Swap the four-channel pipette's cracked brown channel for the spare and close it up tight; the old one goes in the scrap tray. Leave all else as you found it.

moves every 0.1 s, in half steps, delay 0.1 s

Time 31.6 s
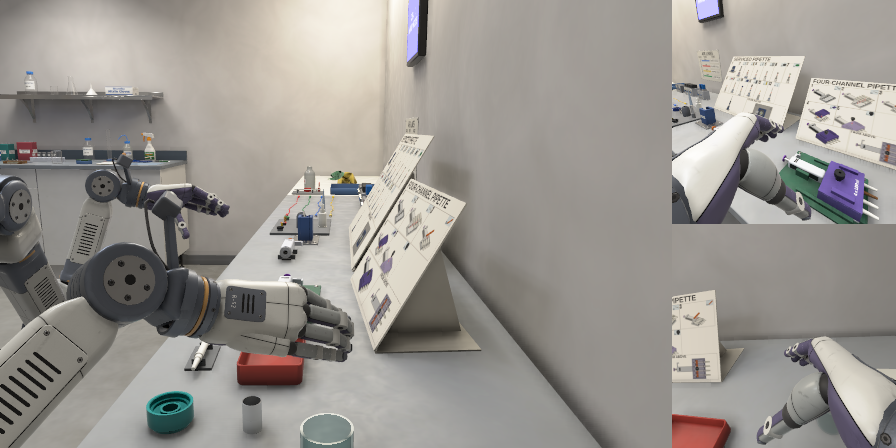C511 R489556391524565572597481485096t515488623i521606624m504606625r487607622l472604602e412572300 L428548523572565477443537427096t515512623i521394624m504394625r487393622l472396602e353603500

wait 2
Li501500500r500511501l500502501
Li502500500m501500500r500542494l502524507
Li502500500m502500500r502563467l506554496
Lr503549448l507560468
Ll505536455
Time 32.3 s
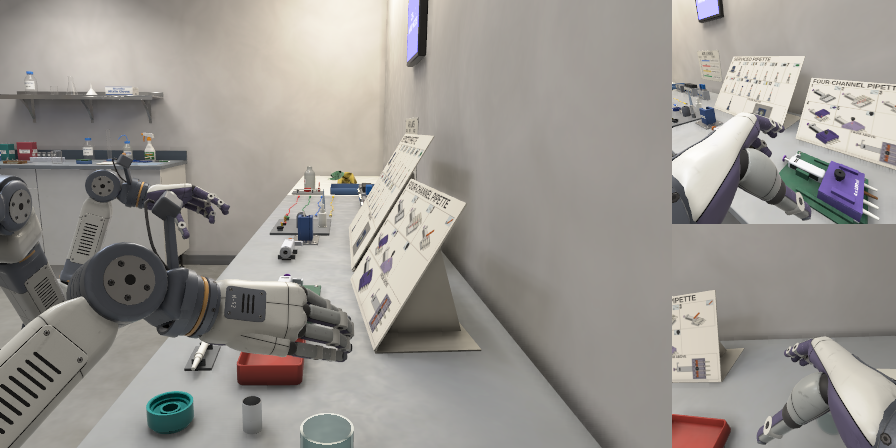C511 R489557391524565572597481485096t515488623i521606624m504606625r487607622l472604602e412572300 L428548523572565477443537427096t515512623i523395624m505394625r488440612l475426609e353603500

Ll501509466
Ll500499485
Lr500499495
R500498500 L500498500l500500497
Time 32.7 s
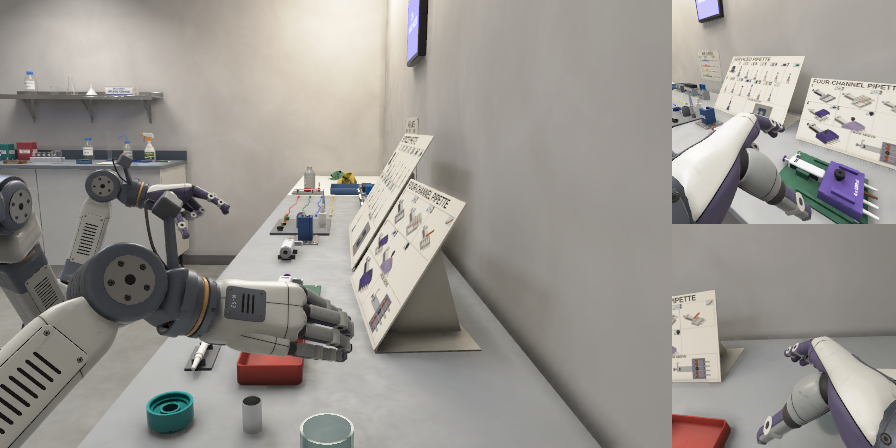C511 R489556391524565572597481485096t515488623i521606624m504606625r487607622l472604602e412572300 L428548523572565477443537427096t515512623i523394624m506394625r490461570l479461562e353603500

R500492500e500492500 L500492500r500500498e500492500
R500482500e500482500 L500482500r500500499e500482500
R500470500e500470500 L500472500e499470498
R500462500e500462500 L500464500e499462498
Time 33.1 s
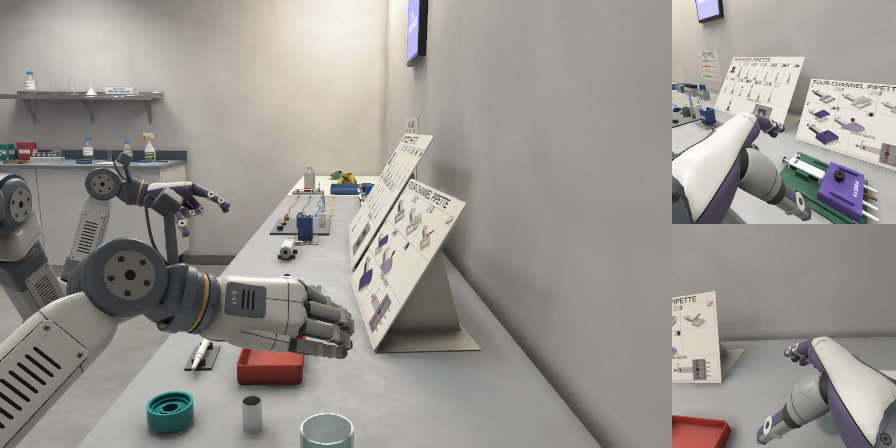C511 R489554391524565572597481485096t515488623i521606624m504606625r487607622l472604602e413569300 L428546523572565477443537427096t515512623i523394624m506394625r490460566l478461559e353599500

R500456500e500456500 L500454500e501456502
R500448500e503452501 L500448500e503450508
R500444500e504448501 L500442500e505446513
R500448500e502450499 L500448500e502450506
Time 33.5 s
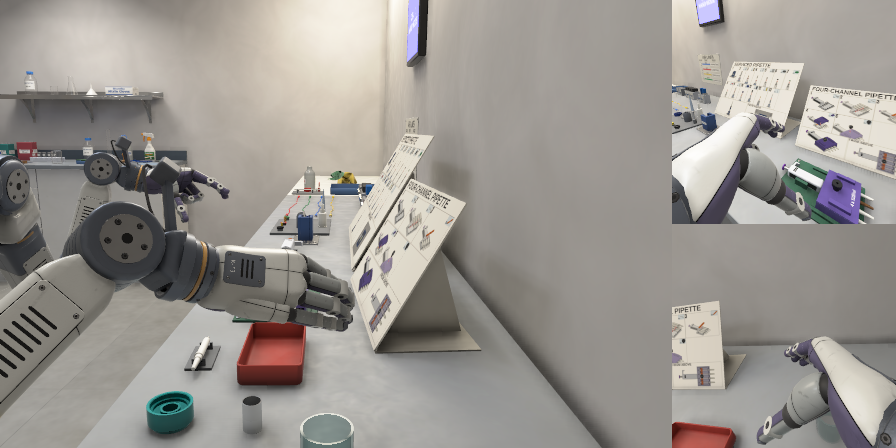C511 R489546391524565572597481485096t515488623i521606624m504606625r487607622l472604602e413562300 L428537523572565477443537427096t515512623i523394624m506394625r490460566l478461559e353593501

R500452500e500452500 L500450500e501452502
R500454500e500454500 L500454500e499454498
R500456500e500456500 L500456500e499456498
R500456500e500456500 L500456500e499456498
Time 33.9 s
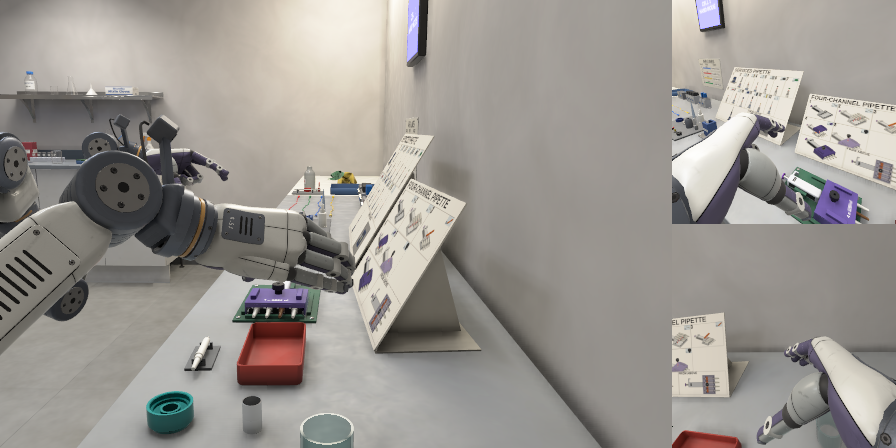C511 R489535391524565572597481485096t515488623i521606624m504606625r487607622l472604602e413550300 L428526523572565477443537427096t515512623i523394624m506394625r490460566l478461559e353580502

R500454500e500454500 L500454500e500454500
R500454500e500454500 L500454500e499454498
R500452500e500452500 L500454500e500454500
R500456500e500456500 L500456500e499456498
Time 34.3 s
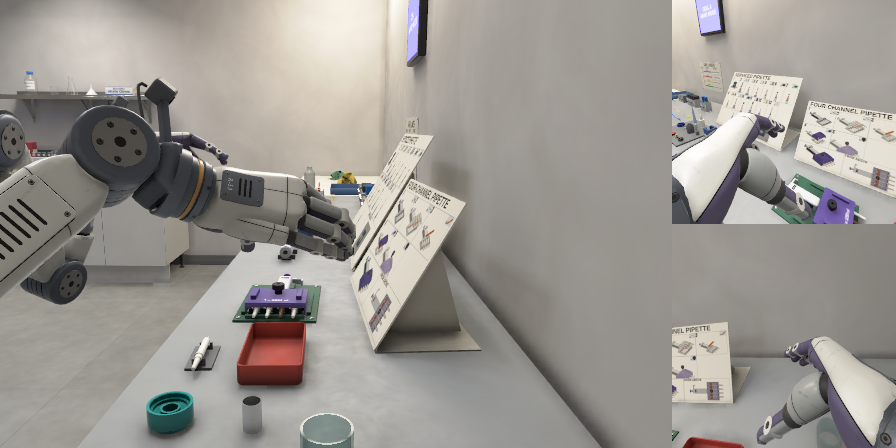C511 R489527391524565572597481485096t515488623i521606624m504606625r487607622l472604602e413543300 L428518523572565477443537427096t515512623i523394624m506394625r490460566l478461559e353574502

R500456500e500456500 L500456500e499456498
R500456500e500456500 L500456500e500456500
R500456500e500456500 L500456500e500456500
R500456500e500456500 L500456500e499456498
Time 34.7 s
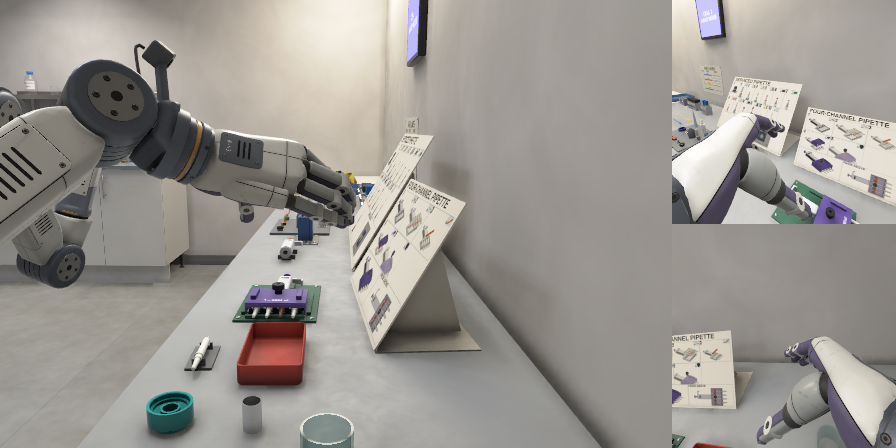C511 R489518391524565572597481485096t515488623i521606624m504606625r487607622l472604602e413534300 L428509523572565477443537427096t515512623i523394624m506394625r490460566l478461559e353565502

R500456500e500454500 L500456500e499456498
R500454500e500454500 L500454500e500454500
R500454500e500454500 L500454500e500454500
R500454500e500454500 L500454500e500454500
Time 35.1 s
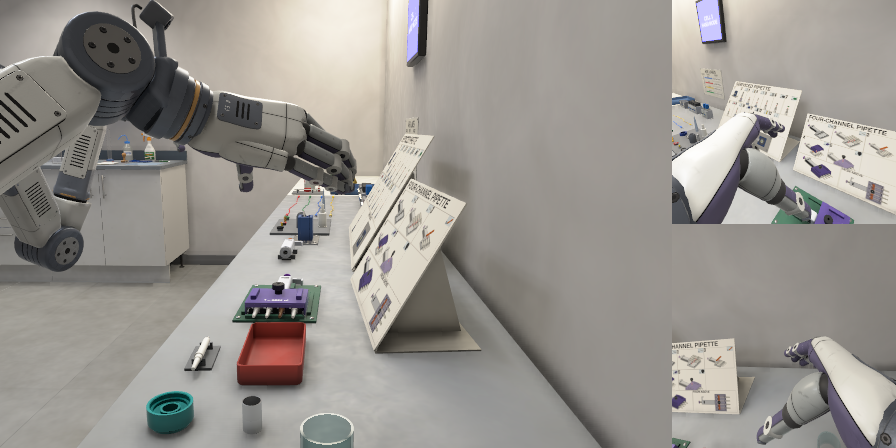C511 R489509391524565572597481485096t515488623i521606624m504606625r487607622l472604602e413525300 L428501523572565477443537427096t515512623i523394624m506394625r490460566l478461559e353556502

R498456501e500456500 L500456500e499456498
R500456500e500456500 L500456500e499456498
R500456500e500456500 L500456500e499456498
R500456500e500454500 L500456500e500456500
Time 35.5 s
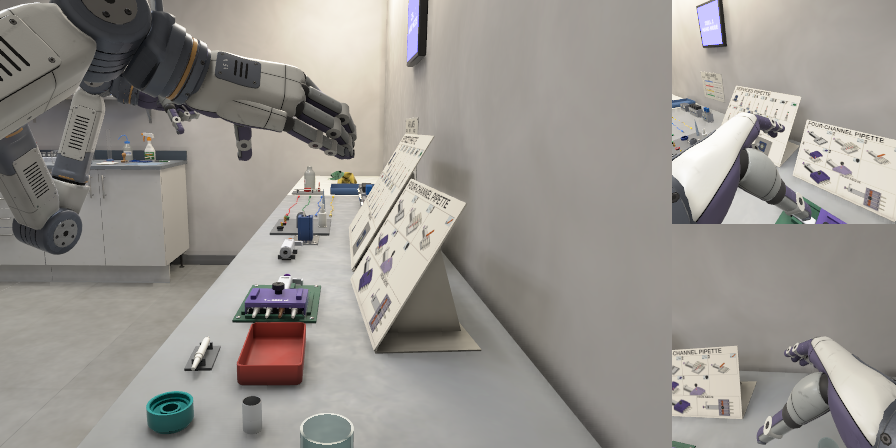C511 R489500391524565572597481485096t515488623i521606624m504606625r487607622l472604602e413516300 L428492523572565477443537427096t515512623i523394624m506394625r490460566l478461559e353547502

R500456500e500456500 L500456500e501456502
R500458500e500458500 L500458500e500458500
R500460500e498460501 L500460500e498460494
R500468500e494462500 L500468500e495464485
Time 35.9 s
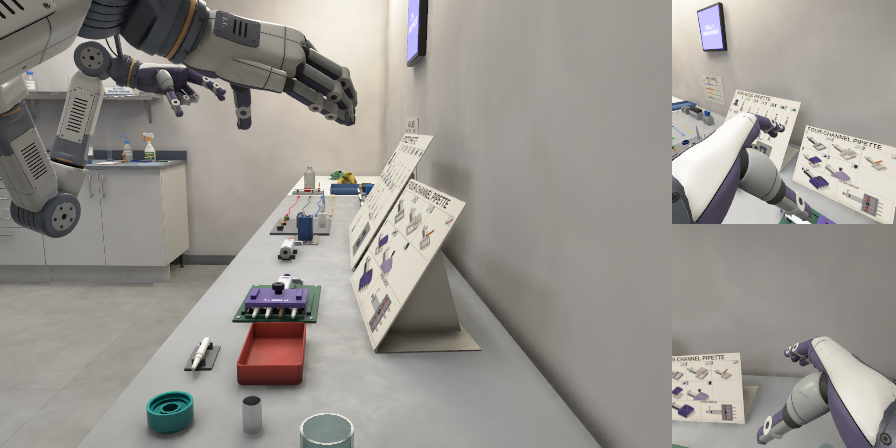C511 R489491391524565572597481485096t515488623i521606624m504606625r487607622l472604602e413508300 L428483523572565477443537427096t515512623i523394624m506394625r490460566l478461559e353538502

R500478500e496472499 L500478500e495474487
R500488500e497484499 L500488500e498486494
hold
hold
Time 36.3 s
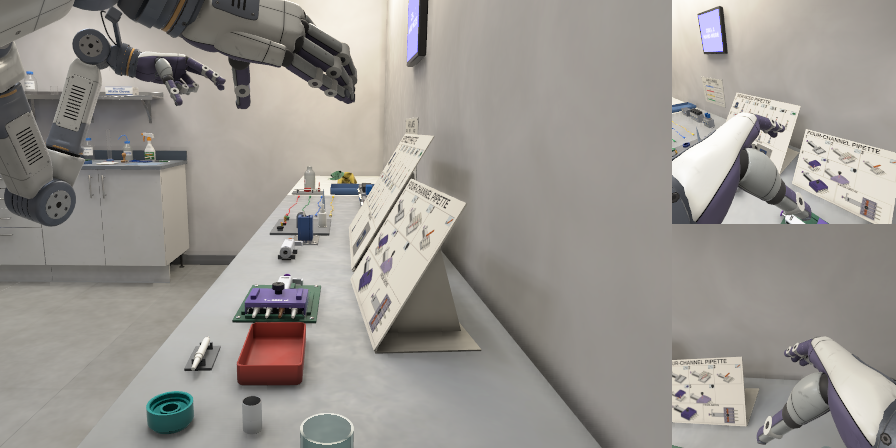C511 R489487391524565572597481485096t515488623i521606624m504606625r487607622l472604602e412502300 L428478523572565477443537427096t515512623i523394624m506394625r490460566l478461559e352533500

hold
hold
hold
L505510496506506500500t500499500i500501500m500501500
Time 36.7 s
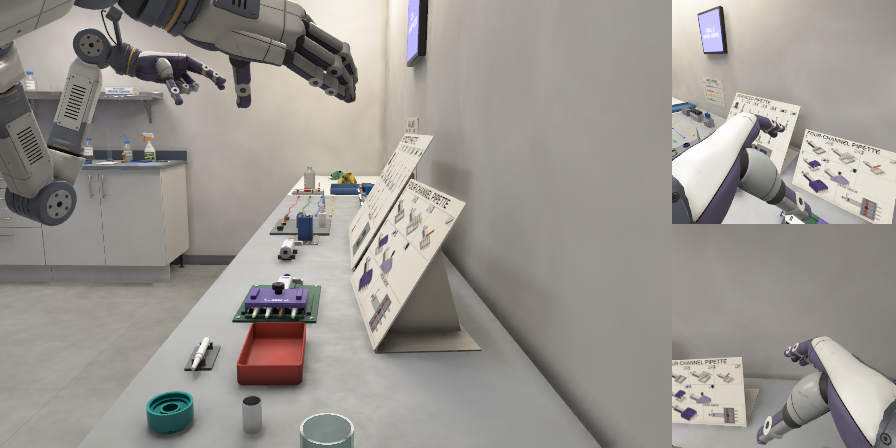C511 R489487391524565572597481485096t515488623i521606624m504606625r487607622l472604602e413502300 L428478524572565477443537427096t515512623i523394624m506394625r490460566l478461559e353533500

L510524492513514502500t500496501i500504501m500504500
L521548486527524503500t500490503i500508503m500505501r500500499
L530564481537534504500t500493501i501506501m500505500r500499500
L539586478548544504500m500504500r500500501
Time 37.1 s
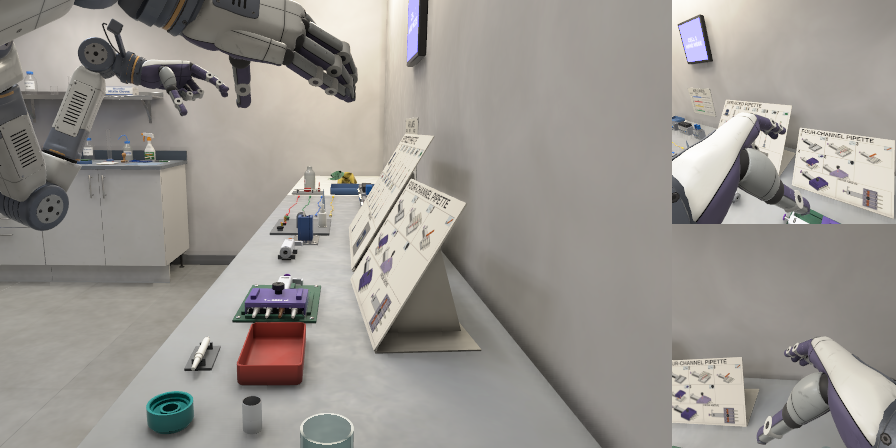C511 R489487391524565572597481485096t515488623i521606624m504606625r487607622l472604602e413502300 L432486521567571477432546443089t515504625i523402626m506399626r490460565l478461559e348535495

L545602472555552506500t500498499i500502499m500504499r500500501
R500500500 L548612468561556506500t500497500i500503500m500505500e464500483
L550612468564558507500t500496500i500509500m500510500e475496500
L550614468564558507500t500495500i500504500m500505500e484490514
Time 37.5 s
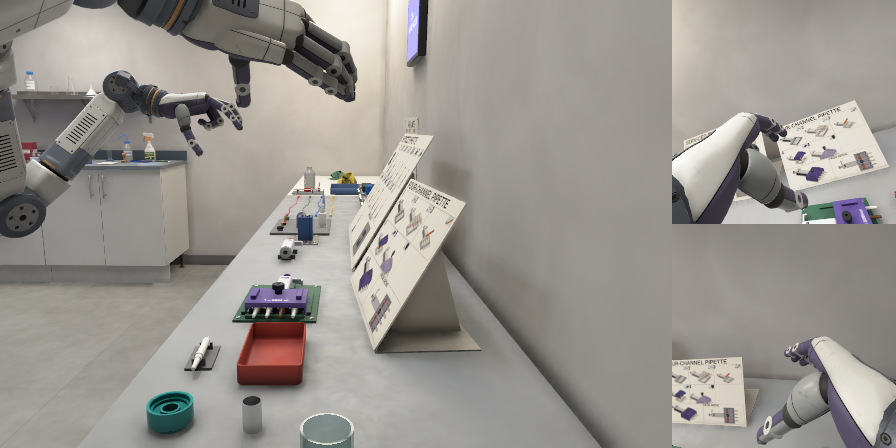C511 R489486391524565572597481485096t515488623i521606624m504606625r487607622l472604602e413502300 L439505516558580483418556485082t515501625i524405626m506404625r490460566l478461559e342536491

L550614468564558507500t500491500i500507500m500509500e492486526
L550614466564558507500t500491500i500503500m501505500e503484533
L550614466564560507500t500492500i500508500m501510500e513484538
L548614467563560506500t500497500i500509500m500505500e522484539
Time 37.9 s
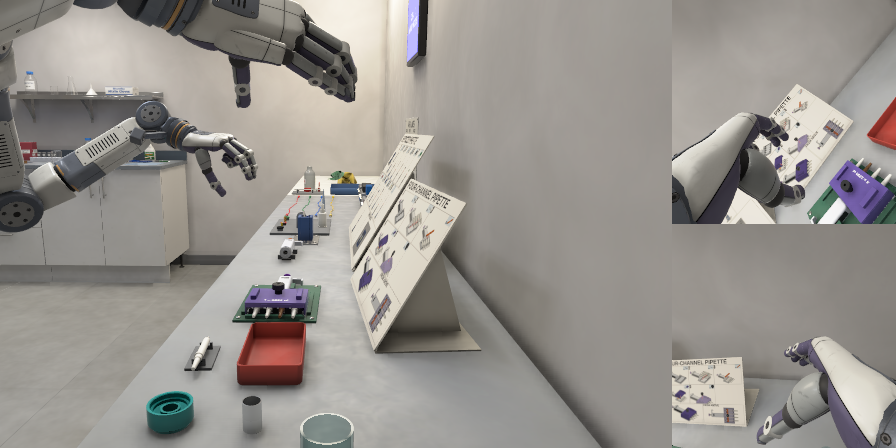C511 R489487391524565572597481485096t515488623i521606624m504606625r487607622l472604602e412502300 L449528510549587499421545541063t515492625i524413626m506414625r490460566l478461559e340534495

L546610467561558506500t500492500i500510500m500505500e530484536
L539598472553550507500t500497500i500504500m500505500
L534582476546542505500t500497500i500504500m500505500
L524558483533530503500t500497500m500505500
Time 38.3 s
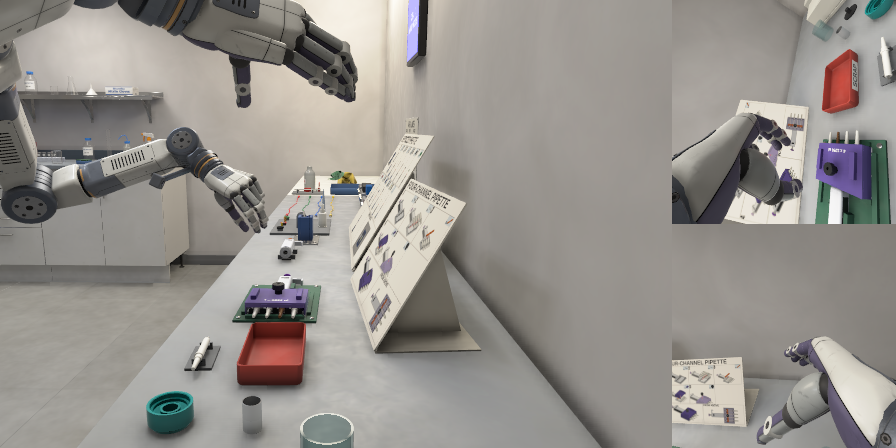C511 R489487391524565572597481485096t515488623i521606624m504606625r487607622l472604602e413502300 L459551504547586517445514582048t515486625i524423626m506422625r490460566l478461559e347530504

L515538488522520501500t500496500
L507518495511510501500t500500499i500502500m500501500
Lt500493499i500504499m500504499r500500499l501499499
Lt500498500i500500499m500501500r499500500l501500500
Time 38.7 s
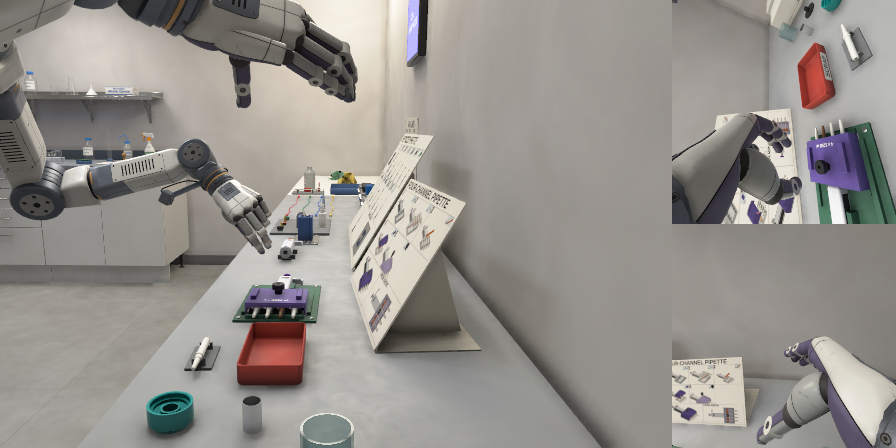C511 R489487391524565572597481485096t515488623i521606624m504606625r487607622l472604602e413502300 L461556503548585521453505588043t515483624i524426626m506425625r490460566l478461559e349529505

Li500499500
Ll500500501
L504504501499504504500
L510512503496508512500r501500500
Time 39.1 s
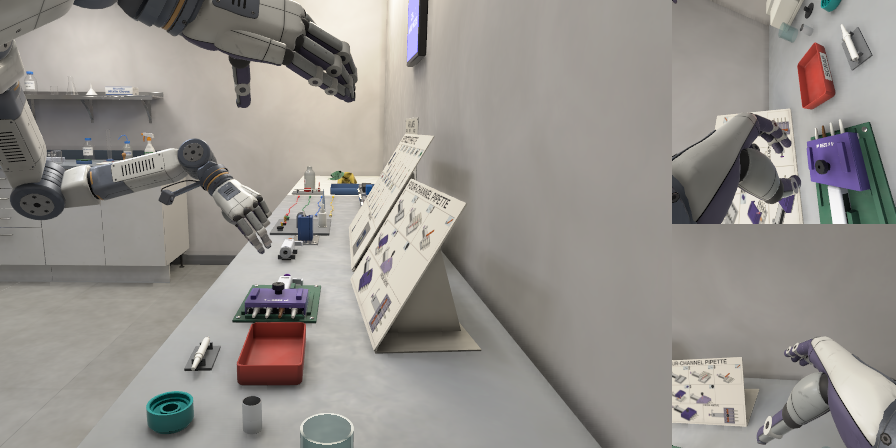C511 R489487391524565572597481485096t515488623i521606624m504606625r487607622l472604602e413502300 L461556503548585521453505588040t515481624i524426626m506426625r489460566l479461560e350529505

L520524508492516526500t500499500i500501500
L530540513489526542500
L540548518489532553500t500497500i500502500m500502500
L540550518487534555500t500499500i500501500m500501500
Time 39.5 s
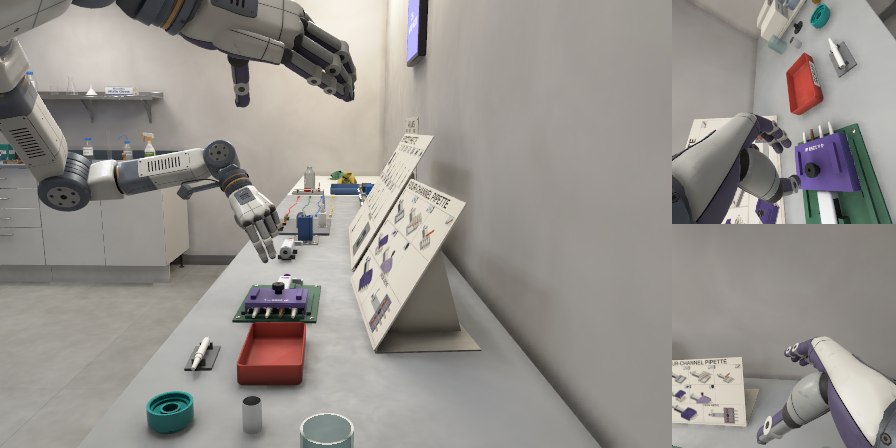C511 R489486391524565572597481485096t515488623i521606624m504606625r487607622l472604602e413502300 L465564505528596509467501594038t515479624i524427626m506427625r490460566l479461560e368523512

L535544515489530548500t500499500i500501500
L527534510492522537500
L517520507494514525500
L508510504
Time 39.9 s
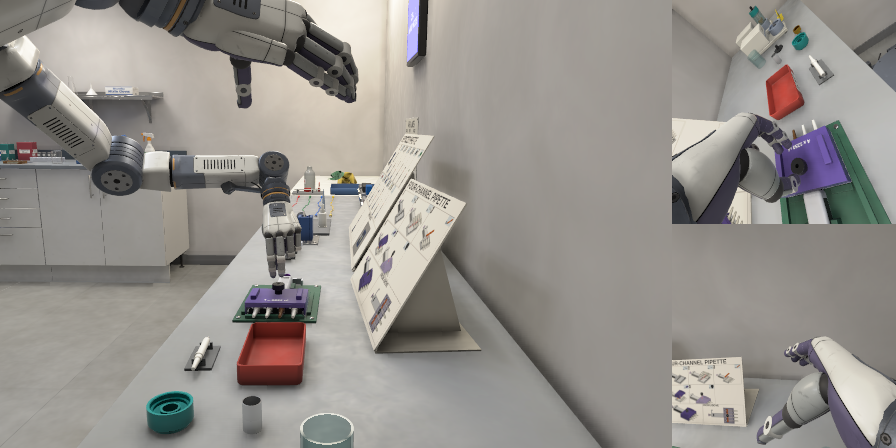C511 R489487391524565572597481485096t515488623i521606624m504606625r487607622l472604602e413502300 L470571507502600500483501599036t515479624i524428626m506427625r490460566l479461560e392516510

hold
hold
hold
L500510500
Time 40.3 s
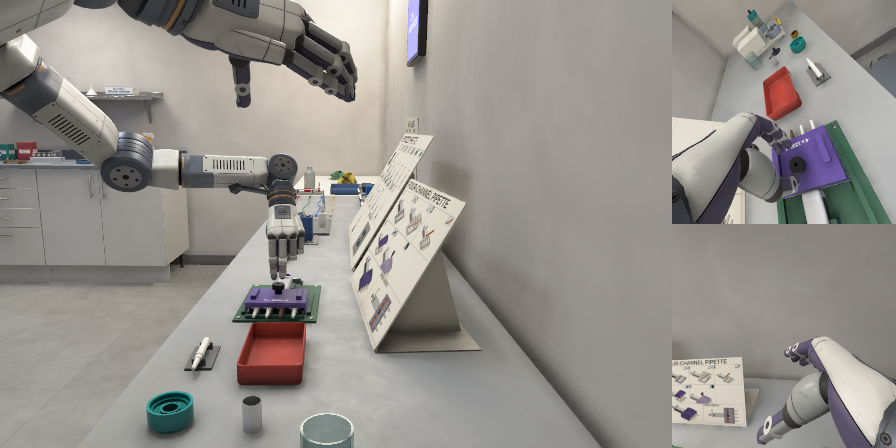C511 R489486391524565572597481485096t515488623i521606624m504606625r487607622l472604602e413502300 L470571507500600499484501599036t515479624i524428626m506427625r490460566l479461560e393515510

L502518499502502499500
L501526497
L502528499
L500528500
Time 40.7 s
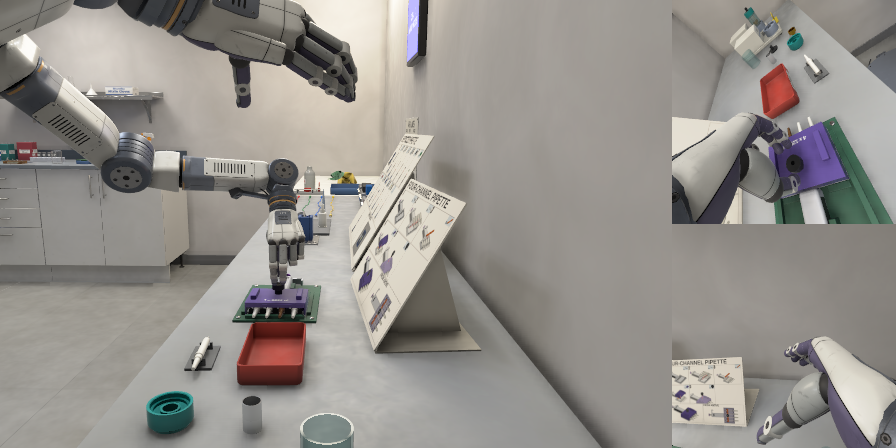C511 R489487391524565572597481485096t515488623i521606624m504606625r487607622l472604602e413502300 L470576507500600500485500599036t515479624i524428626m506427625r490460566l479461560e394516508

L500522500
L500514500
hold
hold
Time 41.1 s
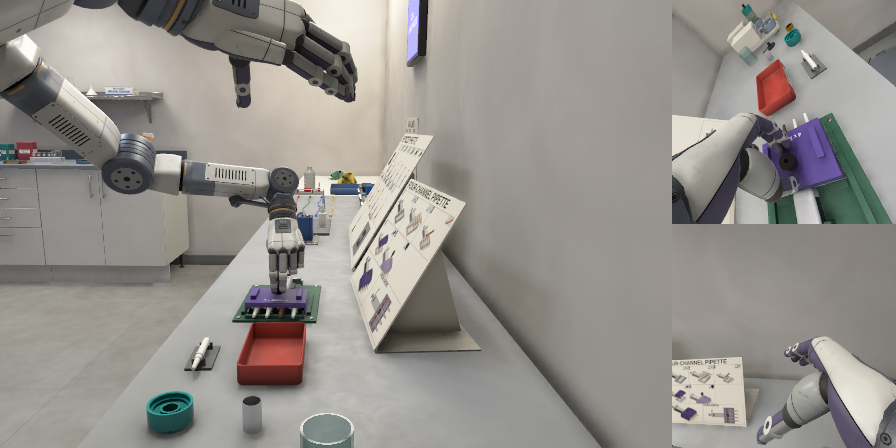C511 R489487391524565572597481485096t515488623i521606624m504606625r487607622l472604602e413502300 L470579507500600500485500599036t515479624i524428626m506427625r490460566l479461560e395516507

Lt500495500i500506500m500505500
hold
Lt500495500i500506500m500505500
Lt500496500i500506500m500505500
Lt500496500i500506500m500505500
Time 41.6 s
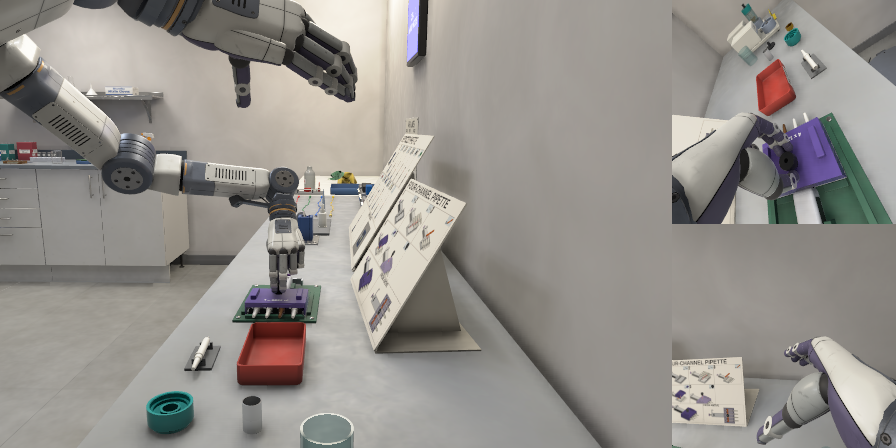C511 R489486391524565572597481485096t515488623i521606624m504606625r487607622l472604602e413502300 L470579507500600500485500599026t515474624i524434626m506432625r490460566l479461560e395516507

Lt500496500i500501500m500505500
Lt500495499i499504499m500502499
Lt501486496i499508497m500505497r500500497l500500498
Lt501481494i498511497m499508496
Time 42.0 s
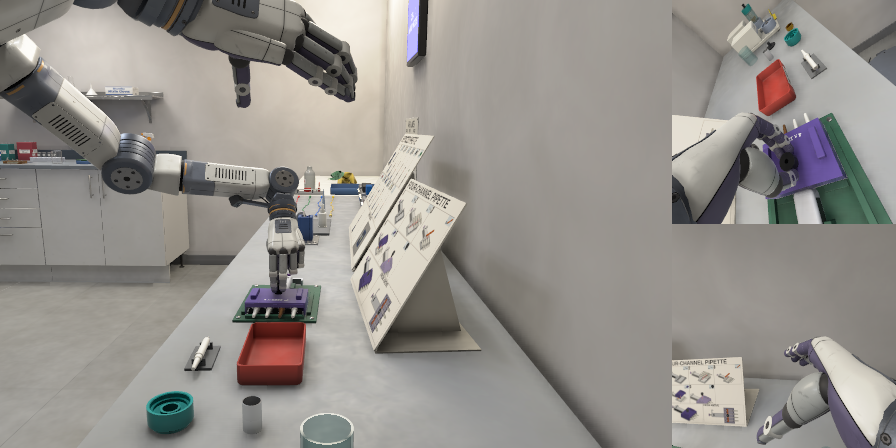C511 R489486391524565572597481485096t515488623i521606624m504606625r487607622l472604602e413502300 L470579507500600500485500599021t515472625i524437626m506436626r490460566l479461560e395516507

Lr500500497l501500497
Lt501482494i498511497m500509497r500500497
Lm500509497l501499497
Lt502481494i498512496r500500497
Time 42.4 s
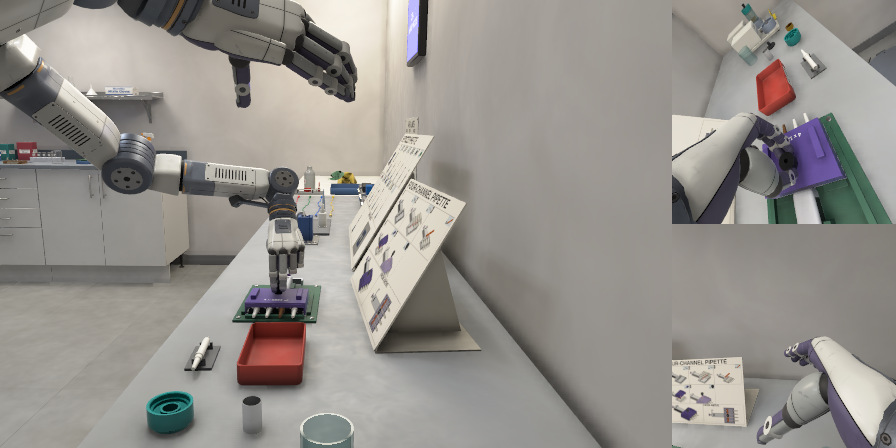C511 R489486391524565572597481485096t515488623i521606624m504606625r487607622l472604602e413502300 L470579507500600500484500599019t515471624i524437626m506437625r491460562l479461556e395516507

hold
Lr499500497l500500498
hold
L500500500500490500500r500499498l500500498
L500500500500470500500
L498500501500446500500
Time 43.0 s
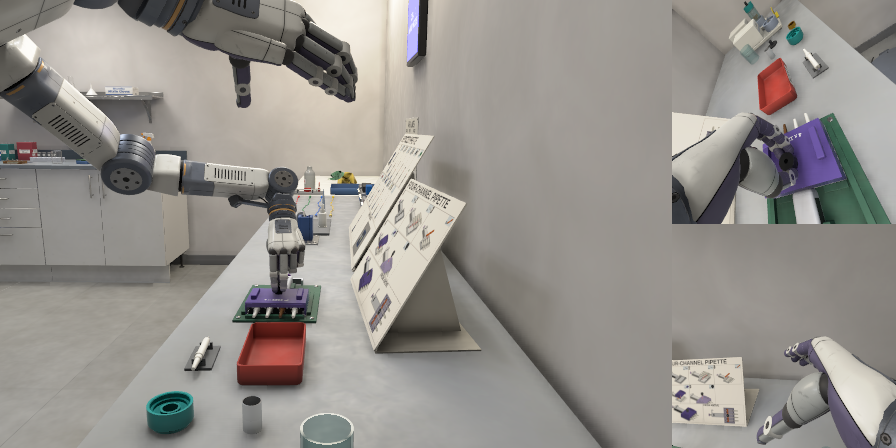C511 R489487391524565572597481485096t515488623i521606624m504606625r487607622l472604602e413502300 L470579507500600500480500598019t515471624i524438626m506437625r490460558l479460553e395516507

L498500501500428500500r499499499l500499499
L498500501500418500500e418542495
L498500501500412500500t503478493i498512496m500510496r500499499
L500500500500418500500t503476491i498514495m500511495r500499499l500499499
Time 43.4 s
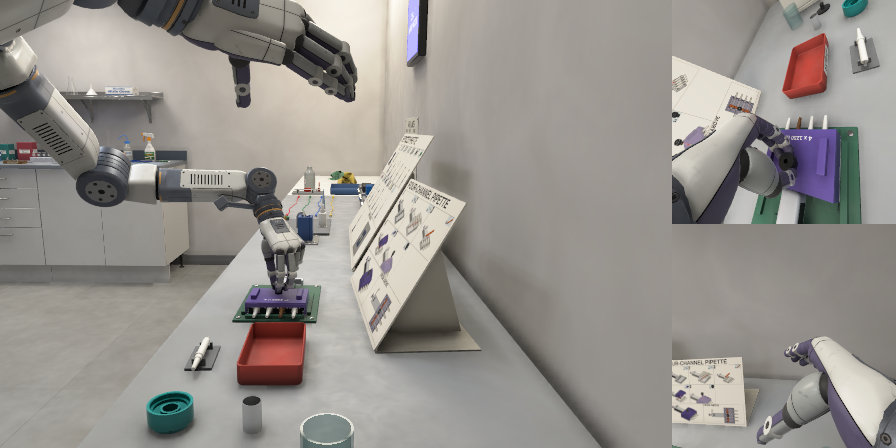C511 R489486391524565572597481485096t515488623i521606624m504606625r487607622l472604602e412502300 L470579507500600500436500577019t514471624i524438626m506437625r490459557l478459552e382523508

L500500500500430500500t504475491m500512495
L500500500499454498500r500499499
L500500500499478498500m499512495
hold
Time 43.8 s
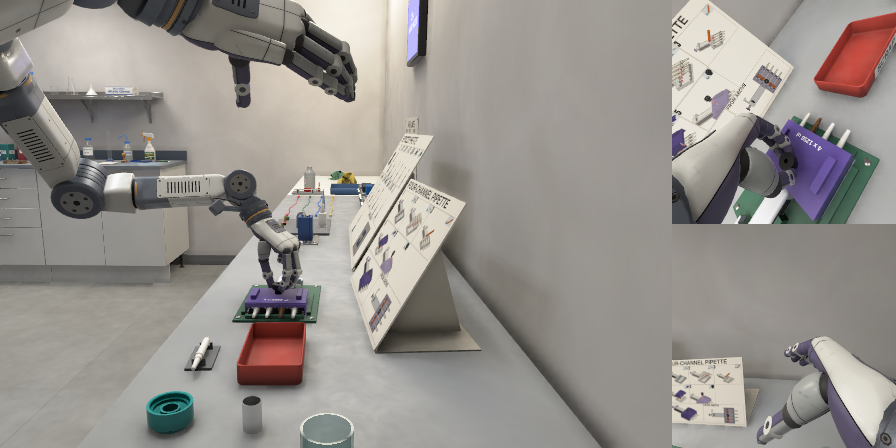C511 R489486391524565572597481485096t515488623i521606624m504606625r487607622l472604602e413502300 L470579507500600500411500545018t514470624i524438626m507437625r490457556l478458551e371528505

Lt504482495i498510497m499509497
Lm500508497
L500500500501498502500t503483495
L500500500501484502500t503485495i498509497m500507497
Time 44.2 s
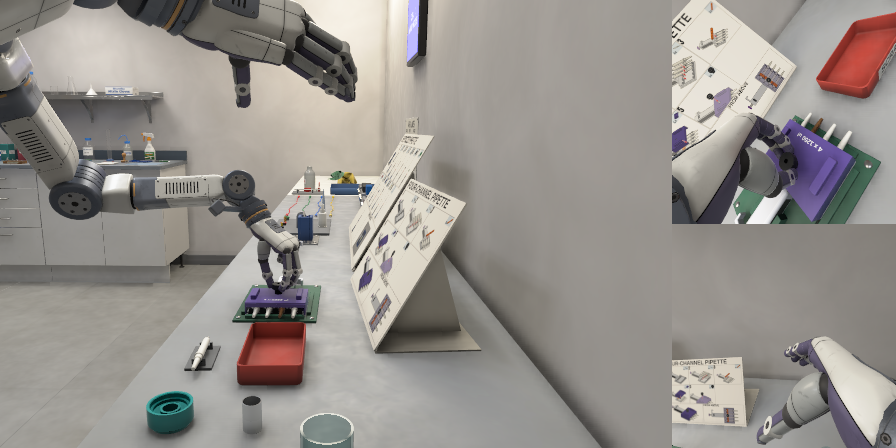C511 R489486391524565572597481485096t515488623i521606624m504606625r487607622l472604602e413502300 L470579507500600500410500544019t515471624i524438626m506437625r490457556l478458551e370529504

L500500500500466500500t503486496i498508497m499506497
L497500499500438500500t503487497m499506498e474532454
L497500499500412500500t502488497i499507498m500505498
L499500498500394500500i499508498
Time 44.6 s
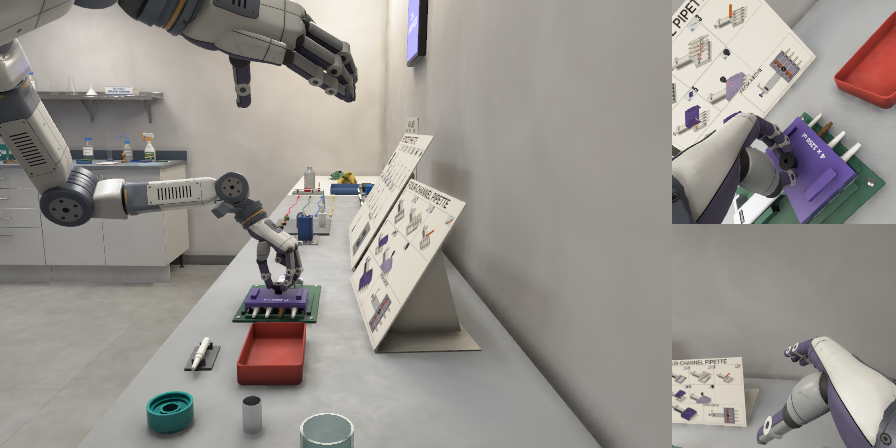C511 R489486391524565572597481485096t515488623i521606624m504606625r487607622l472604602e413502300 L470579507500600500400500507019t515471624i524437625m506436625r490457556l478458551e366534496

L502500499500386500500t502486496m500506498e514550370
L502500499501382502500t503485496i498509498e538538364
L501500497501382502500i498509497m500507497e548518405
L501500497501384504500e553498465
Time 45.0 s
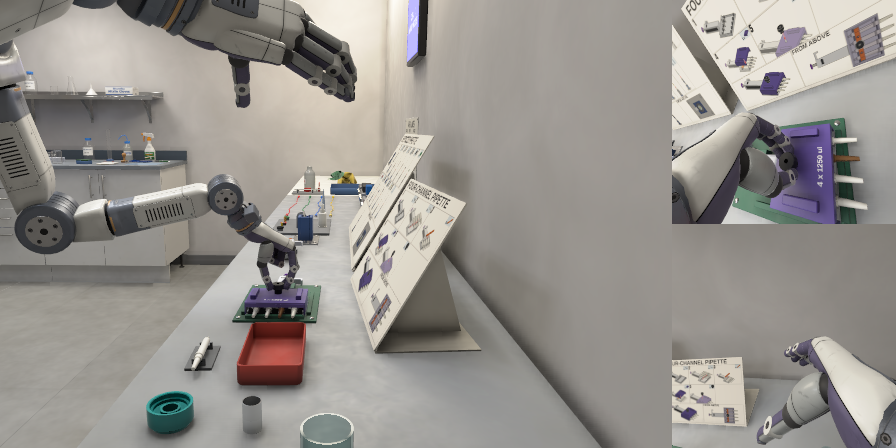C511 R489486391524565572597481485096t515488623i521606624m504606625r487607622l472604602e413502300 L470579507500600499418499443019t515471624i524437626m506436625r490457556l478458551e369541478

L501502497501382502500e565484503
L500500500503380501500e582474516
L501500502503378501500e597468492
L501500502501386504500
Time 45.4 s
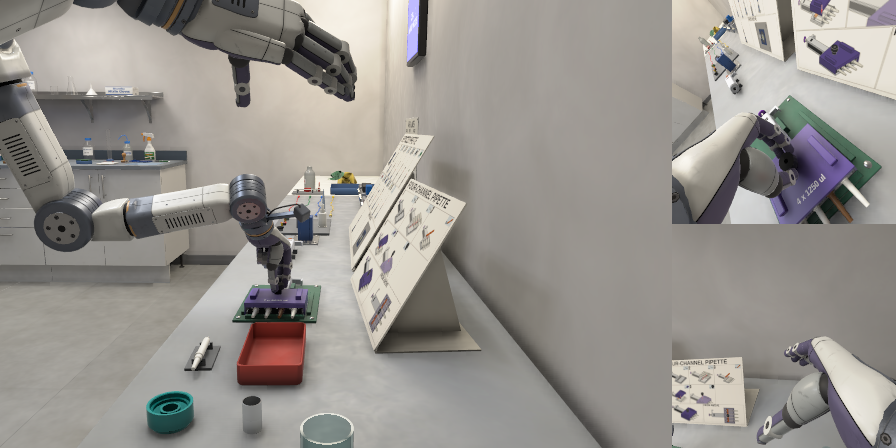C511 R489486392524565572597481485096t515488623i521606624m504606625r487607622l472604602e413502300 L470579507501600499484499401019t515471624i524438625m507437625r490457556l478458551e380539475

L502500499499396503500
L501500497499416503500
L501500497501442502500t502488496i499507498m499505498
L499500498501482502500t501495499i500503499m500502499
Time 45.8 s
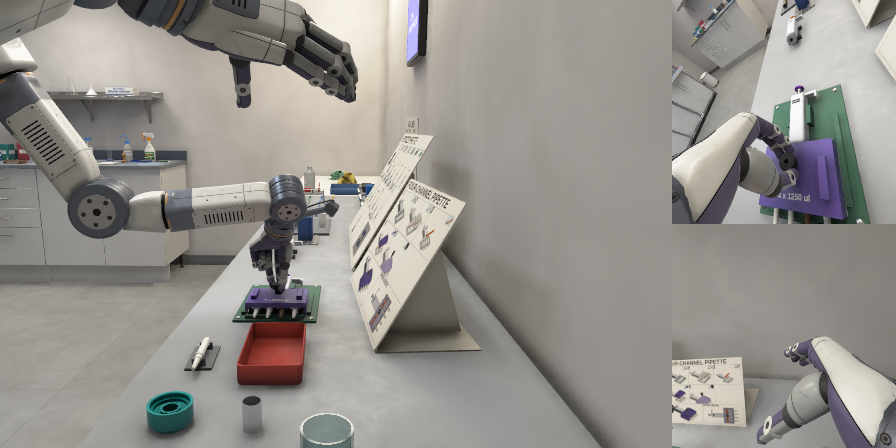C511 R489487391524565572597481485096t515488623i521606624m504606625r487607622l472604602e412502300 L470579507501600500547499412019t515471624i524438625m507437625r490457556l478458551e399532468

L498500501501516502500t500501500i500499500m500499500
L498500501498552501500t500503500i500497500m500497500
L498500501498578501500t500504500i499495500m500495500e424536537
L500500500500598500500e405534562
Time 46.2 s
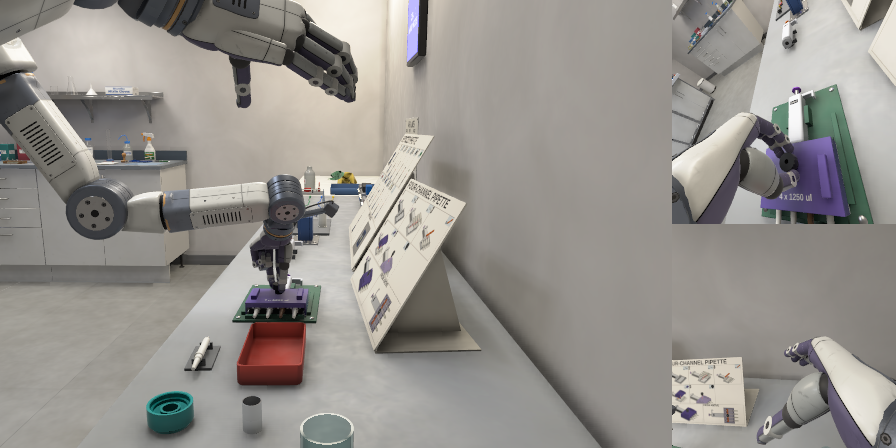C511 R489487391524565572597481485096t515488623i521606624m504606625r487607622l472604602e412502300 L470579507500600499532500405025t516474625i524435626m506434625r490457556l478458551e398532468

L500500500500608500500i500497500m500498500r500501502l500501501
L500500500500612500500r500503503e400510585
L497500499499612498500t500499500r500502505l501502505
L497500499499612498500l501501504
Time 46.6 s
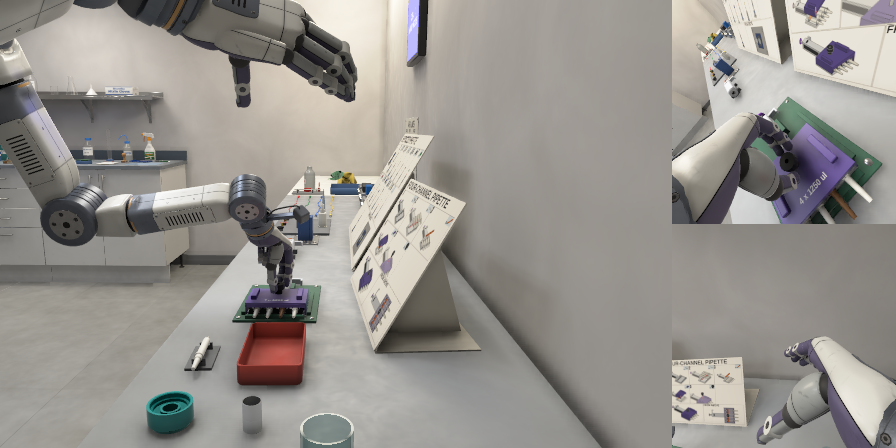C511 R489486391524565572597481485096t515488623i521606624m504606625r487607622l472604602e412502300 L470579507499600500453500412030t515476625i524431626m506431625r490460559l478460553e375537486

L500500500497610499500r500500503
L501498502497610499500r500499504l500501504e451446614
L501498502497612499500l500501504
L501500502499608498500r500500502
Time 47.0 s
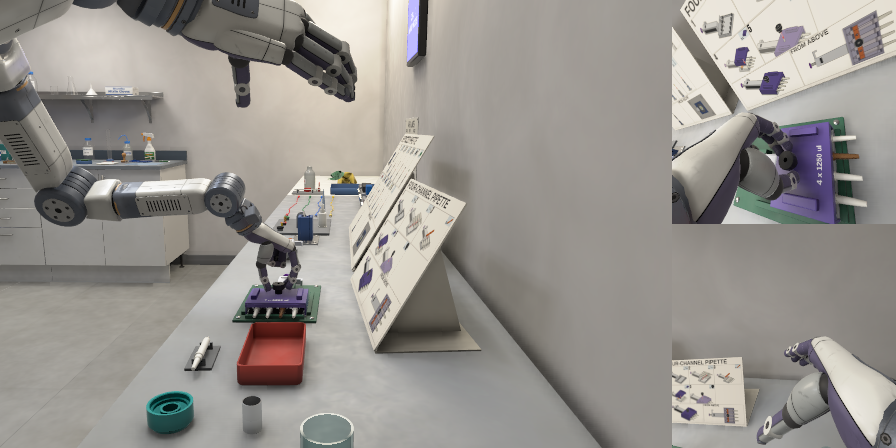C511 R489486391524565572597481485096t515488623i521606624m504606625r487607622l472604602e412502300 L470579506499600501409499460029t515475625i524431626m506431625r490459563l479461557e366532501

L501500502497602499500r500500502
L501498504497594499500
L502496506497590499500r500500501e537446544
L502498506497590499500
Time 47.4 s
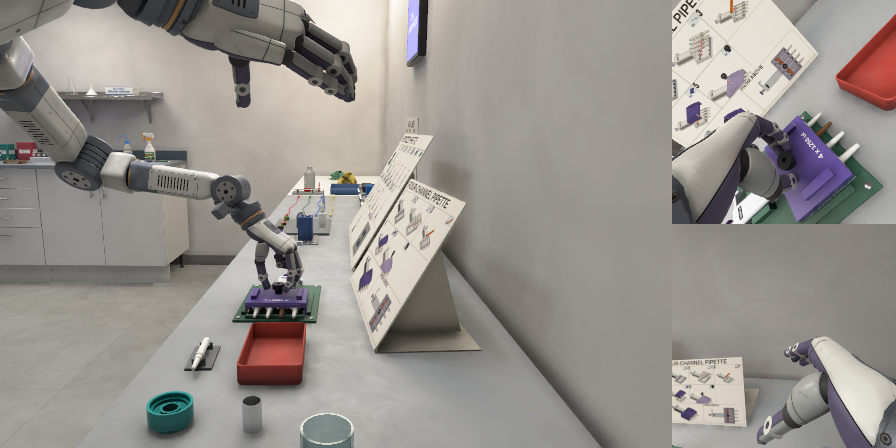C511 R489486391524565572597481485096t515488623i521606624m504606625r487607622l472604602e412502300 L470579506499600501404499527029t515475625i524431626m506431625r490459566l478461559e367516520

L503498503497594499500
L503498503499600498500
L502498499500600500500
L502498499500594500500t500495500i500506500m500504501
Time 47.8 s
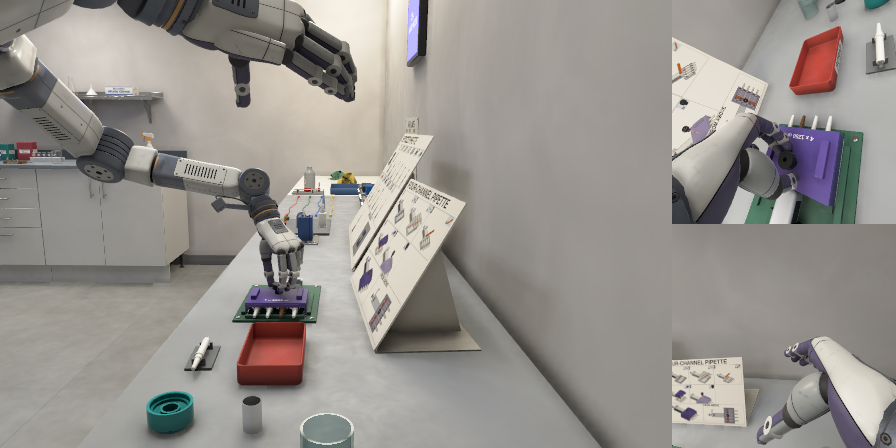C511 R489486391524565572597481485096t515488623i521606624m504606625r487607622l472604602e413502300 L470579507500600501439500579029t515475625i524431626m506431625r490459566l478461559e378512521

L502498499500578500500
L502498499500554500500t500495500i500506500m500505500
L500498500500516500500t500498499i499502499m500501499
L500500500500482500500t499493498i499504499m500503499r500500499l501500499
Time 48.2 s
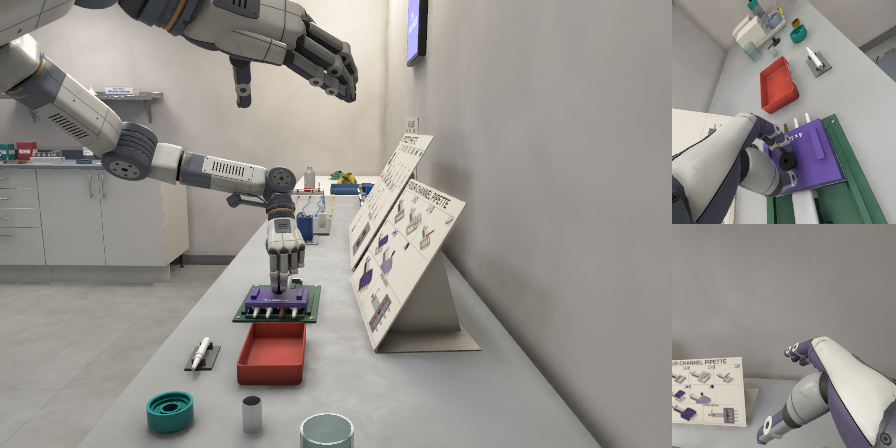C511 R489487391524565572597481485096t515488623i521606624m504606625r487607622l472604602e413502300 L470579507500600500481500598022t516472625i524436626m506435626r490459566l478461559e393510515

L499500503500446500500t500488496i499505498m500504498r500500497l501500497
L499500503500422500500t500487496i499506498m500505498
L499500503500404500500t501487496i499507498m500507497r500500497l501500497
L500500500500396500500r500500497e409508525
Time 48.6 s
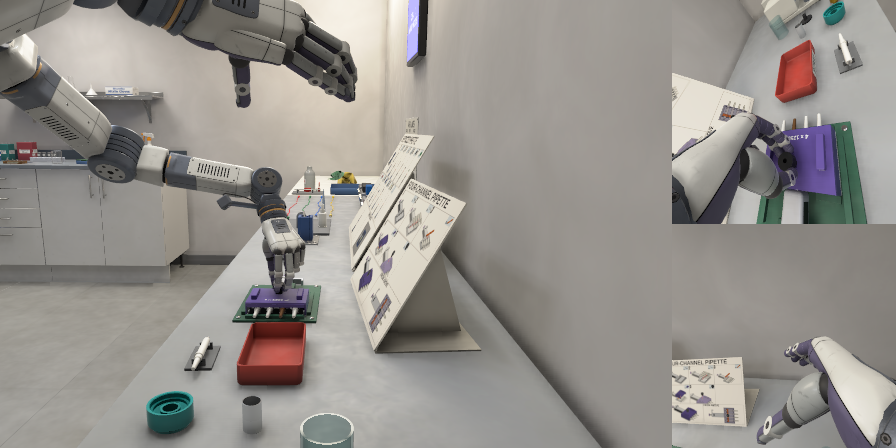C511 R489486391524565572597481485096t515488623i521606624m504606625r487607622l472604602e413502300 L470579507500600500446500584020t515470624i524437625m507434625r490459563l479461557e384512518

L501498497500398500500t501487496m499508497l500500498e418530497
L499498498499400498500r499500497l500500498e433556464
L500500500500400500500l500500498e444568443
L500498500500396500500r500499497l500499498
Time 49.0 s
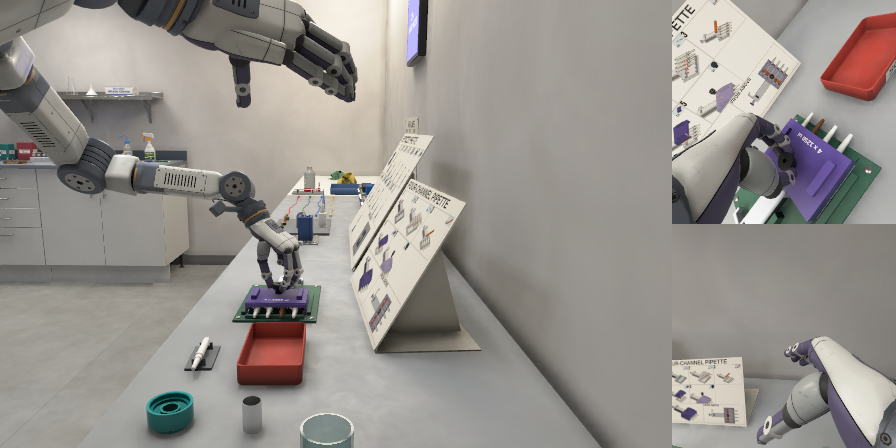C511 R489486391524565572597481485096t515488623i521606624m504606625r487607622l472604602e412502300 L470579507500600500405500530019t515470624i524437625m506435625r490460560l479461554e368518518

L501498502500392500500
L501500502502388499500
L501500502503388501500t502487497r500499498l500499499
L501500502503388501500
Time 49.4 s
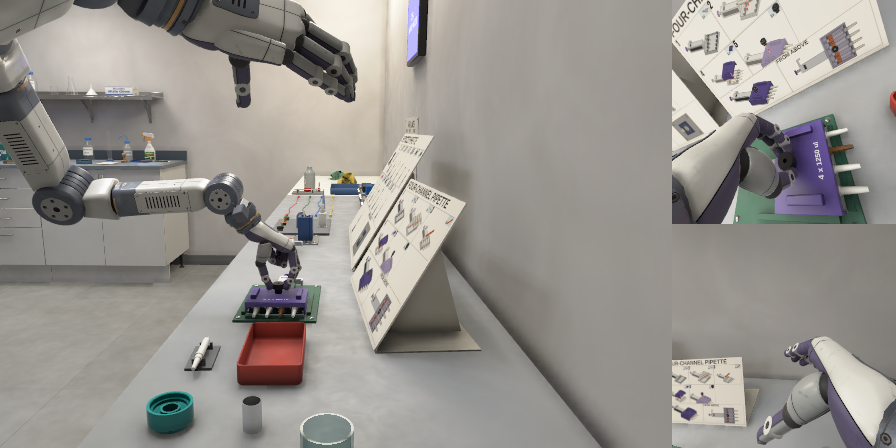C511 R489486391524565572597481485096t515488623i521606624m504606625r487607622l472604602e413502300 L470579506500600499409500459019t515470624i524437625m506435625r490459557l479460552e364531502

L501498502501388502500
L501500502501388502500
L500500500501388502500e588496431
L500500500503388503500e593478470
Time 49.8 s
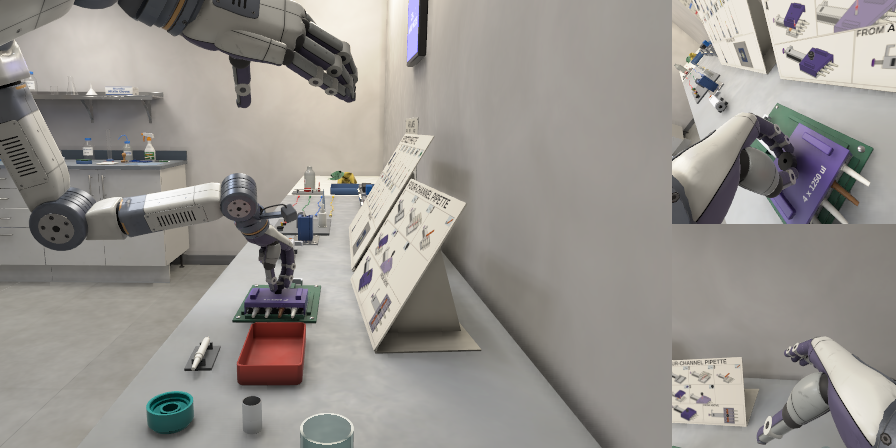C511 R489487391524565572597481485096t515488623i521606624m504606625r487607622l472604602e413502300 L470579506500600498462499407019t516470624i524437625m506435625r490458556l478459551e375539479

L501498502503392503500
L499498503501398502500e596466465
L498498501500412500500
L497498499500434500500
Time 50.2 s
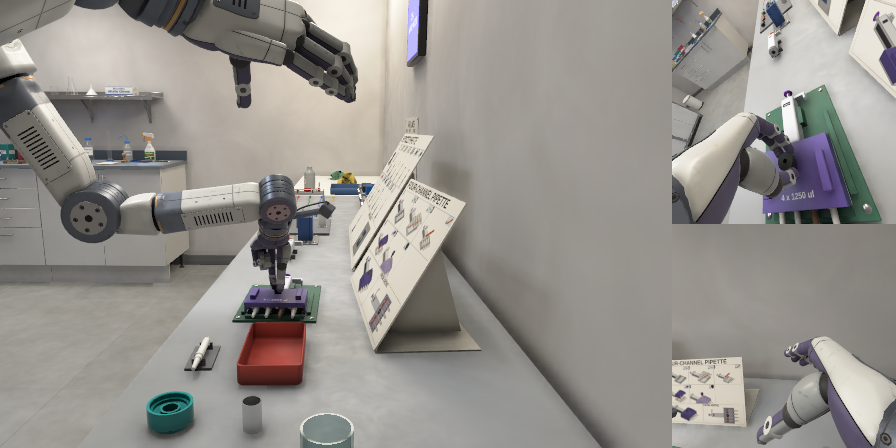C511 R489487391524565572597481485096t515488623i521606624m504606625r487607622l472604602e413502300 L470579507500600499533499406019t516470624i524437625m506435625r490458556l478459551e394534472

L499498498501460502500
L498498501501482502500
hold
hold
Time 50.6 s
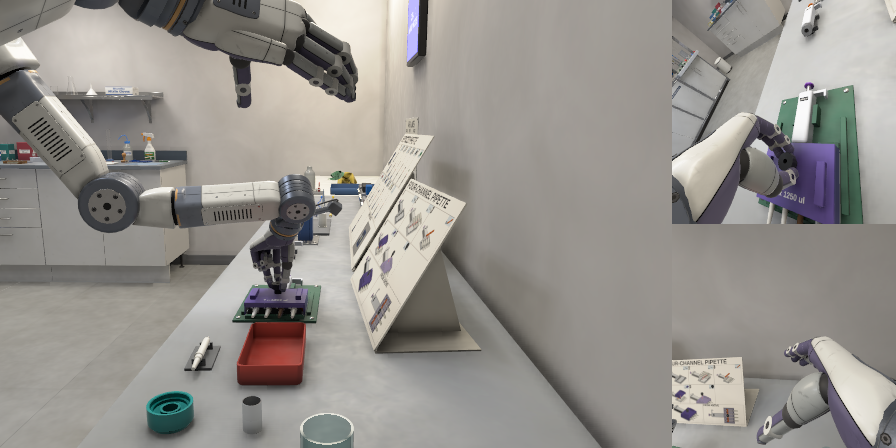C511 R489487391524565572597481485096t515488623i521606624m504606625r487607622l472604602e413502300 L470579507500600500555500417019t516470624i524437625m506435625r490458556l478459551e403530468

L500500500500516500500t500489497m500505499r499499500l500499500
L500500500500534500500t500496499i499502499m500502499r500499500
L498498501499560498500t500501500i500499500m500499500r500501500l500501500
L498498501499580498500t500503500i500497500m500497500r500501500l500501500
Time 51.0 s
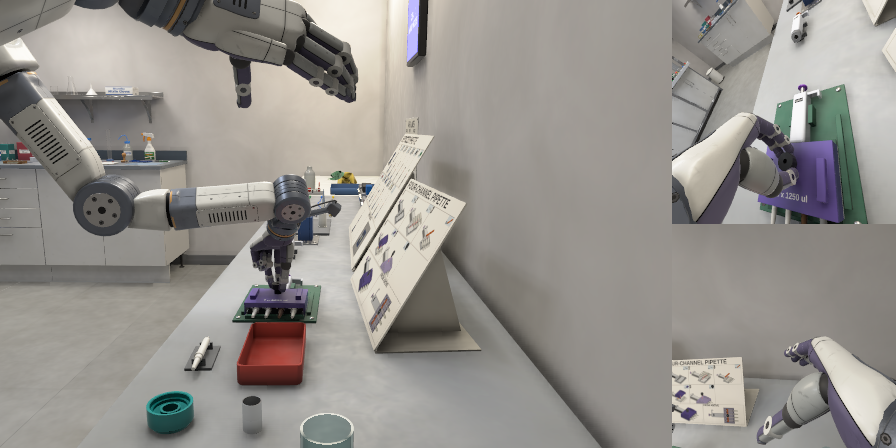C511 R489487391524565572597481485096t515488623i521606624m504606625r487607622l472604602e413502300 L470579507499600500543500410021t516471624i524437625m506435625r490457556l478458551e400531469

L498500501500598500500t499504500i500496500m500496500e405532556
L498502501500608500500m500498500
L498500501500612500500i500497500r500500502l501500501
L500500500499612498500r500500504l501500503
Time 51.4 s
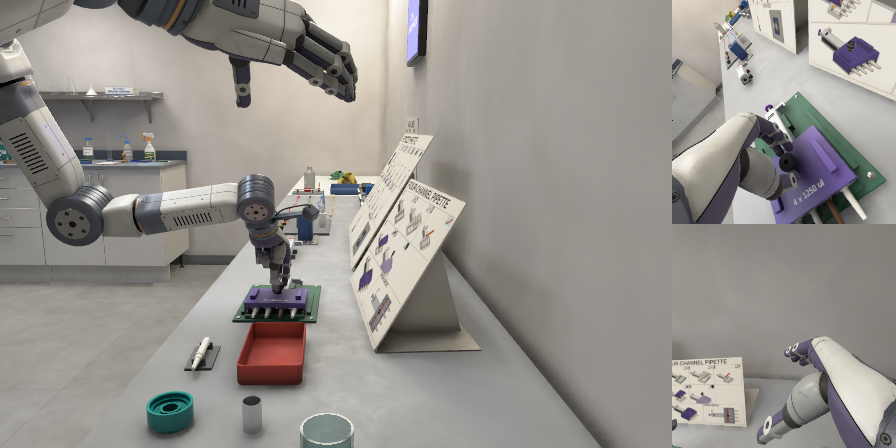C511 R489486391524565572597481485096t515488623i521606624m504606625r487607622l472604602e413502300 L470579507499600500478500402028t516475625i524433625m506432625r490458556l478459551e384537479

L500500500499614498500r500501503l501501503e417478603
L500500500499614498500m500499500r500501506l500501506
L500498500497614499500l500501504
L500498500497612499500r500500504l500500504
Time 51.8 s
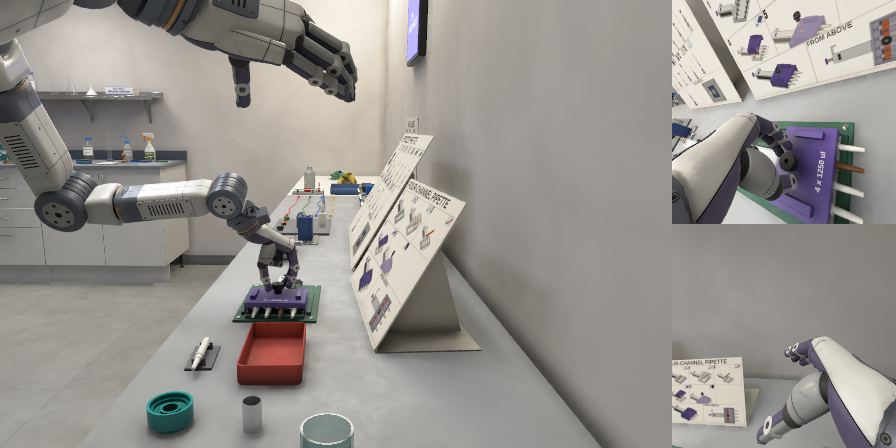C511 R489486391524565572597481485096t515488623i521606624m504606625r487607622l472604602e413502300 L470579507499600501417500445029t515476625i524431625m506431625r490460562l478461557e368534497

L500498500497606499500r500500502
L501500502497602499500r500500502
L501498504497596499500
L502498506497590499500
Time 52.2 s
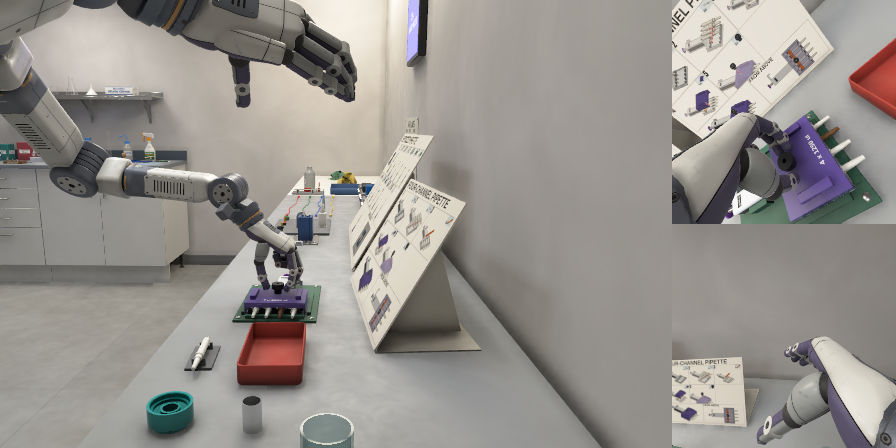C511 R489486391524565572597481485096t515488623i521606624m504606625r487607622l472604602e413502300 L470579506499600501401499514030t515476625i524431625m506431625r490460566l478460559e365519517

L501498504497590499500
L503498501497592499500
L503496501497594499500
L503498501499596498500
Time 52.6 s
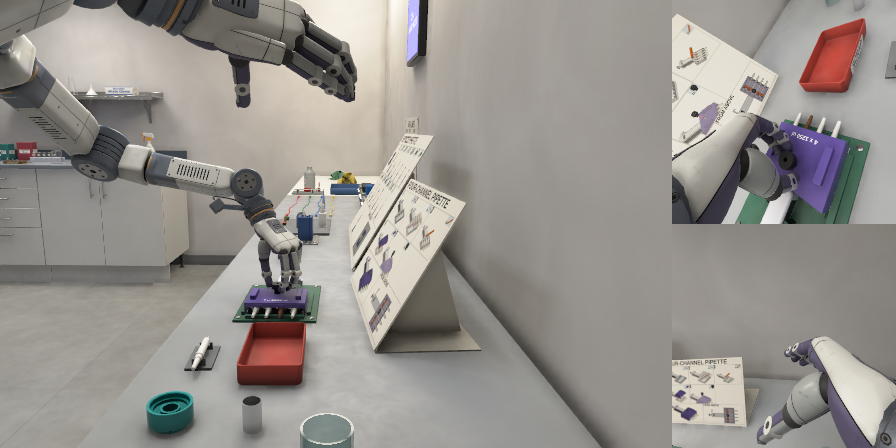C511 R489486391524565572597481485096t515488623i521606624m504606625r487607622l472604602e413502300 L470579507499600501427499568030t515476625i524431625m506431625r490460566l478460559e374511522

L502498499499594498500t500495500i500505500m500505500
L502498499500576500500
L502498499500552500500t500495500i500505500m501505500
L501500502500516500500t500498500i499501500m501500500
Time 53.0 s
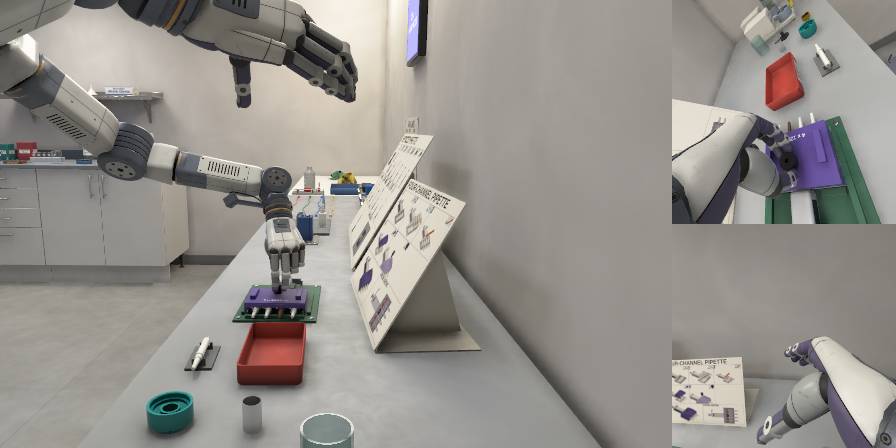C511 R489487391524565572597481485096t515488623i521606624m504606625r487607622l472604602e413502300 L470578507500600500476500597022t516472625i524435625m506435625r490460566l478460559e390510516

L500500500500482500500t500493498i499503499m500502499r500500499l501500499
L498500501501446502500t500488496i499505498m499504498r500500497l501500497
L498500501501422502500t500486496i499507498m499506498
L498500501500406500500t502487496r500500497l500500497
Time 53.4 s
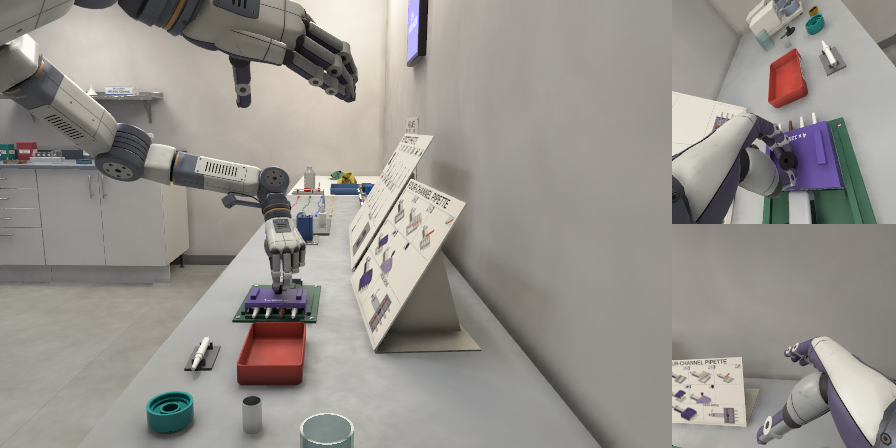C511 R489486391524565572597481485096t515488623i521606624m504606625r487607622l472604602e413502300 L470579507499600500452499588020t514470624i524436625m506436625r490460563l479460557e384511518

L498500501502402499500i499507498m500507497r500500497
L500500500502404499500r500500497l500499498
L500500500499410498500i499508498r500500497l501499498e444504511
L499500498499414498500
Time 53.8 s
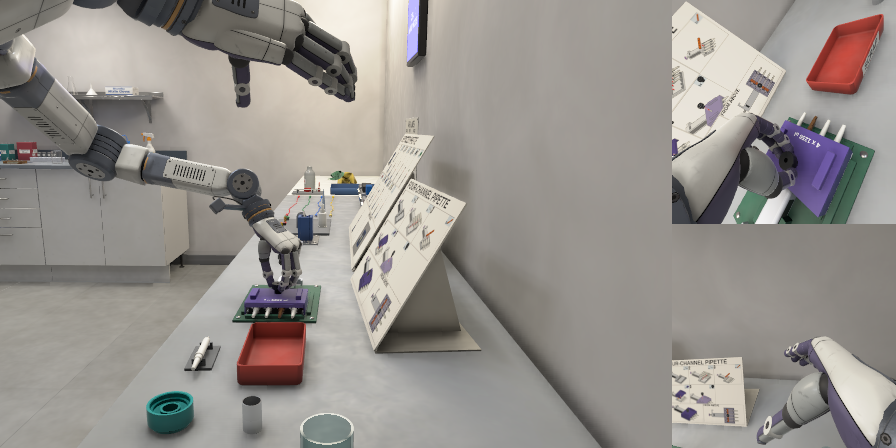C511 R489486391524565572597481485096t515488623i521606624m504606625r487607622l472604602e413502300 L470579507499600501412499548019t515470624i524436625m506436625r490460560l479460554e373511523

L499500498500414500500i499507498m500506498r500499497l500499498e463540473
L501500497500410500500
L502500499500402500500
L502498499502394499500t503486496r499499499l500499499
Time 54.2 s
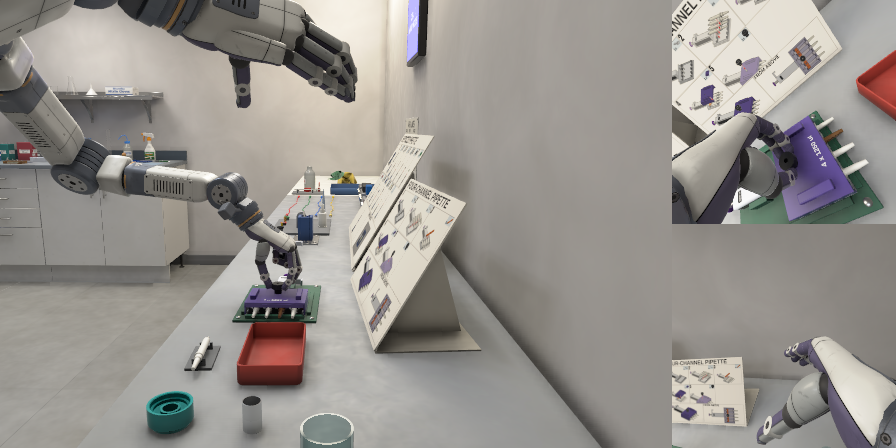C511 R489487391524565572597481485096t515488623i521606624m504606625r487607622l472604602e413502300 L470579507500600500400500491019t515470624i524437625m506436625r490459557l479459552e365518518

L500498500503388501500
L500498500501386502500
L502498499501386502500r500499499
L502500499501386502500
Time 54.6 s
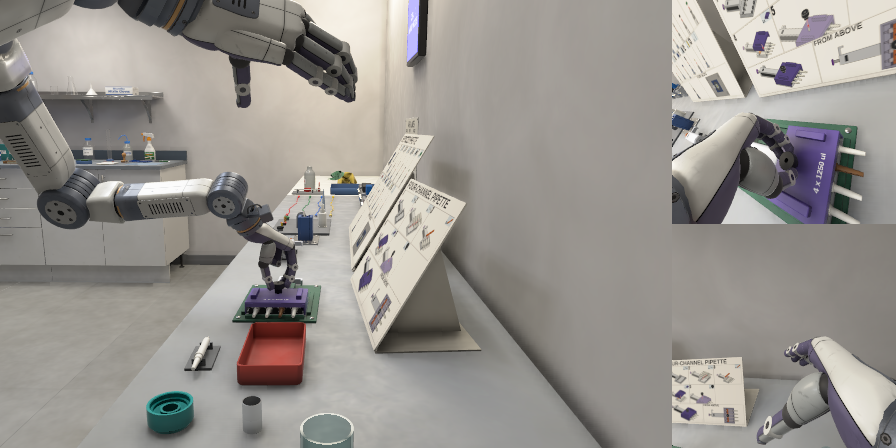C511 R489486391524565572597481485096t515488623i521606624m504606625r487607622l472604602e413502300 L470578507500600499433499426019t515470624i524436625m506436625r490458557l478458551e368533499

L502500499503388501500
L502500499501388502500e598494417
L502498499501390504500
L502498499499398504500
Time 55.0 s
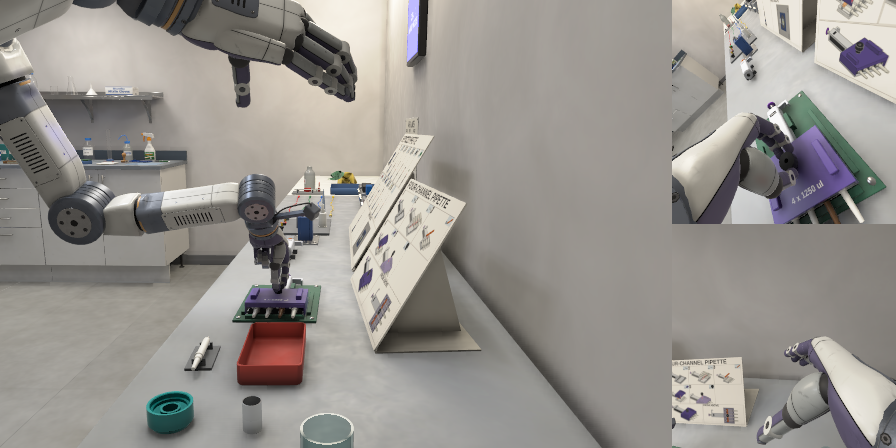C511 R489486391524565572597481485096t515488623i521606624m504606625r487607622l472604602e413502300 L470578507501600499502499400019t515471624i524437625m506437625r490457556l478458551e384536480

L501498497501416502500
L501498497501440502500t503486496
L499498498501472502500t502494498i499503499m500502499
L499498498499506503500t500501500i500499500m500499500
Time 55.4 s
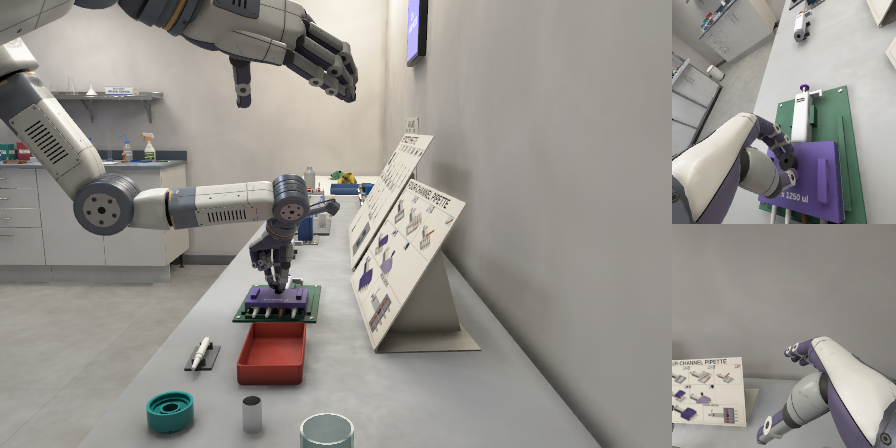C511 R489487391524565572597481485096t515488623i521606624m504606625r487607622l472604602e413502300 L470578507500600500551500414019t515471624i524437625m506437625r490457556l478458551e400531471

L500500500498542501500t500502500i500498500m500498500
L500500500498572501500t500503500i500497500m500497500e434530536
L497500499500594500500
L497500499500606500500
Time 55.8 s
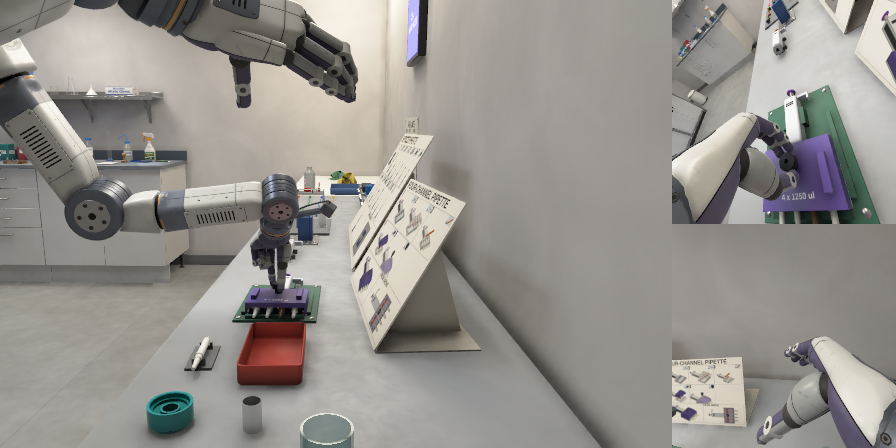C511 R489487391524565572597481485096t515488623i521606624m504606625r487607622l472604602e413502300 L470578507500600500521500402025t515474624i524434625m506434625r490457556l478458551e395533473

L499500498500610500500i500499500m500499500r500501502l500501502e402510578
L500500500500612500500i500499500m500498500r500501504l500501503
L500500500499610498500i500499500r500503505l501502505
L498500501497612499500r500501506l500501503
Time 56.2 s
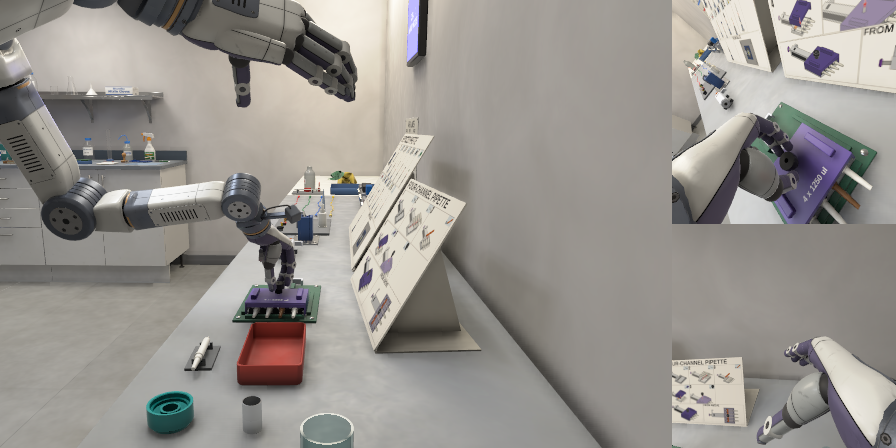C511 R489486391524565572597481485096t515488623i521606624m504606625r487607622l472604602e413502300 L470578507499600501450500414028t515475624i524432625m506432625r490459559l478459554e377536488

L498500501497612499500i499499500e444446613
L501500502497612499500r500499503l500500502
L501500502497608499500r500500502
L501500502497602499500
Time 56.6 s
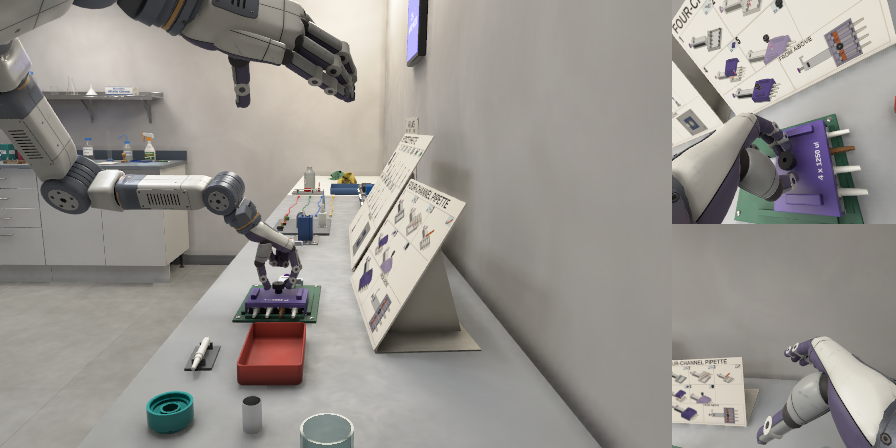C511 R489486391524565572597481485096t515488623i521606624m504606625r487607622l472604602e412502300 L470578506499600501404499473029t515475624i523431625m506431625r490459565l478460557e365527508

L499500504498596501500l500500501
L501498504498588501500r500500501
L502498506497582499500
L502498506497584499500l501501501
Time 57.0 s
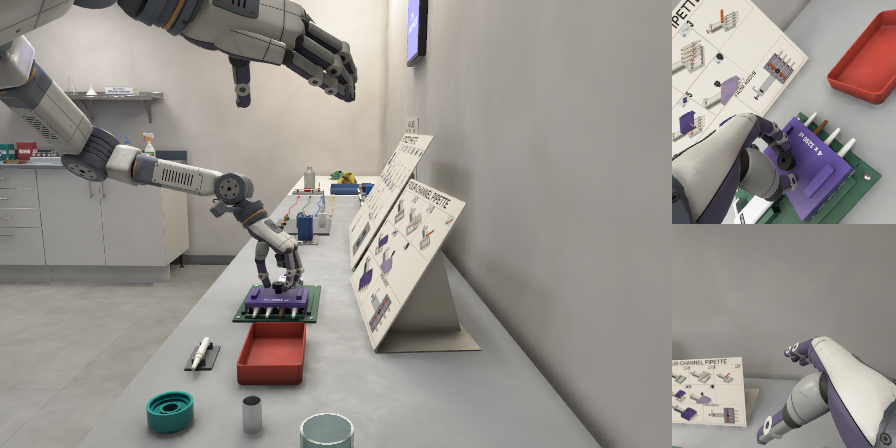C511 R489486391524565572597481485096t515488623i521606624m504606625r487607622l472604602e413502300 L470579506499600501407498536029t515475624i523431625m506431625r490460566l478460558e369512523

L501498504499592498500
L504496501499596498500
L504498499497596499500
L502498499500588500500t500496500i500504500m500504500
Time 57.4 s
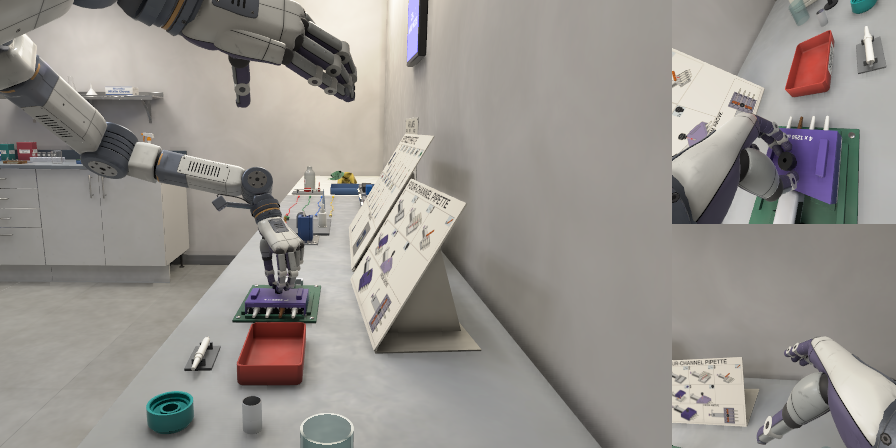C511 R489486391524565572597481485096t515488623i521606624m504606625r487607622l472604602e413502300 L470578507500600501444499583029t515475624i523431625m506431625r490460566l479461559e379510522

L500500500500568500500
L500500500500546500500i500504500m500504500
L500500500500522500500t500502500i500504500m500504500
Lt499498500i501500500m501500500
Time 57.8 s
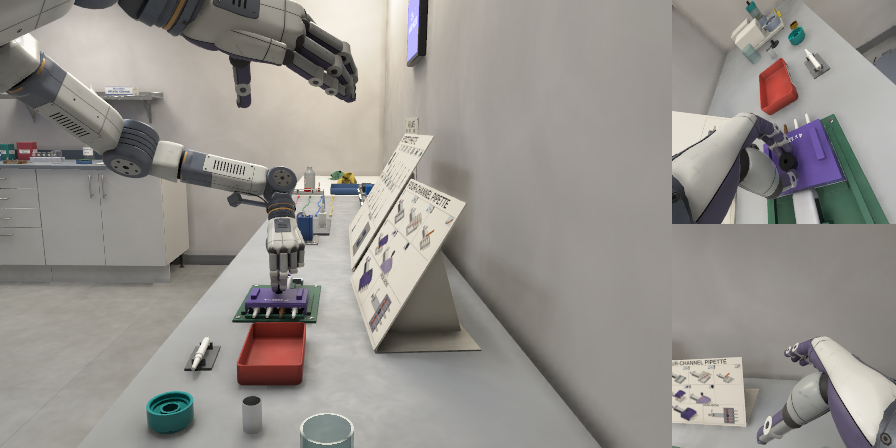C511 R489487391524565572597481485096t515488623i521606624m504606625r487607622l472604602e413502300 L470578507500600500483500599023t516473624i523435625m506435625r490460566l479461559e393509516

L500500500t500492498i500502499m500502499r500500498l500500499
Lt501486496i499504498m500504498r500500497l500500497
Lt501486496i499505498r500500497
Li499506499m500506498r500500497l501499497
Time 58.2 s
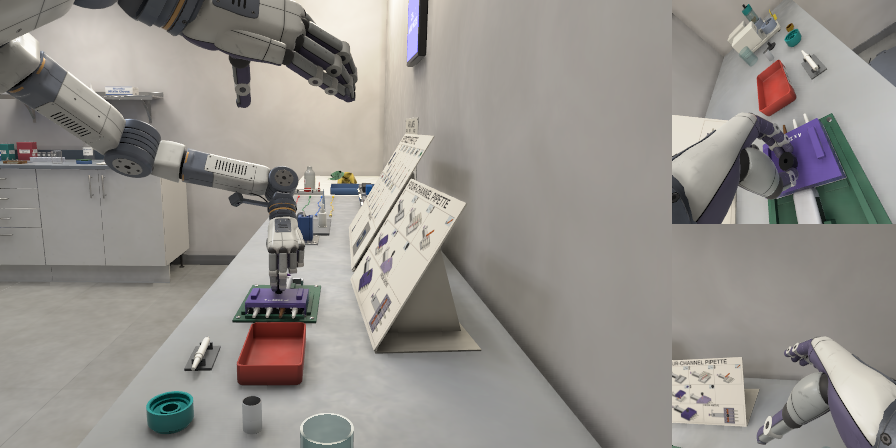C511 R489486391524565572597481485096t515488623i521606624m504606625r487607622l472604602e413502300 L470578507500600500484500599020t516470624i524436625m506435625r490460564l479461557e394508515

L500500500500498500500t500488497m500507498r500500497
L500500500500486500500r500500497l501499498
L500500500500468500500r500500497l500500498
R500500500 L498500501500442500500
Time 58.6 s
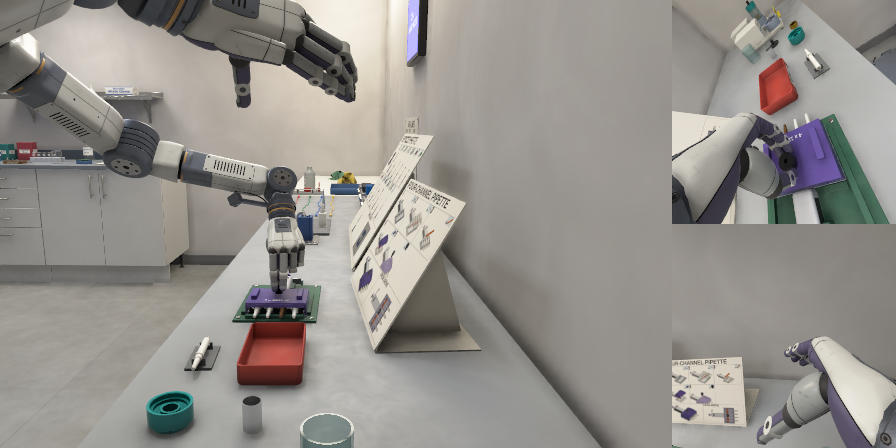C511 R489486391524565572597481485096t515488623i521606624m504606625r487607622l472604602e413502300 L470578507500600500479500598020t515471624i524437625m507435625r490460561l479459554e394509515

L499500503500420500500r500499497l500500498
L499500503500408500500
L500500500500406500500
L500502500502408499500t502488497m499507497r499499499l500499499
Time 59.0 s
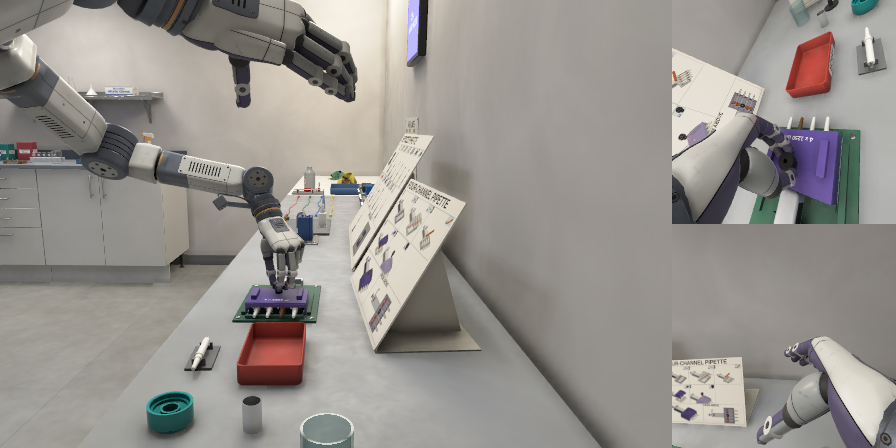C511 R489486391524565572597481485096t515488623i521606624m504606625r487607622l472604602e412502300 L470578507500600500432499573020t515470624i524436625m507435625r490459558l479460552e380510521

L500502500502414499500
L498502501500416500500e460512499
L500500500498416501500r500499499
L500500500500412500500
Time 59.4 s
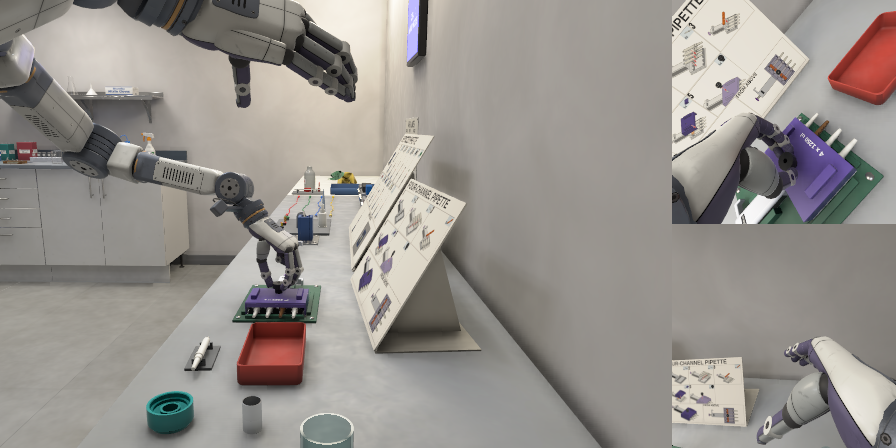C511 R489486391524565572597481485096t515488623i521606624m504606625r487607622l472604602e412502300 L470578507499600500401499516020t515470624i524436625m506435625r490458557l478459551e367512523

L500500500500406500500e481574433
L501500502502398499500
L501500502502392499500
L501500502503388501500
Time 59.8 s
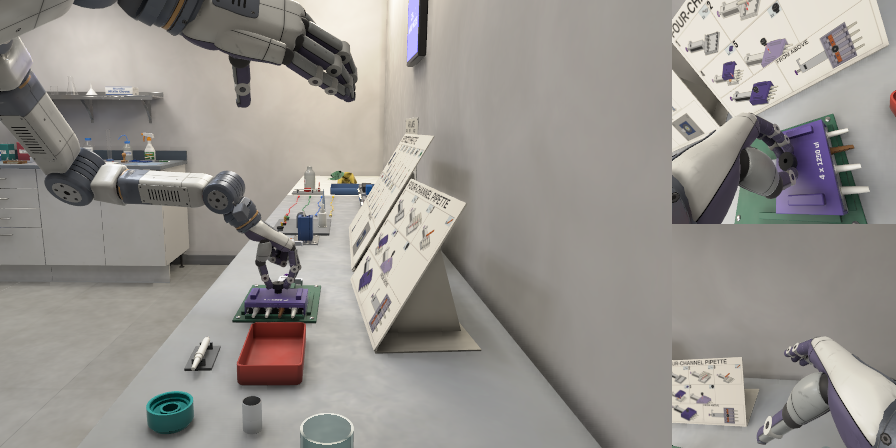C511 R489486391524565572597481485096t515488623i521606624m504606625r487607622l472604602e412502300 L470578507500600500408500460020t516470624i524436625m506435625r490458556l478459551e365523513

L501500502501386502500
L501500502501386502500e575536400
L501500502503388501500
L500500500503388501500
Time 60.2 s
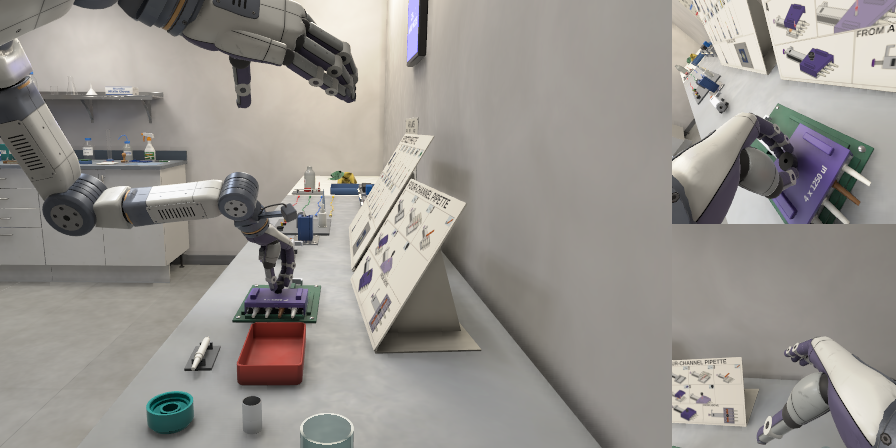C511 R489487391524565572597481485096t515488623i521606624m504606625r487607622l472604602e412502300 L470578507500600499471499404020t516471624i524437625m506436625r490458556l478459551e379535487

L500500500501392502500
L500500500501398502500t499487496m500506498r500499499
L500500500501412502500
L499500498501436502500
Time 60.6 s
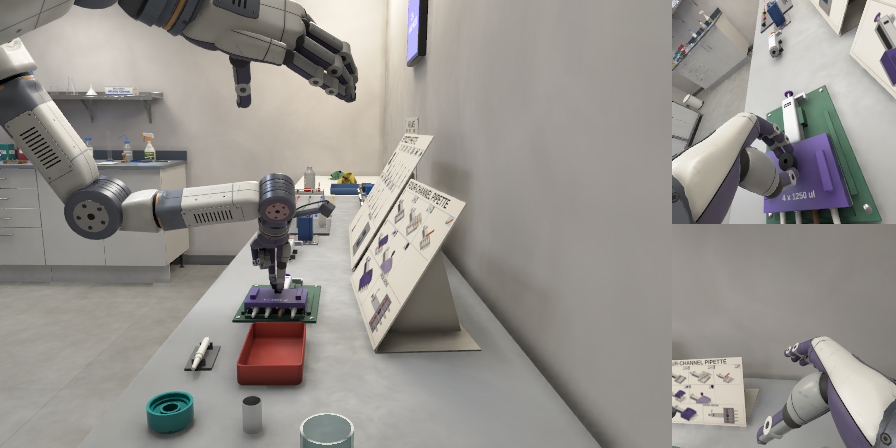C511 R489487391524565572597481485096t515488623i521606624m504606625r487607622l472604602e412502300 L470578507500600499533499406020t516471624i524437625m506435625r490457556l478459551e393533476

L497500499500466500500t500493498i500503499m500504498
L497500499500502500500t501500500i500501500m500501500e496502508
L498500501500536500500t501502500i500498500m500499500
L498500501500568500500t500503500i500496500m500497500
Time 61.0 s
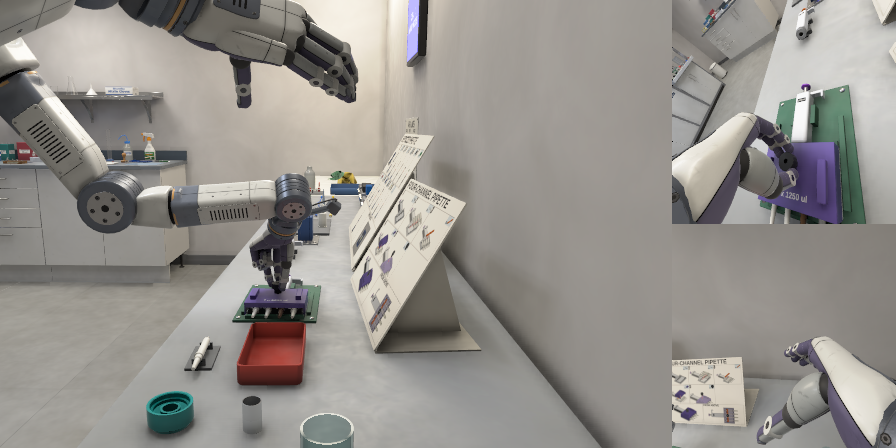C511 R489487391524565572597481485096t515488623i521606624m504606625r487607622l472604602e412502300 L470578507500600500548500412022t516472624i524436625m506435625r490457556l478459551e401530472

L500500500500590500500
L501500502499602498500
L501500502499608498500r500501502l500501502e403510580
L498500501499610498500i500499500r500500504l500501503
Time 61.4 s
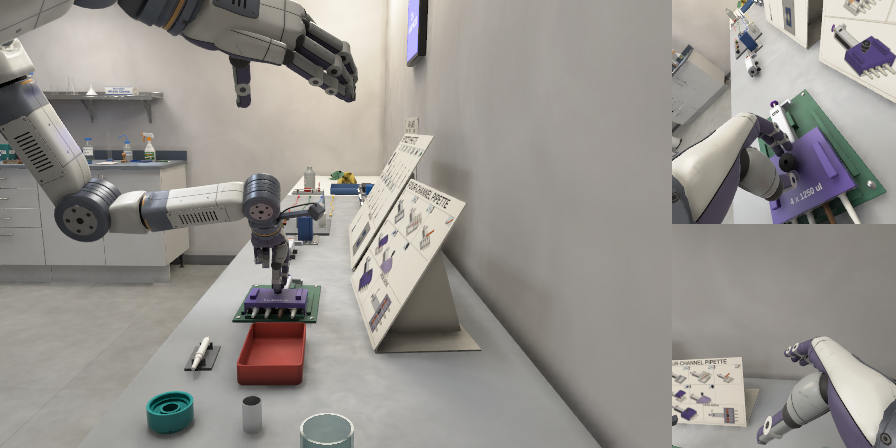C511 R489486391524565572597481485096t515488623i521606624m504606625r487607622l472604602e413502300 L470578507499600500480500402027t516474624i524432625m506432625r490457556l478459552e382536485

L498500501500612500500r500500503l500500503
L500498500500614500500r500500502l500500502e426462604
L500498500499612498500r500500502l500500502
L500498500497612499500t500501500
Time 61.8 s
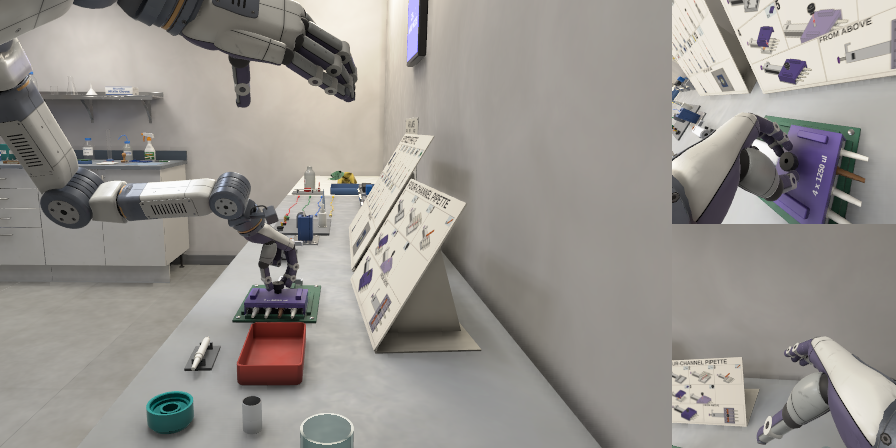C511 R489486391524565572597481485096t515488623i521606624m504606625r487607622l472604602e412502300 L470578507499600501418500443028t515474624i524432625m506432625r490458560l478459555e367529504

L500500500497608499500m500499500r500500502l500500502
L501498502497602499500r500500502
L501498502497596499500r500502504l500500502
L503496503497590499500r500502504
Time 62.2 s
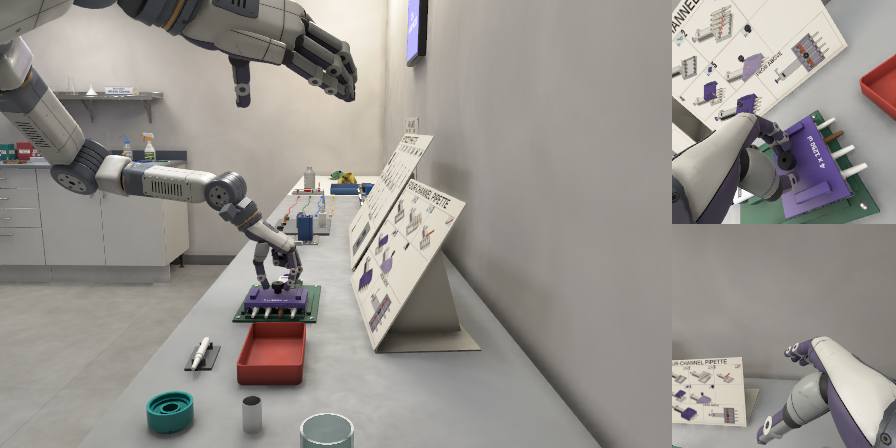C511 R489486391524565572597481485096t515488623i521606624m504606625r487607622l472604602e412502300 L469579506499600501400499502029t515475624i524432625m506431625r490458562l478459557e365518518

L502498506497584499500
L505498507497582499500l501502502
L504498505497588499500
L504496501497592499500l501501501
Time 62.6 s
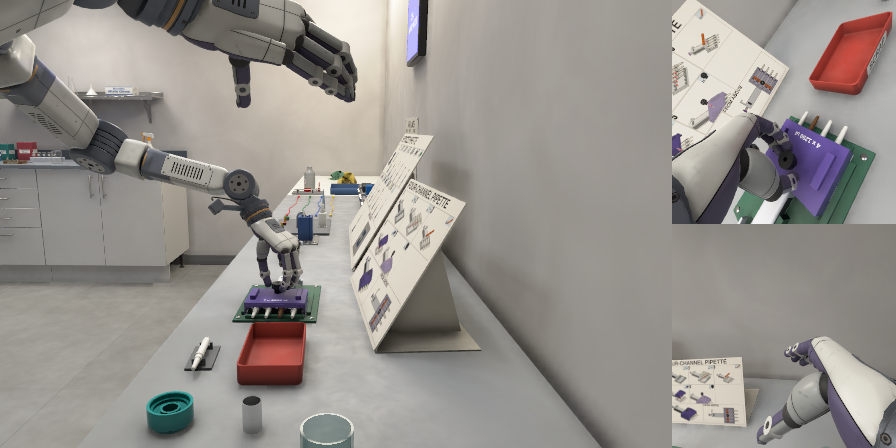C511 R489486391524565572597481485096t515488623i521606624m504606625r487607622l472604602e413502300 L470578507499600501422499563029t515475624i524432625m506431625r490460566l478461559e375508524

L504498499499594498500
L502498499499592498500t500497500i500505500m500504500
L502498499500578500500t500496500
L500498500500554500500i499505500m500505500
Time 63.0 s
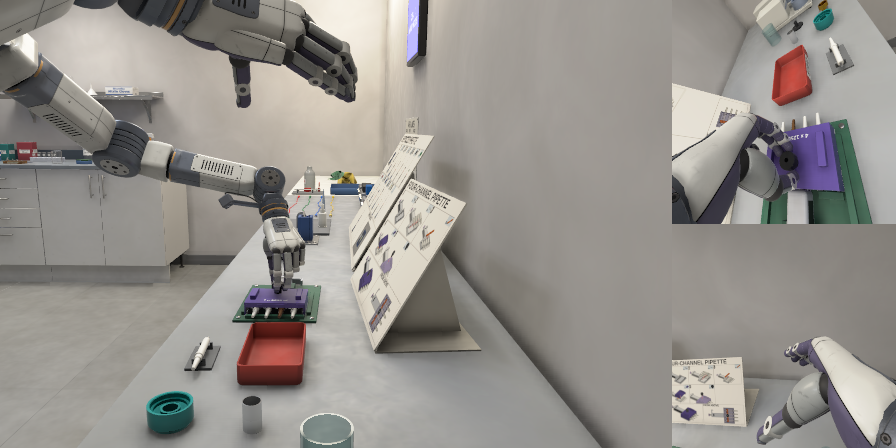C511 R489487391524565572597481485096t515488623i521606624m504606625r487607622l472604602e413502300 L470578507501600500466500594025t516474624i524434625m506433625r490460566l479461560e386509519

L500500500501516502500t499497500i499500500m500505500
L498500501501482502500t500498500i499502500m500501500
L499500503502446499500t500493499i500504499m500501499r500500498l500500498
L499502503502422499500t501491497i500506498m500502498r500500497l501500497
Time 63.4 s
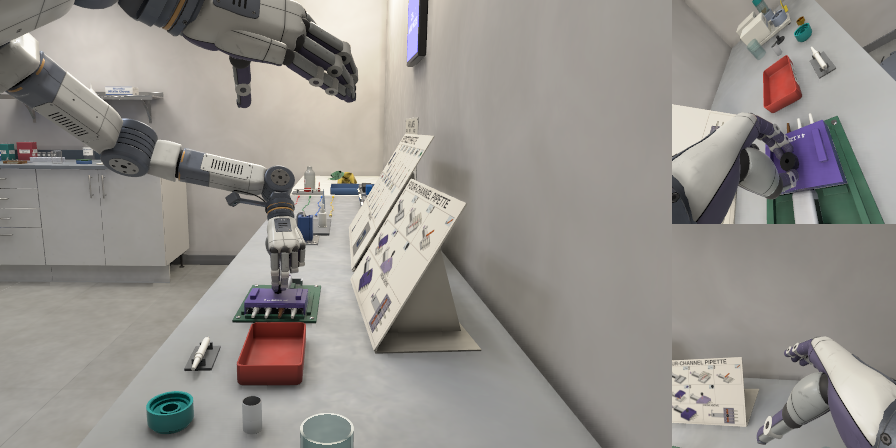C511 R489487391524565572597481485096t515488623i521606624m504606625r487607622l472604602e413502300 L470578507500600500472500596022t515472624i524435626m506436625r490460566l479461559e392508517

L498502501500408500500m500503498r500500497e414496540
L498500501500406500500t502491497i499506498m500504498r500500497l501499497
L498500501500408500500t503490497m500505498r500500497e433490527
L499500498499414498500t503489497i498507498r500500497l500500498
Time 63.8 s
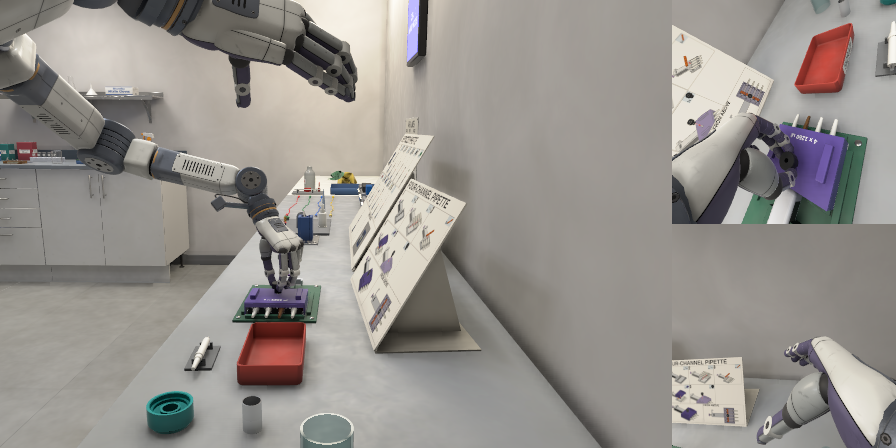C511 R489486391524565572597481485096t515488623i521606624m504606625r487607622l472604602e412502300 L470578507499600501422499563020t514471623i524436625m506436624r490460562l479460556e377508524

L499500498499418498500r500500497l500500498
L499500498499420498500l500500498e466526488
L501500497500416500500r500499497l500499498
L501500497500412500500
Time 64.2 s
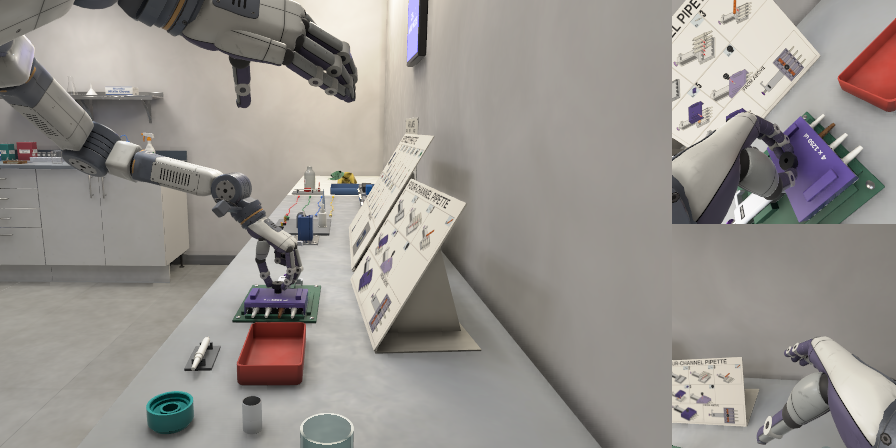C511 R489487391524565572597481485096t515488623i521606624m504606625r487607622l472604602e413502300 L470578507499600500400499505020t515471623i524436625m506436624r490460558l479460553e367512523

L502500499502402499500
L500498500502392499500r499499499l500499499
L501498502503388501500
L503500501503386501500
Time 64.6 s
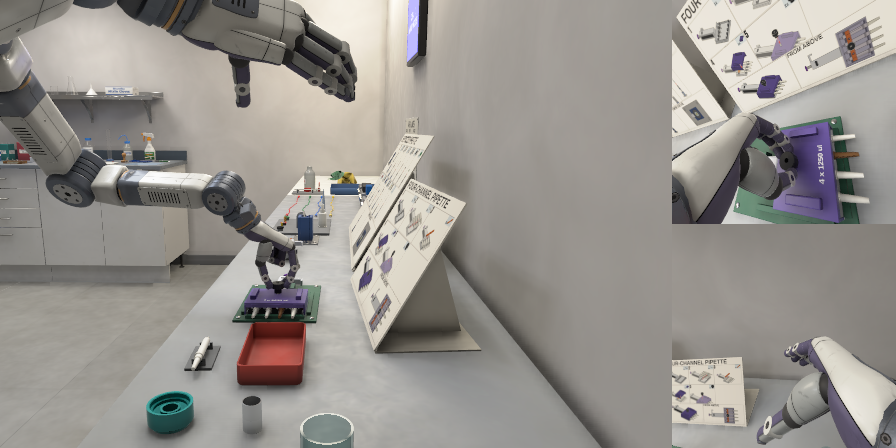C511 R489486391524565572597481485096t515488623i521606624m504606625r487607622l472604602e413502300 L470578507500600499420499440020t515471623i524436625m506436624r490458557l478459551e368528507

L503498501503386501500r500499499
L502498499503386501500
L502498499501388502500e593512408
L502498499501390502500
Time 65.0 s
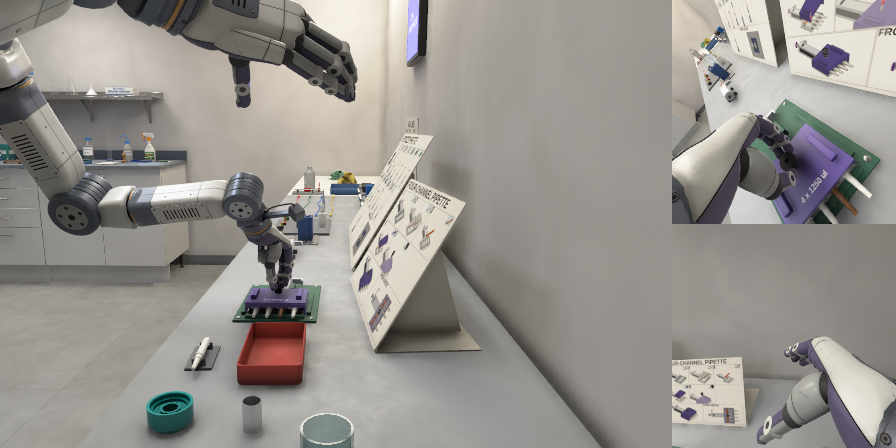C511 R489486391524565572597481485096t515488623i521606624m504606625r487607622l472604602e413502300 L470578507500600499475499403020t515471623i524436625m506437624r490458556l478458551e378534491

L502498499501394502500
L501498497501404502500
L501498497501426502500
L499498498501450502500
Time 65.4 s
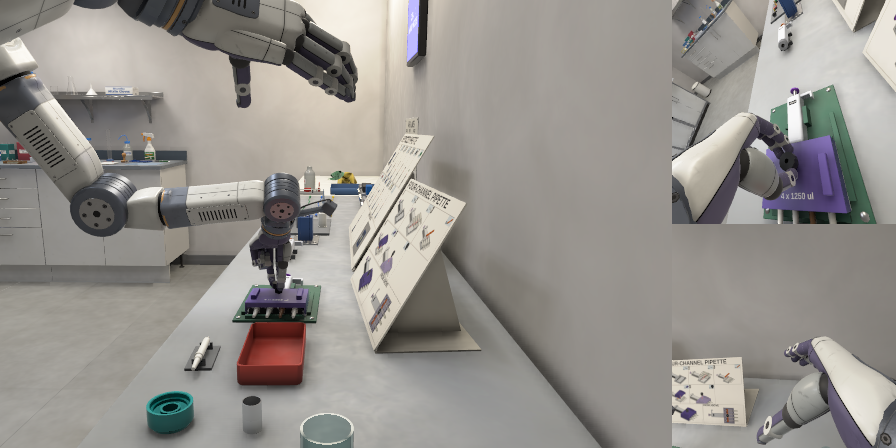C511 R489487391524565572597481485096t515488623i521606624m504606625r487607622l472604602e413502300 L470578507501600499546499411020t515471623i524437625m506437624r490458556l478458551e399531475

L499498498501476502500
L500498500
hold
L500498500500500500500
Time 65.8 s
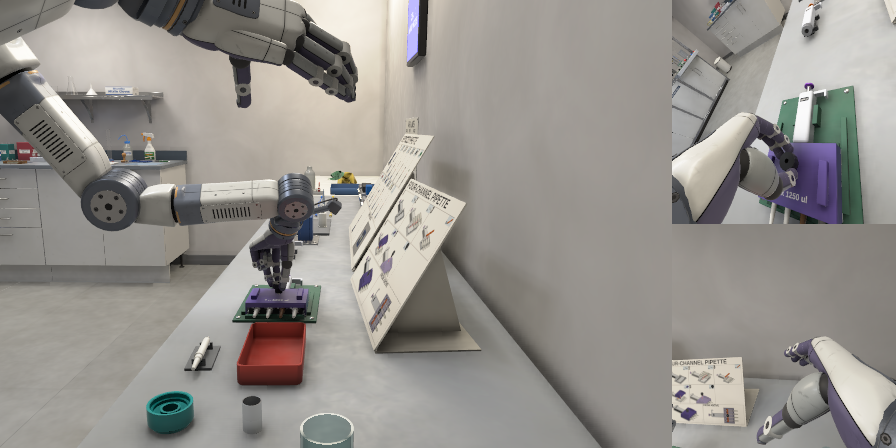C511 R489486391524565572597481485096t515488623i521606624m504606625r487607622l472604602e413502300 L470578507500600500555500416020t515471623i524437625m506437624r490458556l478458551e402529474

Lt503489497i499506498m499503499r500499500
L500498500500508500500t501495499i500503499m500502499
L500500500500524500500t500501500i500499500m501500500r500501500
L498500501500548500500t500503500i500498500m501498500r500501500e457518528
L498500501500572500500m500498500
L498500501500592500500i500499500
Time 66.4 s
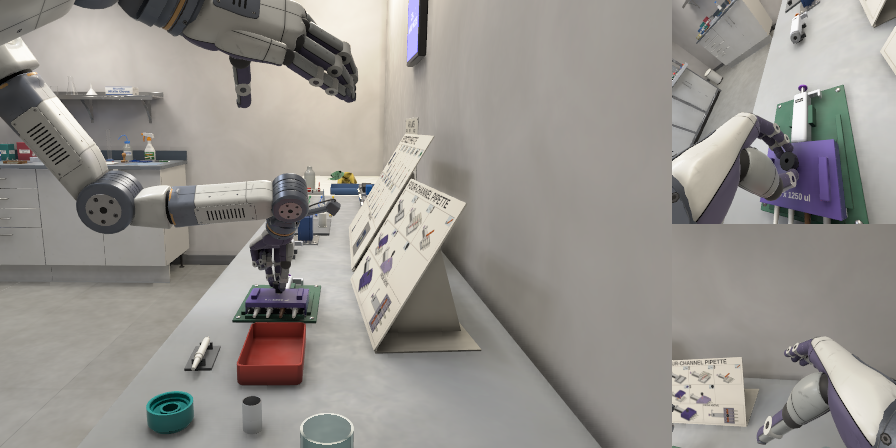C511 R489487391524565572597481485096t515488623i521606624m504606625r487607622l472604602e413502300 L470578507500600500541500409023t515473624i524435625m507435624r490458556l478458551e398531476

L500500500500602500500
L500500500500608500500t500499500i500498500m500499500e406504583
L499500498499610498500m500498500r500501502l500502502
L498500501497612499500t500500501i500498500r500503503l501503503
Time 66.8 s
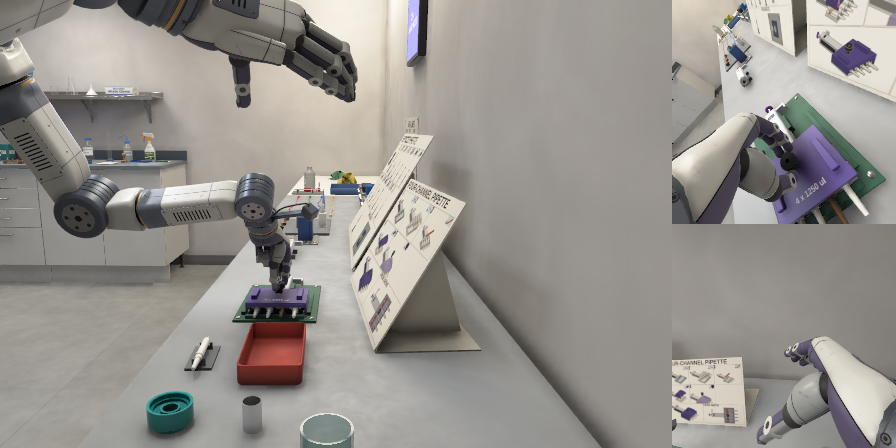C511 R489487391524565572597481485096t515488623i521606624m504606625r487607622l472604602e412502300 L470578507499600500476500403025t515474623i524433625m506434624r490458556l478458551e381534488

L498500501497612499500t500501501m500498501r500501506l500501505
L499500503499612498500r500500504l500500503e446436608
L500500500499612498500t500501500r500500503l501501503
L501500502497604499500r500500502l501500502
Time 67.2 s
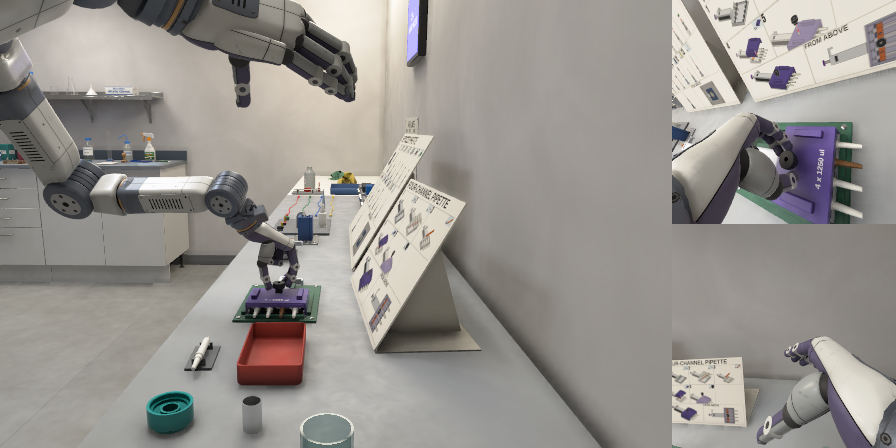C511 R489486391524565572597481485096t515488623i521606624m504606625r487607622l472604602e412502300 L470578506499600501415500447028t515474624i524431625m506432625r490460562l478461556e367527508

L501500502498596501500r500500502
L501498504497588499500r500500502l500500501
L501498504497584499500r500500502l500500501
L502498506497578499500l500500501
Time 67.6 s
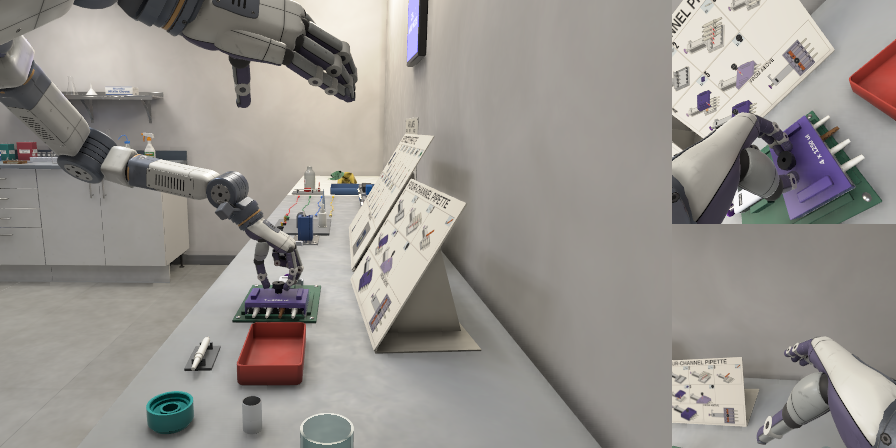C511 R489487391524565572597481485096t515488623i521606624m504606625r487607622l472604602e412502300 L470578506499600501401499512029t515475624i524432625m506431625r490460564l479461558e368511524

L504498505498578501500
L503498503498584501500
L503498501499590498500
L502498499499594498500
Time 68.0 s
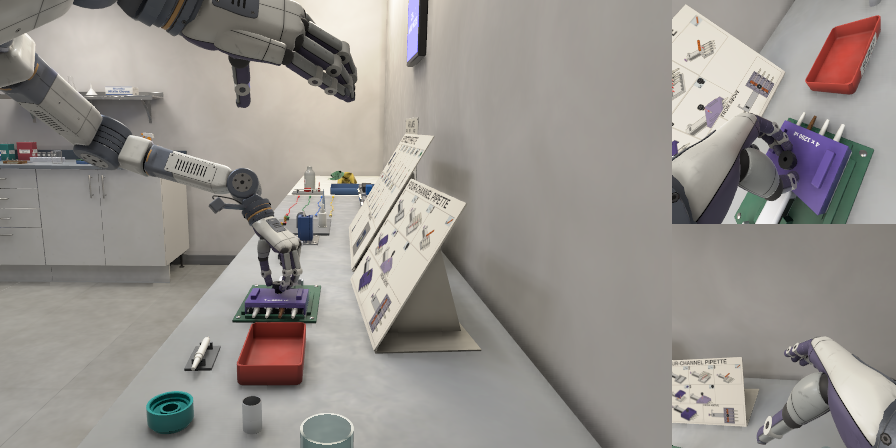C511 R489486391524565572597481485096t515488623i521606624m504606625r487607622l472604602e412502300 L470578507499600501421499562029t515475624i524432625m506431625r490460565l479461559e375506526

L502498499499594498500t500497500i500503500m500504500l500500501
L502498499498578501500t500495500i500504500m500505500
L502500499500556500500i500504500m500505500
L500500500500520500500t500496500i500504500m500499500
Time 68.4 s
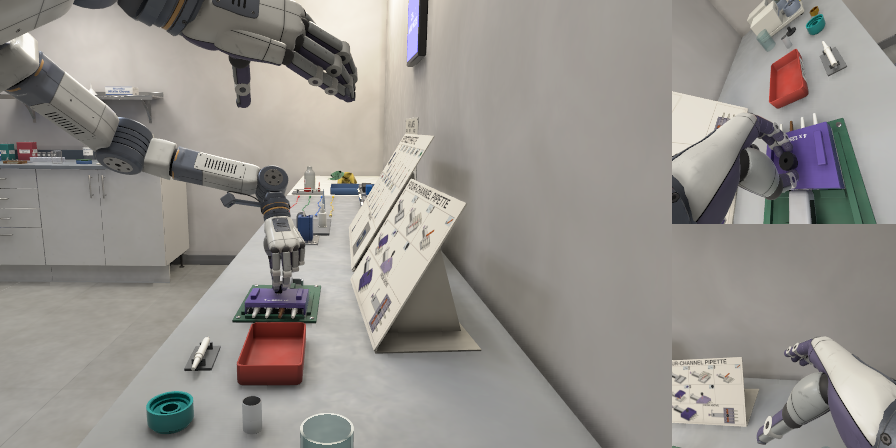C511 R489487391524565572597481485096t515488623i521606624m504606625r487607622l472604602e412502300 L470578507501600500471500596024t515473624i524434625m506434626r490460566l478461560e390507519

L498500501502486499500t500496499i499501500m500502499
L499500503501450502500t500490497i499503499m500504498r500500498l501500498
L499500503501424502500t501486496i499506498m500508497r500500497
L500500500500410500500r500500497l501500497
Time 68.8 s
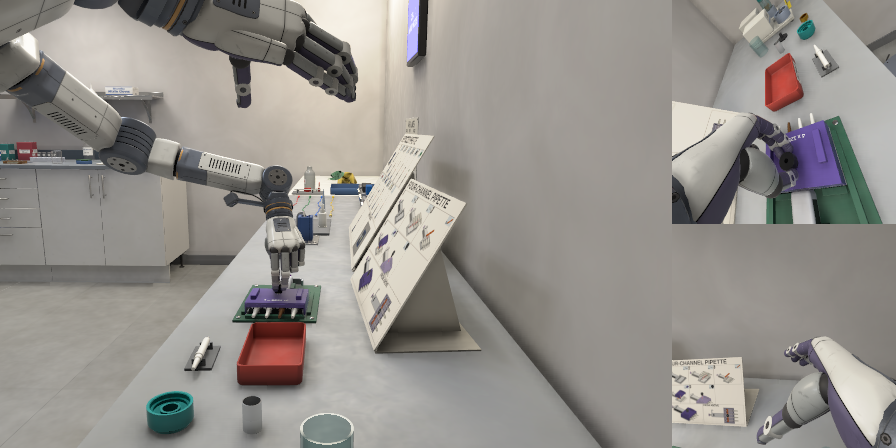C511 R489486391524565572597481485096t515488623i521606624m504606625r487607622l472604602e412502300 L470578507500600500461500592021t515471624i524435625m506435625r490460564l479461559e385508521

L498500501502406499500t502487496i499507498m499509497r500500497e421484542
L497500499500408500500r500500497l501500497e435486531
L499500498499414498500r500500497e444506511
L499500498499418498500e453524493
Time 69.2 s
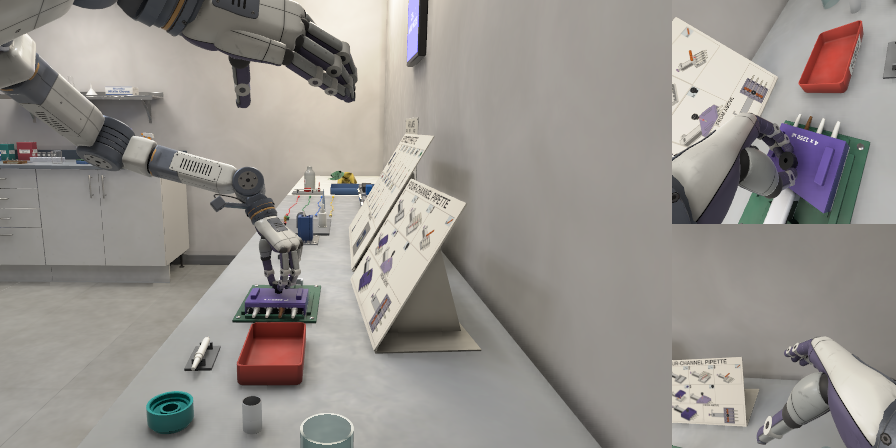C511 R489486391524565572597481485096t515488623i521606624m504606625r487607622l472604602e412502300 L470578507499600501415499552020t514470624i524436625m506435625r490460561l479461555e372507526

L499500498500416500500m500507498r500499497l500500498
L501500497500414500500
L502500499502408499500
L502500499502400499500t504486496r499499499l500499499
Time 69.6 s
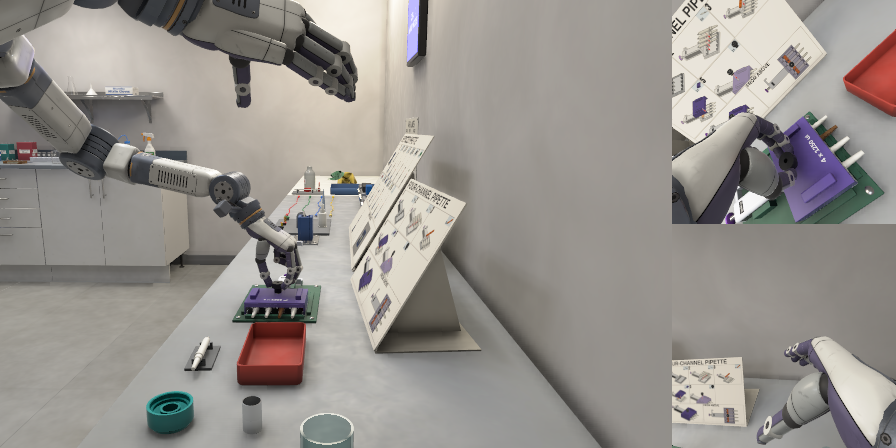C511 R489486391524565572597481485096t515488623i521606624m504606625r487607622l472604602e412502300 L470578506499600500400499498020t514470624i524436625m506435625r491459558l479461553e366516520

L501500502500392500500
L501498502500388500500
L501498502501388502500r500499499l500499499
L502500499501386504500
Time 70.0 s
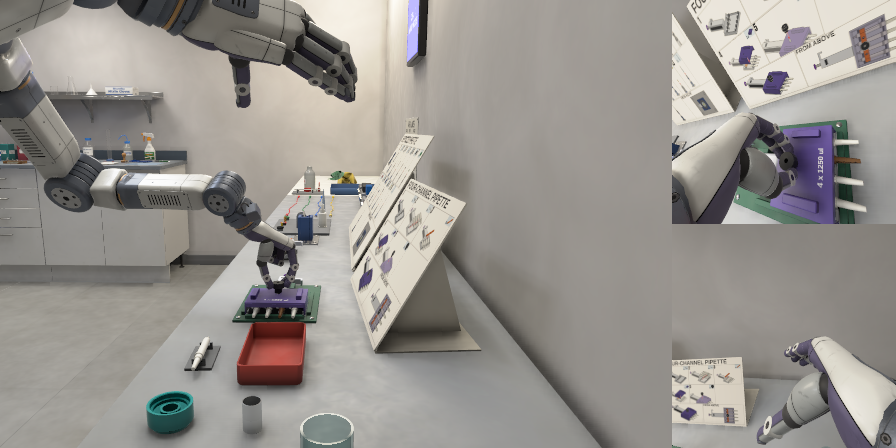C511 R489486391524565572597481485096t515488623i521606624m504606625r487607622l472604602e412502300 L470578507500600499420500440020t515471624i524436625m506436625r490459557l479460552e367527507

L502500499501386504500
L502498499501386502500
L502498499501388502500
L502498499501394502500e599482432
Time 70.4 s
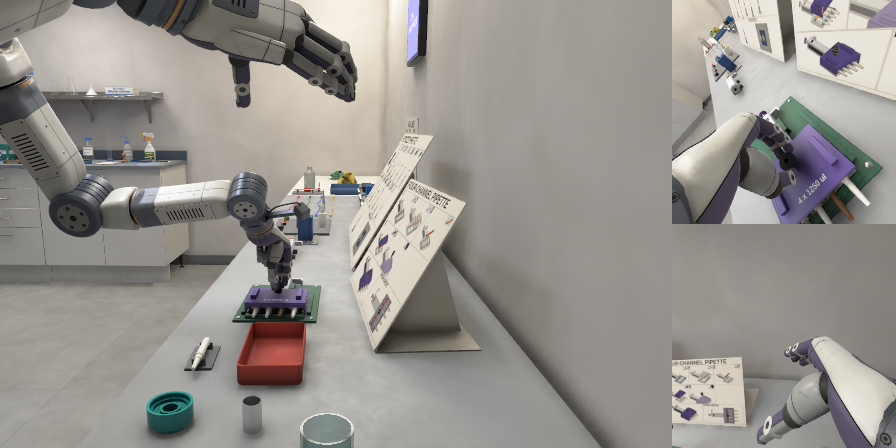C511 R489486391524565572597481485096t515488623i521606624m504606625r487607622l472604602e412502300 L470578507501600499483499401020t515471624i524436625m506436625r490458556l478459551e382535486

L501498497501404504500
L501498497501426504500
L501498497499454503500t502490497i499504499m500504498r500499499
L499498498499492503500t500497500i500501500m500501500r500499500
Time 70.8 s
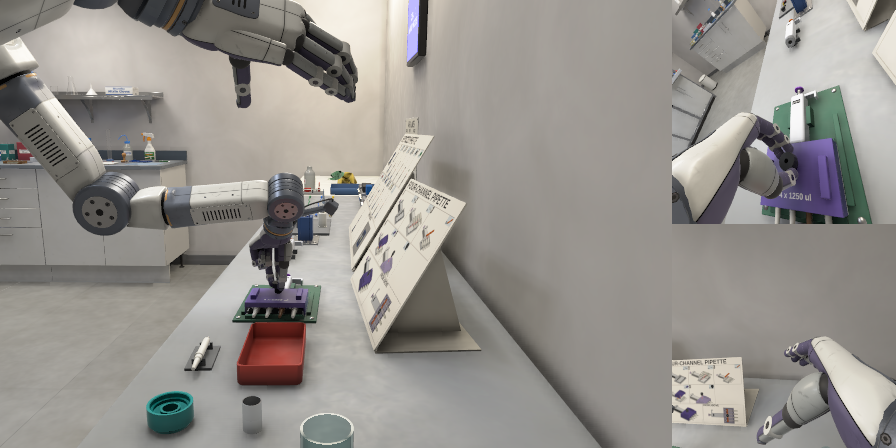C511 R489487391524565572597481485096t515488623i521606624m504606625r487607622l472604602e413502300 L470578507500600500549500413020t515471624i524436625m506436625r490458556l478459551e400530474

L500498500500524500500t500501500i500499500m500499500r500501500
L498500501500558500500t500503500i500497500m500497500r500501500
L498500501500582500500t500503500
L497500499500600500500e408522566
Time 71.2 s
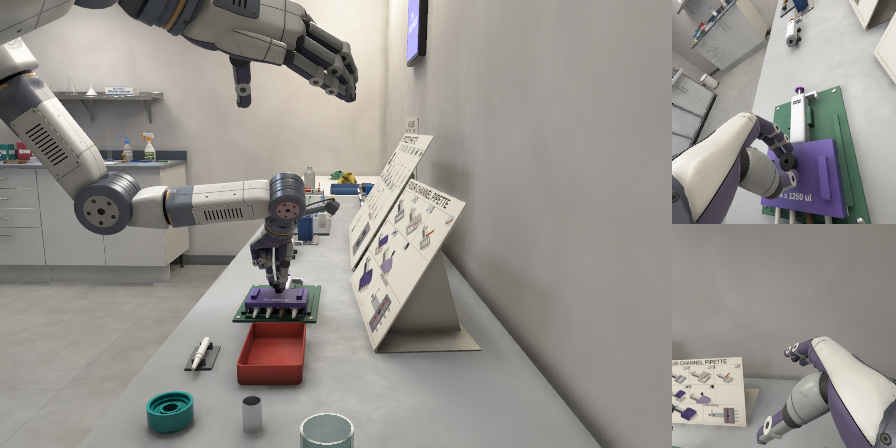C511 R489487391524565572597481485096t515488623i521606624m504606625r487607622l472604602e413502300 L470578507500600500536500407024t515473624i524434625m506434626r490458556l478459551e396532476

L499500498500608500500t500501500i500499500m500498500r500501502l500501502
L498502501500612500500i500499500r500501506l500501503
L498502501498612501500i500499500
L498500501497612499500i500499500l501501505e423464603
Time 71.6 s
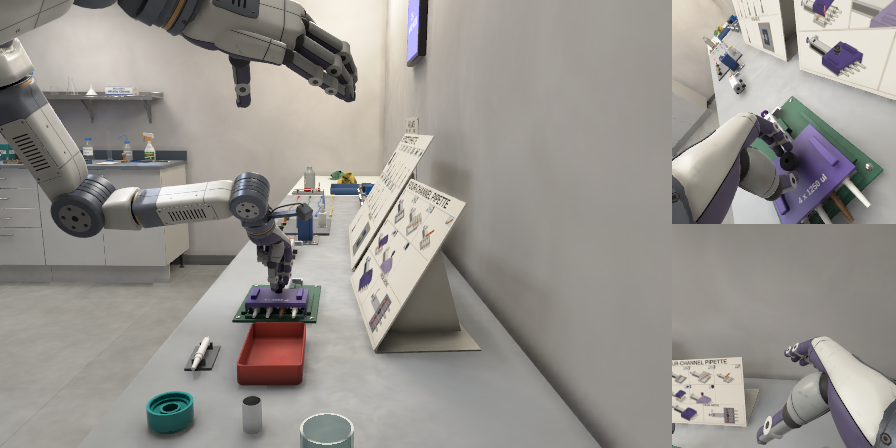C511 R489486391524565572597481485096t515488623i521606624m504606625r487607622l472604602e412502300 L470578507499600500467500406028t515475624i524433625m506432625r490459559l478460553e379534490

L500498500497612499500r500500502
L500500500499612498500r500500502l500501504
L500500500499610498500r500500502l500500502
L501500502497602499500r500500502
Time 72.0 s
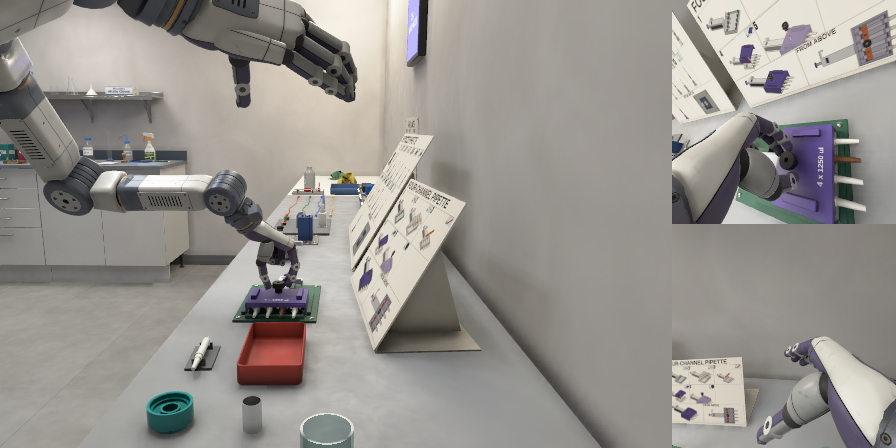C511 R489486391524565572597481485096t515488623i521606624m504606625r487607622l472604602e412502300 L470578506499600501407500464029t515475624i524432625m506431625r490460564l479461559e365522514

L501498504498594501500r500500502
L501498504498586501500
L502498506497582499500
L502498506497578499500
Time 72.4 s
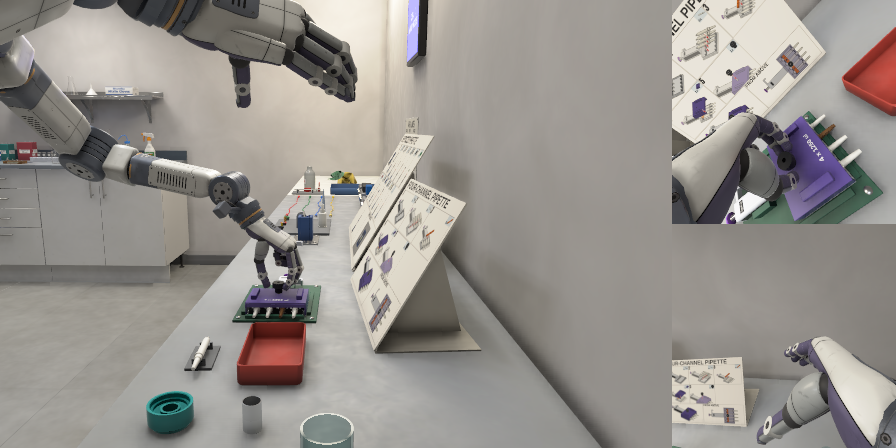C511 R489487391524565572597481485096t515488623i521606624m504606625r487607622l472604602e412502300 L470578506499600502404498527029t515475624i524432625m506431626r490460566l479461559e370508526

L504498505497582499500
L503498501498588501500
L502498499497594499500
L502498499499596498500
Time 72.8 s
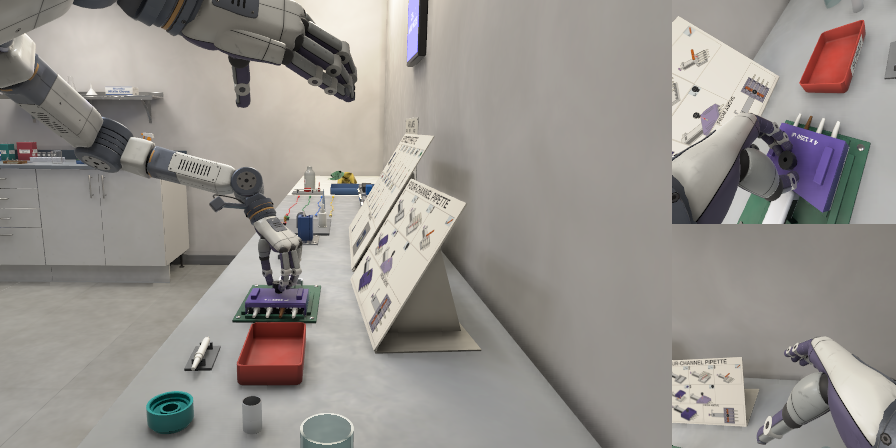C511 R489486391524565572597481485096t515488623i521606624m504606625r487607622l472604602e413502300 L470578507499600501427499569029t515475624i524432625m506431626r490460566l479461559e377507524

L502500499499586498500t500495500i500505500m500505500
L502500499500566500500
L500498500501542502500i500505500m500506500
L500498500i500501500m500501500
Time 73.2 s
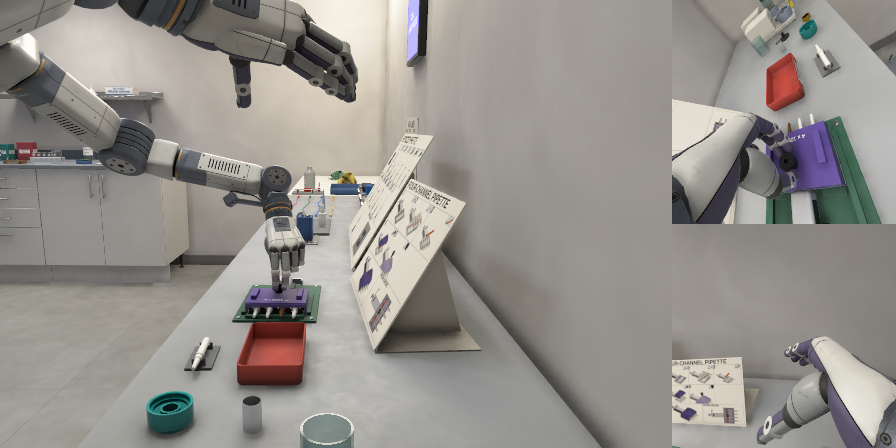C511 R489487391524565572597481485096t515488623i521606624m504606625r487607622l472604602e413502300 L470578507501600500476500597023t515472624i524435625m506435626r490460566l479461559e392508517

Lt500493498i499502499m500503498r500500499l500500499
Lt501487496i499505498m500505497r500500497l501500497
Lt501486496i499506498m500506497
Lt500487496i499507498m500507497r500500497l501499497
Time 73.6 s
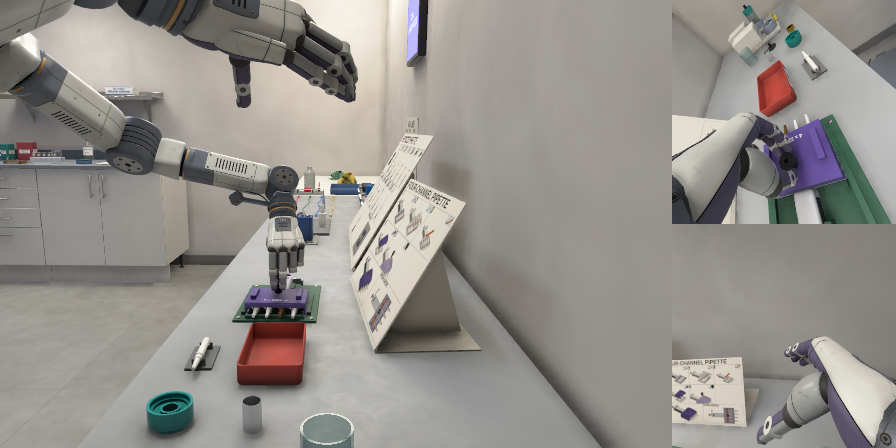C511 R489486391524565572597481485096t515488623i521606624m504606625r487607622l472604602e413502300 L470578507500600500484500599020t516470624i524436625m506436625r490460564l479461557e395507516

Lr500500497
L500498500499486498500l500500498
L500500500500468500500r500500497l500500498
L498500501500442500500
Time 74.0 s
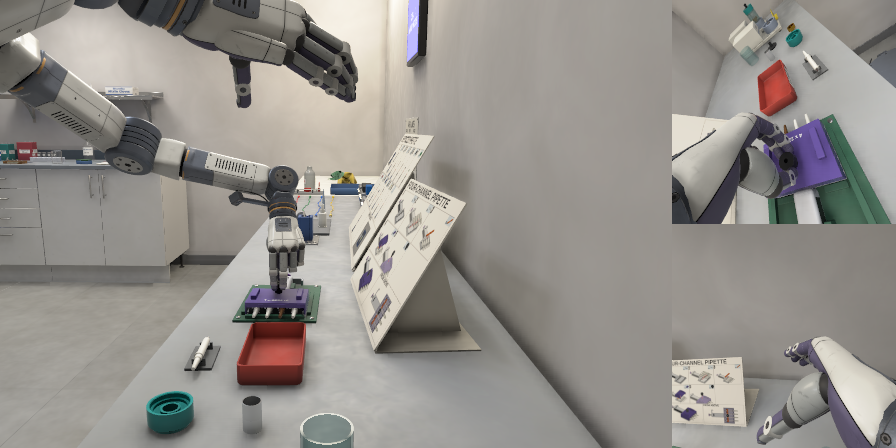C511 R489487391524565572597481485096t515488623i521606624m504606625r487607622l472604602e412502300 L470578507500600500481500598019t515470624i524436625m506436625r491460561l479460555e394507516

L498500501500420500500r499499497l500499498e421498540
L498500501502408499500
L498500501502406499500
L500500500500410500500t502487497r500499499l500499499e436496522
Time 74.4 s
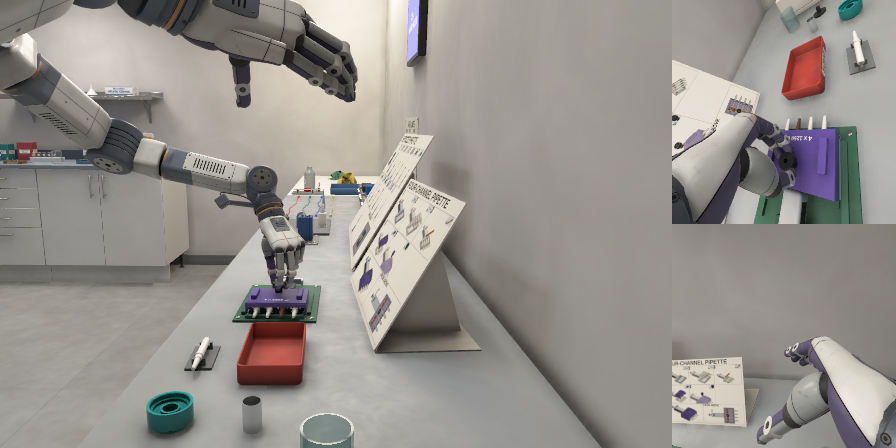C511 R489486391524565572597481485096t515488623i521606624m504606625r487607622l472604602e412502300 L470578507499600501438499578019t514470624i524437625m506436625r490459558l479459552e380507523

L500500500499416498500e446516504
L500500500500418500500
L499500498500416500500r500499499e462538477
L499500498500414500500
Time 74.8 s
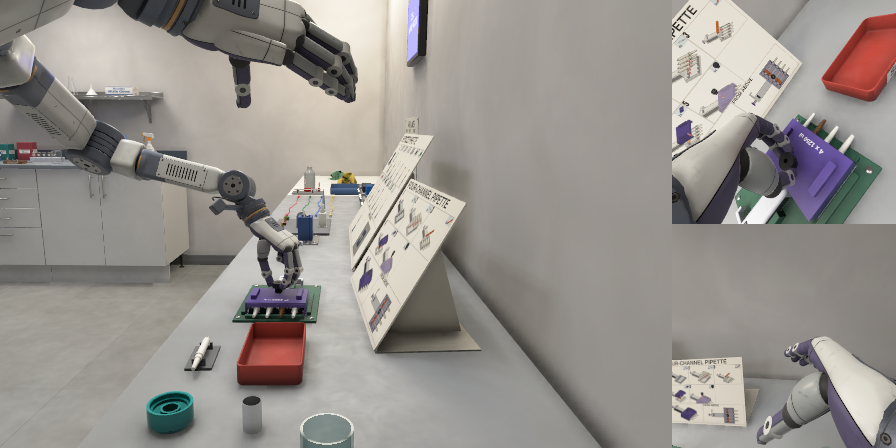C511 R489487391524565572597481485096t515488623i521606624m504606625r487607622l472604602e413502300 L470578507499600501405499531019t515470624i524437625m506436625r490458557l478458551e369509525

L500500500500406500500
L501500502502398499500
L501500502502390499500
L502500499502388499500
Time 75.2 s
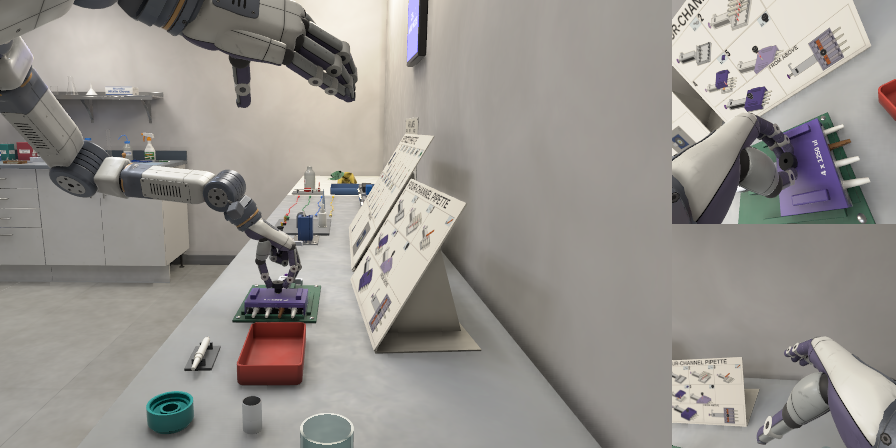C511 R489486391524565572597481485096t515488623i521606624m504606625r487607622l472604602e412502300 L470578507499600500405499470019t515470624i524437625m506436625r490457556l478458551e365521515

L502500499501386502500
L501500502501388502500
L500500500501386502500
L500498500501388502500e594506412
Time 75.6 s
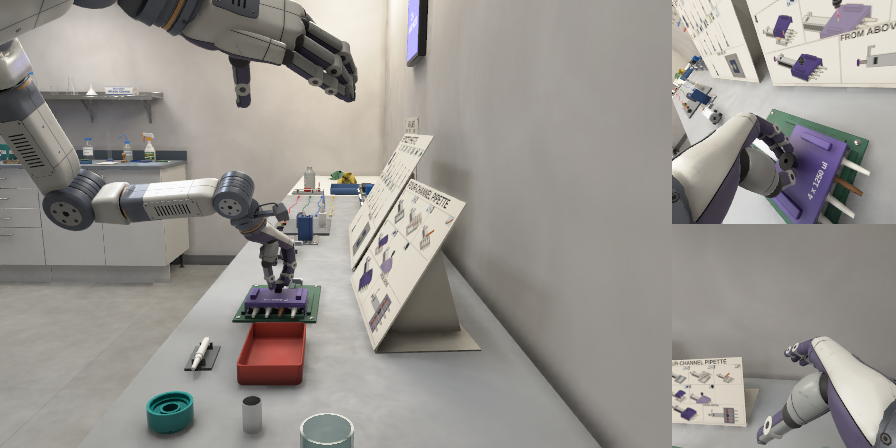C511 R489486391524565572597481485096t515488623i521606624m504606625r487607622l472604602e412502300 L470578507500600499451499413019t515471624i524437625m506436625r490457556l478458551e374534494

L500498500501390502500
L500500500501396502500
L502500499501410502500
L499498498501434502500
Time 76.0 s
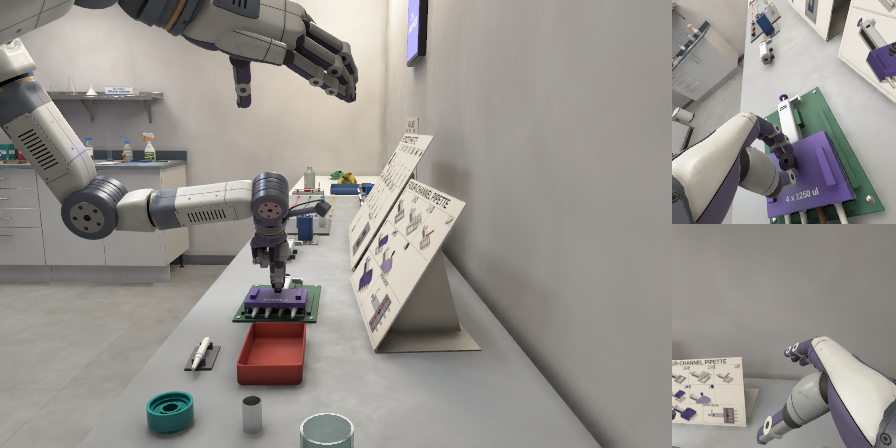C511 R489487391524565572597481485096t515488623i521606624m504606625r487607622l472604602e412502300 L470578507501600499524499403019t515471624i524437625m506436625r490457556l478458551e392533478

L499498498501462502500t501492498i499503499m500504499
L500500500501498502500t500499500i500501500m500501500
L500500500500532500500t500502500i500498500m500498500
L498500501500566500500t500504500i500496500m500496500e439528538
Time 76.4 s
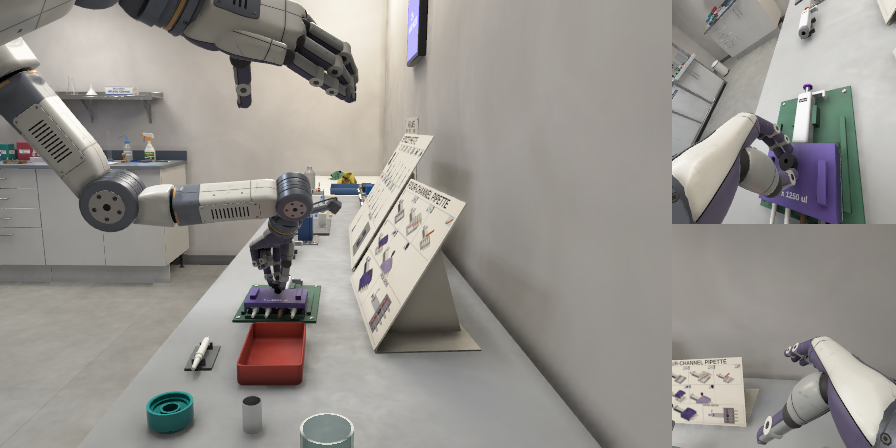C511 R489487391524565572597481485096t515488623i521606624m504606625r487607622l472604602e412502300 L470578507499600499551500414020t515471624i524436625m506435625r490457556l478458551e401530473

L498500501500588500500
L498500501500602500500i500499500
L500500500499608498500t500501500r500501501l500501501
L500500500499612498500i500499500r500503503l500502504e406494590
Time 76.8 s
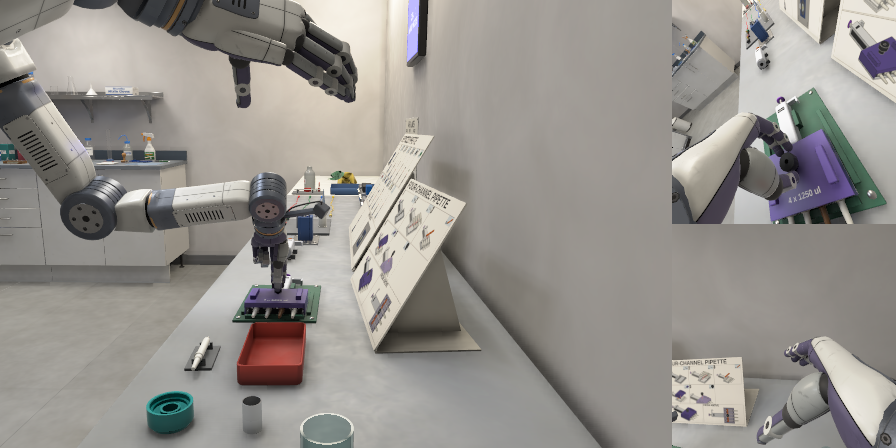C511 R489487391524565572597481485096t515488623i521606624m504606625r487607622l472604602e413502300 L470578507499600500500500400028t515475624i524433625m506432625r490457556l478458551e387535482

L500500500499612498500r500502506l500501503
L498500501499612498500l501502503
L500500500497612499500r500500503l501501504
L500500500498614501500r500500502e460426611
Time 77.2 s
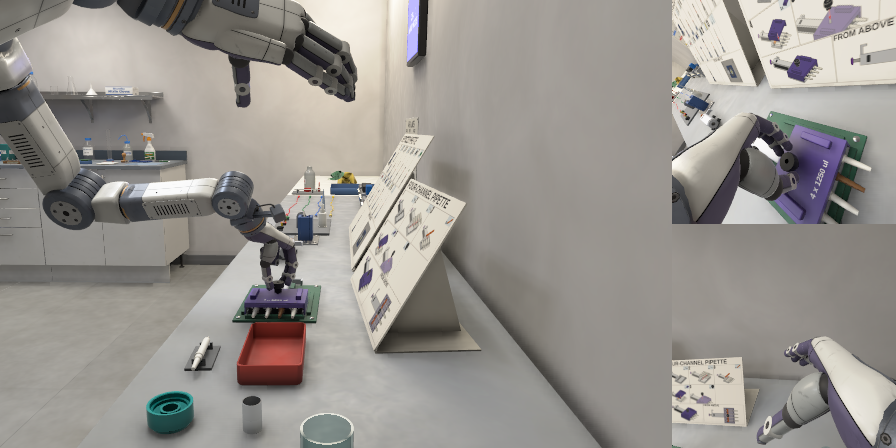C511 R489486391524565572597481485096t515488623i521606624m504606625r487607622l472604602e413502300 L470578507499600501425500434029t515475624i524432625m506432625r490460562l478461555e368529505

L500498500497610499500r500500502l500499503
L499500503497602499500r500500502l500500502
L501498502497596499500r500500502
L501498504497588499500r500500502
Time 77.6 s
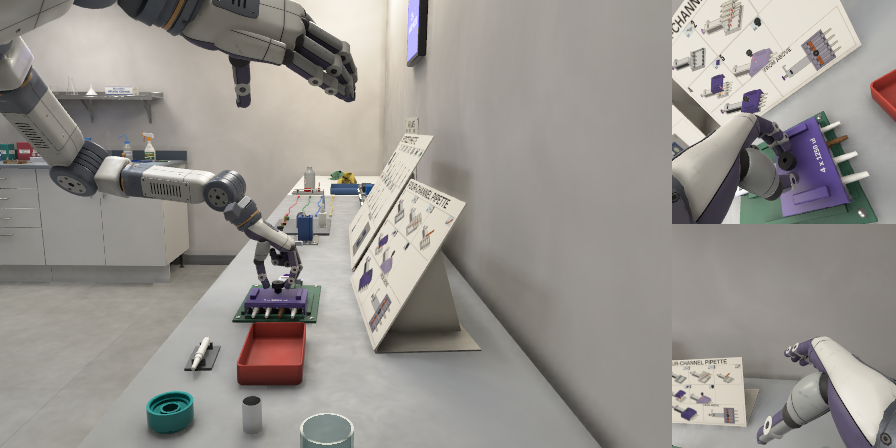C511 R489486391524565572597481485096t515488623i521606624m504606625r487607622l472604602e412502300 L470578506499600501400499493029t515475624i524432625m506432625r490460564l478461559e366517519

L502496506497582499500
L504498505497580499500
L504496505499584498500
L503498501499590498500
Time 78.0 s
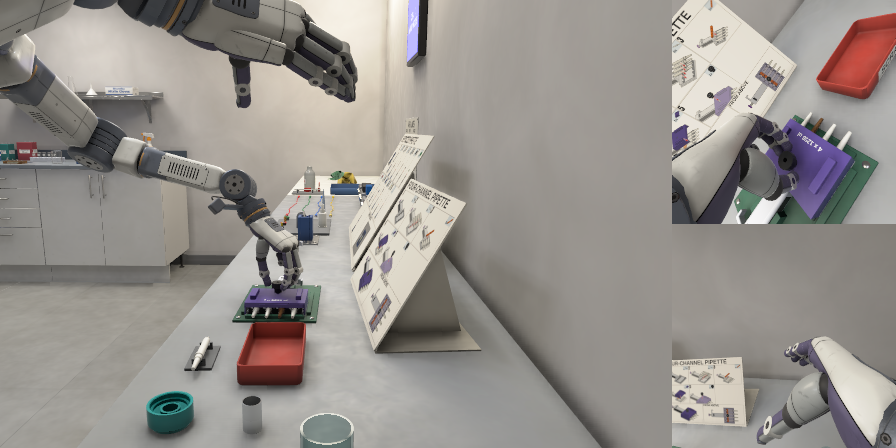C511 R489487391524565572597481485096t515488623i521606624m504606625r487607622l472604602e412502300 L470578507499600501413499548029t515475624i524432625m506431625r490460566l479461560e372507526

L502498499499594498500
L503500497498594501500t500497500i500501500m500502500
L502498499500580500500t500494500i500504500m500505500
L502498499500560500500m500505500
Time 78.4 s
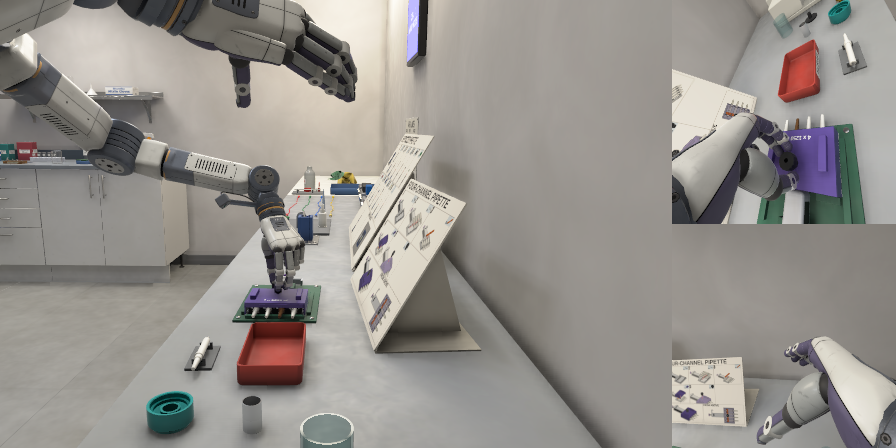C511 R489486391524565572597481485096t515488623i521606624m504606625r487607622l472604602e413502300 L470578507500600500457500590028t515475624i524432625m506432625r490460566l479461560e385508520

L501500502500524500500t500500499i500504500m500505500
L500500500500490500500t500498499i499500500m500501499
L498502501501454502500t500491498i499502499m500502498r500500499l500500499
L499500503501426502500t501485497i499504499m500504498r500500497l501500497
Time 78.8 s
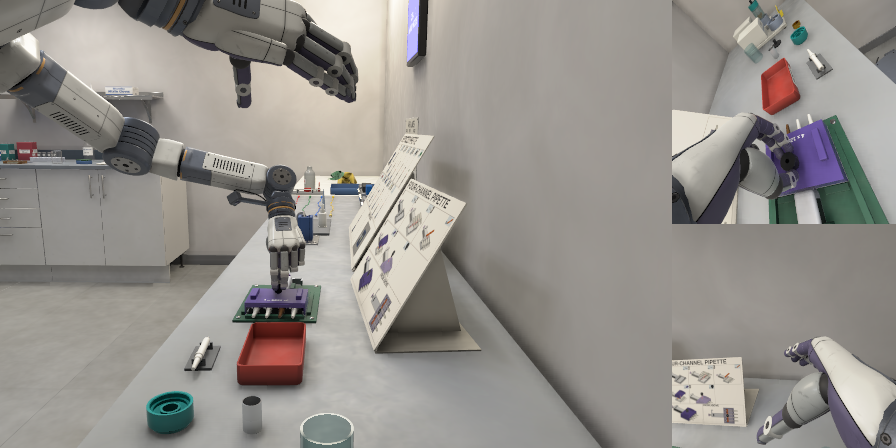C511 R489487391524565572597481485096t515488623i521606624m504606625r487607622l472604602e412502300 L470578507500600500477500597023t515473624i524435625m506436626r490460566l479461560e392508517

L499500503500410500500m500506498e415494542
L498500501502406499500t503487496i499506498m500507498r500500497l501499497
L497500499502408499500i499507498r500500497e431490528
L499500498499412498500r500500497l500500498e441514506
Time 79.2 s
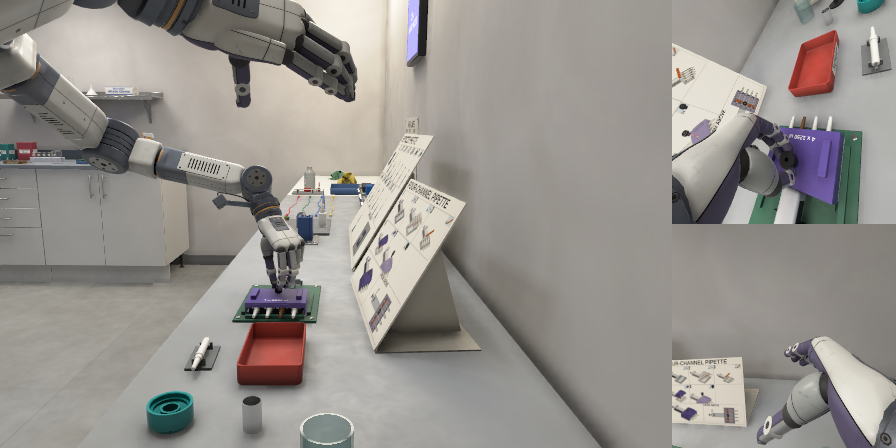C511 R489486391524565572597481485096t515488623i521606624m504606625r487607622l472604602e412502300 L470578507499600501430499571020t514469624i523434625m506435625r490460563l479461556e378507524

L499500498499414498500r500500497l500500498e451528492
L499500498500414500500
L501500497500414500500r500499497l500499498
L502500499500408500500e479570440
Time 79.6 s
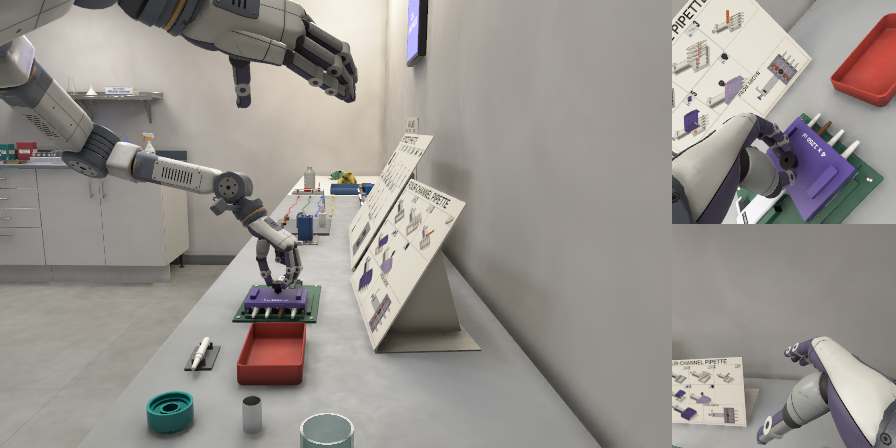C511 R489487391524565572597481485096t515488623i521606624m504606625r487607622l472604602e412502300 L470578507499600500401499513020t514470624i523435625m506436625r490460559l479460554e366513522

L502500499502400499500
L502500499503392501500r499499499l500499499
L503500501503386501500
L503500501501386502500
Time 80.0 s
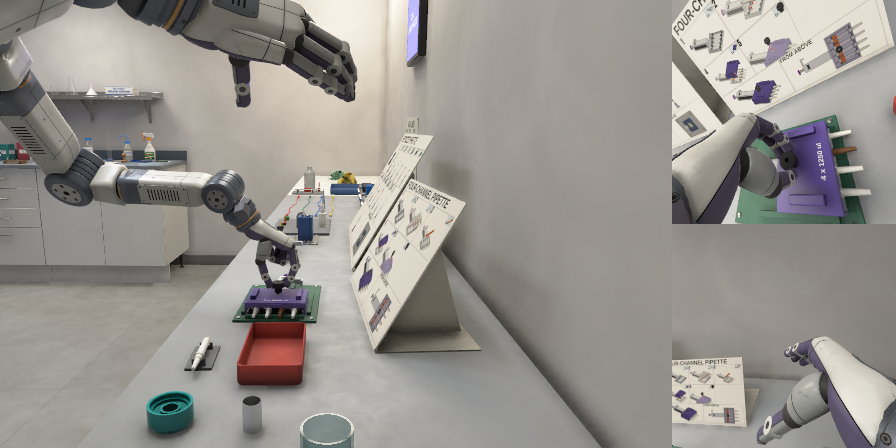C511 R489486391524565572597481485096t515488623i521606624m504606625r487607622l472604602e412502300 L470578507500600499410500457020t515470624i523435625m506436625r490459557l479459552e366525510

L501500502501386502500r500499499l500499499e570544397
L500500500501386502500
L500500500501386504500
L501500497501388504500
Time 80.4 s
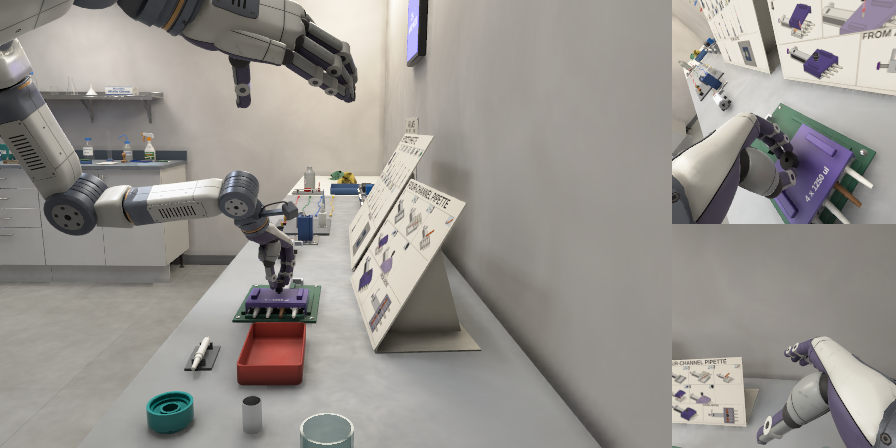C511 R489487391524565572597481485096t515488623i521606624m504606625r487607622l472604602e412502300 L470577507501600499465499406020t515470624i523435625m506436625r490458556l478458551e377535490

L501500497501394504500
L499500498501406504500e590468450
L499500498501428504500
L499498498501450502500
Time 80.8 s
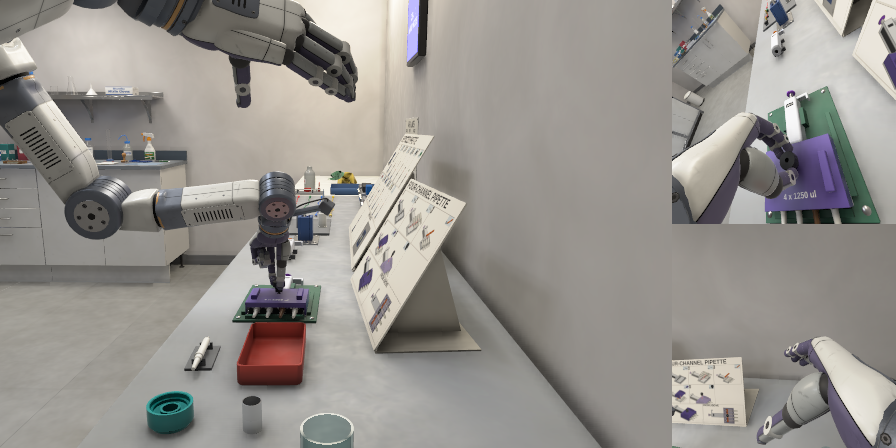C511 R489486391524565572597481485096t515488623i521606624m504606625r487607622l472604602e413502300 L470577507501600499535499406020t515471624i523435625m506437625r490458556l478458551e395532475

L500498500501474502500
L500496500
L500496500
L500496500
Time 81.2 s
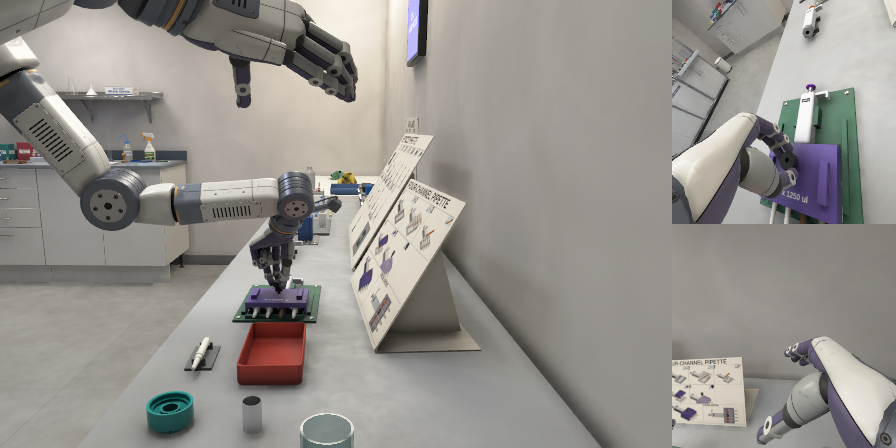C511 R489487391524565572597481485096t515488623i521606624m504606625r487607622l472604602e412502300 L470577507500600500555500417020t515471624i523435625m506437625r490458556l478458551e402529473

hold
hold
L500496500
L498486501
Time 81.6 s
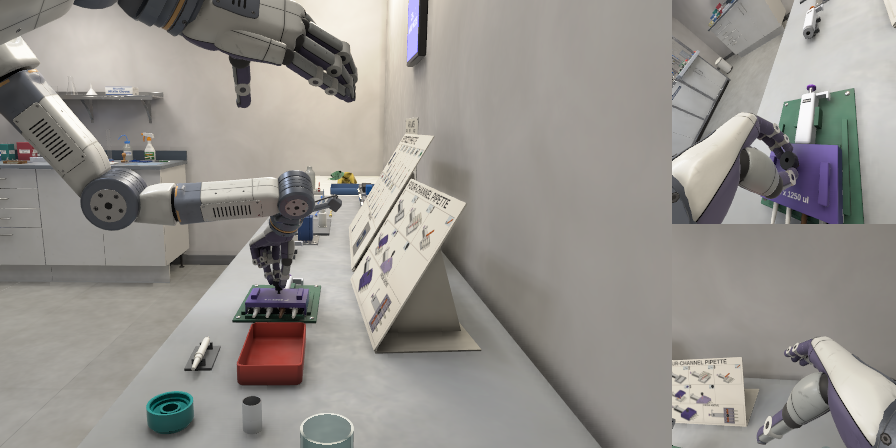C511 R489487391524565572597481485096t515488623i521606624m504606625r487607622l472604602e412502300 L470577507500600500555500417020t515471624i523435625m506437625r490458556l478458551e402529473

L496474499500502500500
L487470500500512500500
L475472500498524501500
L456486502498544501500
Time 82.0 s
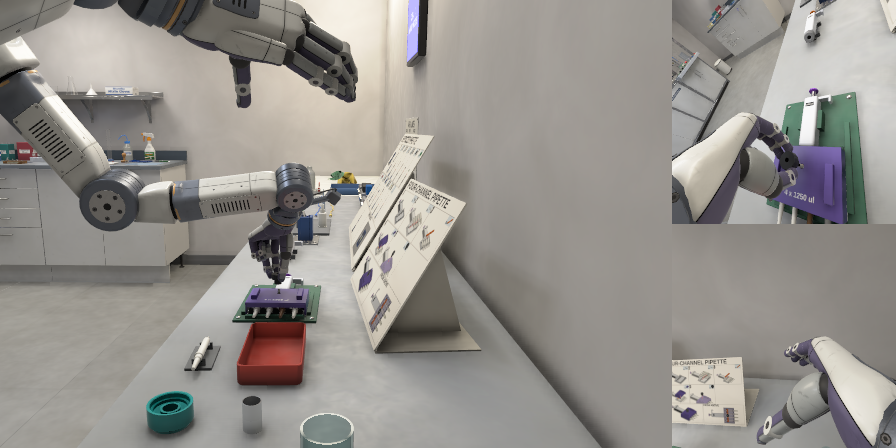C511 R489487391524565572597481485096t515488623i521606624m504606625r487607622l472604602e412502300 L469572507500600500553500415020t515470624i523435625m506437625r490458556l478458551e401530474

L442496503500558500500
L431506503500570500500
L427506502500574500500e364524564
L427506502500574500500e362506571
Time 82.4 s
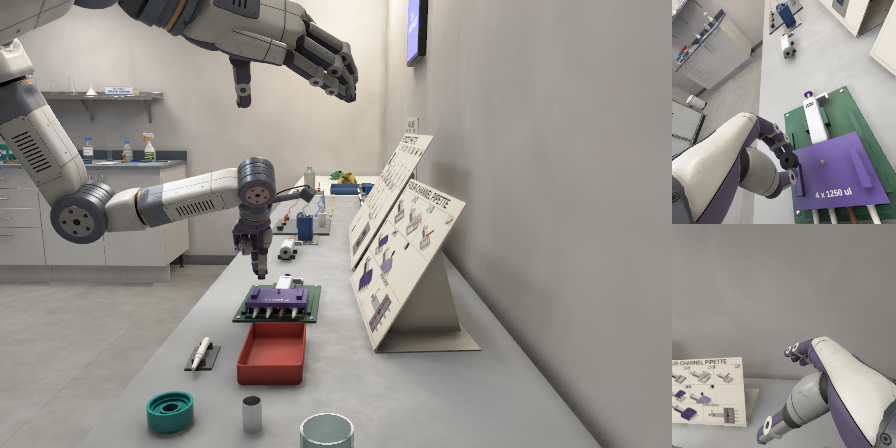C511 R489487391524565572597481485096t515488623i521606624m504606625r487607622l472604602e412502300 L457571507500600500513500401020t515470624i523435625m506437625r490458556l478458551e375538484

L427508502500572500500e364490571
L429510503500572500500e367476569
L437512503500568500500e379464567
L451514500499554498500
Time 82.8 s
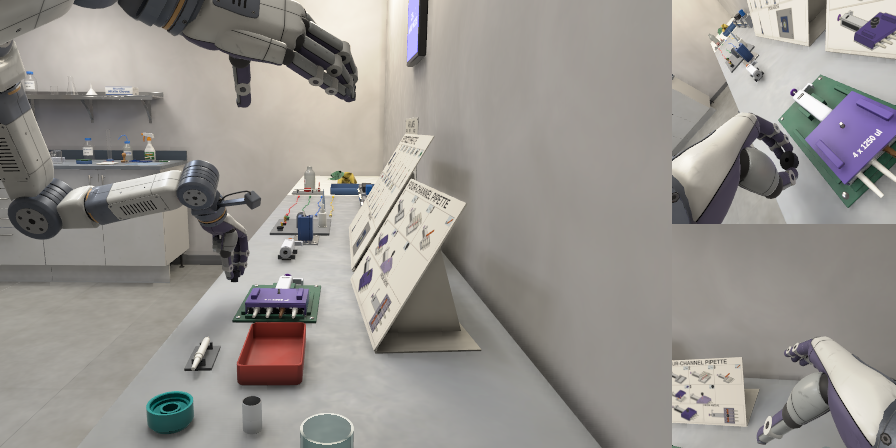C511 R489486391524565572597481485096t515488623i521606624m504606625r487607622l472604602e412502300 L445573508499600500469500405020t515470624i523435625m506437625r490458556l478458551e355536494

L466522501497538499500
L479532501498520501500
L487540500500508500500
L494544500
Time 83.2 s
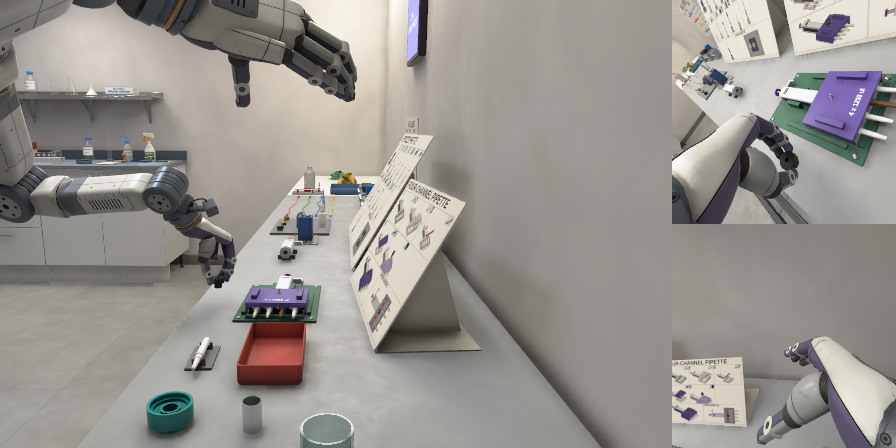C511 R489486391524565572597481485096t515488623i521606624m504606625r487607622l472604602e412502300 L437578508500600500443500418020t515470624i523435625m506437625r490458556l478458551e340530502

L496546501
L500540500
L500536500
L500520500
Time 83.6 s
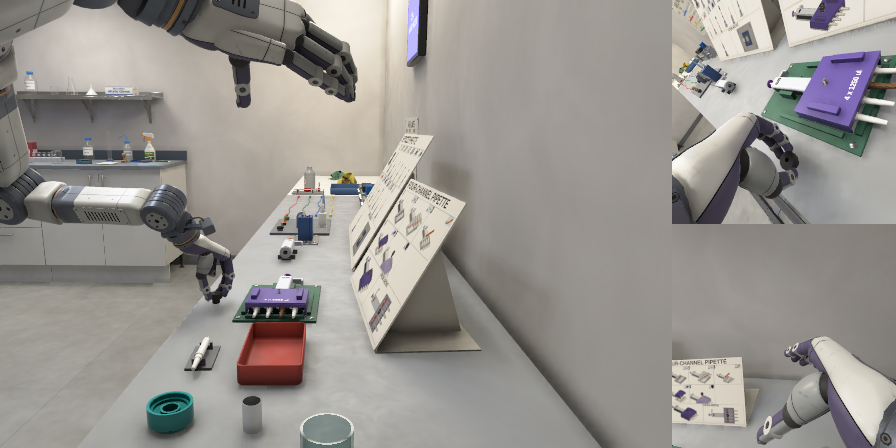C511 R489486391524565572597481485096t515488623i521606624m504606625r487607622l472604602e412502300 L436585508500600500443500418020t515470624i523435625m506437625r490458556l478458551e339531500

L500508500t500487497r500499500
hold
hold
Lt501493498i500503499m500503499
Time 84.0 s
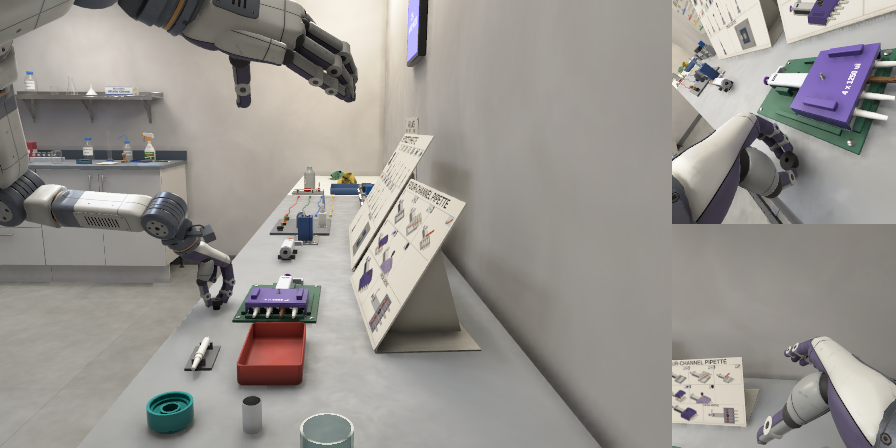C511 R489486391524565572597481485096t515488623i521606624m504606625r487607622l472604602e412502300 L436588508500600500443500418020t515470624i523435625m506436625r490457556l478458551e339532499

Lt501500500i500499500m500501500
Lt501502500i500498500m500498500r500501500
Lt500504500i500496500m500496500
Lt500505500i500494500m500493500r500501502l500501501
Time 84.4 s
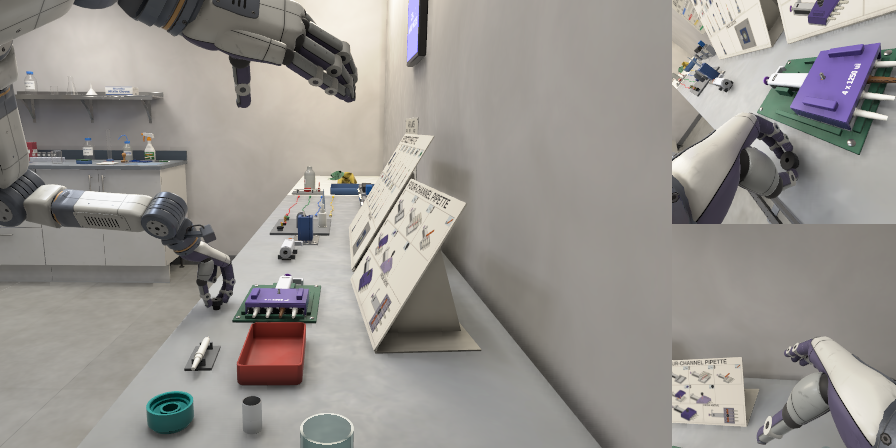C511 R489486391524565572597481485096t515488623i521606624m504606625r487607622l472604602e413502300 L436588508500600500443500418023t515472624i524434625m506435625r490457556l478458551e339532499

Lt500505500i500496500r500501504l501502505
Lt500503500l500501503
Lr500501506l501502503
Ll501502503
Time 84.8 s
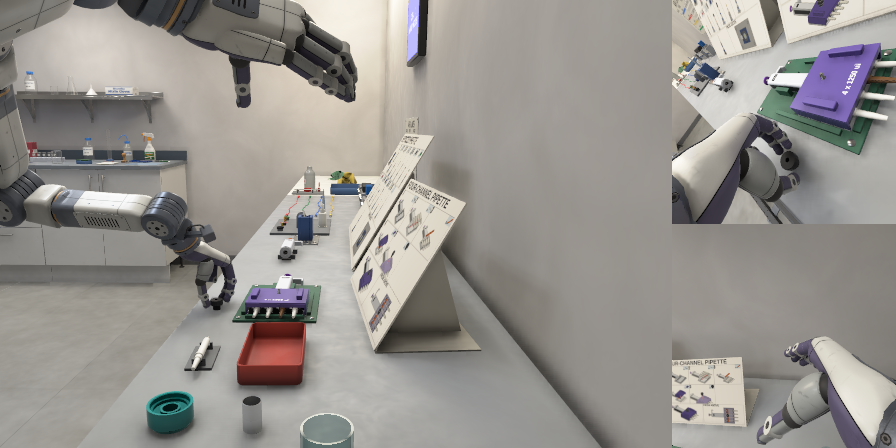C511 R489486391524565572597481485096t515488623i521606624m504606625r487607622l472604602e412502300 L436588508500600500443500418034t515477624i524429625m506429625r490459560l478460554e339532499

Lr500500504
Lr500500502
Lr500500502l500500502
hold
hold
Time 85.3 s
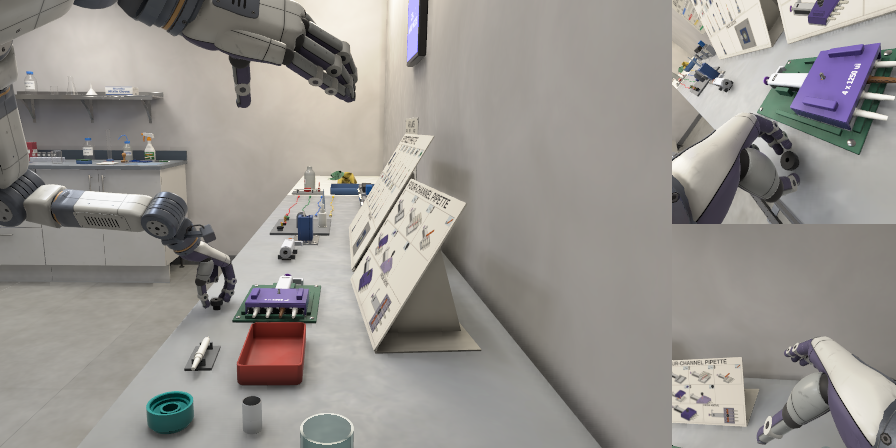C511 R489486391524565572597481485096t515488623i521606624m504606625r487607622l472604602e412502300 L436588508500600500443500418034t515478624i524429625m506428625r490460566l479462559e339532499

L500484500
L502468499e503492514
L508446499500504500500
L516438499500510500500t500499500m500501500
L528448495500530500500t500495499i500502500m500503499r500500499l500499500
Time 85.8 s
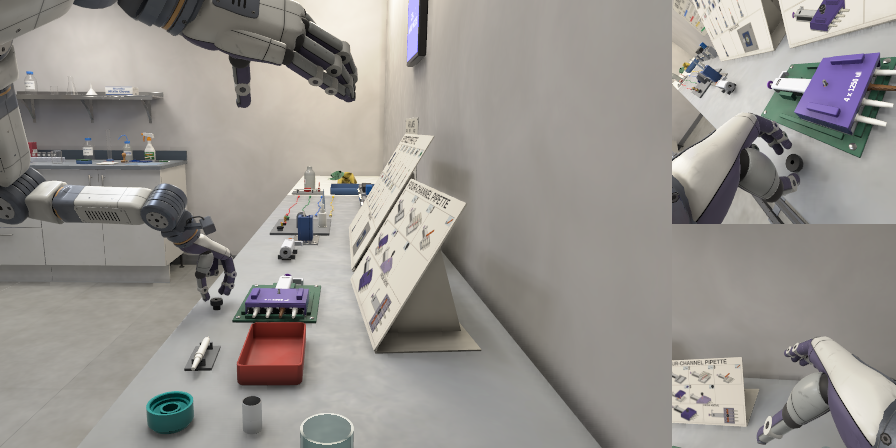C511 R489486391524565572597481485096t515488623i521606624m504606625r487607622l472604602e412502300 L436582508500600500442500418034t515478624i524429625m506428625r490460566l479461559e339530501

L535470492500550500500t500497500i500503500m500503500r499500500
L544486491500562500500t500497500i500501500m500502500
L548492492500564500500i500502500m500502500l500500501
L552496492500564500500t500497500
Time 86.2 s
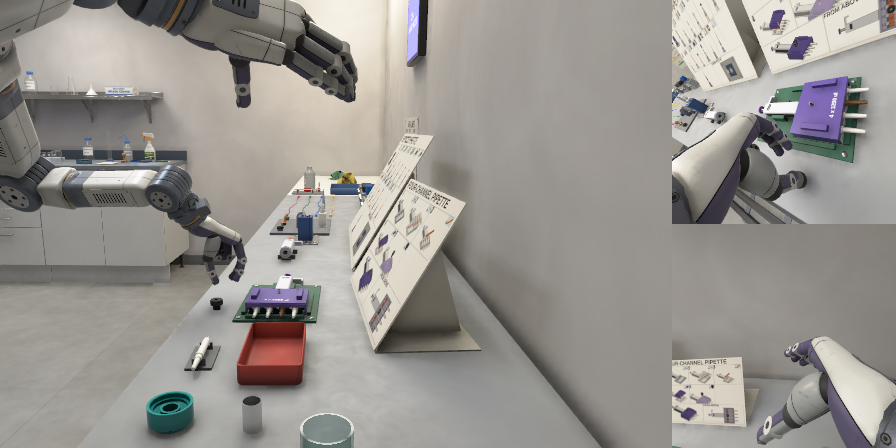C511 R489486391524565572597481485096t515488623i521606624m504606625r487607622l472604602e412502300 L444575506500600500418500442028t515474624i524431625m506432625r489460566l478461559e344522513

L554496490498564501500t500498500i500503500m500502500r501500500
L552498491498564501500t500497500i500501500l501500500
L548496492499558498500t500499500i500502500m500502500
L539498495499546498500t500497499
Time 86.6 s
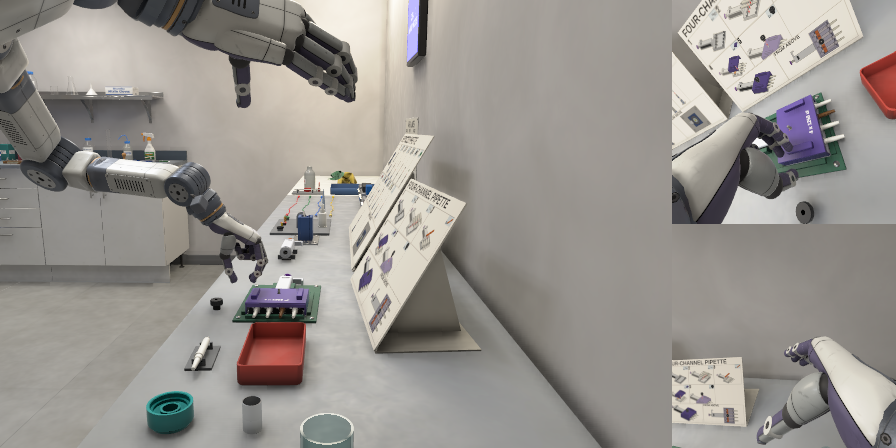C511 R489487391524565572597481485096t515488623i521606624m504606625r487607622l472604602e412502300 L453574504499600500403499477023t515472624i524433625m506433625r490460566l478461560e350515521

L526498495499532498500t500501500i500499500m501500500
L514498497499518498500i500501500m500500501
Li500501500m500500501
Lm499500500
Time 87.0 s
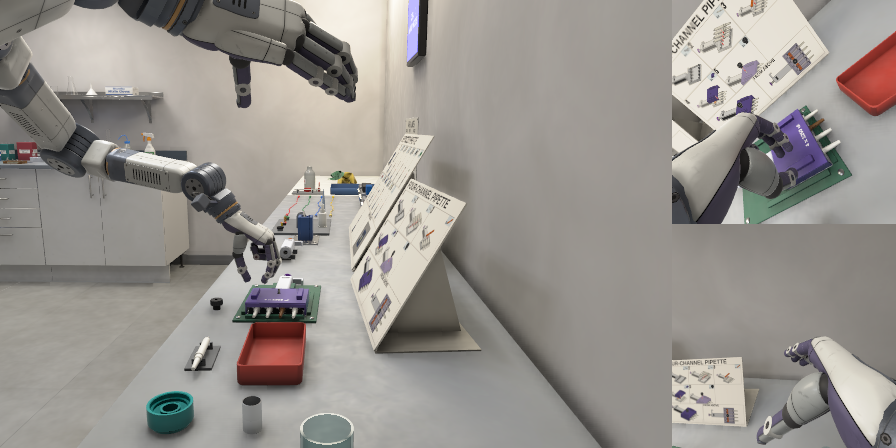C511 R489487391524565572597481485096t515488623i521606624m504606625r487607622l472604602e412502300 L459574503500600501400500502022t515471624i524434625m507434625r490460566l479461560e357509526

Lm500500499
hold
L500506500498498501500
L500516500
L500524500
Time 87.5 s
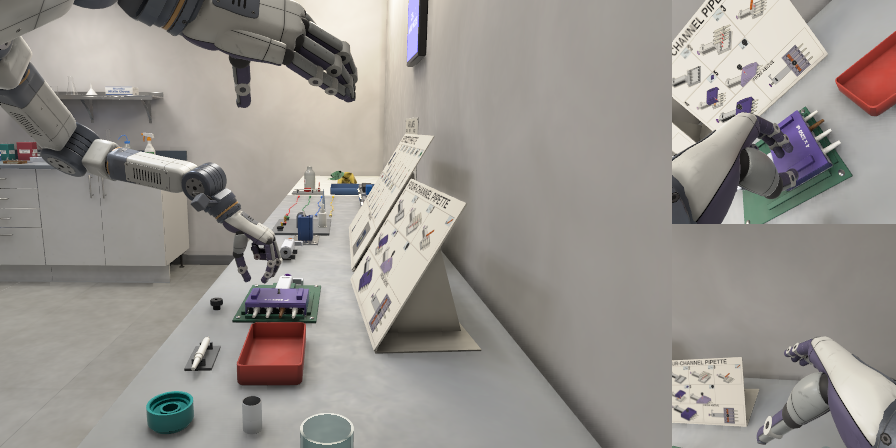C511 R489486391524565572597481485096t515488623i521606624m504606625r487607622l472604602e412502300 L459574504500600500400500502022t515472624i524435625m506434625r490460566l479461560e357510526

L502526499
L502526499
L500524500501500502500
L500518500
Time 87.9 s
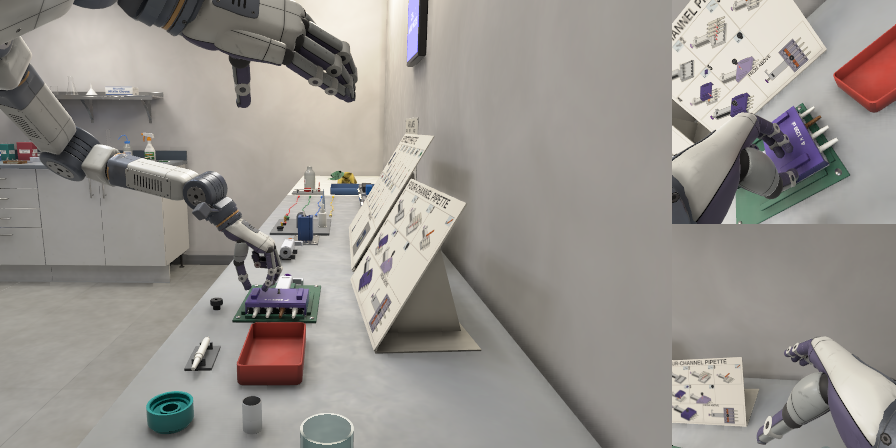C511 R489487391524565572597481485096t515488623i521606624m504606625r487607622l472604602e412502300 L459579504500600500400500501022t515472624i524435625m506434625r490460566l479461560e357512524

hold
hold
L498502501
Lt500496500i500504500m500504500
hold
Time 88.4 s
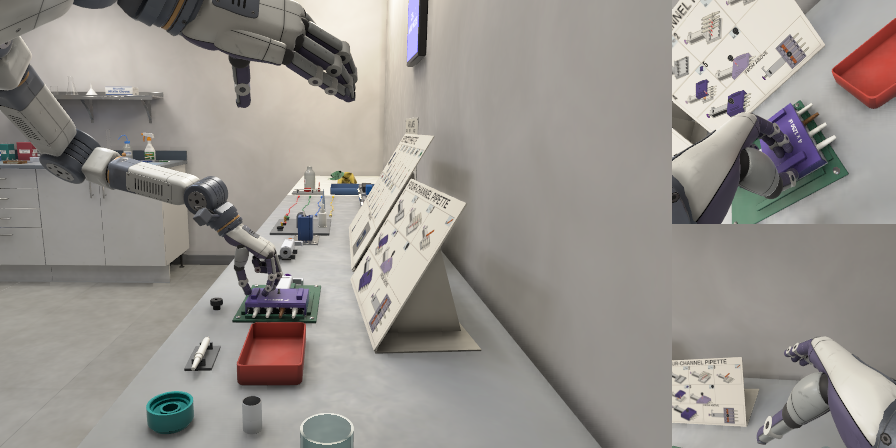C511 R489486391524565572597481485096t515488623i521606624m504606625r487607622l472604602e412502300 L459581504499600500400499501021t515471624i524436625m506435625r490460566l479461560e357513523

Lt500496500i500504500m500504500
Lt500496500i500504500m500504500
Lt500501500i500504500m500504500
Li500505500m500504500
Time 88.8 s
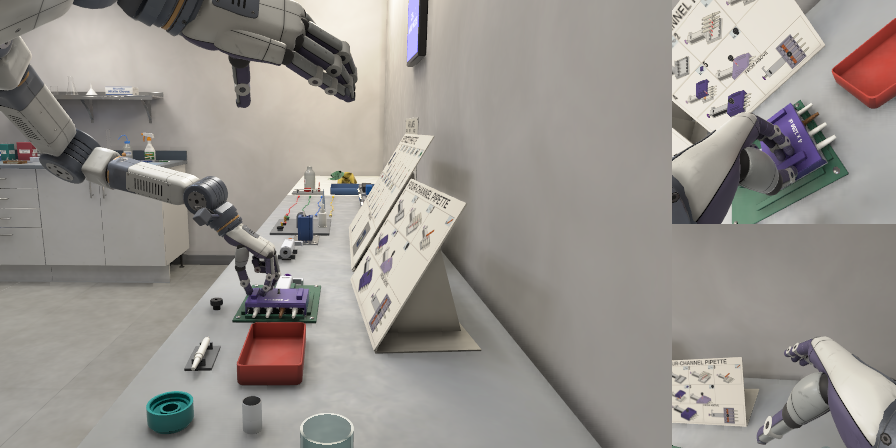C511 R489486391524565572597481485096t515488623i521606624m504606625r487607622l472604602e412502300 L459581504499600500400499501013t515468624i524440625m506440625r490460566l479461560e357513524

Li500505500m500505500
Li500505500m500505500
Li500505500m500502500
Lt500494499i499502499m500501499
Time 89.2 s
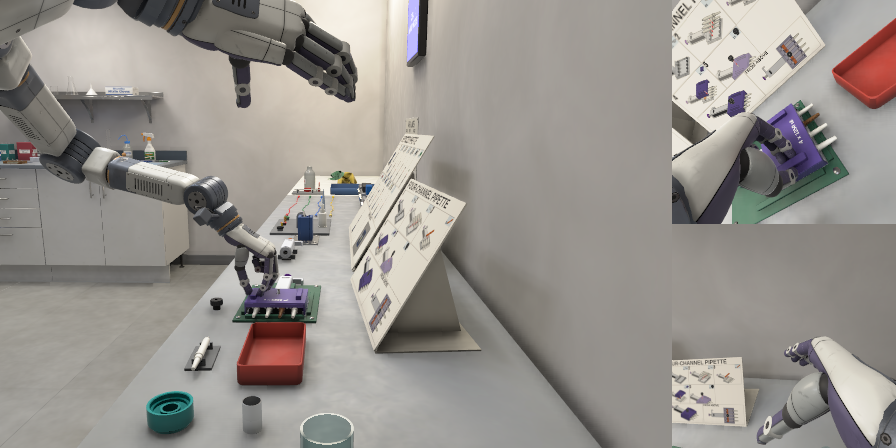C511 R489487391524565572597481485096t515488623i521606624m504606625r487607622l472604602e412502300 L459581504500600500400500501010t515470624i524446626m506445626r490460566l479461560e357513524

Lt501485496i498504498m499504497r500500497l500500498
Lt502478493i498508496m499508495
Li498509496m499509496r500500497l501500497
Lt502479493i498510496m500510496r500500497
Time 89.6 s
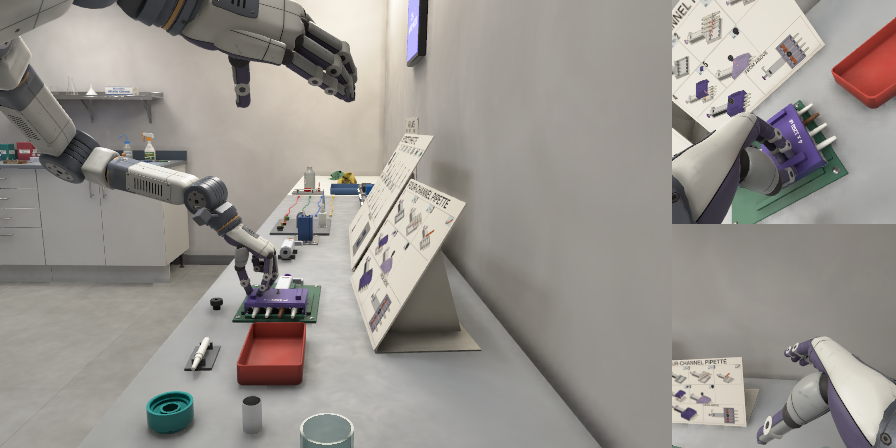C511 R489486391524565572597481485096t515488623i521606624m504606625r487607622l472604602e412502300 L459581504499600500400499501007t515467624i524445625m506445625r490460563l479461557e357513524

Ll501500498
Lm499510495r500500497l500500498
Ll500500498
Lr500500497l500500498
L500494500
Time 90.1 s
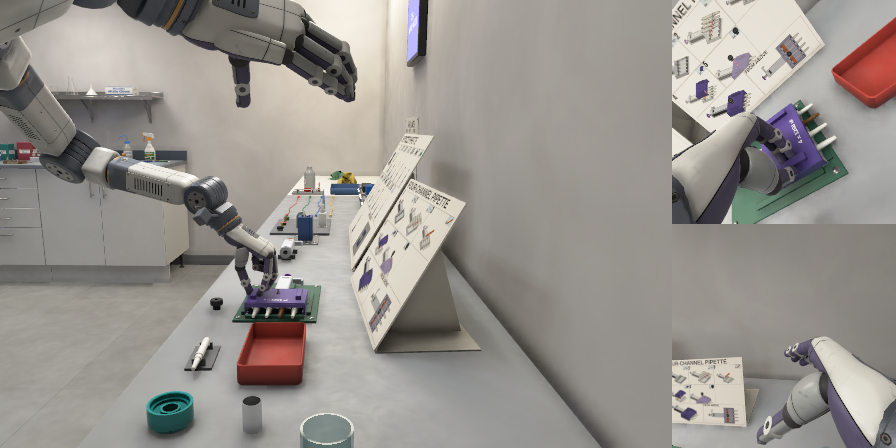C511 R489486391524565572597481485096t515488623i521606624m504606625r487607622l472604602e412502300 L459581504499600500400499501007t515467624i524446625m506445625r491460560l479461554e357513524

L500484500r499499498l500499498
L503472501
L501468502
L500468500r500499499l500499499e501480516
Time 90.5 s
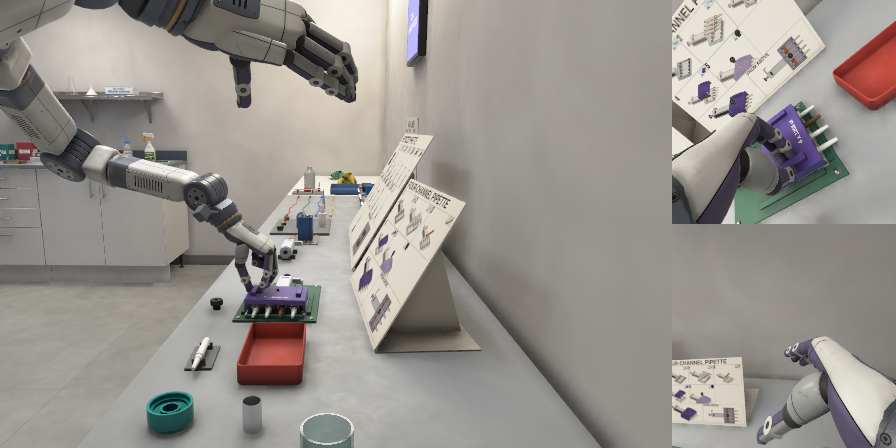C511 R489487391524565572597481485096t515488623i521606624m504606625r487607622l472604602e412502300 L459578504499600500400499501007t515467624i524445625m506445625r490459557l479460552e357511524

L500474500
L502484499
Lr500498499l500499499
hold
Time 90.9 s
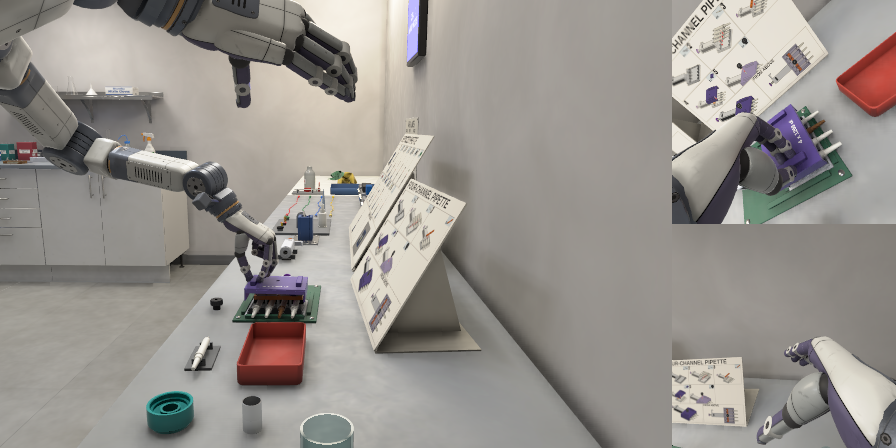C511 R489486391524565572597481485096t515488623i521606624m504606625r487607622l472604602e413502300 L459573504499600500400499501007t515467624i524445625m506445625r490458557l478459551e358508527

hold
L501484496
L504470486
L517468456
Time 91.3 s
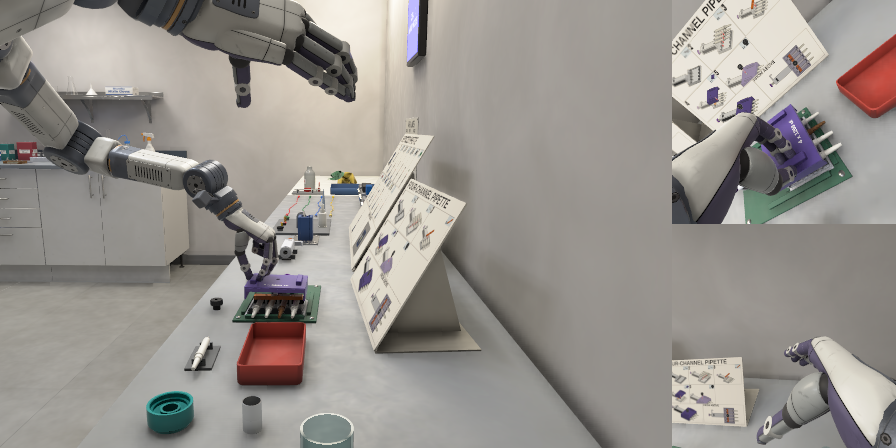C511 R489486391524565572597481485096t515488623i521606624m504606625r487607622l472604602e413502300 L460571503499600500400499501007t515467624i524445625m506445625r490457556l478458551e358508527

L530480422499498498500
L542492390
L548498377500498500500
L550500370500498500500
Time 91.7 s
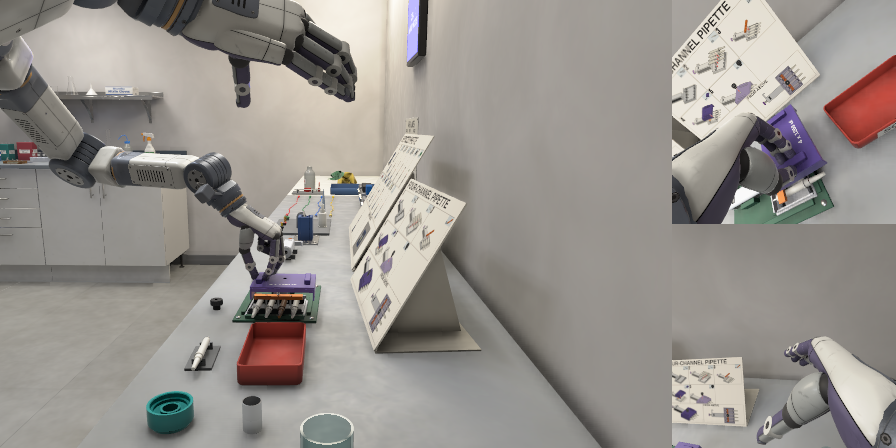C511 R489486391524565572597481485096t515488623i521606624m504606625r487607622l472604602e413502300 L466568487500600500400500500007t515467624i524445625m506445625r490457556l478458551e363515522

L550500370
L548502371499498498500
L548502371
L550502368499498498500
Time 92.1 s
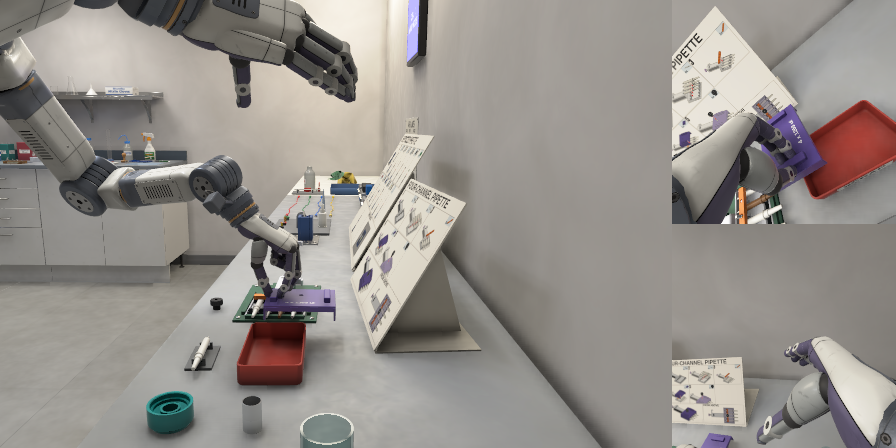C511 R489486391524565572597481485096t515488623i521606624m504606625r487607622l472604602e413502300 L475569462500600499400500499007t515467624i524445625m506445625r490457556l478458551e377527505

L550500370
L549500373499496498500
L549500373
L547502372e568490404
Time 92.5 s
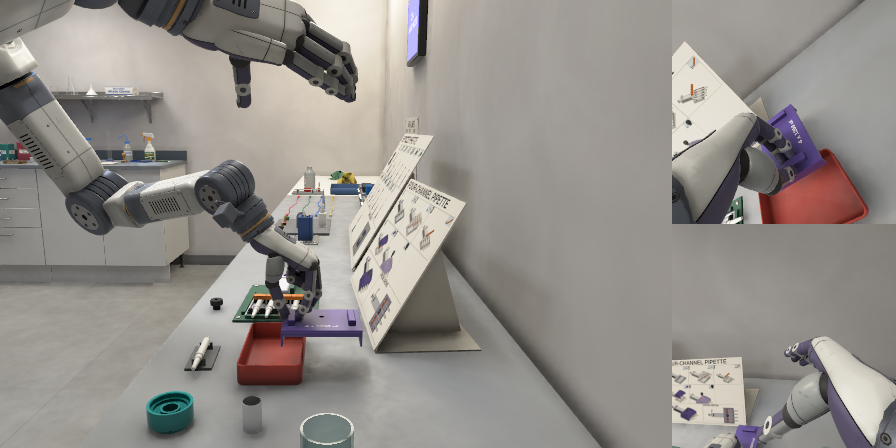C511 R489487391524565572597481485096t515488623i521606624m504606625r487607622l472604602e413502300 L486569436501600499400501497007t515467624i524445625m506445625r490457556l478458551e390532484

L545502374502498499500e573474418
L541506393e562472428
L534514414499498498500
L521528446
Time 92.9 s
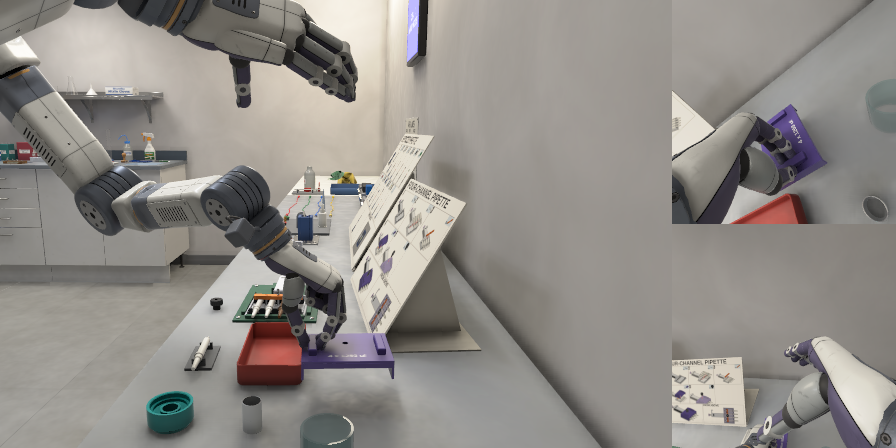C511 R489487391524565572597481485096t515488623i521606624m504606625r487607622l472604602e413502300 L494570413501600500400501496007t515467624i524445625m506445625r490457556l478458551e404529467

L510536469
L504544488
L501546496
L500544500
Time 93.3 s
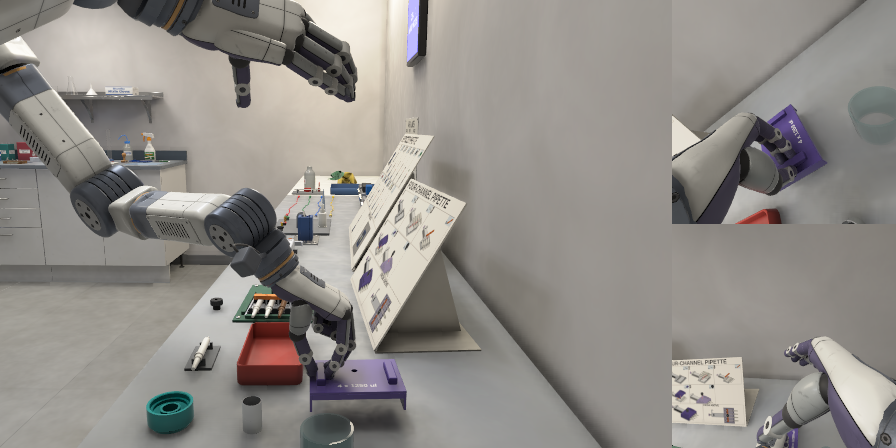C511 R489486391524565572597481485096t515488623i521606624m504606625r487607622l472604602e413502300 L497577407501600500400501496007t515467624i524445625m506445625r490457556l478458551e406528459

L500538500
L500524500
hold
hold
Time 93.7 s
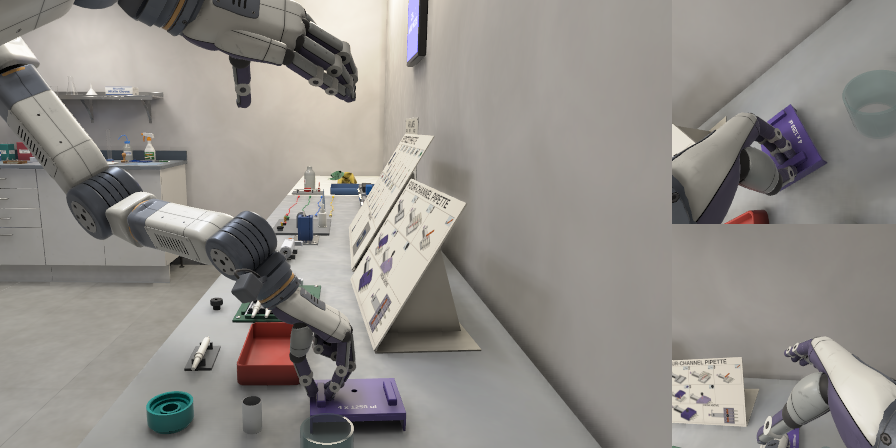C511 R489487391524565572597481485096t515488623i521606624m504606625r487607622l472604602e413502300 L497584407501600499400501496007t515467624i524445625m506445625r490457556l478458551e406529457

Lt501479493i498511496m500509496
hold
Lt500489497i499505498m500505498
Lt501500500i499500500m499500500
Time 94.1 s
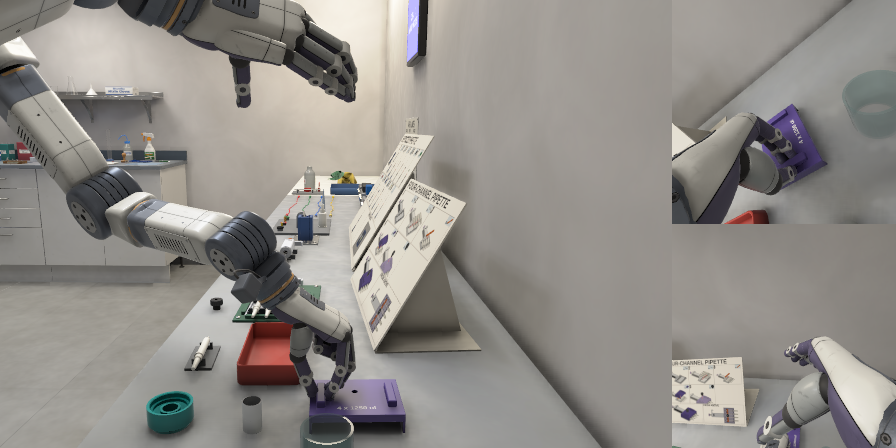C511 R489486391524565572597481485096t515488623i521606624m504606625r487607622l472604602e413502300 L497584407501600499400501496007t515467624i524446626m506445625r490457556l478458551e405529457

Lt500502500i499497500m499498500
Lt500504500i500496500m499496500
Lt500506499i500490499m500491499r500501502l500501501
Li500492500r500503504l501503503
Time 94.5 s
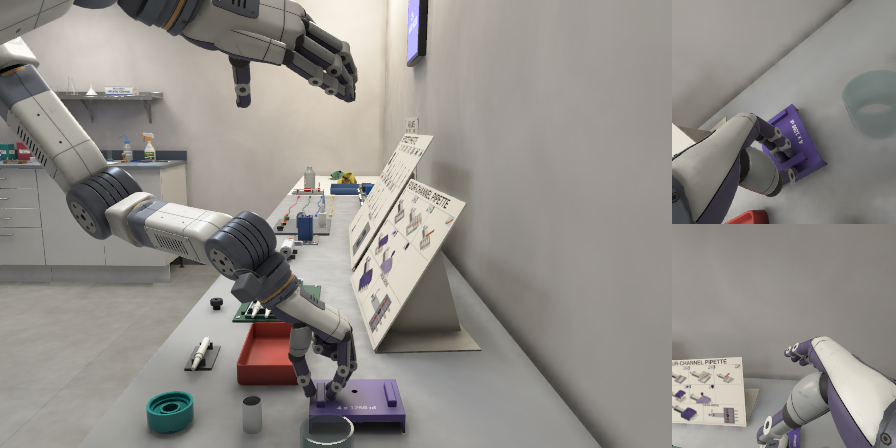C511 R489486391524565572597481485096t515488623i521606624m504606625r487607622l472604602e413502300 L497584407501600499400501496014t515471625i523442625m505441626r490457556l478458551e405529457

Lt500501500m501495500r500501505l500501504
Lt500498500r500501503l500501503
Lr500500502l501501505
Lr500500502
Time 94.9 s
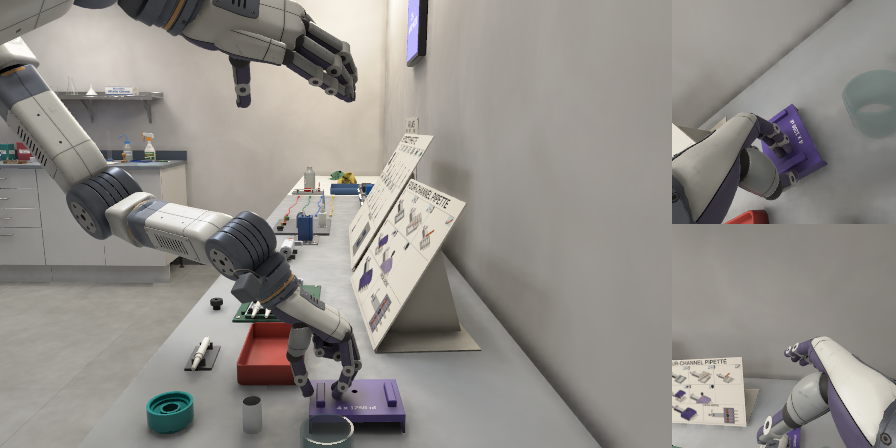C511 R489486391524565572597481485096t515488623i521606624m504606625r487607622l472604602e413502300 L497584407501600499400501496023t515473624i523435625m506435625r490459561l478460555e405529457

L500490500r500500502l501500504
L500476500r500500502l500500502
L498460513r500500502
L491454535r500500502
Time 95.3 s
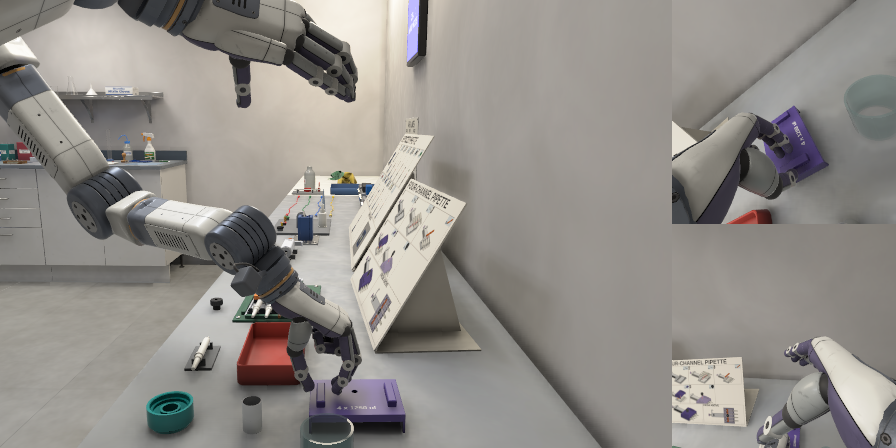C511 R489487391524565572597481485096t515488623i521606624m504606625r487607622l472604602e413502300 L497581407501600499400501496022t515472624i523435625m506435625r490459564l479461559e405529458

L484458563
L478468584r500501501e478506577
L478476584r500501501
L482484565
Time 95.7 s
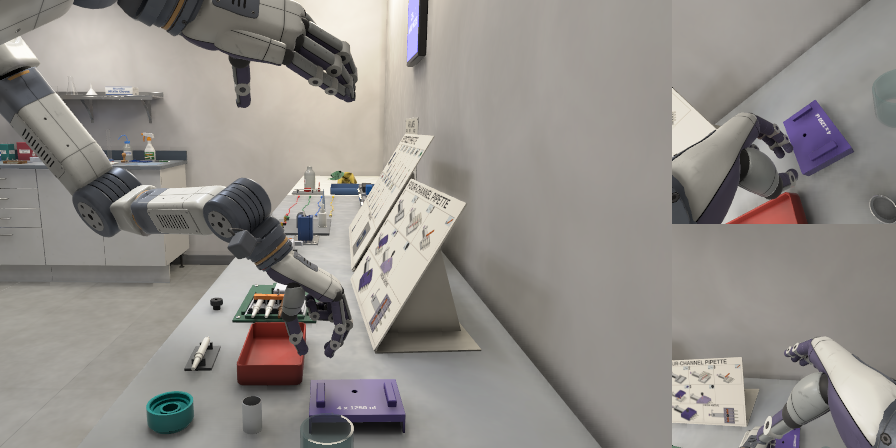C511 R489486391524565572597481485096t515488623i521606624m504606625r487607622l472604602e412502300 L493573420502600499400502496022t515472624i523435625m506435625r490460565l479461560e403530468

L490490537
L495496517
hold
hold
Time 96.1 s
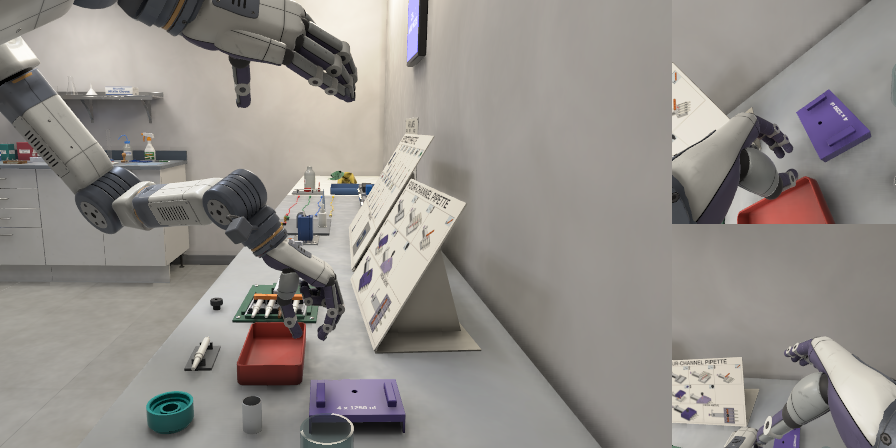C511 R489486391524565572597481485096t515488623i521606624m504606625r487607622l472604602e412502300 L491571427501600499400501496022t515472624i523435625m506435625r490460566l479461560e399530476

hold
hold
Lt500504501i500494501m500503498
Lt500516503i498481503m499515486
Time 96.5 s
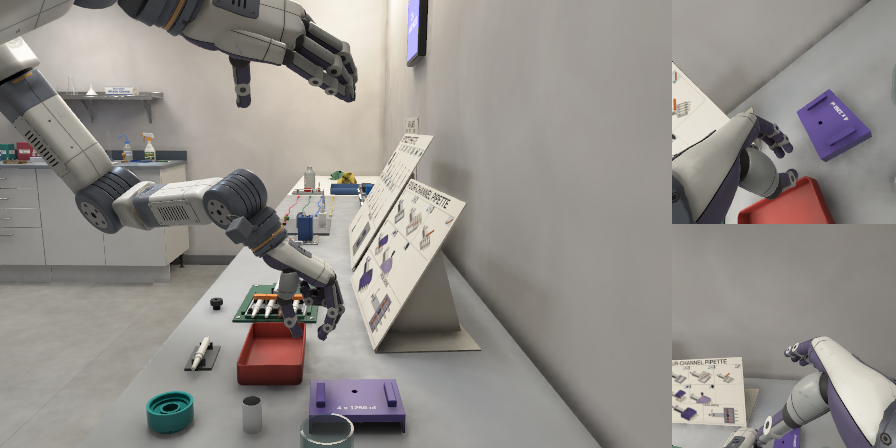C511 R489486391524565572597481485096t515488623i521606624m504606625r487607622l472604602e413502300 L491571427501600499400501496023t515473624i523433626m506436625r490460566l479461560e399530476

Lt500530501i496468500m499522467
Lt500533498i495469497m500517461
Lt501524496i494480495m501506470
hold
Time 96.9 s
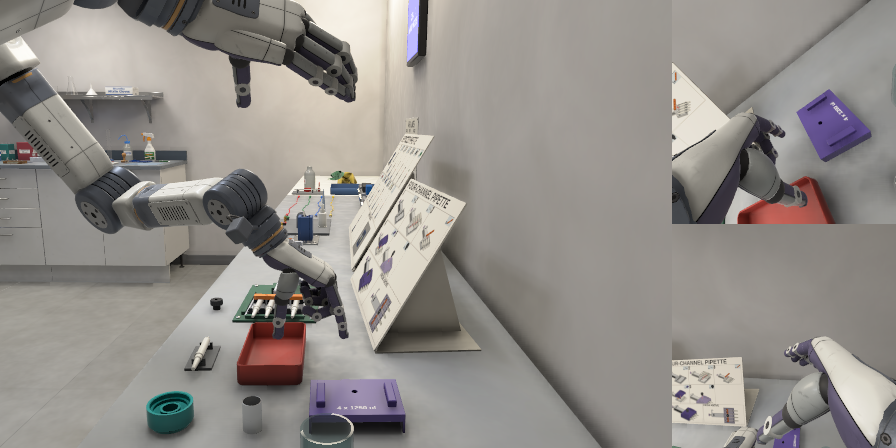C511 R489486391524565572597481485096t515488623i521606624m504606625r487607622l472604602e413502300 L491571427501600499400501496066t515508624i518396625m506458582r490460566l479461560e399530476

Lt500505499m500500495
Lm500499496
hold
hold
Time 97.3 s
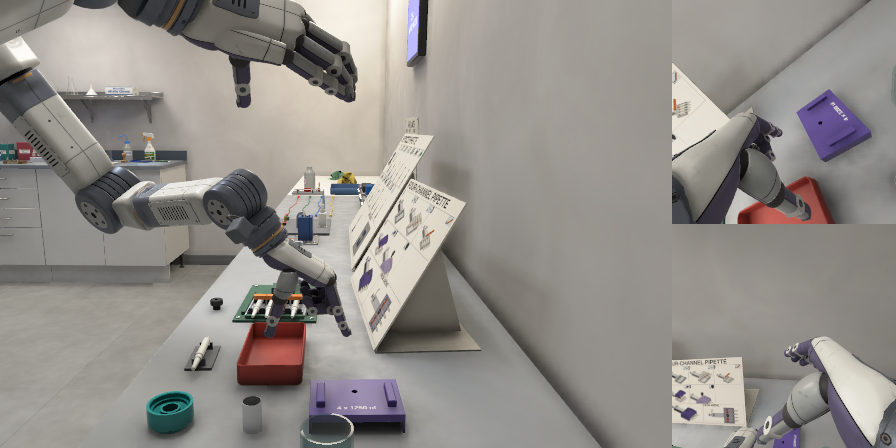C511 R489486391524565572597481485096t515488623i521606624m504606625r487607622l472604602e413502300 L491571427501600499400501496070t515513623i516399625m506457576r490460566l479461560e399530476

L498500511503506501500t500498501i499497499
L494502525503514503500t500494502i499500500
L489502546506528504500t500495501i500501500
L482504563506538504500t500496501i500505501
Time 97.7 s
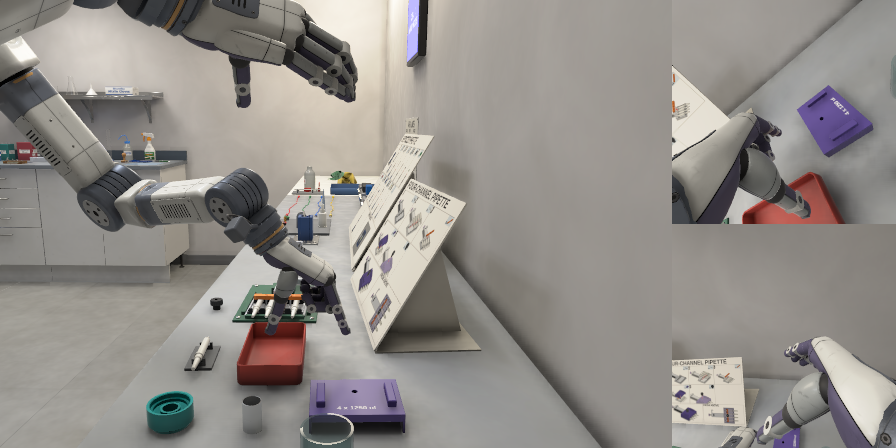C511 R489486391524565572597481485096t515488623i521606624m504606625r487607622l472604602e413502300 L490571430500600501400500502067t515509624i515398625m506457575r490460566l479461560e399529479

L477506586508550506500t500495500i500505500
L473506598508558504500t500490500i500505500
L471506605507562502500t500494500i500504500
L469506606504564499500t500492500i500510500
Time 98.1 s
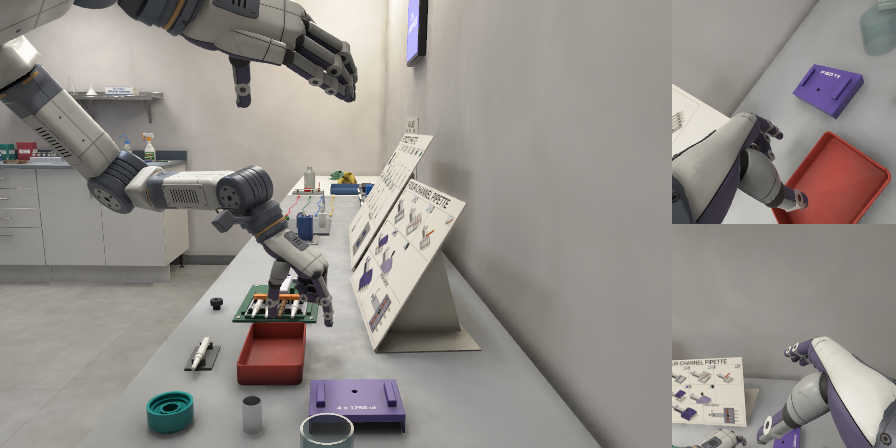C511 R489486391524565572597481485096t515488623i521606624m504606625r487607622l472604602e412502300 L486572447499600507407496536054t515500625i515405625m506457575r490460566l479461560e396524496

L469506606504564494500t500498500i500503500m500500499
L469506606503562490500t500492500i500508500m500500497r500499498l500500498
L466508605503562484500t500492500i500508500m500500499r499500500l501500500
L468508602504560480500t500498500i500503500
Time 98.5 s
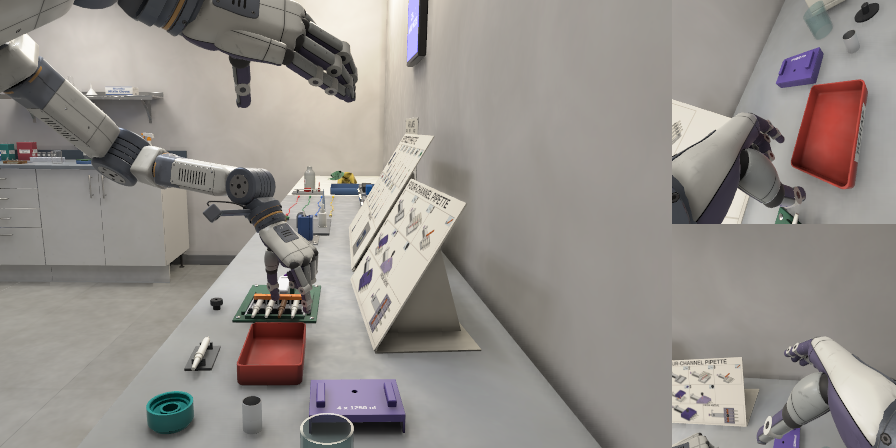C511 R489486391524565572597481485096t515488623i521606624m504606625r487607622l472604602e412502300 L479574471509599509434499575040t515491625i515416626m506456573r490460565l479461559e387510518

L469506600506558475500t500491499i500510499m500500499r500500499l500500499
L471506599507558472500t500492500i500510500m500500501r500500501l500500501
L470506595508556470500t500490500i500512500r500500501l500500501
L470506591508556470500t500490500i500509500
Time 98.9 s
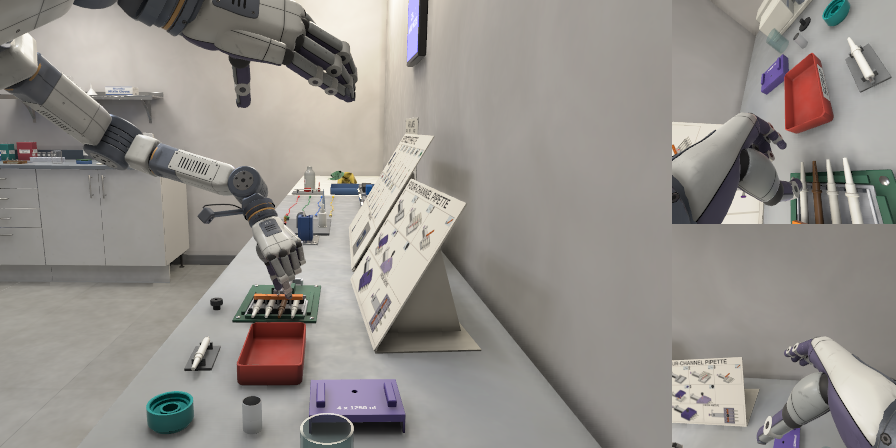C511 R489486391524565572597481485096t515488623i521606624m504606625r487607622l472604602e412502300 L474575488527596507463504593028t515484624i515425625m506457573r490460566l479461559e381506524

L472506584509550471500t500490500i500505500
L476508572510544473500t500495500i500505500
L484512552508532480500t500497499i500507499r500500499l500500499
L492514530506520487500t500497500i500503500r500499500
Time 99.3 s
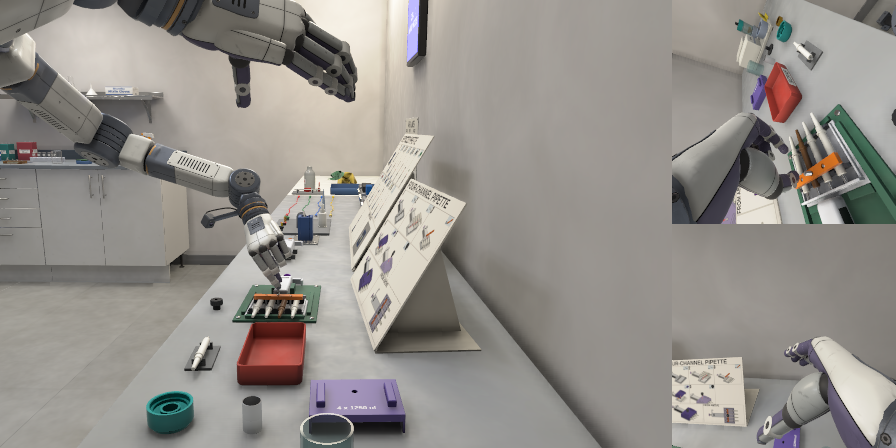C511 R489486391524565572597481485096t515488623i521606624m504606625r487607622l472604602e412502300 L470576503546589501495502600015t515474625i515433626m506457574r490460566l479461560e374505527

L496510512t500493499i500506499m500500499r500500499
Lt500499500i500499500m500500501r500500501l501500500
L500500500m500500501
hold
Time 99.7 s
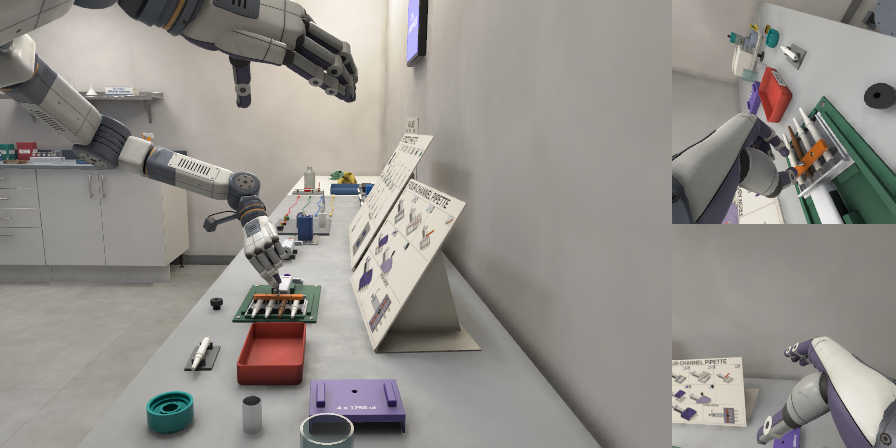C511 R489487391524565572597481485096t515488623i521606624m504606625r487607622l472604602e412502300 L469577506550587499501500600009t515470624i515437625m506457574r490460566l479461559e373505527

hold
L503510501500502500500
L504520505
L503528503501502497500
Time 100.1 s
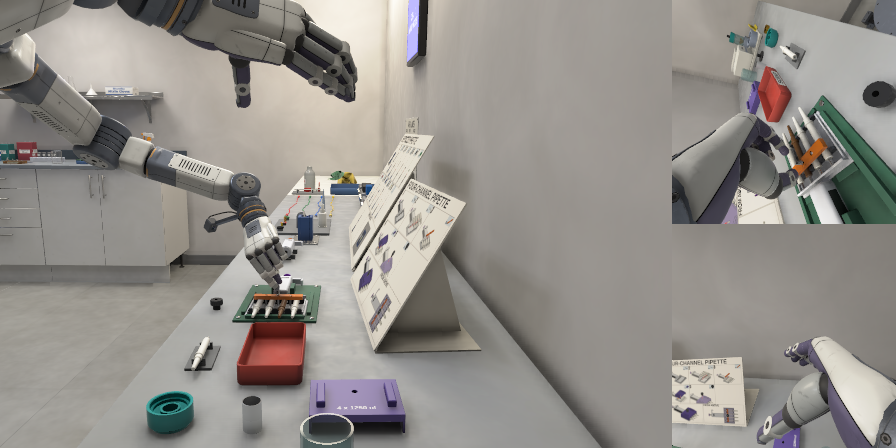C511 R489486391524565572597481485096t515488623i521606624m504606625r487607622l472604602e413502300 L469578506550587499502500600011t515472624i515435625m506457575r490460566l479461559e374506526

L501530502
L499528503
L500524500
L501514502
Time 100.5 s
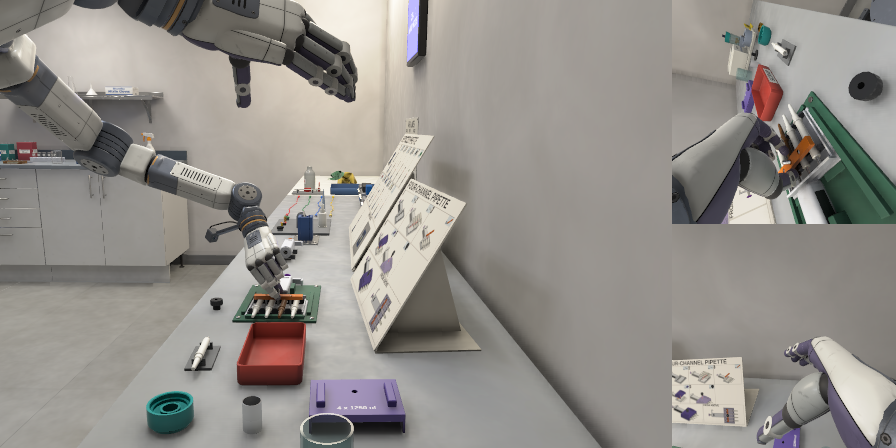C511 R489486391524565572597481485096t515488623i521606624m504606625r487607622l472604602e413502300 L469584507550586499502500600011t515472624i515435625m506457575r490460566l479461559e375509524

hold
hold
Lt500496500i500503500
hold
Lt500496500i500504500
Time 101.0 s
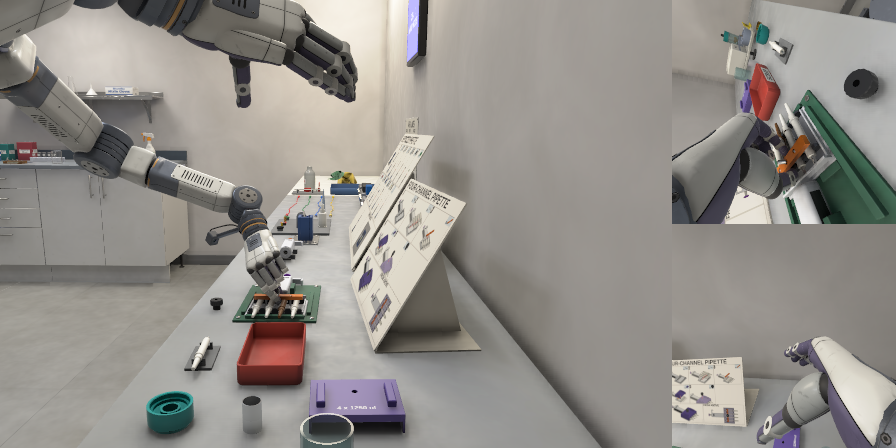C511 R489486391524565572597481485096t515488623i521606624m504606625r487607622l472604602e413502300 L470585507550586499502499600009t515470624i516437625m506457575r490460566l479461559e376510523

Lt500496500i500504500
Li500504500
Lt500496500i501504500
Lt500498499i500503499m500500499r500500499
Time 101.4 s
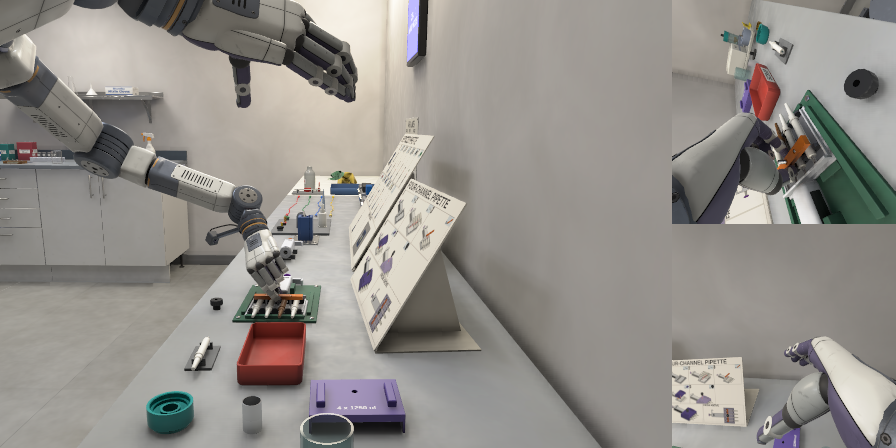C511 R489486391524565572597481485096t515488623i521606624m504606625r487607622l472604602e413502300 L470585507550586499502499600004t515467624i516440625m506457575r490460566l479461559e376510523

Lt500494498i501506498m500500497r500500497l500500498
hold
Lt500493498i501507498m500500497r500500497l501500497
Lm500500497r500500497
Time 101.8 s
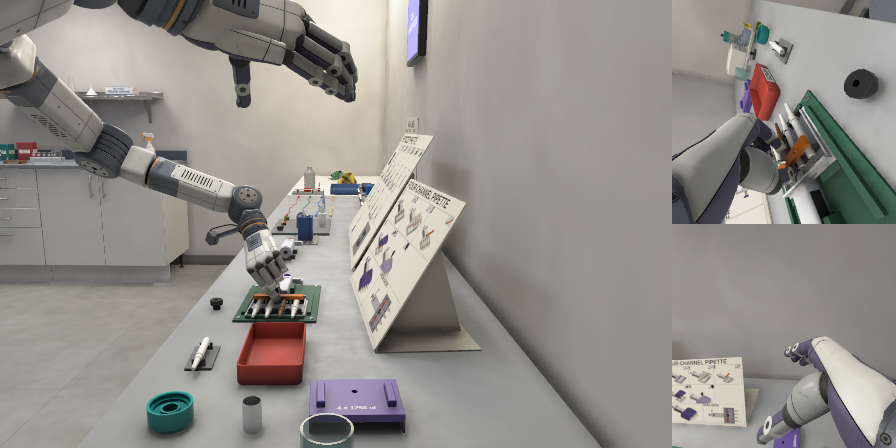C511 R489487391524565572597481485096t515488623i521606624m504606625r487607622l472604602e413502300 L470585507550586499502499600002t515466624i516441625m506456572r490460564l479461557e376510523

Lm500500497r500500497l501499498
Lt501493498m500500497r500500497l500500498
hold
L500492500m500500497r500499498l500499498
L500480500
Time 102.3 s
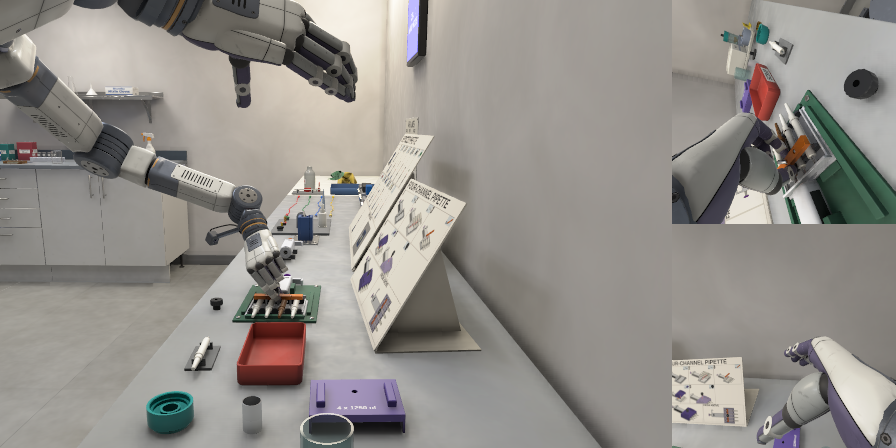C511 R489486391524565572597481485096t515488623i521606624m504606625r487607622l472604602e413502300 L470585507550586499502499600002t515466624i516441625m506456568r490460560l479461554e376510523

L500468500
L500462500m500499498r500499499l500499499
L500470500
L500484500
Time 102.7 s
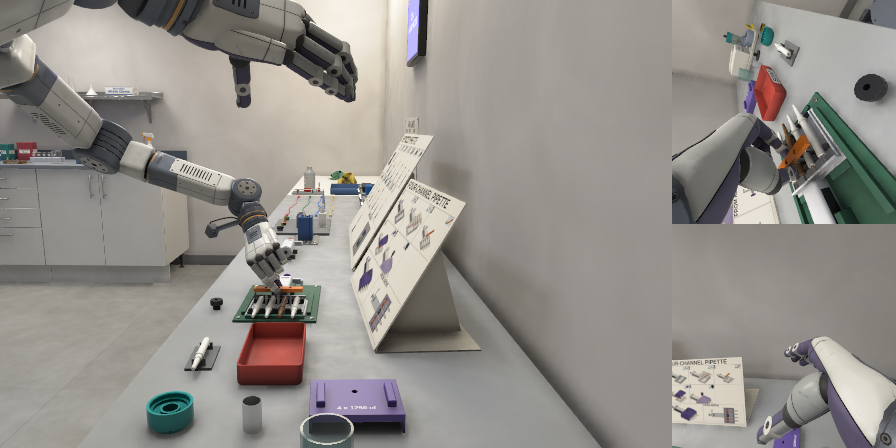C511 R489486391524565572597481485096t515488623i521606624m504606625r487607622l472604602e413502300 L470580507551586500502499600003t515466624i516441625m506456566r490459559l479459553e374507525

Lr499499499
hold
hold
L501484496e501486510
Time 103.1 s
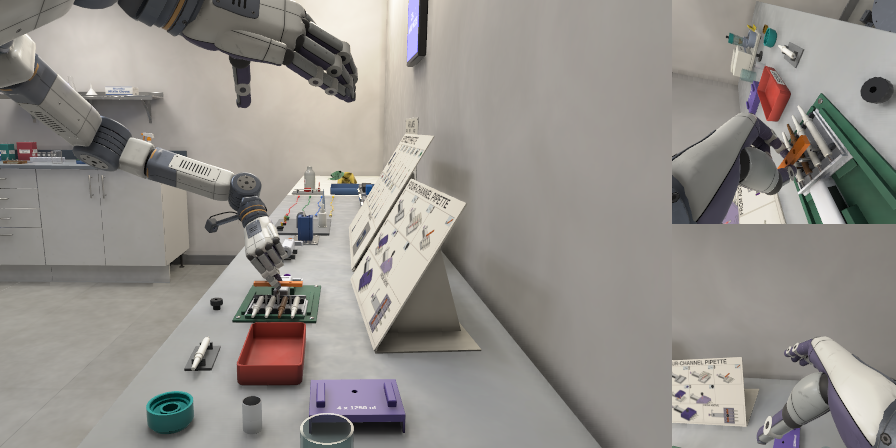C511 R489487391524565572597481485096t515488623i521606624m504606625r487607622l472604602e412502300 L470578507550586499502499600003t515466624i516441625m506455565r490458558l478459552e374506526

L504470488
L515468459498500501500
L526482423
L539494391
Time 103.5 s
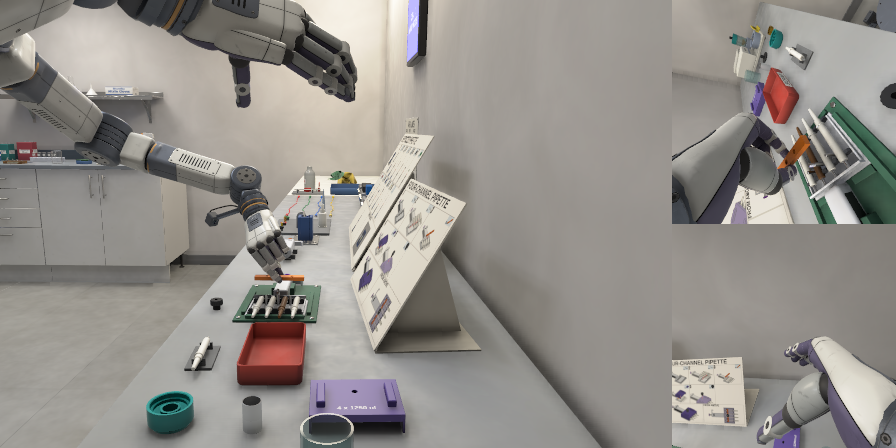C511 R489486391524565572597481485096t515488623i521606624m504606625r487607622l472604602e413502300 L471573502550587499502500600003t515466624i516441625m506455565r490458558l478459552e374504527

L547500378500498500500
L548504371
L547504372497498499500
L545504372e556528449
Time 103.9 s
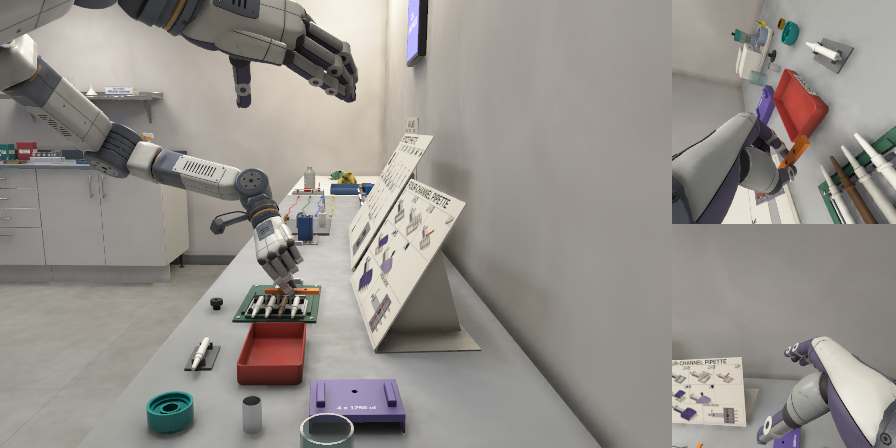C511 R489487391524565572597481485096t515488623i521606624m504606625r487607622l472604602e413502300 L480573478550587499501500600003t515466624i516441625m506455565r490458558l478459552e382509521

L547504372
L548504371
L547506372498498501500
L547504372
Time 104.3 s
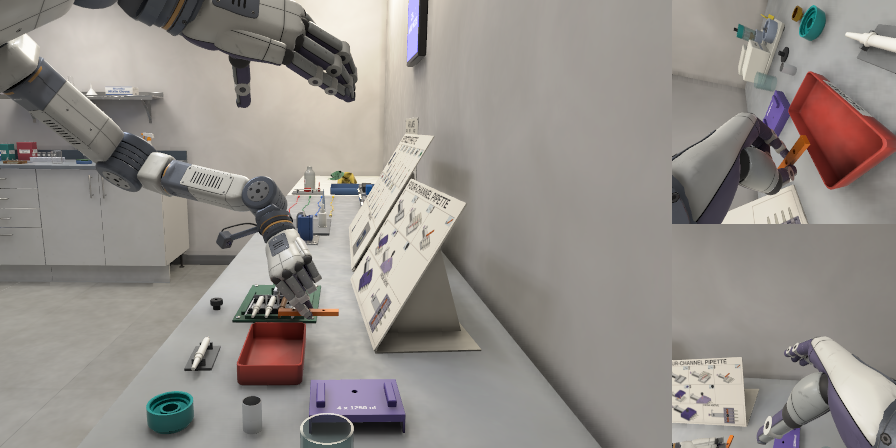C511 R489486391524565572597481485096t515488623i521606624m504606625r487607622l472604602e413502300 L490574453550586499501501600003t515466624i516441625m506455565r490458558l478459552e394515509

L545504372
L547504372499498498500
L546506376
L542506382
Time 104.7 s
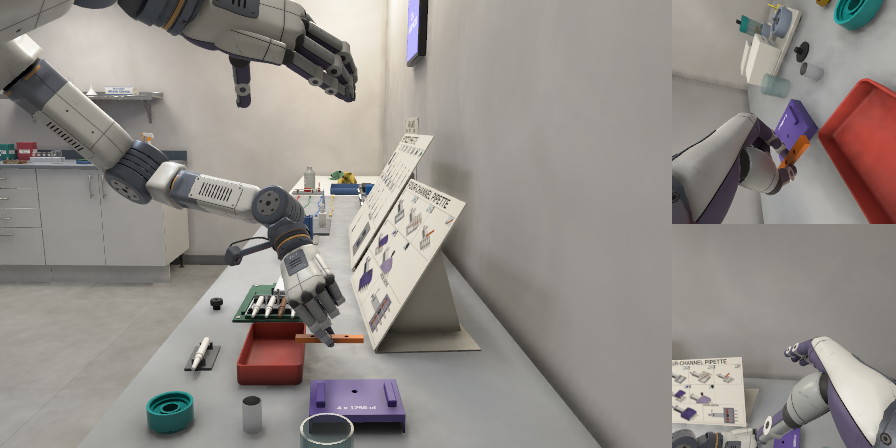C511 R489486391524565572597481485096t515488623i521606624m504606625r487607622l472604602e413502300 L499575427550587499499502600003t515466624i516441625m506455565r490458558l478459552e406519492

L538506396
L528514421498498501500
L517522452
L507532478
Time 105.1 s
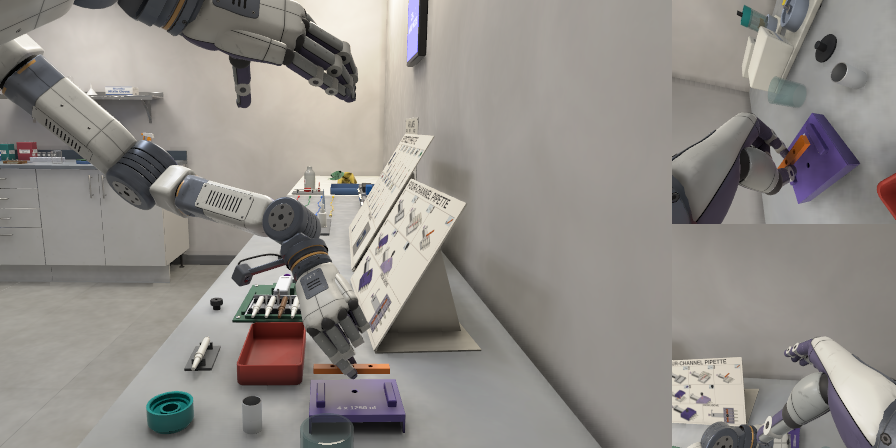C511 R489487391524565572597481485096t515488623i521606624m504606625r487607622l472604602e413502300 L506578408550587498498503600003t515466624i516441625m506455565r490458558l478459552e415518474

L504532492
L501522497
hold
hold
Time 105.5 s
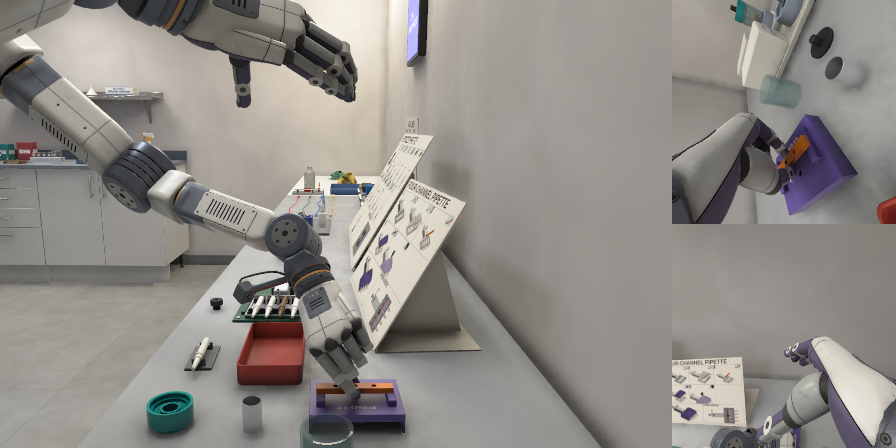C511 R489486391524565572597481485096t515488623i521606624m504606625r487607622l472604602e413502300 L507583406550587498498503600003t515466624i516441625m506455565r490458558l478459552e416519468

hold
Lt501497499i501503499
Lt500501500i500501500
Lt500502500i500498500
Lt500504500i499496500
hold
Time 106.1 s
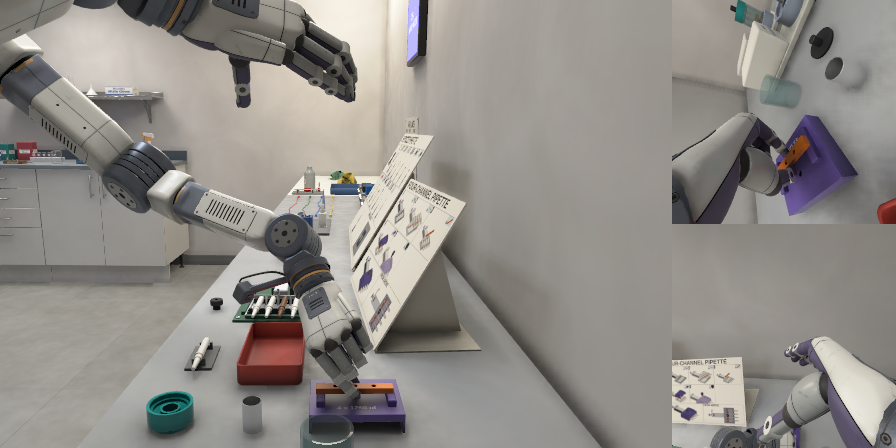C511 R489486391524565572597481485096t515488623i521606624m504606625r487607622l472604602e413502300 L507583406550587498498503600006t515468624i516440625m506455565r490458557l478459552e416519468

Li499496500m500500502r500501501l500501501
Lm500501505r500500503l500500503
L500498500t500501500m500500504r500500504l500500503
Lm500501506r500501503l500500503
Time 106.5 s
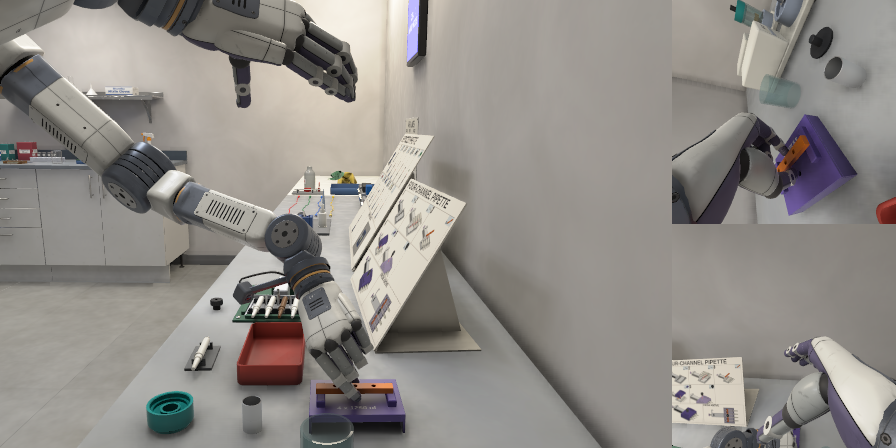C511 R489487391524565572597481485096t515488623i521606624m504606625r487607622l472604602e413502300 L507583406550587498498503600010t515470624i515435625m507456568r490458560l478459554e416519468

Lm500501505r500500502
Lr500500502l500500502
Lm500500502r500500502
Lr500500502
Lr500500502l501500501
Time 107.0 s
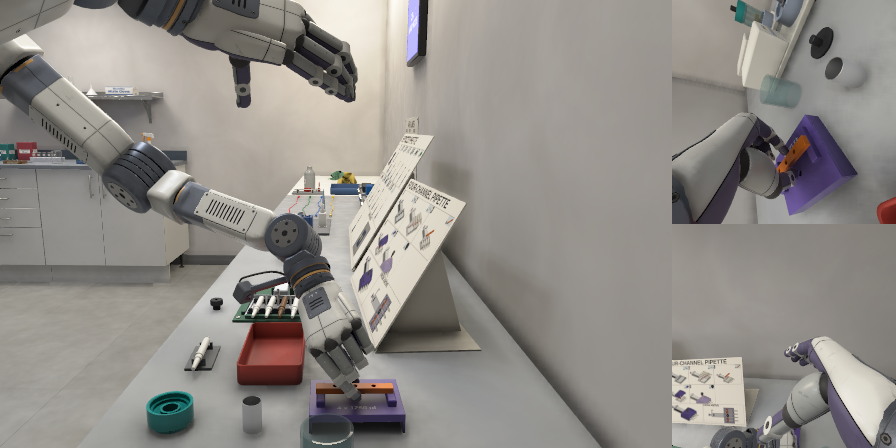C511 R489486391524565572597481485096t515488623i521606624m504606625r487607622l472604602e413502300 L507583406550587498498503600010t515471624i515435625m507457574r490459564l478459557e416519468

hold
L500498500r500501501l500501501
L500484500l500501501
L498468505500498500500i500502499r500501501l501501501
L490458527502488499500i500501500
L481460555502474499500
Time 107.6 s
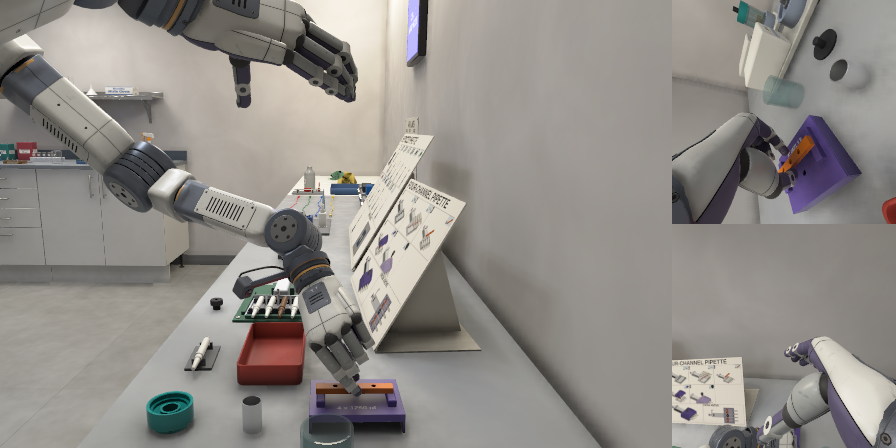C511 R489487391524565572597481485096t515488623i521606624m504606625r487607622l472604602e413502300 L506578407550587499497503600010t515471624i515436625m507457574r490460566l479460559e415519473

L467476588502458499500t501496499i501504499m500500499r500500499l500500499
L460492609501446497500t500501500i500501500m499500500r501500500l500501500
L453504622503438497500t500497500i500504499r500500499
L456502623504438499500t500500501i500499501r500500501l500500501
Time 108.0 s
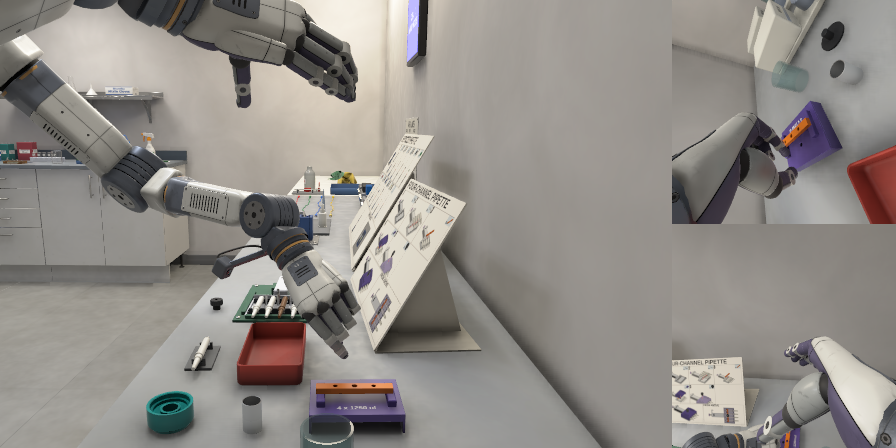C511 R489487391524565572597481485096t515488623i521606624m504606625r487607622l472604602e412502300 L501574423549586513473501596007t515469623i516438625m506457573r490460566l479461559e406522485

L455504626504436499500t500498500i500502500r499500500l500499500
L457504627504436499500t500501500i500499500
L456506630506436498500t500500501
L459504631506436498500t500501500i499500500l501500500
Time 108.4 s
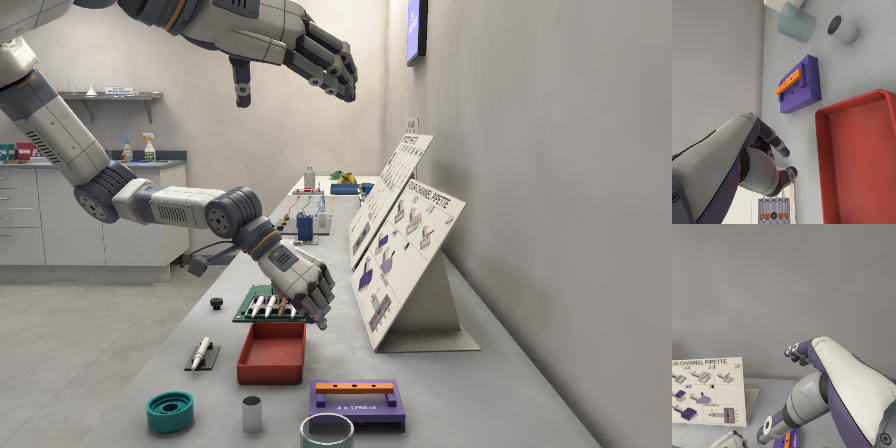C511 R489486391524565572597481485096t515488623i521606624m504606625r487607622l472604602e412502300 L492575448541585534436501577006t515469624i516438625m506457574r490460566l478460559e388529494

L459504631506436500500t500496499i500504499m500500499r501500499l501500499
L458504629504436501500t500498500i500501501m500500501r501500500l500501500
L459506626504438501500t500496499i500501499m501500500
L460508622504440499500t500501500i500498500m500500501r500500501
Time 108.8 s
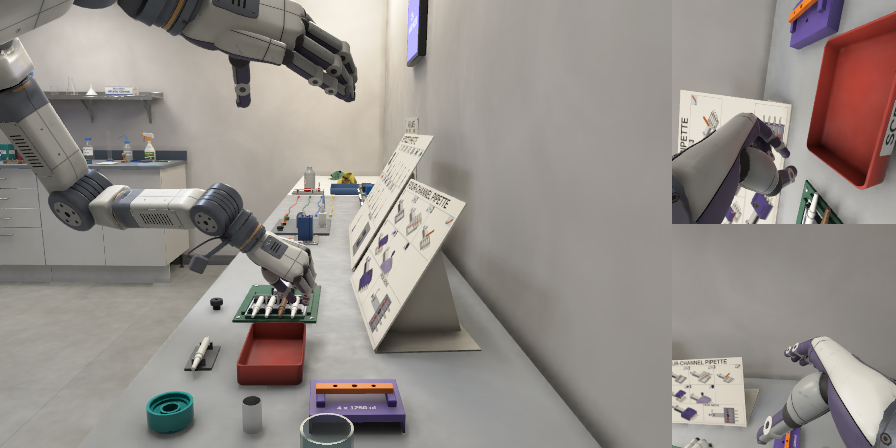C511 R489486391524565572597481485096t515488623i521606624m504606625r487607622l472604602e412502300 L483575474523583550410500543004t515467624i516440625m506457574r490460565l479461559e375533495

L465510605504446499500t500501500i500499500
L472514584504454501500i500499501
L484524550503472501500
L490532527
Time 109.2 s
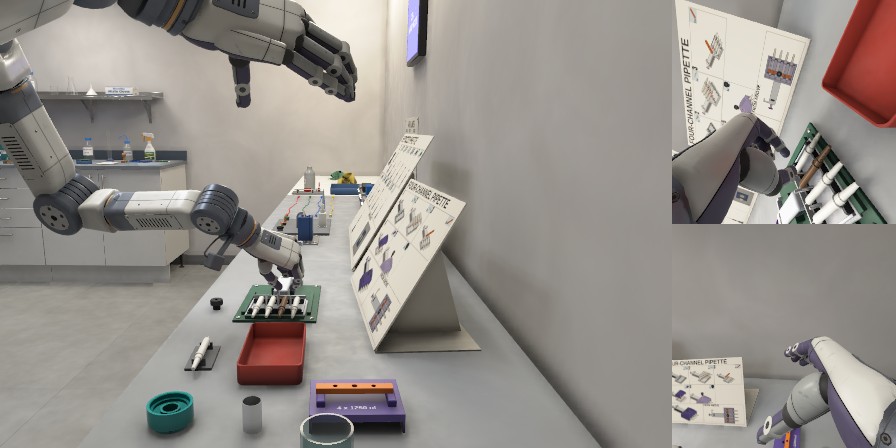C511 R489486391524565572597481485096t515488623i521606624m504606625r487607622l472604602e413502300 L475576495505582557400500508005t515467624i516439625m506457574r490460566l478461559e369535494

L496526508
L499512503
hold
hold
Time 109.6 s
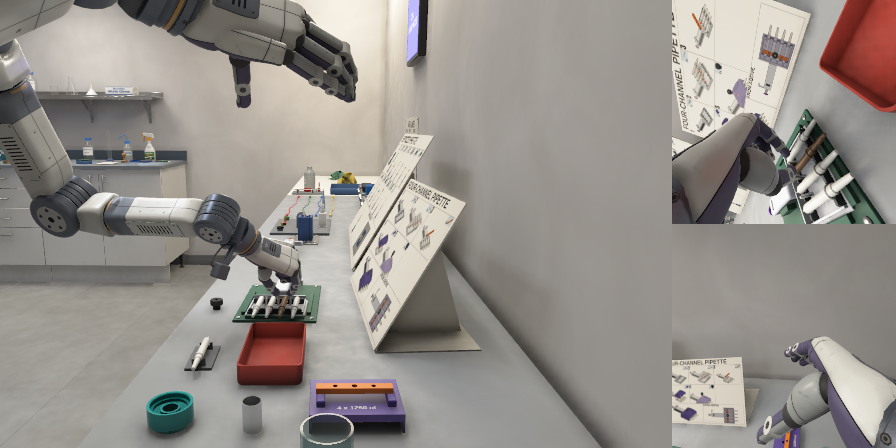C511 R489487391524565572597481485096t515488623i521606624m504606625r487607622l472604602e413502300 L474580499501582557400500503005t515467624i516439625m506457574r490460566l478461559e369536493

L500508500500498500500
L498518501
L498524501
L498524501
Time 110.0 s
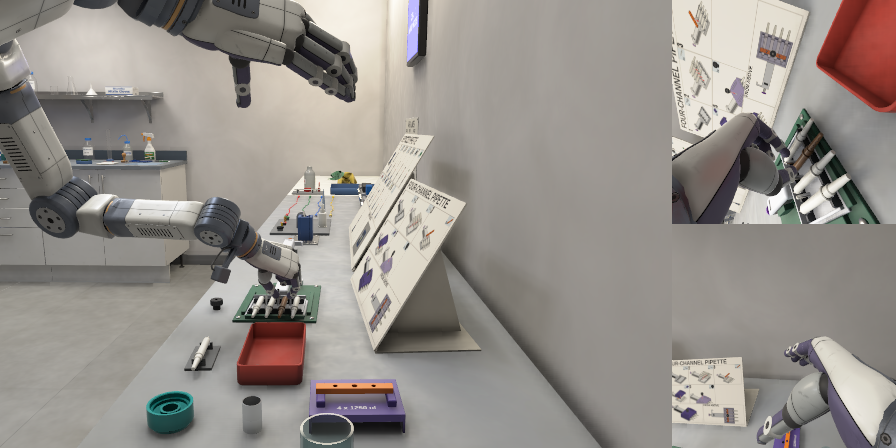C511 R489486391524565572597481485096t515488623i521606624m504606625r487607622l472604602e413502300 L473582499501582557400500502005t515467624i516439625m506457574r490460566l478461559e369536492

L500522500
L500520500
L502512499
L499506498t500501501
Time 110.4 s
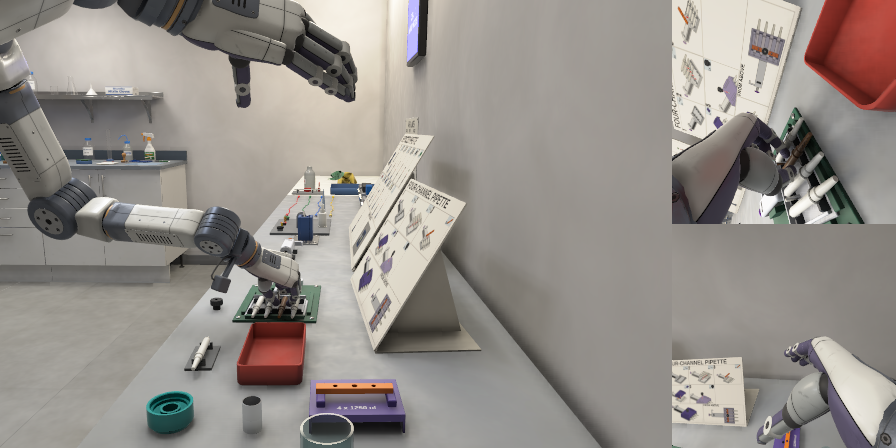C511 R489486391524565572597481485096t515488623i521606624m504606625r487607622l472604602e413502300 L473586499501582557400500502003t515466624i516440625m506457574r490460566l478461559e369536491

hold
Lt500497501i500503501
Lt500496500
L501502502t500495500
Lt501496499i501505498m500500499r500500499
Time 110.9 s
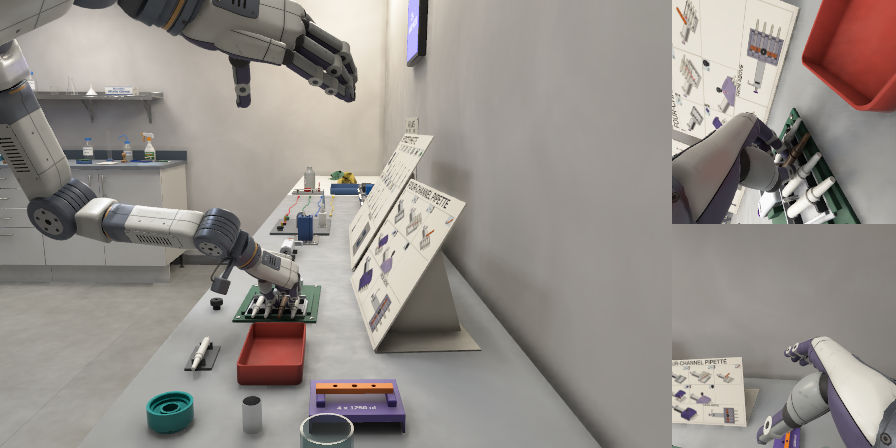C511 R489486391524565572597481485096t515488623i521606624m504606625r487607622l472604602e413502300 L473587499501582557400500502001t515465625i516441626m506457574r490460566l478461559e369537491

Lt502493497i502510496m500500497r500500497l501499498
Lt502491497
Lt501491497m500500497r500500497l501499497
Lm500500497r500500497
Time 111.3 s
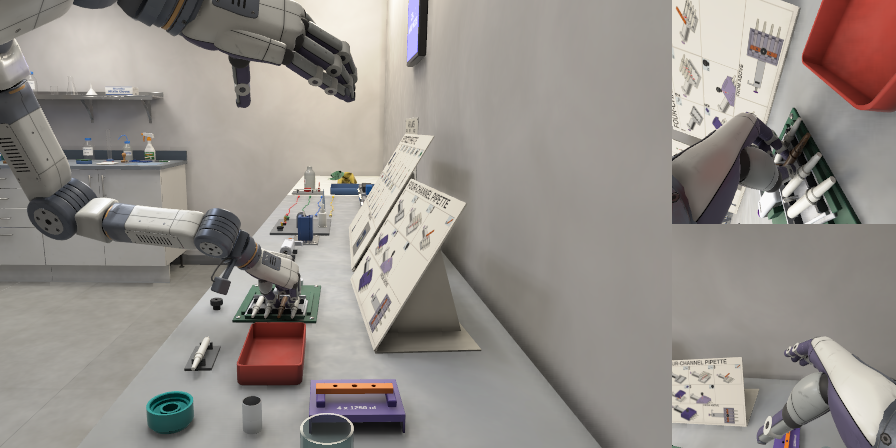C511 R489486391524565572597481485096t515488623i521606624m504606625r487607622l472604602e413502300 L473587499501582557400500502000t515464624i516443626m506457572r490460564l479461558e369536491

Lm500500497r500500497l500500498
Lm500500497r500500497l500500498
hold
Lm500500497r500499497l500499498
L500494500
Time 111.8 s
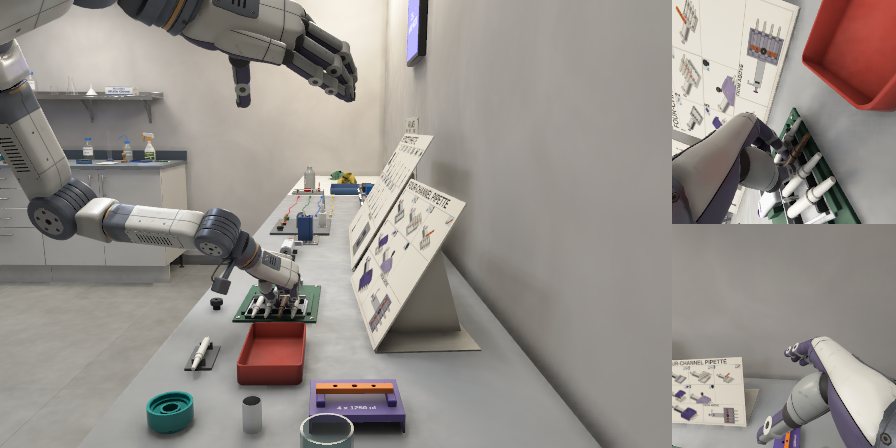C511 R489486391524565572597481485096t515488623i521606624m504606625r487607622l472604602e413502300 L473587499501582557400500502000t515464624i516442626m506456568r491460560l479460554e369536491

L500480500m500500497l500499498
L501466497m500500497r499499498l500499498
L501456496
L501456485m500499498r499499499
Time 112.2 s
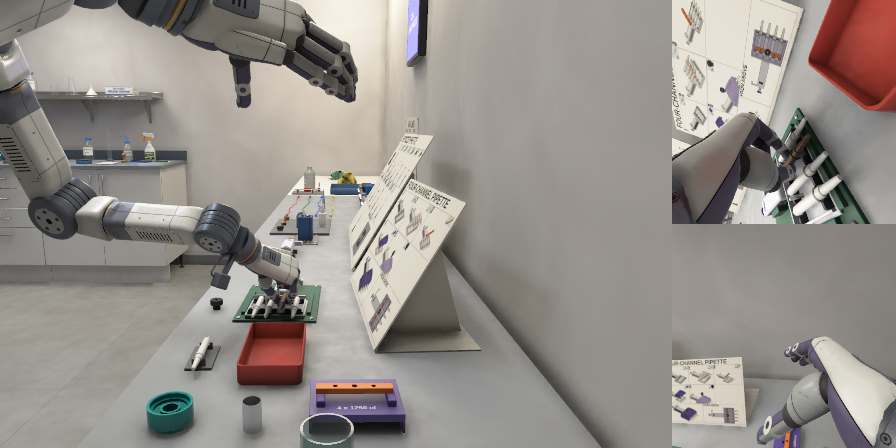C511 R489487391524565572597481485096t515488623i521606624m504606625r487607622l472604602e413502300 L473584499501582557400500502000t515464624i517443625m506456564r490459557l478459552e369536492

L502460468500498500500
L503472442
L502486415500496500500
L504496395
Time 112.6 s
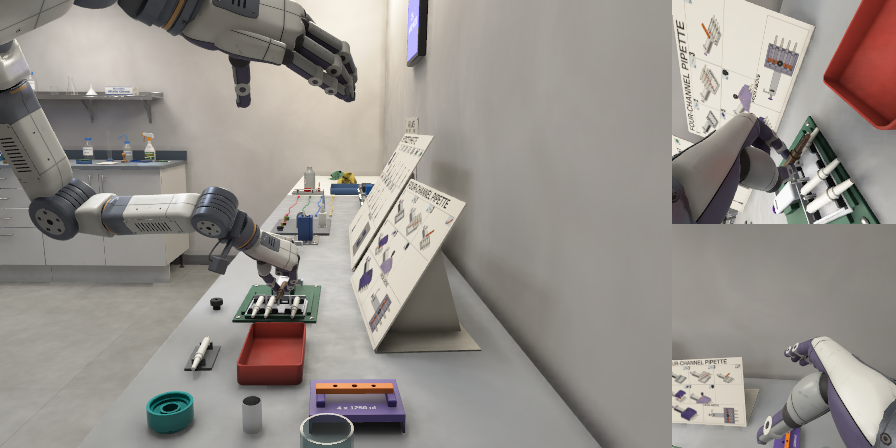C511 R489486391524565572597481485096t515488623i521606624m504606625r487607622l472604602e413502300 L473576493501582557400500501000t515464624i517443625m506455562r490458556l478458551e370537490

L505498386500496500500
L504498384500496500500e530512433
L502500385501496502500e541500454
L504500389500496500500e555490475
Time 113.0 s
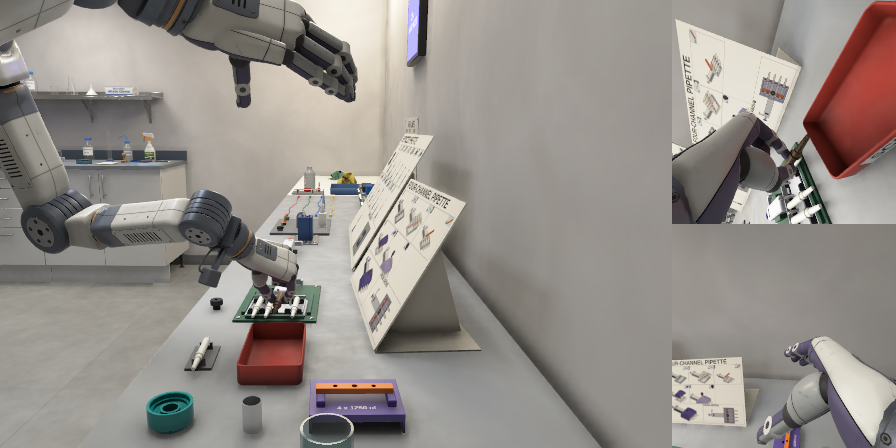C511 R489487391524565572597481485096t515488623i521606624m504606625r487607622l472604602e413502300 L474575468499582557400500498000t515464624i517443625m506455562r490458556l478458551e376540474

L505500392500496500500e563484487
L502508415500496500500e558482490
L500518445e540488493
L499520473
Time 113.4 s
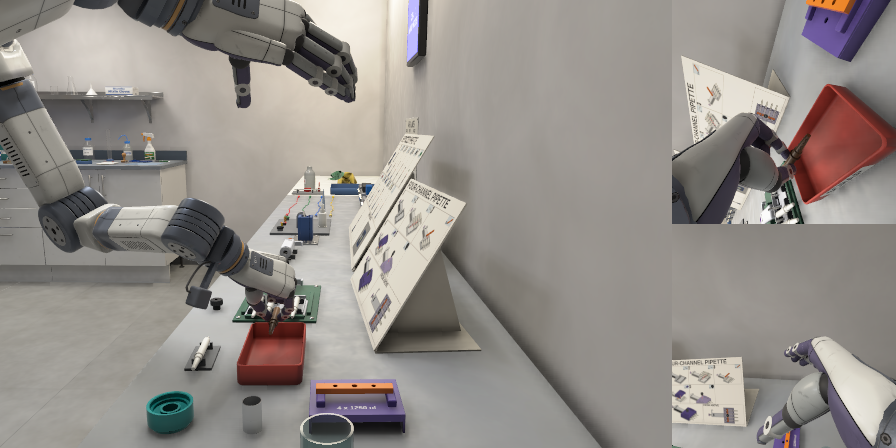C511 R489487391524565572597481485096t515488623i521606624m504606625r487607622l472604602e413502300 L475576449497582558400500495000t515464624i517443625m506455562r490458556l478458551e387537472

hold
hold
L501500502
hold
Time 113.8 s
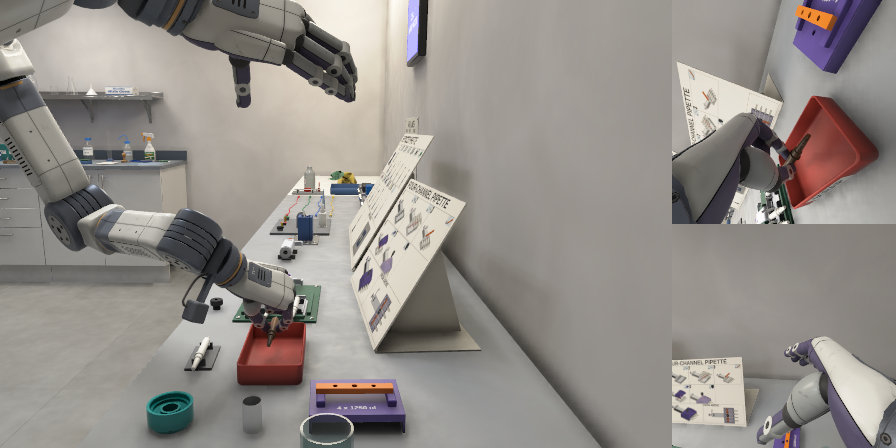C511 R489486391524565572597481485096t515488623i521606624m504606625r487607622l472604602e413502300 L475578447497582558400500495000t515464624i517443625m506455562r490458556l478458551e388537471

L500504500
L503514501500502500500
L504526501500506500500
L503536503
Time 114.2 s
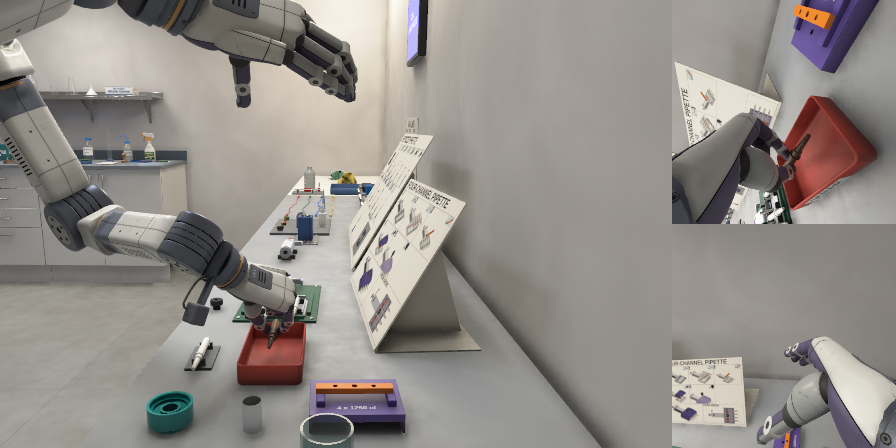C511 R489486391524565572597481485096t515488623i521606624m504606625r487607622l472604602e413502300 L475580447498582557400500496000t515464624i517443625m506455562r490458556l478458551e387537471

L501540502
L500540500
L501534497
L500520500t502491497r500499499
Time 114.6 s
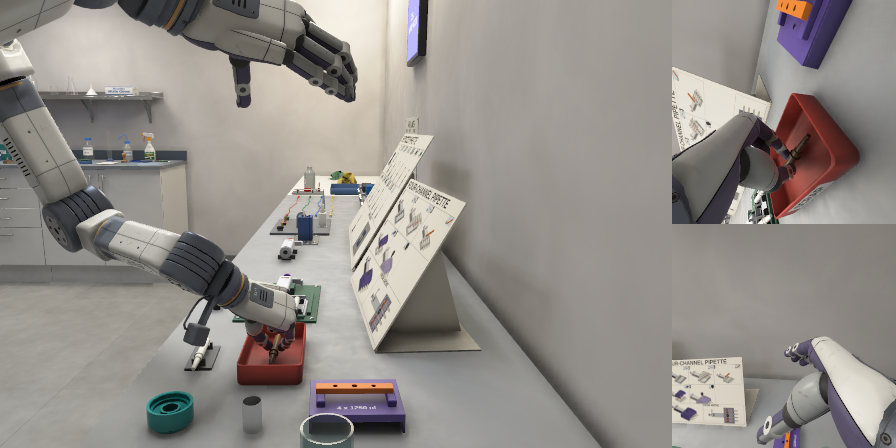C511 R489487391524565572597481485096t515488623i521606624m504606625r487607622l472604602e413502300 L475588447498582558400500498000t515464624i517443625m506455562r490458556l478458551e387538471

hold
hold
Lt502494498i501506498
Lt500498499i500502499
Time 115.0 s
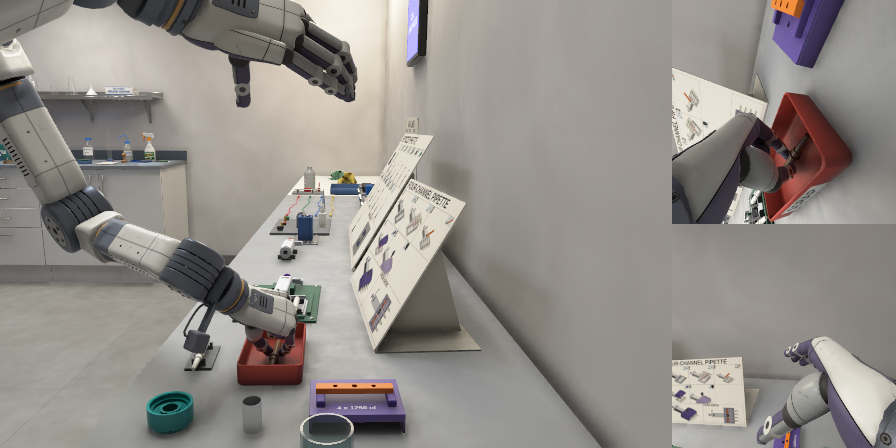C511 R489486391524565572597481485096t515488623i521606624m504606625r487607622l472604602e413502300 L475589447499582558400500498000t515464624i517442626m506455562r490458556l478458551e387538470

Lt500501500i500499500
Lt500503500i500497500
Lt500505500i500495500
Lt500505500i499495500m500501505r500502503l500502504
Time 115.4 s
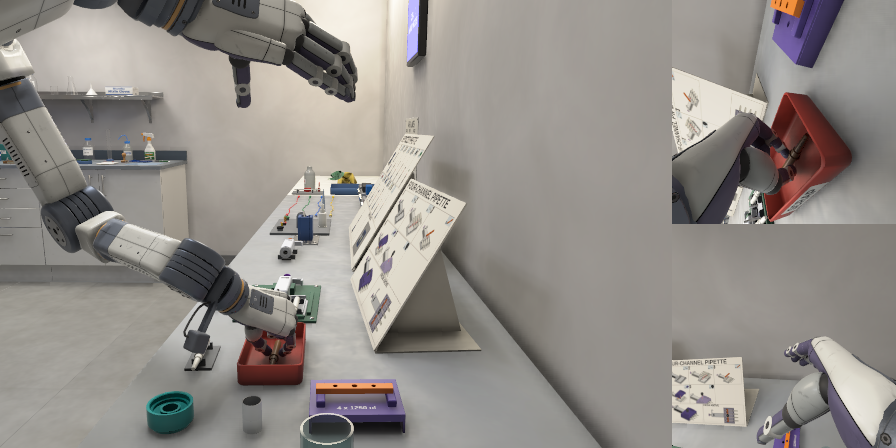C511 R489487391524565572597481485096t515488623i521606624m504606625r487607622l472604602e413502300 L475589447499582557400500498004t515466624i517440625m506455562r490457556l478458551e387538470

Lr500502506l500501503
Lm500501508r500501504l501502506
Lr500500506l501501504
Lm500499504l501501504
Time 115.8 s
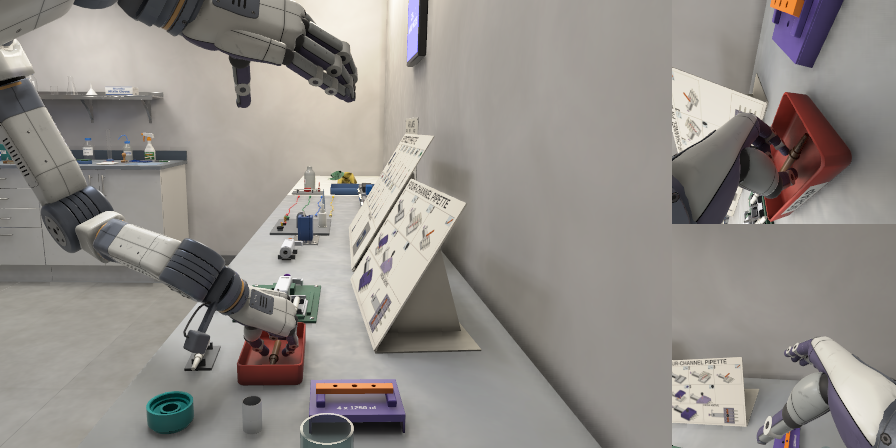C511 R489486391524565572597481485096t515488623i521606624m504606625r487607622l472604602e413502300 L475589447499582557400500498010t515471624i516435626m506457570r490459561l478461556e387538470

Lm500500502r500500504
Lm500500502
Lm500500502l500500501
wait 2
L500484500
L497464499
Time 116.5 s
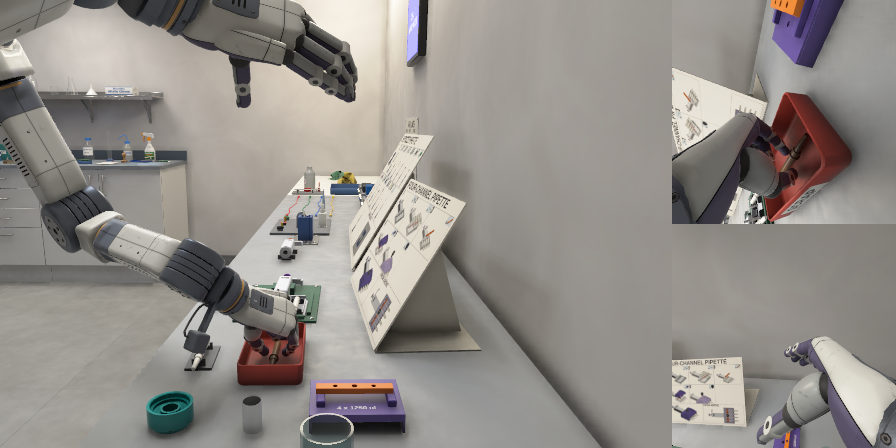C511 R489486391524565572597481485096t515488623i521606624m504606625r487607622l472604602e413502300 L475589447499582558400500498010t515471624i516435626m506457574r490460566l478461560e387538470

L487444498
L468438498
L429456497500498500500e458508525
L394484494500496500500t500501500i499499500e433514527
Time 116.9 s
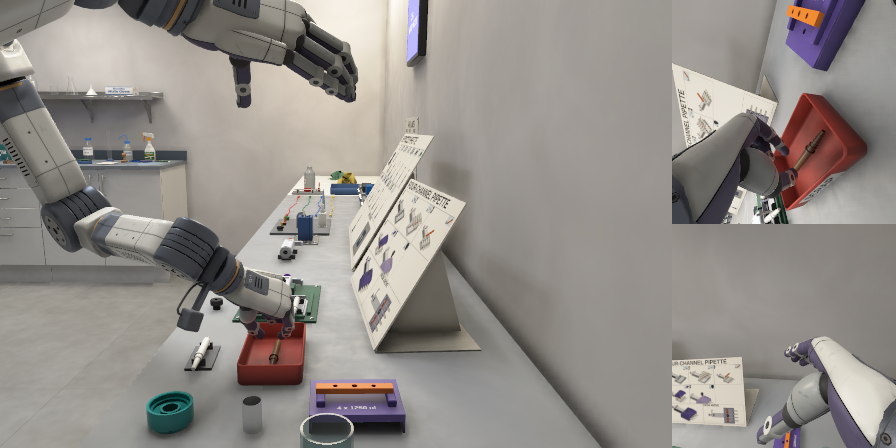C511 R489487391524565572597481485096t515488623i521606624m504606625r487607622l472604602e413502300 L473580447499582557400500498010t515471624i516435626m506457574r490460566l478461560e385538472

L377506494501494502500e422516525
L387510493
L418512495
L452514496502498499500
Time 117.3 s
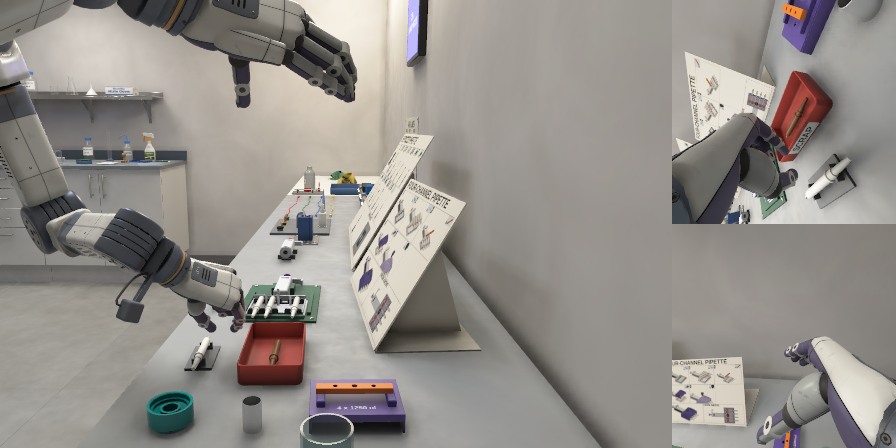C511 R489486391524565572597481485096t515488623i521606624m504606625r487607622l472604602e413502300 L451578446497582557400500495011t515472624i515434626m506456574r490460566l478461560e371541477

L480512498
L493508498500498500500
L500502500
hold
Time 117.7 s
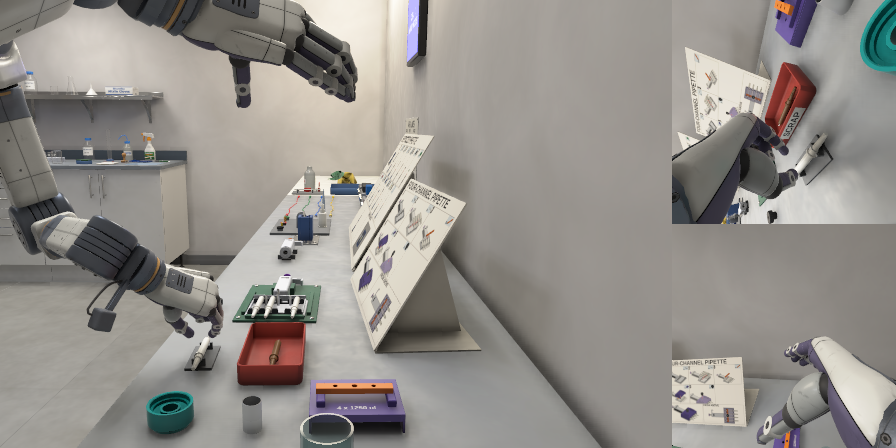C511 R489487391524565572597481485096t515488623i521606624m504606625r487607622l472604602e413502300 L445580445497582558400500495011t515472624i515434626m506456574r490460566l478461560e366541478

hold
L500508500
L501518502
L499524503
L501526502
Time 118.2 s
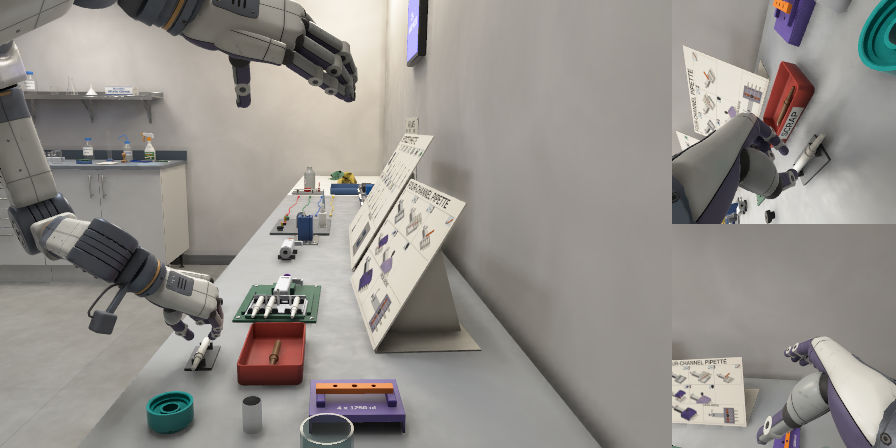C511 R489486391524565572597481485096t515488623i521606624m504606625r487607622l472604602e413502300 L445582445497582557400500494011t515472624i515434626m506456574r490460566l478461560e366541478

L500524500
L500522500
hold
L500506500
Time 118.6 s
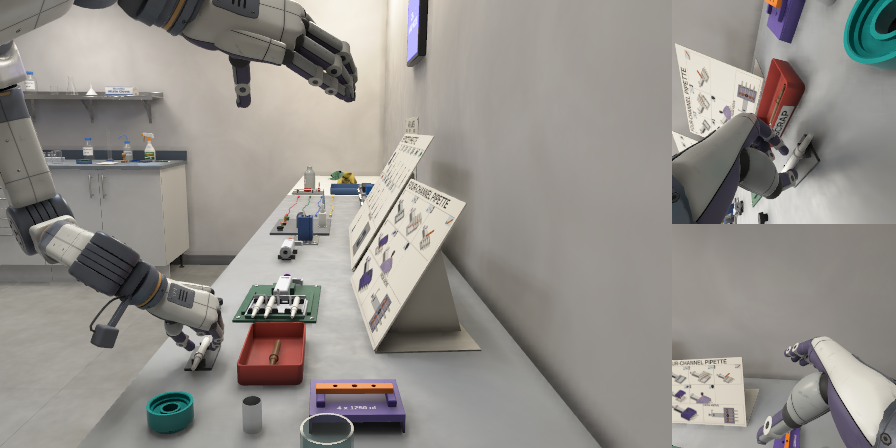C511 R489486391524565572597481485096t515488623i521606624m504606625r487607622l472604602e413502300 L445587446497582557400500494011t515472624i515434626m506456574r490460566l478461560e365541477

hold
Lt501495500i501506500
hold
Lt500496500i500506500
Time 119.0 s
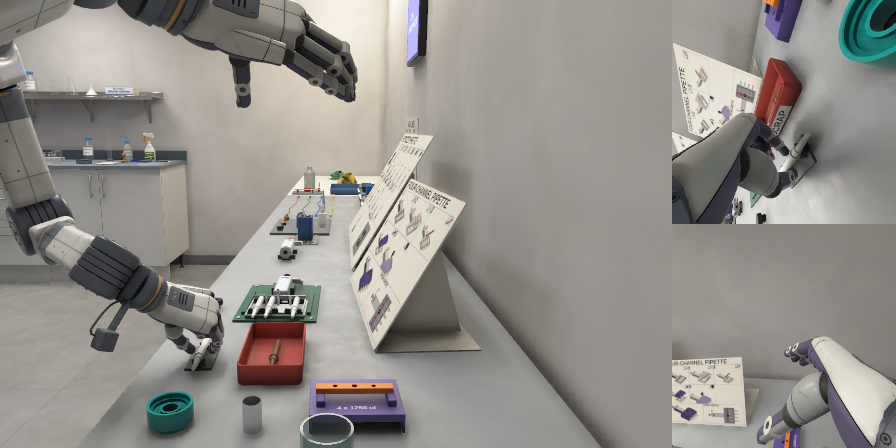C511 R489486391524565572597481485096t515488623i521606624m504606625r487607622l472604602e413502300 L445588446497582557400500494007t515469624i515437626m506456574r490460566l478461560e365542477

Lt500497500i501506500
Lt500497500i501506500
Lt500496500i501504499
Lt500497499i500505498
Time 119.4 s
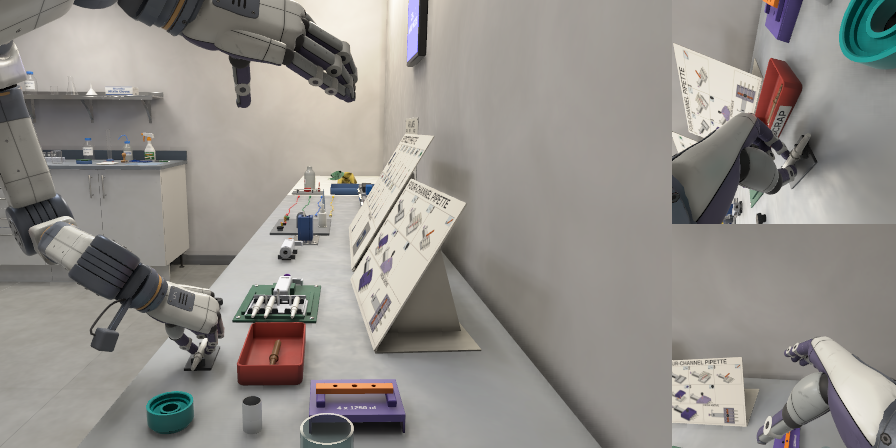C511 R489486391524565572597481485096t515488623i521606624m504606625r487607622l472604602e413502300 L445587446497582557400500494002t515466624i516443626m506456574r490460566l478461560e365542477

Lt501493498i501509497m500500497r500500497l501500498
Lt501492497
Lt501491497i502510497m500500497r500500497l501499497
Lm500500497r500500497
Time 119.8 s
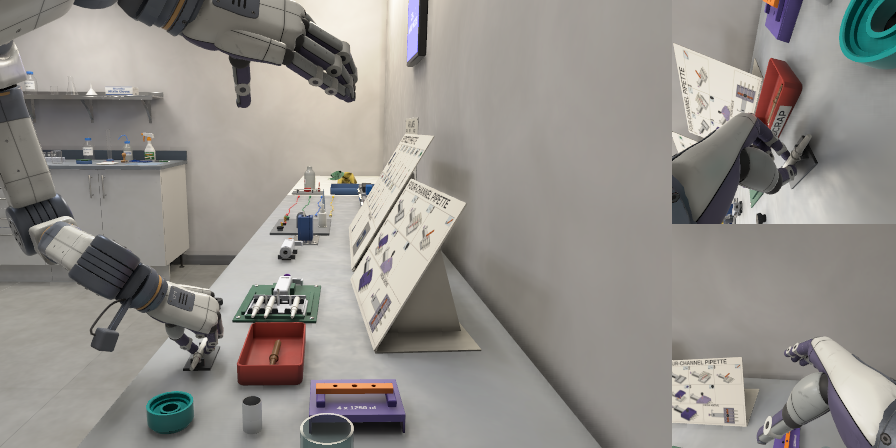C511 R489486391524565572597481485096t515488623i521606624m504606625r487607622l472604602e413502300 L445587446497582557400500494001t515466624i516444626m506456571r490460563l479461557e365542477

Lm500500497l501500498
Lm500500497r500500497l500500498
L500498500
L500486500m500500497r500499497l500500498
L500470500
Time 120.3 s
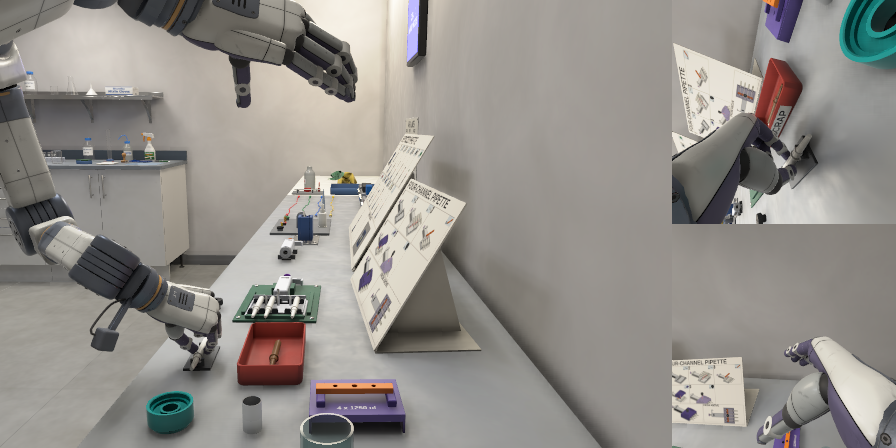C511 R489486391524565572597481485096t515488623i521606624m504606625r487607622l472604602e413502300 L445587446497582557400500494001t515466624i517444626m506456567r490460560l479460555e365542477

L501458504i501509497m500500497r500499498l500499498
L505454507
L512458521e514492521
L521466537500502500500m500499499r500499499l500499499
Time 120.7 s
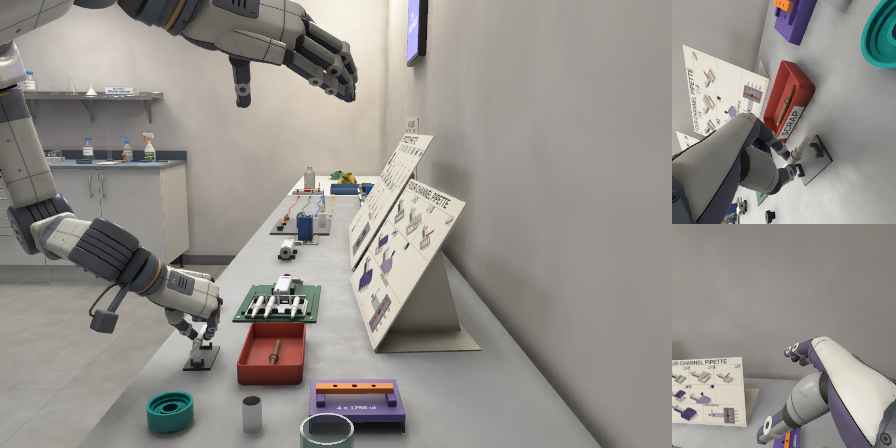C511 R489486391524565572597481485096t515488623i521606624m504606625r487607622l472604602e413502300 L445580446497582557400500494001t515466624i516444626m506456564r490459557l478459552e366541478

L536480566501504502500
L547490587
L554498602500504500500
L556500606500504500500
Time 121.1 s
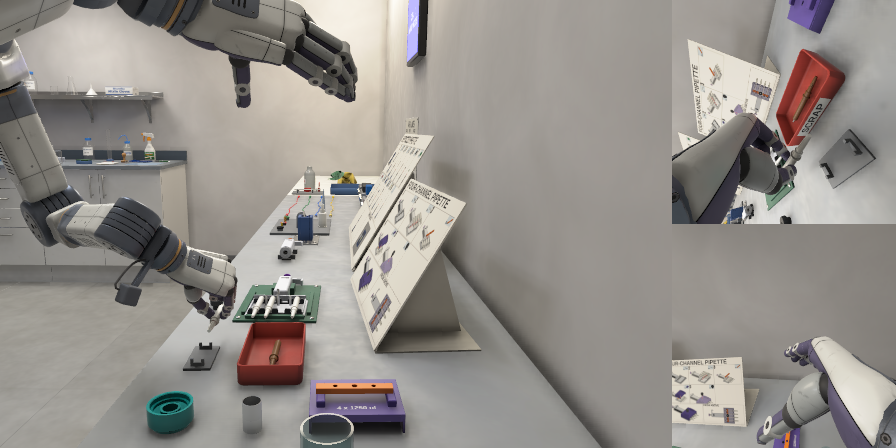C511 R489486391524565572597481485096t515488623i521606624m504606625r487607622l472604602e412502300 L451575458497582558400499496001t515466624i516444626m506455563r490458556l478459552e368538487

L556500606500506500500e514466565
L556500606e515464562
L558500605499504498500
L554502600499504498500
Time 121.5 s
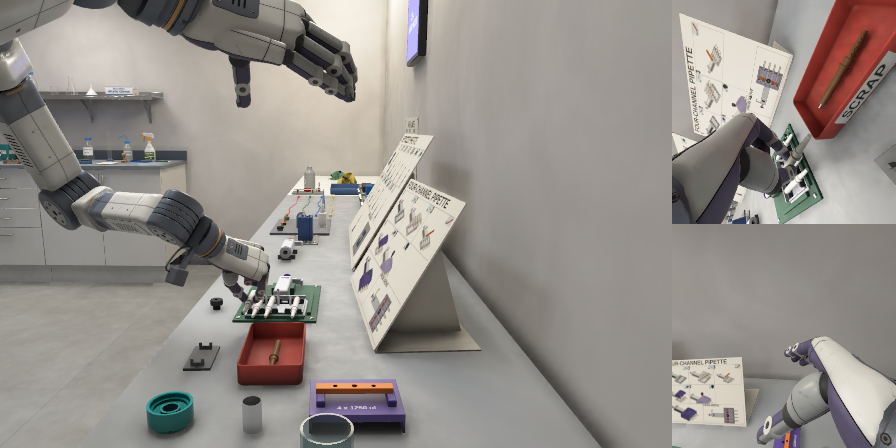C511 R489486391524565572597481485096t515488623i521606624m504606625r487607622l472604602e412502300 L462575478499582558400499499001t515466624i516444626m506455563r490458556l478459551e371532499

L547508587500506500500
L537518570500504500500
L523530543
L511534519
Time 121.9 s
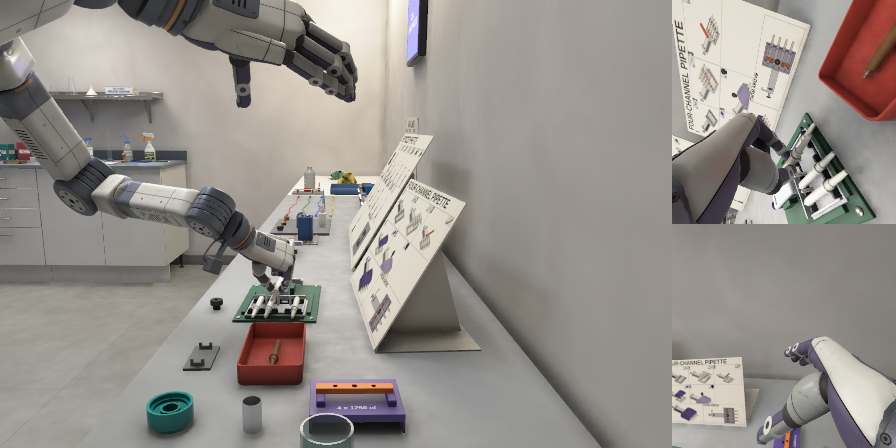C511 R489486391524565572597481485096t515488623i521606624m504606625r487607622l472604602e412502300 L472577496500582557400499502001t515466624i516444626m506455563r490458556l478459551e374527506

L501524504
hold
hold
hold
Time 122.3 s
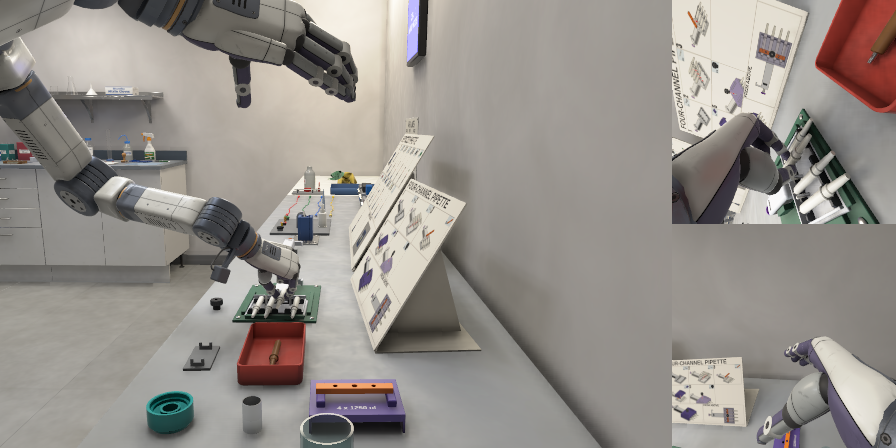C511 R489487391524565572597481485096t515488623i521606624m504606625r487607622l472604602e413502300 L473582499501582557400500502001t515466624i516444626m506455563r490458556l478459551e374527505

L502508499
L504514501498498501500
L503518501
L502516499
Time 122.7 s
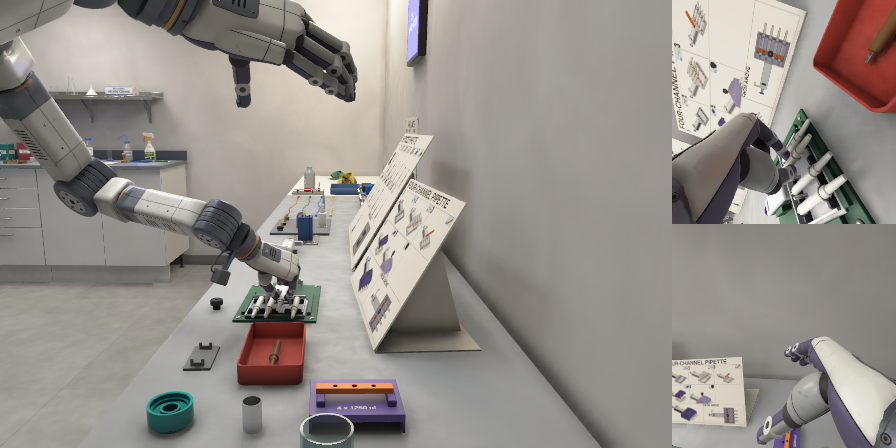C511 R489486391524565572597481485096t515488623i521606624m504606625r487607622l472604602e413502300 L473583499501582557400499502001t515466624i516444626m506455563r490458556l478459551e374527505

L498518501
L500516500
hold
hold
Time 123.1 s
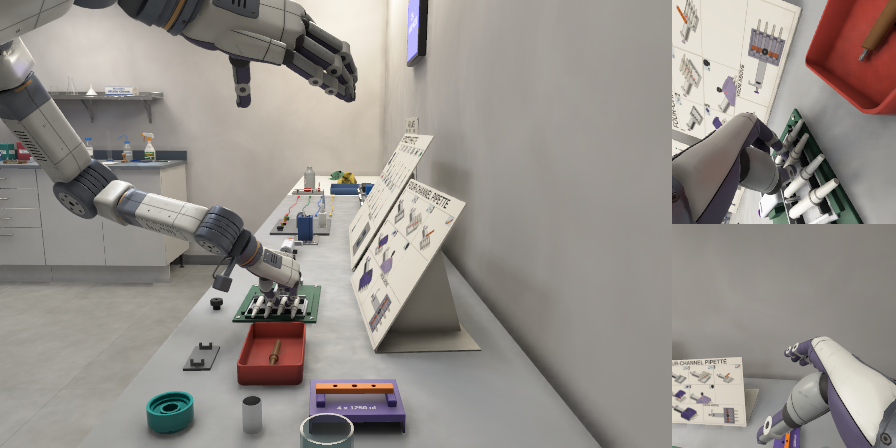C511 R489486391524565572597481485096t515488623i521606624m504606625r487607622l472604602e413502300 L474586499500582557400499501001t515466624i516444626m506455563r490458556l478459551e375528503

L500506500500500500500t503491498r499499499
hold
hold
L499504503
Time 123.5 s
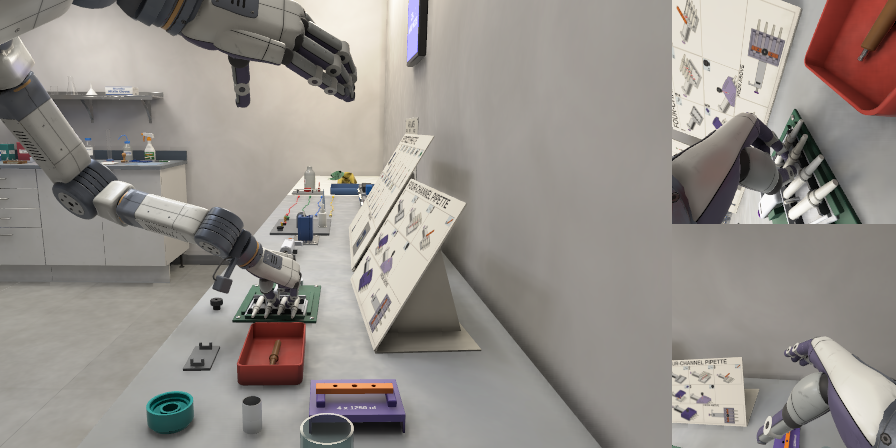C511 R489486391524565572597481485096t515488623i521606624m504606625r487607622l472604602e412502300 L474586499501582557400500501002t515466624i516444626m506455563r490457556l478458551e375528503

hold
L499506504
hold
hold
L499506504
L500506506
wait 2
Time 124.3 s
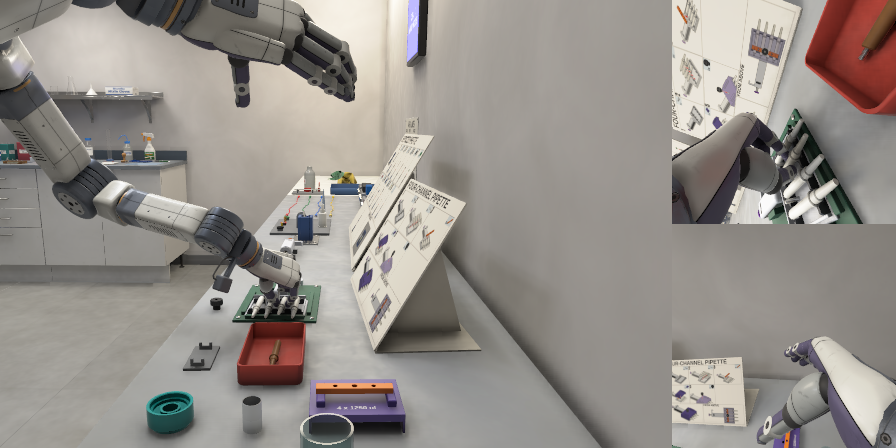C511 R489486391524565572597481485096t515488623i521606624m504606625r487607622l472604602e412502300 L474586499501582557400500501002t515466624i516445626m506455563r490457556l478458551e374528504

hold
hold
Lt501493498i501506498
Lt500498499i500502499
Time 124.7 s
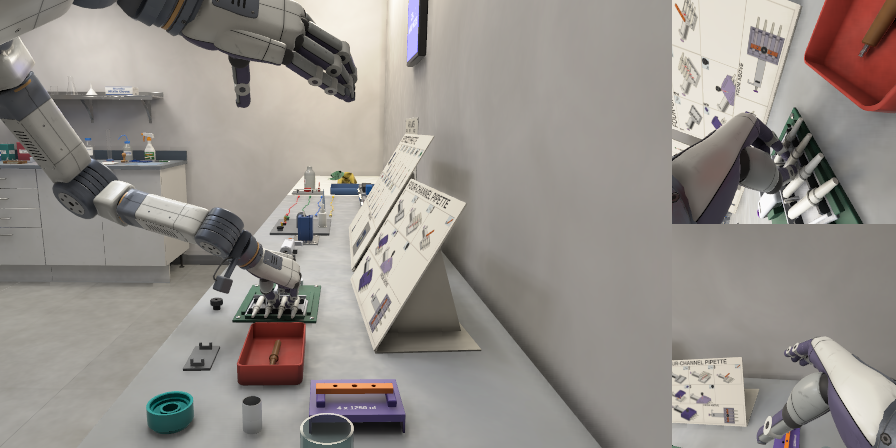C511 R489486391524565572597481485096t515488623i521606624m504606625r487607622l472604602e413502300 L474587499500582557400500501001t516466624i516445626m506455563r490457556l478458551e374528504

Lt500501500i500499500
Lt500503500i500497500
hold
hold
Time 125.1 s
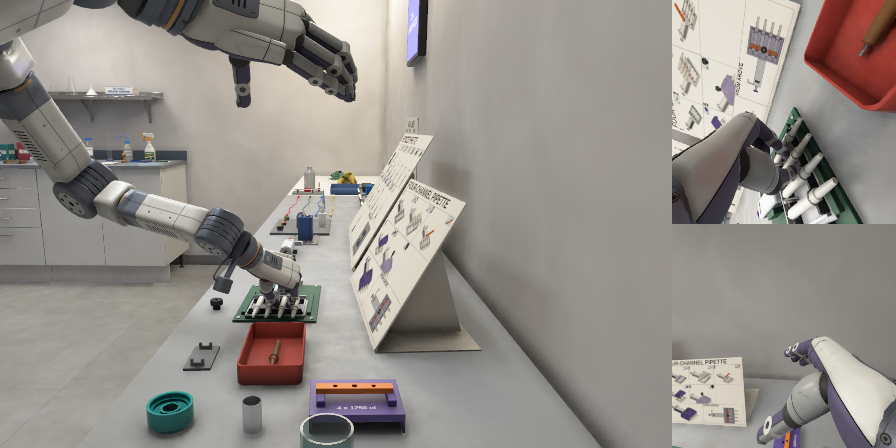C511 R489486391524565572597481485096t515488623i521606624m504606625r487607622l472604602e413502300 L474587499500582557400500501003t516467624i516443626m506455563r490457556l478458551e374528504

L500500500
Lt500503500
L500498500t500504501i499497501
L500494500
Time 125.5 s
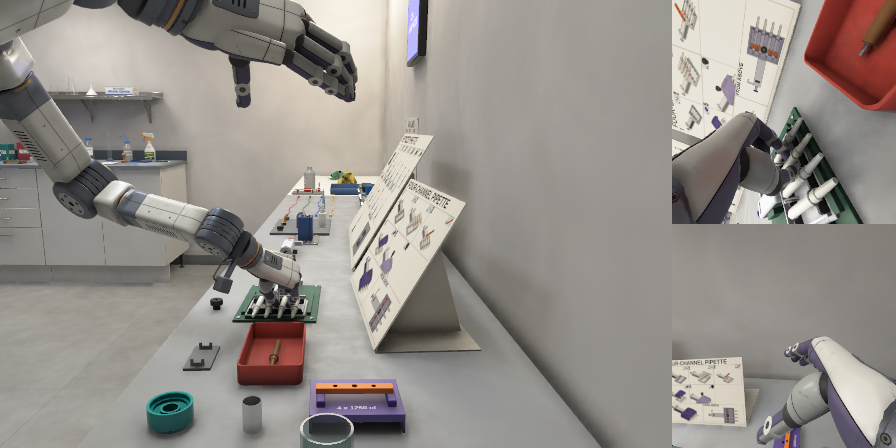C511 R489486391524565572597481485096t515488623i521606624m504606625r487607622l472604602e413502300 L474587499500582557400500501004t516467624i516443625m506455563r490457556l478458551e374528504

L500490500t500505501i499496500
L498484501t500506501i499496500
L498480501t500508501i499492500m500500502r500501501l500501501
L498474501m500499504r500501502l501501504
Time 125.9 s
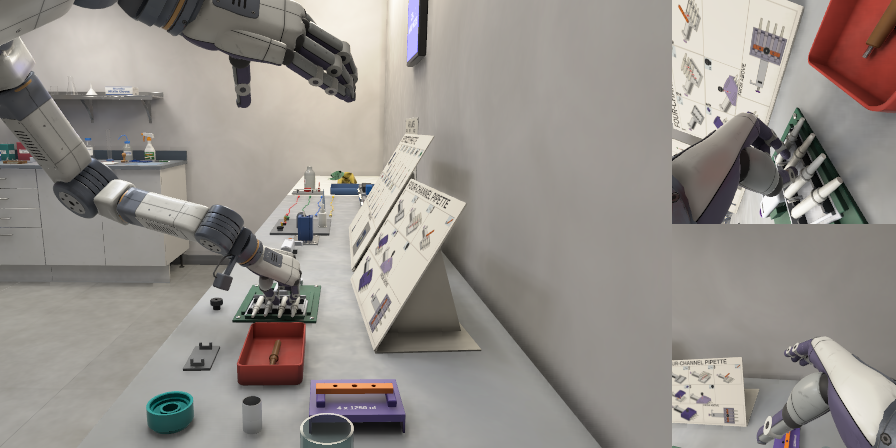C511 R489486391524565572597481485096t515488623i521606624m504606625r487607622l472604602e413502300 L474584500500582557400500501009t516471624i515439626m506455563r490457556l478458551e374528505

L500472500i500498500m500500505r500502506l500501503
L502478499t500498500i500501500m500501507r500501504l501502504
Lt500495500r501503504l501502503
Lm500500502r500502503l501501503
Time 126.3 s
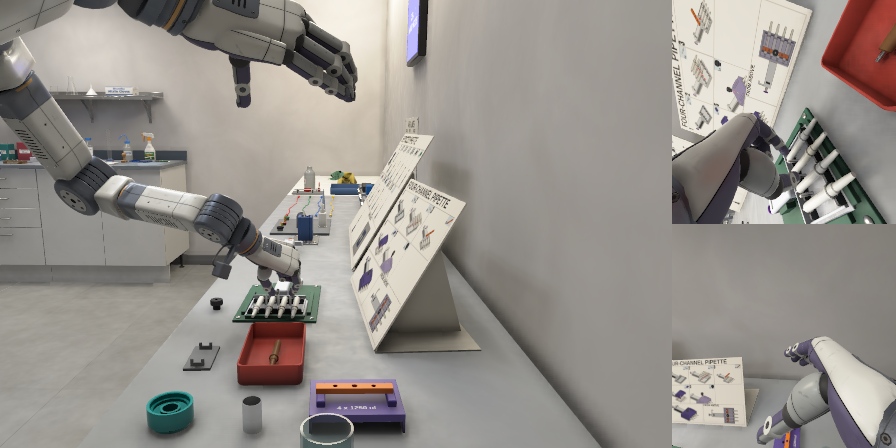C511 R489486391524565572597481485096t515488623i521606624m504606625r487607622l472604602e413502300 L474580500500582557400500501015t516475625i515435626m507456569r490459561l478460555e374527506

Lt499497500m500500502r500501503
Lt499498499l500500502
L499494498
L502480493m500500502r500499501e505492509
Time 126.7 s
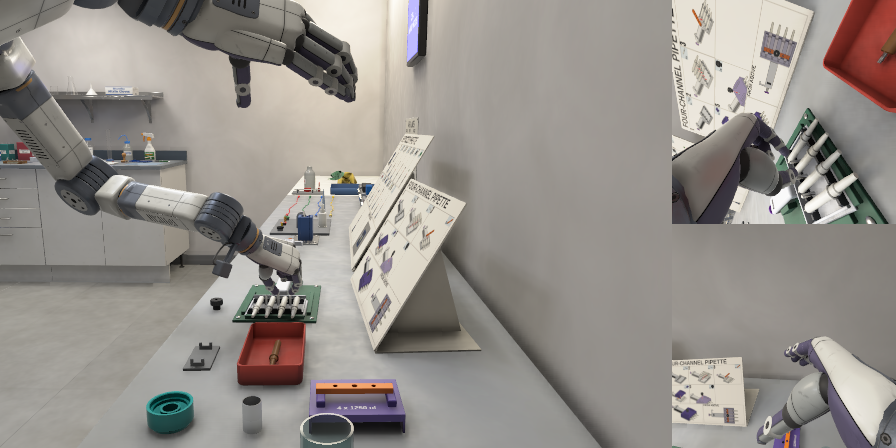C511 R489486391524565572597481485096t515488623i521606624m504606625r487607622l472604602e413502300 L474580499500582557400500501009t515470625i515436626m507456573r490461564l478462559e374527506

L509474476499510504500r500499501
L517478452499524511500r500499501
L526490423498540518500t500501500
L535496399495550521500
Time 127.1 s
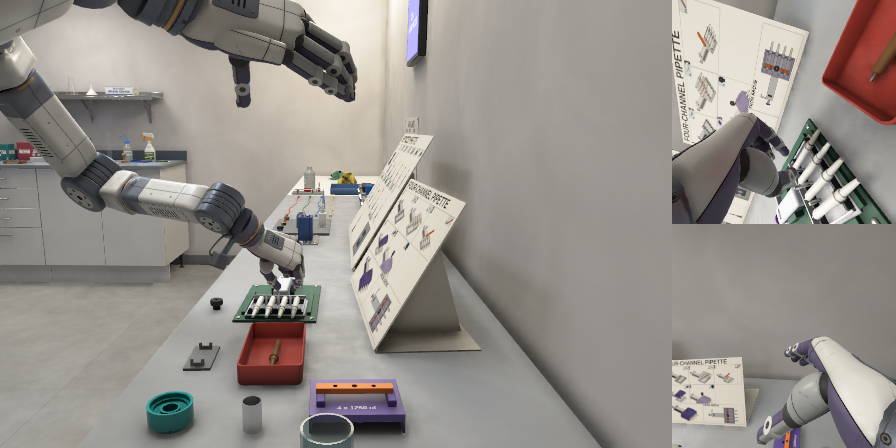C511 R489486391524565572597481485096t515488623i521606624m504606625r487607622l472604602e413502300 L476576493502583556401495512008t515469624i515436626m507456575r490460566l478462559e377525507

L540498384493556522500
L540498378490558520500
L540498378487558517500
L540498378486558513500
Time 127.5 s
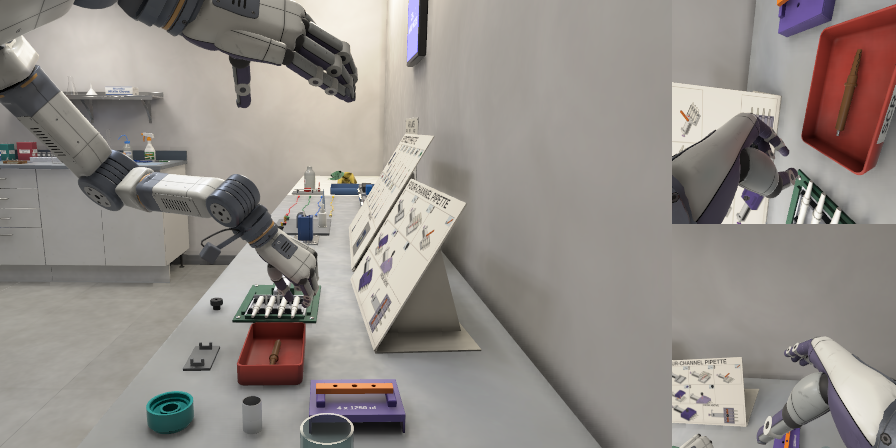C511 R489487391524565572597481485096t515488623i521606624m504606625r487607622l472604602e413502300 L484576470511586550414483548009t515470624i515436626m507456575r490460566l478462559e388524503

L540500378486558509500t500501500i500499500
L540500378486558503500
L539500381484558497500
L539500381485558493500
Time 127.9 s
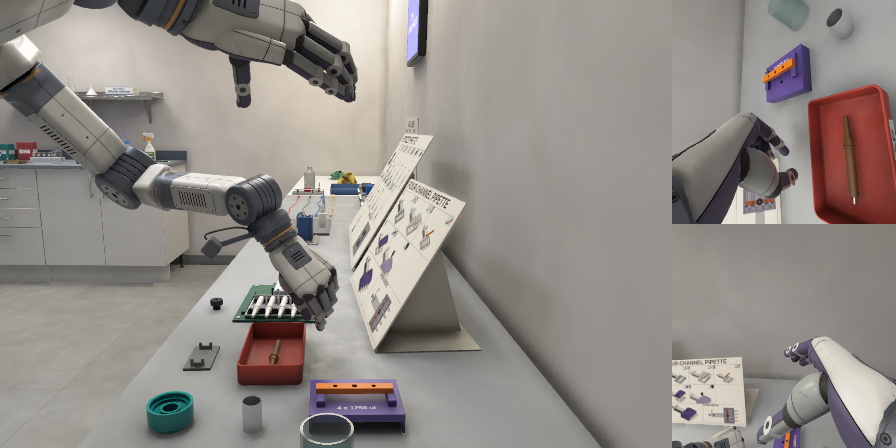C511 R489487391524565572597481485096t515488623i521606624m504606625r487607622l472604602e413502300 L492576446523591535440485579010t515471624i515435626m507456575r490460566l478462559e400522495

L539500381486558490500
L539500381488558485500
L537500392490554482500
L530502405492546484500
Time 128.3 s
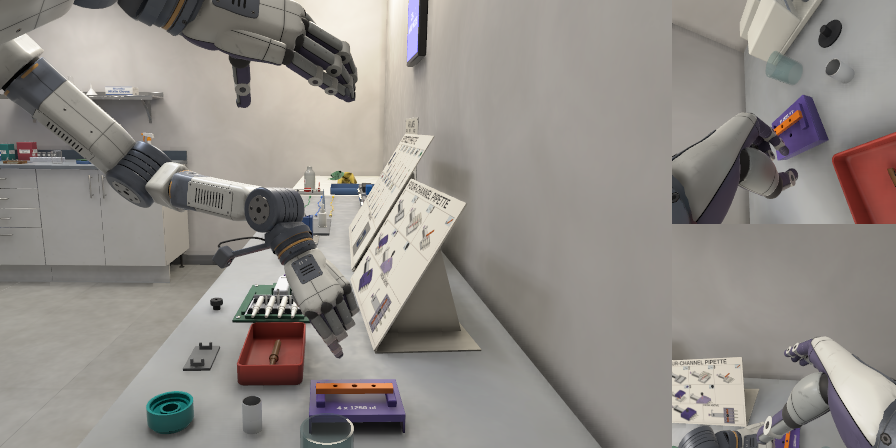C511 R489486391524565572597481485096t515488623i521606624m504606625r487607622l472604602e413502300 L501576421540590515475495597011t515471624i515435626m507456575r490460566l478462559e410519484

L524502428495536487500
L516502448497526491500
L509500471497516492500
L502500489
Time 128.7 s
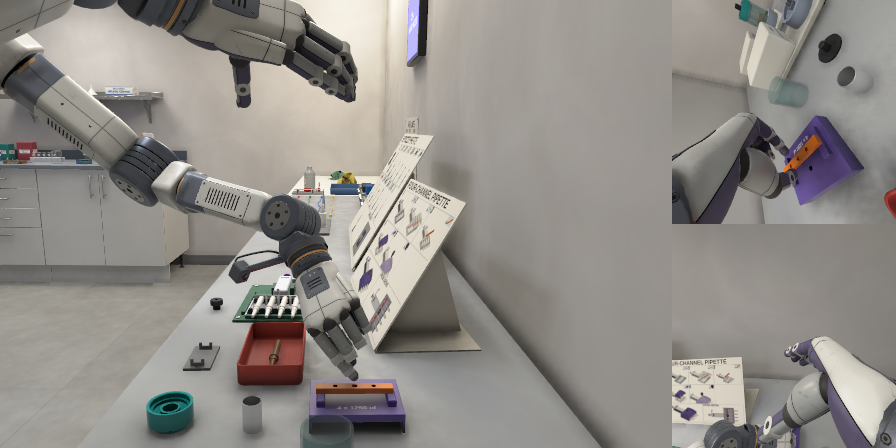C511 R489487391524565572597481485096t515488623i521606624m504606625r487607622l472604602e413502300 L506576407549587502497500600011t515471624i515435626m507456575r490460566l478462559e416517474

hold
hold
hold
L502514499
L504526501503500501500
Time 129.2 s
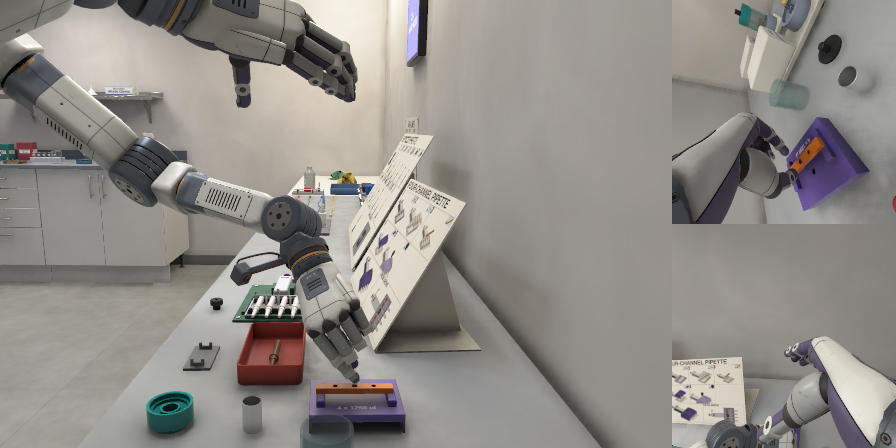C511 R489486391524565572597481485096t515488623i521606624m504606625r487607622l472604602e413502300 L506576406550587501498500600011t515471624i515435626m507456575r490460566l478462559e417517472

L502534499
L502530499
L500520500
L500508500
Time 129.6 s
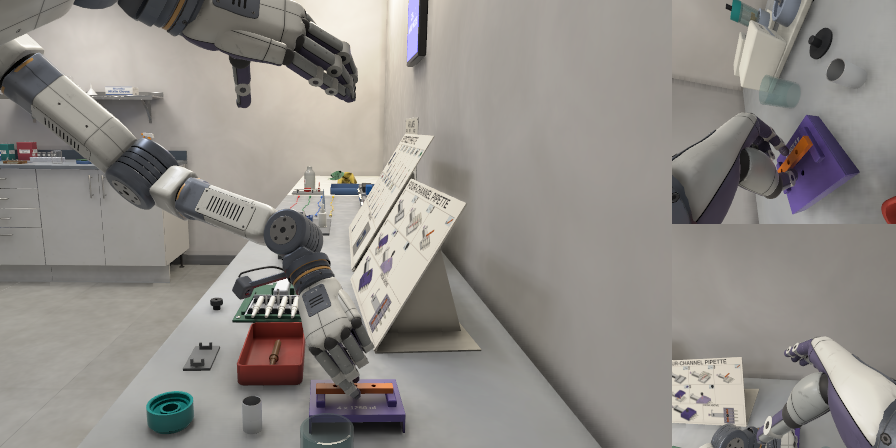C511 R489487391524565572597481485096t515488623i521606624m504606625r487607622l472604602e412502300 L507582406550587502499499600011t515471624i515435626m507456575r490460566l478462559e417517469

hold
Lt500495500i500506500
L500500500
Li501506500
Lt500496500i501506500
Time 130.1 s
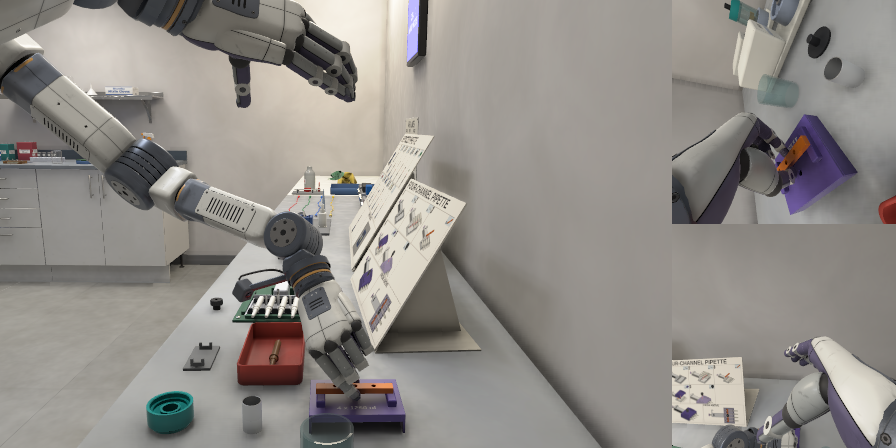C511 R489486391524565572597481485096t515488623i521606624m504606625r487607622l472604602e412502300 L506582406550587502499499600005t515468624i515440626m507456575r490460566l478462559e417518468

Lt501498500i501504499m499500499
Lt501494498i501507497m500500497r500500498l501499498
Lt501493498i501507497r500500497
Lt501491498i501508498m500500497r500500497l501499497
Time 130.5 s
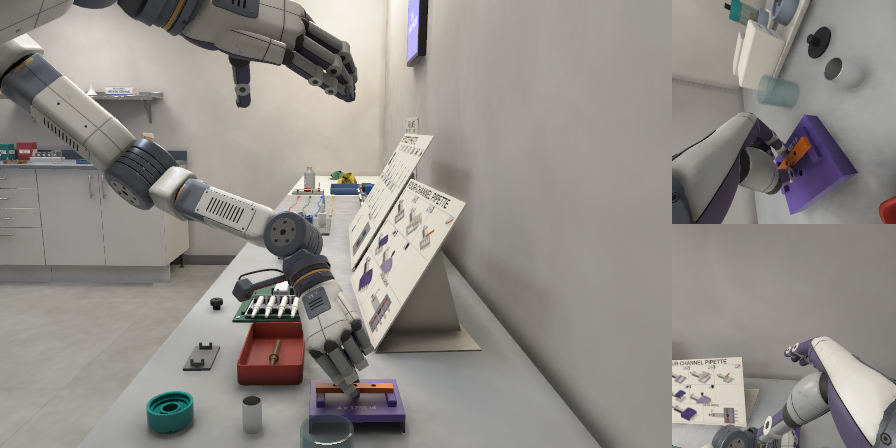C511 R489486391524565572597481485096t515488623i521606624m504606625r487607622l472604602e412502300 L506582406550587502499499600004t515468625i516442626m506456573r490460565l479461559e417518468

Lt501491498m500500497r500500497
Lm500500497r500500497l500500498
Lm500500497r500500497l500500498
hold
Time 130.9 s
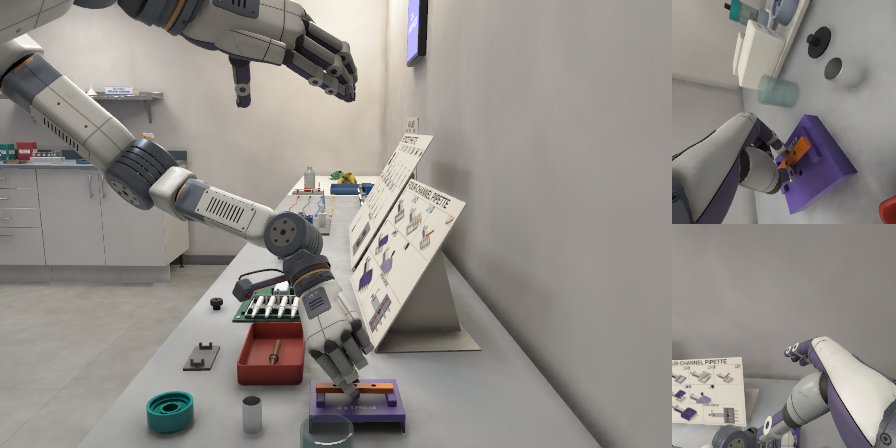C511 R489486391524565572597481485096t515488623i521606624m504606625r487607622l472604602e412502300 L506582406550587502499499600003t515467625i516442626m506456570r490460561l479460556e417518468

L500492500m500500497r500499498l500499498
L499478503
L493468522m500500497
L482470553r500499499l500499499
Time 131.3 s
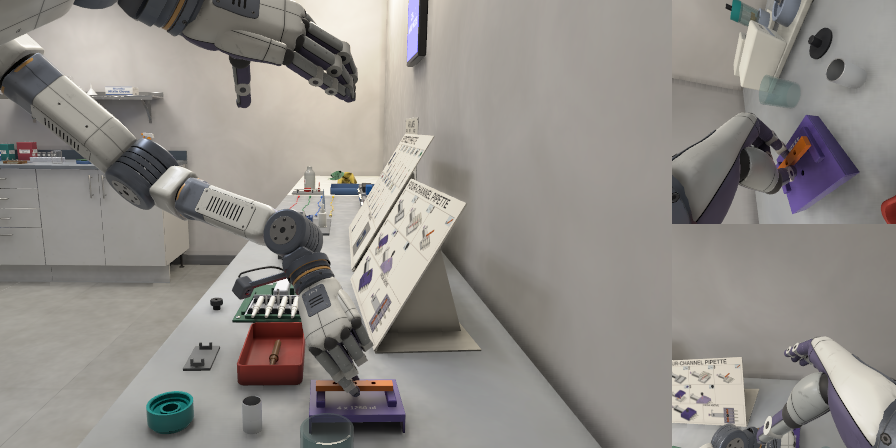C511 R489487391524565572597481485096t515488623i521606624m504606625r487607622l472604602e412502300 L506580407550587501499499600003t515467625i516442626m507456566r490459559l478459553e417517472

L468478585
L461488607498502501500
L457492621
L456496623
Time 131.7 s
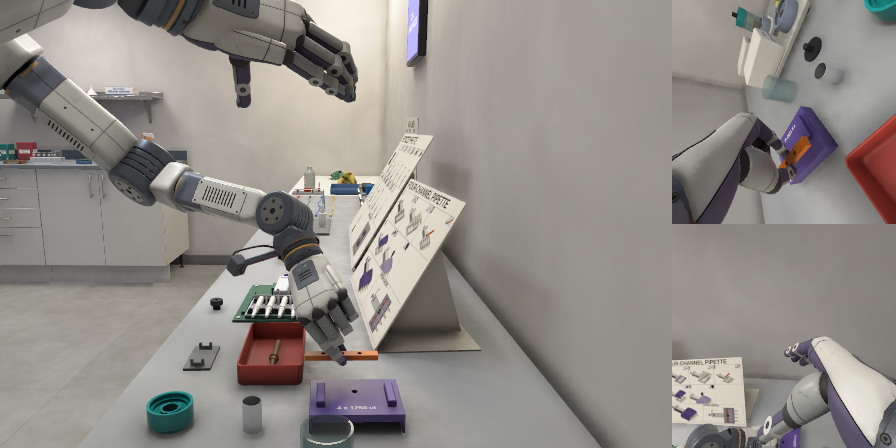C511 R489486391524565572597481485096t515488623i521606624m504606625r487607622l472604602e412502300 L501576421550587501499499600003t515467625i516442626m507456564r490458558l478459552e411518485

L455496621500502500500
L455496621
L456496623e444474583
L455496621500502500500
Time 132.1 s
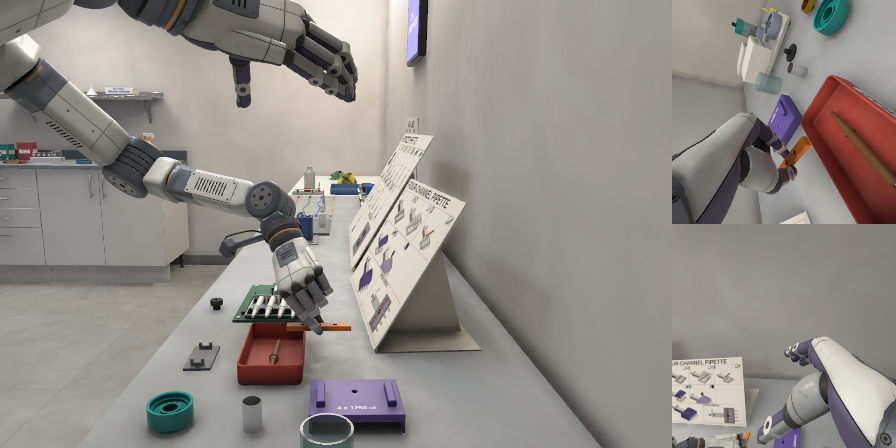C511 R489486391524565572597481485096t515488623i521606624m504606625r487607622l472604602e412502300 L492575445550587500500500600003t515467625i516442626m507456564r490458558l478459552e399517503

L456496623
L453496622
L456496623
L455496621501502502500
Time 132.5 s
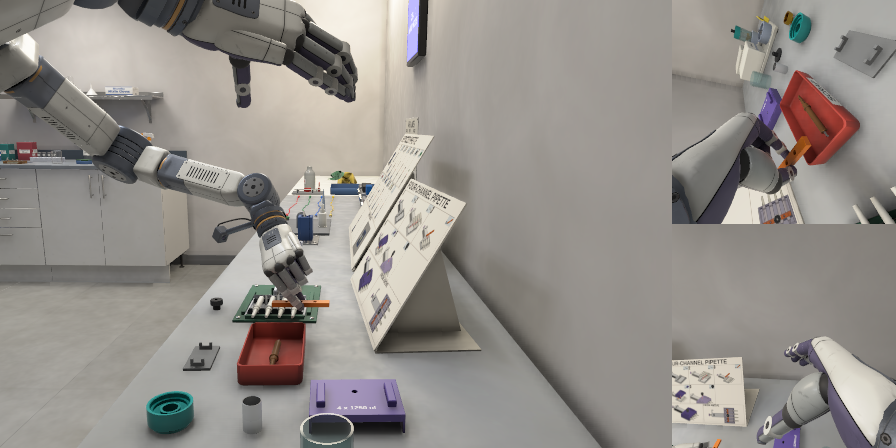C511 R489487391524565572597481485096t515488623i521606624m504606625r487607622l472604602e412502300 L483574469550586500501500600003t515467625i516442626m507456564r490458558l478459552e387511517

L455496621
L457496619
L461502609500500500500
L469508589e477482519
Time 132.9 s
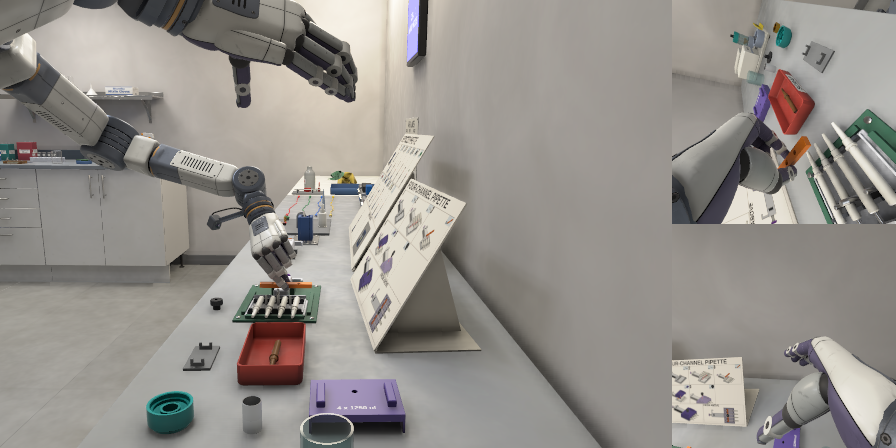C511 R489486391524565572597481485096t515488623i521606624m504606625r487607622l472604602e412502300 L474573493550587500502500600003t515467625i516442626m507456564r490458558l478459552e377505526

L479520560e488492508
L488528534
L496528512
L499516503
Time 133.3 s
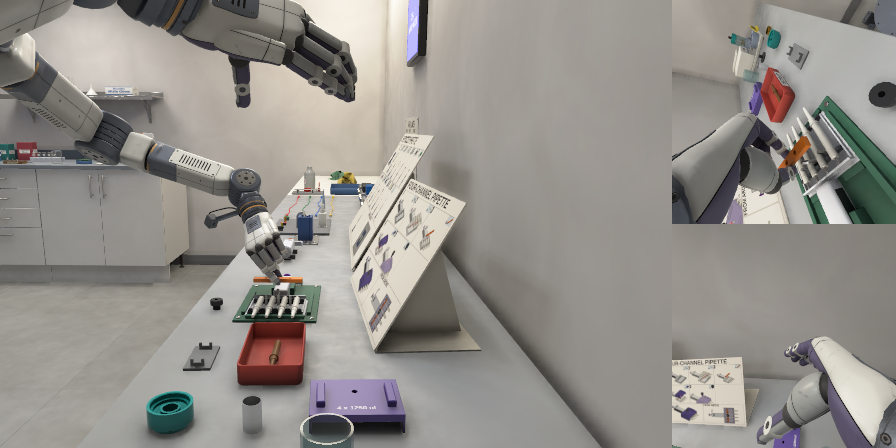C511 R489487391524565572597481485096t515488623i521606624m504606625r487607622l472604602e412502300 L469576506550587499502500600003t515467625i516442626m507456564r490458558l478459552e374504528

hold
hold
hold
L502506499498500501500
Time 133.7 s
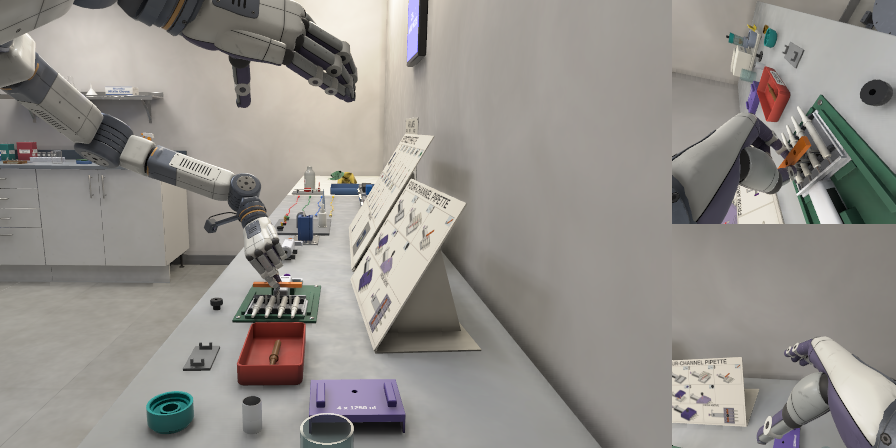C511 R489486391524565572597481485096t515488623i521606624m504606625r487607622l472604602e413502300 L469578507550587499502500600003t515467625i516442626m507456564r490458558l478459552e374505527

L502512499
L502516499498500501500
L500516500
L500518500
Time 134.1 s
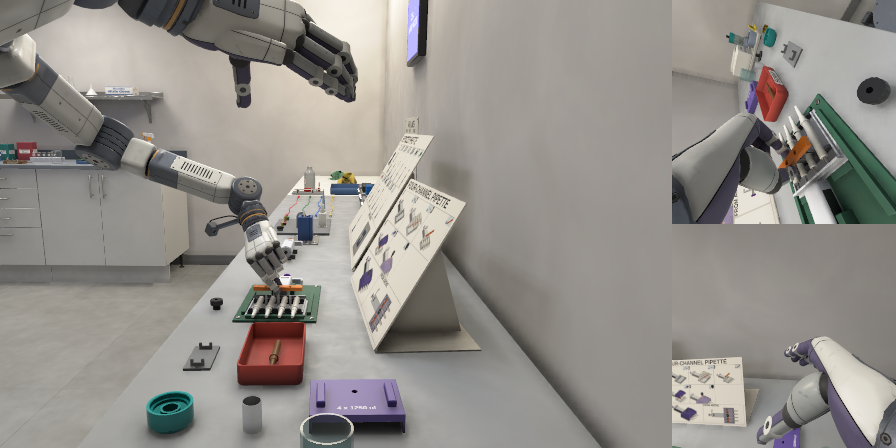C511 R489487391524565572597481485096t515488623i521606624m504606625r487607622l472604602e413502300 L469580507549587498502501600003t515467625i516442626m507456564r490458558l478459552e375506526

L500518500
L500518500
L500516500
L500510500
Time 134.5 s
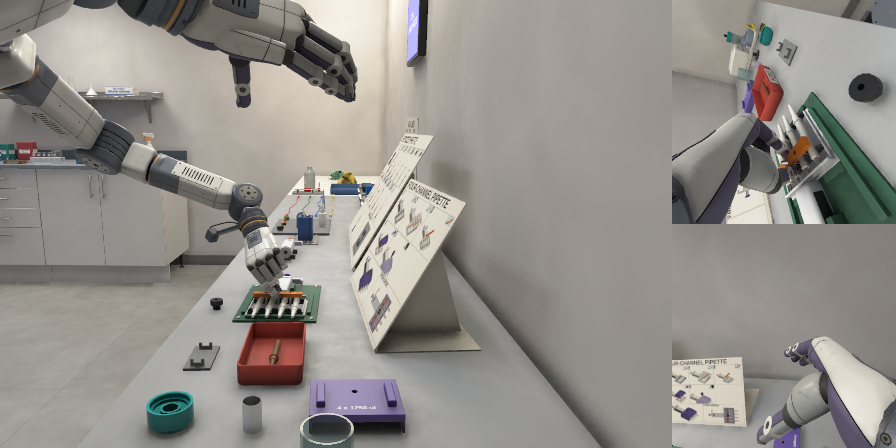C511 R489486391524565572597481485096t515488623i521606624m504606625r487607622l472604602e413502300 L469584507549587498502501600003t515467625i516442626m507456564r490458558l478459552e376508524

L500504500
hold
hold
Lt501496499i501504499
Lt500501500i500501500
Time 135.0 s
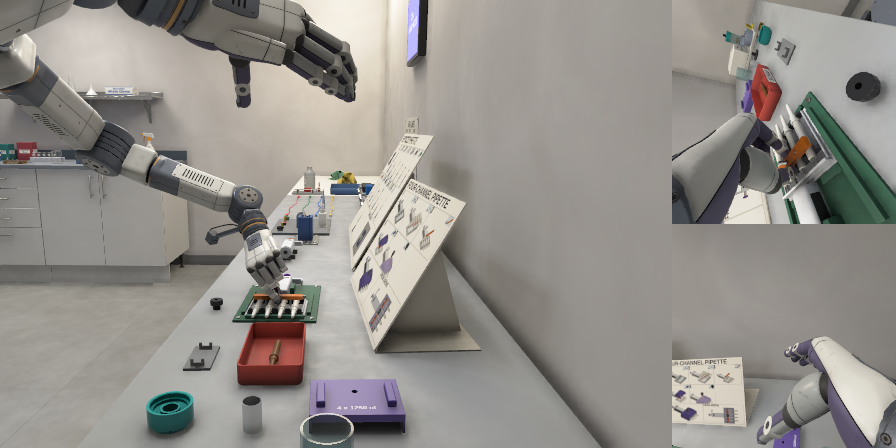C511 R489486391524565572597481485096t515488623i521606624m504606625r487607622l472604602e413502300 L469585507549587498502501600003t515467625i516442626m507456564r490458558l478459552e376509523

Lt500502500i500498500
Lt500504500i499496500
Lt500506500i499492499m500500502r500500502l500500502
Lt500504500i499494499r500501504l500502504
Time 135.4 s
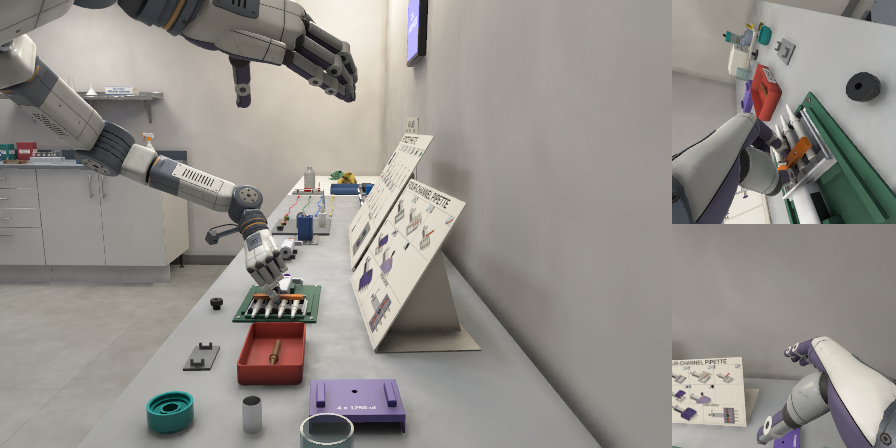C511 R489486391524565572597481485096t515488623i521606624m504606625r487607622l472604602e413502300 L469585507549587498502501600010t515471625i515437626m507456565r490458558l478459553e376509523

Lt500501500i499497500m500501507l500501503
Lt500498500r499500503l501502503
Li500501500m500500505r499500503l501501503
Lr500500502
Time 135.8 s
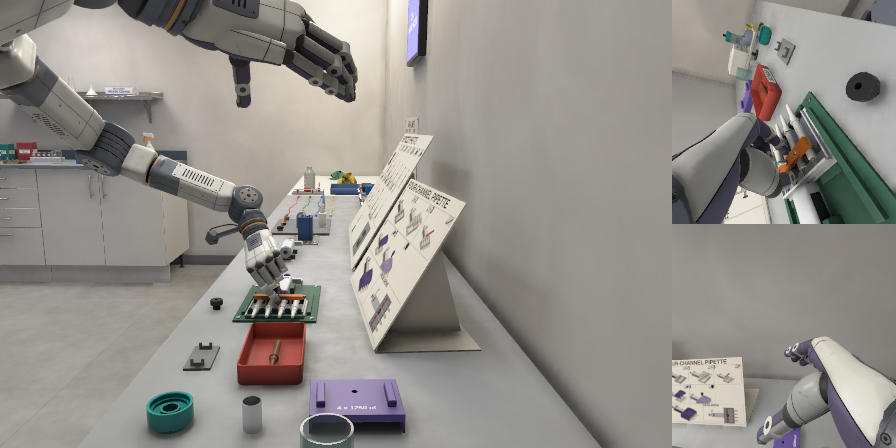C511 R489486391524565572597481485096t515488623i521606624m504606625r487607622l472604602e413502300 L469585507549587498502501600012t515472625i515434626m507457571r490459562l479461557e376509523

L500492500m500500502r500500502l500500502
L500478500r500500502
L501462497
L502452493m499500501
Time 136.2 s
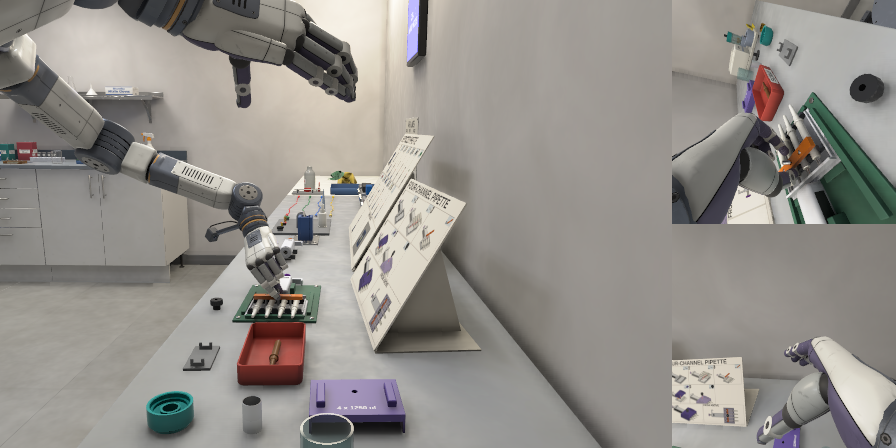C511 R489487391524565572597481485096t515488623i521606624m504606625r487607622l472604602e413502300 L469582507549587499502501600010t515471625i515435626m507457573r490459565l478461559e376508524

L509450478
L518454456
L523464443
L519472451e515492501
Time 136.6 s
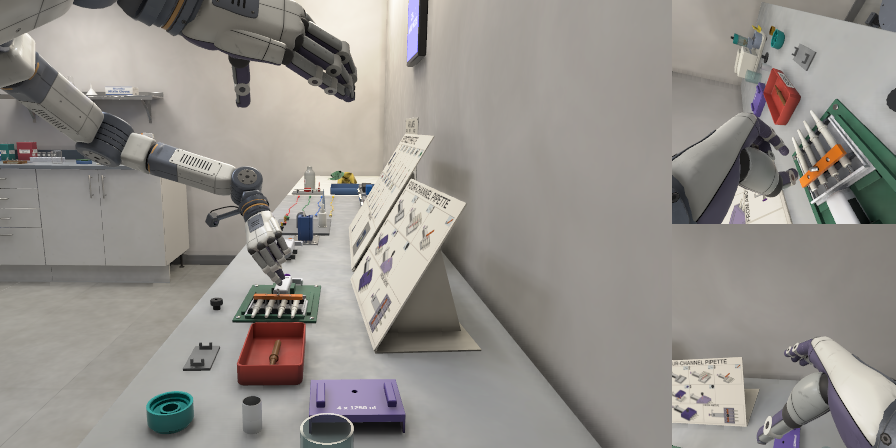C511 R489486391524565572597481485096t515488623i521606624m504606625r487607622l472604602e413502300 L472573501549587499502501600010t515471625i515435626m506457574r490459566l478461559e375504527

L512482468
L506492485
L501500496
hold
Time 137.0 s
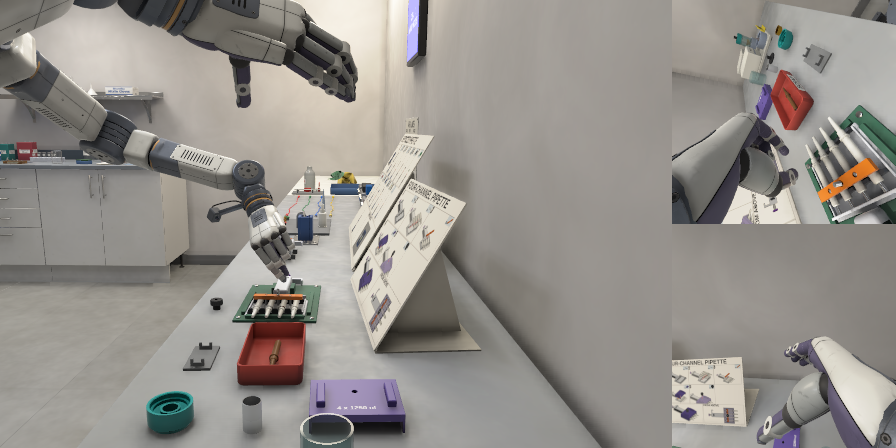C511 R489486391524565572597481485096t515488623i521606624m504606625r487607622l472604602e412502300 L474570495549587499502501600010t515471625i515435626m506457574r490459566l478461559e377503527

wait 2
Lt500504500i500494501m500500504
Lt500517502i501481502m499497521
Lt500530501i504470501m499476542
Lt500534498i506472498m499445543
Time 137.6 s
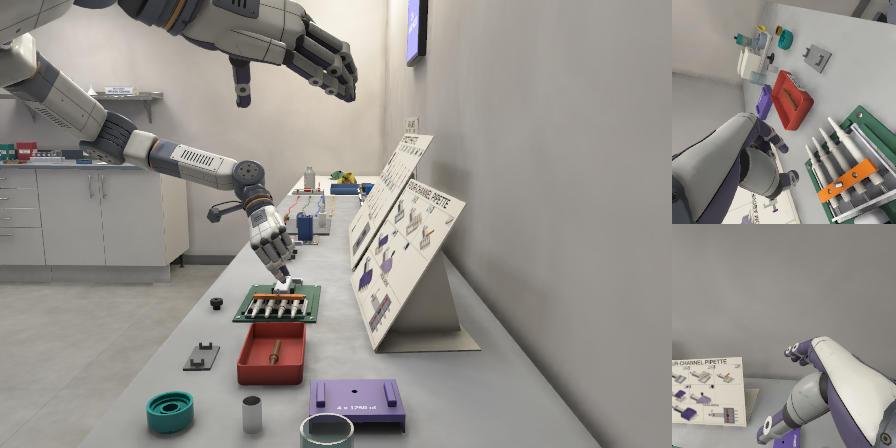C511 R489486391524565572597481485096t515488623i521606624m504606625r487607622l472604602e412502300 L474570495549587498502501600020t515477626i515427627m505457582r490459566l478461559e377503527

Lt500524496i505479496m501448526
Li505490497m501463506
Lm501484500
hold
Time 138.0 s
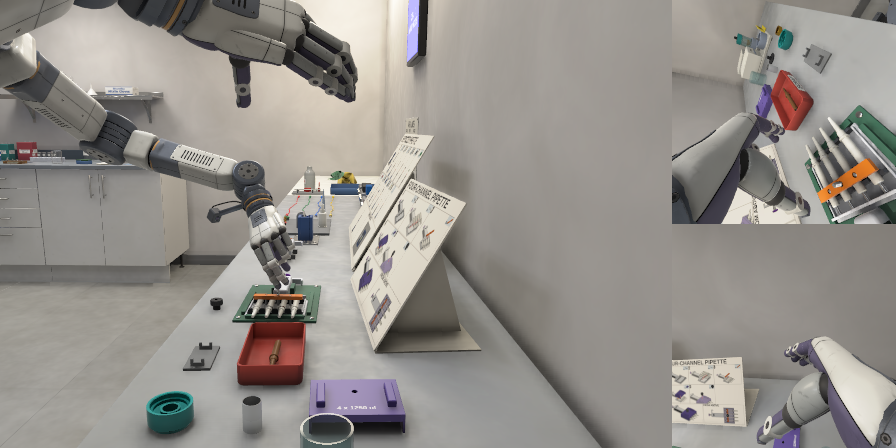C511 R489487391524565572597481485096t515488623i521606624m504606625r487607622l472604602e412502300 L474570495549587498502501600096t515511623i522397625m506401626r490459566l478461559e377503527

hold
hold
L502500489498494501500t500499500i500498499m500501500
L508502474495488504500t500496501i500501500m500505500
L512502449492476507500t500492502m500502500
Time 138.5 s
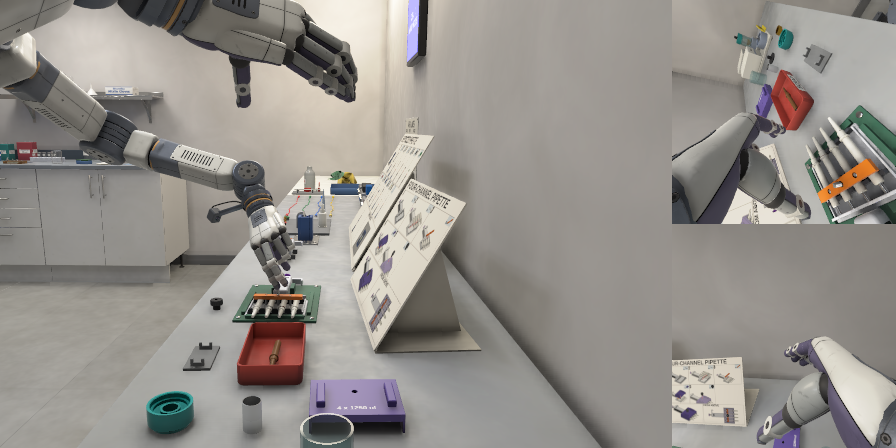C511 R489486391524565572597481485096t515488623i521606624m504606625r487607622l472604602e412502300 L474570495549587499500501600096t515512623i524398626m506394625r490459566l478461559e377503527

L519504432491466510500t500492501i500500499m500504500
L524504411489456512500i500499499m500505500
L528506397488450515500t500495500i501502498m500509500
L529504388486446515500t500495500i501503498m500505500e527538461
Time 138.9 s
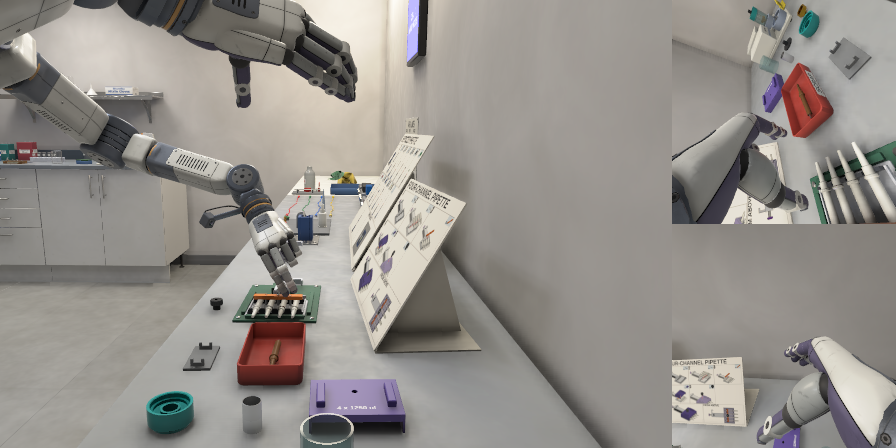C511 R489486391524565572597481485096t515488623i521606624m504606625r487607622l472604602e412502300 L477571483543590504479506598086t515503624i523404627m506400625r490459566l478461559e379506525

L529504388486444513500t500495500i500504498m500507500e524560441
L530506386486440513500t500495500i500508499e521578421
L533506387486438515500t500492500i500508500m501508500e525584400
L533506387484440516500t500498500i500501500m501501500e525582381
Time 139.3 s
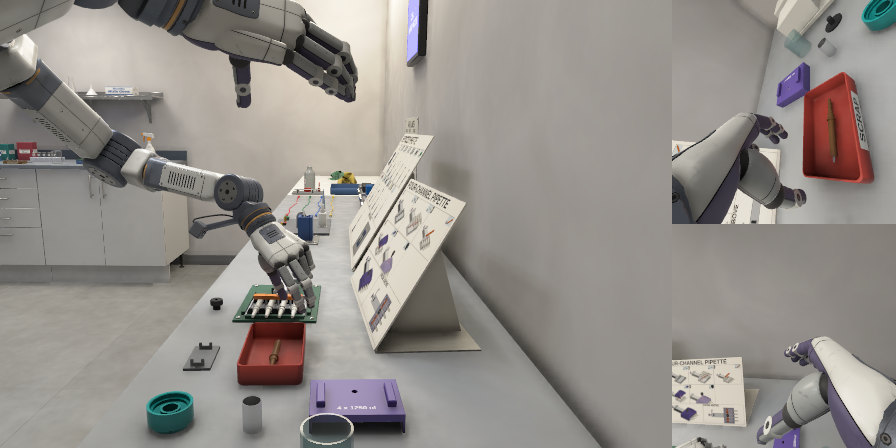C511 R489487391524565572597481485096t515488623i521606624m504606625r487607622l472604602e413502300 L483572461532594509444511582073t515497624i524410625m506409625r490459566l478461559e384516514

L533506387484438516500t500493500i500501500m500503500r500500499l501500499e527576366
L533508387486438515500t500493500i500509500m500508500r500501500l501500500
L533506387486440515500t500489500i500512500m500512500
L531508388487440517500t500489500i500512500m500512500r500500501l500500501e539524357
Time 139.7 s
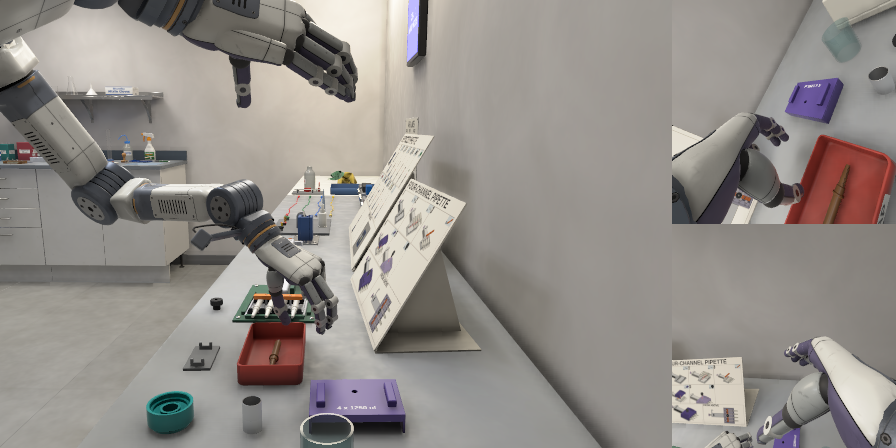C511 R489487391524565572597481485096t515488623i521606624m504606625r487607622l472604602e413502300 L489574438517598509415511552059t515489624i524416625m506414625r490460565l479461559e390531489

L529508388487442517500t500490500i500507500m500512500e554498382
L527508400488448515500t500491500i500505500m500511500e560480411
L524506417491456511500t500492500i500505500m500505500e553474427
L516510444493468509500t500497500i500505500m500504500e535482441
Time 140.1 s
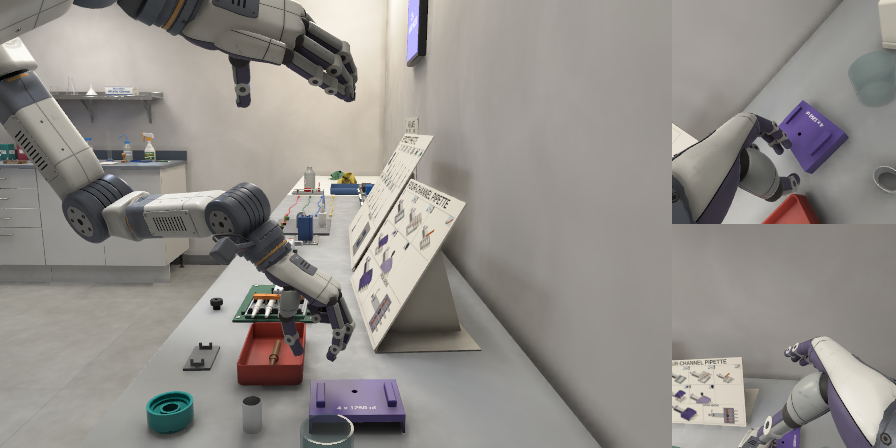C511 R489486391524565572597481485096t515488623i521606624m504606625r487607622l472604602e413502300 L494575416504600503401503515032t515477624i524429625m506430626r490460566l479461560e400532465

L511514464495478504500t500501500i500501500m500501500
L503514484t500496499i500502499m500504499r500500499l500500499
Lt500498500i500501500m500501500
L500500500500500500500t501494499i500503500m500503499r500500498
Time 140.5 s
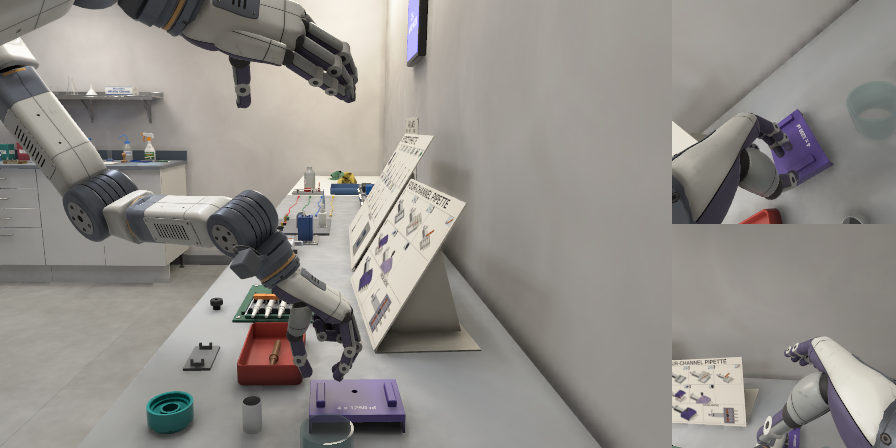C511 R489487391524565572597481485096t515488623i521606624m504606625r487607622l472604602e413502300 L496577407500600500400500498025t515473624i524432625m506434625r490460566l479461560e404529456

Lt501494499i500504500m500503499r500500497l501500497
Lt500501500i500501500m500499500r500500501l501500501
L500504500
L500512500l500500502
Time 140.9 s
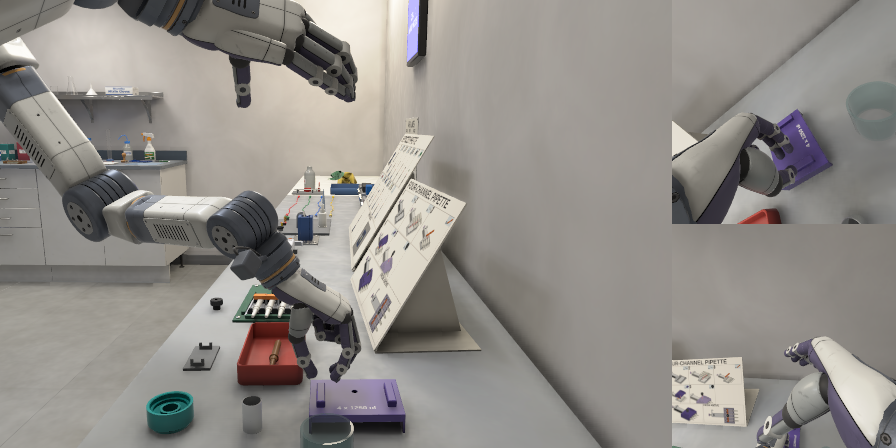C511 R489486391524565572597481485096t515488623i521606624m504606625r487607622l472604602e413502300 L496577407500600500400500498016t516468623i524436625m506437624r490460564l479461558e404529456

L499520498
L499524498
L500524500
L500522500
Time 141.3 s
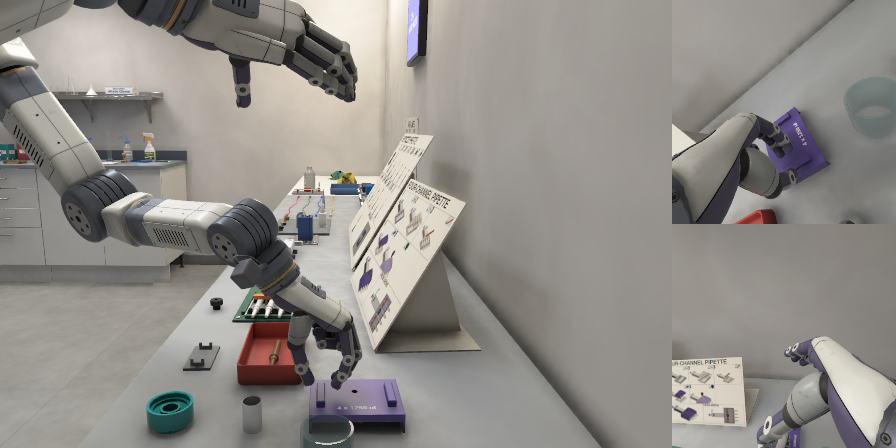C511 R489486391524565572597481485096t515488623i521606624m504606625r487607622l472604602e413502300 L496580407500600500400500498022t515471624i524435625m506435625r490460566l479461560e404530455

L500518500
L500510500
hold
Lt500497500i500503500m500503500
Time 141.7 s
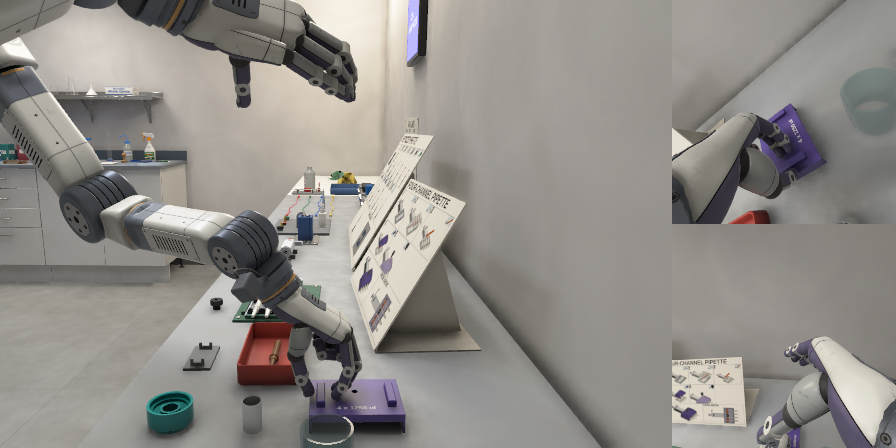C511 R489486391524565572597481485096t515488623i521606624m504606625r487607622l472604602e413502300 L497584407500600500400500498022t515471624i524435625m506435625r490460566l479461560e404530455

Lt500496500i500504500m500504500
Lt500496500i500505500m500505500
Lt500496500i500505500m500505500
Lt500501500i500505500m500505500
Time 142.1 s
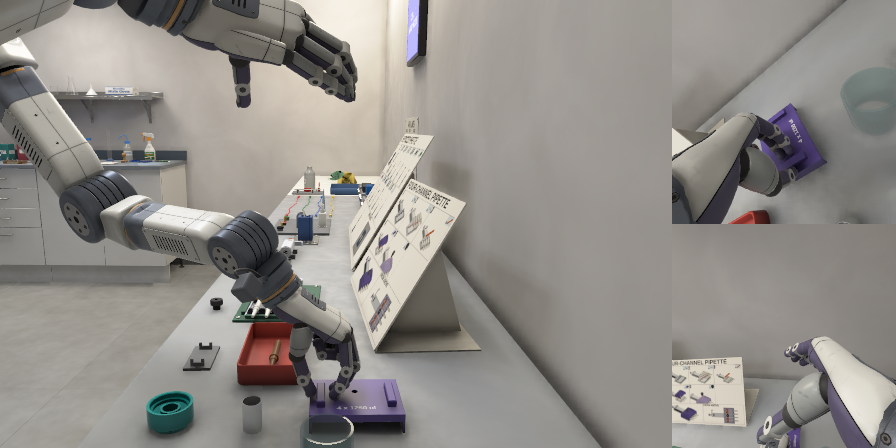C511 R489486391524565572597481485096t515488623i521606624m504606625r487607622l472604602e413502300 L497584407500600500400500498015t515469624i524439625m506438625r490460566l479461560e404530455

Lt500502500i500505500m500505500
L500502500i500505500m500505500
Li500505500m500505500
Lt500497500i500501500m500501500
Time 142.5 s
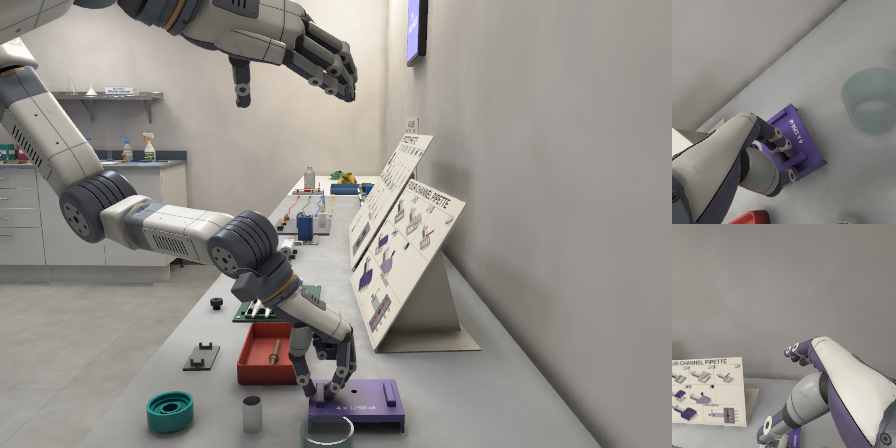C511 R489486391524565572597481485096t515488623i521606624m504606625r487607622l472604602e413502300 L497584407500600500400500498010t515470624i524445626m507445625r490460566l479461560e404530455

Lt501487497i499503498m499503498r500500498l500500498
Lt502479494i498506497m499506496r500500497
Lt502477492i498509496m499509495r500500497l501500497
Lt502479492r500500497
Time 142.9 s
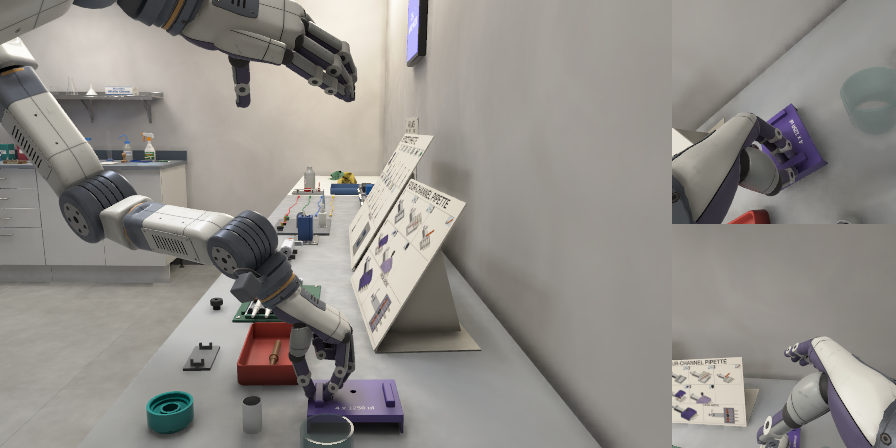C511 R489486391524565572597481485096t515488623i521606624m504606625r487607622l472604602e413502300 L496584407500600500400500498007t515468624i524445625m506445625r490460564l478461558e404530455

Lt502479492i498511496m500511495r500500497l501499497
Lr500500497
Lr500500497l500500498
Lm498510495r500499497l500500498
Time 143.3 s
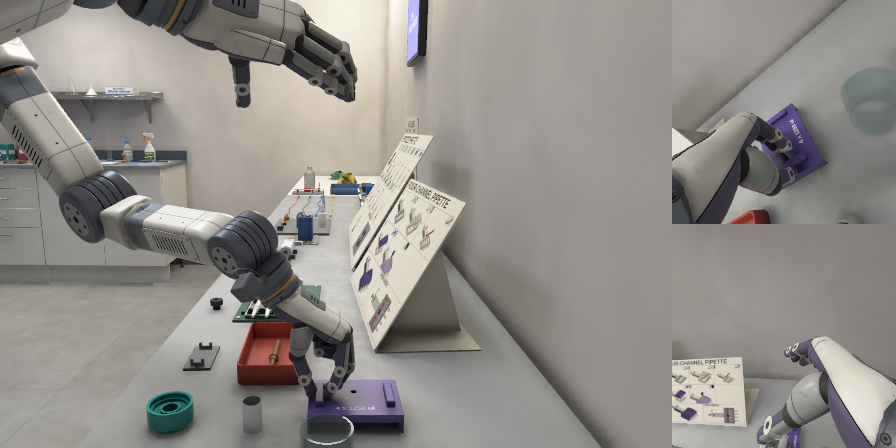C511 R489486391524565572597481485096t515488623i521606624m504606625r487607622l472604602e413502300 L496584407500600500400500498007t515468624i524446625m508446625r490460560l479460554e404530455

hold
L500496500t502478492r500499498l500499498
L500480500
L501456502
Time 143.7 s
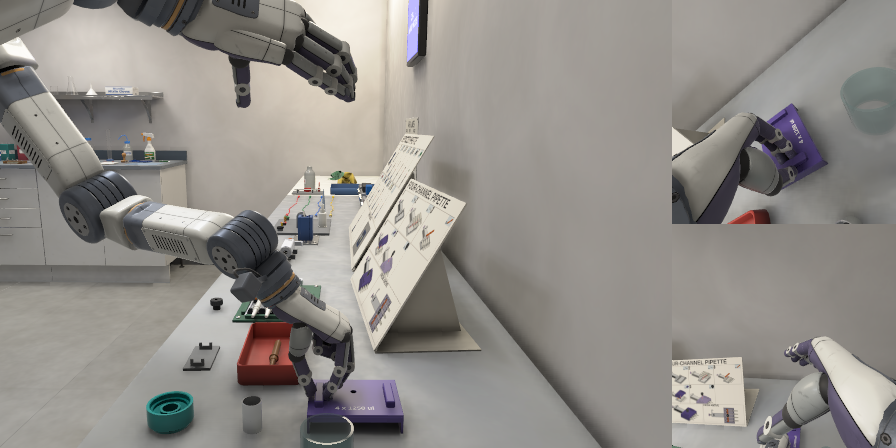C511 R489486391524565572597481485096t515488623i521606624m504606625r487607622l472604602e413502300 L496583407500600500400500498007t515468624i524446625m507446625r490459557l479460552e404530455

L499430509r499499499l500499499
L489424529
L474442566e490502582
L461470600e473504611
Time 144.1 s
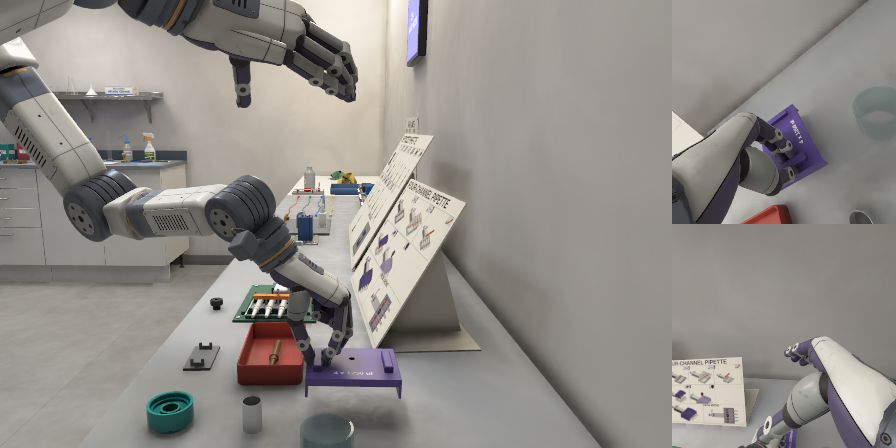C511 R489486391524565572597481485096t515488623i521606624m504606625r487607622l472604602e413502300 L494570413500600500400500498007t515468624i524446625m506446625r490458556l478459551e403530462

L452490625500502500500e450510613
L450496630
L448498630
L450496630501502502500
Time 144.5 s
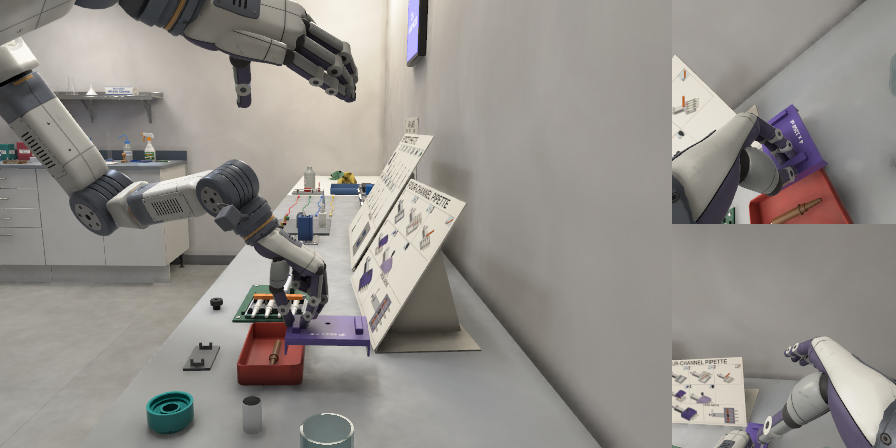C511 R489486391524565572597481485096t515488623i521606624m504606625r487607622l472604602e412502300 L484568438501600500400501499007t515467624i525446625m506446625r490458556l478458551e392532484

L450498630
L450500630500502500500
L450500630500502500500
L450498630500502500500
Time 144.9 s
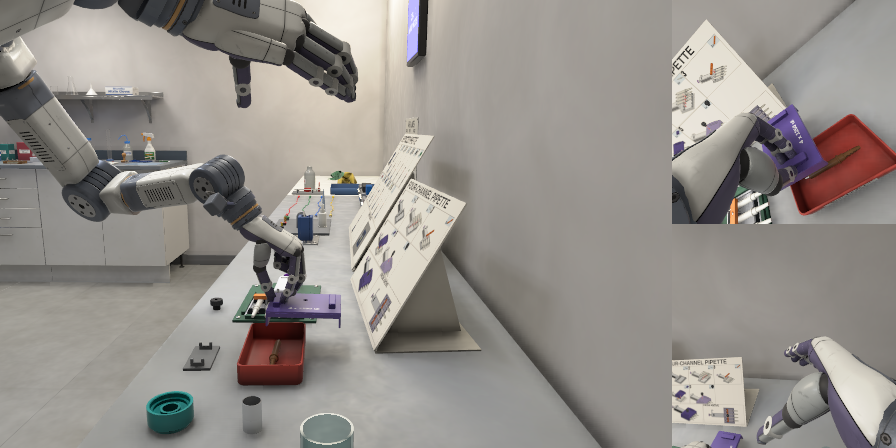C511 R489487391524565572597481485096t515488623i521606624m504606625r487607622l472604602e412502300 L476568460500600500400500500007t515467624i525446625m506446625r490458556l478458551e381529499

L450496630
L450498630500502500500
L452498625
L456502617
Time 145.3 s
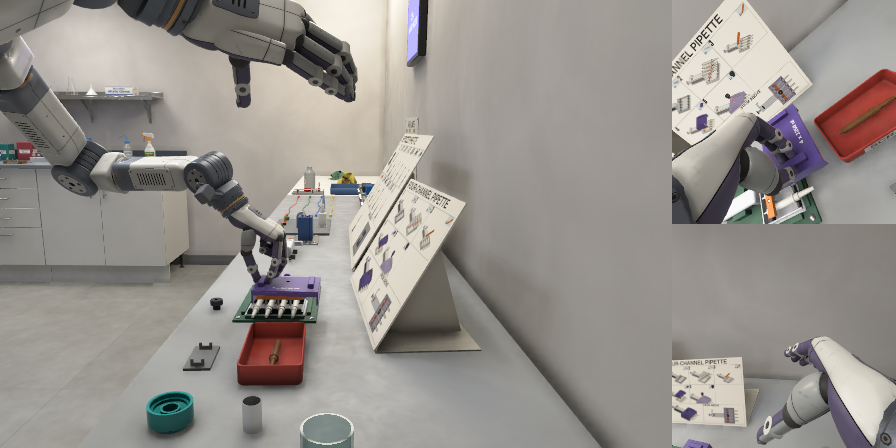C511 R489486391524565572597481485096t515488623i521606624m504606625r487607622l472604602e412502300 L466567486500600500400500502007t515467624i525446625m506446625r490458556l478458551e367519517

L464512593
L475524562
L488536532501502502500
L496534512
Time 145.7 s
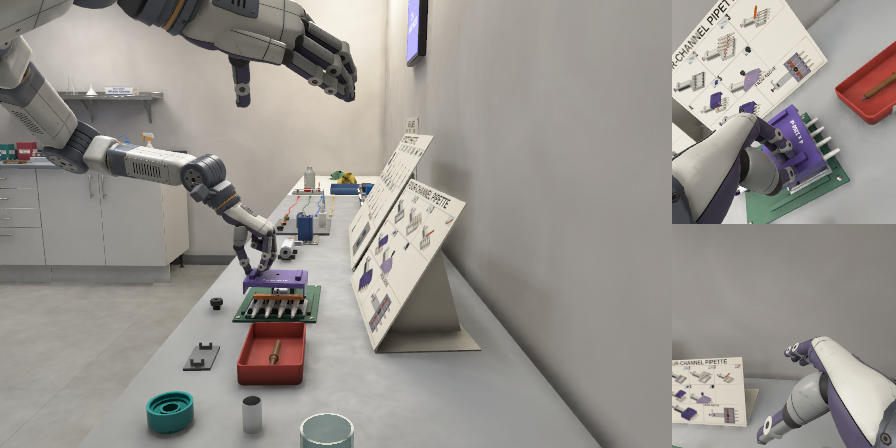C511 R489486391524565572597481485096t515488623i521606624m504606625r487607622l472604602e412502300 L459571503500600500400500502007t515467624i525446625m506446625r490458556l478458551e357508527

L500522500500500500500
hold
hold
hold
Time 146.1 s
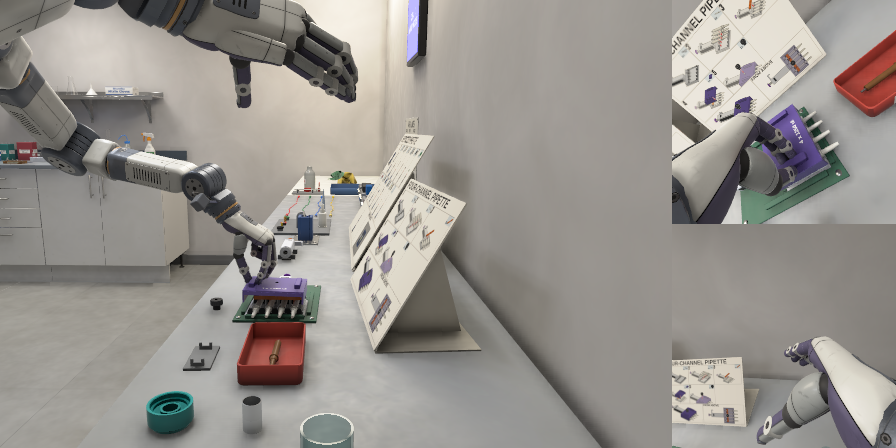C511 R489486391524565572597481485096t515488623i521606624m504606625r487607622l472604602e412502300 L459574503500600500400500502007t515467624i525446625m506446625r490458556l478458551e357509526

L501506504499500498500
L505514507499498496500
L502522506499498496500
L501526502
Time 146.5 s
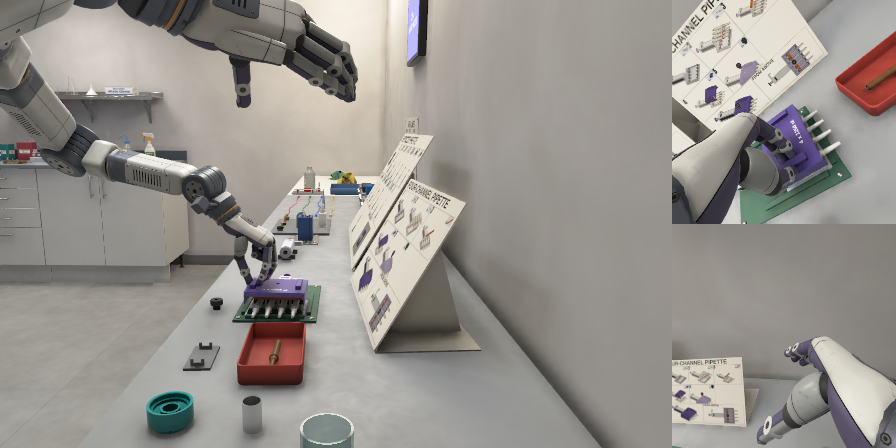C511 R489487391524565572597481485096t515488623i521606624m504606625r487607622l472604602e412502300 L459576504501600499400501501007t515467624i525446625m506446625r490458556l478458551e357509526

L499526498
L500524500
L500514500
hold
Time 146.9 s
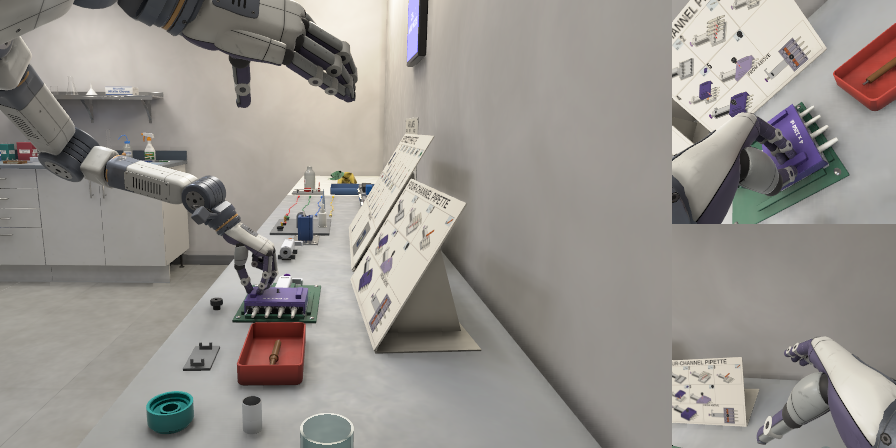C511 R489487391524565572597481485096t515488623i521606624m504606625r487607622l472604602e412502300 L459581504502600499400502501007t515467624i525446625m506446625r490458556l478458551e357512524

hold
Lt502484495i497509497m499508496r500499499
Lt501494499i499503499m500503499r500499500
Lt500501500i500499500m500499500r500501500
Lt500503500i501497500m500497500r500501500
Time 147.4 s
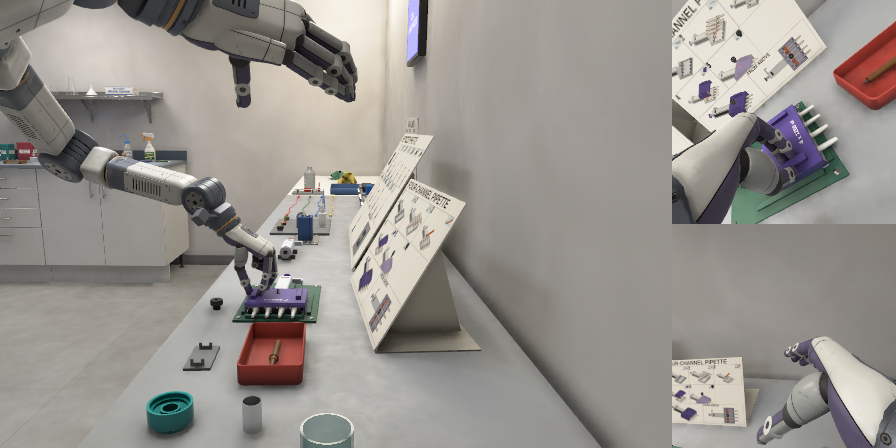C511 R489486391524565572597481485096t515488623i521606624m504606625r487607622l472604602e412502300 L459581504502600499400502501008t515469625i524446626m507445626r490457556l478458551e356512524

Lt500504500i500495500m500495500
Lt500506500i500489500m500489500r500500503l500501504
Lt500503500i499491500m500492500r500501504l500501503
Lt500499500i499495500r500501507l501502506
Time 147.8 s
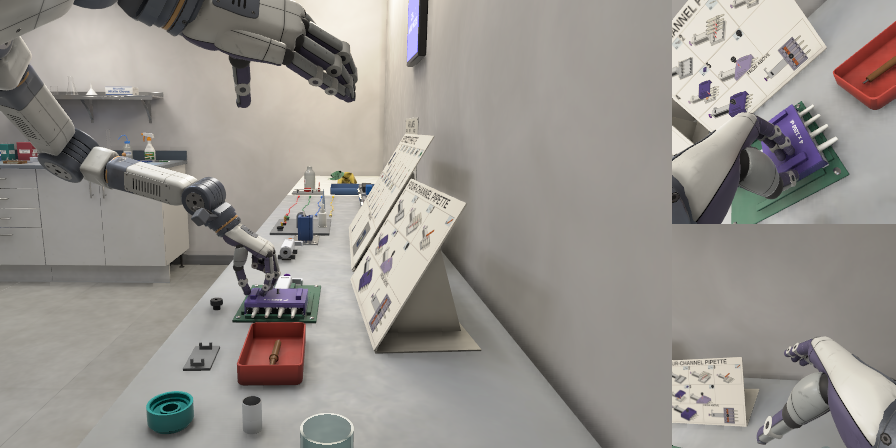C511 R489486391524565572597481485096t515488623i521606624m504606625r487607622l472604602e412502300 L459581504502600499400502501024t515474625i524435626m506435625r490459559l478459554e356512524

Ll501501504
Lr500500504l500500503
Lr500500502l500500502
Lr500500502
hold
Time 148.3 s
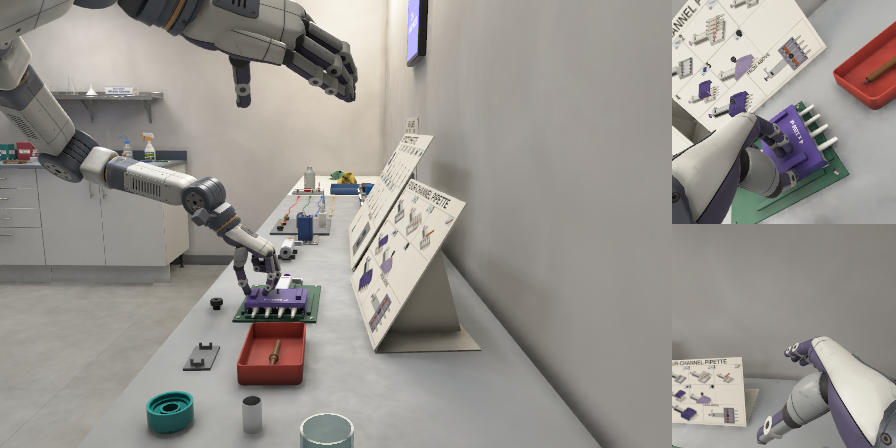C511 R489486391524565572597481485096t515488623i521606624m504606625r487607622l472604602e412502300 L459581504502600499400502501023t515472625i523434626m506435625r490460565l478461559e356512524

Ll501500501
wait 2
L500484500
L498472501500498500500t500501500i500499500m500499500
L486466503500484500500
L470474504501466502500t500502500i500498500m500498500
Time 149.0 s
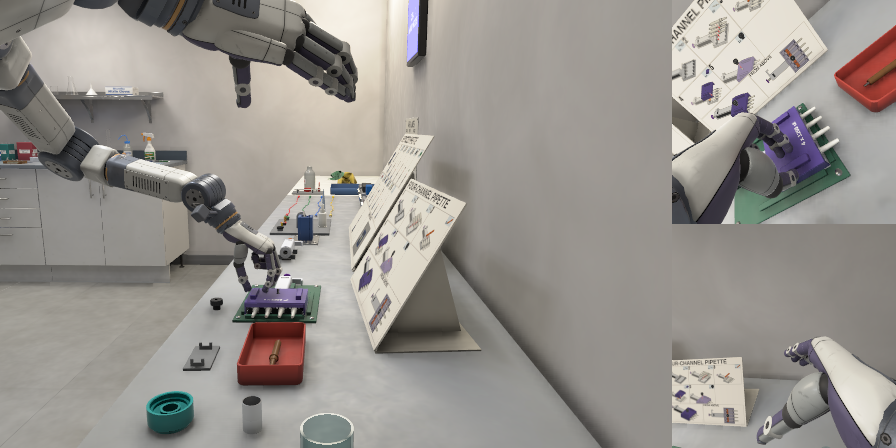C511 R489487391524565572597481485096t515488623i521606624m504606625r487607622l472604602e412502300 L459578504502600499400502501023t515472625i523434626m506434625r490460566l479461560e356511525

L458486506499448503500m500498500e454532471
L452496508500440500500t500503500i500497500m500497500
L448502509500436500500
L448504509501436502500t500503500i500497500m500497500
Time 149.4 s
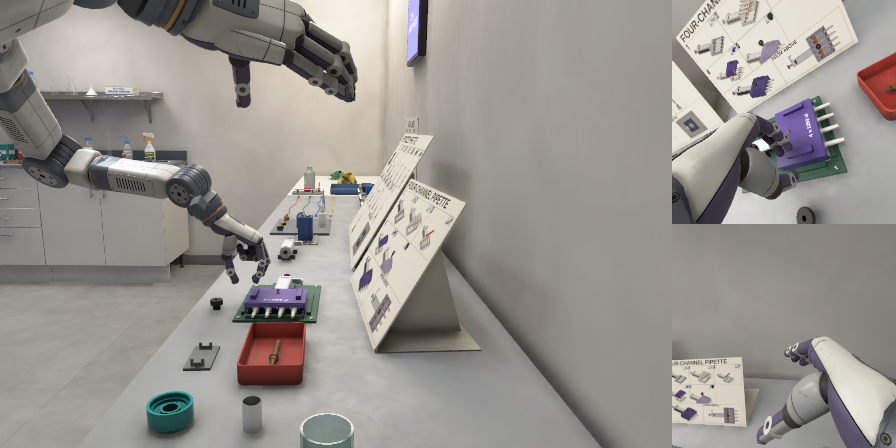C511 R489486391524565572597481485096t515488623i521606624m504606625r487607622l472604602e412502300 L452575505502600499404501471028t515475625i523432626m507432625r490460566l479461560e348516520

L448504509499434503500
L450506509501436502500t500502500i500498500m500497500
L456512507501442502500t500502500e485538446
L466520505501454504500m500499500
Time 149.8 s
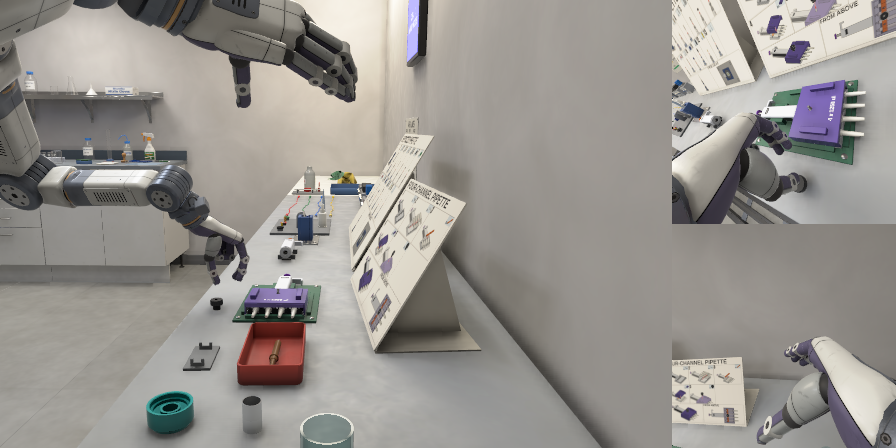C511 R489486391524565572597481485096t515488623i521606624m504606625r487607622l472604602e412502300 L440575507501600499430501429034t515478625i523429626m507428626r490460566l479461560e340528505

L480528503501472502500
L488532502501488502500
L494524500
hold
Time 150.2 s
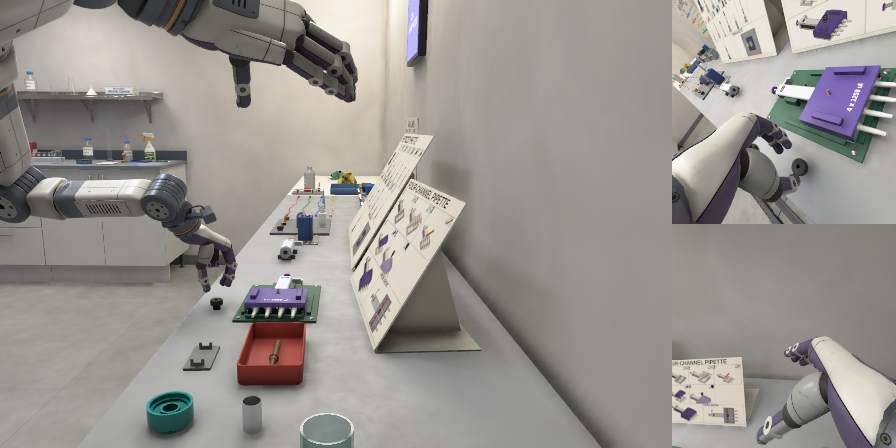C511 R489487391524565572597481485096t515488623i521606624m504606625r487607622l472604602e412502300 L437580508501600500443500418036t515479625i523428626m507427626r490460566l479461560e339530501

hold
hold
L502508499
L502518499
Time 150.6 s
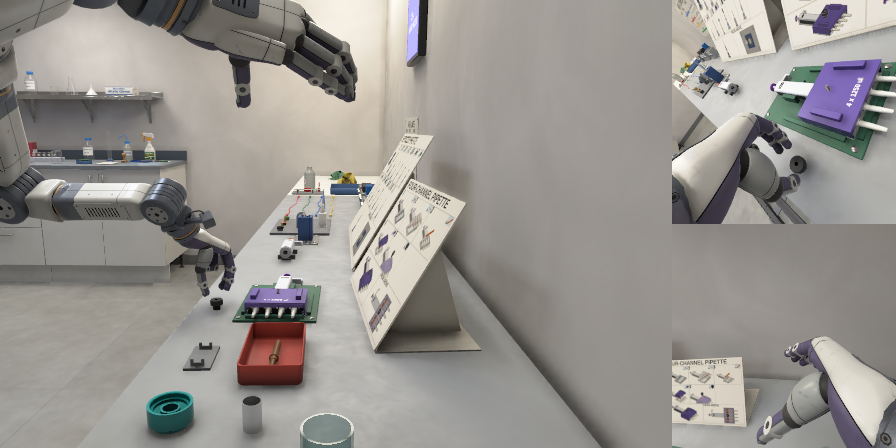C511 R489486391524565572597481485096t515488623i521606624m504606625r487607622l472604602e412502300 L436581508500600500443500418036t515479625i523428626m507427626r490460566l479461560e339530500

L501526497
L499528498
L500526500
L500522500
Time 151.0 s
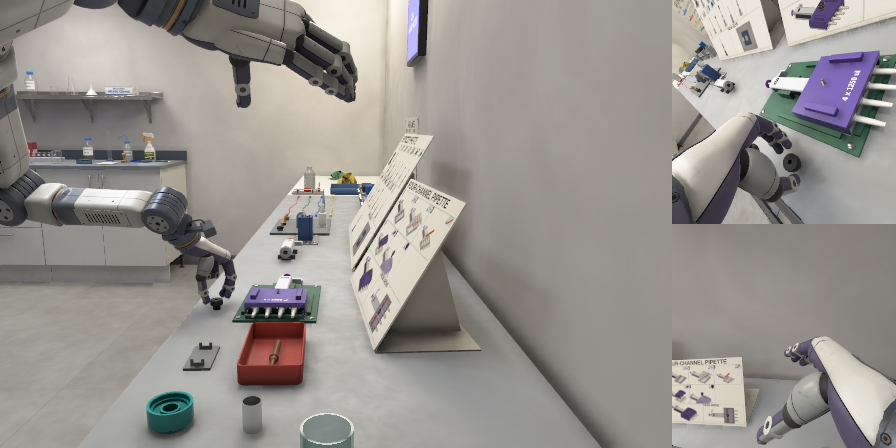C511 R489486391524565572597481485096t515488623i521606624m504606625r487607622l472604602e412502300 L436586508500600500443500418036t515479625i523428626m507427626r490460566l479461560e339531499

L500512500
hold
L500500500
Lt500494500i500506500m500506500
hold
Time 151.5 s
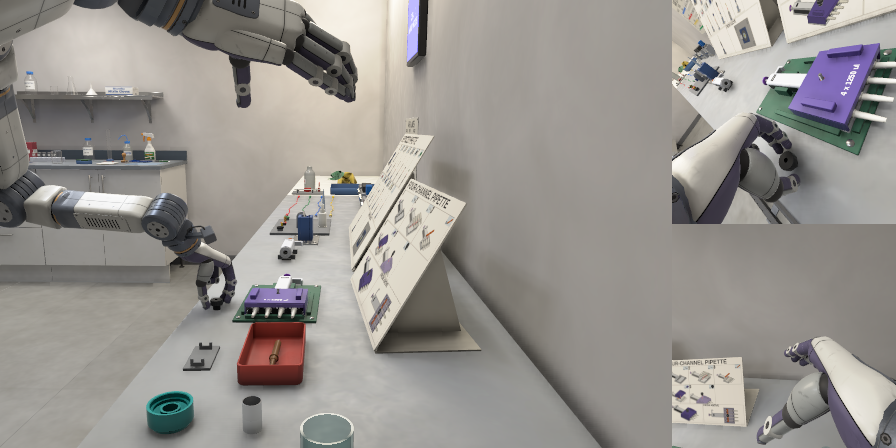C511 R489486391524565572597481485096t515488623i521606624m504606625r487607622l472604602e412502300 L436588508500600500443500418036t515479625i523428626m507427626r490460566l479461560e339532498

Lt500494500i500506500m500506500
Lt500495500i500506500m500506500
Lt500495500i500506500m500506500
Lt500498499i500502499m500501499
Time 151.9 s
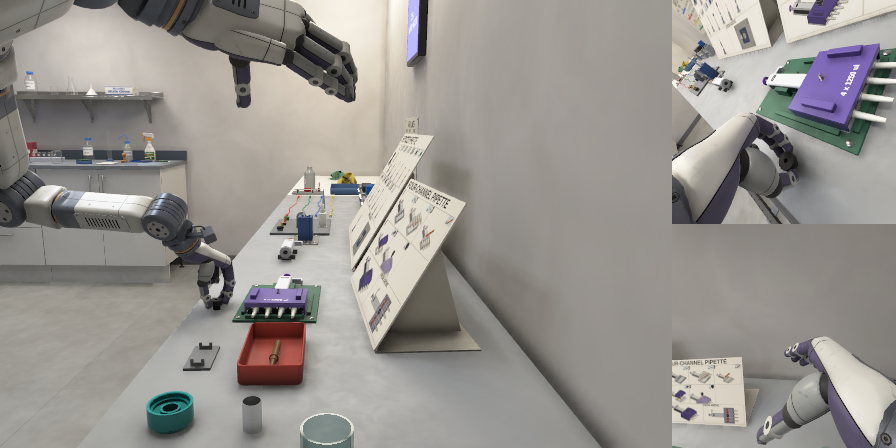C511 R489486391524565572597481485096t515488623i521606624m504606625r487607622l472604602e412502300 L436588508500600500443500418023t515473625i524435626m507435626r490460566l479461560e339532498

Lt501493498i500502499m500502499r500500499l500500499
Lt501488497i499504498m499504498r500500497l500500497
Lt501487497i499506499m499505498
Li499506498r500500497l501500497
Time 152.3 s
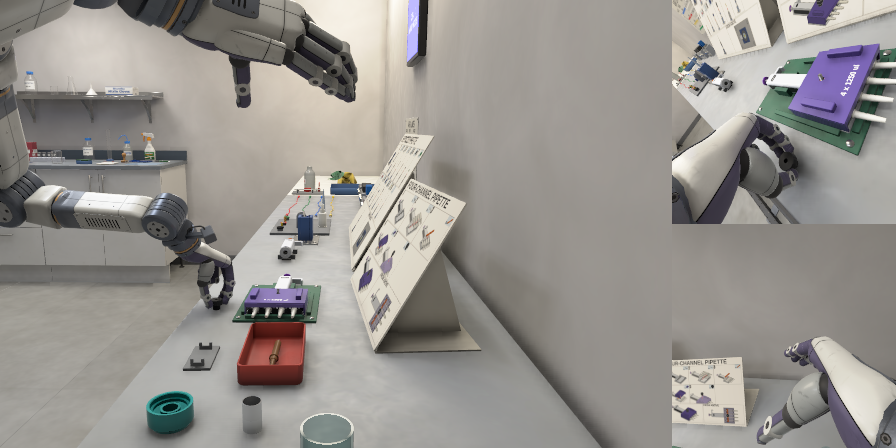C511 R489487391524565572597481485096t515488623i521606624m504606625r487607622l472604602e412502300 L436588508500600500443500418020t515471624i524436626m506436626r490460564l479461558e339532498

Li499507498m500506498r500500497
Ll501499498
Lr500500497l500499498
hold
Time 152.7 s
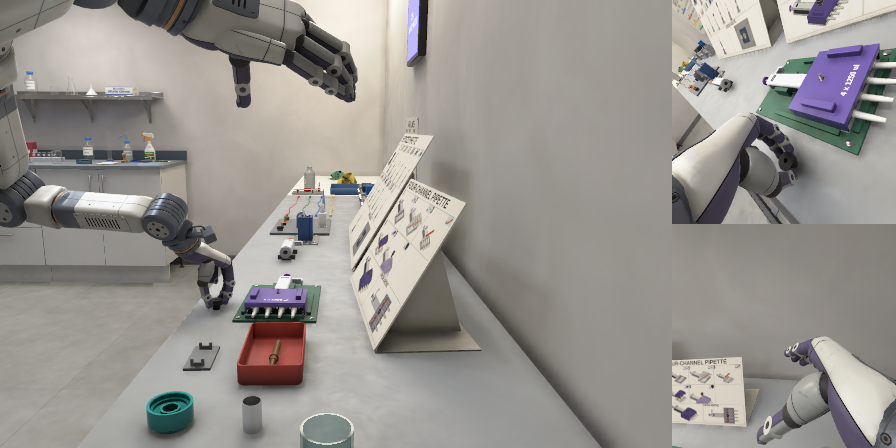C511 R489486391524565572597481485096t515488623i521606624m504606625r487607622l472604602e412502300 L436588508500600500443500418020t515471624i524437626m506436625r490460560l479460554e339532498

L500492500t502488497r500499497l500500498
L500478500
L503454501r500499498l500499498
L508432499e510490522
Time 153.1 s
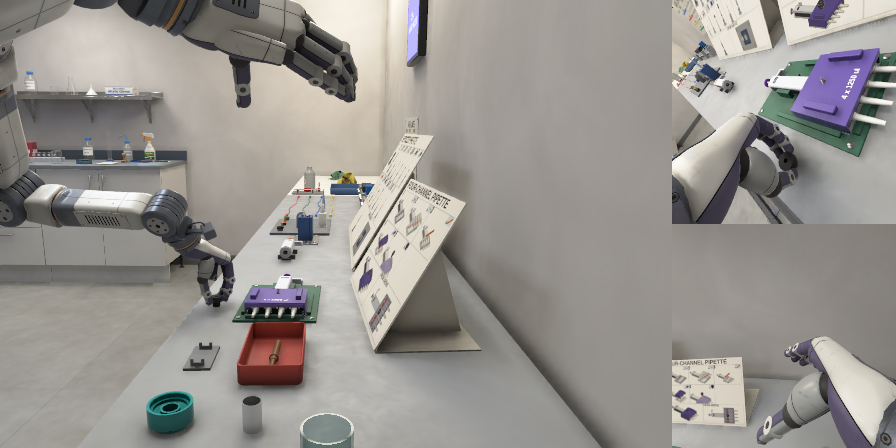C511 R489486391524565572597481485096t515488623i521606624m504606625r487607622l472604602e412502300 L436586508500600500443500418020t515471624i524437626m506436625r490459558l479460553e339532499

L521430499500486500500
L538448500498460501500r500499499l500499499
L554470498498438501500
L569482497501428502500
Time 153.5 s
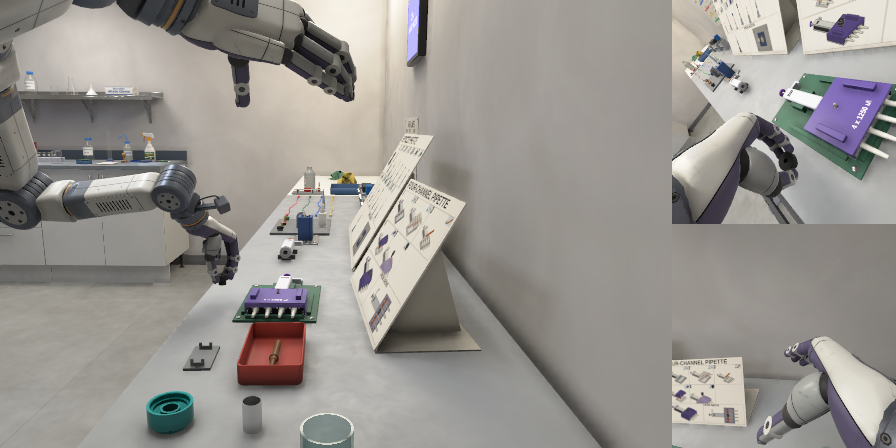C511 R488486391524565572597481485096t515488623i521606624m504606625r487607622l472604602e413502300 L441574508501600499457500410020t515471624i524437626m506436625r490458556l478458551e345533499

L575488495501424502500
L575490497500424500500e644506433
L575492497500424500500e642488440
L573492498501424502500
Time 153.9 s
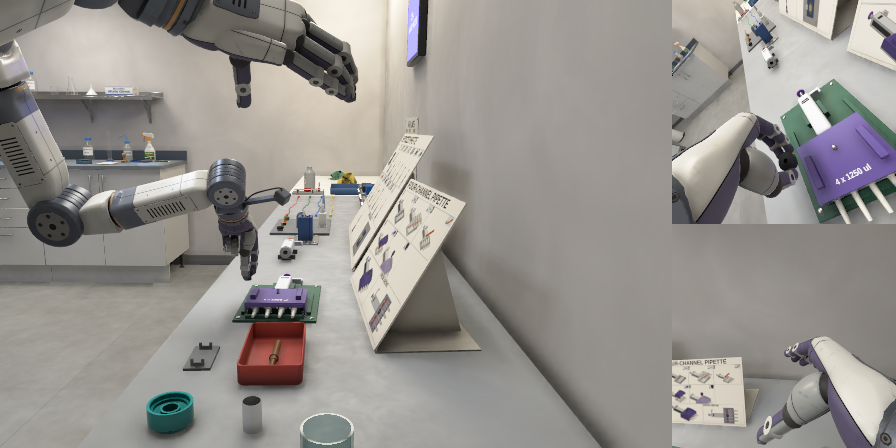C511 R489487391524565572597481485096t515488623i521606624m504606625r487607622l472604602e413502300 L456571507501600499507499400020t515471624i524437626m506436625r490458556l478458551e372538484

L566496496501430502500
L554502496502440499500
L537514498502458499500
L521526499500478500500
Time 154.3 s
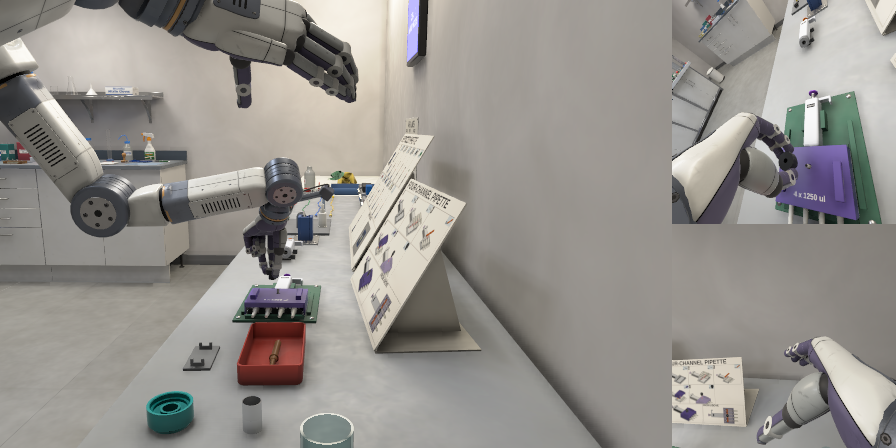C511 R489487391524565572597481485096t515488623i521606624m504606625r487607622l472604602e413502300 L468571506500600500551500414020t515471624i524437626m506436625r490458556l478458551e397532474

L509528501
hold
L500504500
hold
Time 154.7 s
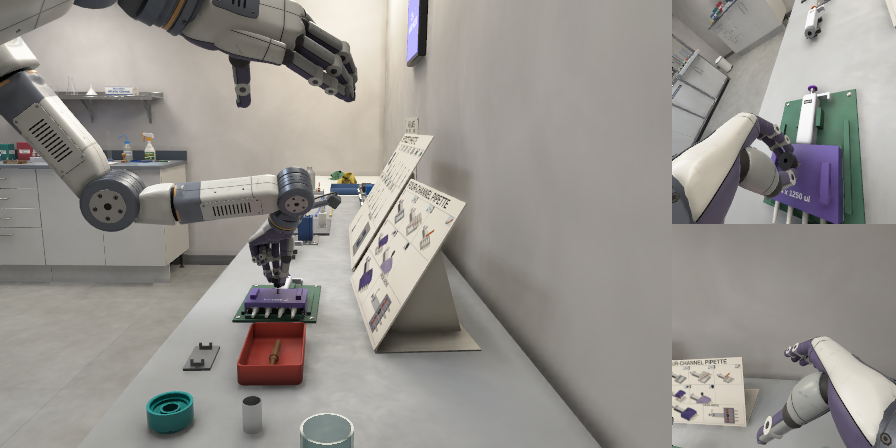C511 R489486391524565572597481485096t515488623i521606624m504606625r487607622l472604602e413502300 L470575506500600500556500417020t515471624i524437626m506436625r490458556l478458551e402529472

hold
L501502502
L501506504
L501510504
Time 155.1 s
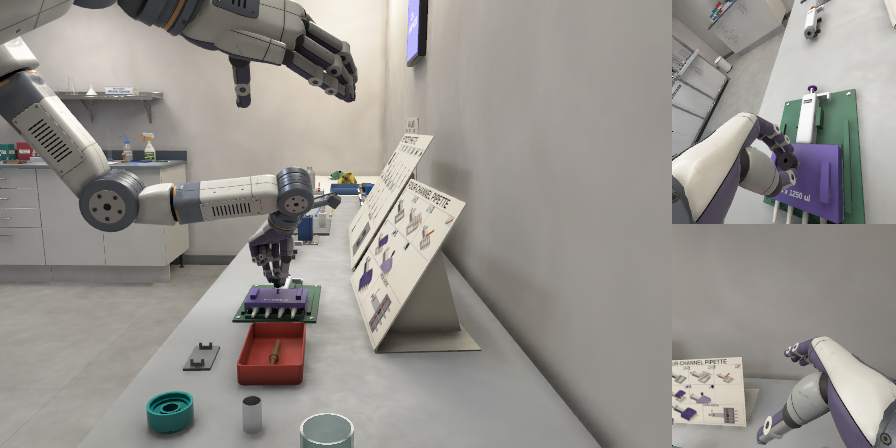C511 R489486391524565572597481485096t515488623i521606624m504606625r487607622l472604602e413502300 L470575506500600500556500417020t515471624i524437626m506436625r490458556l478458551e402529472

L501510502
L500510500
L500510500
L500508500
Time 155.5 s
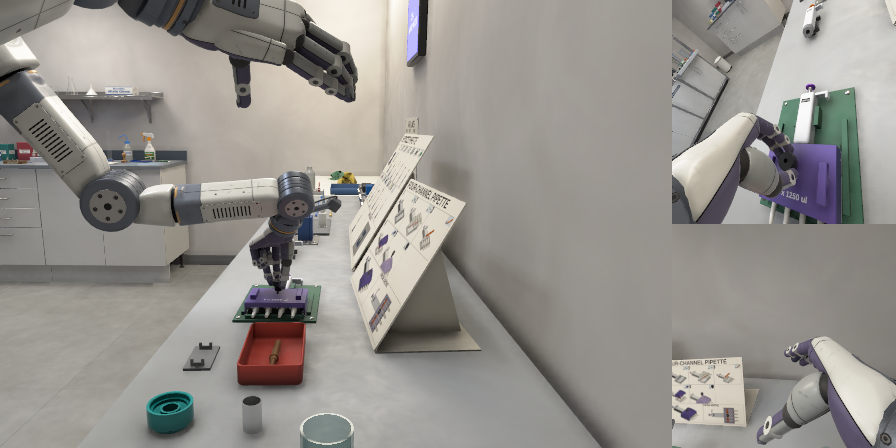C511 R489487391524565572597481485096t515488623i521606624m504606625r487607622l472604602e413502300 L470577507500600500555500417020t515471624i524437626m506436625r490458556l478458551e402529472

hold
hold
L501500497500516500500t501486496i499508498m500506498r499499500
L501500497500534500500
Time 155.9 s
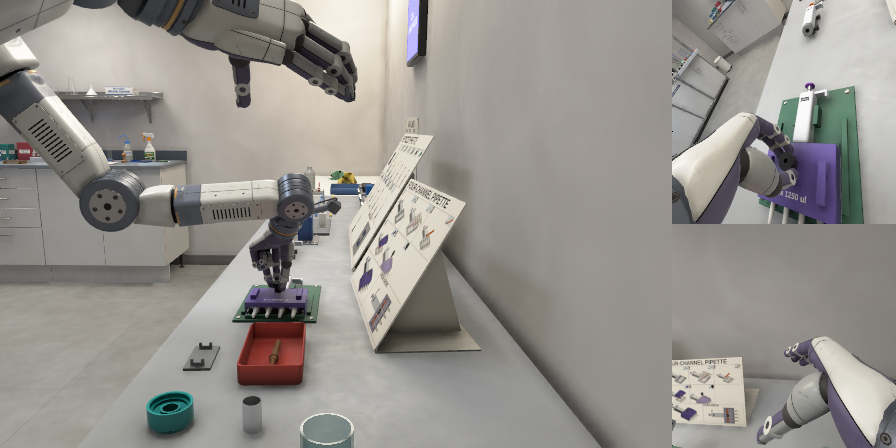C511 R489486391524565572597481485096t515488623i521606624m504606625r487607622l472604602e413502300 L470578507500600500555500417020t515471624i524437626m506436625r490458556l478458551e402529472

L501500497500560500500m500507497
L499500498500580500500i498509497e426528543
L499500498500598500500t501485495
L498502501500606500500t501485496
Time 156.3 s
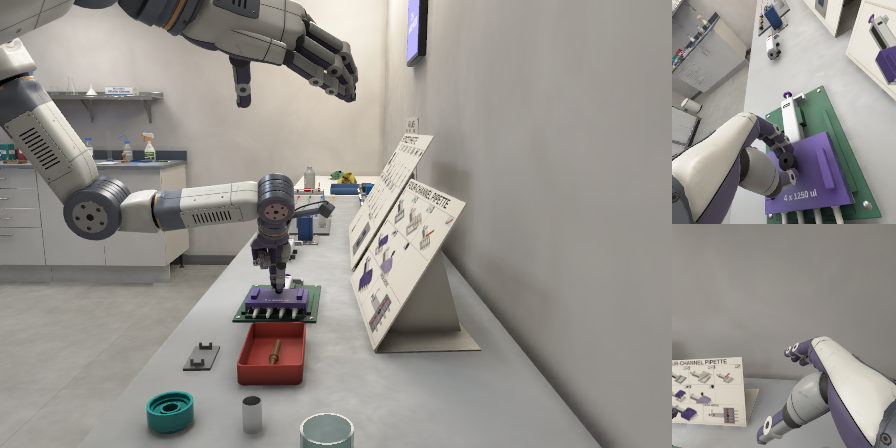C511 R489486391524565572597481485096t515488623i521606624m504606625r487607622l472604602e412502300 L470578506500600500505500400019t515471624i524437625m506437625r490457556l478458551e388535479

L498500501499610498500e405502586
L498500501499610498500
L500500500499612498500
L500500500498612501500
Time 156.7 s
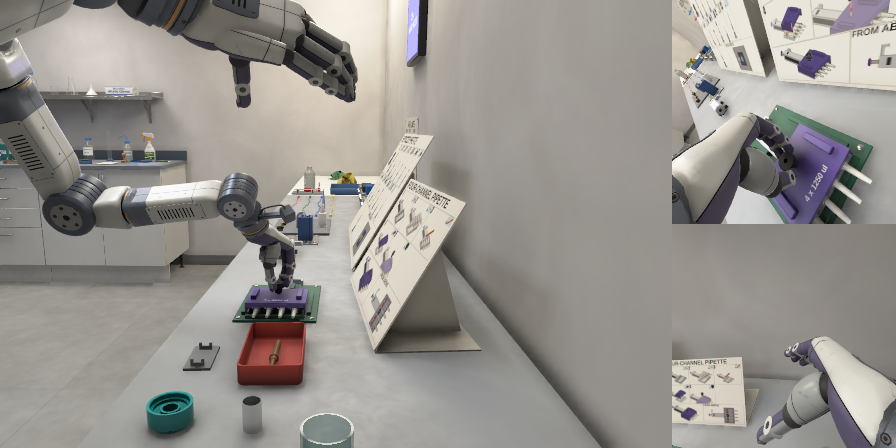C511 R489486391524565572597481485096t515488623i521606624m504606625r487607622l472604602e412502300 L470578506500600500443500418019t515471624i524437625m506437625r490457556l478458551e375535492

L500500500498612501500e454436611
L500500500497610499500
L498500501497604499500
L498500501497598499500
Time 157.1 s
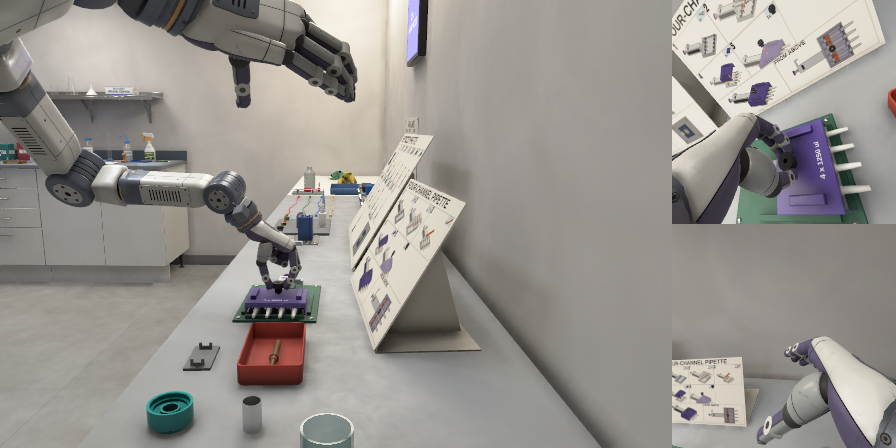C511 R489486391524565572597481485096t515488623i521606624m504606625r487607622l472604602e413502300 L470578506499600501401499487019t514471624i524437625m506436625r490457556l478458551e365519517

L500500500498592501500
L501500502498586501500
L501500504498582501500
L501500504497586499500
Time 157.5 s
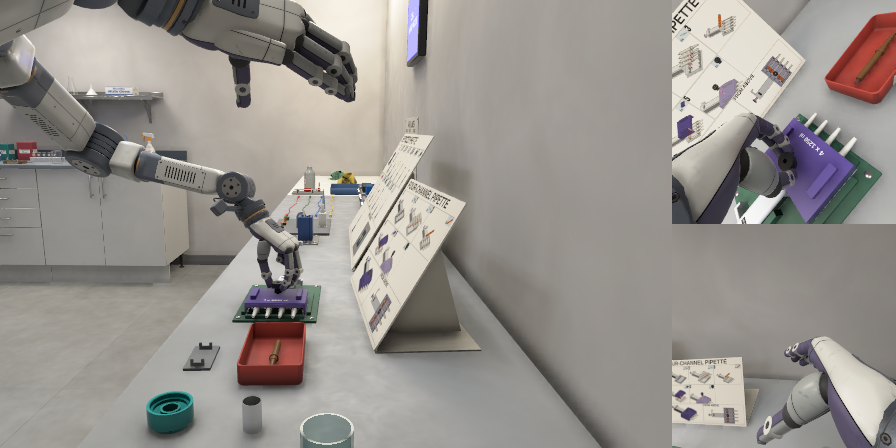C511 R489486391524565572597481485096t515488623i521606624m504606625r487607622l472604602e413502300 L470578506499600501408498539019t514471624i524437625m506436625r490457556l478458551e370509525

L501500502497592499500
L502500499499594498500
L502500499499596498500
L502500499499584498500
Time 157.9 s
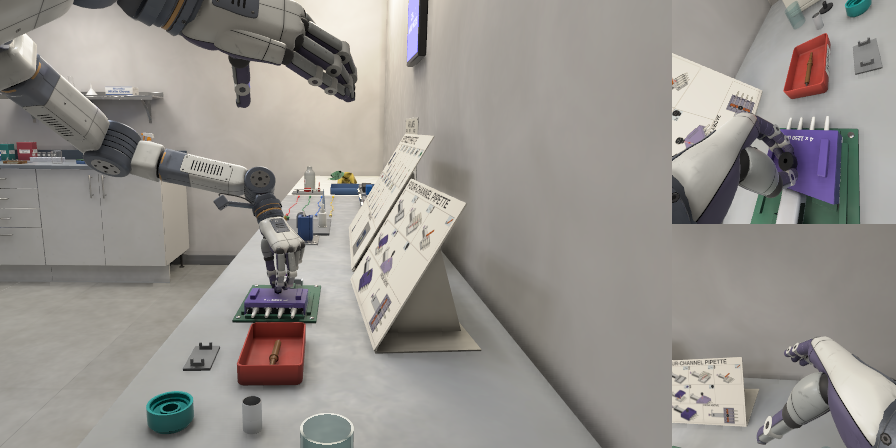C511 R489486391524565572597481485096t515488623i521606624m504606625r487607622l472604602e413502300 L470578507500600501447499585019t515471625i524437625m506437625r490457556l478458551e381509522

L502498499500564500500
Lt501492498i499504499m500503499
L500498500501496502500t499500500i500501500m500501500
L500498500500460500500t500502500i500498500m500498500
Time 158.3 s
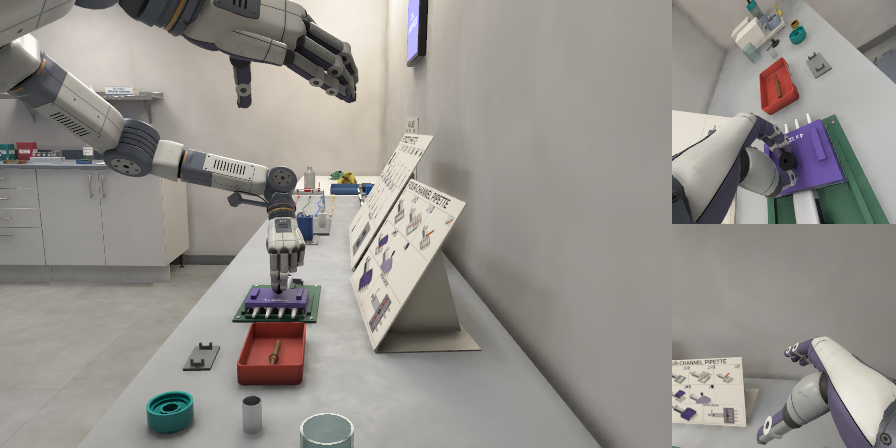C511 R489487391524565572597481485096t515488623i521606624m504606625r487607622l472604602e413502300 L470578506500600500478500598021t515472625i524437626m506436625r490457556l478458551e393508516

L499500503500430500500t500504500i500496500m500496500
L498500501500412500500i500496500m500496500
L498500501500404500500
L499500498500406500500i500498500r500501501l500501501e424506520
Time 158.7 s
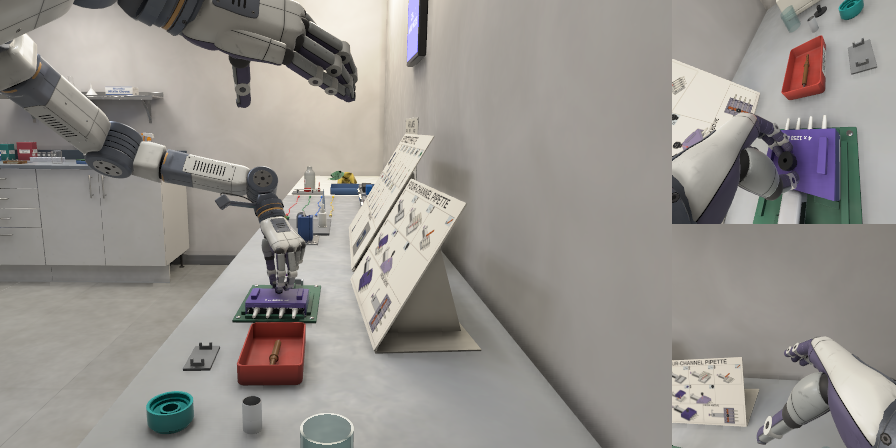C511 R489486391524565572597481485096t515488623i521606624m504606625r487607622l472604602e413502300 L470578507499600500438499578028t515476625i524433626m506432625r490457556l478458551e382510521

L499500498500410500500r500500503l500500503e437514507
L501500497499414498500r500500504l500501504
L501500497500414500500t500499500r500501503l501502506e461528484
L501500497500410500500r501503504
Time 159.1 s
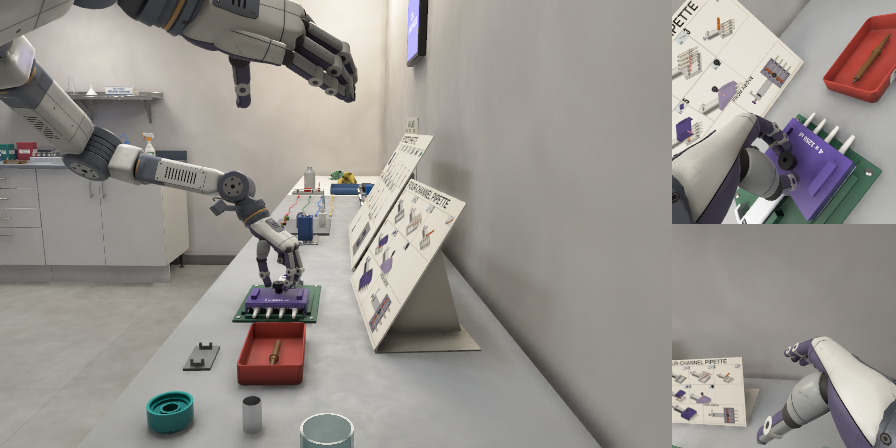C511 R489487391524565572597481485096t515488623i521606624m504606625r487607622l472604602e413502300 L470578507499600500404499528030t515476625i524431626m506432625r490458560l478459554e369511523

L500500500500406500500r500502504l500500502
L501500502502398499500r500501505l500500502
L501500502502392499500r500500502
L503502501501388502500r500500502l501501502
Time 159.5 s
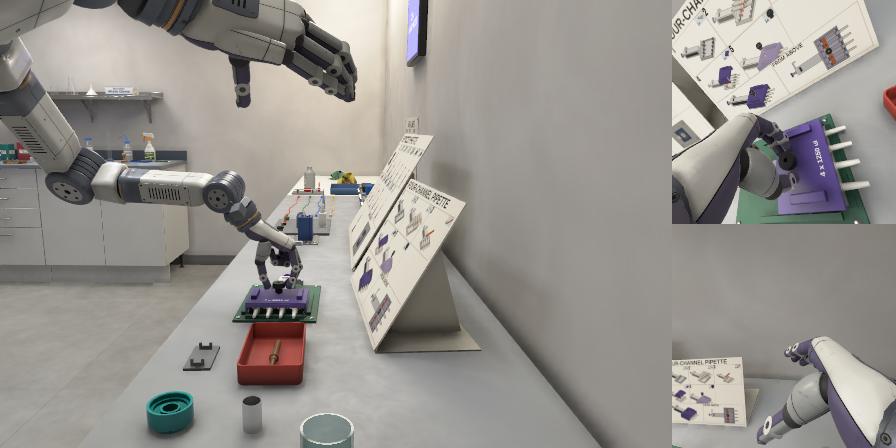C511 R489486391524565572597481485096t515488623i521606624m504606625r487607622l472604602e412502300 L470578506500600499406500465029t515475625i524431626m506432625r490460565l478460559e365523513

L502502499501386502500
L502502499501386502500
L499502498501388502500
L499502498501388502500
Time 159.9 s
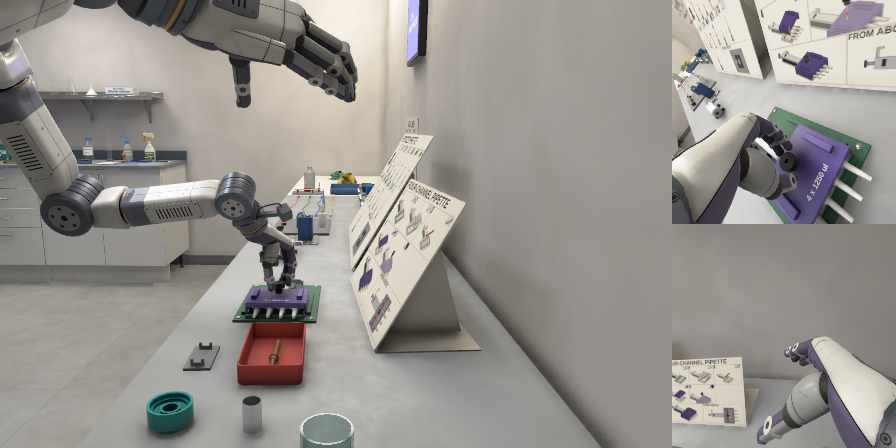C511 R489487391524565572597481485096t515488623i521606624m504606625r487607622l472604602e413502300 L470578507501600499457500410029t515475625i524431626m506432625r490460566l479461560e373535492

L501500496501388504500e602490420
L501500497499394504500
L501500497499406504500t500494500i500506500m500505500
L501500496499428503500
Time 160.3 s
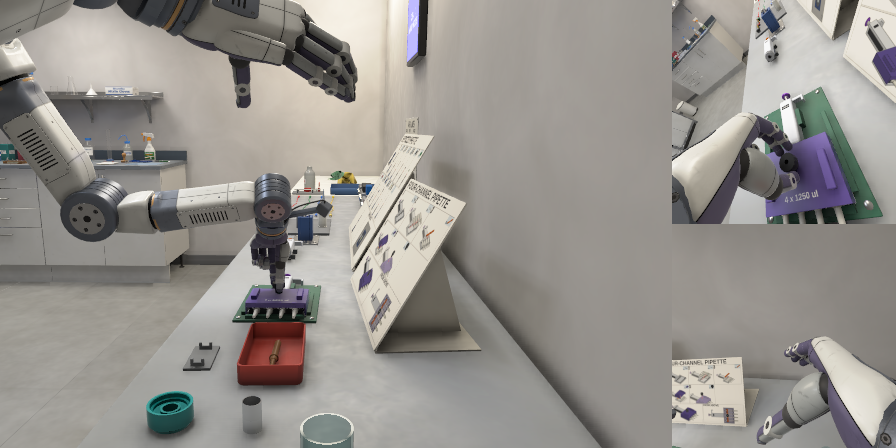C511 R489487391524565572597481485096t515488623i521606624m504606625r487607622l472604602e413502300 L470578507501600499535499407027t515474625i524433626m506433625r490460566l479461560e396533474

L501500496501454502500t500499500i500506500m500505500
L499500498501492502500t501496499i500502499m500501499r500500499l500500499
L500500500500526500500t502490497i499504498m500503498r500500498l500500498
L500500500500560500500t503484495i499506497m500506497r500500497l501500497
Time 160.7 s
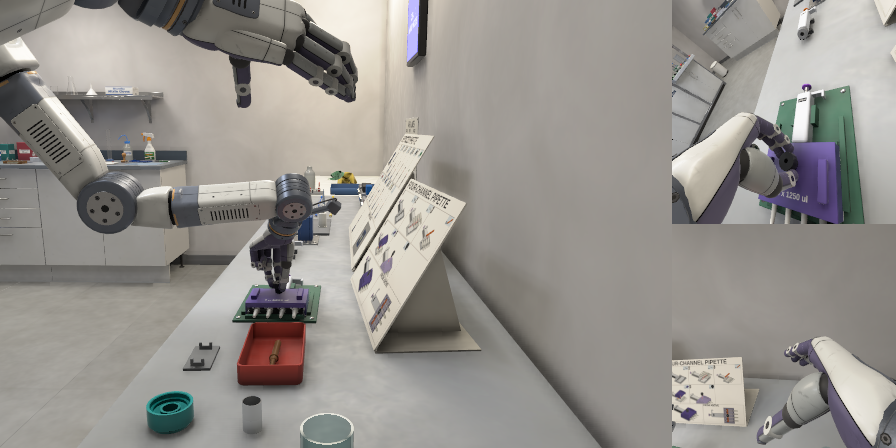C511 R489487391524565572597481485096t515488623i521606624m504606625r487607622l472604602e413502300 L470578506500600500549500413022t514472625i524435626m506435625r490460566l479461559e401530471

L500500500500582500500t502486496r500500497
L498500501500600500500t500487496i499508498m500506498r500500497l501499497e409526561
L498498501500608500500r500500497
L500498500500612500500r500500497l500500498
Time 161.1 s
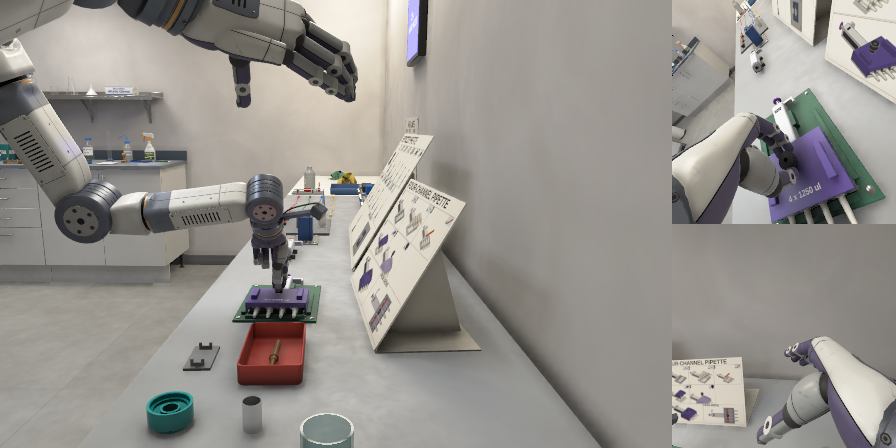C511 R489486391524565572597481485096t515488623i521606624m504606625r487607622l472604602e413502300 L470578507500600500494500400019t516470624i524435625m506436625r490460562l479460556e388535478

L500500500499610498500r500500497l500500498e414486593
L500500500497612499500
L500500500497610499500r500499498l500499498
L500500500497612499500
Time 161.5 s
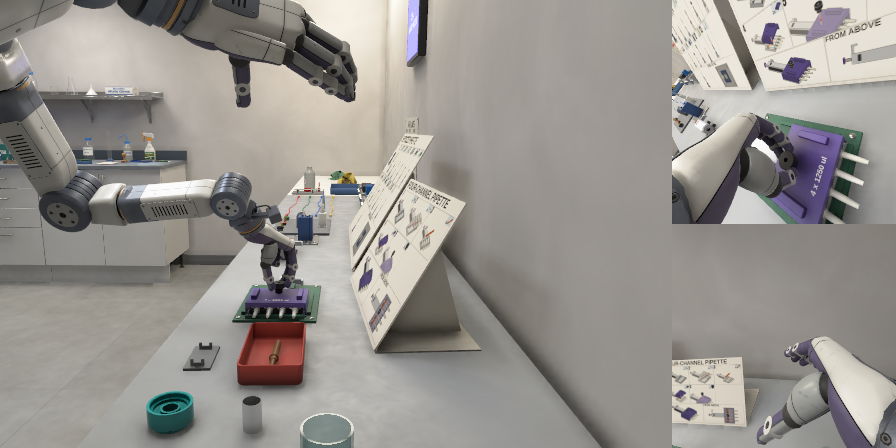C511 R489486391524565572597481485096t515488623i521606624m504606625r487607622l472604602e412502300 L470578506499600500427499431019t515470624i524436625m506436625r490460559l479460553e371533496

L500500500497610499500
L500500500498604501500r500499499l500499499
L500500500498596501500
L500500500497590499500
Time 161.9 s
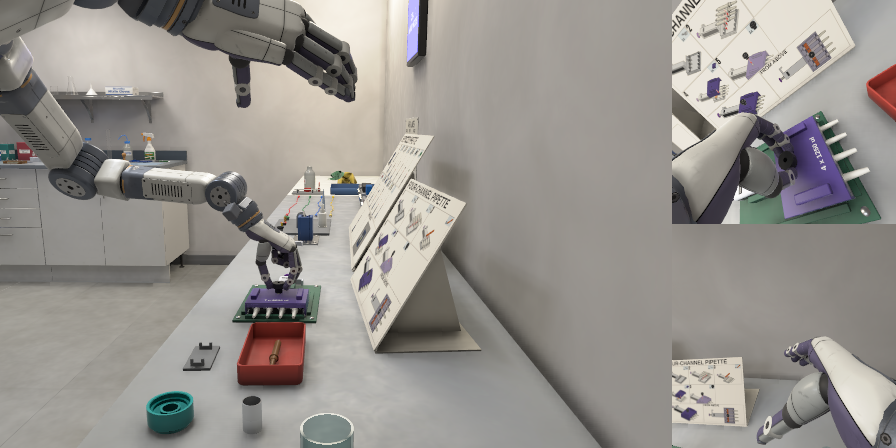C511 R489486392524565572597481485096t515488623i521606624m504606625r487607622l472604602e412502300 L470578506499600501400499498019t515470624i524436625m506436625r490459557l478459552e365520516

L498500501497586499500t501490497i499505498m500505498r499499499l500500499
L498500501500584500500
L500500500500588500500t500491498i499505499r500499499
L502498499497594499500m500504499r500498499
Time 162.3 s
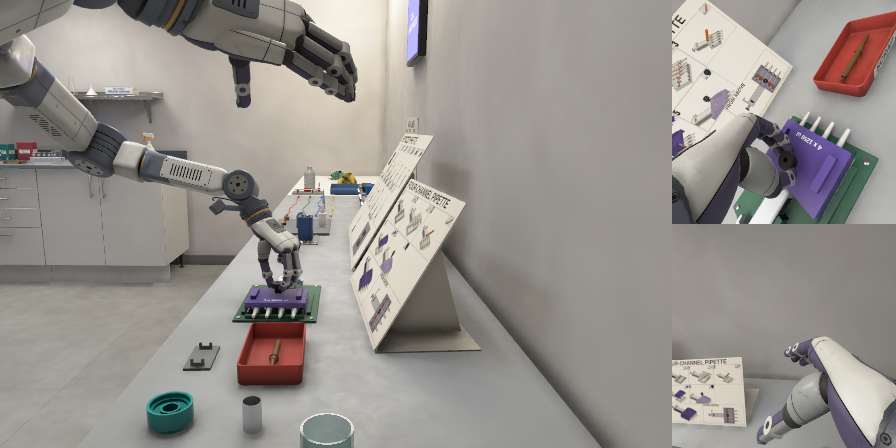C511 R489487391524565572597481485096t515488623i521606624m504606625r487607622l472604602e412502300 L470579507499600501415499553020t515470624i524436625m506436625r490458556l478458551e372510524

L502498499497596499500t500490498i499506499
L502500499497596499500t500491498
L502498499500582500500t500490497
L502498499500560500500t500488497i499506498m500505498
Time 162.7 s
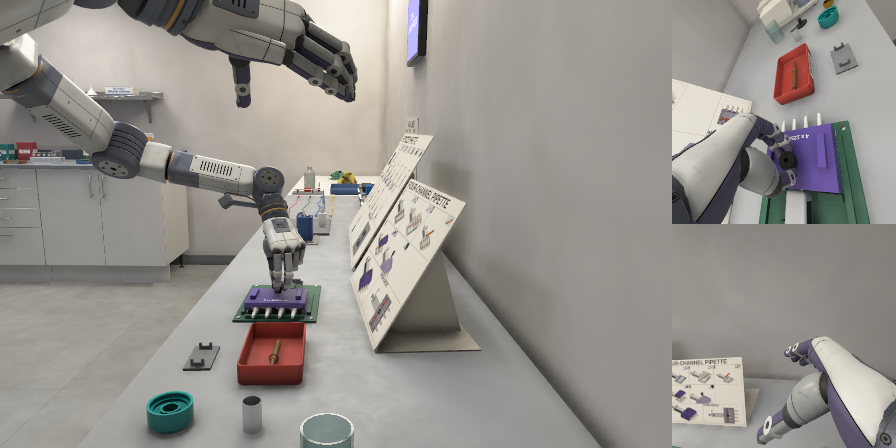C511 R489486391524565572597481485096t515488623i521606624m504606625r487607622l472604602e413502300 L470578507500600500464500593020t515471624i524436625m506436625r490457556l478458551e386510519

L502498499502534499500t500486496i499507498m500506498
L500498500500514500500
hold
hold
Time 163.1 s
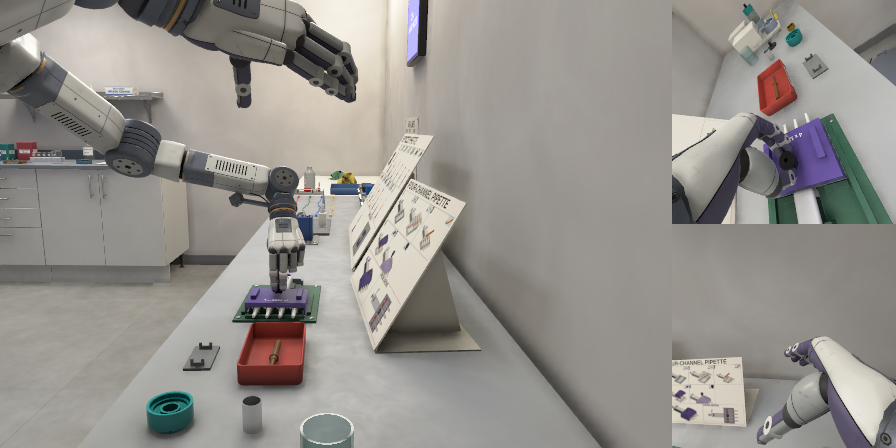C511 R489487391524565572597481485096t515488623i521606624m504606625r487607622l472604602e413502300 L470578507500600500484500599019t515470624i524436625m507436625r490457556l478458551e395508515

Lt500487496
L501500497502496499500t500493498i499504499m500503499
L499500498502484499500t500498500i500501500m500501500
L500500500500464500500t500501500i500498500m500498500
L498500501500436500500t500503500i500496500m500496500
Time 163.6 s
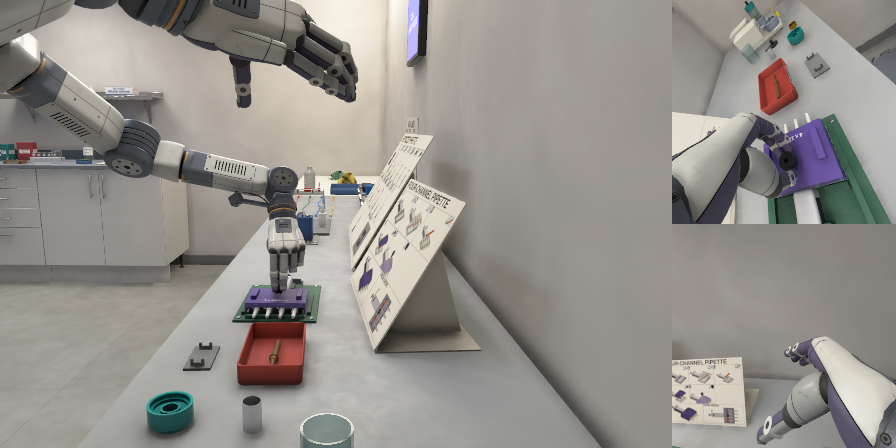C511 R489487391524565572597481485096t515488623i521606624m504606625r487607622l472604602e413502300 L470578507500600501480500598021t515472624i524436625m507436625r490457556l478458551e393509516

L498500501500416500500i500496500e418502539
L498500501500408500500
L498500501500408500500m500499500r500502502l500501502e425496528
L499500498500412500500t500501500m500499500r500501504l500501503
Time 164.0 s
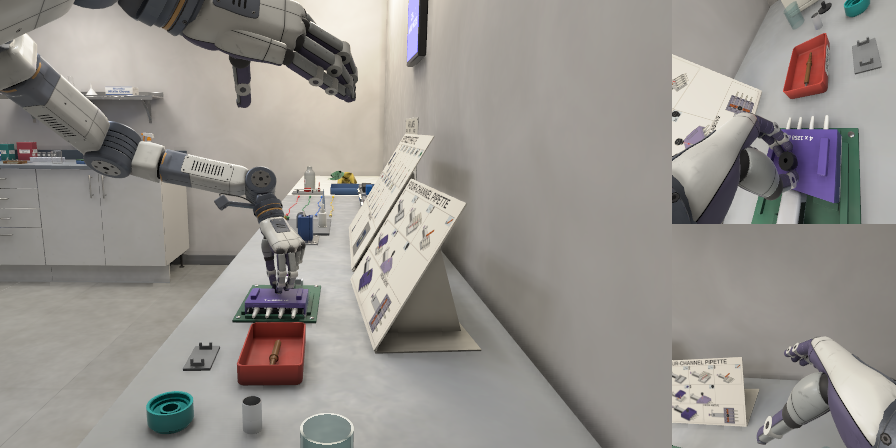C511 R489486391524565572597481485096t515488623i521606624m504606625r487607622l472604602e412502300 L470578507499600501435499576027t515474624i524432625m507432625r490457556l478458551e379509522

L499500498499416498500r500502507l501503504
L501500497499418498500i499500500l501501505e461514499
L499500498500416500500r500500503
L501500497500414500500r500500502l500499503
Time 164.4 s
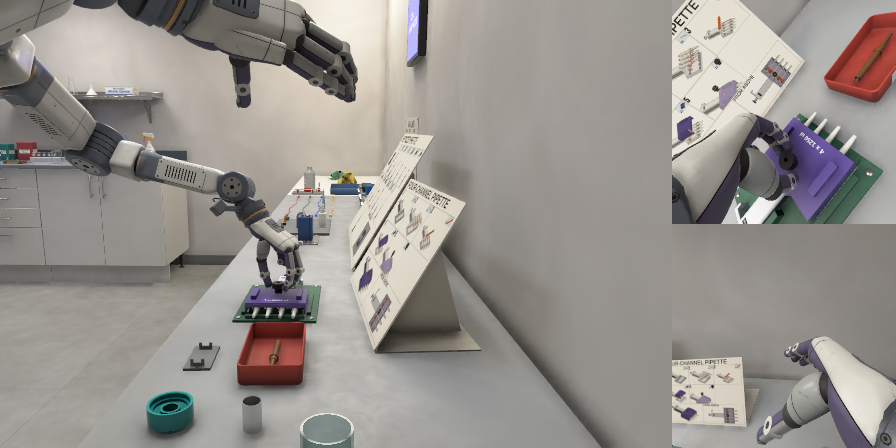C511 R489487391524565572597481485096t515488623i521606624m504606625r487607622l472604602e412502300 L470579506499600500402499522029t515475624i524431625m507431625r490459563l478461556e368512523

L502500499500406500500r500501503l500500502
L502502499500396500500
L501500502500388500500
L501500502502386499500l501500501
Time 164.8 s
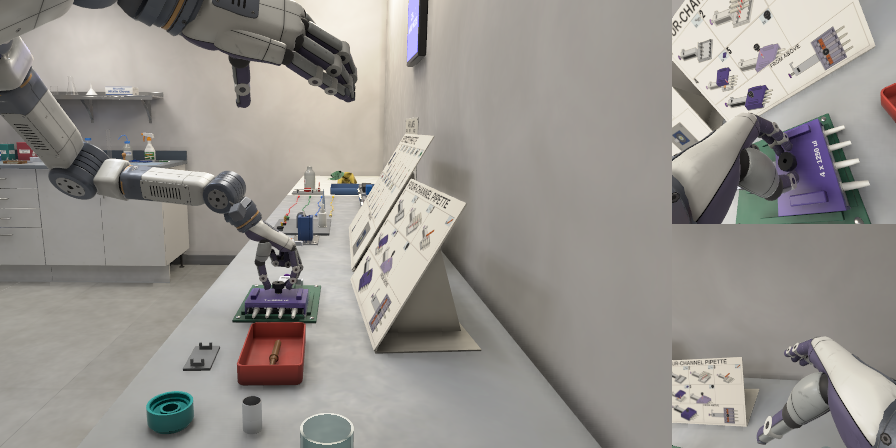C511 R489486391524565572597481485096t515488623i521606624m504606625r487607622l472604602e412502300 L470578506500600499406499467029t515475624i523431625m507431625r490460565l478461559e366522514

L500502500501388502500
L501502497501388504500
L501502497501386504500
L501502497501386502500
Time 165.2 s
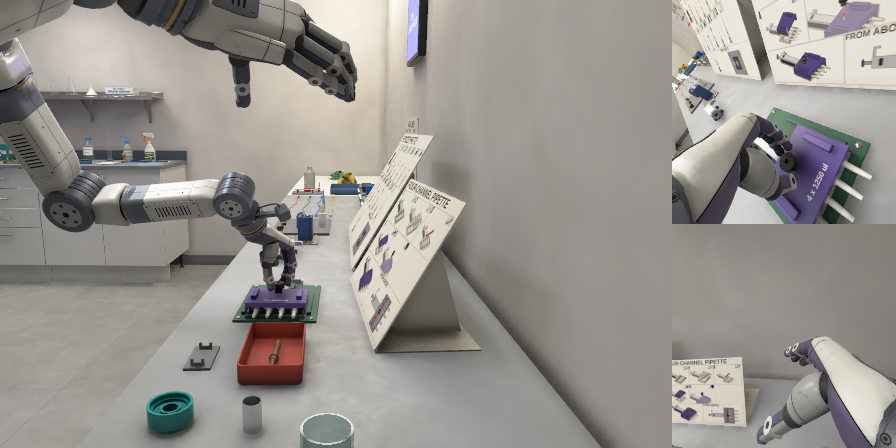C511 R489486391524565572597481485096t515488623i521606624m504606625r487607622l472604602e412502300 L470578507501600499455500411029t515475624i523431625m507431625r490460566l479461560e375534493

L501502497501392502500e599488425
L501500497499398503500
L499500496499414504500t500495500i500505500m500505500
L499500496499436503500
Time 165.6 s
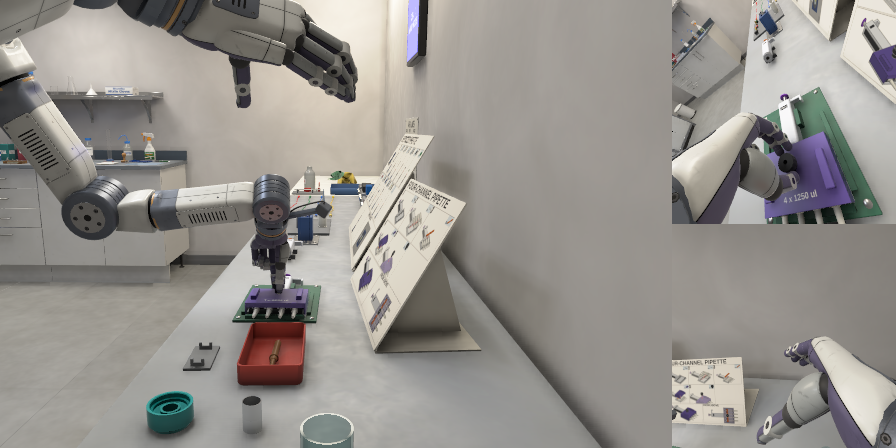C511 R489487391524565572597481485096t515488623i521606624m504606625r487607622l472604602e413502300 L471578507502600500526499404029t515475624i523431625m507431625r490460566l479461560e393533477

Lt500495500i500505500m500505500
L499500498501504502500t501497499i500501499m500501499
L500500500501540502500t502492498i500503499m499504498r500500498l500500498
L500500500500570500500t502487496i499505498m499506497r500500497
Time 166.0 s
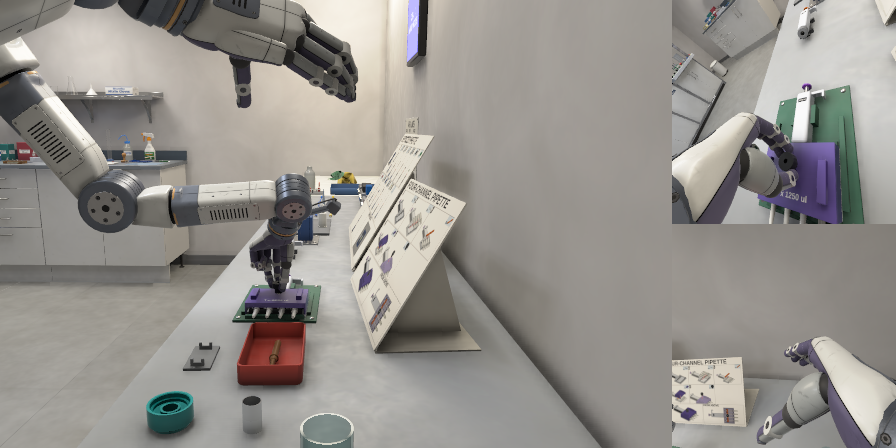C511 R489487391524565572597481485096t515488623i521606624m504606625r487607622l472604602e413502300 L470578506500600500550500414022t515472625i524436626m507435626r490460566l479461560e400530473

L498500501500592500500t501487496i499507498m500507497r500500497l501500497e415528555
L498500501500604500500t500487496i499507498r500500497
L498500501500610500500t499489497m500506498r500500497l501500498
L500500500497612499500t499487497m500507498r500500497l500500498e409492591
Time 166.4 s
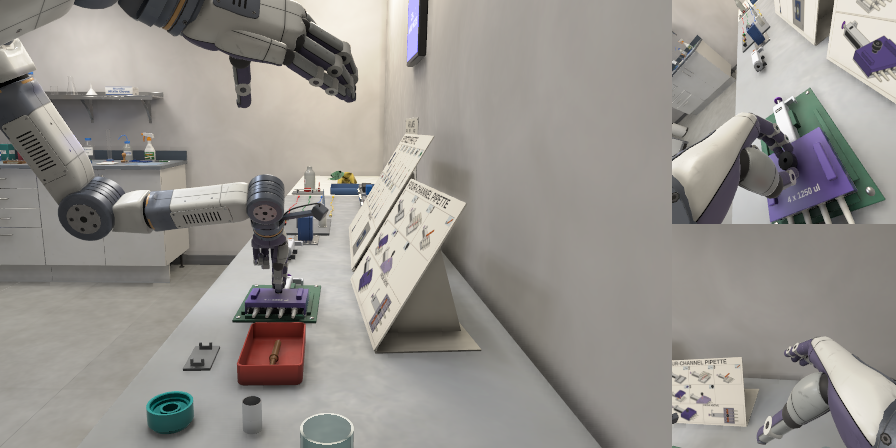C511 R489487391524565572597481485096t515488623i521606624m504606625r487607622l472604602e413502300 L470579507500600500497500400020t516470624i524436625m506435625r490460563l479461556e386535482

L499500498497612499500r500500497l500500498
L500500500499612498500l500500498
L500500500499612498500r500499497l500499498
L500500500498612501500
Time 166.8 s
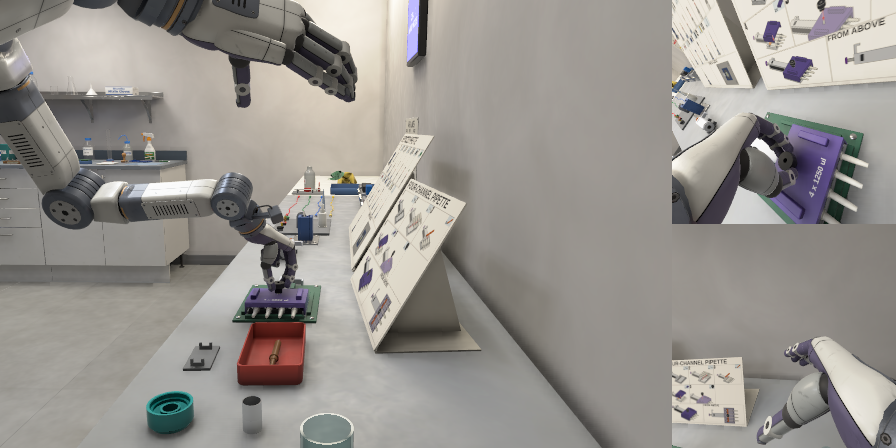C511 R489486391524565572597481485096t515488623i521606624m504606625r487607622l472604602e412502300 L470579506499600500429500430020t515470624i524436625m507435625r490460559l479461554e370531500

L500500500498608501500e487414604
L500500500497598499500r500499499l500499499
L500500500497590499500
L501500502497586499500
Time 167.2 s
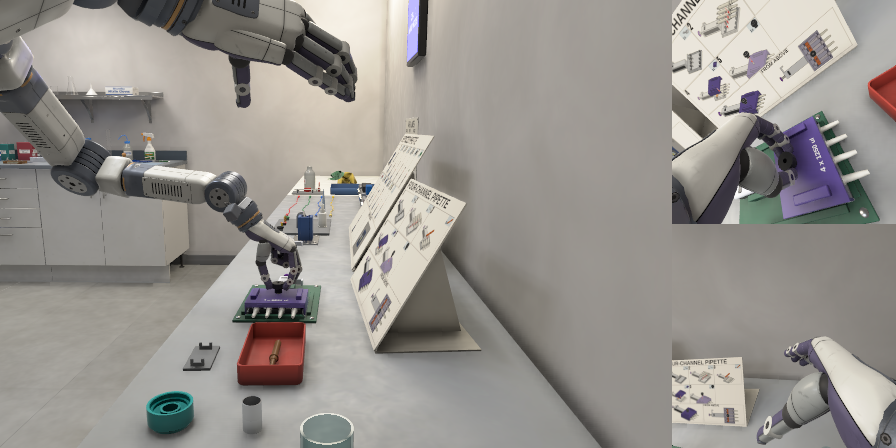C511 R489486391524565572597481485096t515488623i521606624m504606625r487607622l472604602e412502300 L470579506499600501400499495020t514470624i524436625m507435625r490459557l479459552e366516519

L501500504498582501500t502487496r499499499l500499499
L501500504498580501500
L501500502500584500500
L502500499499592498500
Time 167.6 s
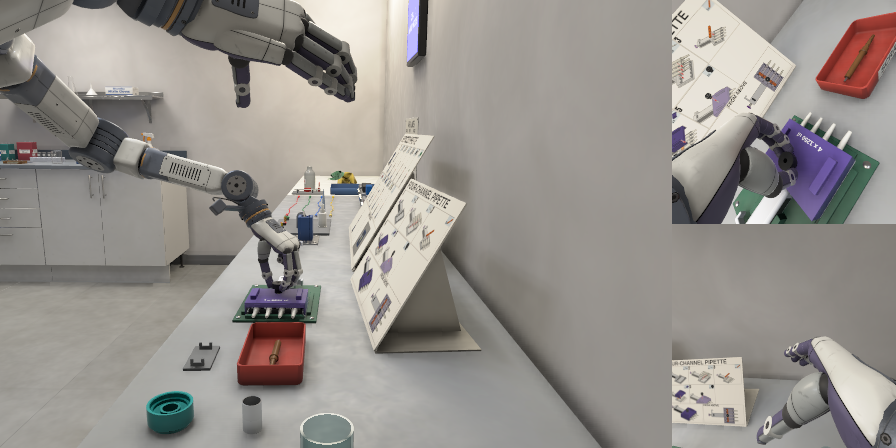C511 R489486391524565572597481485096t515488623i521606624m504606625r487607622l472604602e412502300 L470579507499600501413498549020t515471624i524436625m507436625r490458556l478458551e373507525

L502500499497594499500
L502500499497594499500
L502498499500578500500
L501498497500556500500t499489497i499505499m499506498r500499500
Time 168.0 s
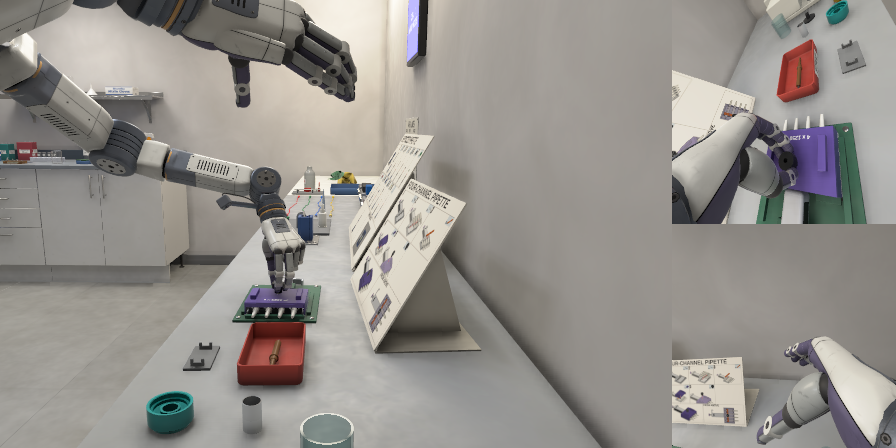C511 R489486391524565572597481485096t515488623i521606624m504606625r487607622l472604602e413502300 L470579507500600500458500591020t516471624i524436625m507436625r490458556l478458551e386509520

L499498498501522502500t500495499i500502500m500502499
L499500498501488502500t500501500i500499500m500499500r500501500
L498500501501450502500t500502500i500497500m501497500r500501500
L498500501500424500500t500503500i500496500m500497500
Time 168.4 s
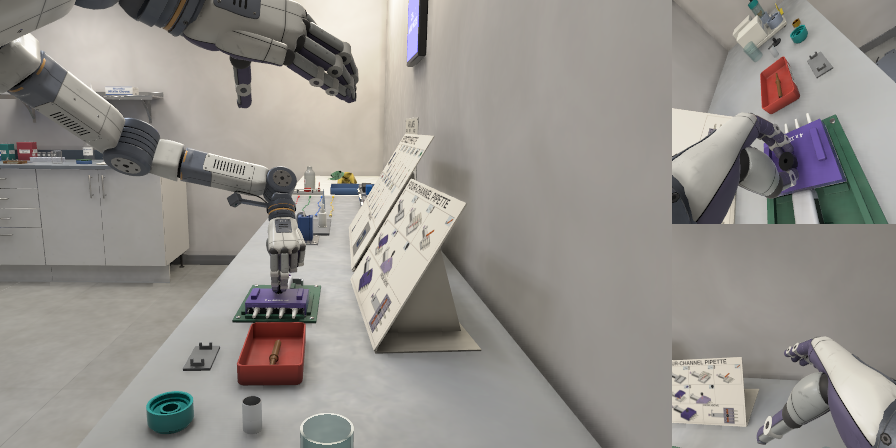C511 R489487391524565572597481485096t515488623i521606624m504606625r487607622l472604602e413502300 L470579507500600500476500597022t516472624i524436625m506435625r490458556l478458551e392508517

L498500501500408500500e413496543
L500500500500406500500i500499500m500498500r500500502l500501501
L499500498500408500500m500499500l500502504e433492527
L499500498499414498500r500501506l501502506e440516504
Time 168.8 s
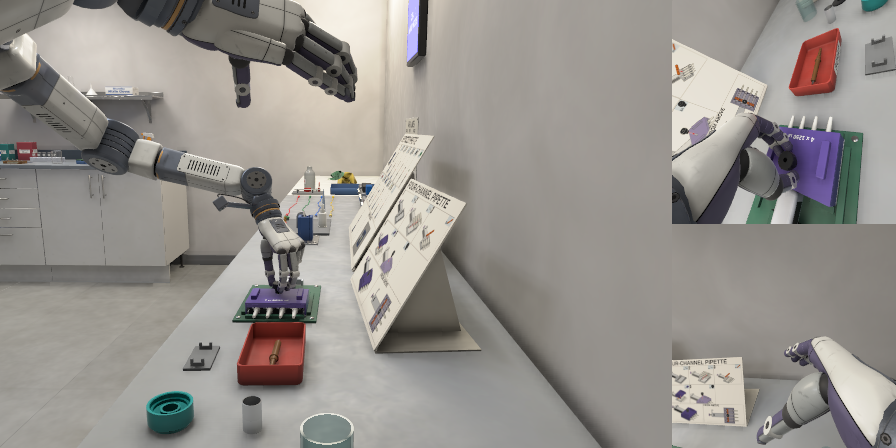C511 R489486391524565572597481485096t515488623i521606624m504606625r487607622l472604602e413502300 L470579507499600500428499569028t515475624i524432625m507432625r490458556l478458551e378508524

L499500498499416498500i500499500r500501504l500501504
L499500498500414500500l500500502e461540478
L501500497500412500500r500500502l500500502
L502500499500408500500
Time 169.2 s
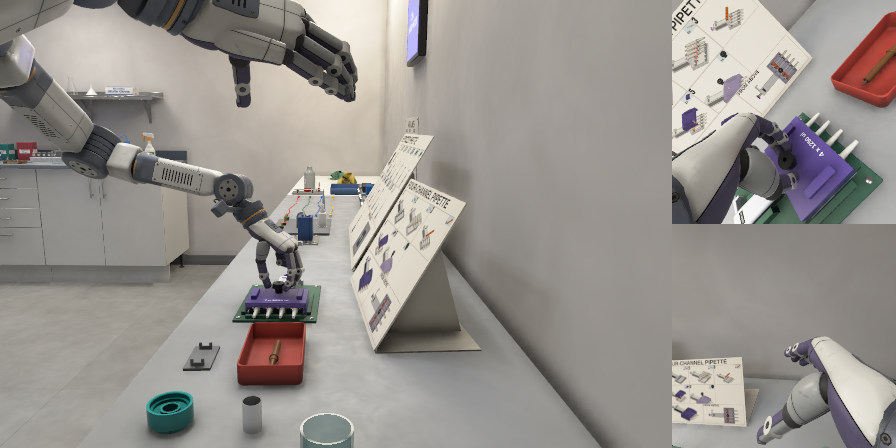C511 R489486391524565572597481485096t515488623i521606624m504606625r487607622l472604602e412502300 L470579506499600500402499519029t515475624i524431625m507431625r490459562l478460556e368511523

L503500501502400499500r500500502
L501500502503390501500r500500502l501500501
L500502500501386502500r500500502
L502500499501386502500r500500502
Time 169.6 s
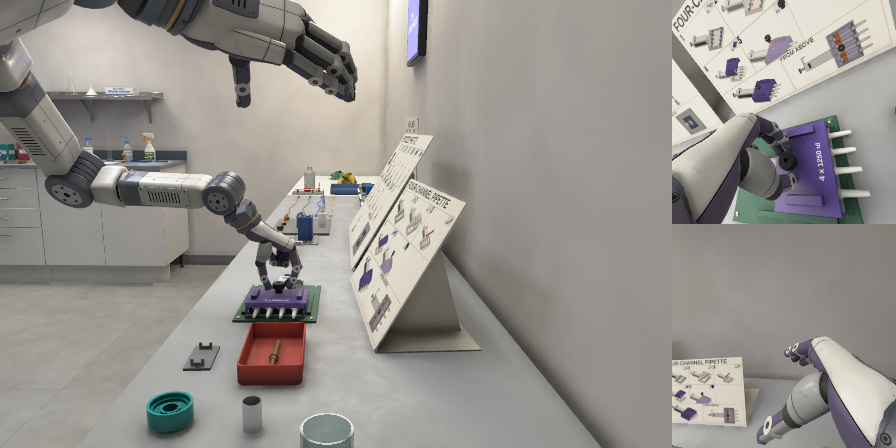C511 R489486391524565572597481485096t515488623i521606624m504606625r487607622l472604602e413502300 L470579506500600499411500454029t515475624i524431625m507431625r490459564l478460558e366526509

L500502500501386502500l500501501
L501502497501386502500
L501502497501388502500
L501502496501390504500e600488421
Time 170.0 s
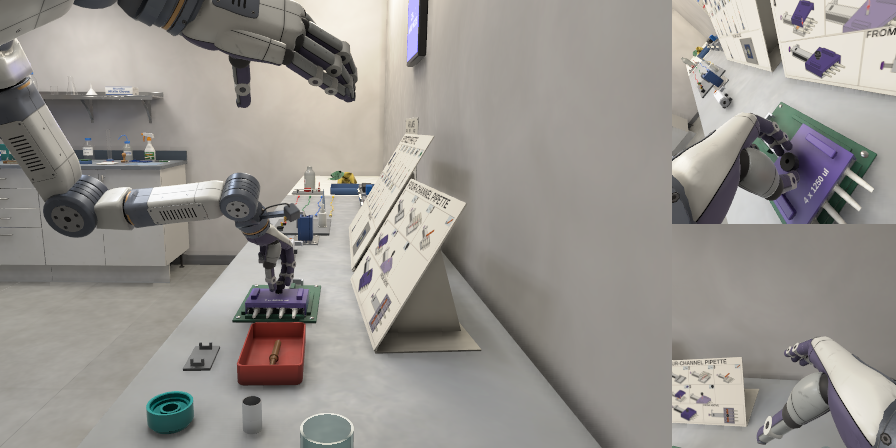C511 R489486391524565572597481485096t515488623i521606624m504606625r487607622l472604602e413502300 L470578507501600499468499405029t515475624i524431625m507431625r490460566l478461559e378536488

L501500496501396504500
L501500497499406504500t500495500i500505500m500505500
L501500496499430503500
L501500496499454503500t499500500i500505500m500505500
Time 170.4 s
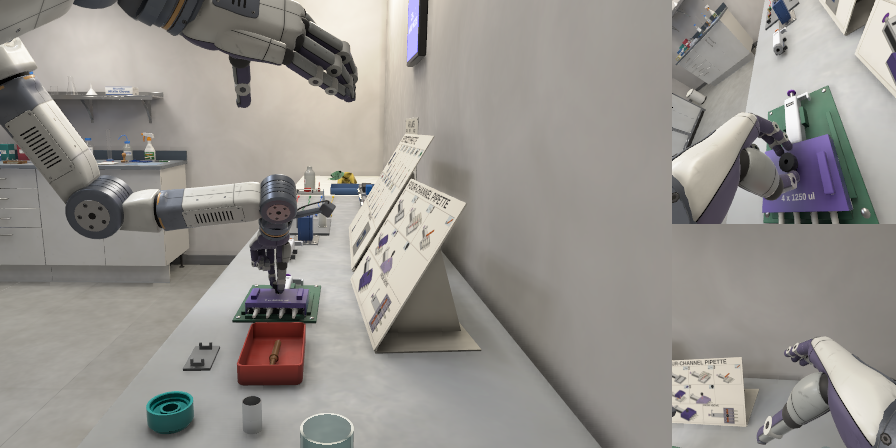C511 R489486391524565572597481485096t515488623i521606624m504606625r487607622l472604602e412502300 L470579507501600500537500407027t515474624i524432625m507432625r490460566l478461560e396532475

L499500498501478502500t500498500i500501500m500501500
Lt501492498i499502499m500503498r500500499l501500499
Lt502486496i499505498m499505497r500500497l501500497
L500500500500500500500t501486496i499506498m499506497
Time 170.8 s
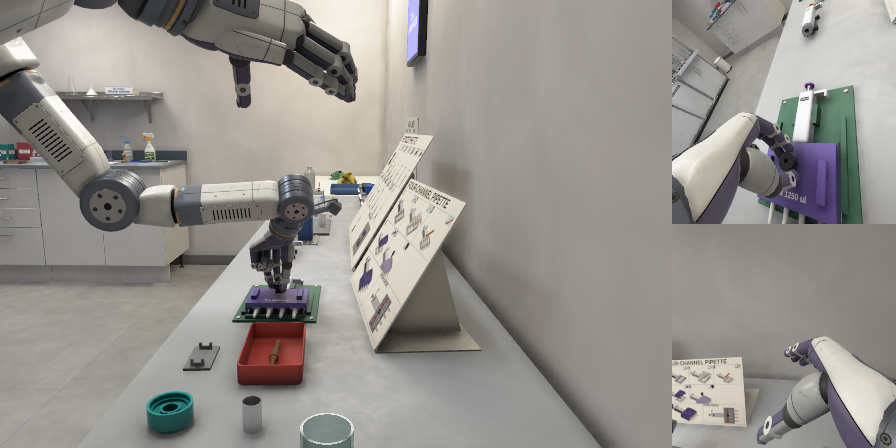C511 R489487391524565572597481485096t515488623i521606624m504606625r487607622l472604602e412502300 L470579506500600500555500417022t515472625i524435625m507435625r490460566l478461559e402529472

Lt501487496i499508498m500507498r500500497l501500497
L500498500500502500500m500507498r500500497l501499497
L500498500500514500500
L500498500500532500500r500500497l500500498
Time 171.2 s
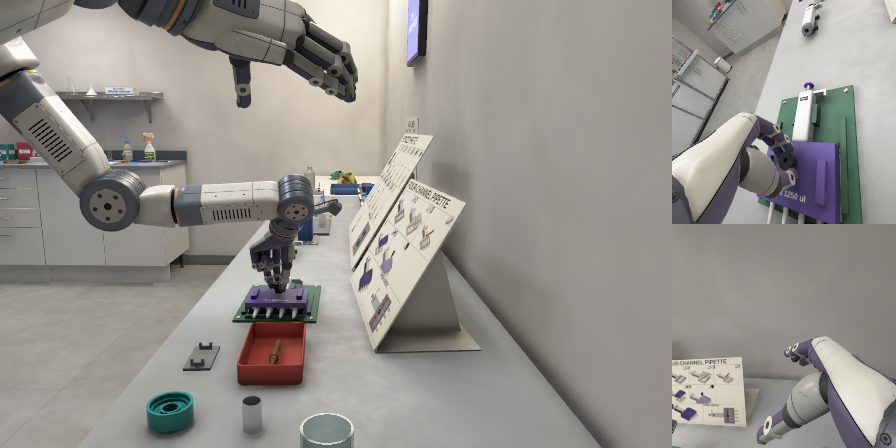C511 R489487391524565572597481485096t515488623i521606624m504606625r487607622l472604602e412502300 L470579506500600500555500416020t515470624i524436625m506436625r490460562l479461555e402529472

L500500500500558500500l500500498
L500500500500580500500r500499497l500500498
L498498501499598498500e410526563
L498500501499606498500
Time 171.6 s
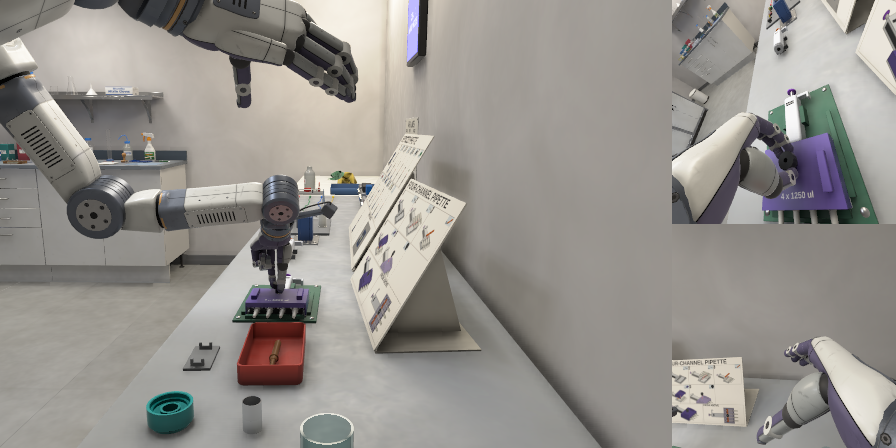C511 R489487391524565572597481485096t515488623i521606624m504606625r487607622l472604602e412502300 L470579506500600500523500403019t515471624i524436625m506436625r490460559l479460553e393534476

L498500501500610500500t500487497r499499499l500499499
L500500500500612500500
L500500500498612501500e423468603
L500500500497612499500t499487496r500499499l500499499
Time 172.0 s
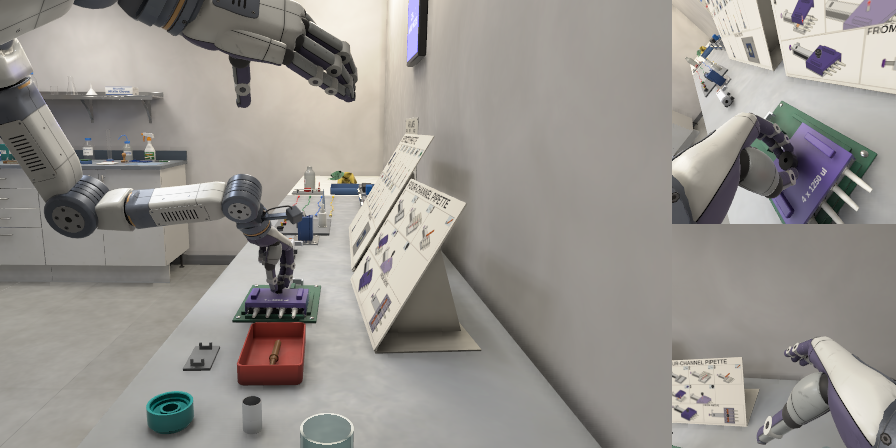C511 R489486391524565572597481485096t515488623i521606624m504606625r487607622l472604602e412502300 L470579507499600500452500412019t516471624i524436625m506437625r490458557l479460552e375535492

L500500500497612499500
L500500500497612499500
L498500501497606499500
L498500501497596499500
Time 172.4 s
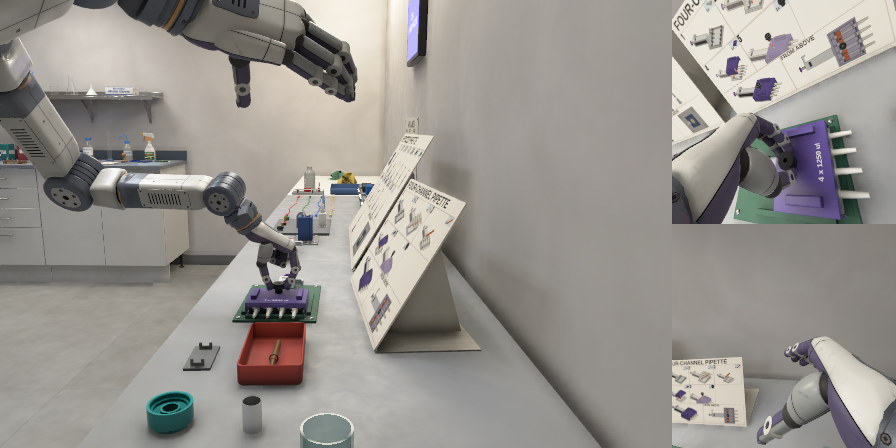C511 R489486391524565572597481485096t515488623i521606624m504606625r487607622l472604602e412502300 L470579506499600501404499471019t514470624i524436625m506436625r490458556l478459551e366523512

L500500500498590501500
L501500502498584501500
L501500502498580501500
L501500502498582501500
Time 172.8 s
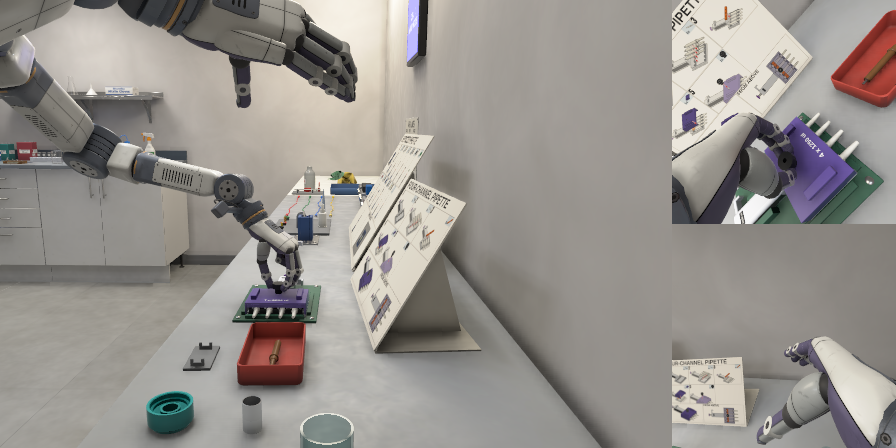C511 R489487391524565572597481485096t515488623i521606624m504606625r487607622l472604602e412502300 L470579506499600501405499533019t514470624i524436625m506436625r490458556l478459551e370509525

L501500502499590498500
L502500499499594498500
L502500499499594498500
L502498499500586500500
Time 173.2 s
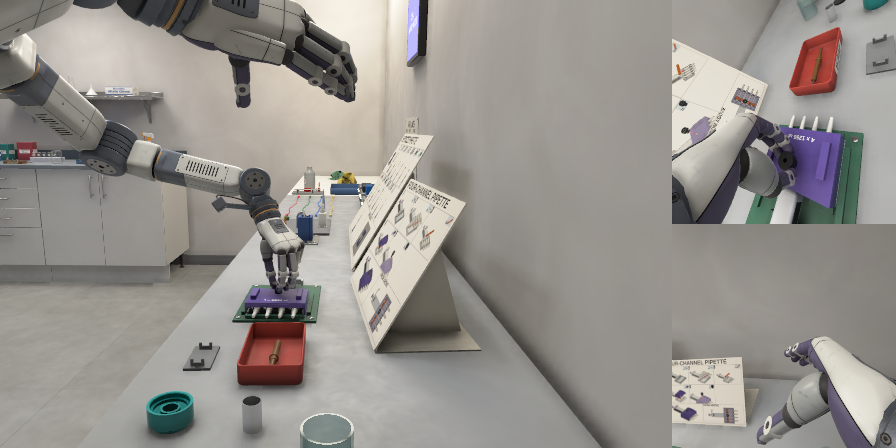C511 R489486391524565572597481485096t515488623i521606624m504606625r487607622l472604602e412502300 L470579507500600501439499579019t514470624i524436625m506436625r490458556l478459551e380509522

L502498499500568500500
L502498499500536500500t500493498i499503499m500503499
L500498500501500502500t500499500i500501500m500501500
L500500500501464502500t500502500i500498500m500498500
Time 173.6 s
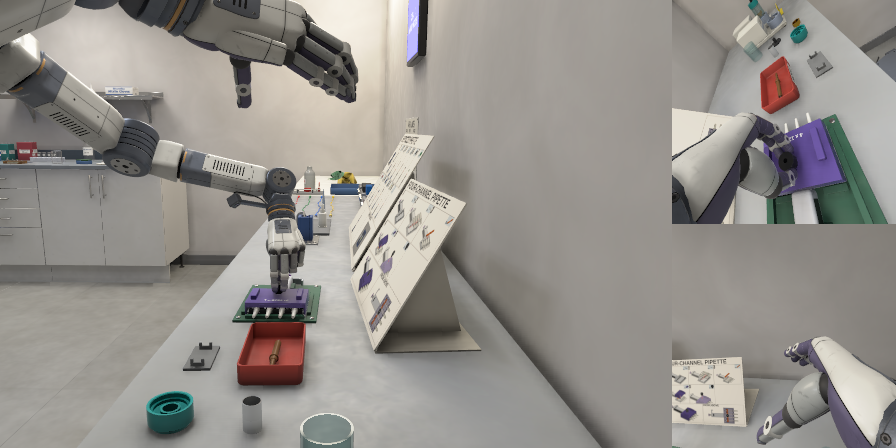C511 R489487391524565572597481485096t515488623i521606624m504606625r487607622l472604602e412502300 L470579507500600500481500598020t515471624i524437625m506437625r490458556l478459551e393508516

L498500501502432499500t500503500i500496500m500496500
L498500501502414499500e413500543
L498500501500406500500
L500500500500406500500m500499500r500501502l500501501
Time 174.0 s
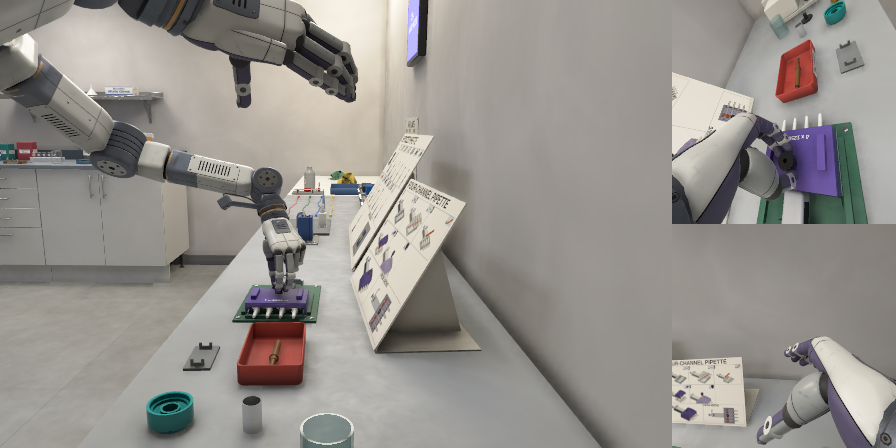C511 R489487391524565572597481485096t515488623i521606624m504606625r487607622l472604602e412502300 L470579507499600501446499584027t514474624i524433625m506433625r490458556l478459551e383509521

L499500498499412498500i500499500m500499500r500501504l500501503e438508511
L499500498499414498500l501502506e445526494
L499500498499416498500r500501506
L502500499500414500500l500500502e467548467
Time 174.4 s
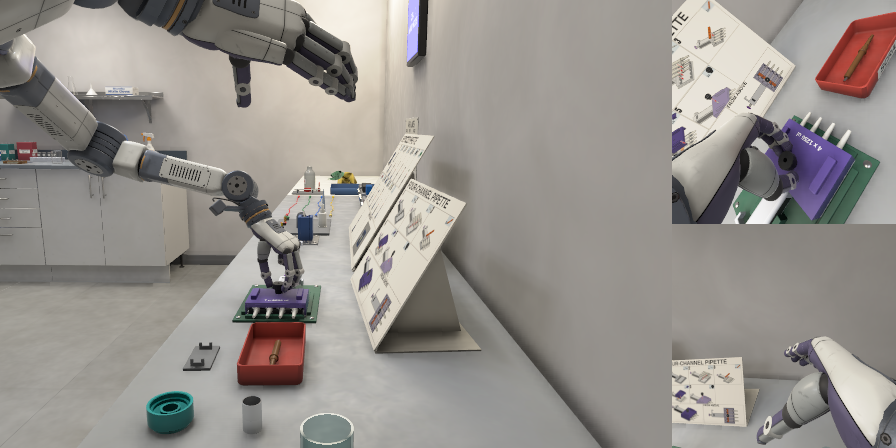C511 R489487391524565572597481485096t515488623i521606624m504606625r487607622l472604602e412502300 L470579506499600500405499531028t514475624i524432625m506432625r490459560l478461555e368512523

L502500499500412500500r500501504l500500502
L500502500500402500500r500500502
L501500502500394500500r500500502
L500500500501388502500l501500502
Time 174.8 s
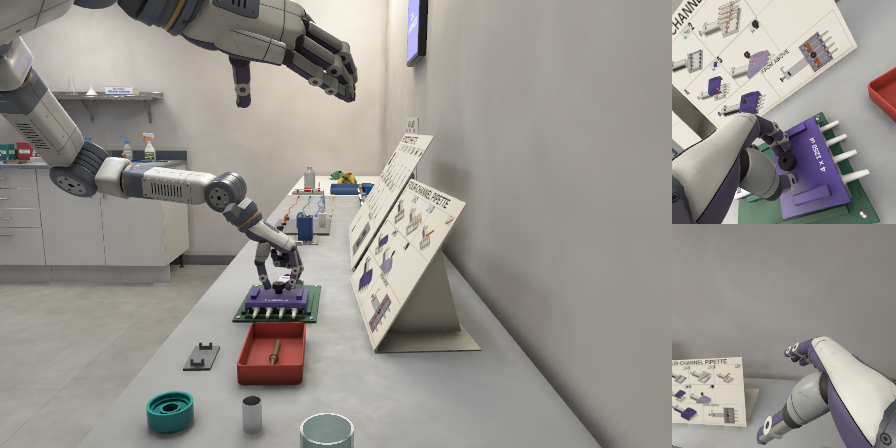C511 R489486391524565572597481485096t515488623i521606624m504606625r487607622l472604602e413502300 L470579506500600499402500479028t514475624i524432625m506432625r490460565l478461558e365521515

L502500499501386502500
L502502499501386502500
L502502499501388502500
L501502497501388504500e592510407
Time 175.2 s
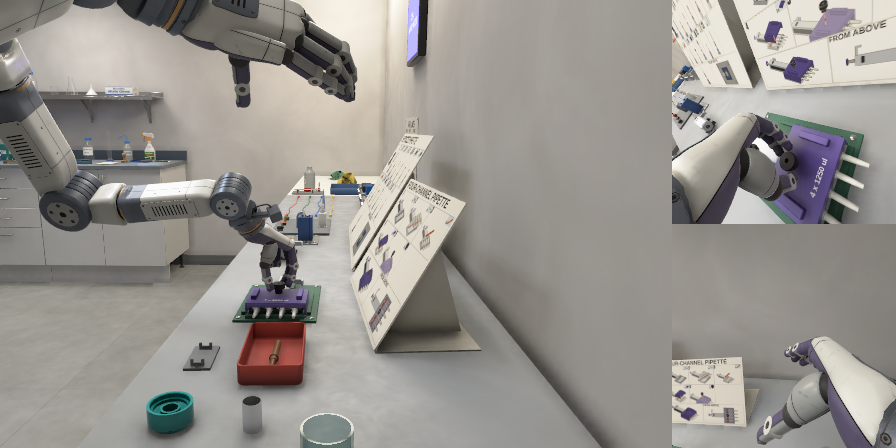C511 R489486391524565572597481485096t515488623i521606624m504606625r487607622l472604602e413502300 L470578507501600499443499418028t514475624i524432625m506432625r490460566l479461559e372534494

L501500496501388504500
L501500496501392504500
L501502496501400502500t501497500i500503500m500503500
L501500496499420503500t501495500i500504500m500505500
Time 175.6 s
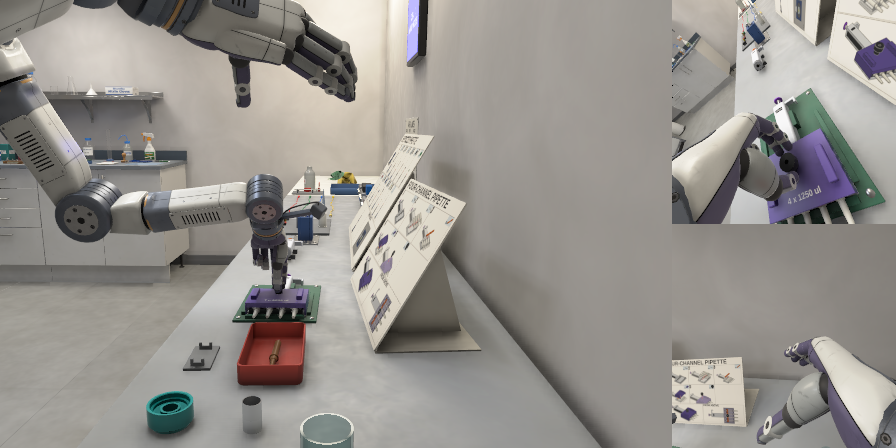C511 R489486391524565572597481485096t515488623i521606624m504606625r487607622l472604602e412502300 L470579507501600500515499401029t514475624i524431625m506432625r490460566l479461559e390535477

L501500497499444503500t501500500i500504500
L500500500501482502500i500505500m500504500
L500500500501514502500t500496499i500501500m500501499
L499500498500550500500t500491498i499502499m500503498r500500497l500500498e452522527
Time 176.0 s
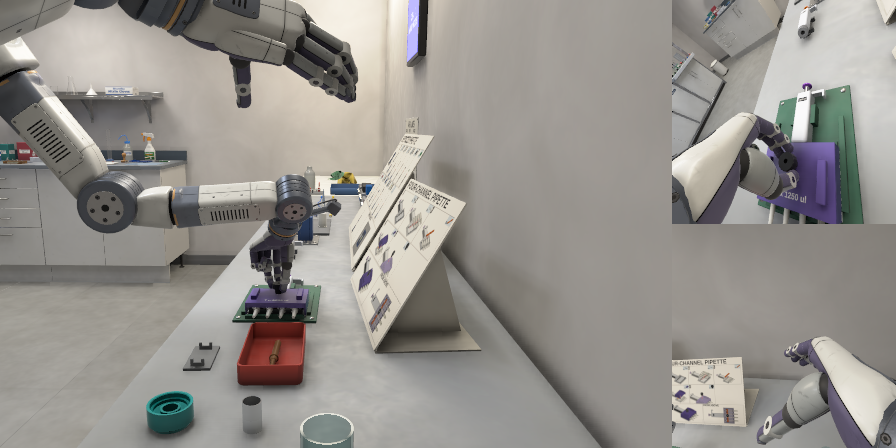C511 R489487391524565572597481485096t515488623i521606624m504606625r487607622l472604602e412502300 L471579507501600500552500415023t515474624i524436625m506436626r490460566l479461559e401530471

L499500498500576500500t500490498i499502499m500503498
L498500501500596500500i499504498m500504498r500500497l501500497
L498500501498606501500t500491498m500505499r500500497
L500500500500610500500t500490498i499505499r500500497l501499498
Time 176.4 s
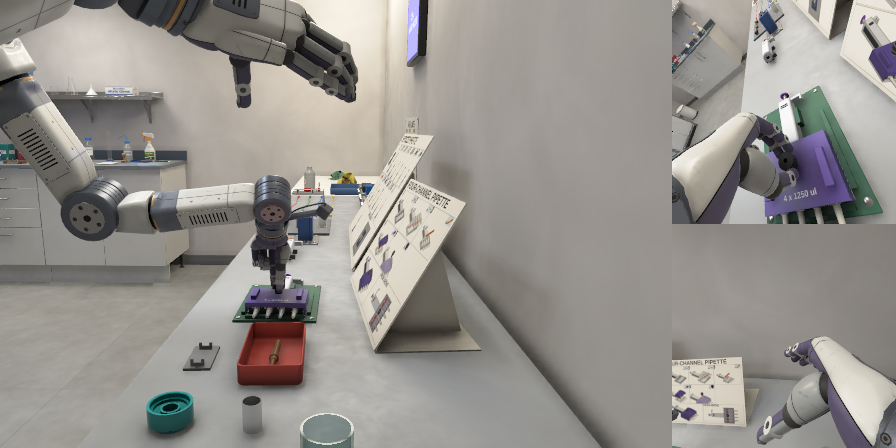C511 R489487391524565572597481485096t515488623i521606624m504606625r487607622l472604602e412502300 L470579506500600500501500400020t516471624i523436625m506436625r490460563l479461557e385536481

L500500500500612500500t500489497i499506499m500506498r500500497l500500498e410490595
L500500500499612498500t500488497r500500497l500500498
L498500501497612499500l500500498
L500500500497612499500r500499497l500499498
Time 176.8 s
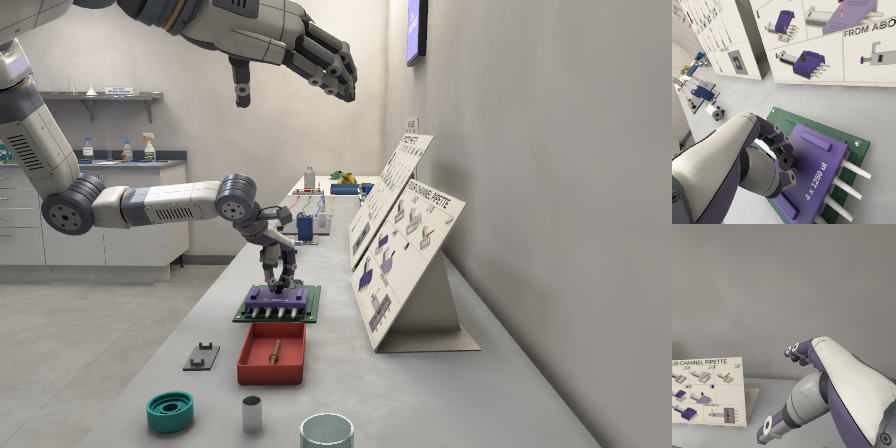C511 R489486391524565572597481485096t515488623i521606624m504606625r487607622l472604602e412502300 L470579506499600500439500421020t516471624i523436625m506436625r490460560l479460554e372534495

L500500500498610501500l500499498
L500500500497606499500
L500500500497600499500
L501500502497592499500r499499499l500499499
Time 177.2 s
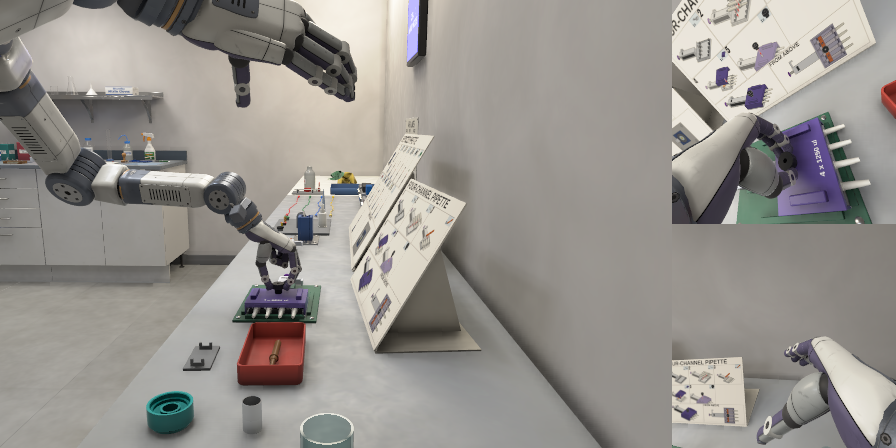C511 R489486391524565572597481485096t515488623i521606624m504606625r487607622l472604602e412502300 L470579506499600501401499485020t515471624i523436625m506436625r490459557l479459552e365521515

L501500502498586501500
L501500502500582500500
L501500502500584500500r500498499
L501500502497590499500
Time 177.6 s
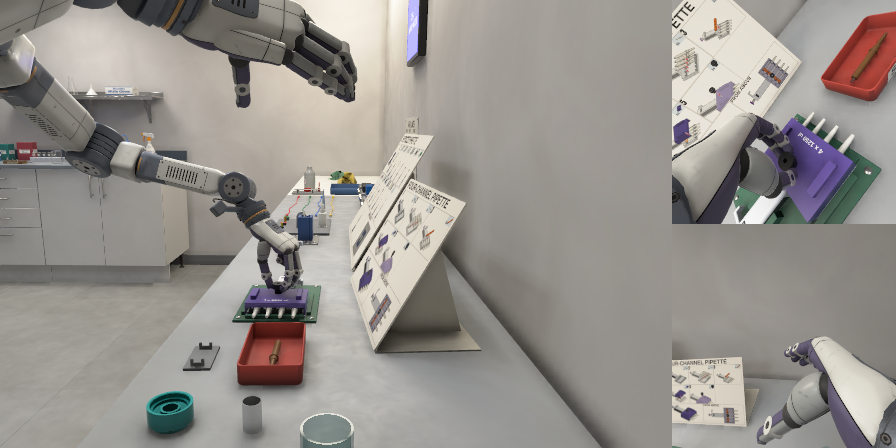C511 R489486391524565572597481485096t515488623i521606624m504606625r487607622l472604602e412502300 L470579506499600501410499543020t515471624i523436625m506436625r490458556l478458551e371509524

L503500501497594499500
L502500499497596499500
L502500499500588500500
L501500497500568500500
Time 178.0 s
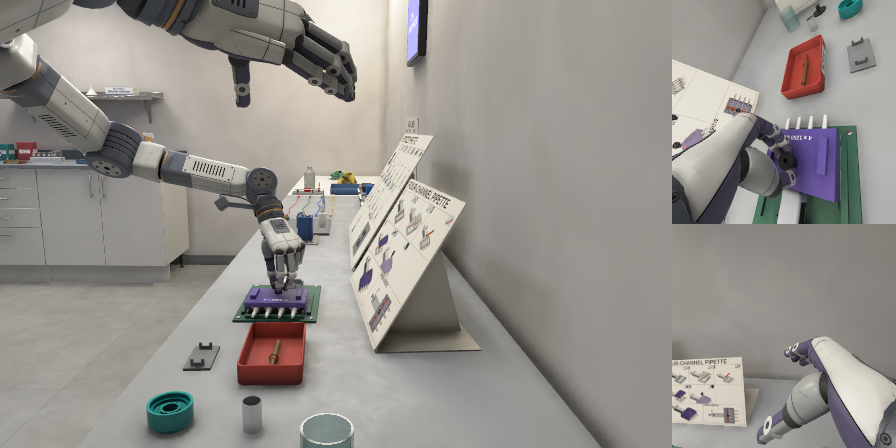C511 R489486391524565572597481485096t515488623i521606624m504606625r487607622l472604602e413502300 L470579507500600500451500587020t516471624i523436625m506436625r490457556l478458551e384510520

L501498497501544502500
L499498498501522502500
hold
L500500500500502500500
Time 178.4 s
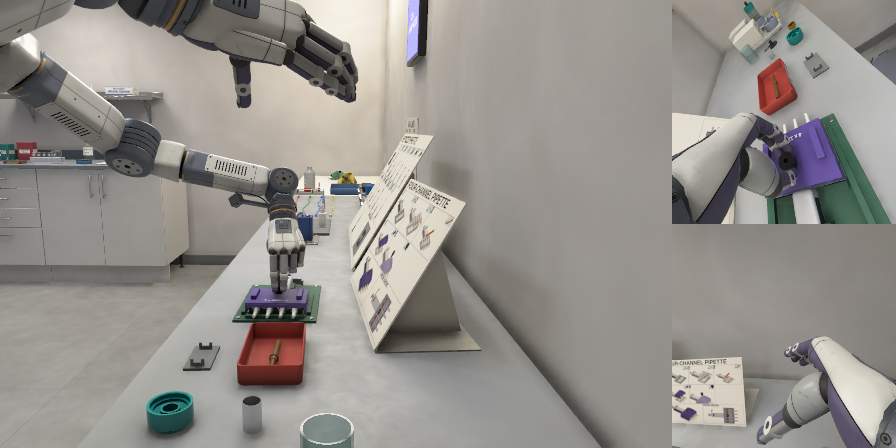C511 R489487391524565572597481485096t515488623i521606624m504606625r487607622l472604602e413502300 L470579507500600500484500599020t516471624i523436625m506436625r490457556l478458551e395508515

hold
hold
L500500500500484500500t499490497i500505498m500505498
L500500500500466500500t500496499i500502499m500502499
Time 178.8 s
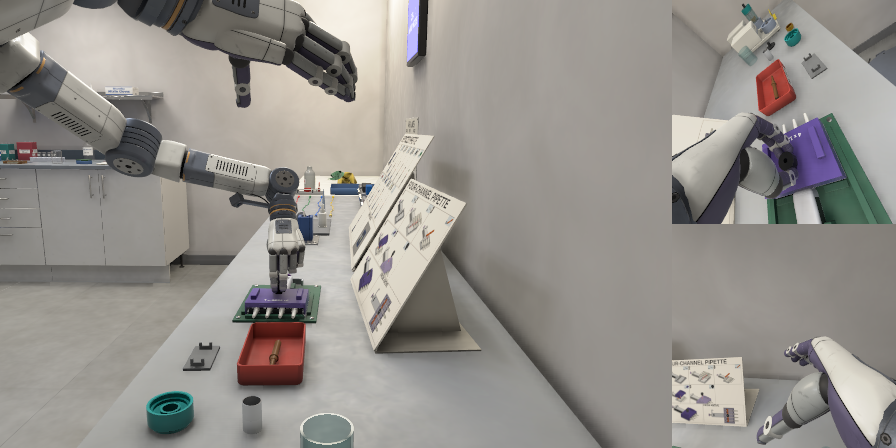C511 R489486391524565572597481485096t515488623i521606624m504606625r487607622l472604602e413502300 L470579507500600500485500599020t516471624i523436625m506436625r490457556l478458551e395508515

L498500501500440500500t500501500i500499500m500499500
L498500501500422500500t501503500i499497500m500497500e420502538
L498500501500408500500t501503500i499496500m500497500
L500500500500408500500
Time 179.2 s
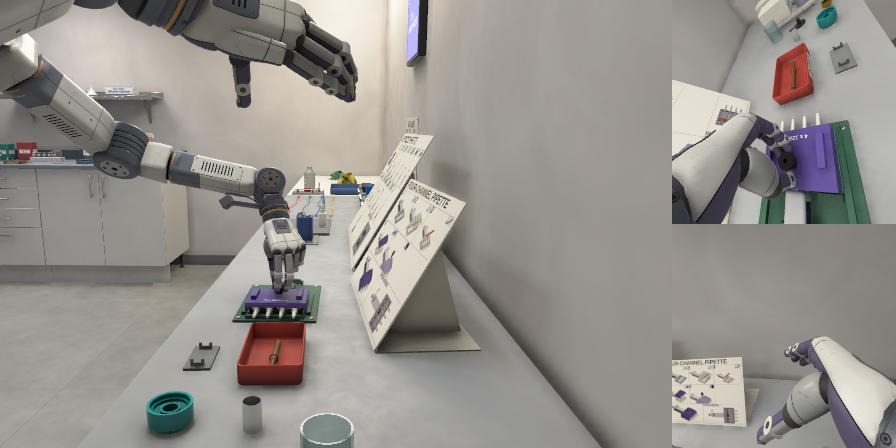C511 R489487391524565572597481485096t515488623i521606624m504606625r487607622l472604602e412502300 L470579507499600501451499587023t515473624i524435625m506434625r490457556l478458551e384510520

L500500500500410500500e433498521
L499500498499414498500
L499500498499418498500m500499500r500501502l500501501
L501500497500418500500i501500500r500503503l501503503
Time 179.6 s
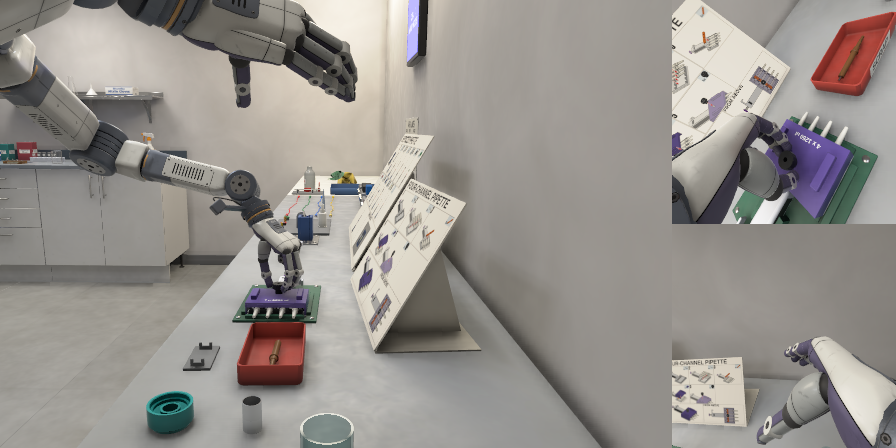C511 R489486391524565572597481485096t515488623i521606624m504606625r487607622l472604602e412502300 L470579507499600500407499537028t515474624i523432625m506432625r490457556l478458551e370509525

L501500497500416500500r500502506l501502505e472552463
L502502499500410500500l500500504
L501502502500400500500l500500502
L501500502500392500500r500500502l500500502
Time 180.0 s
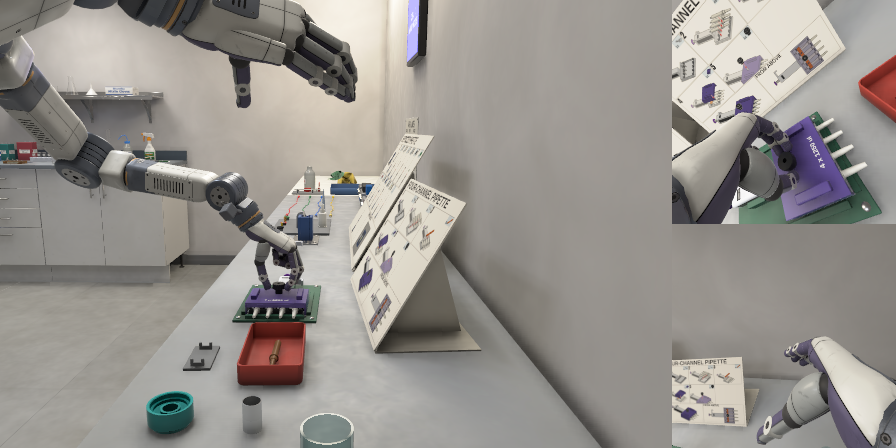C511 R489487391524565572597481485096t515488623i521606624m504606625r487607622l472604602e412502300 L470579506500600499401500489028t515475624i524432625m506431625r490459561l478461556e366517519

L500500500501388502500r500500502
L500502500501386502500r500500502l501500502
L500502500501386504500r500500502
L499502498501386504500i500499500r500500502l500500502e585526403
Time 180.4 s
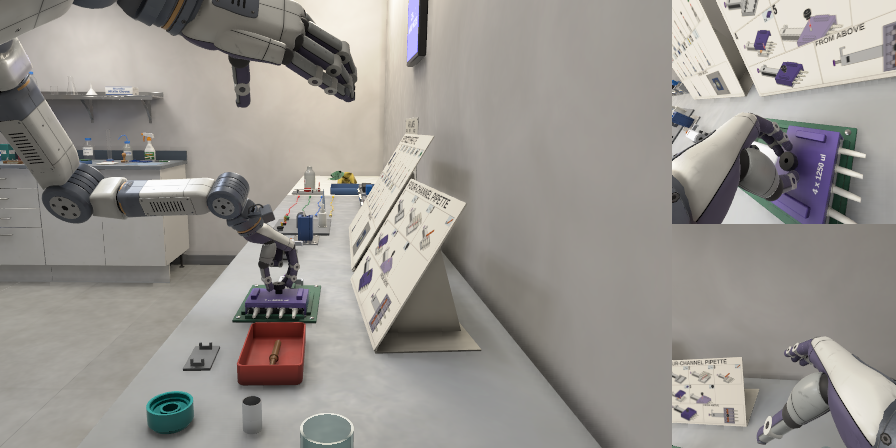C511 R489486391524565572597481485096t515488623i521606624m504606625r487607622l472604602e413502300 L470579507501600499434499425028t515475624i524432625m506431625r490459564l478461558e371532500

L501502497501388504500l500500501
L501502497501390502500
L501500496501396502500
L501500496499406503500t500501500i500504500m500505500r500501501
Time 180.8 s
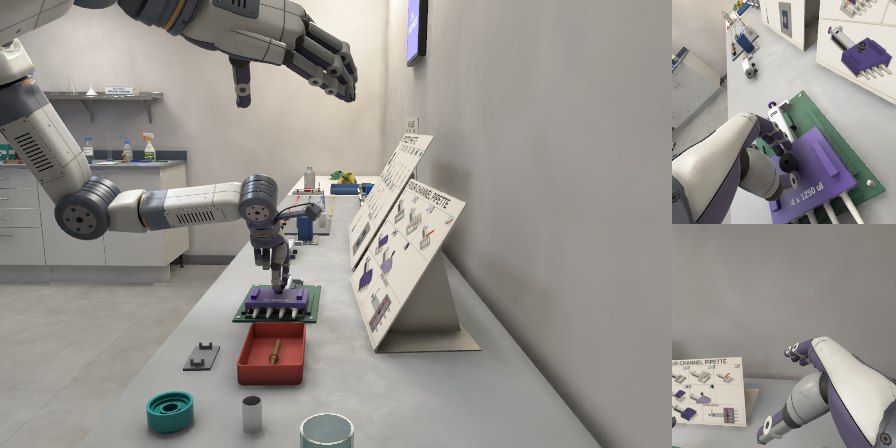C511 R489487391524565572597481485096t515488623i521606624m504606625r487607622l472604602e413502300 L470579507501600499504499400029t515475624i524431625m506431625r490459565l478461559e387535482

L501500496499430504500
L499502496499458504500m500505500
L499500498501494502500i500504500m500504500
L499500498500528500500m500499500
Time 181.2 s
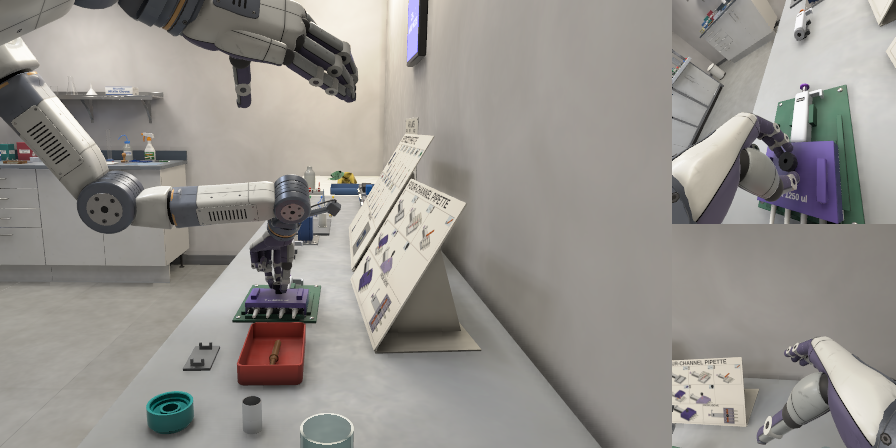C511 R489487391524565572597481485096t515488623i521606624m504606625r487607622l472604602e413502300 L470579506500600500553500415026t515476624i524435625m506436625r490460566l478461559e401530473

L500500500500562500500t500499500i500499500m500501499e442524535
L500500500500586500500t500494499i499501499m500503498r500500498
L500500500500602500500t501489498i499504499m500506498r500500497l501500497
L499500498498610501500t501488497i499505499m500506498r500500497
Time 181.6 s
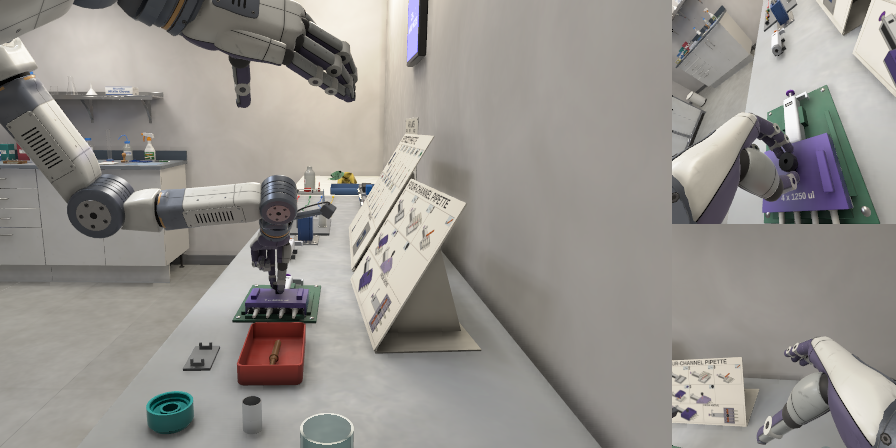C511 R489487391524565572597481485096t515488623i521606624m504606625r487607622l472604602e413502300 L470579507500600500511500401022t515473624i524436625m506437625r490460565l478461559e387535482

L499500498498610501500t500493499i499503500m500504499r500500497e408494589
L499500498499612498500i499503499r500500497l501500498
L500502500499610498500t499493498i500504498m500505498r500500497l501499498
L497502499500610500500t500491498i500505499m500506498r500500497l500500498
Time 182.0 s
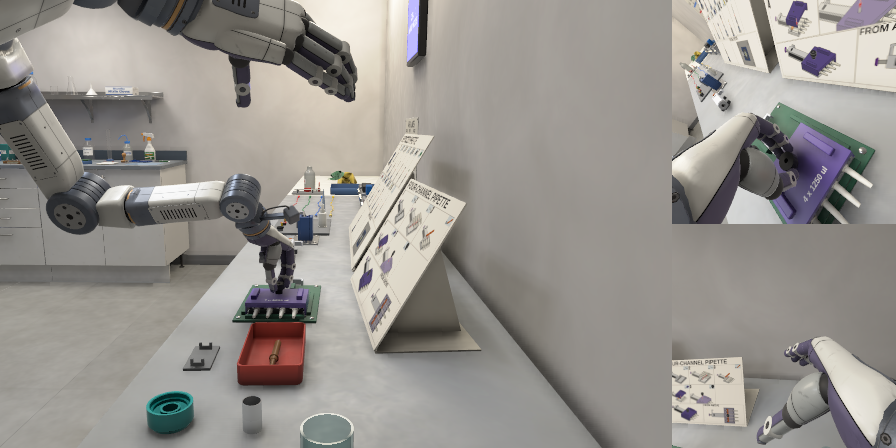C511 R489486391524565572597481485096t515488623i521606624m504606625r487607622l472604602e412502300 L470579507500600500440500420021t516472624i523435625m506437625r490460561l479461555e371532500

L497502499498612501500t500490497i499506498m500507497r500500497l500500498
L499500498498608501500l500500498e481416604
L499502498497600499500r500499498l500499498
L497502499498594501500
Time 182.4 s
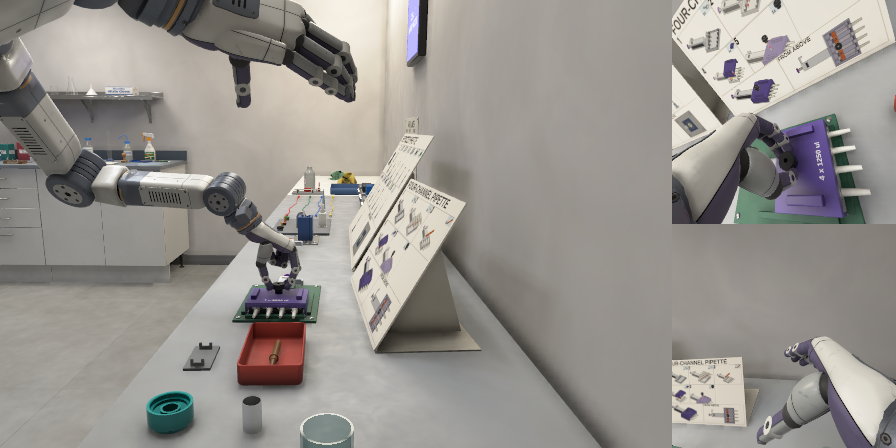C511 R489486391524565572597481485096t515488623i521606624m504606625r487607622l472604602e412502300 L470579506499600501403499474020t516471624i523436625m506436625r490460559l479460553e366521515

L498502501498586501500l500499499
L499500503498582501500i500505499r499499499l500499499
L499500503498578501500
L501500502498584501500
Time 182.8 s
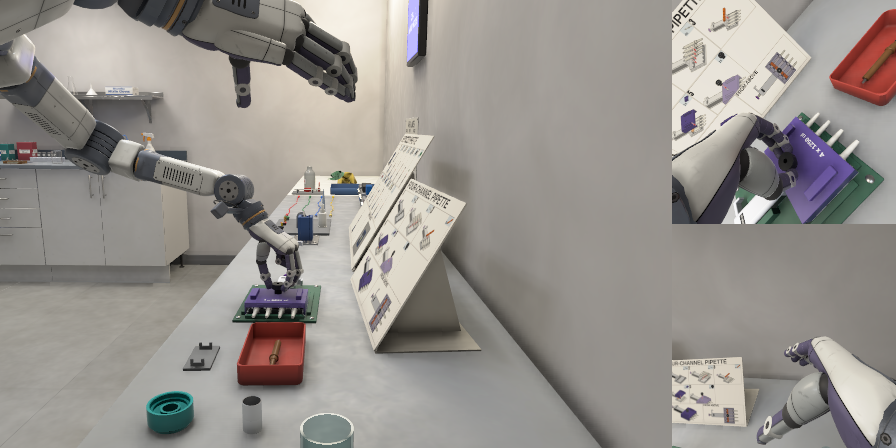C511 R489487391524565572597481485096t515488623i521606624m504606625r487607622l472604602e412502300 L470579506499600501406499534020t515472624i523436624m506437625r490459557l478459552e371507526

L500500500498590501500t499492498m500506498r500498499
L502500499497594499500t499493499i499504499
L502500499499596498500t499495499m500504499
L500500500500584500500i499503499
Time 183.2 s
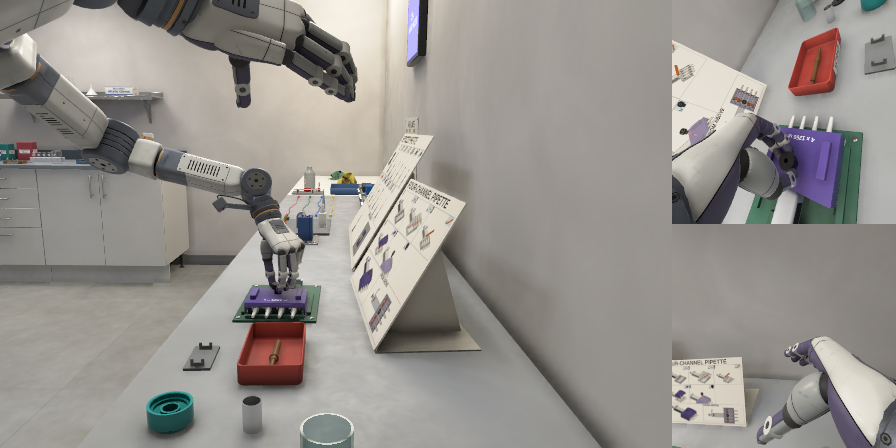C511 R489486391524565572597481485096t515488623i521606624m504606625r487607622l472604602e412502300 L470579507499600500440499580021t516472624i524436625m506437625r490458556l478459551e381508522

L500500500500564500500t499492498i500504499m500505499
Lt499496499i500502499m500502499
L500500500500496500500t500499500i500500501m500500499
L501500502502460499500t500502500i500498500m500497500
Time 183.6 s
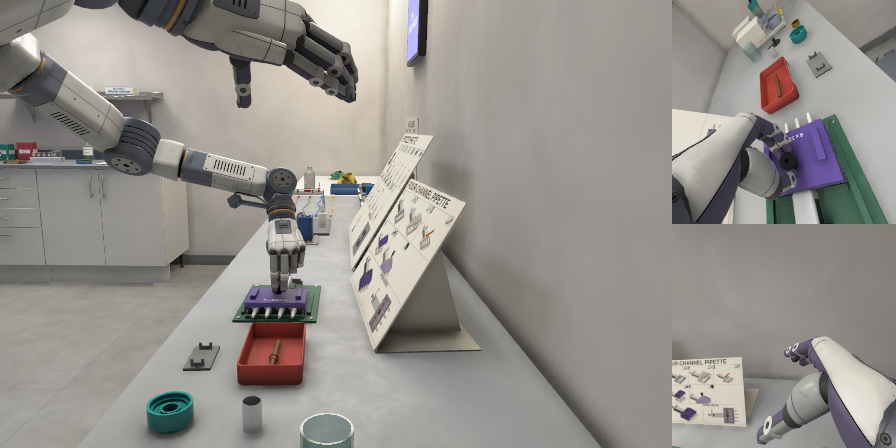C511 R489487391524565572597481485096t515488623i521606624m504606625r487607622l472604602e412502300 L470579506500600500481500598021t516473624i524436625m506437625r490457556l478459551e393508516

L499500503502430499500t500502500i500497500
L498500501500412500500
L497500499500406500500t501500500i500499500e421490540
L499500498500408500500t500499500
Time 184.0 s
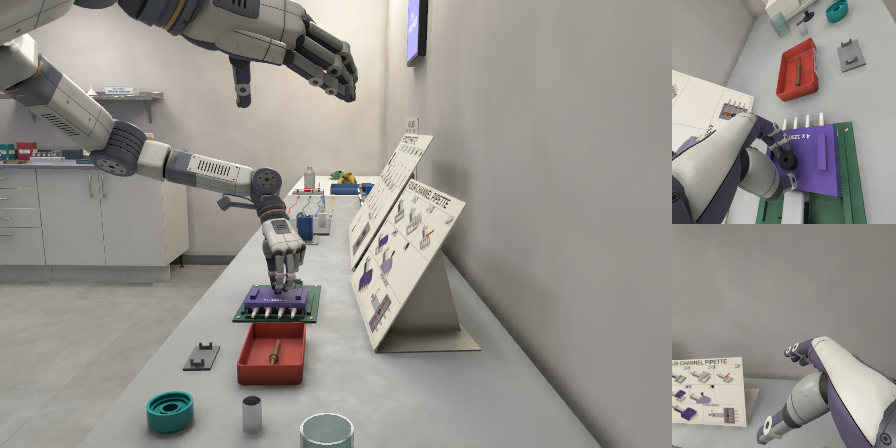C511 R489486391524565572597481485096t515488623i521606624m504606625r487607622l472604602e412502300 L470579507499600501444499583026t516475624i524433625m506435625r490457556l478459551e382509521

L499500498499414498500e441504514
L499500498499416498500e450524496
L499500498500416500500t500501500m500498500r500500503l500500502
L501498497500414500500i500499500m500497500l500501503
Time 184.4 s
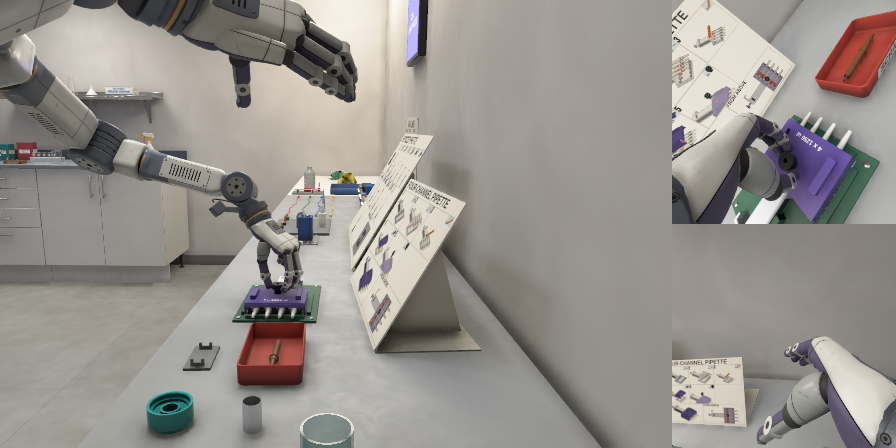C511 R489487391524565572597481485096t515488623i521606624m504606625r487607622l472604602e412502300 L470579507499600500405499531026t516474624i524433625m506434625r490457556l478459551e369510524

L502500499499412498500r500500503l500500503e476564449
L503500501500404500500l500500503
L501502502500394500500t499500500r500503504
L503500501502388499500l501502503
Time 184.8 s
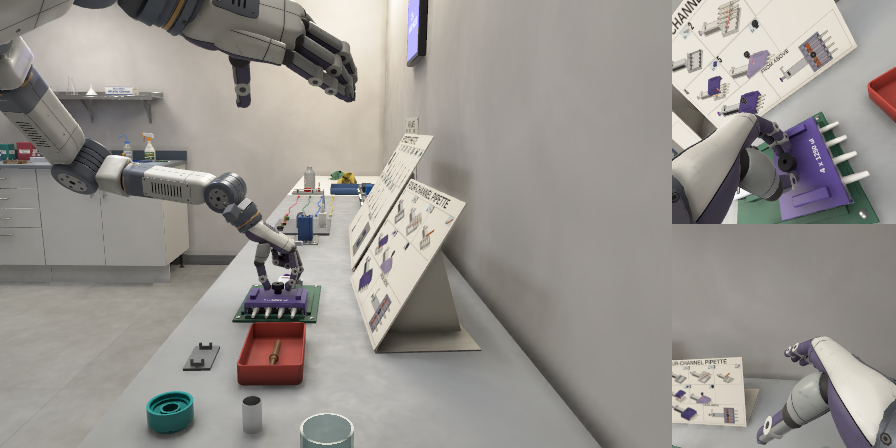C511 R489486391524565572597481485096t515488623i521606624m504606625r487607622l472604602e412502300 L470579506500600499405499470028t516475624i524432625m506432625r490458560l478459555e366524511

L502500499503388501500i500499500r500501504l501502503
L502500499501386502500r500500502l501501503e567548394
L501502497501386502500r500500502
L501502497501388502500r500500502
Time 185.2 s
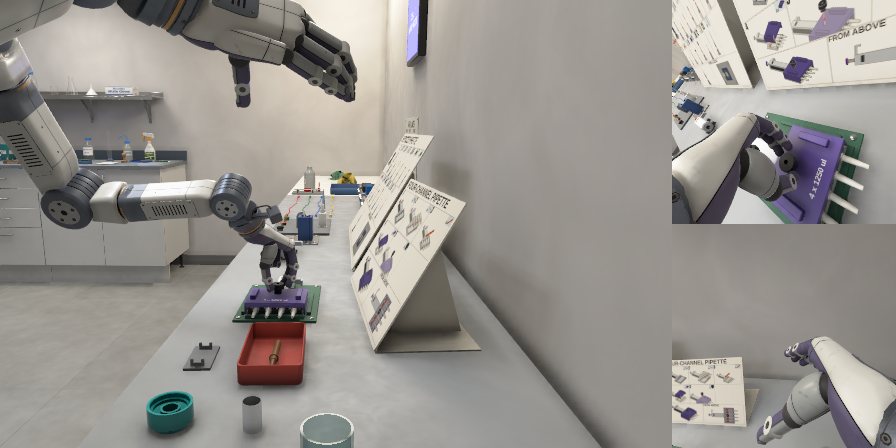C511 R489486391524565572597481485096t515488623i521606624m504606625r487607622l472604602e413502300 L470579507501600499452500412029t515475624i524431625m506431625r490460564l479461559e376535491

L501502497499388503500
L501500497499392504500e600482429
L501500496499400504500t500497500i500502500m500503500
L501500496501420504500t500496500i500504500m500504500
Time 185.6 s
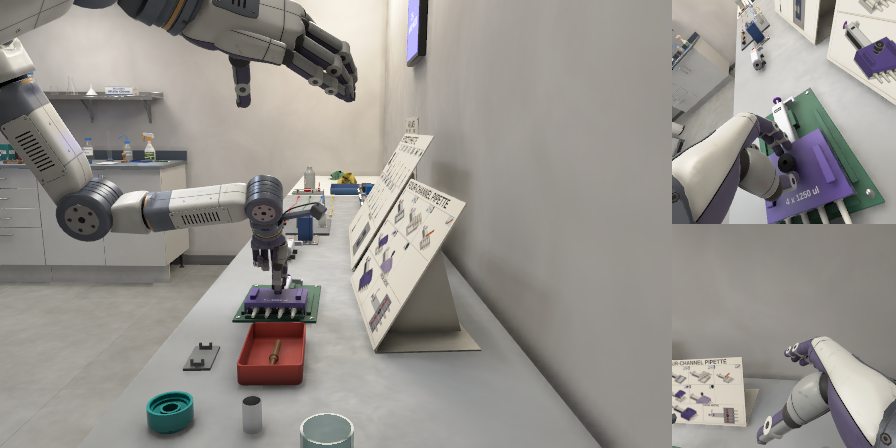C511 R489487391524565572597481485096t515488623i521606624m504606625r487607622l472604602e413502300 L470579507502600499515499401029t515475624i524431625m506431625r490460566l479461559e390534479

L501500496501444502500t500496500m500504500
L499500498501470502500t500496500i500504500m500499500
Lt500501500i500504500m500499500
L499500498498498501500t501500500i500499500m500502500
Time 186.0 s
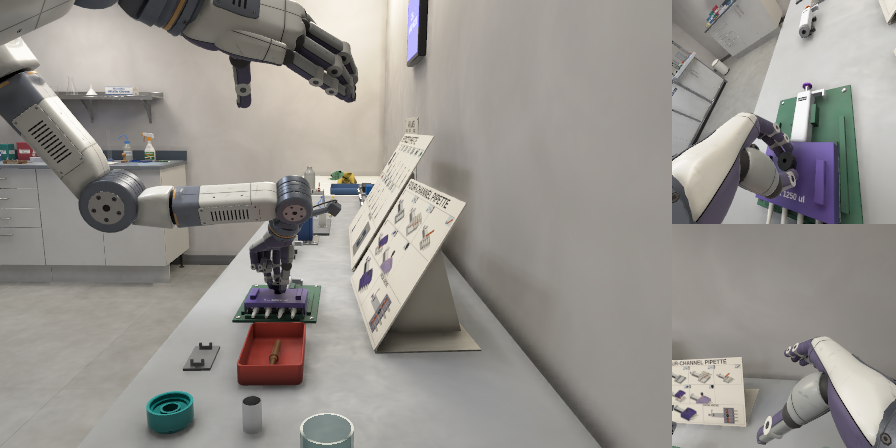C511 R489487391524565572597481485096t515488623i521606624m504606625r487607622l472604602e413502300 L470579506501600500555500416022t514472624i524435625m506434625r490460566l479461559e402529473

Lt501494499i499501500m500504499r500500499l500500499
Lt501492498i499502499m500505498r500500497l500500497
L500500500500506500500t501494498
L500500500500520500500t501493498i500504499r500500497l501499497
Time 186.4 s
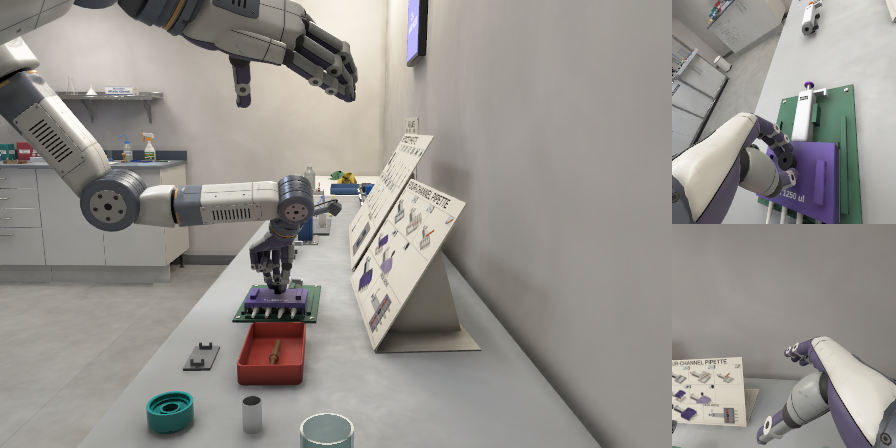C511 R489486391524565572597481485096t515488623i521606624m504606625r487607622l472604602e413502300 L470579506500600500556499417021t515470624i524435625m506434625r490460565l479461558e402529473

L500500500500540500500t501492498m500505499r500500497
L500500500500564500500t500492498i499504499r500500497l501499498
L501500502500586500500t499491498r500500497l500500498
L499500503500602500500i499505499m500505498l500500498e407522568
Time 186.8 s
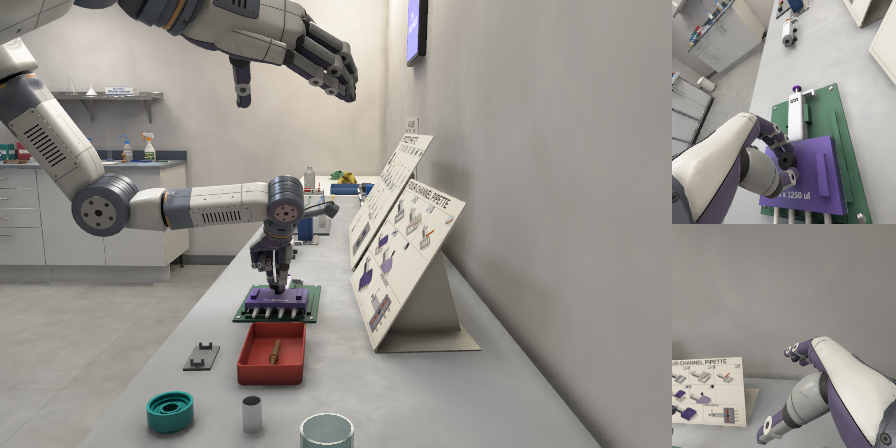C511 R489487391524565572597481485096t515488623i521606624m504606625r487607622l472604602e413502300 L470579506500600499526500403020t516470624i524435625m506435625r490460560l479459554e392534478

L498500501499608498500t499490498r500499497l500500498
L498500501499610498500t500488497m500505498l500499498
L500500500499612498500t500487496i499506498m500506498e415478597
L500500500500612500500r500499499l500499499
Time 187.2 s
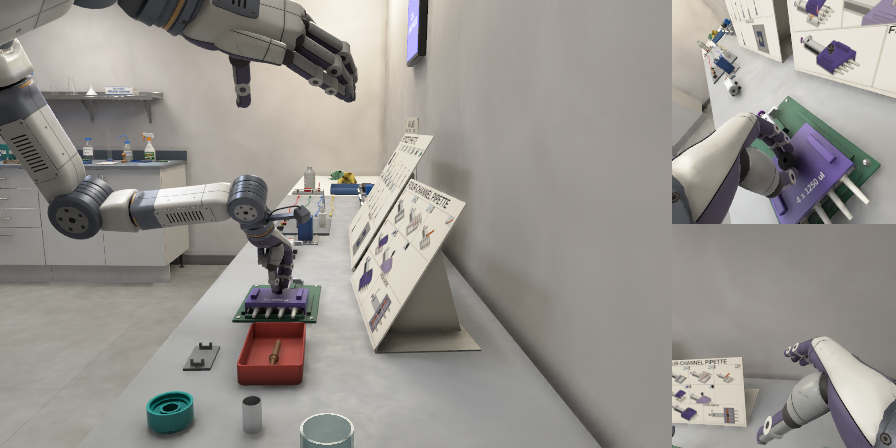C511 R489486391524565572597481485096t515488623i521606624m504606625r487607622l472604602e413502300 L470579506500600500455500411020t516470624i524436625m506435625r490459557l478459552e374534494

L500500500500612500500
L500500500497612499500t499488497r499499499
L501500502497608499500
L501500502497600499500
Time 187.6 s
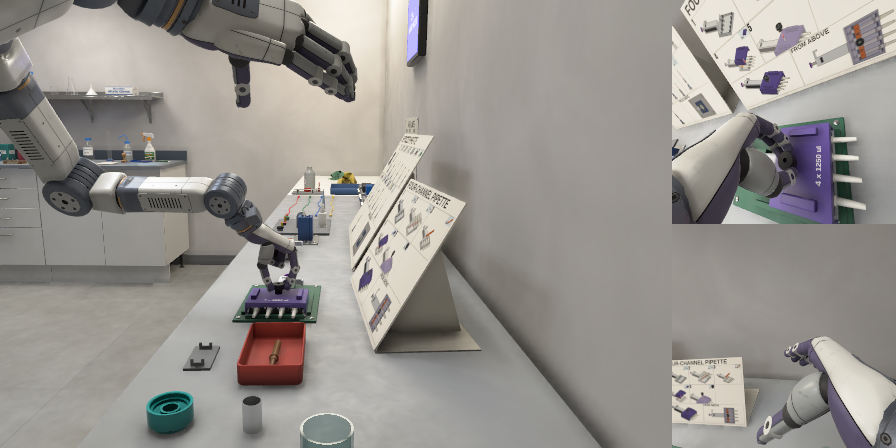C511 R489486391524565572597481485096t515488623i521606624m504606625r487607622l472604602e412502300 L470579506499600501409499459019t515470624i523436625m506435625r490458557l478458551e366526509

L501500502497592499500
L501500502498584501500
L501500504498582501500
L501502504498580501500
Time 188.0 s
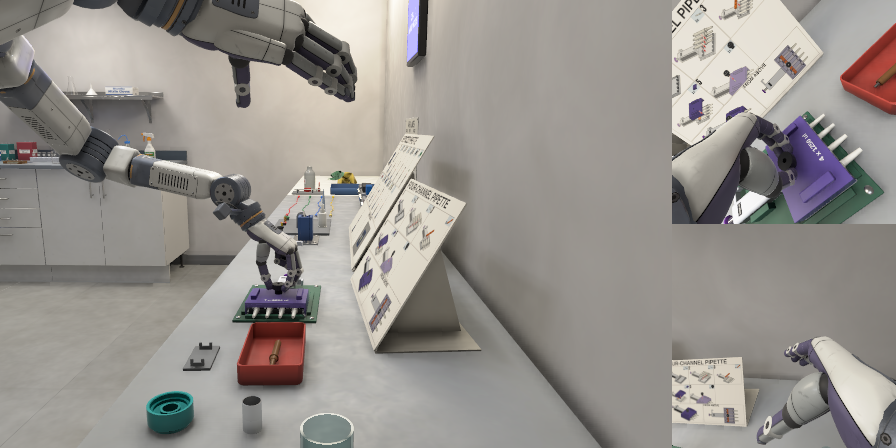C511 R489486391524565572597481485096t515488623i521606624m504606625r487607622l472604602e412502300 L470579506499600501402499522019t514470624i523436625m506435625r490458556l478458551e369511524

L501502502497584499500
L501500502499590498500
L502500499497594499500
L502500499498596501500
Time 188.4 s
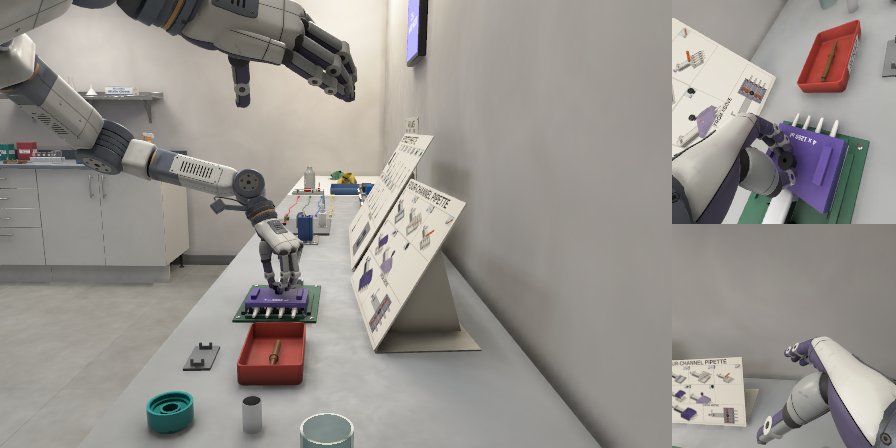C511 R489486391524565572597481485096t515488623i521606624m504606625r487607622l472604602e412502300 L470579507500600501429499571019t515470624i523436625m506435625r490458556l478458551e378508523

L501500497498584501500
L501500497500562500500i500505499r500499500
L501500497501528502500t500494498i500502499m500503499
L499500498501494502500t500501500i499500500m500499500r500501500
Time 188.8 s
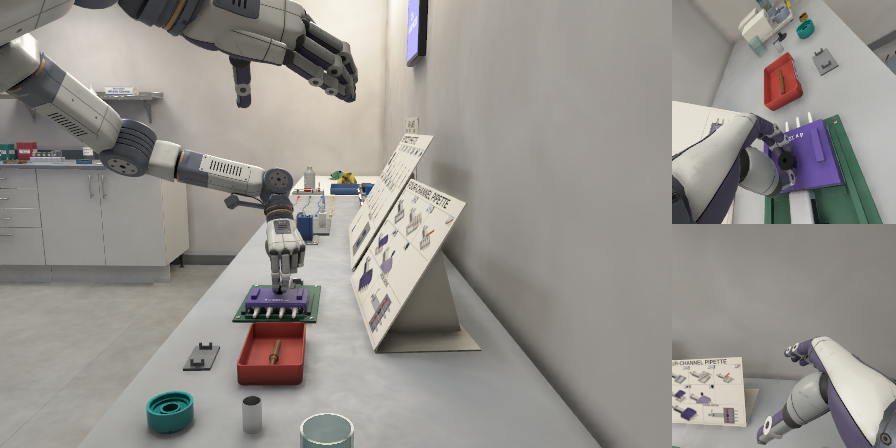C511 R489487391524565572597481485096t515488623i521606624m504606625r487607622l472604602e413502300 L470579507501600500480500598019t515470624i524436625m506436625r490458556l478458551e394508516

L499500498501456502500t500502500i499497500m500497500r500501500
L498500501500428500500t500503500i500496500m500496500e425504539
L498500501500412500500t500502500
L498500501500406500500i501500500
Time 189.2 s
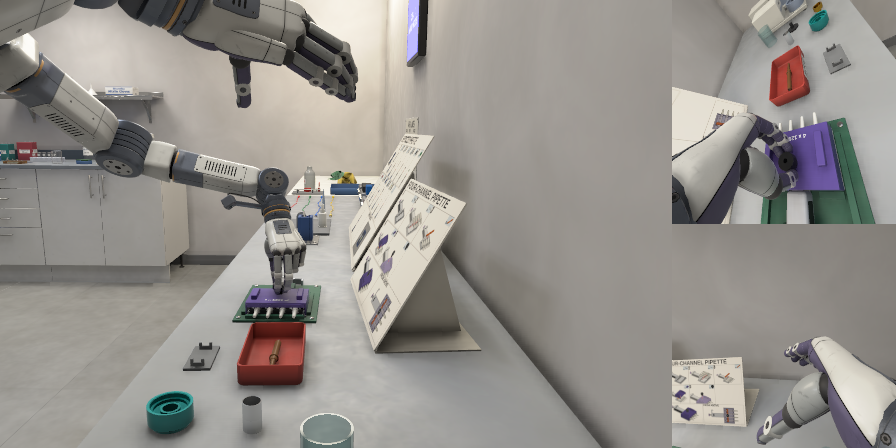C511 R489487391524565572597481485096t515488623i521606624m504606625r487607622l472604602e412502300 L470579507499600501456499590025t515473624i523433625m506433625r490459556l478458551e386509519

L499500498500408500500t500501500i500500501r500501504l501502502
L499500496499412498500l501503503e439510508
L501500496499414498500i500499500l501502503e449526492
L499500498500414500500r500499504l500501505
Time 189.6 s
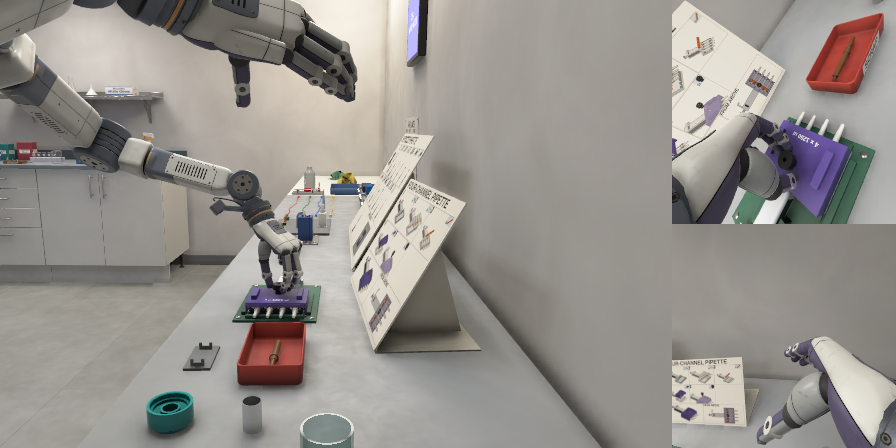C511 R489486391524565572597481485096t515488623i521606624m504606625r487607622l472604602e413502300 L470579507499600501413499549028t515475624i524432626m506431625r490460559l479460553e373508525

L502500499500414500500r500500504e469550464
L503500501500410500500r500499503
L501502502500400500500r500500502l500500502
L501500502502392499500r500500502
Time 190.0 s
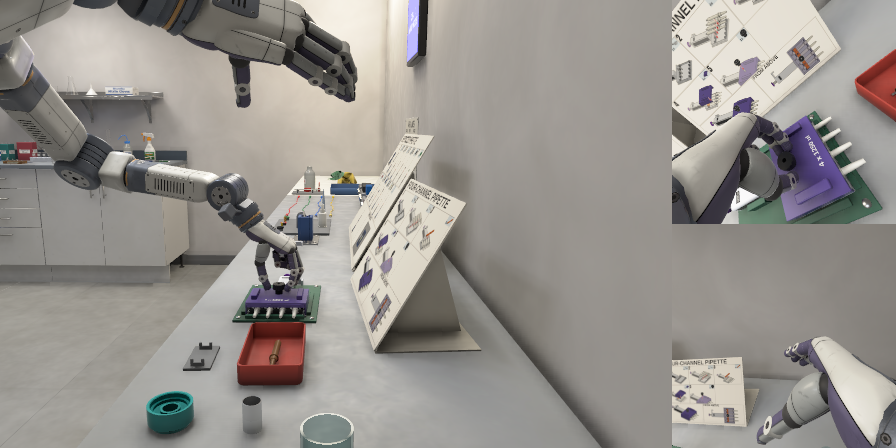C511 R489486391524565572597481485096t515488623i521606624m504606625r487607622l472604602e412502300 L470579506499600499401499484028t515475624i524432625m506431625r490459564l478461558e365521515

L500500500502388499500
L502500499501388502500
L502502499501386502500
L501502497501388502500e584526401
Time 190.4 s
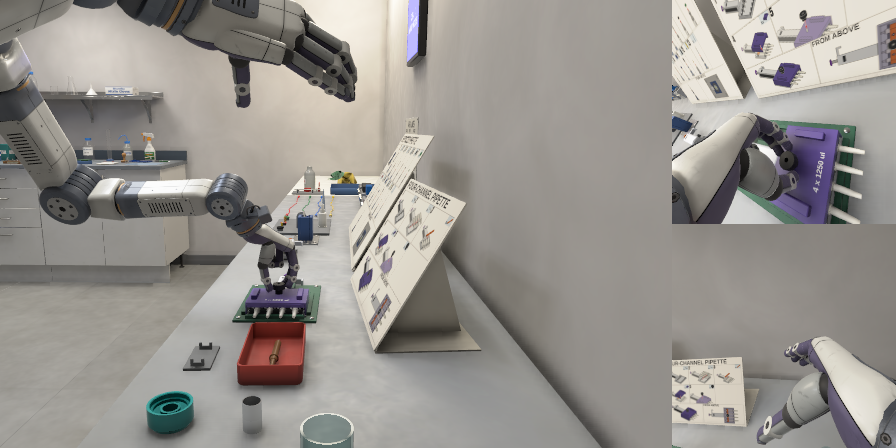C511 R489486391524565572597481485096t515488623i521606624m504606625r487607622l472604602e413502300 L470579507501600499432500427028t515475624i524432625m506431625r490459566l478461559e370532499

L501502497501388502500
L501500497501388504500
L501502496499392504500
L501500496499404503500i500504500m500505500
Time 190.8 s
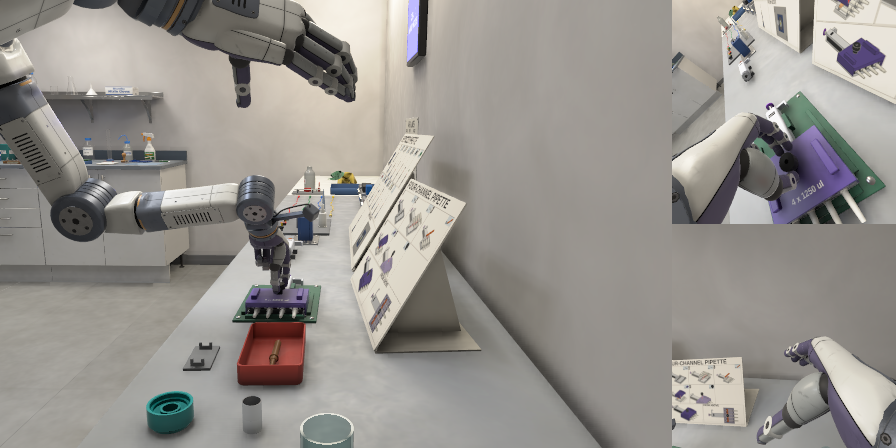C511 R489486391524565572597481485096t515488623i521606624m504606625r487607622l472604602e413502300 L470579507502600500501500400029t515475624i524432625m506431625r490459566l478461559e386535481

L501500496499424503500
L501500496501448502500i500504500m500505500
L499500498501472502500t500499500i499500500m500501500
L499500498t501495499i499501500m500502499r500500499
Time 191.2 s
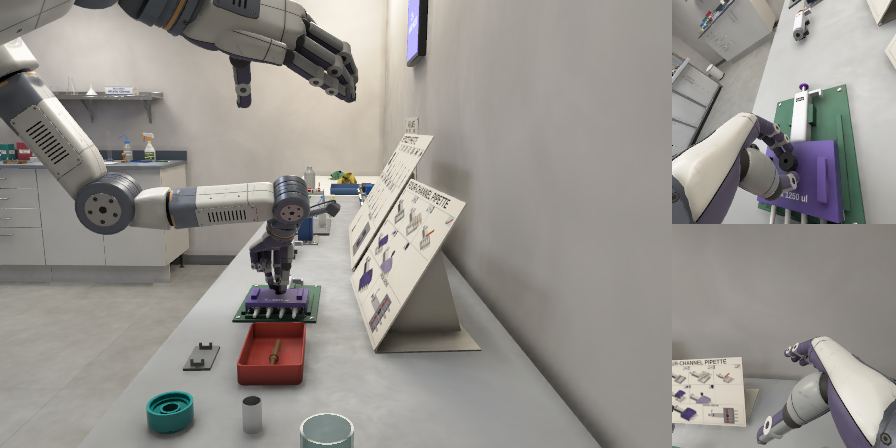C511 R489487391524565572597481485096t515488623i521606624m504606625r487607622l472604602e413502300 L470579507501600500552500415025t515475624i524435625m506435626r490459566l478461559e401530472

Lt501490498i499504499m500504498r500500497l501499498
Lt501488498i500505499m500505498
Lt500492499i500504499m500504499r500500497l501499497
L500500500498508501500t501489497i499506498m500506498r500500497
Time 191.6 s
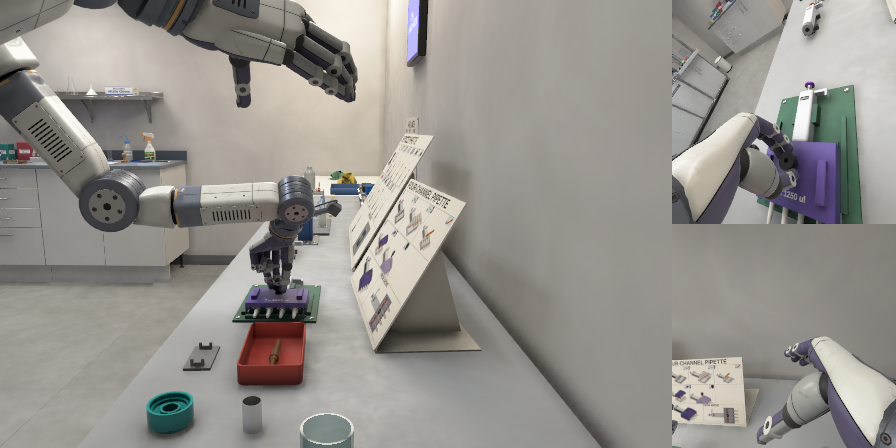C511 R489487391524565572597481485096t515488623i521606624m504606625r487607622l472604602e412502300 L470579506500600500556500417021t515472624i523436625m506436625r490459563l479461558e402529471

L500500500500518500500t501487496i499507498m500507497l500500498e482508515
L500500500500538500500t501486496i499508498r500500497l500500498
L500500500500558500500t501484495i499510497m499510496l500500498
L500500500500574500500t501483495m499510497r500499497l500499498
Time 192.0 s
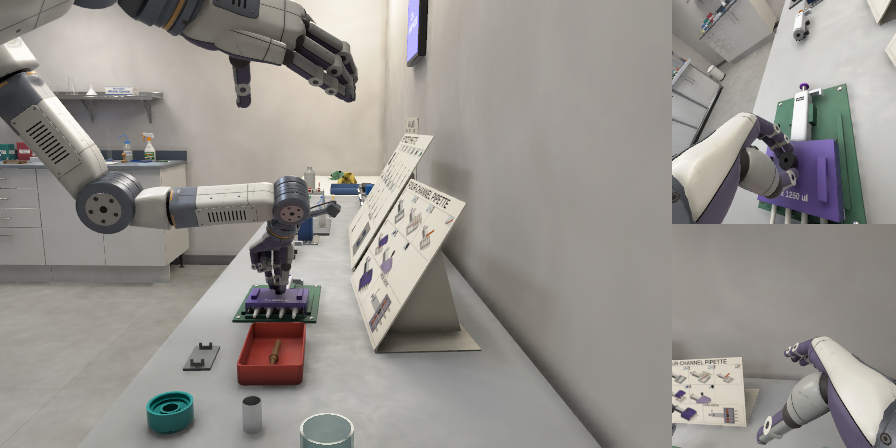C511 R489487391524565572597481485096t515488623i521606624m504606625r487607622l472604602e412502300 L470579506500600500545500411020t516471624i524436625m506437625r490459560l479460555e399531474

L500500500500584500500l500499498
L500500500500590500500t501482494i498510497r500499498l500499498
L500500500499592498500m500509496
L500500500499592498500e423494577
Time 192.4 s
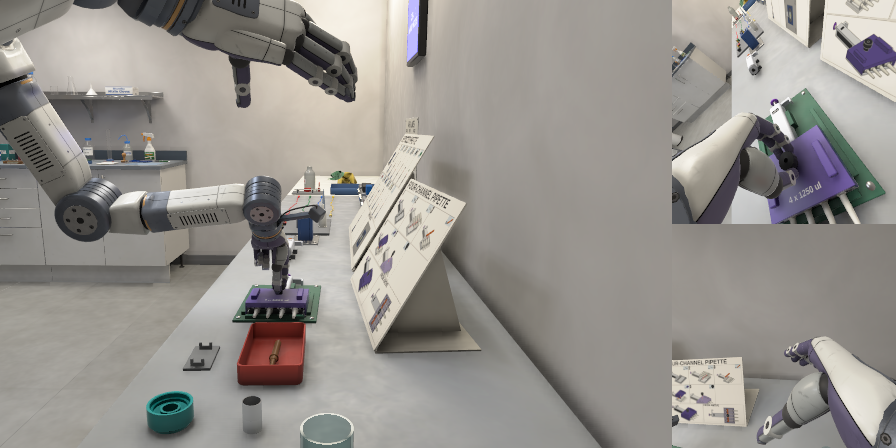C511 R489486391524565572597481485096t515488623i521606624m504606625r487607622l472604602e412502300 L470579506500600500492500400019t516471624i524437625m506438625r490458557l478459552e385535482

L500500500500592500500t501481494i499511497m500510496r499499499l500499499
L500500500498592501500
L499500498498590501500t501479493i498512496
L499500498497592499500
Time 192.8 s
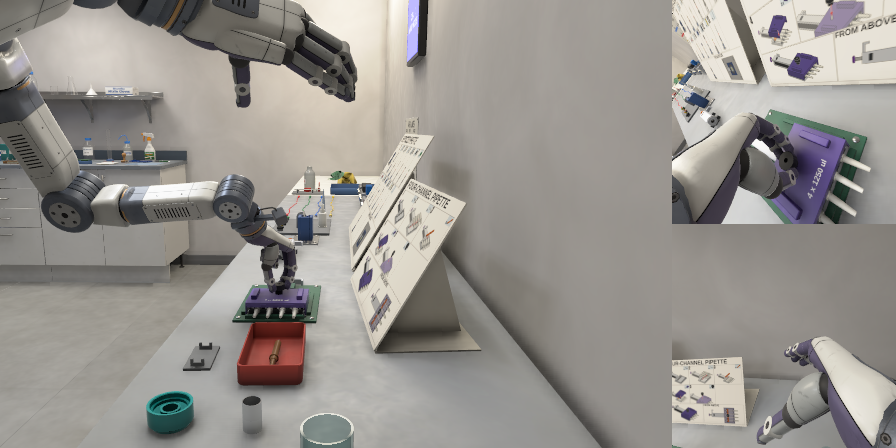C511 R489486391524565572597481485096t515488623i521606624m504606625r487607622l472604602e412502300 L470579507499600500435500424019t515471624i524437625m506438625r490458556l478458551e371533497

L497500499499592498500m500511495e471438593
L497500499499592498500
L499500498498592501500
L499500498498590501500
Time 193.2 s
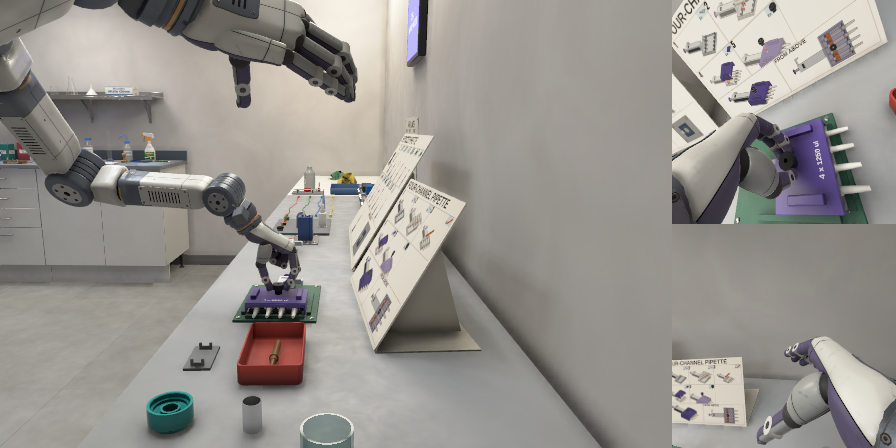C511 R489487391524565572597481485096t515488623i521606624m504606625r487607622l472604602e412502300 L470579507500600501401500485019t515471624i523437625m506438625r490457556l478458551e366518518

L500500500498586501500
L500500500498576501500
L499500498500472500500e488522485
Lt498478493m500509497
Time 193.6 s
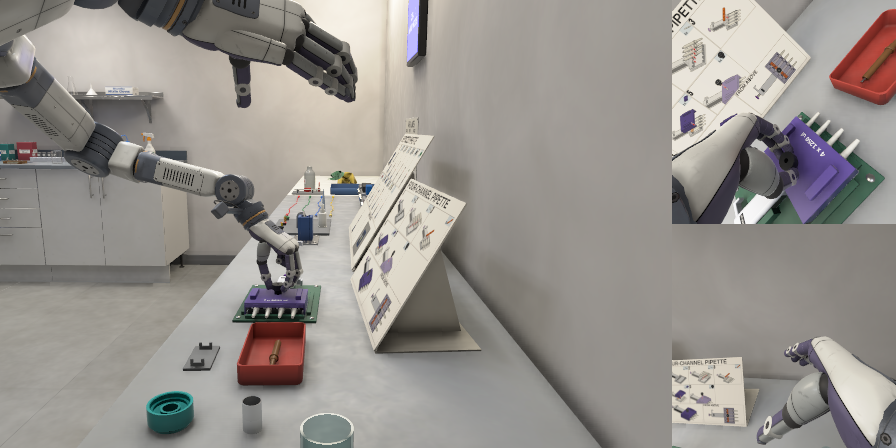C511 R489487391524565572597481485096t515488623i521606624m504606625r487607622l472604602e412502300 L470579507499600501406499534019t517471624i523437625m506439625r490457556l478458551e370509525

L499498496
hold
Lt503479493i499510497m499511495
Lt502489497i499505499m500506498
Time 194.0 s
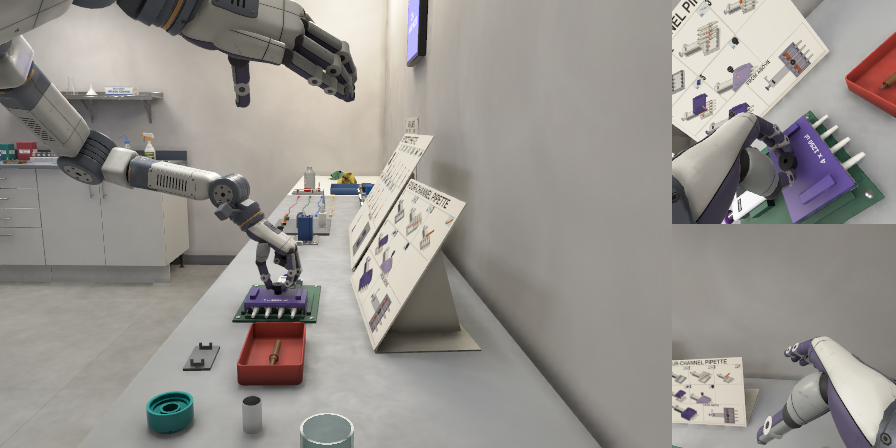C511 R489486391524565572597481485096t515488623i521606624m504606625r487607622l472604602e413502300 L470579506499600501400499510019t513471624i523437625m506437626r490457556l478458551e367513522

Lt500499500i500499500m500500501
Lt500502500i500498500m500497500
Lt500503500i500496500m500496500
Lt501506500i500493500m500491499r500501502l500501501
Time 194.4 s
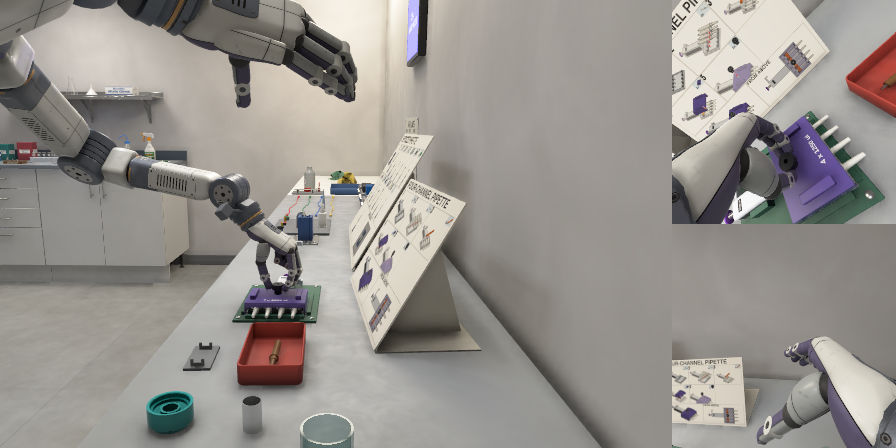C511 R489486391524565572597481485096t515488623i521606624m504606625r487607622l472604602e413502300 L470579506499600501400499510023t513473624i524436625m506435626r490457556l478458551e367513522

Lm500493500r501503503l501502505
Lt502503500m500496500r500502506l500501503
Lt501500500r500501504l501501505
Lm500501500l501501504
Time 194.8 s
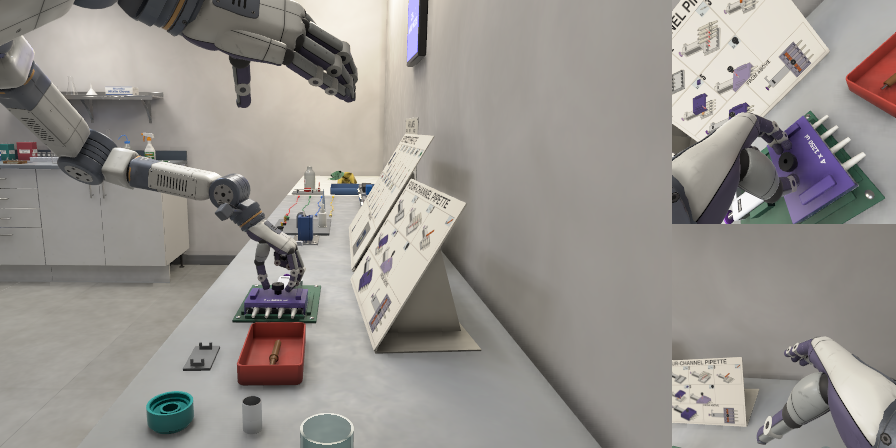C511 R489486391524565572597481485096t515488623i521606624m504606625r487607622l472604602e413502300 L470579506499600501400499510035t514478624i524429625m506428626r490460561l478460555e367513522

Lr500500502
L500492500r500500502l500501502
L500480500r500500502
L498462501r500500502l500500501
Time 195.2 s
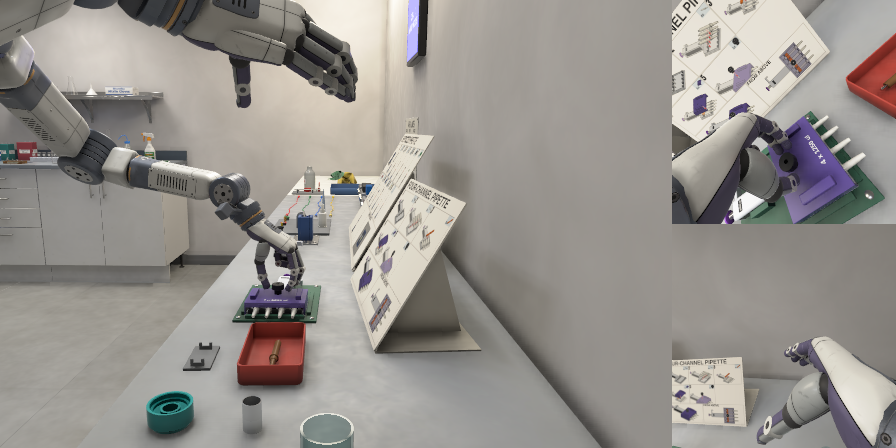C511 R489487391524565572597481485096t515488623i521606624m504606625r487607622l472604602e413502300 L470578506499600501400499510034t515478624i524429625m506429626r490460564l478461559e367513522

L496448499r500500502
L490440495504500492500t500504500i500496500m500496500
L478438491509500478500
L468434486515498463500t501508500i500493500m500492500
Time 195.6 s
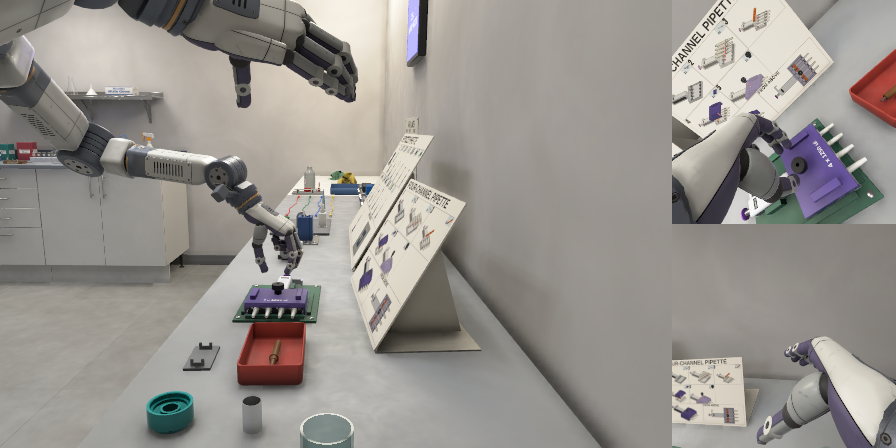C511 R489487391524565572597481485096t515488623i521606624m504606625r487607622l472604602e412502300 L469568506503600502400502510038t514479624i524427625m506427626r490460566l478461559e365509525

L457426481518498454500
L454426478518500454500t500507500i500493500m500493500
L457434481517500456500
L468448488515498465500t500504500i500495500m500496500
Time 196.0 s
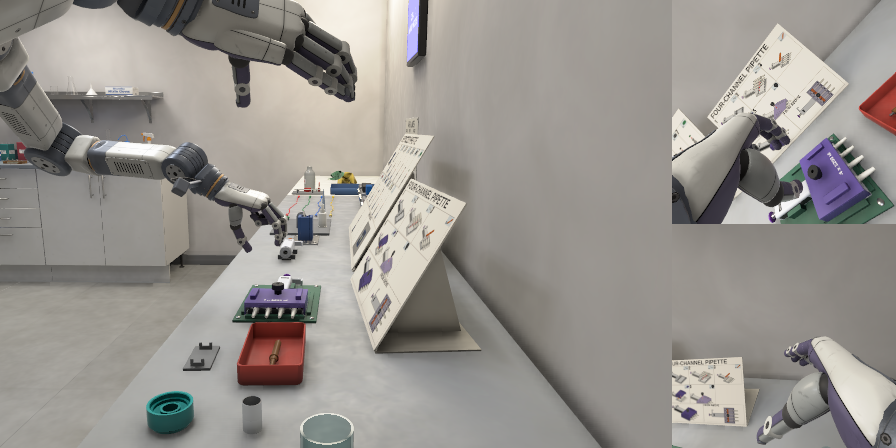C511 R489486391524565572597481485096t515488623i521606624m504606625r487607622l472604602e413502300 L462554503532594514405530511054t515487624i524419625m506419626r490460566l478461559e348509526

L477464493510498475500
L486480496507500485500
L493492498
hold
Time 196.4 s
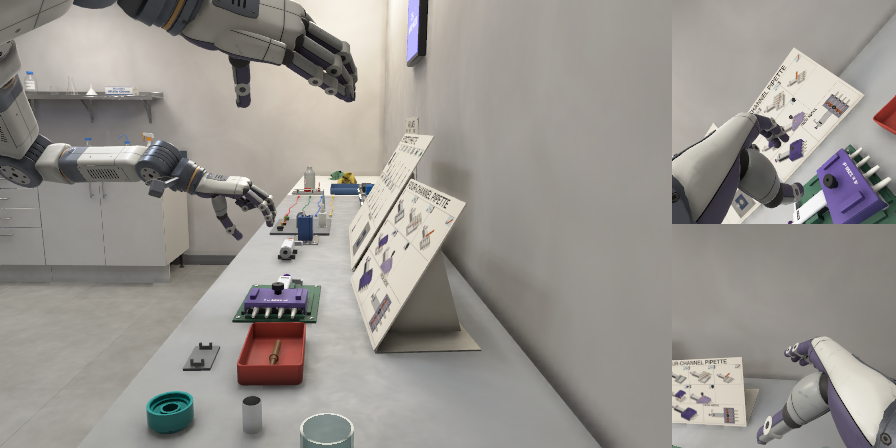C511 R489486391524565572597481485096t515488623i521606624m504606625r487607622l472604602e412502300 L458547501546587520411544513060t515490624i524416625m506416626r490460566l478461559e336514519

hold
hold
hold
hold
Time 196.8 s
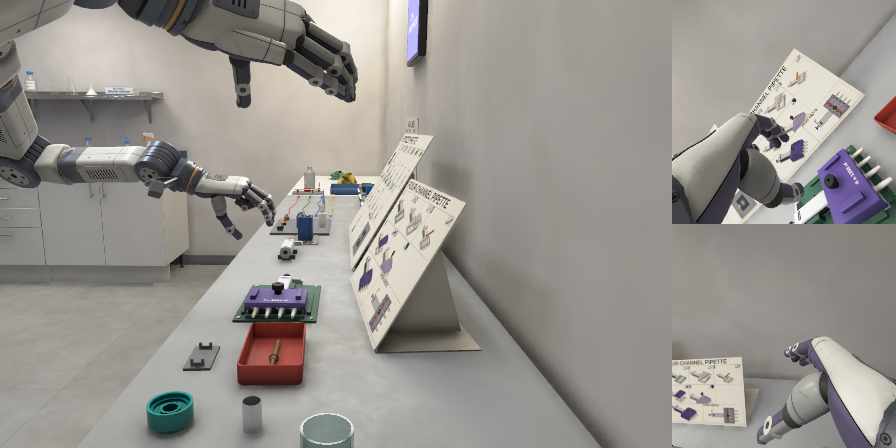C511 R489487391524565572597481485096t515488623i521606624m504606625r487607622l472604602e413502300 L458547501546586520411544513060t515490624i524416625m506416626r490460566l478461559e335515519

hold
hold
hold
hold
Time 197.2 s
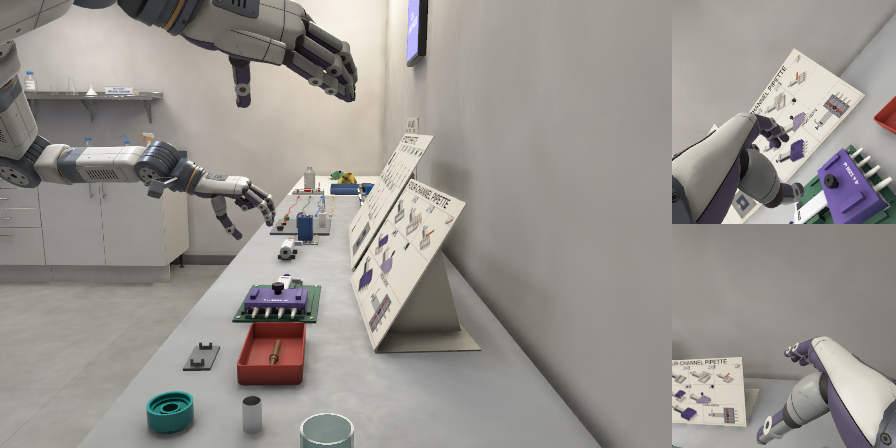C511 R489486391524565572597481485096t515488623i521606624m504606625r487607622l472604602e413502300 L458547501546587520411544513060t515490624i524416625m506416626r490460566l478461559e335515518

done
